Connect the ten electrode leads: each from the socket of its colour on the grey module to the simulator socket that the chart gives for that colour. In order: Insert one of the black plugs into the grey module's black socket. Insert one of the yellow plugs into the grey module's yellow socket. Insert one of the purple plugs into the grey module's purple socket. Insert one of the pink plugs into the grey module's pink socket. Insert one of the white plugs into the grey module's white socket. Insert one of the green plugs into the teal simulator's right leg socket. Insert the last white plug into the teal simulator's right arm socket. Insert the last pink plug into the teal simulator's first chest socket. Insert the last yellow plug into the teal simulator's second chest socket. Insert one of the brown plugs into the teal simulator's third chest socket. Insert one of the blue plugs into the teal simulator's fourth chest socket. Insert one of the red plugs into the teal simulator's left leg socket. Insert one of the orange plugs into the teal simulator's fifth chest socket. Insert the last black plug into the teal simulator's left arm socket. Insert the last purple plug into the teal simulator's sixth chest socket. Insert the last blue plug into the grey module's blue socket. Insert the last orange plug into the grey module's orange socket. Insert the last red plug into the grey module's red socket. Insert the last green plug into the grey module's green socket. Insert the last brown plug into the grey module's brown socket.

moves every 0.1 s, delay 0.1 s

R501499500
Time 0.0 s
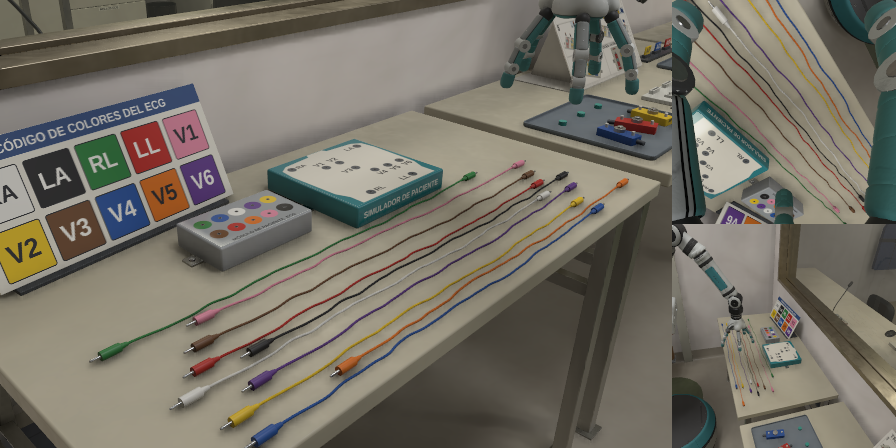C528 R580562494500600500430500429158t500410647i585472647m553573647r447573647l415472647e613422436

Rt500504500i496501500m498497500r502497500l504501500
R501497499t500507500i493502500m496494500r504494500l507502500
Rt500510500i491503500m494492500r506492500l509503500
Rt500510500i491503500m494492500r506492500l509503500
Rt500508500i490503500m494492500r506492500l510503500
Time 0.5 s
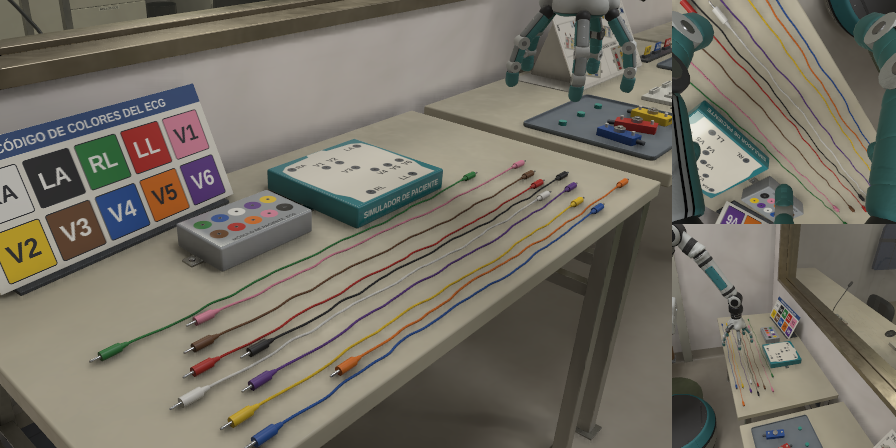C528 R580561494500600500430500429145t500419647i577475647m547565647r453565647l423475647e613421436

Rt500506500i490503500m494492500r506492500l510503500
Rt500505500i490504500m494491500r506491500l510504500
Rt500506500i490504500m494491500r506491500l510504500
Rt500507500i490504500m494491500r506491500l510504500
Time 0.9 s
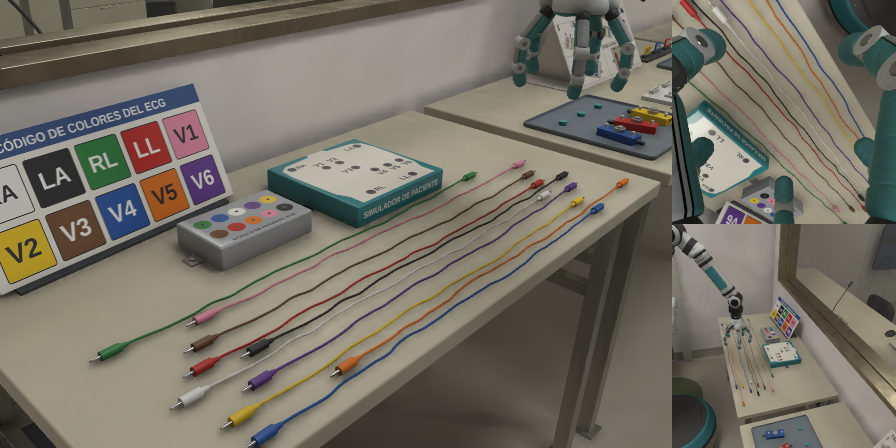C528 R580561494500600500430500429122t500428647i564479647m540555647r460555647l436479647e613421436

R502498499t500508500i490503500m493491500r507491500l510503500
Rt500508500i489503500m493491500r507491500l511503500
Rt500508500i489503500m493491500r507491500l511503500
Rt500508500i489504500m493491500r507491500l511504500
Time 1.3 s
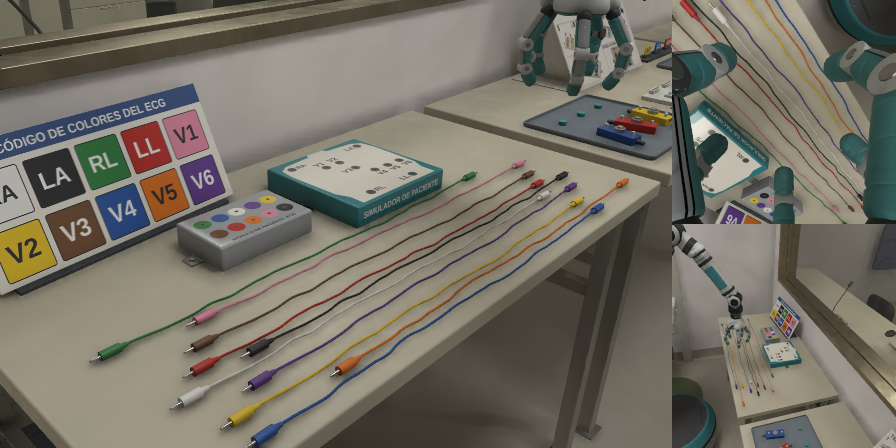C528 R581561494500600500430500429098t500438647i552483647m532544647r468544647l448483647e613421436

Rt500508500i489504500m493491500r507491500l511504500
Rt500509500i489504500m493491500r507491500l511504500
Rt500510500i489503500m493490500r507490500l511503500 B502500500
Rt500511500i489503500m493490500r507490500l511503500 B509500500
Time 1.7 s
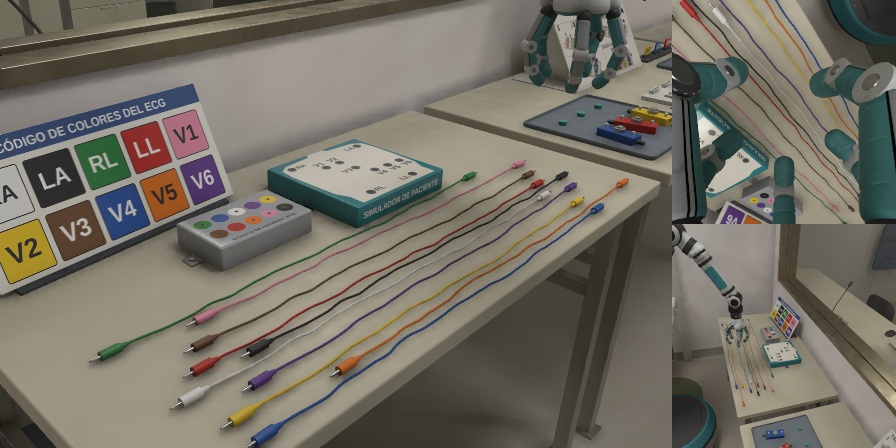C528 R581561494500600500430500429073t500449647i539488647m524533647r476533647l461488647e613421436

Rt500511499i489504499m493490499r507490499l511504499 B521500500
Rt500511499i488504499m493490499r507490499l511504499 B532500500
Rt500511500i489504500m493491500r507491500l511504500 B536500500
Rt500511500i495501500m497496500r503496500l505501500 B534500500
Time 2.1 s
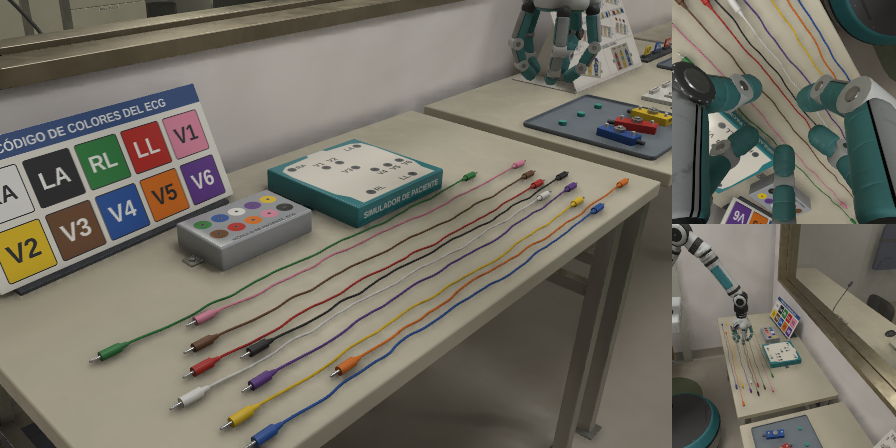C528 R574561501500600500430500429044t500463646i526492647m516521647r485521647l474492647e607421441

Rt500511500i495501500m497496500r502496500l505501500 B525500500
Rt500511500 B512500500
Rt500502499i495502498m497495498r503495498l505502498
Rt500501500i499501500m500499500r501499500l501501500
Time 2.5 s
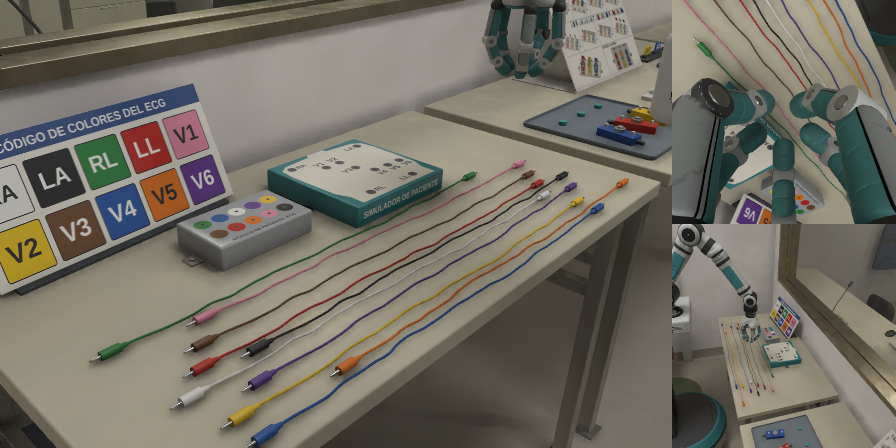C528 R567561507500600500430500429028t500477647i520493647m512517647r487517647l480493647e600421449

Rt500502500
Rt500503499i497501499m498498499r502498499l503501499
Rt500501500i501500500m500501500r500501500l500499500
Ri501500500m500501500r500501500l500499500
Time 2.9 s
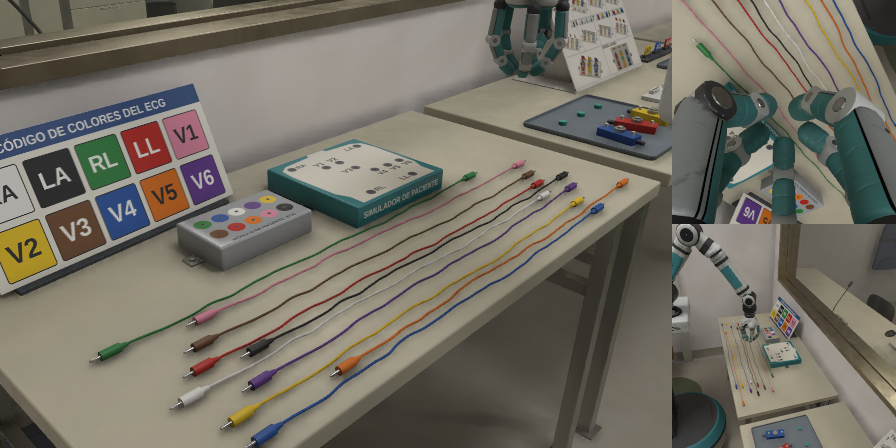C528 R567561507500600500430500429023t500478646i518494646m511515646r489515646l482494646e600421449

Rt500503499i496501498m498497498r503497498l504501498
Rt500507497i490503495m494492495r506492495l510504495
Rt500508496i488503494m493490494r507490494l511504494
Rt500499501i505498502m503504502r497504502l495499502
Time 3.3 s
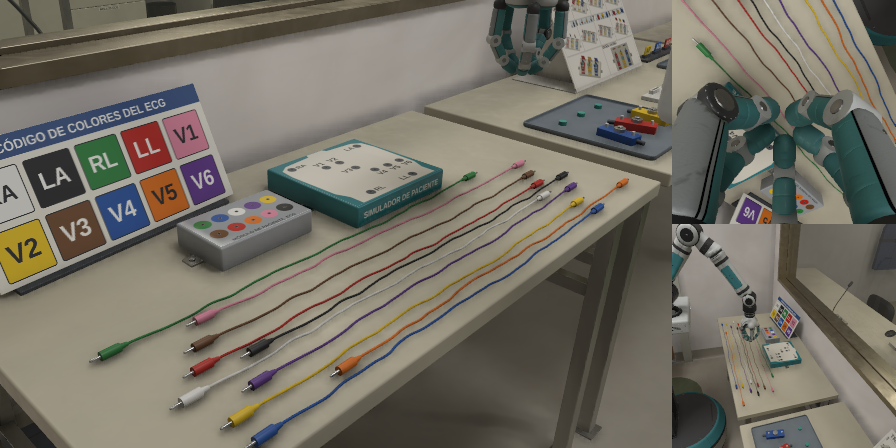C528 R567561507500600500430500429013t500483644i512496643m508511643r493511643l488496643e600421449

Rt500496503m505507504r495507504
Re501502498
Rl496499502
R501498499e503505494
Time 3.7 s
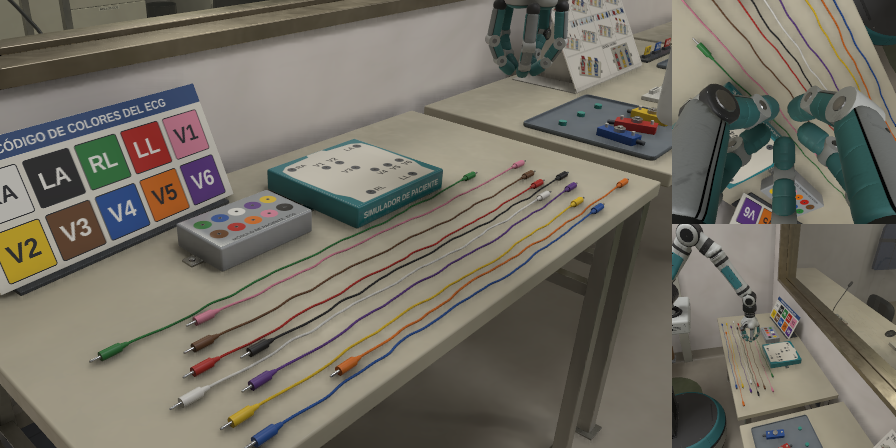C528 R567561507500600500430500429024t500480646i519494646m511516646r489516646l481494646e600422449

Re504507492
Re505509491
Re505510491
Re505511490
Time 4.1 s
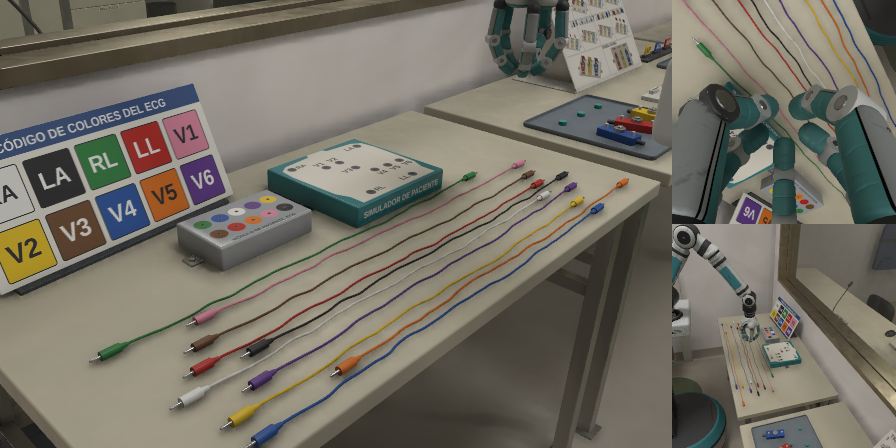C528 R567561507500600500430500429024t500480647i519493646m512516646r488516646l481494647e601424446

Re506513490
Re506514489
Re506515489
Re506515489
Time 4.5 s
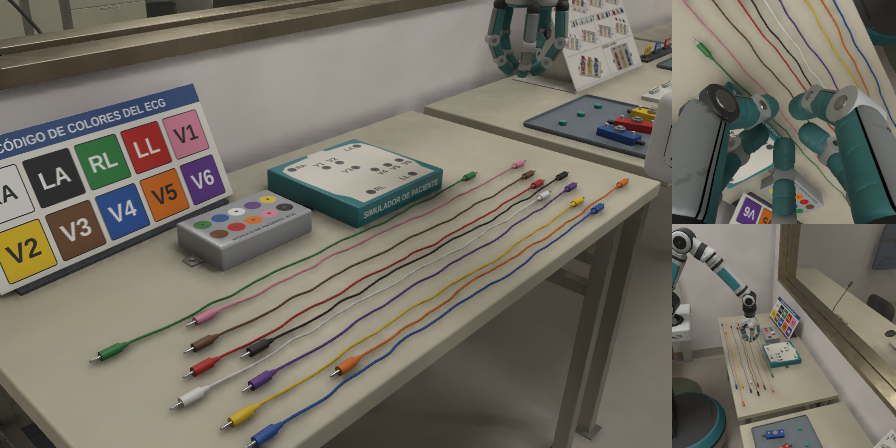C528 R567561507500600500430500429024t500480647i519493646m512516646r488516646l481494647e604430441

Re506515489
Re506516490
Re506516490
R501499500e505516490
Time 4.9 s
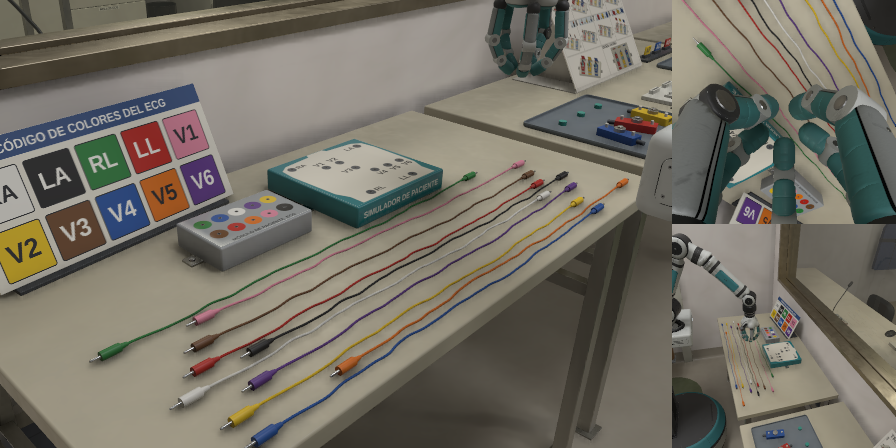C528 R567561507500600500430500429024t500480647i519493646m512516646r488516646l481494647e607436436

Re505516491
Re505517491
Re505518491
Re505518491
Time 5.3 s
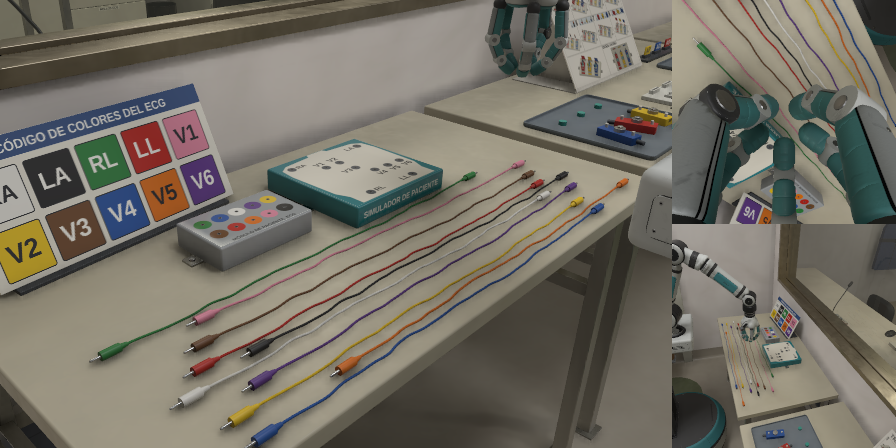C528 R567561507500600500430500429024t500480647i519493646m512516646r488516646l481494647e609443432

Re504515493
R501500500e503512495
Re502509497
R501500500
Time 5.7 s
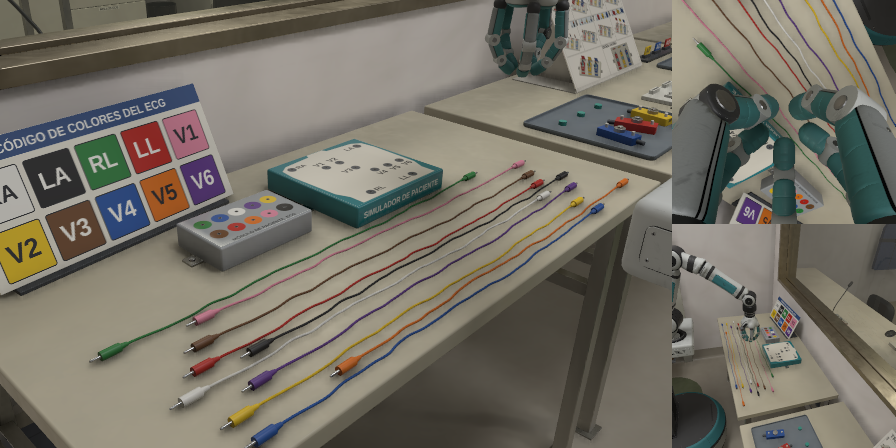C528 R567561507500600500430500429024t500480647i519493646m512516646r488516646l481494647e611451428

Re501504498
hold
hold
hold
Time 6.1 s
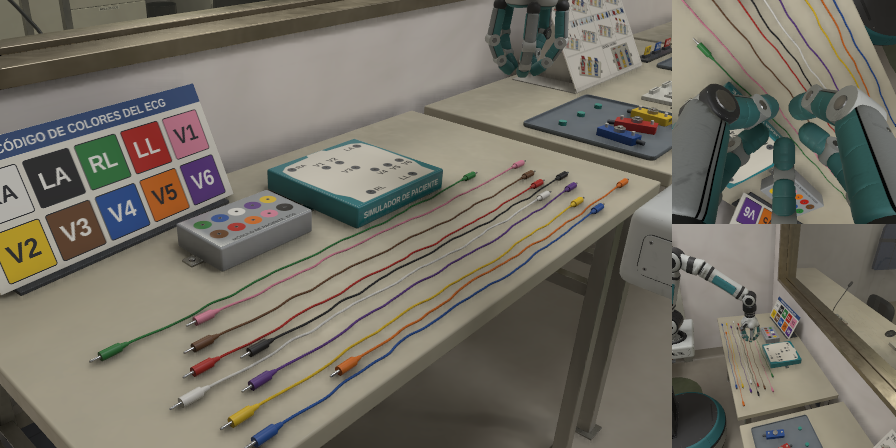C528 R567561507500600500430500429024t500480647i519493646m512516646r488516646l481494647e611452428

hold
R491500497500505500500
R481499494500511500500
R471499491500516500500
R463500489500521500500
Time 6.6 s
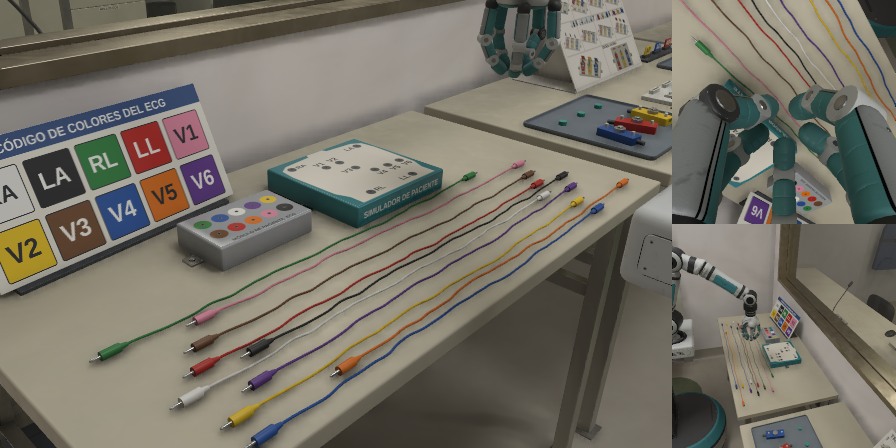C528 R563561506500600500424500435024t500480647i519493646m512516646r488516646l481494647e610452428

R457502487500524500500
R455503487500526501500
R455504487500528501500
R455505487500528501500
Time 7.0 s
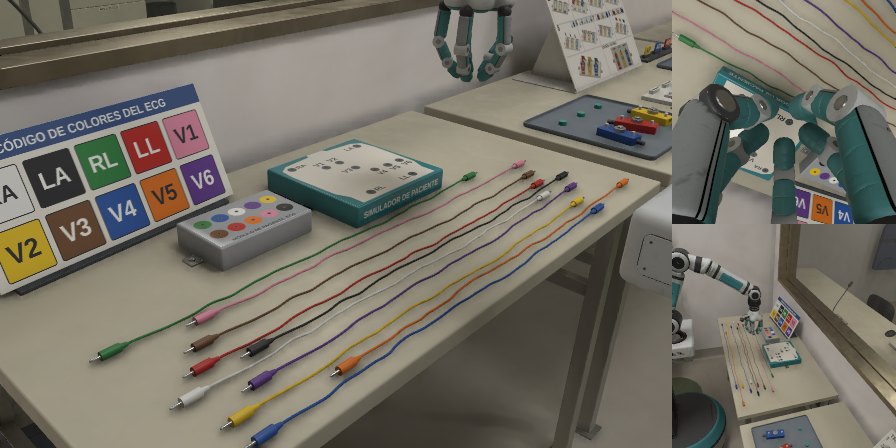C528 R542562500501600500405501470024t500480647i519493646m512516646r488516646l481494647e601455432

R455505487500527501500
R455505487500527501500
R455506486500528501500
R455506486500528501500
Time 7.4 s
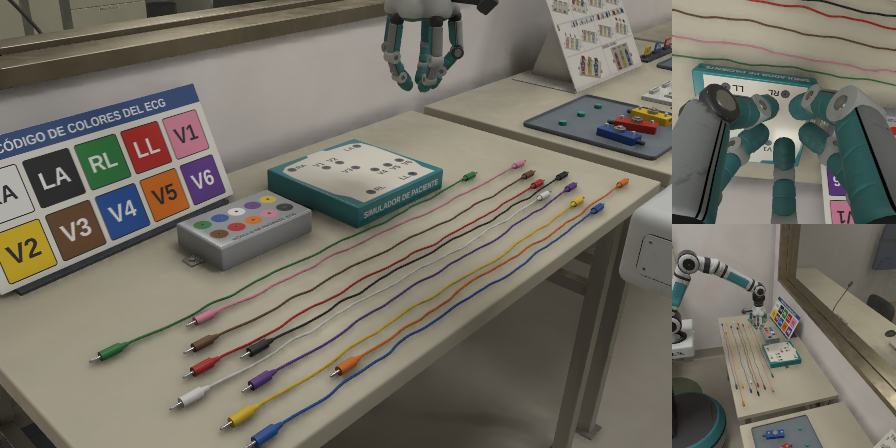C528 R524564495501600500400501506024t500480647i519493646m512516646r488516646l481494647e593458434

R456506487500528501500
R456507487500527501500
R455507487500527501500
R455507487500527501500
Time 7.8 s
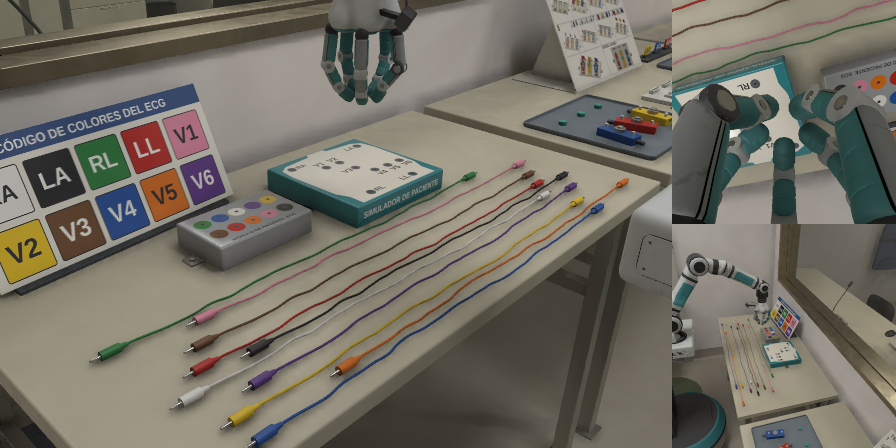C528 R501568488501600500414501551024t500480647i519493646m512516646r488516646l481494647e578466437

R457507488500527501500
R459507488500525501500
R464506489500521501500
R471505491500516501500
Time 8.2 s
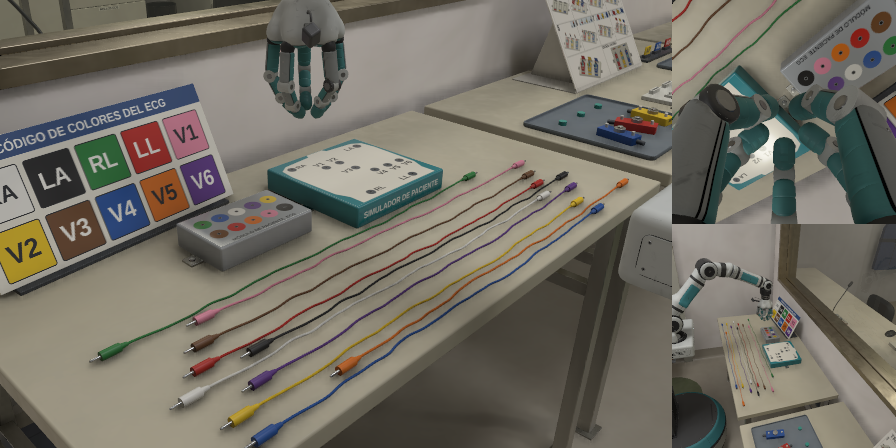C528 R482571483501600500440500580024t500480647i519493646m512516646r488516646l481494647e566475439

R480503494500509501500
R487502496
R494500498
hold
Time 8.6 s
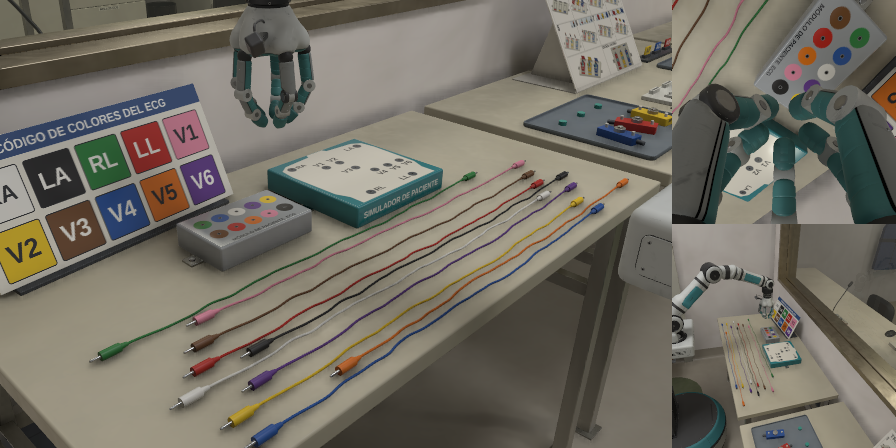C528 R474573480501600500449500586024t500480647i519493646m512516646r488516646l481494647e562479439

hold
hold
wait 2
R501499501
hold
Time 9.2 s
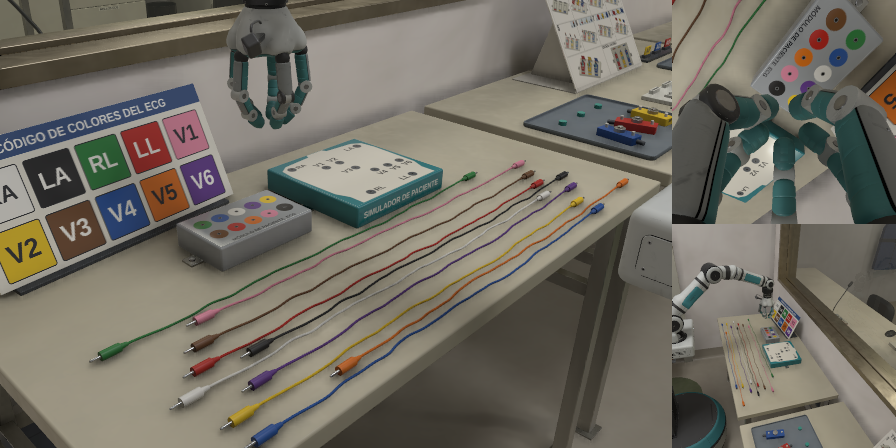C528 R473573480500600500449500586024t500480647i519493646m512516646r488516646l481494647e561479439

hold
R502499500
hold
R502498499500501500500
R502495492499505500500
R503494482498510499500
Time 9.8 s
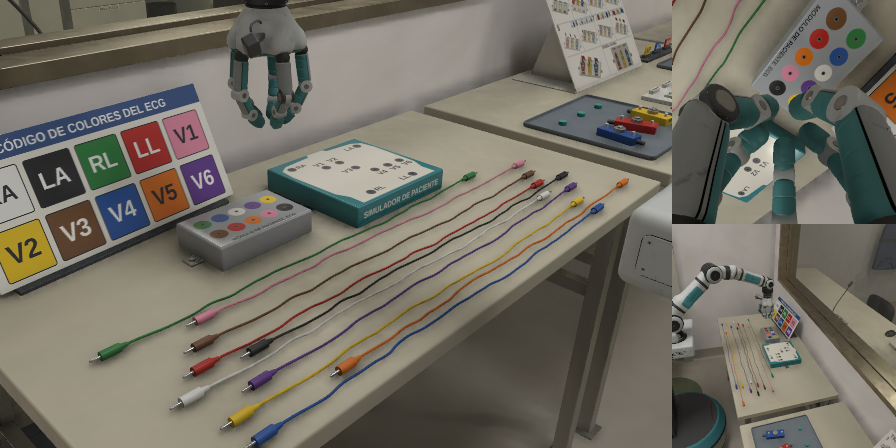C528 R473573480500600500451500587024t500480647i519493646m512516646r488516646l481494647e561479439

R504496472498516499500
R505501465497521499500
R506507461496525499500
R506512459496527499500
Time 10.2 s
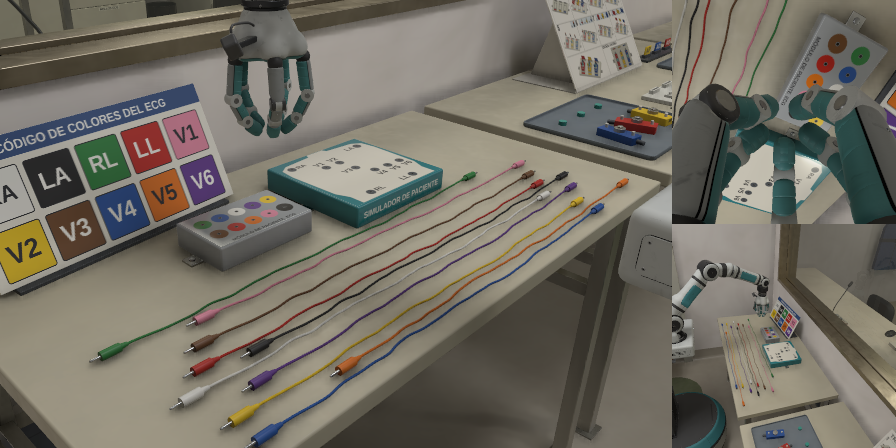C528 R475573467501600496475504597024t500480647i519493646m512516646r488516646l481494647e563476434

R506516459496527500500
R506519459495527501500
R506522459495526501500
R506524460495526501500
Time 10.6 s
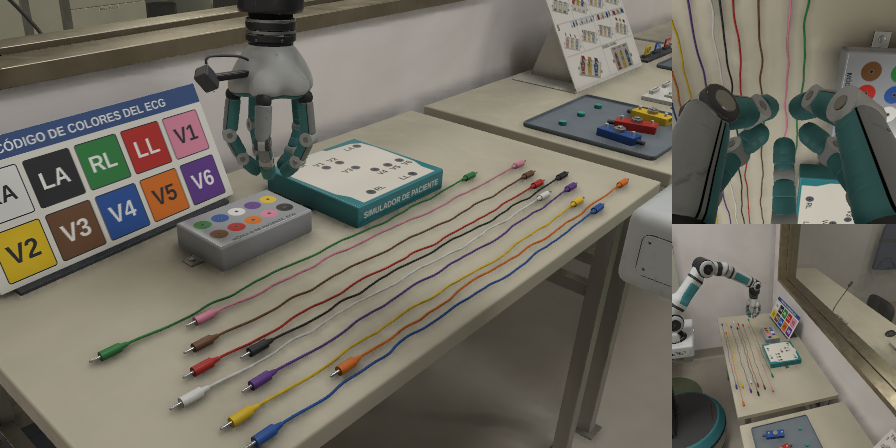C528 R477581448498599489516511598024t500480647i519493646m512516646r488516646l481494647e565472429

R506527460496526501500
R506529461496525502500
R506531462496524503500
R505532465497522502500
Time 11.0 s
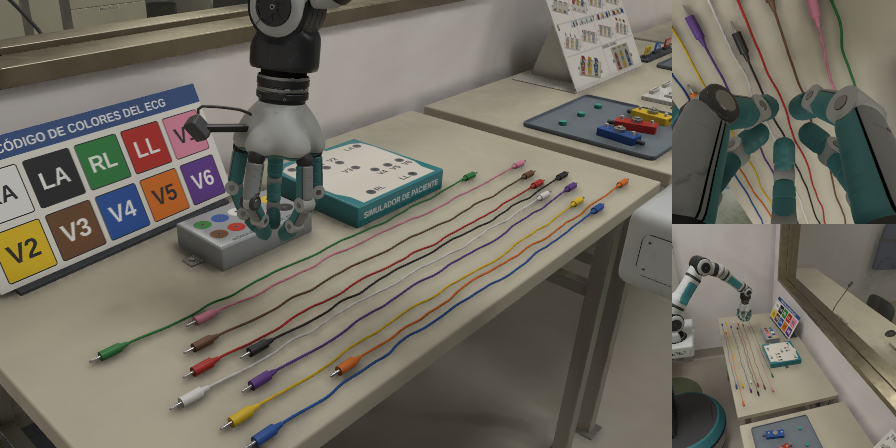C528 R478594431491599485552517584024t500480647i519493646m512516646r488516646l481494647e565471423

R505530472498516502500
R504526479498511502500
R503519486499506501500
R502513491
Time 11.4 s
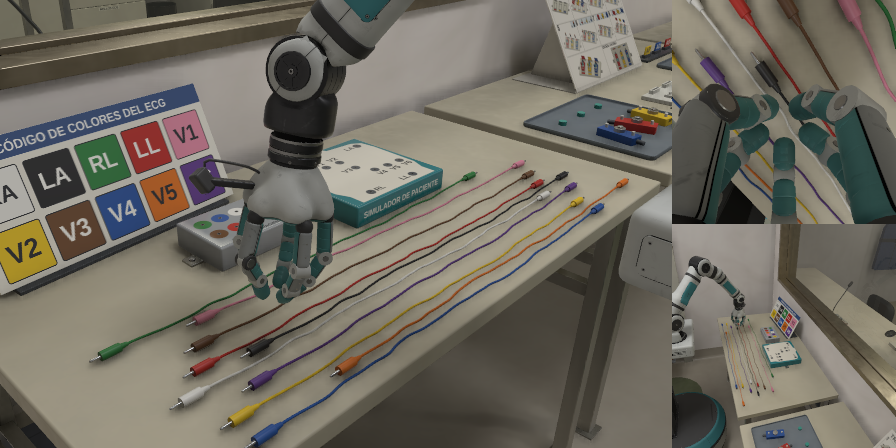C528 R480606419486598485569521569024t500480647i519493646m512516646r488516646l481494647e562473419

R502506496
hold
hold
R501499501
R500500500
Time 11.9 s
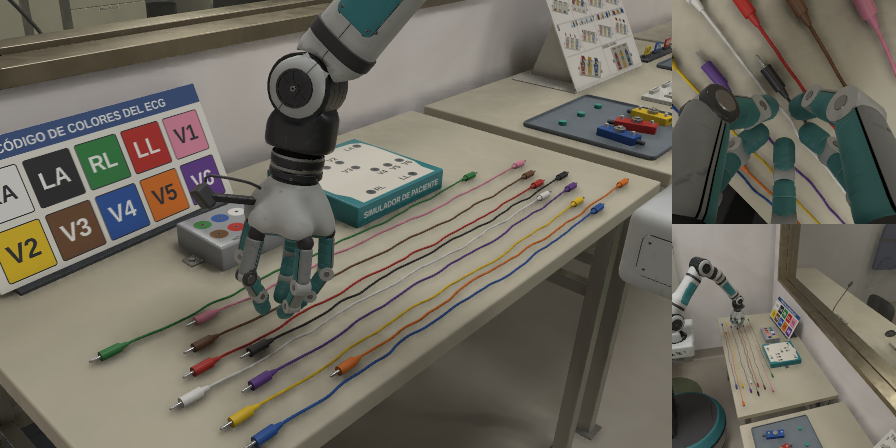C528 R480609418486598485569521569024t500480647i519493646m512516646r488516646l481494647e560475418

R497504496
R493509493
R493514493500499500500
R495516495
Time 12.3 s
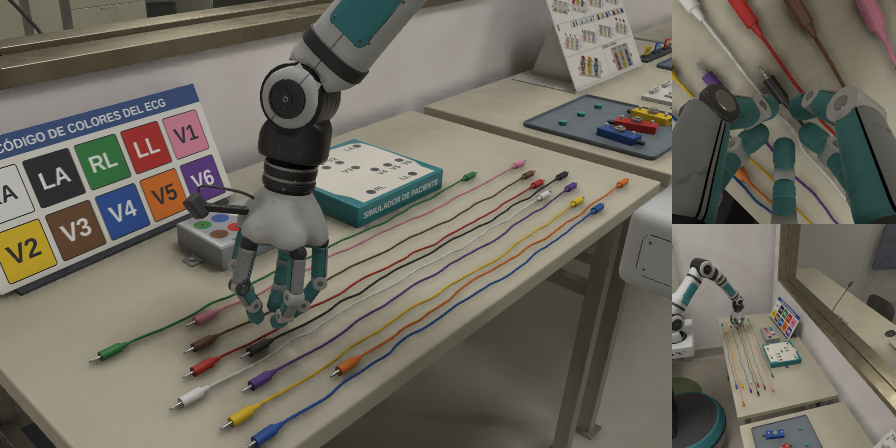C528 R477613416486598485569520570024t500480647i519493646m512516646r488516646l481494647e556478417

R498515497500499501500
R500512498
R501509499
R501507500
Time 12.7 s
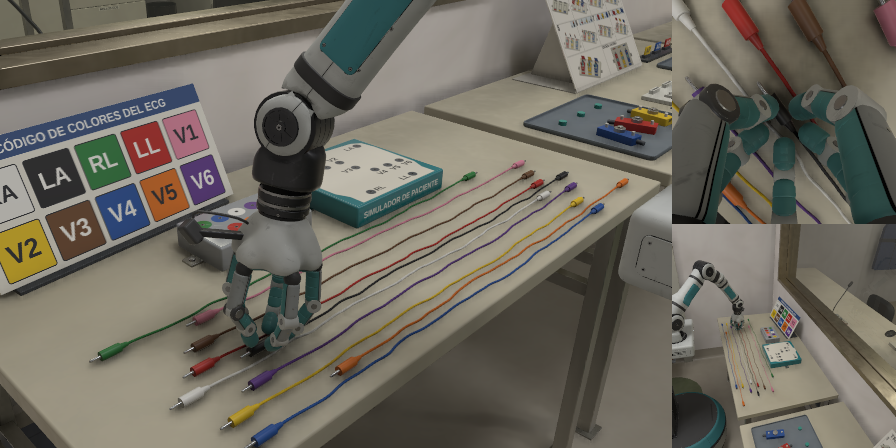C528 R476619415485598485568521570024t500480647i519493646m512516646r488516646l481494647e554481417

R501504500
R501504499t500499501
R499504497t500498501
R497504495
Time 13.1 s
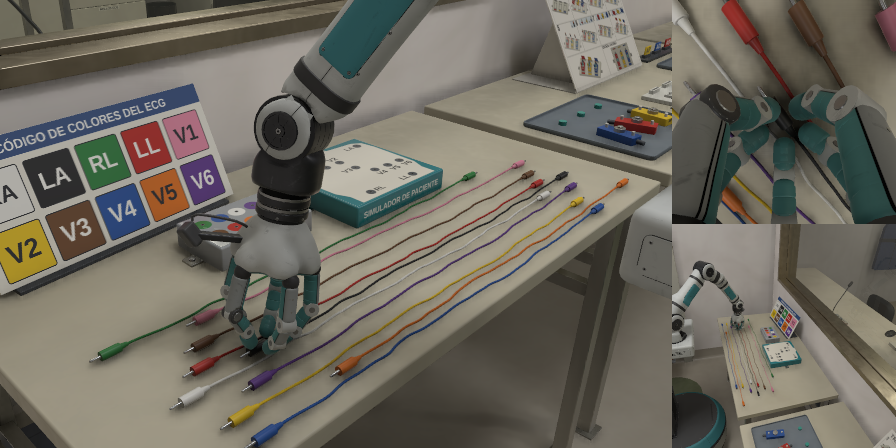C528 R475619414484598485568522570023t500482645i519493646m512516646r488516646l481494647e553482417

R498504495500500500500t500496502
R499502496499500501500i499500500m499499500r501499500l502500500
R499501496497500502500t500499500i499501499m499499499r501499499l503501499
R498501496495500504500t500505498i494502497m497495497r503495497l507502496
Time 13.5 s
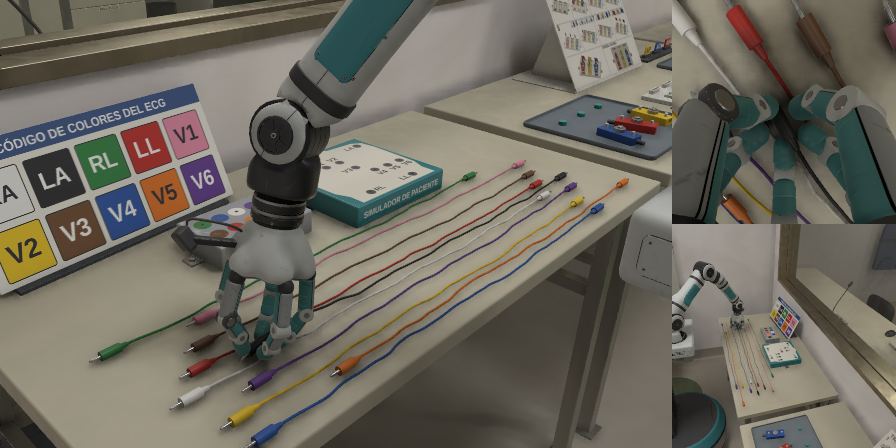C528 R474620413484597484568523570024t500479647i519494646m511516646r489516646l481494647e552483417

R498501496494500506500t500507497i492503496m496494496r504493496l508503495
R499500497493500507500t500507497i492503497m496494497r505493497l507502496
R500500499492500508500t500506497i494502497m495494497r505493496l505502497
R501500500491500508500t500506498i496501498m495494497r506493496l505502498
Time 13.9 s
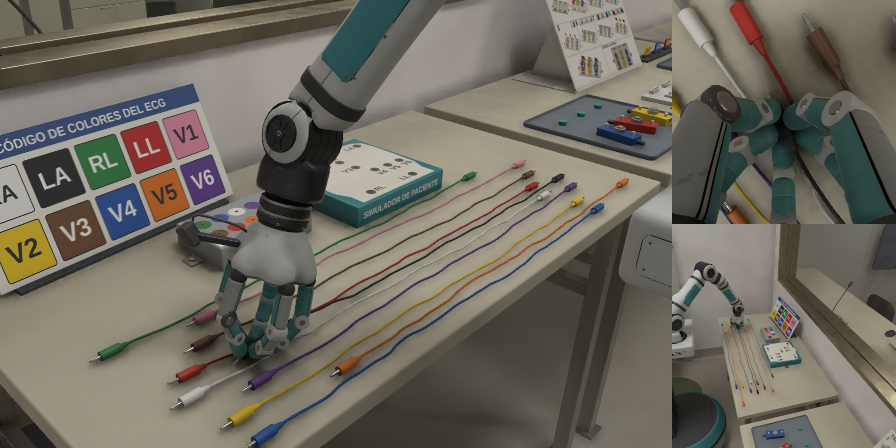C528 R472620411475594475565535567016t500483645i512496643m510512644r490512645l488496643e552483418

R501499500493500507500t500506497i495502497m494493496r506493495l506502497
R501498500495500505500t500506497i493502496m493493495r507492494l507503496
R501495500t500506497i493503496m493492495r507492494l508503496
R501491500
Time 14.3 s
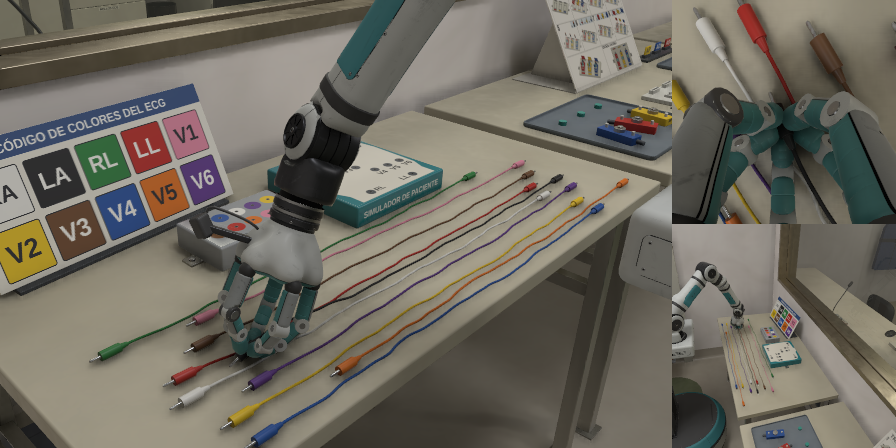C528 R472620411467588467562547563012t500486644i511496642m509510644r491511644l489496643e553483422

R503485501502500498500
R505482503505500495500
R506480505508500492500
R507482506509500491500
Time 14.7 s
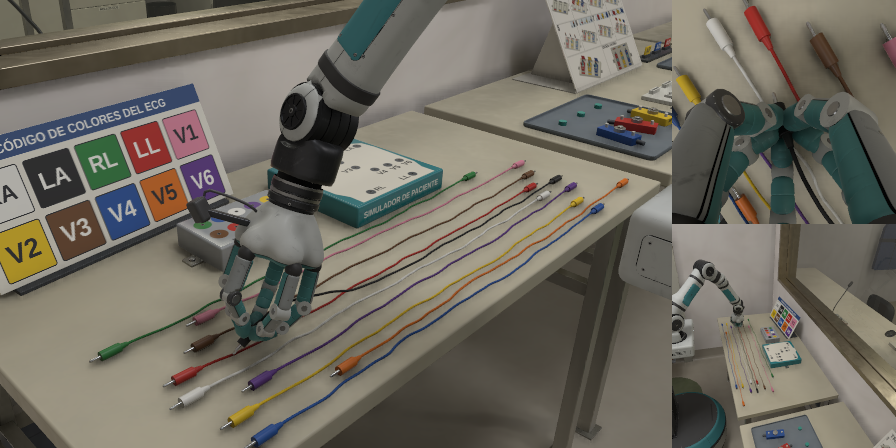C528 R473614412472591471564540565011t500487643i511496642m509510644r491510644l490496643e556479421

R505488505506500495500
hold
hold
R501499500
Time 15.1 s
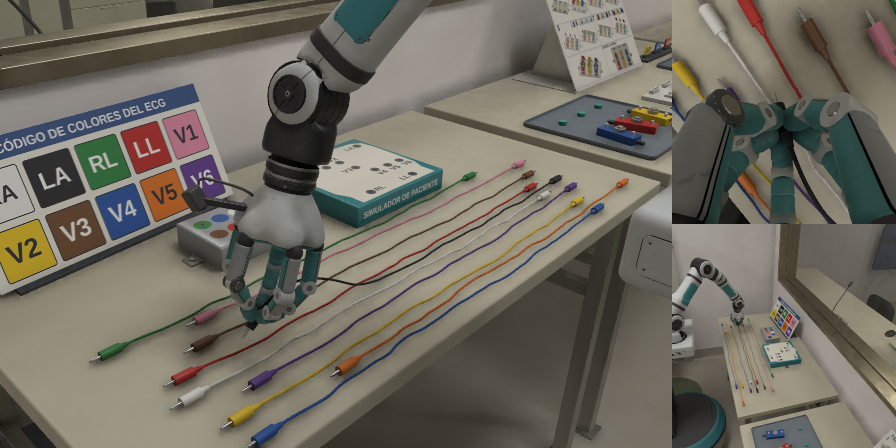C528 R475610414478595477566532568011t500487643i511496643m509510644r491510644l490496643e558476419

R502497501
R507490506
R512483513501500499500
R518478523503499497500
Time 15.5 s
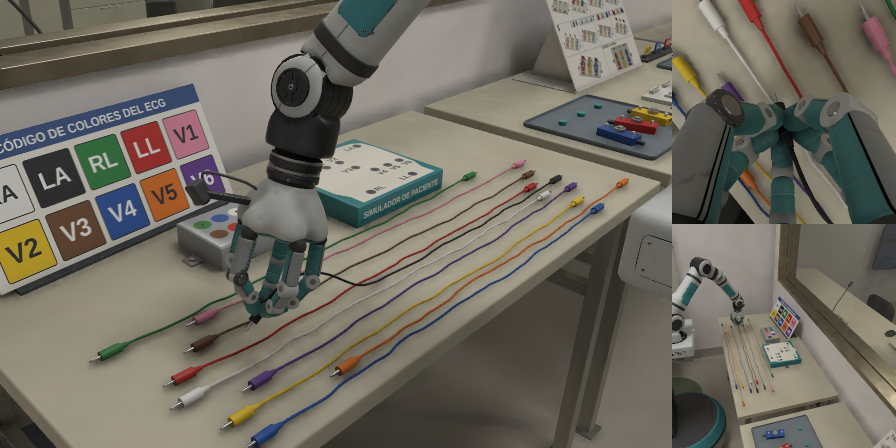C528 R477608415478595478566531568011t500487643i511496643m509510644r491510644l490496643e560475419

R523477532505497495500
R524476540508496492500
R524478545510494490500
R521479547512494489500
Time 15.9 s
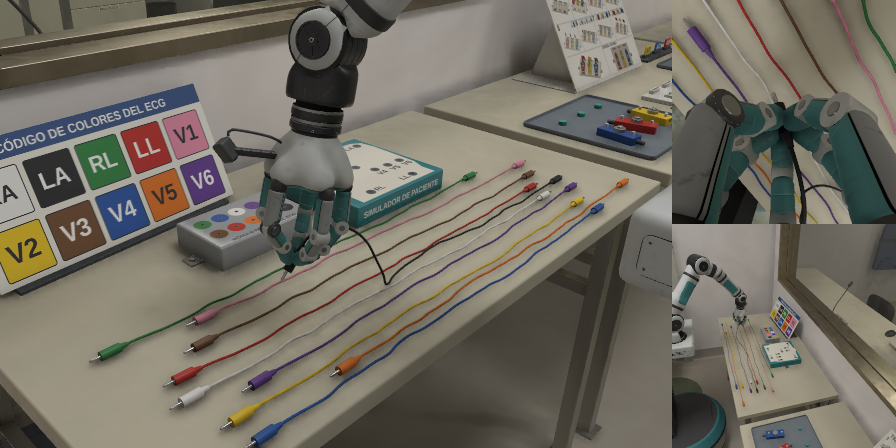C528 R486598431487598486565519574011t500487643i511496643m509510644r491510644l490496643e567469422

R517481549513494488500
R511482550514493488500
R506484550515493488500i493503496m492493494r507492495
R499487550516492488500
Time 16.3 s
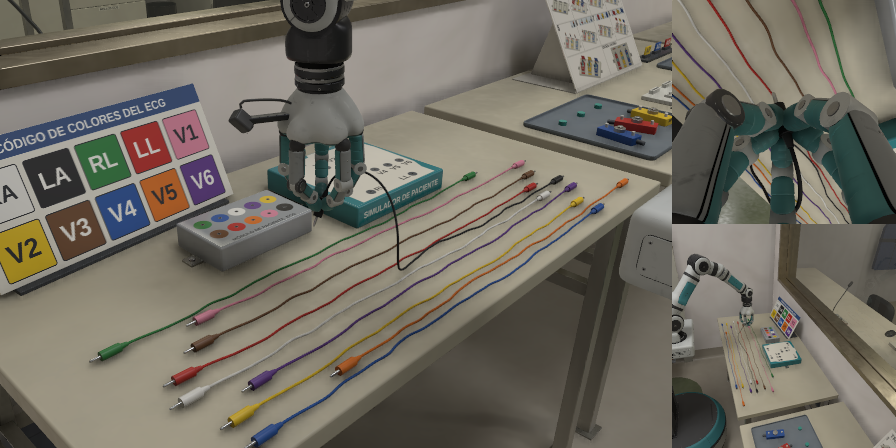C528 R493590452505600504558494581011t500487643i511496643m509510644r491510644l490496643e570468426

R493490550517492488500
R486495548518492489500t500505498l508503495
R481501545518492490500r508492494
R476511540517493491500i492503496
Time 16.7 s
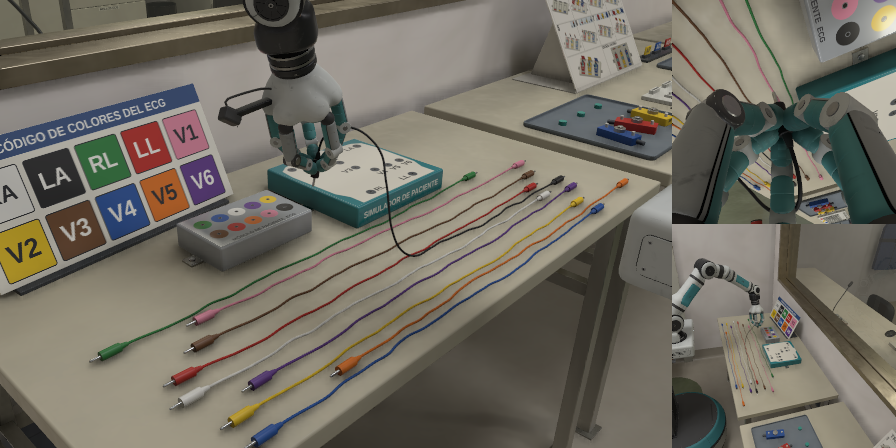C528 R488587477520592532544462582010t500487644i511496643m509510644r491510644l490496643e559478430

R473520535515494492500m492492494
R477526525510495495500t500505497l509504495
R485527516505497498500
R492521509503499500500
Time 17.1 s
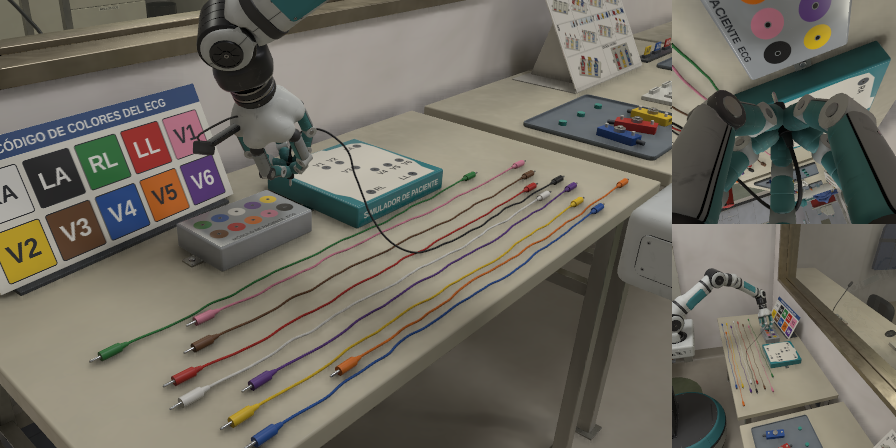C528 R479596488525585546535447578010t500487644i511496643m509510644r491510644l490496643e549491433

R496514504
R499507501
hold
hold
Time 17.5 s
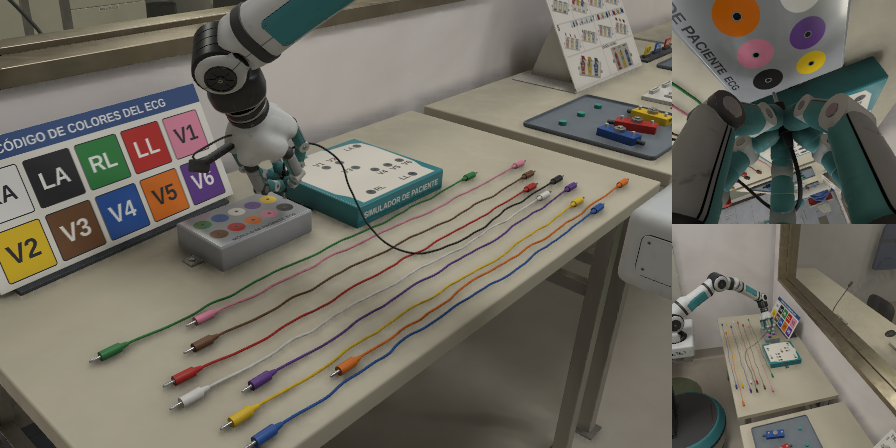C528 R477602490525584548535446577010t500488644i511496643m509510644r491510644l490496643e546498434

hold
hold
hold
hold
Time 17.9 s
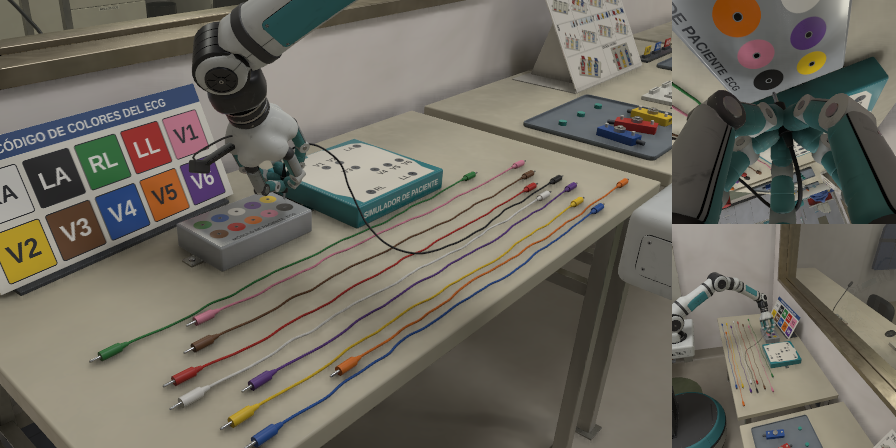C528 R477602490525584548535446577010t500488644i511496643m509510644r491510644l490496643e546498434

hold
hold
R501502500498500500500
R501506501496500501500
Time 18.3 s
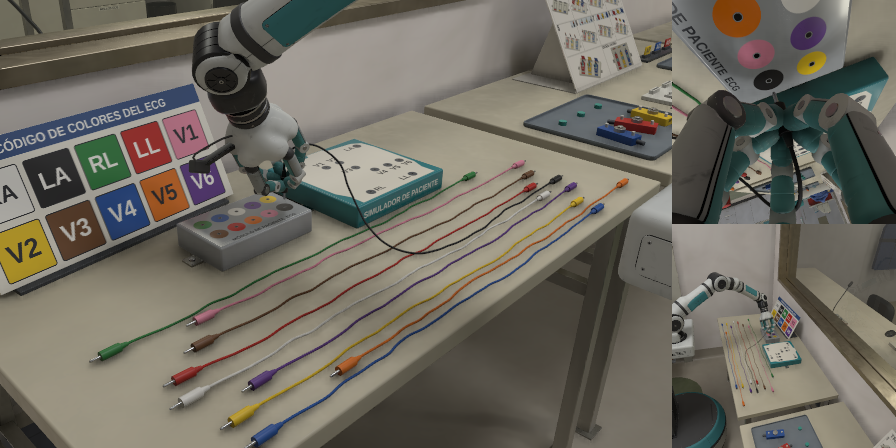C528 R477602490525584548535446577010t500488644i511496643m509510644r491510644l490496643e546498434

R501507501
R501505500
R501504499
R502503500499500501500
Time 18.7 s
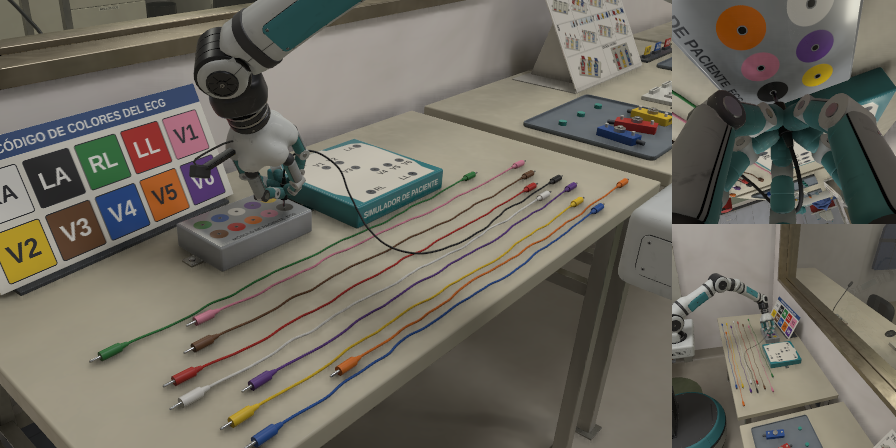C528 R477605490525586545535449579010t500488644i511496643m509510644r491510644l490496643e545499435

R502501501494500503500
R502500502489500506500l509503495
R502500502485499509500
R502500502484499509500
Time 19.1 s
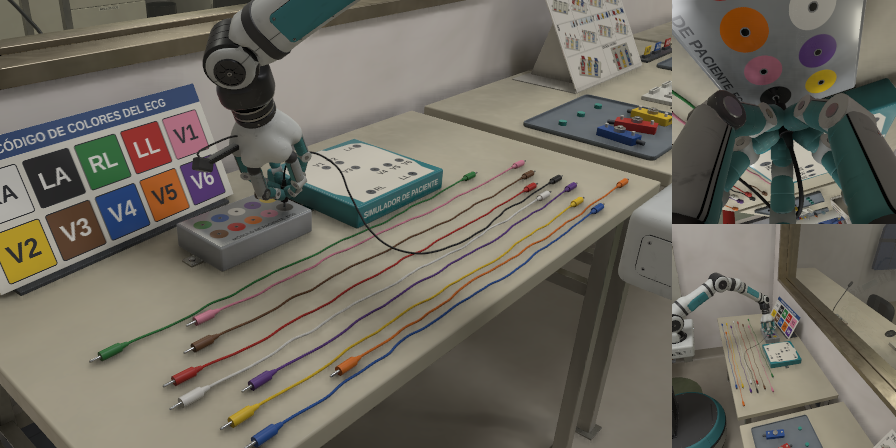C528 R477606490519592535538460584010t500488644i511496643m509509644r491510644l490496643e547497437

R503500503484500509500
R502500502485500509500
R502501501490499506500
R501503500
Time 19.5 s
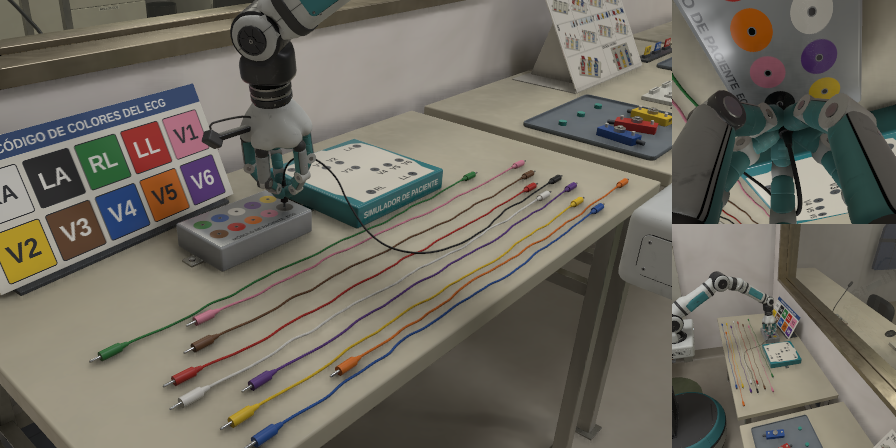C528 R477606491506599513540485590009t500488644i511496643m509509644r491509644l490496643e553493444

hold
hold
hold
R502500500
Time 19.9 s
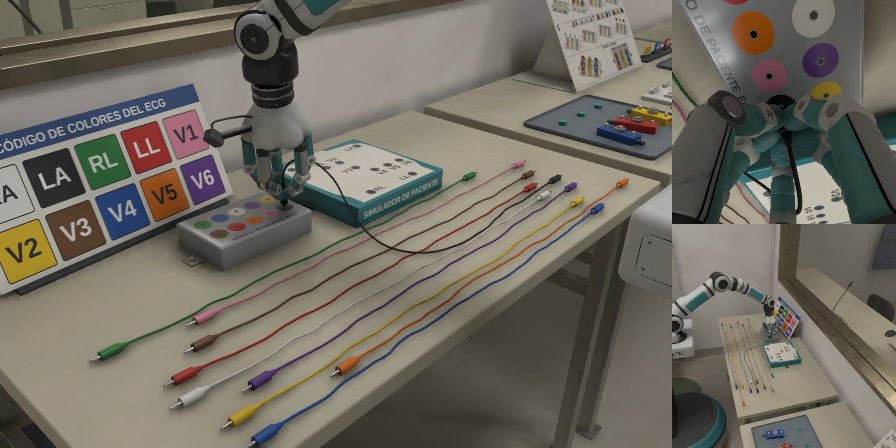C528 R477607491506599513540486591009t500488644i511496643m509509644r492509644l490496643e553493444

hold
hold
hold
hold
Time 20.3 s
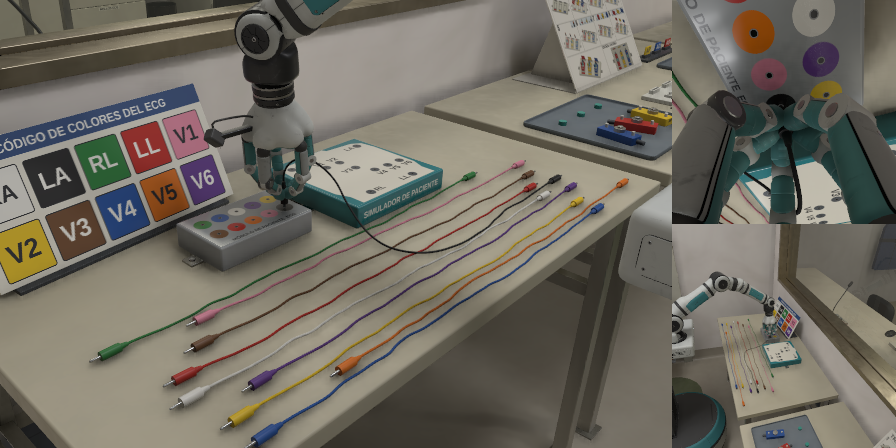C528 R477607491506599512540486591009t500488644i511496643m509509644r492509644l490496643e553493444

R502500500500501500500t500511493i484506488m487485487r513485487l517506488
R502501500t500518487i474509479m481477478r518477478l526509478
R502504500t500518487m481477477r518477477
R502507499i474509479l526509478
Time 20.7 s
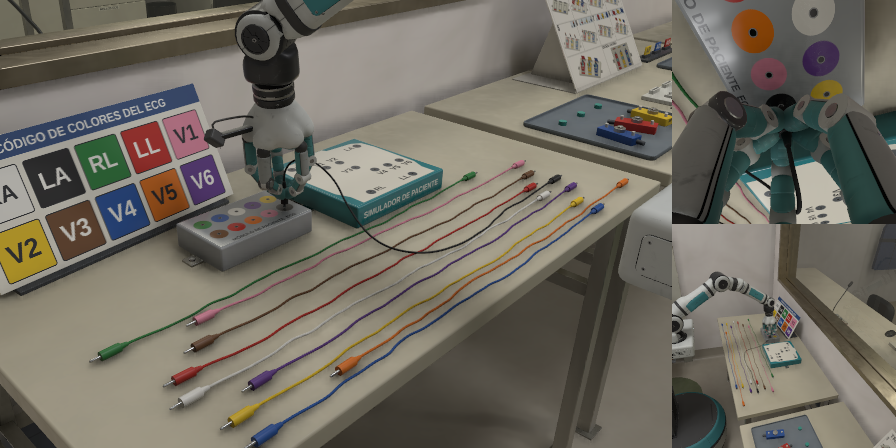C528 R477607491506599512541486590006t500490642i510496643m509508643r492508643l491496643e553493444

R502510499t500516489
R502513499500500500500
R503514499
R503513500
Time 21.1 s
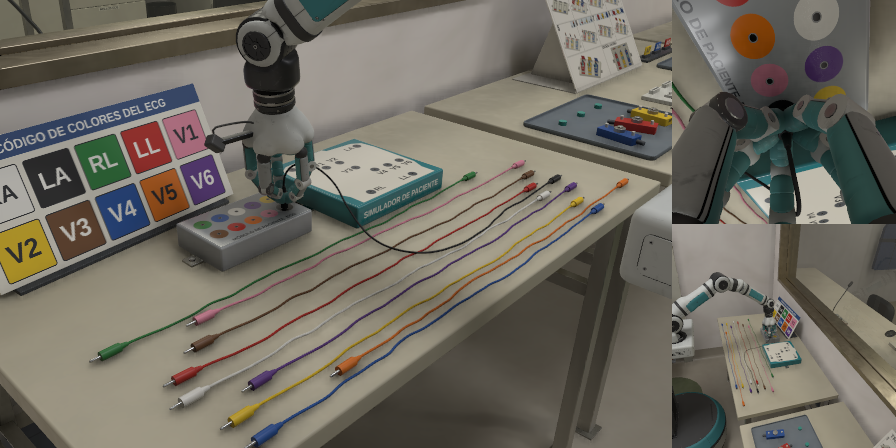C528 R477609491505599513541486590006t500491642i510496642m509508643r492508643l491496642e552494444

hold
hold
R503510500
R502507500i475509480m481479479r518479479l525509480
R502506500t500510494i482506487m485485486r514484486l518507487
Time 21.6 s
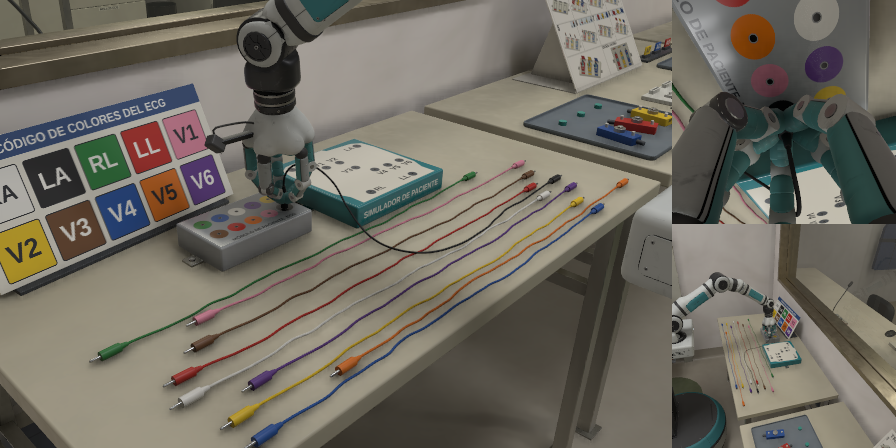C528 R477609491505599513541486590006t500491642i510496642m509507643r492508643l491496642e552494444

R502505501t500500501i496502498m494497497r505497497l504502498
R502504501t500492504i507499503m501506503r498506503l493498503
R502502501t500490504i509498504m503508504r497508504l491498504
R502497500t500489504i511498504m503510504r496510504l489498504
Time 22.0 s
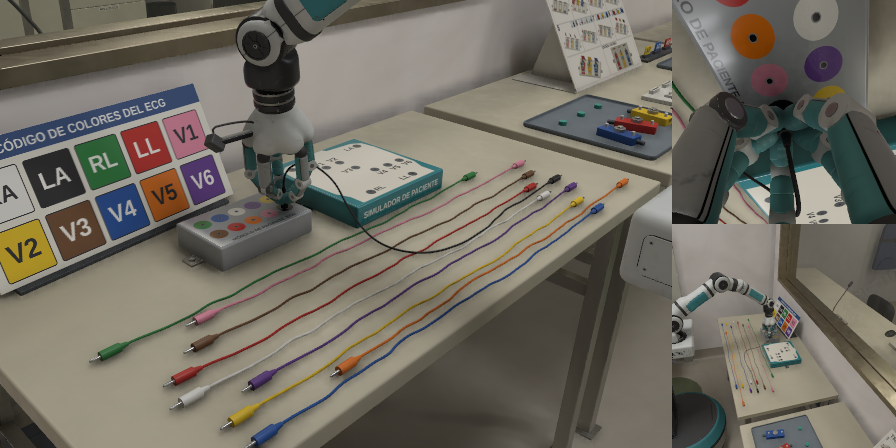C528 R477609491505599513541486590010t500488644i511496643m509509644r491509644l489496644e552494444

R501487500t500495501i506498502m503506502r497505502l494498502
R502478499t500499500m501502500r499502500l498499500
R502473500i499500500
R501471500i499500500
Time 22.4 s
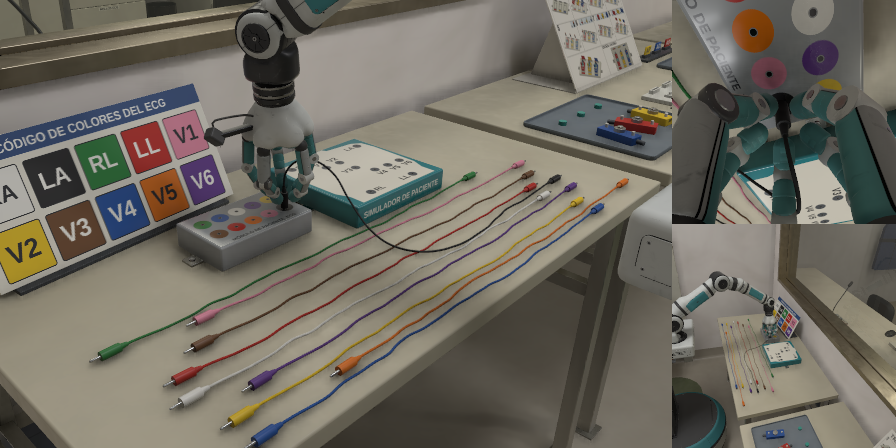C528 R477603491506599513541486590026t500479647i520493647m512517647r488517647l480493647e554490443

R501474500
R501483500
hold
hold
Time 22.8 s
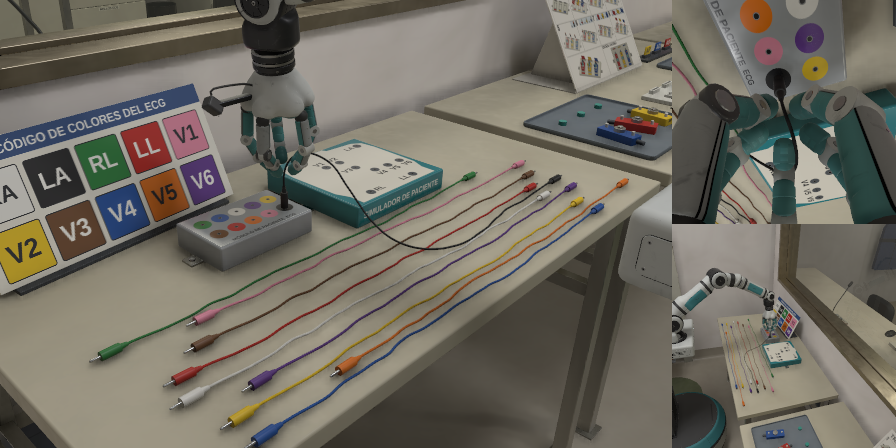C528 R477595491506599513541486590026t500479647i519493647m512517647r488517647l480493646e556487442

hold
R501495489499501501500
R501492477498502501500
R502490464497503502500
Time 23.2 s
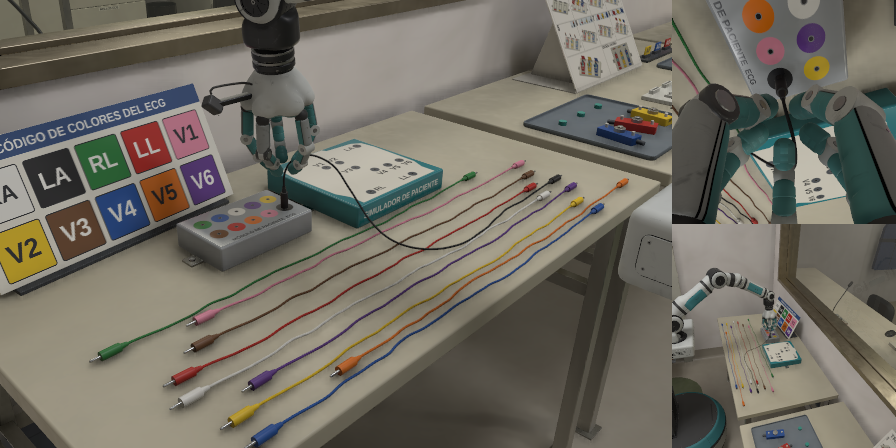C528 R477594489505599512542487590026t500479647i519493647m512517647r488517647l480493646e556486442

R502492454496504502500
R502494447495505502500
R502496443494506503500
R502498441494506503500
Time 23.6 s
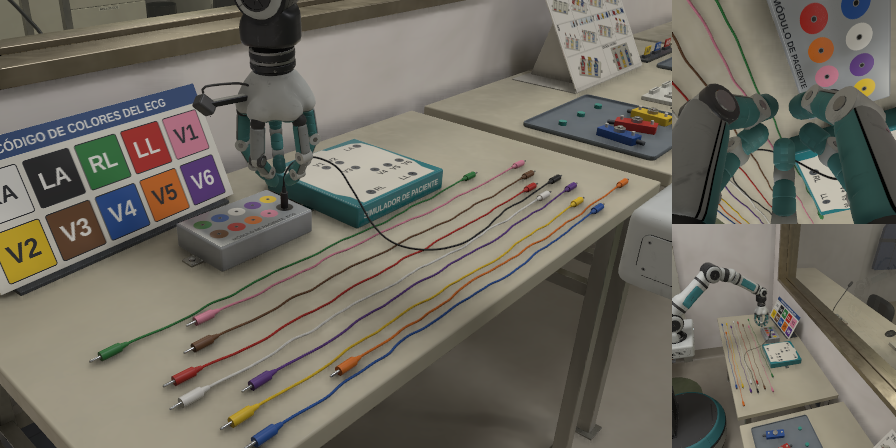C528 R477591470503600506547493588026t500479647i519493647m512517647r488517647l480493646e559479434

R502501441494505503500
R502503441494505503500
R502504442494506504500
R502507442494506504500
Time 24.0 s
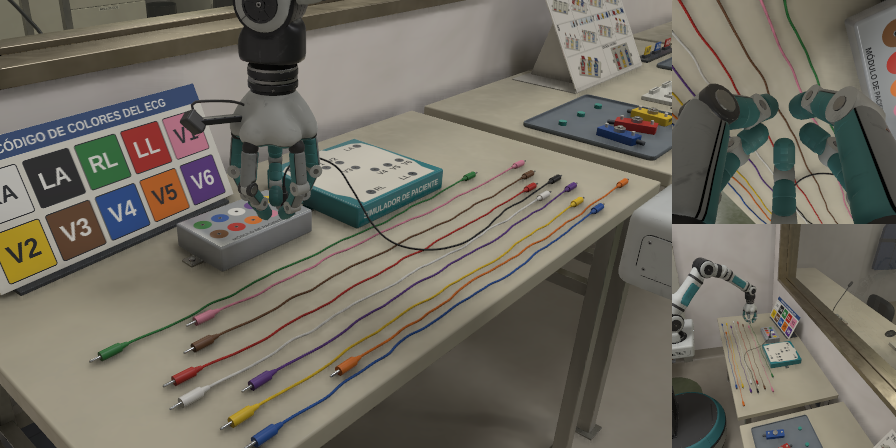C528 R477592444499600498554502584026t500479647i519493647m512517647r488517647l480493646e562474425

R502509442494506504500
R502511443495505504500
R502513444495505504500
R502517446495505504500
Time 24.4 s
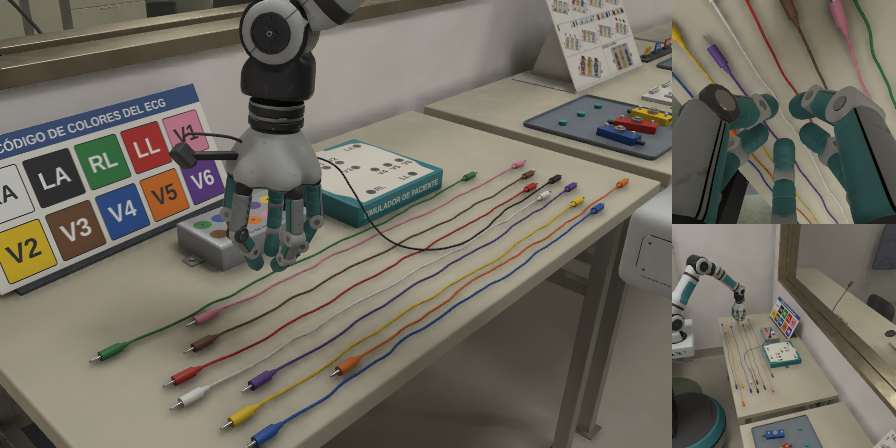C528 R478596418492599491561512578026t500479647i519493647m512517647r488517647l480493646e563471416

R502519450495505503500
R502520459496504503500
R502519469
R501514481
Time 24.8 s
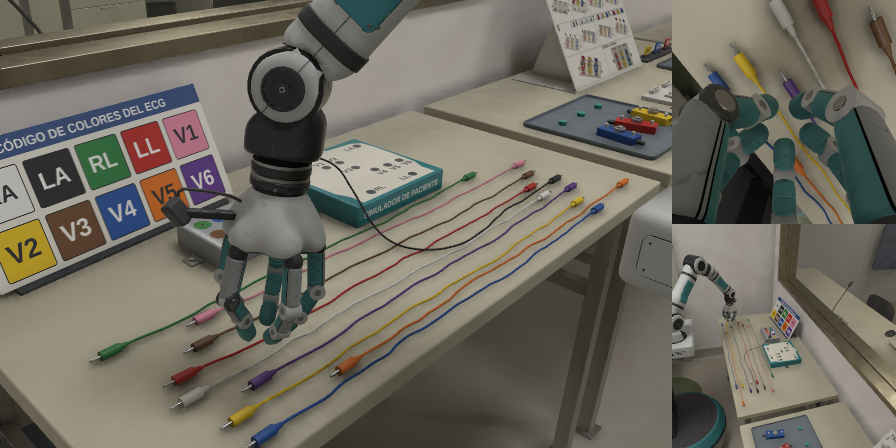C528 R478606394486598486566520572026t500479647i519493647m512517647r488517647l480493646e560474407

R501510489499500501500
R501505495
hold
hold
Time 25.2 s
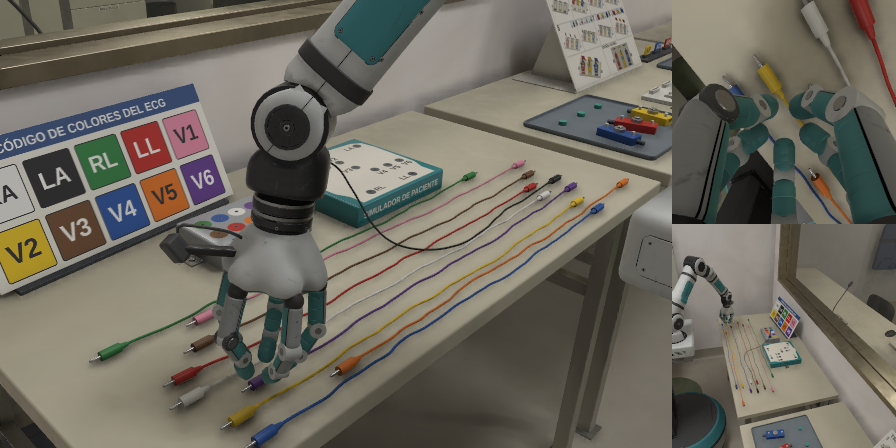C528 R478610390486598485566521572026t500479647i519493647m512517647r488517647l480493646e559476405

hold
R497503496500501500500
R494508491500502500500
R494513491500502500500
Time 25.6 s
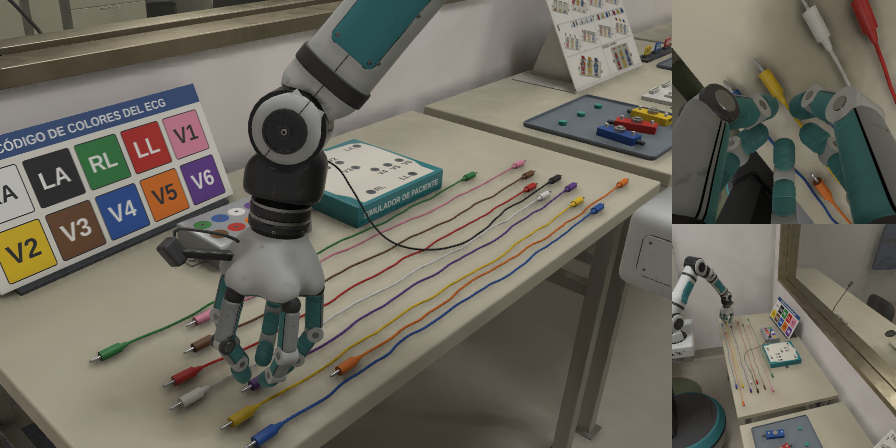C528 R476612388486598485567521571026t500479647i519493647m512517647r488517647l480493646e557478404

R495515493500502500500
R498515496
R500512498
R500509499
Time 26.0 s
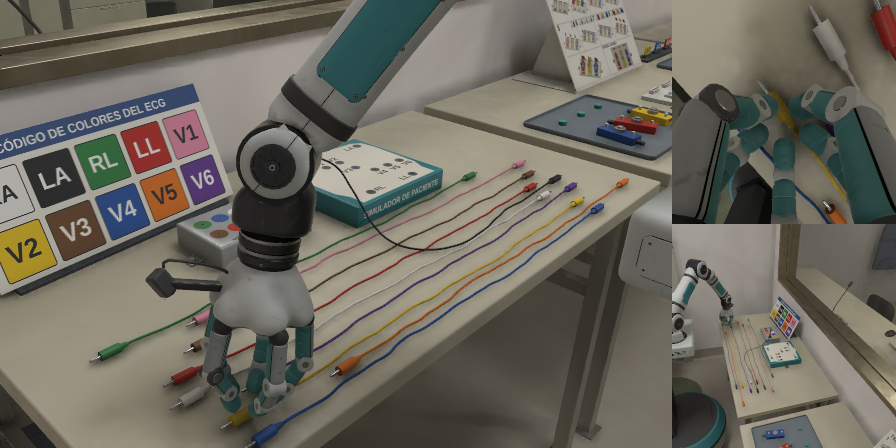C528 R475618386486598485568520570026t500479647i519493647m512517647r488517647l480493646e554481403

R501507500
R501504500
R501504499
R499504497
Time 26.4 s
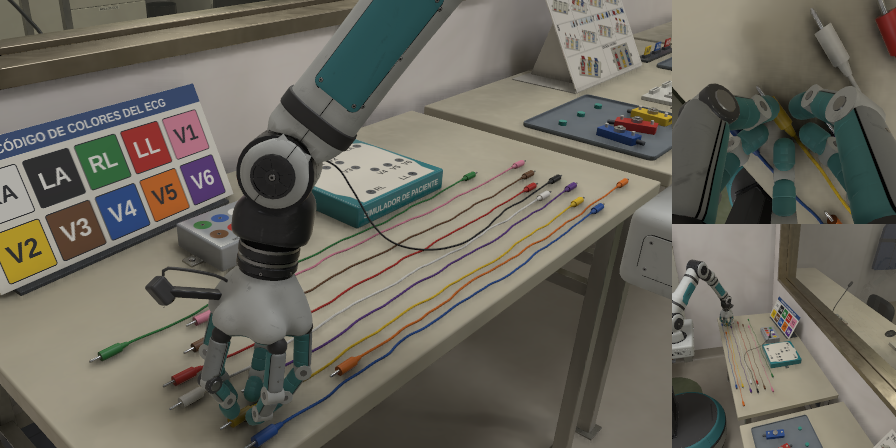C528 R474619386485598485568521570025t500481646i519493647m512517647r488517647l480493646e552483403

R497504496
R498503496500500500500t500497502
R499501497499500501500t500499501i498501500m499498500r501498500l501501500
R499501497497500503500t500501500i497501499m499498499r501498499l502501499
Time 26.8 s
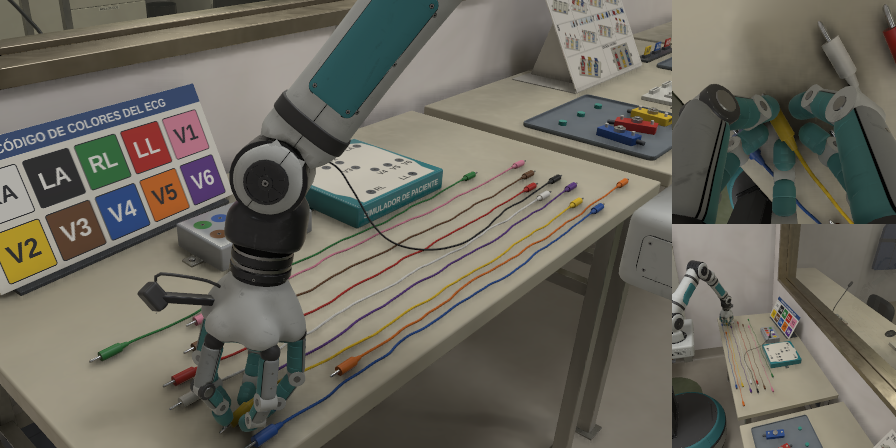C528 R472620384484597484568522570024t500479647i519494647m511516646r489516646l481494646e551484402

R498501496495500504500t500506497i492503496m496494496r504494496l507503496
R498501496494500505500t500506497i492503496m496494497r504494497l508502496
R499500498493500506500t500507497i492503496m495494497r505494497l508502497
R501499499493500508500m495494497r505494497l506502498
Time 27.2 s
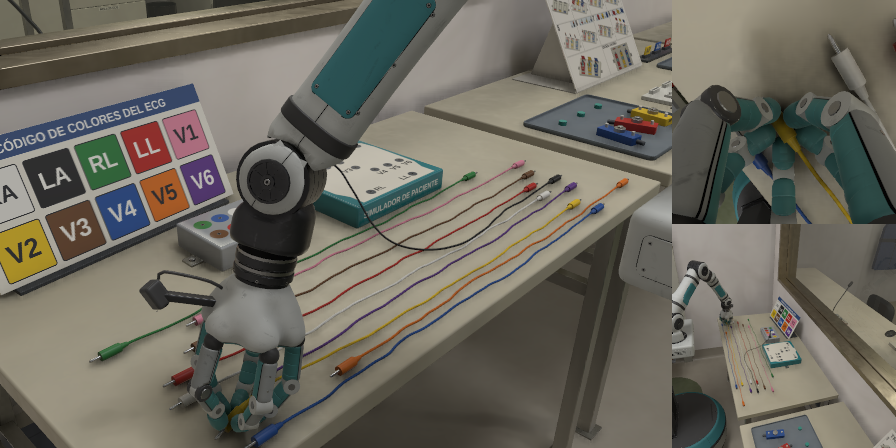C528 R471620382479595477566531568018t500482645i512496643m510513645r490513645l487496643e551484403

R501499500492500509500t500505497i495502497m494494496r506494496l505502497
R501499501493500507500t500505497i494502496m493494495r507493495l507502496
R500498501495500505500i493503495m492493494l508503495
R501496500i493503495m491493494r508493494
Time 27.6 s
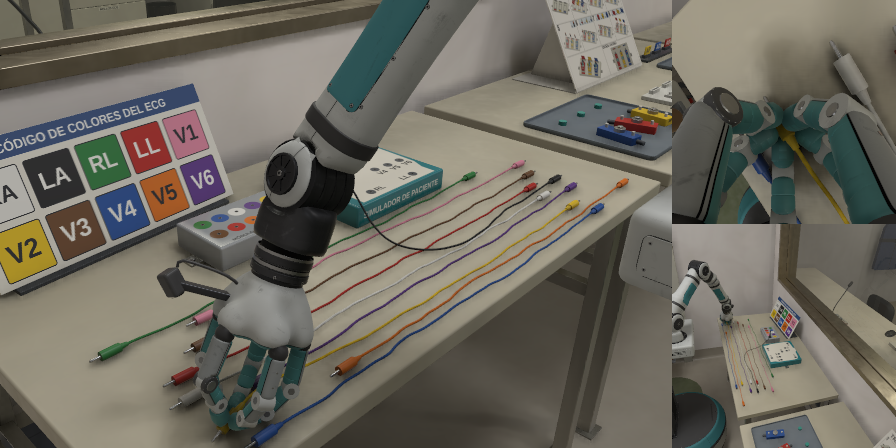C528 R471620382468589467562546564013t500486644i510496643m510511644r491511644l489496643e552483406

R501492500499500501500l508503495
R502487501501500499500t500503499r508494495
R504483502504500496500m491494495
R506480504507500493500
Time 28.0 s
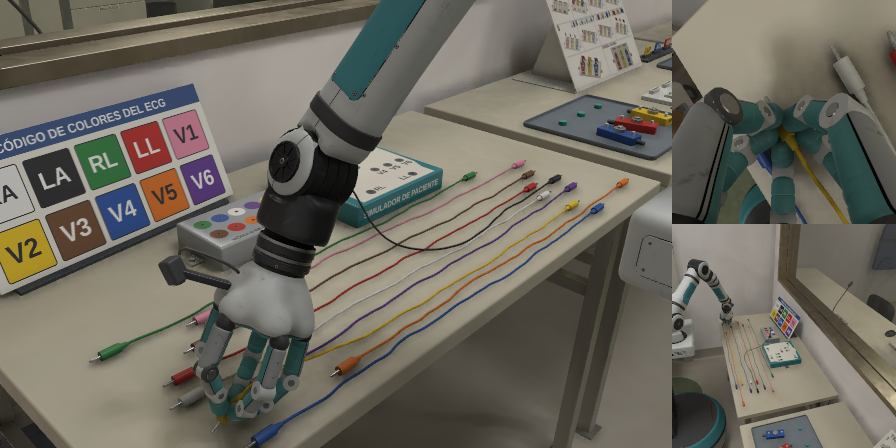C528 R471617382469589468563545564013t500486644i510496642m509511644r491511644l489496643e554481407

R508480506509500491500
R506486506507500493500r509495495
R503494503504500497500i493503495l509503494
R501498501m490494494
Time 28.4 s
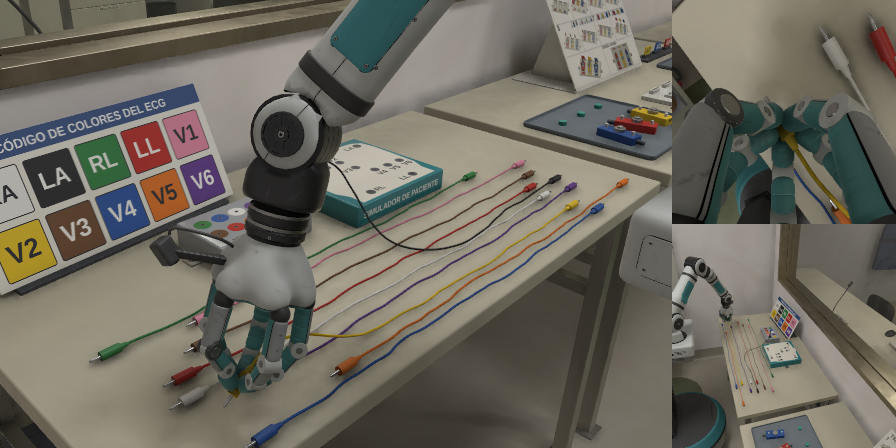C528 R473610385478595478566531568013t500486644i510496642m509511644r491511644l489496643e558477405

Rt500502499
hold
R505494506r509495495
R510487515
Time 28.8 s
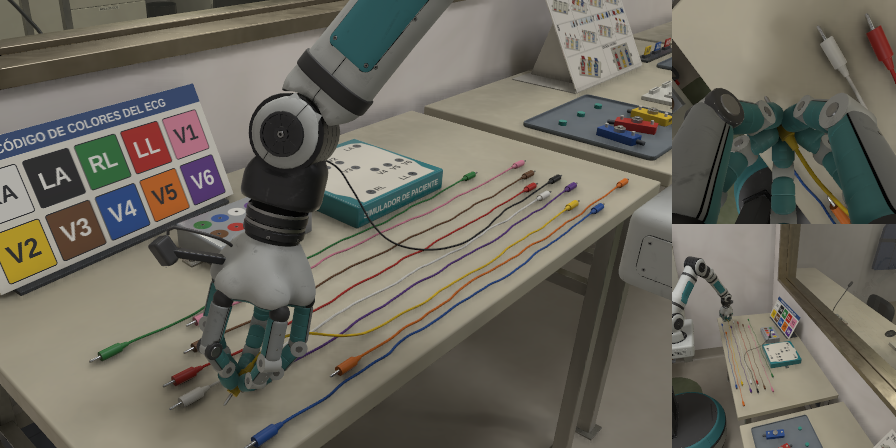C528 R474609386478595478566531568013t500486644i510496642m509511644r491511644l489496643e558476405

R516482526501500499500m490495494
R522480536504500497500i492504495r510495495l509503494
R525480544507500495500m489495494
R526481549509500494500t500501499
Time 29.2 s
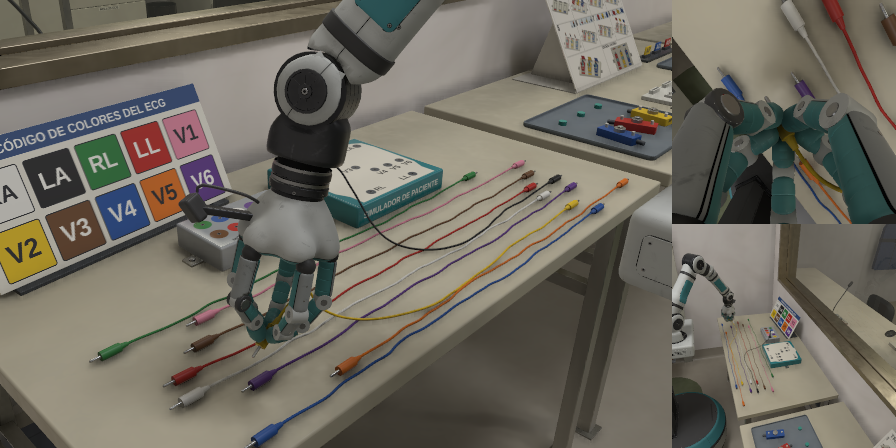C528 R482601401482597483567525570013t500486644i510497642m509512644r491511644l489496643e566469411

R525483552511499492500
R522484554512499491500t500501500
R518485555513500491500
R514486556514500491500r511495494l510503493
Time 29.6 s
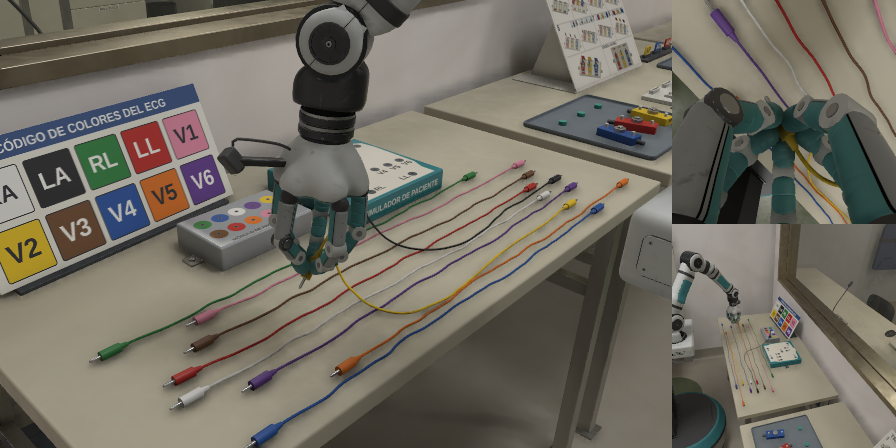C528 R491595422492600497568508572013t500486644i510497642m509512644r491511644l489496643e571465415

R510487557514499490500
R506488558515499490500
R500490557516500490500
R495491556516500490500
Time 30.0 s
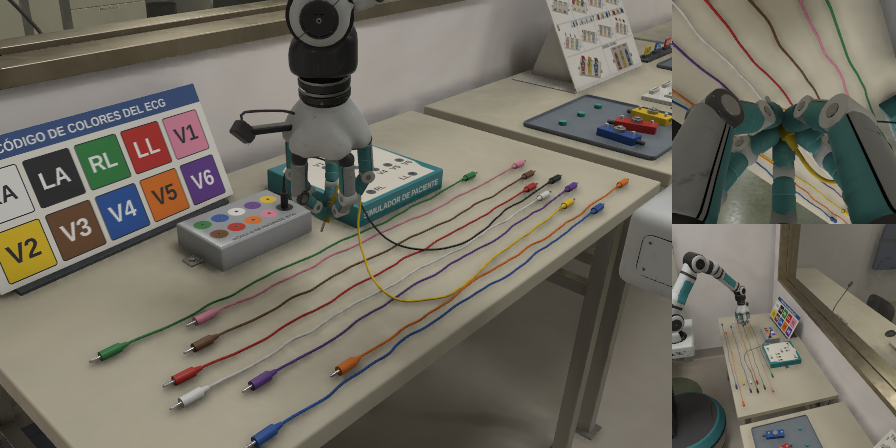C528 R495590447506598517567483572013t500486644i510497643m509512644r491512644l490496642e571466420

R489493556516499489500m488495494
R483496556516499489500i492504494
R477500554516499490500t500501500r511495494l509504494
R472504550516499490500t501500500m488494493
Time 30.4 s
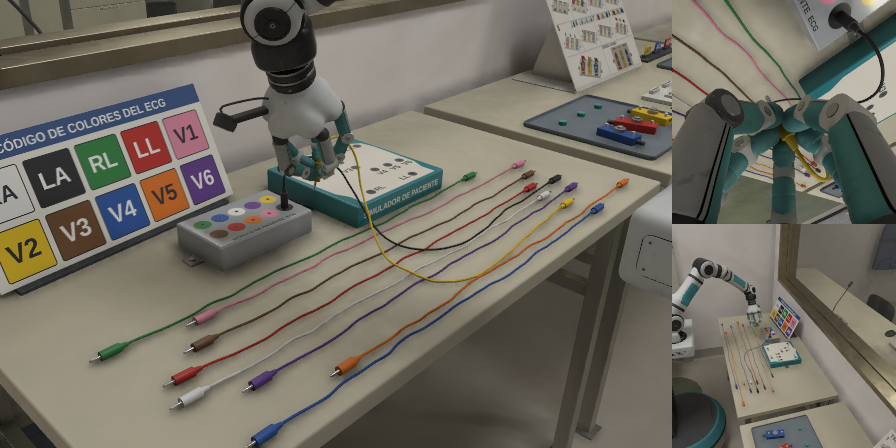C528 R489588472521590538562458566013t500486644i510497642m509512644r491512644l490496642e561475426

R470511545514499491500
R469518539512499493500r512495494
R472522532510499495500
R477525523506499497500
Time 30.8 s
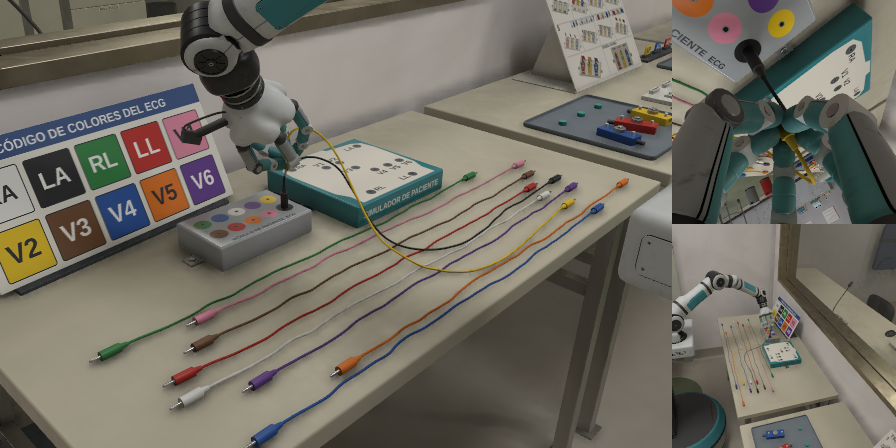C528 R476593491531578554555439557013t500486644i510497642m509512644r491512645l490497642e546495432

R484523514503499499500
R492517508
R497510504
R499504501r512495493
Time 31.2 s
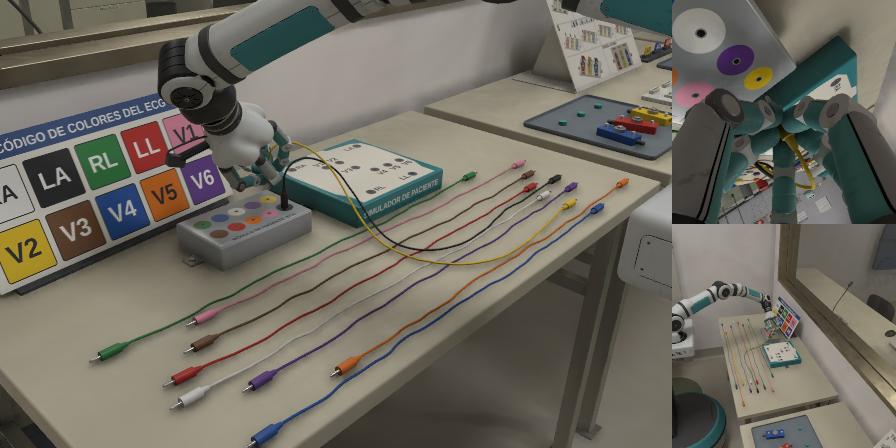C528 R470602497533575557553435555013t500486644i510497642m509512644r491512645l490497642e539514435

hold
Rm488495493
hold
hold
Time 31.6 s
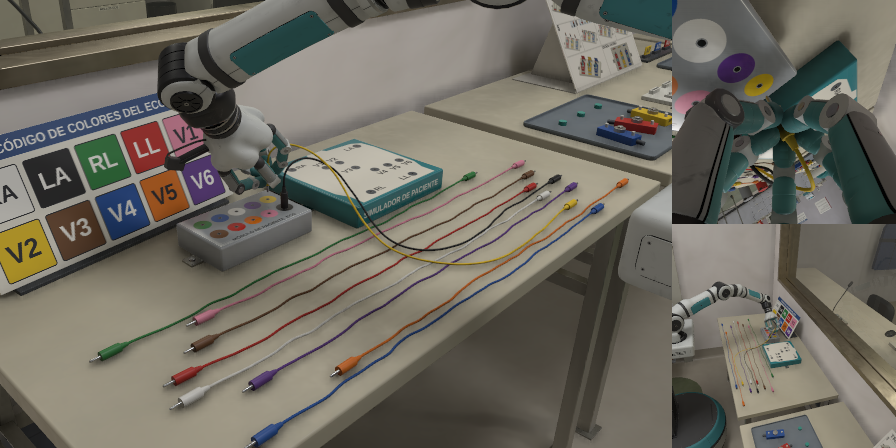C528 R470603497532575557553436555013t500486644i510497642m509512644r492512644l490497642e539514435

hold
hold
Rm487495494
Ri491504494
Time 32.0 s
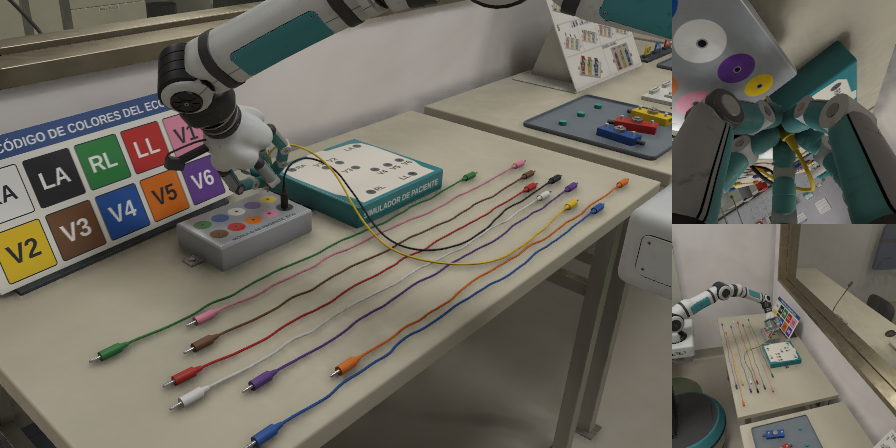C528 R470603497532575557553436555013t500486644i510497642m509512644r492512644l490497642e539514435

R501500500
R501503500498502499500m487494493
R501506500497502499500
R501505501
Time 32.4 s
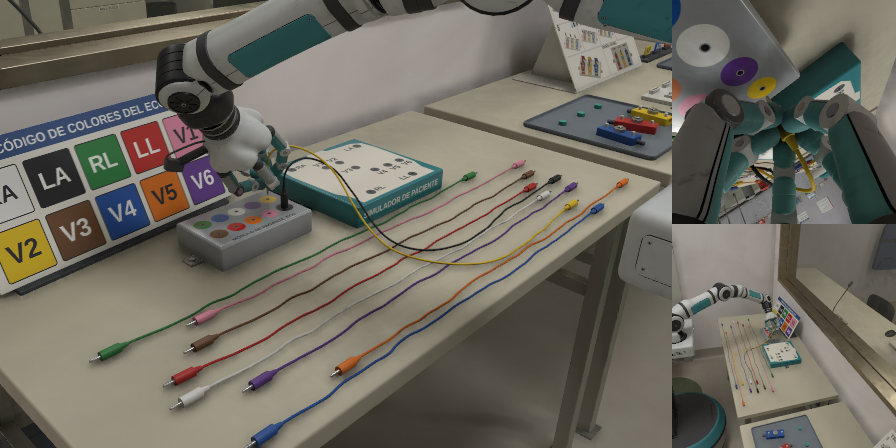C528 R469604497534576555554436555013t500486644i510497642m509512645r491512644l490497642e539516435

R501504501
R501503500
R502502500497501502500
R502500501490502507500m488495493
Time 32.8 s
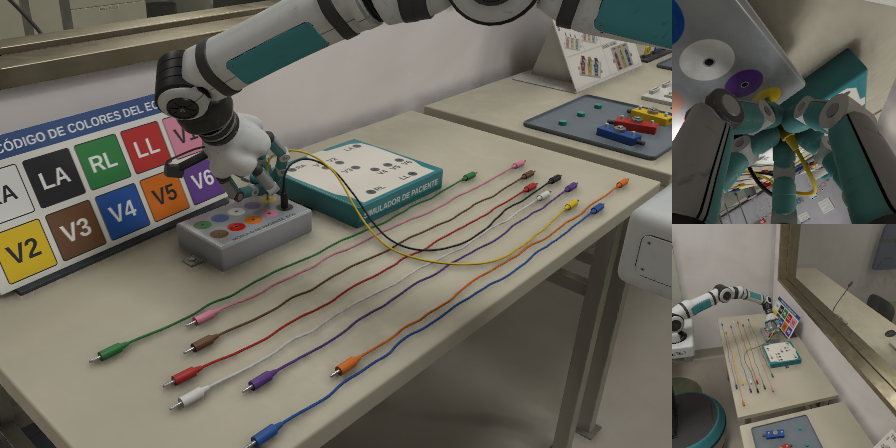C528 R469606497534577554554437556013t500486644i510497642m509512645r492512644l490497642e538518436

R502499503483502511500t500505497i494502497m494491494r506491494l506502497
R503499502479502512500
R503499502478502513500
R503500503477503514500
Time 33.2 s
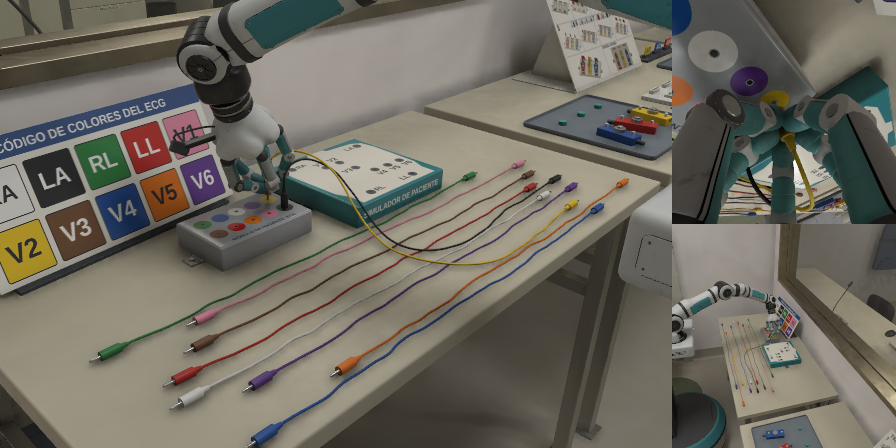C528 R470607497520594528565466568011t500487643i510497643m509510644r491510644l490497642e544509443

R503500504481503512500i494502496r506493495
R503502502490501506500
R501502500497500502500
R501502499
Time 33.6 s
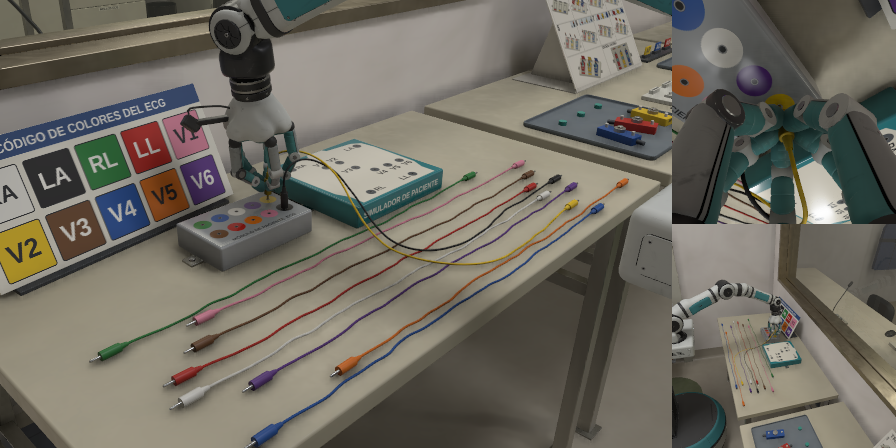C528 R470607498510599511569486571010t500487643i510496642m509510643r491510643l490496642e548506448

hold
hold
Rt500499500i500501500m497499499r502499499l499500500
Rt500496502i504499502m500503501r500503501l496499502
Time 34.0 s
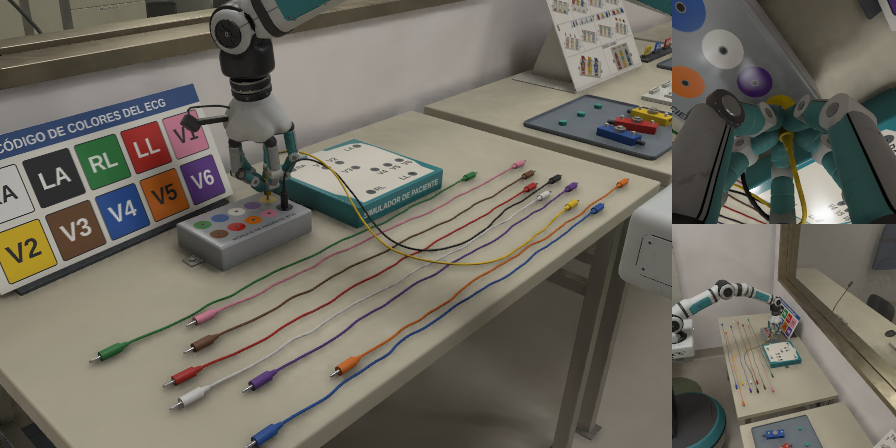C528 R470607498509599511569486571011t500487643i510496643m509510644r491510643l489496642e548506448

Rl496499502
Rt500501499i498501499m497498498r503498498l501501499
Rt500507496i491503495m494492494r506492495l509503495
Ri490503495m494491495r506491495
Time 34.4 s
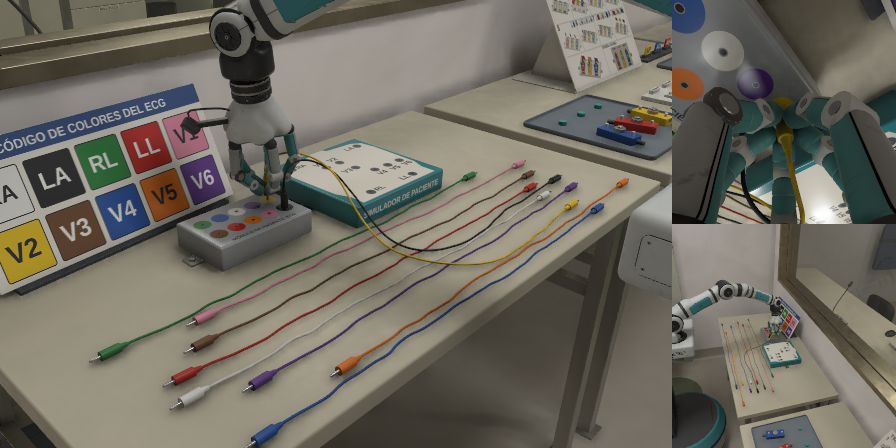C528 R470608498510599510569486571012t500485644i512496643m508511643r492511643l487496643e548506448

R501499499t500512494i483506488m489485489r511485489l517506489
R502500499499500500500t500517489i475509480m484479481r516479481l525508481
R502502499t500518488i474509479m484479480r516479480l526509480
R502505500i474509479m484479480r516479480
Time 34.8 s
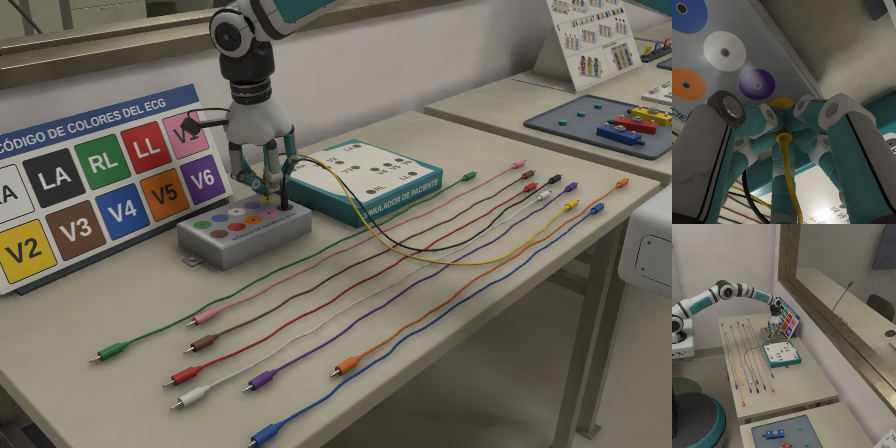C528 R470608498510599510569486571006t500489643i510496643m506508642r494508642l490496642e548506448

R502508500l525509480
R503511499
R503514499
R503516499
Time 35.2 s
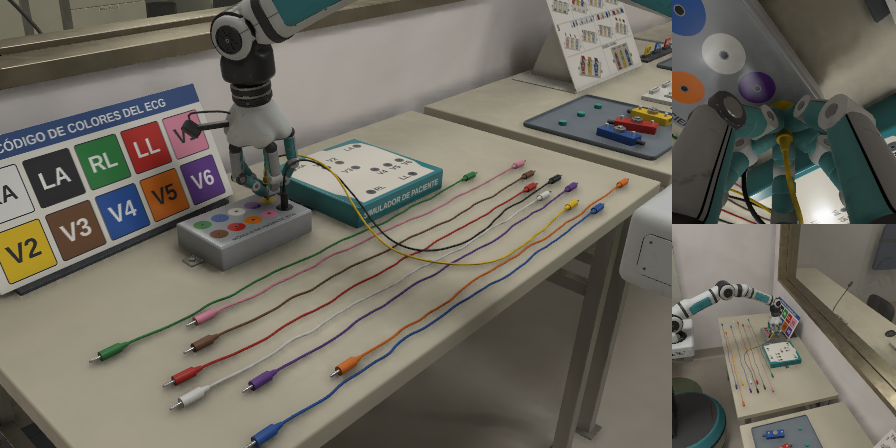C528 R470610498509599510569486571006t500489642i510496643m506508642r494509642l490497642e547507449

R503514499
R503512499
R503510499
R503507499m484478479
R503505500t500514491i478508483m486481483r514481483l522507483
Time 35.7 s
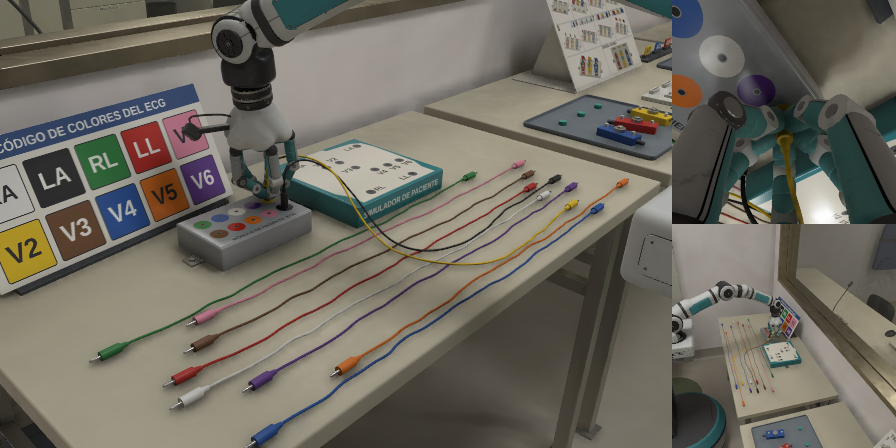C528 R470610498509599510569486571006t500490642i510497642m506508642r494509642l490497642e547508449

R502505500t500505498i489504494m493491494r507491494l511503494
R502504500t500495503i503499502m502503502r498502502l497499502
R502502500t500492504i508498504m504506504r496506504l493497504
R502499500t500490504i511497504m506509504r494508504l490496504
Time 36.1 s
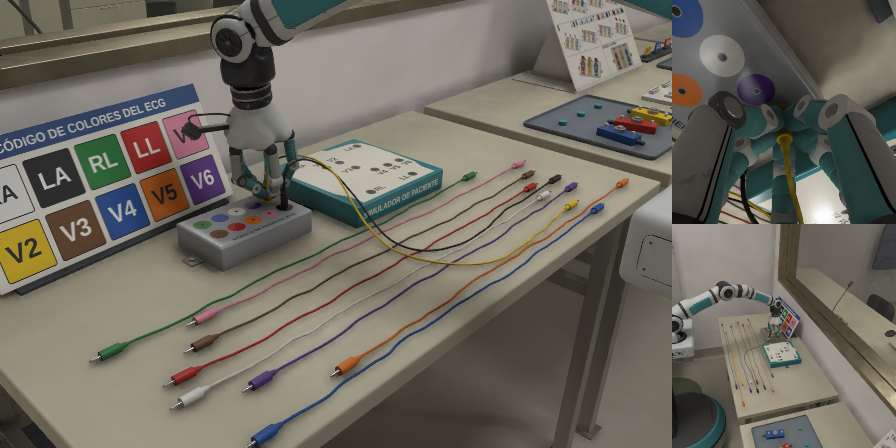C528 R470610498510599510569486571010t500487644i512496644m508510644r493510644l488496644e547508449

R502492500t500493502r495507503l492497503
R502482500i504499501m502503501r498503501l497499501
R501472500t500499500i500500499
R501468500t500501500i499500500
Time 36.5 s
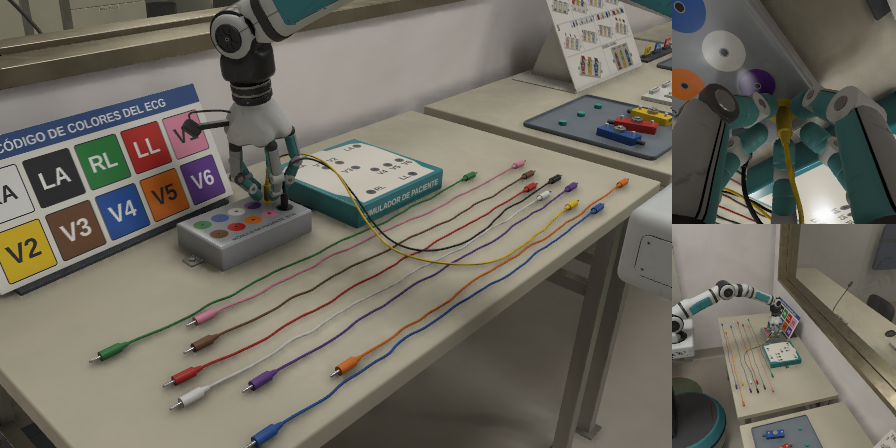C528 R470607498510599510569486571027t500478647i521493647m512517647r488517647l480493647e548506448

R501469500i499500500
R502479500
R501490500
hold
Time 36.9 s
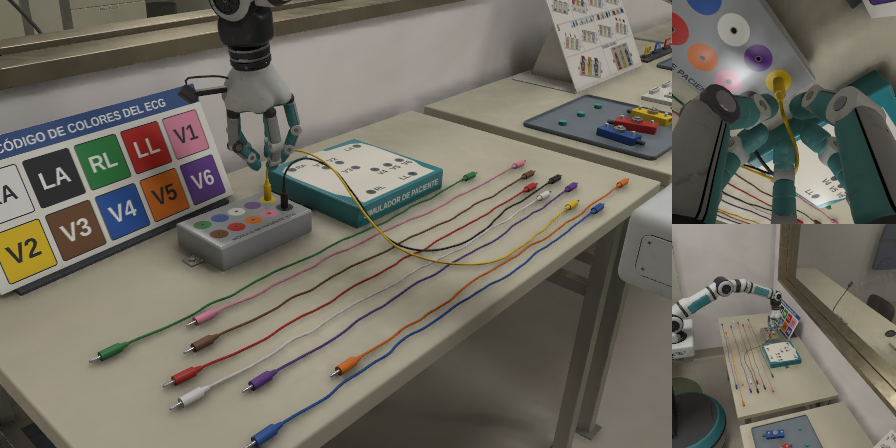C528 R470595498510599510569486571026t500479647i520494647m512517647r488517647l480493647e550500447

hold
R502499498
R503495488499500501500
R504491476498500502500
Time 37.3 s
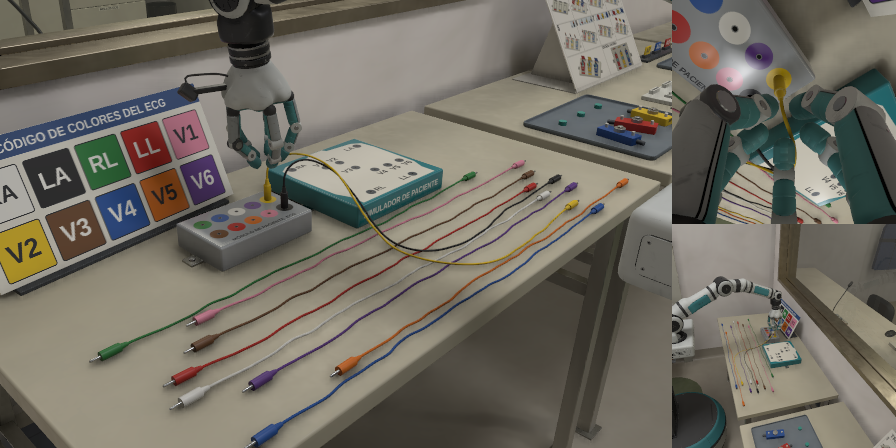C528 R470595497510599510569486571026t500479647i519494647m512517647r488517647l480493647e550500447

R506490462497499503500
R508491451496499504500
R510493444496500504500
R510496439495500505500
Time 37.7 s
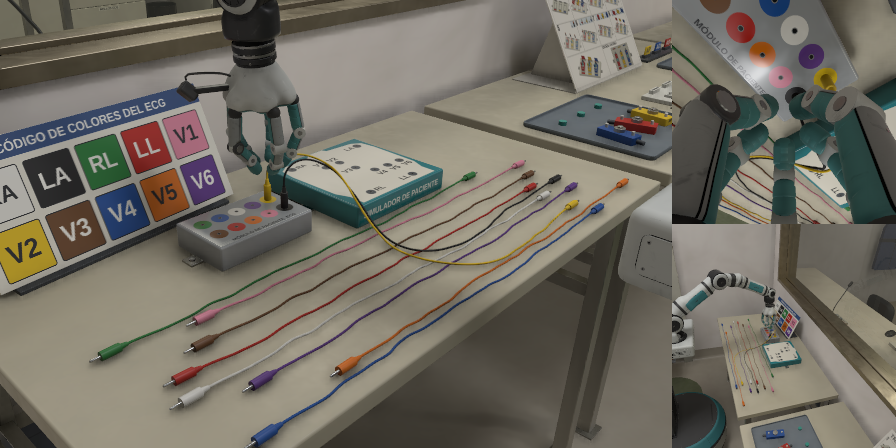C528 R472591479505600505569493572026t500479647i519494647m512517647r488517647l480493647e556485437

R510500437494499505500
R510502437494499505500
R510505438494499505500
R510508438494499505500
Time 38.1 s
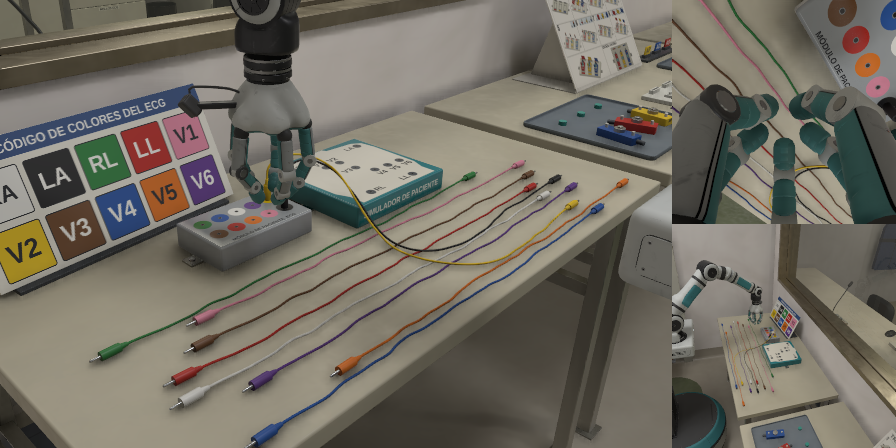C528 R475592454498600499569502573026t500479647i519494647m512517647r488517647l480493647e561476429

R509511439494500505500
R509513440494500504500
R509517442495499504500
R509520446495499504500
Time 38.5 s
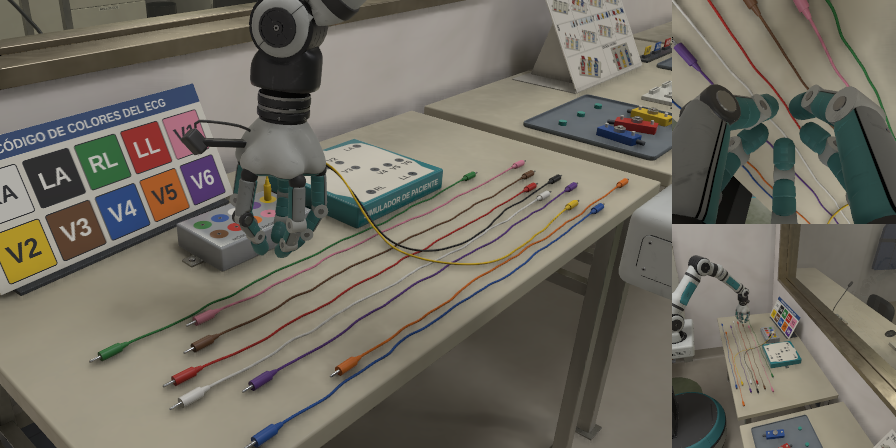C528 R479597427491599491568513573026t500479647i519494647m512517647r488517647l480493647e564471420

R507521456496500504500
R506520468497500503500
R504516480
R503511488
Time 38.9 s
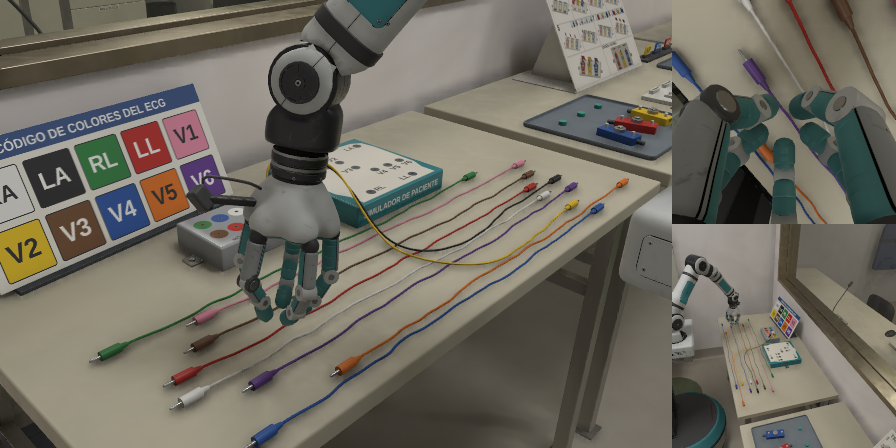C528 R482607406486598485566520572026t500479647i519494647m512517647r488517647l480493647e562473413

R502505495
hold
R501499500
hold
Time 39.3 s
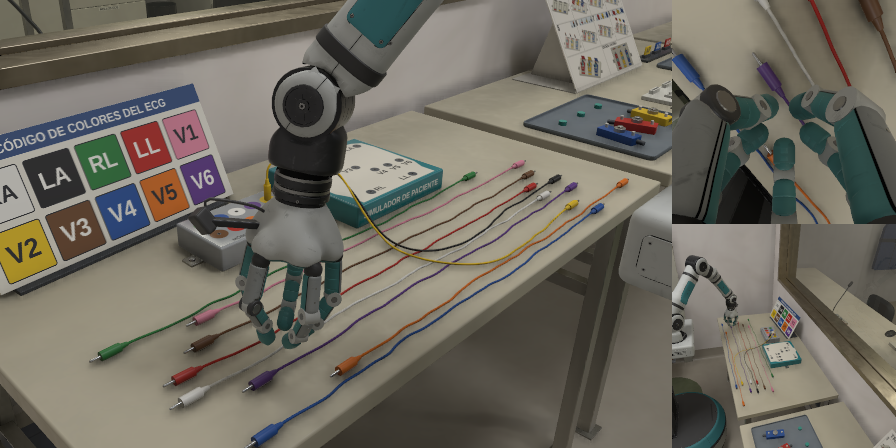C528 R482609404486598485566521572026t500479647i519494647m512517647r488517647l480493647e561473412

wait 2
R497503495
R493508491500501500500
R492514491
R494517493
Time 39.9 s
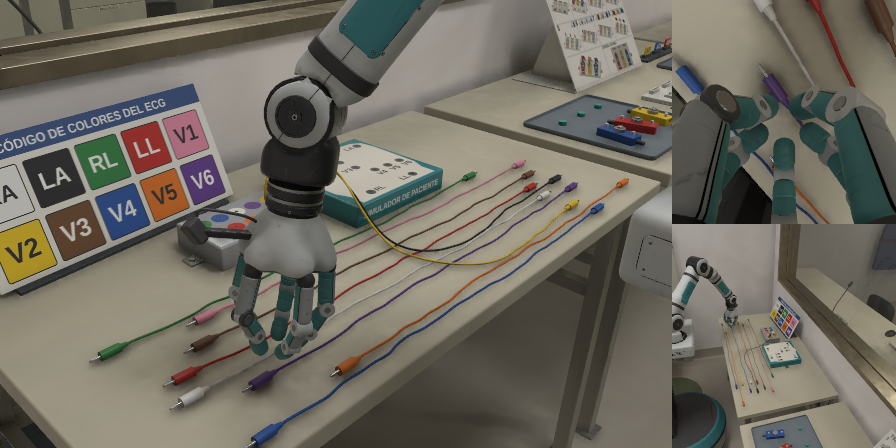C528 R480612402486598485567520572026t500479647i519494647m512517647r488517647l480493647e559475411

R497515496
R500512498499501501500
R501509499
R501507500500500500500
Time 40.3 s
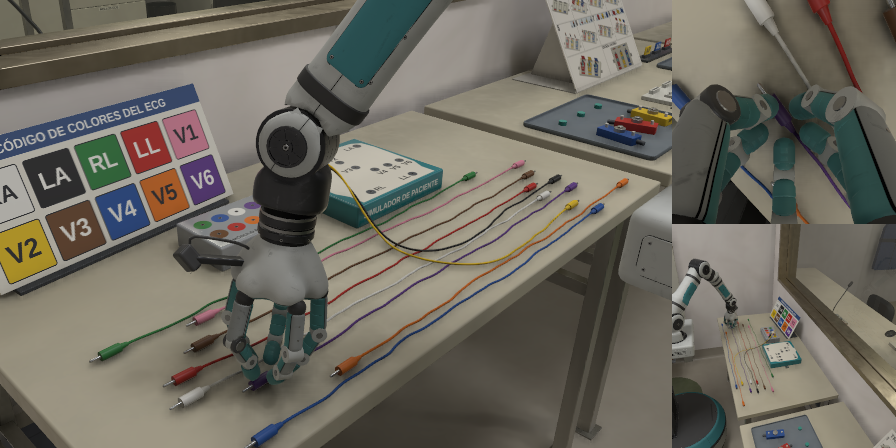C528 R478619400486598484567521571026t500479647i519494647m512517647r488517647l480493647e554480410

R501504499
R501504498t500499500
R499504496
R498504495
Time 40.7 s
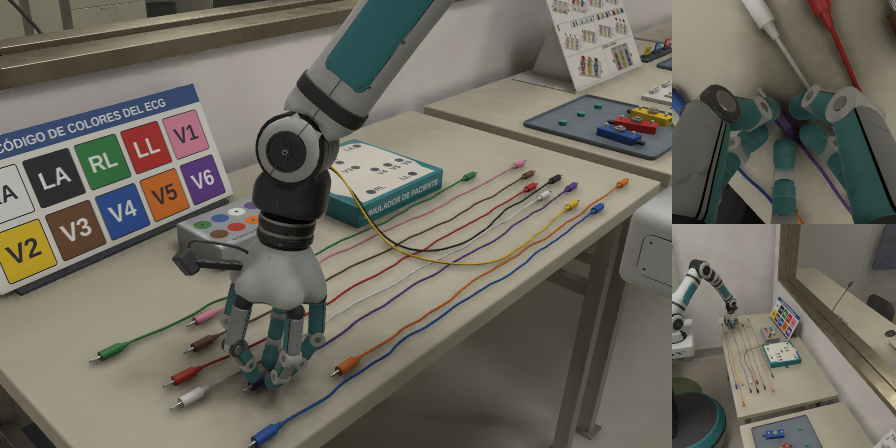C528 R477619399485598484567522571025t500481645i519494647m512517647r488517647l480493647e553481410

R498503495500500500500t500497502
R499501496499500501500t500498501i498501500m499498500r501498500l502501500
R499501497497500503500t500502499i495502498m497496498r502496498l505502498
R498501497495500504500t500506497i491503496m495493496r505492496l509503496
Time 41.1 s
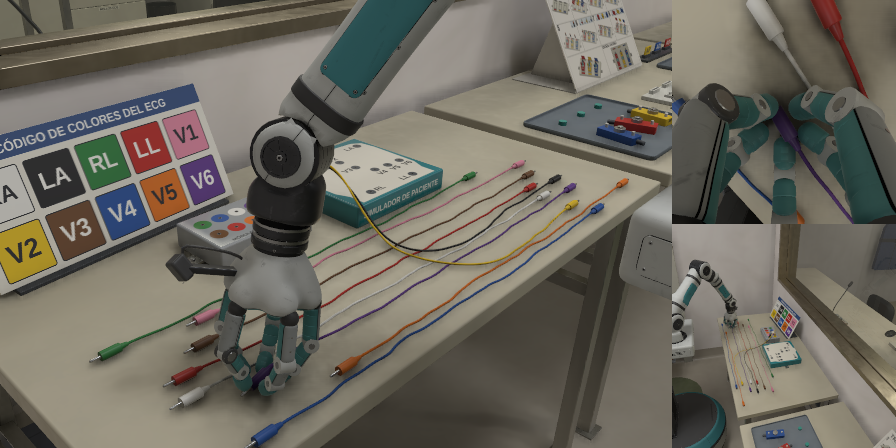C528 R476620397484597483567523571023t500479647i518494647m511515646r489515646l481494647e553482409

R499501497494500505500t500507497i491503495m495493496r505493496l509503495
R499500497493500507500t500507497i493502496m495493496r506493496l507502496
R500500498492500508500i495502497m494494496r506494496l505502497
R501500500491500509500t500505498i494502497m493493495r507493495l506502497
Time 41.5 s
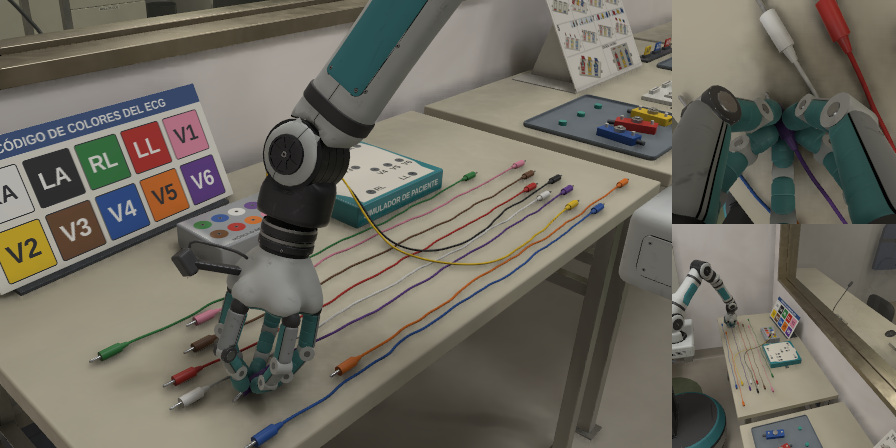C528 R475620396476594474564535568015t500483645i511496643m510511645r490512645l489496643e553482411

R501499501493500507500t500506497i493502496m492493495r508493495l507502496
R501498501496500505500i492503495m492493494r508493494
R501495500r509494494l507503495
R501490500m491494494l507504495
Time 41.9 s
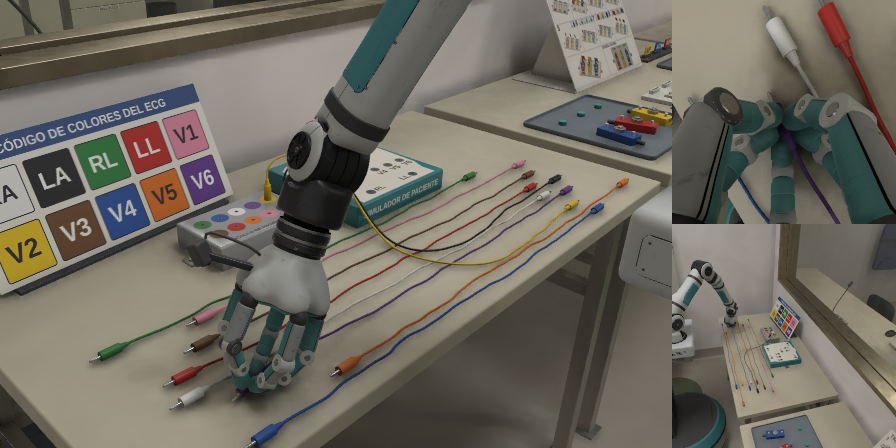C528 R474620396468589466561546564012t500486644i511496643m509510644r491510644l489496643e553481414

R502485501502500497500
R504482503505500494500
R506480505508500493500t500503498r509494494
R507481507509500492500
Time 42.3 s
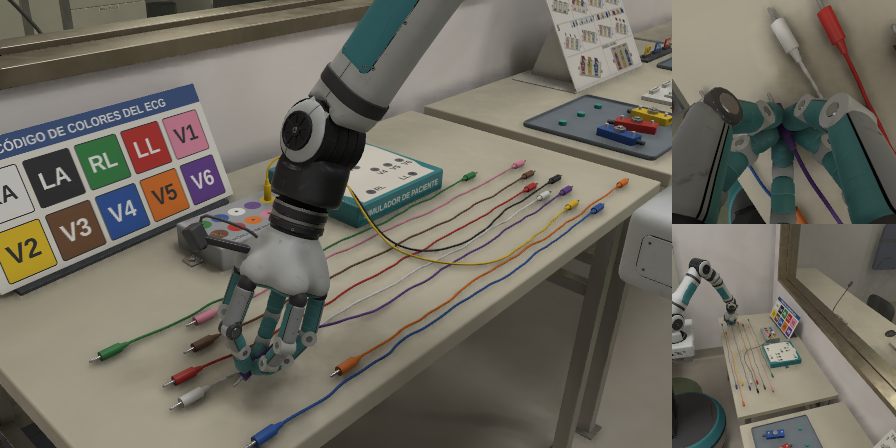C528 R475614397473592471563540566012t500486644i511496643m509510644r491511644l489496643e556478413

R505488505506500494500i492504494r510494494
R503496502t500503499m490494494l508503495
Rt500502499
hold
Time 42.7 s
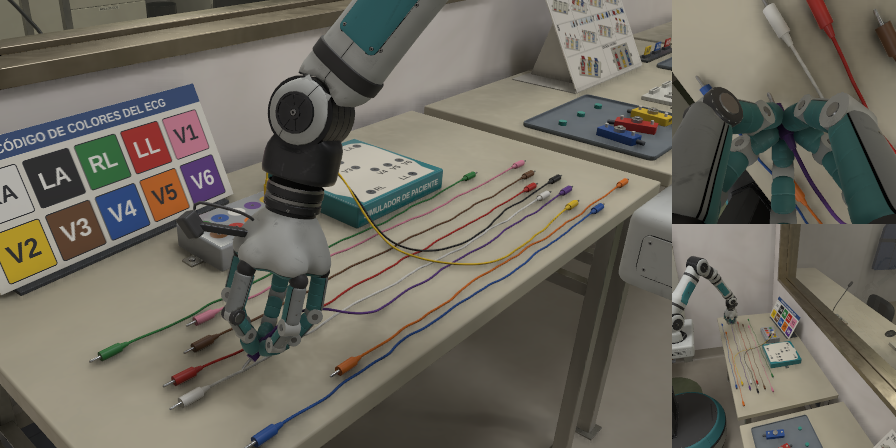C528 R477610399479595477566531569012t500486644i511496643m509511644r491511644l490496643e559475412

R502497501
R506491506
R511484514501499500500t500502499
R517479524503496498500r511494494l508504495
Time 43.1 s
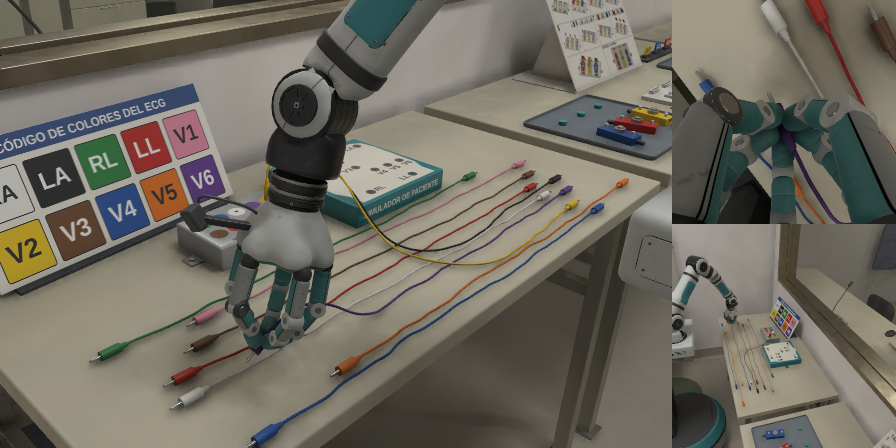C528 R478608401479595478565531569012t500486644i511496643m509511644r491511644l490496643e560474412

R521478532505493495500
R521479539509489493500i491504495m489495494
R519480543512486492500
R516482545513485491500t500501500
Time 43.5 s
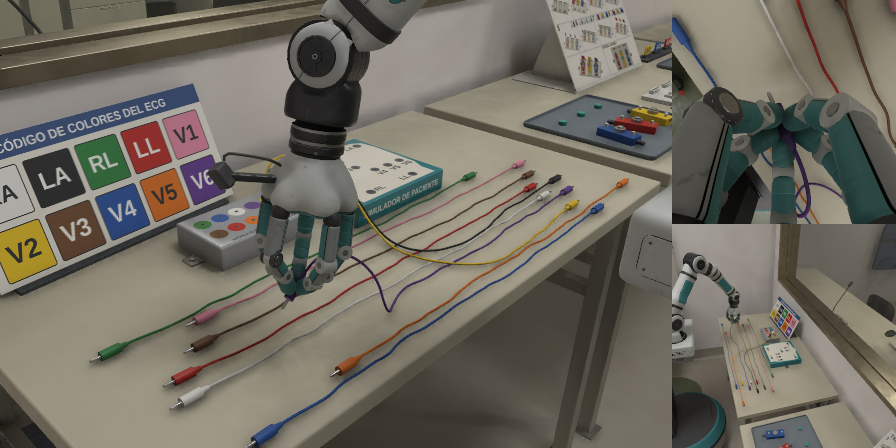C528 R487599416488598485557519580012t500486644i511496643m509511644r491511644l489496643e568468416

R512484546514484491500i491504494
R507485546516484493500r512494493
R504486546517484494500
R500488546517483494500
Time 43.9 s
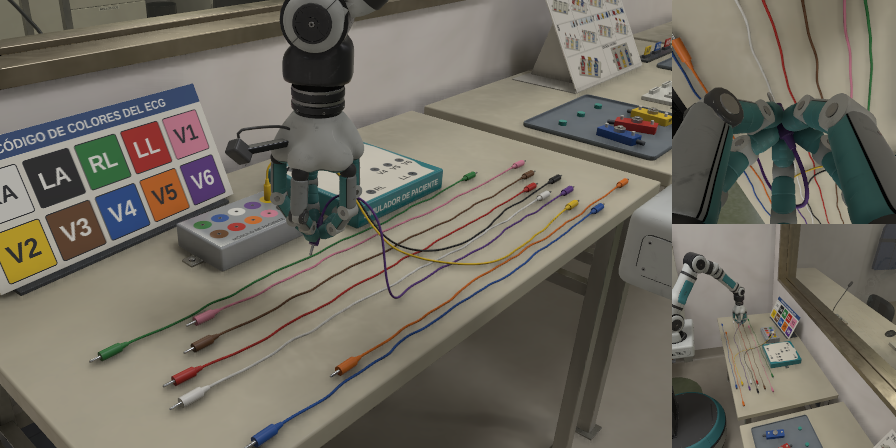C528 R491592436501600505538495593013t500485644i510496643m509511644r491511645l489496643e570466419

R496490546517483495500
R491491545518483496500
R487492544518483497500m489495494
R483495543518483499500l509504494
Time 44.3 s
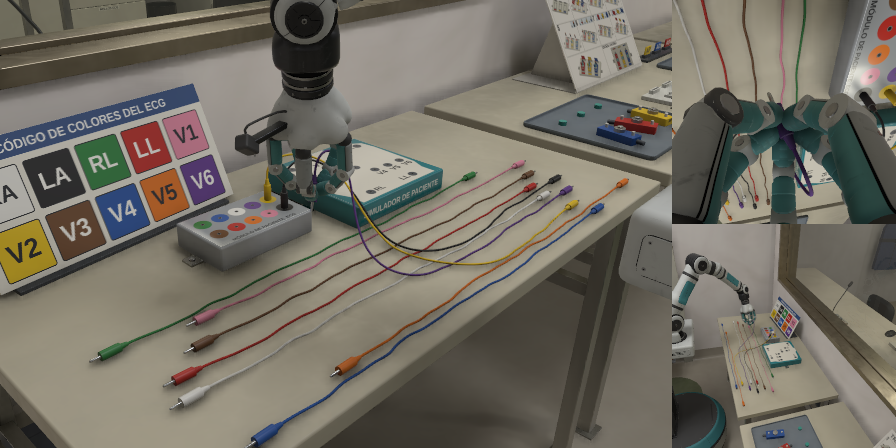C528 R488588459502594534509466594013t500485644i510496643m509511644r491511645l489496643e567469422

R480498543518483500500
R476502541517484501500
R473507539516484502500m488495494r513494493
R471514537515485503500t500501500i491504493
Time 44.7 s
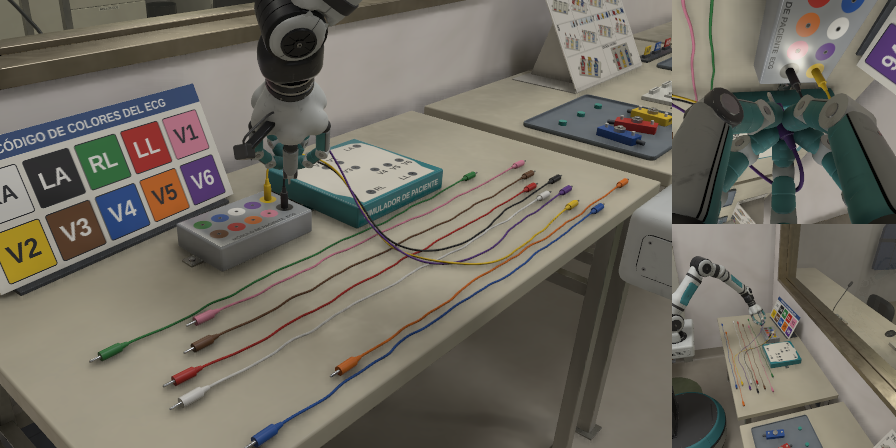C528 R477589478491583555488445582013t500485644i510496643m509511644r491511645l490496643e562474425

R471520533513487504500t500506497i492503496m493491494r507491494l508503496
R476524525509491503500
R483524517505495502500t500506497
R489520510i491503495m492491494r508491494
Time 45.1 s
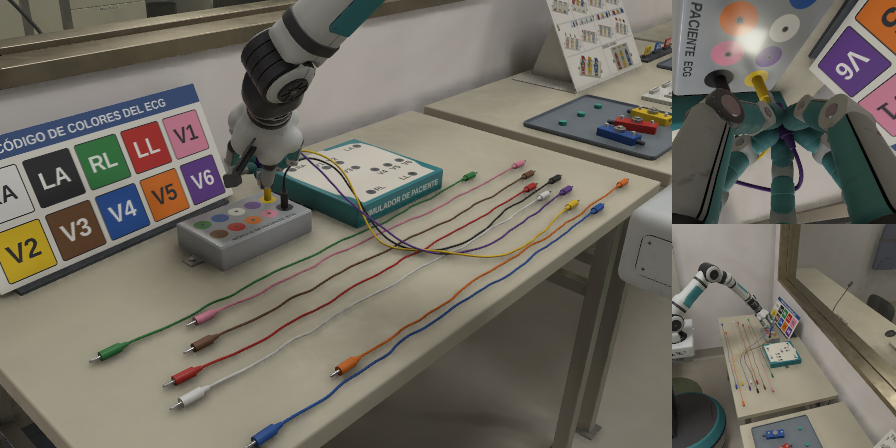C528 R467597489481575563480434573012t500487644i511496644m509510644r491510645l490496643e555482429

R494514505l509503495
R498506502
R501501500t500506497m491491493r509491493
hold
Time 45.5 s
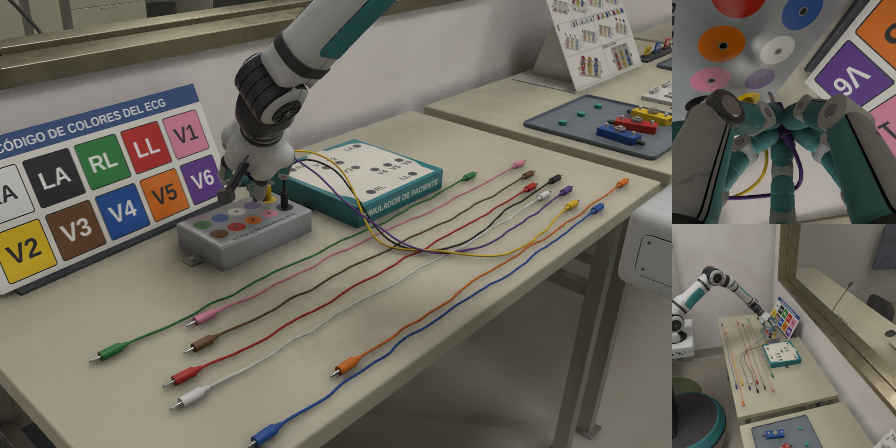C528 R464602492480574564480433572011t500487644i510496644m509510645r491510645l490496644e551488430

hold
hold
hold
hold
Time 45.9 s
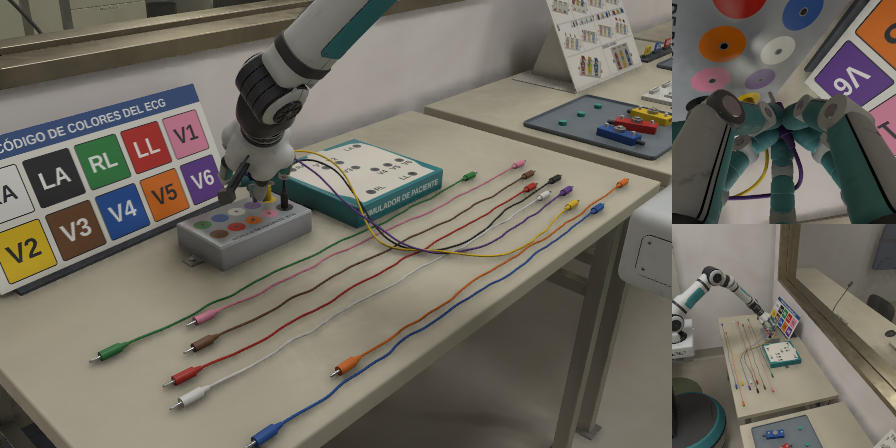C528 R464602491480574564480433572011t500487644i510496644m509510645r491510645l490496644e551488430

R501499500499500500500
R502502500497501498500
R502505500494501497500
R501506500495501498500
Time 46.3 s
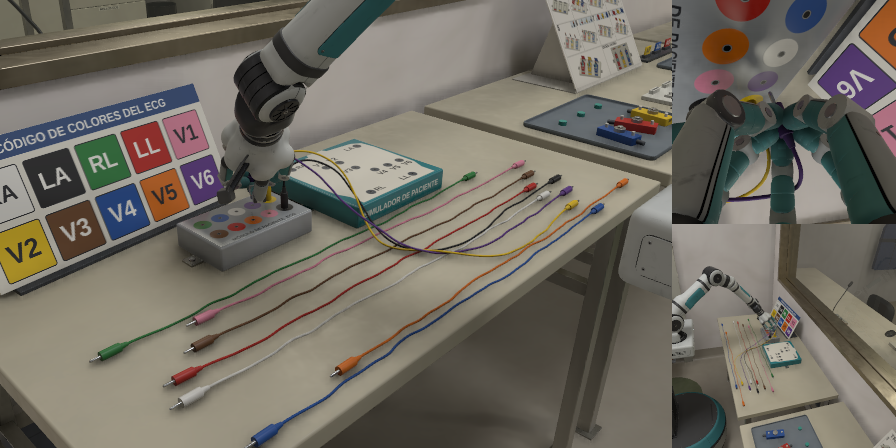C528 R465603491482577561479436574011t500487644i510496644m509510645r491510645l490496644e551488431

R501505500
R501504500
R501503500499500500500
R502501501492500498500
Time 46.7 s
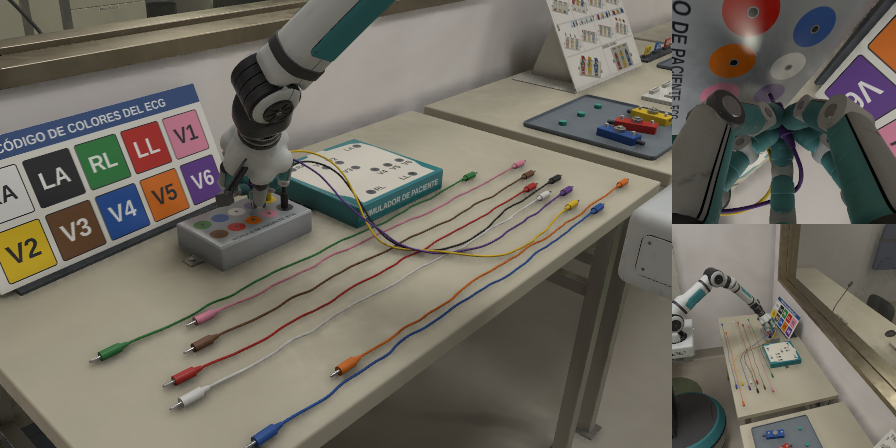C528 R464606491483579559479439576011t500487644i510496644m509510645r491510645l490496644e550490432

R501499502484500495500
R500499503479500494500
R500499503478500494500r509491493
R500500503477500494500i491504494
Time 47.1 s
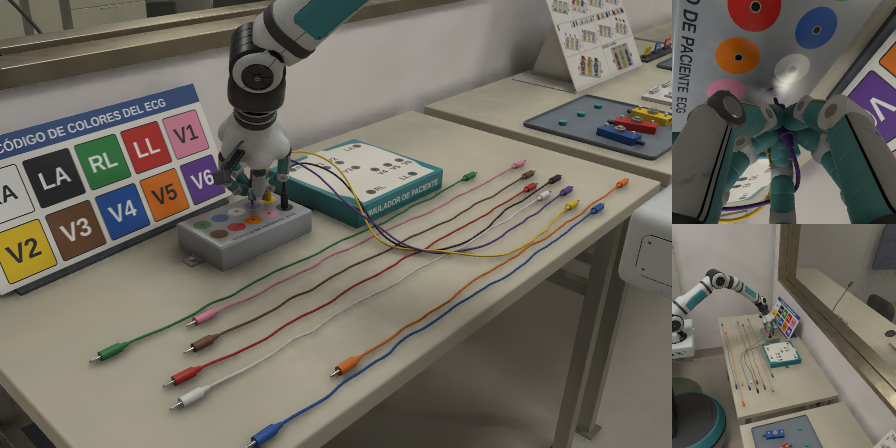C528 R464606492491593535475464590010t500488644i510496644m509510645r491510645l490496644e551492438

R500501502477500494500
R500502500484499496500
R501503499l509503495
hold
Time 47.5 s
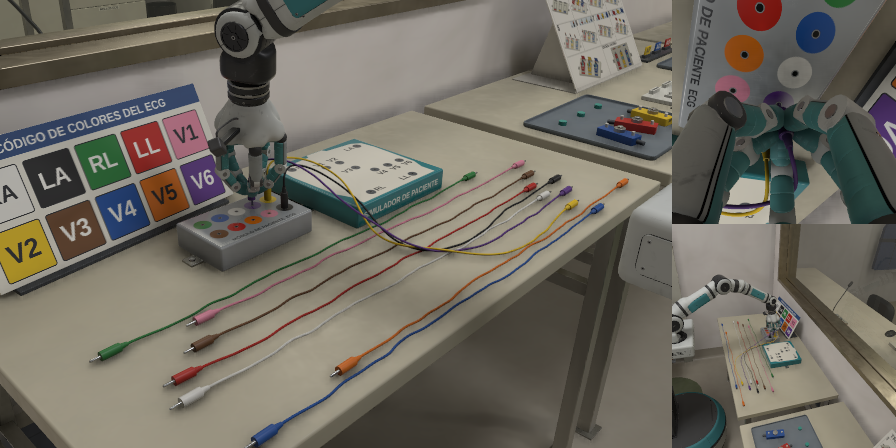C528 R464606492496599514473486595009t500488644i510497643m509510644r491509644l490497643e549498444

hold
hold
hold
hold
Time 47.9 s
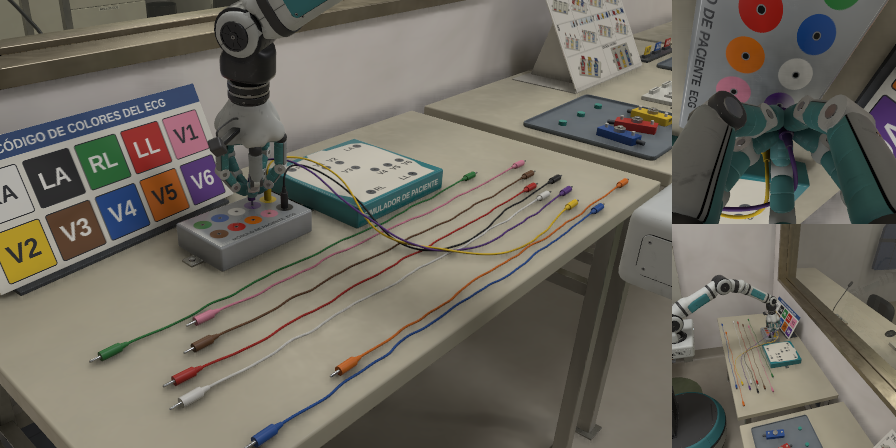C528 R464606492496599514473486595009t500488644i510497643m509510644r491509644l490497644e549499444

R502504498
R503506498499501500500t500511493i483506488m487484487r514484487l517506488
R503508498t500518487i474509478m481476477r519477477l526509478
R503509498i473509478m480476477r519477477l527509478
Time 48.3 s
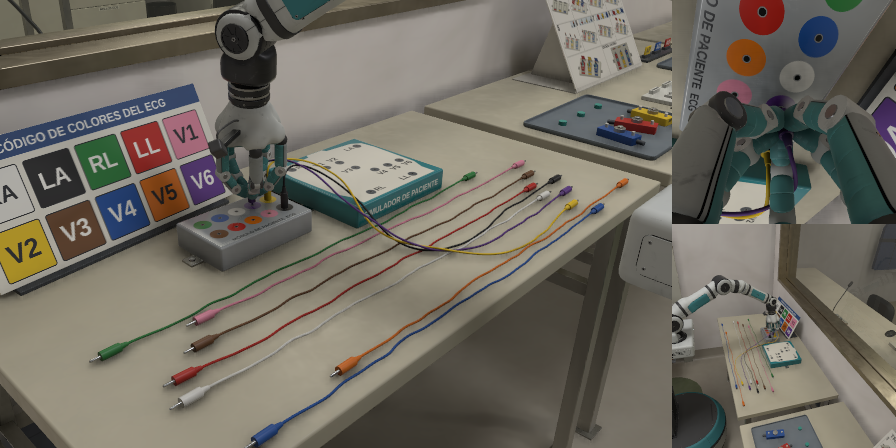C528 R464607492496599513473486595007t500490643i510497643m509509644r491508644l490497643e549499445

R503512498t500517488m480477477
R503515498
R503517498
R504519498
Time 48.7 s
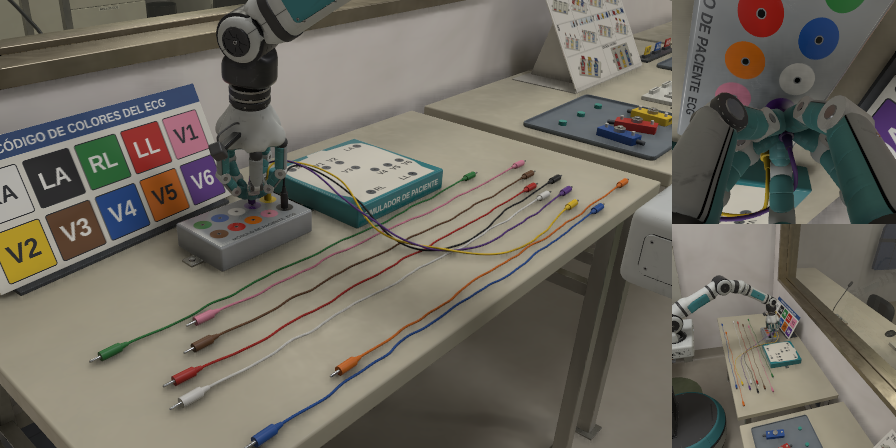C528 R464608492495599513474486595006t500491642i509497643m509508644r491508643l491497643e549500445

hold
hold
R503512499
R503509499t500515489m481478477l526509479
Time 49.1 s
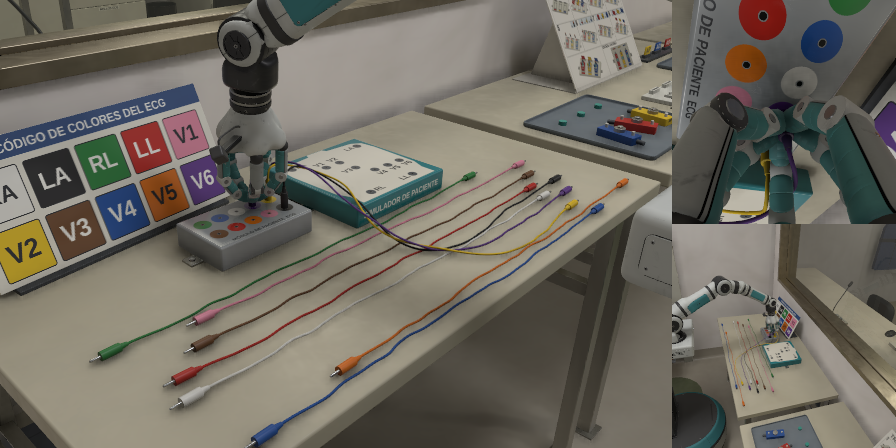C528 R464609492495599513473486595006t500491642i509497643m509508644r491508643l491497643e549500445

R502508499t500510494i481506486m485484485r515484485l519506486
R502507499t500499501i496502498m494496497r506496497l505501498
R502506499t500491504i507498503m501506502r499506502l493498503
R502504499t500490504i509497504m503508503r498508503l491498504
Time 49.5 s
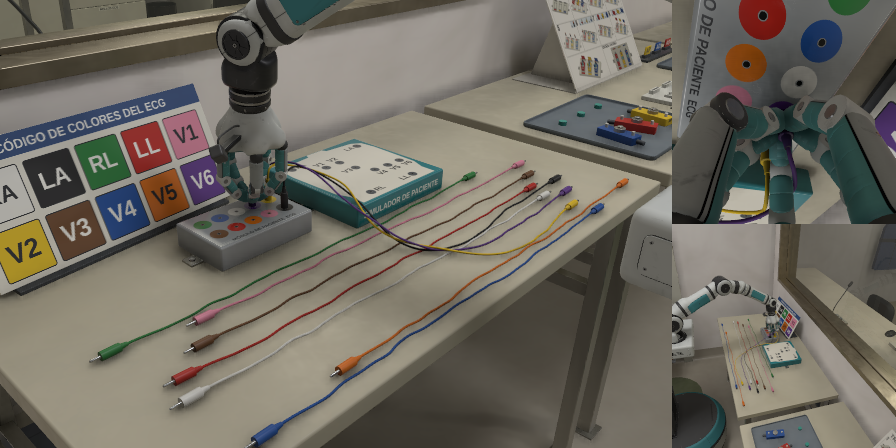C528 R464609492496599513473486595008t500490643i510496643m509509644r491509644l490496643e549500445

R502499500t500490504i511497504m504509503r497510503l489497504
R502489500t500495502i506498502m503506502r496508503l491497503
R502479500t500499500i502499500m501502500l493498501
R502471500
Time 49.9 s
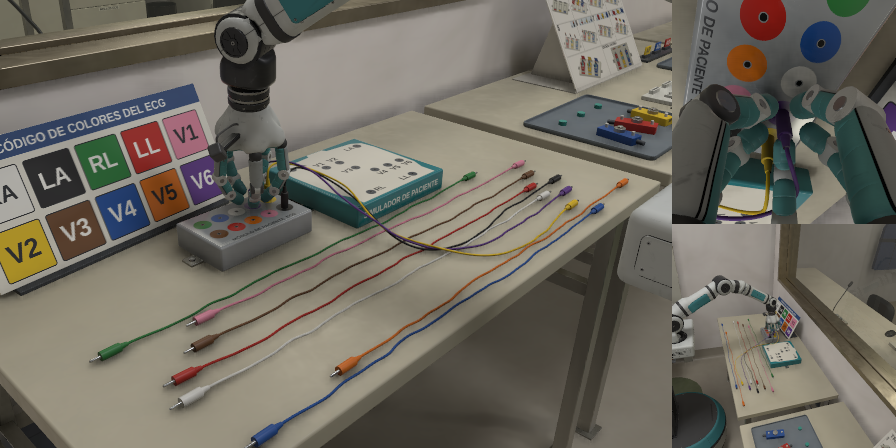C528 R464607491496599513473487596026t500479647i520494647m512517647r488517647l479493647e549500445

R502470500l500500499
R502473500r499502500l503501499
R501483500r500500499
Rr501498499l503501500
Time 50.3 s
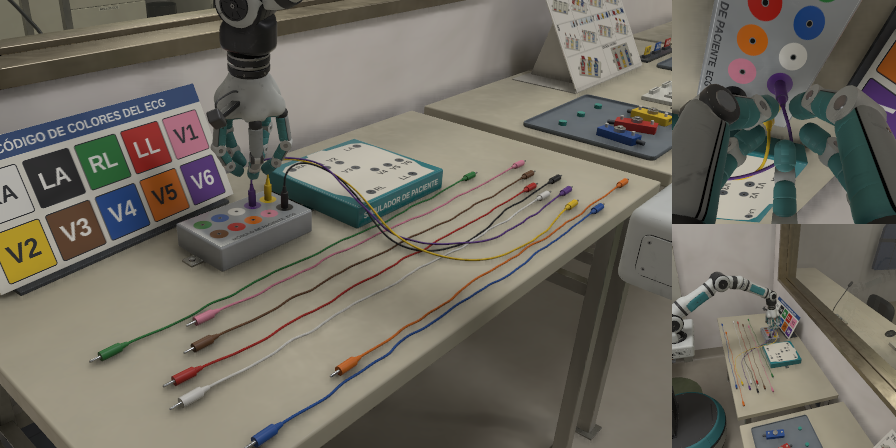C528 R465595492496599513474487596027t500480646i519493646m512517646r487520648l478493647e552494443

Rr501497499
hold
R501499499500501500500
R501495492499504500500
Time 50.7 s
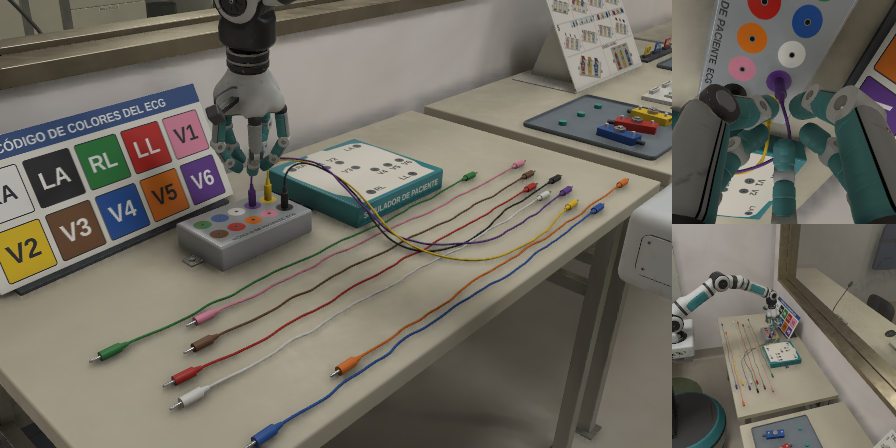C528 R464595491496599513474487596026t500480646i519493646m512517646r487517647l480494647e552493443

R500491483498508499500
R500489472496514499500
R499491464494519500500
R498495459492522500500
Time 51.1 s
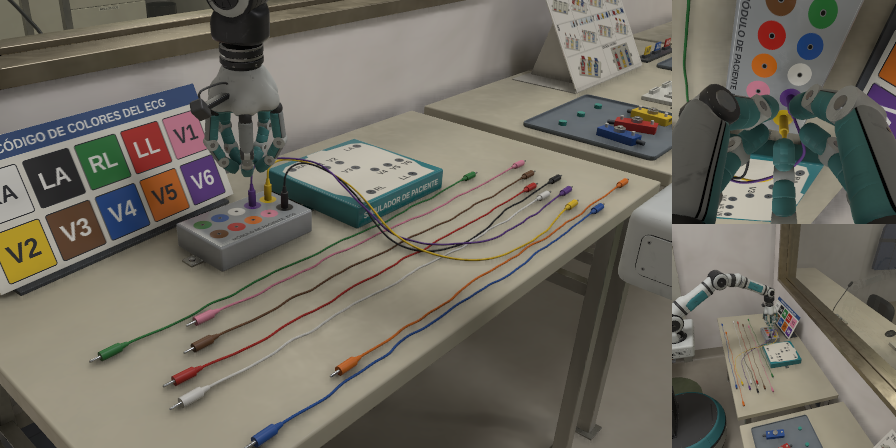C528 R464592482499600509490491599025t500480646i519493646m512517646r488517647l481494647e552492440

R498499457491523500500
R499502456491524501500
R499505456492524502500
R499510456492524503500
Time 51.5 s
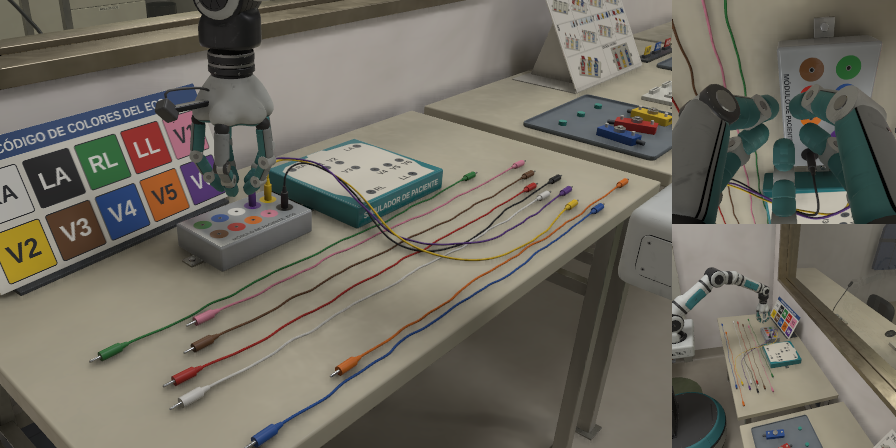C528 R463593460498600495529505595025t500480646i519493646m512517646r488517647l481494647e552488434

R499514457492524503500
R499517458493523504500
R500521461494521504500
R500523468495516504500
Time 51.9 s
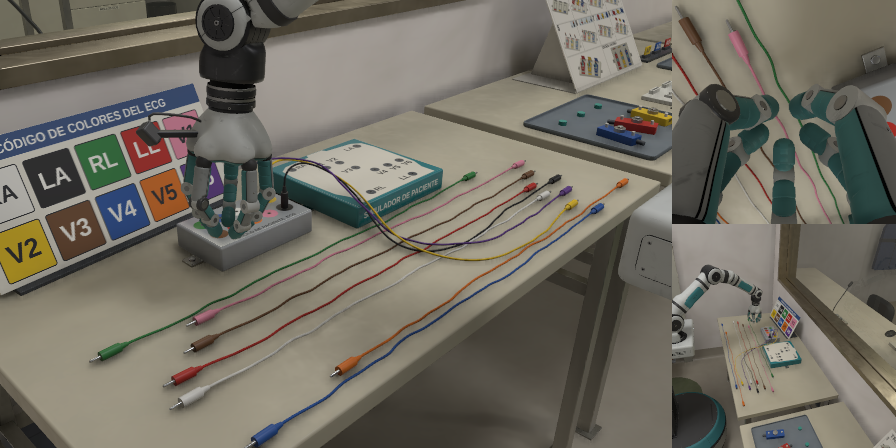C528 R461600444491599488557515581025t500480646i520493646m512517646r488517647l481494647e552486429

R500522477497510503500
R501517486498505502500
R501512492
R501506496
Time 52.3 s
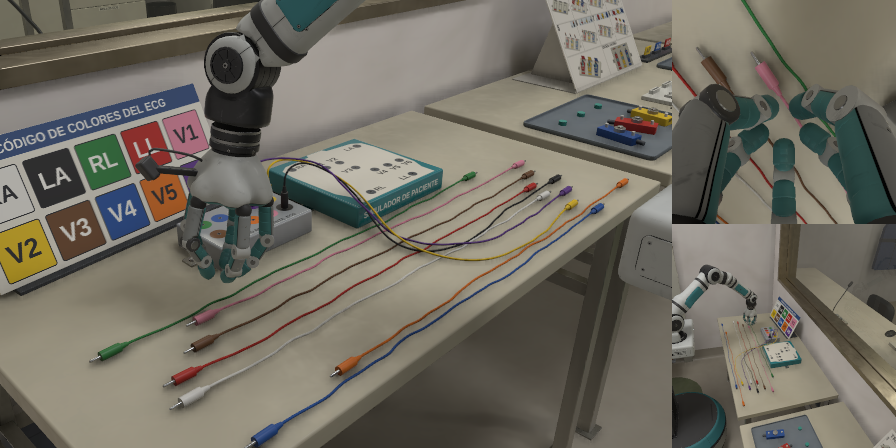C528 R461609435486598485567520572025t500480646i520493646m512517646r488517647l481494647e551487426

hold
R501498500500500500500
hold
hold
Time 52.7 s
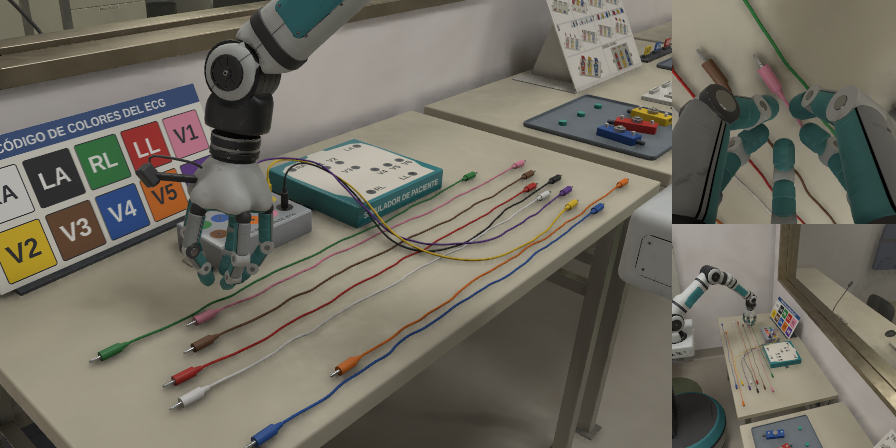C528 R461610434486598485567520572025t500480646i520493646m512517646r488517647l481494647e550487426

R498503496500501500500
R494508492500502500500
R494514491500502500500
R495516493500502501500
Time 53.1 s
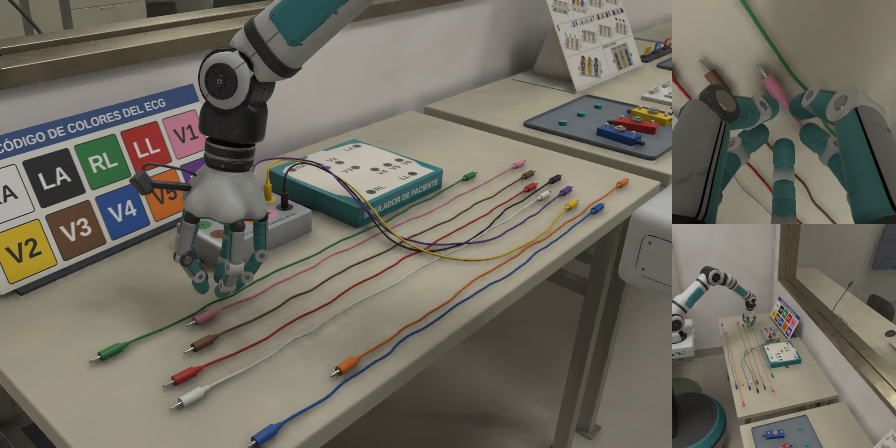C528 R459612432486598485568520570025t500480646i520493646m512517646r488517647l481494647e549489425

R498514496500502501500
R500512498
R500509500
R501507500
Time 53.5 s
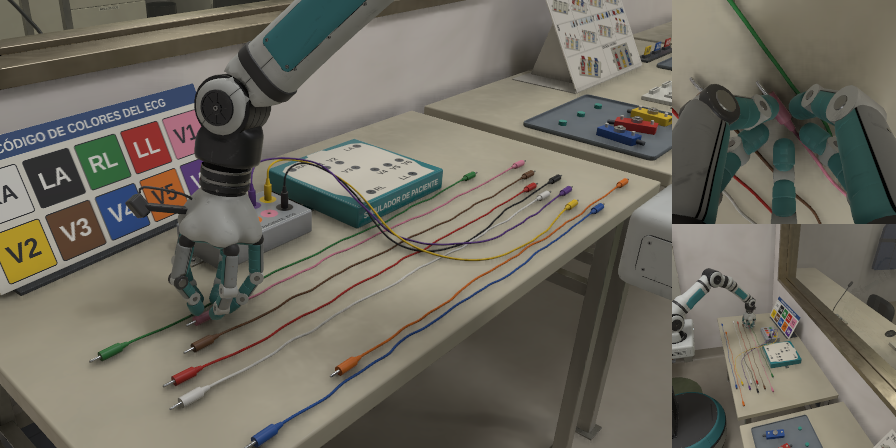C528 R458619430485598486569521569025t500480646i520493646m512517646r488517647l481494647e546493425

R501504499
R500504498t500499501
R499504497t500498501
R498504495t500496502
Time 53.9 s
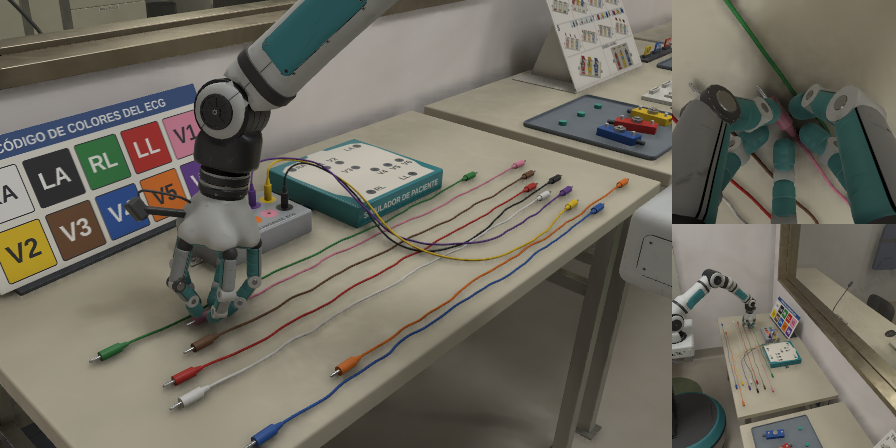C528 R457619430484598485569521569023t500483644i520493646m512517646r488517647l481494647e545495424

R497504495500500500500
R498504496499500501500t500496503i499501500m499499500r501499500l502501500
R499501497497500503500t500499500i498501499m499499499r501499499l503501498
R499501497495500504500t500504498i494502497m497495498r503495498l507502497
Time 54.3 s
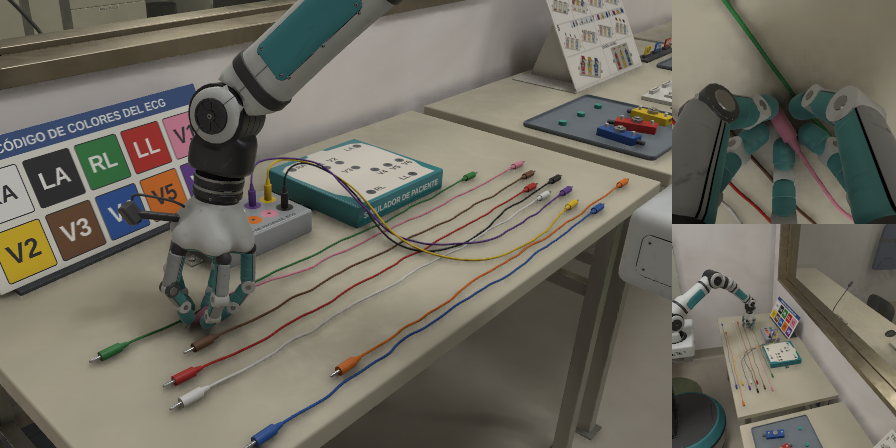C528 R455620428482597483569524569023t500479647i519494646m511516646r489516646l482494646e545496424

R499501497494500505500t500506497i492503496m496494497r504494497l508502496
R499500497494500506500t500506497i493502496m496494497r504494497l507502496
R500500498492500508500t500506498i494502497m495495497r505495497l506502497
R501500500491500509500t500505498i495501498m494494496r506495496l505502497
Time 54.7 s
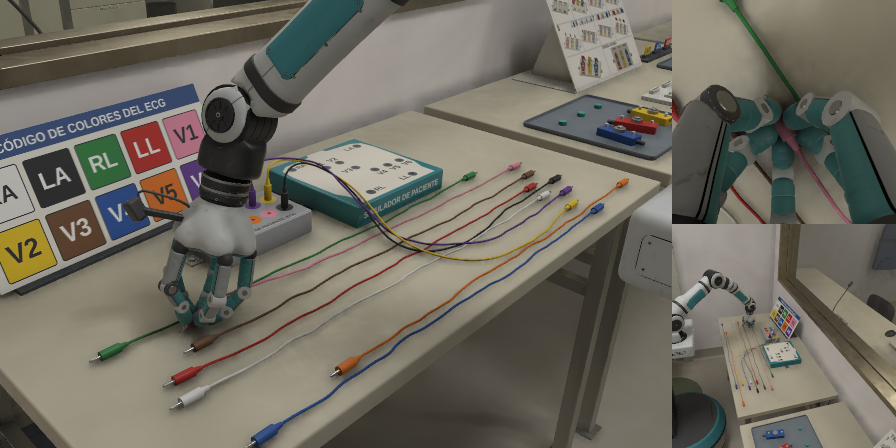C528 R454620426476594476566534566016t500483644i512496643m510512644r490512644l488496643e545495426

R502499501493500508500t500505498i495502498m493494496r506495496l506502497
R501498500496500505500t500505497i494502496m493494495r507494495l507503496
R501494500498500502500i494503496m492494495l508503495
R501490500i493503495r508494495
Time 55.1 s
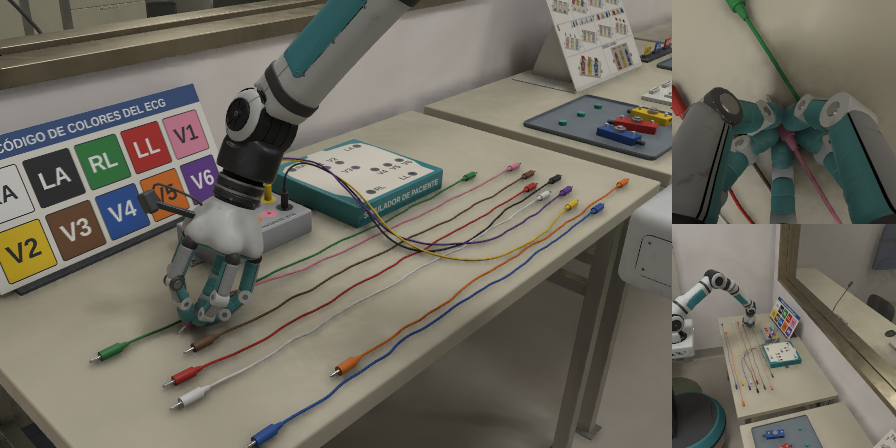C528 R454620426467589468563546563013t500486643i510496642m510511644r491511644l489496643e547494429

R502485501502500498500
R504482503505500495500t500502499m491494495
R506480505508500492500
R508481506508500491500r508495495
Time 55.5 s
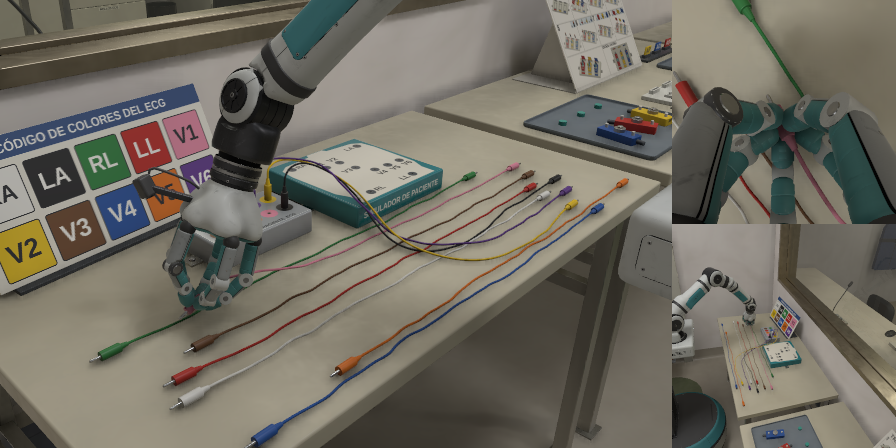C528 R455613428473593474566538565013t500486643i510496642m509511644r491511644l489496643e549490427

R506488505506500494500
R503495502i493503495
Rm491495494
Rm490495494r509495495
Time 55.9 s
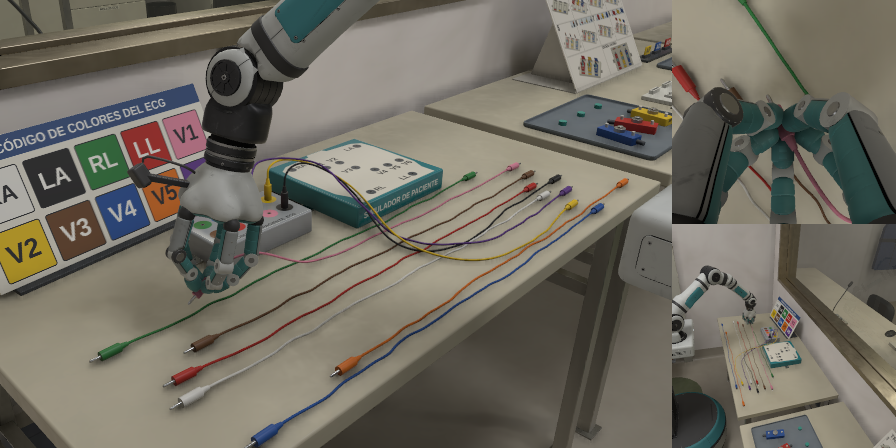C528 R456610429478595479567530567013t500486643i510496642m509511644r491511644l489496643e550488426

R502498501i493504495
R507491506t500501500
R512482512
R519476521504499497500
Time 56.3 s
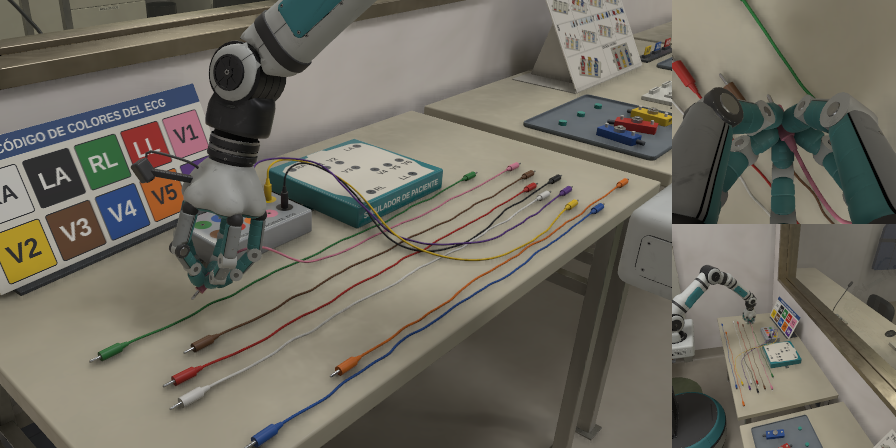C528 R459607432478595479567531567013t500486644i510496642m509511644r491511644l489496643e552485427

R525475529508498494500l508503495
R528476535511497491500r510495495
R528477539514496488500m490495494
R525479541517496486500i492504495
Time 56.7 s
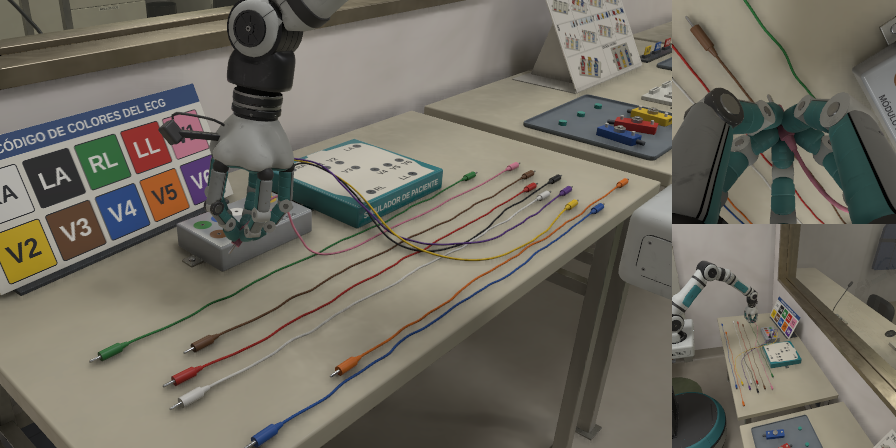C528 R469598444488599490567515573013t500486644i510497642m509511644r491511644l489496643e557479428

R521480541519496486500
R516483541520495486500
R511486541521495485500m489495494
R504490539523495484500t500501500i492504494r511495494
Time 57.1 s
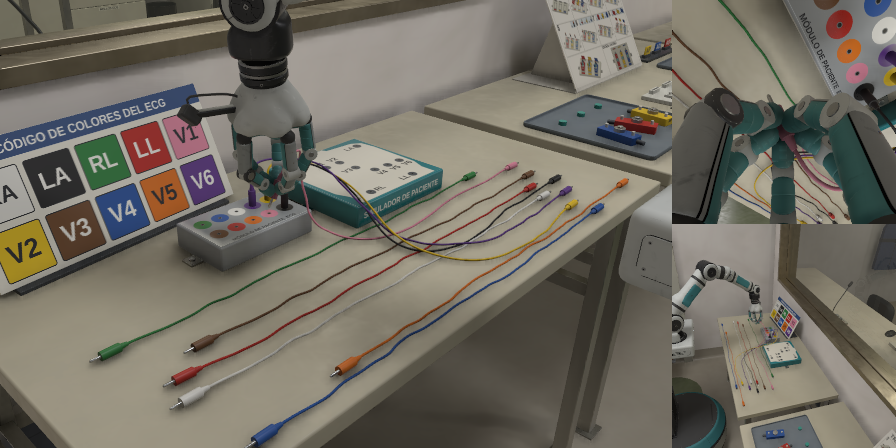C528 R477590463508598517562481576013t500486644i510497642m509512644r491511644l489496643e559478428

R497495537524495485500t500500501
R490507533524495486500
R486519528521495488500
R487527519515496492500t500500499
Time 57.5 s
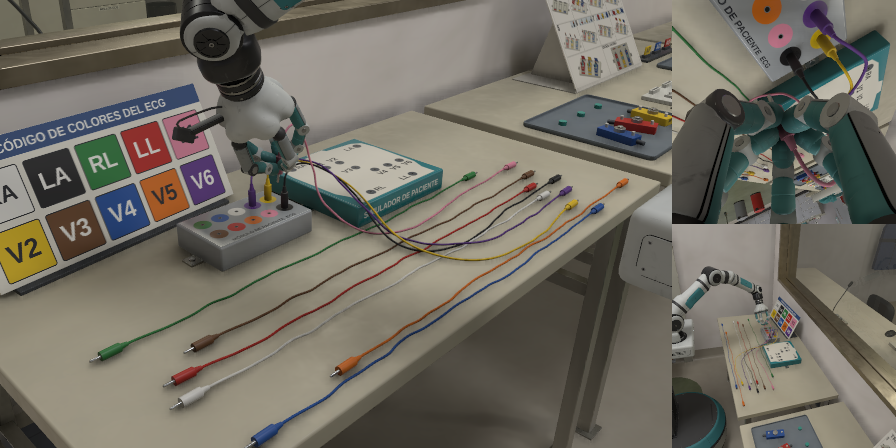C528 R475590479526583549548445568013t500486645i510497642m509512644r491511644l489496643e549489428

R491529511509498496500
R495524505r511496494
R498516502
R500507501500499500500m489495494
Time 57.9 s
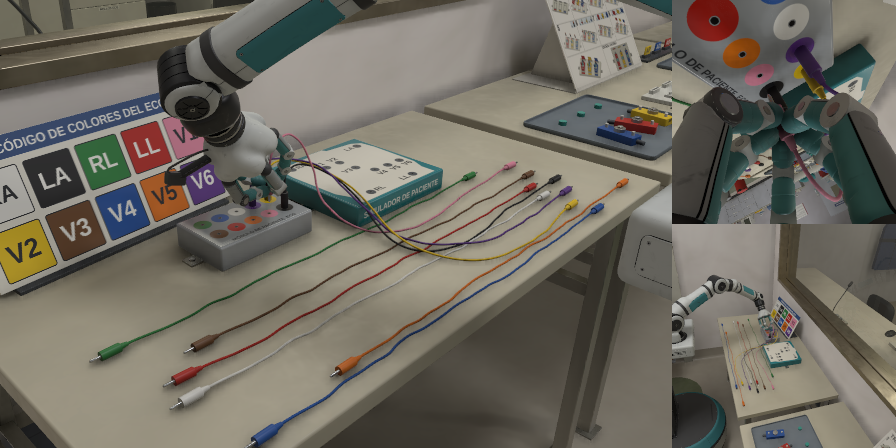C528 R471601484530576558543435562013t500486644i510497642m509512644r491511644l489496643e541504428

Rr512495494
Rt500500501
hold
hold
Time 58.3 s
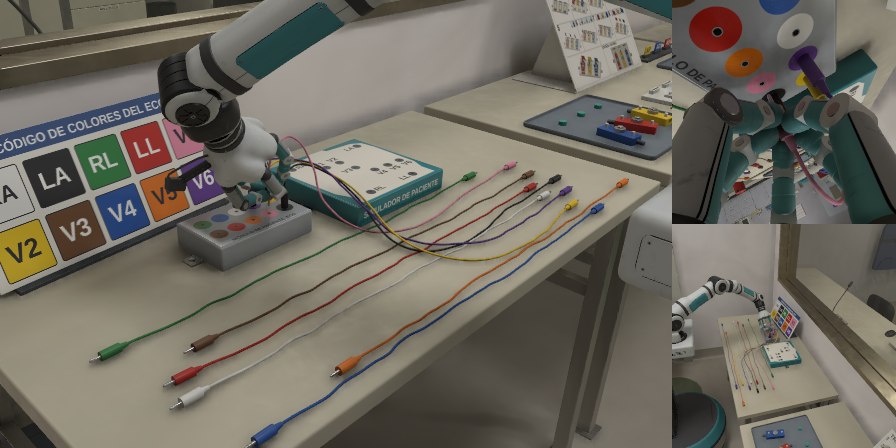C528 R471603484529576559543435563013t500485644i510497642m509512644r491512644l489496643e541506428

Rm488495494
hold
Ri492504494
R501501500499501500500
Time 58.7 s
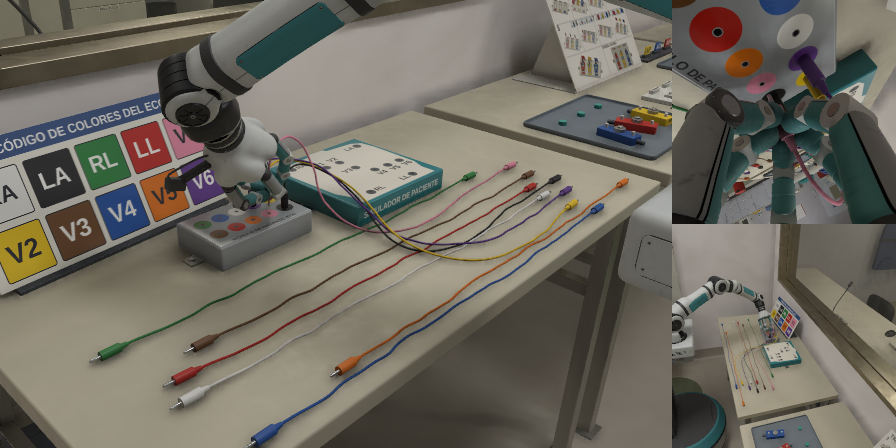C528 R471603484529576559543435563013t500486645i510497642m508512644r491512644l489496643e541506428

R500504500497502500500
R501505501497502500500
R501504501
R502504500
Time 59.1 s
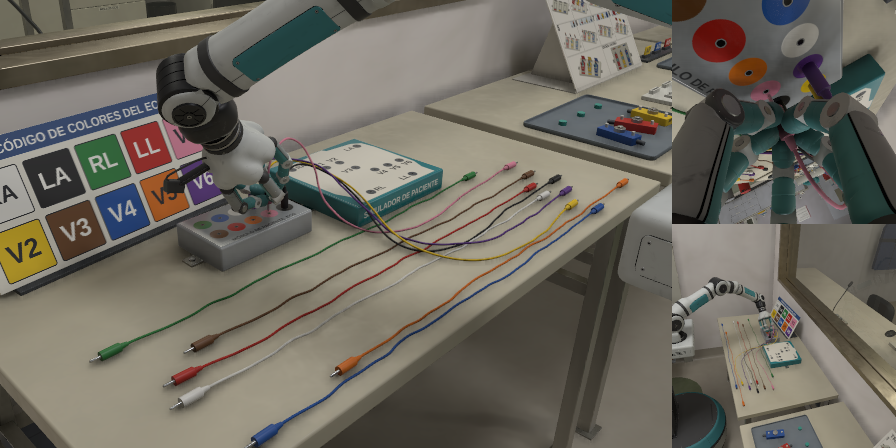C528 R471605484531577556544437564013t500486645i510497641m508512644r491512644l489496643e540508429

R502504500l508504495
R502502500495500503500r513495493
R502500501487501507500
R502499503481501510500t500505497i495501498m495492495r506492495l507502496
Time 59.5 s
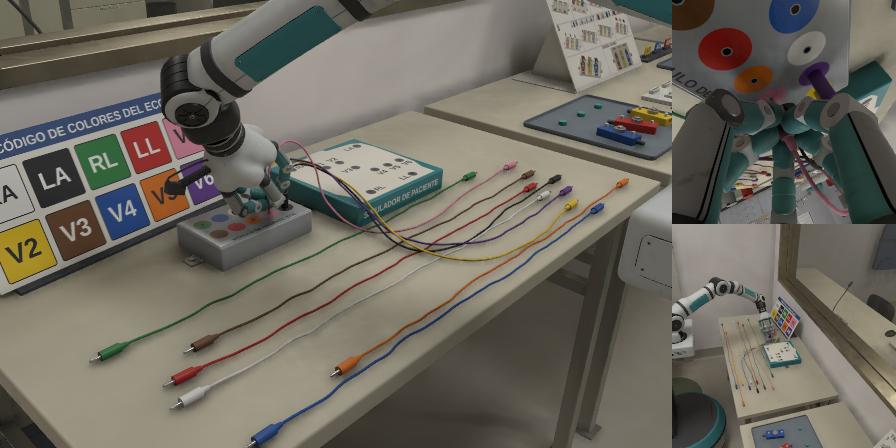C528 R471607484528581551546442567014t500486645i510497641m508512644r491512644l489497643e540508430

R502499503478501512500
R503499503478501512500t500504497
R503500503478501512500r505493495
R502501503483501510500
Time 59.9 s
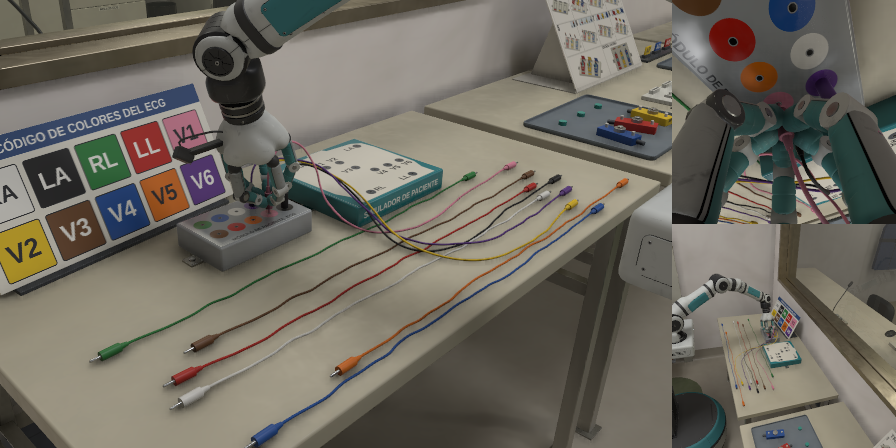C528 R471607485512598518555478581010t500487643i510496642m508511643r492510643l489496643e548498440

R502502502
hold
hold
R501501499
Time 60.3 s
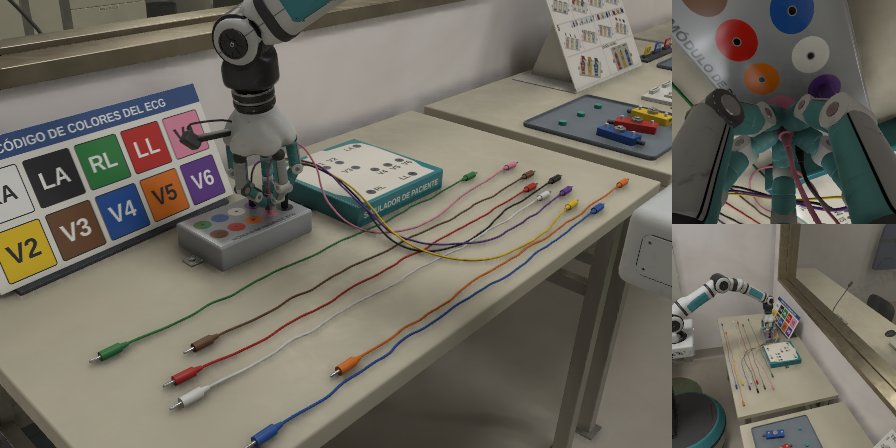C528 R471607485508599512556486582010t500487643i510496642m508510643r492510643l490496643e549497442

hold
hold
Rt500510494i485505490m490486489r510487489l516506489
R502500500500499500500t500516488i477508481m484479480r515480480l524508480
R502502500r515479481l524508480
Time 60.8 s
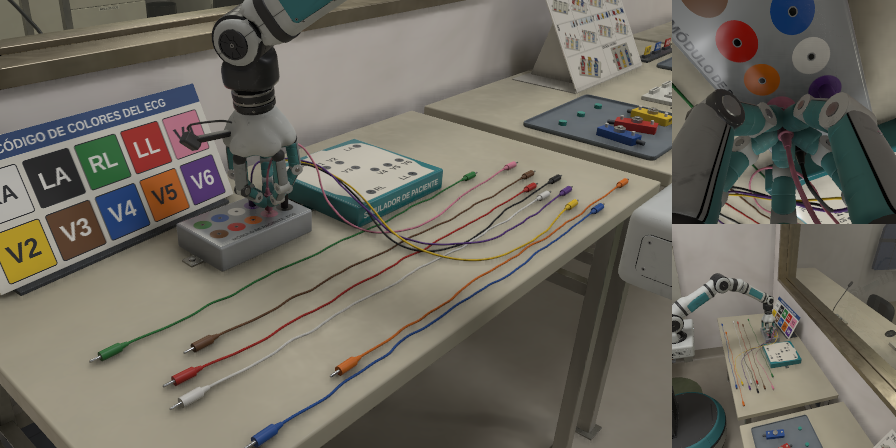C528 R471607485508599512556486582008t500488643i510496642m508509643r493509642l490496642e549497442

R502504500t500515489i477508481r515480481
R502507499
R502510499
R503513499
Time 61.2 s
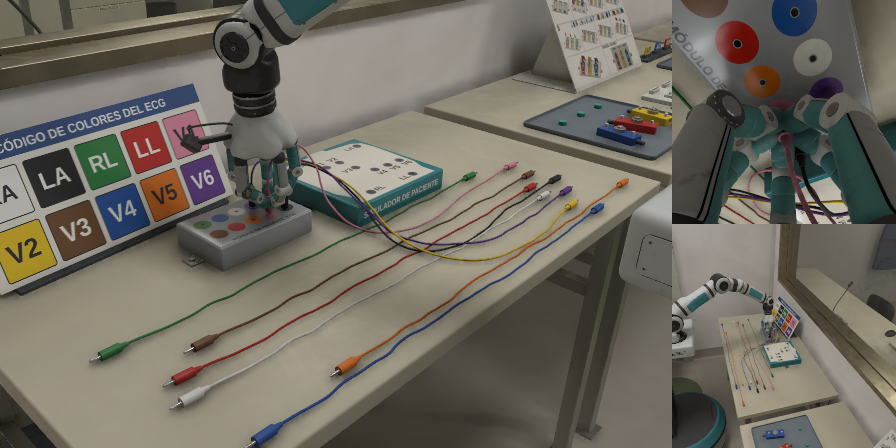C528 R471608485507599512556486582006t500489642i510496641m507509642r493509642l490496642e549497442

R503514499
R503512499
hold
R502510500499500499500
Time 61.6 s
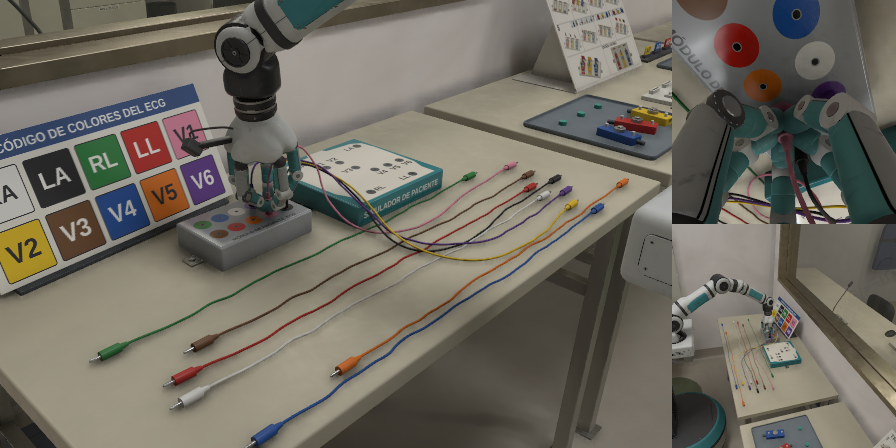C528 R471610485507599512556486582006t500490641i509497641m507509642r493509642l490497642e549498442

R502507500
R502505500t500510493i482506487m488484486r513484486l519507486
R502504500t500508495i486505491m490487490r510488490l516505490
R502503500t500506497i489504493m492490492r509490492l513505492
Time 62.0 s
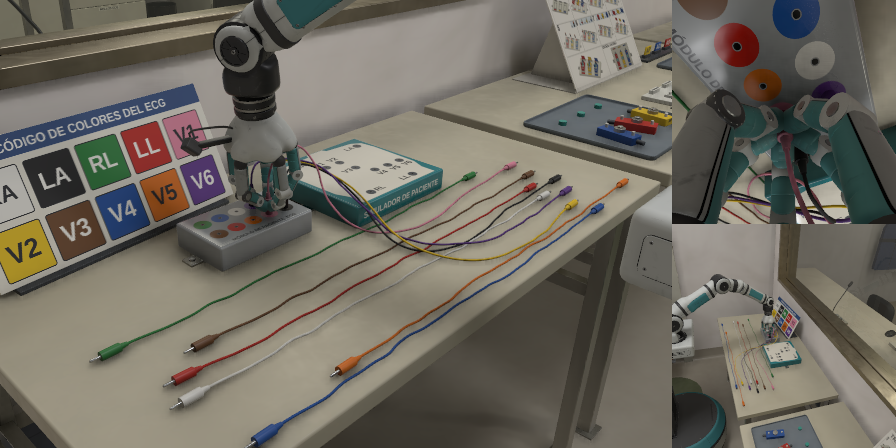C528 R471609485507599511555486582007t500489642i510496642m507509642r492509642l490496642e549498442

R501502500t500504497i491504494m493492494r507492494l511504493
R501498500t500502498i495502497m497496497r504496497l506502497
R502494500t500500499i499500500m500499500r500499500l501500500
R502484500i499500500m500499500r500500499l500500499
R501472500t500502499i499501499m499499499
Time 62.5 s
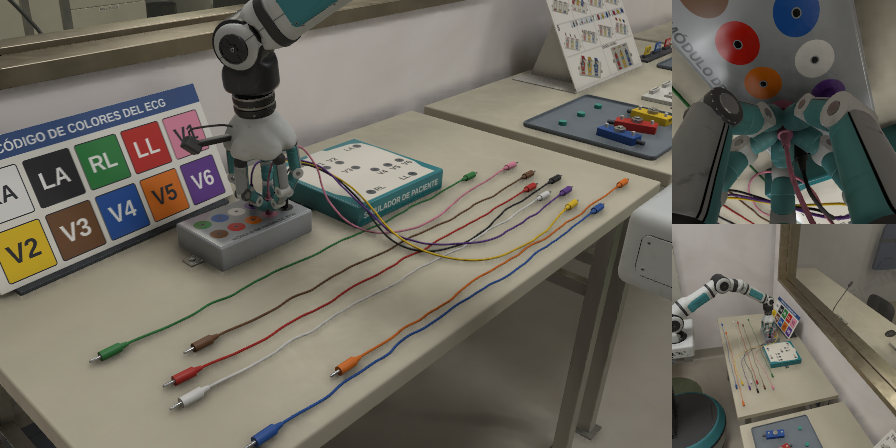C528 R471608485508599511555486582010t500487642i511495643m508510643r491510643l489496643e549498442

R501466500r501499499
R502470499t500498502i504499502m502503501r498503502l496499502
R501479500t500495503i506498503m503504503r497504503l494499503
Rt500494503i506498503m503505503r497505503l494498503
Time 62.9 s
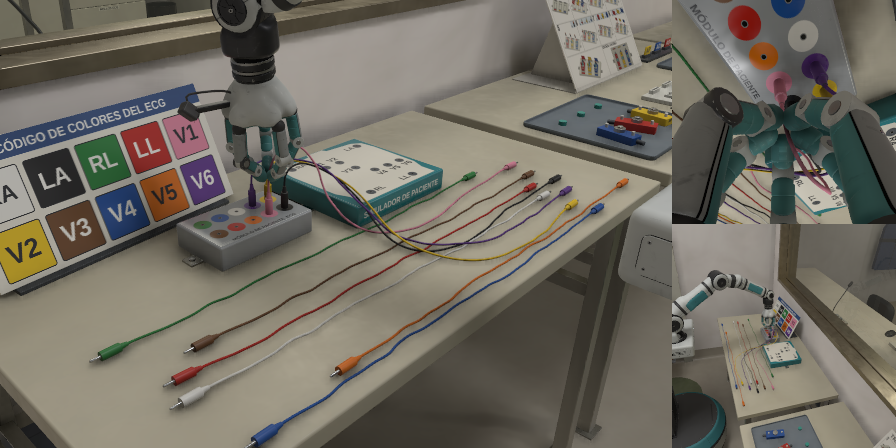C528 R471595485507599511555486582014t500485644i514495644m509512644r490512644l486495644e552491440

R501498500t500495502i505499502r498504502l495499502
Ri504499502m502503502r499503502l497499502
hold
R501497493t500499501
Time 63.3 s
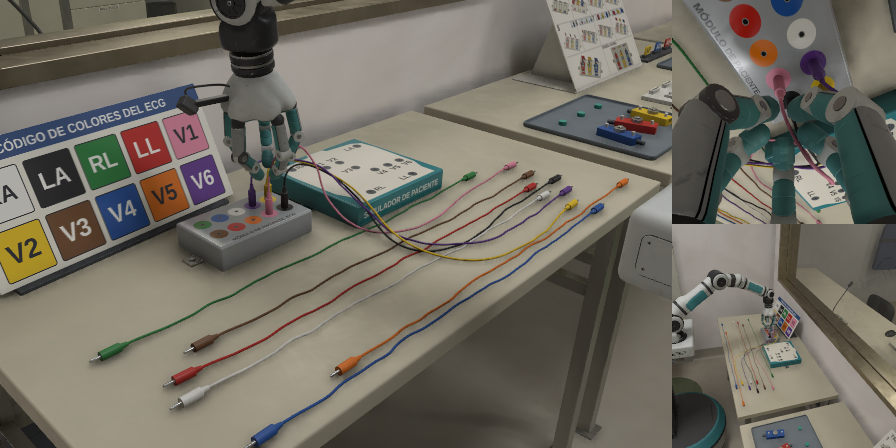C528 R471594485508599511555486582023t500480646i518494646m511516646r488516646l481494646e552491440

R500493483499501501500
R499490469497502502500
R498490458496502503500
R497493449495503504500
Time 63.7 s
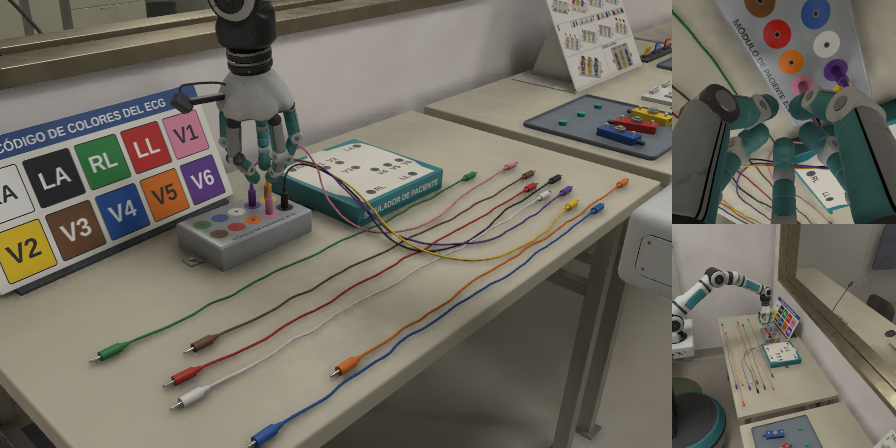C528 R471592475506599508557490581025t500480647i519494646m512516647r488516646l481494647e553488437

R497496443494503504500
R497499441494503504500
R497502441494503505500
R497505441494503505500
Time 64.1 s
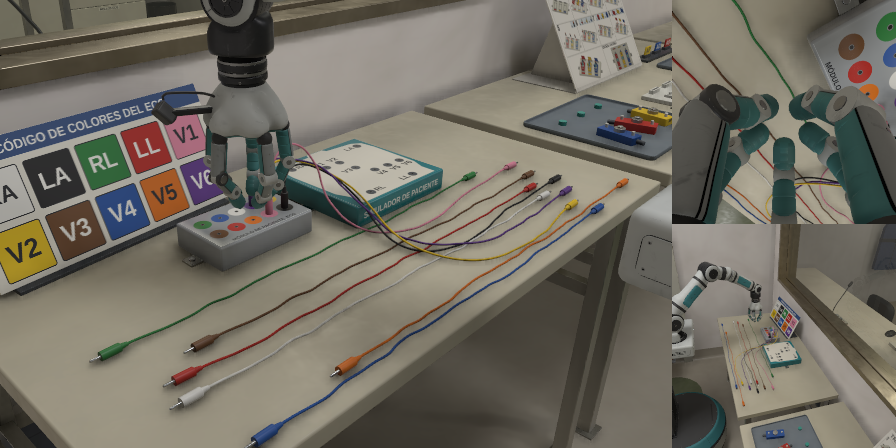C528 R468591450500600501561500579025t500480647i519494646m512516647r488516646l481494647e556481428

R496507441494504504500
R496510442494504504500
R497512443494503505500
R497516444494503505500
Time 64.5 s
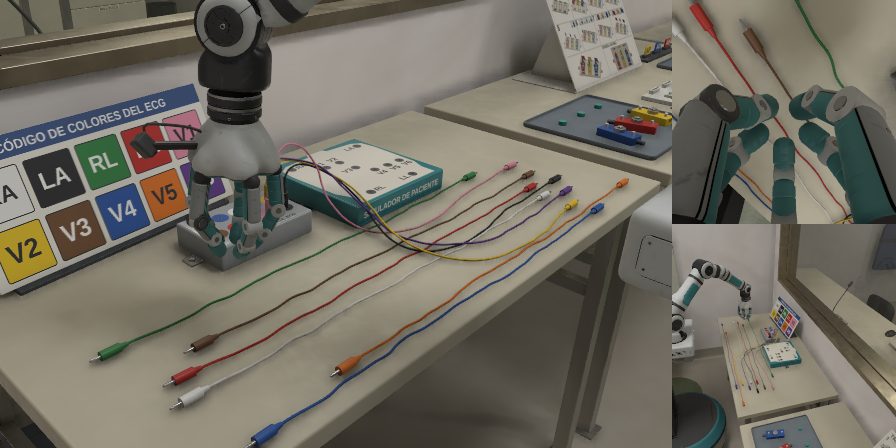C528 R466595424493600493565510575025t500480647i519494646m512516647r488516646l481494647e556478419

R497520447494503505500
R498522455495502504500
R499520466497501503500
R500517477
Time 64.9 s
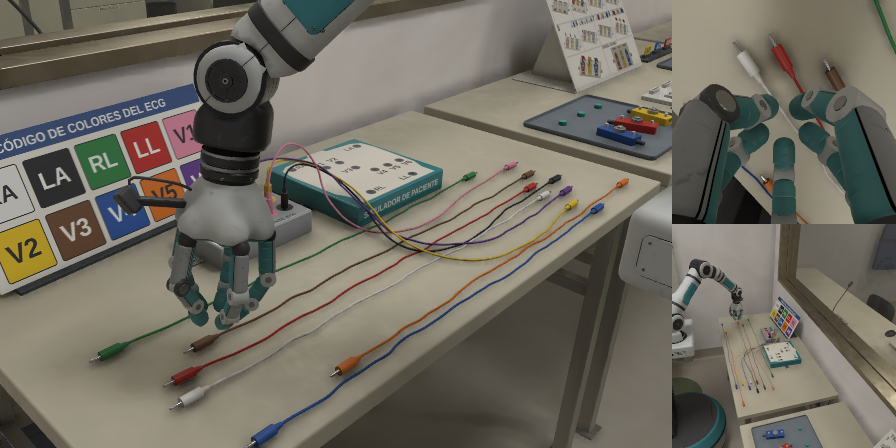C528 R464605401487598486567519572025t500480647i519494646m512516647r488516646l481494647e553481410

R500513486499501501500
R501508494
R501502498
hold
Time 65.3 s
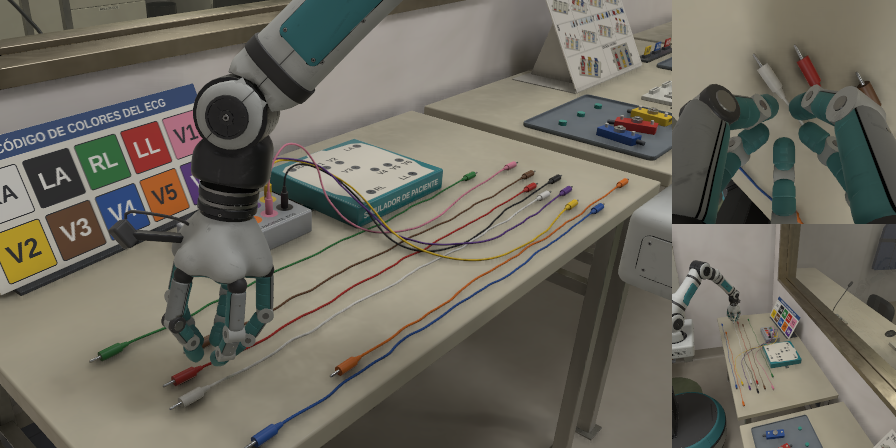C528 R464610397486598485567521571025t500480647i519494646m512516647r488516646l481494647e552483408

hold
R501499500
R497503496
R494508492
R494514492500501500500
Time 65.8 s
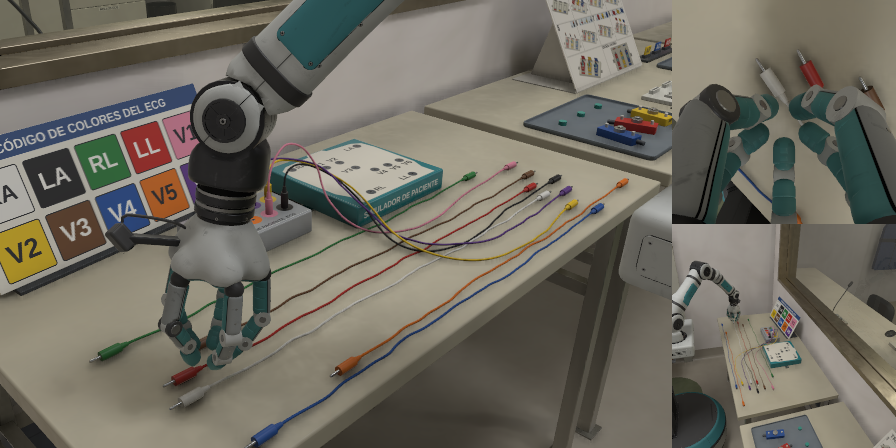C528 R462611395486598485567521571025t500480647i519494646m512516647r488516646l481494647e550485408

R495516494
R497515497
R500512498
R501509499
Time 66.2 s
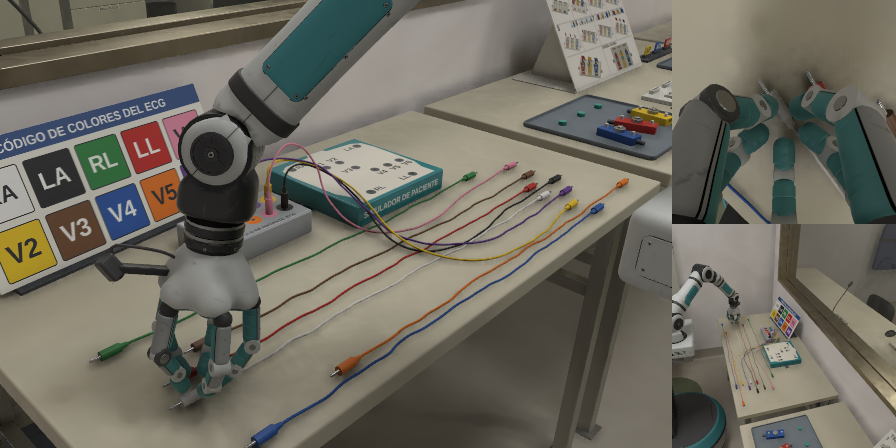C528 R460618393486598485568520570025t500480647i519494646m512516647r488516646l481494647e547489407

R501506500
R501505500
R501504499
R499504497
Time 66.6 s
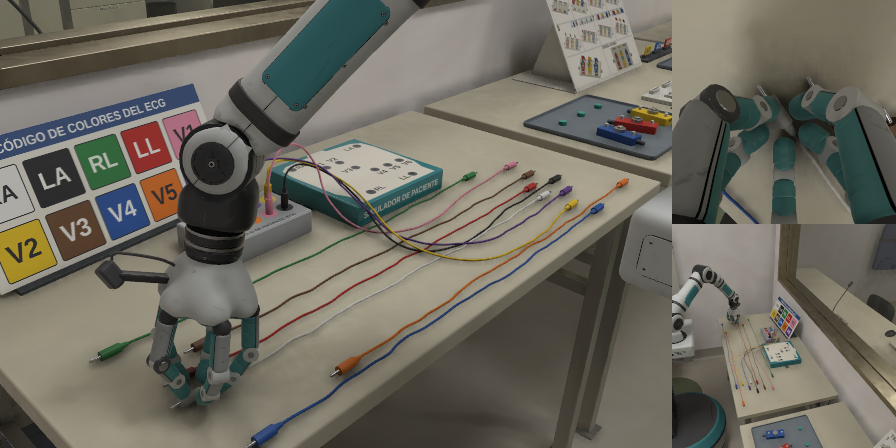C528 R460619393485598485568521570023t500481646i519494646m512516647r488516646l481494647e546491407

R498504495t500497501
R498504495499500500500t500496502
R499503496498500501500i499500500m499499500r501499500l502501500
R499501497497500503500t500501500i497501499m498497499r502498499l503501499
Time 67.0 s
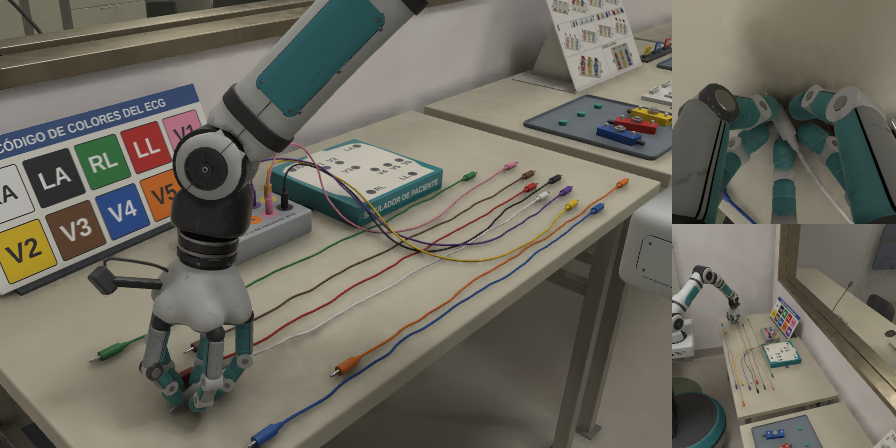C528 R458620391485597484568522570024t500480646i519494646m511516646r489516646l481494647e545492406

R498501497496500504500t500506497i493502496m496494496r504494496l508502496
R498501496494500505500t500507496i492503496m496494496r504494496l508502495
R499500497493500507500t500507496i493503496m495494496r505493496l508502496
R501499499492500508500t500506498i495502498m494494497r505494497
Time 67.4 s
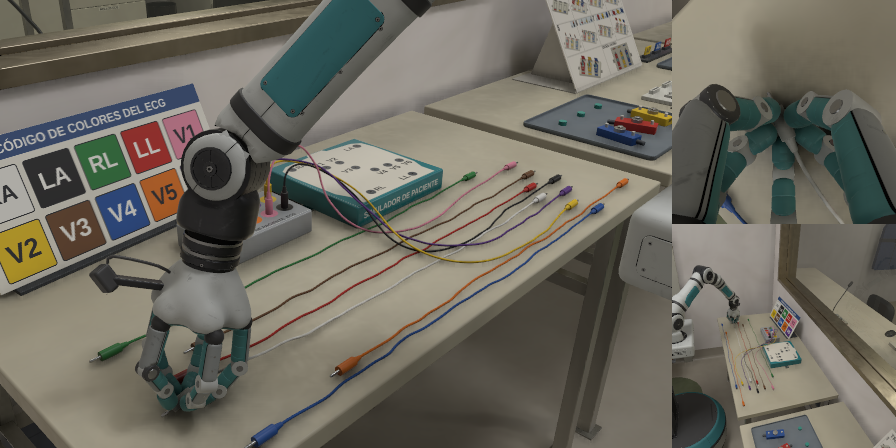C528 R457621389479595477566531568017t500482645i513496643m510512644r490513644l488496643e546492407

R501499500491500509500t500505498i495501497m494493496r506494496l505502497
R501499500493500507500i494502496m493493495r507493495l506503496
R501498501496501504500t500505498i493502496m492493495r508493495l507504496
R501494500498500502500i493503496l508504495
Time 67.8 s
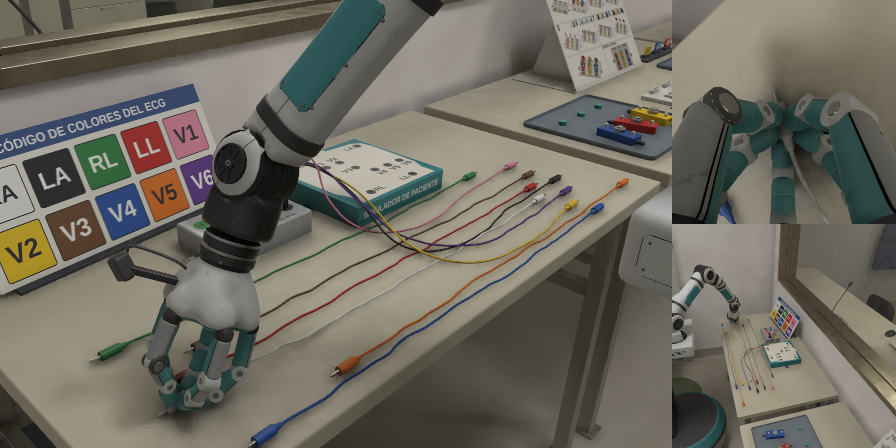C528 R457620389469589467562545564013t500485644i511496642m509510644r491511644l489496643e547490410

R501490500
R503486501502500498500
R505482503505500495500t500503498m492494494r508493494
R506480505508500492500
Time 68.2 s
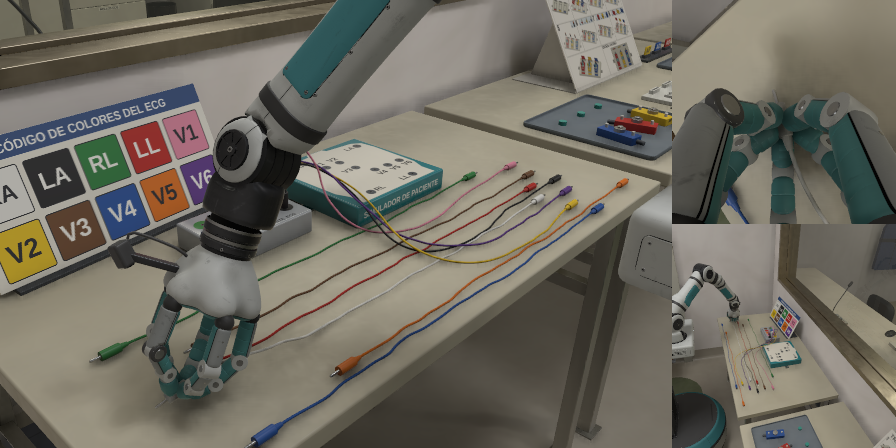C528 R457615390471591469563542565012t500486644i511496642m509510644r491511644l490496643e549487410

R507481507509500491500r509493494l508505494
R505488505506500494500m492495495
Ri493503495r509494494
R502499501501500500500t500502499m491495495
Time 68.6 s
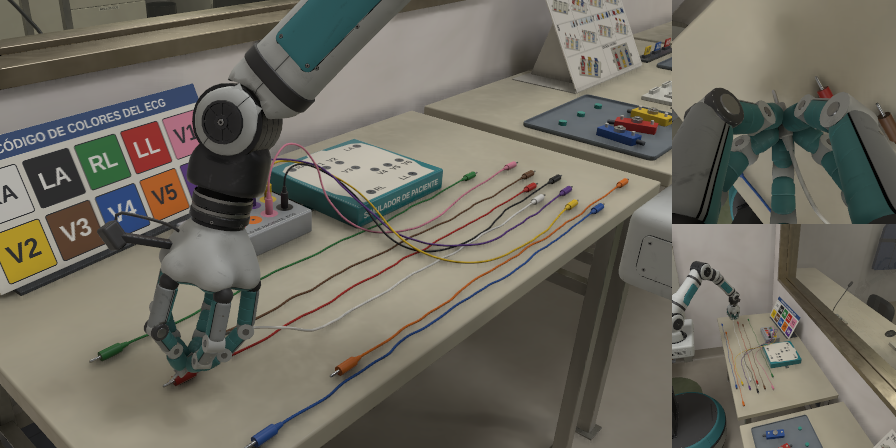C528 R459610392479595477566531568012t500486644i511496642m509510644r491511644l490496643e551484408

Ri492503495
R501499500
hold
Rl509505494
R504494503
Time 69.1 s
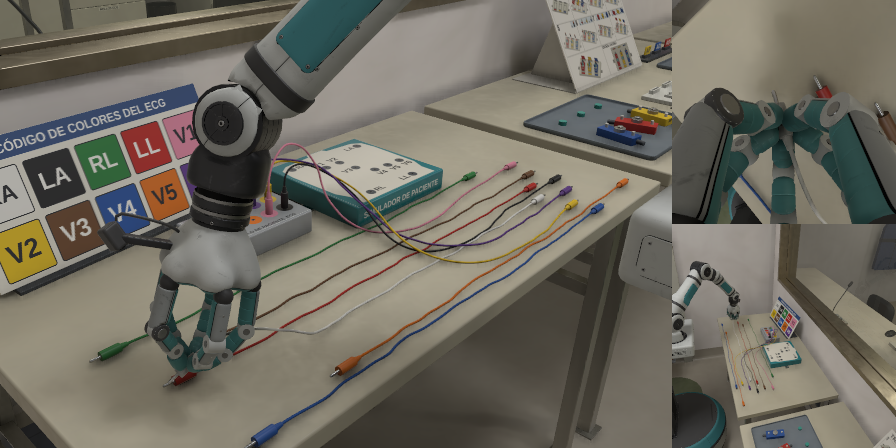C528 R459610392478595478566531568012t500486644i511496642m509511644r491511644l490496642e551484408

R510487510
R517481520501498499500t500501500m490495495
R522479530503495496500
R525479537505491493500r509494494
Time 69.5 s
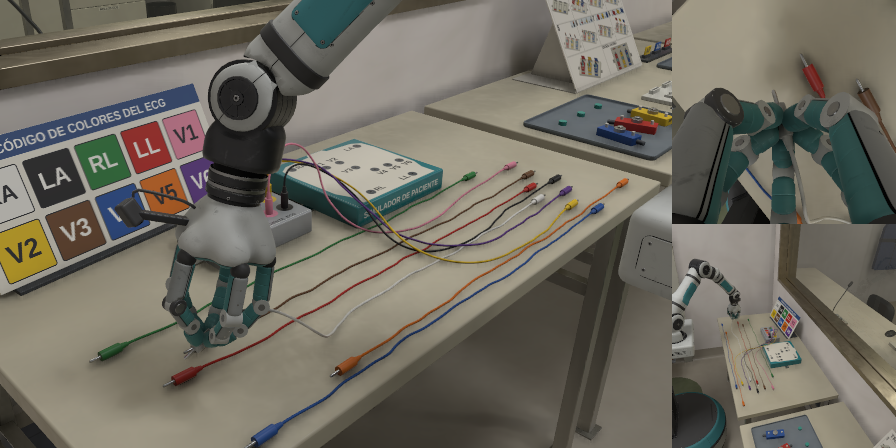C528 R464605398480596478565529570012t500486644i511496642m508511644r491511644l490496643e554480410

R525480542508487491500m490495494
R523481545510484490500r510494494l509505493
R521483546511483490500t500506497i493503497m493491494r507491494l508503496
R517485547513483491500
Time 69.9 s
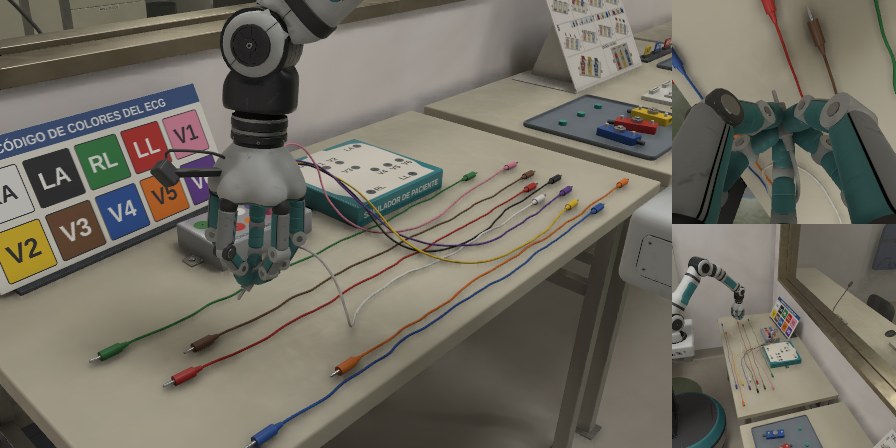C528 R475597417496599488552513585012t500486644i510496642m508511644r491512644l490496642e559475416

R513486547514482491500
R509487547515481491500i492503496m492491494r508491494
R506488547516481492500t500505497i492503495
R502489546516481494500l509504495
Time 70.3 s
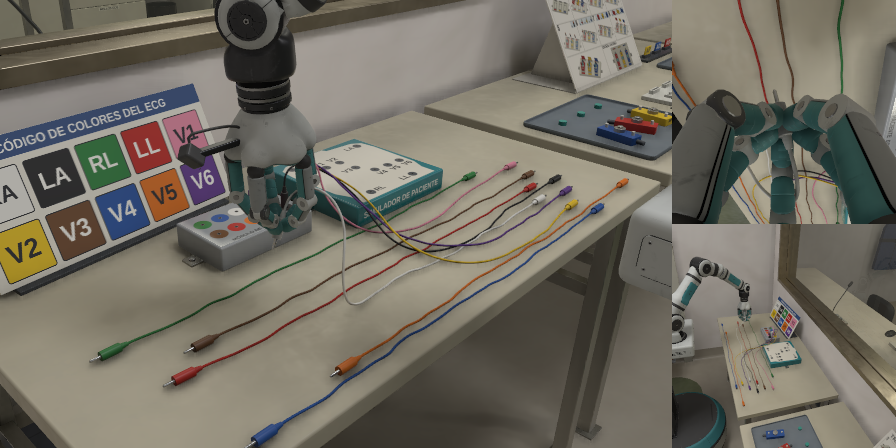C528 R480591438509599509527489596011t500487644i510496643m509510645r490511645l490496643e560475419

R497490545517480495500t500506497m492491493
R493493544518480496500
R489496544518481497500
R484499543518481499500
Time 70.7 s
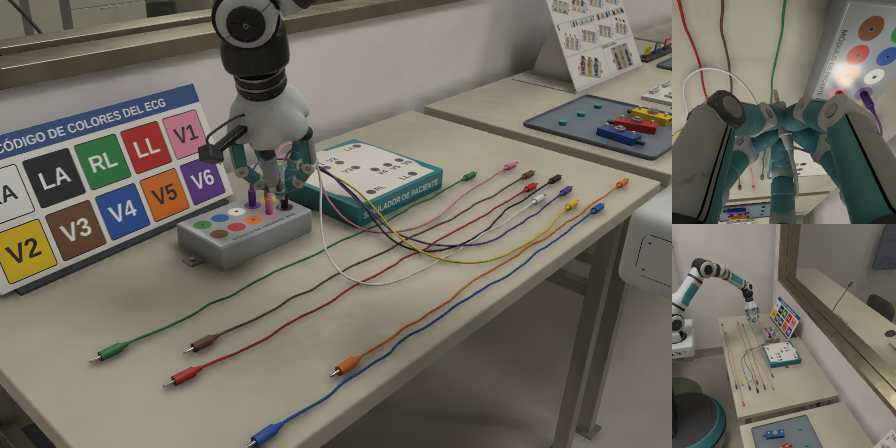C528 R478588458509593535498465594011t500488644i510496643m509510645r490511645l490496644e559476421

R480502541518480501500r509490493
R476509538517481502500
R474516535516483503500
R475522529512486503500
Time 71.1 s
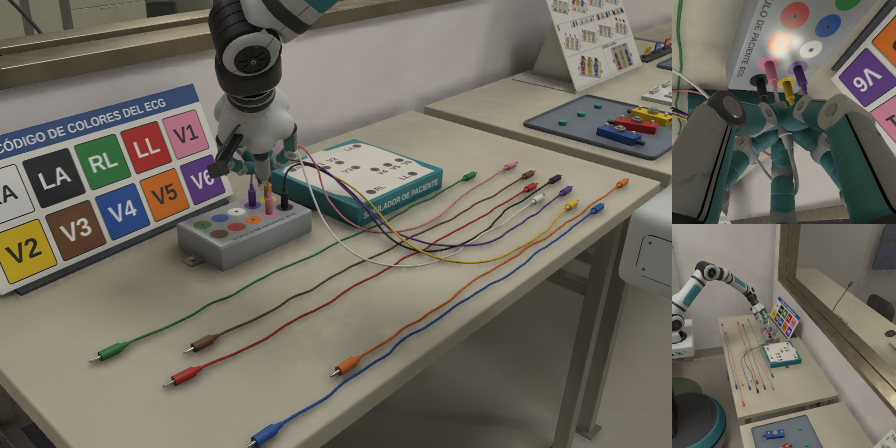C528 R468590477496581558474443578010t500487644i510496643m509510645r491510645l490496644e555481423

R480525521508491502500
R486523513
R492518507502498501500
R497510503
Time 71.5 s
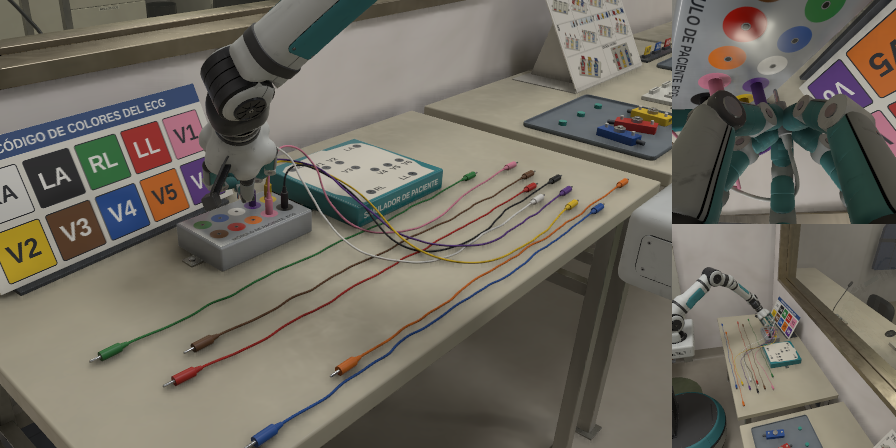C528 R460600485488575565467436569010t500487644i510496643m509510645r491510645l490496644e548491427

R500503501
hold
hold
hold
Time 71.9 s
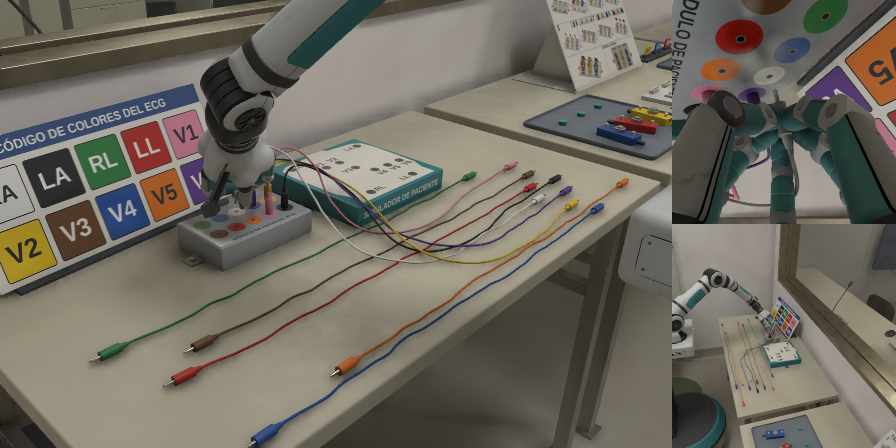C528 R459602486487575565467435568010t500487644i510496643m509510645r491510645l490496644e547493427

hold
R500502500496501498500
R500505500493501496500
R500506501495501497500
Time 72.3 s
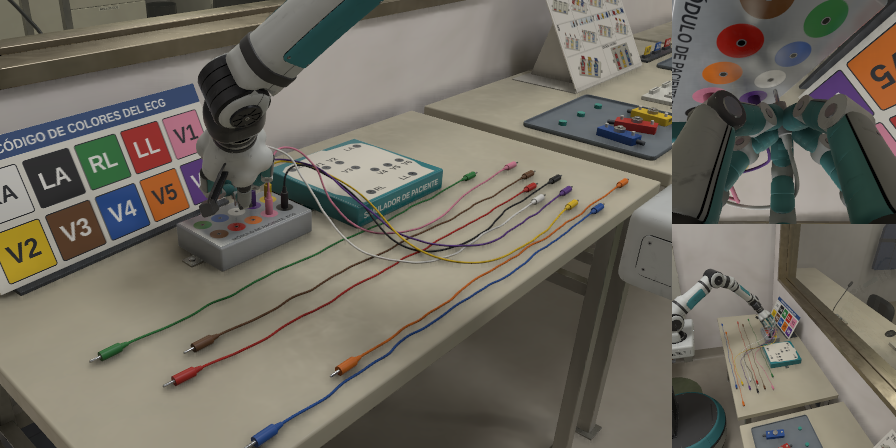C528 R459603485489578562466438571010t500487644i510496643m509510645r491510645l490496644e546494428

R501504501
R501503500
R502503500498499499500
R502501501491499499500
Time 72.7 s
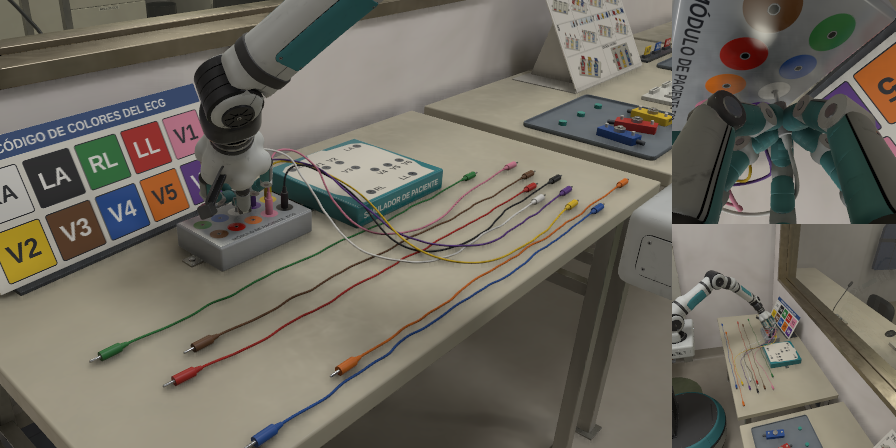C528 R459606486491580559465442573010t500487644i510496643m509510645r491510645l490496644e545496429

R501500502484498498500
R501500502479497498500
R501500503476497497500
R501500503475497497500
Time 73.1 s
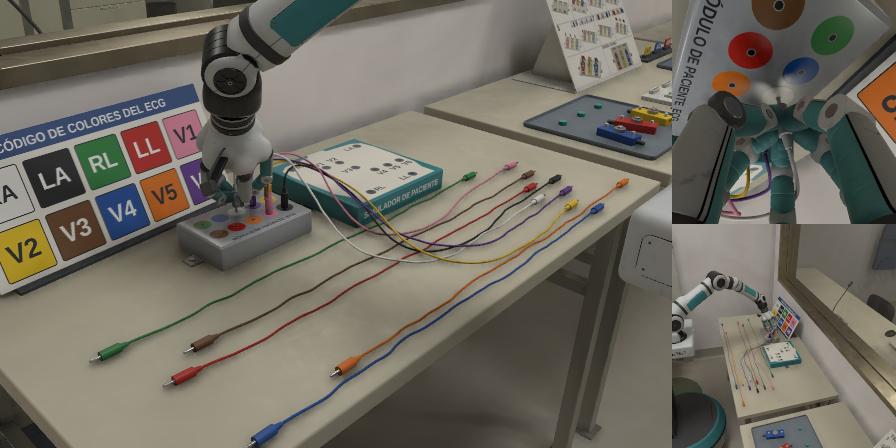C528 R459606486493594534460466585010t500488644i510496643m509509645r491510645l490496644e547496436

R500501503477497498500
R501502501485498499500
R502503499
R502503498
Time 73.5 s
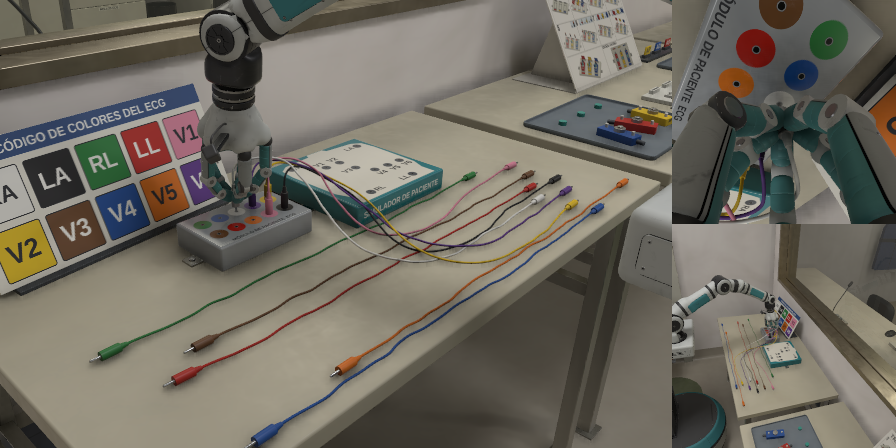C528 R458606486494599512457486589009t500488644i510496643m509509645r491509644l490496644e547500442

hold
Ri491503495m491491493
hold
Rt500508496i488504493m489488491r510489492l513505492
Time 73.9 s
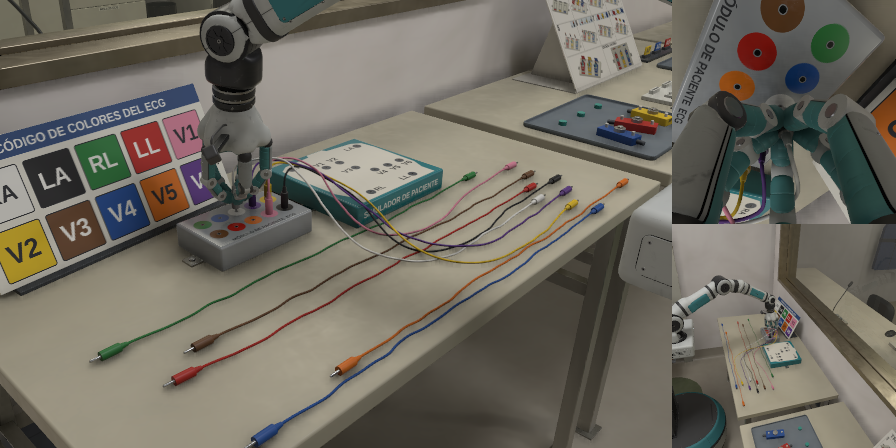C528 R459607486494599512457486589009t500488644i510496643m509509645r491509644l490496644e547501442

Rt500515490i478508483m483480481r516481482l522508483
R502502499500499500500t500519487i474509478m480476476r519477477l527509478
R502505499i473509478r519476477
R503508499m480476476r519477477l527509478
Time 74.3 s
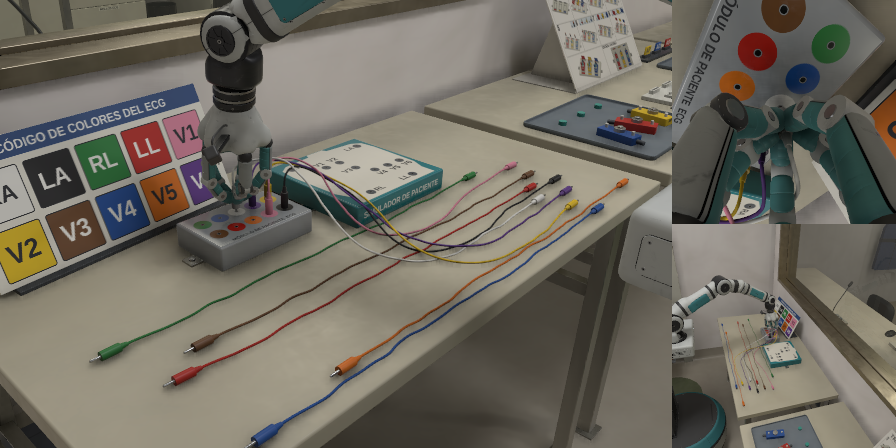C528 R459607486493599512457486589007t500490643i510496643m509508644r492508644l491497643e547501442

R503512499
R503515499
R503516499
R503519499
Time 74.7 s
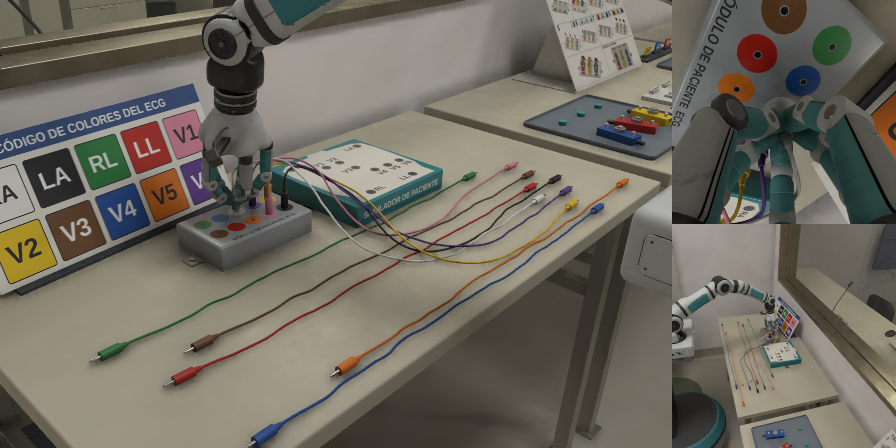C528 R459608486493599513457486589006t500490643i509496643m509508644r492508643l491497643e547501442

hold
hold
R503512499
R502509500i474509479r519478478
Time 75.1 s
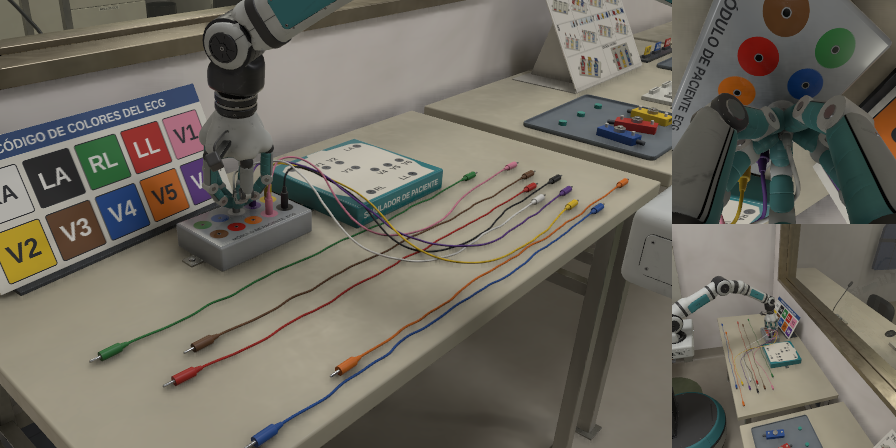C528 R459609486493599513456486589006t500490643i509496643m508508644r491508643l491497643e547502442

R502508500500501499500t500512492i481507486m485483484r515483485l519507486
R502507500t500500499i496502497m494496496r506496497l505502497
R501506500500500499500t500492503i507498503m501506502r499506503l493498503
R501503500t500492504i508498504m502507503r498507503l492498504
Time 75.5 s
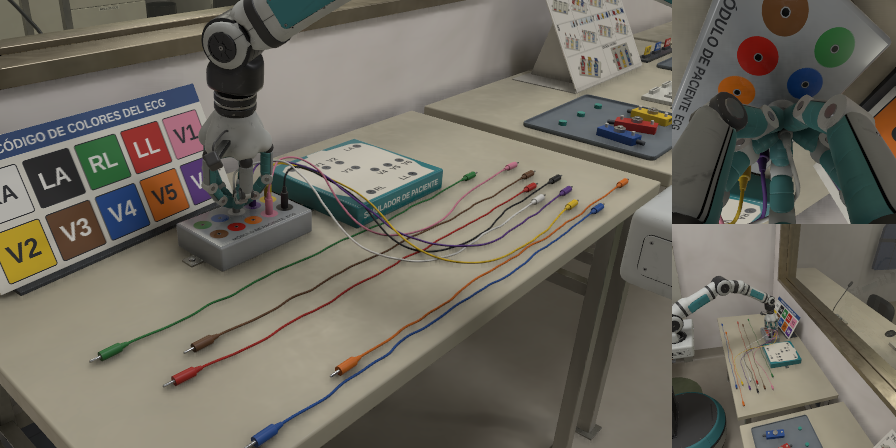C528 R459609486493599513457486589009t500488643i510496643m509509644r491509644l490496643e547502442

R502498500t500492503i511497504m504509503r496509503l490497504
R502488499t500496501i506498502m503505501r496508502l492497502
R502478500i503499500r497506501l493498501
R502472500r498504501
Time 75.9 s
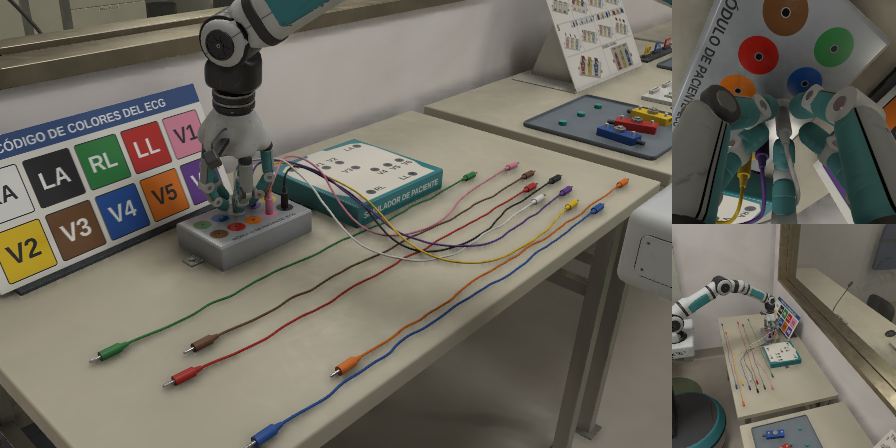C528 R459607486494599513457486589025t500480647i520493647m512517647r488517647l480493647e547501442

R502470500i499500500l499500500
R501473500r499501500l503501499
R501483500r501498499
Rm500499500r501497499
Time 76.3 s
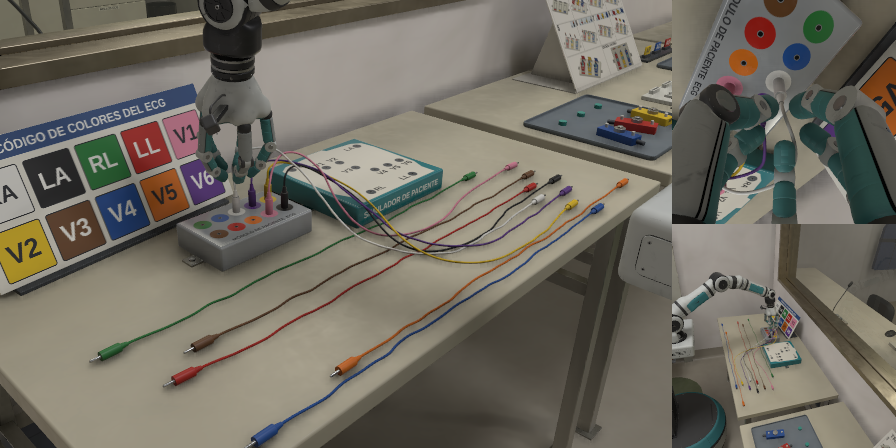C528 R459595486494599513457486589028t500480647i519493647m512517647r486520647l478493647e550495441

R501499500
Rr501498500l501500500
hold
hold
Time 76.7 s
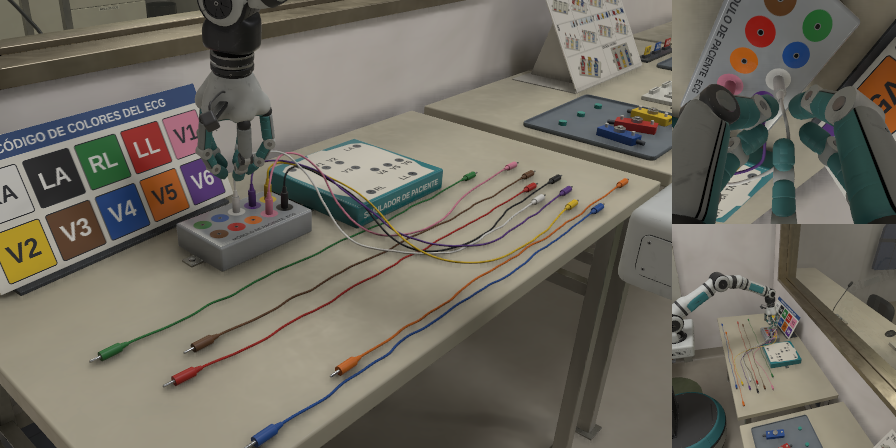C528 R459595486494599513457486589025t500480647i519493647m512516647r488517647l480494647e550495441

hold
hold
R510496505499495500500
R520493510498490499500
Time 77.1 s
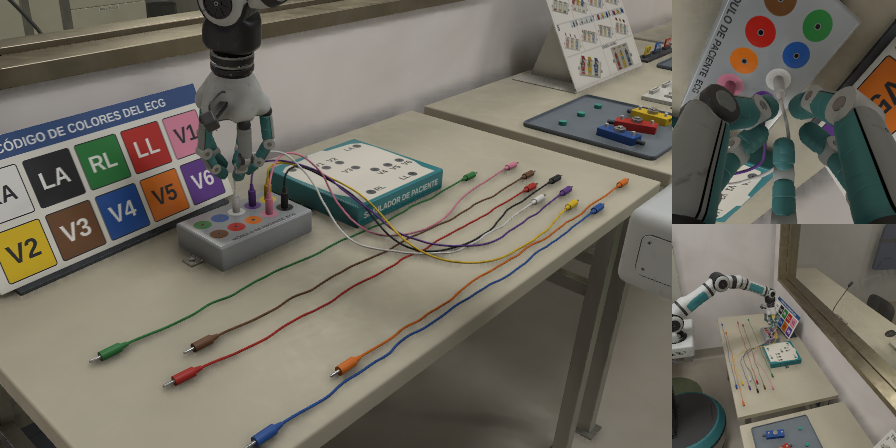C528 R459595486494599512456486589025t500480647i519493647m512516647r488516647l480494647e550495441

R530491516498485499500
R536492519497480498500
R541493522497476497500
R544495524497474497500
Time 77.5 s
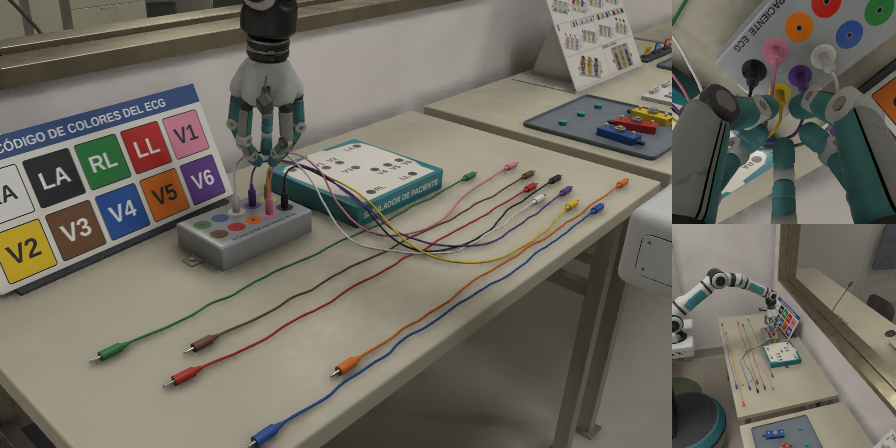C528 R472592493494600507434491575025t500480647i519493647m512516647r488516647l480494647e557487444

R545497524497473496500
R545498524497473495500
R544499523497473495500
R544501523498473495500
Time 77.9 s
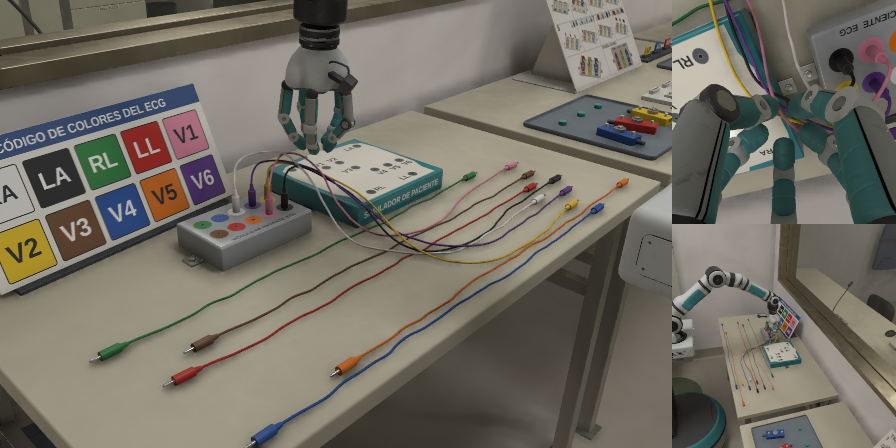C528 R494591505499600500407499538025t500480647i519493647m512516647r488516647l480494647e567481451

R544502523499473495500
R544503523499473495500
R544504523500473495500
R543506523501473495500
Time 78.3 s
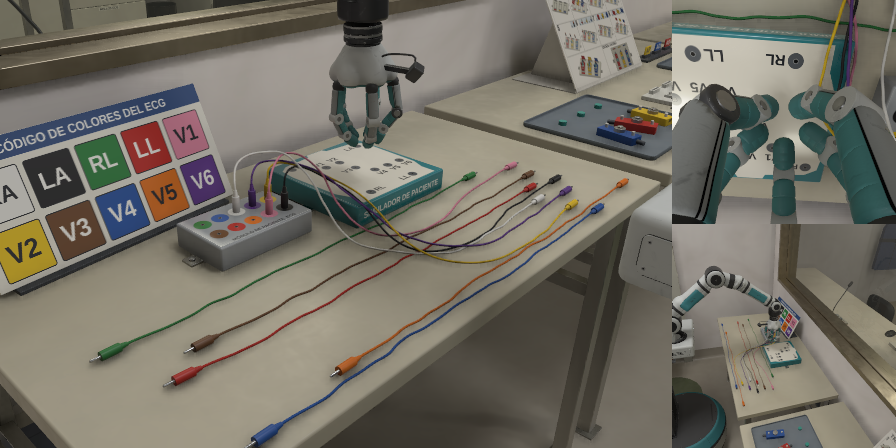C528 R511592514505600500400505503025t500480647i519493647m512516647r488516647l480494647e572479454

R543507523501473495500
R544508523501473495500
R544510523502474495500
R544512522503474495500
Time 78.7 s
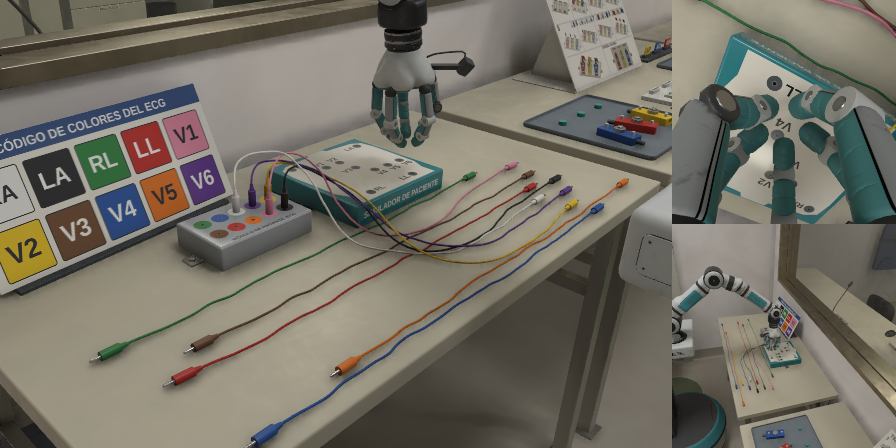C528 R530596524511599504408512463025t500480647i519493647m512516647r488516647l480494647e578477458

R542514521503475496500
R540516520503477496500
R534518517503482497500
R527518514502488498500
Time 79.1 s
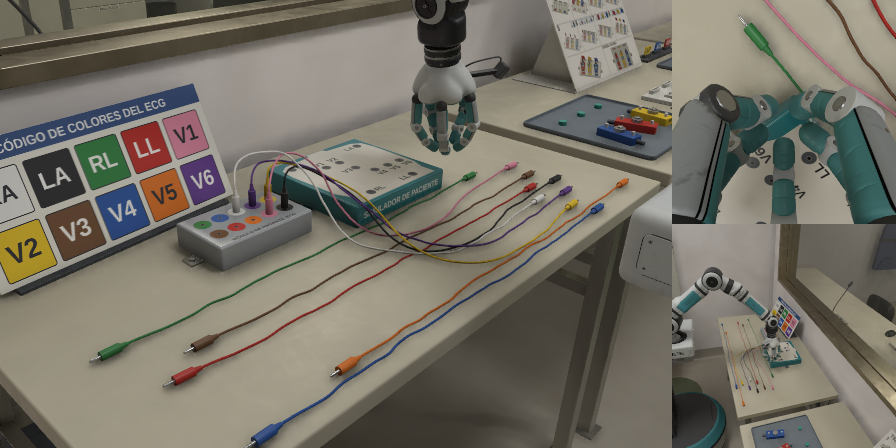C528 R548603534514598513428519433025t500480647i519493647m512516647r488516647l480494647e584476461

R518514509501494499500
R511510505501498500500
R506505502
hold
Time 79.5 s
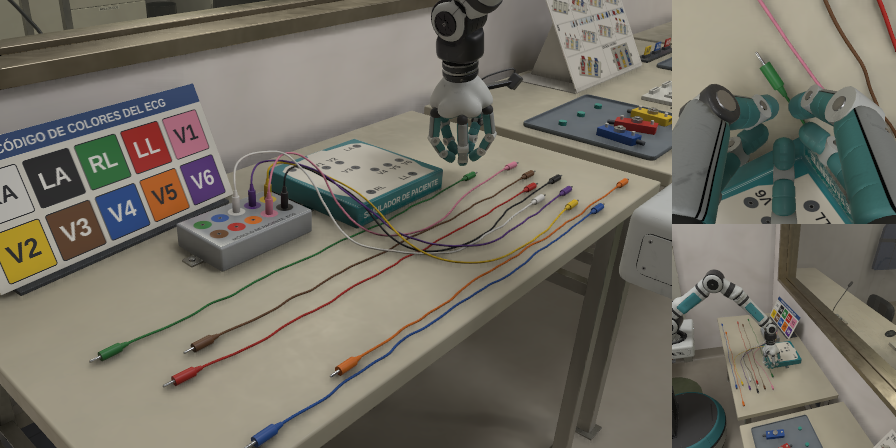C528 R555609538514598515434521428025t500480647i519493647m512516647r488516647l480494647e586478465

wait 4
R500500499
hold
hold
hold
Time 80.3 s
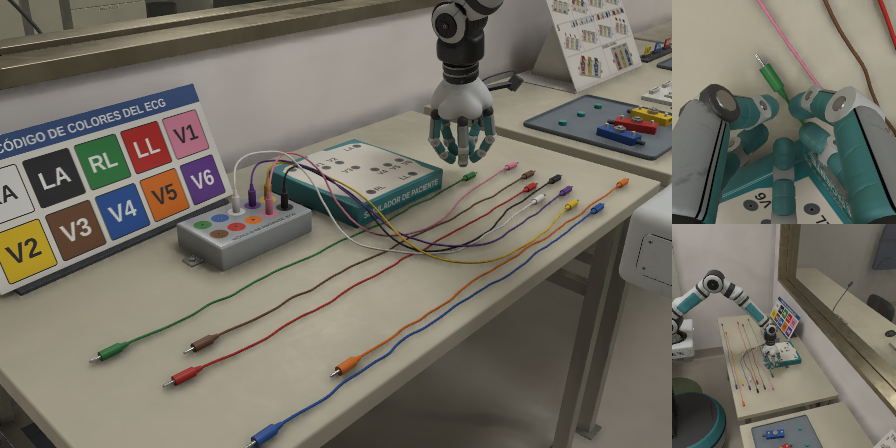C528 R554609538514598515434521428025t500480647i519493647m512516647r488516647l480494647e586478465

R505503503
R509508507500501500500
R509514508
R507516506500501500500
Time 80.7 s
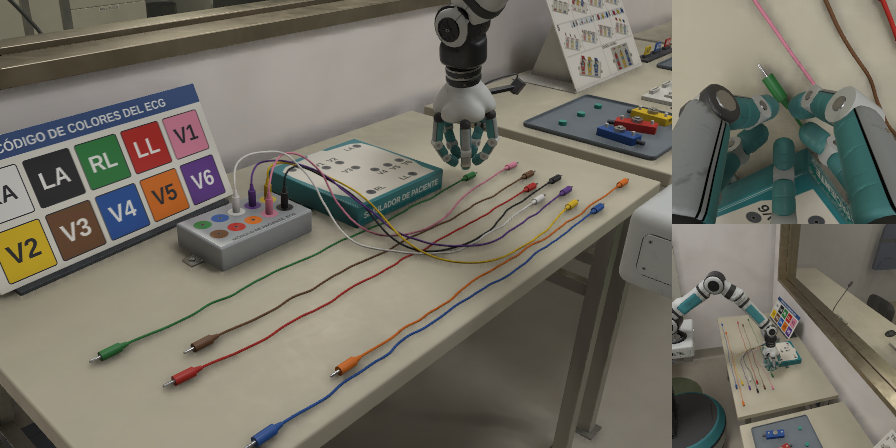C528 R557613540514598515433521428025t500480647i519493647m512516647r488516647l480494647e586481468

R505515504
R502512501
R501510500
R501507500
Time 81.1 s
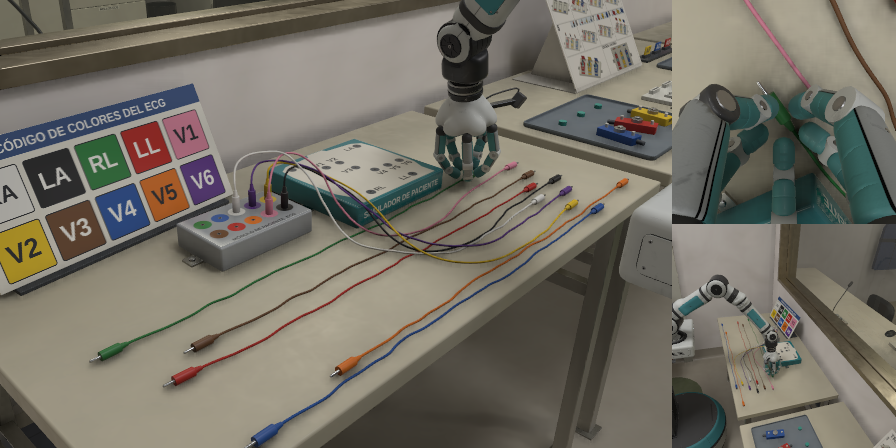C528 R558619541514598515433521429025t500480647i519493647m512516647r488516647l480494647e586484470

R502504500
R502504500
R504503502t500498501
R506503504
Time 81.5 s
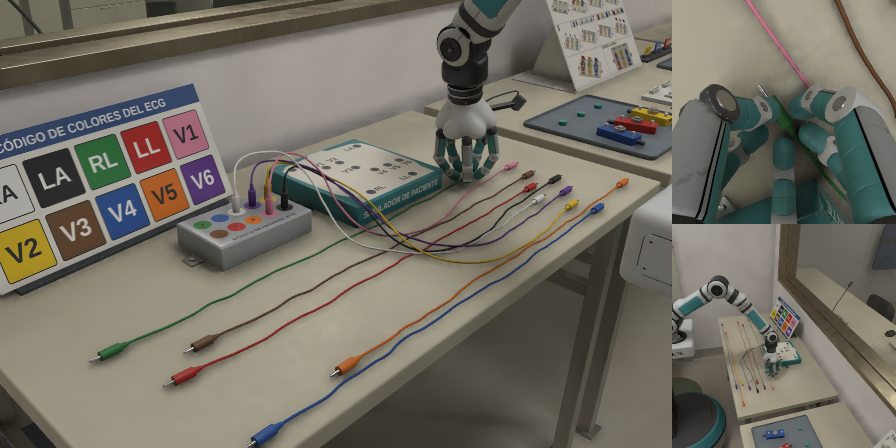C528 R559619542514598516433521429023t500482645i519493647m512516647r488516647l480494647e585485471

R506503504500501500500t500496502
R505502502501501499500i498501500m499499500r501498500l502501500
R505501502503500497500t500501500i496502499m498497499r502497499l503501499
R504501503504500496500t500506497i492503496m495494496r505494496l508502496
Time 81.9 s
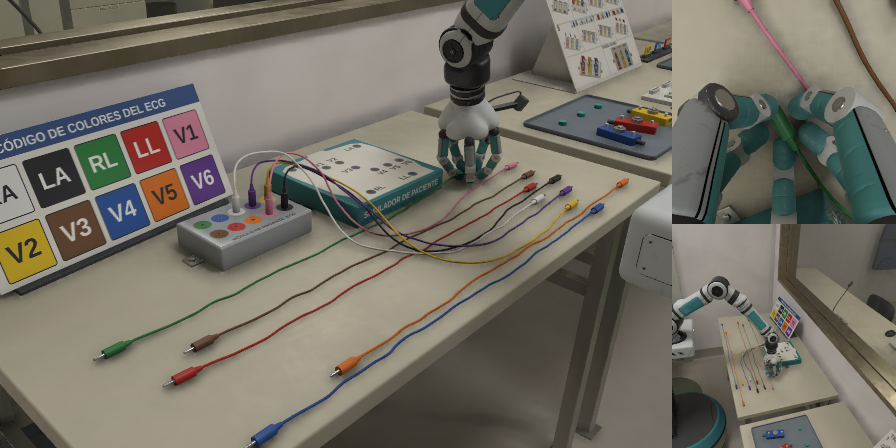C528 R560620544516597517433523430024t500479647i518494647m511515646r489515646l481494647e586485472

R504500502505500495500i492503495m495494496r505494496l508502496
R503500502507500493500t500507497i493502496m495494496r505494496l507502496
R502499501509500492500i495502497m494494496r506494496l505502497
R501499500509500492500i495502497m493493495r506494496l505502497
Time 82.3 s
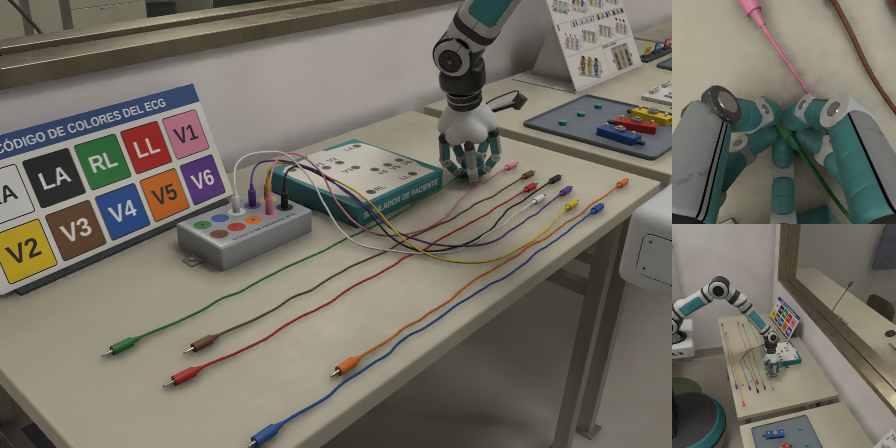C528 R562620545525594525436535432015t500484645i511496643m510512645r491512644l488496643e584486471

R501499500507500493500t500505498i494503497m493493495r507493496l506502497
R501498500505500496500t500504498i493503496m492492495r507493495l507503496
R500495500i492504495m492492494r508493494l508503495
R500491499
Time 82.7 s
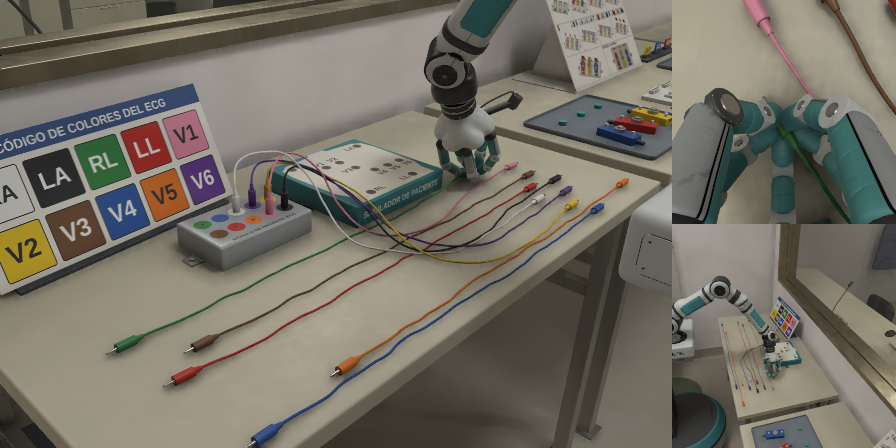C528 R562619545532589534439547436012t500486644i510496643m509511644r491510644l489496643e580486469

R499486498497500502500m492493494
R498482496494500505500
R496480495492500507500i492505494
R495482493491500508500m491493494r508494495
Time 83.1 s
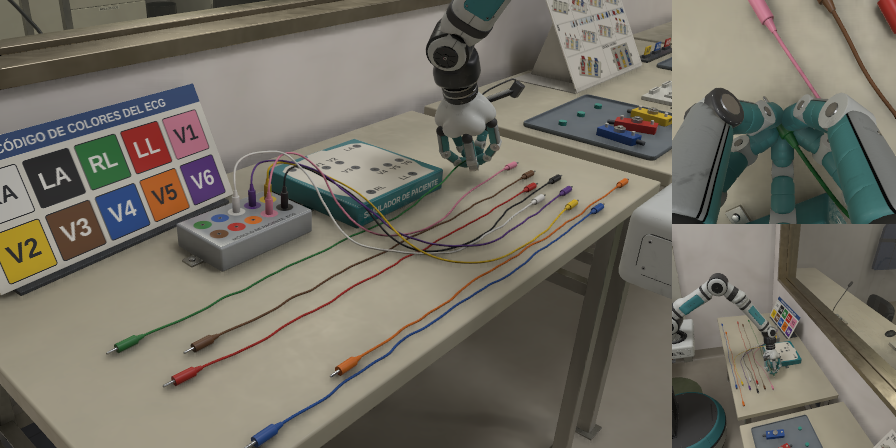C528 R560613544526593527436538433012t500486644i510496643m509511644r491510644l489496643e584482467

R497489495494500506500
R499496498
Rr509494494
R501499500t500502499
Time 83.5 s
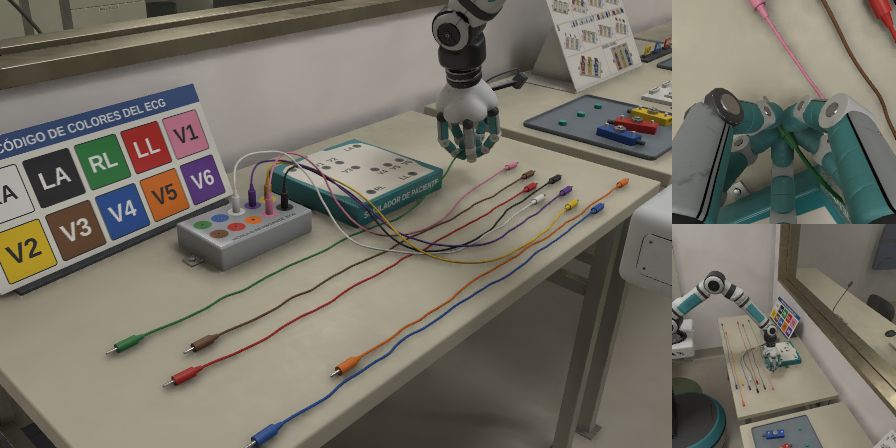C528 R559610542521595522434531431012t500486644i510496643m509511644r491510644l489496643e585480466

hold
hold
R500498498i492505494
R495491492r509495494
R489483485m491493494
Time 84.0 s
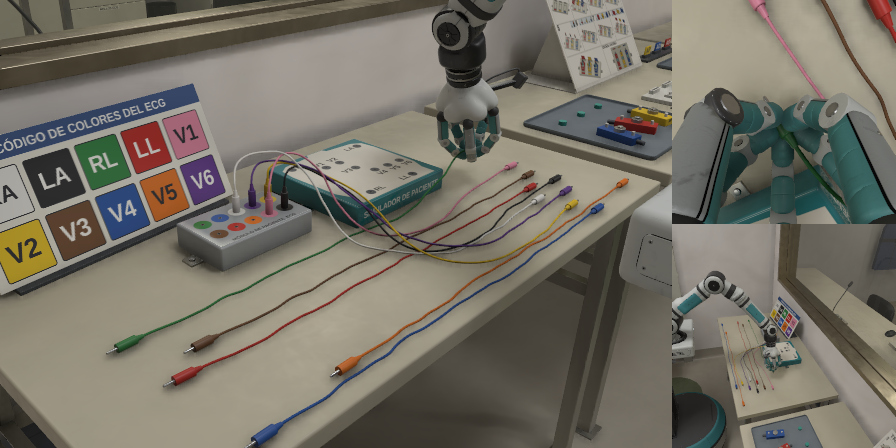C528 R559610542521595522434531431012t500486644i510496643m509511644r491510644l489496643e586479466

R483478474496501502500
R478477465492503505500i491506494m490493494l508503495
R474477460489505508500r510495495
R471478458486506510500
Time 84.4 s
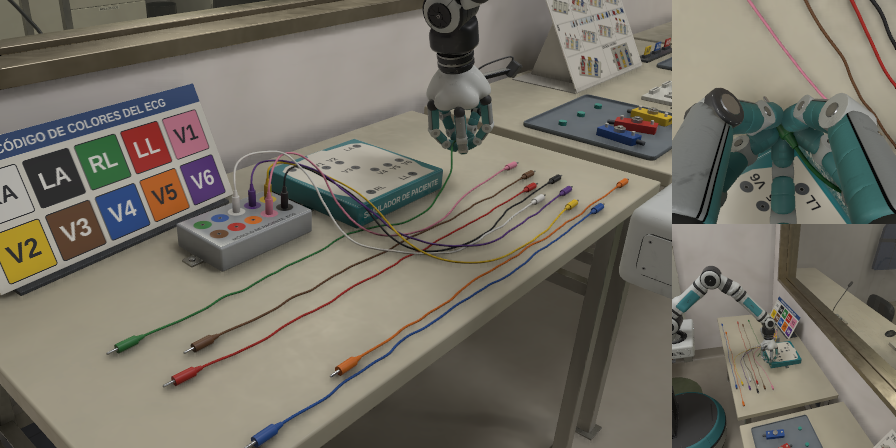C528 R550600529517597515431523431012t500486644i510496643m509511644r491510644l489496643e586472457

R469479458484506511500t500501499
R468481461482506513500m490493493r510494494
R467483466481507515500
R466485472480508517500t500501500i491506493
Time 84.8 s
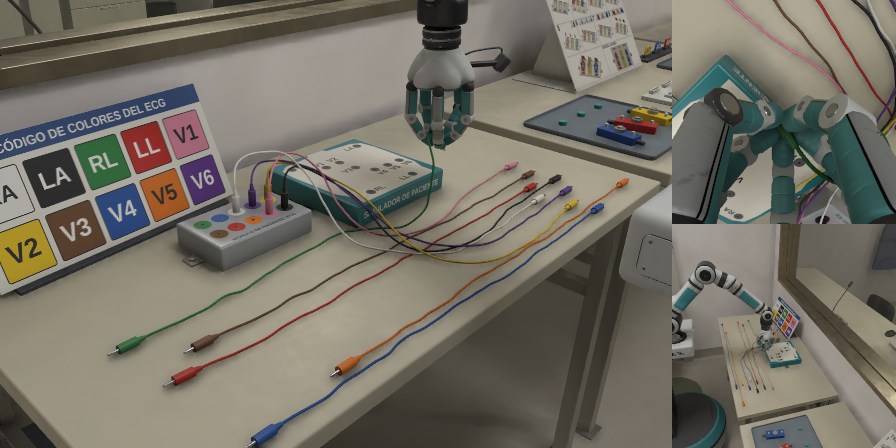C528 R536592511500600491424494436012t500486644i510496643m509511644r491511644l489496643e587469453

R466488481479508519500l509504494
R467494489479509520500
R470505500480509521500
R474516508483508520500
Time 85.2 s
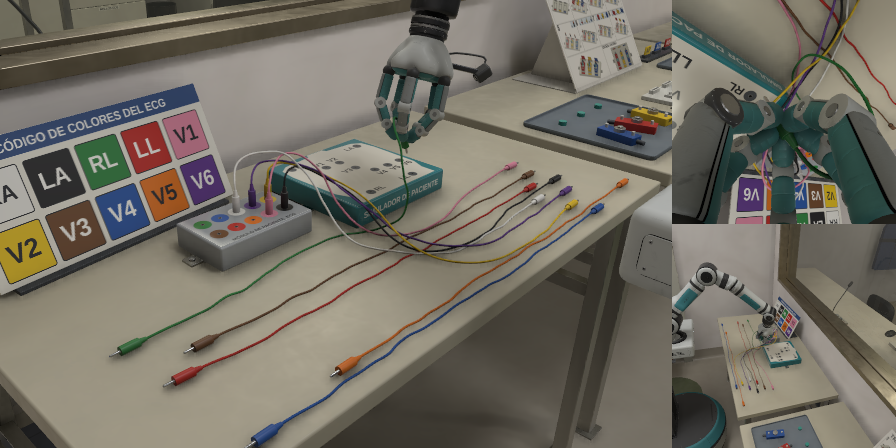C528 R522588503476591467422461450012t500486644i510497643m508511644r491511644l489496643e587471457

R483526510488506515500t500506497i492503496m493491494r507491494l508503496
R491530508493503509500
R497525505r508491494
R499517503m492491494l509503495
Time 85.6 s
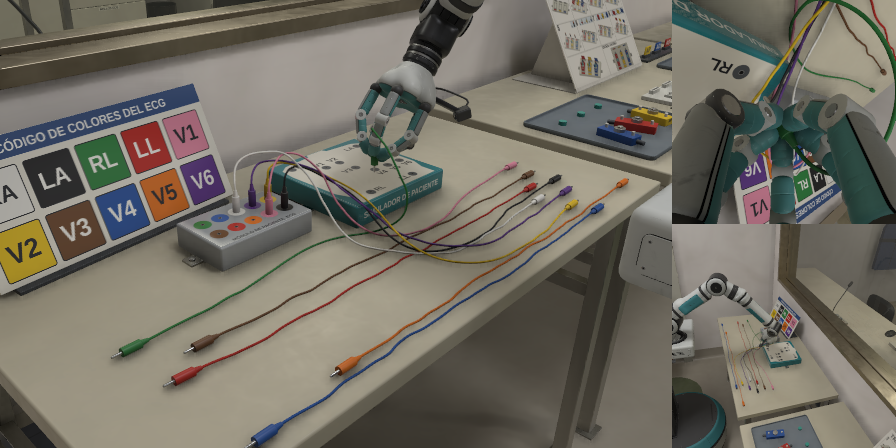C528 R513598506455576454430438466011t500487644i510496643m509511644r491510644l489496643e583484469

R500507501
R501502500t500506497
Ri491504495
hold
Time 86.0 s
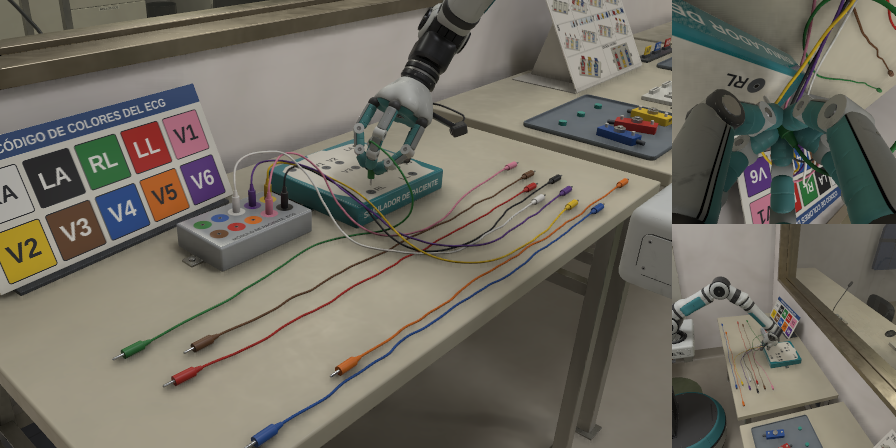C528 R512602507454576454430437466011t500487644i510496643m509511645r491510645l489496643e582487471

Rm492491493
Rr508491493
hold
hold
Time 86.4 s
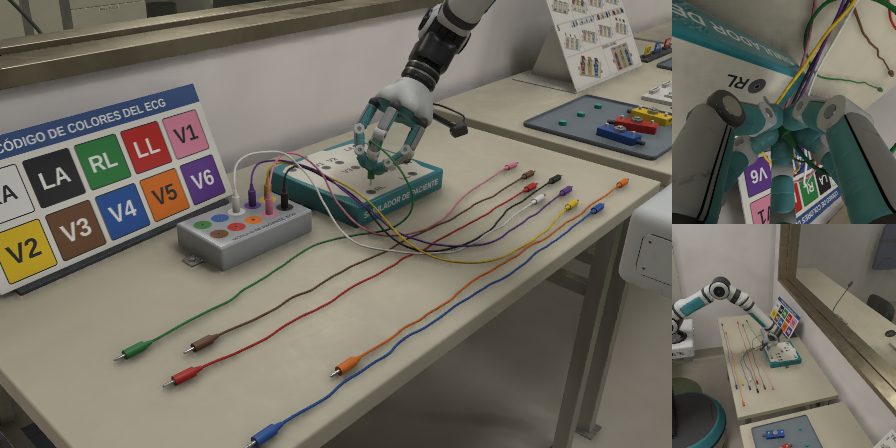C528 R512602507454576454430437466011t500487644i510496644m509511645r491510645l489496643e582487471

hold
R501501500501500498500
R501504500501500495500
R501505500501500496500
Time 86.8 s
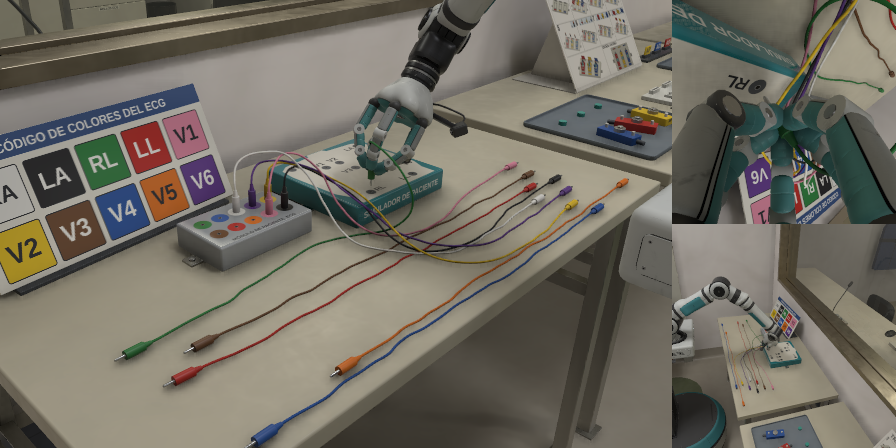C528 R513603507455577454429438466011t500487644i510496644m509511645r491510645l489496643e582487471

R501505500
R501504500
R501503499501500499500
R500501499507501494500
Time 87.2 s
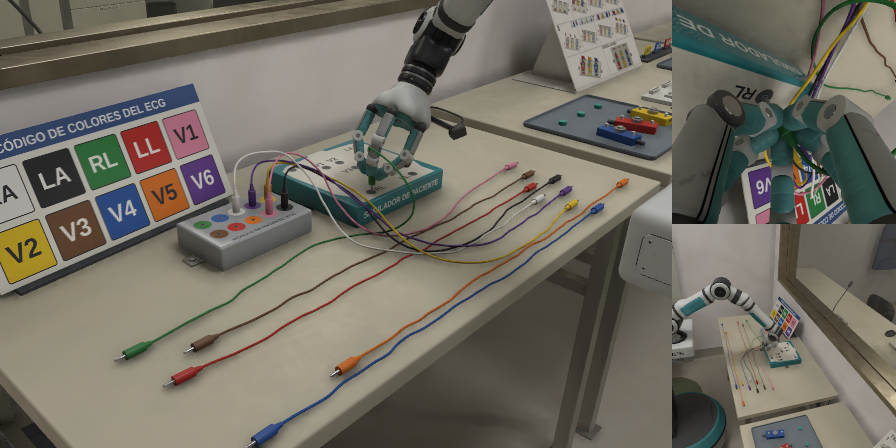C528 R513605507458579455427441465011t500487644i510496644m509511645r491510645l489496643e581488471

R500500498513503489500
R500499497517504485500
R499499496519504484500
R498499496519504484500
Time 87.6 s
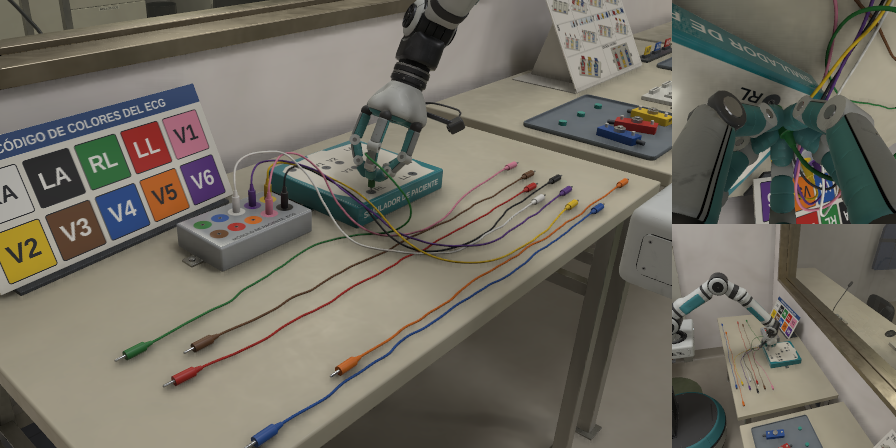C528 R513606507469590470419458460010t500488644i510496644m509510644r491509644l489496643e579482465

R499500497517504484500m492491494
R499501499511502490500
R500503499
hold
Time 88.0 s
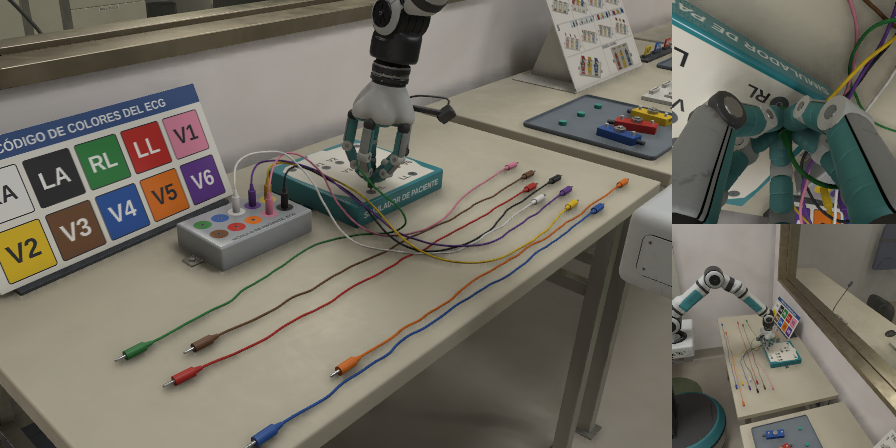C528 R512606506487599494411485457009t500488643i510497644m508509644r491508644l490495643e575478456

hold
R502501500500500500500
R502500500
Rt500507496i487504492m491489492r511490492l512505493
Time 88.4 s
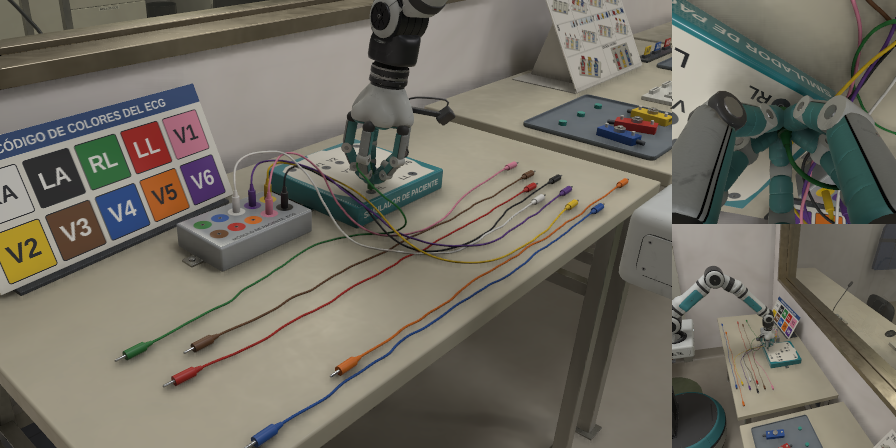C528 R512607506487599494411486457008t500488643i510497644m508509644r490508644l490495643e575478456

Rt500515491i478507483m485481483r517481483l522509484
R502501500t500518487i473509477m482477477r520477477l526510478
R503504500t500518487m481477477l526510478
R503507500i472509477r520478477
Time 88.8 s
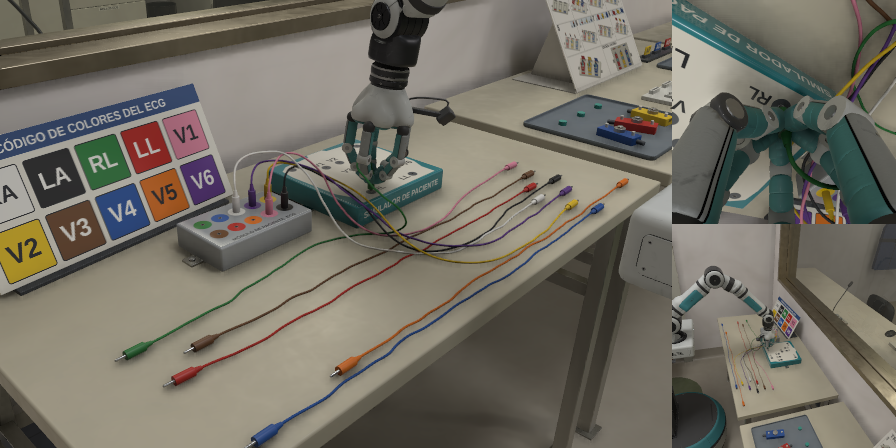C528 R512607506487599494411486457006t500490643i510497643m508509644r491507644l491495643e575478456

R502510500
R502512499
R503514499i473508478l526511478
R503513499
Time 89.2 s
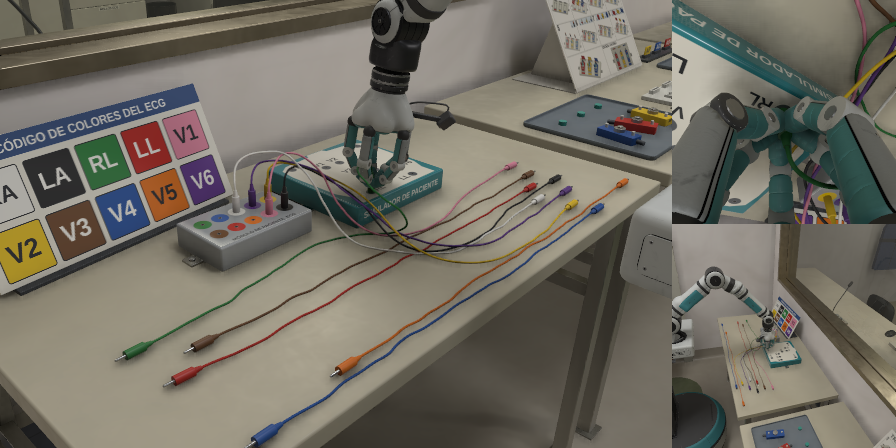C528 R512609506487599495411486457006t500491642i510497643m508509643r491507644l491495643e574479457

hold
hold
R502510499
R502507499m482477478
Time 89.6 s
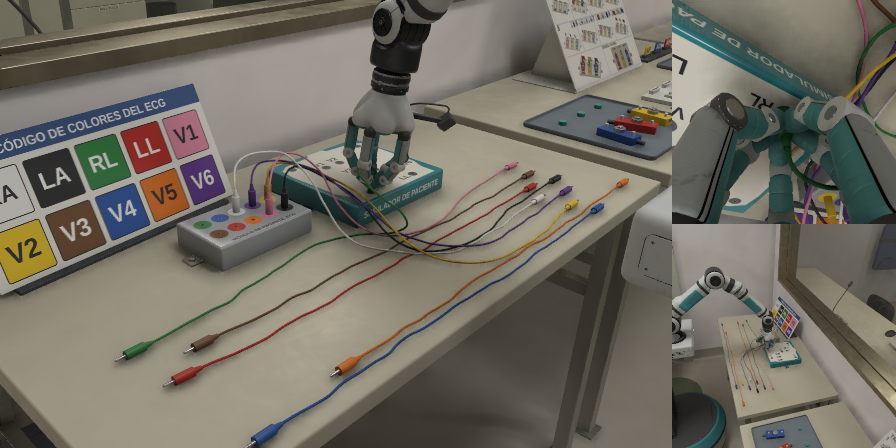C528 R512609506486599495411486457006t500491642i509498643m508509643r491507644l491495643e574479457

R502506499t500511493i480506486m486483486r516484485l519508486
R502505499t500499500i495501497m495495497r506497496l504503497
R501504499t500492504i507497503m502505503r499506502l493500503
R501502500t500491504i509497504m503507503r498508503l491499504
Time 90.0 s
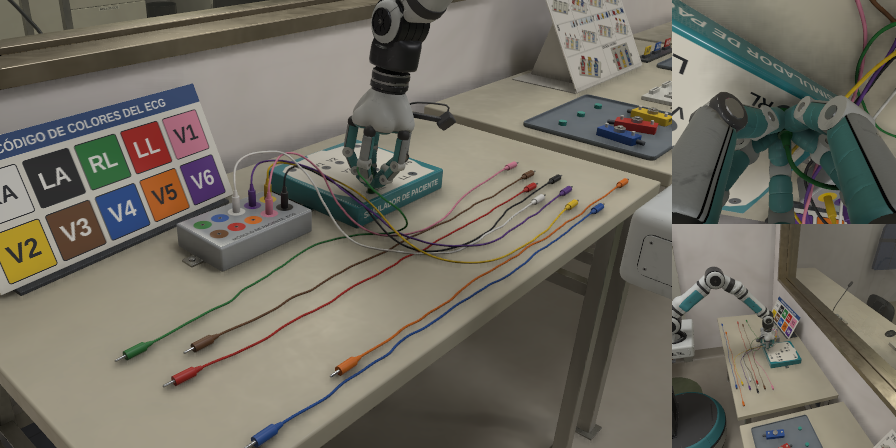C528 R512609506487599495411486457008t500489643i510497643m508509644r490508644l490495643e575479457

R502497500t500492503i511496504m505509503r497510503l489498504
R502488500i506498502m504506502r498506502l493498502
R501478499i502499500m502502500r499502500l498499500
R501472499
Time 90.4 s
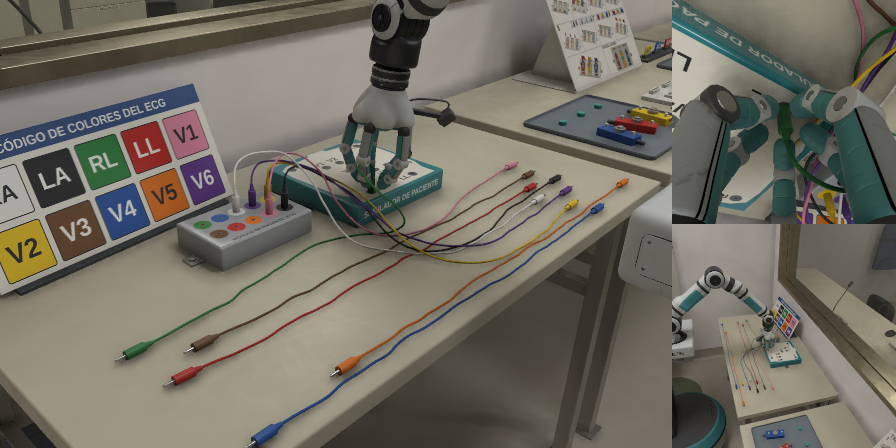C528 R513606506487599494411486457026t500480647i520494647m512518647r488517647l480494647e575478456

R501470500
R501473500
R501484500
R501494500
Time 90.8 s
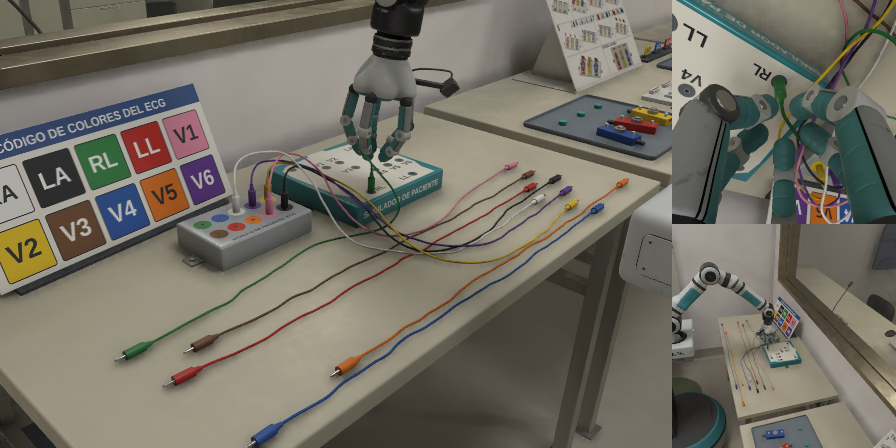C528 R513595506487599494411486457025t500480647i520494647m512517646r488517646l480494647e579473452

hold
hold
hold
hold
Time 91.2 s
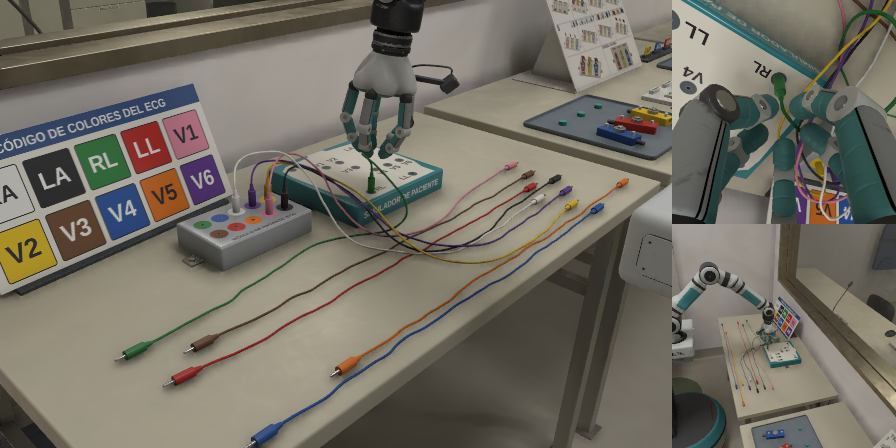C528 R513594506487599494411486457026t500480647i520494647m513517646r488517646l480494647e579472452

hold
R502499500
R510495501500498499500
R521491502501497497500
R534490503503495496500
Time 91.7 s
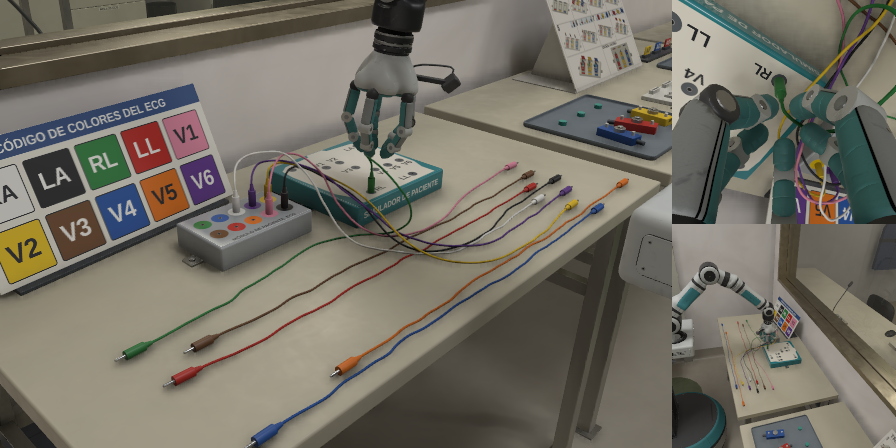C528 R515593507489599494411487456026t500480647i520494647m513517646r488517646l480494647e581470451

R544492503503493495500
R551495504504492493500
R554499505504491492500
R555503505505490492500
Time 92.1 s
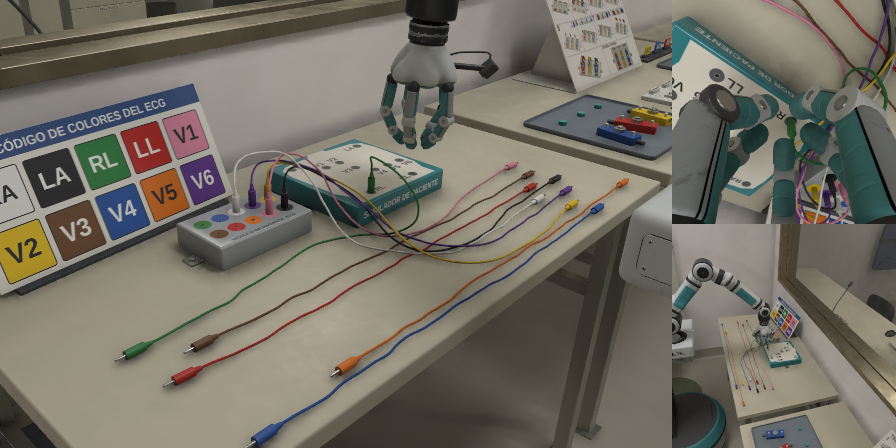C528 R535591508498600499416497446026t500480647i520494647m513517646r488517646l480494647e590464448

R555507505505490493500
R554511504505491493500
R553515504506491493500
R551520504506492493500
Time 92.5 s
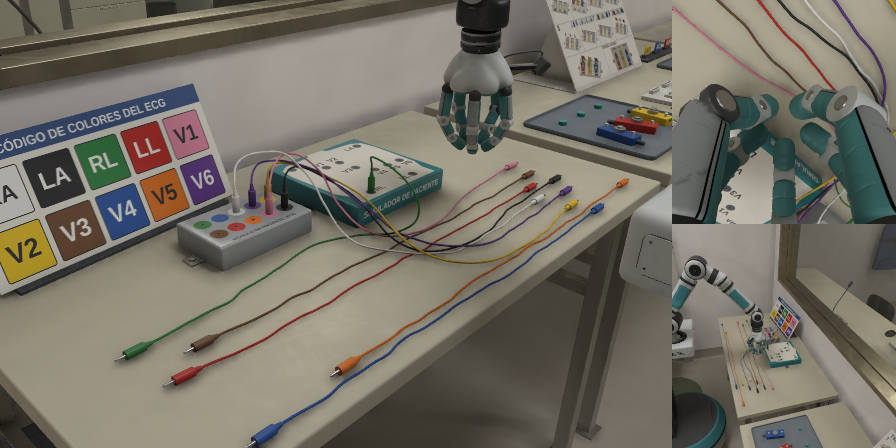C528 R556594510506600505424508436026t500480647i520494647m513517646r488517646l480494647e595462446

R547523504505493494500
R537524503504494496500
R527522502503496497500
R517517501
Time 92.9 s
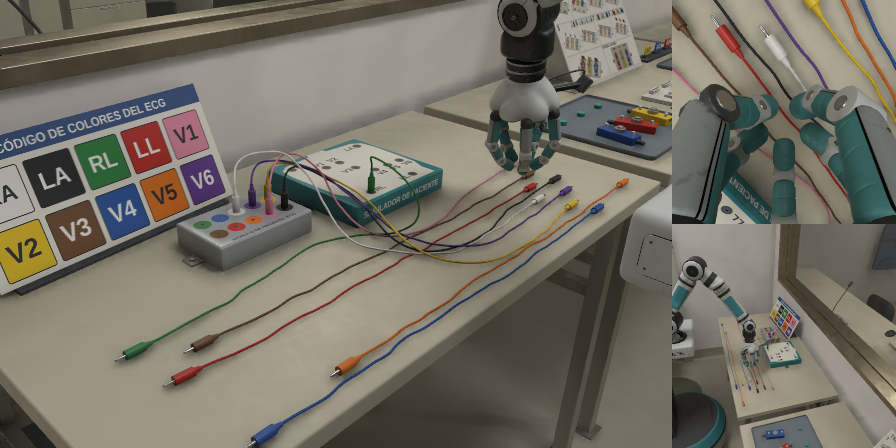C528 R577605513513598514433519428026t500480647i520494647m513517646r488517646l480494647e599462450

R509512500
R504506499
hold
R501499500
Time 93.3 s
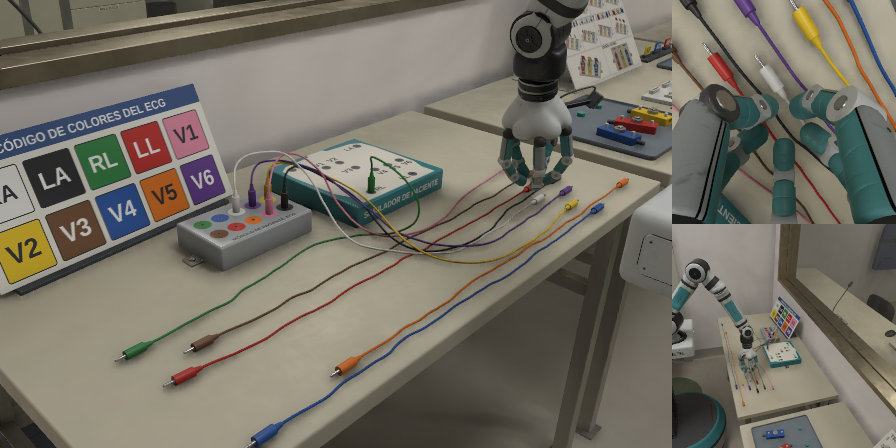C528 R580609513514598515434521428026t500480647i520494647m513517646r488517646l480494647e599464453

R501499500
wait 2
R505504504
R508510508
R508515508500501500500
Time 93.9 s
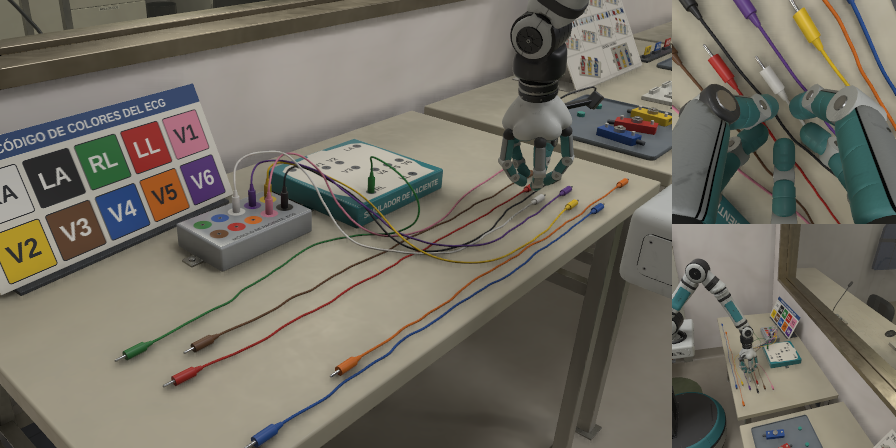C528 R582611514514598515434521428026t500480647i520494647m513517646r488517646l480494647e599465455

R506516506
R504515503
R503513500
R501510500
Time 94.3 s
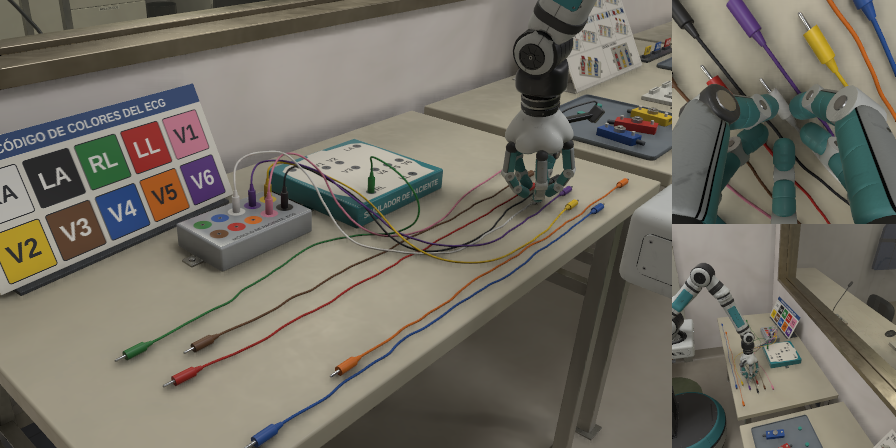C528 R584617516514598515433521429026t500480647i520494647m513517646r488517646l480494647e598468459

R501507500
R501504500
R502504500
R504504502500500501500
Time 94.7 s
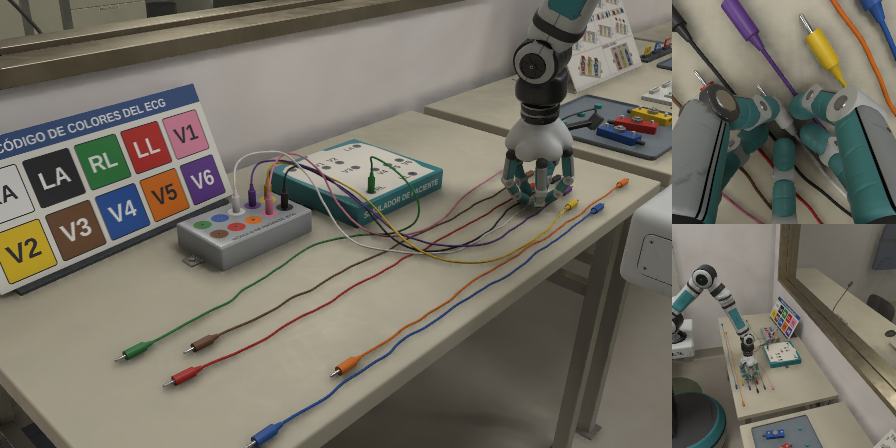C528 R584619517515598515433521429025t500481646i520494647m513517646r488517646l480494647e597470461

R506504504t500498501
R506504503500500500500t500496502
R504503503501500499500i498501500m499499500r500499500l502501500
R504501503503500497500t500499501i498501499m499499500r501499500l503501499
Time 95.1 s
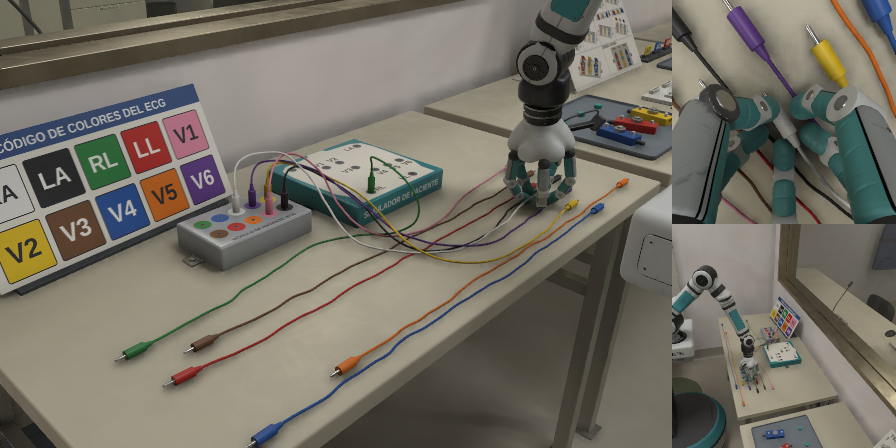C528 R585620518515598516433522429024t500481646i520494647m512517646r488517646l480494647e597471462

R504501503504500496500t500505498i493502497m497495498r503495498l507502497
R504501502505500495500t500507497i492503496m496494497r504494497l508503496
R504500502507500493500t500507497i492503496m495494496r505494496l508503496
R503500501509500492500t500507497i494502497m495494496r505494496l506502497
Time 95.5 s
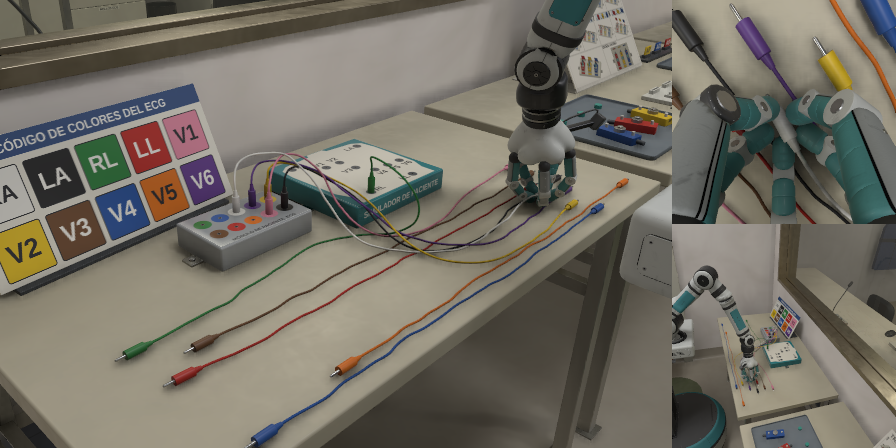C528 R587620520520596521434529430019t500482646i514496644m510513645r490513645l486496644e596471462

R501500500509500492500t500506497i494502497m494493496r506493496l505502497
R500499500507500493500t500506497i494502496m494493495r507493495l506502496
R500498500505500496500t500506497i493502496m493492495r507492495l507502496
R501495500503500498500i492503496l507503496
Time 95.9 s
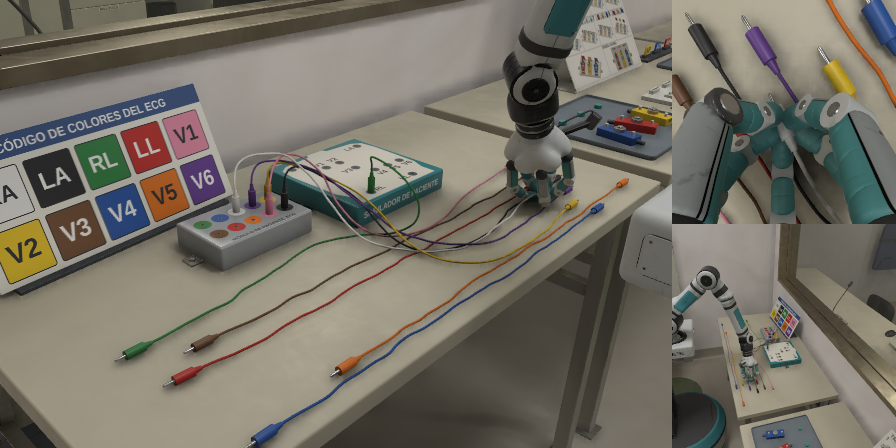C528 R588620521531590532439544435013t500486644i511496643m510511644r490511644l489496643e591473462

R501491499t500505498
R499486498497500503500m493493495
R498482496494500506500r507493494
R496480494492500507500
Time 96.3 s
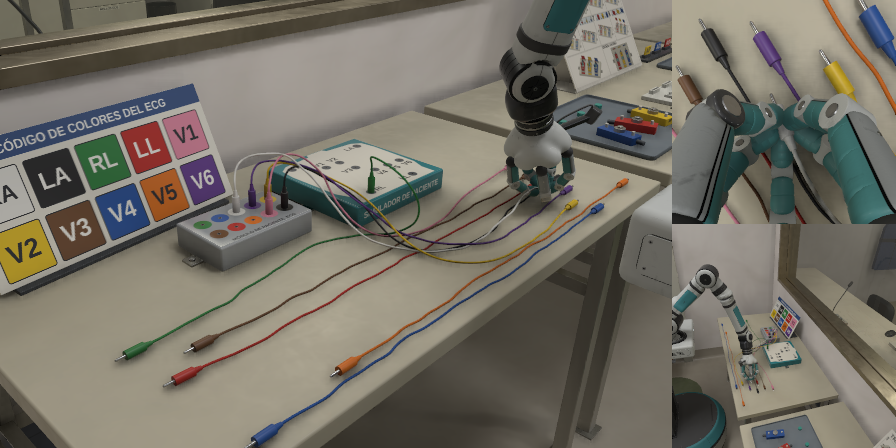C528 R587617520531589533439545435012t500487644i511496643m510511644r490511644l489496643e592470459

R495482493491500508500
R496489496494500506500
Rr507493495
R500500500i492503495
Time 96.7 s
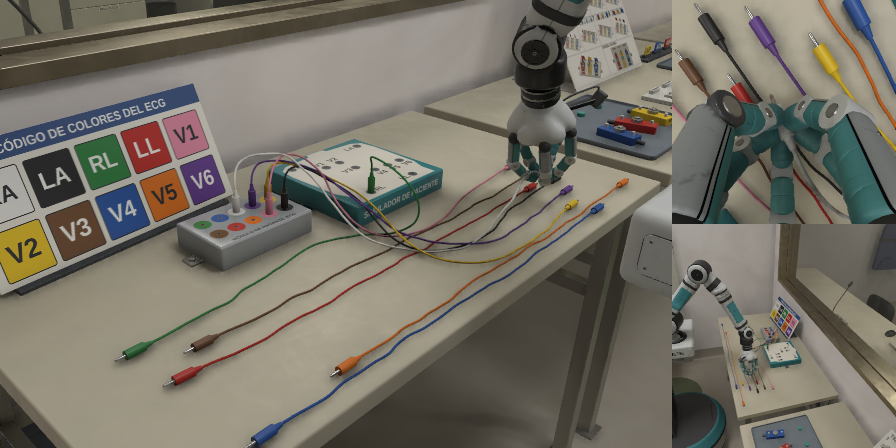C528 R585610518521595523435531431012t500487644i511496643m510511644r490511644l489496643e598465454

hold
hold
R495492493
R486484487t500505497
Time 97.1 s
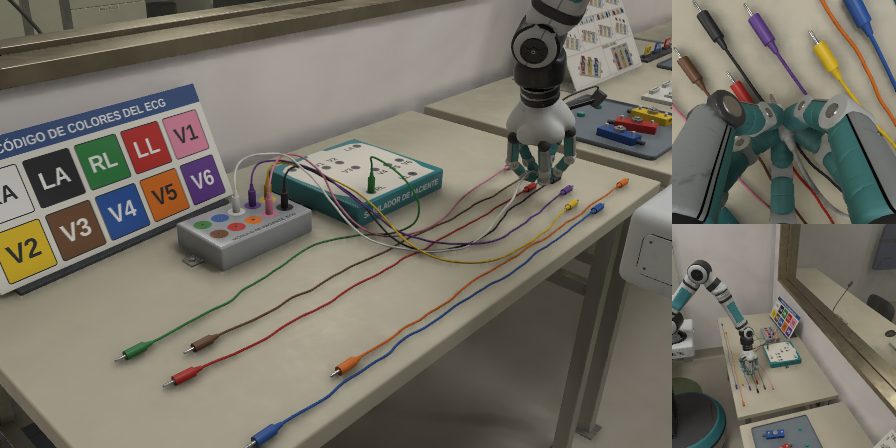C528 R585610517521595523435531431012t500487644i511496643m510511644r490511644l489496643e598464453

R475479481498501502500
R466478477495503505500
R458479476493504507500
R453481478491505509500
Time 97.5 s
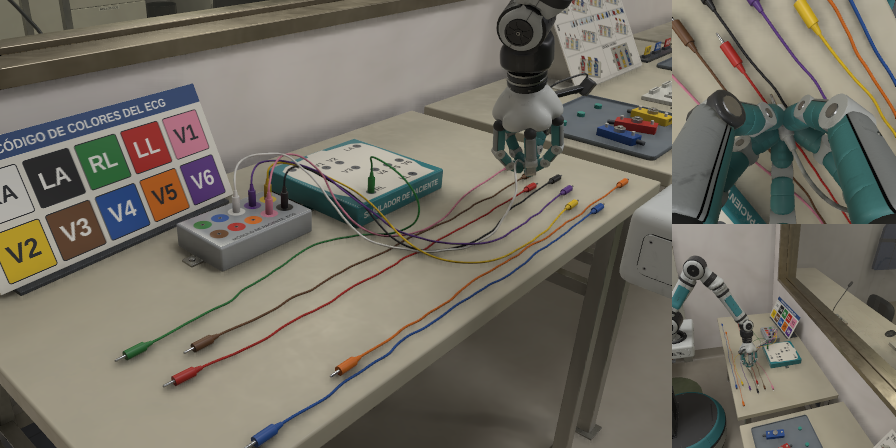C528 R572601509517597518432525432012t500487644i511496643m510511644r490511644l489496643e597460444

R449483481490505510500
R447483486489505511500
R447485491489506512500
R446486495489506513500
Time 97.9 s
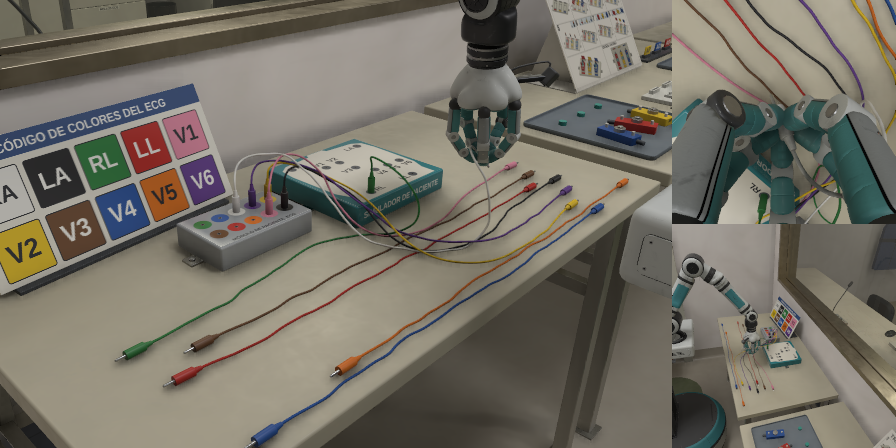C528 R552595501506600505425508434012t500487644i511496643m510511644r490511644l489496643e594460443

R446488500489506513500
R446489506490506514500
R447491511490506514500
R447492516490506514500
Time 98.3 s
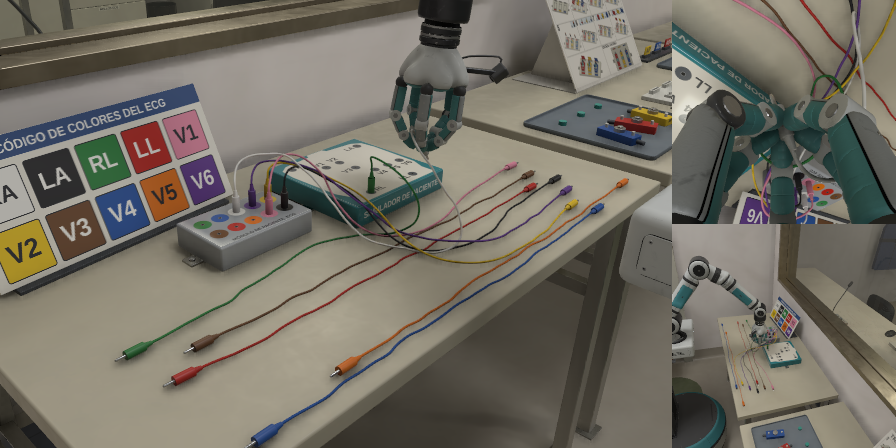C528 R525589501485598489420481443012t500487644i511496643m510511644r490511644l489496643e587466449

R448495521491506515500t500505497m492492494r508492494l508503495
R450499526492506515500
R453503530492506514500
R455507533493506513500
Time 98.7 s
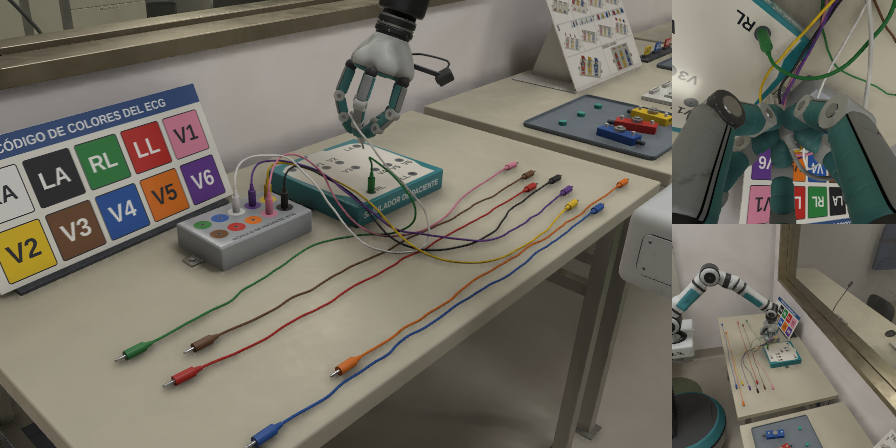C528 R501588510465591478421459454011t500488644i511496643m510510644r490510644l490496643e579478460

R459514535494506512500
R464521534495505511500
R472524528497503508500
R481524521499502505500
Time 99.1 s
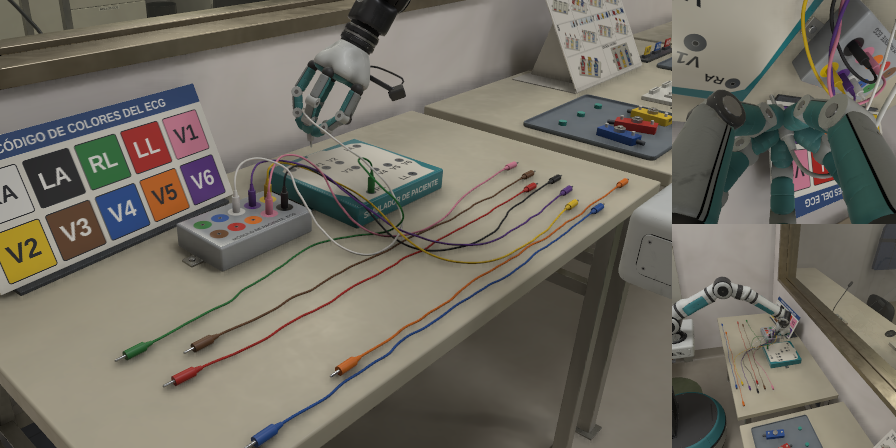C528 R485593522451583473425444463011t500488644i511496643m510510644r490510644l490496643e573493469

R490519513
R496513507
R499506503
hold
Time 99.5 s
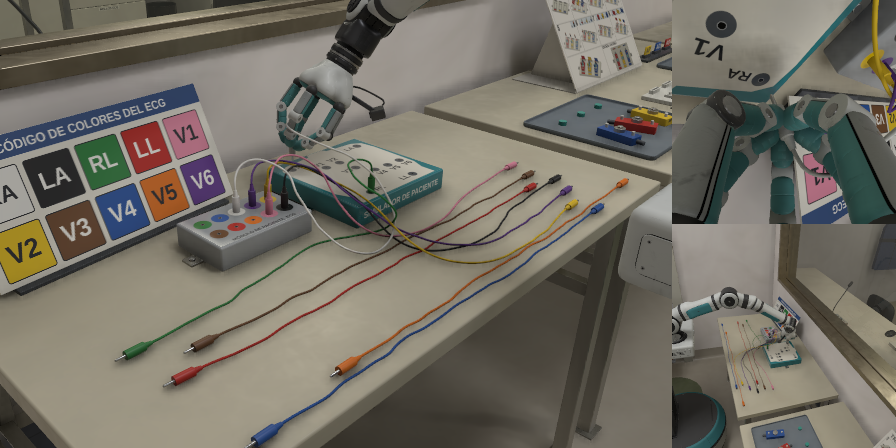C528 R479602529447581473427441465011t500488644i511496643m510510644r490510644l490496643e569506474

R501500501
hold
hold
R501504500
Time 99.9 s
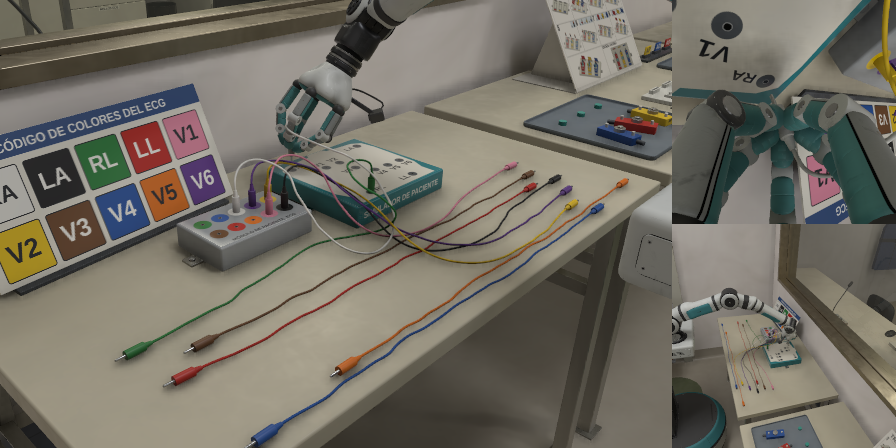C528 R479602529447581474427441465011t500488644i511496643m510510644r490510644l490496643e569506475

R501508500500500499500
R501508500
R500505500
R501503499
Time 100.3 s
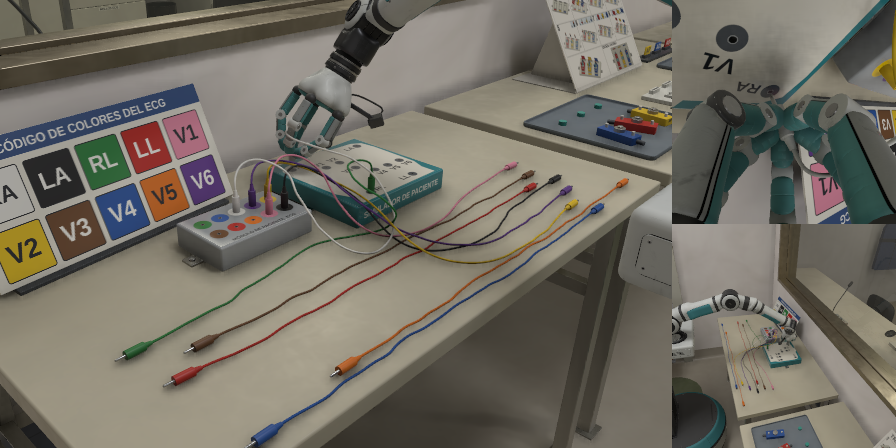C528 R479605529448581473427442465011t500488644i511496643m510510644r490510644l490496643e569508475

R501503499501500499500
R500501499504500493500
R499500499507500486500
R498500498509500482500
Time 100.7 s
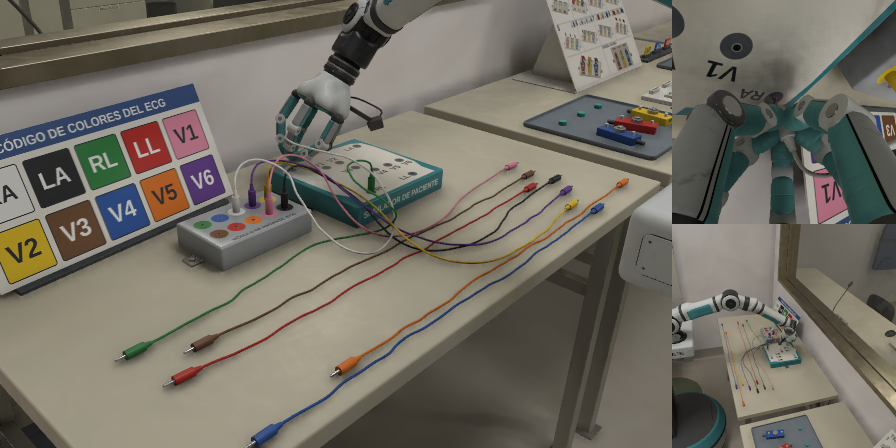C528 R479607529454586477423448463011t500488643i511496643m510510644r491510644l490497643e566508473

R499500498510500480500
R499501497511500480500l508502496
R498501498510501481500
R500502499506501488500t500504498
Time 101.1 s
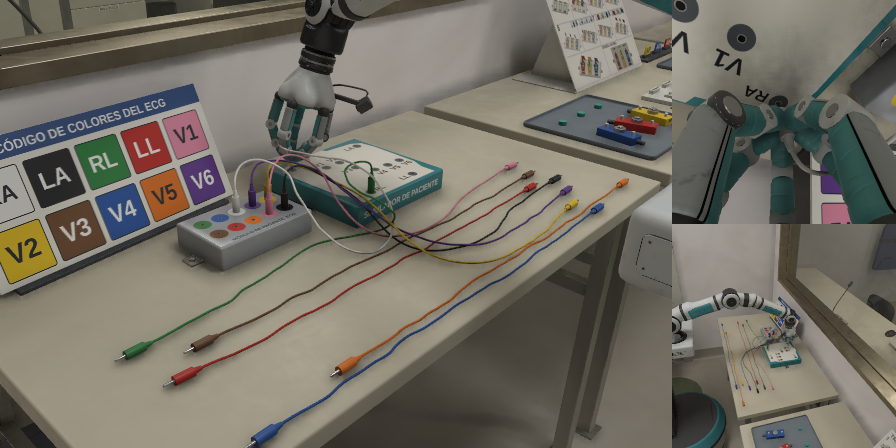C528 R478607529480598490412478457010t500489643i511497643m509510644r491510643l490497643e559512468

R502503500r507493495
R503503500
hold
hold
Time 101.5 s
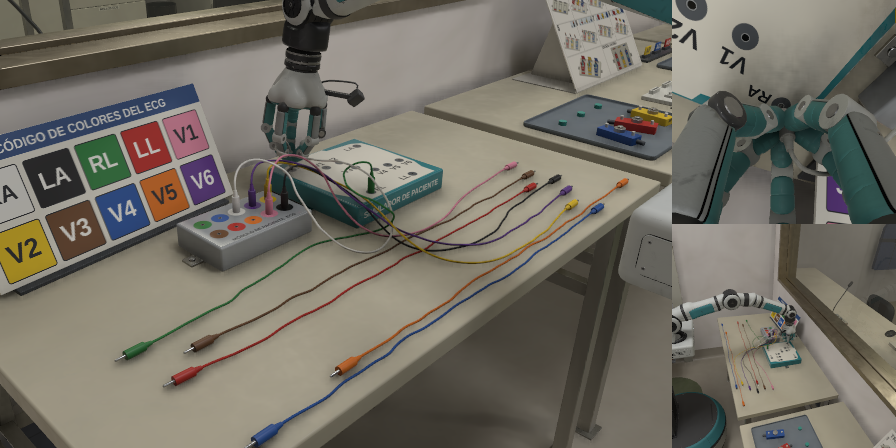C528 R478607529487599494411486457009t500489643i511497643m509510644r491510643l490497643e558513468

R503504500500499499500t500510494i483505489m487485488r512486489l516505489
R503506500t500517488i474508479m482478479r518478479l525508480
R503509500t500517488i474508478m481477478r518478478l526508479
R503510499t500517488
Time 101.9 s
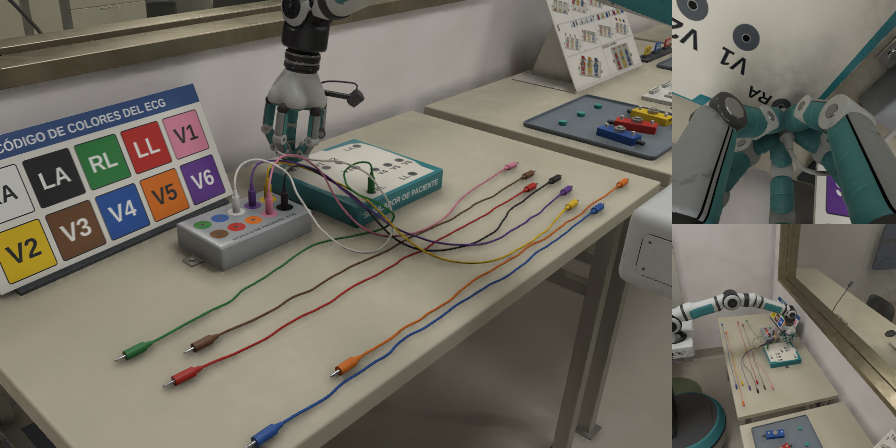C528 R478608529488599494411486457007t500490642i510497643m509509643r491508643l491497642e558514468

R504513499
R504516499
R504519499r518479479
R504520498
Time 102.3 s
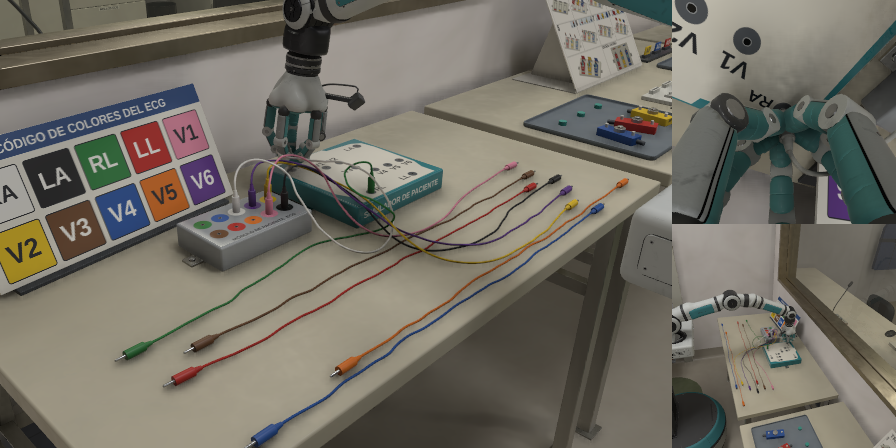C528 R478609529487599495411486457006t500491642i510497642m509508643r491508642l491497642e558515468

hold
hold
R502512498
R502510498t500515489i475508480m481479479r518479480l525507480
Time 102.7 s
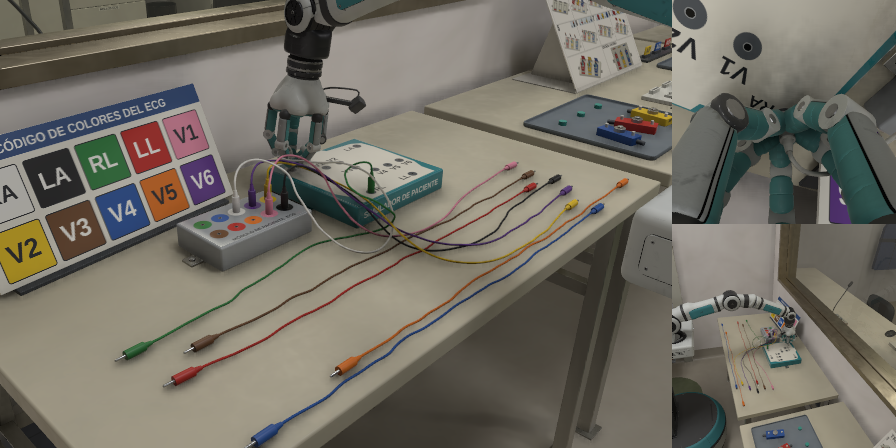C528 R478610529487599495411486457006t500492642i510497642m509508643r491508642l491498642e558515468

R502509498t500510494i482506488m485484486r514485487l518505488
R501508498t500499500i496501498m494496497r506497497l504500498
R501506499t500491504i507498504m501506503r499506503l493497504
R502505499t500489504i509497504m502508503r497508504l490497504
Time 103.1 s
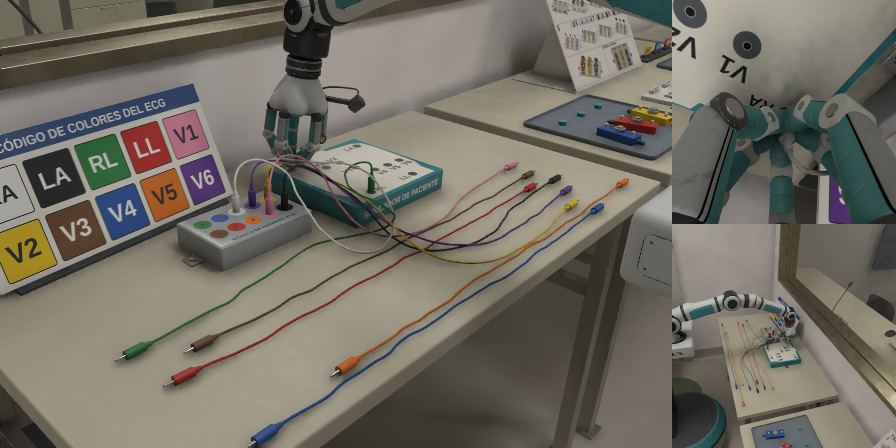C528 R478610529487599494411486457008t500490643i511496643m510508644r491508643l490497643e558515468

R502499499t500488504i510497504m503510503r496510504l489497504
R501488499t500493503i506498502m503508503r497506502l494498502
R501478499i502500500m503506502r499502500
R501470499t500501500r500499500l501500500
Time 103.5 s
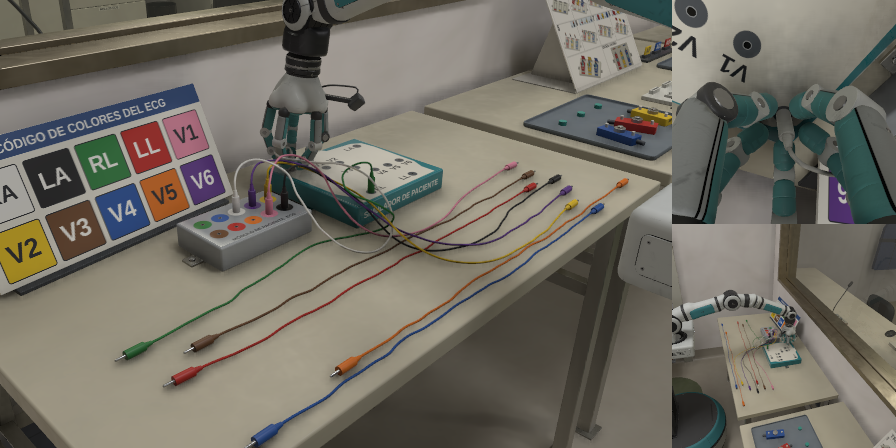C528 R478608529488599494411487457027t500478647i520493647m512517647r488518647l480494647e558514468

R501469499l501500500
R501473499
R501483500m500501500
Rm499499500
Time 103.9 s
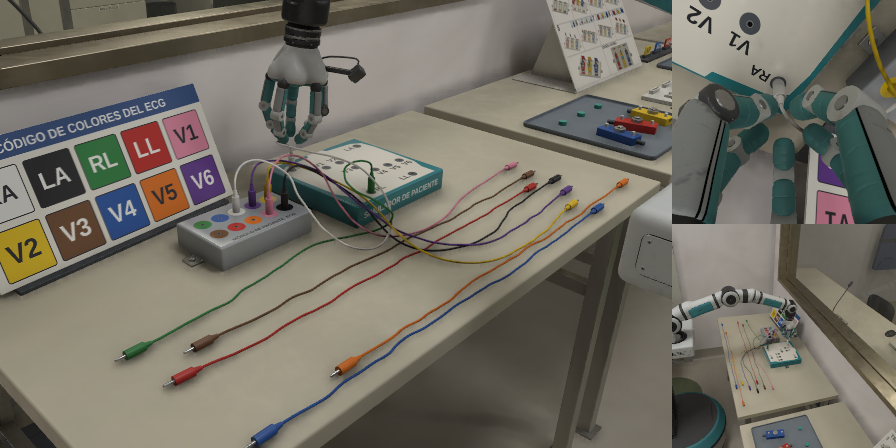C528 R478596529488599494411487457028t500479647i519494646m514520648r488517647l481494647e559508466

Rm499497499
R502499500m499497499
hold
R503498500
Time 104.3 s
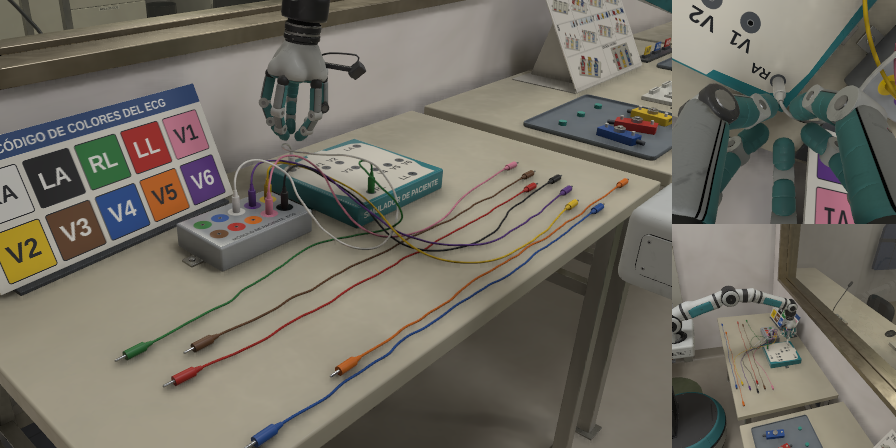C528 R478595529488599494411487457026t500479647i519494646m513517647r488517647l481494647e559508466

R512496502501499499500
R523492505501498498500
R536490508502497497500
R546491510502496496500
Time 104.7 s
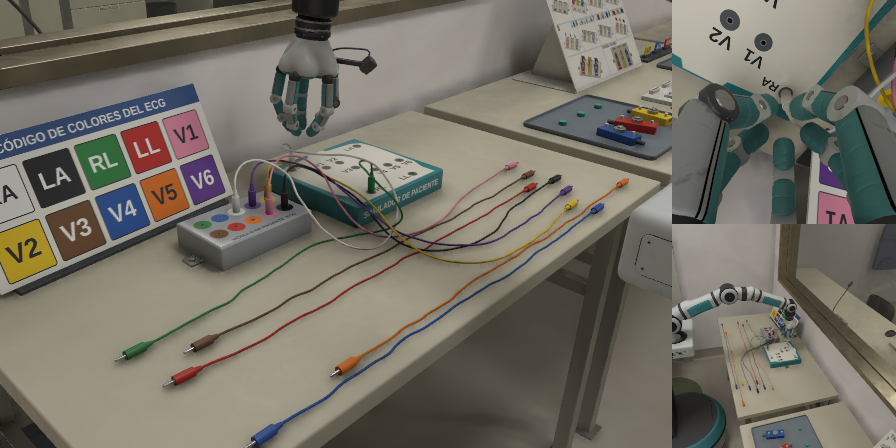C528 R487593531491599495412490454026t500479647i519494646m512517647r488517647l481494647e564500466

R553493511502494496500
R557495512503494495500
R559498513504494494500
R558500513503494494500
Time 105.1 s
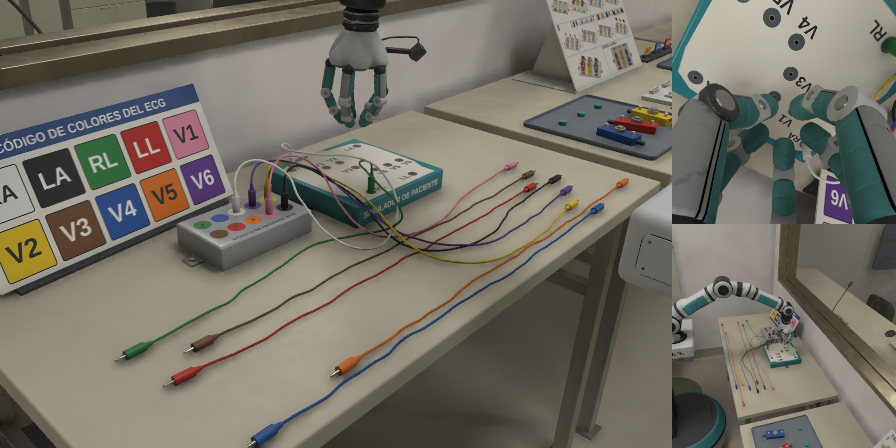C528 R512591536498600500416498446026t500479647i519494646m512517647r488517647l481494647e574487466

R558502512503494494500
R558504512504494494500
R558506512504494495500
R558508512504494495500
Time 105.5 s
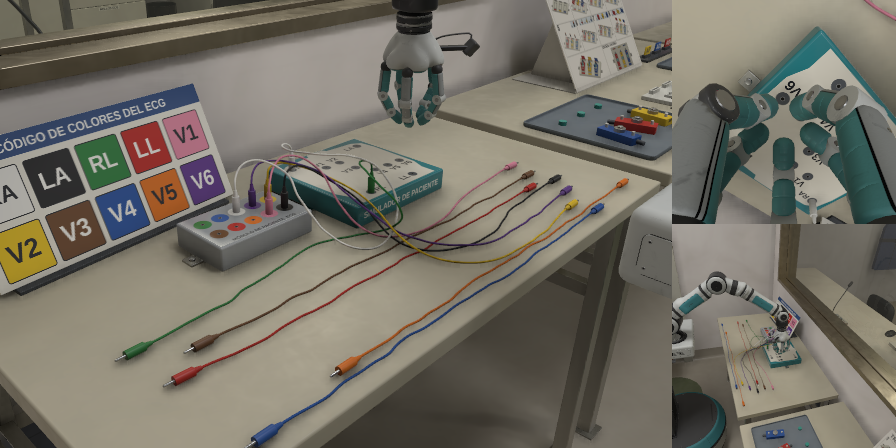C528 R534593541505600504421506440026t500479647i519494646m512517647r488517647l481494647e581482466

R557510512504494495500
R556513512504495495500
R554516512504495495500
R550519510504495496500
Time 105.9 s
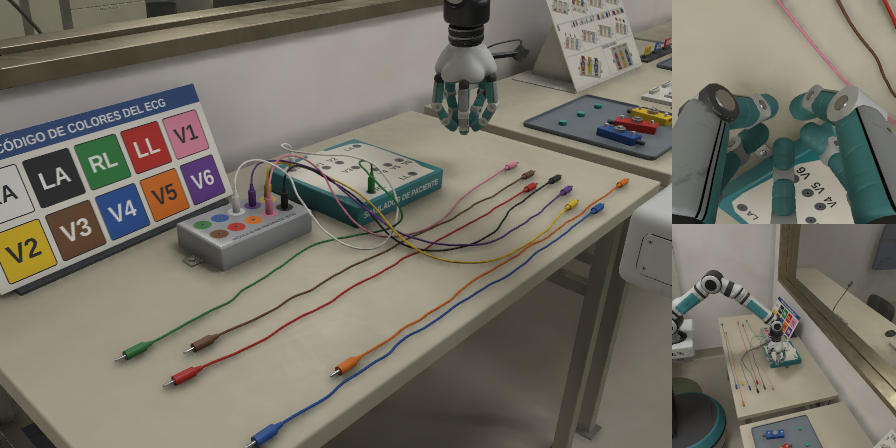C528 R559598547511599511427515434026t500479647i519494646m512517647r488517647l481494647e590477467

R541519508503496497500
R531518506502498497500
R520515504
R511511502
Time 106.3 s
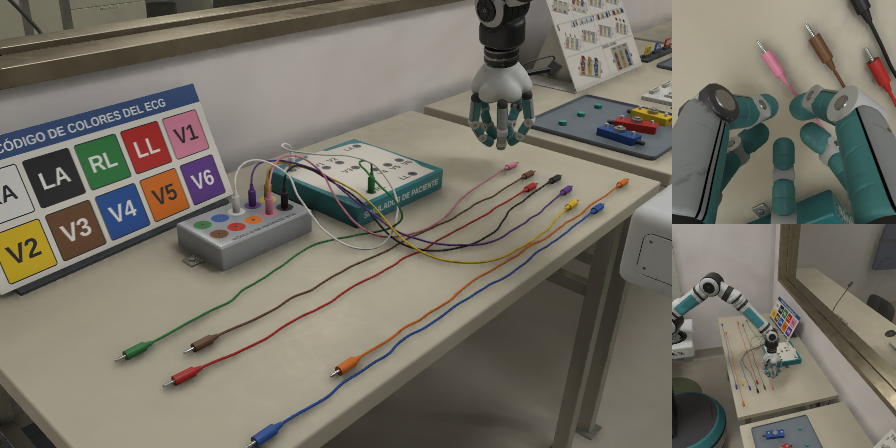C528 R575607551515598514431520431026t500479647i520494646m512517647r488516647l481494647e596478470

R505505501
R502501499
hold
hold
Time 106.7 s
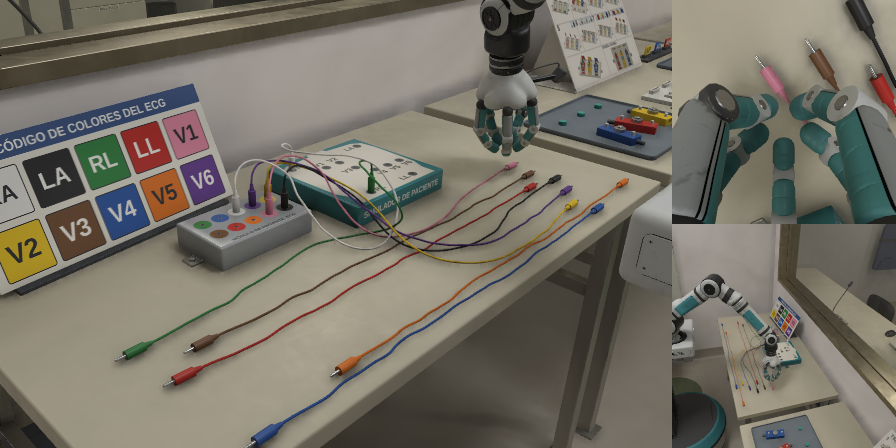C528 R577609551515598515431521431026t500479647i520494646m512517647r488516647l481494647e596479472

R504503503
R508509507
R509514507
R507516505
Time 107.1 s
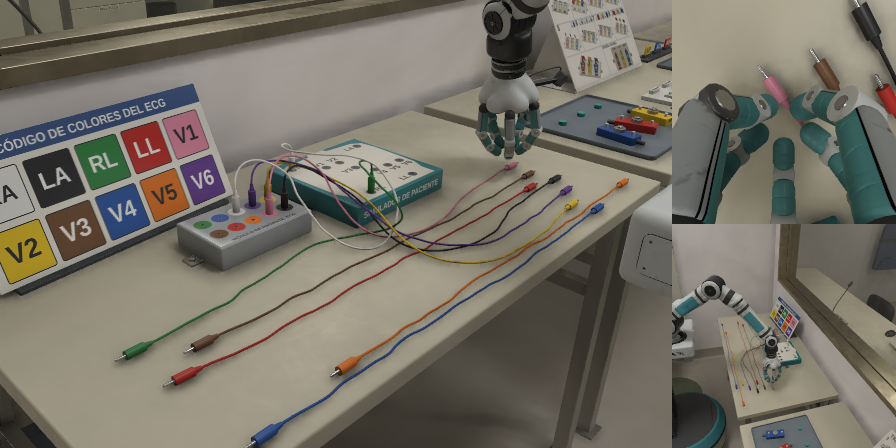C528 R579612553515598515431521431026t500479647i520494646m512517647r488516647l481494647e597481473

R504515502
R502513501
R501510500
R501507500
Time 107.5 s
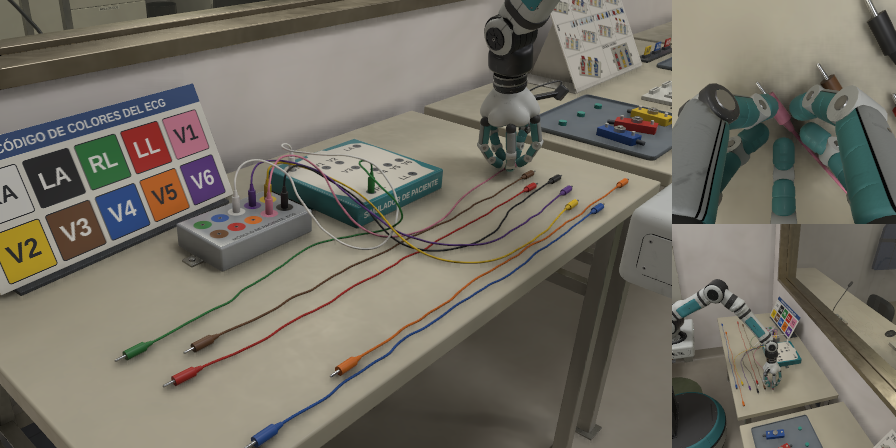C528 R581619554515598514431521431026t500479647i520494646m512517647r488516647l481494647e597485477

R501503500
R502503500
R504503502500500501500
R506503503
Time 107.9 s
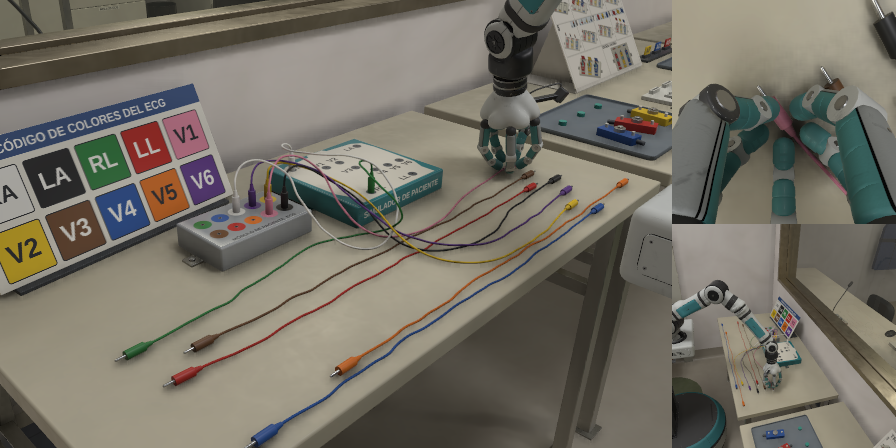C528 R581619555515598516431521431025t500481646i520494646m512517647r488516647l481494647e597486478

R505503503500500500500
R504501503501500499500t500498501i499500501m499498500r502498500l502501500
R504501502503500497500t500501500i498500500m499498499r502498499l502501499
R504501502504500495500t500505498i494502497m496495497r504494497l507502497
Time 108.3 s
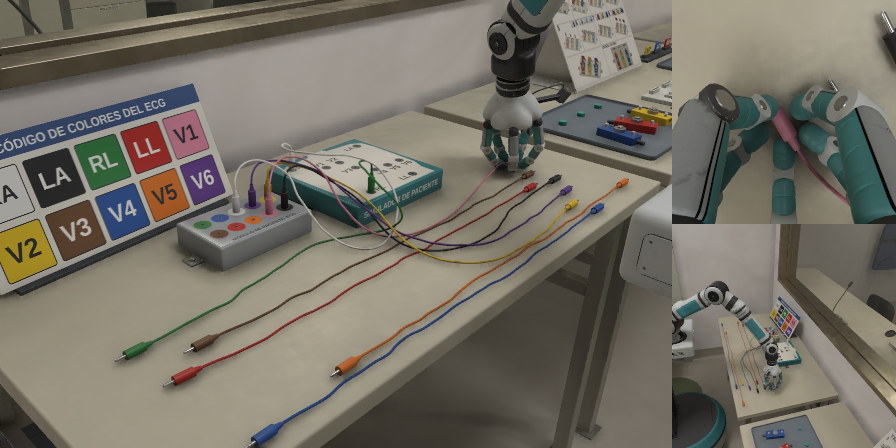C528 R583620557517597518431524432023t500479647i519494647m511515646r489515646l482494647e597487478

R504500501505500494500t500507497i492503496m495494496r505493496l509503496
R503500501507500494500t500507497i492503496m494493496r505493496l508503496
R502499501508500492500i494502497m494493496r506494496l506502497
R501499500509500491500t500505497i495501497m493493495r507494495l506502496
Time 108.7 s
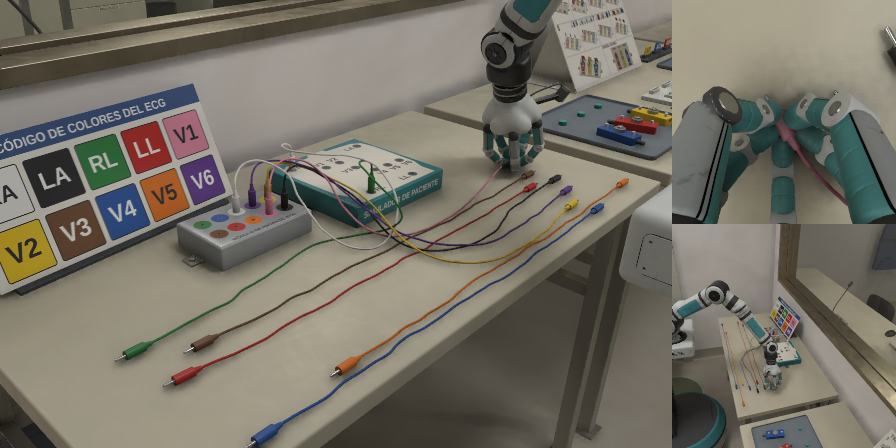C528 R585620558526593526434537434015t500484645i512496643m510512645r491511645l489496643e594487477

R500499500507500493500t500505497i494502497m492493495r508493495l507502496
R500498500505500496500t500505498i493503496m491493494r508493494l507503495
R501495499i493503495m491493494l508503495
R500490499
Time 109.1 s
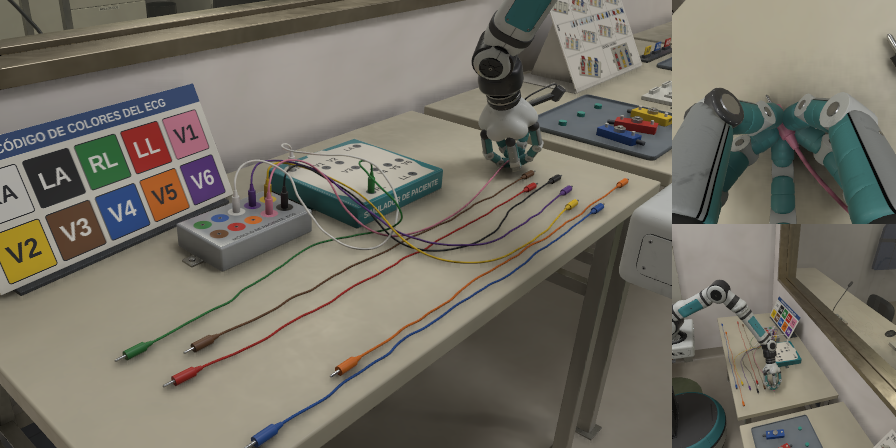C528 R585620559532588533437547438012t500486644i511496643m510511644r491510644l490496643e592487477

R499485498497500502500t500503498
R497483496494500505500i493504495m490493494r508494494
R496481494492500508500
R495482493492500509500l508504495
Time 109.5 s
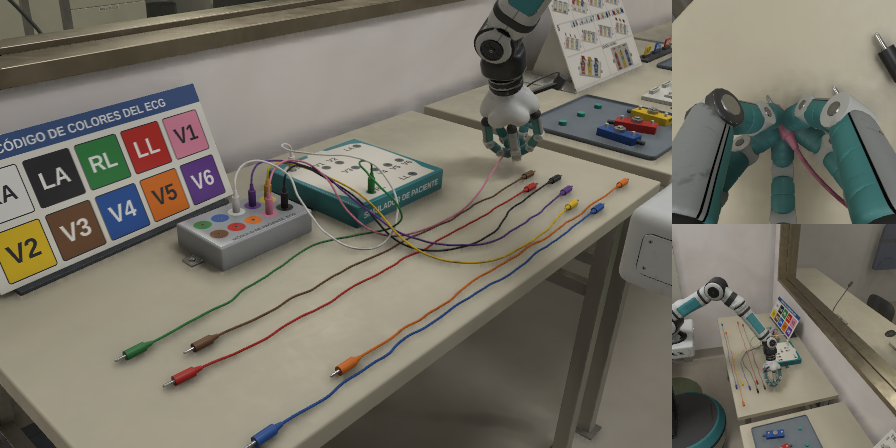C528 R584614557528592528435540435012t500486644i511496642m510511644r491510644l490496643e593484474

R496488496495500506500t500503499r509494495
hold
R500499499499500500500m490493494
Rm489493494
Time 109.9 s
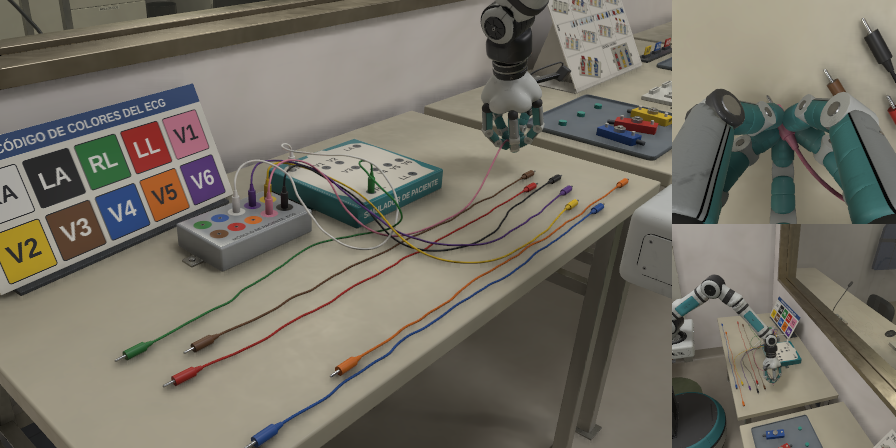C528 R582610556522595523433531433012t500487644i511496642m510511644r491510644l490497643e596480473

Rr510494494
R499498498t500502499m489493493
R494492492
R487485484
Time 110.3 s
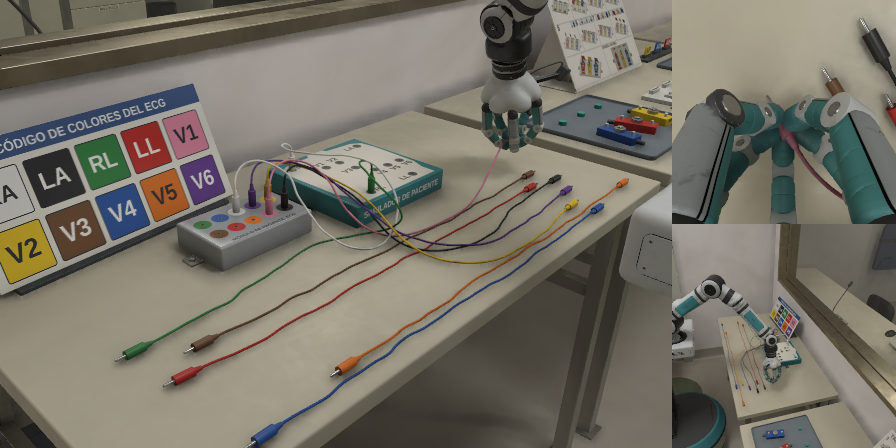C528 R581609555522595522433531433012t500486644i511497642m510511645r491510644l490497643e596480472

R479481474498501502500
R471480467495503504500m488493493
R465480463493505506500
R460481461491506508500i492504495r511494494
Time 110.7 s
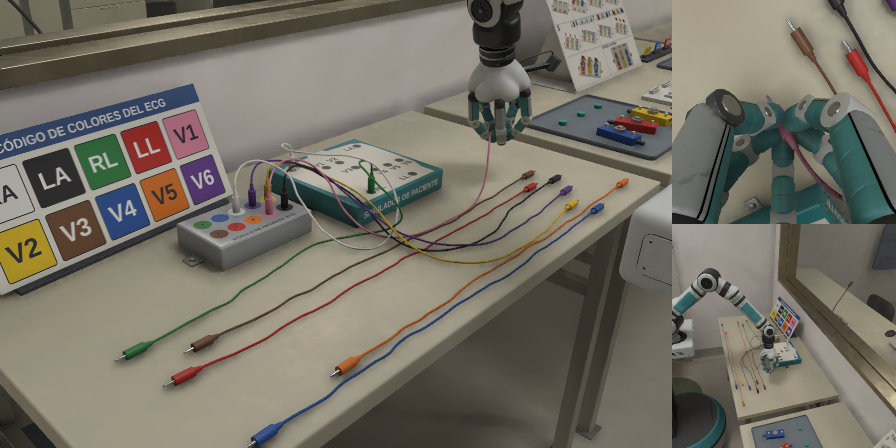C528 R571602543519597518430526434012t500486644i511497642m509511645r491510644l490496643e594474465

R458482462489506509500m488494493
R456484464488507510500t500501499
R454485469488508512500
R452486473487508513500
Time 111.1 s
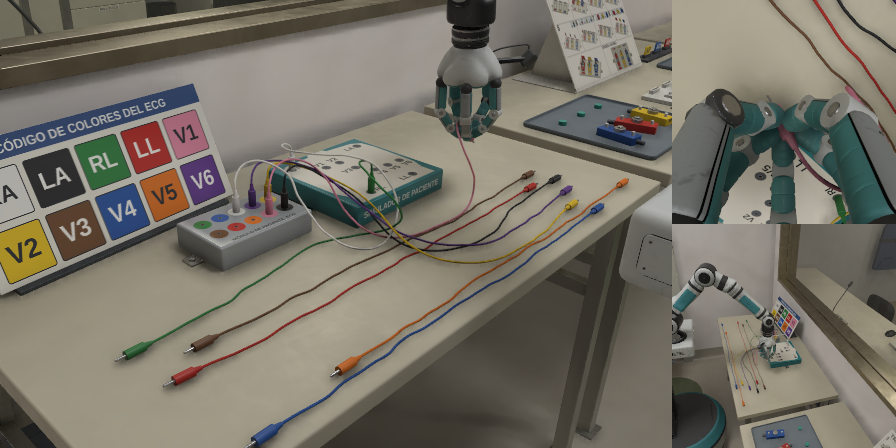C528 R551595527506600501421506439012t500486644i511497642m509512645r491511645l490497643e591470458

R450486479487509515500i493504495
R450488485487509516500t500501500
R449490492487510517500
R448492500487510518500
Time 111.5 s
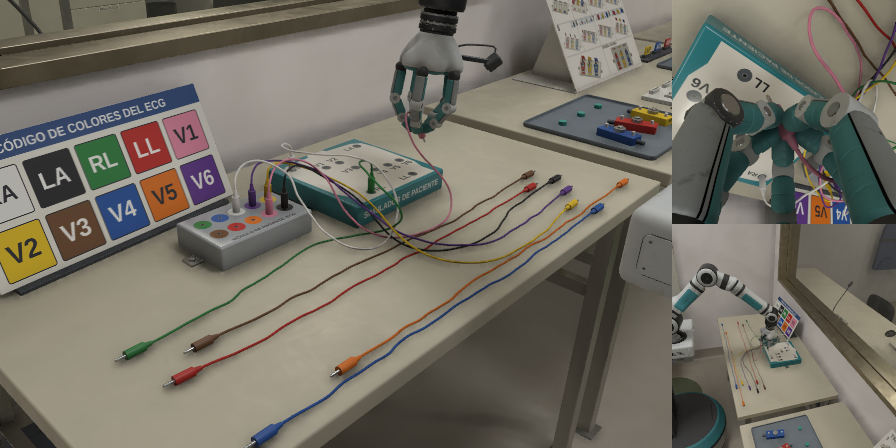C528 R529589518484597484416478451012t500486644i511497642m509512645r491510645l490496643e588471458

R450497509488510518500r512495493l508504494
R452503517489510518500
R456512524491509518500t500506497i493502497m492491494r508491494l508503496
R462519528493508516500l508503496
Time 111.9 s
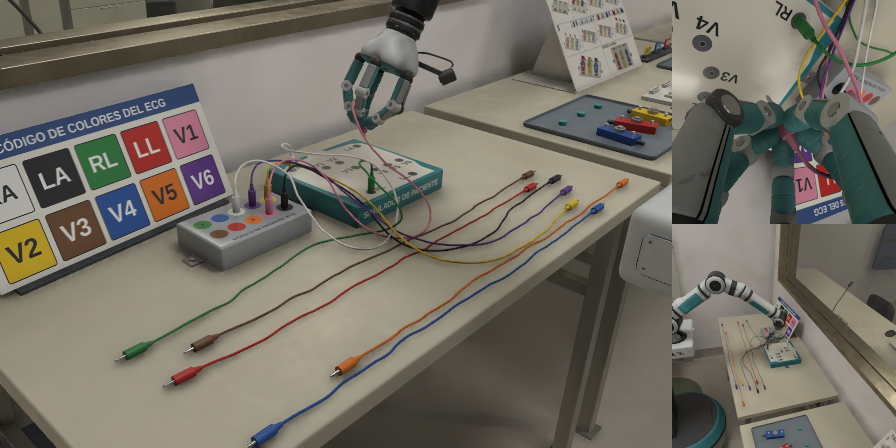C528 R506589522458586472419450469012t500486644i511497642m509512645r492511644l490497643e583481466

R473525524495506511500t500506497i493502496
R483527518497504507500t500506497i492503495m491491493r508491493l509503495
R491522511
R496515506
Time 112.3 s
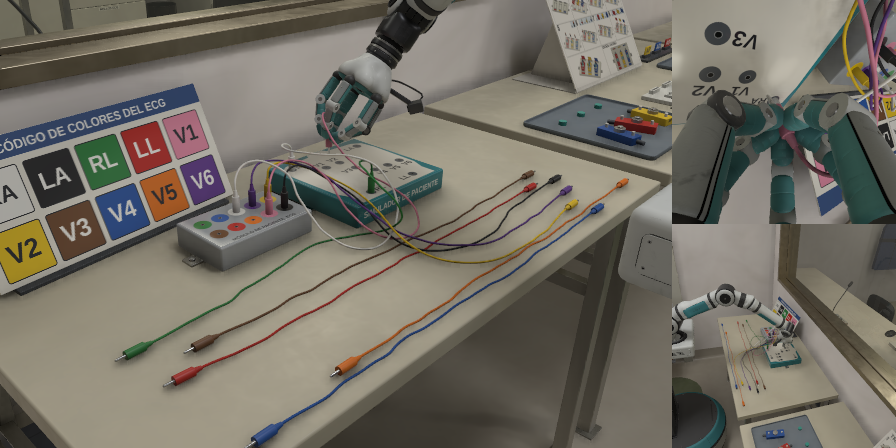C528 R494600531445578470425438479011t500487644i511496643m510511645r491510645l490496644e577499477

R499507503
hold
hold
hold
R501503500501500499500
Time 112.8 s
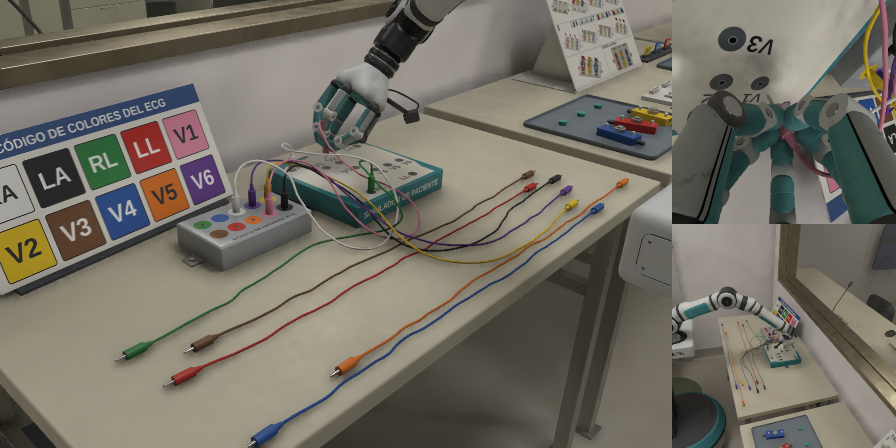C528 R494602532444577470425438479011t500487644i511496643m510511645r491509645l490496644e577501478

R501506500502500497500
R501506500
R501504500501501499500
R501504500
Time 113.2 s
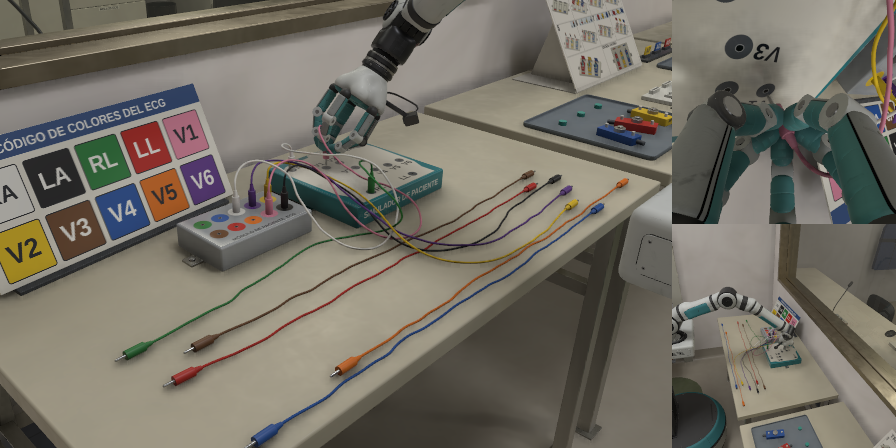C528 R494605532446579472423440478011t500487644i511496643m510511645r491509645l490496644e576502478

R500503499501500499500
R500502498504500492500
R500500498508502485500
R498499497510502482500
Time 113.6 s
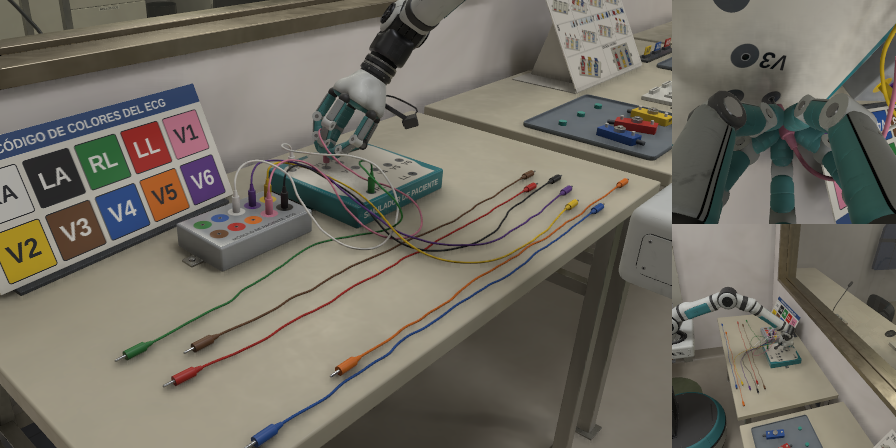C528 R494606532450583474420445477010t500488644i511496643m510511645r491509644l490496644e575501477

R498499497511502480500
R498500497512502479500
R498501498511502480500
R500502499507502488500
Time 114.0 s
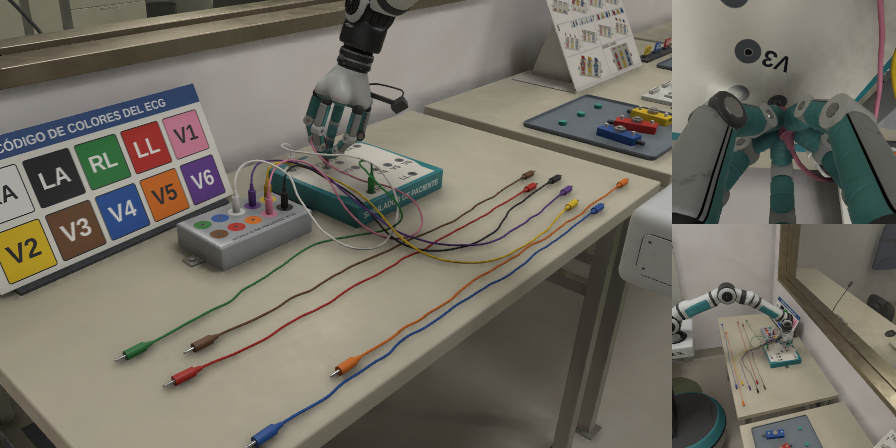C528 R493606532476597490407474473009t500488644i511497643m509510644r491509644l490496644e569499470

R502503499
hold
R502502500
hold
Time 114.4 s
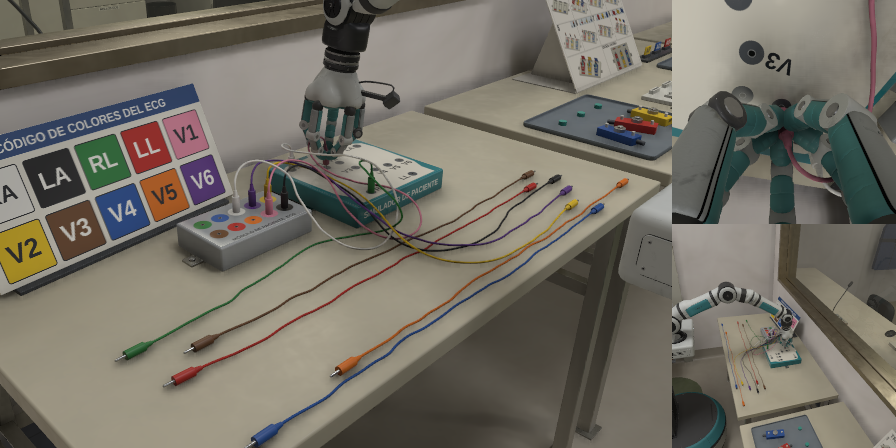C528 R493607532486599497405485473009t500488644i510497643m509509644r491509644l490496644e566500468

hold
R502501499500500499500t500507496i489504493m490489492r511489491l513505492
Rt500515490i479507485m484481483r517481482l522508483
R502504499t500518487i474508480m481477478r519477477l527510478
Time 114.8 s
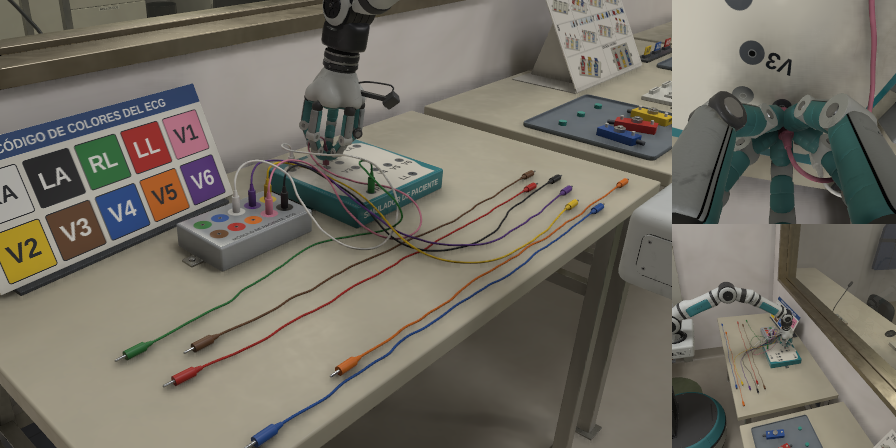C528 R493607532487599497405486473008t500489643i510497643m509509644r491509644l490496644e566500468

R502508499t500518487i474508479l527510477
R502511499r519477477
R503514499
R503516498
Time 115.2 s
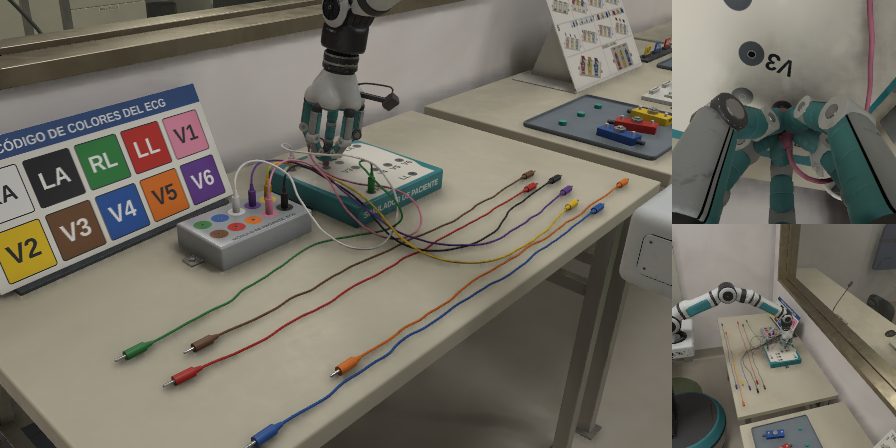C528 R493608532486599498405486473006t500491642i510497642m508508643r491508644l491496643e565500468

R503518498i475508480
hold
hold
R502511498
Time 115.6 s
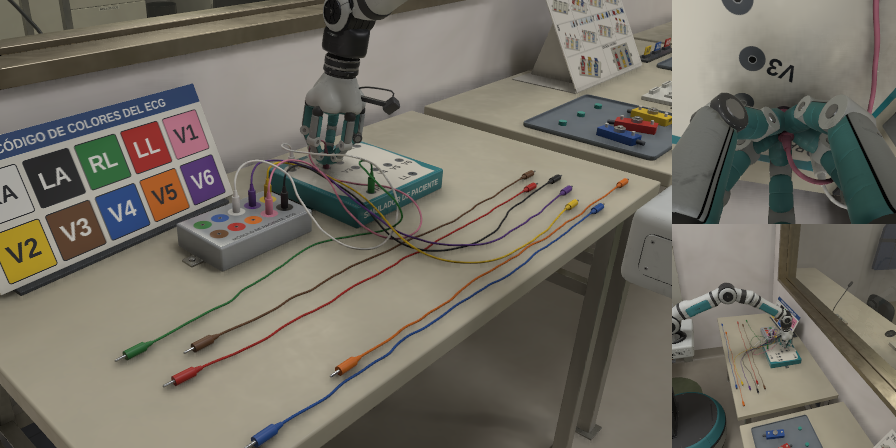C528 R493609532486599498405486473006t500491642i510497642m508508643r491507643l491496643e565501468

R502508498498500499500t500516489l526510479
R501507499t500511493i482506487m486484486r515484485l519507486
R501506499t500499500i496501498m495496497r506497497l504502497
R501505499t500492504i506498504m501505503r499506503l493499503
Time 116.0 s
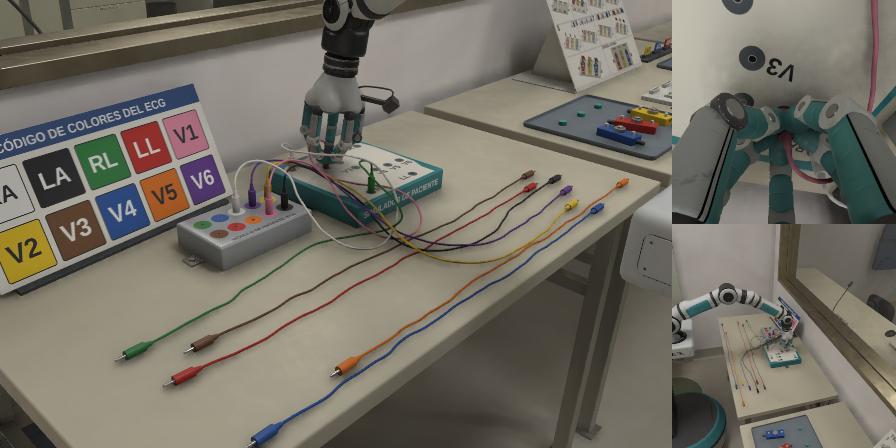C528 R493609532487599497405486473006t500490643i510497642m509508643r491507643l491496643e565502469

R501503499t500491504i509497504m503507503r498509503l491498503
R501498499t500491503i510497504m504509503r497510503l489498504
R501487499t500496501i506498502m503506502l493498502
R502477499t500498500m502504501r498502500l497499500
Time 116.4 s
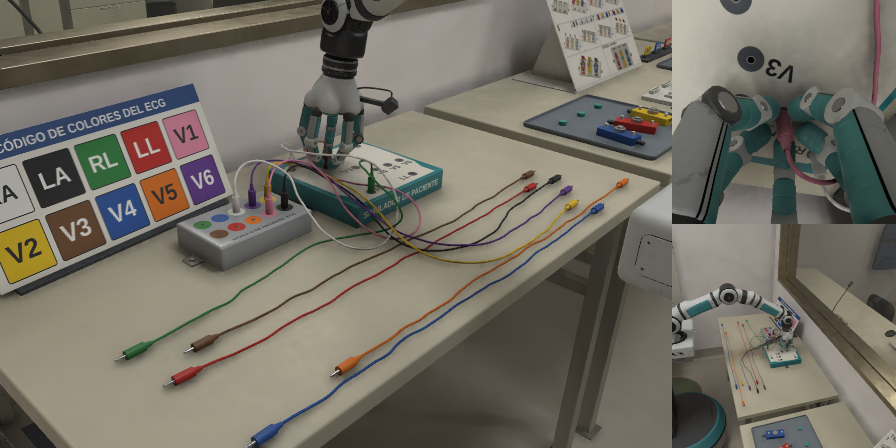C528 R493609532487599496405487473024t500480647i519494647m512516646r489516647l481494647e565502469

R502471499i500500499
R501469500i499500500m500499500r500499500l501500500
R501473500
R501484500m499499500
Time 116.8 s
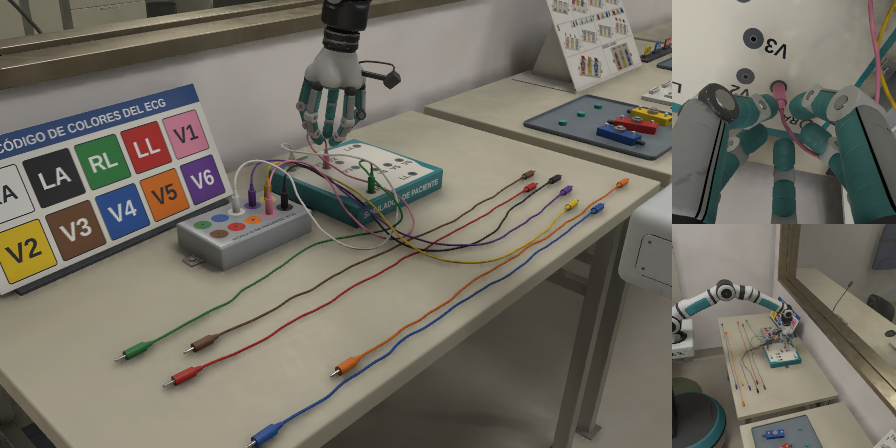C528 R493597532487599496405486473026t500479646i520493647m513517647r488517647l480493647e567496466

R501495500
R501499500
hold
hold
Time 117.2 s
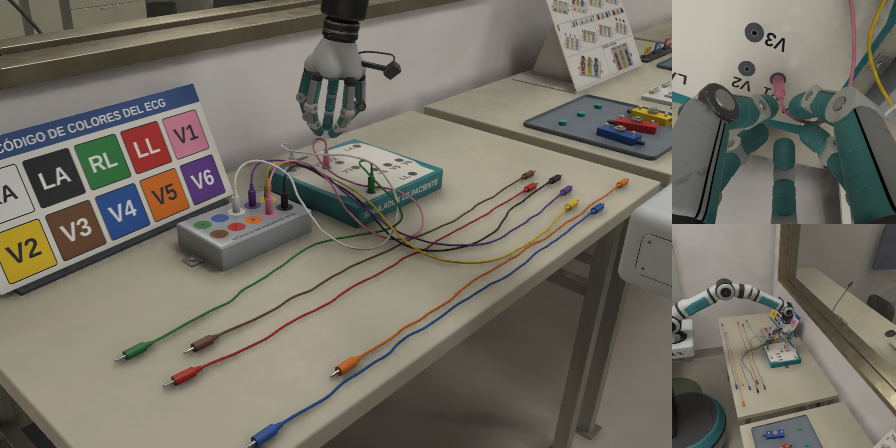C528 R493595532487599496405486473025t500479646i519493647m512517647r488517647l481493647e568495466

hold
R512496497501498499500
R524492494501496498500
R537490491501494497500
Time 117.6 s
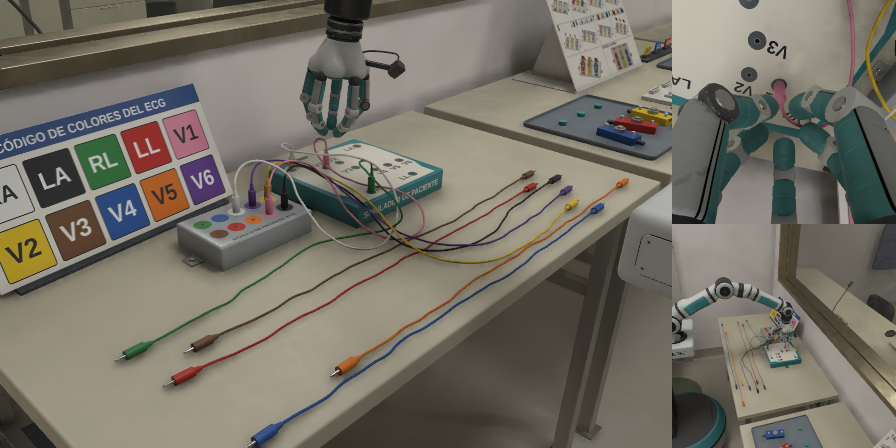C528 R497594531488599497405488471025t500479646i519494647m512517647r488517647l481493647e568493465

R546491489501493496500
R554493487502492495500
R558496486502491494500
R559499485502490493500
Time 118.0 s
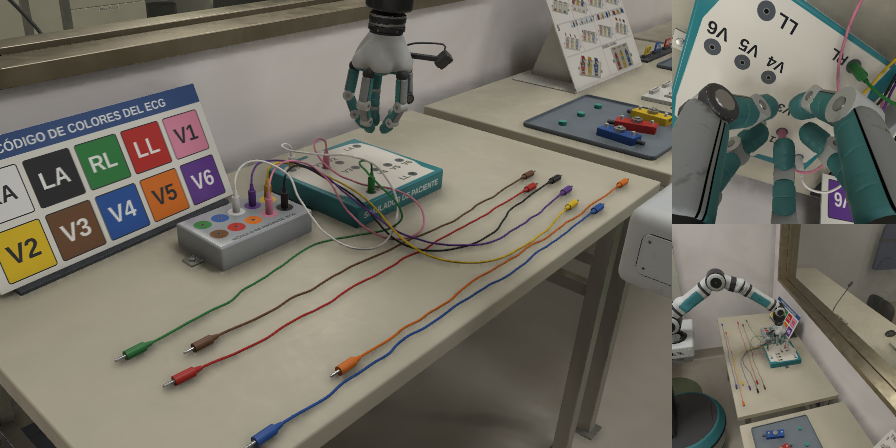C528 R517591526494600498408494461025t500479646i519493647m512517647r488517647l481493647e578480460

R559501486503490494500
R559502486503490494500
R559504485503490494500
R559507485503490494500
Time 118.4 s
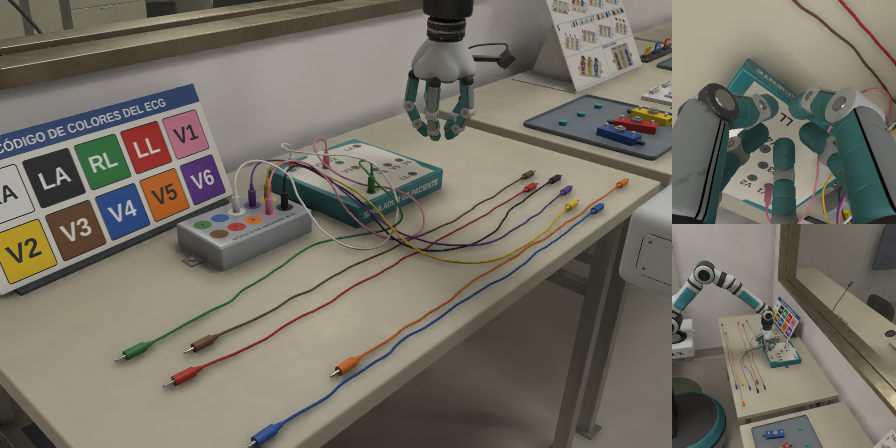C528 R543592520503600503415504447025t500479646i519493647m512517647r488517647l481493647e589468454

R559509485503491494500
R558511486504491494500
R557513486504491495500
R555517486504491495500
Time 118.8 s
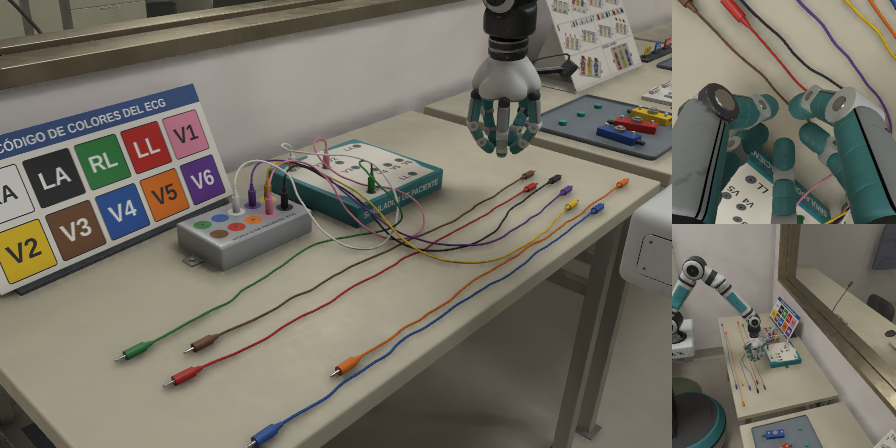C528 R572597513510599510426514435025t500479646i519493647m512517647r488517647l481493647e600460447

R551520487504492495500
R542520489503494497500
R532519492502496498500
R521515495
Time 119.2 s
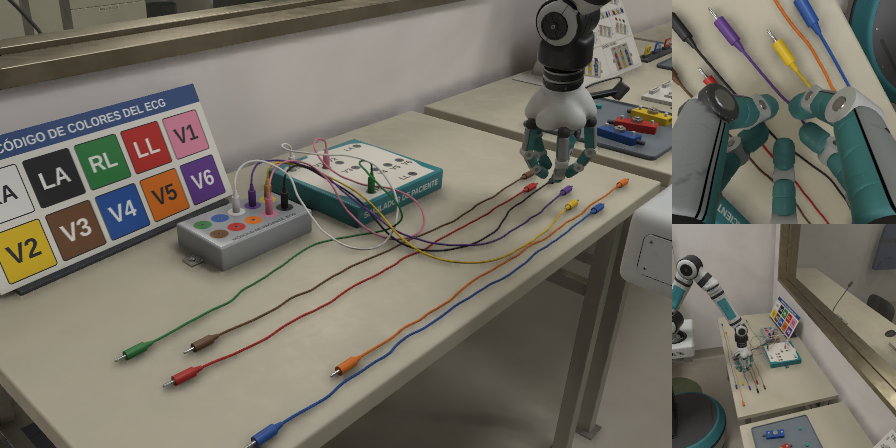C528 R589605509513598515433520429025t500479646i519493647m512517647r488517647l481493647e604459447

R512510497
R505505498
hold
hold
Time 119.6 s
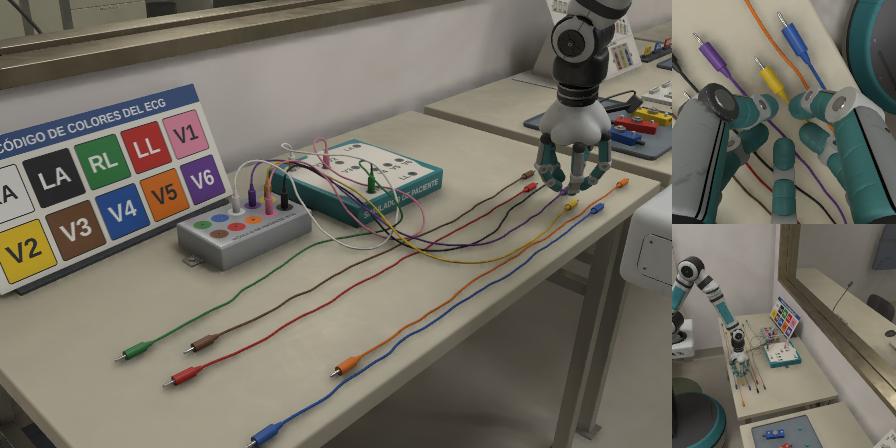C528 R594609508514598516433521428025t500479646i519493647m512517647r488517647l481493647e605460449

hold
R505504504
R509510508
R508515508
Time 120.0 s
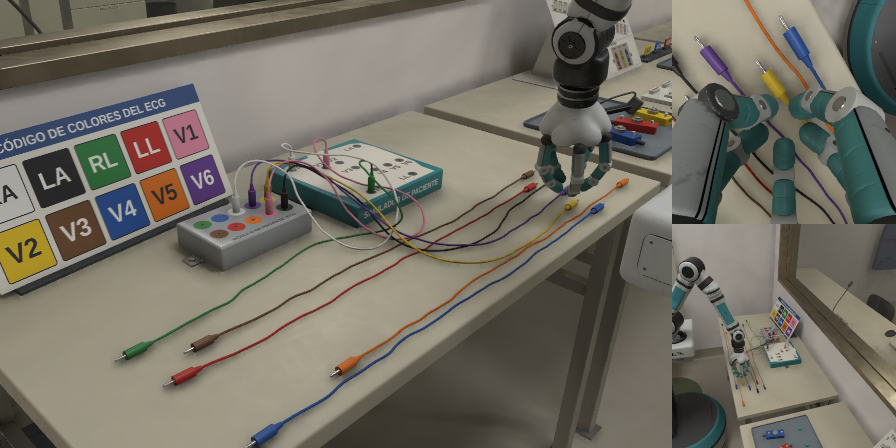C528 R595610509514598516433521429025t500479646i519493647m512517647r488517647l481493647e605461450

R506517506500499500500
R504515503
R502512501500500500500
R501510500
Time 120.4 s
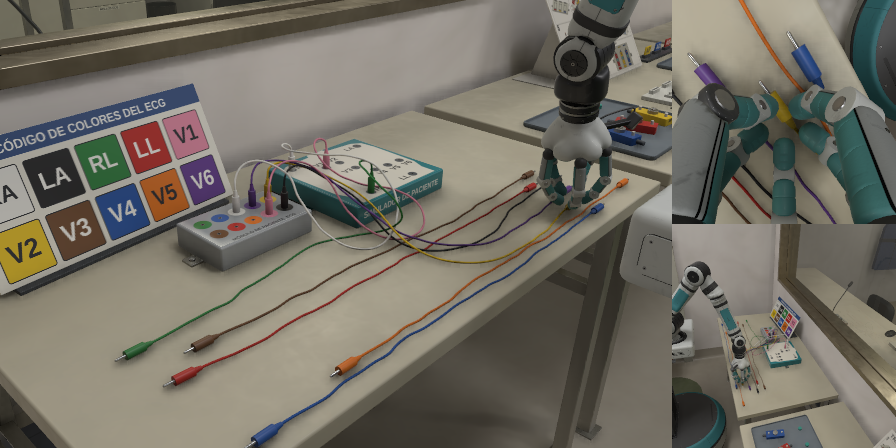C528 R597617511514598515434521428025t500479646i519493647m512517647r488517647l481493647e604465457

R500507500
R501504500
R502504500
R504503502
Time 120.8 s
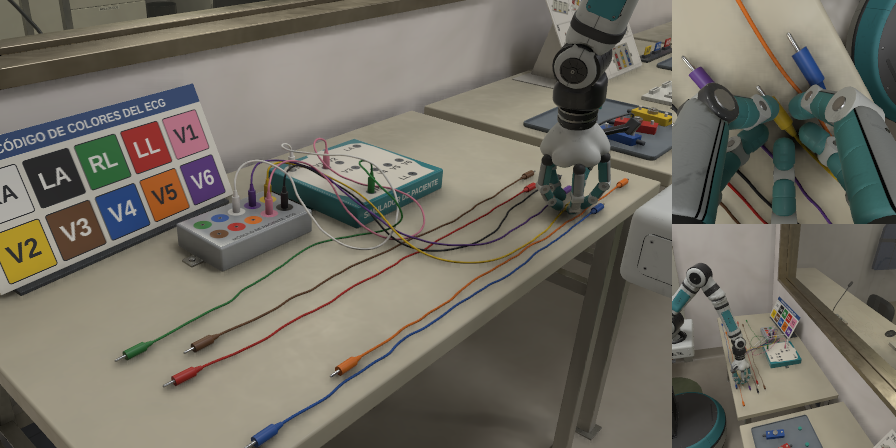C528 R597619512514598516434521428025t500480646i519493647m512517647r488517647l481493647e603467460

R505503504
R505503504500500500500t500498502
R504501503501500499500t500500501i498501500m499498500r501498500l502501500
R504501503503500497500t500501499i496502498m498497498r502497498l504502498
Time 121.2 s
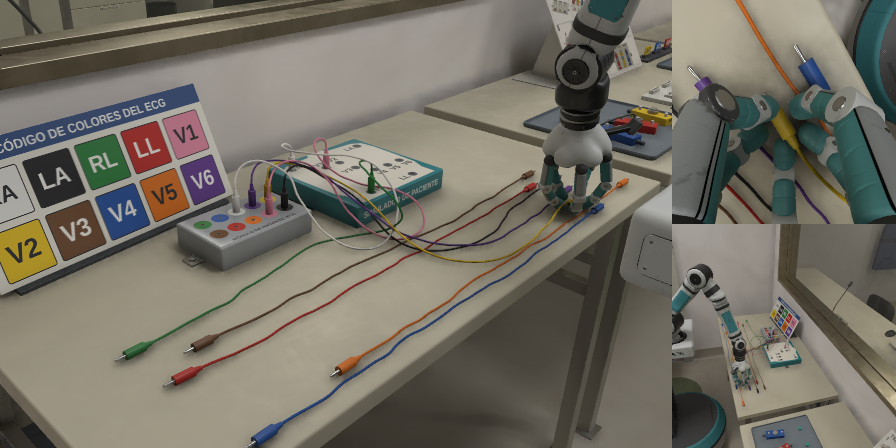C528 R599620513515597516434522428024t500479647i519494647m511516646r489516646l481494647e604468461

R504501503504500495500t500505497i492503496m496494496r504494496l508503496
R504501502506500494500t500506497i492503496m496494497r504494497l508502496
R503500502507500494500t500506498i493502497m495494497r505494497l507502497
R502499501508500493500t500505498i495502497m494494496r505495497l505502497
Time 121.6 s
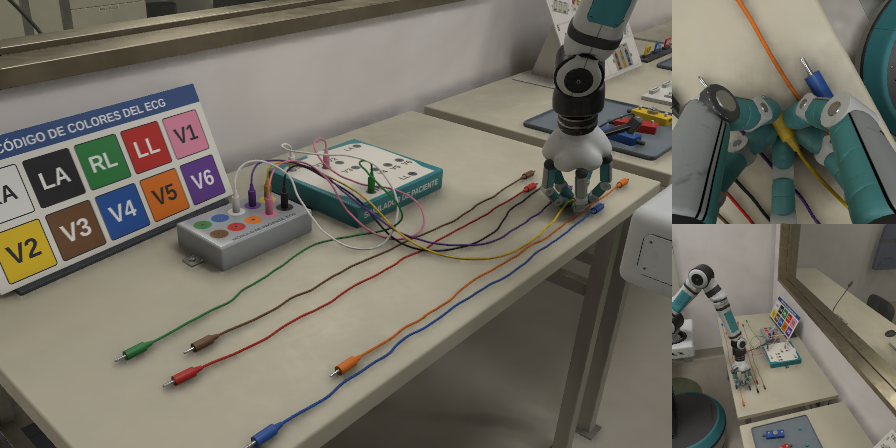C528 R600620515522595523436532430017t500482645i512496643m510512645r490512645l488496644e602468461

R502499500509500492500t500504498i495502497m493494496r506494496l505502497
R500499500508500493500t500505497i494502496m493493495r507494495l507502496
R500498500505500496500i493503496m492493495r508493495l508503496
R501495500i492503495m492493494l508503495
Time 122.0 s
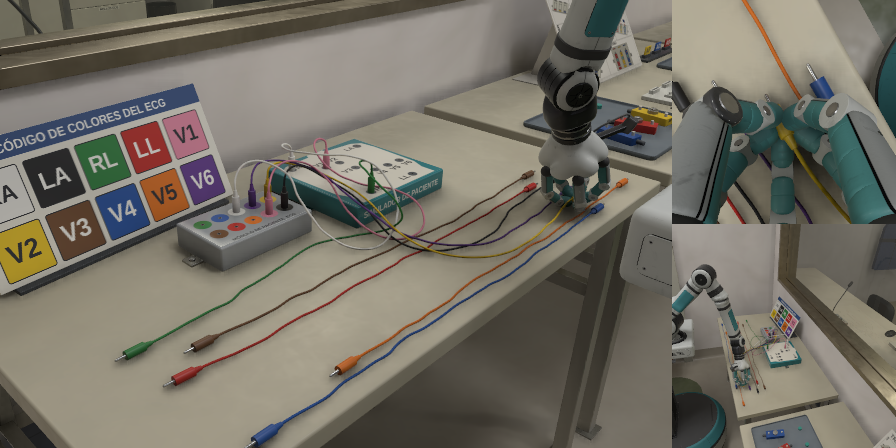C528 R601620515531589533440546434013t500486644i511496643m509511645r491511644l489496643e598470461

R501491499t500503499m491493494r508494495
R499486498498500502500
R498483496495500505500
R496481495492500507500t500502499m491494494r509495495
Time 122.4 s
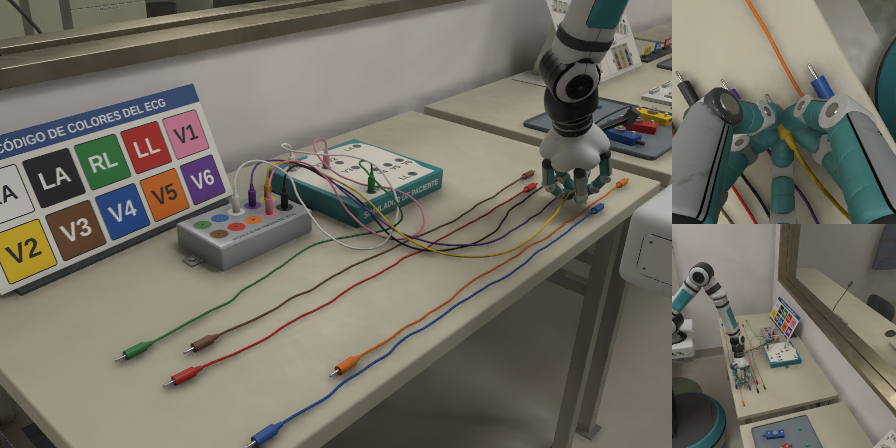C528 R600616515530590532439544434012t500486644i510496643m509511644r491511644l489496643e599467458

R495482494491500508500
R495488496494500506500i492504494
Rl508503494
Rm490494494
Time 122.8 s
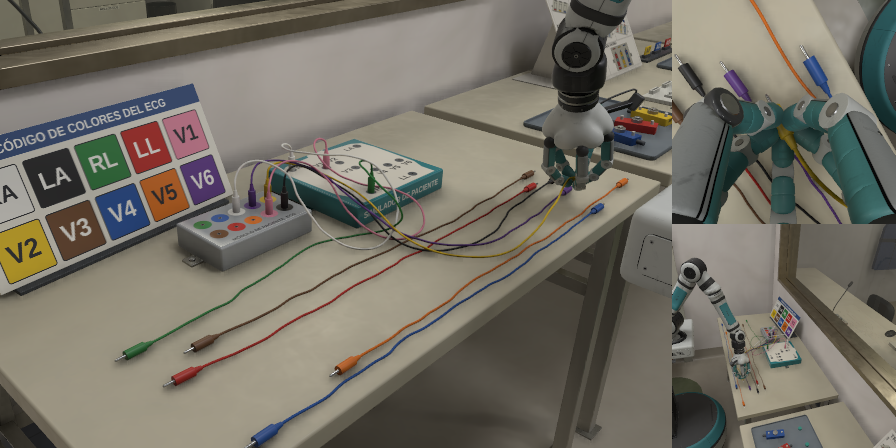C528 R598610513521595523436532430012t500486644i510496643m509511644r491511644l489496643e604462452

R501500499
hold
Rt500501499r510495494
Ri491503495
R497495498t500501500m490494494
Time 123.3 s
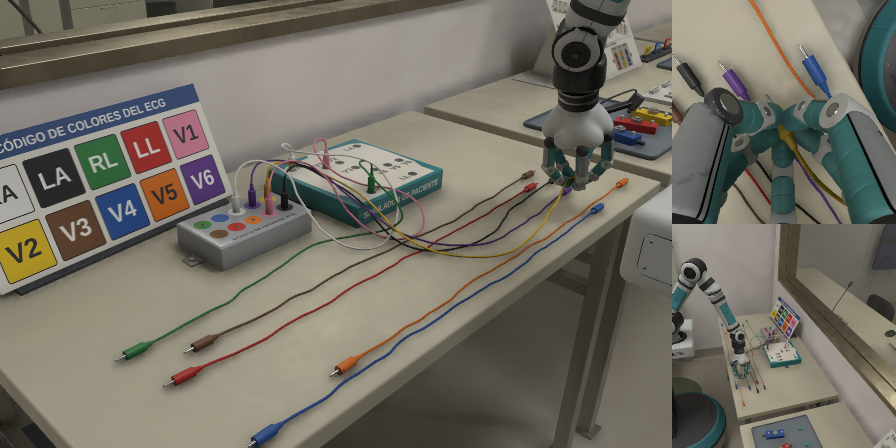C528 R598610513521595523436531430012t500486644i510496643m509511644r491511644l489496642e604462452

R489487494i491504494
R478479490498501502500m489494494
R467476487494503505500
R457476486490504508500
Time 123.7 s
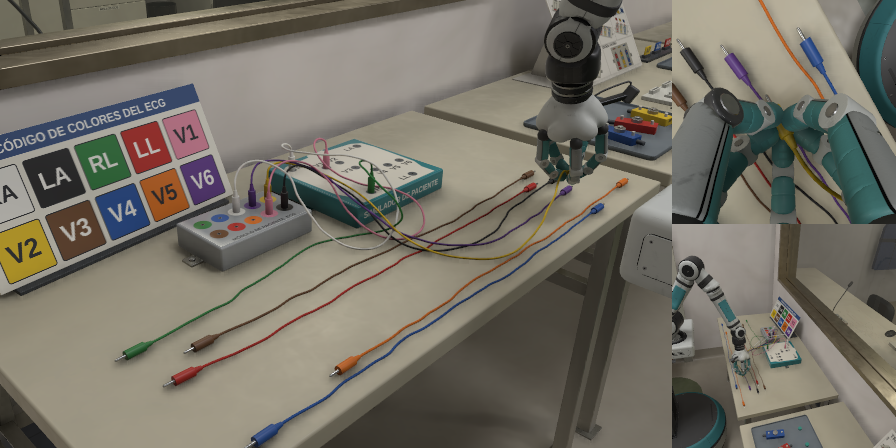C528 R591604510520596521434529430012t500486644i510496643m509511644r491511644l489496642e604459445

R450478488487505511500
R447480492486506512500
R446482497485507513500
R445484503485507515500t500500499m489494493r511495494
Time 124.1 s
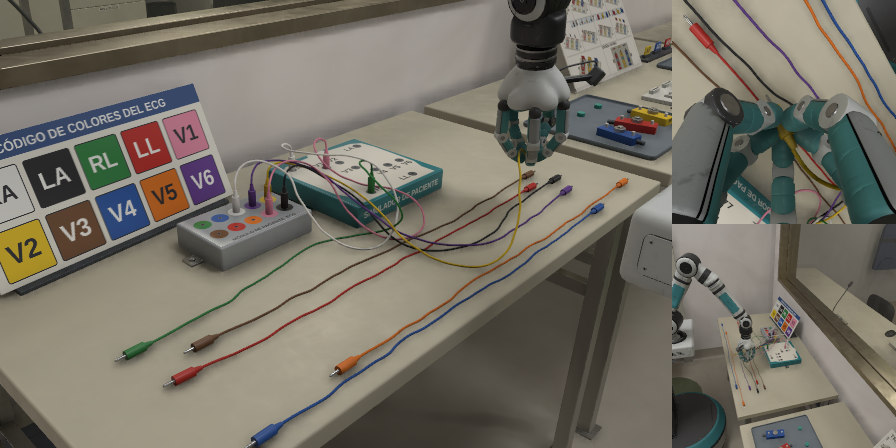C528 R572596505508600504427509432012t500486644i510496643m509511645r491511644l489496642e602458443

R445485509486507515500t501500500
R446488514486506515500
R447490518487506516500i491504493
R448493523488507516500m488495493
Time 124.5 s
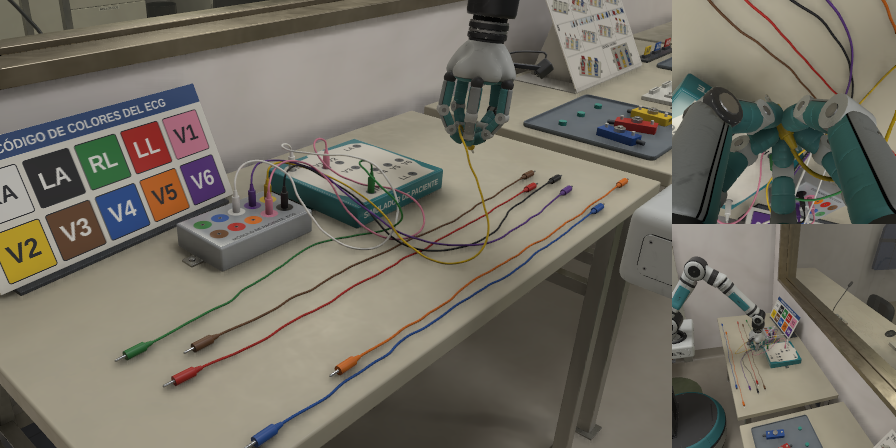C528 R544589508484597481422476442013t500485644i510496643m509511644r491511644l489496642e595466453

R450495527488507516500
R451500532489507516500
R452504535490506515500t500506497i493503496m493491494r507491494l508503496
R455511536491506514500
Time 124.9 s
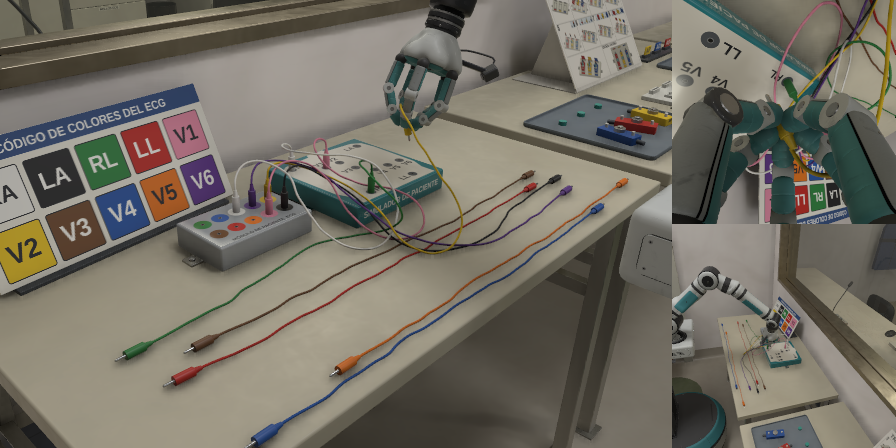C528 R524587518464588470424453454013t500485644i510496642m508511644r491511644l489496642e589475464

R459518537492505513500
R467523533494504510500i492503496r508492494
R476525526497503506500
R484522517499502504500m492491494
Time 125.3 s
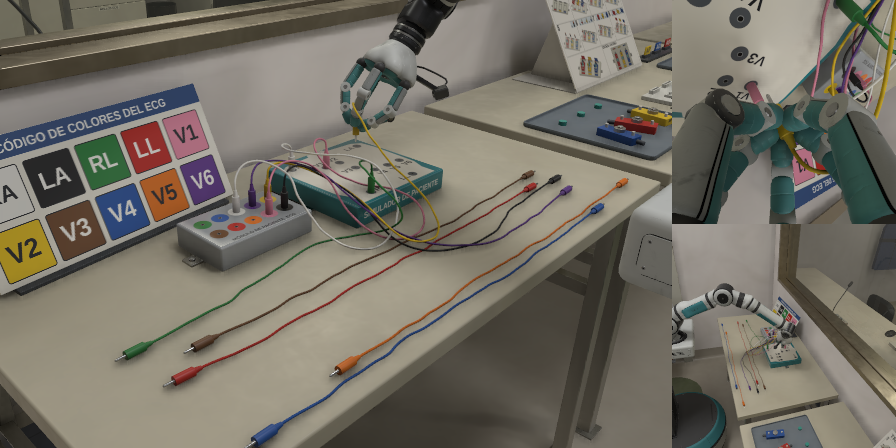C528 R504595534447576462431436466011t500487644i510496643m509510644r491510644l489496643e581502481

R491517510
R497511505
hold
Rl509504495
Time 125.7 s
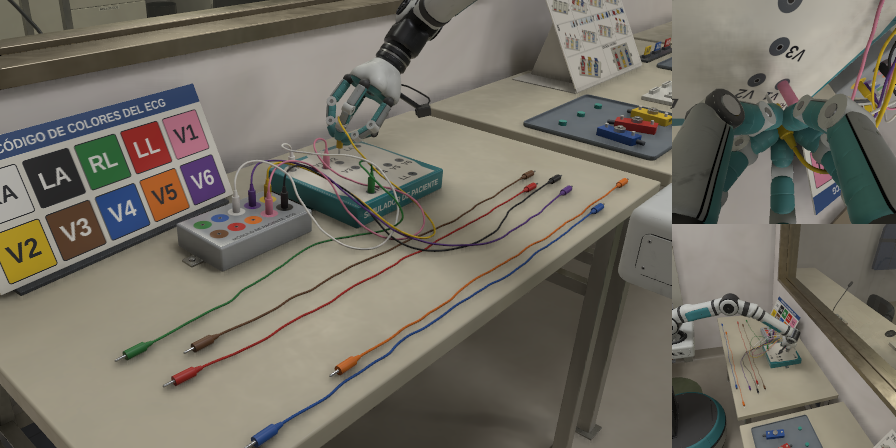C528 R500602538445575462433434467011t500487644i510496643m509510645r491510644l489496643e580509483

hold
hold
R500503500501500496500i491504495
R499506500502500493500
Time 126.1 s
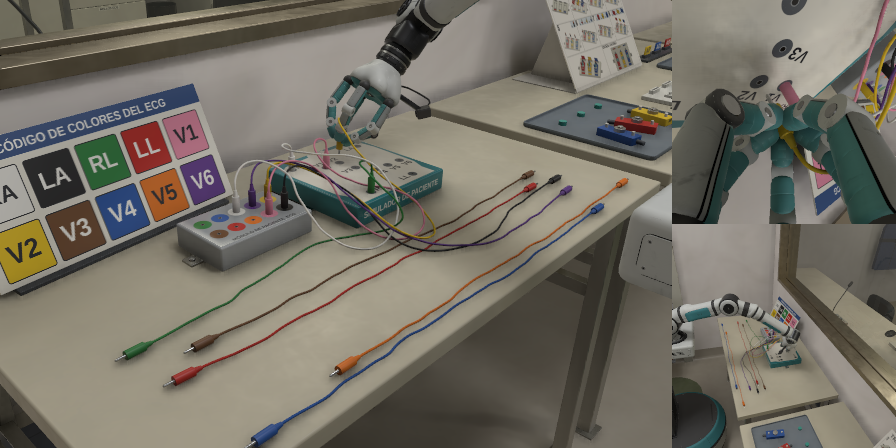C528 R500602538446575462432434467011t500487644i510496643m509510645r491510644l489496643e579509483

R500506499
R501504500m491491493r508491494
R501504500
R500503499501500498500
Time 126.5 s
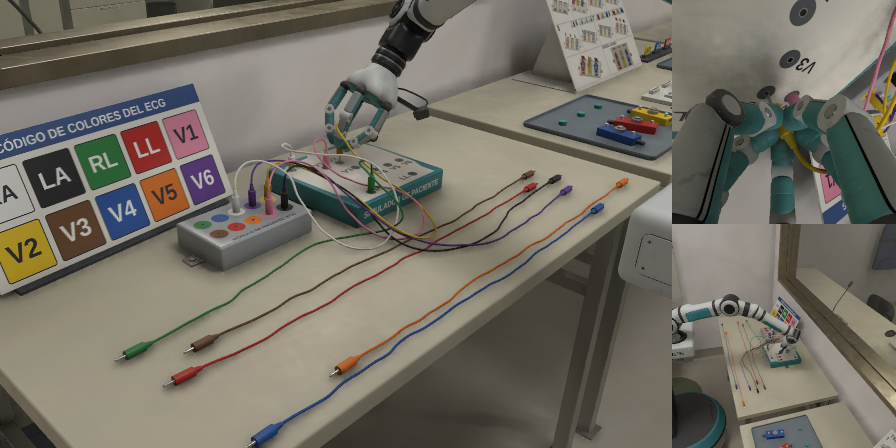C528 R500605539450578464429439466011t500487644i510496644m509510645r491510644l489496643e578510483

R500501498506500492500t500505497
R499500498511501487500
R499499497513502483500t500505498
R499500497514502480500
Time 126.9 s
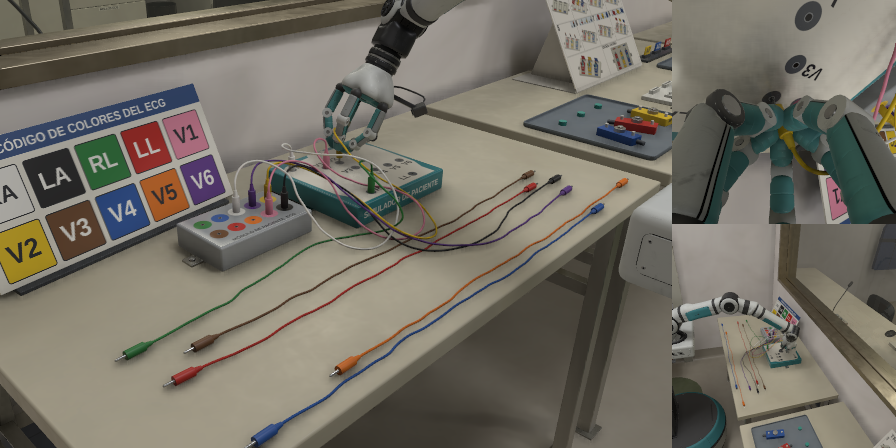C528 R500606539458586471423449462010t500488643i510496643m509510645r490510645l489496644e576507480

R498500497515502480500
R498501497514502482500
R500502498509501488500i491503495l510503495
R501503500
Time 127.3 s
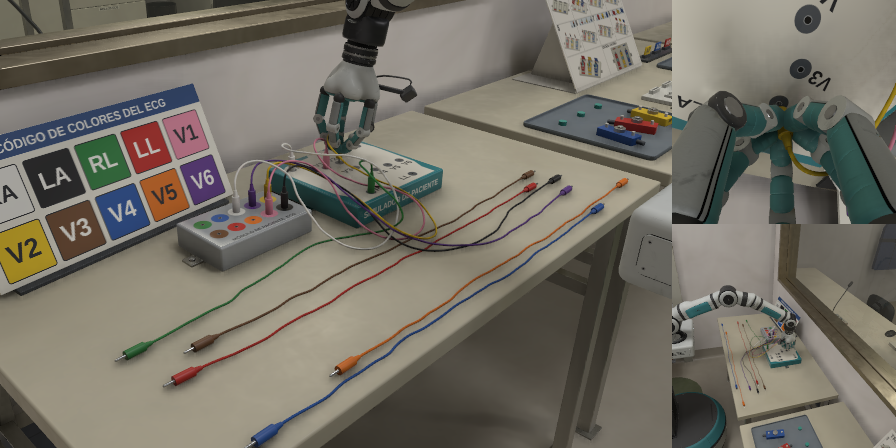C528 R499606538486599493411484457009t500488644i510497643m509509644r490509645l489496644e568502472

hold
Rr509491494l510504494
Rt500505498
Rt500505497i490503494r509491493
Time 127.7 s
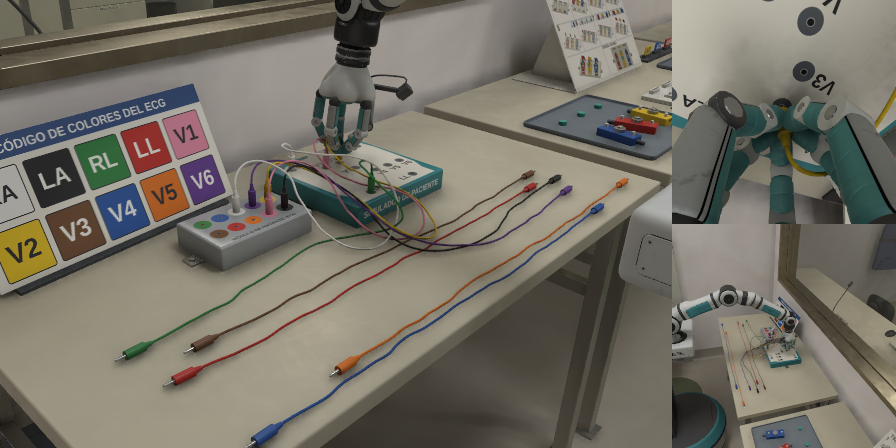C528 R499607538488599494411486457009t500488644i510497644m509509644r491509645l489496644e568502472

Rt500508495i487504491m489488491r511488490l514505491
Rt500515490i477507483m483480482r518480481l524508482
R503502499t500518487i472509478m481476477r520476476l528510477
R503505499t500518487i472509477r520476475l528510476
R503508499
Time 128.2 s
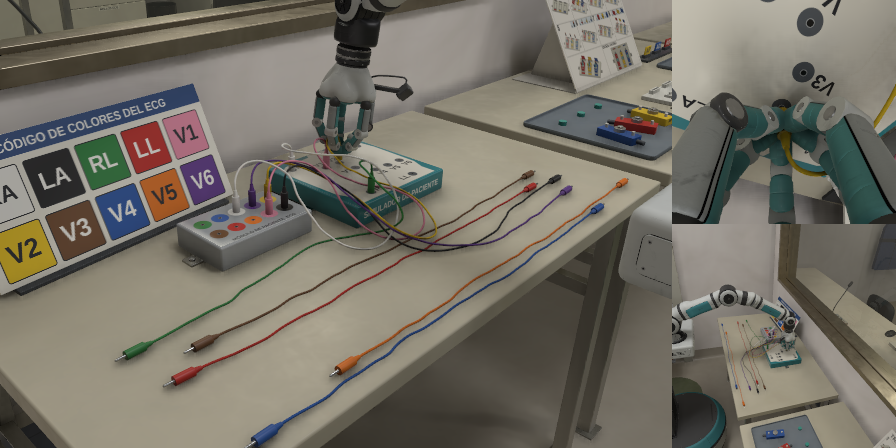C528 R499607538488599494411486457006t500490643i509497643m508508644r491508644l490496644e568502472

R503511499
R503513498m481477477
R503516498
R503514498
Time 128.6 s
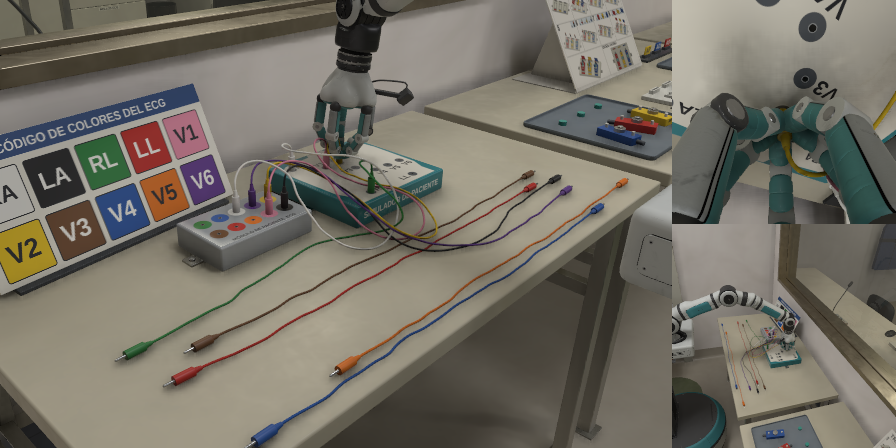C528 R499609538487599495411486457006t500491642i509497643m508507643r491508644l490496643e568503472

R503515498
R502514498
R502511498
R502509499t500516489i473509478r520477477l527510478
R502508499t500511493i480506485m485484485r516483484l520507485
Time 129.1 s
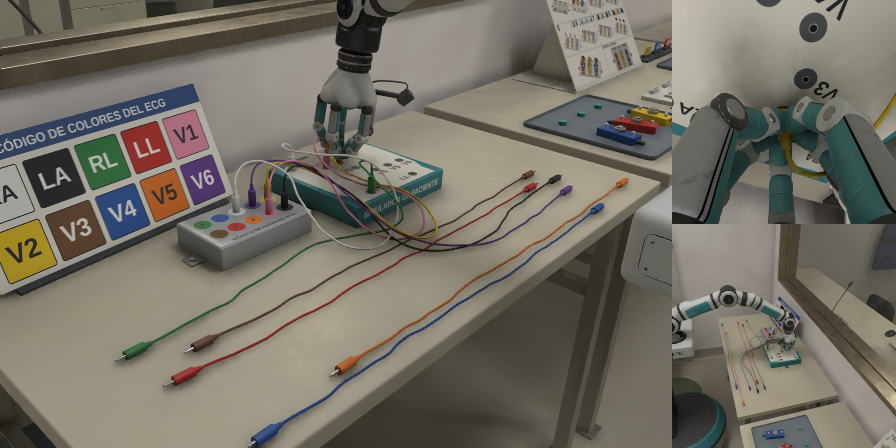C528 R499609538487599495411486457006t500491642i509497643m508507643r491508644l490496643e568503472

R502507499t500499500i496502497m494497497r506496496l505503497
R501505499t500492504i507498503m501506503r499506502l494499503
R501503499t500491504i509497504m502508503r498507503l492498503
R502498499t500489504i511497504m504510503r497509503l489497503
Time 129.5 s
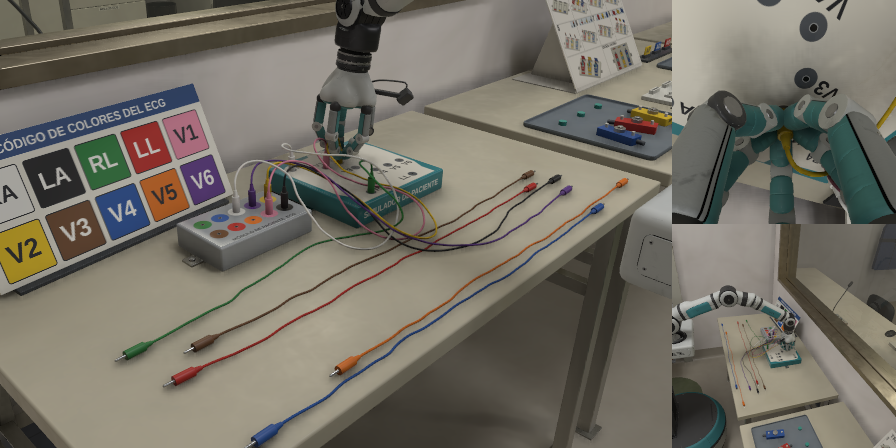C528 R499609538488599494411487457012t500486645i512496644m509510645r490511645l488495645e568503472

R502488499t500495501i507498502m504509502l493498502
R501478499i502499500r499502500l497499500
R501472499m502504501
R501470500l501500500
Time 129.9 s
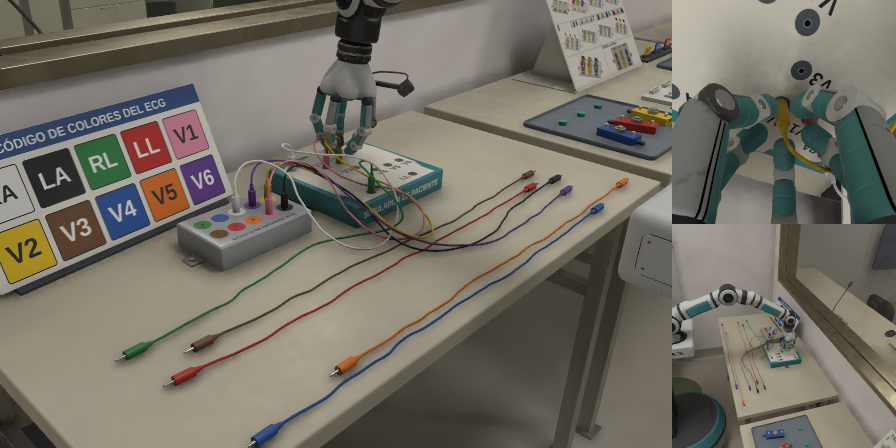C528 R500603538488599494411486457027t500479647i520493647m513519647r488517647l480493647e568501471

R501473500m500500499
R501483500m499497499
hold
hold
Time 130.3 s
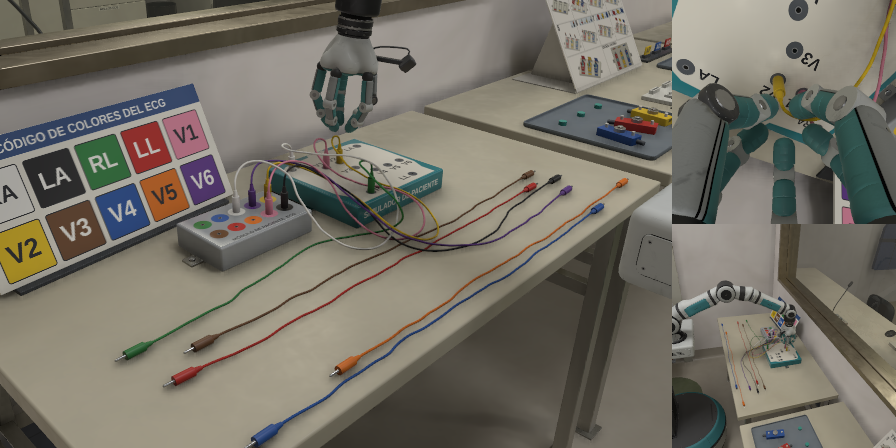C528 R500595538488599494411486457027t500479647i520493647m513519647r488517647l480493647e570496469

hold
R511495500501499500500
R523491500501498498500
R536490500502496497500
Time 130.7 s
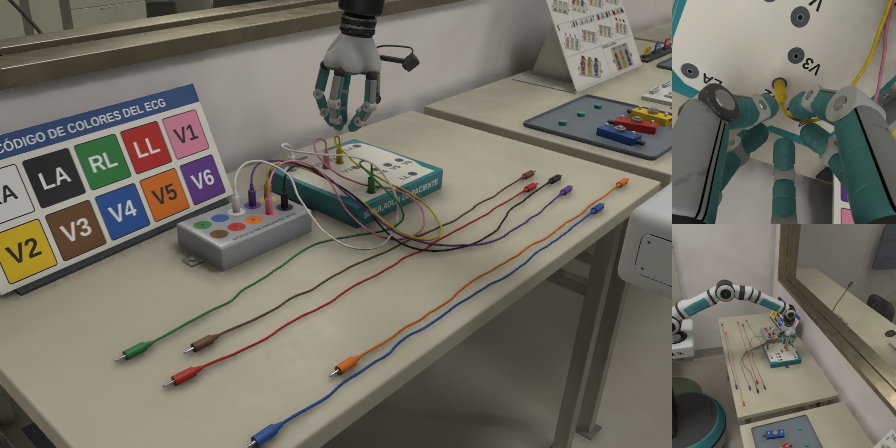C528 R504593538489599495411488456026t500479647i520493647m513517647r488517647l481493647e572493469

R545492500503494495500
R552494501503493494500
R555497501503493494500
R557501501504493494500
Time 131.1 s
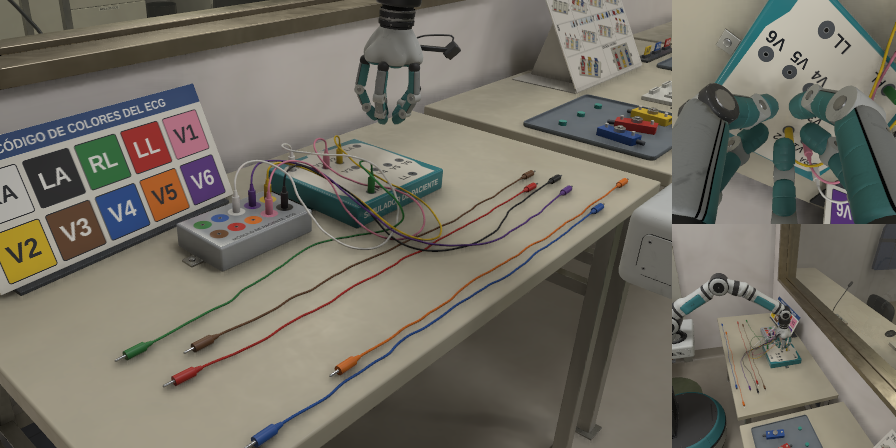C528 R523591538496600498415495448026t500479647i520493647m513517647r488517647l481493647e579484466

R557503500504493493500
R557506500504493493500
R556508501504492494500
R555511501505492494500
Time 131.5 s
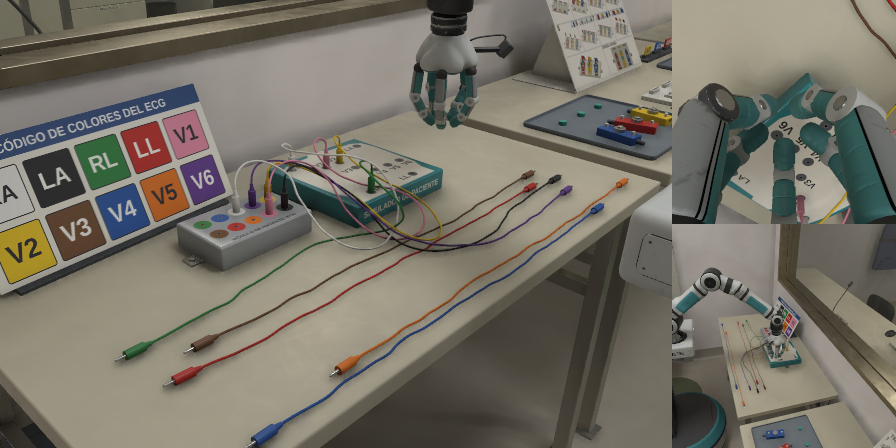C528 R548593539505600504421506439026t500479647i520493647m513517647r488517647l481493647e588475463

R555514500505493494500
R552518500504494495500
R548521500504494495500
R539522500504495496500
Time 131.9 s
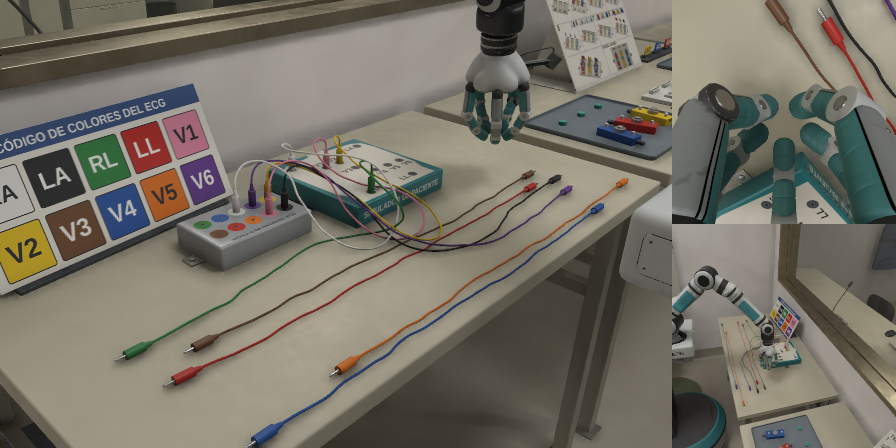C528 R571600540511599512429516432026t500479647i520493647m513517647r488517647l481493647e596471463

R529520500503497497500
R518516500
R510511500
R504505499
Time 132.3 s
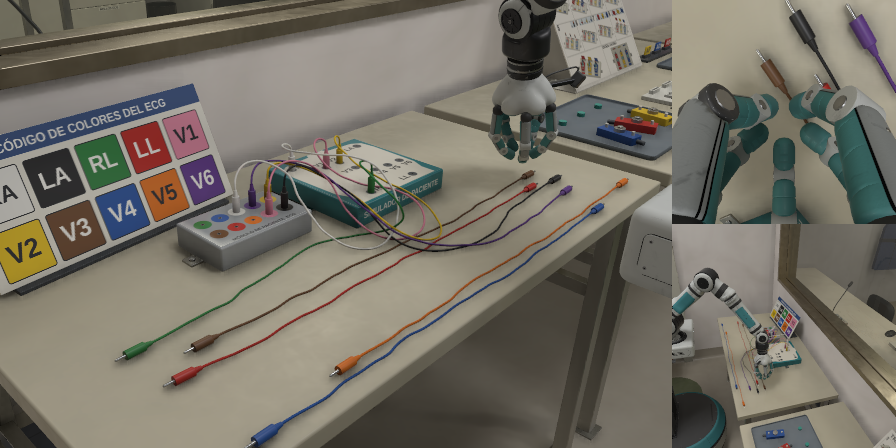C528 R582609540514598515432521429026t500479647i520493647m513517647r488517647l481493647e599473465

hold
hold
hold
R505504504
R509509508500501500500
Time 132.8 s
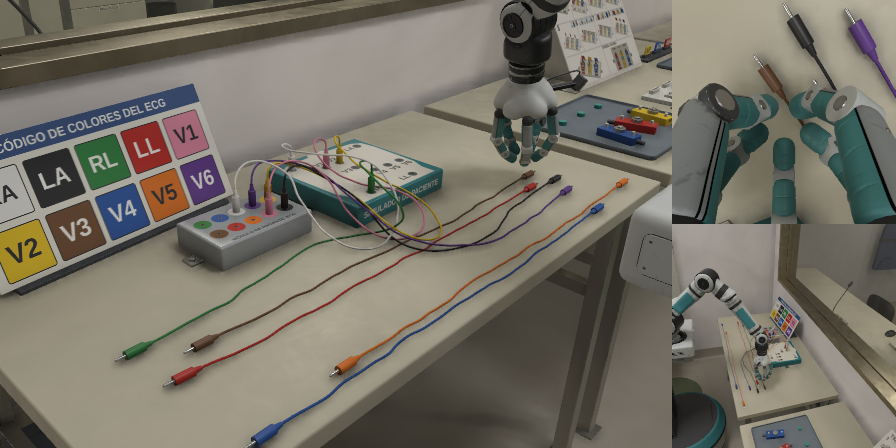C528 R583609540514598515432521429026t500479647i520493647m512517647r488517647l481493647e599473466

R509514508
R506515506500501500500
R504514503500501500500
R502512501
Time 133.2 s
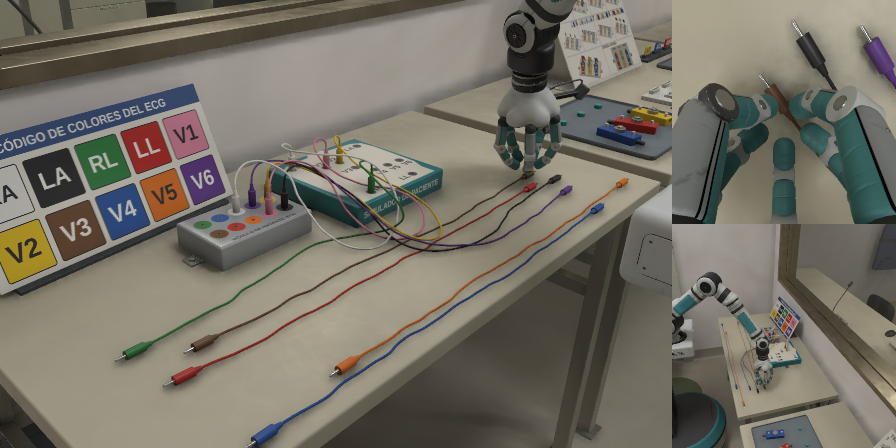C528 R586615543514598515431521430026t500479647i520493647m513517647r488517647l481493647e600477471

R501510500
R501507500
R501504500
R502504500
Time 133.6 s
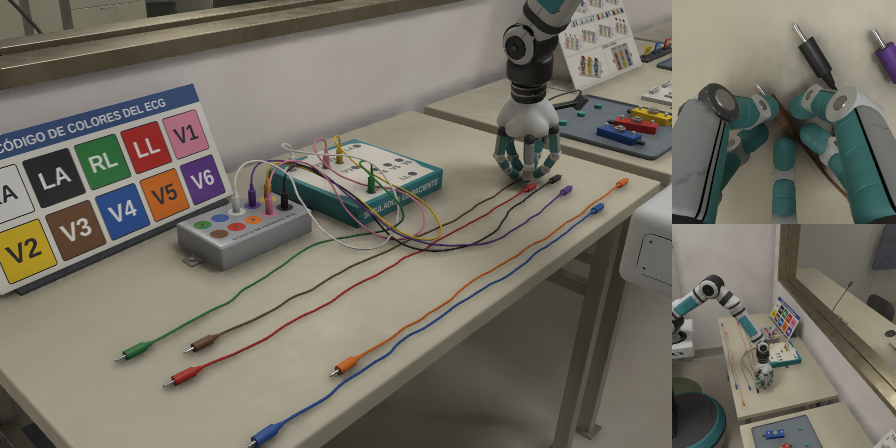C528 R586619544515598515431521431025t500480646i520493647m513517647r488517647l481493647e599480473

R504503501
R506503503
R506503503500500500500t500498502
R505502502501500499500t500498501i498501500m499499500r501499500l502501500
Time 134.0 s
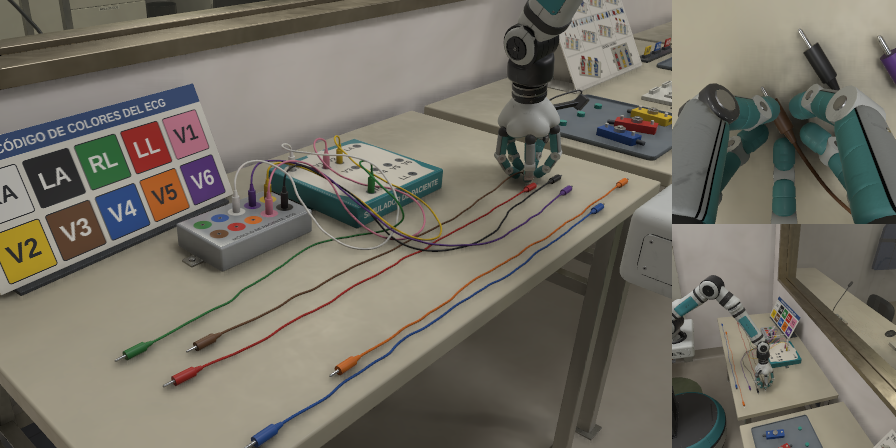C528 R587620545515598515431521431025t500480646i520493647m513517647r488517647l481493647e599480474

R504501501502500497500t500501500i497501499m499499499r501498499l503501499
R504501502504500496500t500505497i493503496m496495497r504494497l508503496
R504501502506500494500t500507497i491503495m495493496r505493496l509503495
R504500501507500493500i492503496m495493496r505493496l508503496
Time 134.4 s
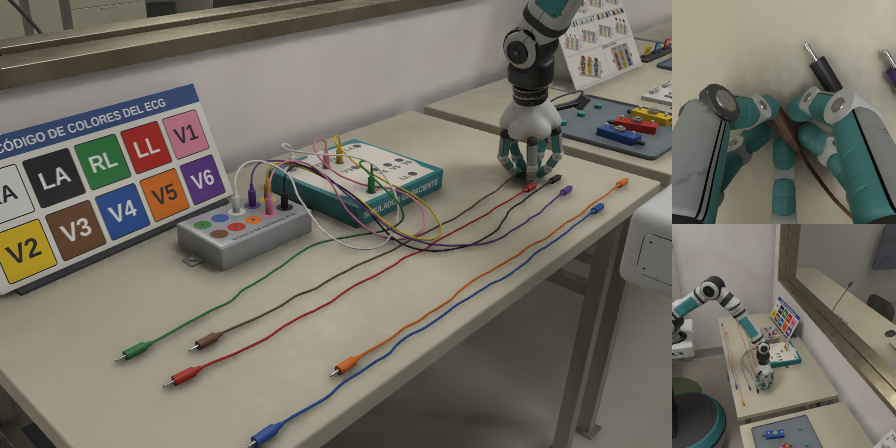C528 R589620547518597519432526431022t500480646i516494645m511515645r489514645l484494646e599481474

R502499501508500492500t500505498i494502497m494494496r506494496l505502497
R501499500509500492500t500505498m493494496r506494496l505502498
R500499499507500493500t500504498i495502497m493493495r507494495l506502496
R500498500505500496500t500504498i493503496m492493495r508493495l508503496
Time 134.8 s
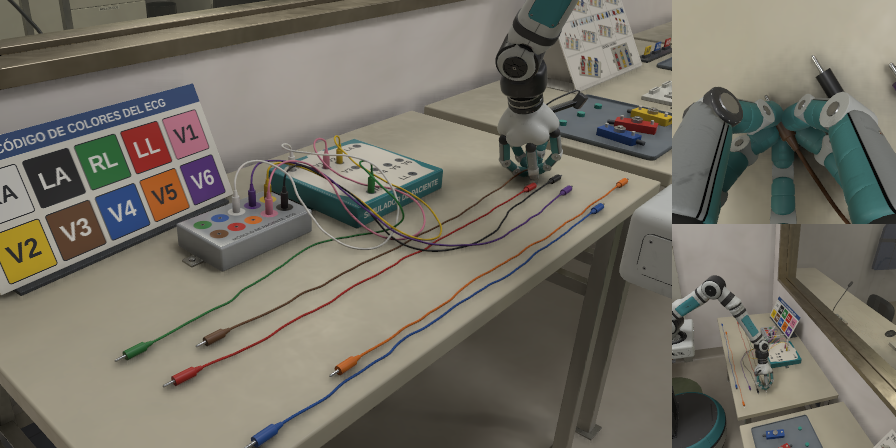C528 R590620548529591530436541435014t500485644i511496643m510512644r491511644l489496643e595481473

R500495500502500498500l508503495
R500491499r508494495
R499486498498500503500i493504495m491494494
R498482496495500505500r508495495
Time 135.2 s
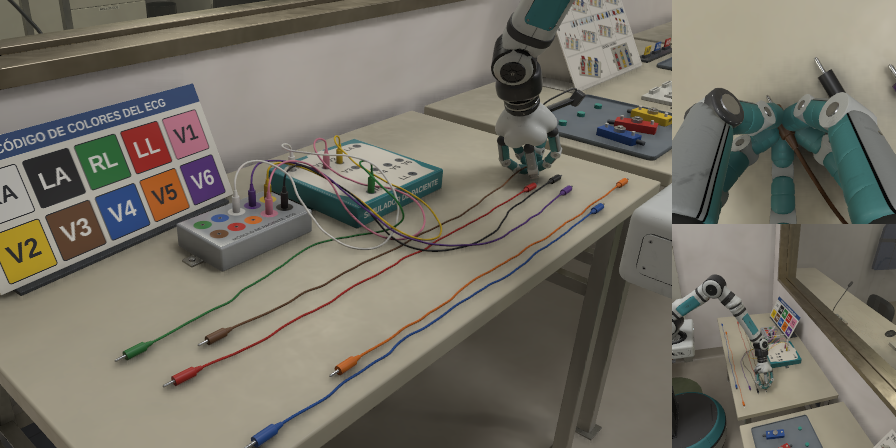C528 R590618548532589533438546437012t500486644i511496643m510511644r491510644l490496643e595479471

R496481494492500507500t500502499
R494482493491500509500
R496488495494500506500
Rr509495495
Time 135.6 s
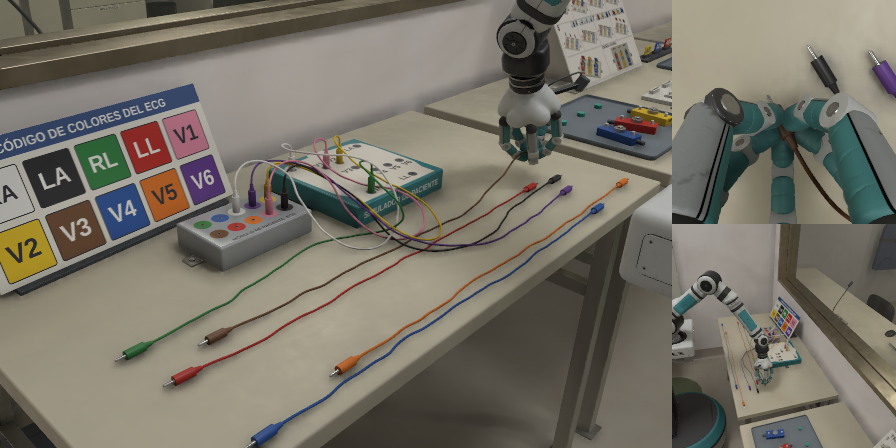C528 R588611545523594524434533433012t500486644i510496642m510511644r491511644l490496643e598475468

Rm490494495l508503495
Ri492504495
R500498499m490494494
R494491493
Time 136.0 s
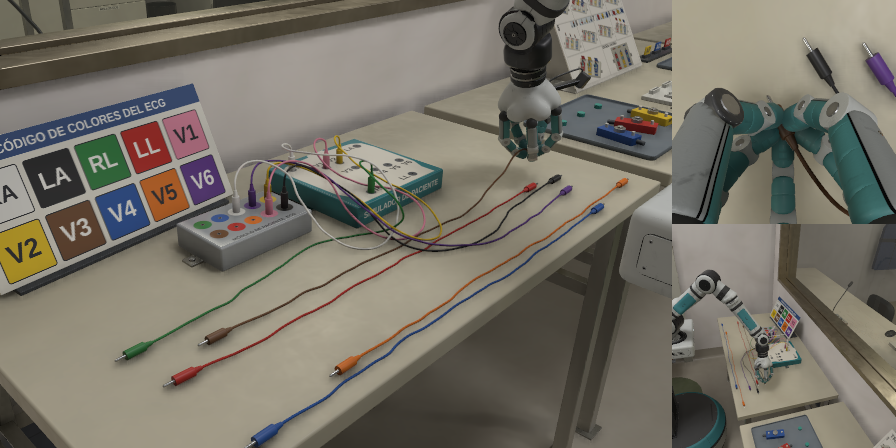C528 R587610545522595522433531432013t500486644i510496642m509511644r491511644l490496643e599475468

R486483486499501501500t500501499
R477479477497502503500r510495494
R468478472494502505500
R460478469491503507500t500501500m490494494
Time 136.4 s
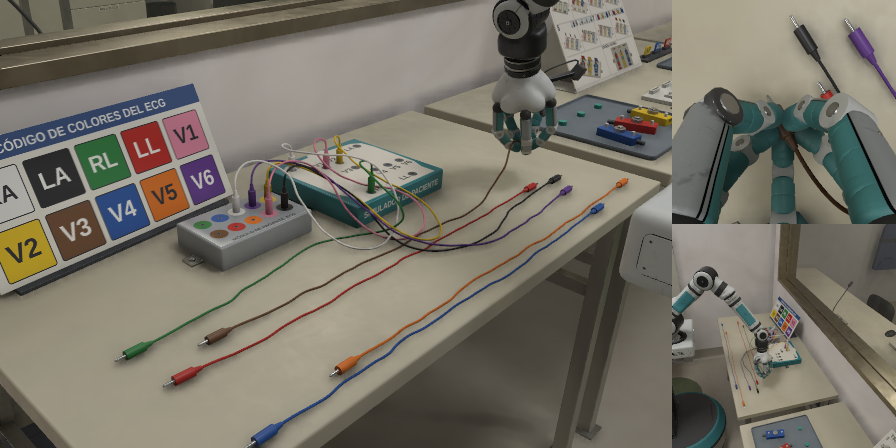C528 R579603538519596519431527433013t500486644i510496643m509511644r491511644l490496643e597469460

R456479469489505510500
R453481471487506512500i492505494m489495493l508503494
R451482476486506513500
R449483481485506514500
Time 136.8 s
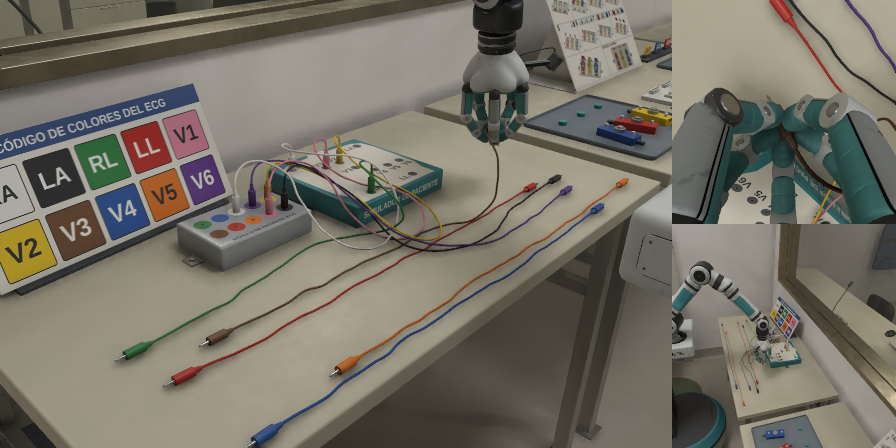C528 R559595524506600502424506435013t500486644i510496642m509512644r491511644l490496643e595467455

R449485487485506515500m489494494
R449488494485507517500r511496494
R449490501485507518500
R450494510485507519500t500506497i493503496m493491494r507492494l508503496
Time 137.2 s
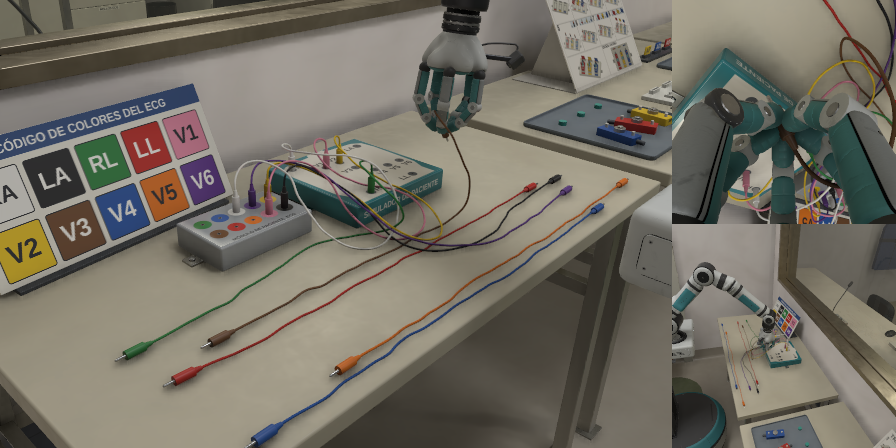C528 R539589519486598484420479443013t500486644i510496642m509512644r491511644l490496642e592470458

R452500517485507519500
R456511524487507518500
R462520527489507516500i492503496
R473526523493505512500r507492494
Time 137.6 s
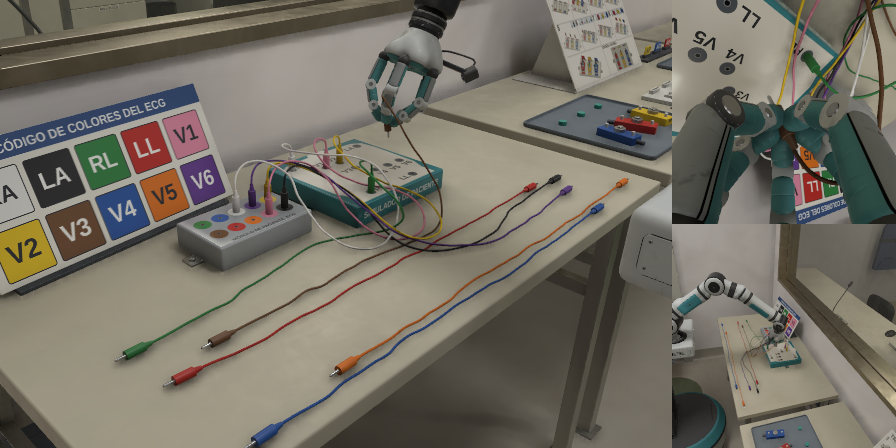C528 R517589525460585467425449459012t500487644i510496643m510511644r491510644l490496643e586483470

R484528518497503507500
R492523511
R496516505
R499507501
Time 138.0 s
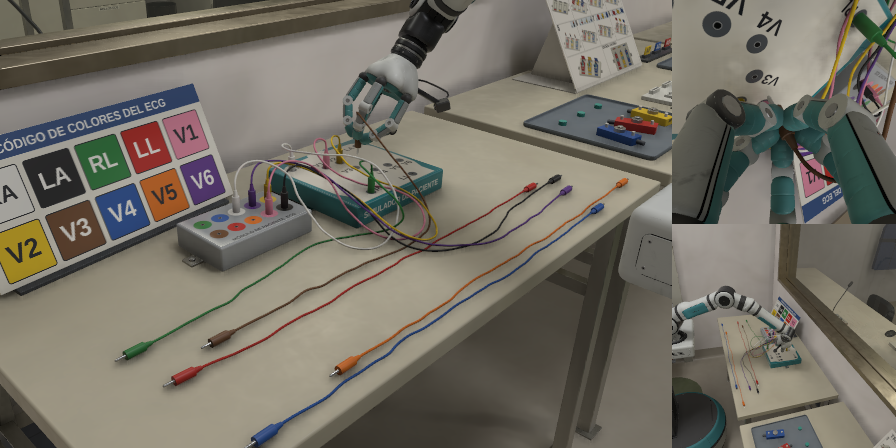C528 R507601533449578463429438466012t500487644i510496643m510511644r491510644l490496643e582500480

R500502500
hold
hold
hold
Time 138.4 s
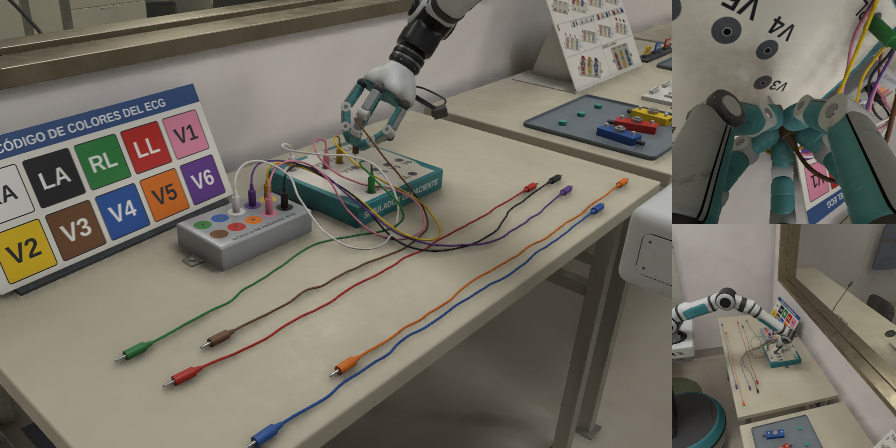C528 R507602533449578463429438466012t500487644i510496643m510511644r491510644l490496643e582500480

hold
hold
hold
hold
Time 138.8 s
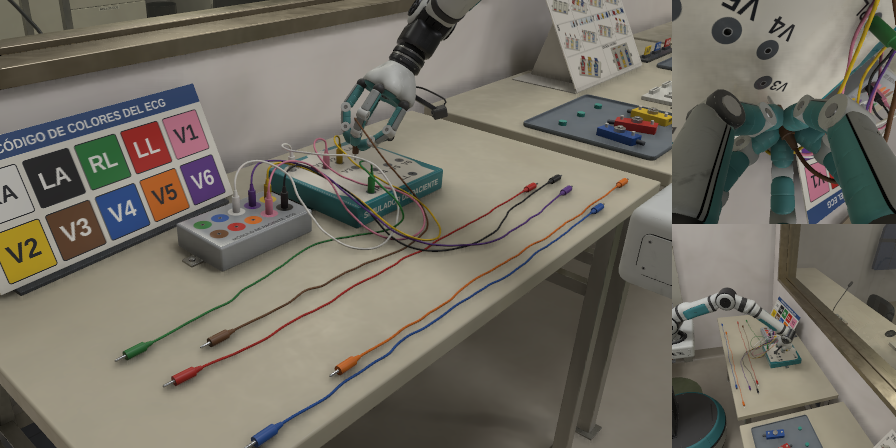C528 R507602533449578464429438466012t500487644i510496643m510511644r491510644l490496643e582500480

hold
R501503499500499498500
R500506498501499496500
R500507498501499497500
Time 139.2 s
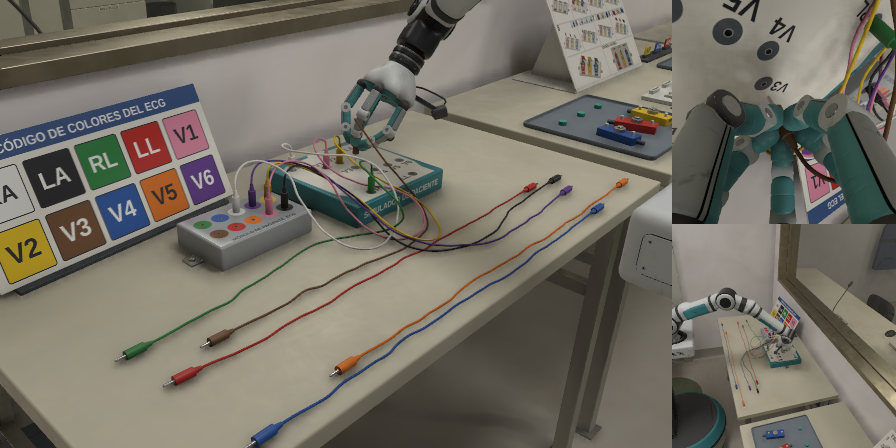C528 R507603533450579463429439466011t500487644i510496643m510511644r491510644l490496643e582501480

R500505499
R501504500
R501502500501500499500
R500501499506501494500
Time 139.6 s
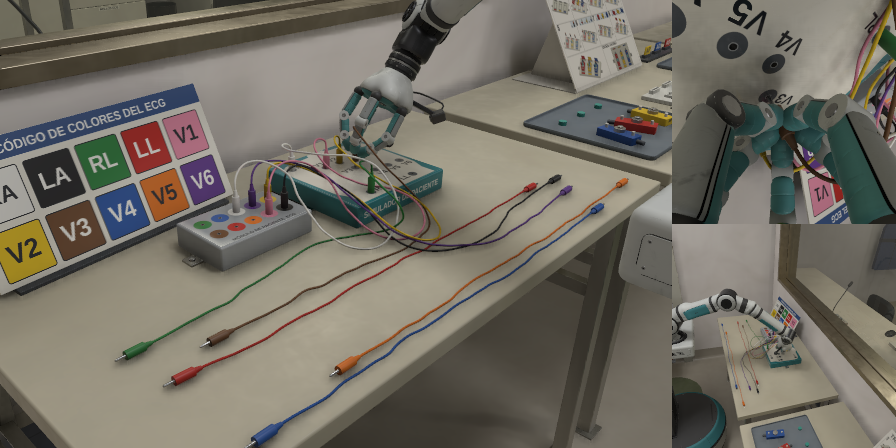C528 R507606533453580464427441465011t500487644i510496643m510511644r491510644l490496643e580502480

R499500498510502487500
R499499496513502483500l509503495
R499499497514502482500
R498500497515502482500r508492495
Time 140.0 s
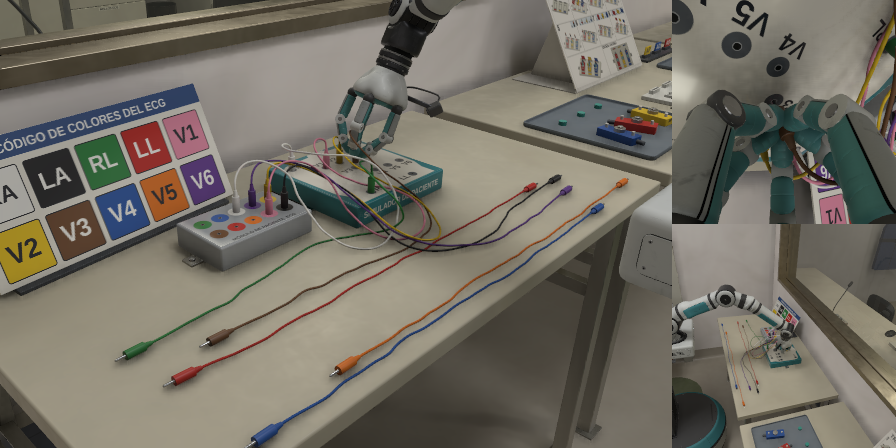C528 R507606533469592478417462459011t500488643i510496643m509510644r491510644l490497643e576495473

R498501497514502483500
R499502498509501489500
R501503499
hold
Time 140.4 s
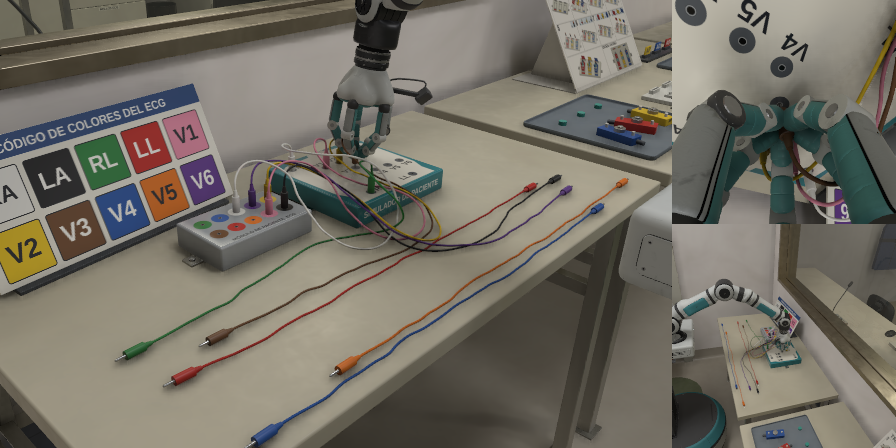C528 R506607532487599494411486457010t500488643i510497643m509510643r491509644l490496643e572493469

hold
hold
hold
hold
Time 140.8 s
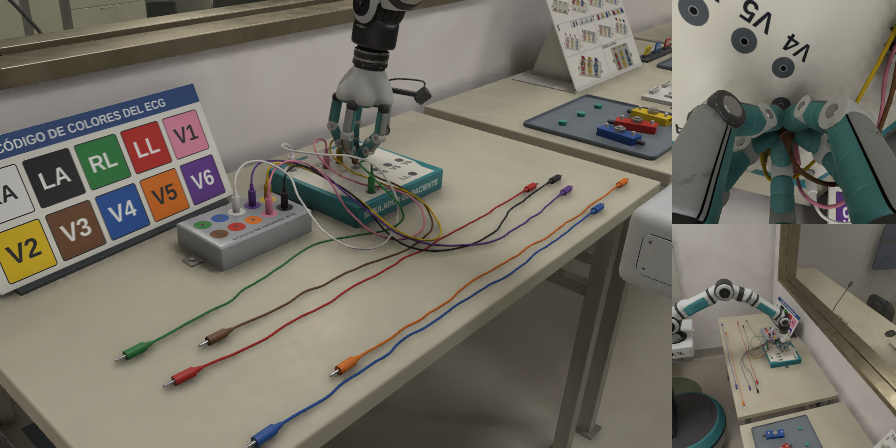C528 R506607532487599494411486457010t500488643i510497643m509510643r491509644l490496643e572493469

hold
hold
hold
R503504500t500507496i488504493m491490493r510489492l512505492
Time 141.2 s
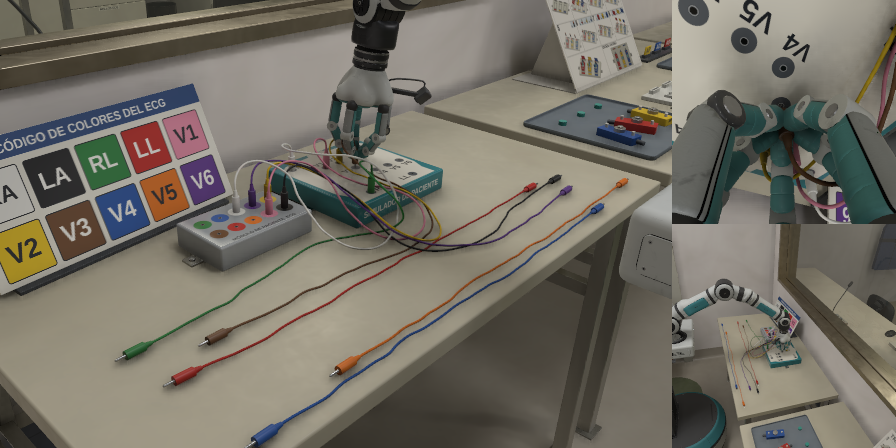C528 R506607532487599494411486457010t500488643i510497643m509510643r491509644l490496643e572493469

R503505499499501500500t500514491i479507484m485482484r516481483l522508483
R503508499t500518488i474509479m482478479r519478477l527509478
R503509499t500517488i474509478m482478479r519478477
R503512499l526510478
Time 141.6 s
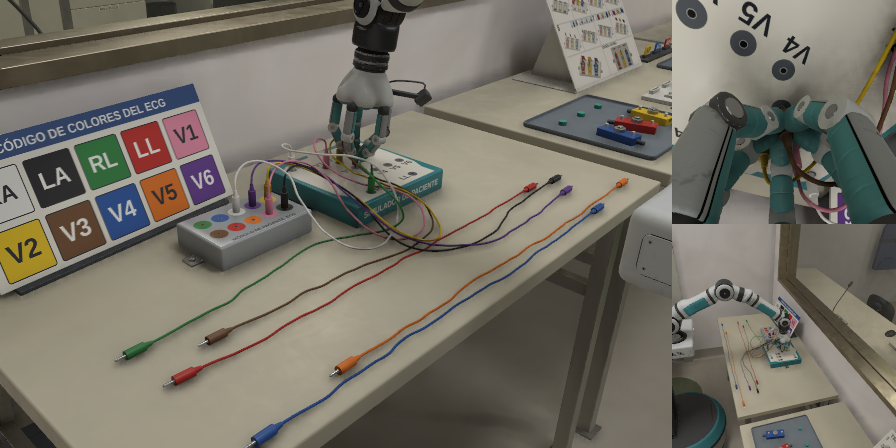C528 R506608532487599494411486457007t500490642i510497643m509509643r491508643l491496643e572494469

R503515498
R503517498i474508479
R503515498
R503516497
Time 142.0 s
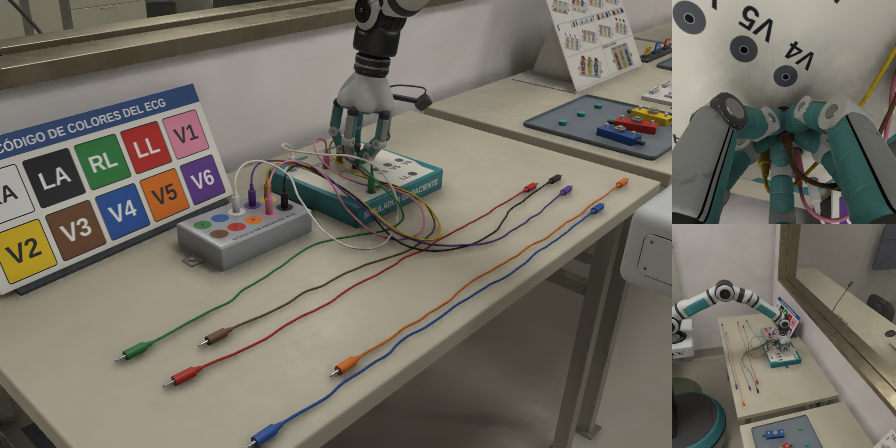C528 R507609533486599495411485457006t500491642i510497642m509508642r492508643l491496643e571495470

R503515497
R503512498
R502510498i475508480r518478479l526509479
R502509498t500510493i481506487m486484487r514484486l519507486
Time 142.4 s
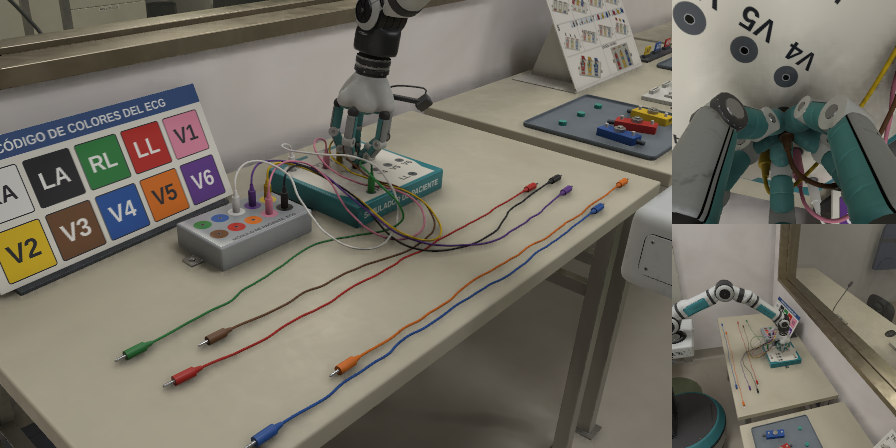C528 R507609533486599495411485457006t500491642i510497642m509508642r491508643l491496643e571495469

R502508498t500499500i496501498m495496498r506497497l504502497
R502506498t500492504i507498504m501505504r499506503l493498503
R502504499t500490504i509497504m503508504r497508503l490498504
R501498499i511496504m504509503r497509503l489497503
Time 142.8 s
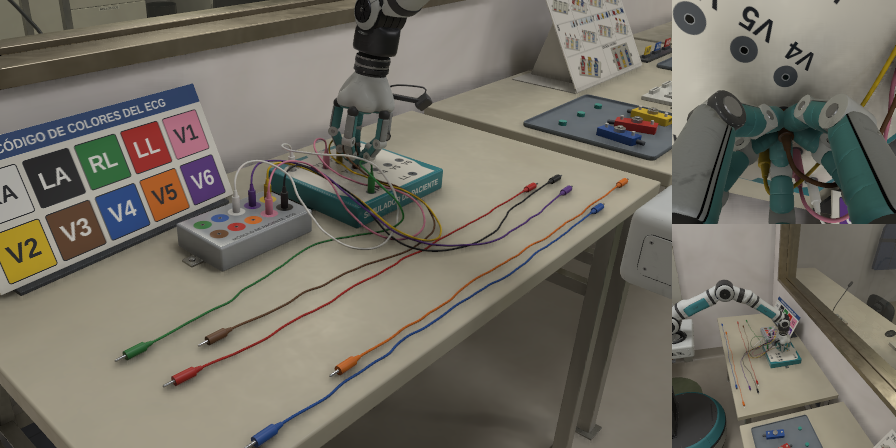C528 R507610532487599494411486457013t500486645i513496644m509511645r491511645l487495644e571495470

R501488499i506498502m503506501r496508502l494498502
R501478499i502499501m501502501l498499501
R501471500i499500500m500501500l501500500
R501469500r499500500
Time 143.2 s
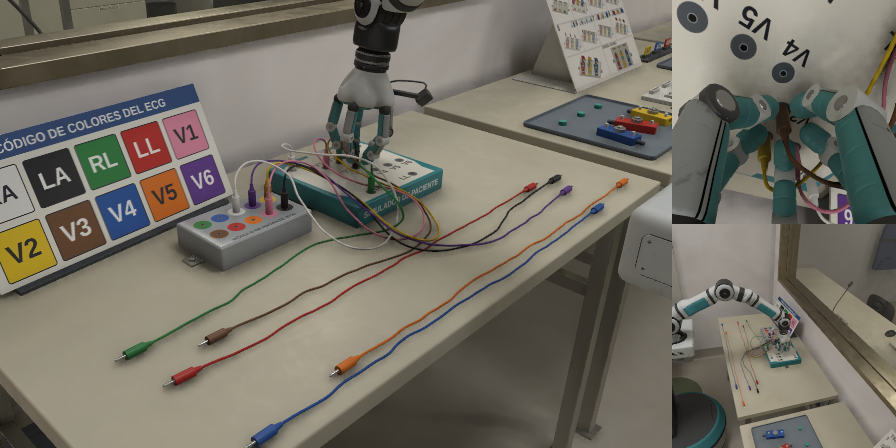C528 R507606532487599494411486458027t500480646i520493647m512517647r487519647l479493647e572493468

R501473500m500499499r501498499
R501484500m500499500r501497500
Rr501497500
R501499500
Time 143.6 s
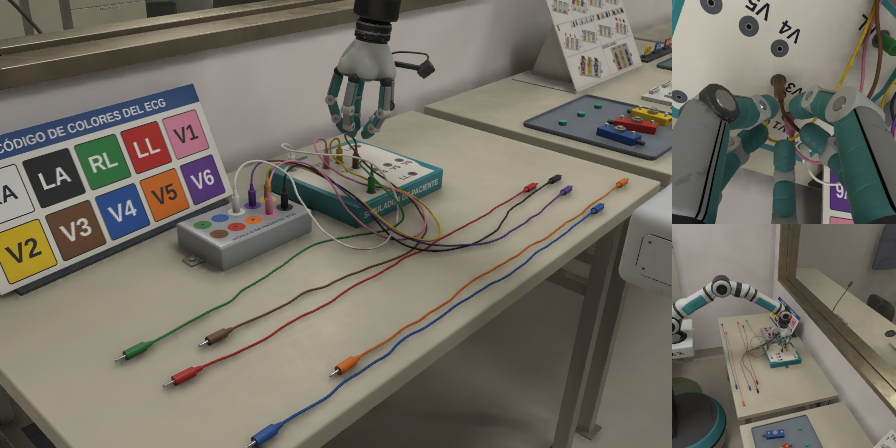C528 R507595532487599494411486457026t500480646i519493647m512517646r487518647l480493647e574488466

hold
R503498499
R511496496500498499500
R522493493501497498500
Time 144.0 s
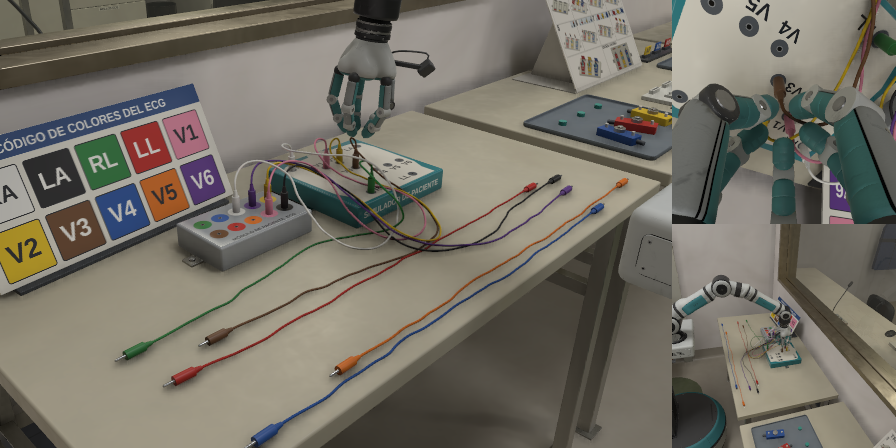C528 R507595532487599494411486457025t500480646i519493647m512516647r488516647l480493647e574488466

R535490490502496497500
R545491487502495496500
R552493485503495495500
R556496483503494494500
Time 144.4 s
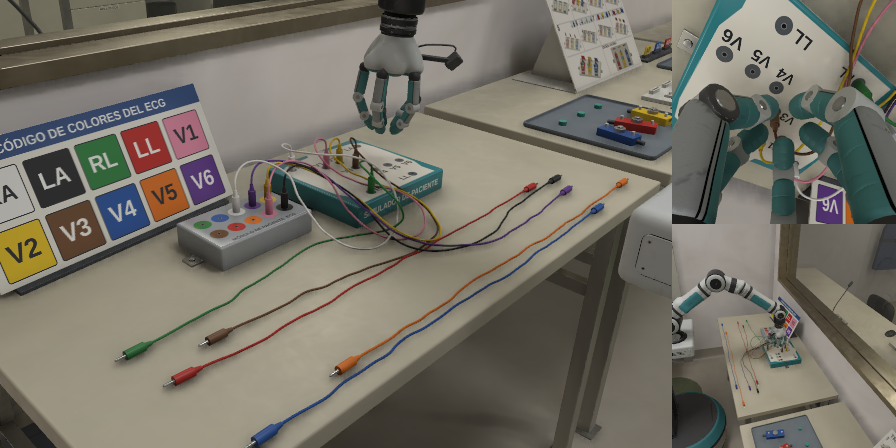C528 R521592528492600495413491452025t500480646i519493647m512516647r488516647l480493647e581478462

R557498483503493494500
R557500483503493494500
R558502483503493494500
R557504483503493494500
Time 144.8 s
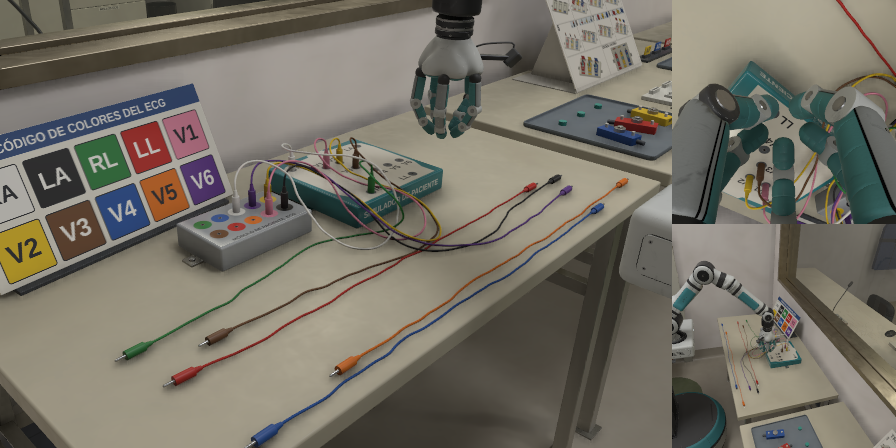C528 R549591520501600501418501442025t500480646i519493647m512516647r488516647l480493647e594465452

R557507483504494495500
R556509483504494495500
R556511483504493495500
R555513483504493495500
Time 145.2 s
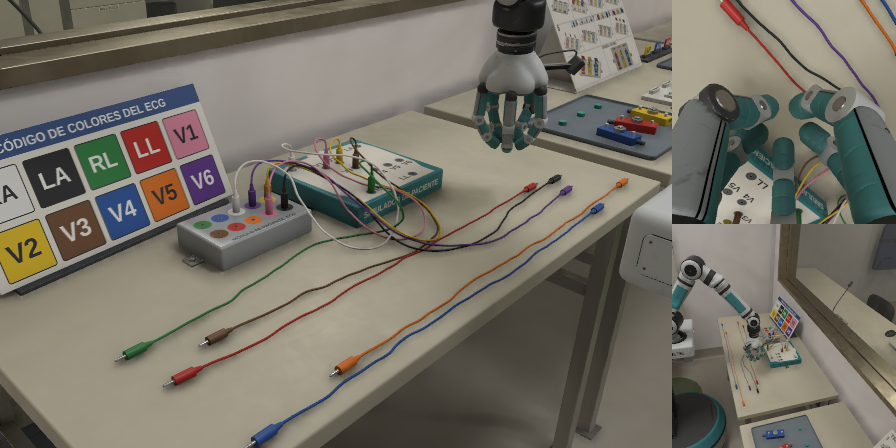C528 R571594514507600506424509436025t500480646i519493647m512516647r488516647l480493647e601460447

R553516484504494495500
R550519485504495495500
R540520488503496496500
R530519491502497498500
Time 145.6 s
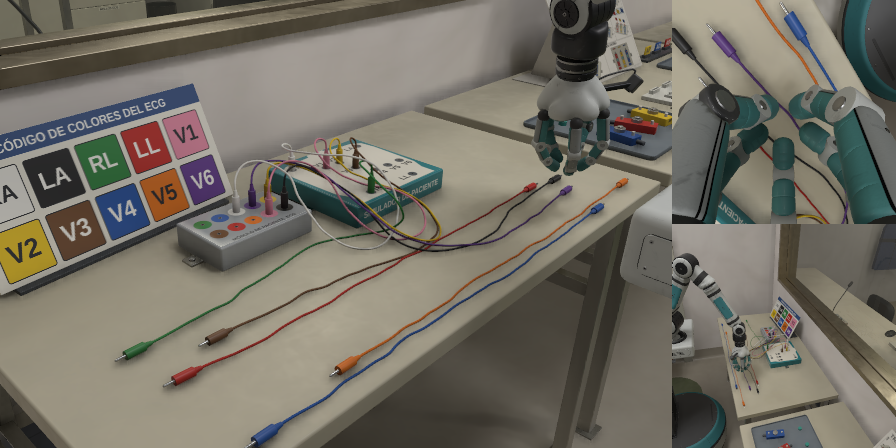C528 R596603506513598514432519429025t500480646i519493647m512516647r488516647l480493647e609457444

R520515494
R512510496
R505505498
hold
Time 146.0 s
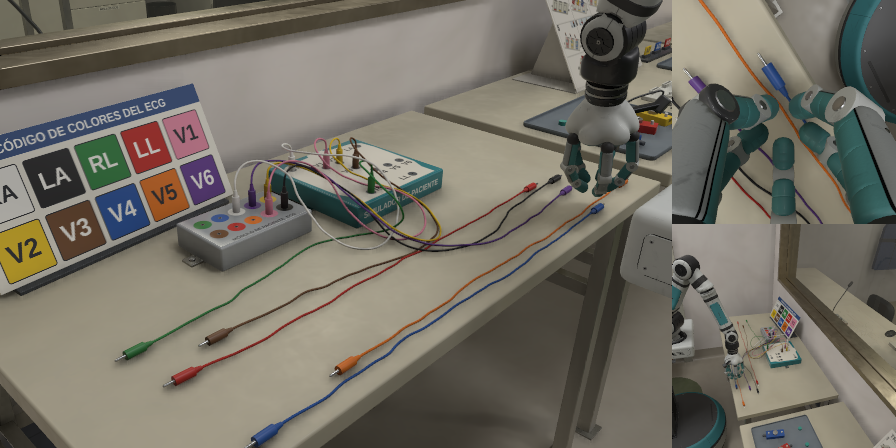C528 R604608504514598515434520428025t500480646i519493647m512516647r488516647l480493647e610458447

hold
hold
R504505505500501499500
R508510509
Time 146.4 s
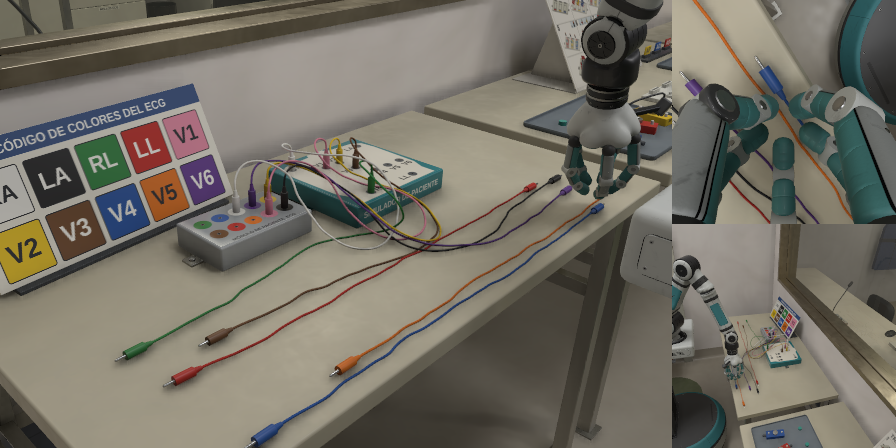C528 R605610505515598515433521428025t500480646i519493647m512516647r488516647l480493647e610459449

R507515508500501500500
R505517505
R504516503501501500500
R502513502
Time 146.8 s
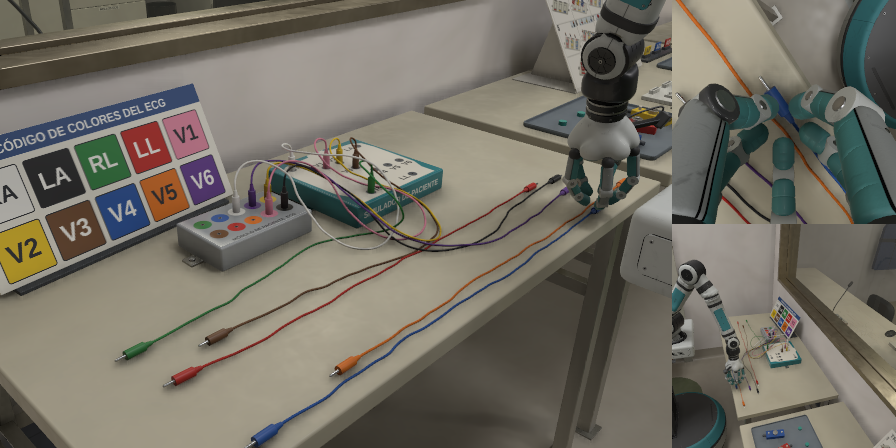C528 R607616508515598515433521429025t500480646i519493647m512516647r488516647l480493647e609463455

R501510500
R500507500
R501504500
R503504500
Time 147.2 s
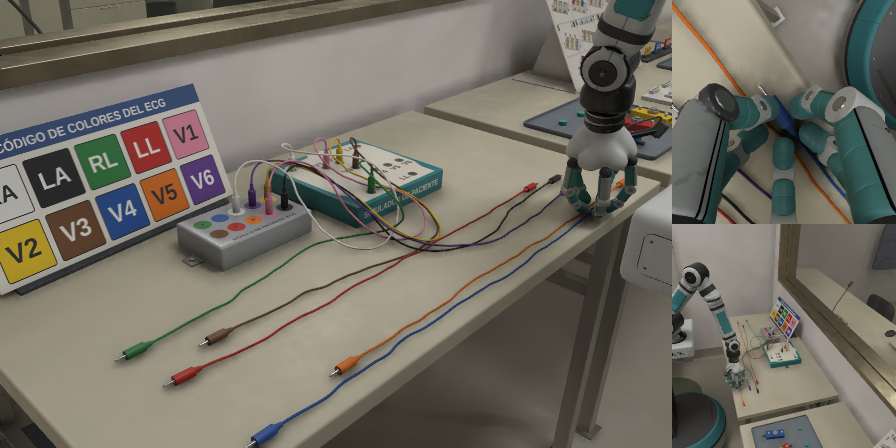C528 R607619509515598516432522430024t500480646i519493647m512516647r488516647l480493647e608465459

R505504501
R506503503t500498502
R505503503500500500500t500497502
R504502503501500499500t500500501i498501500m499498500r501499500l502501500
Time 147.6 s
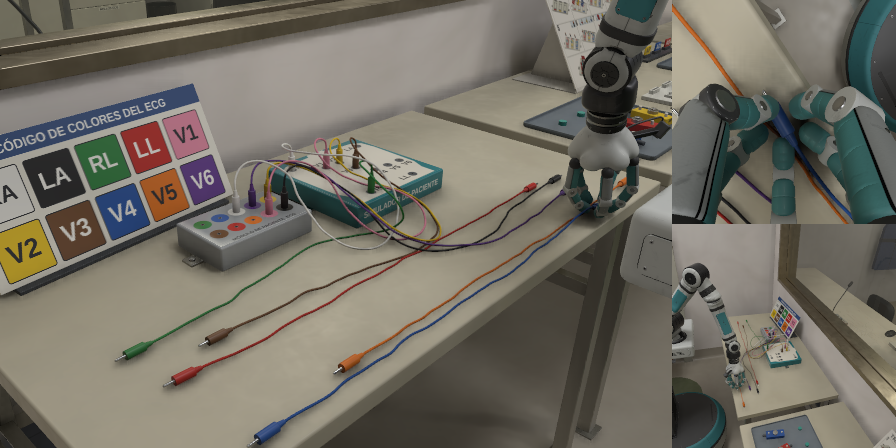C528 R608620510515598516432522430024t500480647i519493647m512516647r488516646l480493647e609466459

R505502502502500497500t500502499i496502498m498497498r501498499l503501498
R505502502504501495500t500507497i491503496m495493496r504494497l508503496
R505501502505501494500t500508496i491503495m494493495r505493496l509503495
R504501502506500493500m495493496
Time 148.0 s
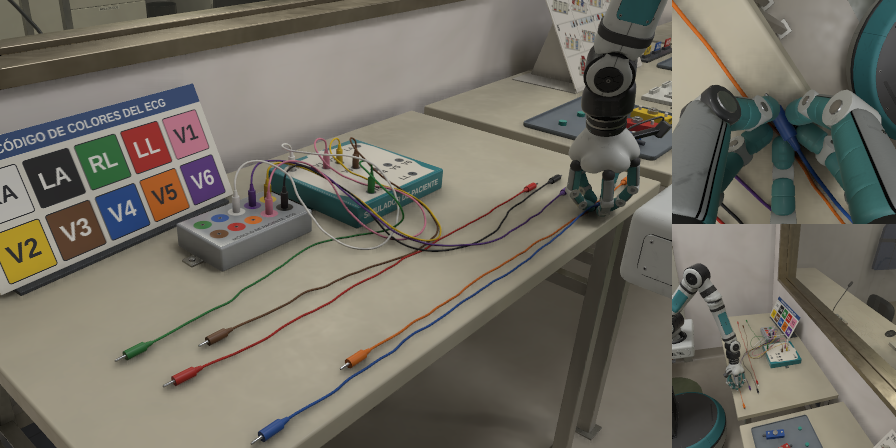C528 R610620511520596520433528431018t500482646i513496644m511513645r490512645l486495644e608466460

R502501501508500492500i496501498r505495497
R501500501510500491500t500505498i496502498m494494496r506495497l504501498
R501500501508500493500t500506497i494502497m493493496r506494496l505502498
R501499500505500495500t500507497i493503496m493493495r507493496l506503497
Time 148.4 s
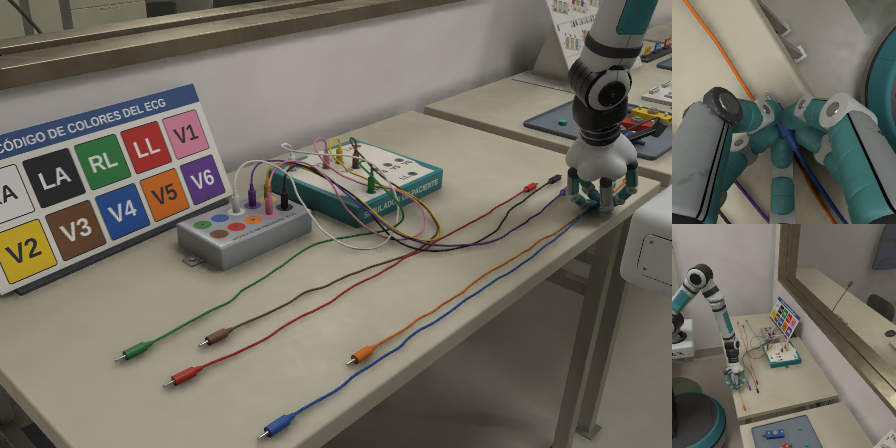C528 R611620512531590532438545436013t500485644i511496643m510511644r491510644l490496643e603468461

R501495500t500506497i492503495m492492494r507493495l507503496
R501491500t500506497i491504495m492492494r508492494
R500486498498500503500l507503496
R498483496495500505500m492491494
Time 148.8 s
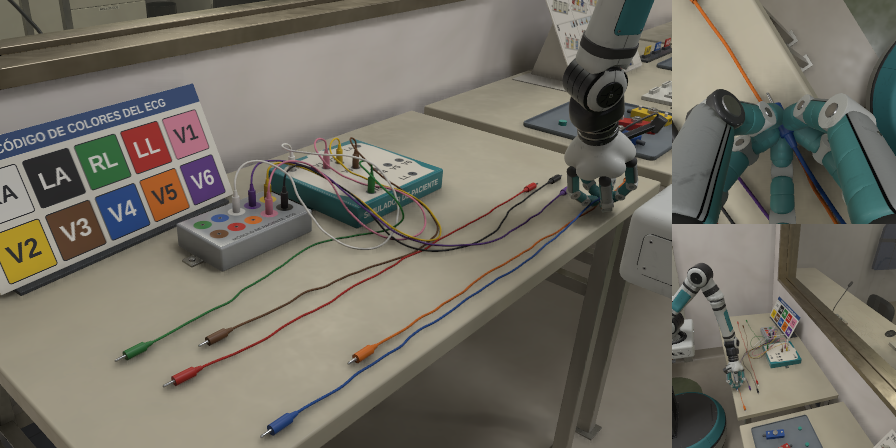C528 R611618512533588533439547436012t500487644i510496643m510510644r491510644l490496643e602467459

R496482495493500507500
R494483494492500508500
R496488495494500506500
R498495498497500503500
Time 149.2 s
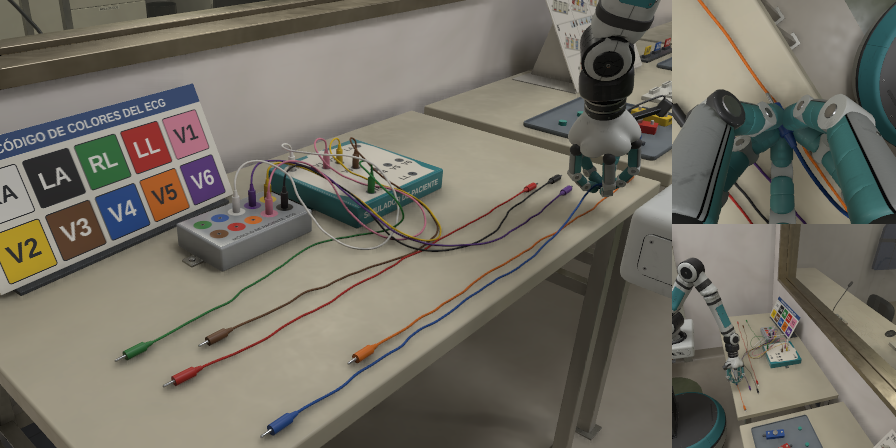C528 R608610509523594524434533432011t500487644i510496644m510510645r490510644l490496643e608460450

hold
hold
R499498499
R492492499
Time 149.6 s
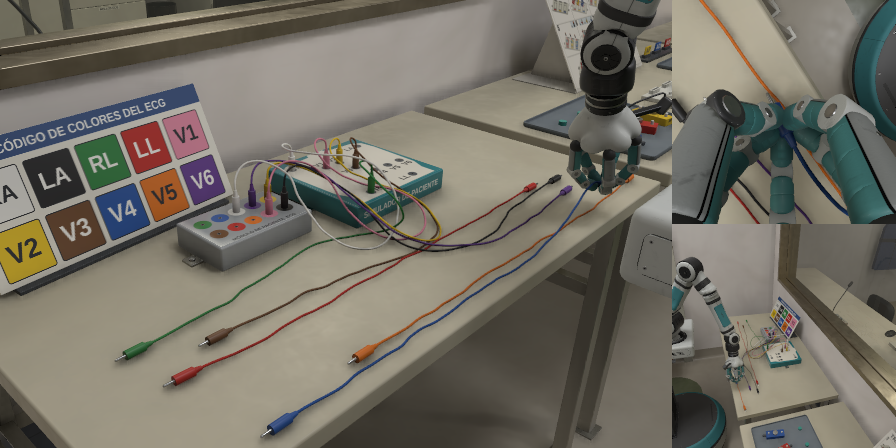C528 R608610509522595523434531432011t500487644i510496644m510510645r490510644l490496643e608460450

R482484499499500500500
R470479496497503502500
R461478492494507505500
R454478491491510509500
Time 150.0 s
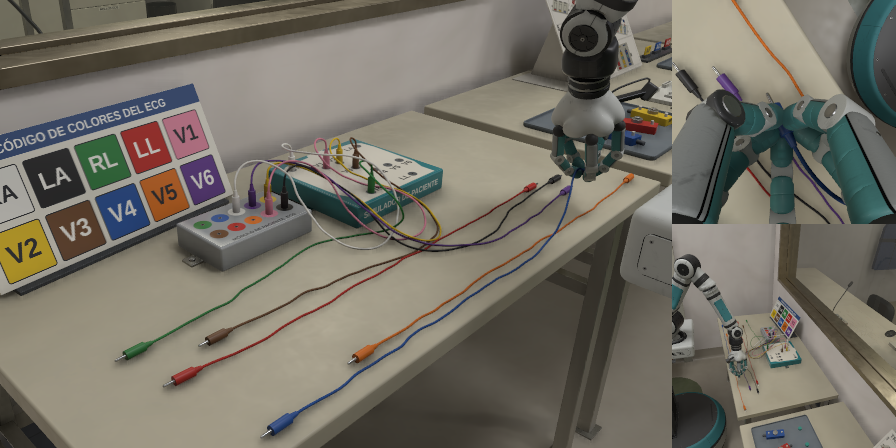C528 R598603508521596519431528433011t500487644i510496644m510510645r491510644l490496643e607458445

R451479491489512511500
R450481493488514513500
R450483496488515515500
R451485500489515516500
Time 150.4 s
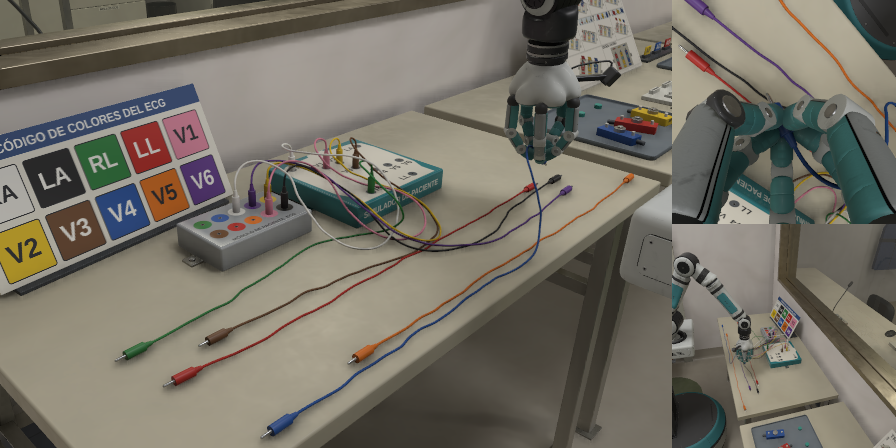C528 R573594504504600499415503448011t500487644i510496644m510510645r491510644l490496643e604458442

R452486504489516516500
R453488508490516517500
R454490512492516518500m491492493l508503495
R455493517493517519500
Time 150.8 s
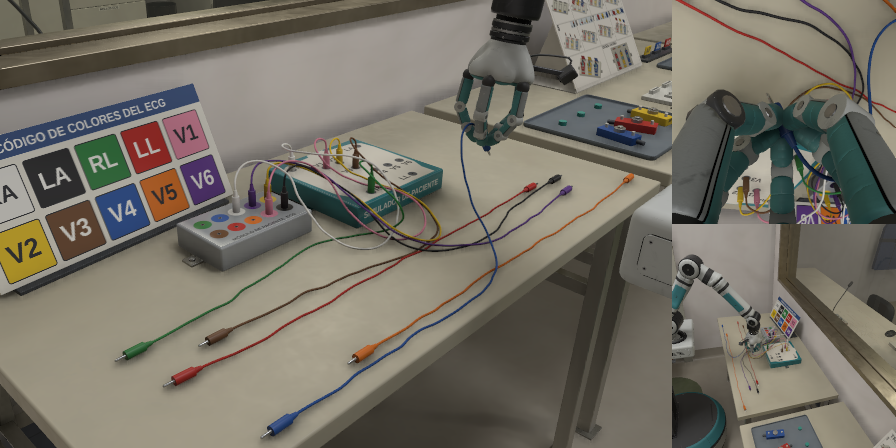C528 R551588507478597488408475470011t500487644i510496644m510510645r491510644l490496643e601460447

R456496521494516519500
R457501525495516519500
R459506528496515518500
R462514531498514517500
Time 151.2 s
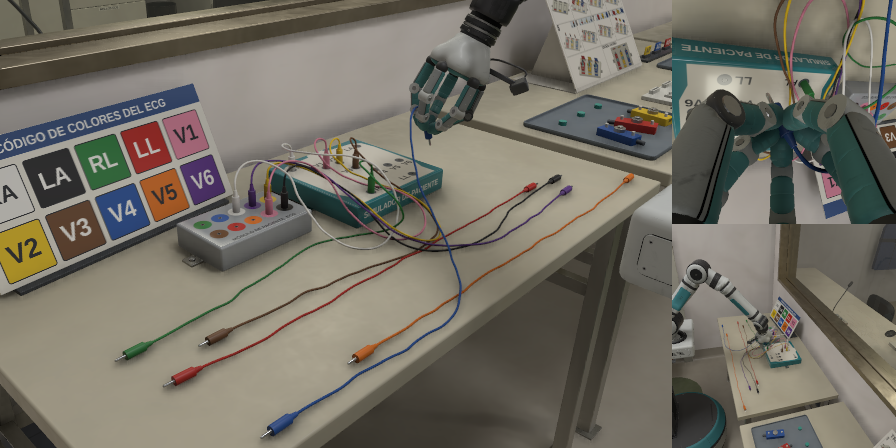C528 R532588515453588488413452492011t500487644i510496644m510510645r490510644l490496643e598465454

R466520531499513515500
R475525526499509510500
R483526519500504505500
R490521512501502503500
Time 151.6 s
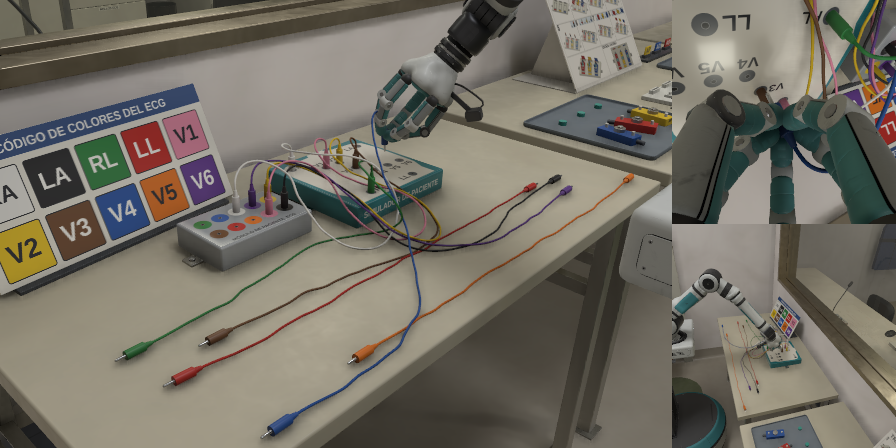C528 R518597528437578494422438505011t500487644i510496644m510510645r490510644l490496643e592475465

R495515506
R499507502
R501502500
hold
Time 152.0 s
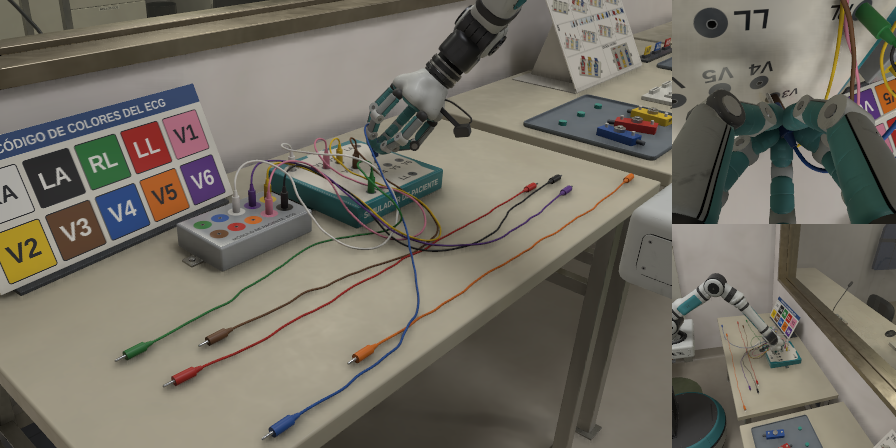C528 R516602530436577495423436505011t500487644i510496644m510510645r490510644l490496643e589481470

hold
hold
hold
hold
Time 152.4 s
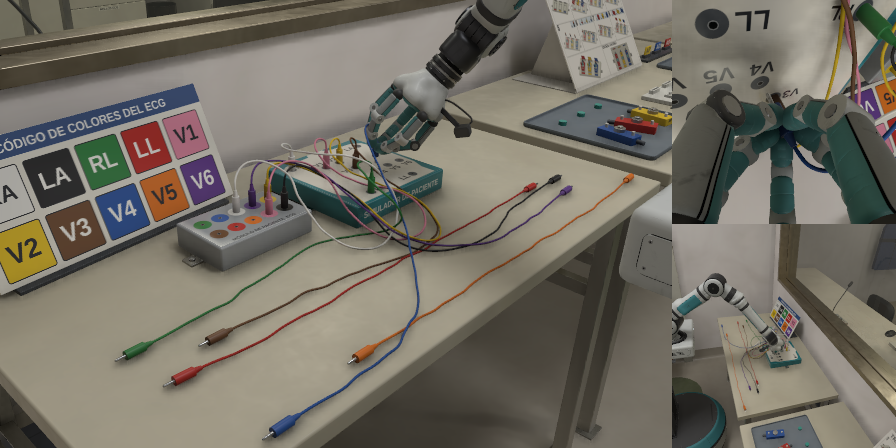C528 R516602530436577495423436506011t500487644i510496644m510510645r490510644l490496643e589481470

hold
hold
R501503501
R501506501500500499500
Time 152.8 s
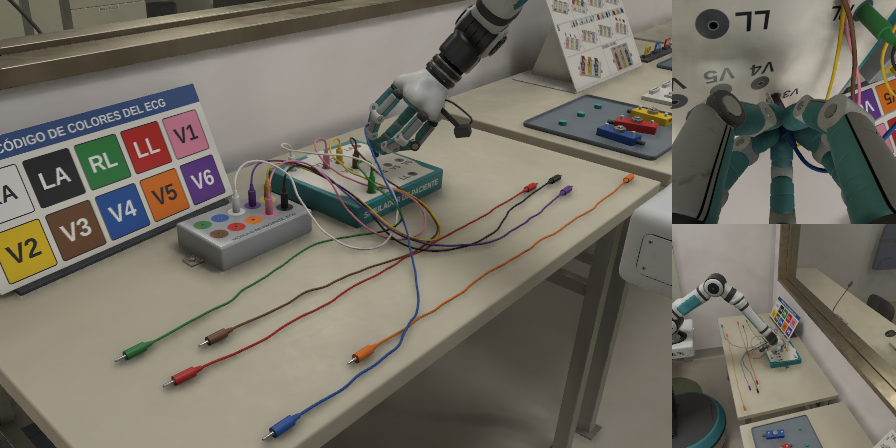C528 R516603530436577495423436505011t500487644i510496644m510510645r490510644l490496643e589481470

R501506501
R500505500
R501504499
R501503499500500499500
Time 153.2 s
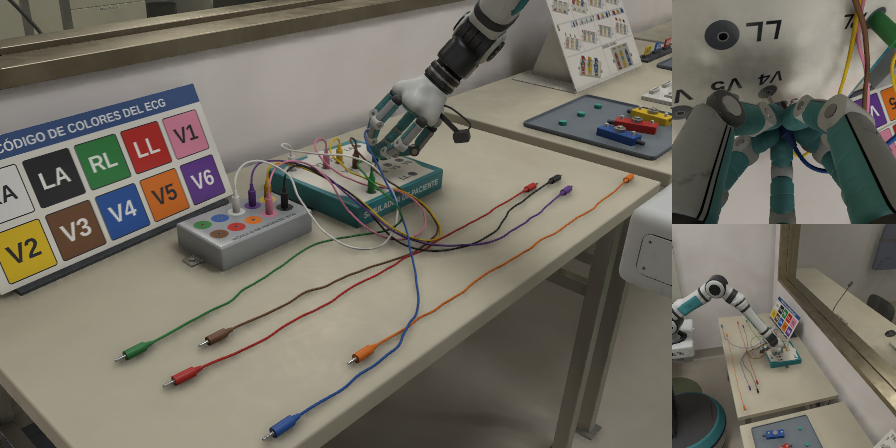C528 R516605531437577495423437506011t500487644i510496644m510510645r490510644l490496643e589483471

R500501499500501491500
R499500498501501482500
R497499498502501478500
R497499499502502477500
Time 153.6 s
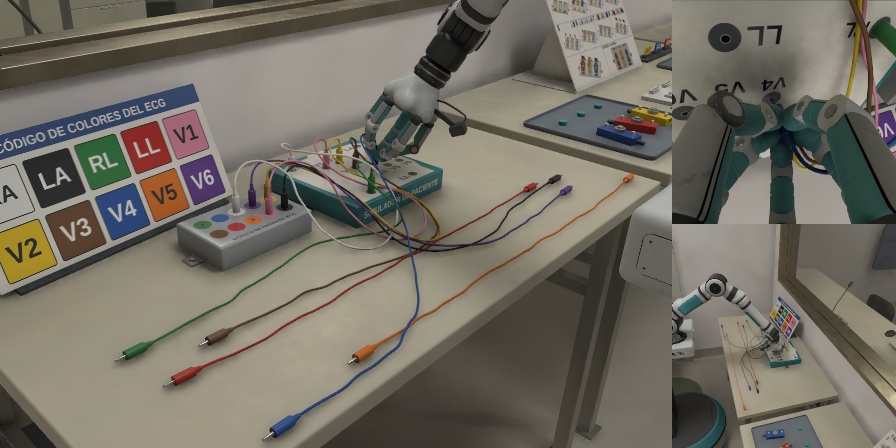C528 R516606530451587496413451506011t500488644i510496643m510510644r490510644l490496643e586482469

R498500499502502476500
R498501499503502475500
R499502500502502482500m492492494l508503496
R501503500501501492500
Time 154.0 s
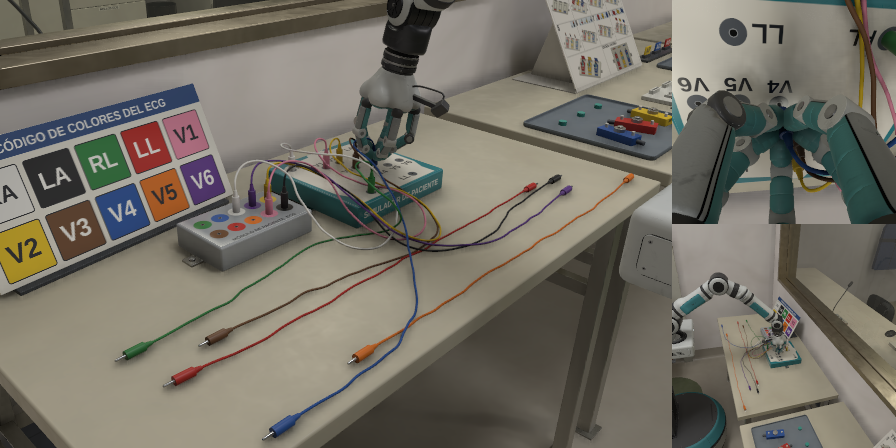C528 R515606530483599501402483507010t500488643i510496643m509510644r490509644l490497643e578484465

hold
R503503499t500505498
hold
Ri491503495r509492494
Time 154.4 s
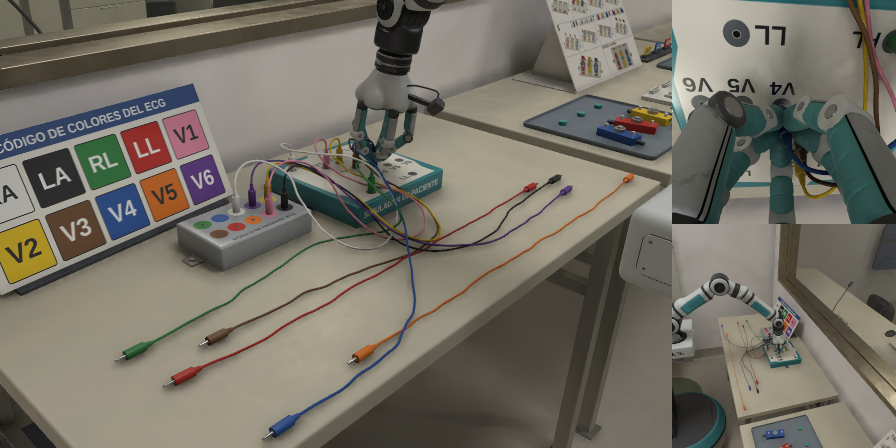C528 R515607530487599501401487508010t500488644i510496643m509510644r490509644l490497643e576485465

Rt500505497m491491494l508503495
hold
Rt500507496i489504493m490490492r510490493l510503494
Rt500514491i479507485m484482484r516482485l520506486
R502502499499499501500t500519486i473509477m480476476r520477477l526509478
R502504499i472509477r520477476l526509478
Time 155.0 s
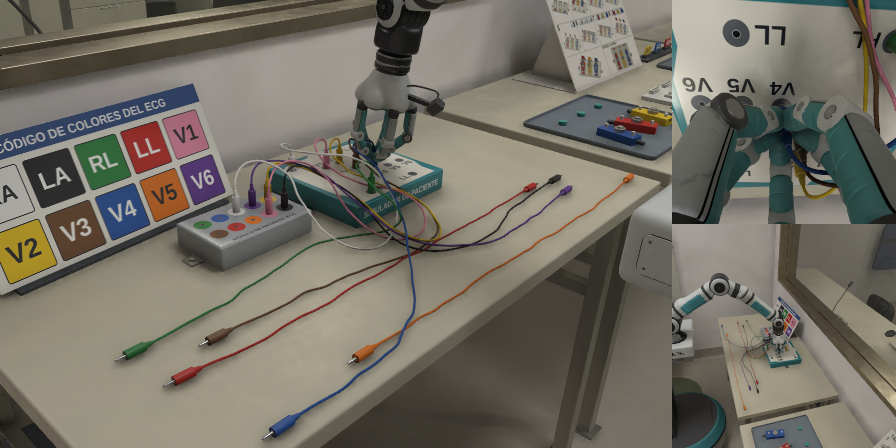C528 R515607530487599501401486508007t500490643i510497643m509509644r491508644l491497643e576485465

R503507498t500518487
R503511498
R503514498
R503516498
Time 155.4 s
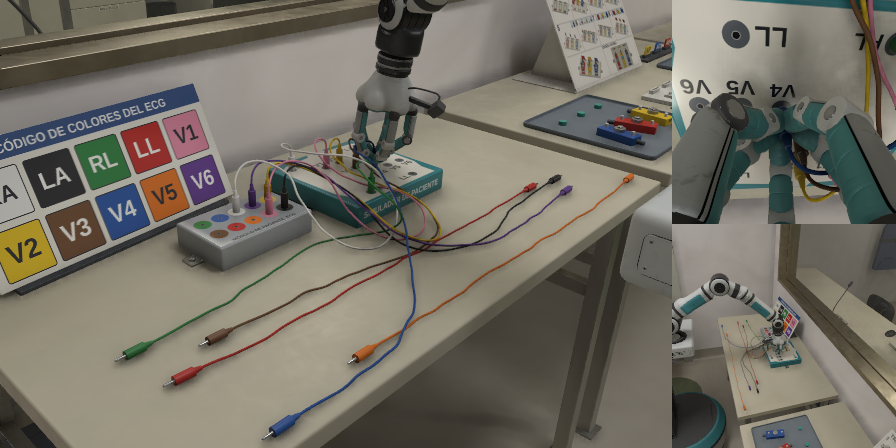C528 R515608530485599501401485507006t500491643i509497643m509508644r491507643l491497642e576486466

R502517498r520478477
R502514498i473509478
hold
R502512498
R502509498l526509479
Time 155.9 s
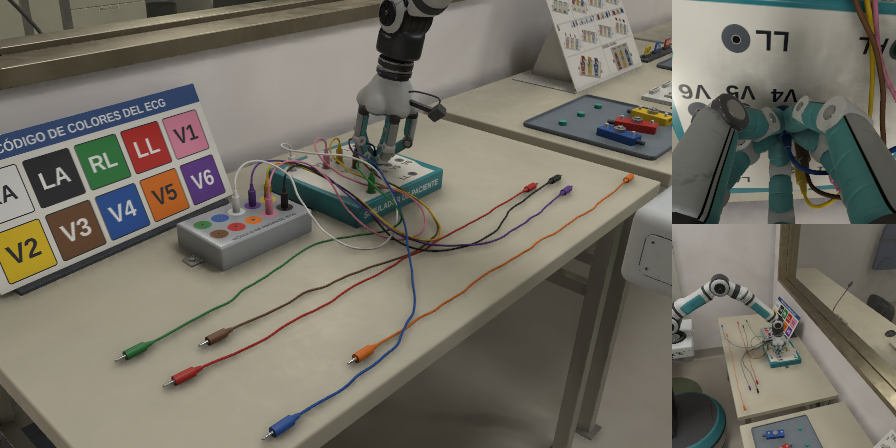C528 R515609530485599502401485507006t500491643i509496643m509508643r491507643l491497642e576486466

R501507498t500513491i479508484m483482483r517482483l521507485
Rt500502499i492503496m492494495r508494495l507503496
R501506498t500493503i505499503m500505502r500505502l494499503
R501504499t500492503i507498503m501507503r499507503l492498504
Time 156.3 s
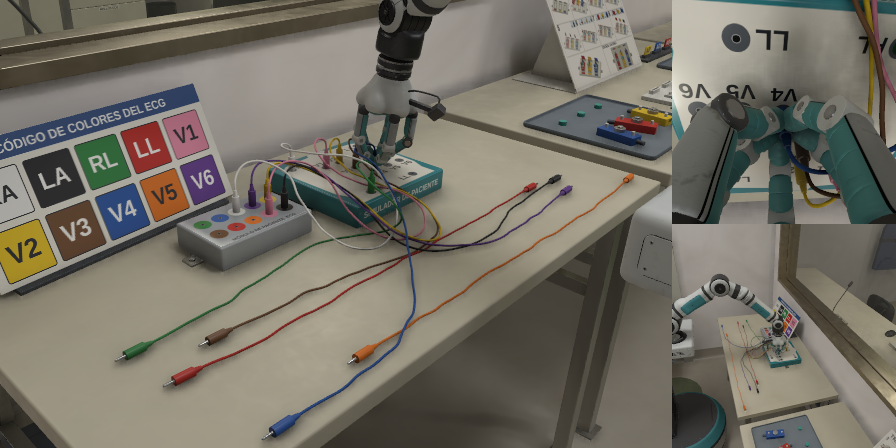C528 R515609530486599501401485507008t500489644i510496644m509508644r490507644l490496643e576486466

R501500499t500492503i511497503m503510503r497510503l489497504
R501490499i508498502m504509502r497508502
R502479499i504499501r498504501l497499501
R502473499m503505501r500501500
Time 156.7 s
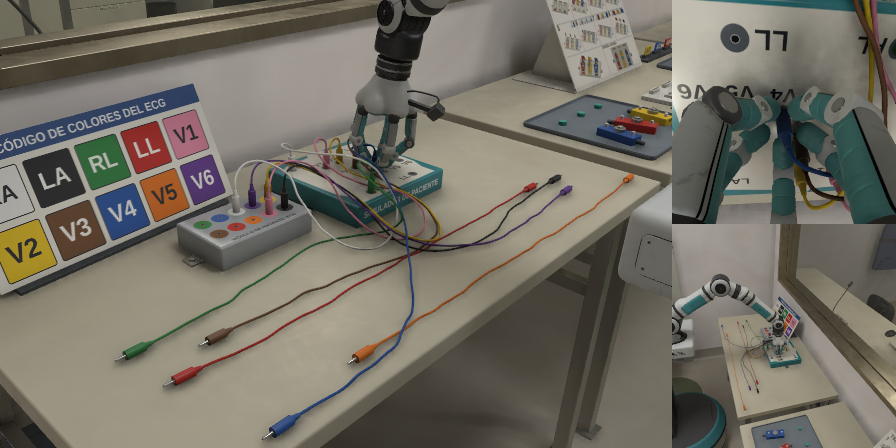C528 R515607530486599501401486507025t500481647i520494647m512517646r488517647l480493647e577484465

R501470500r500499499l501500499
R501472499i499500500m501502501
R501481500m500500501r500499500
Rm499497499
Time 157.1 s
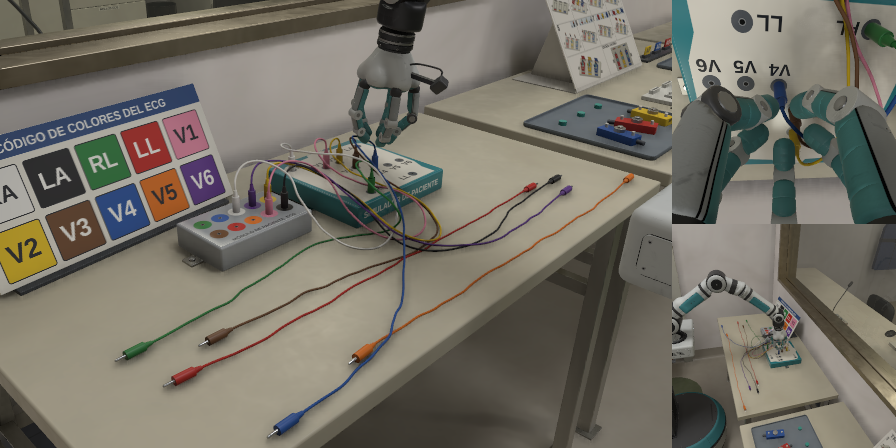C528 R515596530486599501401486507028t500480647i520494647m514520647r488517646l481494646e579480462

R501499500m498496499
hold
hold
hold
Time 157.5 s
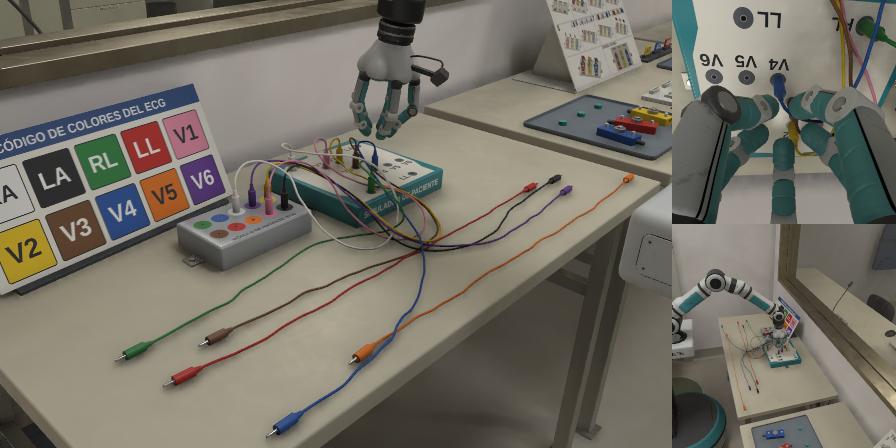C528 R515595530486599501401486507025t500480647i519494647m512517647r488517647l481494646e579480462

hold
hold
hold
hold
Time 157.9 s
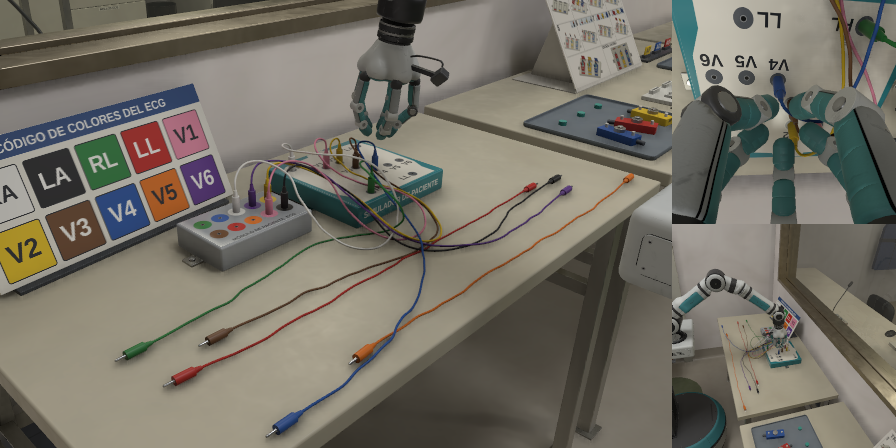C528 R515595530486599501401486507025t500480647i519494647m512517647r488516647l481494646e579480462

hold
hold
R510495499500497499500
R521491498500493497500
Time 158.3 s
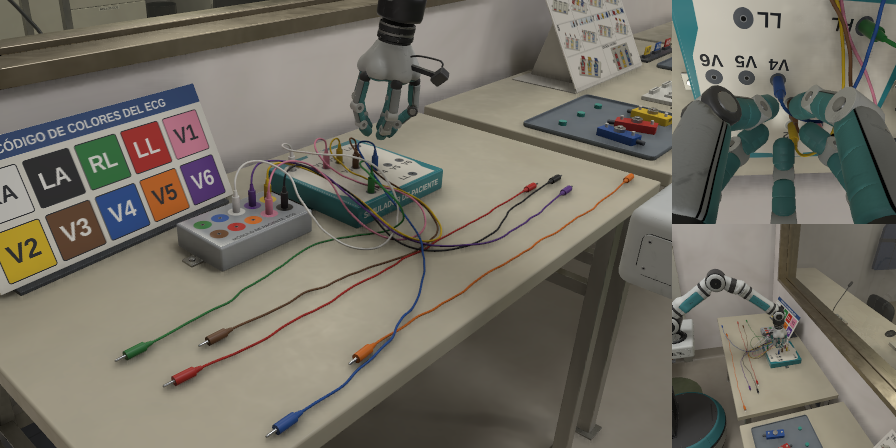C528 R516594530486599500401486506025t500480647i519494647m512517647r488516647l481494646e580479462

R533489498500488495500
R541491497501484493500
R547495496501482492500
R550499496501480492500
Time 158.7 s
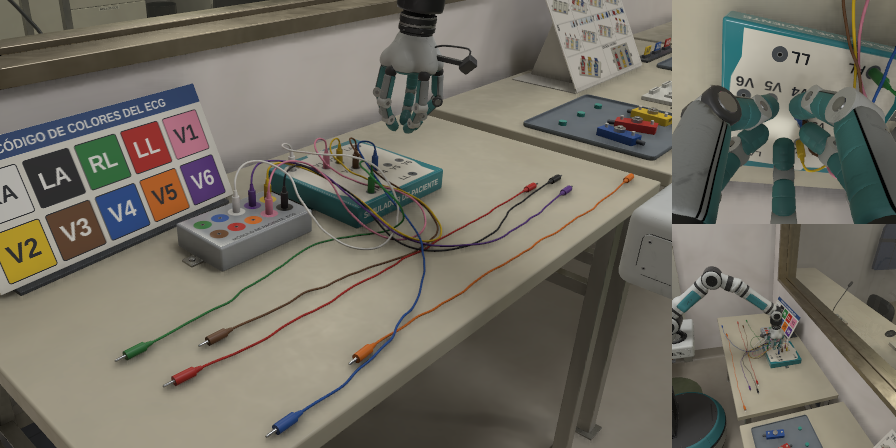C528 R528591529493600499401493490025t500480647i519494647m512517647r488516647l481494646e585475460

R551503496502479492500
R551507495503479491500
R551510495504480491500
R550514495504480492500
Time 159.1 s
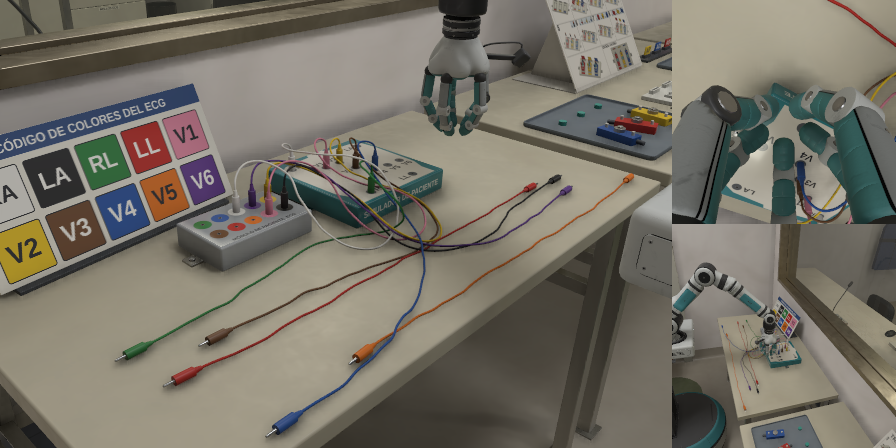C528 R551592527505600502409505460025t500480647i519494647m512517647r488516647l481494646e592469457

R548519496504481493500
R544522496505483494500
R536523496504487496500
R526522497503491497500
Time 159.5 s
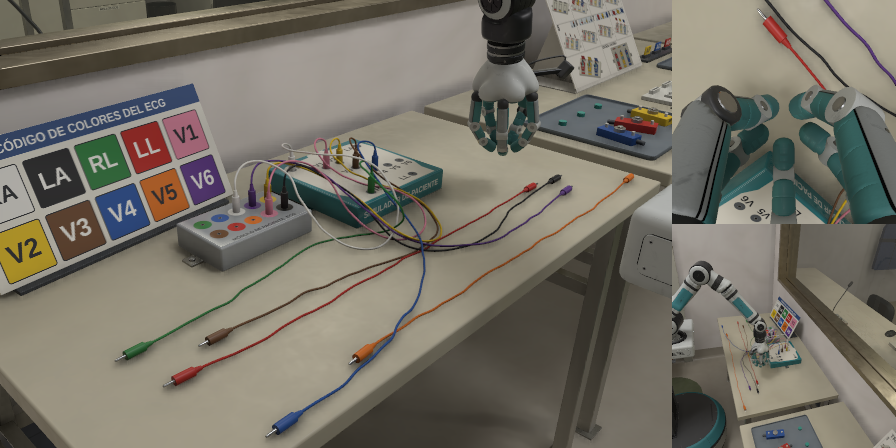C528 R572601526513599511425517437025t500480647i519494647m512517647r488516647l481494646e597466456

R517518498
R510512499
R505506499
hold
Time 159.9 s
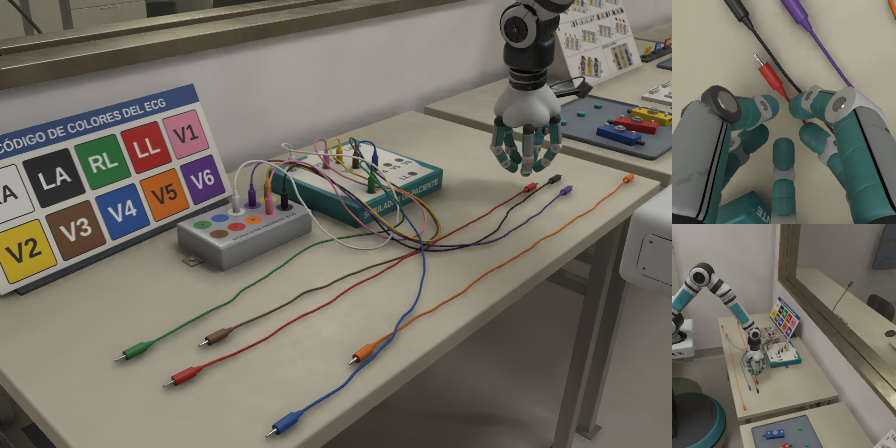C528 R580609525515598515431521431025t500480647i519494647m512517647r488516647l481494646e598468459

hold
hold
R504504504500499500500
R508509508
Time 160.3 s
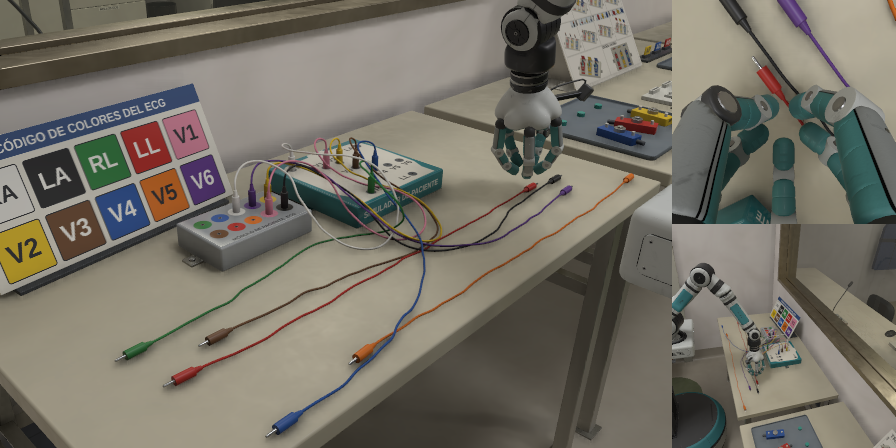C528 R580609526515598515431521431025t500480647i519494647m512517647r488516647l481494646e598468459

R508514508
R506516506
R504515504
R502512502
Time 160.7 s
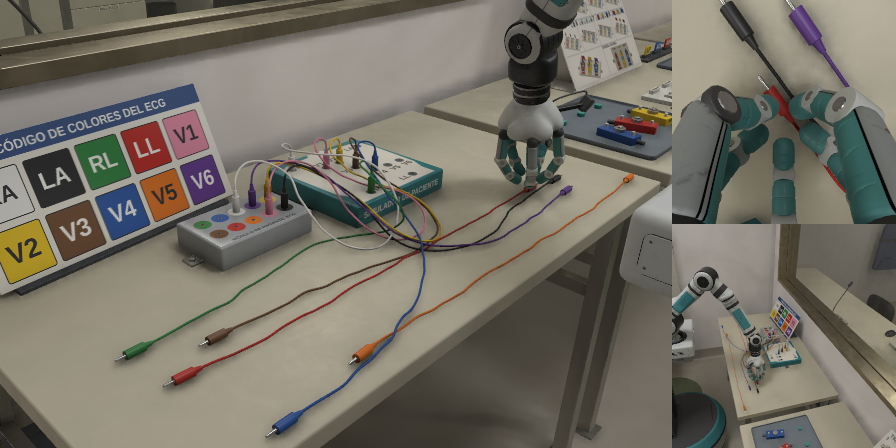C528 R583616529515598515431521431025t500480647i519494647m512517647r488516647l481494646e598472464

R501510500
R501507499
R502504499t500499500
R503504500
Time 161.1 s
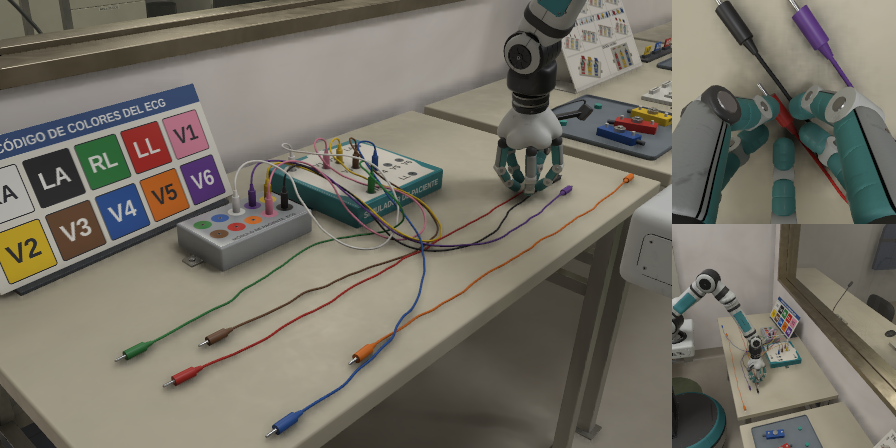C528 R583619530515598515431521431024t500481646i519494647m512517647r488516647l481494646e597474467

R504504502
R506504503499499500500t500497501
R506503503500499499500
R505503502501500499500i498501500m499498500r501499500l501500501
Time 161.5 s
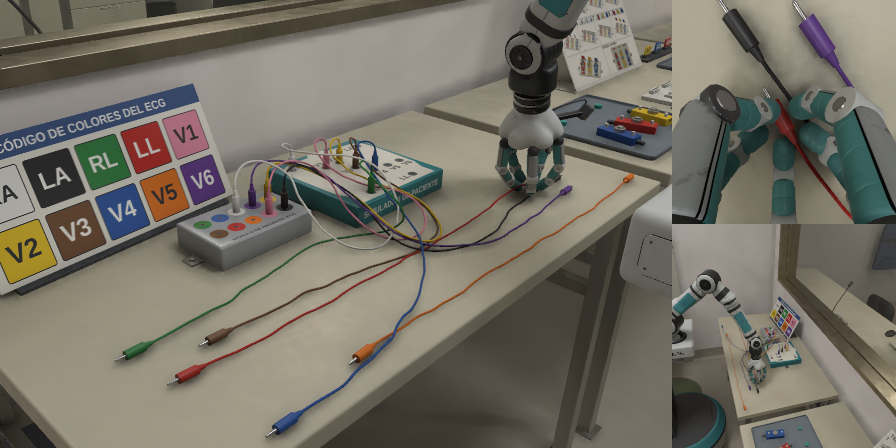C528 R585620531515598515432522430024t500481646i519494647m512516646r488516647l481494646e598475467

R504501502503500497500t500501500i496501498m499498499r502498499l502501499
R505501503504500496500t500505498i492503496m496495497r505494497l507502497
R505501503505500495500t500506498i492503496m496494497r505493496l508503496
R504501502507501493500t500506497i493502496m495494497r505493496l507503496
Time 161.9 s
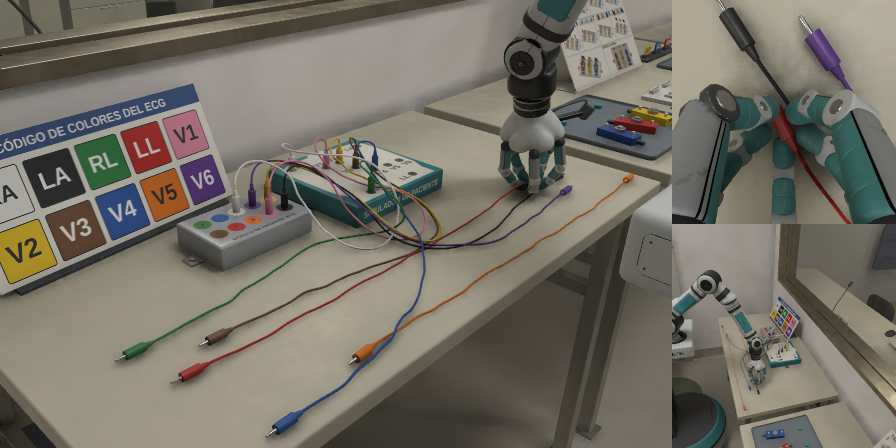C528 R586620532520596520433528431019t500482646i514495645m510513645r490514646l485495645e597475468

R502500500509500492500t500506497i494502497m495494496r506493495l506502497
R501500500509500491500t500506497i494502497m494494496r507493495l505502497
R500499500507500493500t500507497i493502497m494493496r507492495l506502497
R500498500505500496500i493503496m493492495r508492494l507502496
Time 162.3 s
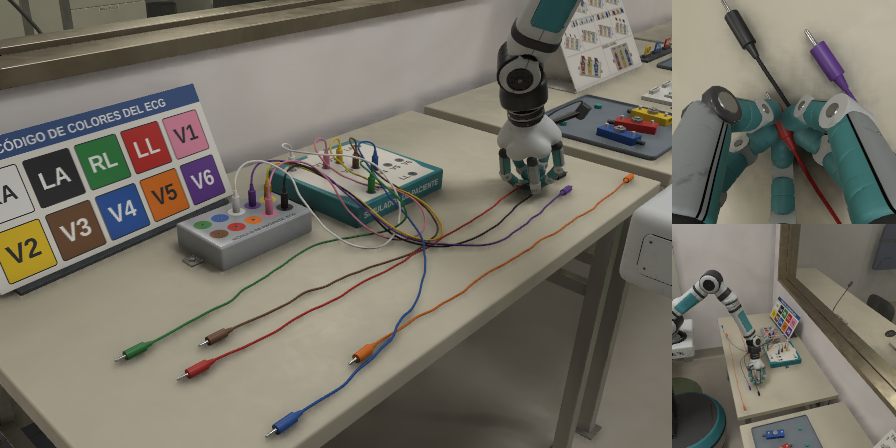C528 R587620533531590531437544436015t500483645i510496643m509511644r490511645l488496643e593476467

R501495500t500508496i492503495m493492494r508491494l508503496
R501491499t500509496m492491494
R500486498498500502500
R498482496494500505500
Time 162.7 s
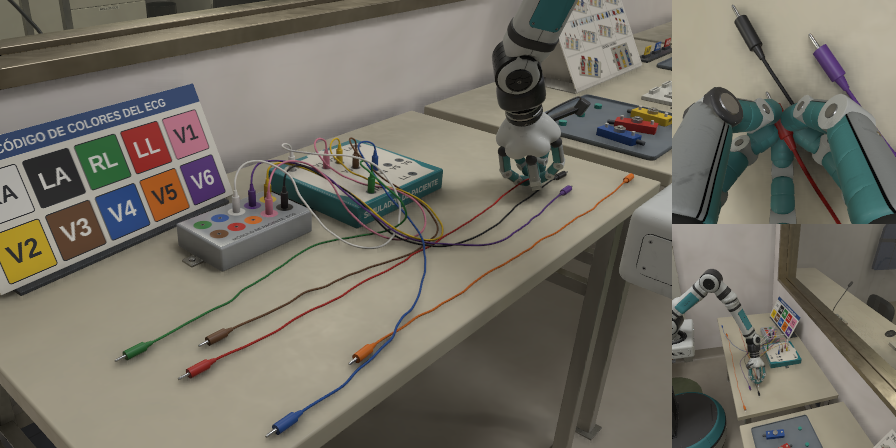C528 R587618533533589533438546437014t500483646i510496643m509511644r490511645l489496643e592476466

R496480495492500508500
R494482494492500509500
R496489495494500506500
R498496498
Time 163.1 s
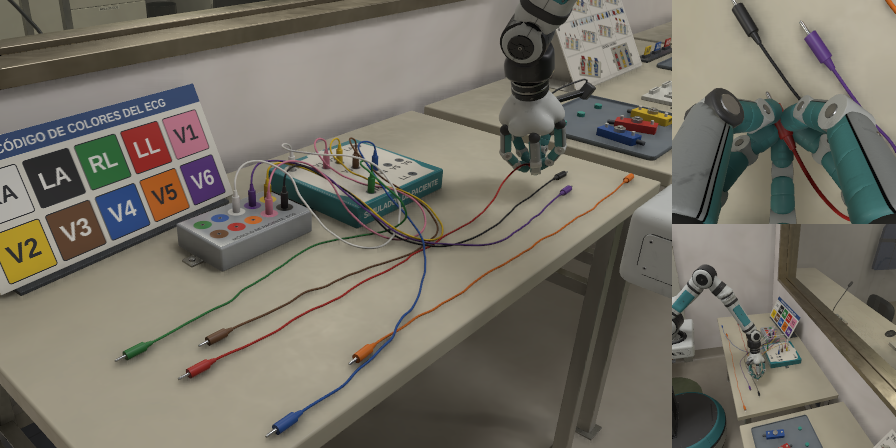C528 R585610531522595523434532433014t500484646i510496643m509511645r490511645l489496643e597470461

hold
hold
R496490495
R489480489499500501500
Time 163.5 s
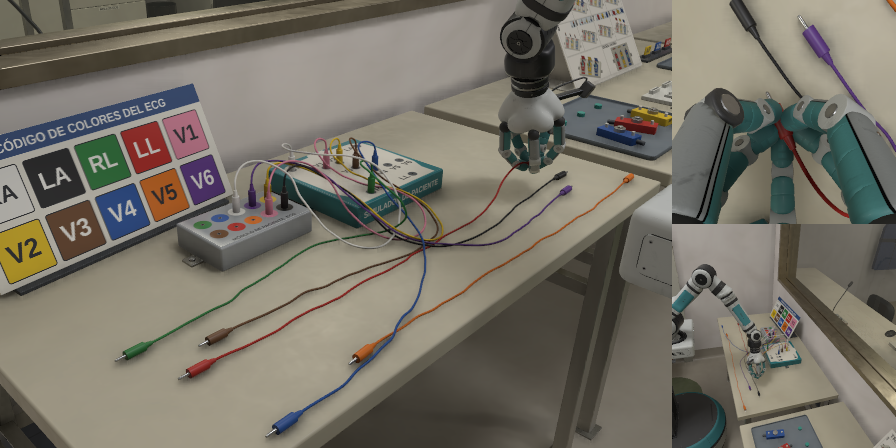C528 R584609530522595522433531432014t500484646i510496643m509511645r490511645l489496643e597468459

R480475484496502505500
R474474481491504509500
R468475481487506513500
R464477482485507516500
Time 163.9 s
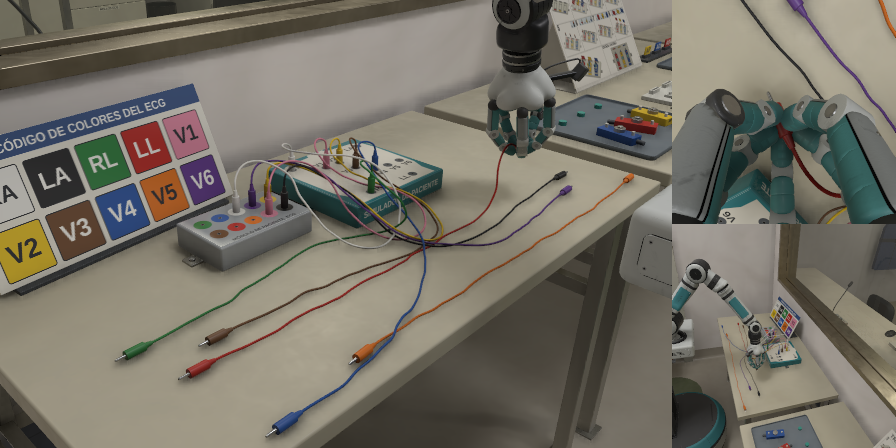C528 R572598522511599510427515433012t500486645i510496643m509510644r490510645l489496643e599463452

R463480486484508519500t500505497i491504495r509491494l508504495
R463481490483508521500m492492493r509491493
R463484496483508522500
R464487501484508523500
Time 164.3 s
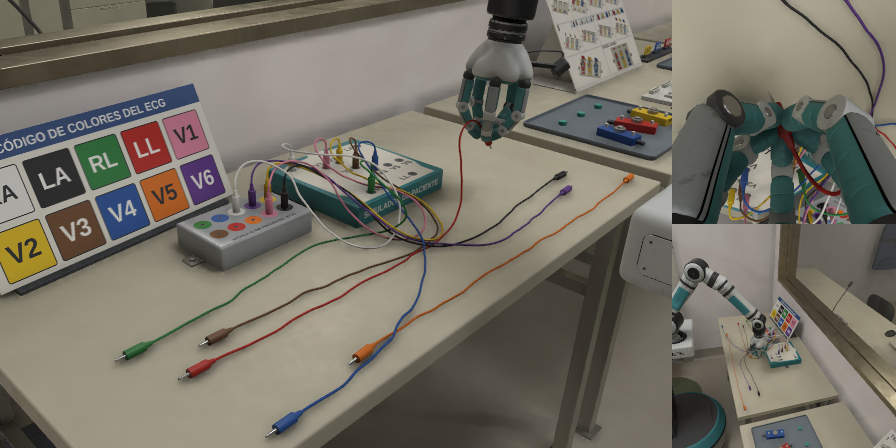C528 R555590516482598487421478443012t500486645i510496643m509510644r490510645l489496643e600464454

R466492507485508524500l509504494
R467498512486509524500t500504497
R470510516487508524500
R474520519489507522500
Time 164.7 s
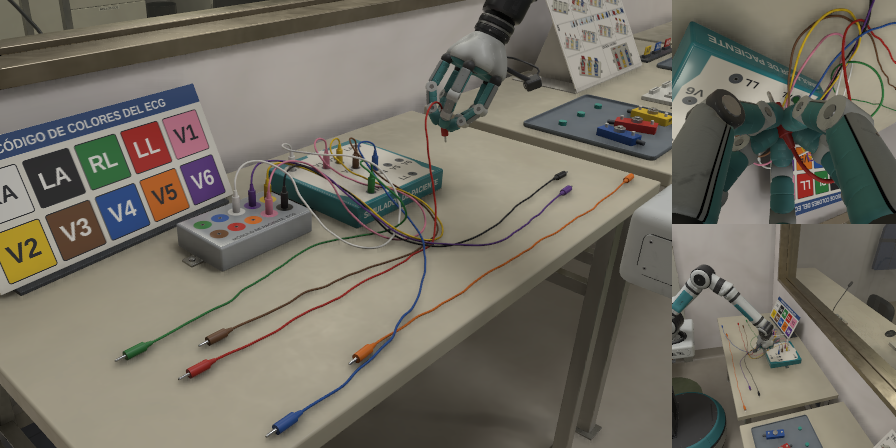C528 R539589520449581472429441461012t500486644i510496643m509510644r490510645l489496643e600472466

R481527517492505515500t500504498l508505494
R489529512496503508500
R495524506i491505494
R498516502500501501500r510492493
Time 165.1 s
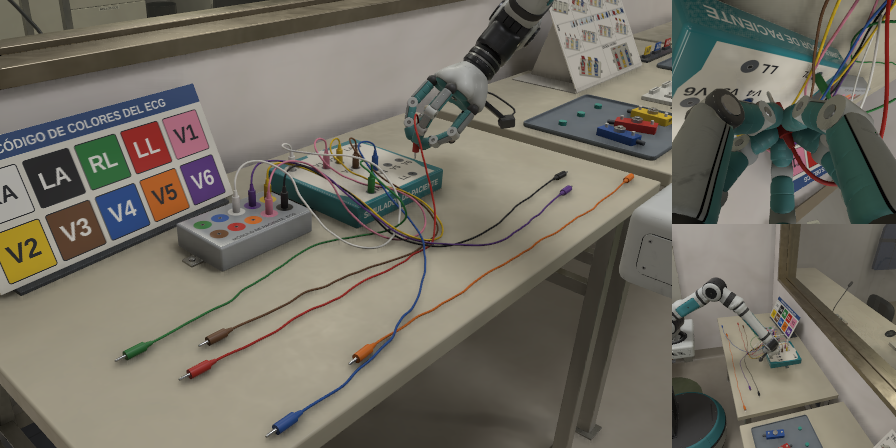C528 R533599526437571469437429469012t500486644i510496643m509510644r490510645l489496643e598483475

R499507500
R500502500m491492494
hold
Rt500503499
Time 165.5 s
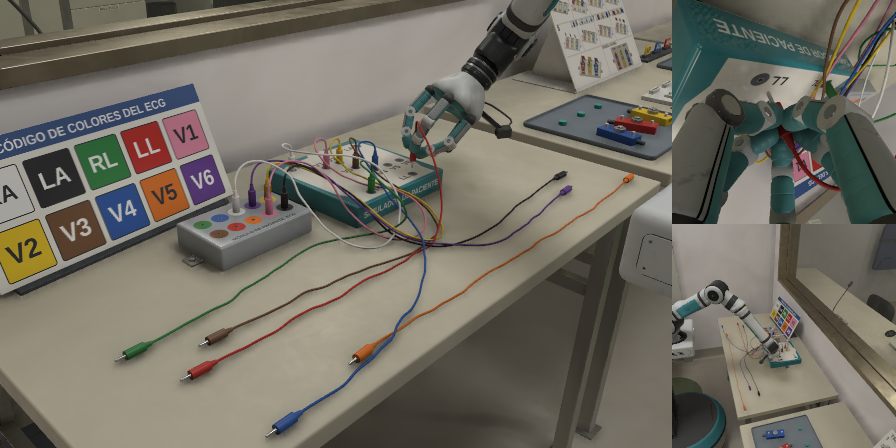C528 R532602526436570469437429469012t500486644i510496643m509510644r491510645l489496643e597486478

Rm491492493
hold
hold
hold
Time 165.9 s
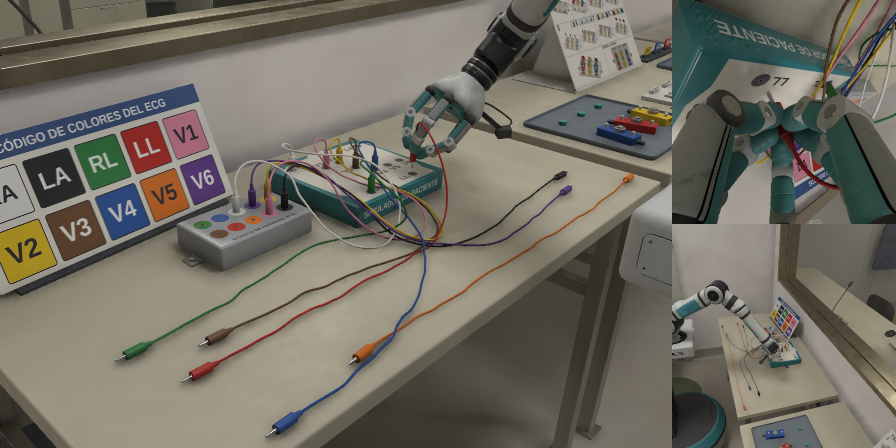C528 R532602526436570469437429469012t500486645i510496643m509510645r491510645l489496643e597486478

Ri491506493
hold
R500500500501500497500
R500502500503499492500t500507496i491503495m492491493r509491493l509503495
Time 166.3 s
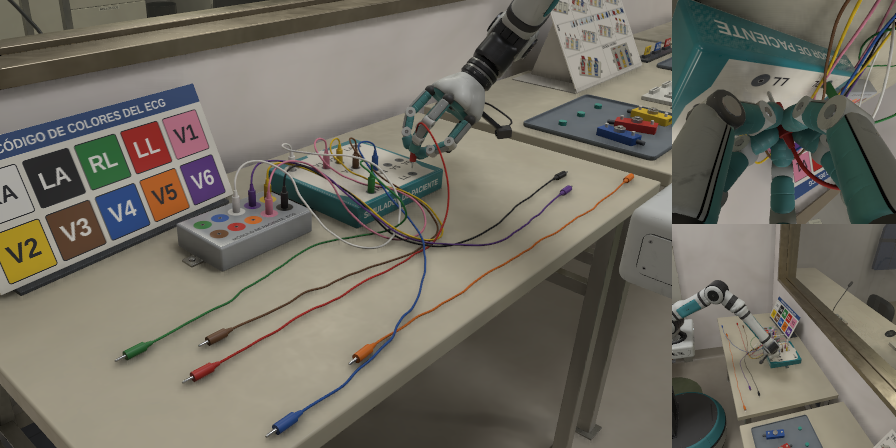C528 R532603526437571469436429469012t500486645i510496643m509510645r491510645l489496643e597486478

R499504500503499493500
R500504499501500497500
R501504499
R501504499
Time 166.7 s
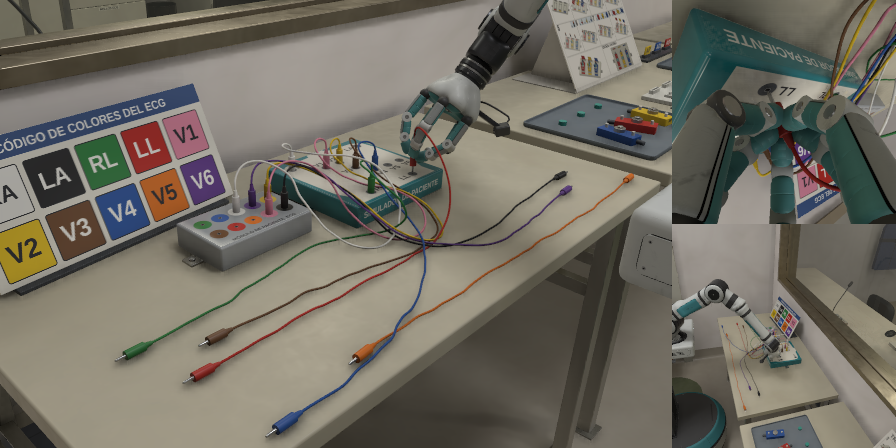C528 R532605526442576471431435467011t500487644i510496644m509510645r490510645l489496643e595486477

R500502499503500494500
R499500498507500486500
R498499497510500480500
R498499498512500477500
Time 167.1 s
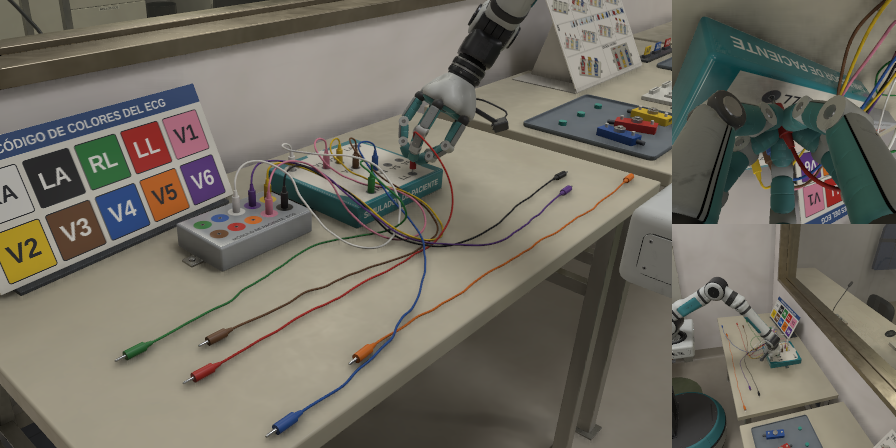C528 R532606526457588478421452462010t500488644i510496644m509509644r491510645l489496643e592482472

R498499498512501477500r509491493
R497500497512501477500
R498501498509500484500
R499502500504500493500
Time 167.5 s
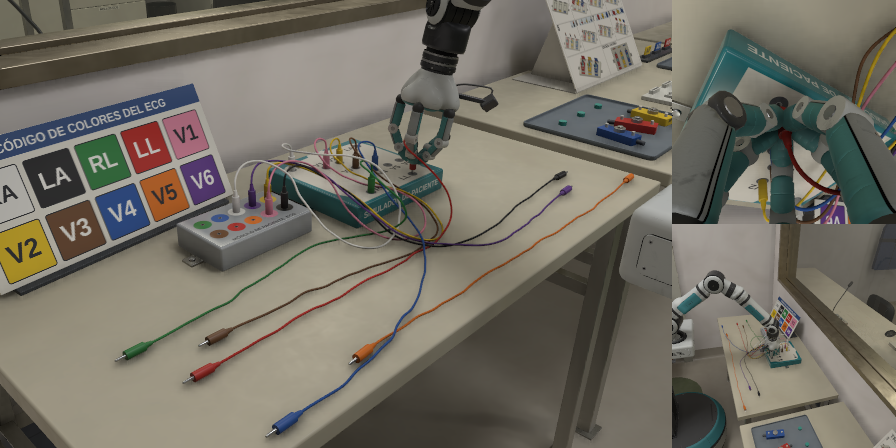C528 R531606526484598492411482457009t500488644i510496643m509508644r491510644l489496643e586479466

hold
R502502500
hold
R502502499
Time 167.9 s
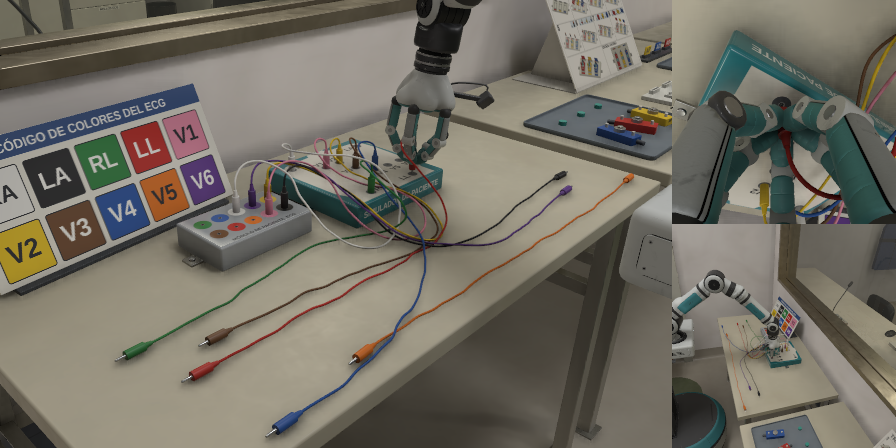C528 R531606526487599494411486457009t500488644i510497643m509508643r491510644l489496643e584479465

hold
hold
hold
hold
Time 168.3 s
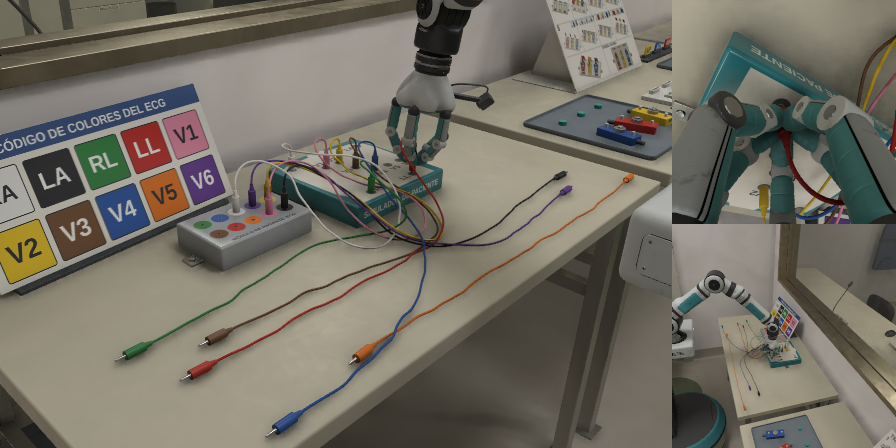C528 R531607526487599494411486457009t500488644i510496643m509508643r491510644l489496643e584479465

hold
hold
R502501500t500511493i483506488m487486488r514484487l517506489
R503503500500499500500t500518487i474509478m481478478r519477477l526509479
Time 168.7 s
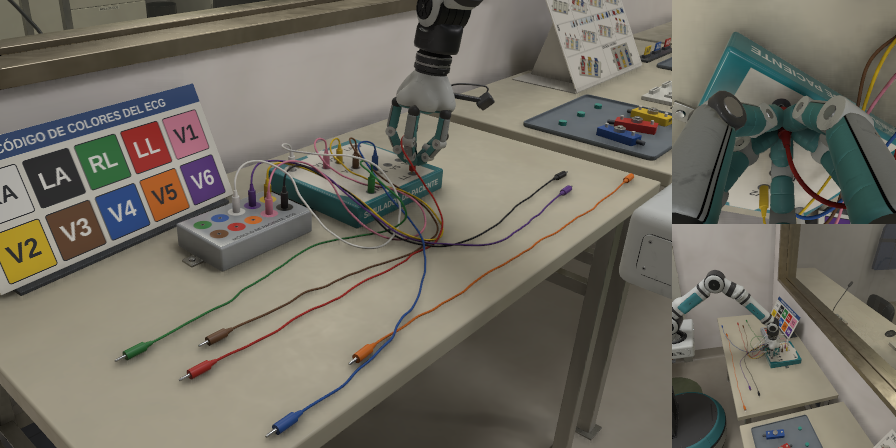C528 R531607526487599494411486457008t500489643i509496643m509508643r491509644l490496643e584479465

R503506499t500518487i473509478r519476477
R502509499i473509478r519477477l526509479
R502511498
R503514498499500499500
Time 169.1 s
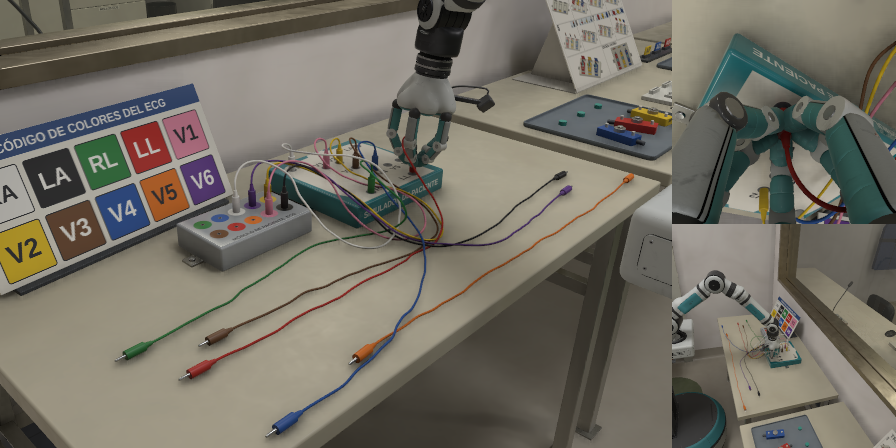C528 R532608526487599495411486457006t500490643i509497643m509507643r491508644l490497643e584480465

R502513498
R502515498
hold
hold
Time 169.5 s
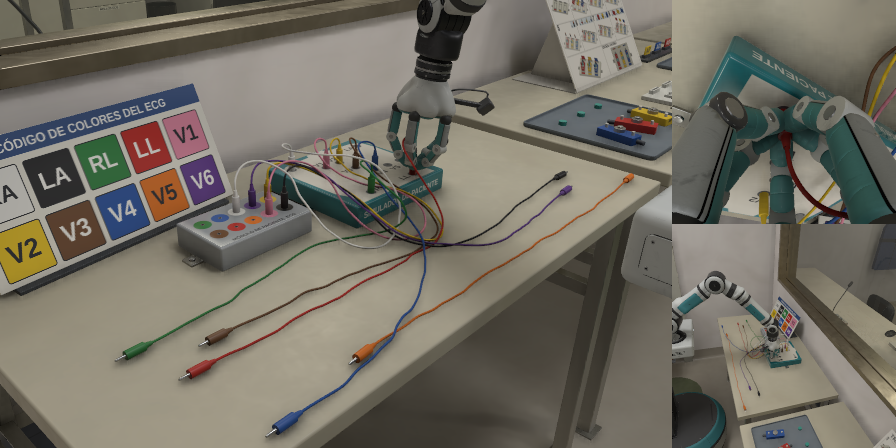C528 R532609526487599495411486457006t500491642i509496643m509507642r491508643l490497642e583481466

R502512498
R502509498t500516489i474509479r519478478l525508480
R502508498t500510493i481507486m485485486r515483485l519506487
R502507499t500500501i496502498m494497498r506496497l504501498
R502506499t500492504i507498503m501507503r499505503l493498504
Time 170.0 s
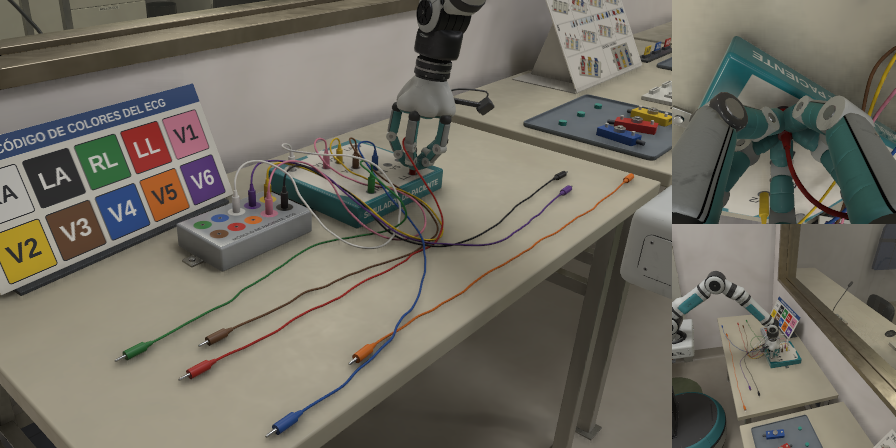C528 R532609526487599495411486457006t500490642i509496643m510507643r491508643l490497642e583481466

R502504499t500491504i509498504m502509504r497507503l491497504
R501498499t500492503i510497503m502510503r496509503l489496504
R501487499i506498501l494498502
R501478499t500498500i502499500m501502500r499502500l498499500
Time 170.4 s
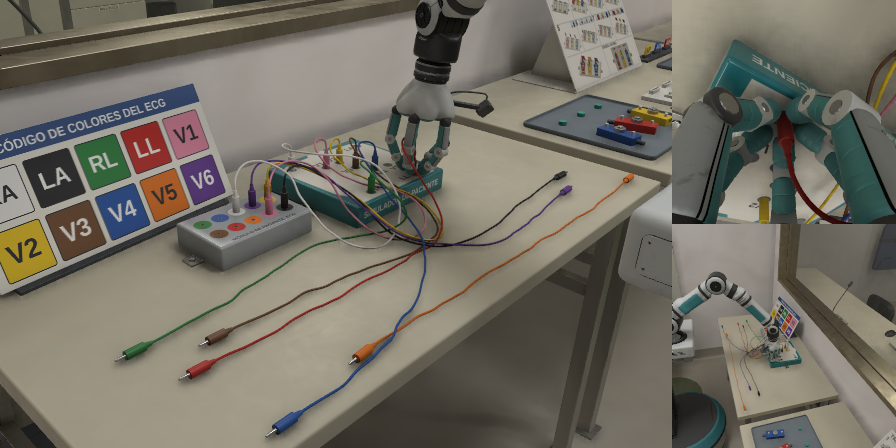C528 R532609526488599494411486457024t500481647i519494647m511516647r488516647l481494647e584480465

R501472499
R501470499
R501473500r500499500
R501484500
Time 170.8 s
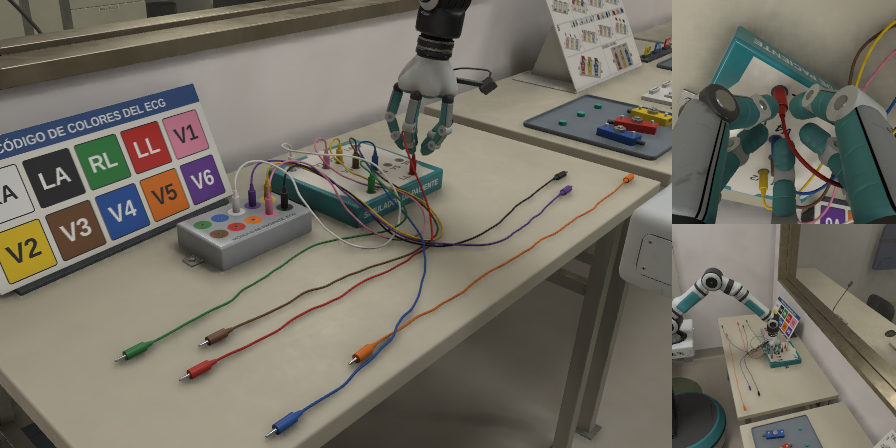C528 R532599526488599494411486457026t500480646i520493647m512517647r488517647l480493646e586476462

hold
hold
hold
hold
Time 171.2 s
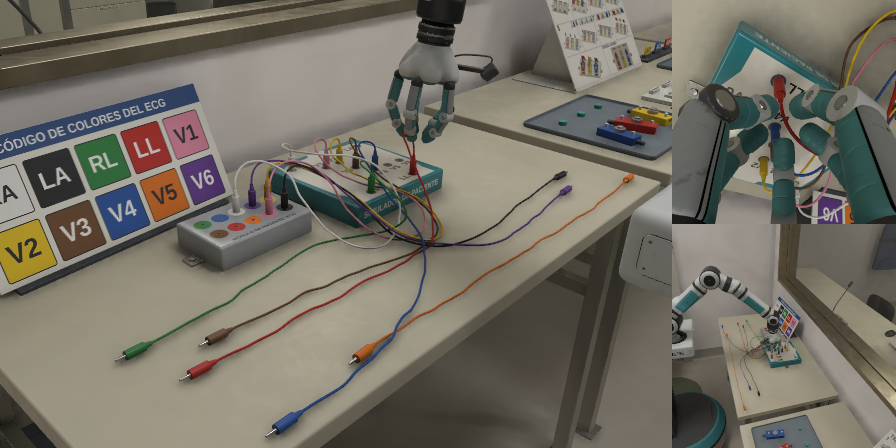C528 R532595526488599494411486457025t500480646i520493646m512517647r488517647l480493646e587474461

hold
R511495501501499499500
R523492502501497498500
R536491503501495497500
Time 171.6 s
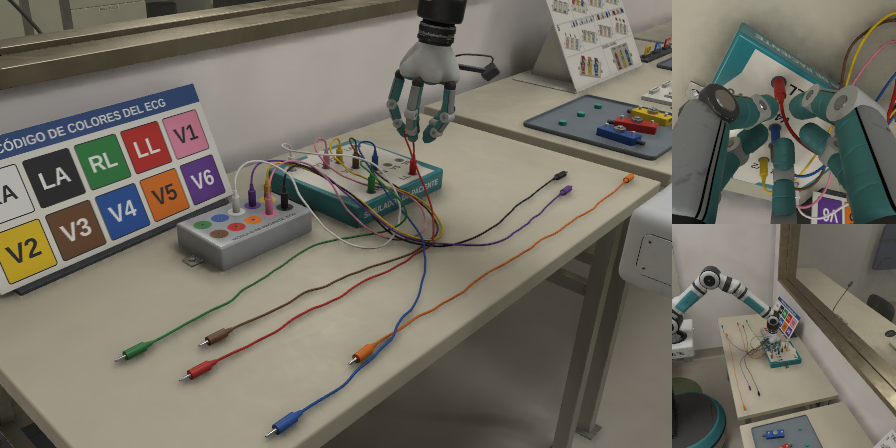C528 R533594526489599494411487456025t500480646i520493646m512517647r488517647l480493646e588473460

R545492505502494496500
R553494505503493496500
R556496505503493495500
R558498505503492494500
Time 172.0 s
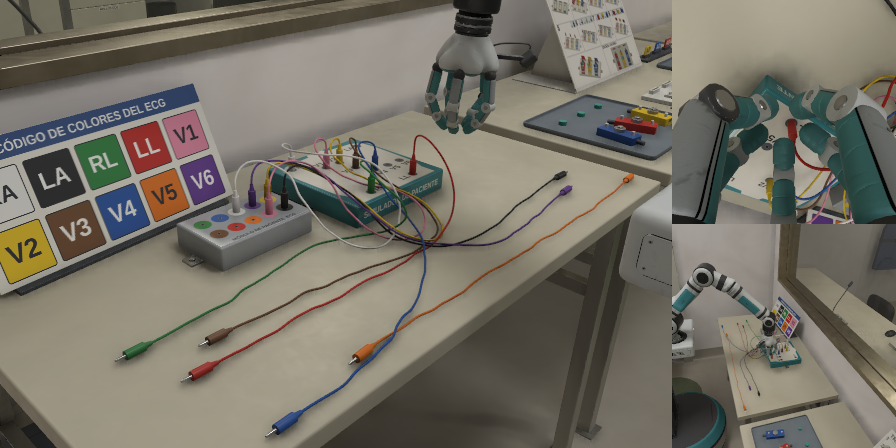C528 R552591528494600497415493448025t500480646i520493646m512517647r488517647l480493646e595468458

R558501506504492494500
R558503505504492495500
R557505505504492495500
R557507505504492494500
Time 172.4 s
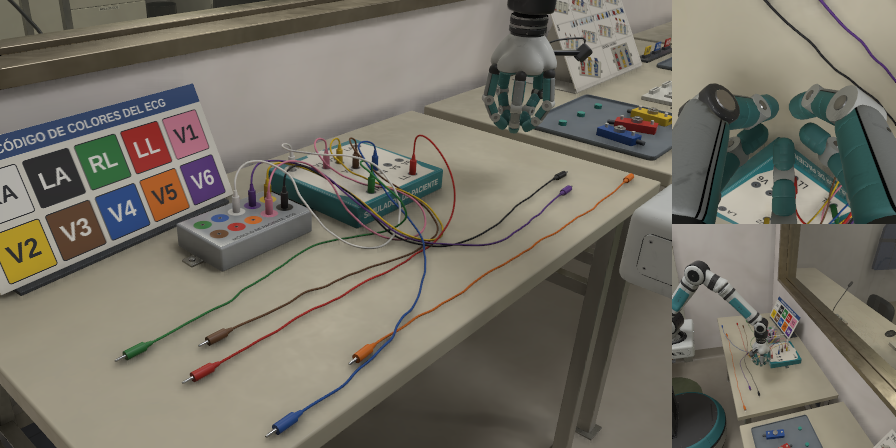C528 R581592531502600502422503437025t500480646i520493646m512517647r488517647l480493646e606464456

R557509505505492494500
R556511505505492495500
R556514505505492495500
R554517505504493495500
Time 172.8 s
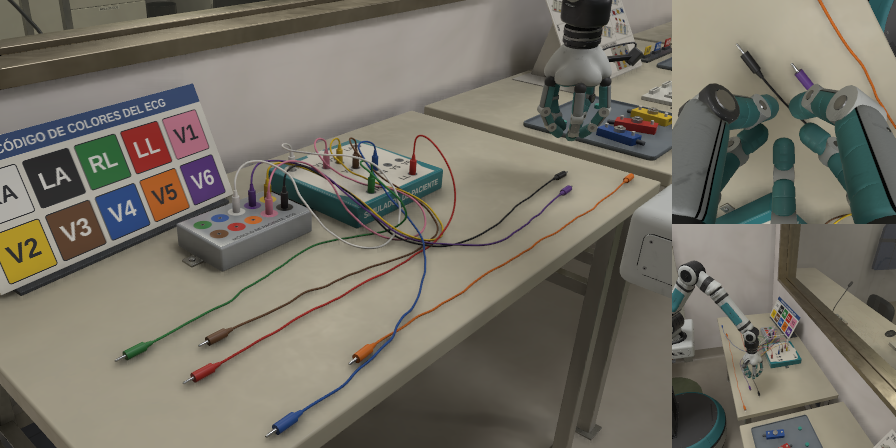C528 R603596534508599509430512430025t500480646i520493646m512517647r488517647l480493646e612463456

R549520504504494496500
R540521503504495497500
R530519503503497498500
R520515502
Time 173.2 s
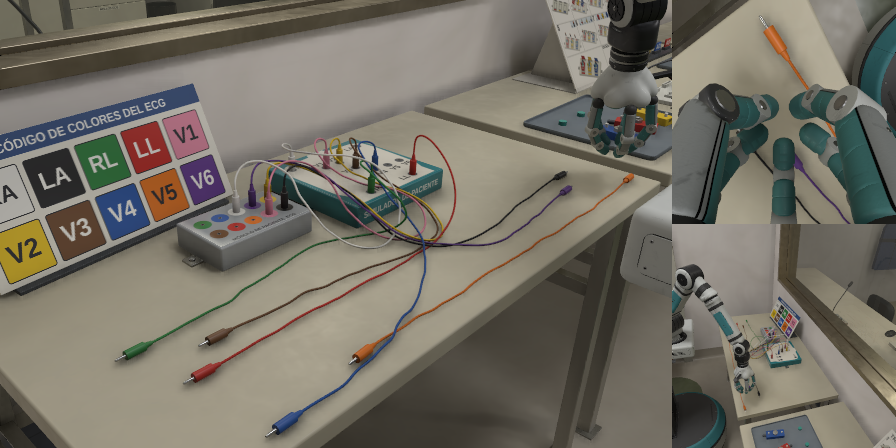C528 R624604536512598515438519424025t500480646i520493646m512517647r488517647l480493646e619465460

R511510501
R505505499
hold
hold
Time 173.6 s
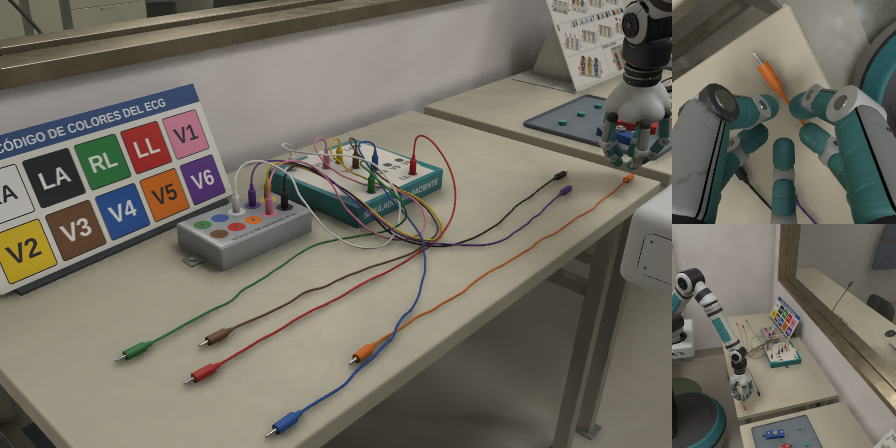C528 R630609536512598516439520424025t500480646i520493646m512517647r488517647l480493646e621468464

hold
R504504505
R507509510500502500500
R508514510
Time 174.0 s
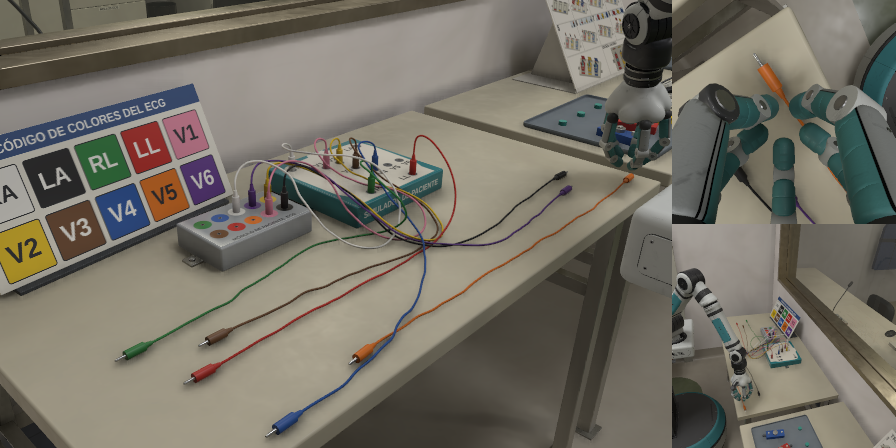C528 R630610537513598516439521424025t500480646i520493646m512517647r488517647l480493646e622468465

R506516507500502499500
R504515503
R502513501501501500500
R501509500
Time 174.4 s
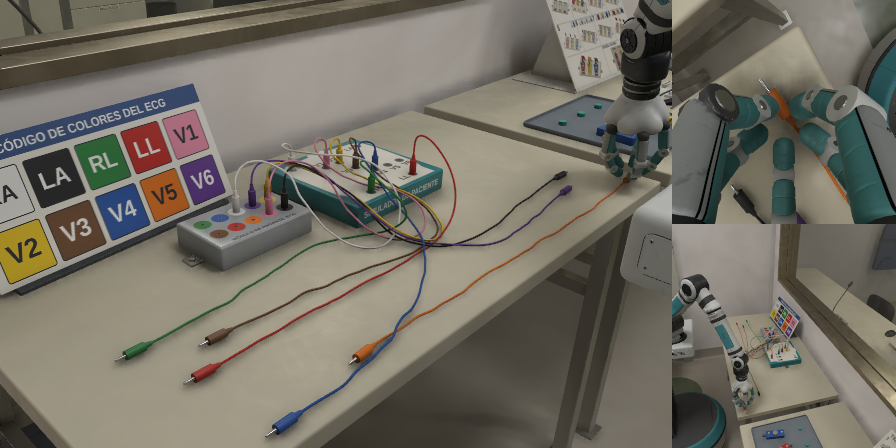C528 R633617541514598515437521425025t500480646i520493646m512517647r488517647l480493646e623473471

R500507499
R500504500
R502504500
R504503501499500500500
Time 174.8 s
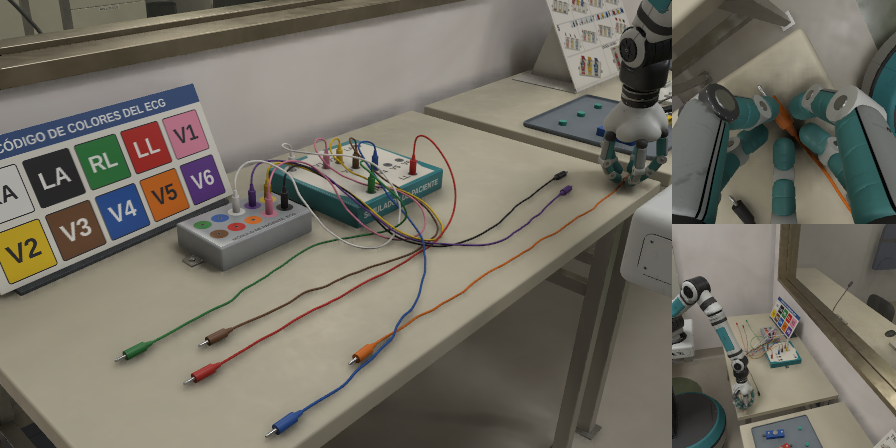C528 R633619542514598517436522426025t500481646i520493646m512517647r488517647l480493646e623475472

R505503503t500497502
R504503503500500500500
R503501502501500499500t500500501i499501500m499499500r501499500l501501500
R503501502503500497500t500501499i498501499m499498499r501498499l502501499
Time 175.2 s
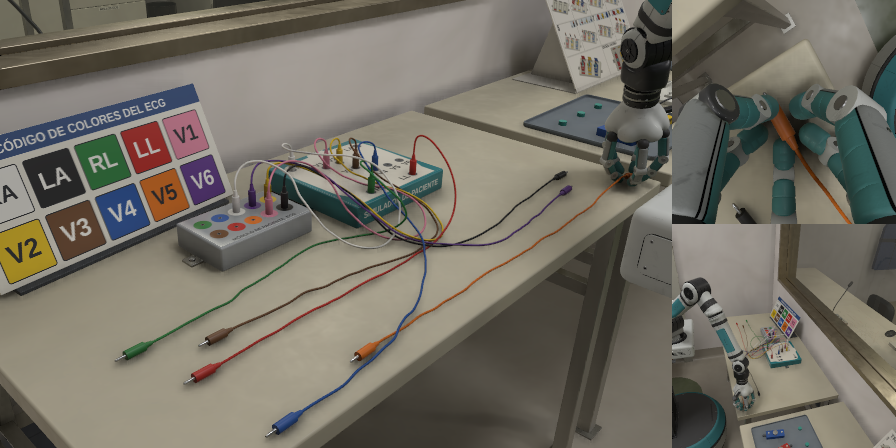C528 R635620543514598517436522426025t500479647i520493646m512517646r488516646l480493646e624476473

R504501502505500496500t500506497i493503497m496494497r505494497l507502497
R504501502506500495500t500507496i491503495m496493496r505493496l509503495
R503500502507500494500i492503496m495494496r505494496l508503496
R501499501507500493500t500505498i494502497m494494496r506494496l506502497
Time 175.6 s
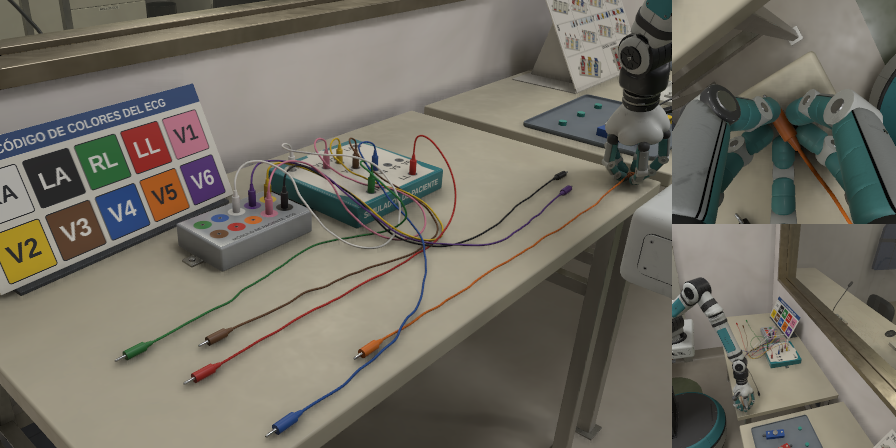C528 R636620544519595523438530428018t500483645i514496644m511513645r490512645l486495644e623476473

R500500499507500493500i495501498m493494496r506494496
R500499499507500494500t500505498i495502497m492494495r507494495l505501497
R500499500506500496500t500505497i494503496m491494495r508493495l506502496
R500497500504500497500i494503496r508494495
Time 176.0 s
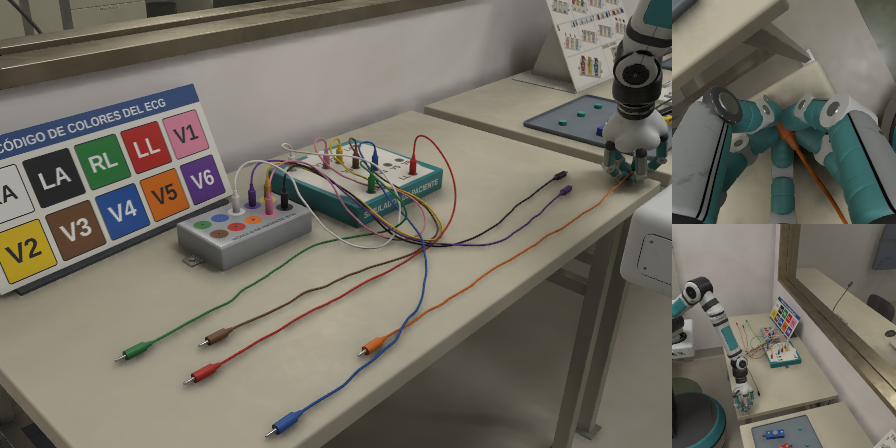C528 R637620545528590532441543431014t500485644i511496643m510511644r491511644l489496642e620476473

R500494499t500503499
R500490499500500500500i493503496l506503496
R499486497497500503500
R498483496495500505500r508495495
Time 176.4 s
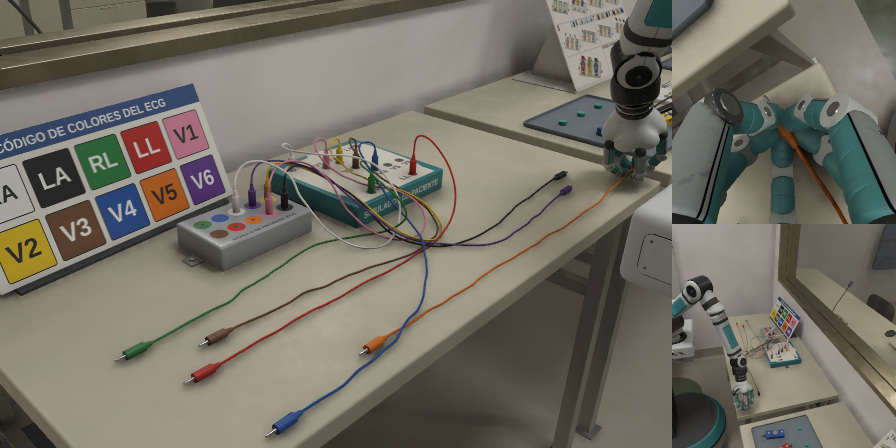C528 R637618545531589535443547433012t500486644i511496642m509511644r491510644l489496642e619475472

R497483495494500506500t500502499i493503495
R496485494493500506500
R495488494493500506500i493504495m491494495l507503496
R496493496r509495495
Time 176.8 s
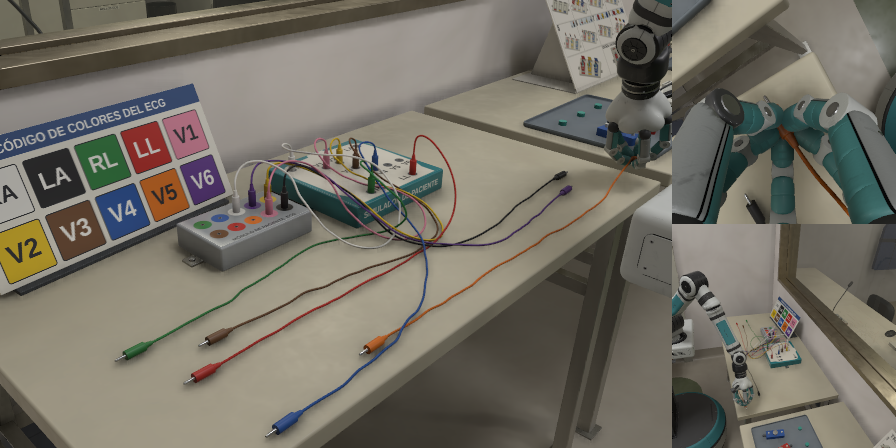C528 R635611543522594526439534429012t500486644i510496642m509511644r491510644l489496642e621470466

hold
Rt500501499
Rm491494494
R498497499
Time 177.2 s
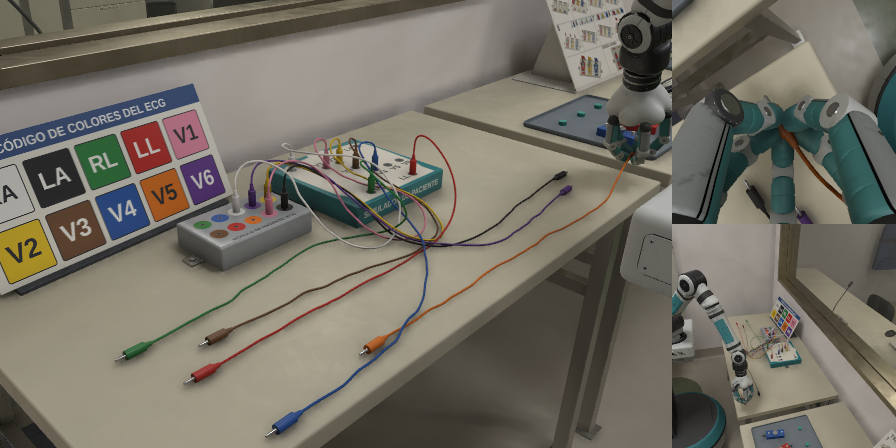C528 R634610542521595524438531428012t500486644i510496642m509511644r491511644l490496642e621469466

R489491496
R478485491499500501500t500501500r509496495l507503495
R467481484498501502500i492504494
R459480479496502503500m490495494
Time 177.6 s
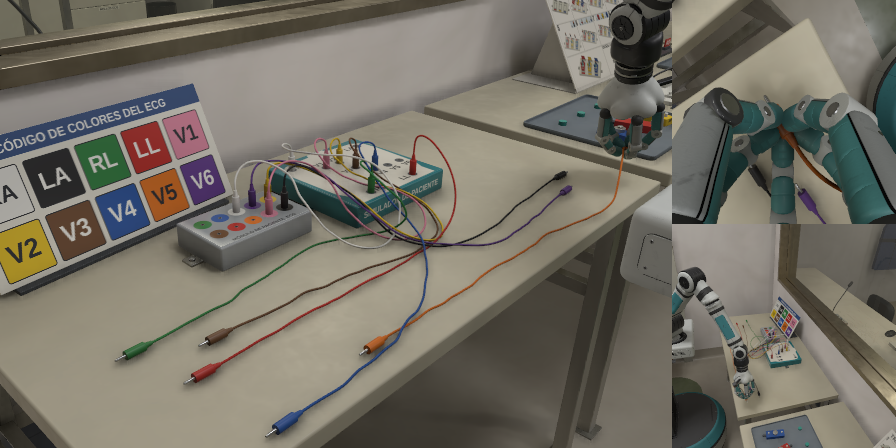C528 R627606540520595523438530428012t500486644i510496642m509511644r491511644l490496642e619467463

R452480475493503504500r510496495
R448481474490504506500
R447483475489505507500
R447484477488505508500t500506497i493502497m494491494r507491494l506502497
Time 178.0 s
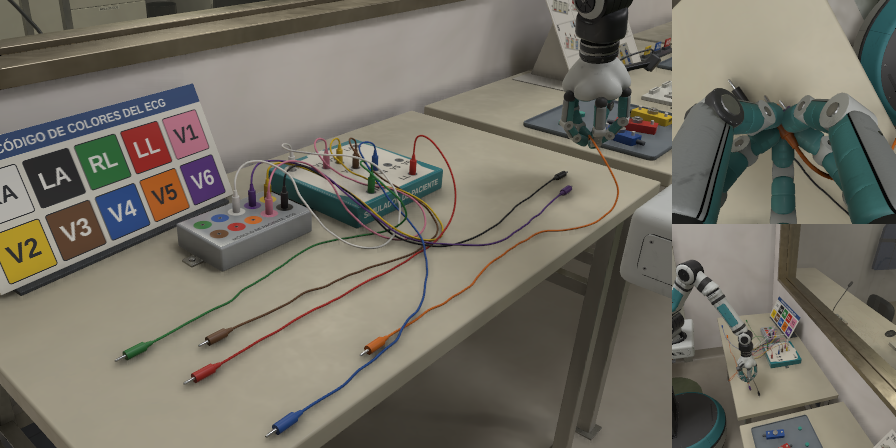C528 R606597529514598512432518429012t500486644i510497642m509512644r491511644l490496642e612462454

R446485480487505509500
R445486483487505510500m493491494
R444487486487506511500l507503496
R444487490486506512500i493503495r508492494
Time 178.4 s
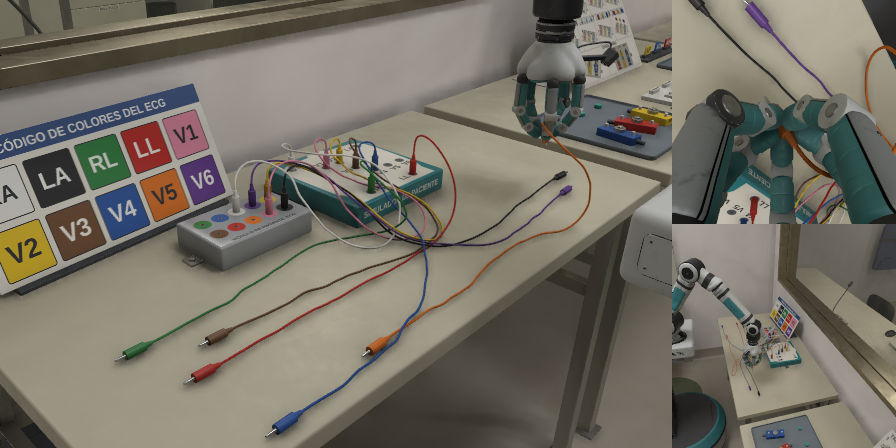C528 R581591520502600493426497433011t500487644i510496643m509510644r491510644l489496642e607462452

R444489495486506512500
R445491500486507513500
R445493506486507514500
R447496512486507515500
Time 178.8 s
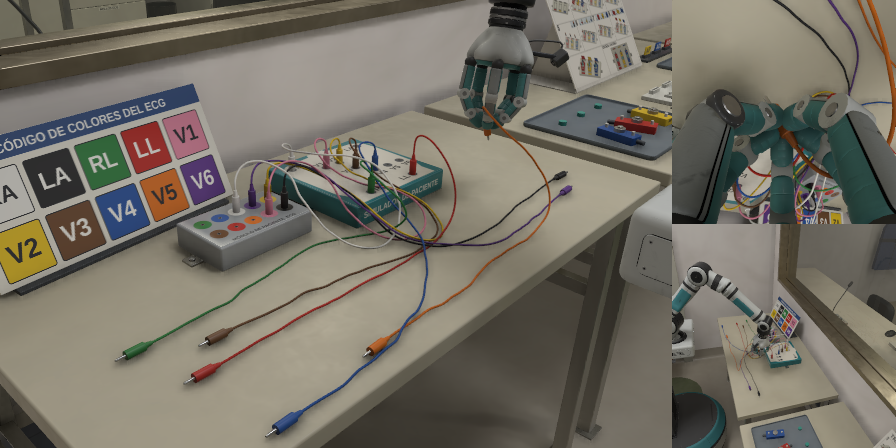C528 R556587518483595474423471443011t500487644i510496643m509510644r491509644l490496642e601466458

R448502519486507515500
R451508525487507515500
R457517529489507514500
R465524529491506512500
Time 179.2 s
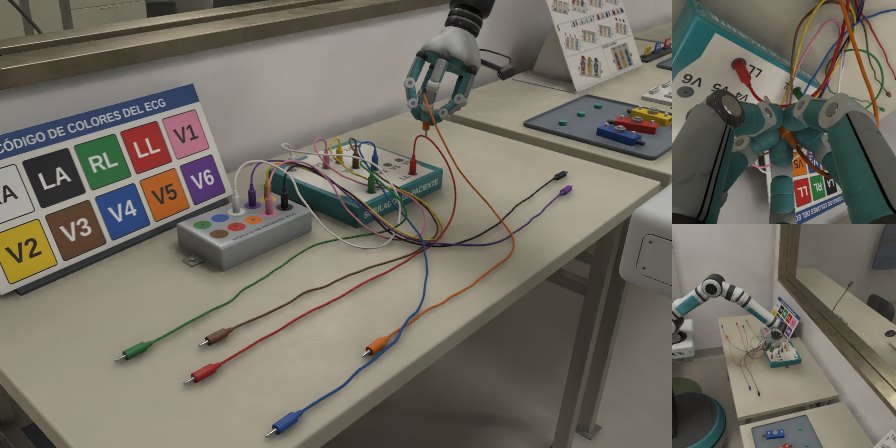C528 R533588526462583459427446459011t500487644i510496643m509510644r491509644l490496642e594480471

R475528524494504508500
R484527518498502505500
R491520511
R496513505500501501500
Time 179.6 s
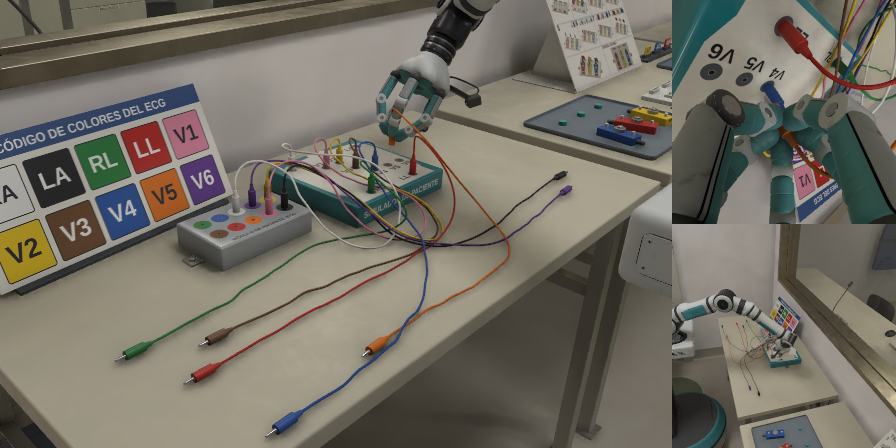C528 R522600536452575454431436466011t500487644i510496643m509510644r491509644l490496642e589499483

R499506501
hold
R501500500
hold
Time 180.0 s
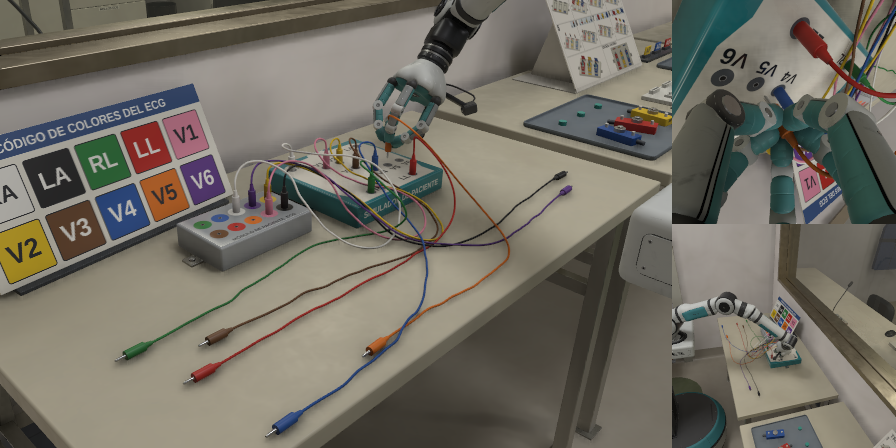C528 R522602536452575455431436467011t500487644i510496643m509510644r491509644l490496642e588503485

hold
hold
hold
R500502500501500497500
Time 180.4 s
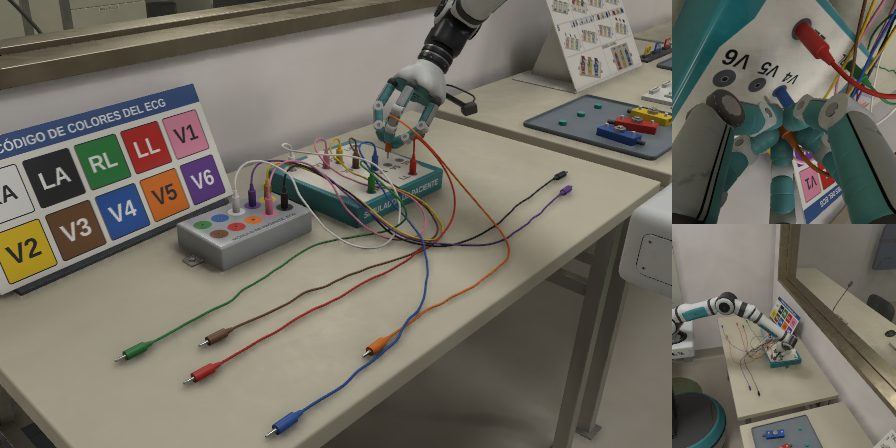C528 R522602536452575455431436467011t500487644i510496643m509510644r491509644l490496642e588503485

R500505500502500494500
R500506499
R501505499
R501504499
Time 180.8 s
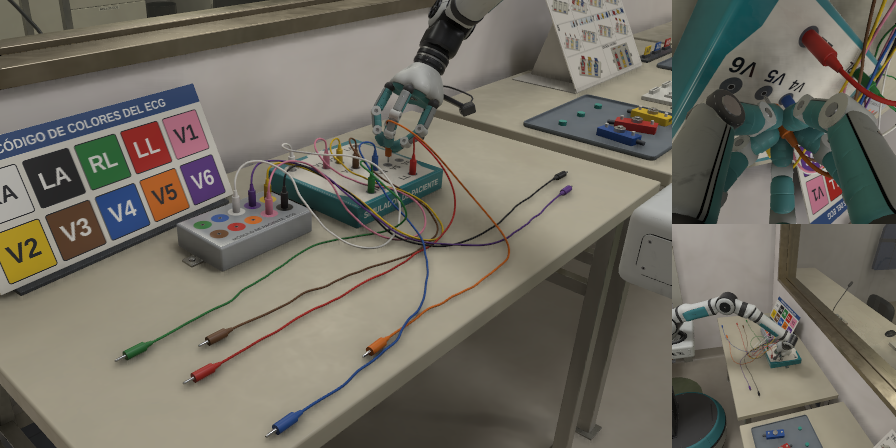C528 R522605537456578456428440466011t500487644i510496643m509510644r491509644l490496642e587504484

R500503499501500499500
R500501499507501493500
R500499498513502488500
R499499496517503485500
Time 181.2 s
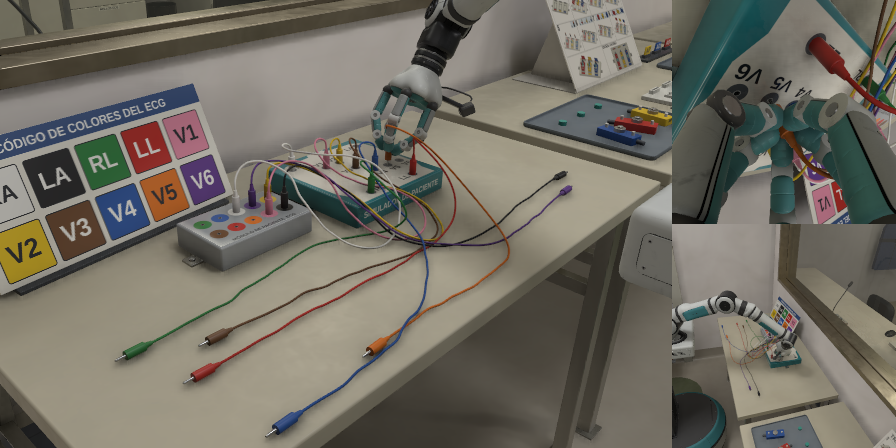C528 R522606537461584462424447463011t500488644i510496643m509510644r491510644l490496642e586502483

R499499496518504483500
R499500497519504482500
R498501497518503484500
R499501498511502490500
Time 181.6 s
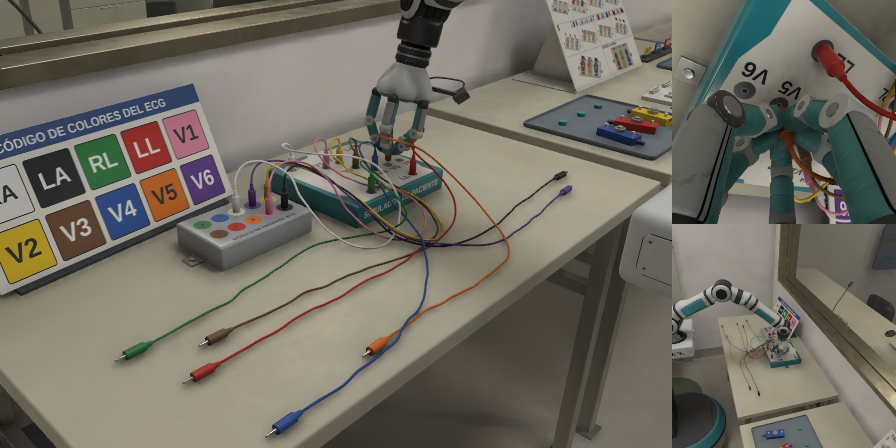C528 R522606536482598488412479457009t500488643i510496642m509510644r491509644l490497642e581491473

R500502499
hold
hold
hold
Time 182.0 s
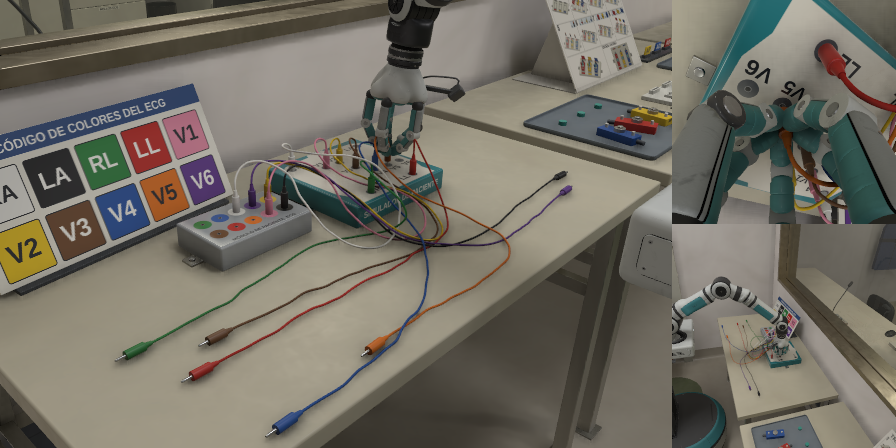C528 R521607536488599495411487457009t500488643i510496642m509509643r491509644l490496642e579489470

hold
hold
hold
hold
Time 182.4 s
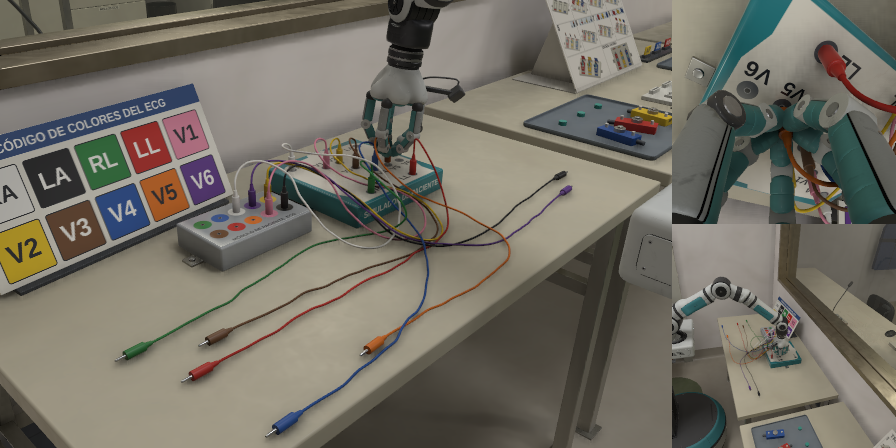C528 R521607536488599495411487457009t500488643i510496642m509509643r491509644l490496642e579489470

hold
hold
R502500499
R502501499t500511494i485506490m488486489r513486488l515505490
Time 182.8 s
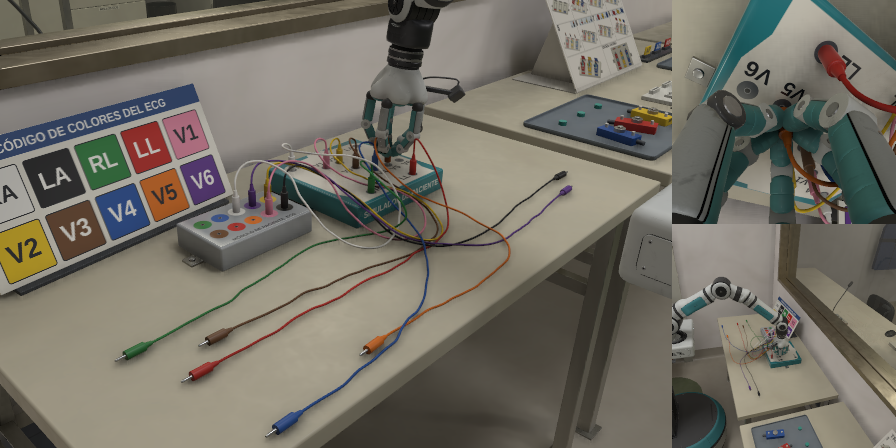C528 R521607536488599495411487457009t500488643i510496642m509509643r491509644l490496642e579489470

R502504499t500518488i476509481m482478479r518478478l524508481
R502507499t500518487i475509480m482478478r519478477l525509480
R502510499m481478478r519478478
R502512499499500500500i475508480
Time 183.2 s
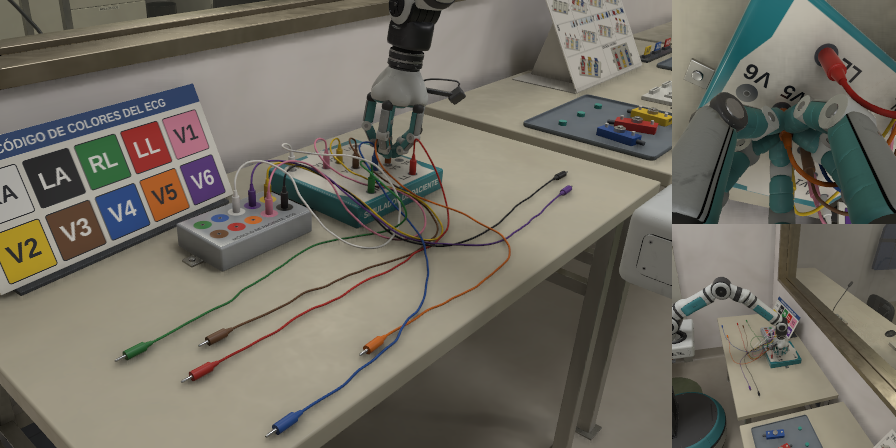C528 R521608536488599495411487457006t500490642i510497642m509508643r491508643l491497642e578489470

R502514498
R502513498
hold
hold
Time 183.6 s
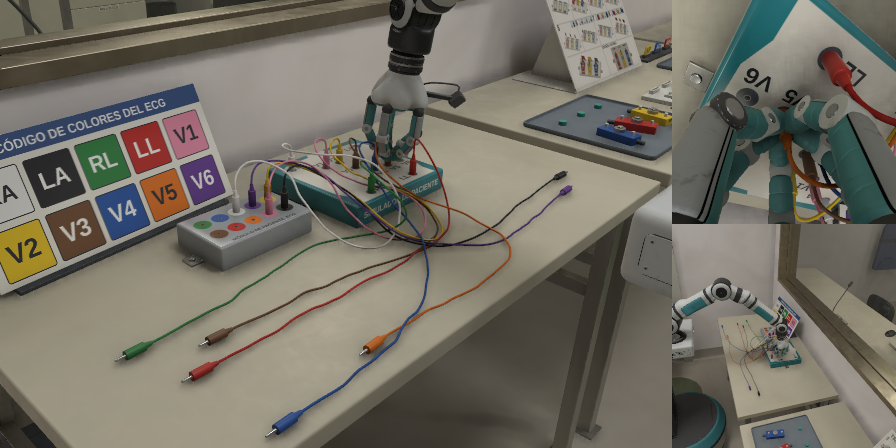C528 R521609536487599495411486457006t500491642i509497642m509508643r491507643l491497642e578490471

R502510498
R502507498t500516489i476508481m482478479r519479479l524508481
R501506498t500510493i482506488m486484486r515485486l518506488
R501505499t500499500i496501498m495496497r506497497l504501498
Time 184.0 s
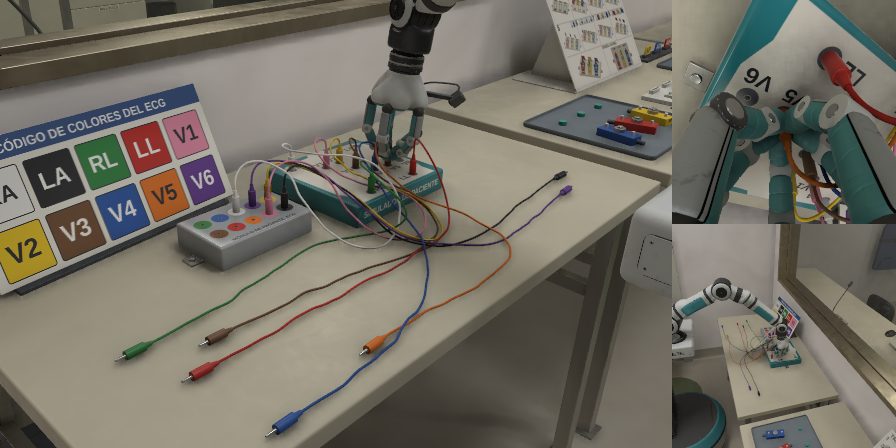C528 R521609536487599494411486457006t500491642i509497642m508508643r491507643l491497642e578490471

R501504499t500492504i507498504m501505503r499506503l493498504
R501502499t500491504i510497505m503508504r497509504l490497505
R501497499t500492503i511497505m504509504r497510503l489497504
R501487499i509497503m503505502r498506502l494498502
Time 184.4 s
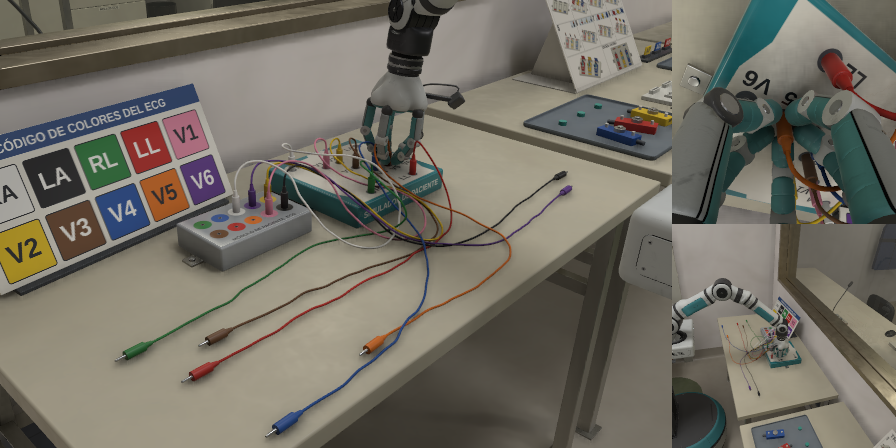C528 R521610536488599494411486457019t500482646i517495646m510514646r489514646l483494646e578490471

R502478499i504499501m501502500r499502500l498500500
R501472499i500500499r500499500l501500500
R501470500i498501499
R501473500i498501499
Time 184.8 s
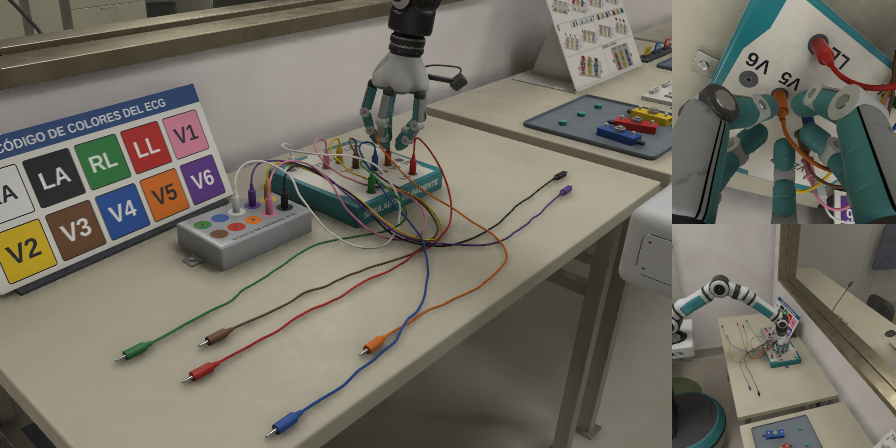C528 R522598536488599494411486457026t500479647i521493647m512517647r488517647l480493647e580484468

R501483500
Ri499500500
hold
hold
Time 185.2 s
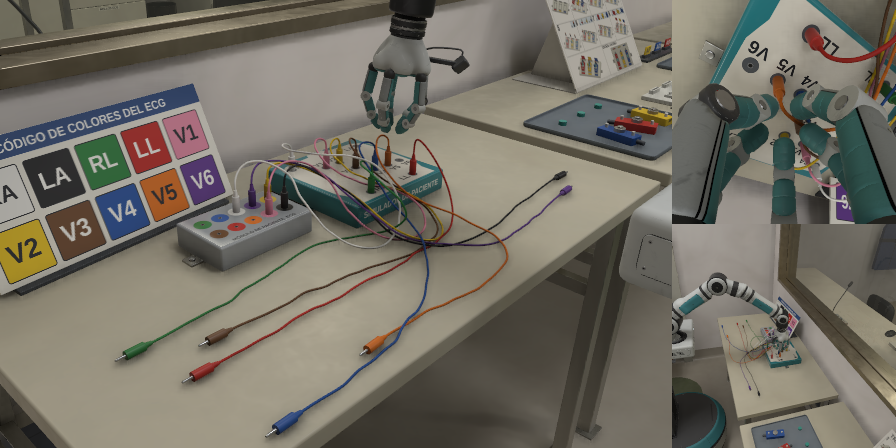C528 R522594536488599494411486457025t500479647i520494647m512517647r488517647l480493647e581483467

R511495500501499499500
R524491501501497498500
R538489502502495496500m500499500
R548492502503494494500
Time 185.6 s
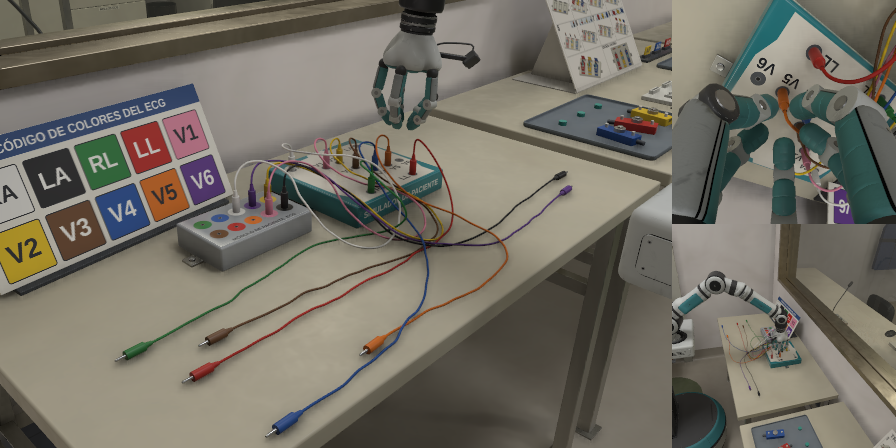C528 R531592536491600495412490453025t500479647i520494647m512517647r488517647l481493647e585479465

R556496502504494494500
R560499503504493493500
R561503503505492492500
R560507502505492492500
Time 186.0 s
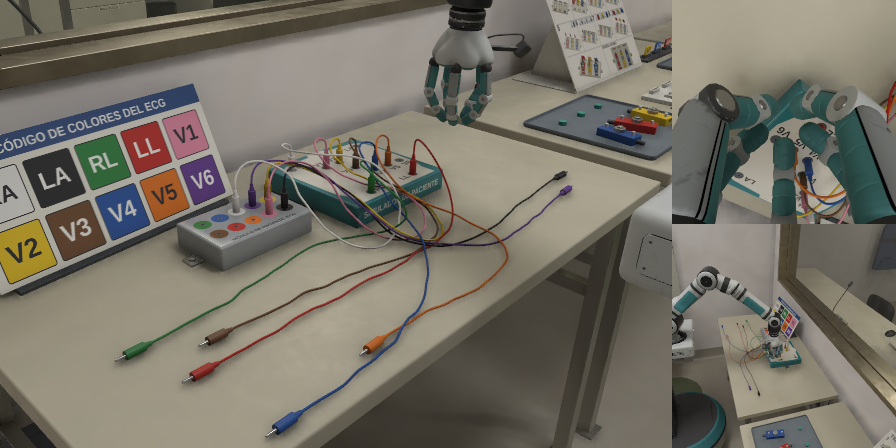C528 R553591538500600500416500445025t500479647i520494647m512516646r488516647l481493647e592473463

R560511502505493493500
R559515502505493493500
R556520502505493493500
R552523502505493494500
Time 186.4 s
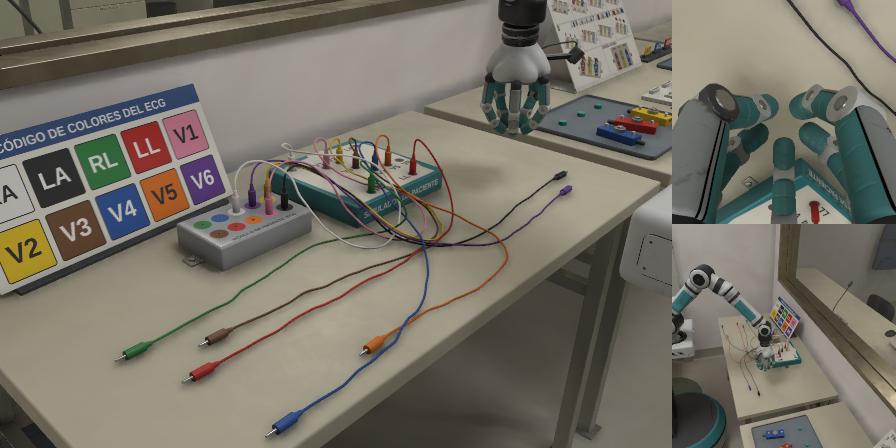C528 R579597539509599508424513436025t500479647i520494647m512516646r488516647l481493647e601469461

R542524501504495495500
R531522501503497497500
R519518501
R510512500501500499500
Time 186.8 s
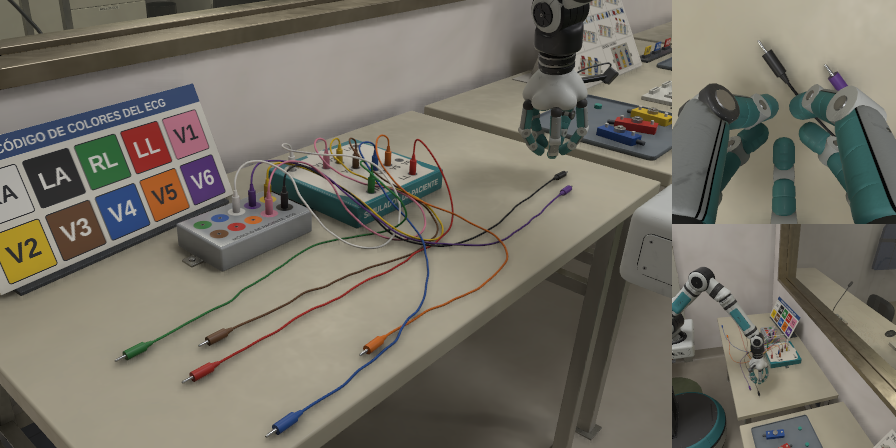C528 R596607540514598514429520432025t500479647i520494647m512516646r488516647l481493647e606470464

R505506499
hold
hold
hold
R504504503
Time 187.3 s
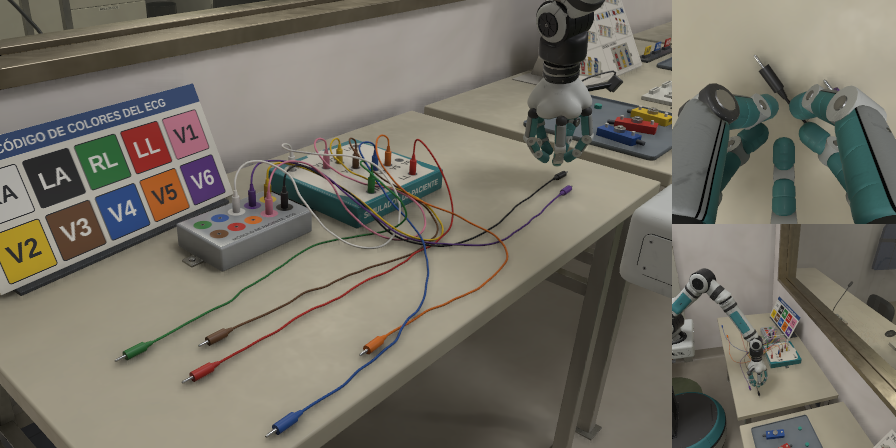C528 R598609540515598515429521433025t500479647i520494647m512516646r488516647l481493647e606471466

R508509507
R509514507
R507516505
R505515502
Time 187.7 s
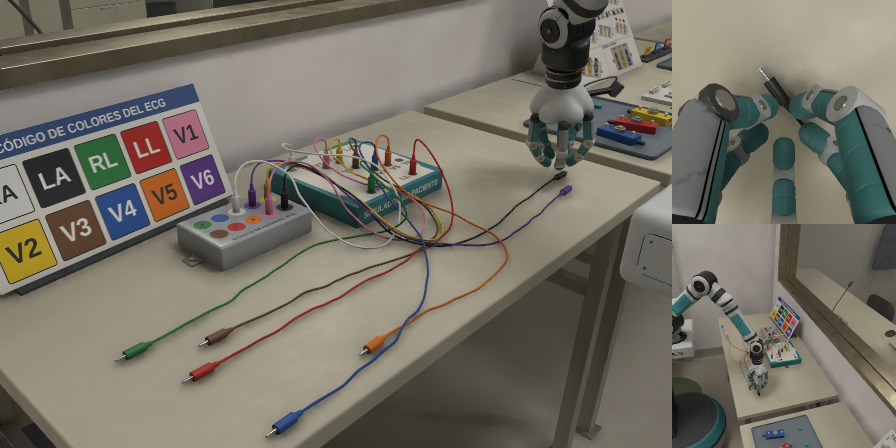C528 R600613543515598514429521433025t500479647i520494647m512516646r488516647l481493647e607474470

R502512501
R501509500
R500507500
R501504500
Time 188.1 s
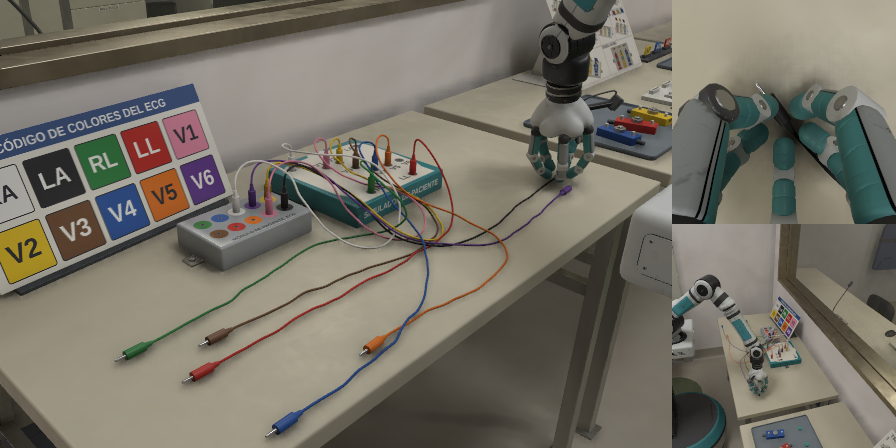C528 R601619544515598514429521432025t500480646i520494647m512516646r488516647l481493647e607478473

R502504500
R504504502
R505504503499500500500
R505504503500500499500t500497502
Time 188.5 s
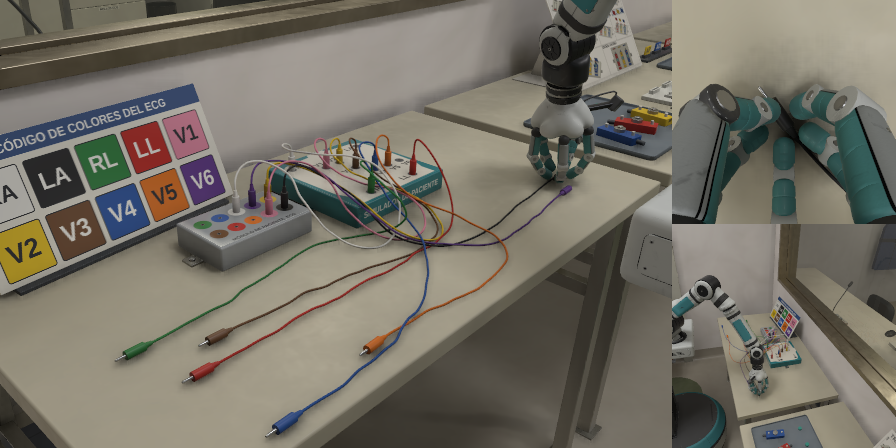C528 R602619545515598515429521433024t500481645i520494647m512516646r488516647l481493647e607479474

R504502502501500499500t500497501i498501500m499499500r501498500l502501500
R504501501502500497500t500501500i497501499m498498499r502497499l504502498
R505501502504500495500t500505498i492502497m496494497r504494497l508503496
R504501502506500494500t500506497i492502496m496494497r504495497l508503496
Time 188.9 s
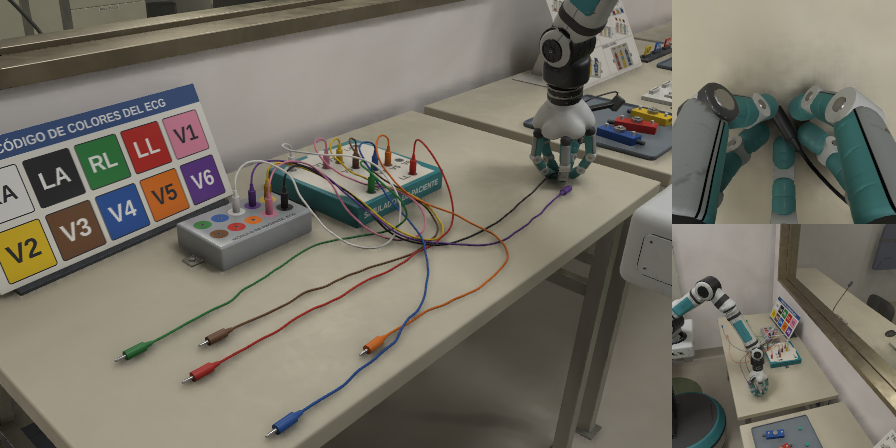C528 R604620546519597517430525433021t500480646i518494646m511515646r490514646l483495646e606479474

R503500501507500494500t500507497i493502496m495493496r505494496l507502496
R502500500508500492500i495502497m494494496r506494496l506502497
R501500500508500491500t500505498i495502497m493494496r506494496l506502497
R500499500507500493500t500505497i494502497m493493495r507494495l506502497
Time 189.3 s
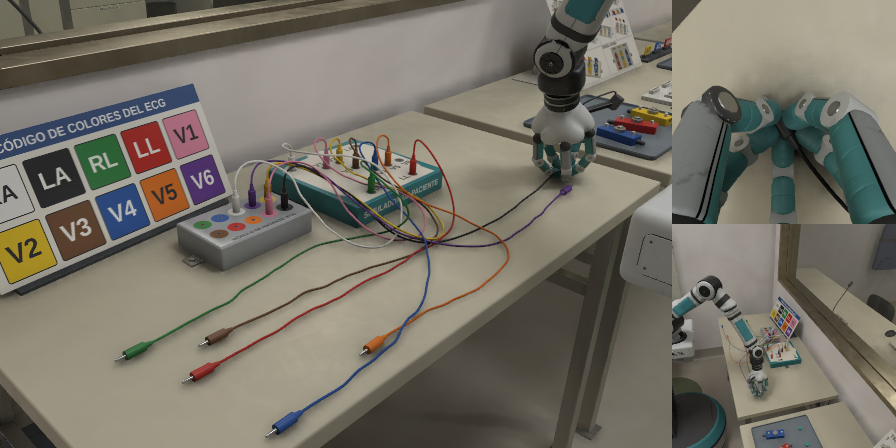C528 R605620547529592527434540437015t500484645i512496643m510512645r491511644l489496643e603479474

R500498500505500496500t500505498i493503496m492493495r507493495l507503496
R500495499502500498500m491492494r508493495l508503495
R501491499i492503495
R500486498498500502500
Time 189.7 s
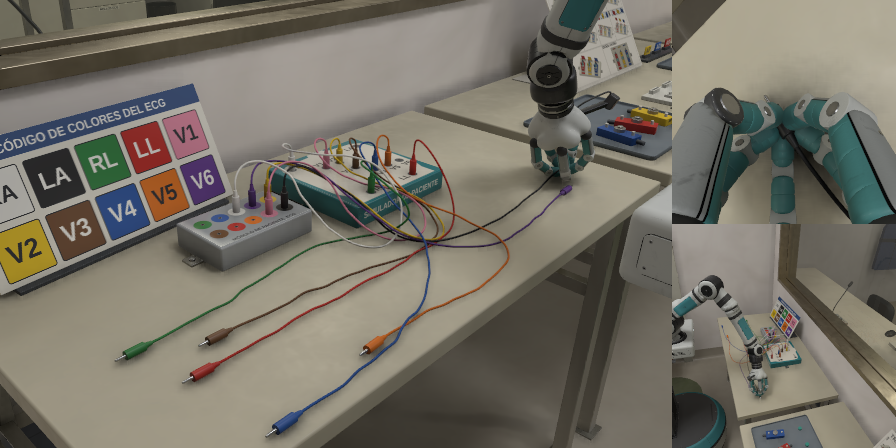C528 R605620547534588532436547439012t500486644i511496643m510511645r491510644l489496643e601479473

R498482496495500505500i492504495l508504495
R495480494492500508500m491493494r508494495
R493482494491500509500
R495489496494500506500
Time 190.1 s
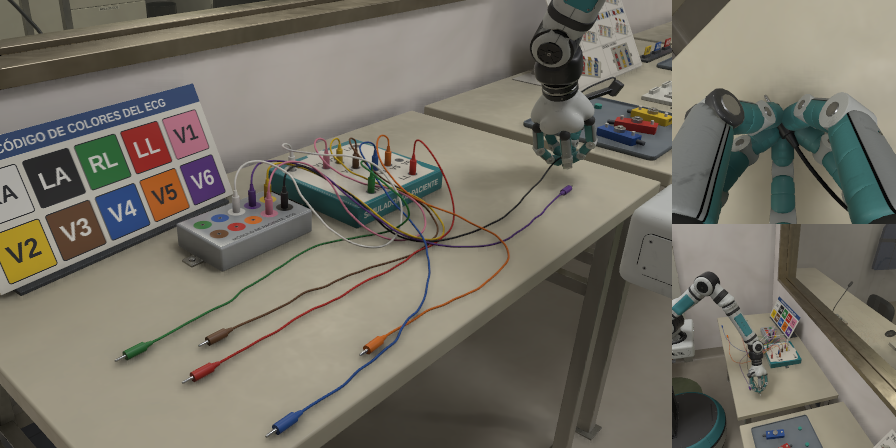C528 R604613546528592526433538436012t500486644i511496643m509511645r491510645l490496643e604474469

R499496498t500503498l508504494
R500498499500500501500m490493493r509495494
hold
hold
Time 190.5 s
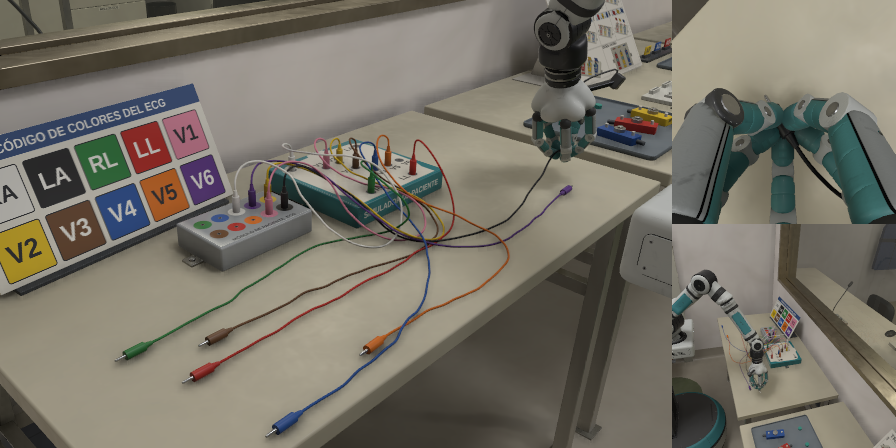C528 R602610545522595521431531434012t500486644i511496643m509511645r492510644l490496643e606473468

hold
R494491494
R486482487499501500500t500502499
R474477481496504503500
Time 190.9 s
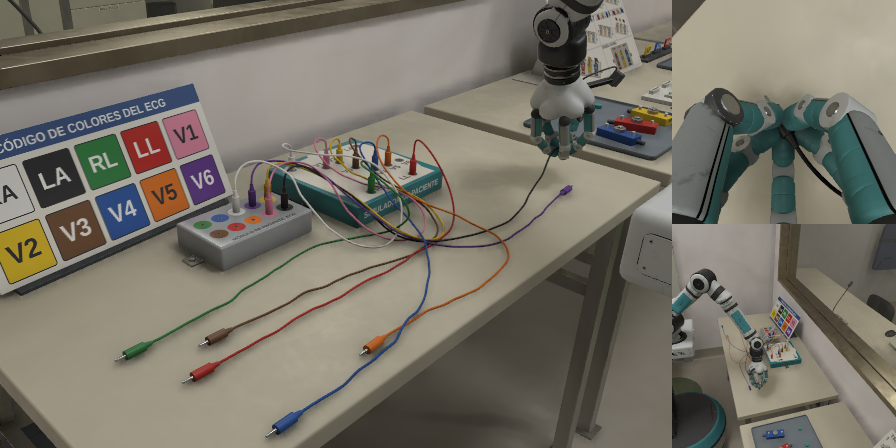C528 R601608543522595521431531434012t500486644i511496643m509511645r492510644l490497643e605472466

R464477479493507506500
R457478481490510509500m489493494
R452479483488512511500m489493493l509504494
R449481487487514513500i492504494
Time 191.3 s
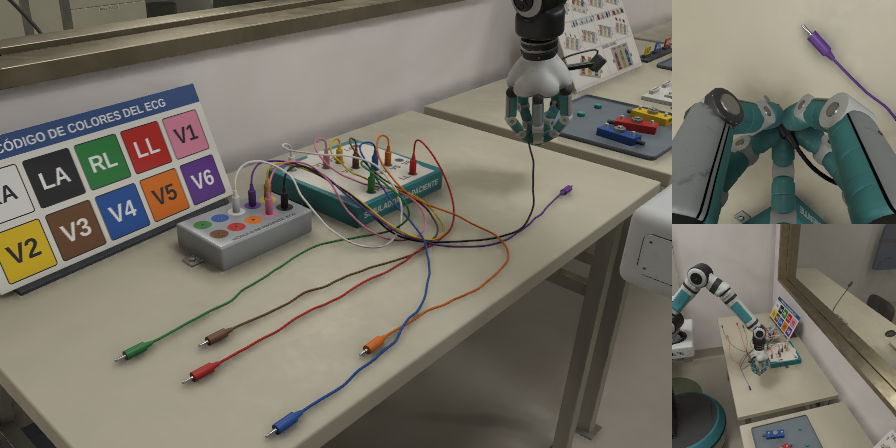C528 R584598534515599508421517441012t500486644i511496643m509511645r492510644l490497643e602467460

R448483492487514515500
R448485498488514516500r510495495
R449487503488515516500m489493493
R449489509489515517500t500506497i493503496m493491494r507491494l508503496
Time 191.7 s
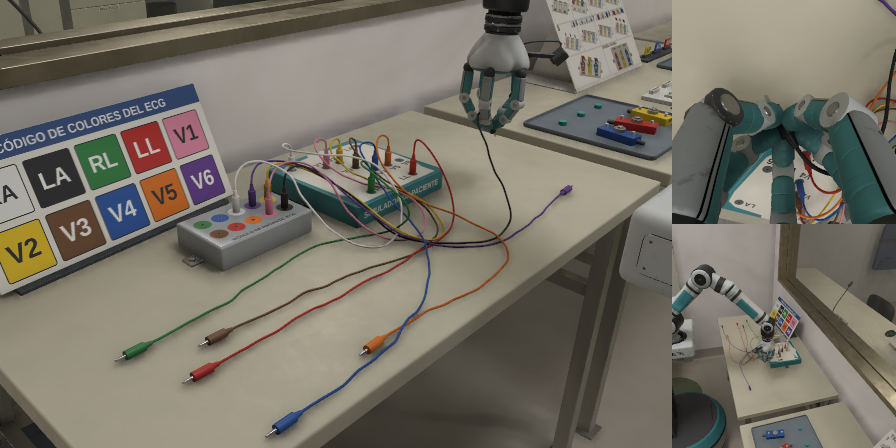C528 R561591531494599489410490458012t500486644i511496643m509512645r492511644l490497643e599469461

R449491514490514518500
R450494519492514518500i492503496
R451497523493515518500
R453501527494514518500m492491493
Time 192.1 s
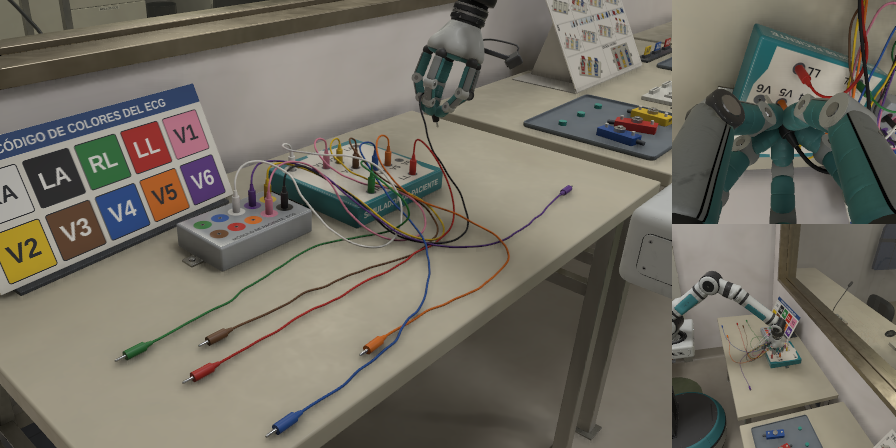C528 R537588538466592481409463481011t500487644i511496643m510511645r491510644l490496643e595477469

R455506531496513518500l509503495
R458514533497513517500
R462520533498511515500
R471524528499508510500r508492494
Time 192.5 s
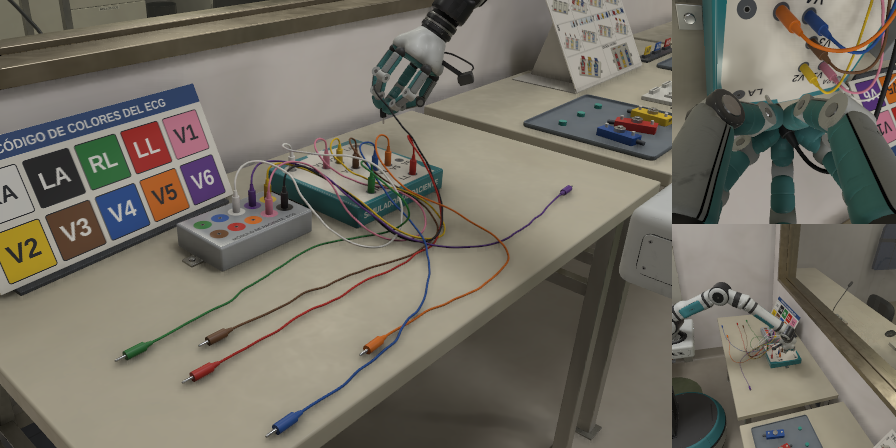C528 R517592551442580483419441501011t500487644i511496643m510511645r491510644l490496643e591490478

R480525521500505506500
R489521513
R495515507
R498507503
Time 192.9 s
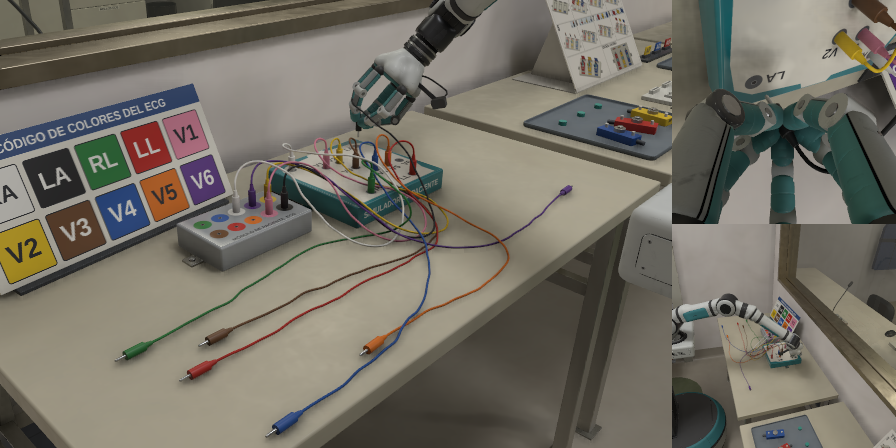C528 R509602559435575486424436506011t500487644i511496643m510511645r492510644l490496643e587507486

hold
hold
hold
hold
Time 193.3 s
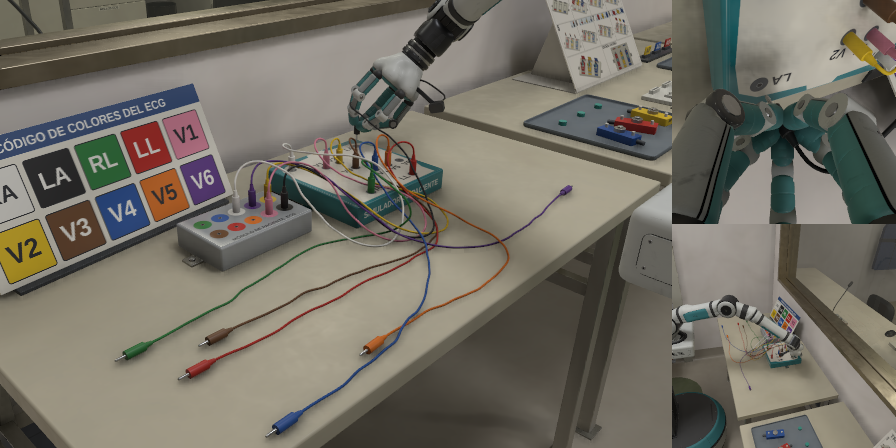C528 R509603560435575487424435506011t500487644i511496643m510511645r492510644l490496643e587507486

hold
hold
hold
hold
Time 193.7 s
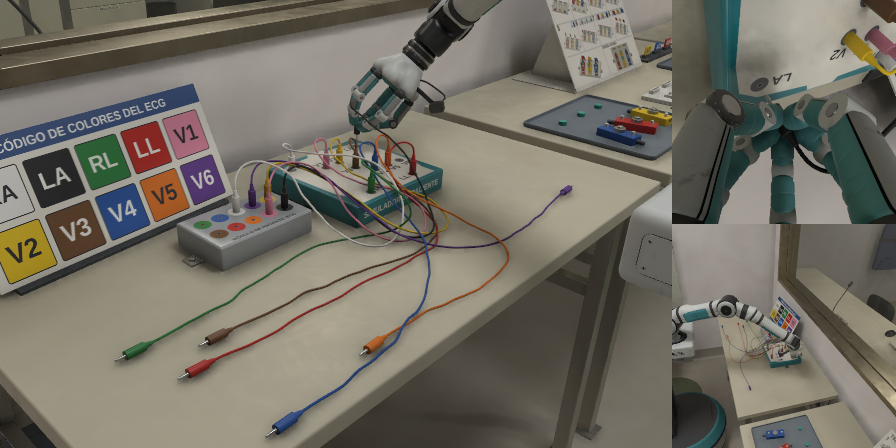C528 R509603560435575487424435506011t500487644i511496643m510511645r492510644l490496643e587507486

R501502499500500499500
R501504499500500497500
R500505499
R500505498
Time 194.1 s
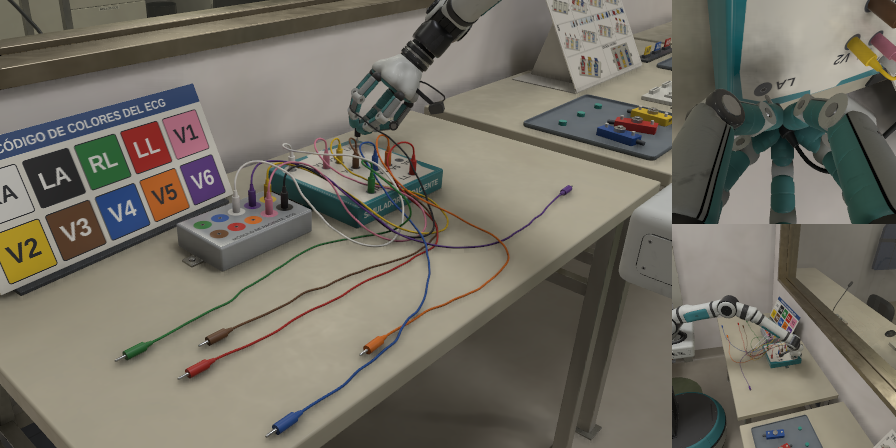C528 R509604560437577487422437506011t500487644i511496643m510511645r492510644l490496643e586508486

R501505498
R501503499500500498500
R500501499502501491500
R499499498504502483500
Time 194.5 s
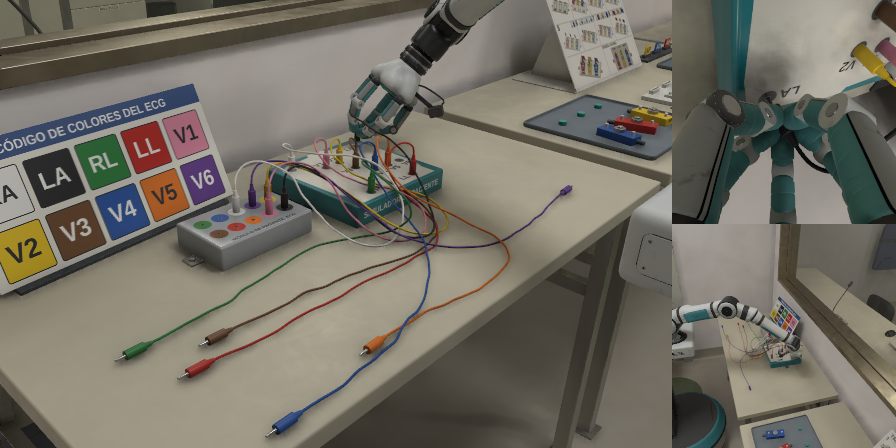C528 R509606560440579487420440506011t500487643i511496643m510511645r492510644l490496643e586509486

R497499497505503477500m491491494
R497499498506503475500
R497500498507503475500
R498500498506504476500t500505498i491503495r508491494
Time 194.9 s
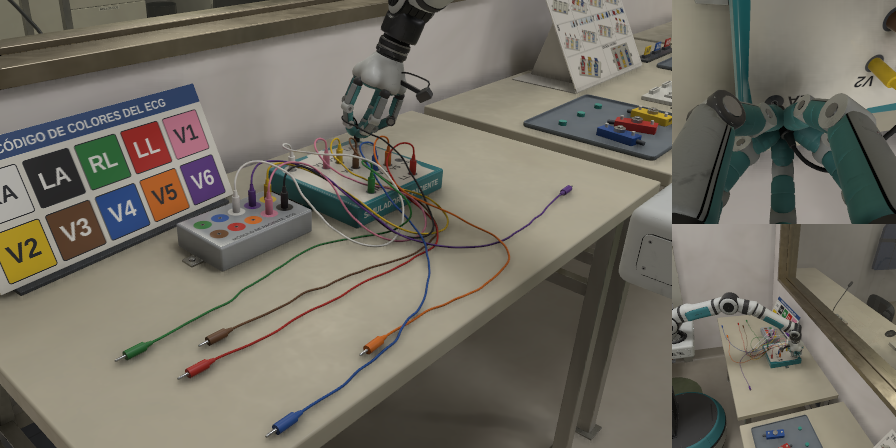C528 R508606559473596497404473506010t500488643i511496643m510510645r492509644l490496643e576508481

R499502499504503485500
R501503499501501494500
R503503499m491491494
Rl510503494
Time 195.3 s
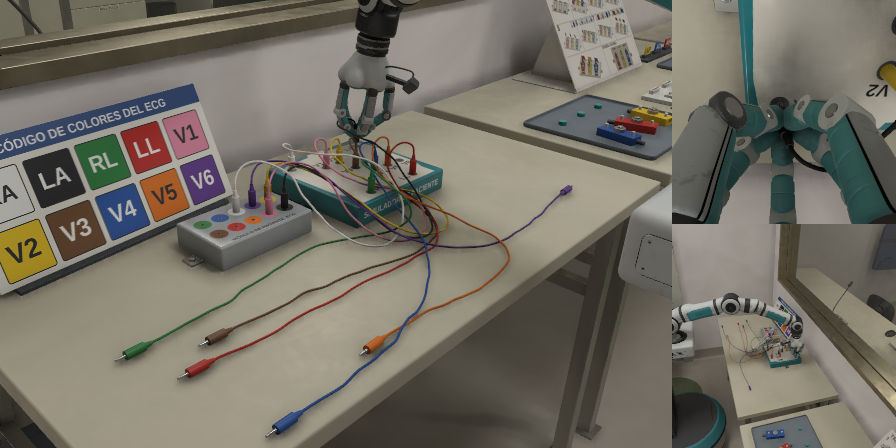C528 R508606559486599501401486507009t500488644i510496643m509509644r492509645l490496644e573511479

R502503499500500500500t500505497
hold
Rl510504494
hold
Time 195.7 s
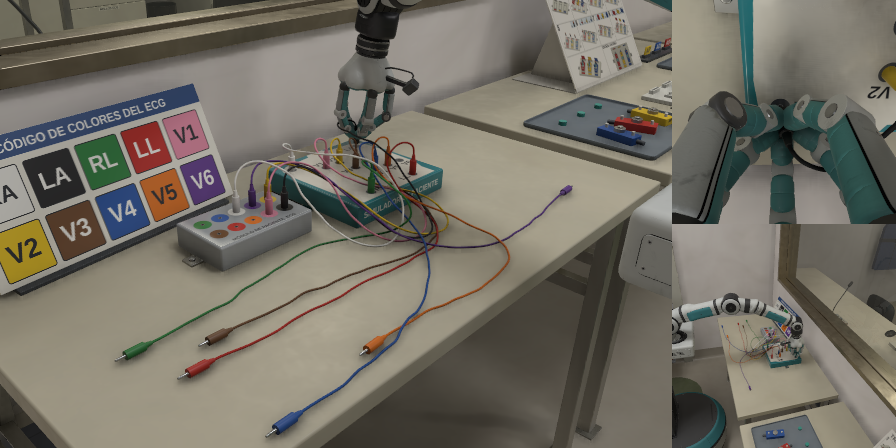C528 R508607559486599501401486508009t500488644i510496643m509509645r492509645l490496644e572511479

hold
R503501500t500508495i487505492m489489490r511488490l513505491
Rt500515490i478508483m483480481r517480481l523508482
R503504499t500519487i473509478m480476476r519476476l528509477
R503508499i473509478
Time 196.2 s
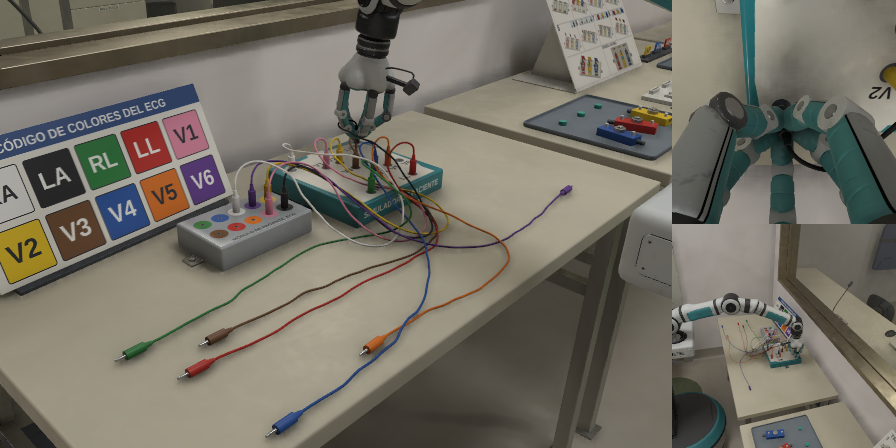C528 R508607559486599501401486508007t500490643i510496643m509508644r492509644l490497643e572511479

R503511498r519476476l527509477
R503513498
R503515498
R502514498
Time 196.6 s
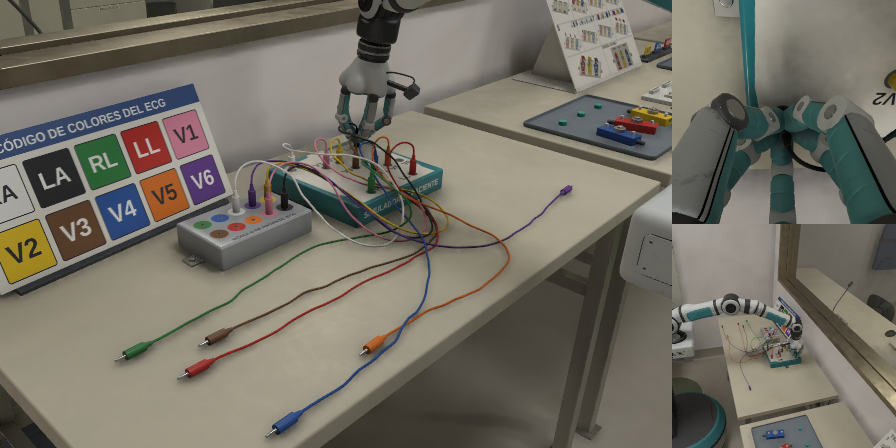C528 R508609559486599502401485507006t500491643i510497643m509508644r492508644l491497643e572512480

R502514498
hold
R502511498
R502508498l527509478
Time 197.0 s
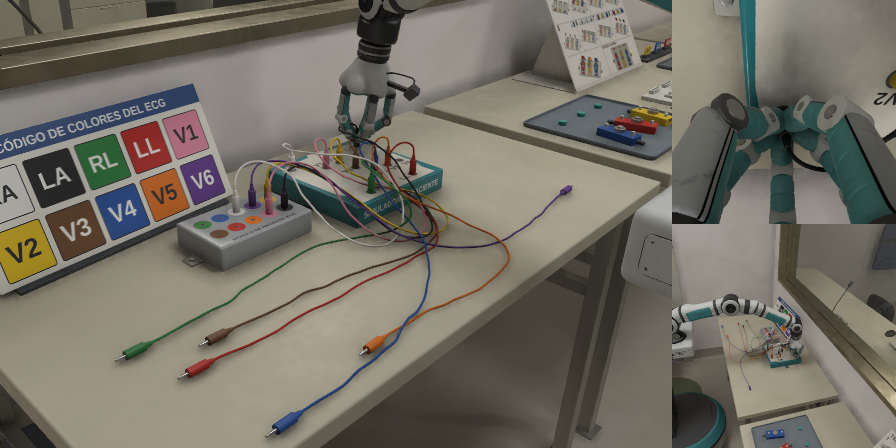C528 R508609559485599502401485507006t500491643i509497643m509508644r492508644l491497643e572513480

R502507498t500511492i481507486m485483484r515482484l520507485
R502506499t500500499i495502497m494496496r505495496l505502497
R502505499t500492503i507498503m501506502r498505502l493498503
R502503499t500492504i508498504m502507503r497507503l492498504
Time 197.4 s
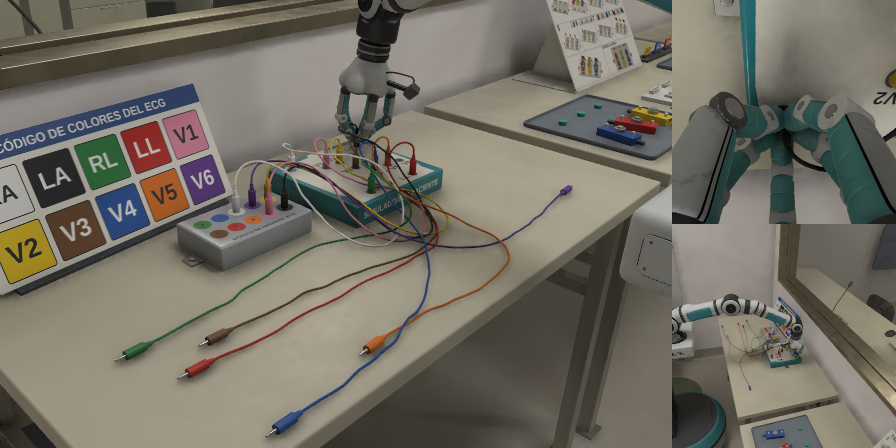C528 R508609559486599502401486507009t500489643i510496643m509509644r491509644l490496644e572513480

R501498499t500492503i511497504m503509503r496508502l489497503
R501487499i506498501m503508502l494498501
R501478498i502499500m503507502r499502500
R500472499m503506501
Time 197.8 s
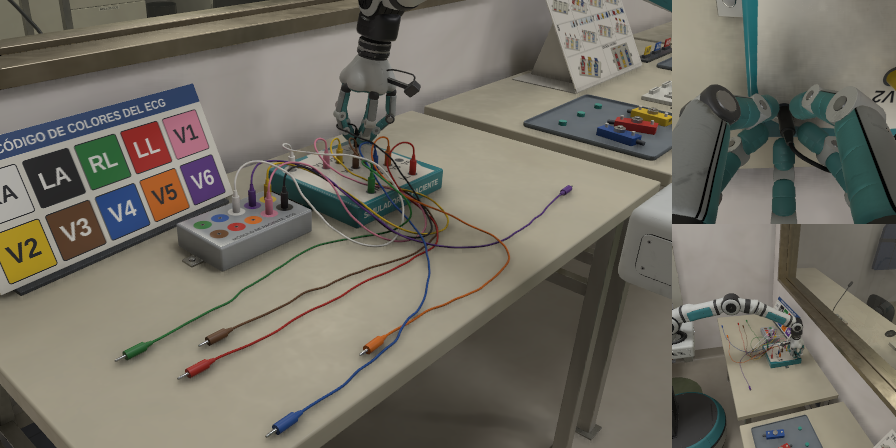C528 R508607559486599501401486508025t500480647i520494647m511516646r488517647l480494647e573511480

R500470499
R501472499l501500500
R501483499m500501500
R501494500m499497500
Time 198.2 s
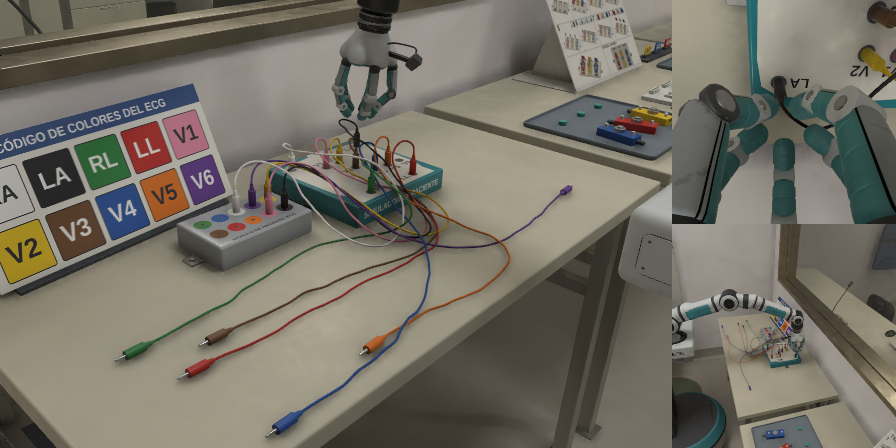C528 R508594559486599501401486507028t500479647i520493647m514521647r488517647l480494647e574505478

Rm498496499
hold
hold
hold
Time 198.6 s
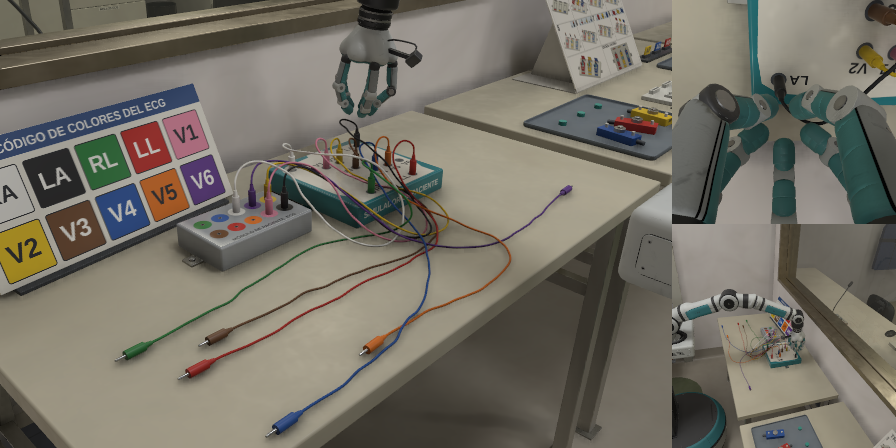C528 R508595559486599501401486507026t500479647i520493647m512517647r488517647l481494647e574505478

R503499499500499500500
R510496495500497499500
R520492491500494498500
R532490487500491497500
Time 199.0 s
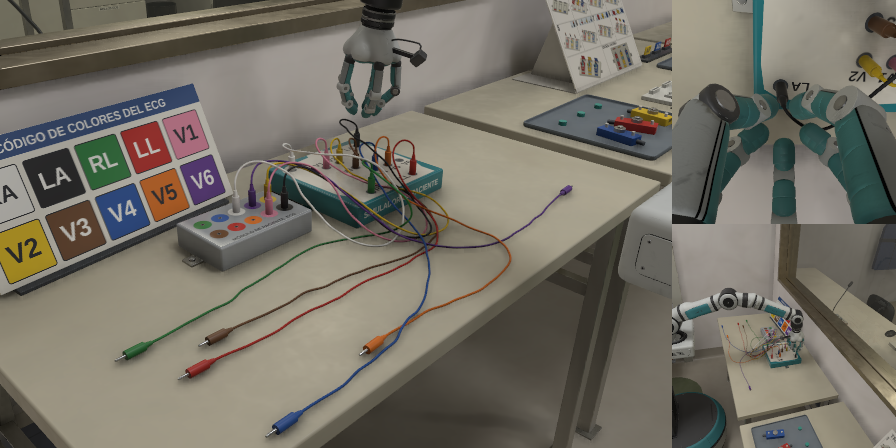C528 R511594558487599500401487504026t500479647i520493647m512517646r488517647l481494647e575503477

R541491483500488495500
R547493480500485494500
R550496478500484494500
R551499478501484493500
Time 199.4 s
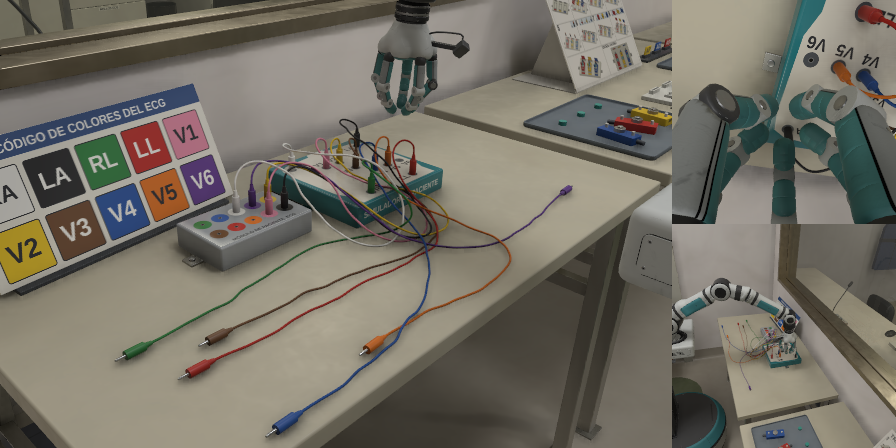C528 R532591549495600499402495482026t500479647i520493647m512517646r488517647l481494647e584485471

R551500478501483493500
R551502477502483494500
R551505477502484494500
R551507478502484493500
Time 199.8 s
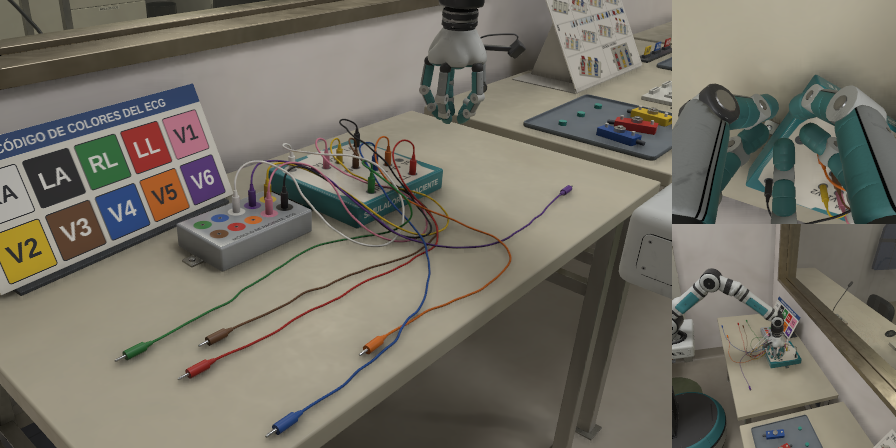C528 R552592541503600502408503460026t500479647i520493647m512517646r488517647l481494647e591476465

R550509478503483494500
R550511478503484494500
R550513478503484494500
R548516479504485495500
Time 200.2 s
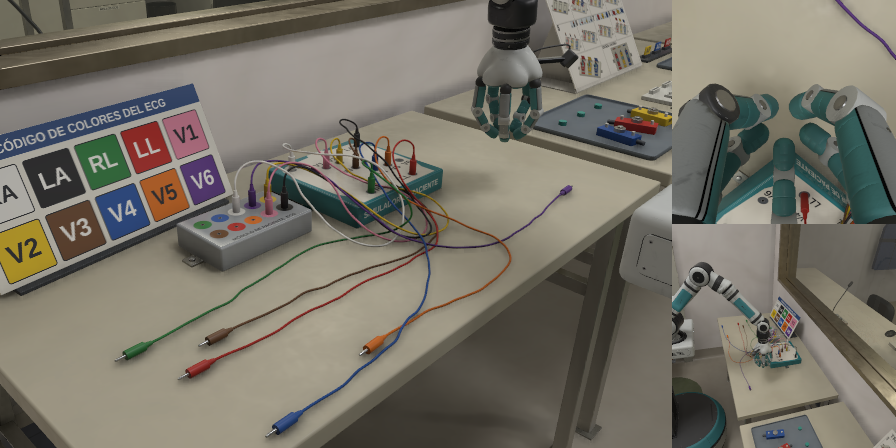C528 R574596531510599508422513439026t500479647i520493647m512517646r488517647l481494647e599467458

R545519480504487496500
R536520483503490497500
R527519488502493498500
R518515492
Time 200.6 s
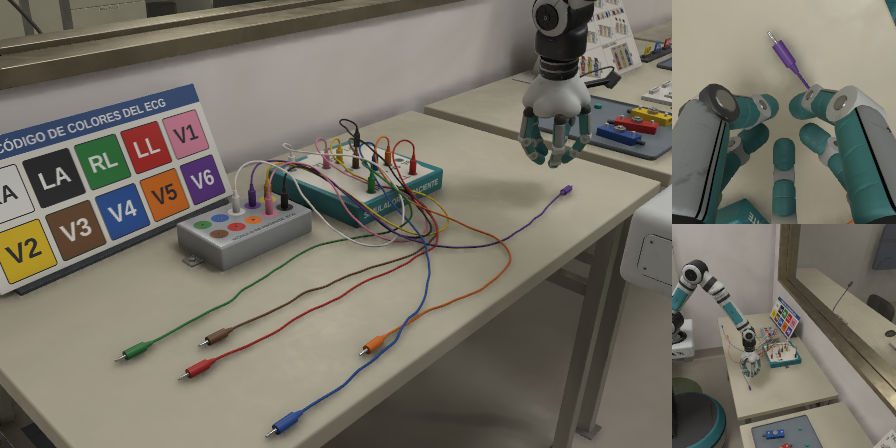C528 R593606523513598515435520426026t500479647i520493647m512517646r488517647l481494647e605464455

R511511495500499499500
R505505497
hold
hold
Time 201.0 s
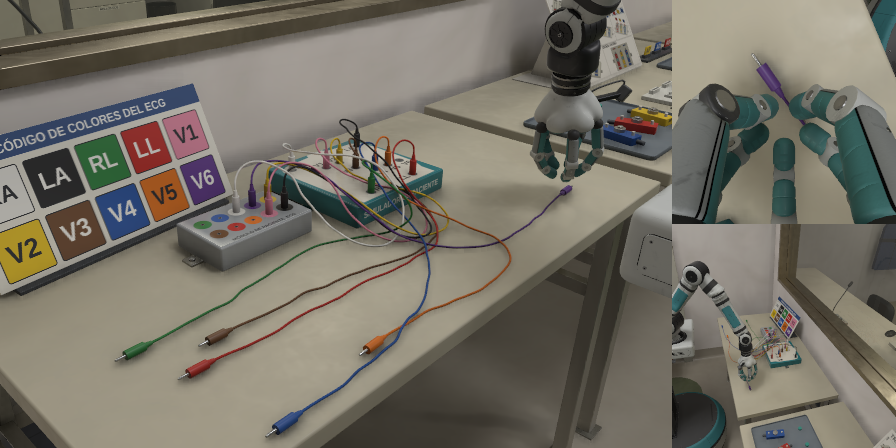C528 R596609522514598515436521426026t500479647i520493647m512517646r488517647l481494647e606464457

R505504505
R509509509
R509514509
R507516507501501501500
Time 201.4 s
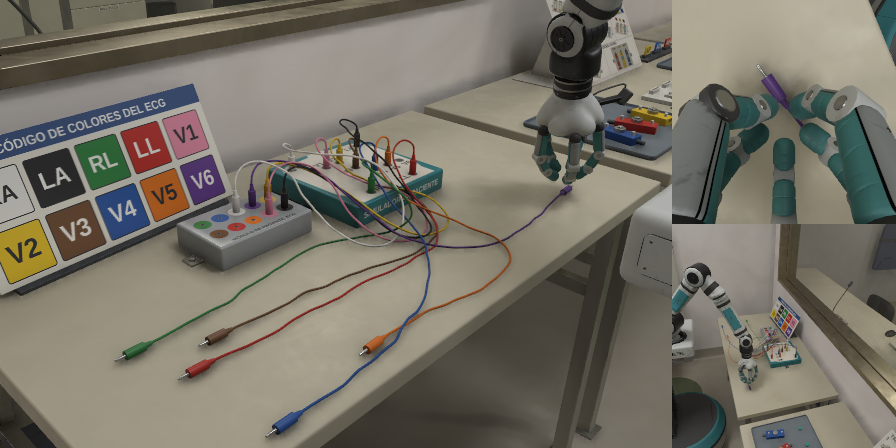C528 R598612525514598515436521426026t500479647i520493647m512517646r488517647l481494647e606466459

R504516504
R503513501
R501510500
R501507500
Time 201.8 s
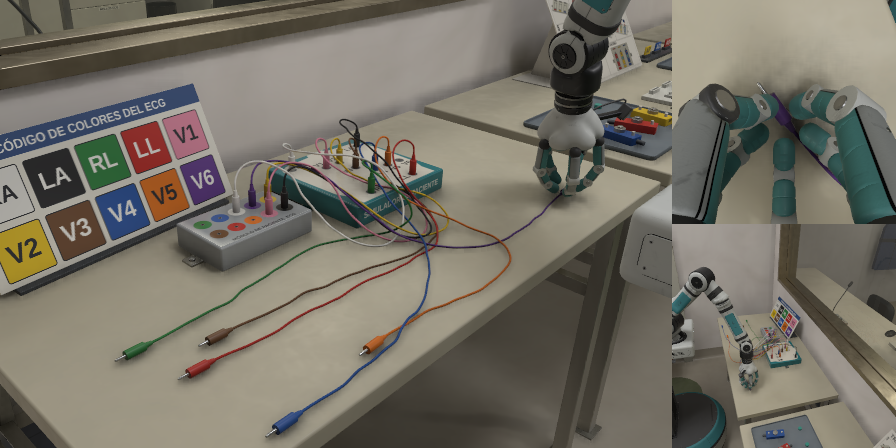C528 R599619526513598516436521426026t500479647i520493647m512517646r488517647l481494647e606471465

R501504500
R502504500
R504503502
R506503503
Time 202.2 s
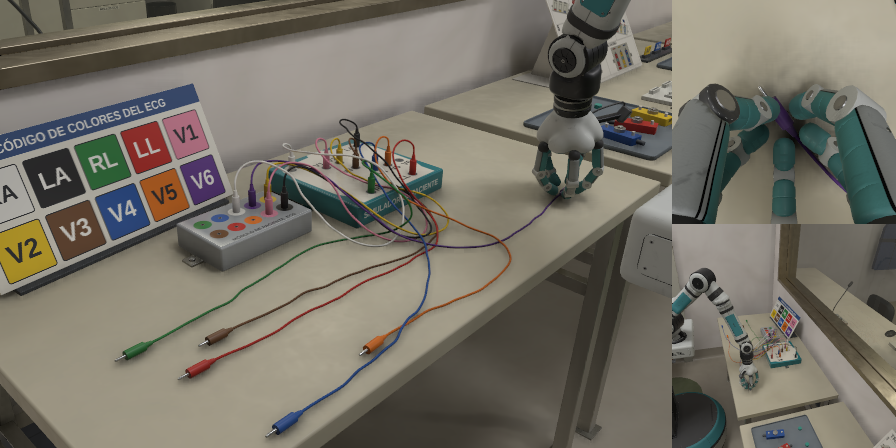C528 R600619527514598517436522426024t500481645i520493647m512517646r488517647l481494647e605471466

R506503503500500499500
R504501503501500499500t500500501i499501500m499499500r501499500l501501500
R503501502503500497500t500501500i497501499m499498499r501498499l503501499
R504501502505500496500t500505497i493503496m496494497r504494497l507503496
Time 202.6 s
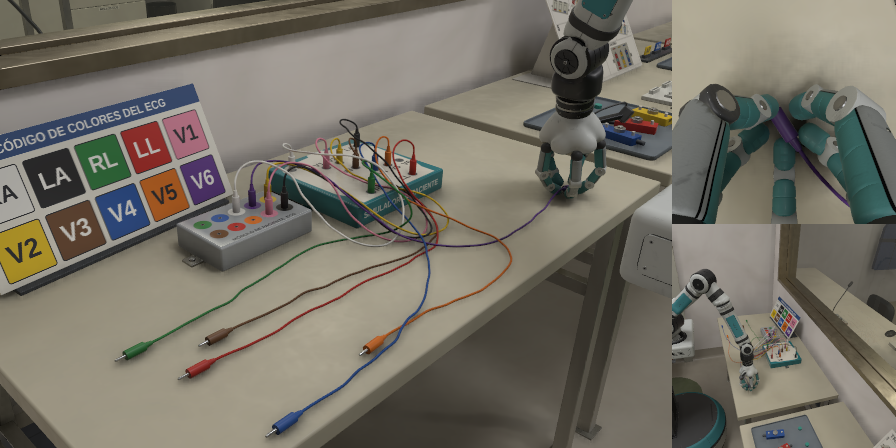C528 R602620529516597519436524427023t500480647i519494646m511516646r489516646l482494646e606472467

R504501502506500495500t500506497i492503496m496494497r504494497l508503496
R503500502507500494500t500507497i492502496m495493496r505494496l508502496
R501499501508500492500i494502497m495494496r506494496l506502497
R501499500509500492500i495501498m493494496l506502497
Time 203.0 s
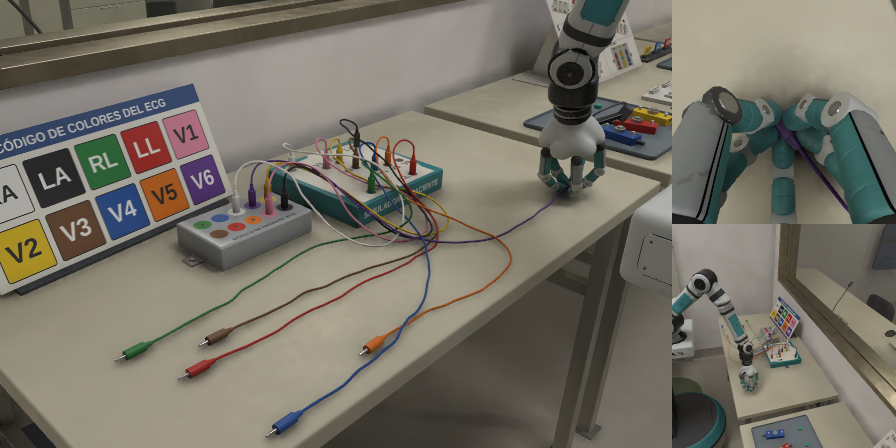C528 R603620530523594527439535429016t500484645i511496643m510512645r491512644l488496643e604472467

R500499500508500494500t500505497i495502497m492494495r506494496l507502496
R500498500505500496500t500505497i494503496m491493494r507494495l508502495
R500495500503500498500i493503496
R501491500501500500500l508503495
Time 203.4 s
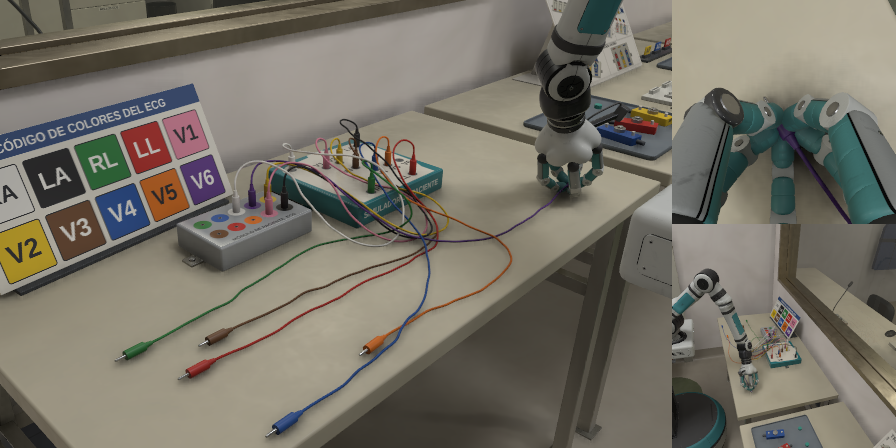C528 R603620531531588536442547433013t500486644i510496642m510511644r491511644l489496643e600473466

R500486498497500502500i493503496
R498482496494500505500t500503499r508495496
R496481494492500507500m491494495
R495482493491500508500i493504495
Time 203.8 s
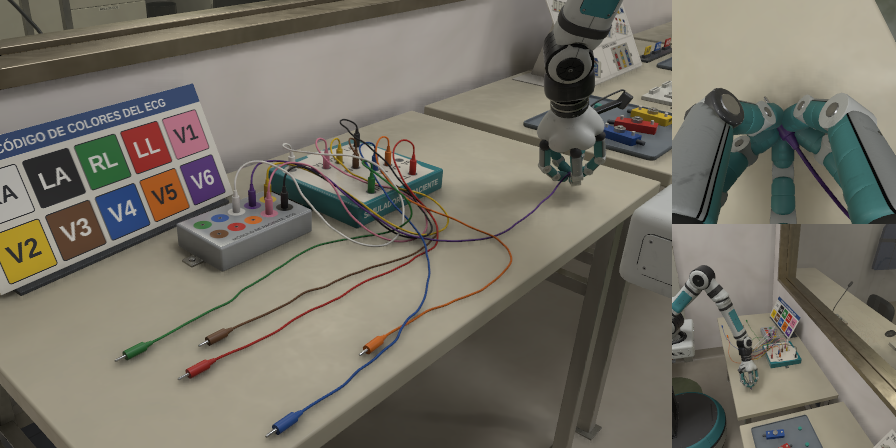C528 R602614529526592531440540431013t500486644i510496643m510511644r491511644l489496643e602469462

R496488495494500506500r508495495
Rm490494494
Rt500502499
hold
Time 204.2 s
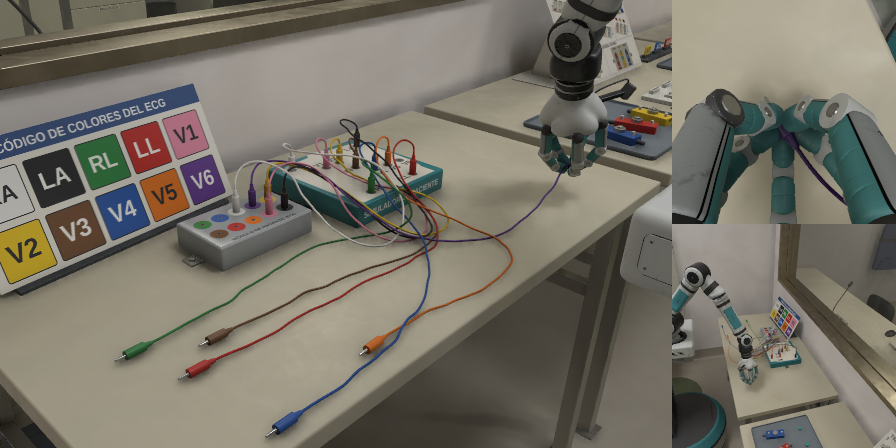C528 R601610528520595524438531428013t500486644i510497642m509512644r491511644l489497643e605466459

R500498499r509495495
R495491495
R489482491499501500500i492504494
R481477487496506502500m490494494
R473476485492512506500l508503495
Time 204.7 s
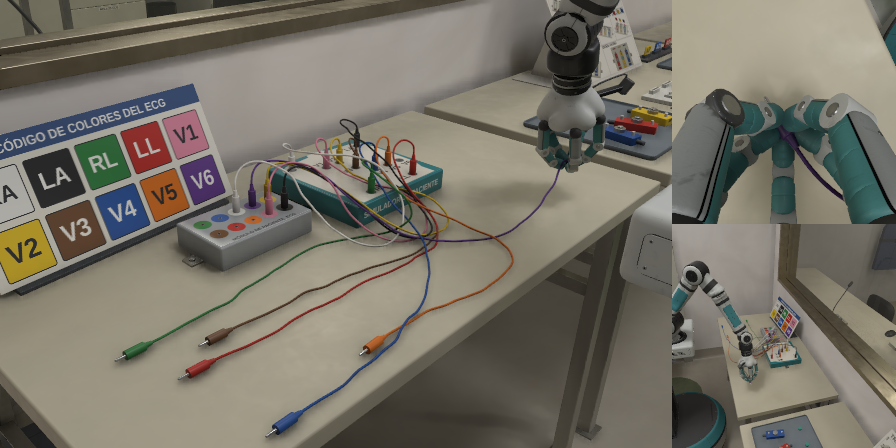C528 R597605525520595522436530429013t500486644i510497642m509512644r491511644l489497643e605463453

R467478486488517509500t500501499r509496495
R463480488486519511500m489494494r510496495
R461482493487521513500
R462483497488522514500
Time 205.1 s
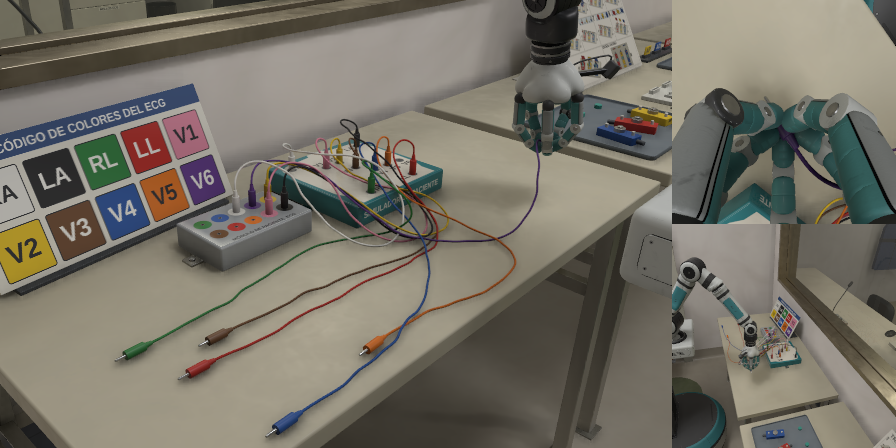C528 R584597519512599505420513442013t500486644i510497642m509512644r491511644l489497643e604462451

R463486500488521515500t500501500
R463488503489521516500l509502495
R463490508491522517500
R464491511493522518500
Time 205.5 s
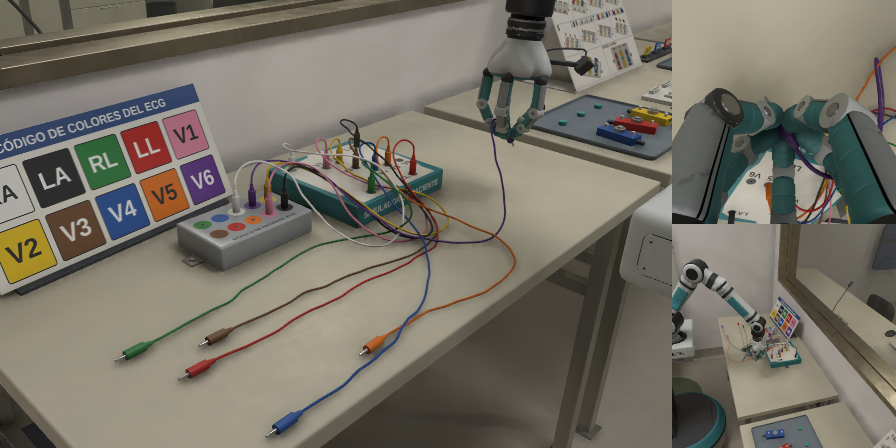C528 R566591519490599488405487470013t500486644i510497642m509512644r491511644l489497643e603463454

R464494514495522518500t500506497i493502497m493491494r507491494l508503496
R464496518496522518500
R464501521497521518500i493503496
R465505525499521518500i492503495m492491494l509503495
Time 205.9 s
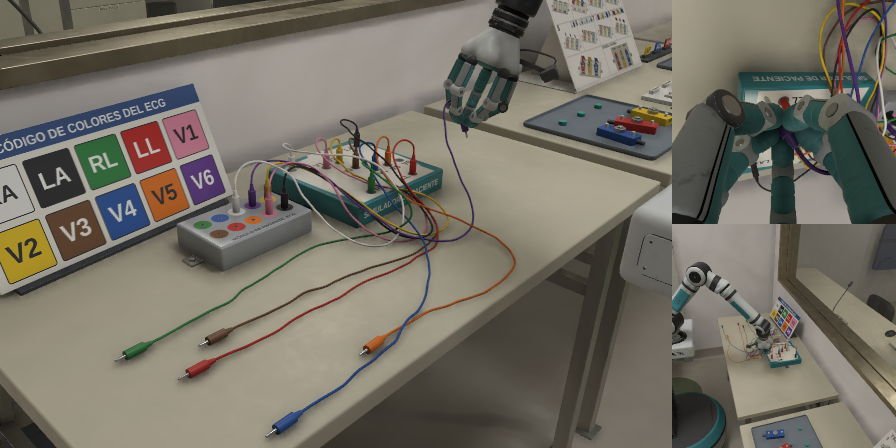C528 R549588525461591488408461504012t500487644i510496643m510511644r491510644l489496643e602466459

R467512526501520517500t500506497
R470519526502518515500
R477525523502513511500
R484527517501507506500
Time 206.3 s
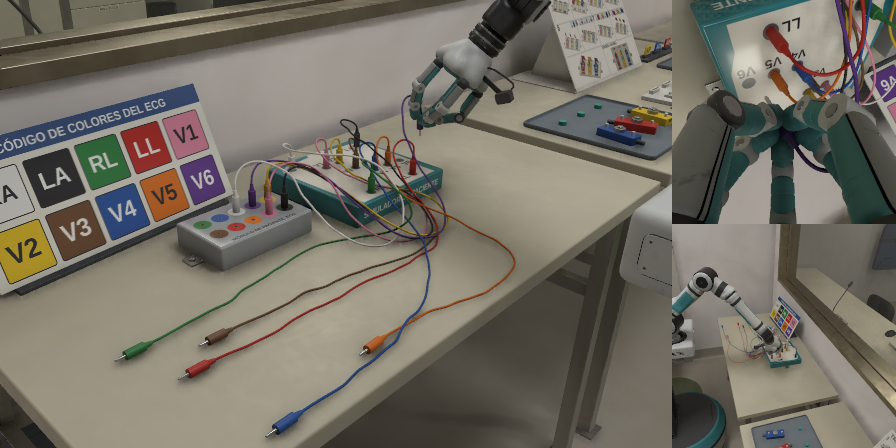C528 R533592536439579502424441528011t500487644i510496643m510511644r491510644l490496643e599473466

R491522511501503503500
R495515505
R499507502
R500503500
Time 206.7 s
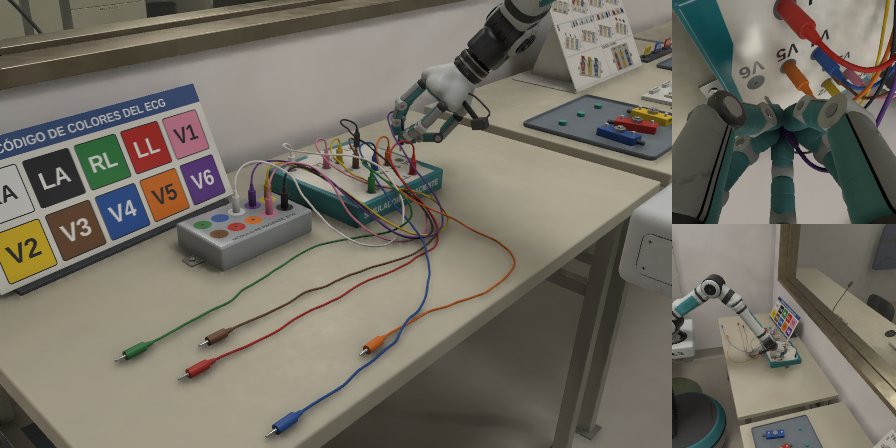C528 R528602542434575507430436532011t500487644i510496643m510511644r491510644l490496643e596480472

R501500500
hold
hold
R500502499499500498500
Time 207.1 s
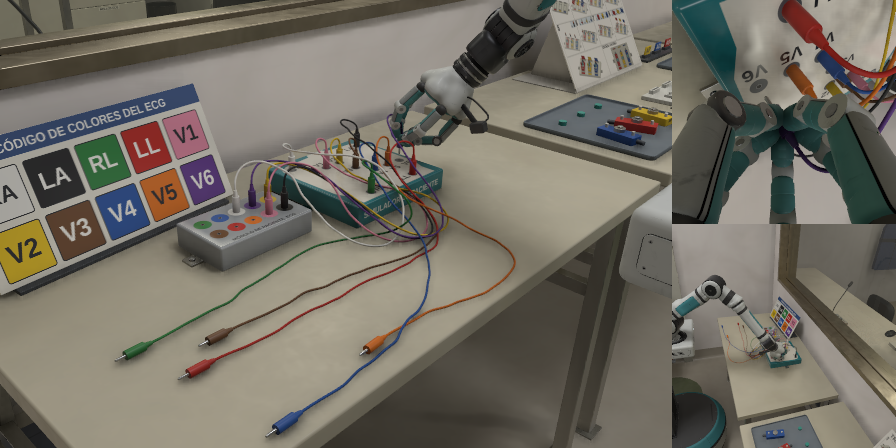C528 R528603542434575507430436532011t500487644i510496643m510511644r491510644l490496643e595481473

R500505499498500495500
R500505500
R500504500
R501504499
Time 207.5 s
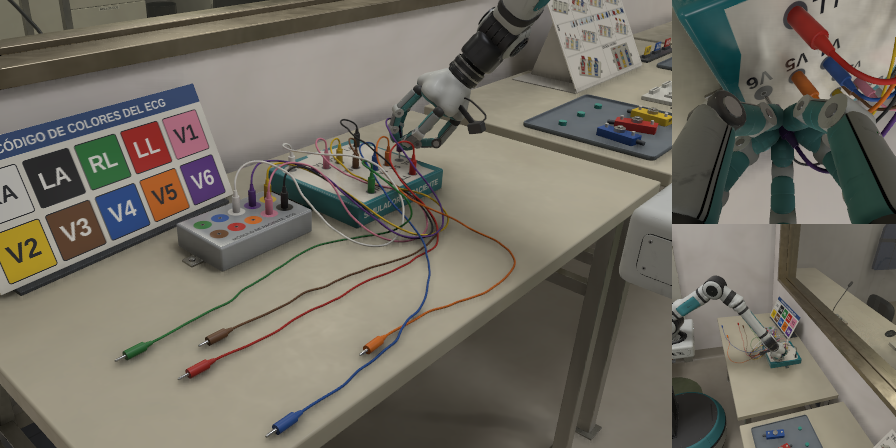C528 R527605542438578506427440533011t500487644i510496643m510511644r491510644l490496643e594482473

R501504499500500499500
R500502499499501491500
R499500498499503483500
R497499498499503480500
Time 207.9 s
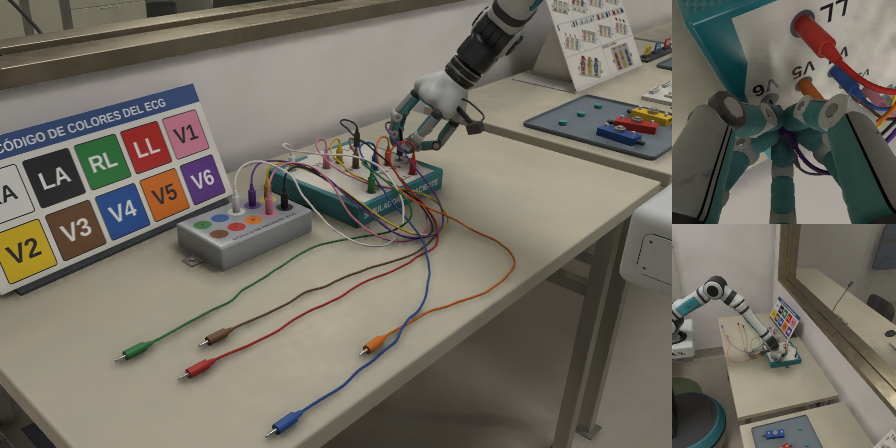C528 R528606542448585506421450535011t500488644i510496643m510511644r491510644l490496643e592482472

R497499499499503479500m491491494
R497500500499503478500r508492494
R498501499499504477500
R499501500499504480500
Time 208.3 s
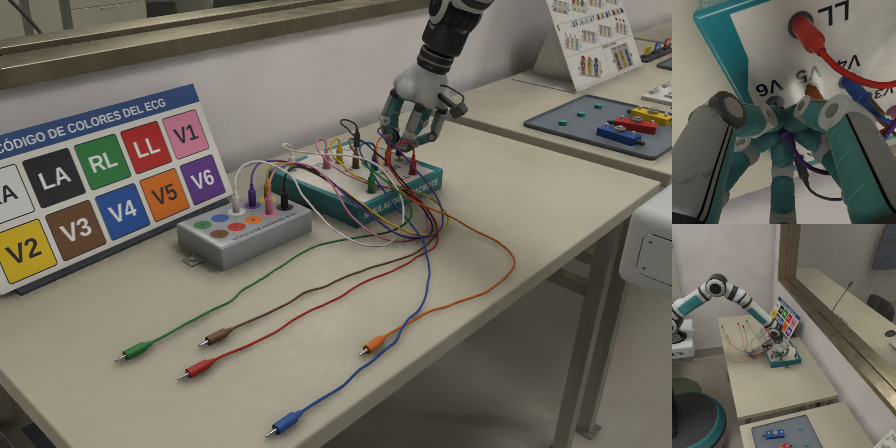C528 R527606542474596506412474538010t500489644i510496643m510510644r491510644l490497643e586482470

R501502500
R502503499
R503503499500500499500
hold
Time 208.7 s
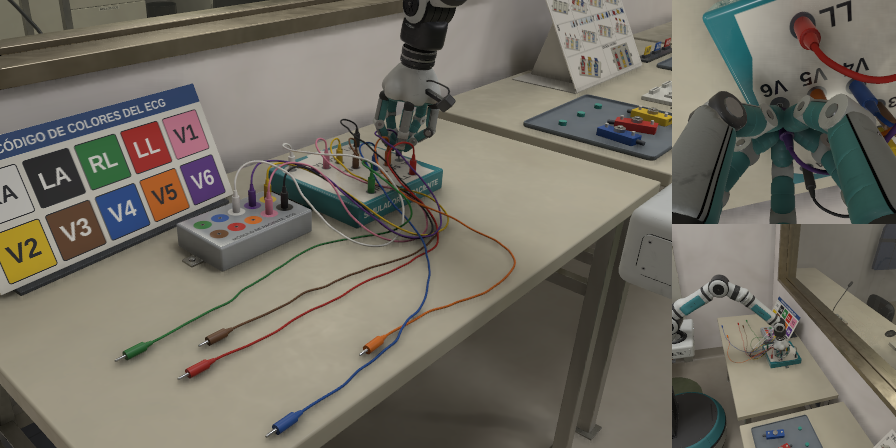C528 R527607542487599506410486541009t500489643i510497643m509509644r491510644l490497643e581485469

Ri492503496
hold
R502502499499500500500t500510494i485505490m487486488r512485488l516505489
R502502499t500518488i475508480m481478478r518477478l526508479
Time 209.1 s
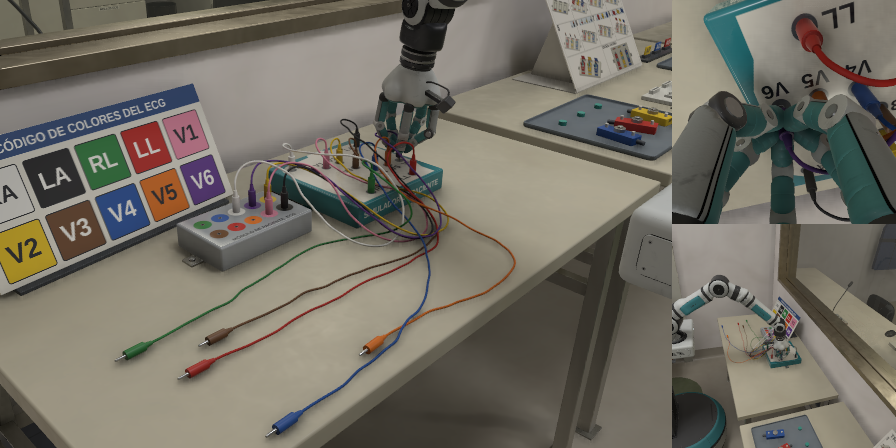C528 R527607542488599506410486541009t500489643i510497643m509509644r491510644l490497643e581486469

R502505499499499500500t500518487i474509479m481477477r519476477l527509478
R503508498l527509478
R503511498
R503514498t500517488
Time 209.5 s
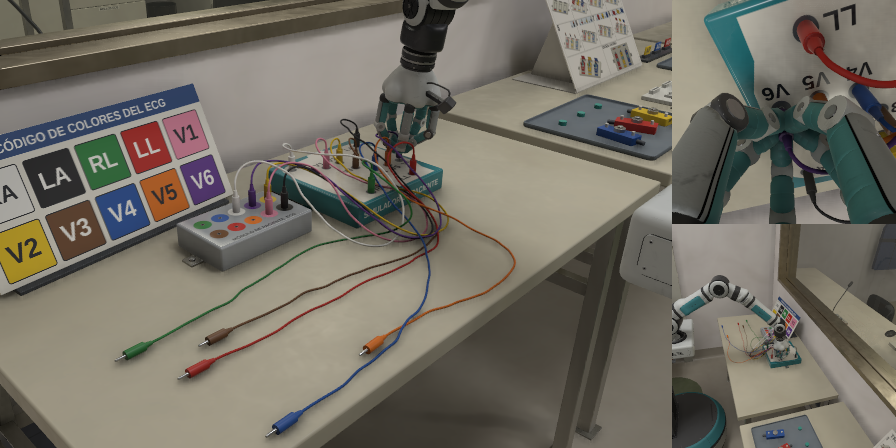C528 R527608542487599506410486540007t500491642i509497642m509508644r491509643l490497643e581486470

R503516497
R503518497
R502516498
hold
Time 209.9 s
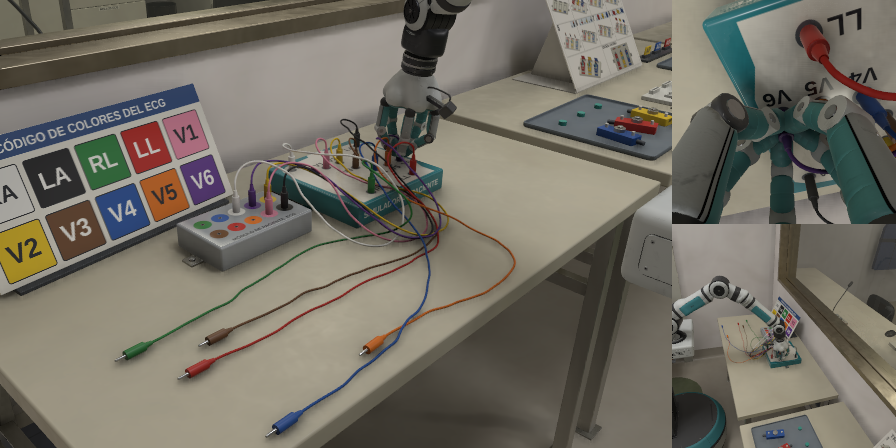C528 R527609542487599506410485540006t500491642i509497642m509507643r491509643l491497643e581487470

R502514498
R502511498
R501509498t500515489i476508482m482480480r518479480l525508480
Rt500507496i487504492m488489490r511488490l514505491
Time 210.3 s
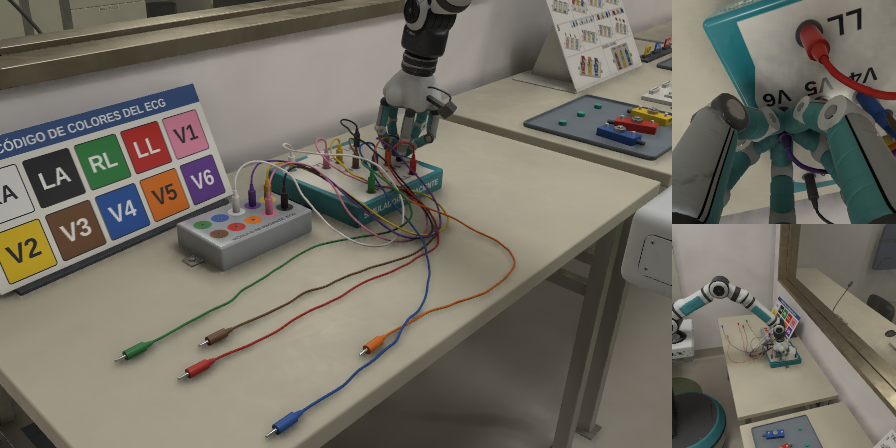C528 R527609542487599506410486540006t500491642i509497642m509507643r491509643l490497643e581487470

R501508499t500496502i502500501m497502500r502500500l499500500
R501506499t500491504i508497504m501507503r498506503l492498504
R501503499t500490503i511497504m503510503r497508503l490497503
R501494499t500493502i510497504m504509503r496508503l490497503
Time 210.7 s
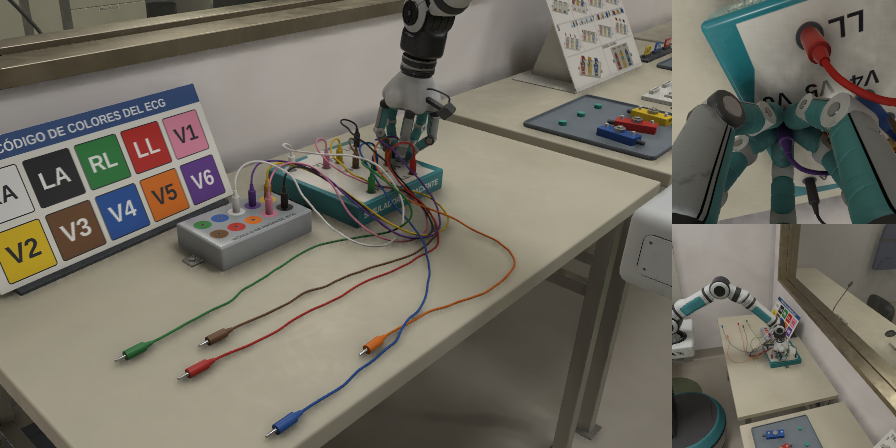C528 R527611541488599505409487540015t500485645i514496645m509511645r490512645l486496645e581487470

R501484499i505499501m504508502r498504501l495498501
R501475499i501500500m503506502r499501500l499500500
R501470500i499500500l501500500
R501469500i499500500r500499500
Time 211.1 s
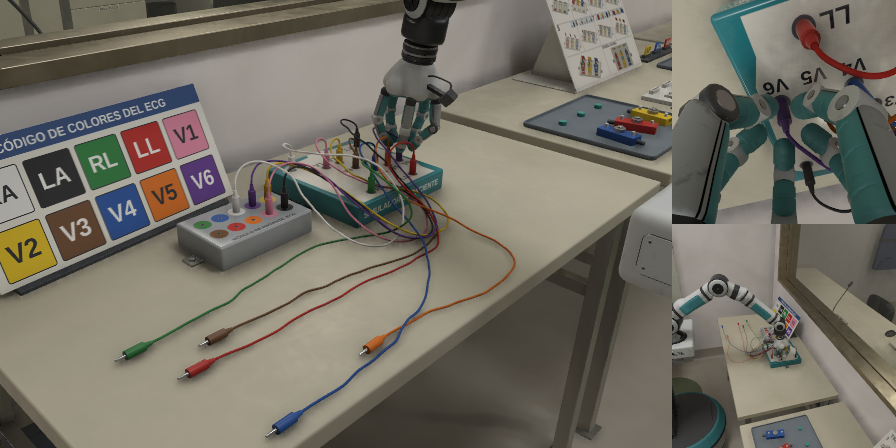C528 R527601541488599505410487540027t500479647i520494647m513519647r488517647l480494647e583483468

R501476500m500501501
R500488500m499499500
Rm499497499
Rm499497499
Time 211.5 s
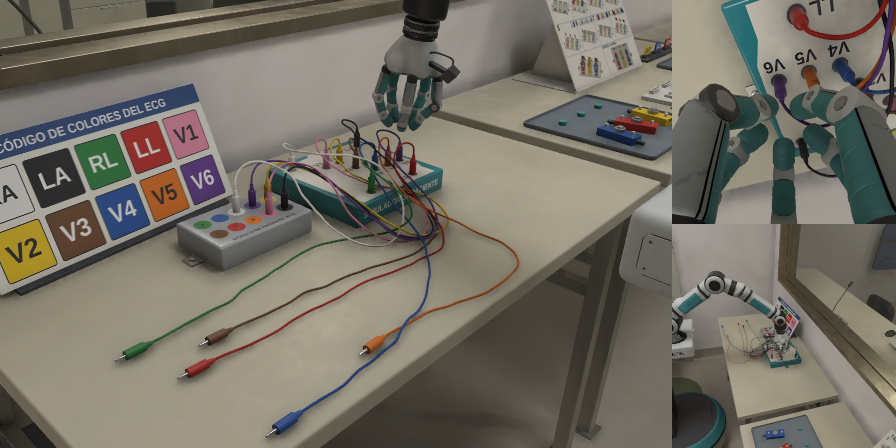C528 R527595541488599505410487540027t500479647i520494647m513520648r488517647l480493647e584480466

hold
R500498494500502500500
R498496485500505500500
R494494473499509499500
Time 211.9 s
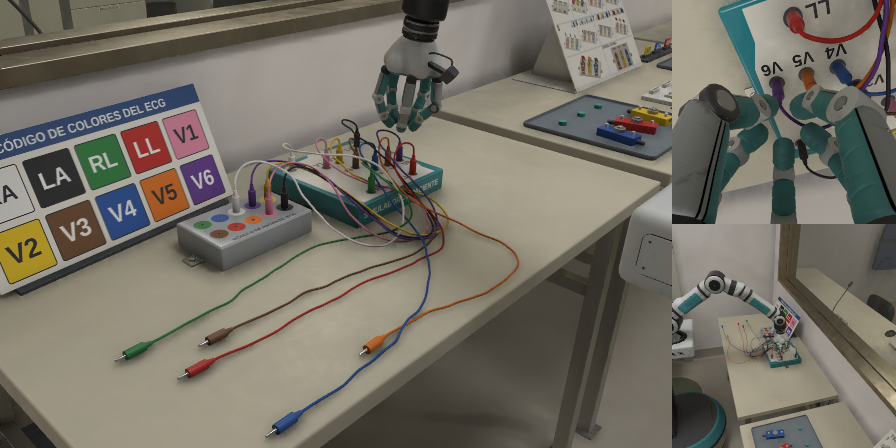C528 R526595539488599505411487544026t500479647i520494647m513517647r488517647l480493647e584478464

R491493462499513498500
R489493454498516497500
R488493448498518497500
R488495446497519497500
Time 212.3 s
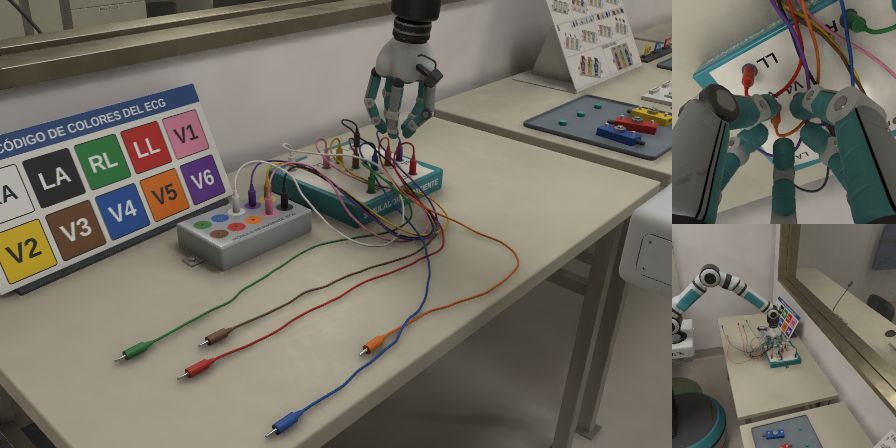C528 R522592522492600505421491560026t500479647i520494647m512517647r488517647l480493647e583473457

R488497445497520498500
R488498446497520498500
R488498446496520498500
R488499446496521498500
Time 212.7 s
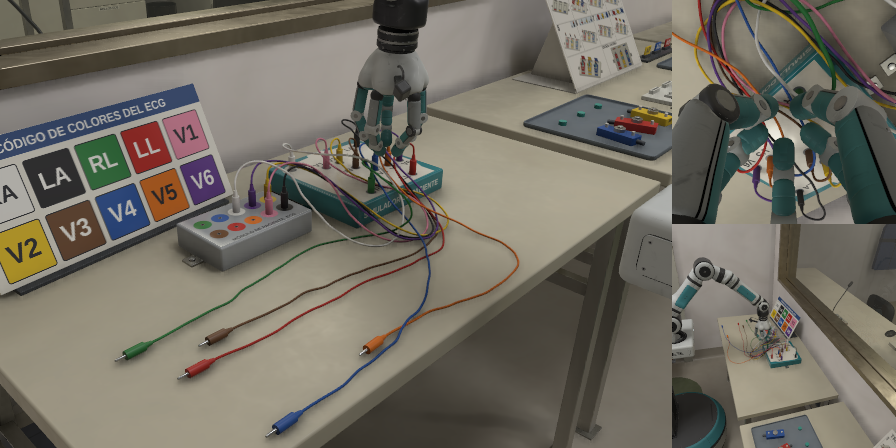C528 R516591495498600503445496584026t500479647i520494647m512517647r488516647l480493647e581466443

R488500446496521498500
R488501447496520499500
R488502447496520499500
R488502447496520499500
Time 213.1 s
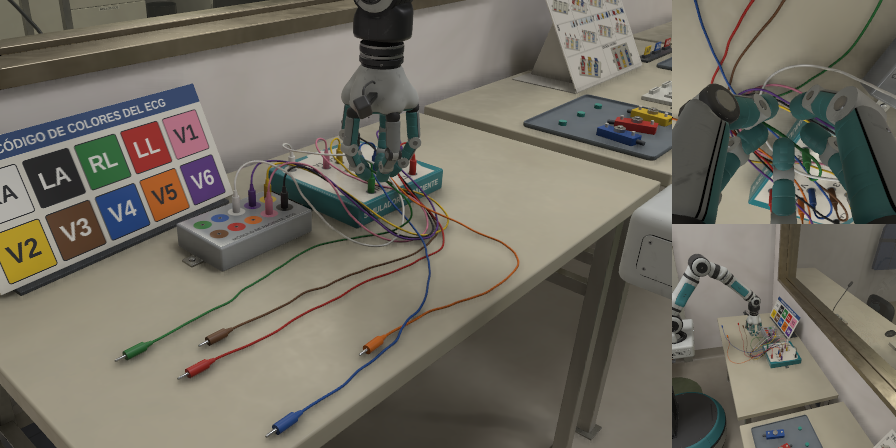C528 R511592474500600499470501595026t500479647i520494647m512517647r488516647l480493647e579465436

R488502447496520500500
R488503447495521501500
R488504447495521501500
R489505447495520500500
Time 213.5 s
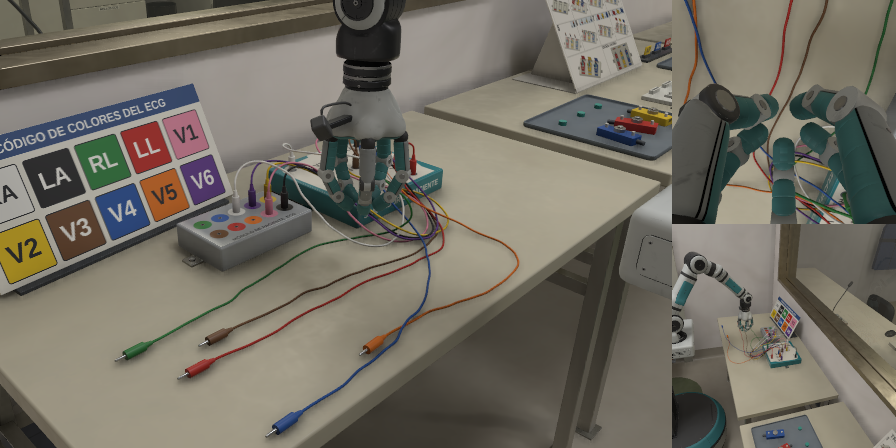C528 R505593451499600493501507600026t500479647i520494647m512517647r488516647l480493647e577463428

R488505447496520501500
R488507447496520501500
R489508447496520501500
R489509447496520502500
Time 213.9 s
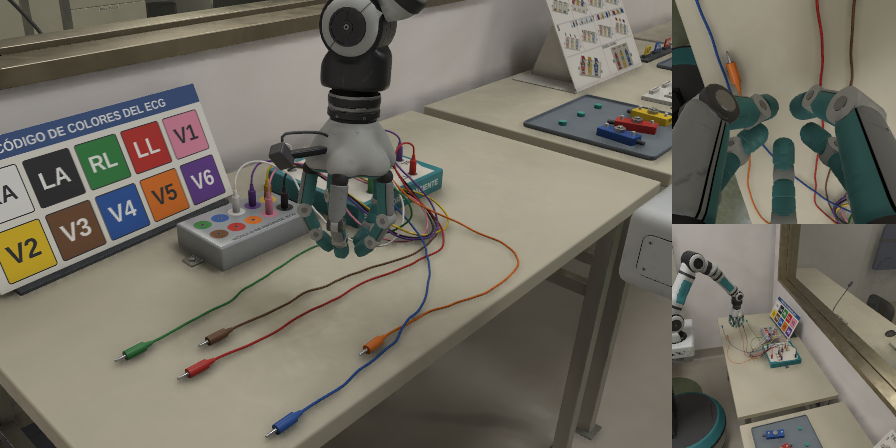C528 R499597424496599488535513593026t500479647i520494647m512517647r488516647l480493647e574464419

R489510447496520503500
R489511448496519503500
R489513449496518502500
R490515454497516502500
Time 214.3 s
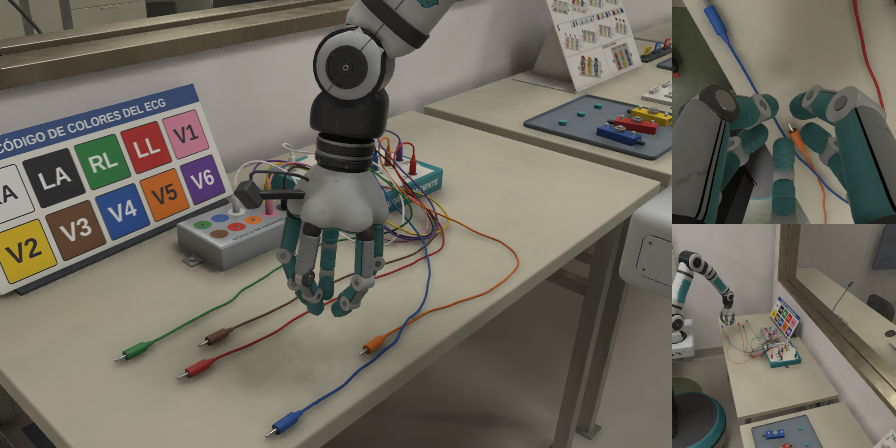C528 R494601404489598486557518580026t500479647i520494647m512517647r488516647l480493647e571465413

R492516463498511502500
R494513472498506501500
R496510482499502501500
R499506491
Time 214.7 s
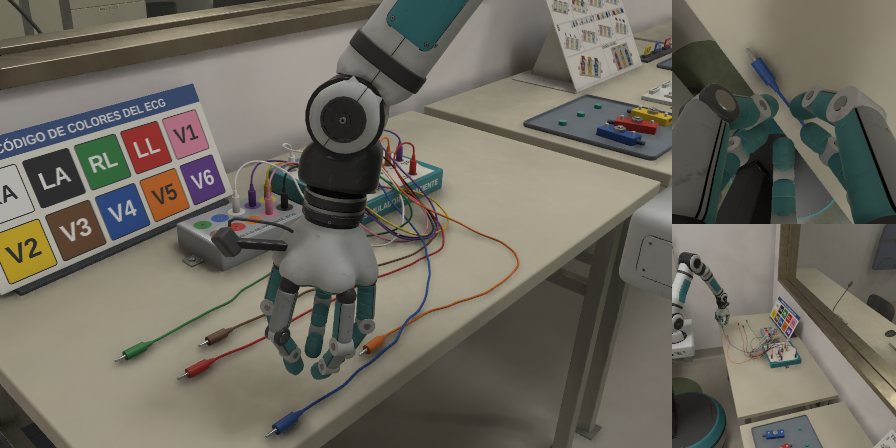C528 R490608389486598485568520571026t500479647i520494647m512517647r488516647l480493647e566469405

R501502496
hold
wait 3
R501499501
hold
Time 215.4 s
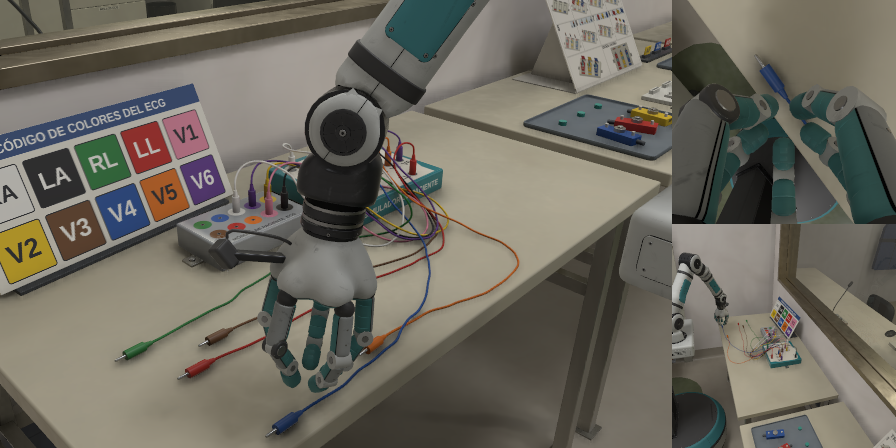C528 R490609387485598485567521571026t500479647i520494647m512517647r488516647l480493647e565470404

R501499501
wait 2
R497504496
R493509492
R493513492
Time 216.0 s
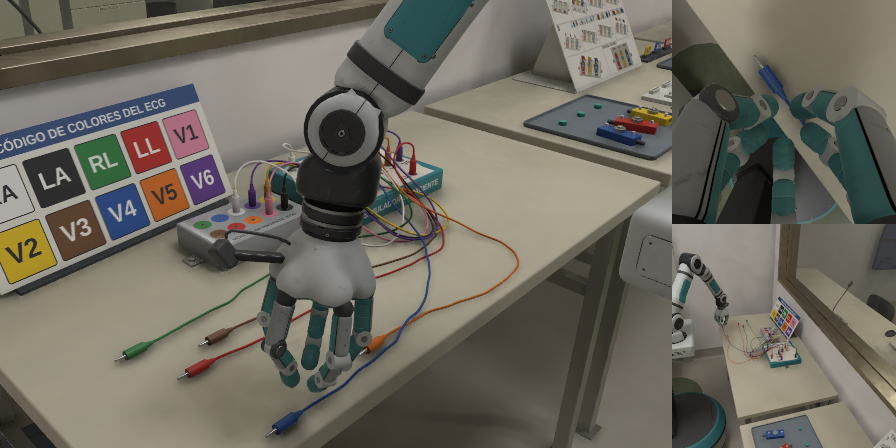C528 R489610387485598485567521571026t500479647i520494647m512517647r488516647l480493647e564471404

R495516494
R497515496
R500512498
R501509499
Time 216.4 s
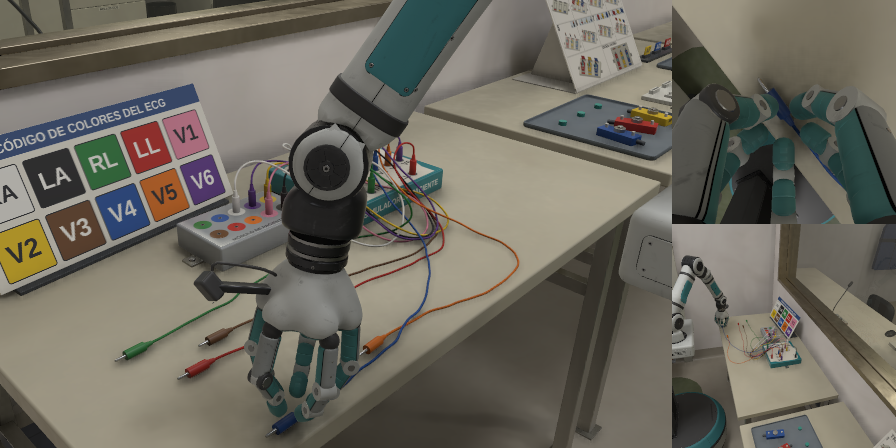C528 R486617384486598485567521571026t500479647i520494647m512517647r488516647l480493647e559476402

R501507500
R501504500
R501504499
R499504496
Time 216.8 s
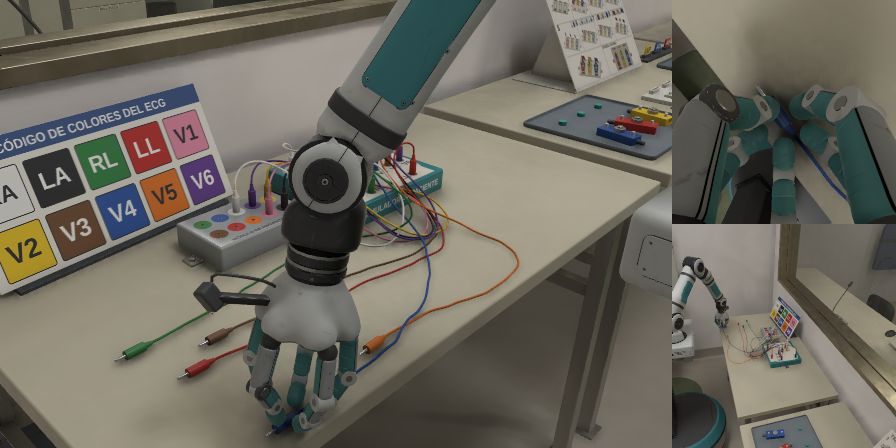C528 R486619384485598485567522571025t500481646i520494647m512517647r488516647l480493647e557477402

R498504495t500497502
R498503495500500500500
R499503497499500501500i498500500m499498500r502498500l502501500
R499502497497500502500t500501499i496501498m498497498r503497498l504501498
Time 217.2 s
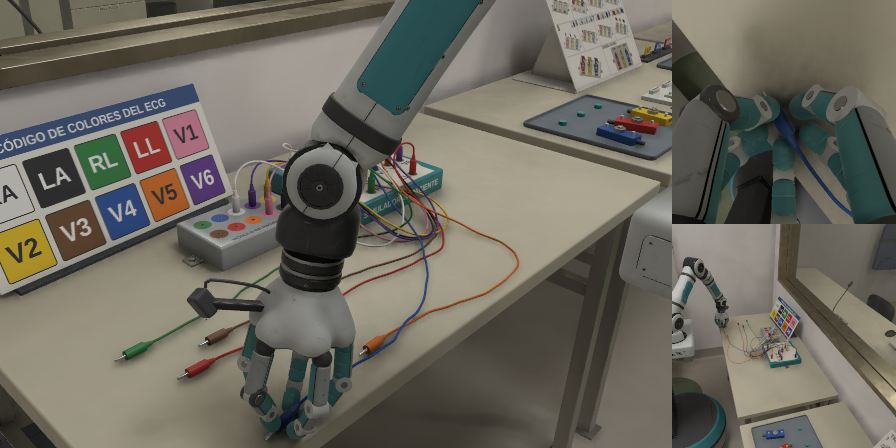C528 R484620382484598484567522571024t500480647i520494647m512517646r488516647l480493647e556479401

R499501497495500504500t500506497i492502496m496494496r505494496l508503496
R498501497494500505500t500507497i492503496m495494497l508503496
R498500498493500506500t500507497i493502497m495495497r504494497l507502497
R499500499493500507500i495502497m494494496r505494496l505501497
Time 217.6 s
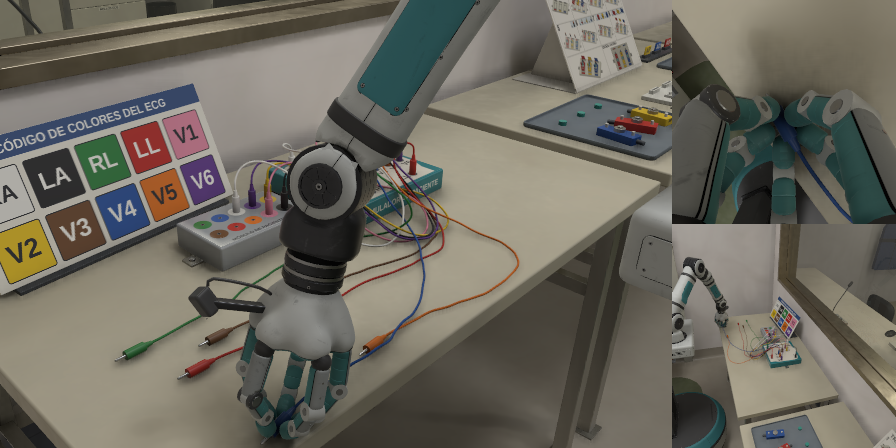C528 R483620380480596479566529569018t500482645i513496644m511513645r490513645l487496644e556479402

R501500500493500507500t500505497i495502497r506494495l505501497
R501499500493500507500t500505497i494502496m493494495r507493495l506502496
R501499500494500506500t500506497i494502496m493493495r508493495l506503496
R501497501t500504498i493503496m492493495l507504496
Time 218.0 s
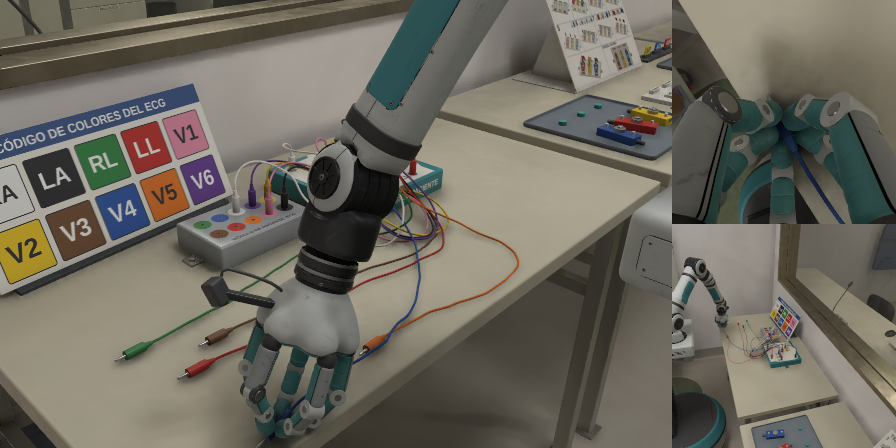C528 R483620379471590469562543565014t500485644i511496643m510512644r490511644l489496643e556478404

R501493501499500501500i493503496r508494495
R501489501500500500500t500502499m492494495
R503485502503500497500
R505482503505500495500l507504495
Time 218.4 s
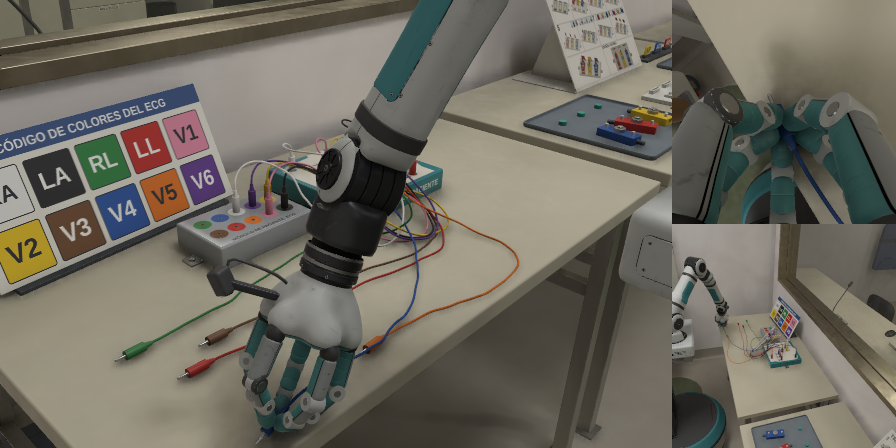C528 R482618380468589466561546564013t500486643i511496642m510511644r491511644l490496643e558477405

R506483504507500494500i493503495m491494495r509494495
R506485505508500493500
R505489505506500494500
R503494503r509494494
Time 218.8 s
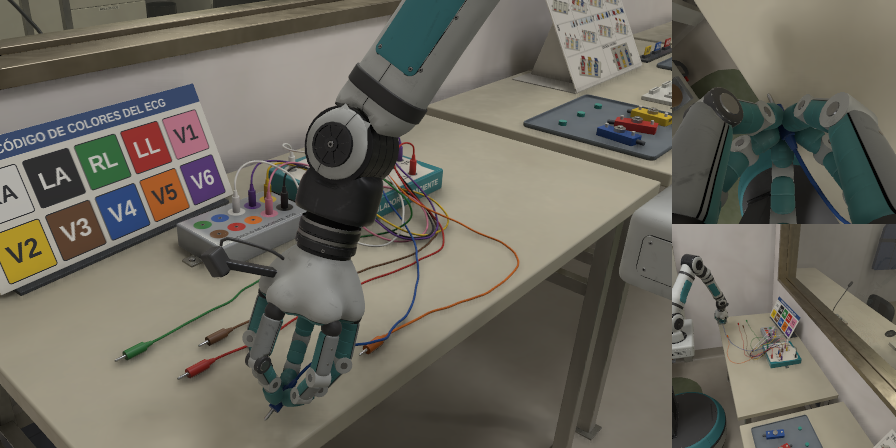C528 R485611382476594475565534568013t500486643i510496642m510511644r491511644l490496642e562472404

Rt500501500
Rm490494494
Ri493504495
hold
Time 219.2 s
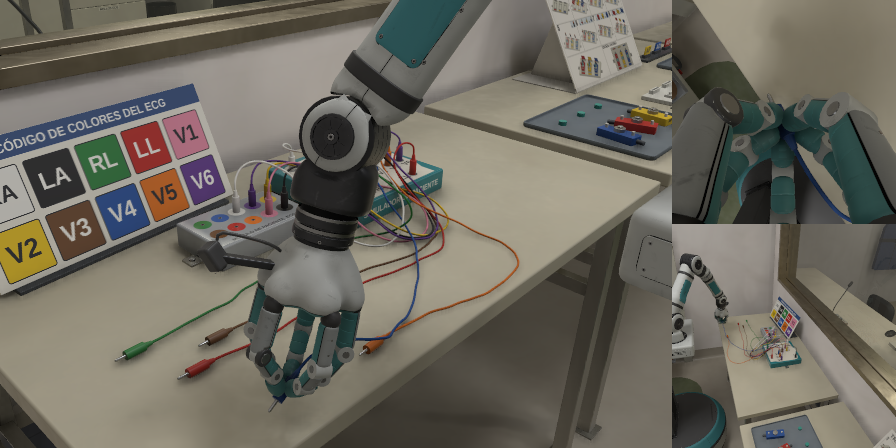C528 R485610382479595477565531569013t500486644i511496642m510511644r491511644l490496642e563472404

R501494507r510495494
R501487516
R502480527502497499500
R505477536505494496500i492503495l507504494
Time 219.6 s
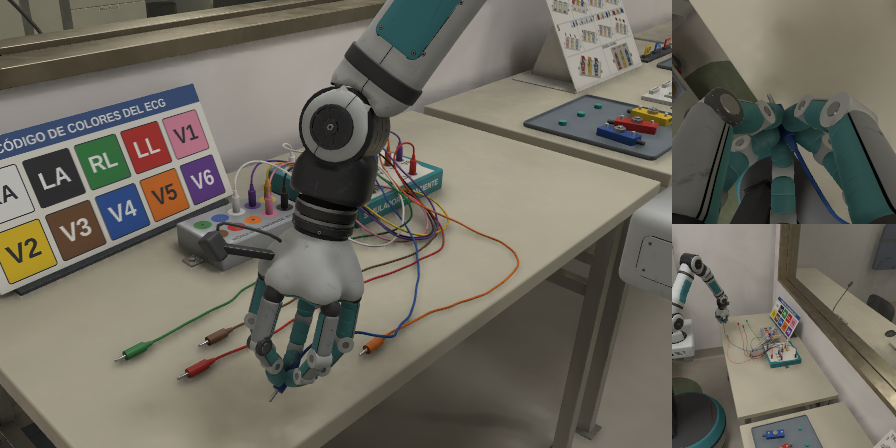C528 R485607387479595477565531569013t500486644i511496642m509511644r491511644l490496642e566469407

R506477542509490494500m489495494
R506479546512487492500t500501500
R504481548514485492500t500500501i492504495l507504495
R502483548515484492500
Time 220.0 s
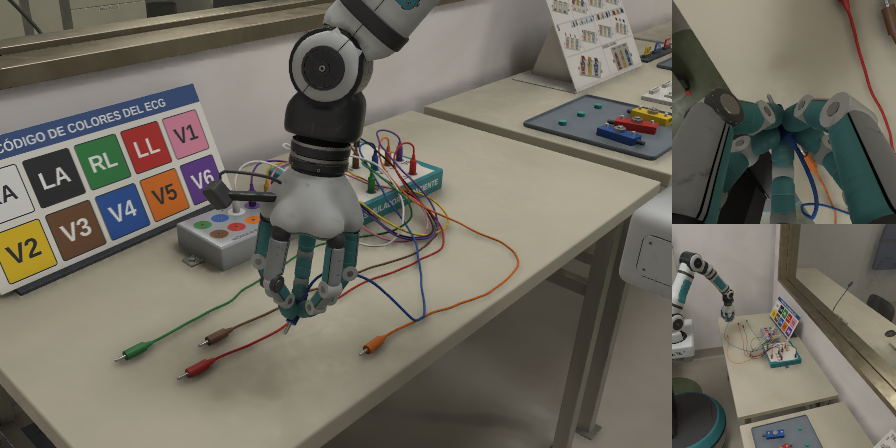C528 R487598404489598486557518580013t500486644i510496642m509512644r491511644l490497641e569467411

R499485547516483493500r511495494
R496486547516483494500
R492487546517483494500
R489489546518482495500
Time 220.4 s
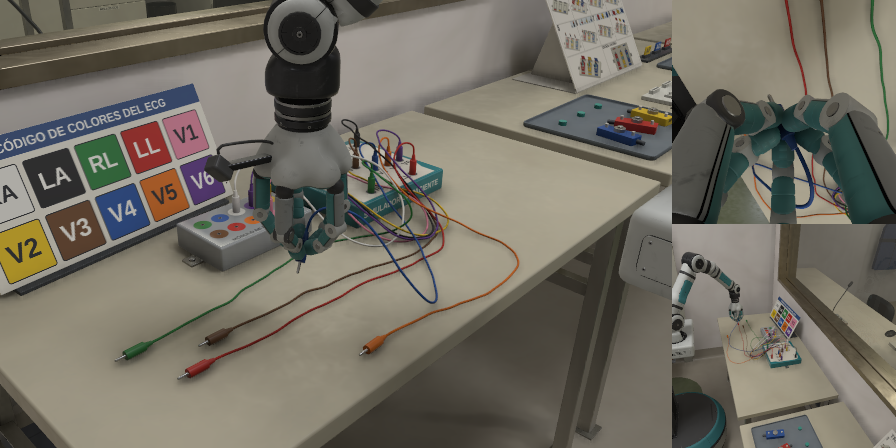C528 R487592425500600507535493593013t500486645i510496642m509512644r491511644l490497641e568467414

R485491545518482497500t500500499i492504494m489494493
R483492544518483499500
R479494543517483500500
R476498542517483500500t500499501
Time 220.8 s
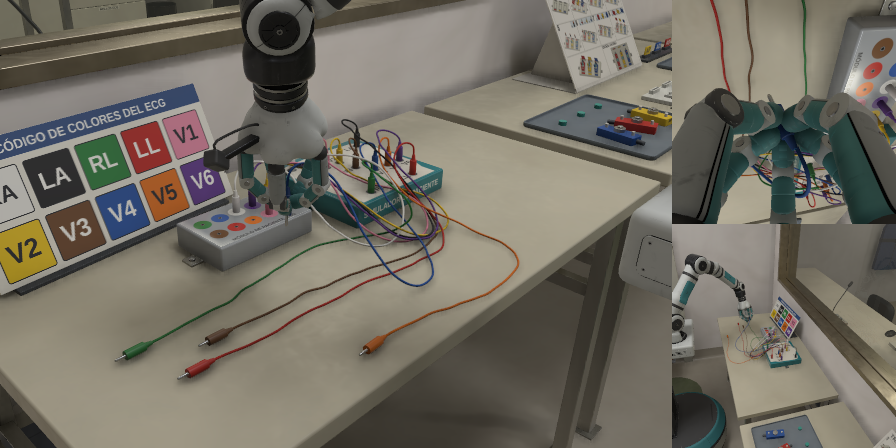C528 R479588448499594535507465593013t500486644i510496642m509511644r491511644l490497641e563472417

R473502541517484501500
R470506540516484503500m488495494
R469512538515485504500
R469518535513486504500t500507496i493503497m493491494r507491494l506502497
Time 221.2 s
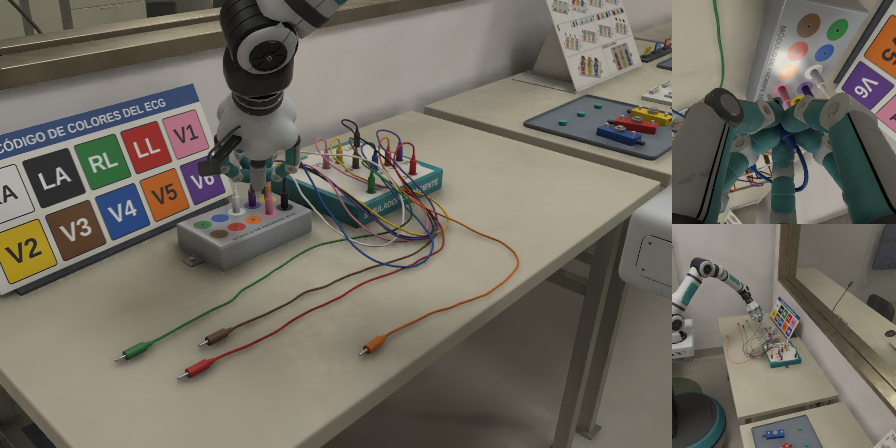C528 R468588465489584553489446584013t500485645i510496642m509512644r491511644l490497641e558477420

R473523528509490503500
R479524521505495502500
R486521513r508492494l507503497
R492515507501499501500
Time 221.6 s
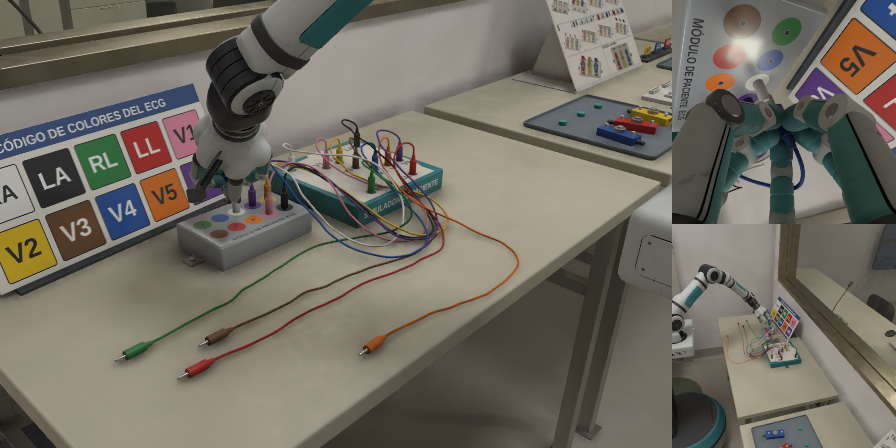C528 R456597478478576561480435573012t500487644i510496643m509511644r490510644l490496642e550488424

R497508503
hold
hold
hold
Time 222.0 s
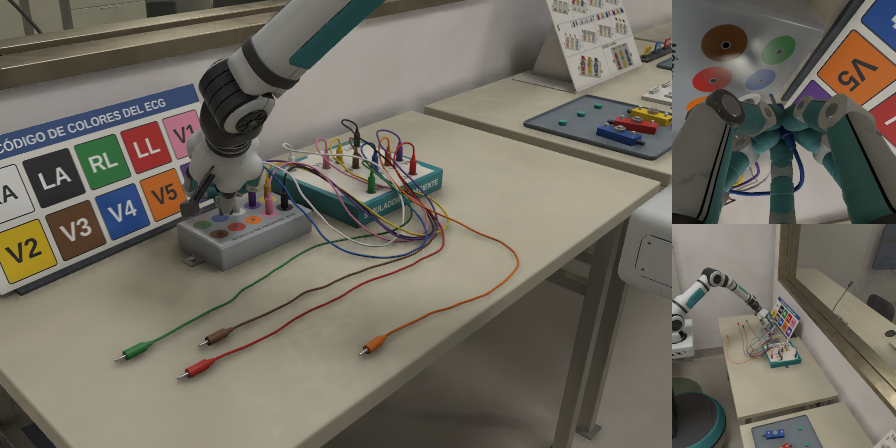C528 R454602480477575562480434573012t500487644i510496643m510511644r490510644l490496643e547492425

hold
R501503500494500498500
R501506500490500497500
R501506501493500498500
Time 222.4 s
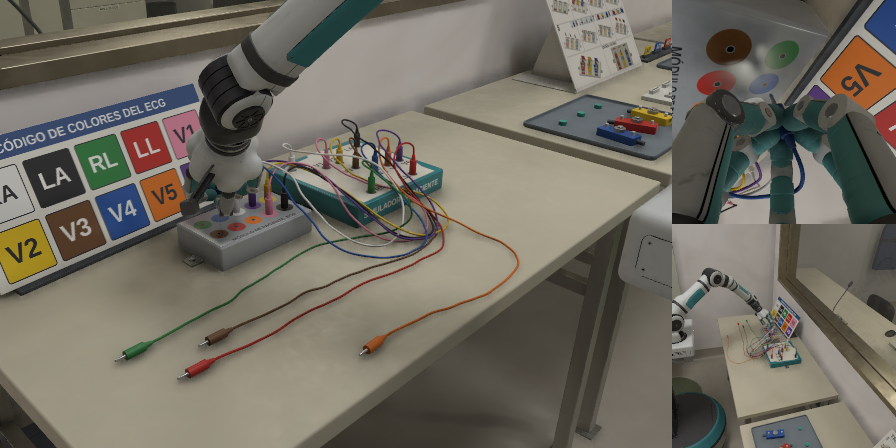C528 R454604480479580556478441577012t500487644i510496643m510511644r490510644l490496643e547493427

R501504500497500499500
R501503500
R501503500499500500500
R501502501493500497500
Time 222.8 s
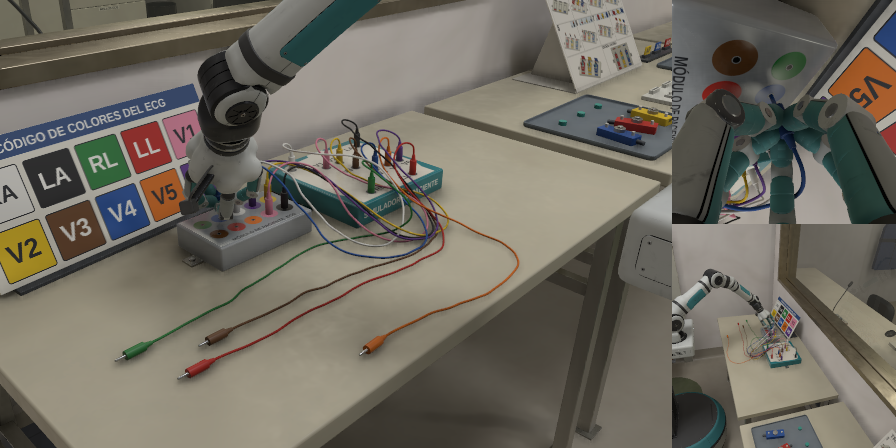C528 R453606480480582553478443579011t500487644i510496643m510511644r490510644l490496643e546494428

R501500502486501495500
R500499503481501493500
R500499502480500492500i492503495
R500500502479500493500
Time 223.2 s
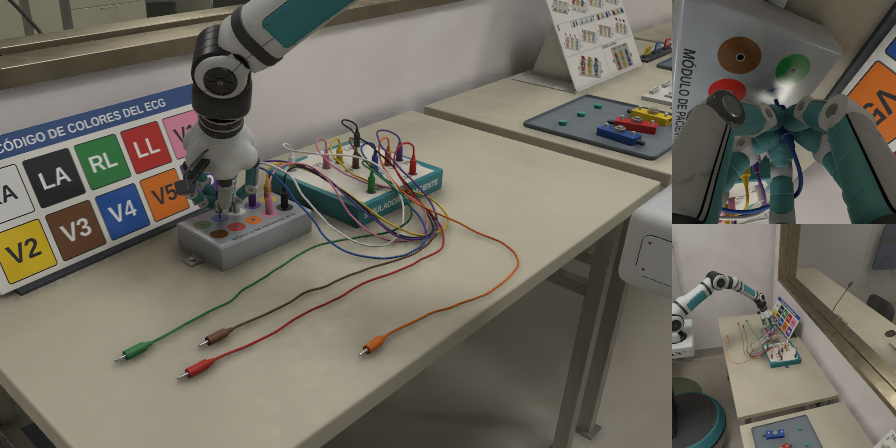C528 R453606480488593535474463589011t500488643i510497643m510510644r490509644l490497643e546496432

R500501502480501493500m492492494l507502496
R500502501487500496500
R501503500
R502503499
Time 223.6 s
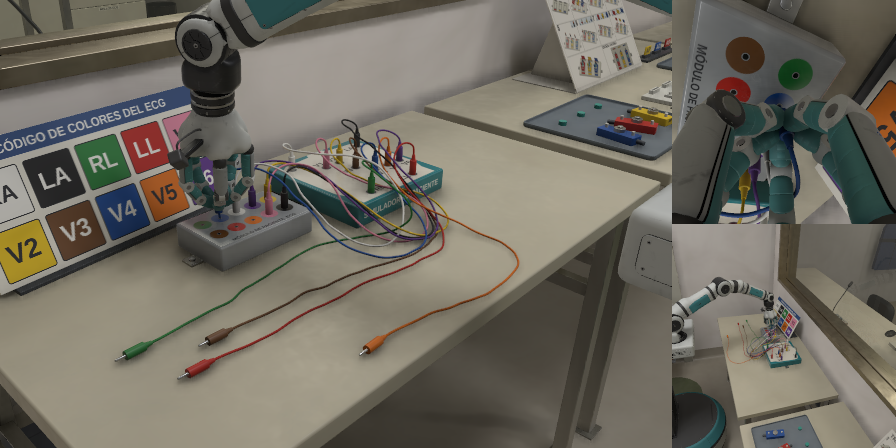C528 R453606481495599513472486595010t500488643i510497643m509510644r491509644l490497643e544504439

Rr508493495
hold
hold
hold
hold
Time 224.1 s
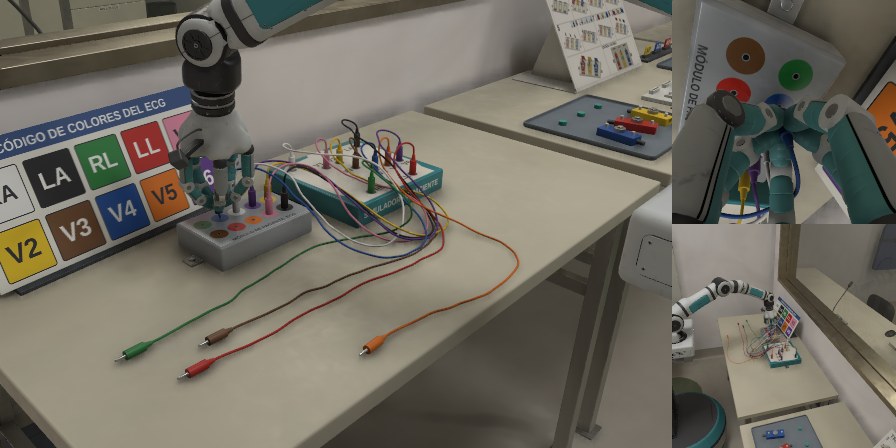C528 R453606480495599513472486595010t500488643i510497643m509510644r491509644l490497642e544505439

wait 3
R503504499500501499500t500507496i489504493m490489492r510490492l510503494
R503505499t500515491i479507484m484481483r516482483l520507485
R503508499500501499500t500518488i475508479m481477478r519478478l525508480
R503509499t500517488i474508479
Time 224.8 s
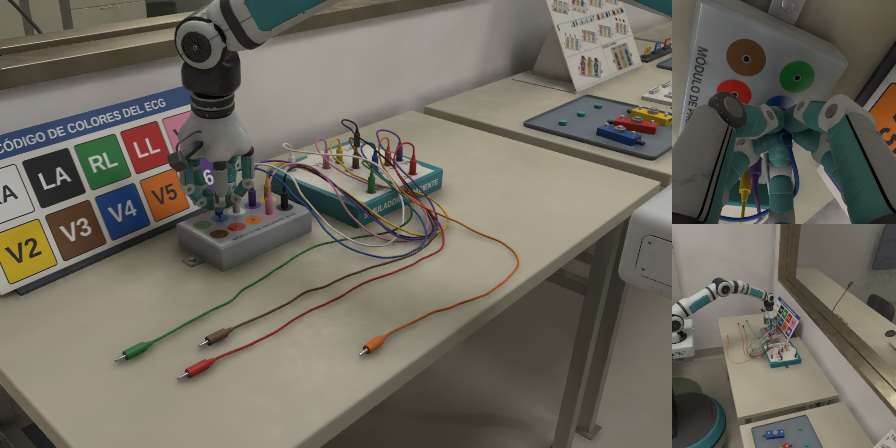C528 R453607480496599513473486595007t500490643i510497643m509509643r491508643l491497642e544505439

R504513499m481478478l525508480
R504516499
R504518499
R504519499
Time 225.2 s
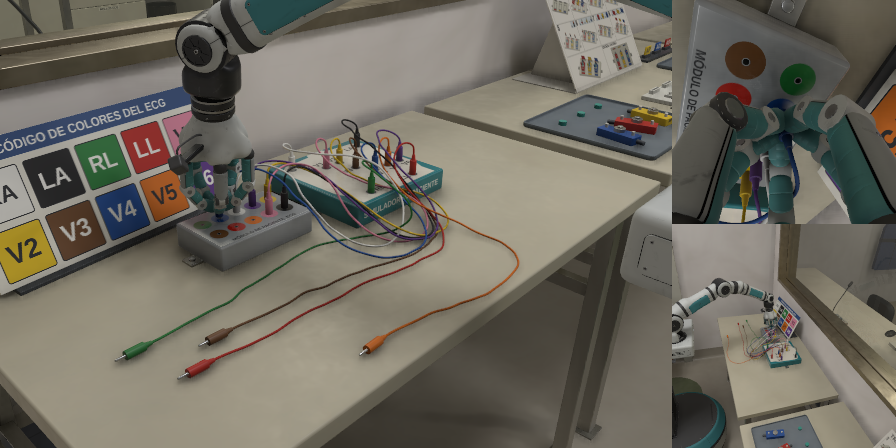C528 R453609480496599514473486595006t500490642i509497642m509508643r491507643l491497642e544506439

R504516499
hold
R503513499
R503510499i475508480m482479479
R503509500t500511493i482506487m486484486r515485486l518506487
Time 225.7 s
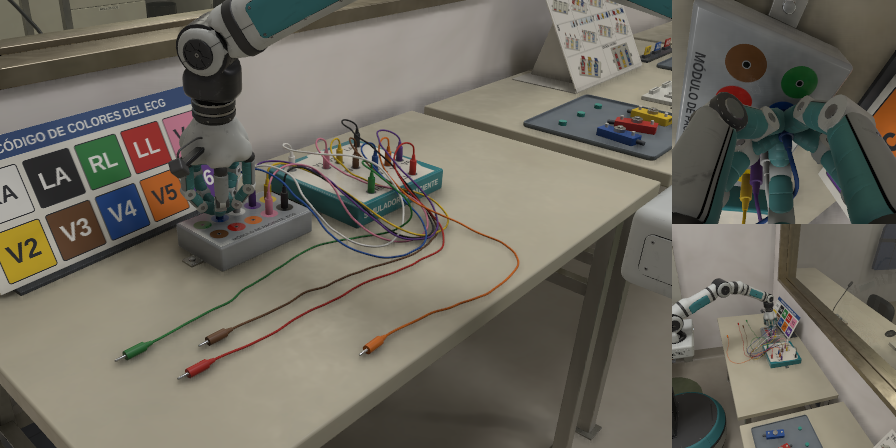C528 R453609480496599514473486595006t500490642i509497642m509508643r491507643l491497642e543507439

R502508500t500500501i496501498m494496497r506497497l504501498
R502507500t500492504i507498504m501506503r499506503l493498504
R502505500t500491504i510497505m503508504r498509504l491497505
R502499500t500492502i511497504m504509503r497510503l489497504
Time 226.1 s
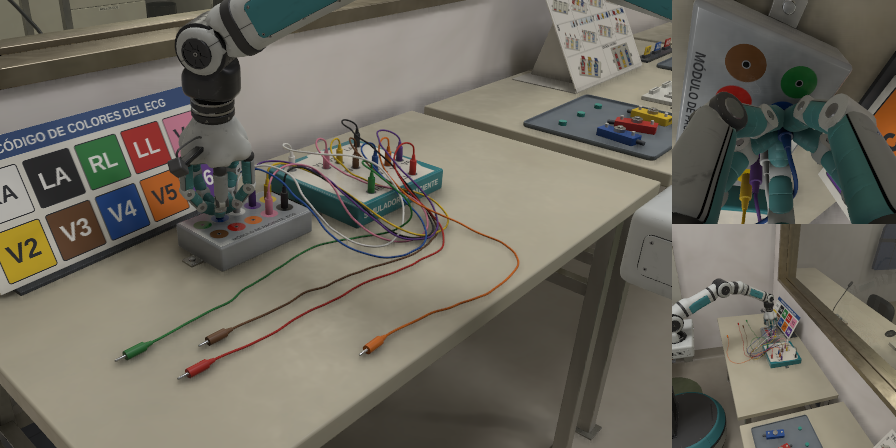C528 R453609480496599513473486595010t500487645i511496643m509510644r490509644l489496643e543507439

R503488500i506498502m503505502r496508503l494498502
R503478500i502499500m501502500r497506502l498500500
R502471500r498504501
R501469501m500499500
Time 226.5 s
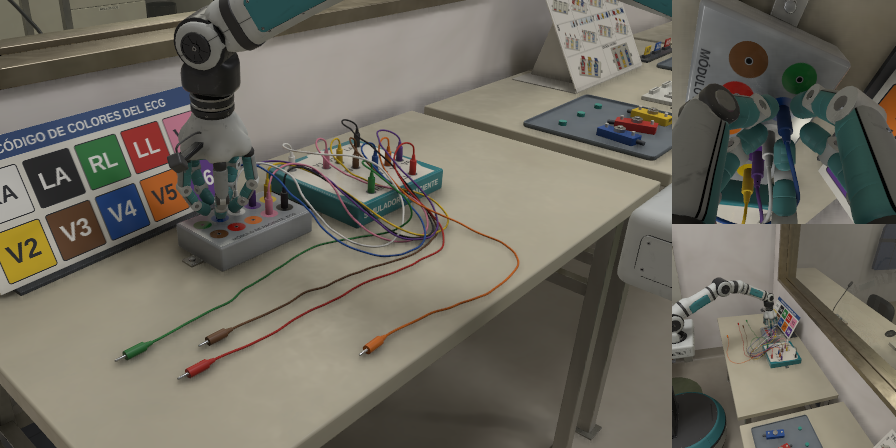C528 R453606480497599513473486595027t500480647i520493647m512517647r488518647l480493647e544504439

R501472500i499500500r499501500
R501483500r500499500
R501494500r501497499
hold
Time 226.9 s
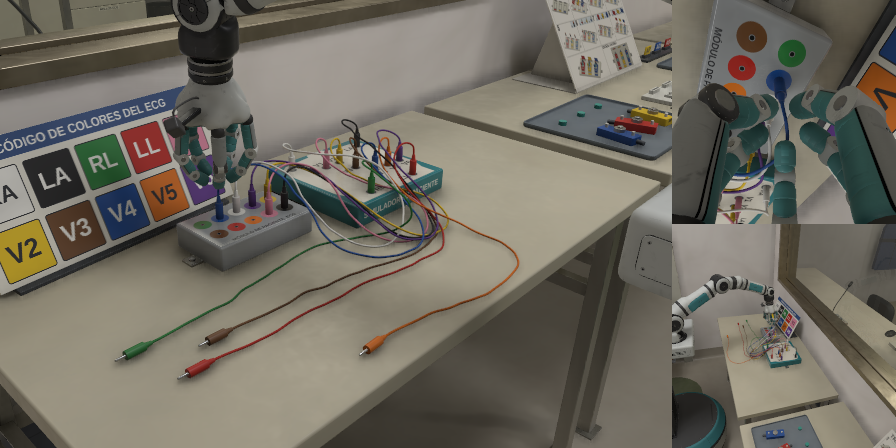C528 R453595480497599513473486595028t500479647i520493647m512516647r486520648l480494647e546500438

Rr501497499
hold
hold
hold
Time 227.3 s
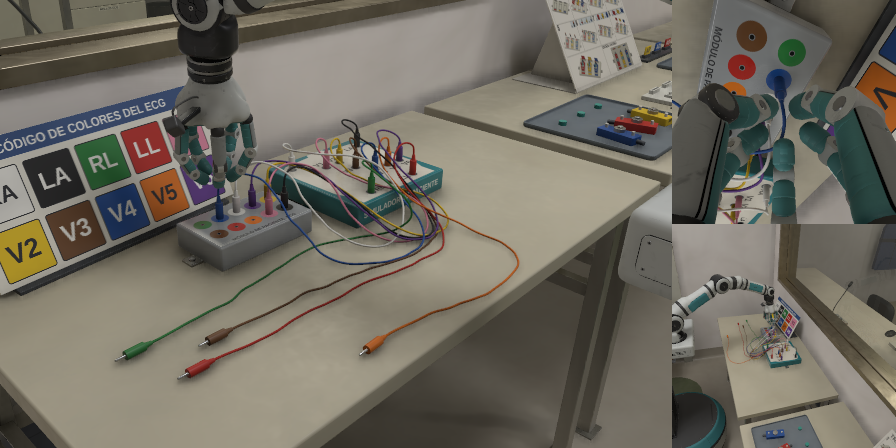C528 R453595480497599513473486595025t500479647i519493647m512516647r487517647l480494647e546500438

hold
R509495492499503500500
R518491484498507499500
R526489475496512499500
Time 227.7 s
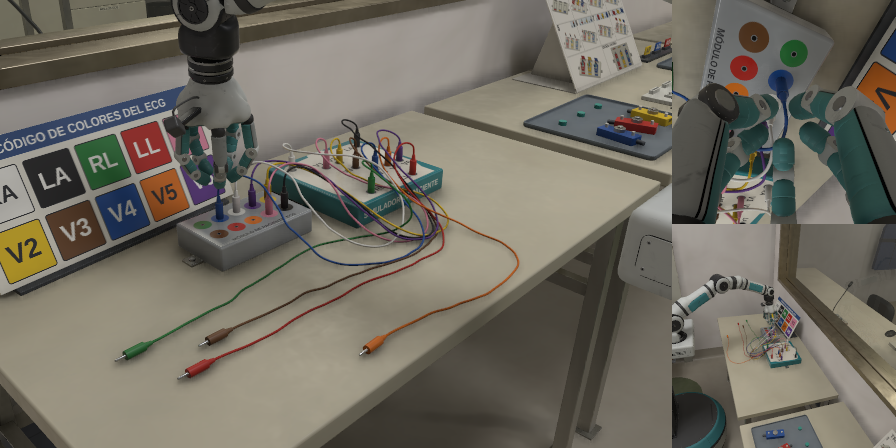C528 R455595479497599513475487596025t500479647i519493647m512516647r488517647l480494647e547498438

R533491469494515499500
R538493464494517500500
R541496461493519500500
R542500460492520500500
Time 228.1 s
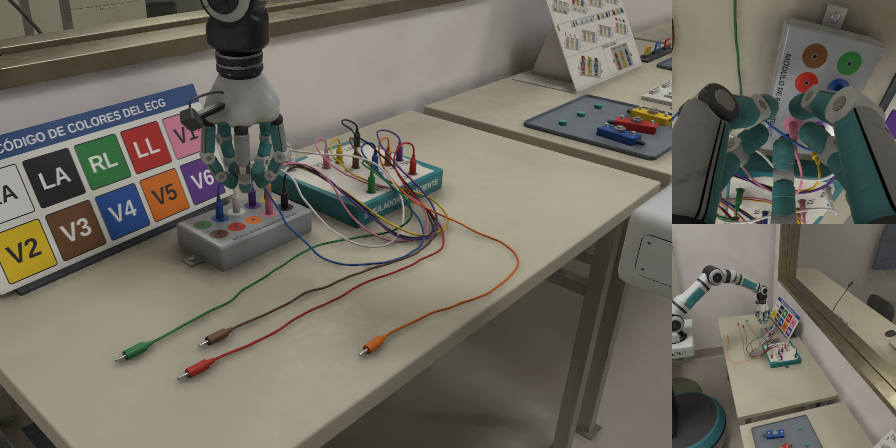C528 R468591466500600506496494600025t500479647i519493647m512516647r488516646l480494647e555483433

R541503461492520500500
R541505461493519501500
R542507461493519502500
R542510461493519502500
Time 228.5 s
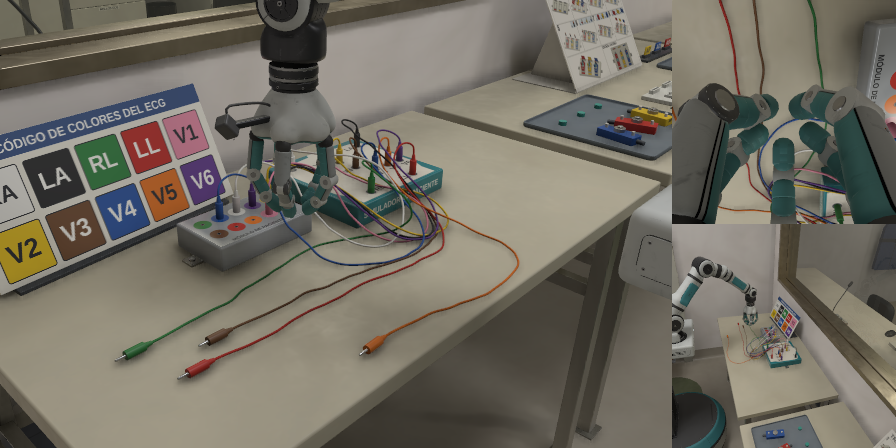C528 R485593448499600496526505596025t500479647i519493647m512516647r488516646l480494647e566471427

R541513462493519502500
R540517463493518503500
R537520466494517503500
R530521472496513503500
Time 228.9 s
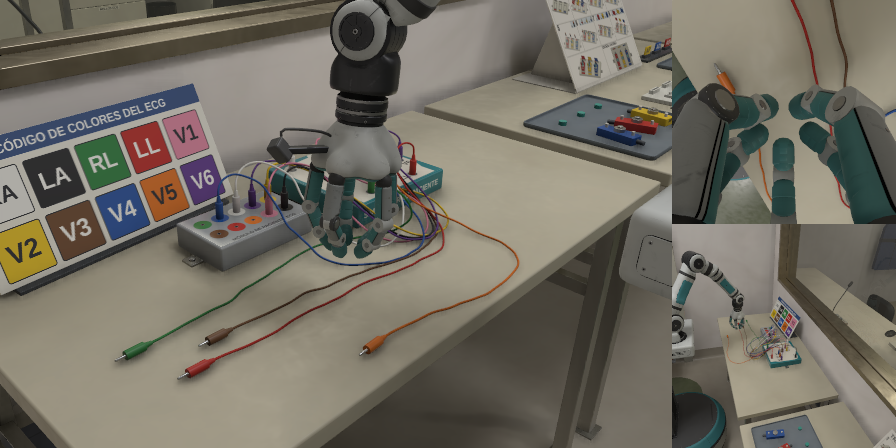C528 R505600429491599486554517582025t500479647i519493647m512516647r488516646l480494647e578462421

R523520479497508502500
R516516487498504501500
R509512493
R504506497500500500500
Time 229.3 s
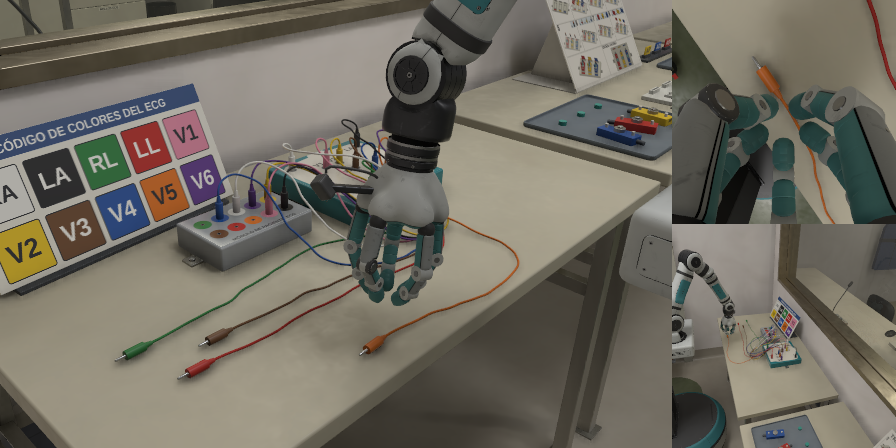C528 R513608421487598484563521575025t500479647i519493647m512516647r488516646l480494647e577462420

hold
hold
R497503496
R494509491500501500500
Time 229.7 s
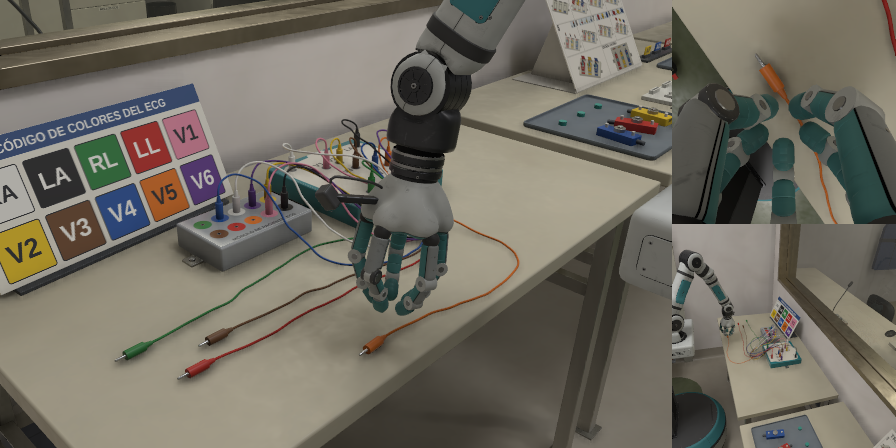C528 R514609420487598484563520575025t500479647i519493647m512516647r488516646l480494647e576462419

R494514491500502500500
R495516494
R497514497
R500512498
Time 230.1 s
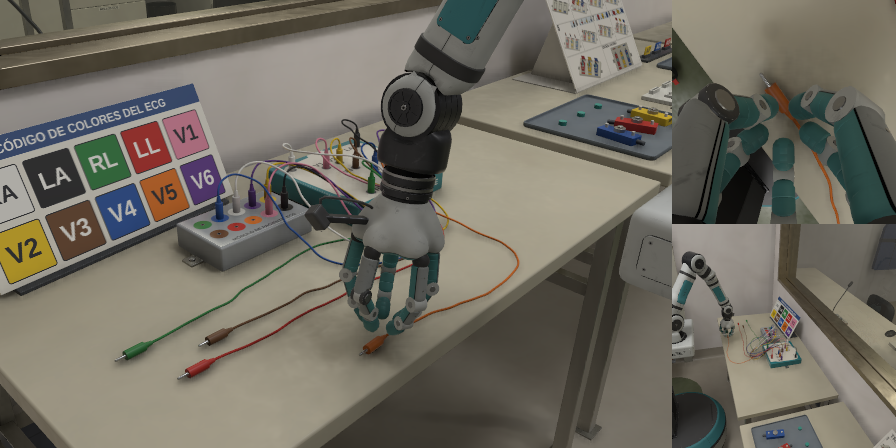C528 R511615417487598485564520574025t500479647i519493647m512516647r488516646l480494647e571466419

R501509499500501501500
R501507500
R501504499
R500504498
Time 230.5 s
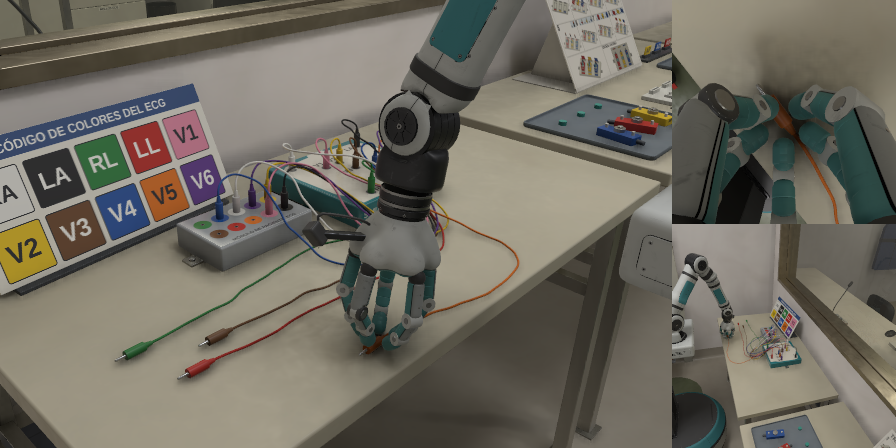C528 R510619417486598484565521573025t500480646i519493647m512516647r488516646l480494647e567468419

R499504496
R498503495t500498502
R498503495499499500500
R498502496498499501500t500497501i498501500m498498500r501499500l502500500
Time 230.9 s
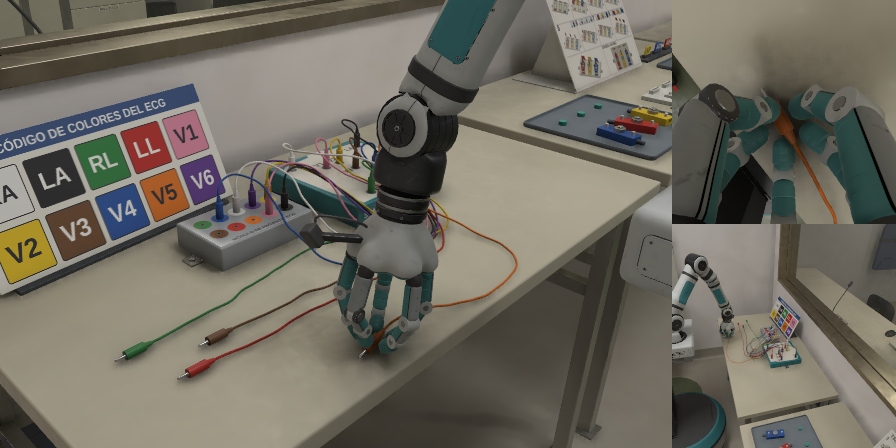C528 R509620415486598484565521573024t500481646i519493647m512516647r488516646l480494647e567469418

R499501497497500502500t500501500i496501499m498498499r502498499l503501499
R499501497496500504500t500506497i492503496m495494496r505494497l508502496
R499501496494500505500t500507497i492503495m495494496r505494496l508502496
R499500497493500506500t500507497i493503496m494493496r505493496l508502496
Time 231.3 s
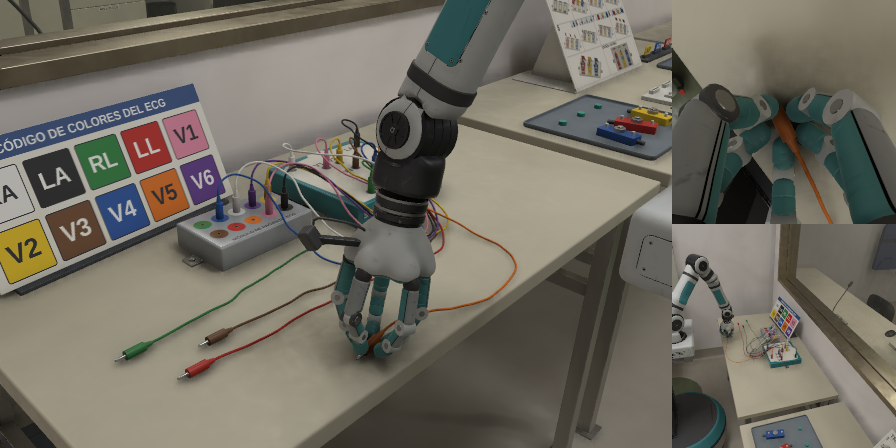C528 R508620413482596479563528572019t500481646i514495645m510513645r490514645l485495644e566470420

R499500499491500508500t500506497i495502497m494494496r506494496l506502497
R500499500490500508500i495502497m494493495r508493495l505502497
R501499500493500507500t500505498i494502497m493493495l506503497
R501498500496500505500t500505498i492503496m492493494r509493494l507504496
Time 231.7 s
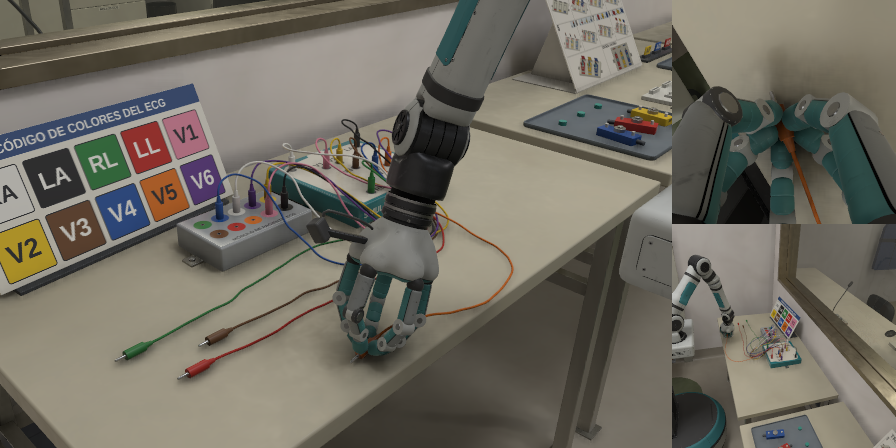C528 R507620413472590467559543568013t500485644i511496643m509510644r490511644l489496643e565471424

R501494500t500504498
R501490500i492503495r509493494l507504495
R502486501502500498500m492494495
R504483503505500495500t500502499m491494495r510493494
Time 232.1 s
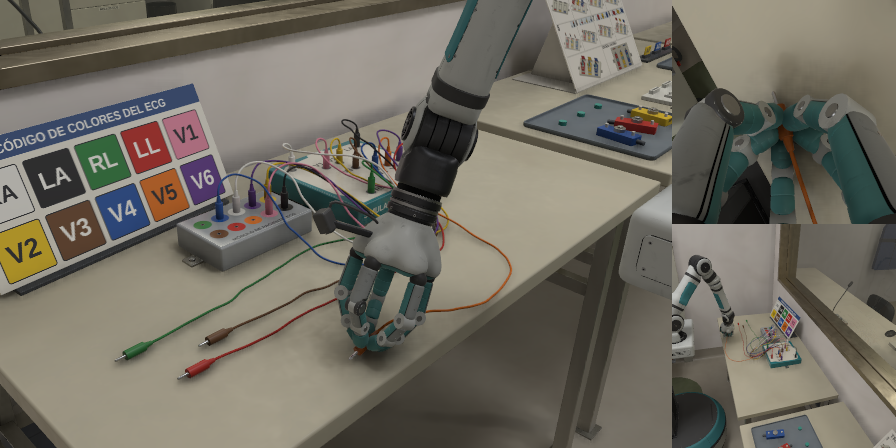C528 R507618412470589465558546567012t500487644i510496643m509510644r490511644l489496643e568469424

R506481505508500493500
R507482507509500492500
R505488506506500495500i493504495m491494494
R502495503
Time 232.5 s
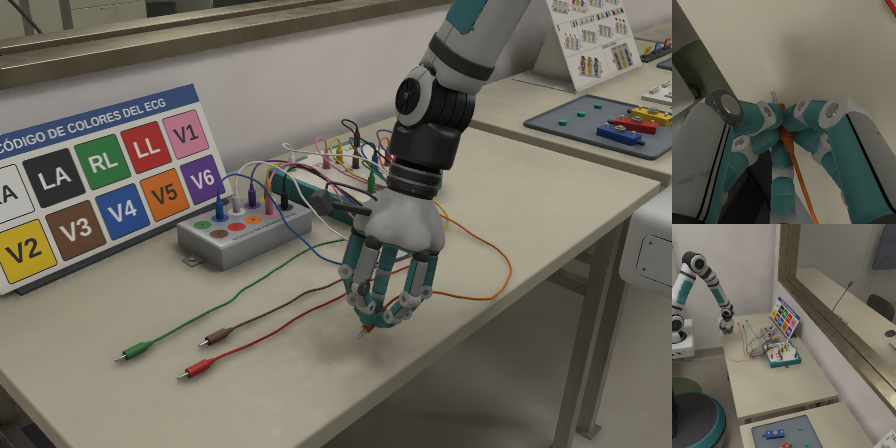C528 R509611415478594474562534571012t500486644i510496643m509510644r490511644l489496643e574464420

Ri492504495l508504495
Rr511493493
Rt500501499m490494494l508505494
hold
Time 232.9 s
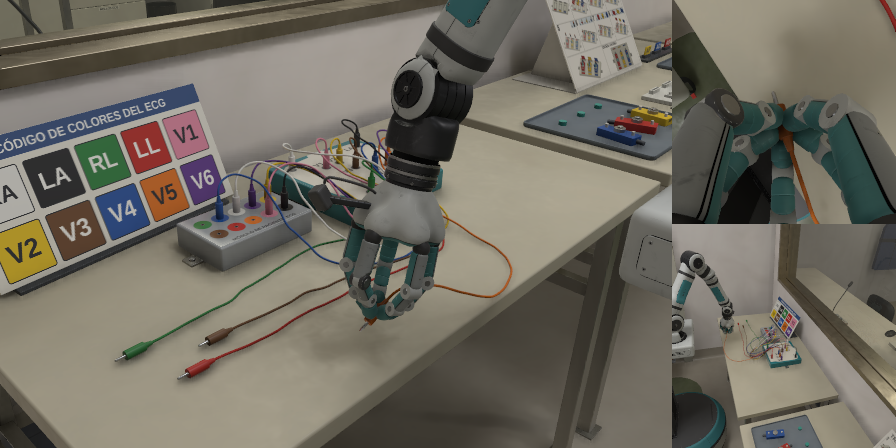C528 R509610415479595476562531572012t500486644i510497643m509510644r490512644l489496643e575464420

R500496502
R497488508t500501500
R493480516502498498500
R489476523505493495500r511493493
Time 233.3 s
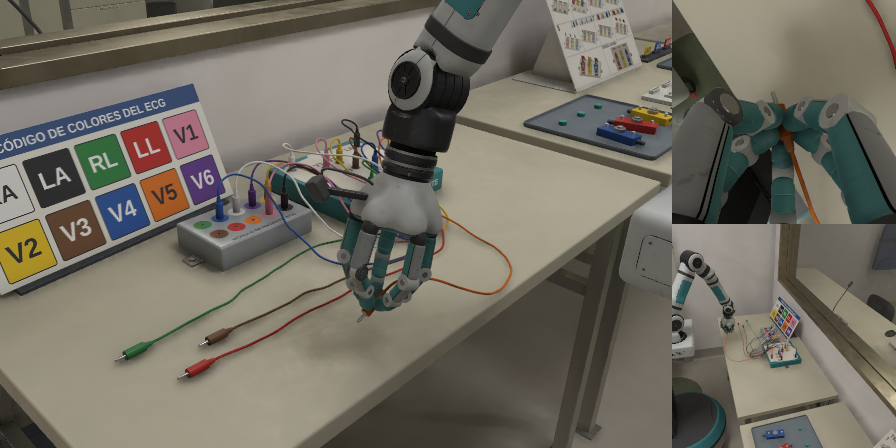C528 R508607418480595476562531572012t500486644i510497643m509510644r490512644l489496642e576463420

R487476529508488492500i492504494
R485478533511484490500m489495494
R483480533513481490500r512493493
R482482532515480490500
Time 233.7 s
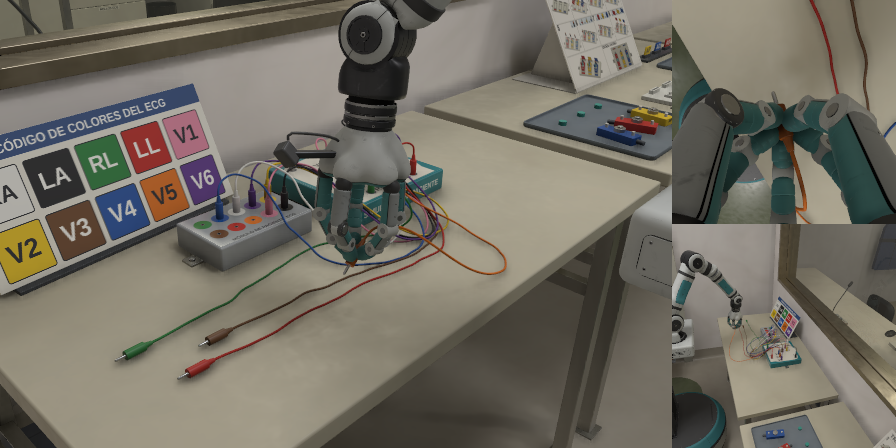C528 R501596433497599489546511588012t500486644i510497643m508510644r491512644l489497642e575464422

R482484532516480491500
R481486531517480492500t500500501
R480488530517480494500
R479490529517480495500l509505493
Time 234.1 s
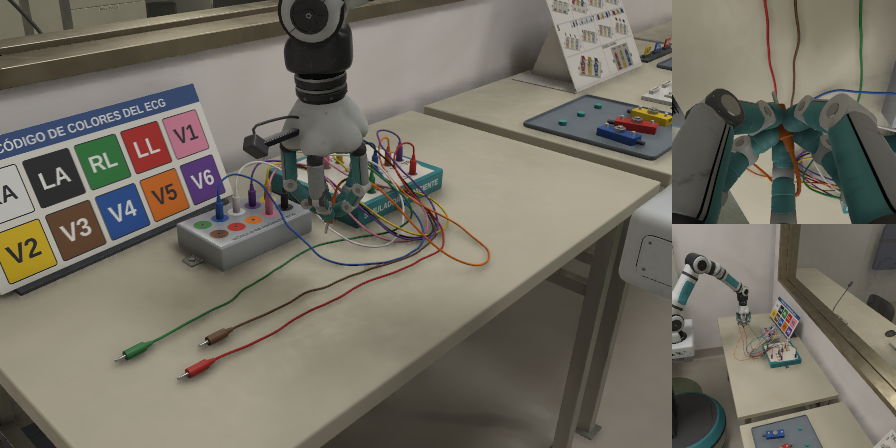C528 R494591446509599511522487597012t500486645i510497643m509510644r491512644l489497642e570467422

R479492529518480496500t500500499r512493492
R478494529518480498500t500507496i492503496m492491494r508490494l508503496
R477497528518480499500
R475502529518479500500t500506497
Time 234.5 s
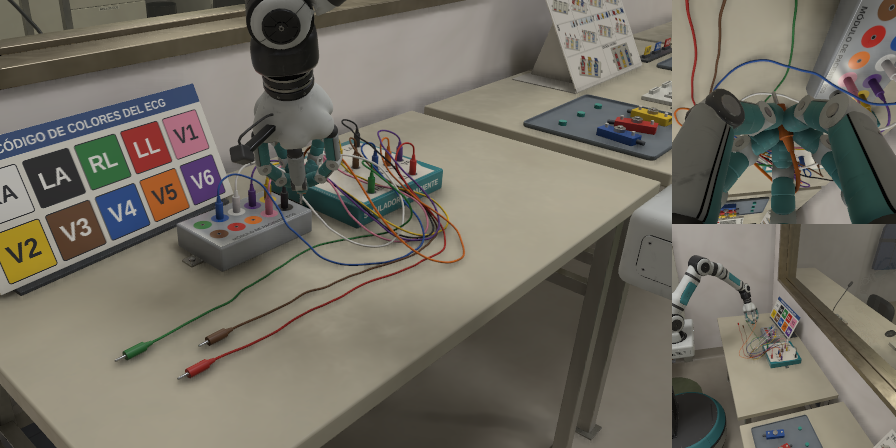C528 R484587460506592539492462592012t500487644i510497643m509510644r490511645l490496643e564471421

R474509528517480502500i491503495
R475516527516482503500m492491493
R477522524513485503500
R481526518508490502500
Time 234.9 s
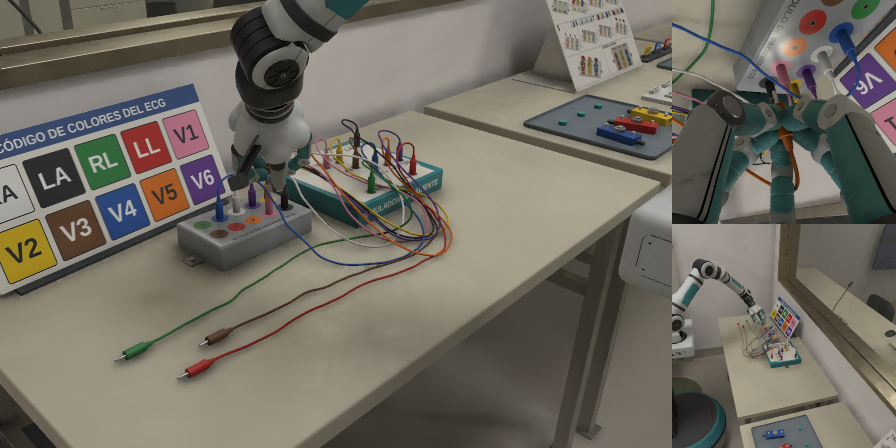C528 R472592473491580560470441575011t500488644i510496643m509510645r490511645l489496643e558477422

R487525512504495502500
R493520507
R498512503
R500505501
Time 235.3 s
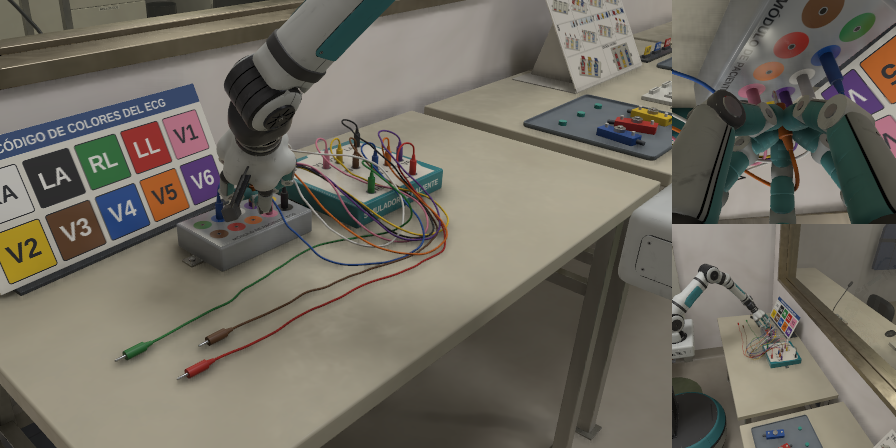C528 R466602479486576563467436569011t500488644i510496643m509510645r490511645l489496643e551486424

hold
hold
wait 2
R501502500497500499500
R501505500495500498500
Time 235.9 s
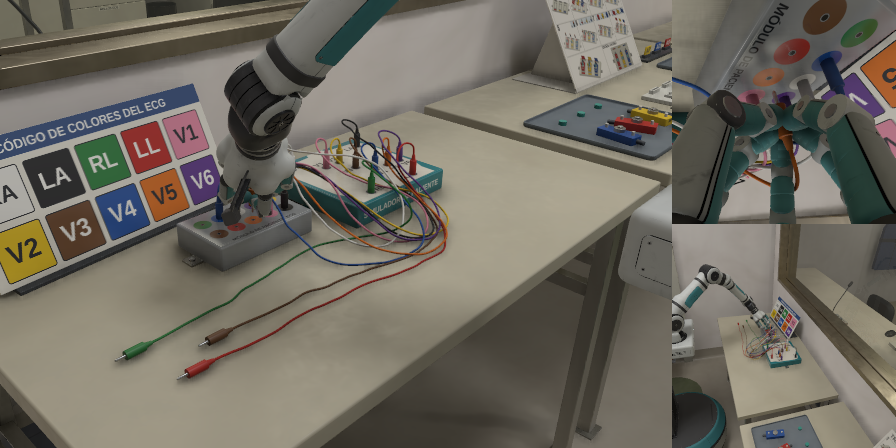C528 R466602479485576563467436569011t500488644i510496643m509510645r490511645l489496643e551487424

R501506500496500498500
R501505500
R501503500
R502503500499500500500
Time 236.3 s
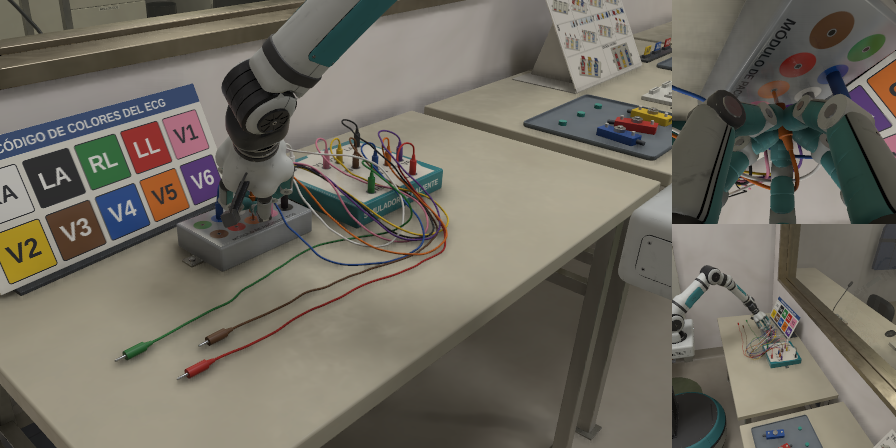C528 R466606479487580559465441573011t500488644i510496643m509509645r490511645l489496643e550488426

R502501501492499499500
R502500502484498497500
R501499503479498496500
R500499503477498495500
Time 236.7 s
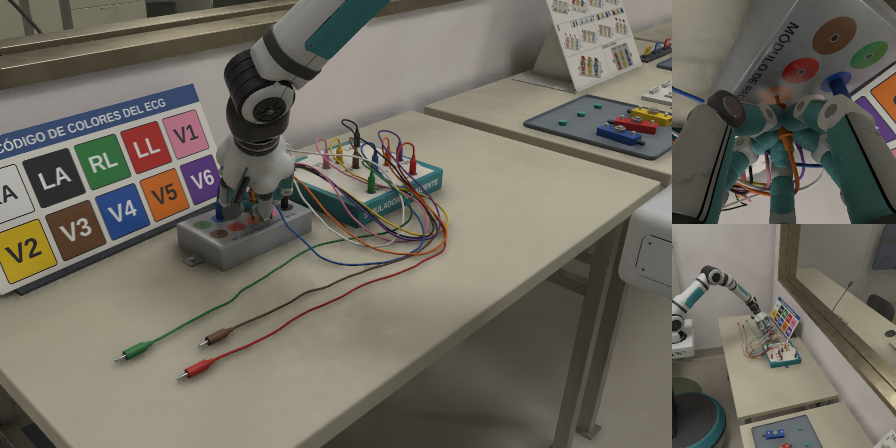C528 R466606479488586549463450578010t500488644i510496643m509509644r490511645l490496643e551488429

R500500503476497495500
R500501503477497496500
R501502501485498498500
R501503500
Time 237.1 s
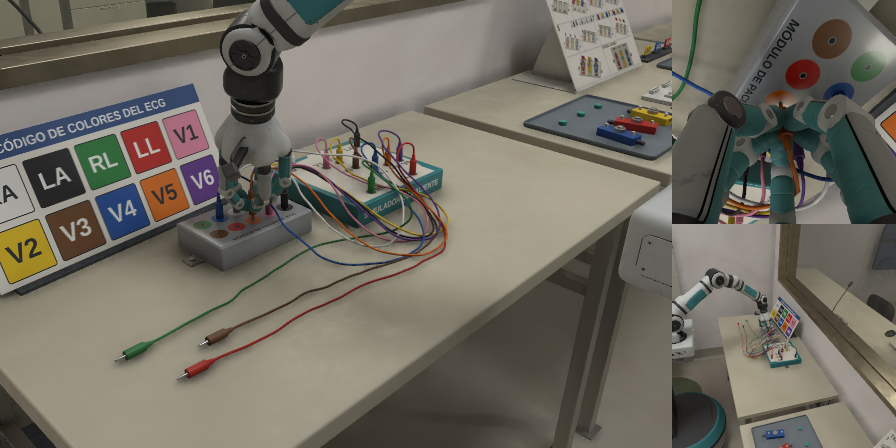C528 R466606479494598517457482589009t500488643i510496643m509509644r491510644l490497643e551491437

R502503498
hold
hold
hold
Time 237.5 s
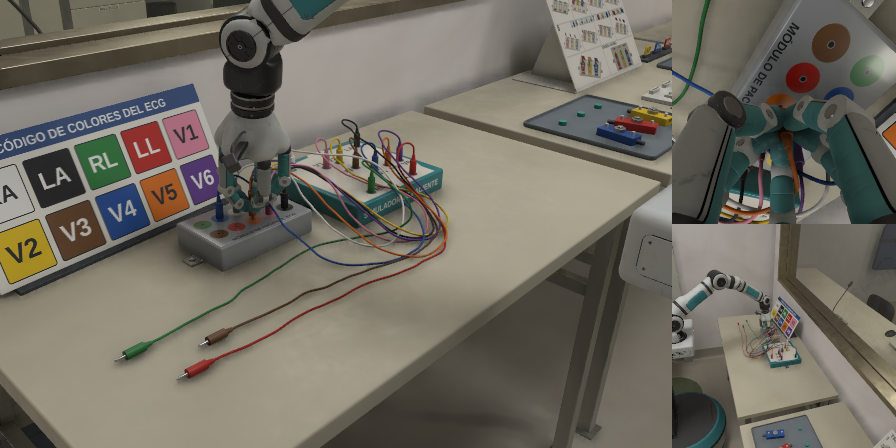C528 R466607479494599512457486589009t500488643i510496643m509509644r491509644l490497643e551492439

hold
Rt500507496i488505492m490489491r510489491l512504493
R502502500500501500500t500515490i478508483m484481482r516481482l521507484
R502505500t500518487i473509478m481477477r519477477l526508479
R503508499m481477477
R503511499
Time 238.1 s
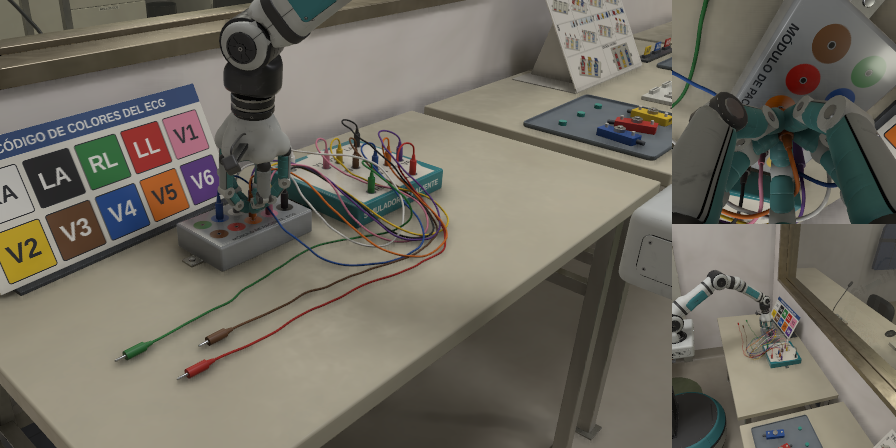C528 R466607479493599513457486589007t500490642i509497643m509508644r491508643l491497642e551492439

R503514499
R503516499m481477477l525508480
R504518499
R504518499
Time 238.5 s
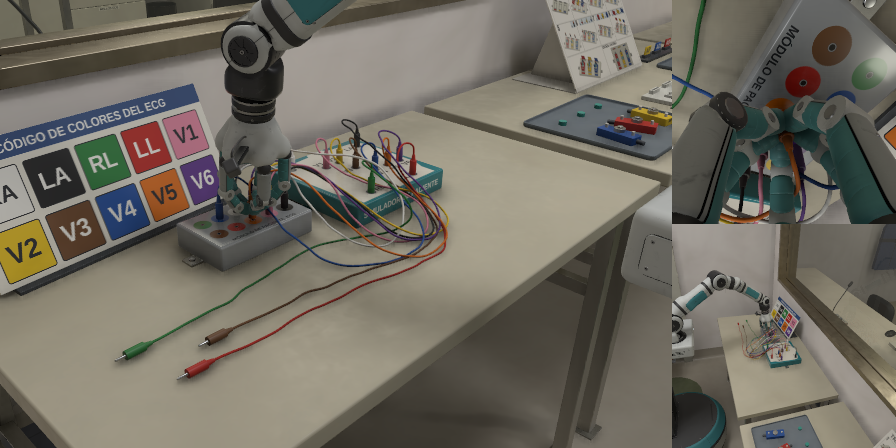C528 R466608479493599513457485589006t500491642i509497643m509508643r491508643l491497642e550493439

hold
R503510500
R502508500t500516489i474509479m481478478r518479479
R502507500t500511493i481507486m485483485r514484486l518506487
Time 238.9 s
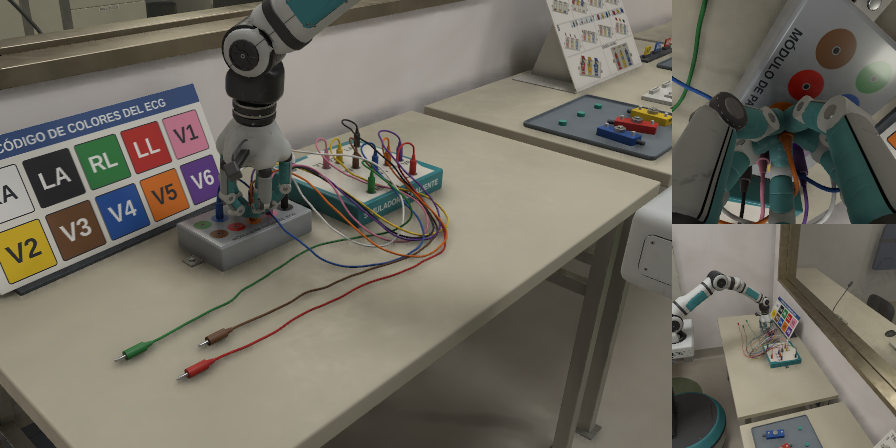C528 R466609479493599513457486589006t500490642i509497643m508508643r491508643l491497642e550493439

R502506500t500500501i496502497m494496496r506497497l504501498
R502504500t500492504i507498503m501506503r499506503l493498504
R502502500t500491504i509497504m503508503r497508504l491497505
R502498500t500492502i511497504m504509503r497509503l489497504
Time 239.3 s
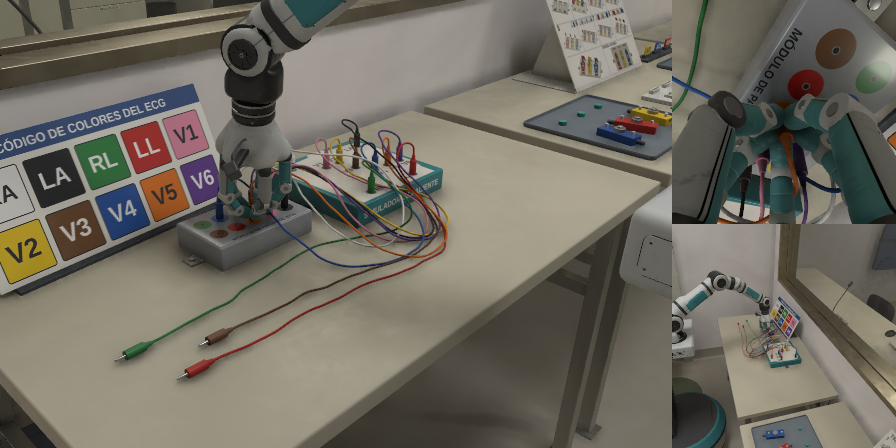C528 R466610479494599512457486589013t500486645i513496644m509511645r490511645l487496644e550493439

R502488500t500496501i506498502m504507502r496508503l494498502
R502478500i502500500m503505501r497506502l498500500
R501471501r498505501
R501469501m500499500
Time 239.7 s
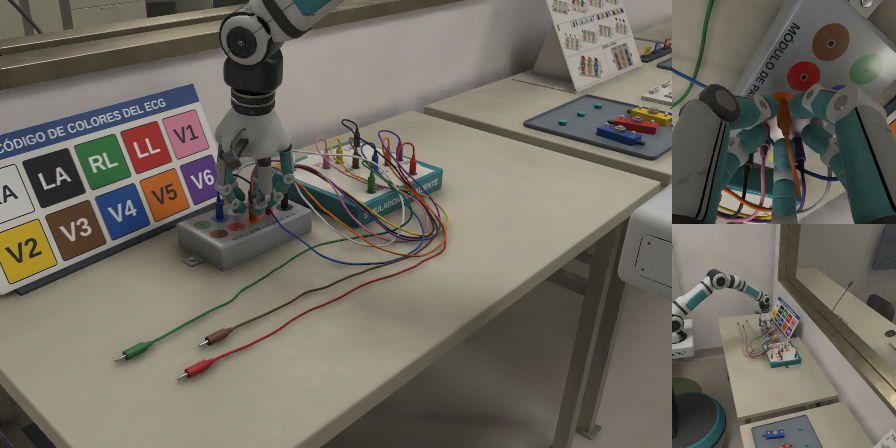C528 R466604479494599512457486589028t500480647i520493647m513519647r487518647l480494647e552491438

R501472500m499498500r499501500l501500500
R501483500r501498500
Rm499498499r501497499
Rr501497499
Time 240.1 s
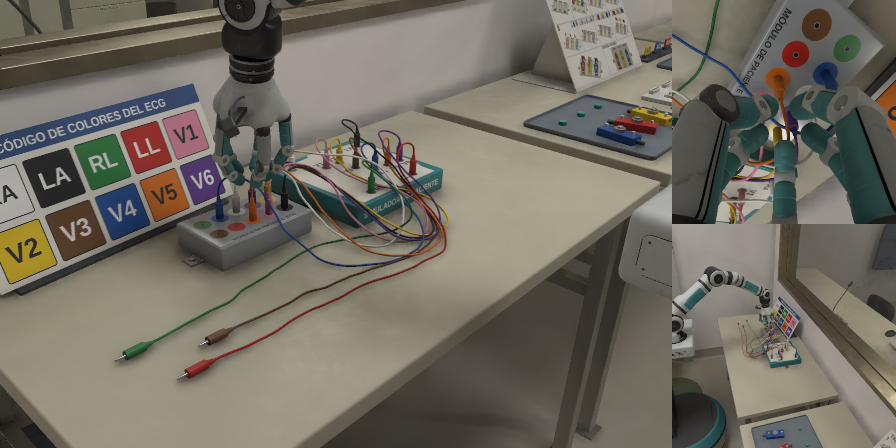C528 R466595479494599512457486589028t500480647i520494646m513518647r487519647l480494647e555486437

hold
R501498498500501500500
R501495491499504499500
R501492481498509499500
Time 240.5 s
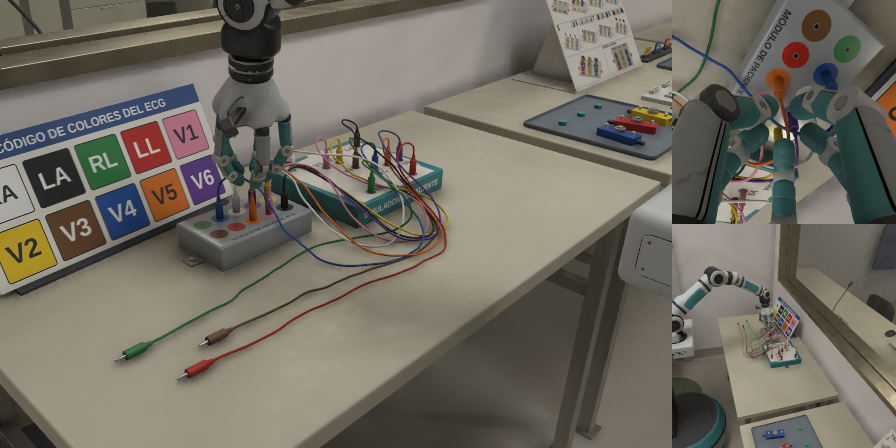C528 R466594478494599512459487590026t500480647i520494646m512517646r488517647l481494647e554486437

R500491470496515499500
R500491462495519499500
R500493458494522499500
R500497455493524499500
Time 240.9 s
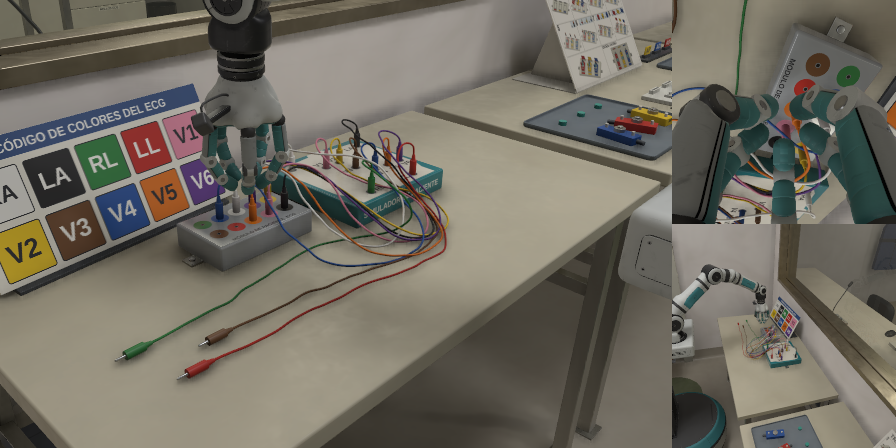C528 R466591464498600507481493598026t500480647i520494646m512517646r488517647l481494647e554484433

R500501453493525500500
R501503453493526500500
R501504454492526501500
R501507454492525502500
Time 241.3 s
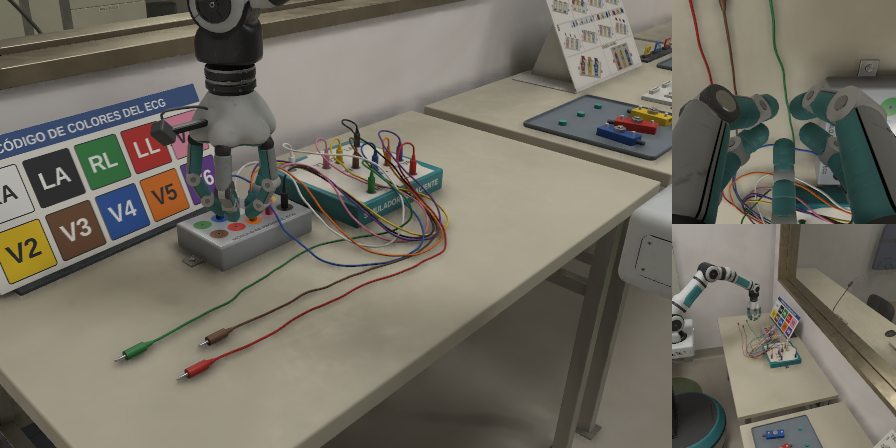C528 R465592441499600496525505597026t500480647i520494646m512517646r488517647l481494647e554482425

R500511454493525503500
R500513455494525503500
R501516456494523504500
R501520459495521504500
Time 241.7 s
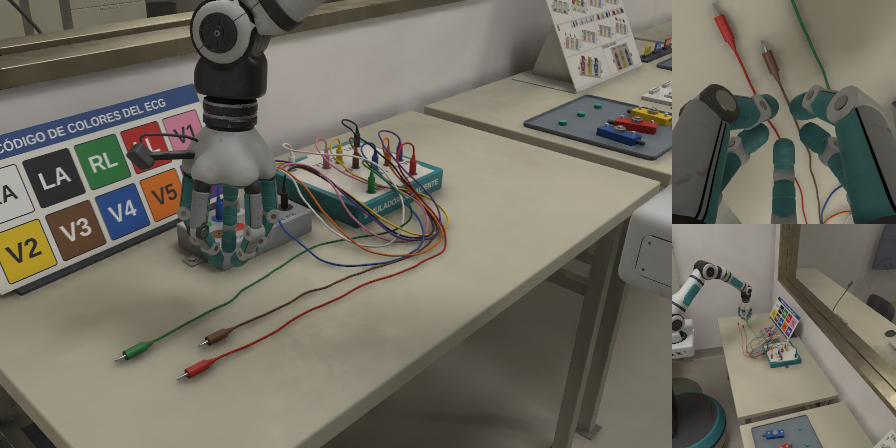C528 R465598423493599489554513583026t500480647i520494646m512517646r488517647l481494647e555480420

R502521466496517503500
R502521474497512503500
R501516484498506502500
R501511491
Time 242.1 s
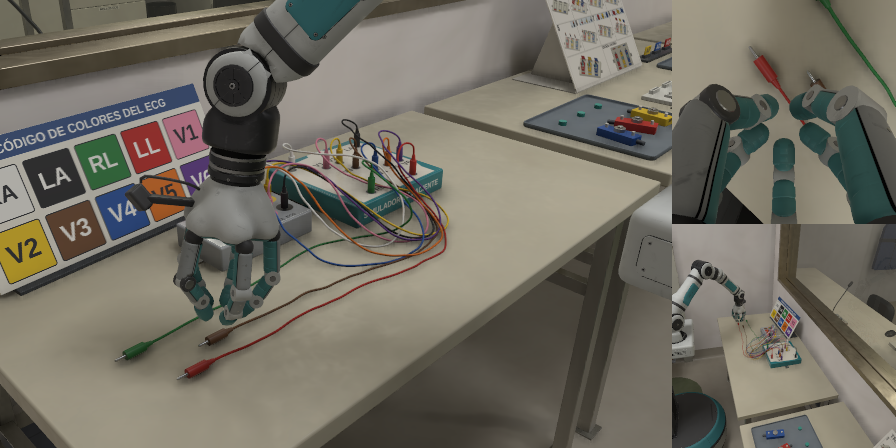C528 R465608409486598486571520567026t500480647i520494646m512517646r488517647l481494647e553482414

R501505496
hold
R501499500
hold
R500500499
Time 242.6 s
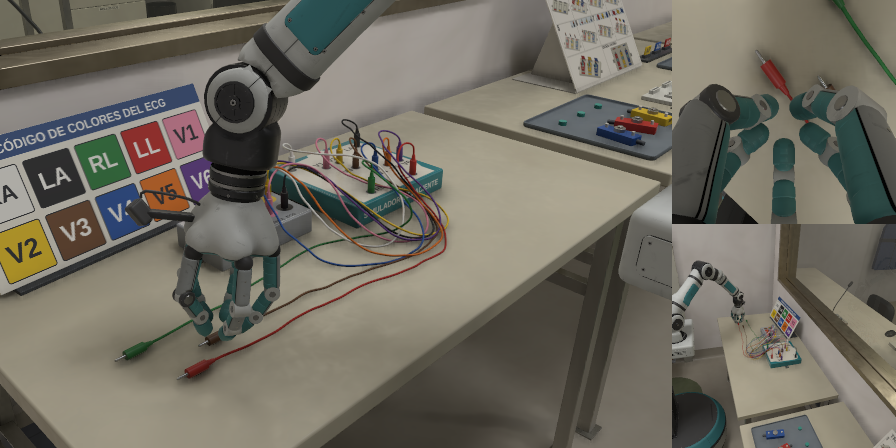C528 R465610408485598486571520567026t500480647i520494646m512517646r488517647l481494647e552482413

R496503497
R491507494
R491513493500499501500
R493516494
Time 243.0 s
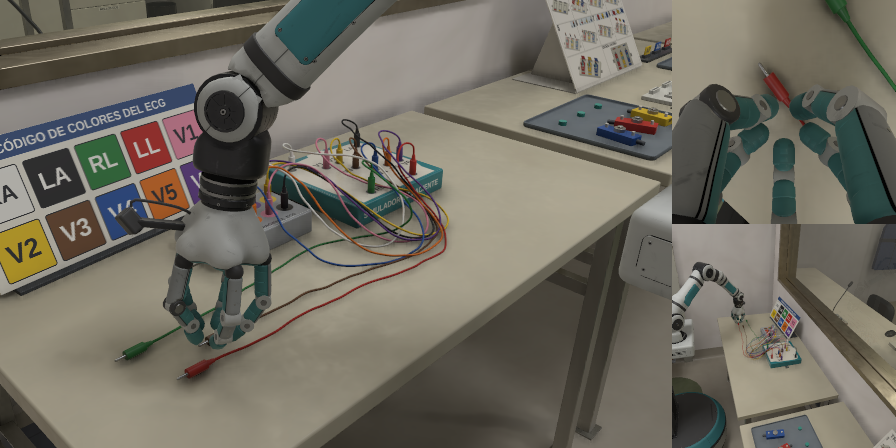C528 R462612406485598486571520568026t500480647i520494646m512517646r488517647l481494647e550485413

R496515497
R499512499
R501509500
R501506500
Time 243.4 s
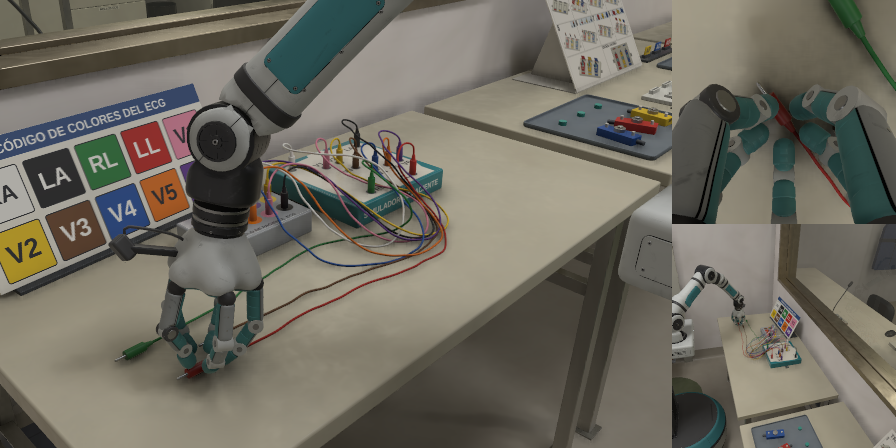C528 R460619405485598485570521568026t500480647i520494646m512517646r488517647l481494647e547490412

R501504499
R500504498
R498504497t500498501
R497504496
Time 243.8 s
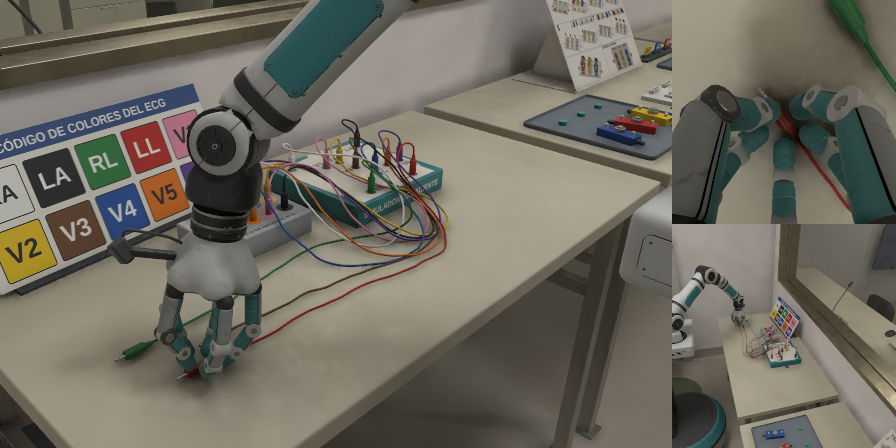C528 R459619404484598485570522568024t500482645i520494646m512517646r488517647l481494647e546491412

R498504496
R499501497499500501500i499500500m499499500r501499500l502501500
R499501497497500503500t500501500i498501499m499498499r501498499l503501499
R499501497496500505500t500506497i492502496m496494497r504494497l508503496
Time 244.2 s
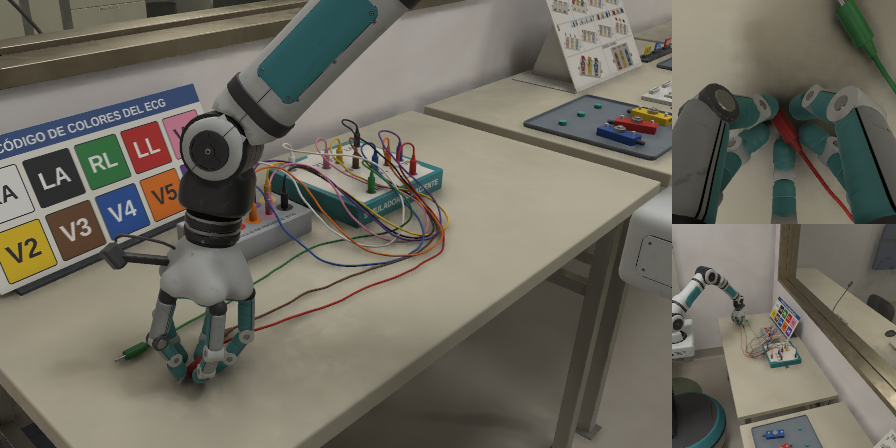C528 R457620402483597483570524568023t500479647i519494646m511515646r489515646l482494647e545492412

R498501497495500506500t500507497i492503496m496494497r504494497l508503495
R499500497493500507500t500507497i492502497m495494497r505494497l508502496
R500500498492500508500t500506497i495502497m494494496r505495496
R501500500492500509500i495501497m493494495r506494496l505501497
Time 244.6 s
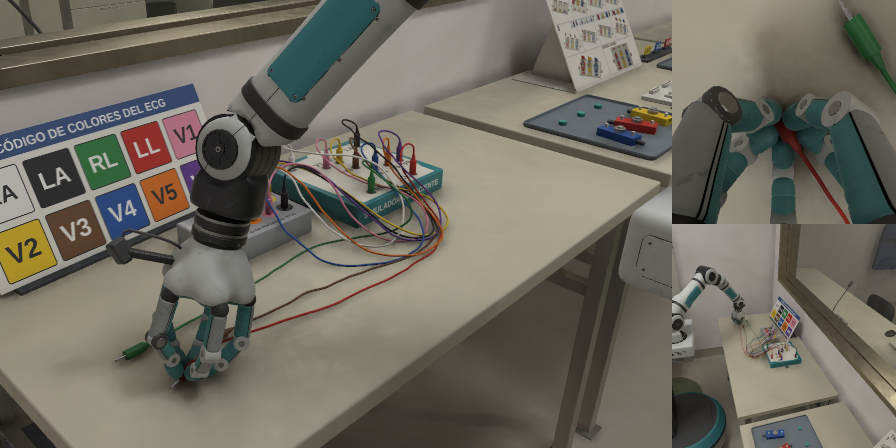C528 R456620401473593474567537565015t500484644i511496643m510512644r490512644l488496643e546491414

R501499501493500507500t500505498i495502497m492494495r507494496l507502496
R501498501495500505500i494503496m492493494r507494495l508503495
R501494500t500504498
R502490500m491494495r508495495
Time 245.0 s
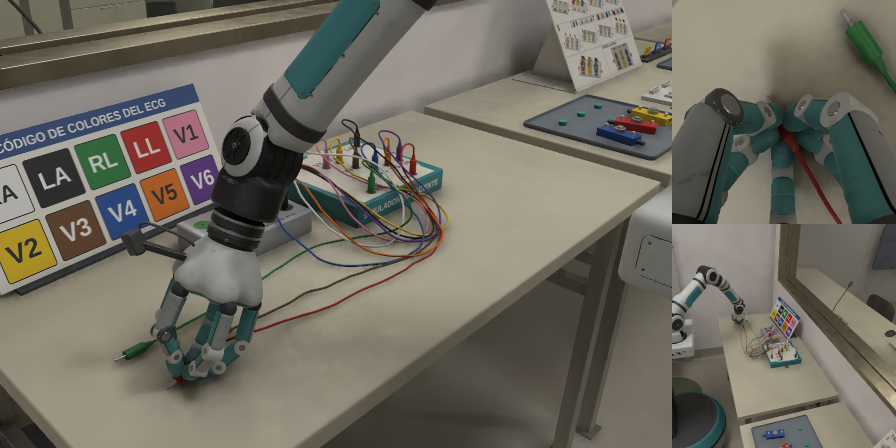C528 R456620401466588468563547562013t500486644i511496642m510511644r491511644l489496643e547490416

R503485501503500497500i494503496
R504482503505500494500
R506480505507500492500i493503496
R508481507509500492500t500502499
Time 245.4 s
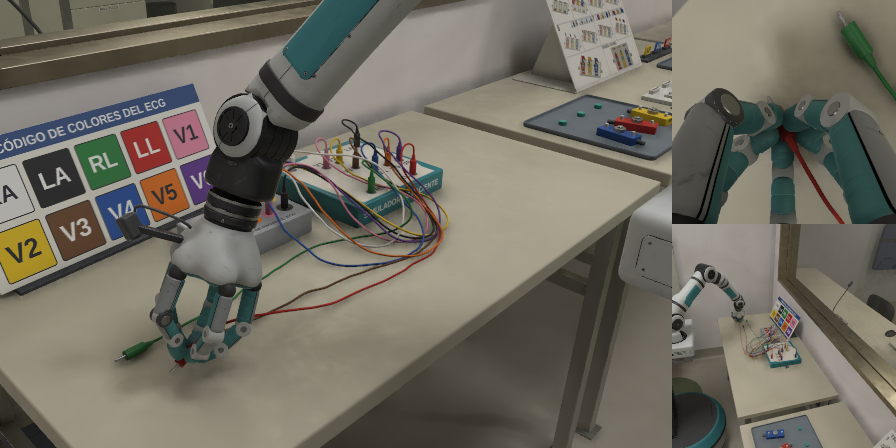C528 R457614402471592472566540564013t500486644i511496642m510511644r491511644l489496643e549487415

R506488505506500495500
R503495502502500498500m491494494r509496495l507503495
Ri493503495
Rm490494494
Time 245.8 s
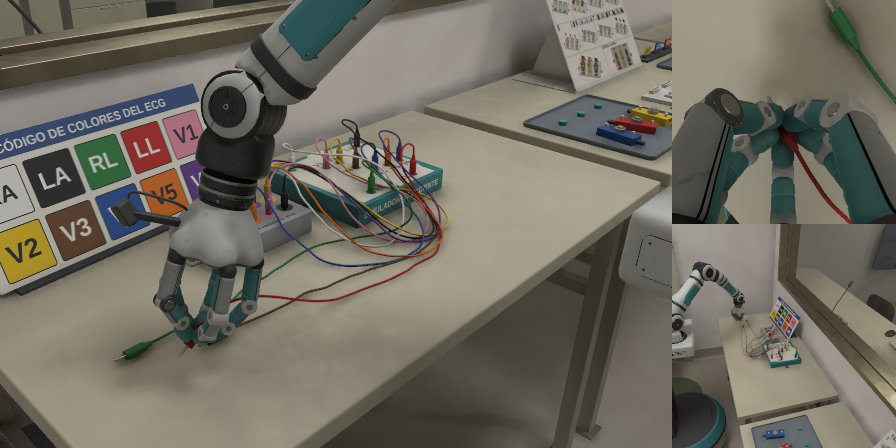C528 R459610404477595479568531566013t500486644i510496642m510511644r491511644l489496643e551484414

hold
R502497501
R507489507
R514481515501499499500t500501499r510496495
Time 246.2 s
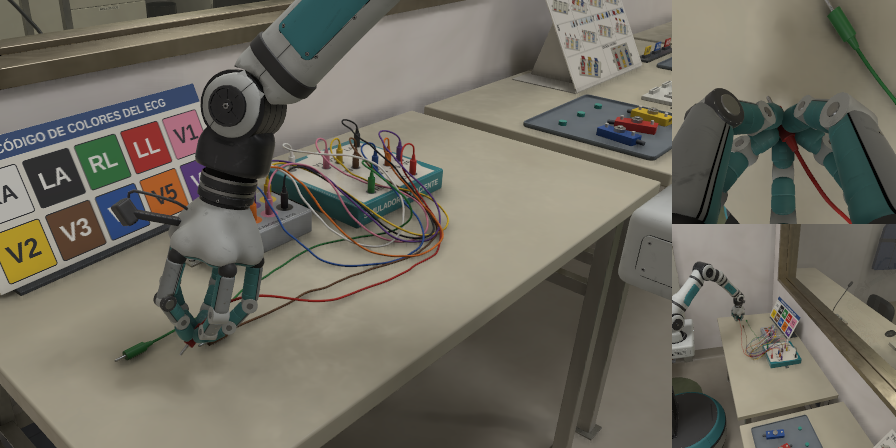C528 R460609405477595479568531566013t500486644i510496642m510511644r491511644l489496642e552483414

R520475526505497496500
R524474535509495493500
R524475543513494490500t500501500m489495494
R522477548516493488500i492504495
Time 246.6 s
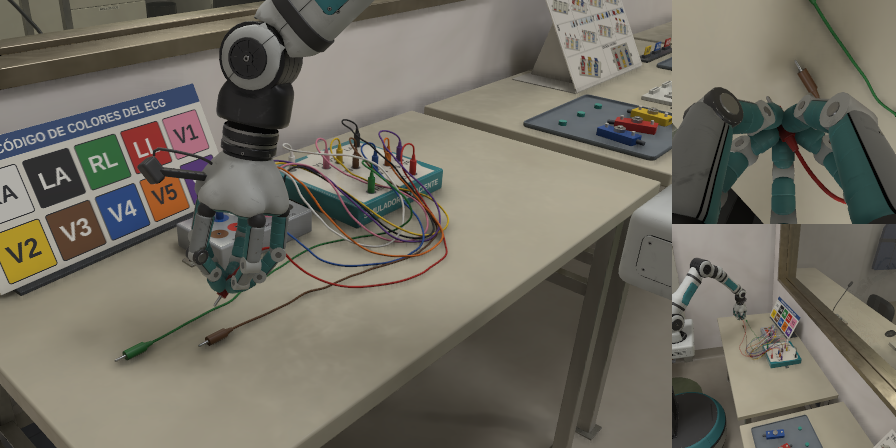C528 R468599417485598487566520572013t500486644i510496642m510511644r491511644l489496642e558477417

R517479550519492488500
R511480550520491488500
R505483551522490487500
R498487551523490487500i492504494
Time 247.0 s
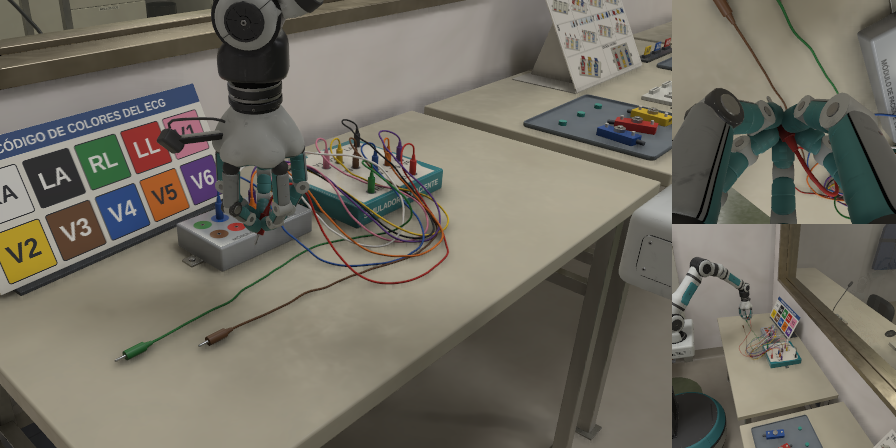C528 R475591439503599513557488581013t500486644i510497642m509512644r491511644l489496642e560475419

R490492549524490489500r511496495l507504496
R483498546524490490500
R478509542523491491500m489494494
R475519536520492493500r511495494l508503495
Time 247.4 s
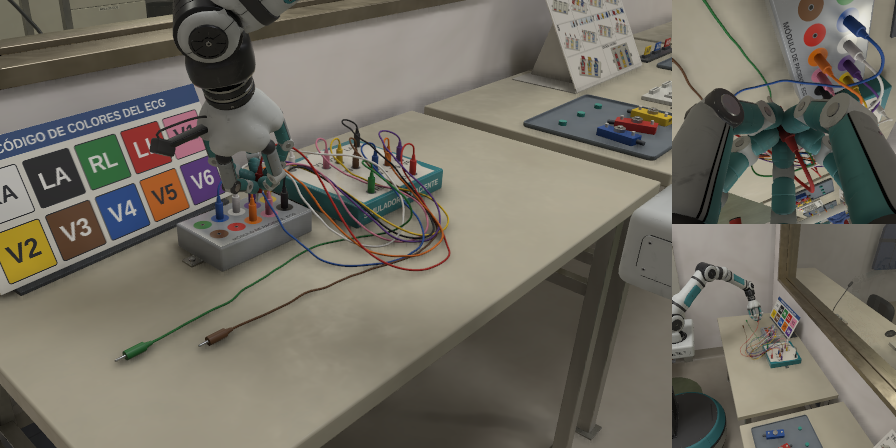C528 R469589461514588546540452578013t500486644i510497642m509512644r491512644l489497643e552484420

R478526526514494496500
R484528516508497498500t500499500
R492523509m488494493r512495494
R497516504
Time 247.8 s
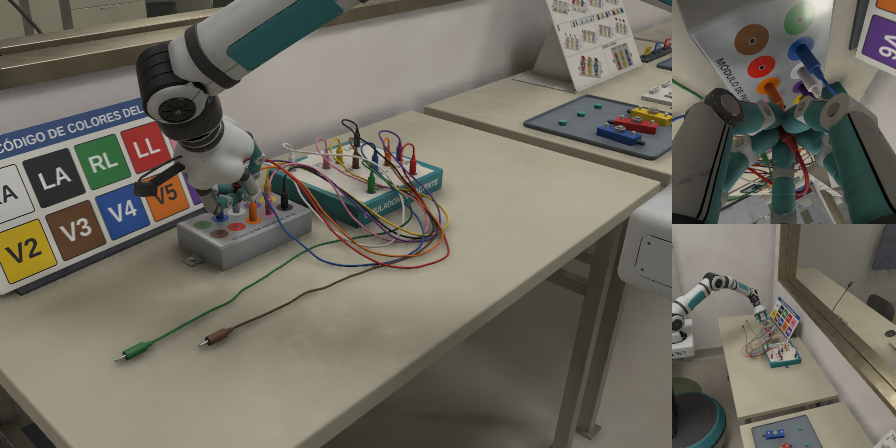C528 R461600472516577561532437571014t500486644i510497642m509512644r491512644l489497643e541501421

R499507502501499501500
hold
hold
hold
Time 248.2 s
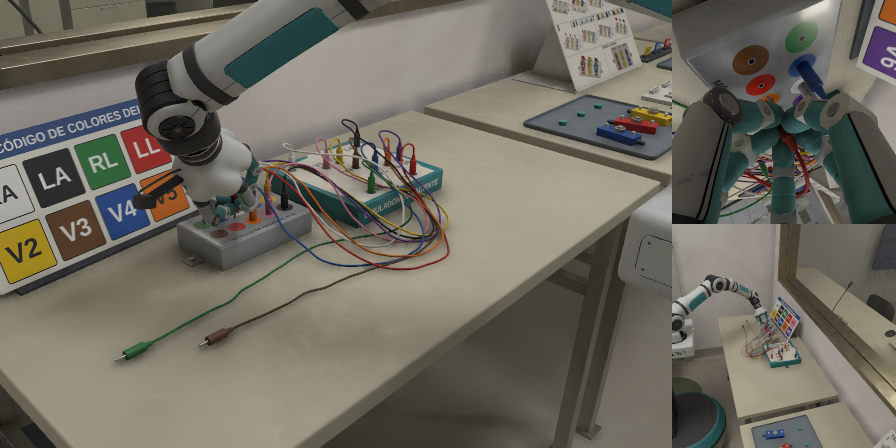C528 R460603473515577562532437571014t500485644i510497642m509512644r491512644l489497643e540505422

R501503499504501496500
R501507500507503493500
R501509500505503495500
R501505500502501498500
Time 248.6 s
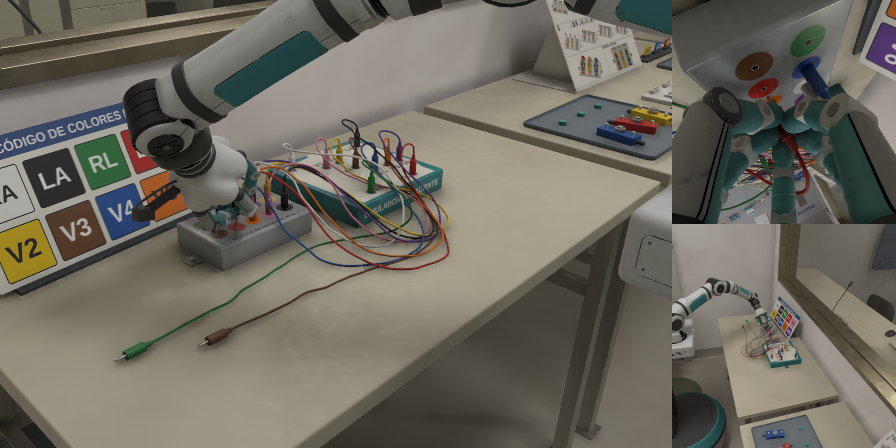C528 R460605473522572566529431566014t500485644i510497642m509512644r491512644l489497643e537511421

R502503499
R502503499499500501500t500500501i492504494
R502502501490500504500m488495494r513495493
R502500503480501507500t500505497i495501498m494492495r506492494l507502496
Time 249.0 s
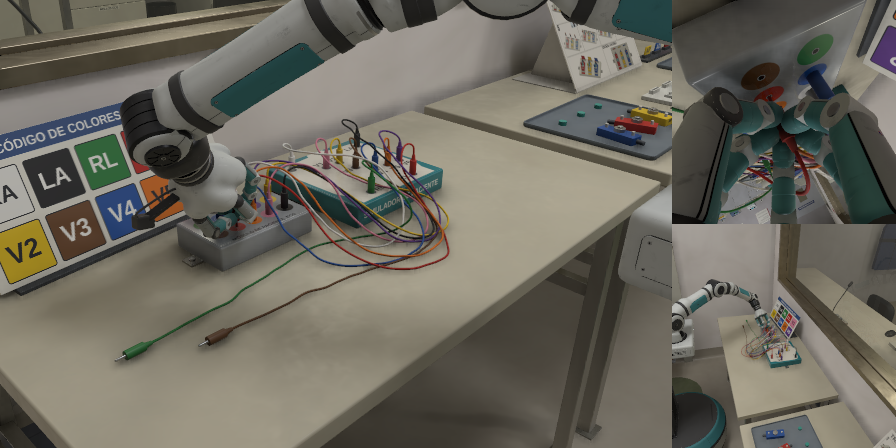C528 R460607473521575562531435569014t500485645i510497641m509512644r491512644l489497643e537512422

R502498504475501508500t500506496i496501498
R502498503472501509500t500505497
R503499503471502510500t500503498i495502497r506494495
R503500504473502509500t500504498i494502497r507493495l508503496
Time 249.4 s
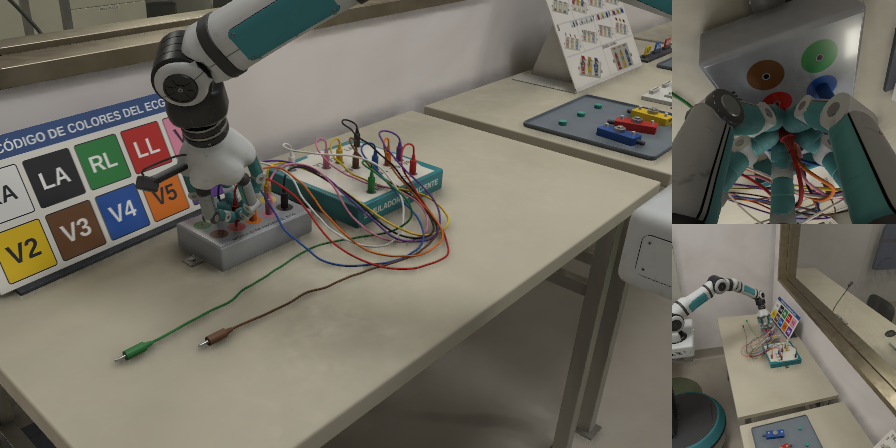C528 R460607473512594532538466586011t500488643i510497642m509510644r491510643l490496643e541504429

R502501503483501506500m494493495
R501502501
hold
Rm493493495
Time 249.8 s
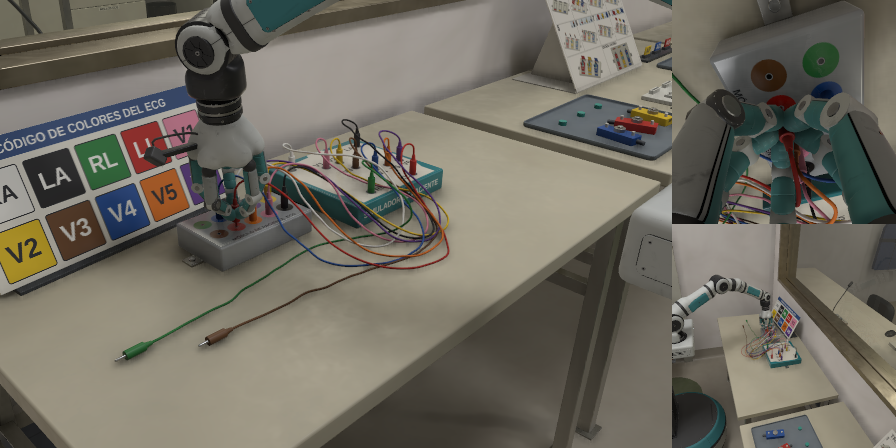C528 R460607473505599513541486590010t500488643i511497642m509510643r491510643l490496643e545502436

Ri493502496
Rt500504498
Rt500507497i490503494m491490493r508490493l511504493
Rt500514491i480507485m485482484r514482484l521507484
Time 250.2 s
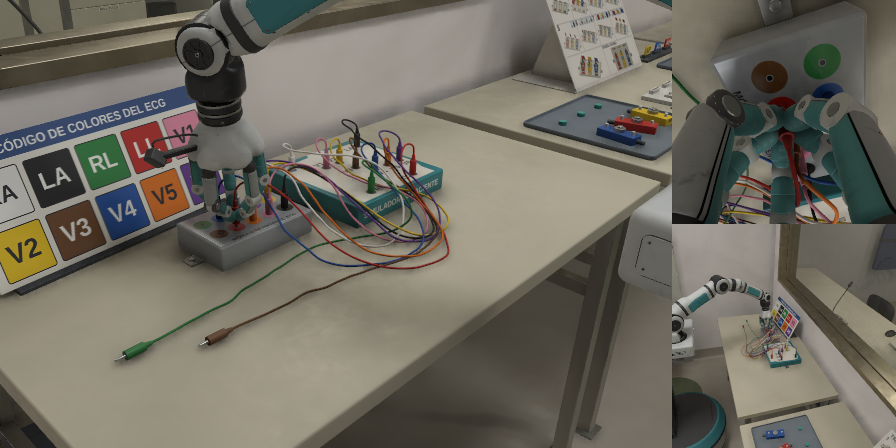C528 R460608473505599513541486590009t500488643i510496642m509510643r491510643l490496643e545502436

R502500500t500518488i475508481m482478479r517478480l526509479
R502502500t500517488i475508480m482478478r518479479l526510478
R502506500
R502509500i475508480
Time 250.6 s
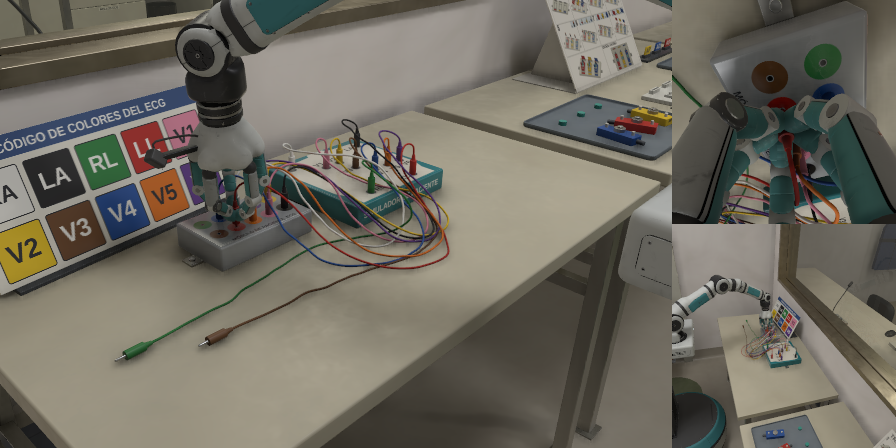C528 R460608473505599513541486590006t500490642i510497642m508509643r491508642l491496643e545502436

R503511500500500499500
R503514500
R503513500
R503512500
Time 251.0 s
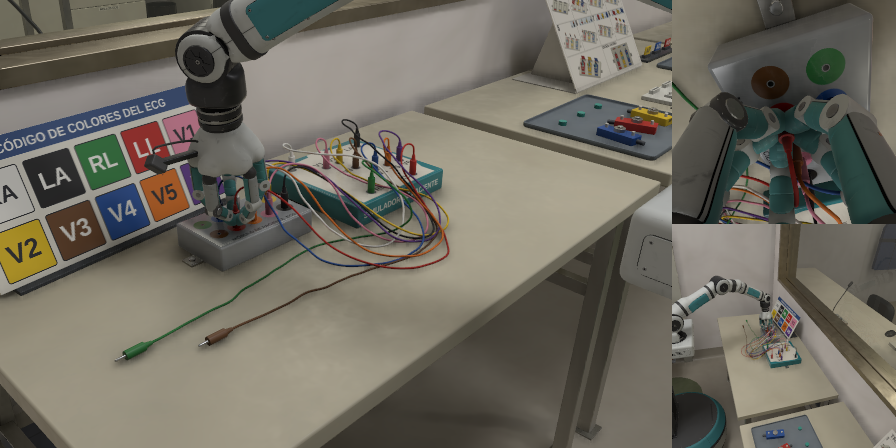C528 R460610473505599513541486590006t500491642i510497642m508509643r491508642l491496642e544503436

hold
R503509500
R503506501i476507481m483478479r518480480l525509479
R502505501t500510493i482505488m487484486r514485487l518507487
R502504501t500499500i496501499m495496498r505497498l504503498
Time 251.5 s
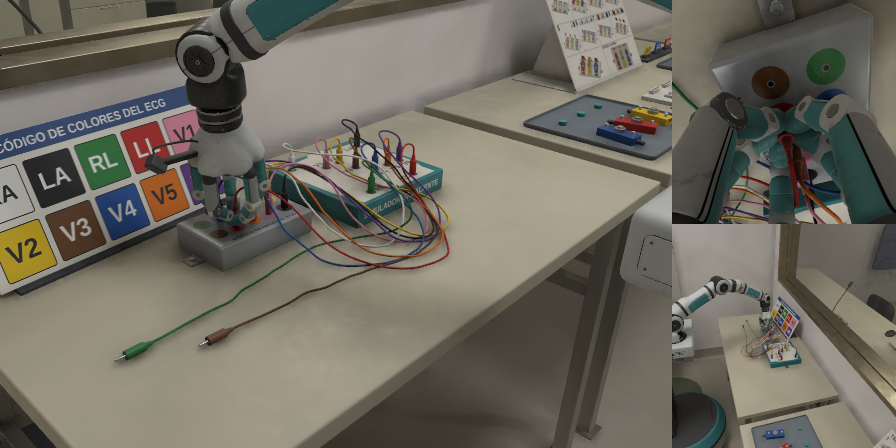C528 R460610473506599513541486590006t500491642i510497642m508509643r491508642l491496642e544503436

R502503501t500492504i506497504m502505503r499506503l493499503
R502501501t500490505i510497505m504508504r497509504l490498504
R502497500t500492503i511497504m504509503r497510504l489498504
R501488500i506498502m503505502r497509504l493498502
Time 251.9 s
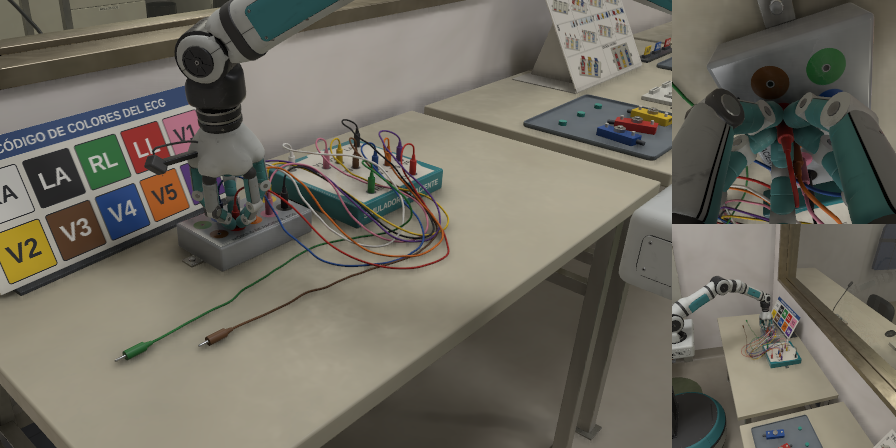C528 R460610473506599513541486590018t500482646i516495646m510514646r489512645l484495646e544503436

R502477501i502499500m501501500r498508502l498499500
R502470501i499500500
R501469500r500502500l501500500
R501473500r501498499
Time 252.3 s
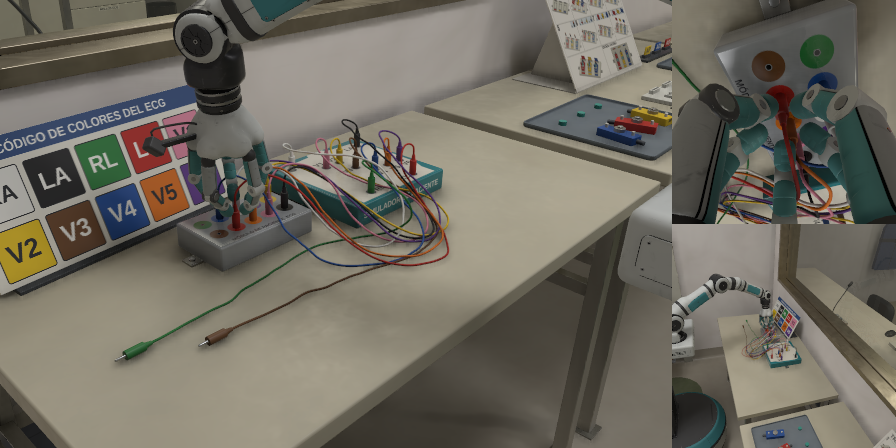C528 R460600474506599513541486590028t500479647i520493647m512517647r487520647l480493646e546498436

R501483500r501496499
hold
hold
hold
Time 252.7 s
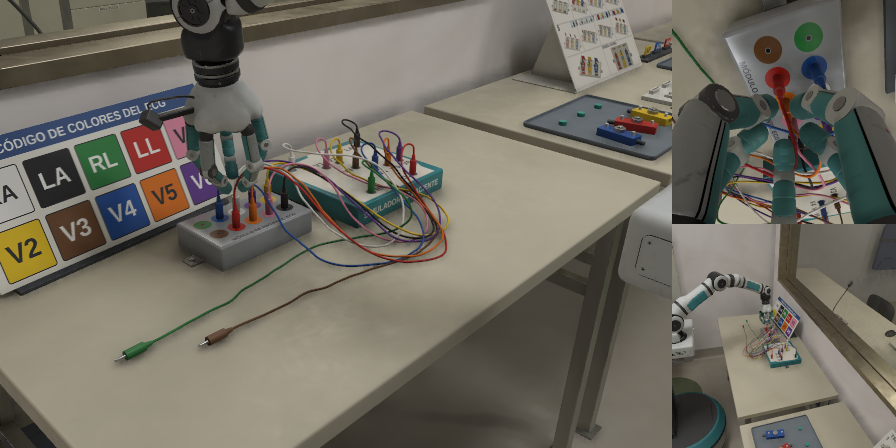C528 R460595474506599513541486590026t500479647i519494647m512517646r487517647l480493647e547496435

hold
R499494490498502501500
R495489478496503502500
R492488466495505503500
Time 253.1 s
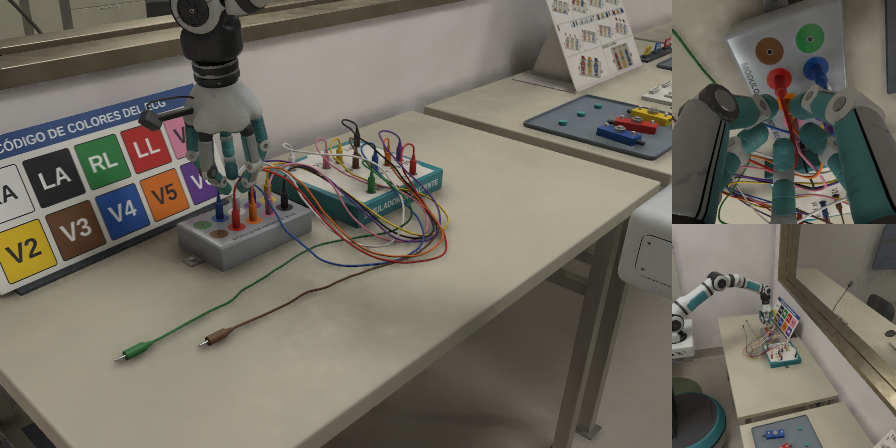C528 R459593471505599511542488590025t500479647i519494647m512517646r488517647l480493647e547495434

R489492457493507504500
R487497450492509505500
R486502446491509505500
R486508445491509506500
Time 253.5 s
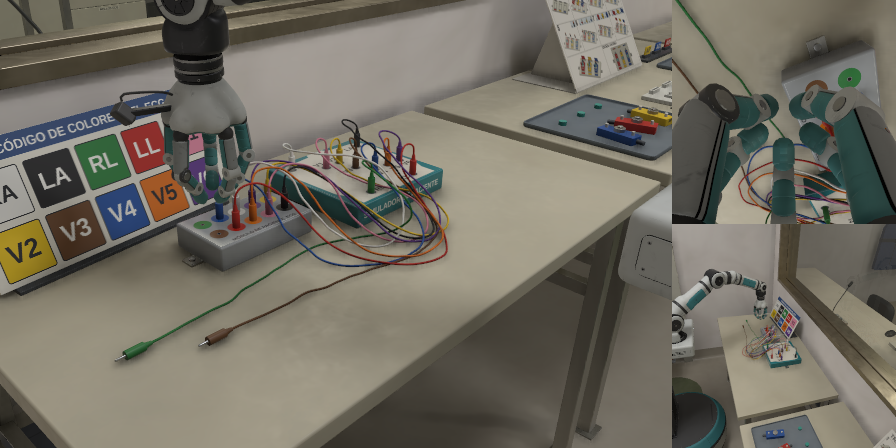C528 R455591454501600502551498586025t500479647i519494647m512517646r488516646l480493647e547493429

R486513446491509507500
R487518449491509506500
R488523453492508506500
R491526464495506505500
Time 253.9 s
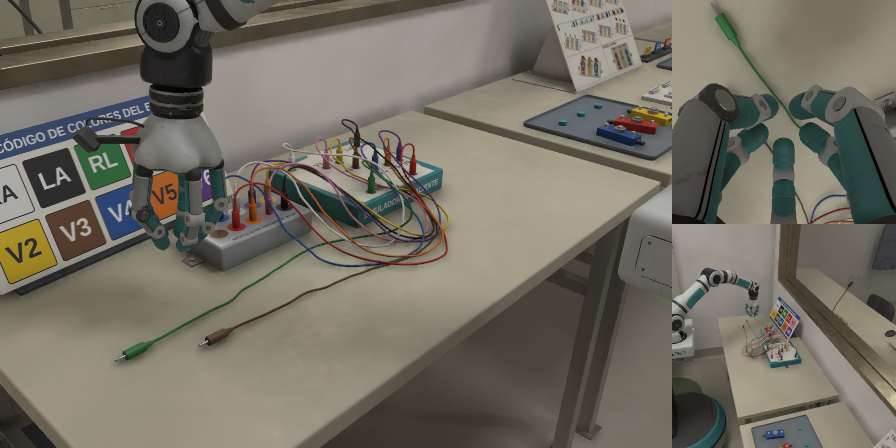C528 R447598427491599488563515576025t500479647i519494647m512517646r488516646l480493647e545494421

R494524474497504503500
R497519484498502502500
R499513492
R501505497
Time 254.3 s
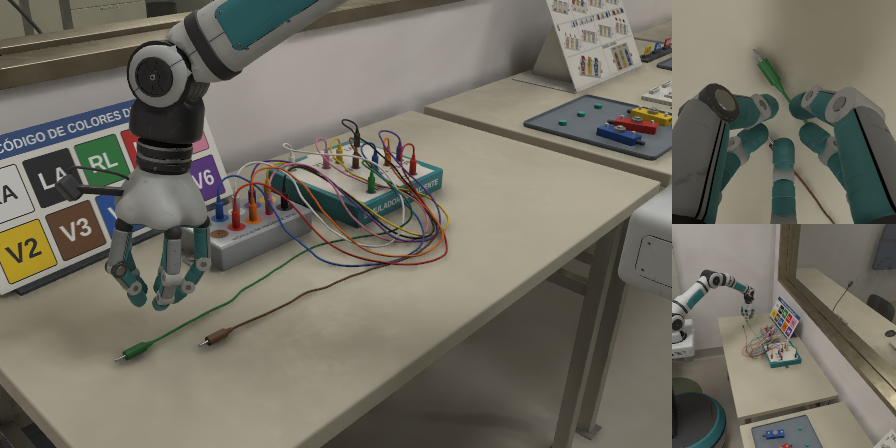C528 R444607417486598485566520572025t500479647i519494647m512517646r488516646l480493647e543498418

R501501499
hold
hold
R497503496
R493508492
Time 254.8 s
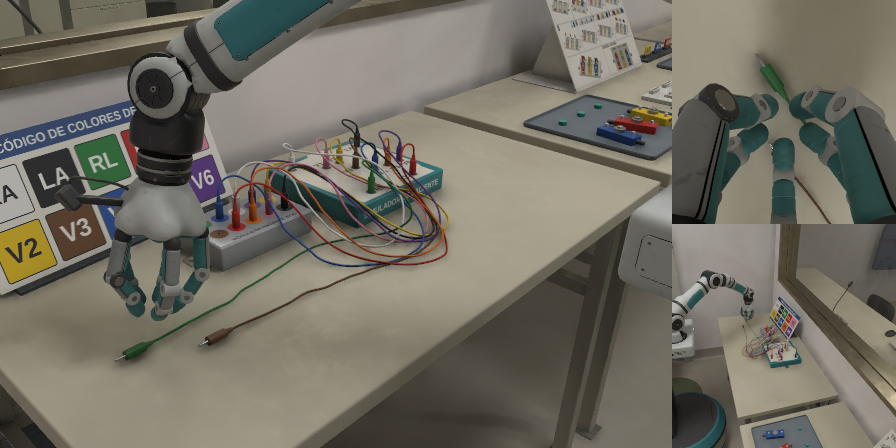C528 R444609416486598485566521572025t500479647i519494647m512517646r488516646l480493647e542499418

R493514491500501500500
R495517494
R497515497
R499512499
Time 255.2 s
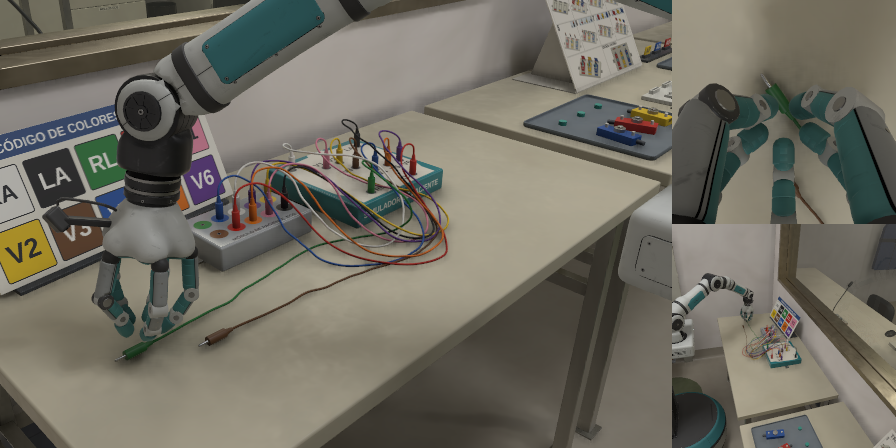C528 R440616413486598485567521572025t500479647i519494647m512517646r488516646l480493647e539506416

R501509499
R501507499
hold
R501504499
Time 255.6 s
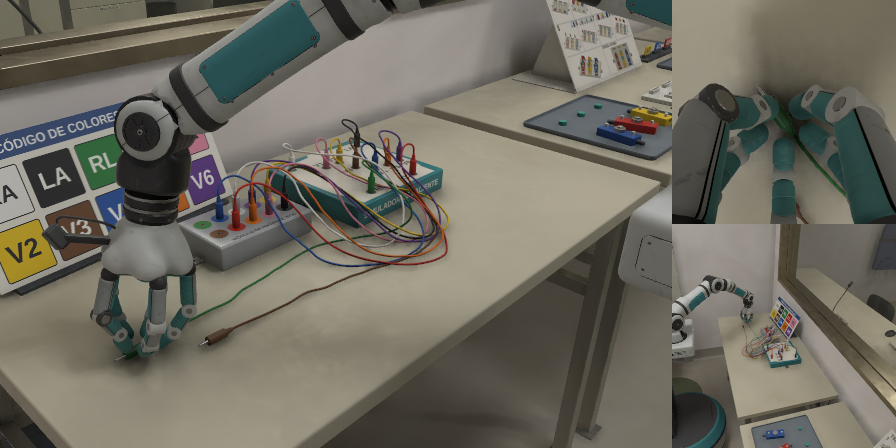C528 R440619413485598485566521572025t500480646i519494647m512517646r488516646l480493647e538508416

R499503497
R498503495
R499503495500500500500t500499501
R499500496499500501500i498501500m499499500r501499500l502501500
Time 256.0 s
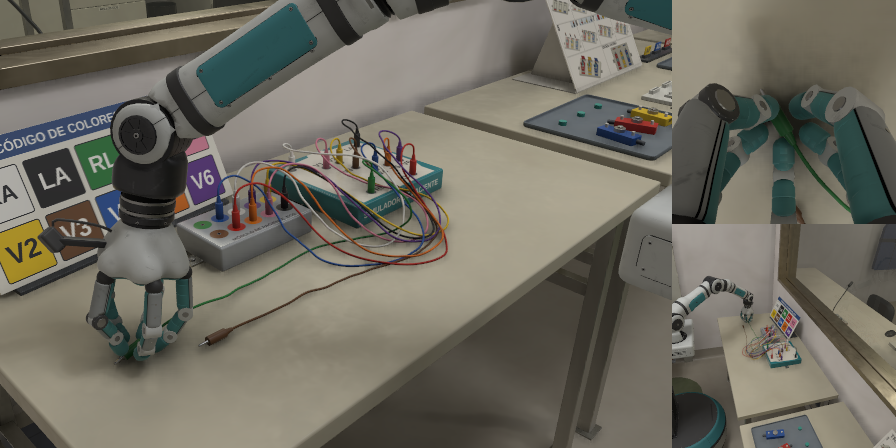C528 R438620412485598484566521572024t500480646i519494647m512517646r488516646l480493647e537510416

R499500496497500503500t500501500i496501498m498498499r502498499l504501498
R499500496495500504500t500505498i492503496m496494497r504494497l508503496
R499500496494500505500t500506497i492503496m496494497r505494497l508503496
R499500497493500507500t500506497i492503496m495493496r505494496l507503496
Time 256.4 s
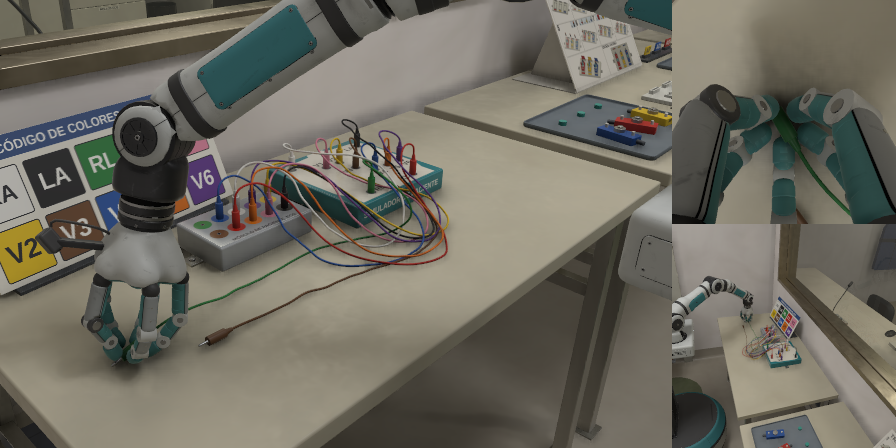C528 R437620410482596480566527571021t500481646i515495645m511514645r489514646l484495645e538509416

R500500499492500508500t500506497i494502497m494494496r506494496l506502497
R501499500491500508500i494502497m493494496r506494496
R501498500493500507500t500505498i493502496m492494495r507494495l506502497
R501497501495501505500t500506497i492503495m492493495r508493495l507502496
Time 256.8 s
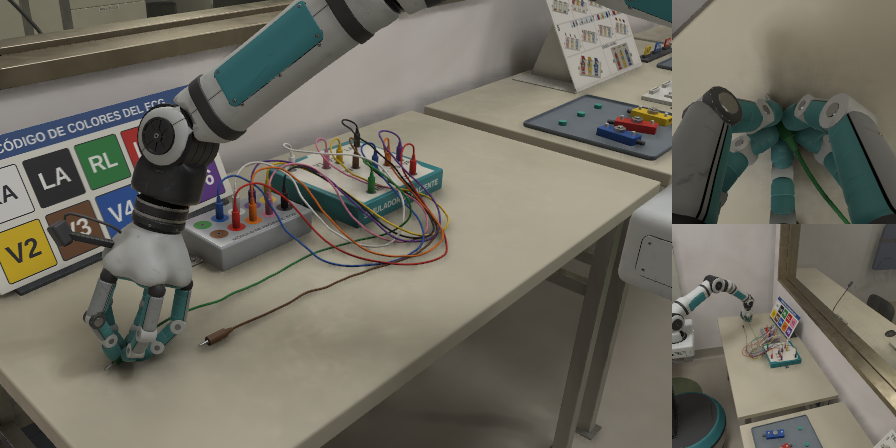C528 R436620409471590468561543566015t500484645i511496643m510512645r490512644l489496643e539506420

R501494501l508502495
R501491500
R502485501503499498500m492493494
R504481503506499495500
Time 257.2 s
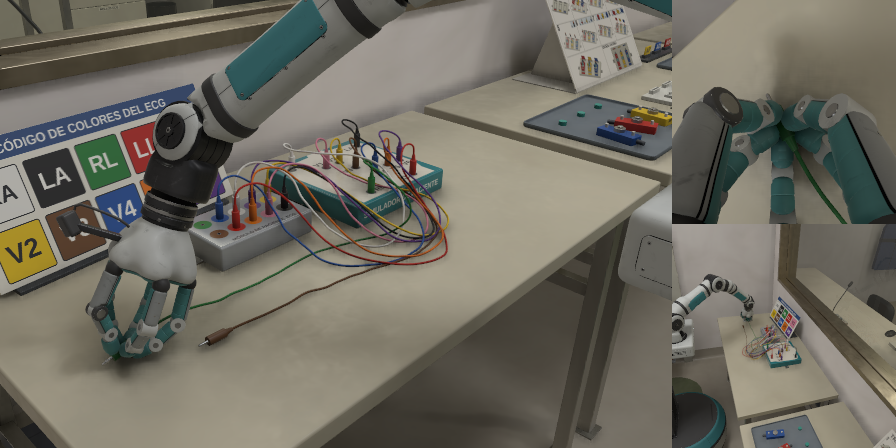C528 R436618409468589466561546564015t500484645i511496643m510511645r490511645l489496643e540503420

R506479505508500492500i492503495m491494495r509494495
R508482507509500491500
R506488505506500495500l508503496
Rm491494494r509494494
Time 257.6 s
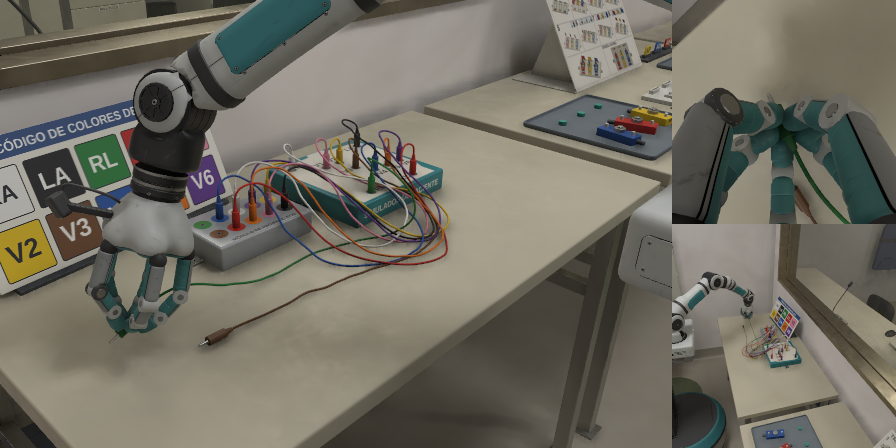C528 R439610411478595477564532569013t500486644i510496643m510511645r490511645l490496643e541500418

Rt500503498i491503494l507503495
hold
R501498500r510494494
Rt500503499l508503495
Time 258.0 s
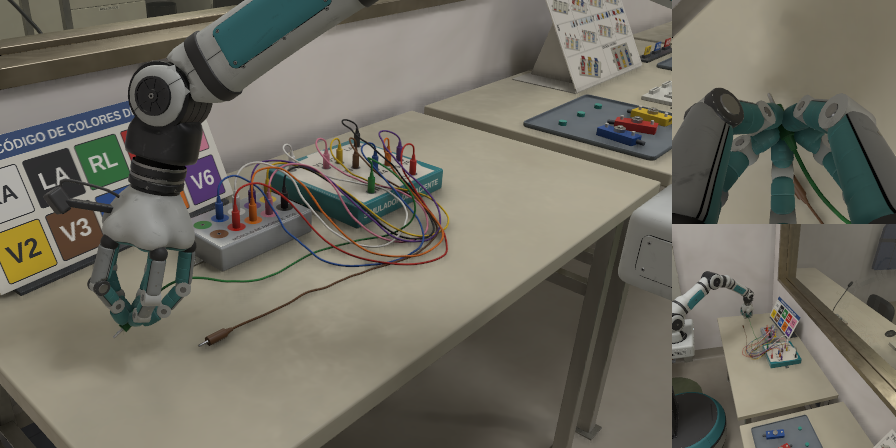C528 R439610411479595477565531570013t500486644i510496643m509511644r490511644l490496642e541500418

Rm490495494
R501498500i491504494
hold
Rt500502499l508504495
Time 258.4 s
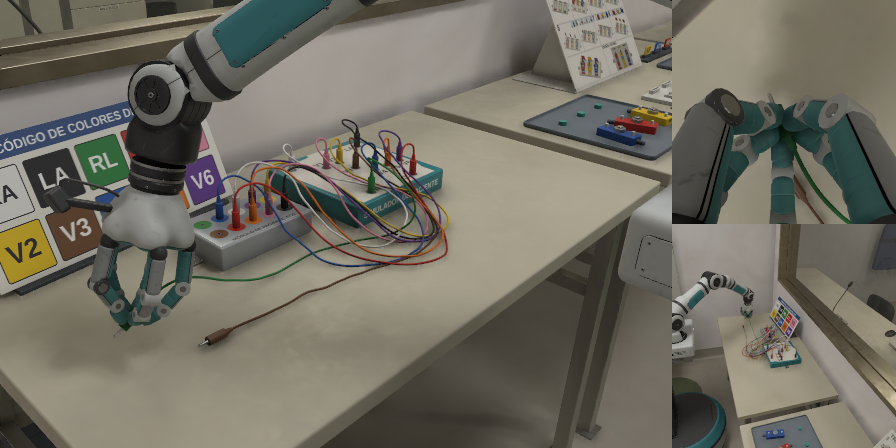C528 R439610412479595477565531570013t500486644i510496643m509511644r490511644l490496642e541500418

hold
Rr511494494
R505494503
R510486509
R516478518502498498500
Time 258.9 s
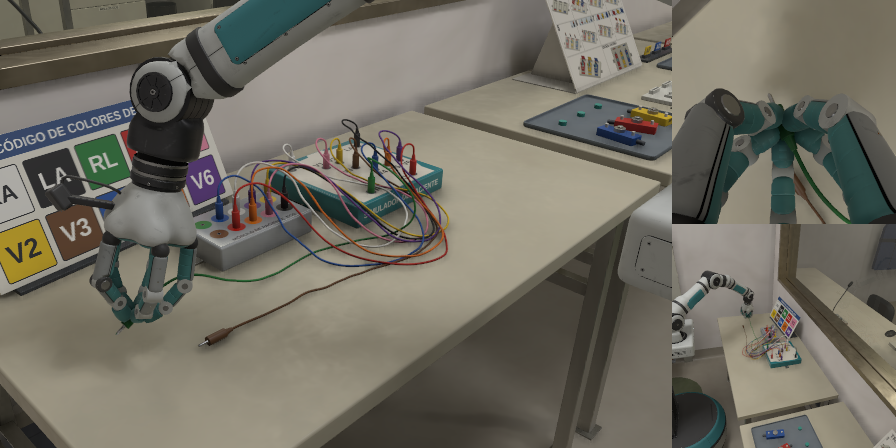C528 R440609412479595477565531570013t500486644i510497643m509511644r491511645l490496643e542499418

R523476526506493495500
R526476532510488492500t500501499m489495494
R527477536513484491500
R524479539515482490500
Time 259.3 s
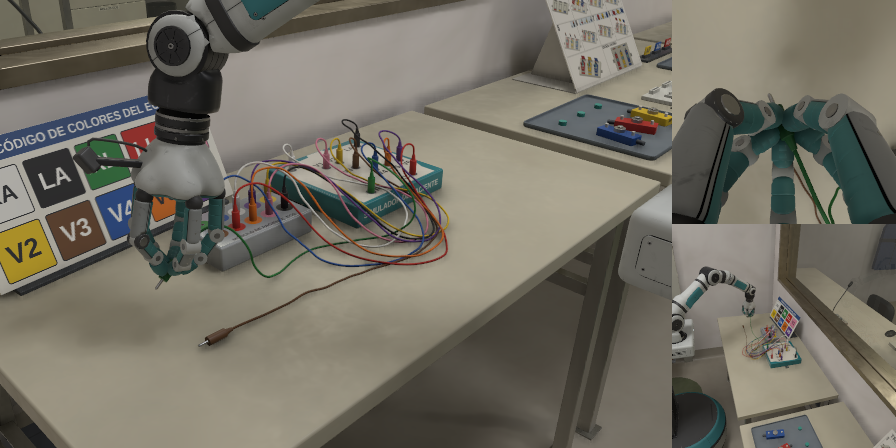C528 R450599425489598485557519580013t500486644i510497643m509512644r491511645l490496643e547491421

R521481540517481490500r512494493
R516483539519481491500
R512485538520480493500t500501500l509504494
R508487537521479494500
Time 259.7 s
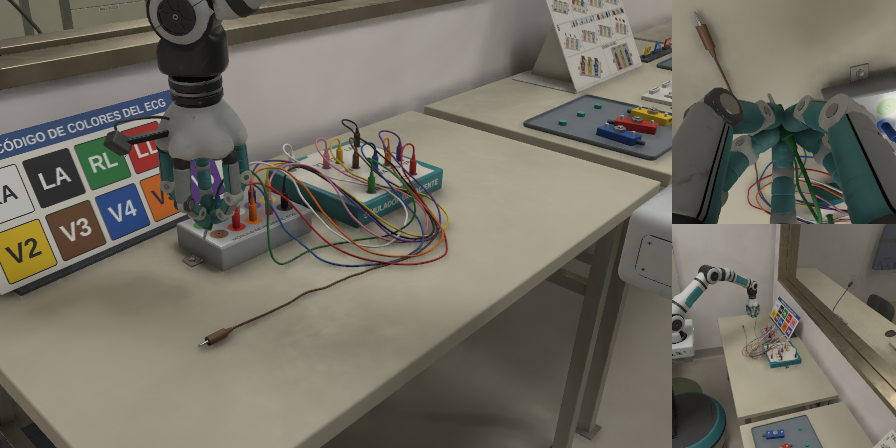C528 R458591445503599513529486595013t500486644i510497643m509512644r491511645l490496642e549487422

R503490536522479496500i490504493
R498493535523479498500
R493497534523478499500
R488505533522479501500
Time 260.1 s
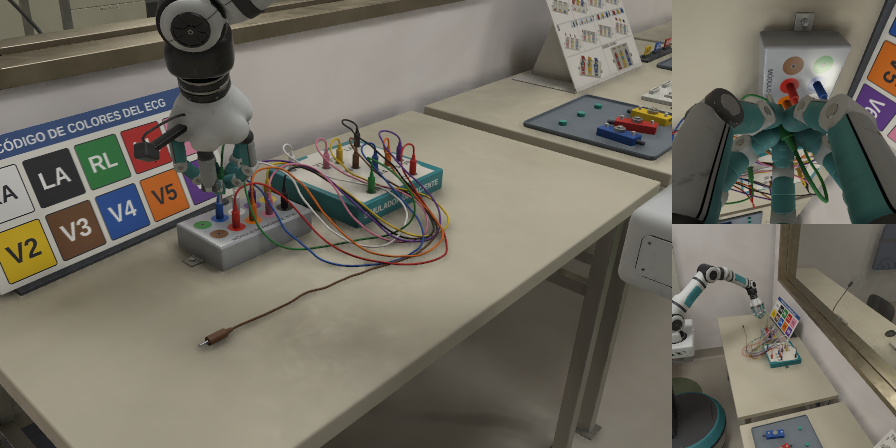C528 R457588461497589545498455589013t500486644i510497643m509512644r491512645l490496642e550486420

R484515530521480503500
R483523524516484503500m488495494r512494493
R485528516510490502500
R490526510505495502500t500500501
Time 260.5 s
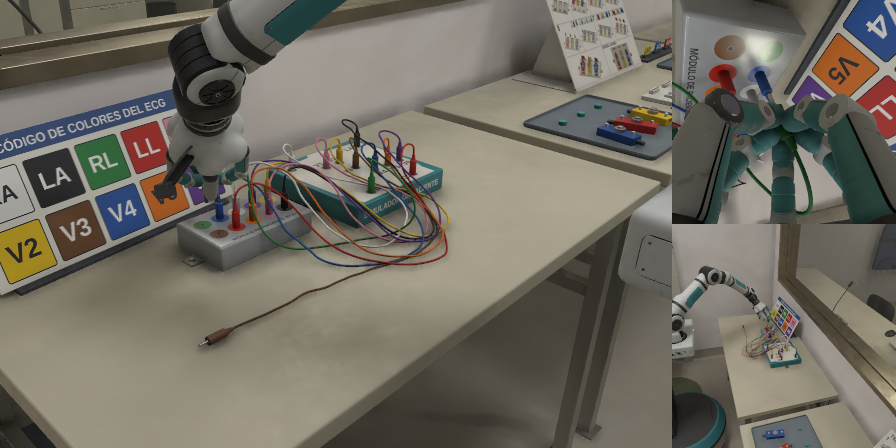C528 R451595472484578561481437575013t500486644i510497643m509512644r491512645l490496642e547490421

R495520505
R498511502501499501500
Rr513494493
hold
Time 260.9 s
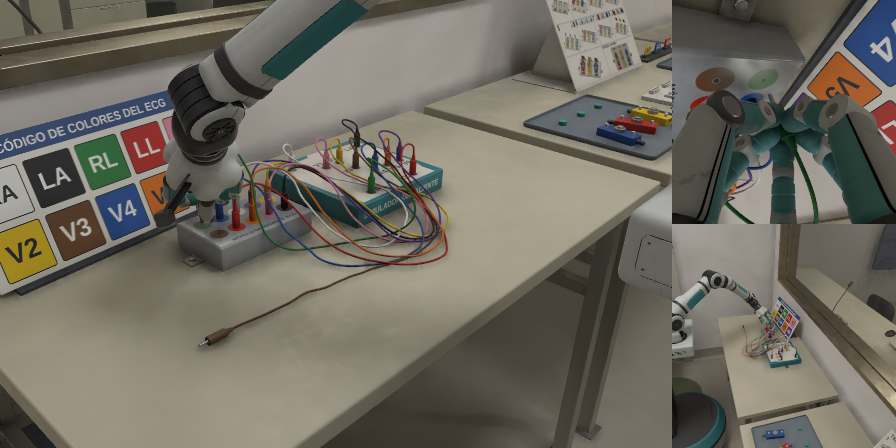C528 R448602474481575563480434573013t500486645i510497642m509512644r491512645l490496642e544497422

hold
hold
R502502501498499501500
R502505501497498501500
R501506501
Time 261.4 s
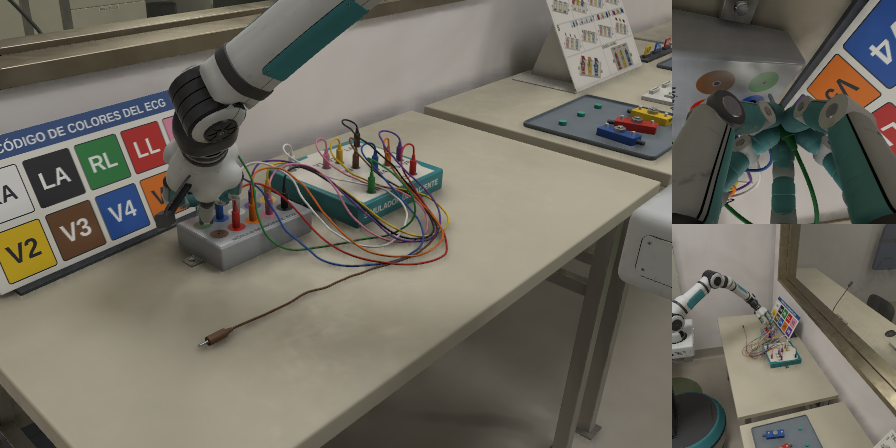C528 R448603474480576562480435573013t500486645i510497642m509512644r491512645l490497642e544497422

R501505500499499500500i491505494
R501504500
R501503500498500500500r513495493l509504494
R501501501491501497500
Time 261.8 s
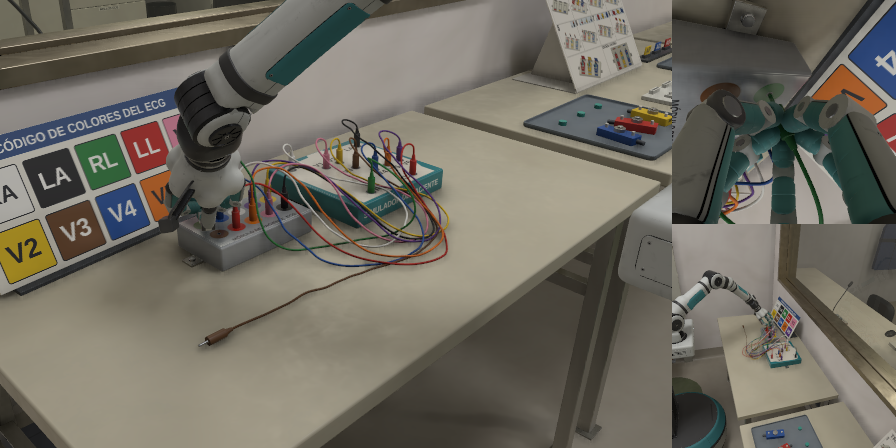C528 R448606474479577560478436574013t500486645i510497642m509512644r491512645l490497642e543498423

R501499502484501494500t500500499m488495494r512495493
R501499503479501493500t500505496i493502496m493491494r506491494l506502497
R500499503476501492500
R499500503475501491500t500505497i492502496m493490494r507490494l507502496
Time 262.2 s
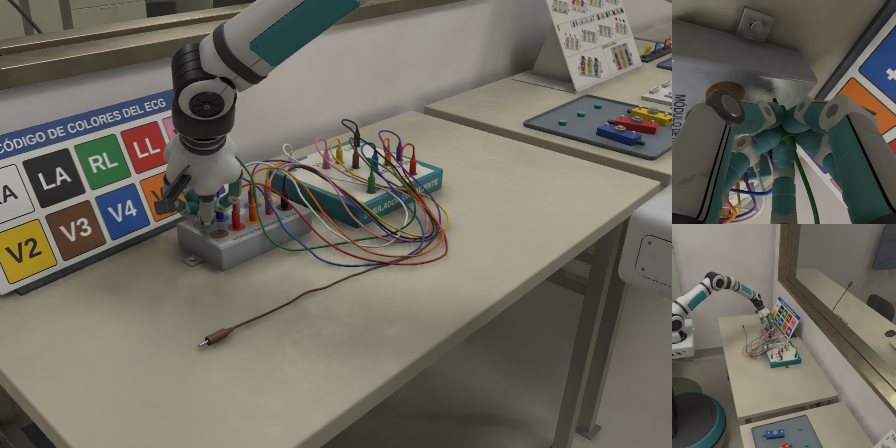C528 R448606474486589543476455586013t500487644i510497642m509512645r491512644l491497642e543499428

R499501502477500492500
R501502501485500495500r508492494
R502503500l507503496
hold
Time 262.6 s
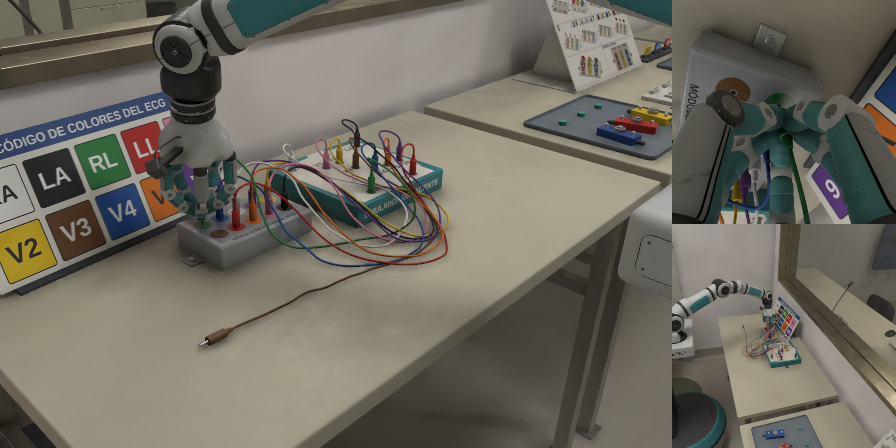C528 R447607475496599514473486595010t500487643i510497643m509510644r491509644l490496642e541510436

hold
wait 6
Rt500507496i489504493m491490492r510490492l511504493
R502501500t500515491i479507484m485481483r516482483l520507485
R503504500t500518488i474509479m482477478r519478478l525509480
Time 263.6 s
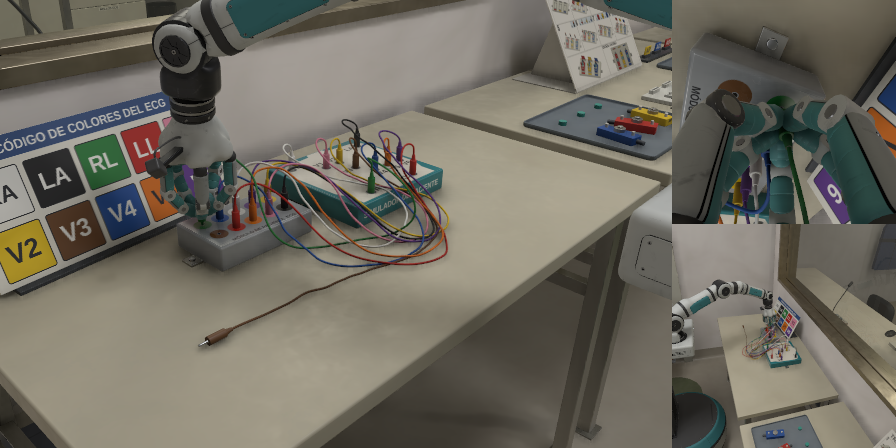C528 R447607475496599513473486595010t500488643i510497643m509510644r491509644l490496643e541510437

R503507500t500517488m481478478r519478478l525509480
R503511500i474509479m481478478l525509480
R503514500
R504517499
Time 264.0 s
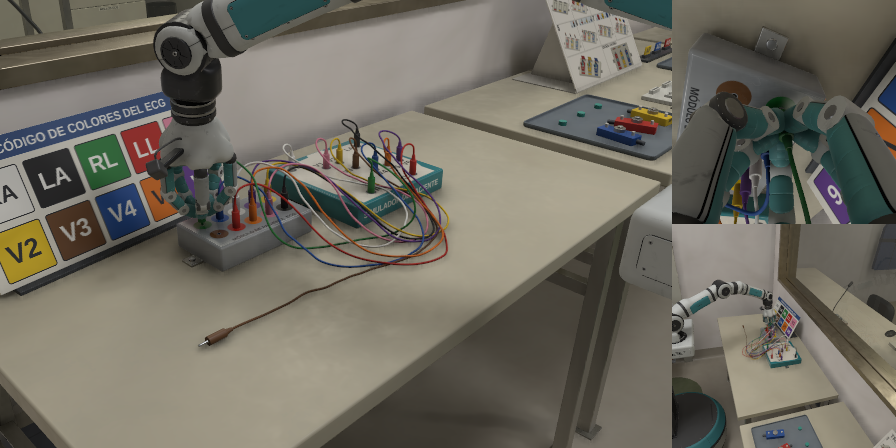C528 R447608475496599513473486595007t500490642i509497642m509508643r491508643l491497642e541510437

R504519499
R504518500500500499500
hold
R503511500
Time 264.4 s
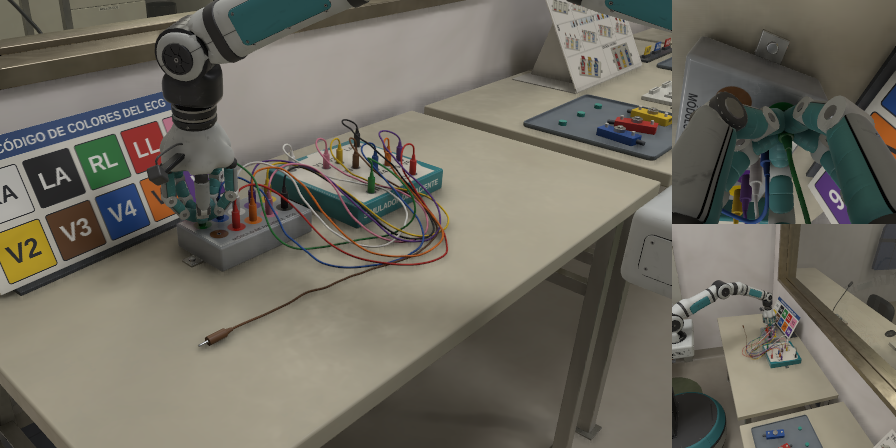C528 R447609474495599514473485595006t500490642i509497642m509508643r491508643l491497642e541511437

R503508500
R502507501t500510493i481506487m486484486r515484486l518506487
R502506501t500500501i496501498m495496497r506496497l504502498
R502505501t500492504i507498504m501506503r499506503l493498504
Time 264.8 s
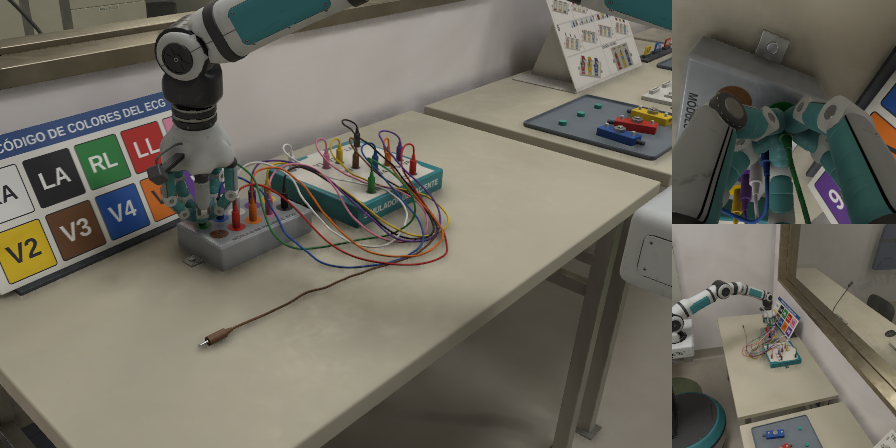C528 R447609475496599514473486595007t500490642i509497642m509508643r491508643l491496642e541511437

R502503501t500491503i510497504m503508503r498509503l490498504
R502498500t500493502i511497503m504509503r497510503l489498504
R502488500i507498502m503505502l491498503
R503478500i502499501m501502501r499502501
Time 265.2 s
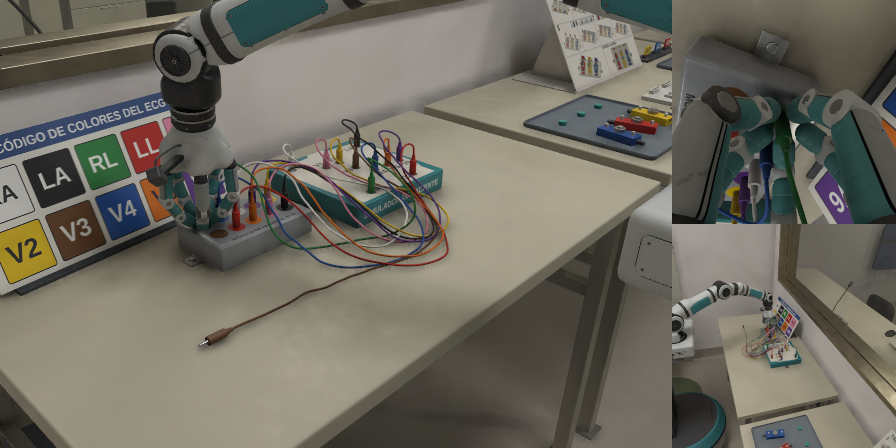C528 R447610475496599513473486595022t500481646i518494646m511515646r489516646l483494646e541511437

R503470500r500499500l495499501
R502468500i499500500l499499500
R501472500l503500499
R501483500
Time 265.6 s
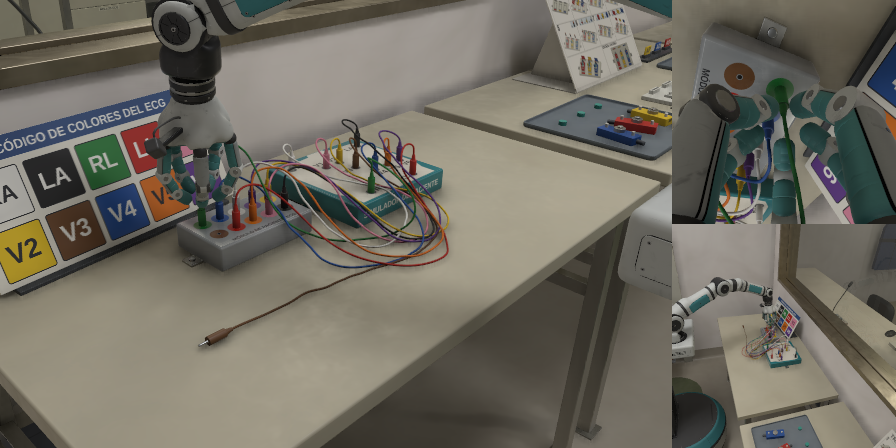C528 R448597475496599514473486595025t500480646i520493647m512517647r488517647l477493648e543504436

Rl503501499
R501499500
hold
R502498498
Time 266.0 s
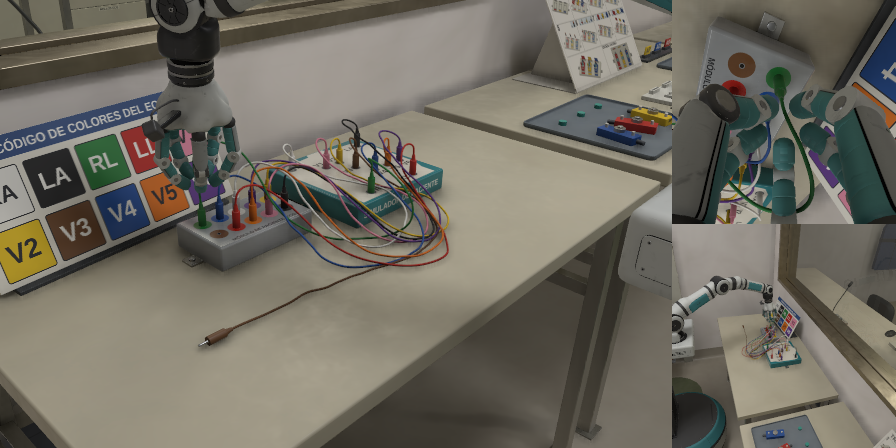C528 R448595475496599514473486595025t500480646i520493647m512517647r488517647l480493647e544504436

R504495492499504500500
R507491485497509500500
R511490475495515499500
R513490468493519499500
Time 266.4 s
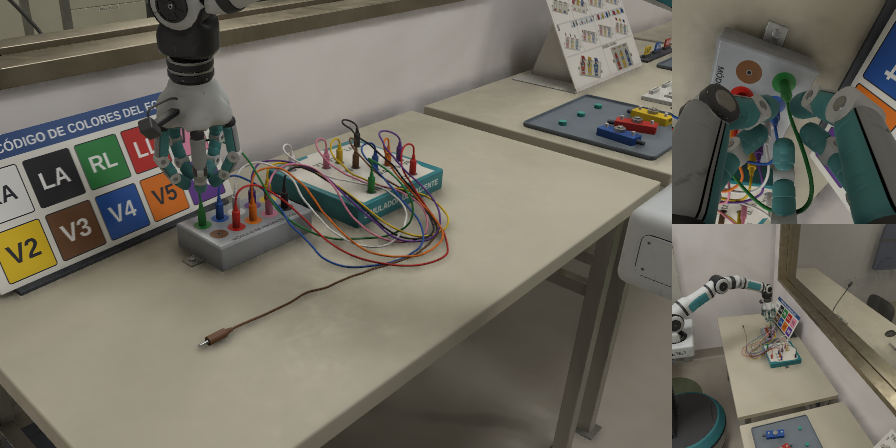C528 R449593471497599512479488597025t500480646i520493647m512517647r488517647l480494647e544501435

R515494464492522500500
R516499462492524500500
R517503461491525501500
R516506461491525502500
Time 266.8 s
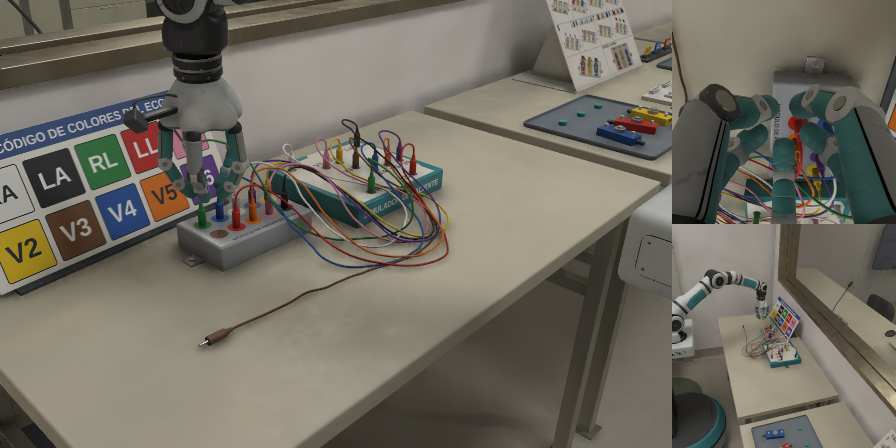C528 R455591456500600501512499599025t500480646i520493647m512517647r488517647l480494647e548493430

R517509461492524502500
R517513461492523503500
R516518463492523504500
R514521466493521504500
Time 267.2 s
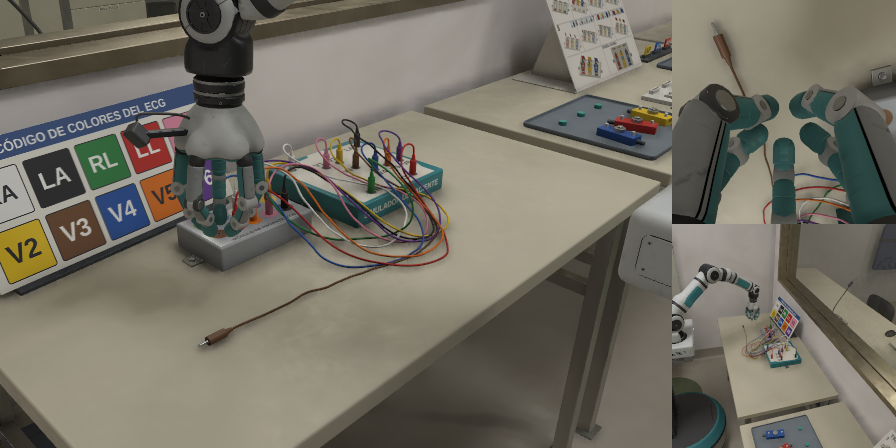C528 R461596438494599490547511588025t500480646i520493647m512517647r488517647l480494647e553484425

R512523473495516503500
R510522479497511503500
R507518487
R504512493
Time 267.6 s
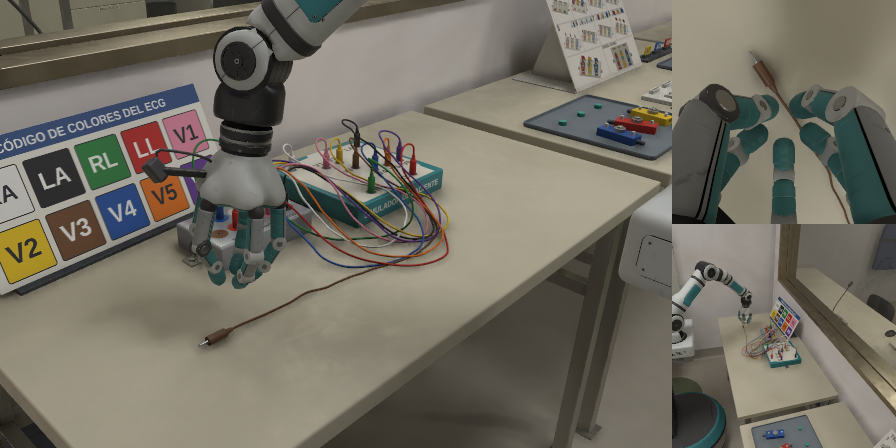C528 R466607425486598485567521571025t500480646i520493647m512517647r488517647l480494647e554482421

R502506497500500500500
hold
hold
R497503496500501500500
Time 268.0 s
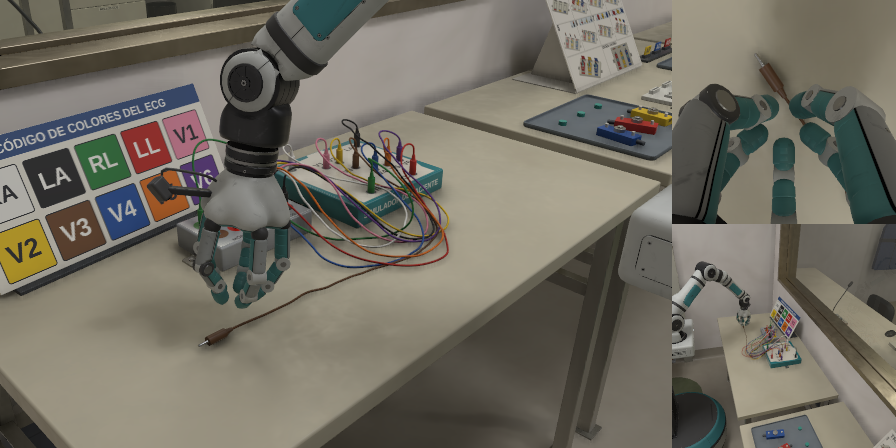C528 R467609423486598485567521571025t500480646i520493647m512517647r488517647l480494647e553482421

R493508492500502500500
R492513492
R494515494500501501500
R498515496
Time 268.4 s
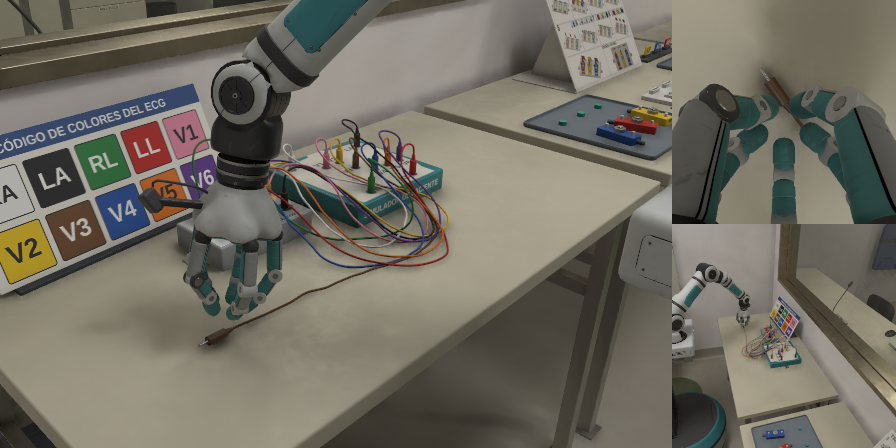C528 R464613421486598485569520570025t500480646i520493647m512517647r488517647l480494647e550486420

R500512498500501500500
R500509500
R501507500
R501503499
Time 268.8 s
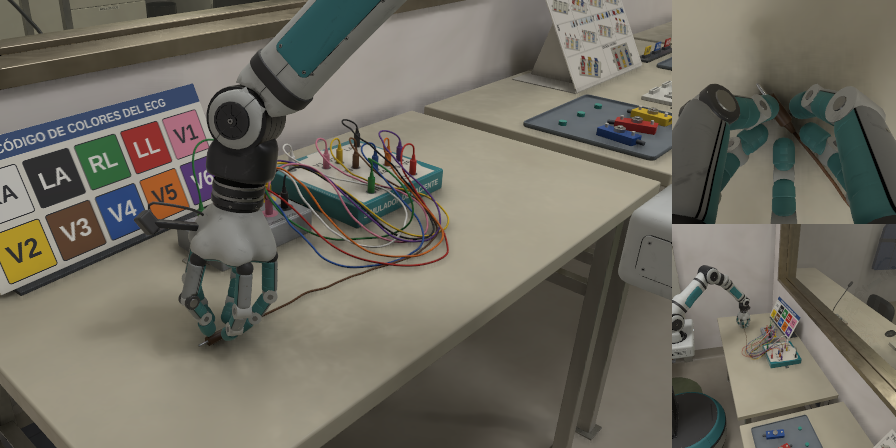C528 R463619420486598486570520569025t500480646i520493647m512517647r488517647l480494647e548489420

R500503498t500499501
R498503497500500500500
R497503495t500497502
R498503495499500500500
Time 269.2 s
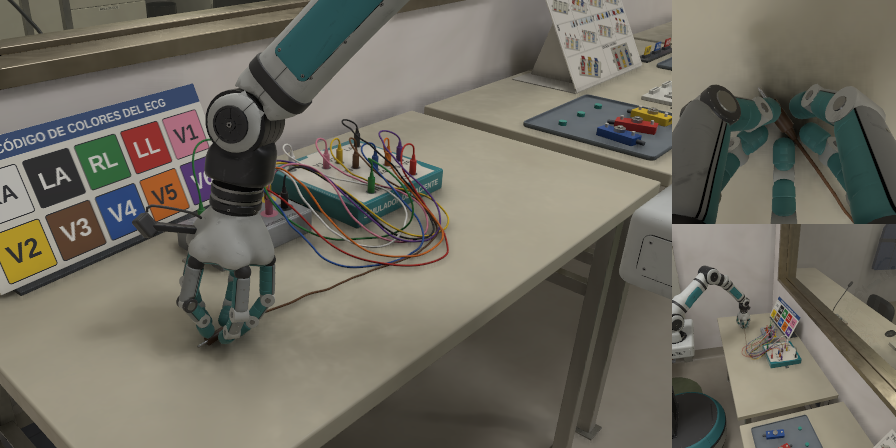C528 R462619419485598485569521569024t500482645i520493647m512517647r488517647l480494647e547490419

R499500496498500501500t500500501i498501500m499498500r501499500l502500500
R499500497497500503500t500502499i496502498m498497499r502498499l503501499
R498500497496500505500t500507497i491503495m495493496r505493496l508503496
R499500497495500506500t500507496i490503495m495492495r506492495l509503495
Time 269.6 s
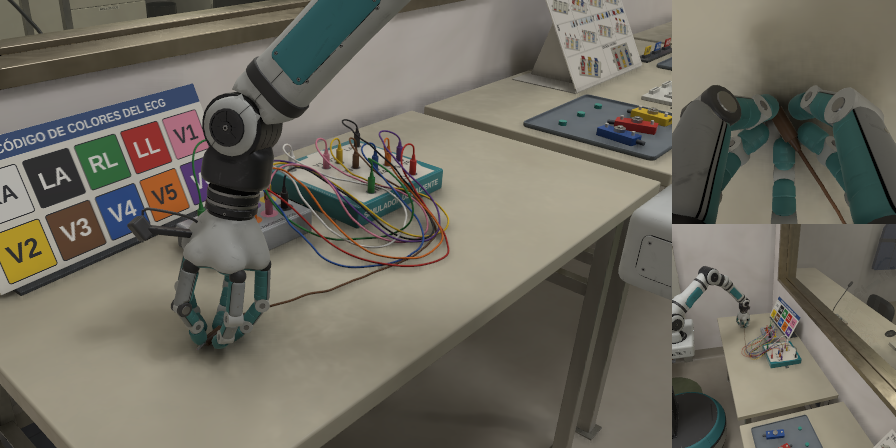C528 R460620417483597483569524568023t500480647i518494647m511515646r489516646l481494646e547491419

R499500497493500506500t500507497i492503496m494493495r506492495l508503496
R500499498492500508500i495502498m494494496r506494496
R501499500491500509500t500505498i495502498m493494496r507494496l504501498
R501498501493500507500t500506497i494502497m492493495r508493495l505502497
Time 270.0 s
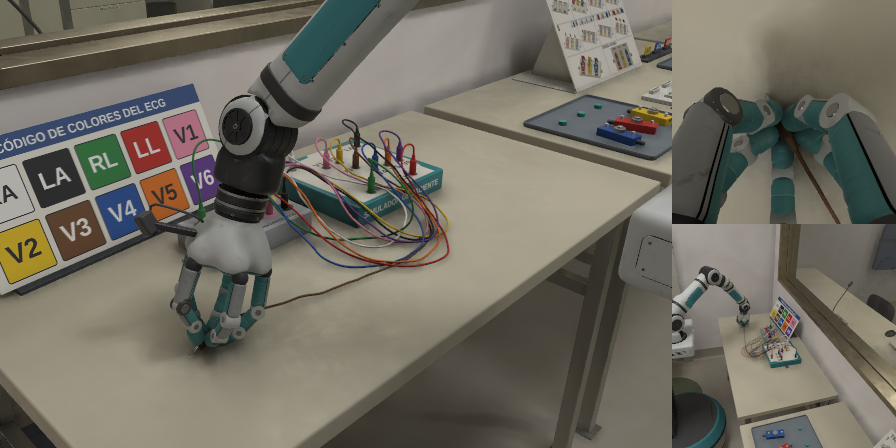C528 R459620416474593474566537565015t500484645i510496643m510512645r490512645l489496643e548490422

R501497501496500505500t500507496i493502495m491493494r509492494l507502496
R501494500
R501491500r509493494
R502486501502500497500
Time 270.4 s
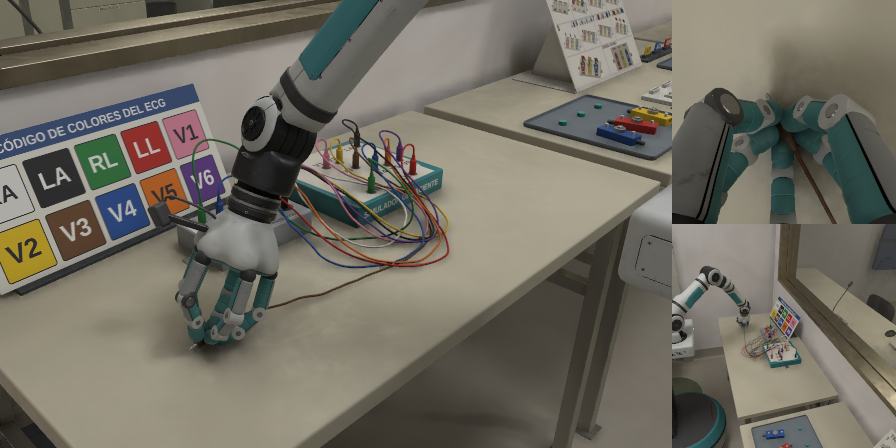C528 R459619416467588467563547562015t500484645i510496643m509511645r490512645l489496643e549489424

R505482503505500494500
R506480505508500493500
R508481506508500492500
R506488505506500494500
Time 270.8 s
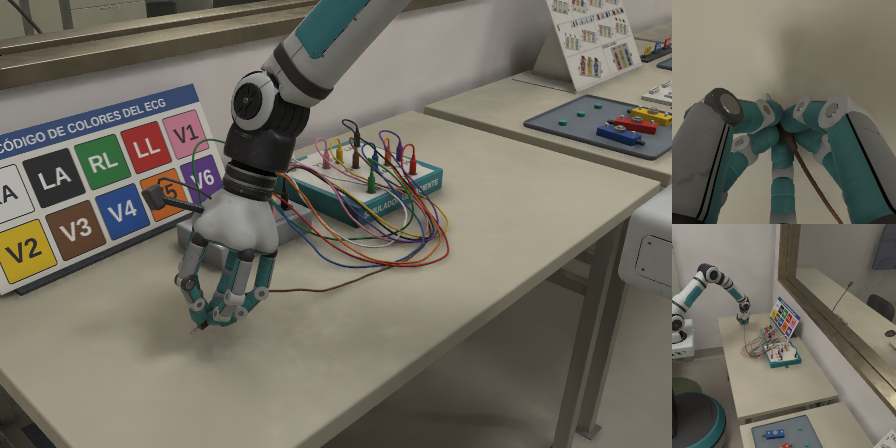C528 R461612418474593475566536566015t500484645i510496642m509511645r490512645l489496643e552484421

Ri494503496m491494494r510494494l507503495
hold
hold
hold
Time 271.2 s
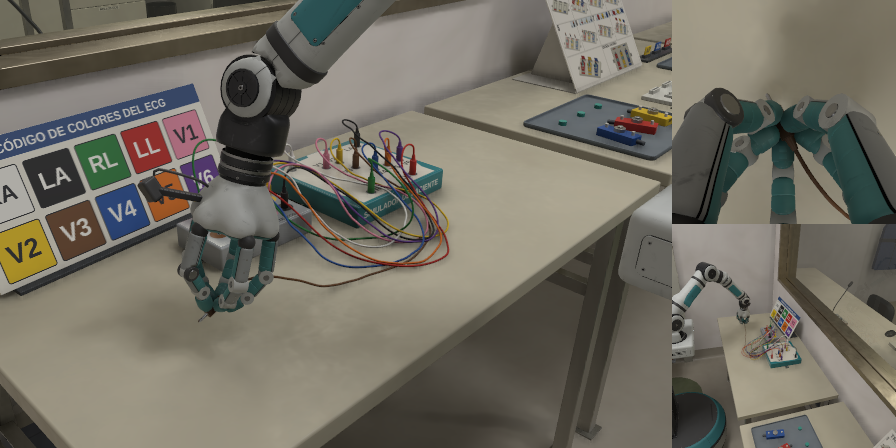C528 R462610419478595478568531567015t500484645i510497642m509512645r490512645l490497642e552483421

R501498500t500506497m490494494
R503493502
R507483507
R510476514503495498500
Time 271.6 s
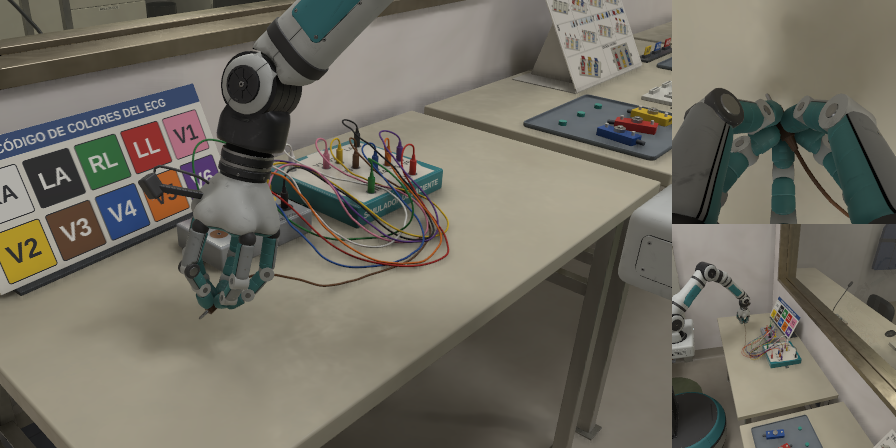C528 R462608419478595478567531567015t500484645i510497642m509512645r490512645l490497642e553483421

R513474520508488493500
R512475525513482490500
R511477528517479489500t500503498i492503495m489494494r511494494l507502496
R508480529519477490500
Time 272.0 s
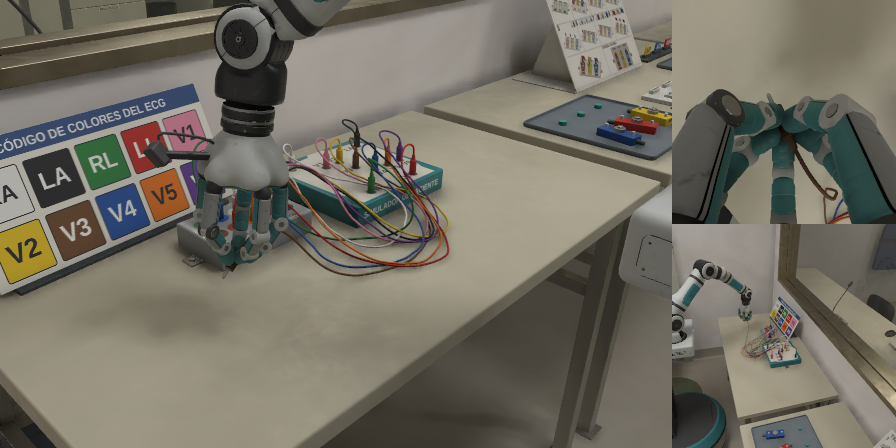C528 R468598429491599489554514583013t500486644i510497642m509512645r490512645l490497642e557479422

R505482528520476492500
R502485528521476493500
R499487527522476495500m489494494l507503496
R497490527522476497500t500502499
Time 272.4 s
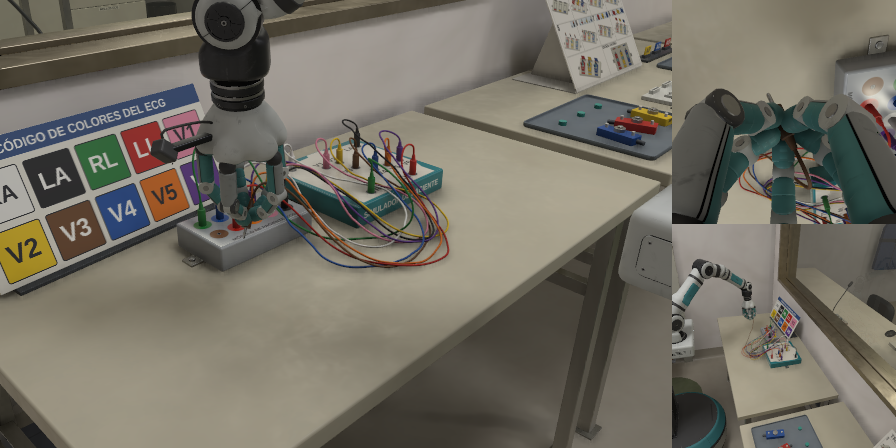C528 R469591442501598518522482596014t500486644i509497642m509512645r491512645l490497642e557478420

R494491526522476499500m488494494r512494494
R491495526523476501500l507503495
R488499526523476504500t500506497i493502496m493490493r508490493l506502497
R486506525521477505500
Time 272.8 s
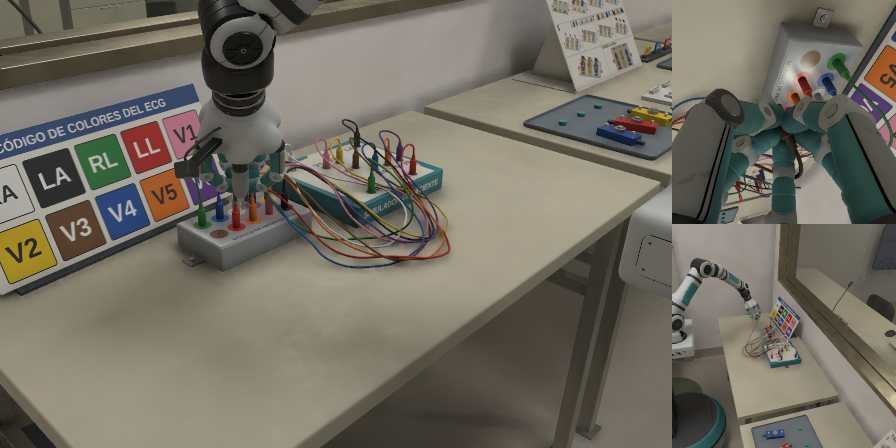C528 R465588455490587548489452587014t500486644i509497642m509512645r491512645l490497642e557477417

R485512522518479506500t500506497m492490493
R485519519515482506500i493503496
R488526514510487505500t500506497
R491528510505493503500
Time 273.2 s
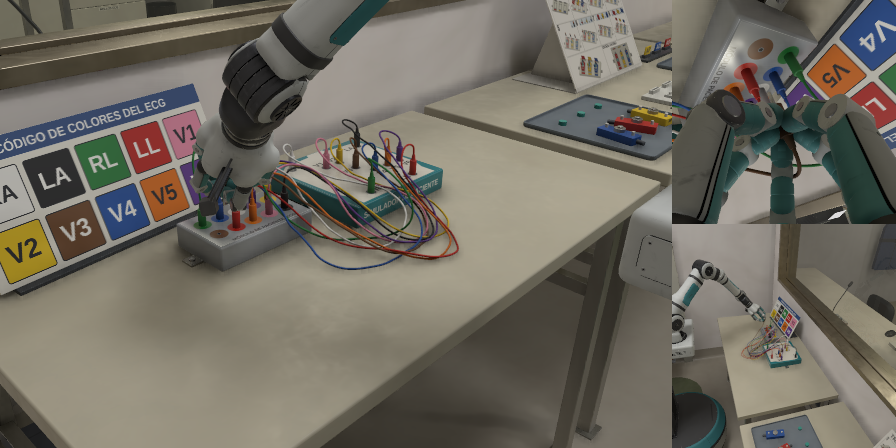C528 R457595465467571562471430565012t500487644i509496643m510510645r490511645l490496642e553482418

R494522506502497501500
R498514503
R500506501
hold
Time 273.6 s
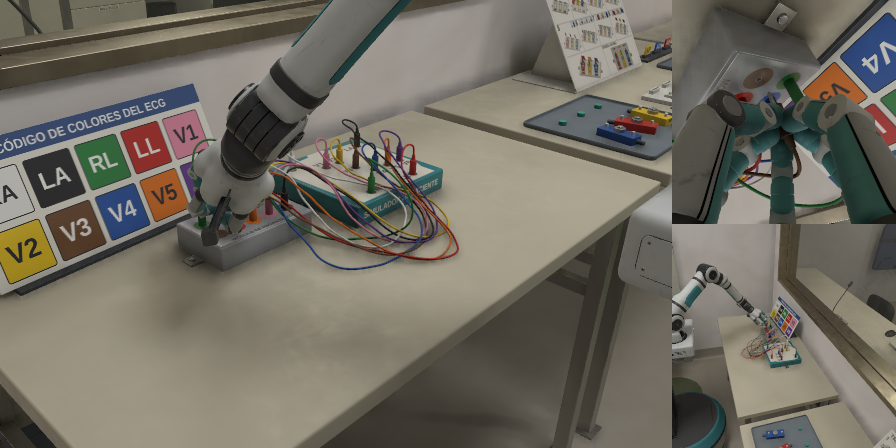C528 R455603467465570562469429563012t500487644i509496643m510510645r490511645l490496642e550487419

hold
hold
R502499500500500501500
R502500500500500500500
R501502500497502496500
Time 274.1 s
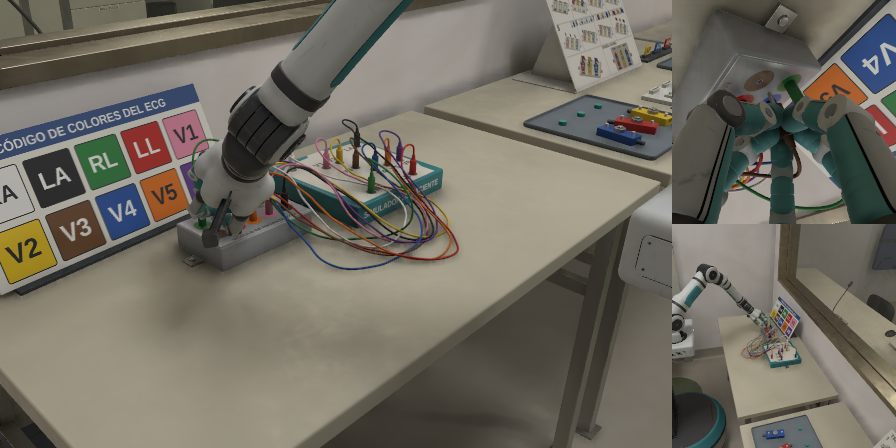C528 R455603467464570562470429563012t500487644i509496643m510510645r490511645l490496642e550487419

R500504499495503494500
R501504500497502496500
R502504500
R501504500
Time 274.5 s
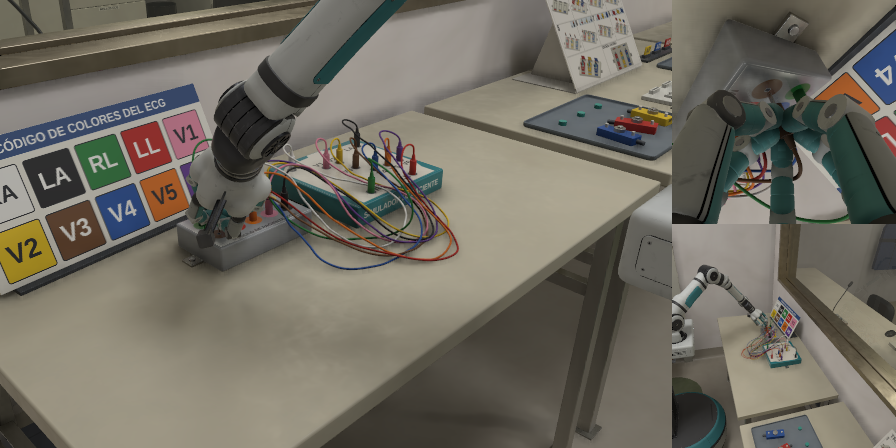C528 R455605467470574560467433567012t500487644i509496643m510510645r490511645l490496642e548488420

R501503500498500499500
R501501501491500496500
R501499502484501493500
R500498503482500491500t500506497l507503496
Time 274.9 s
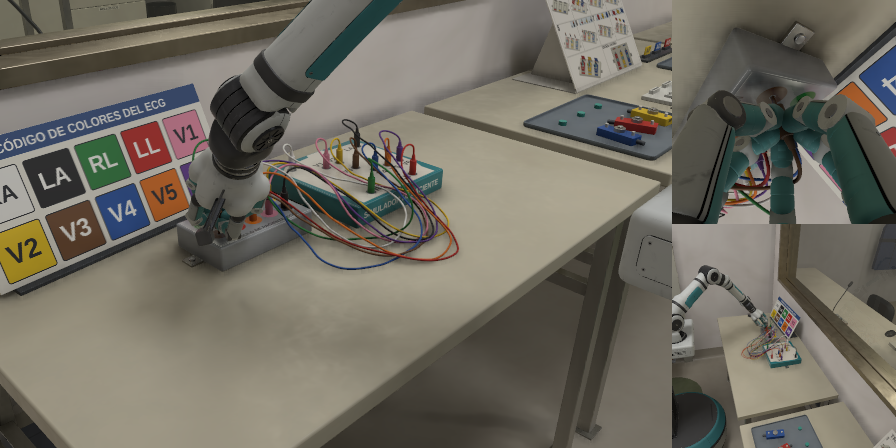C528 R455606467474581553465441573012t500487644i509497643m510510645r490511645l490496642e548489421

R500499502481500491500
R500499502480500490500i492503496
R500500503478500489500r509491494
R499501502479499491500
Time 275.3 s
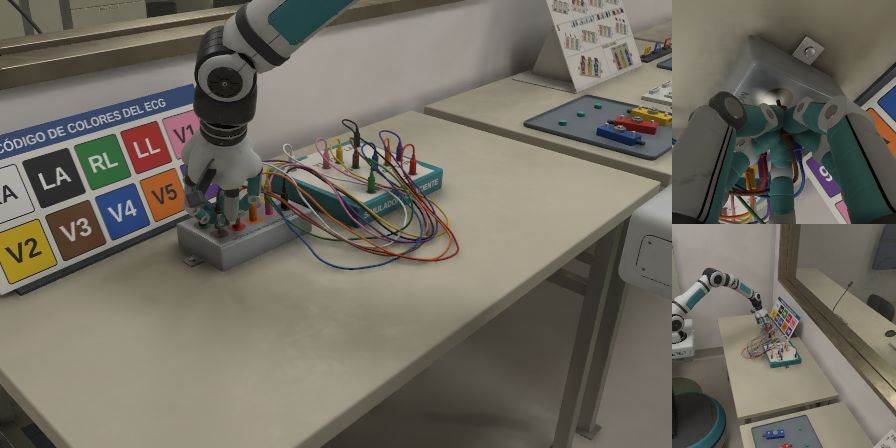C528 R455606468487595528459469586011t500488644i509497643m509510644r490510644l490497642e548492428

R500502500487499495500
R502503498
hold
hold
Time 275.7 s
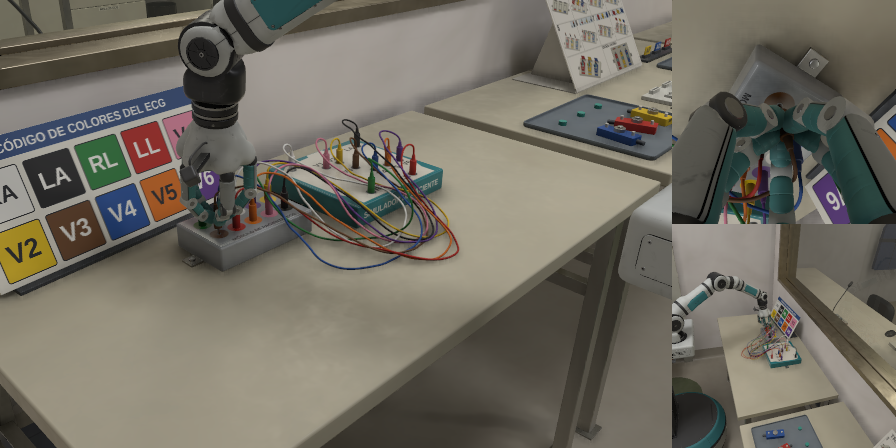C528 R455606468493599513457485589010t500489644i509498643m509510644r490510645l490497642e546497433

R502503499
Rt500505497m491491494
hold
hold
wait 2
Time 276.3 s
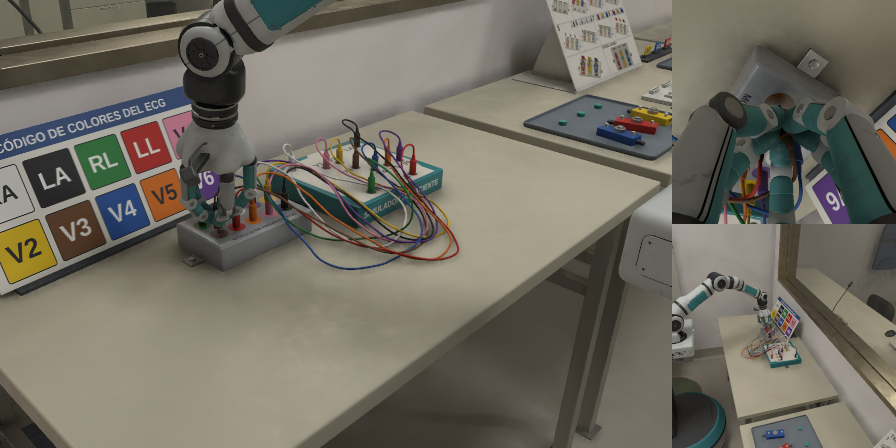C528 R454606468493599513457485589010t500489644i509497643m509510645r490510645l490497642e546497433

hold
R503505499500501499500t500508496i489503493m489488491r512488491l511503494
R503507499t500515490i479507484m483480481r518480482l520506485
R504509499t500519487i474508479m480476476r521476476l525508480
R503510499t500519486i474508478
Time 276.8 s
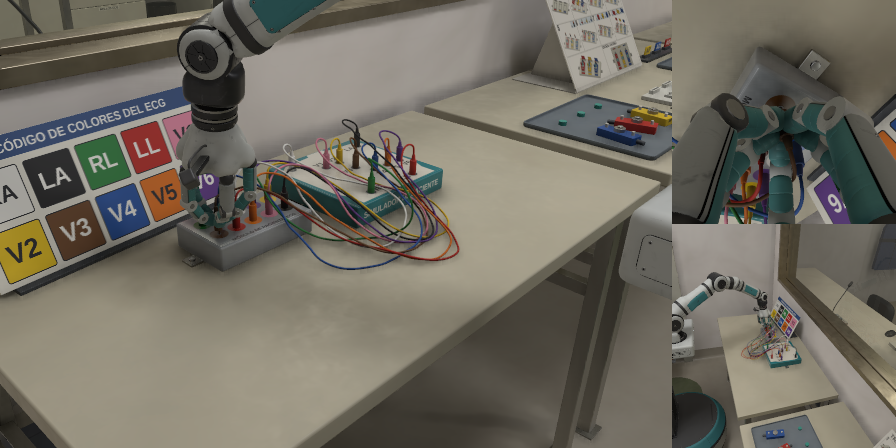C528 R455607468493599513457485589007t500491643i508498642m509508644r490508644l491497642e546498433

R504514499499500499500t500518487m480477476l525508480
R504517499
R504520499
R504522499
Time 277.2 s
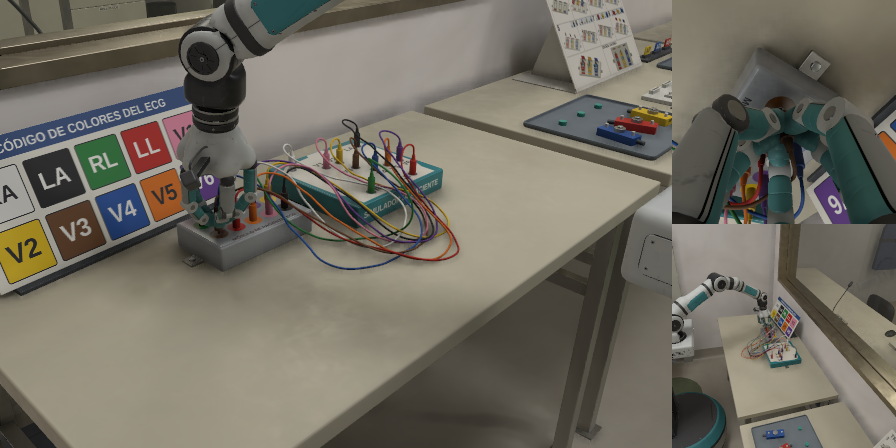C528 R455608468493599513457485589007t500491643i508498642m509508644r489508644l491497641e545499434

R504522499i475508480
hold
R503515500
R503509501m481477477r520478477l524508481
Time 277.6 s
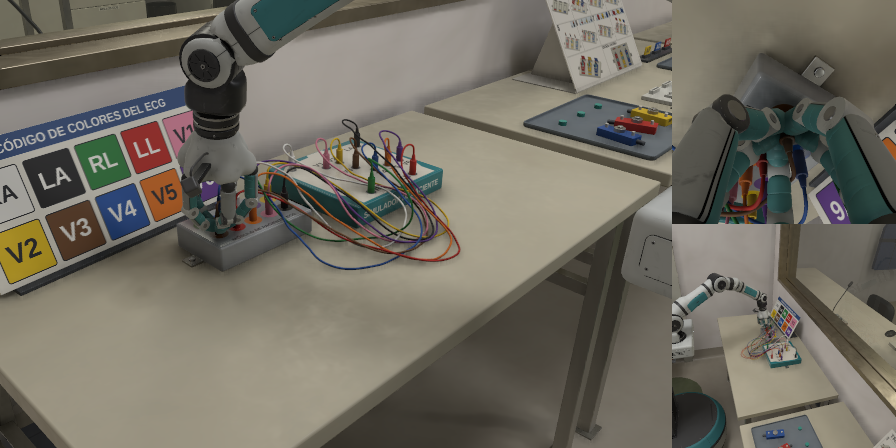C528 R455610467493599513457485589007t500491643i508498642m509508644r489507644l491497641e545499433

R502508501t500511493i482505488m485483485r516484485l517506489
Rt500500499i497501498m494496496r507496496l503501499
R502506501t500492503i508497504m501505502r500506502l493498504
R502504501t500492503i510497505m502507503r499507503l491498505
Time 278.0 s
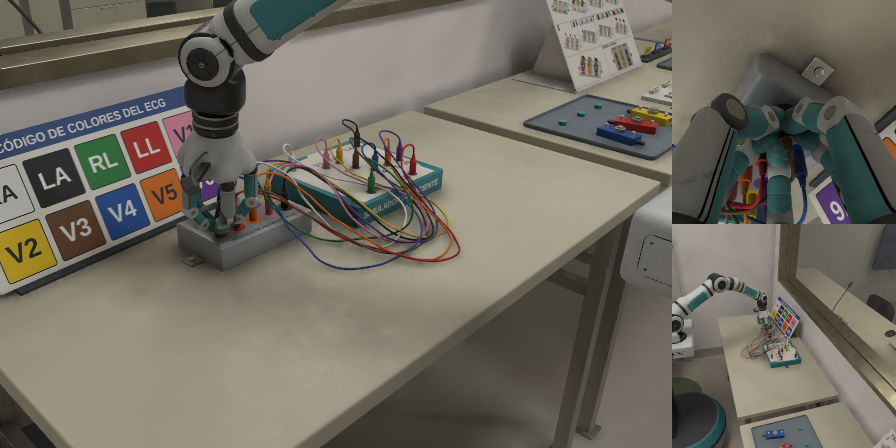C528 R455610467494599512457486589010t500488644i509497642m509509644r488508644l490496642e545499434

R502498501t500492502i512496505m503509503r498510503l488497505
R502488501i507498502m503506501r499510502l493498502
R502478501i502499500m501502500r499509502l498499501
R501471500r499507502
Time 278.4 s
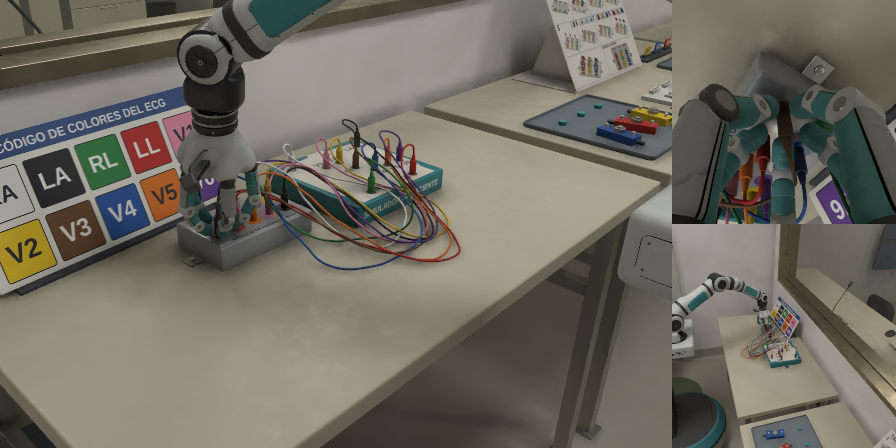C528 R455606467494599512457487589025t500479646i520494647m512517647r489516646l480493647e546497433

R501469501r498506502l501500500
R501471501
R501482500r500501500
R502494499r500497499
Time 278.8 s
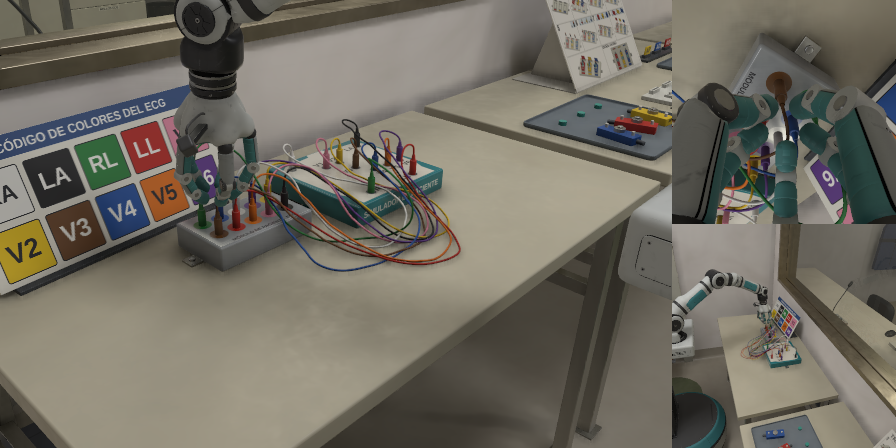C528 R455596468494599512457486589028t500479646i520493647m512517647r487521648l480493647e548493433

Rr501496499
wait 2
Rr500499500
hold
R501500500
hold
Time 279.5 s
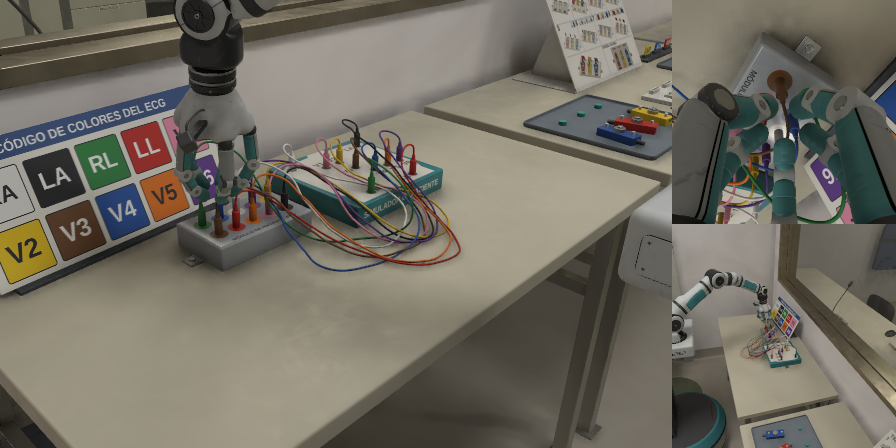C528 R455595467494599512457487589026t500479646i520493647m512517647r488517647l480493647e549492433

hold
hold
R504487498
R508474494499500499500t500498500i502500500m501501500r499501500l498500500
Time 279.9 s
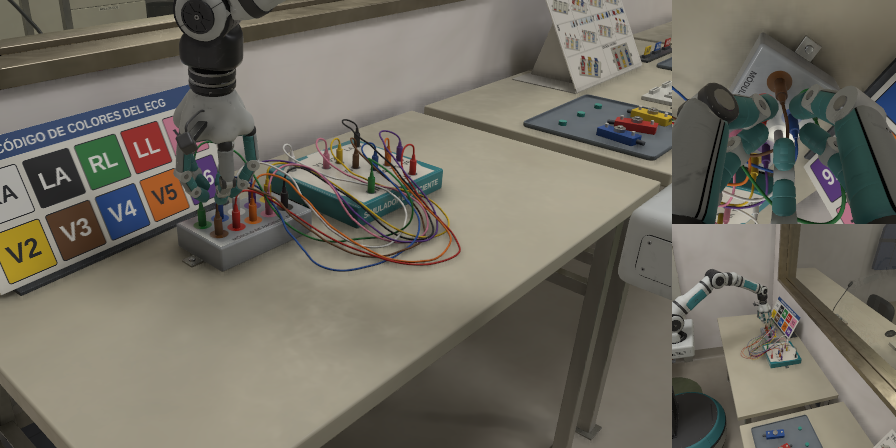C528 R455595467494599512457487589026t500479646i520493647m512517647r488517647l480493647e548493433

R517466484498500499500t500495500i505499500m503504500r497504500l495499500
R527464475497500499500t500492500i508497500m505507500r495507500l492497500
R535465467497500498500t500490500i510496500m507509500r494509500l490496500
R540469462496500498500t500489500i511496500m507509500r493509500l489496500
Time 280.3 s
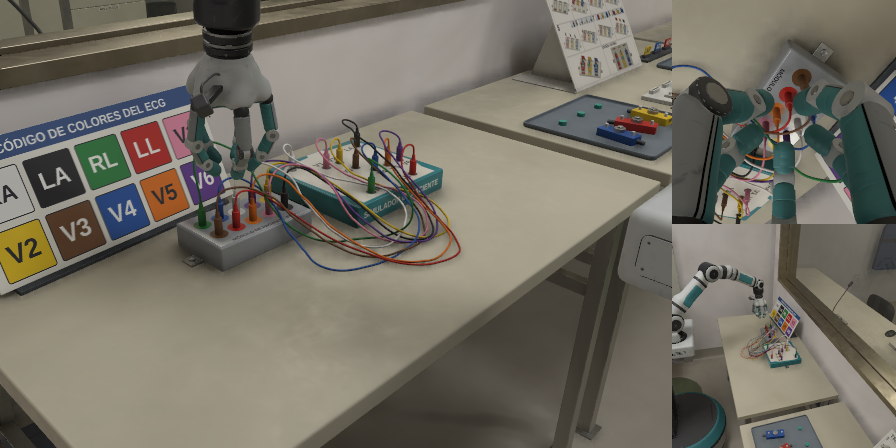C528 R464581459495599509457490590038t500473646i525492646m515522646r485522647l475492647e556481429

R543474459496500498500t500489500i512496500m507509500r493509500l488496500
R545478457496500498500t500490500i511497500m507509500r493509500l489497500
R546482456497500498500t500493500
R546485456497500498500
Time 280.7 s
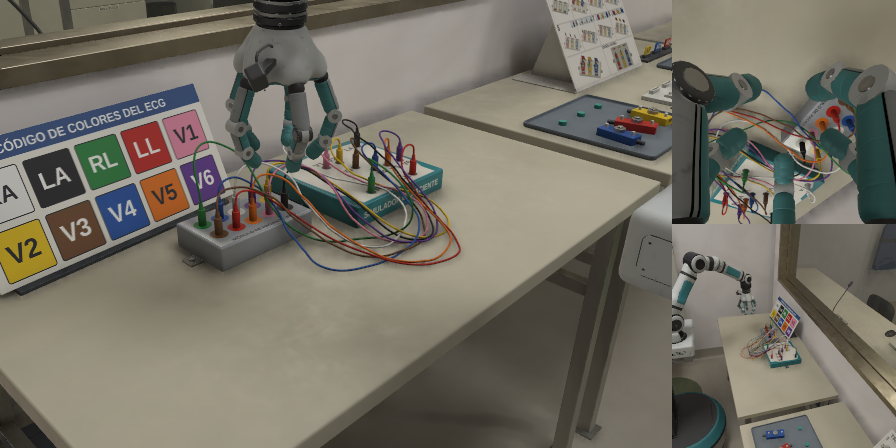C528 R482570441497600504457495590065t500459646i538487647m524532646r476532647l462487647e572465421

R546488456497500498500
R544491458497501498500
R538494464
R530496472
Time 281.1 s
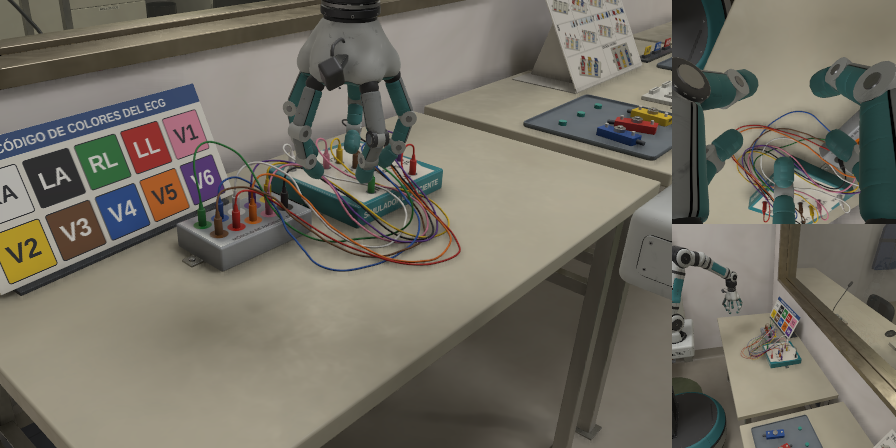C528 R501566422499600501457498590070t500457646i541487647m525535646r475535647l459487647e590456414

R521498480
R514499487
hold
R502499499
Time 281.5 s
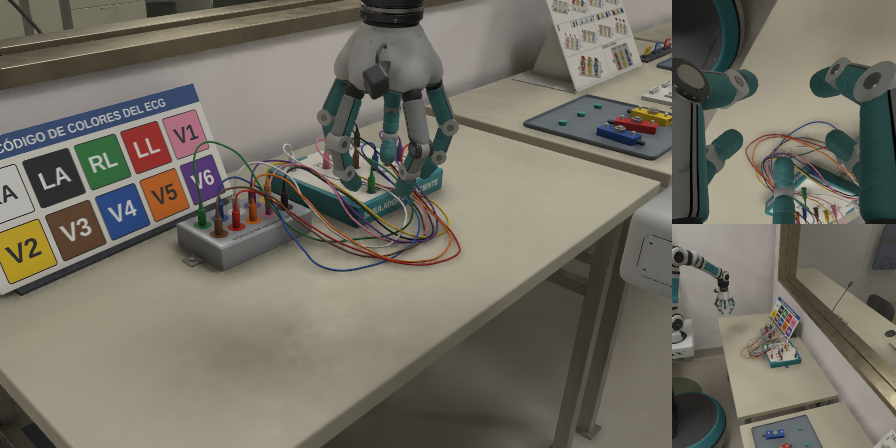C528 R509565414500600501457499590070t500457646i541487647m525535646r475535647l459487647e598453411

hold
hold
hold
hold
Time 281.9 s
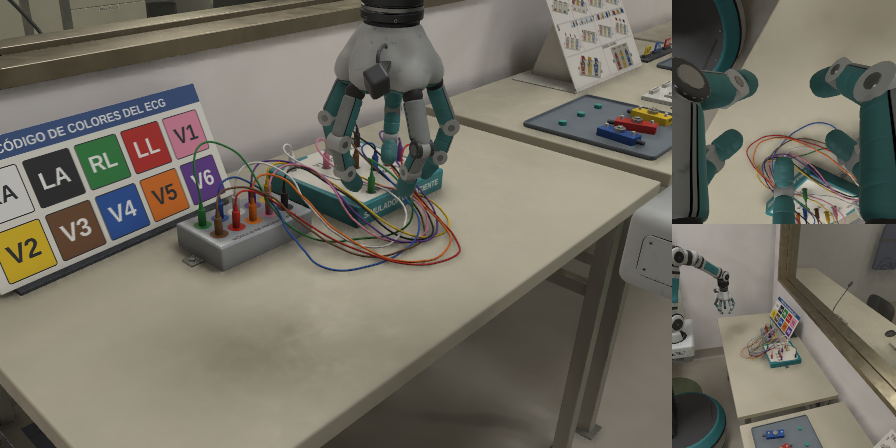C528 R509565414500600501457499590070t500457646i541487647m525535646r475535647l459487647e598453411

hold
hold
hold
hold
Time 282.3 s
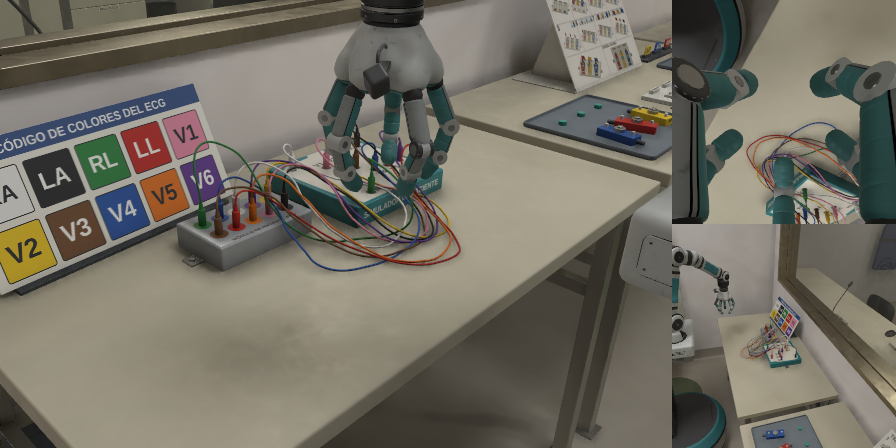C528 R509565414500600501457499590070t500457646i541487647m525535646r475535647l459487647e598453411

hold
hold
hold
hold
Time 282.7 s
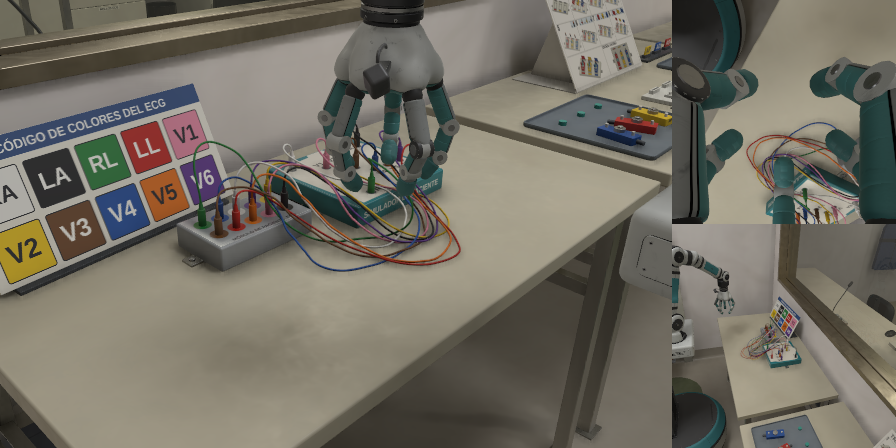C528 R509565414500600501457499590070t500457646i541487647m525535646r475535647l459487647e598453411

done
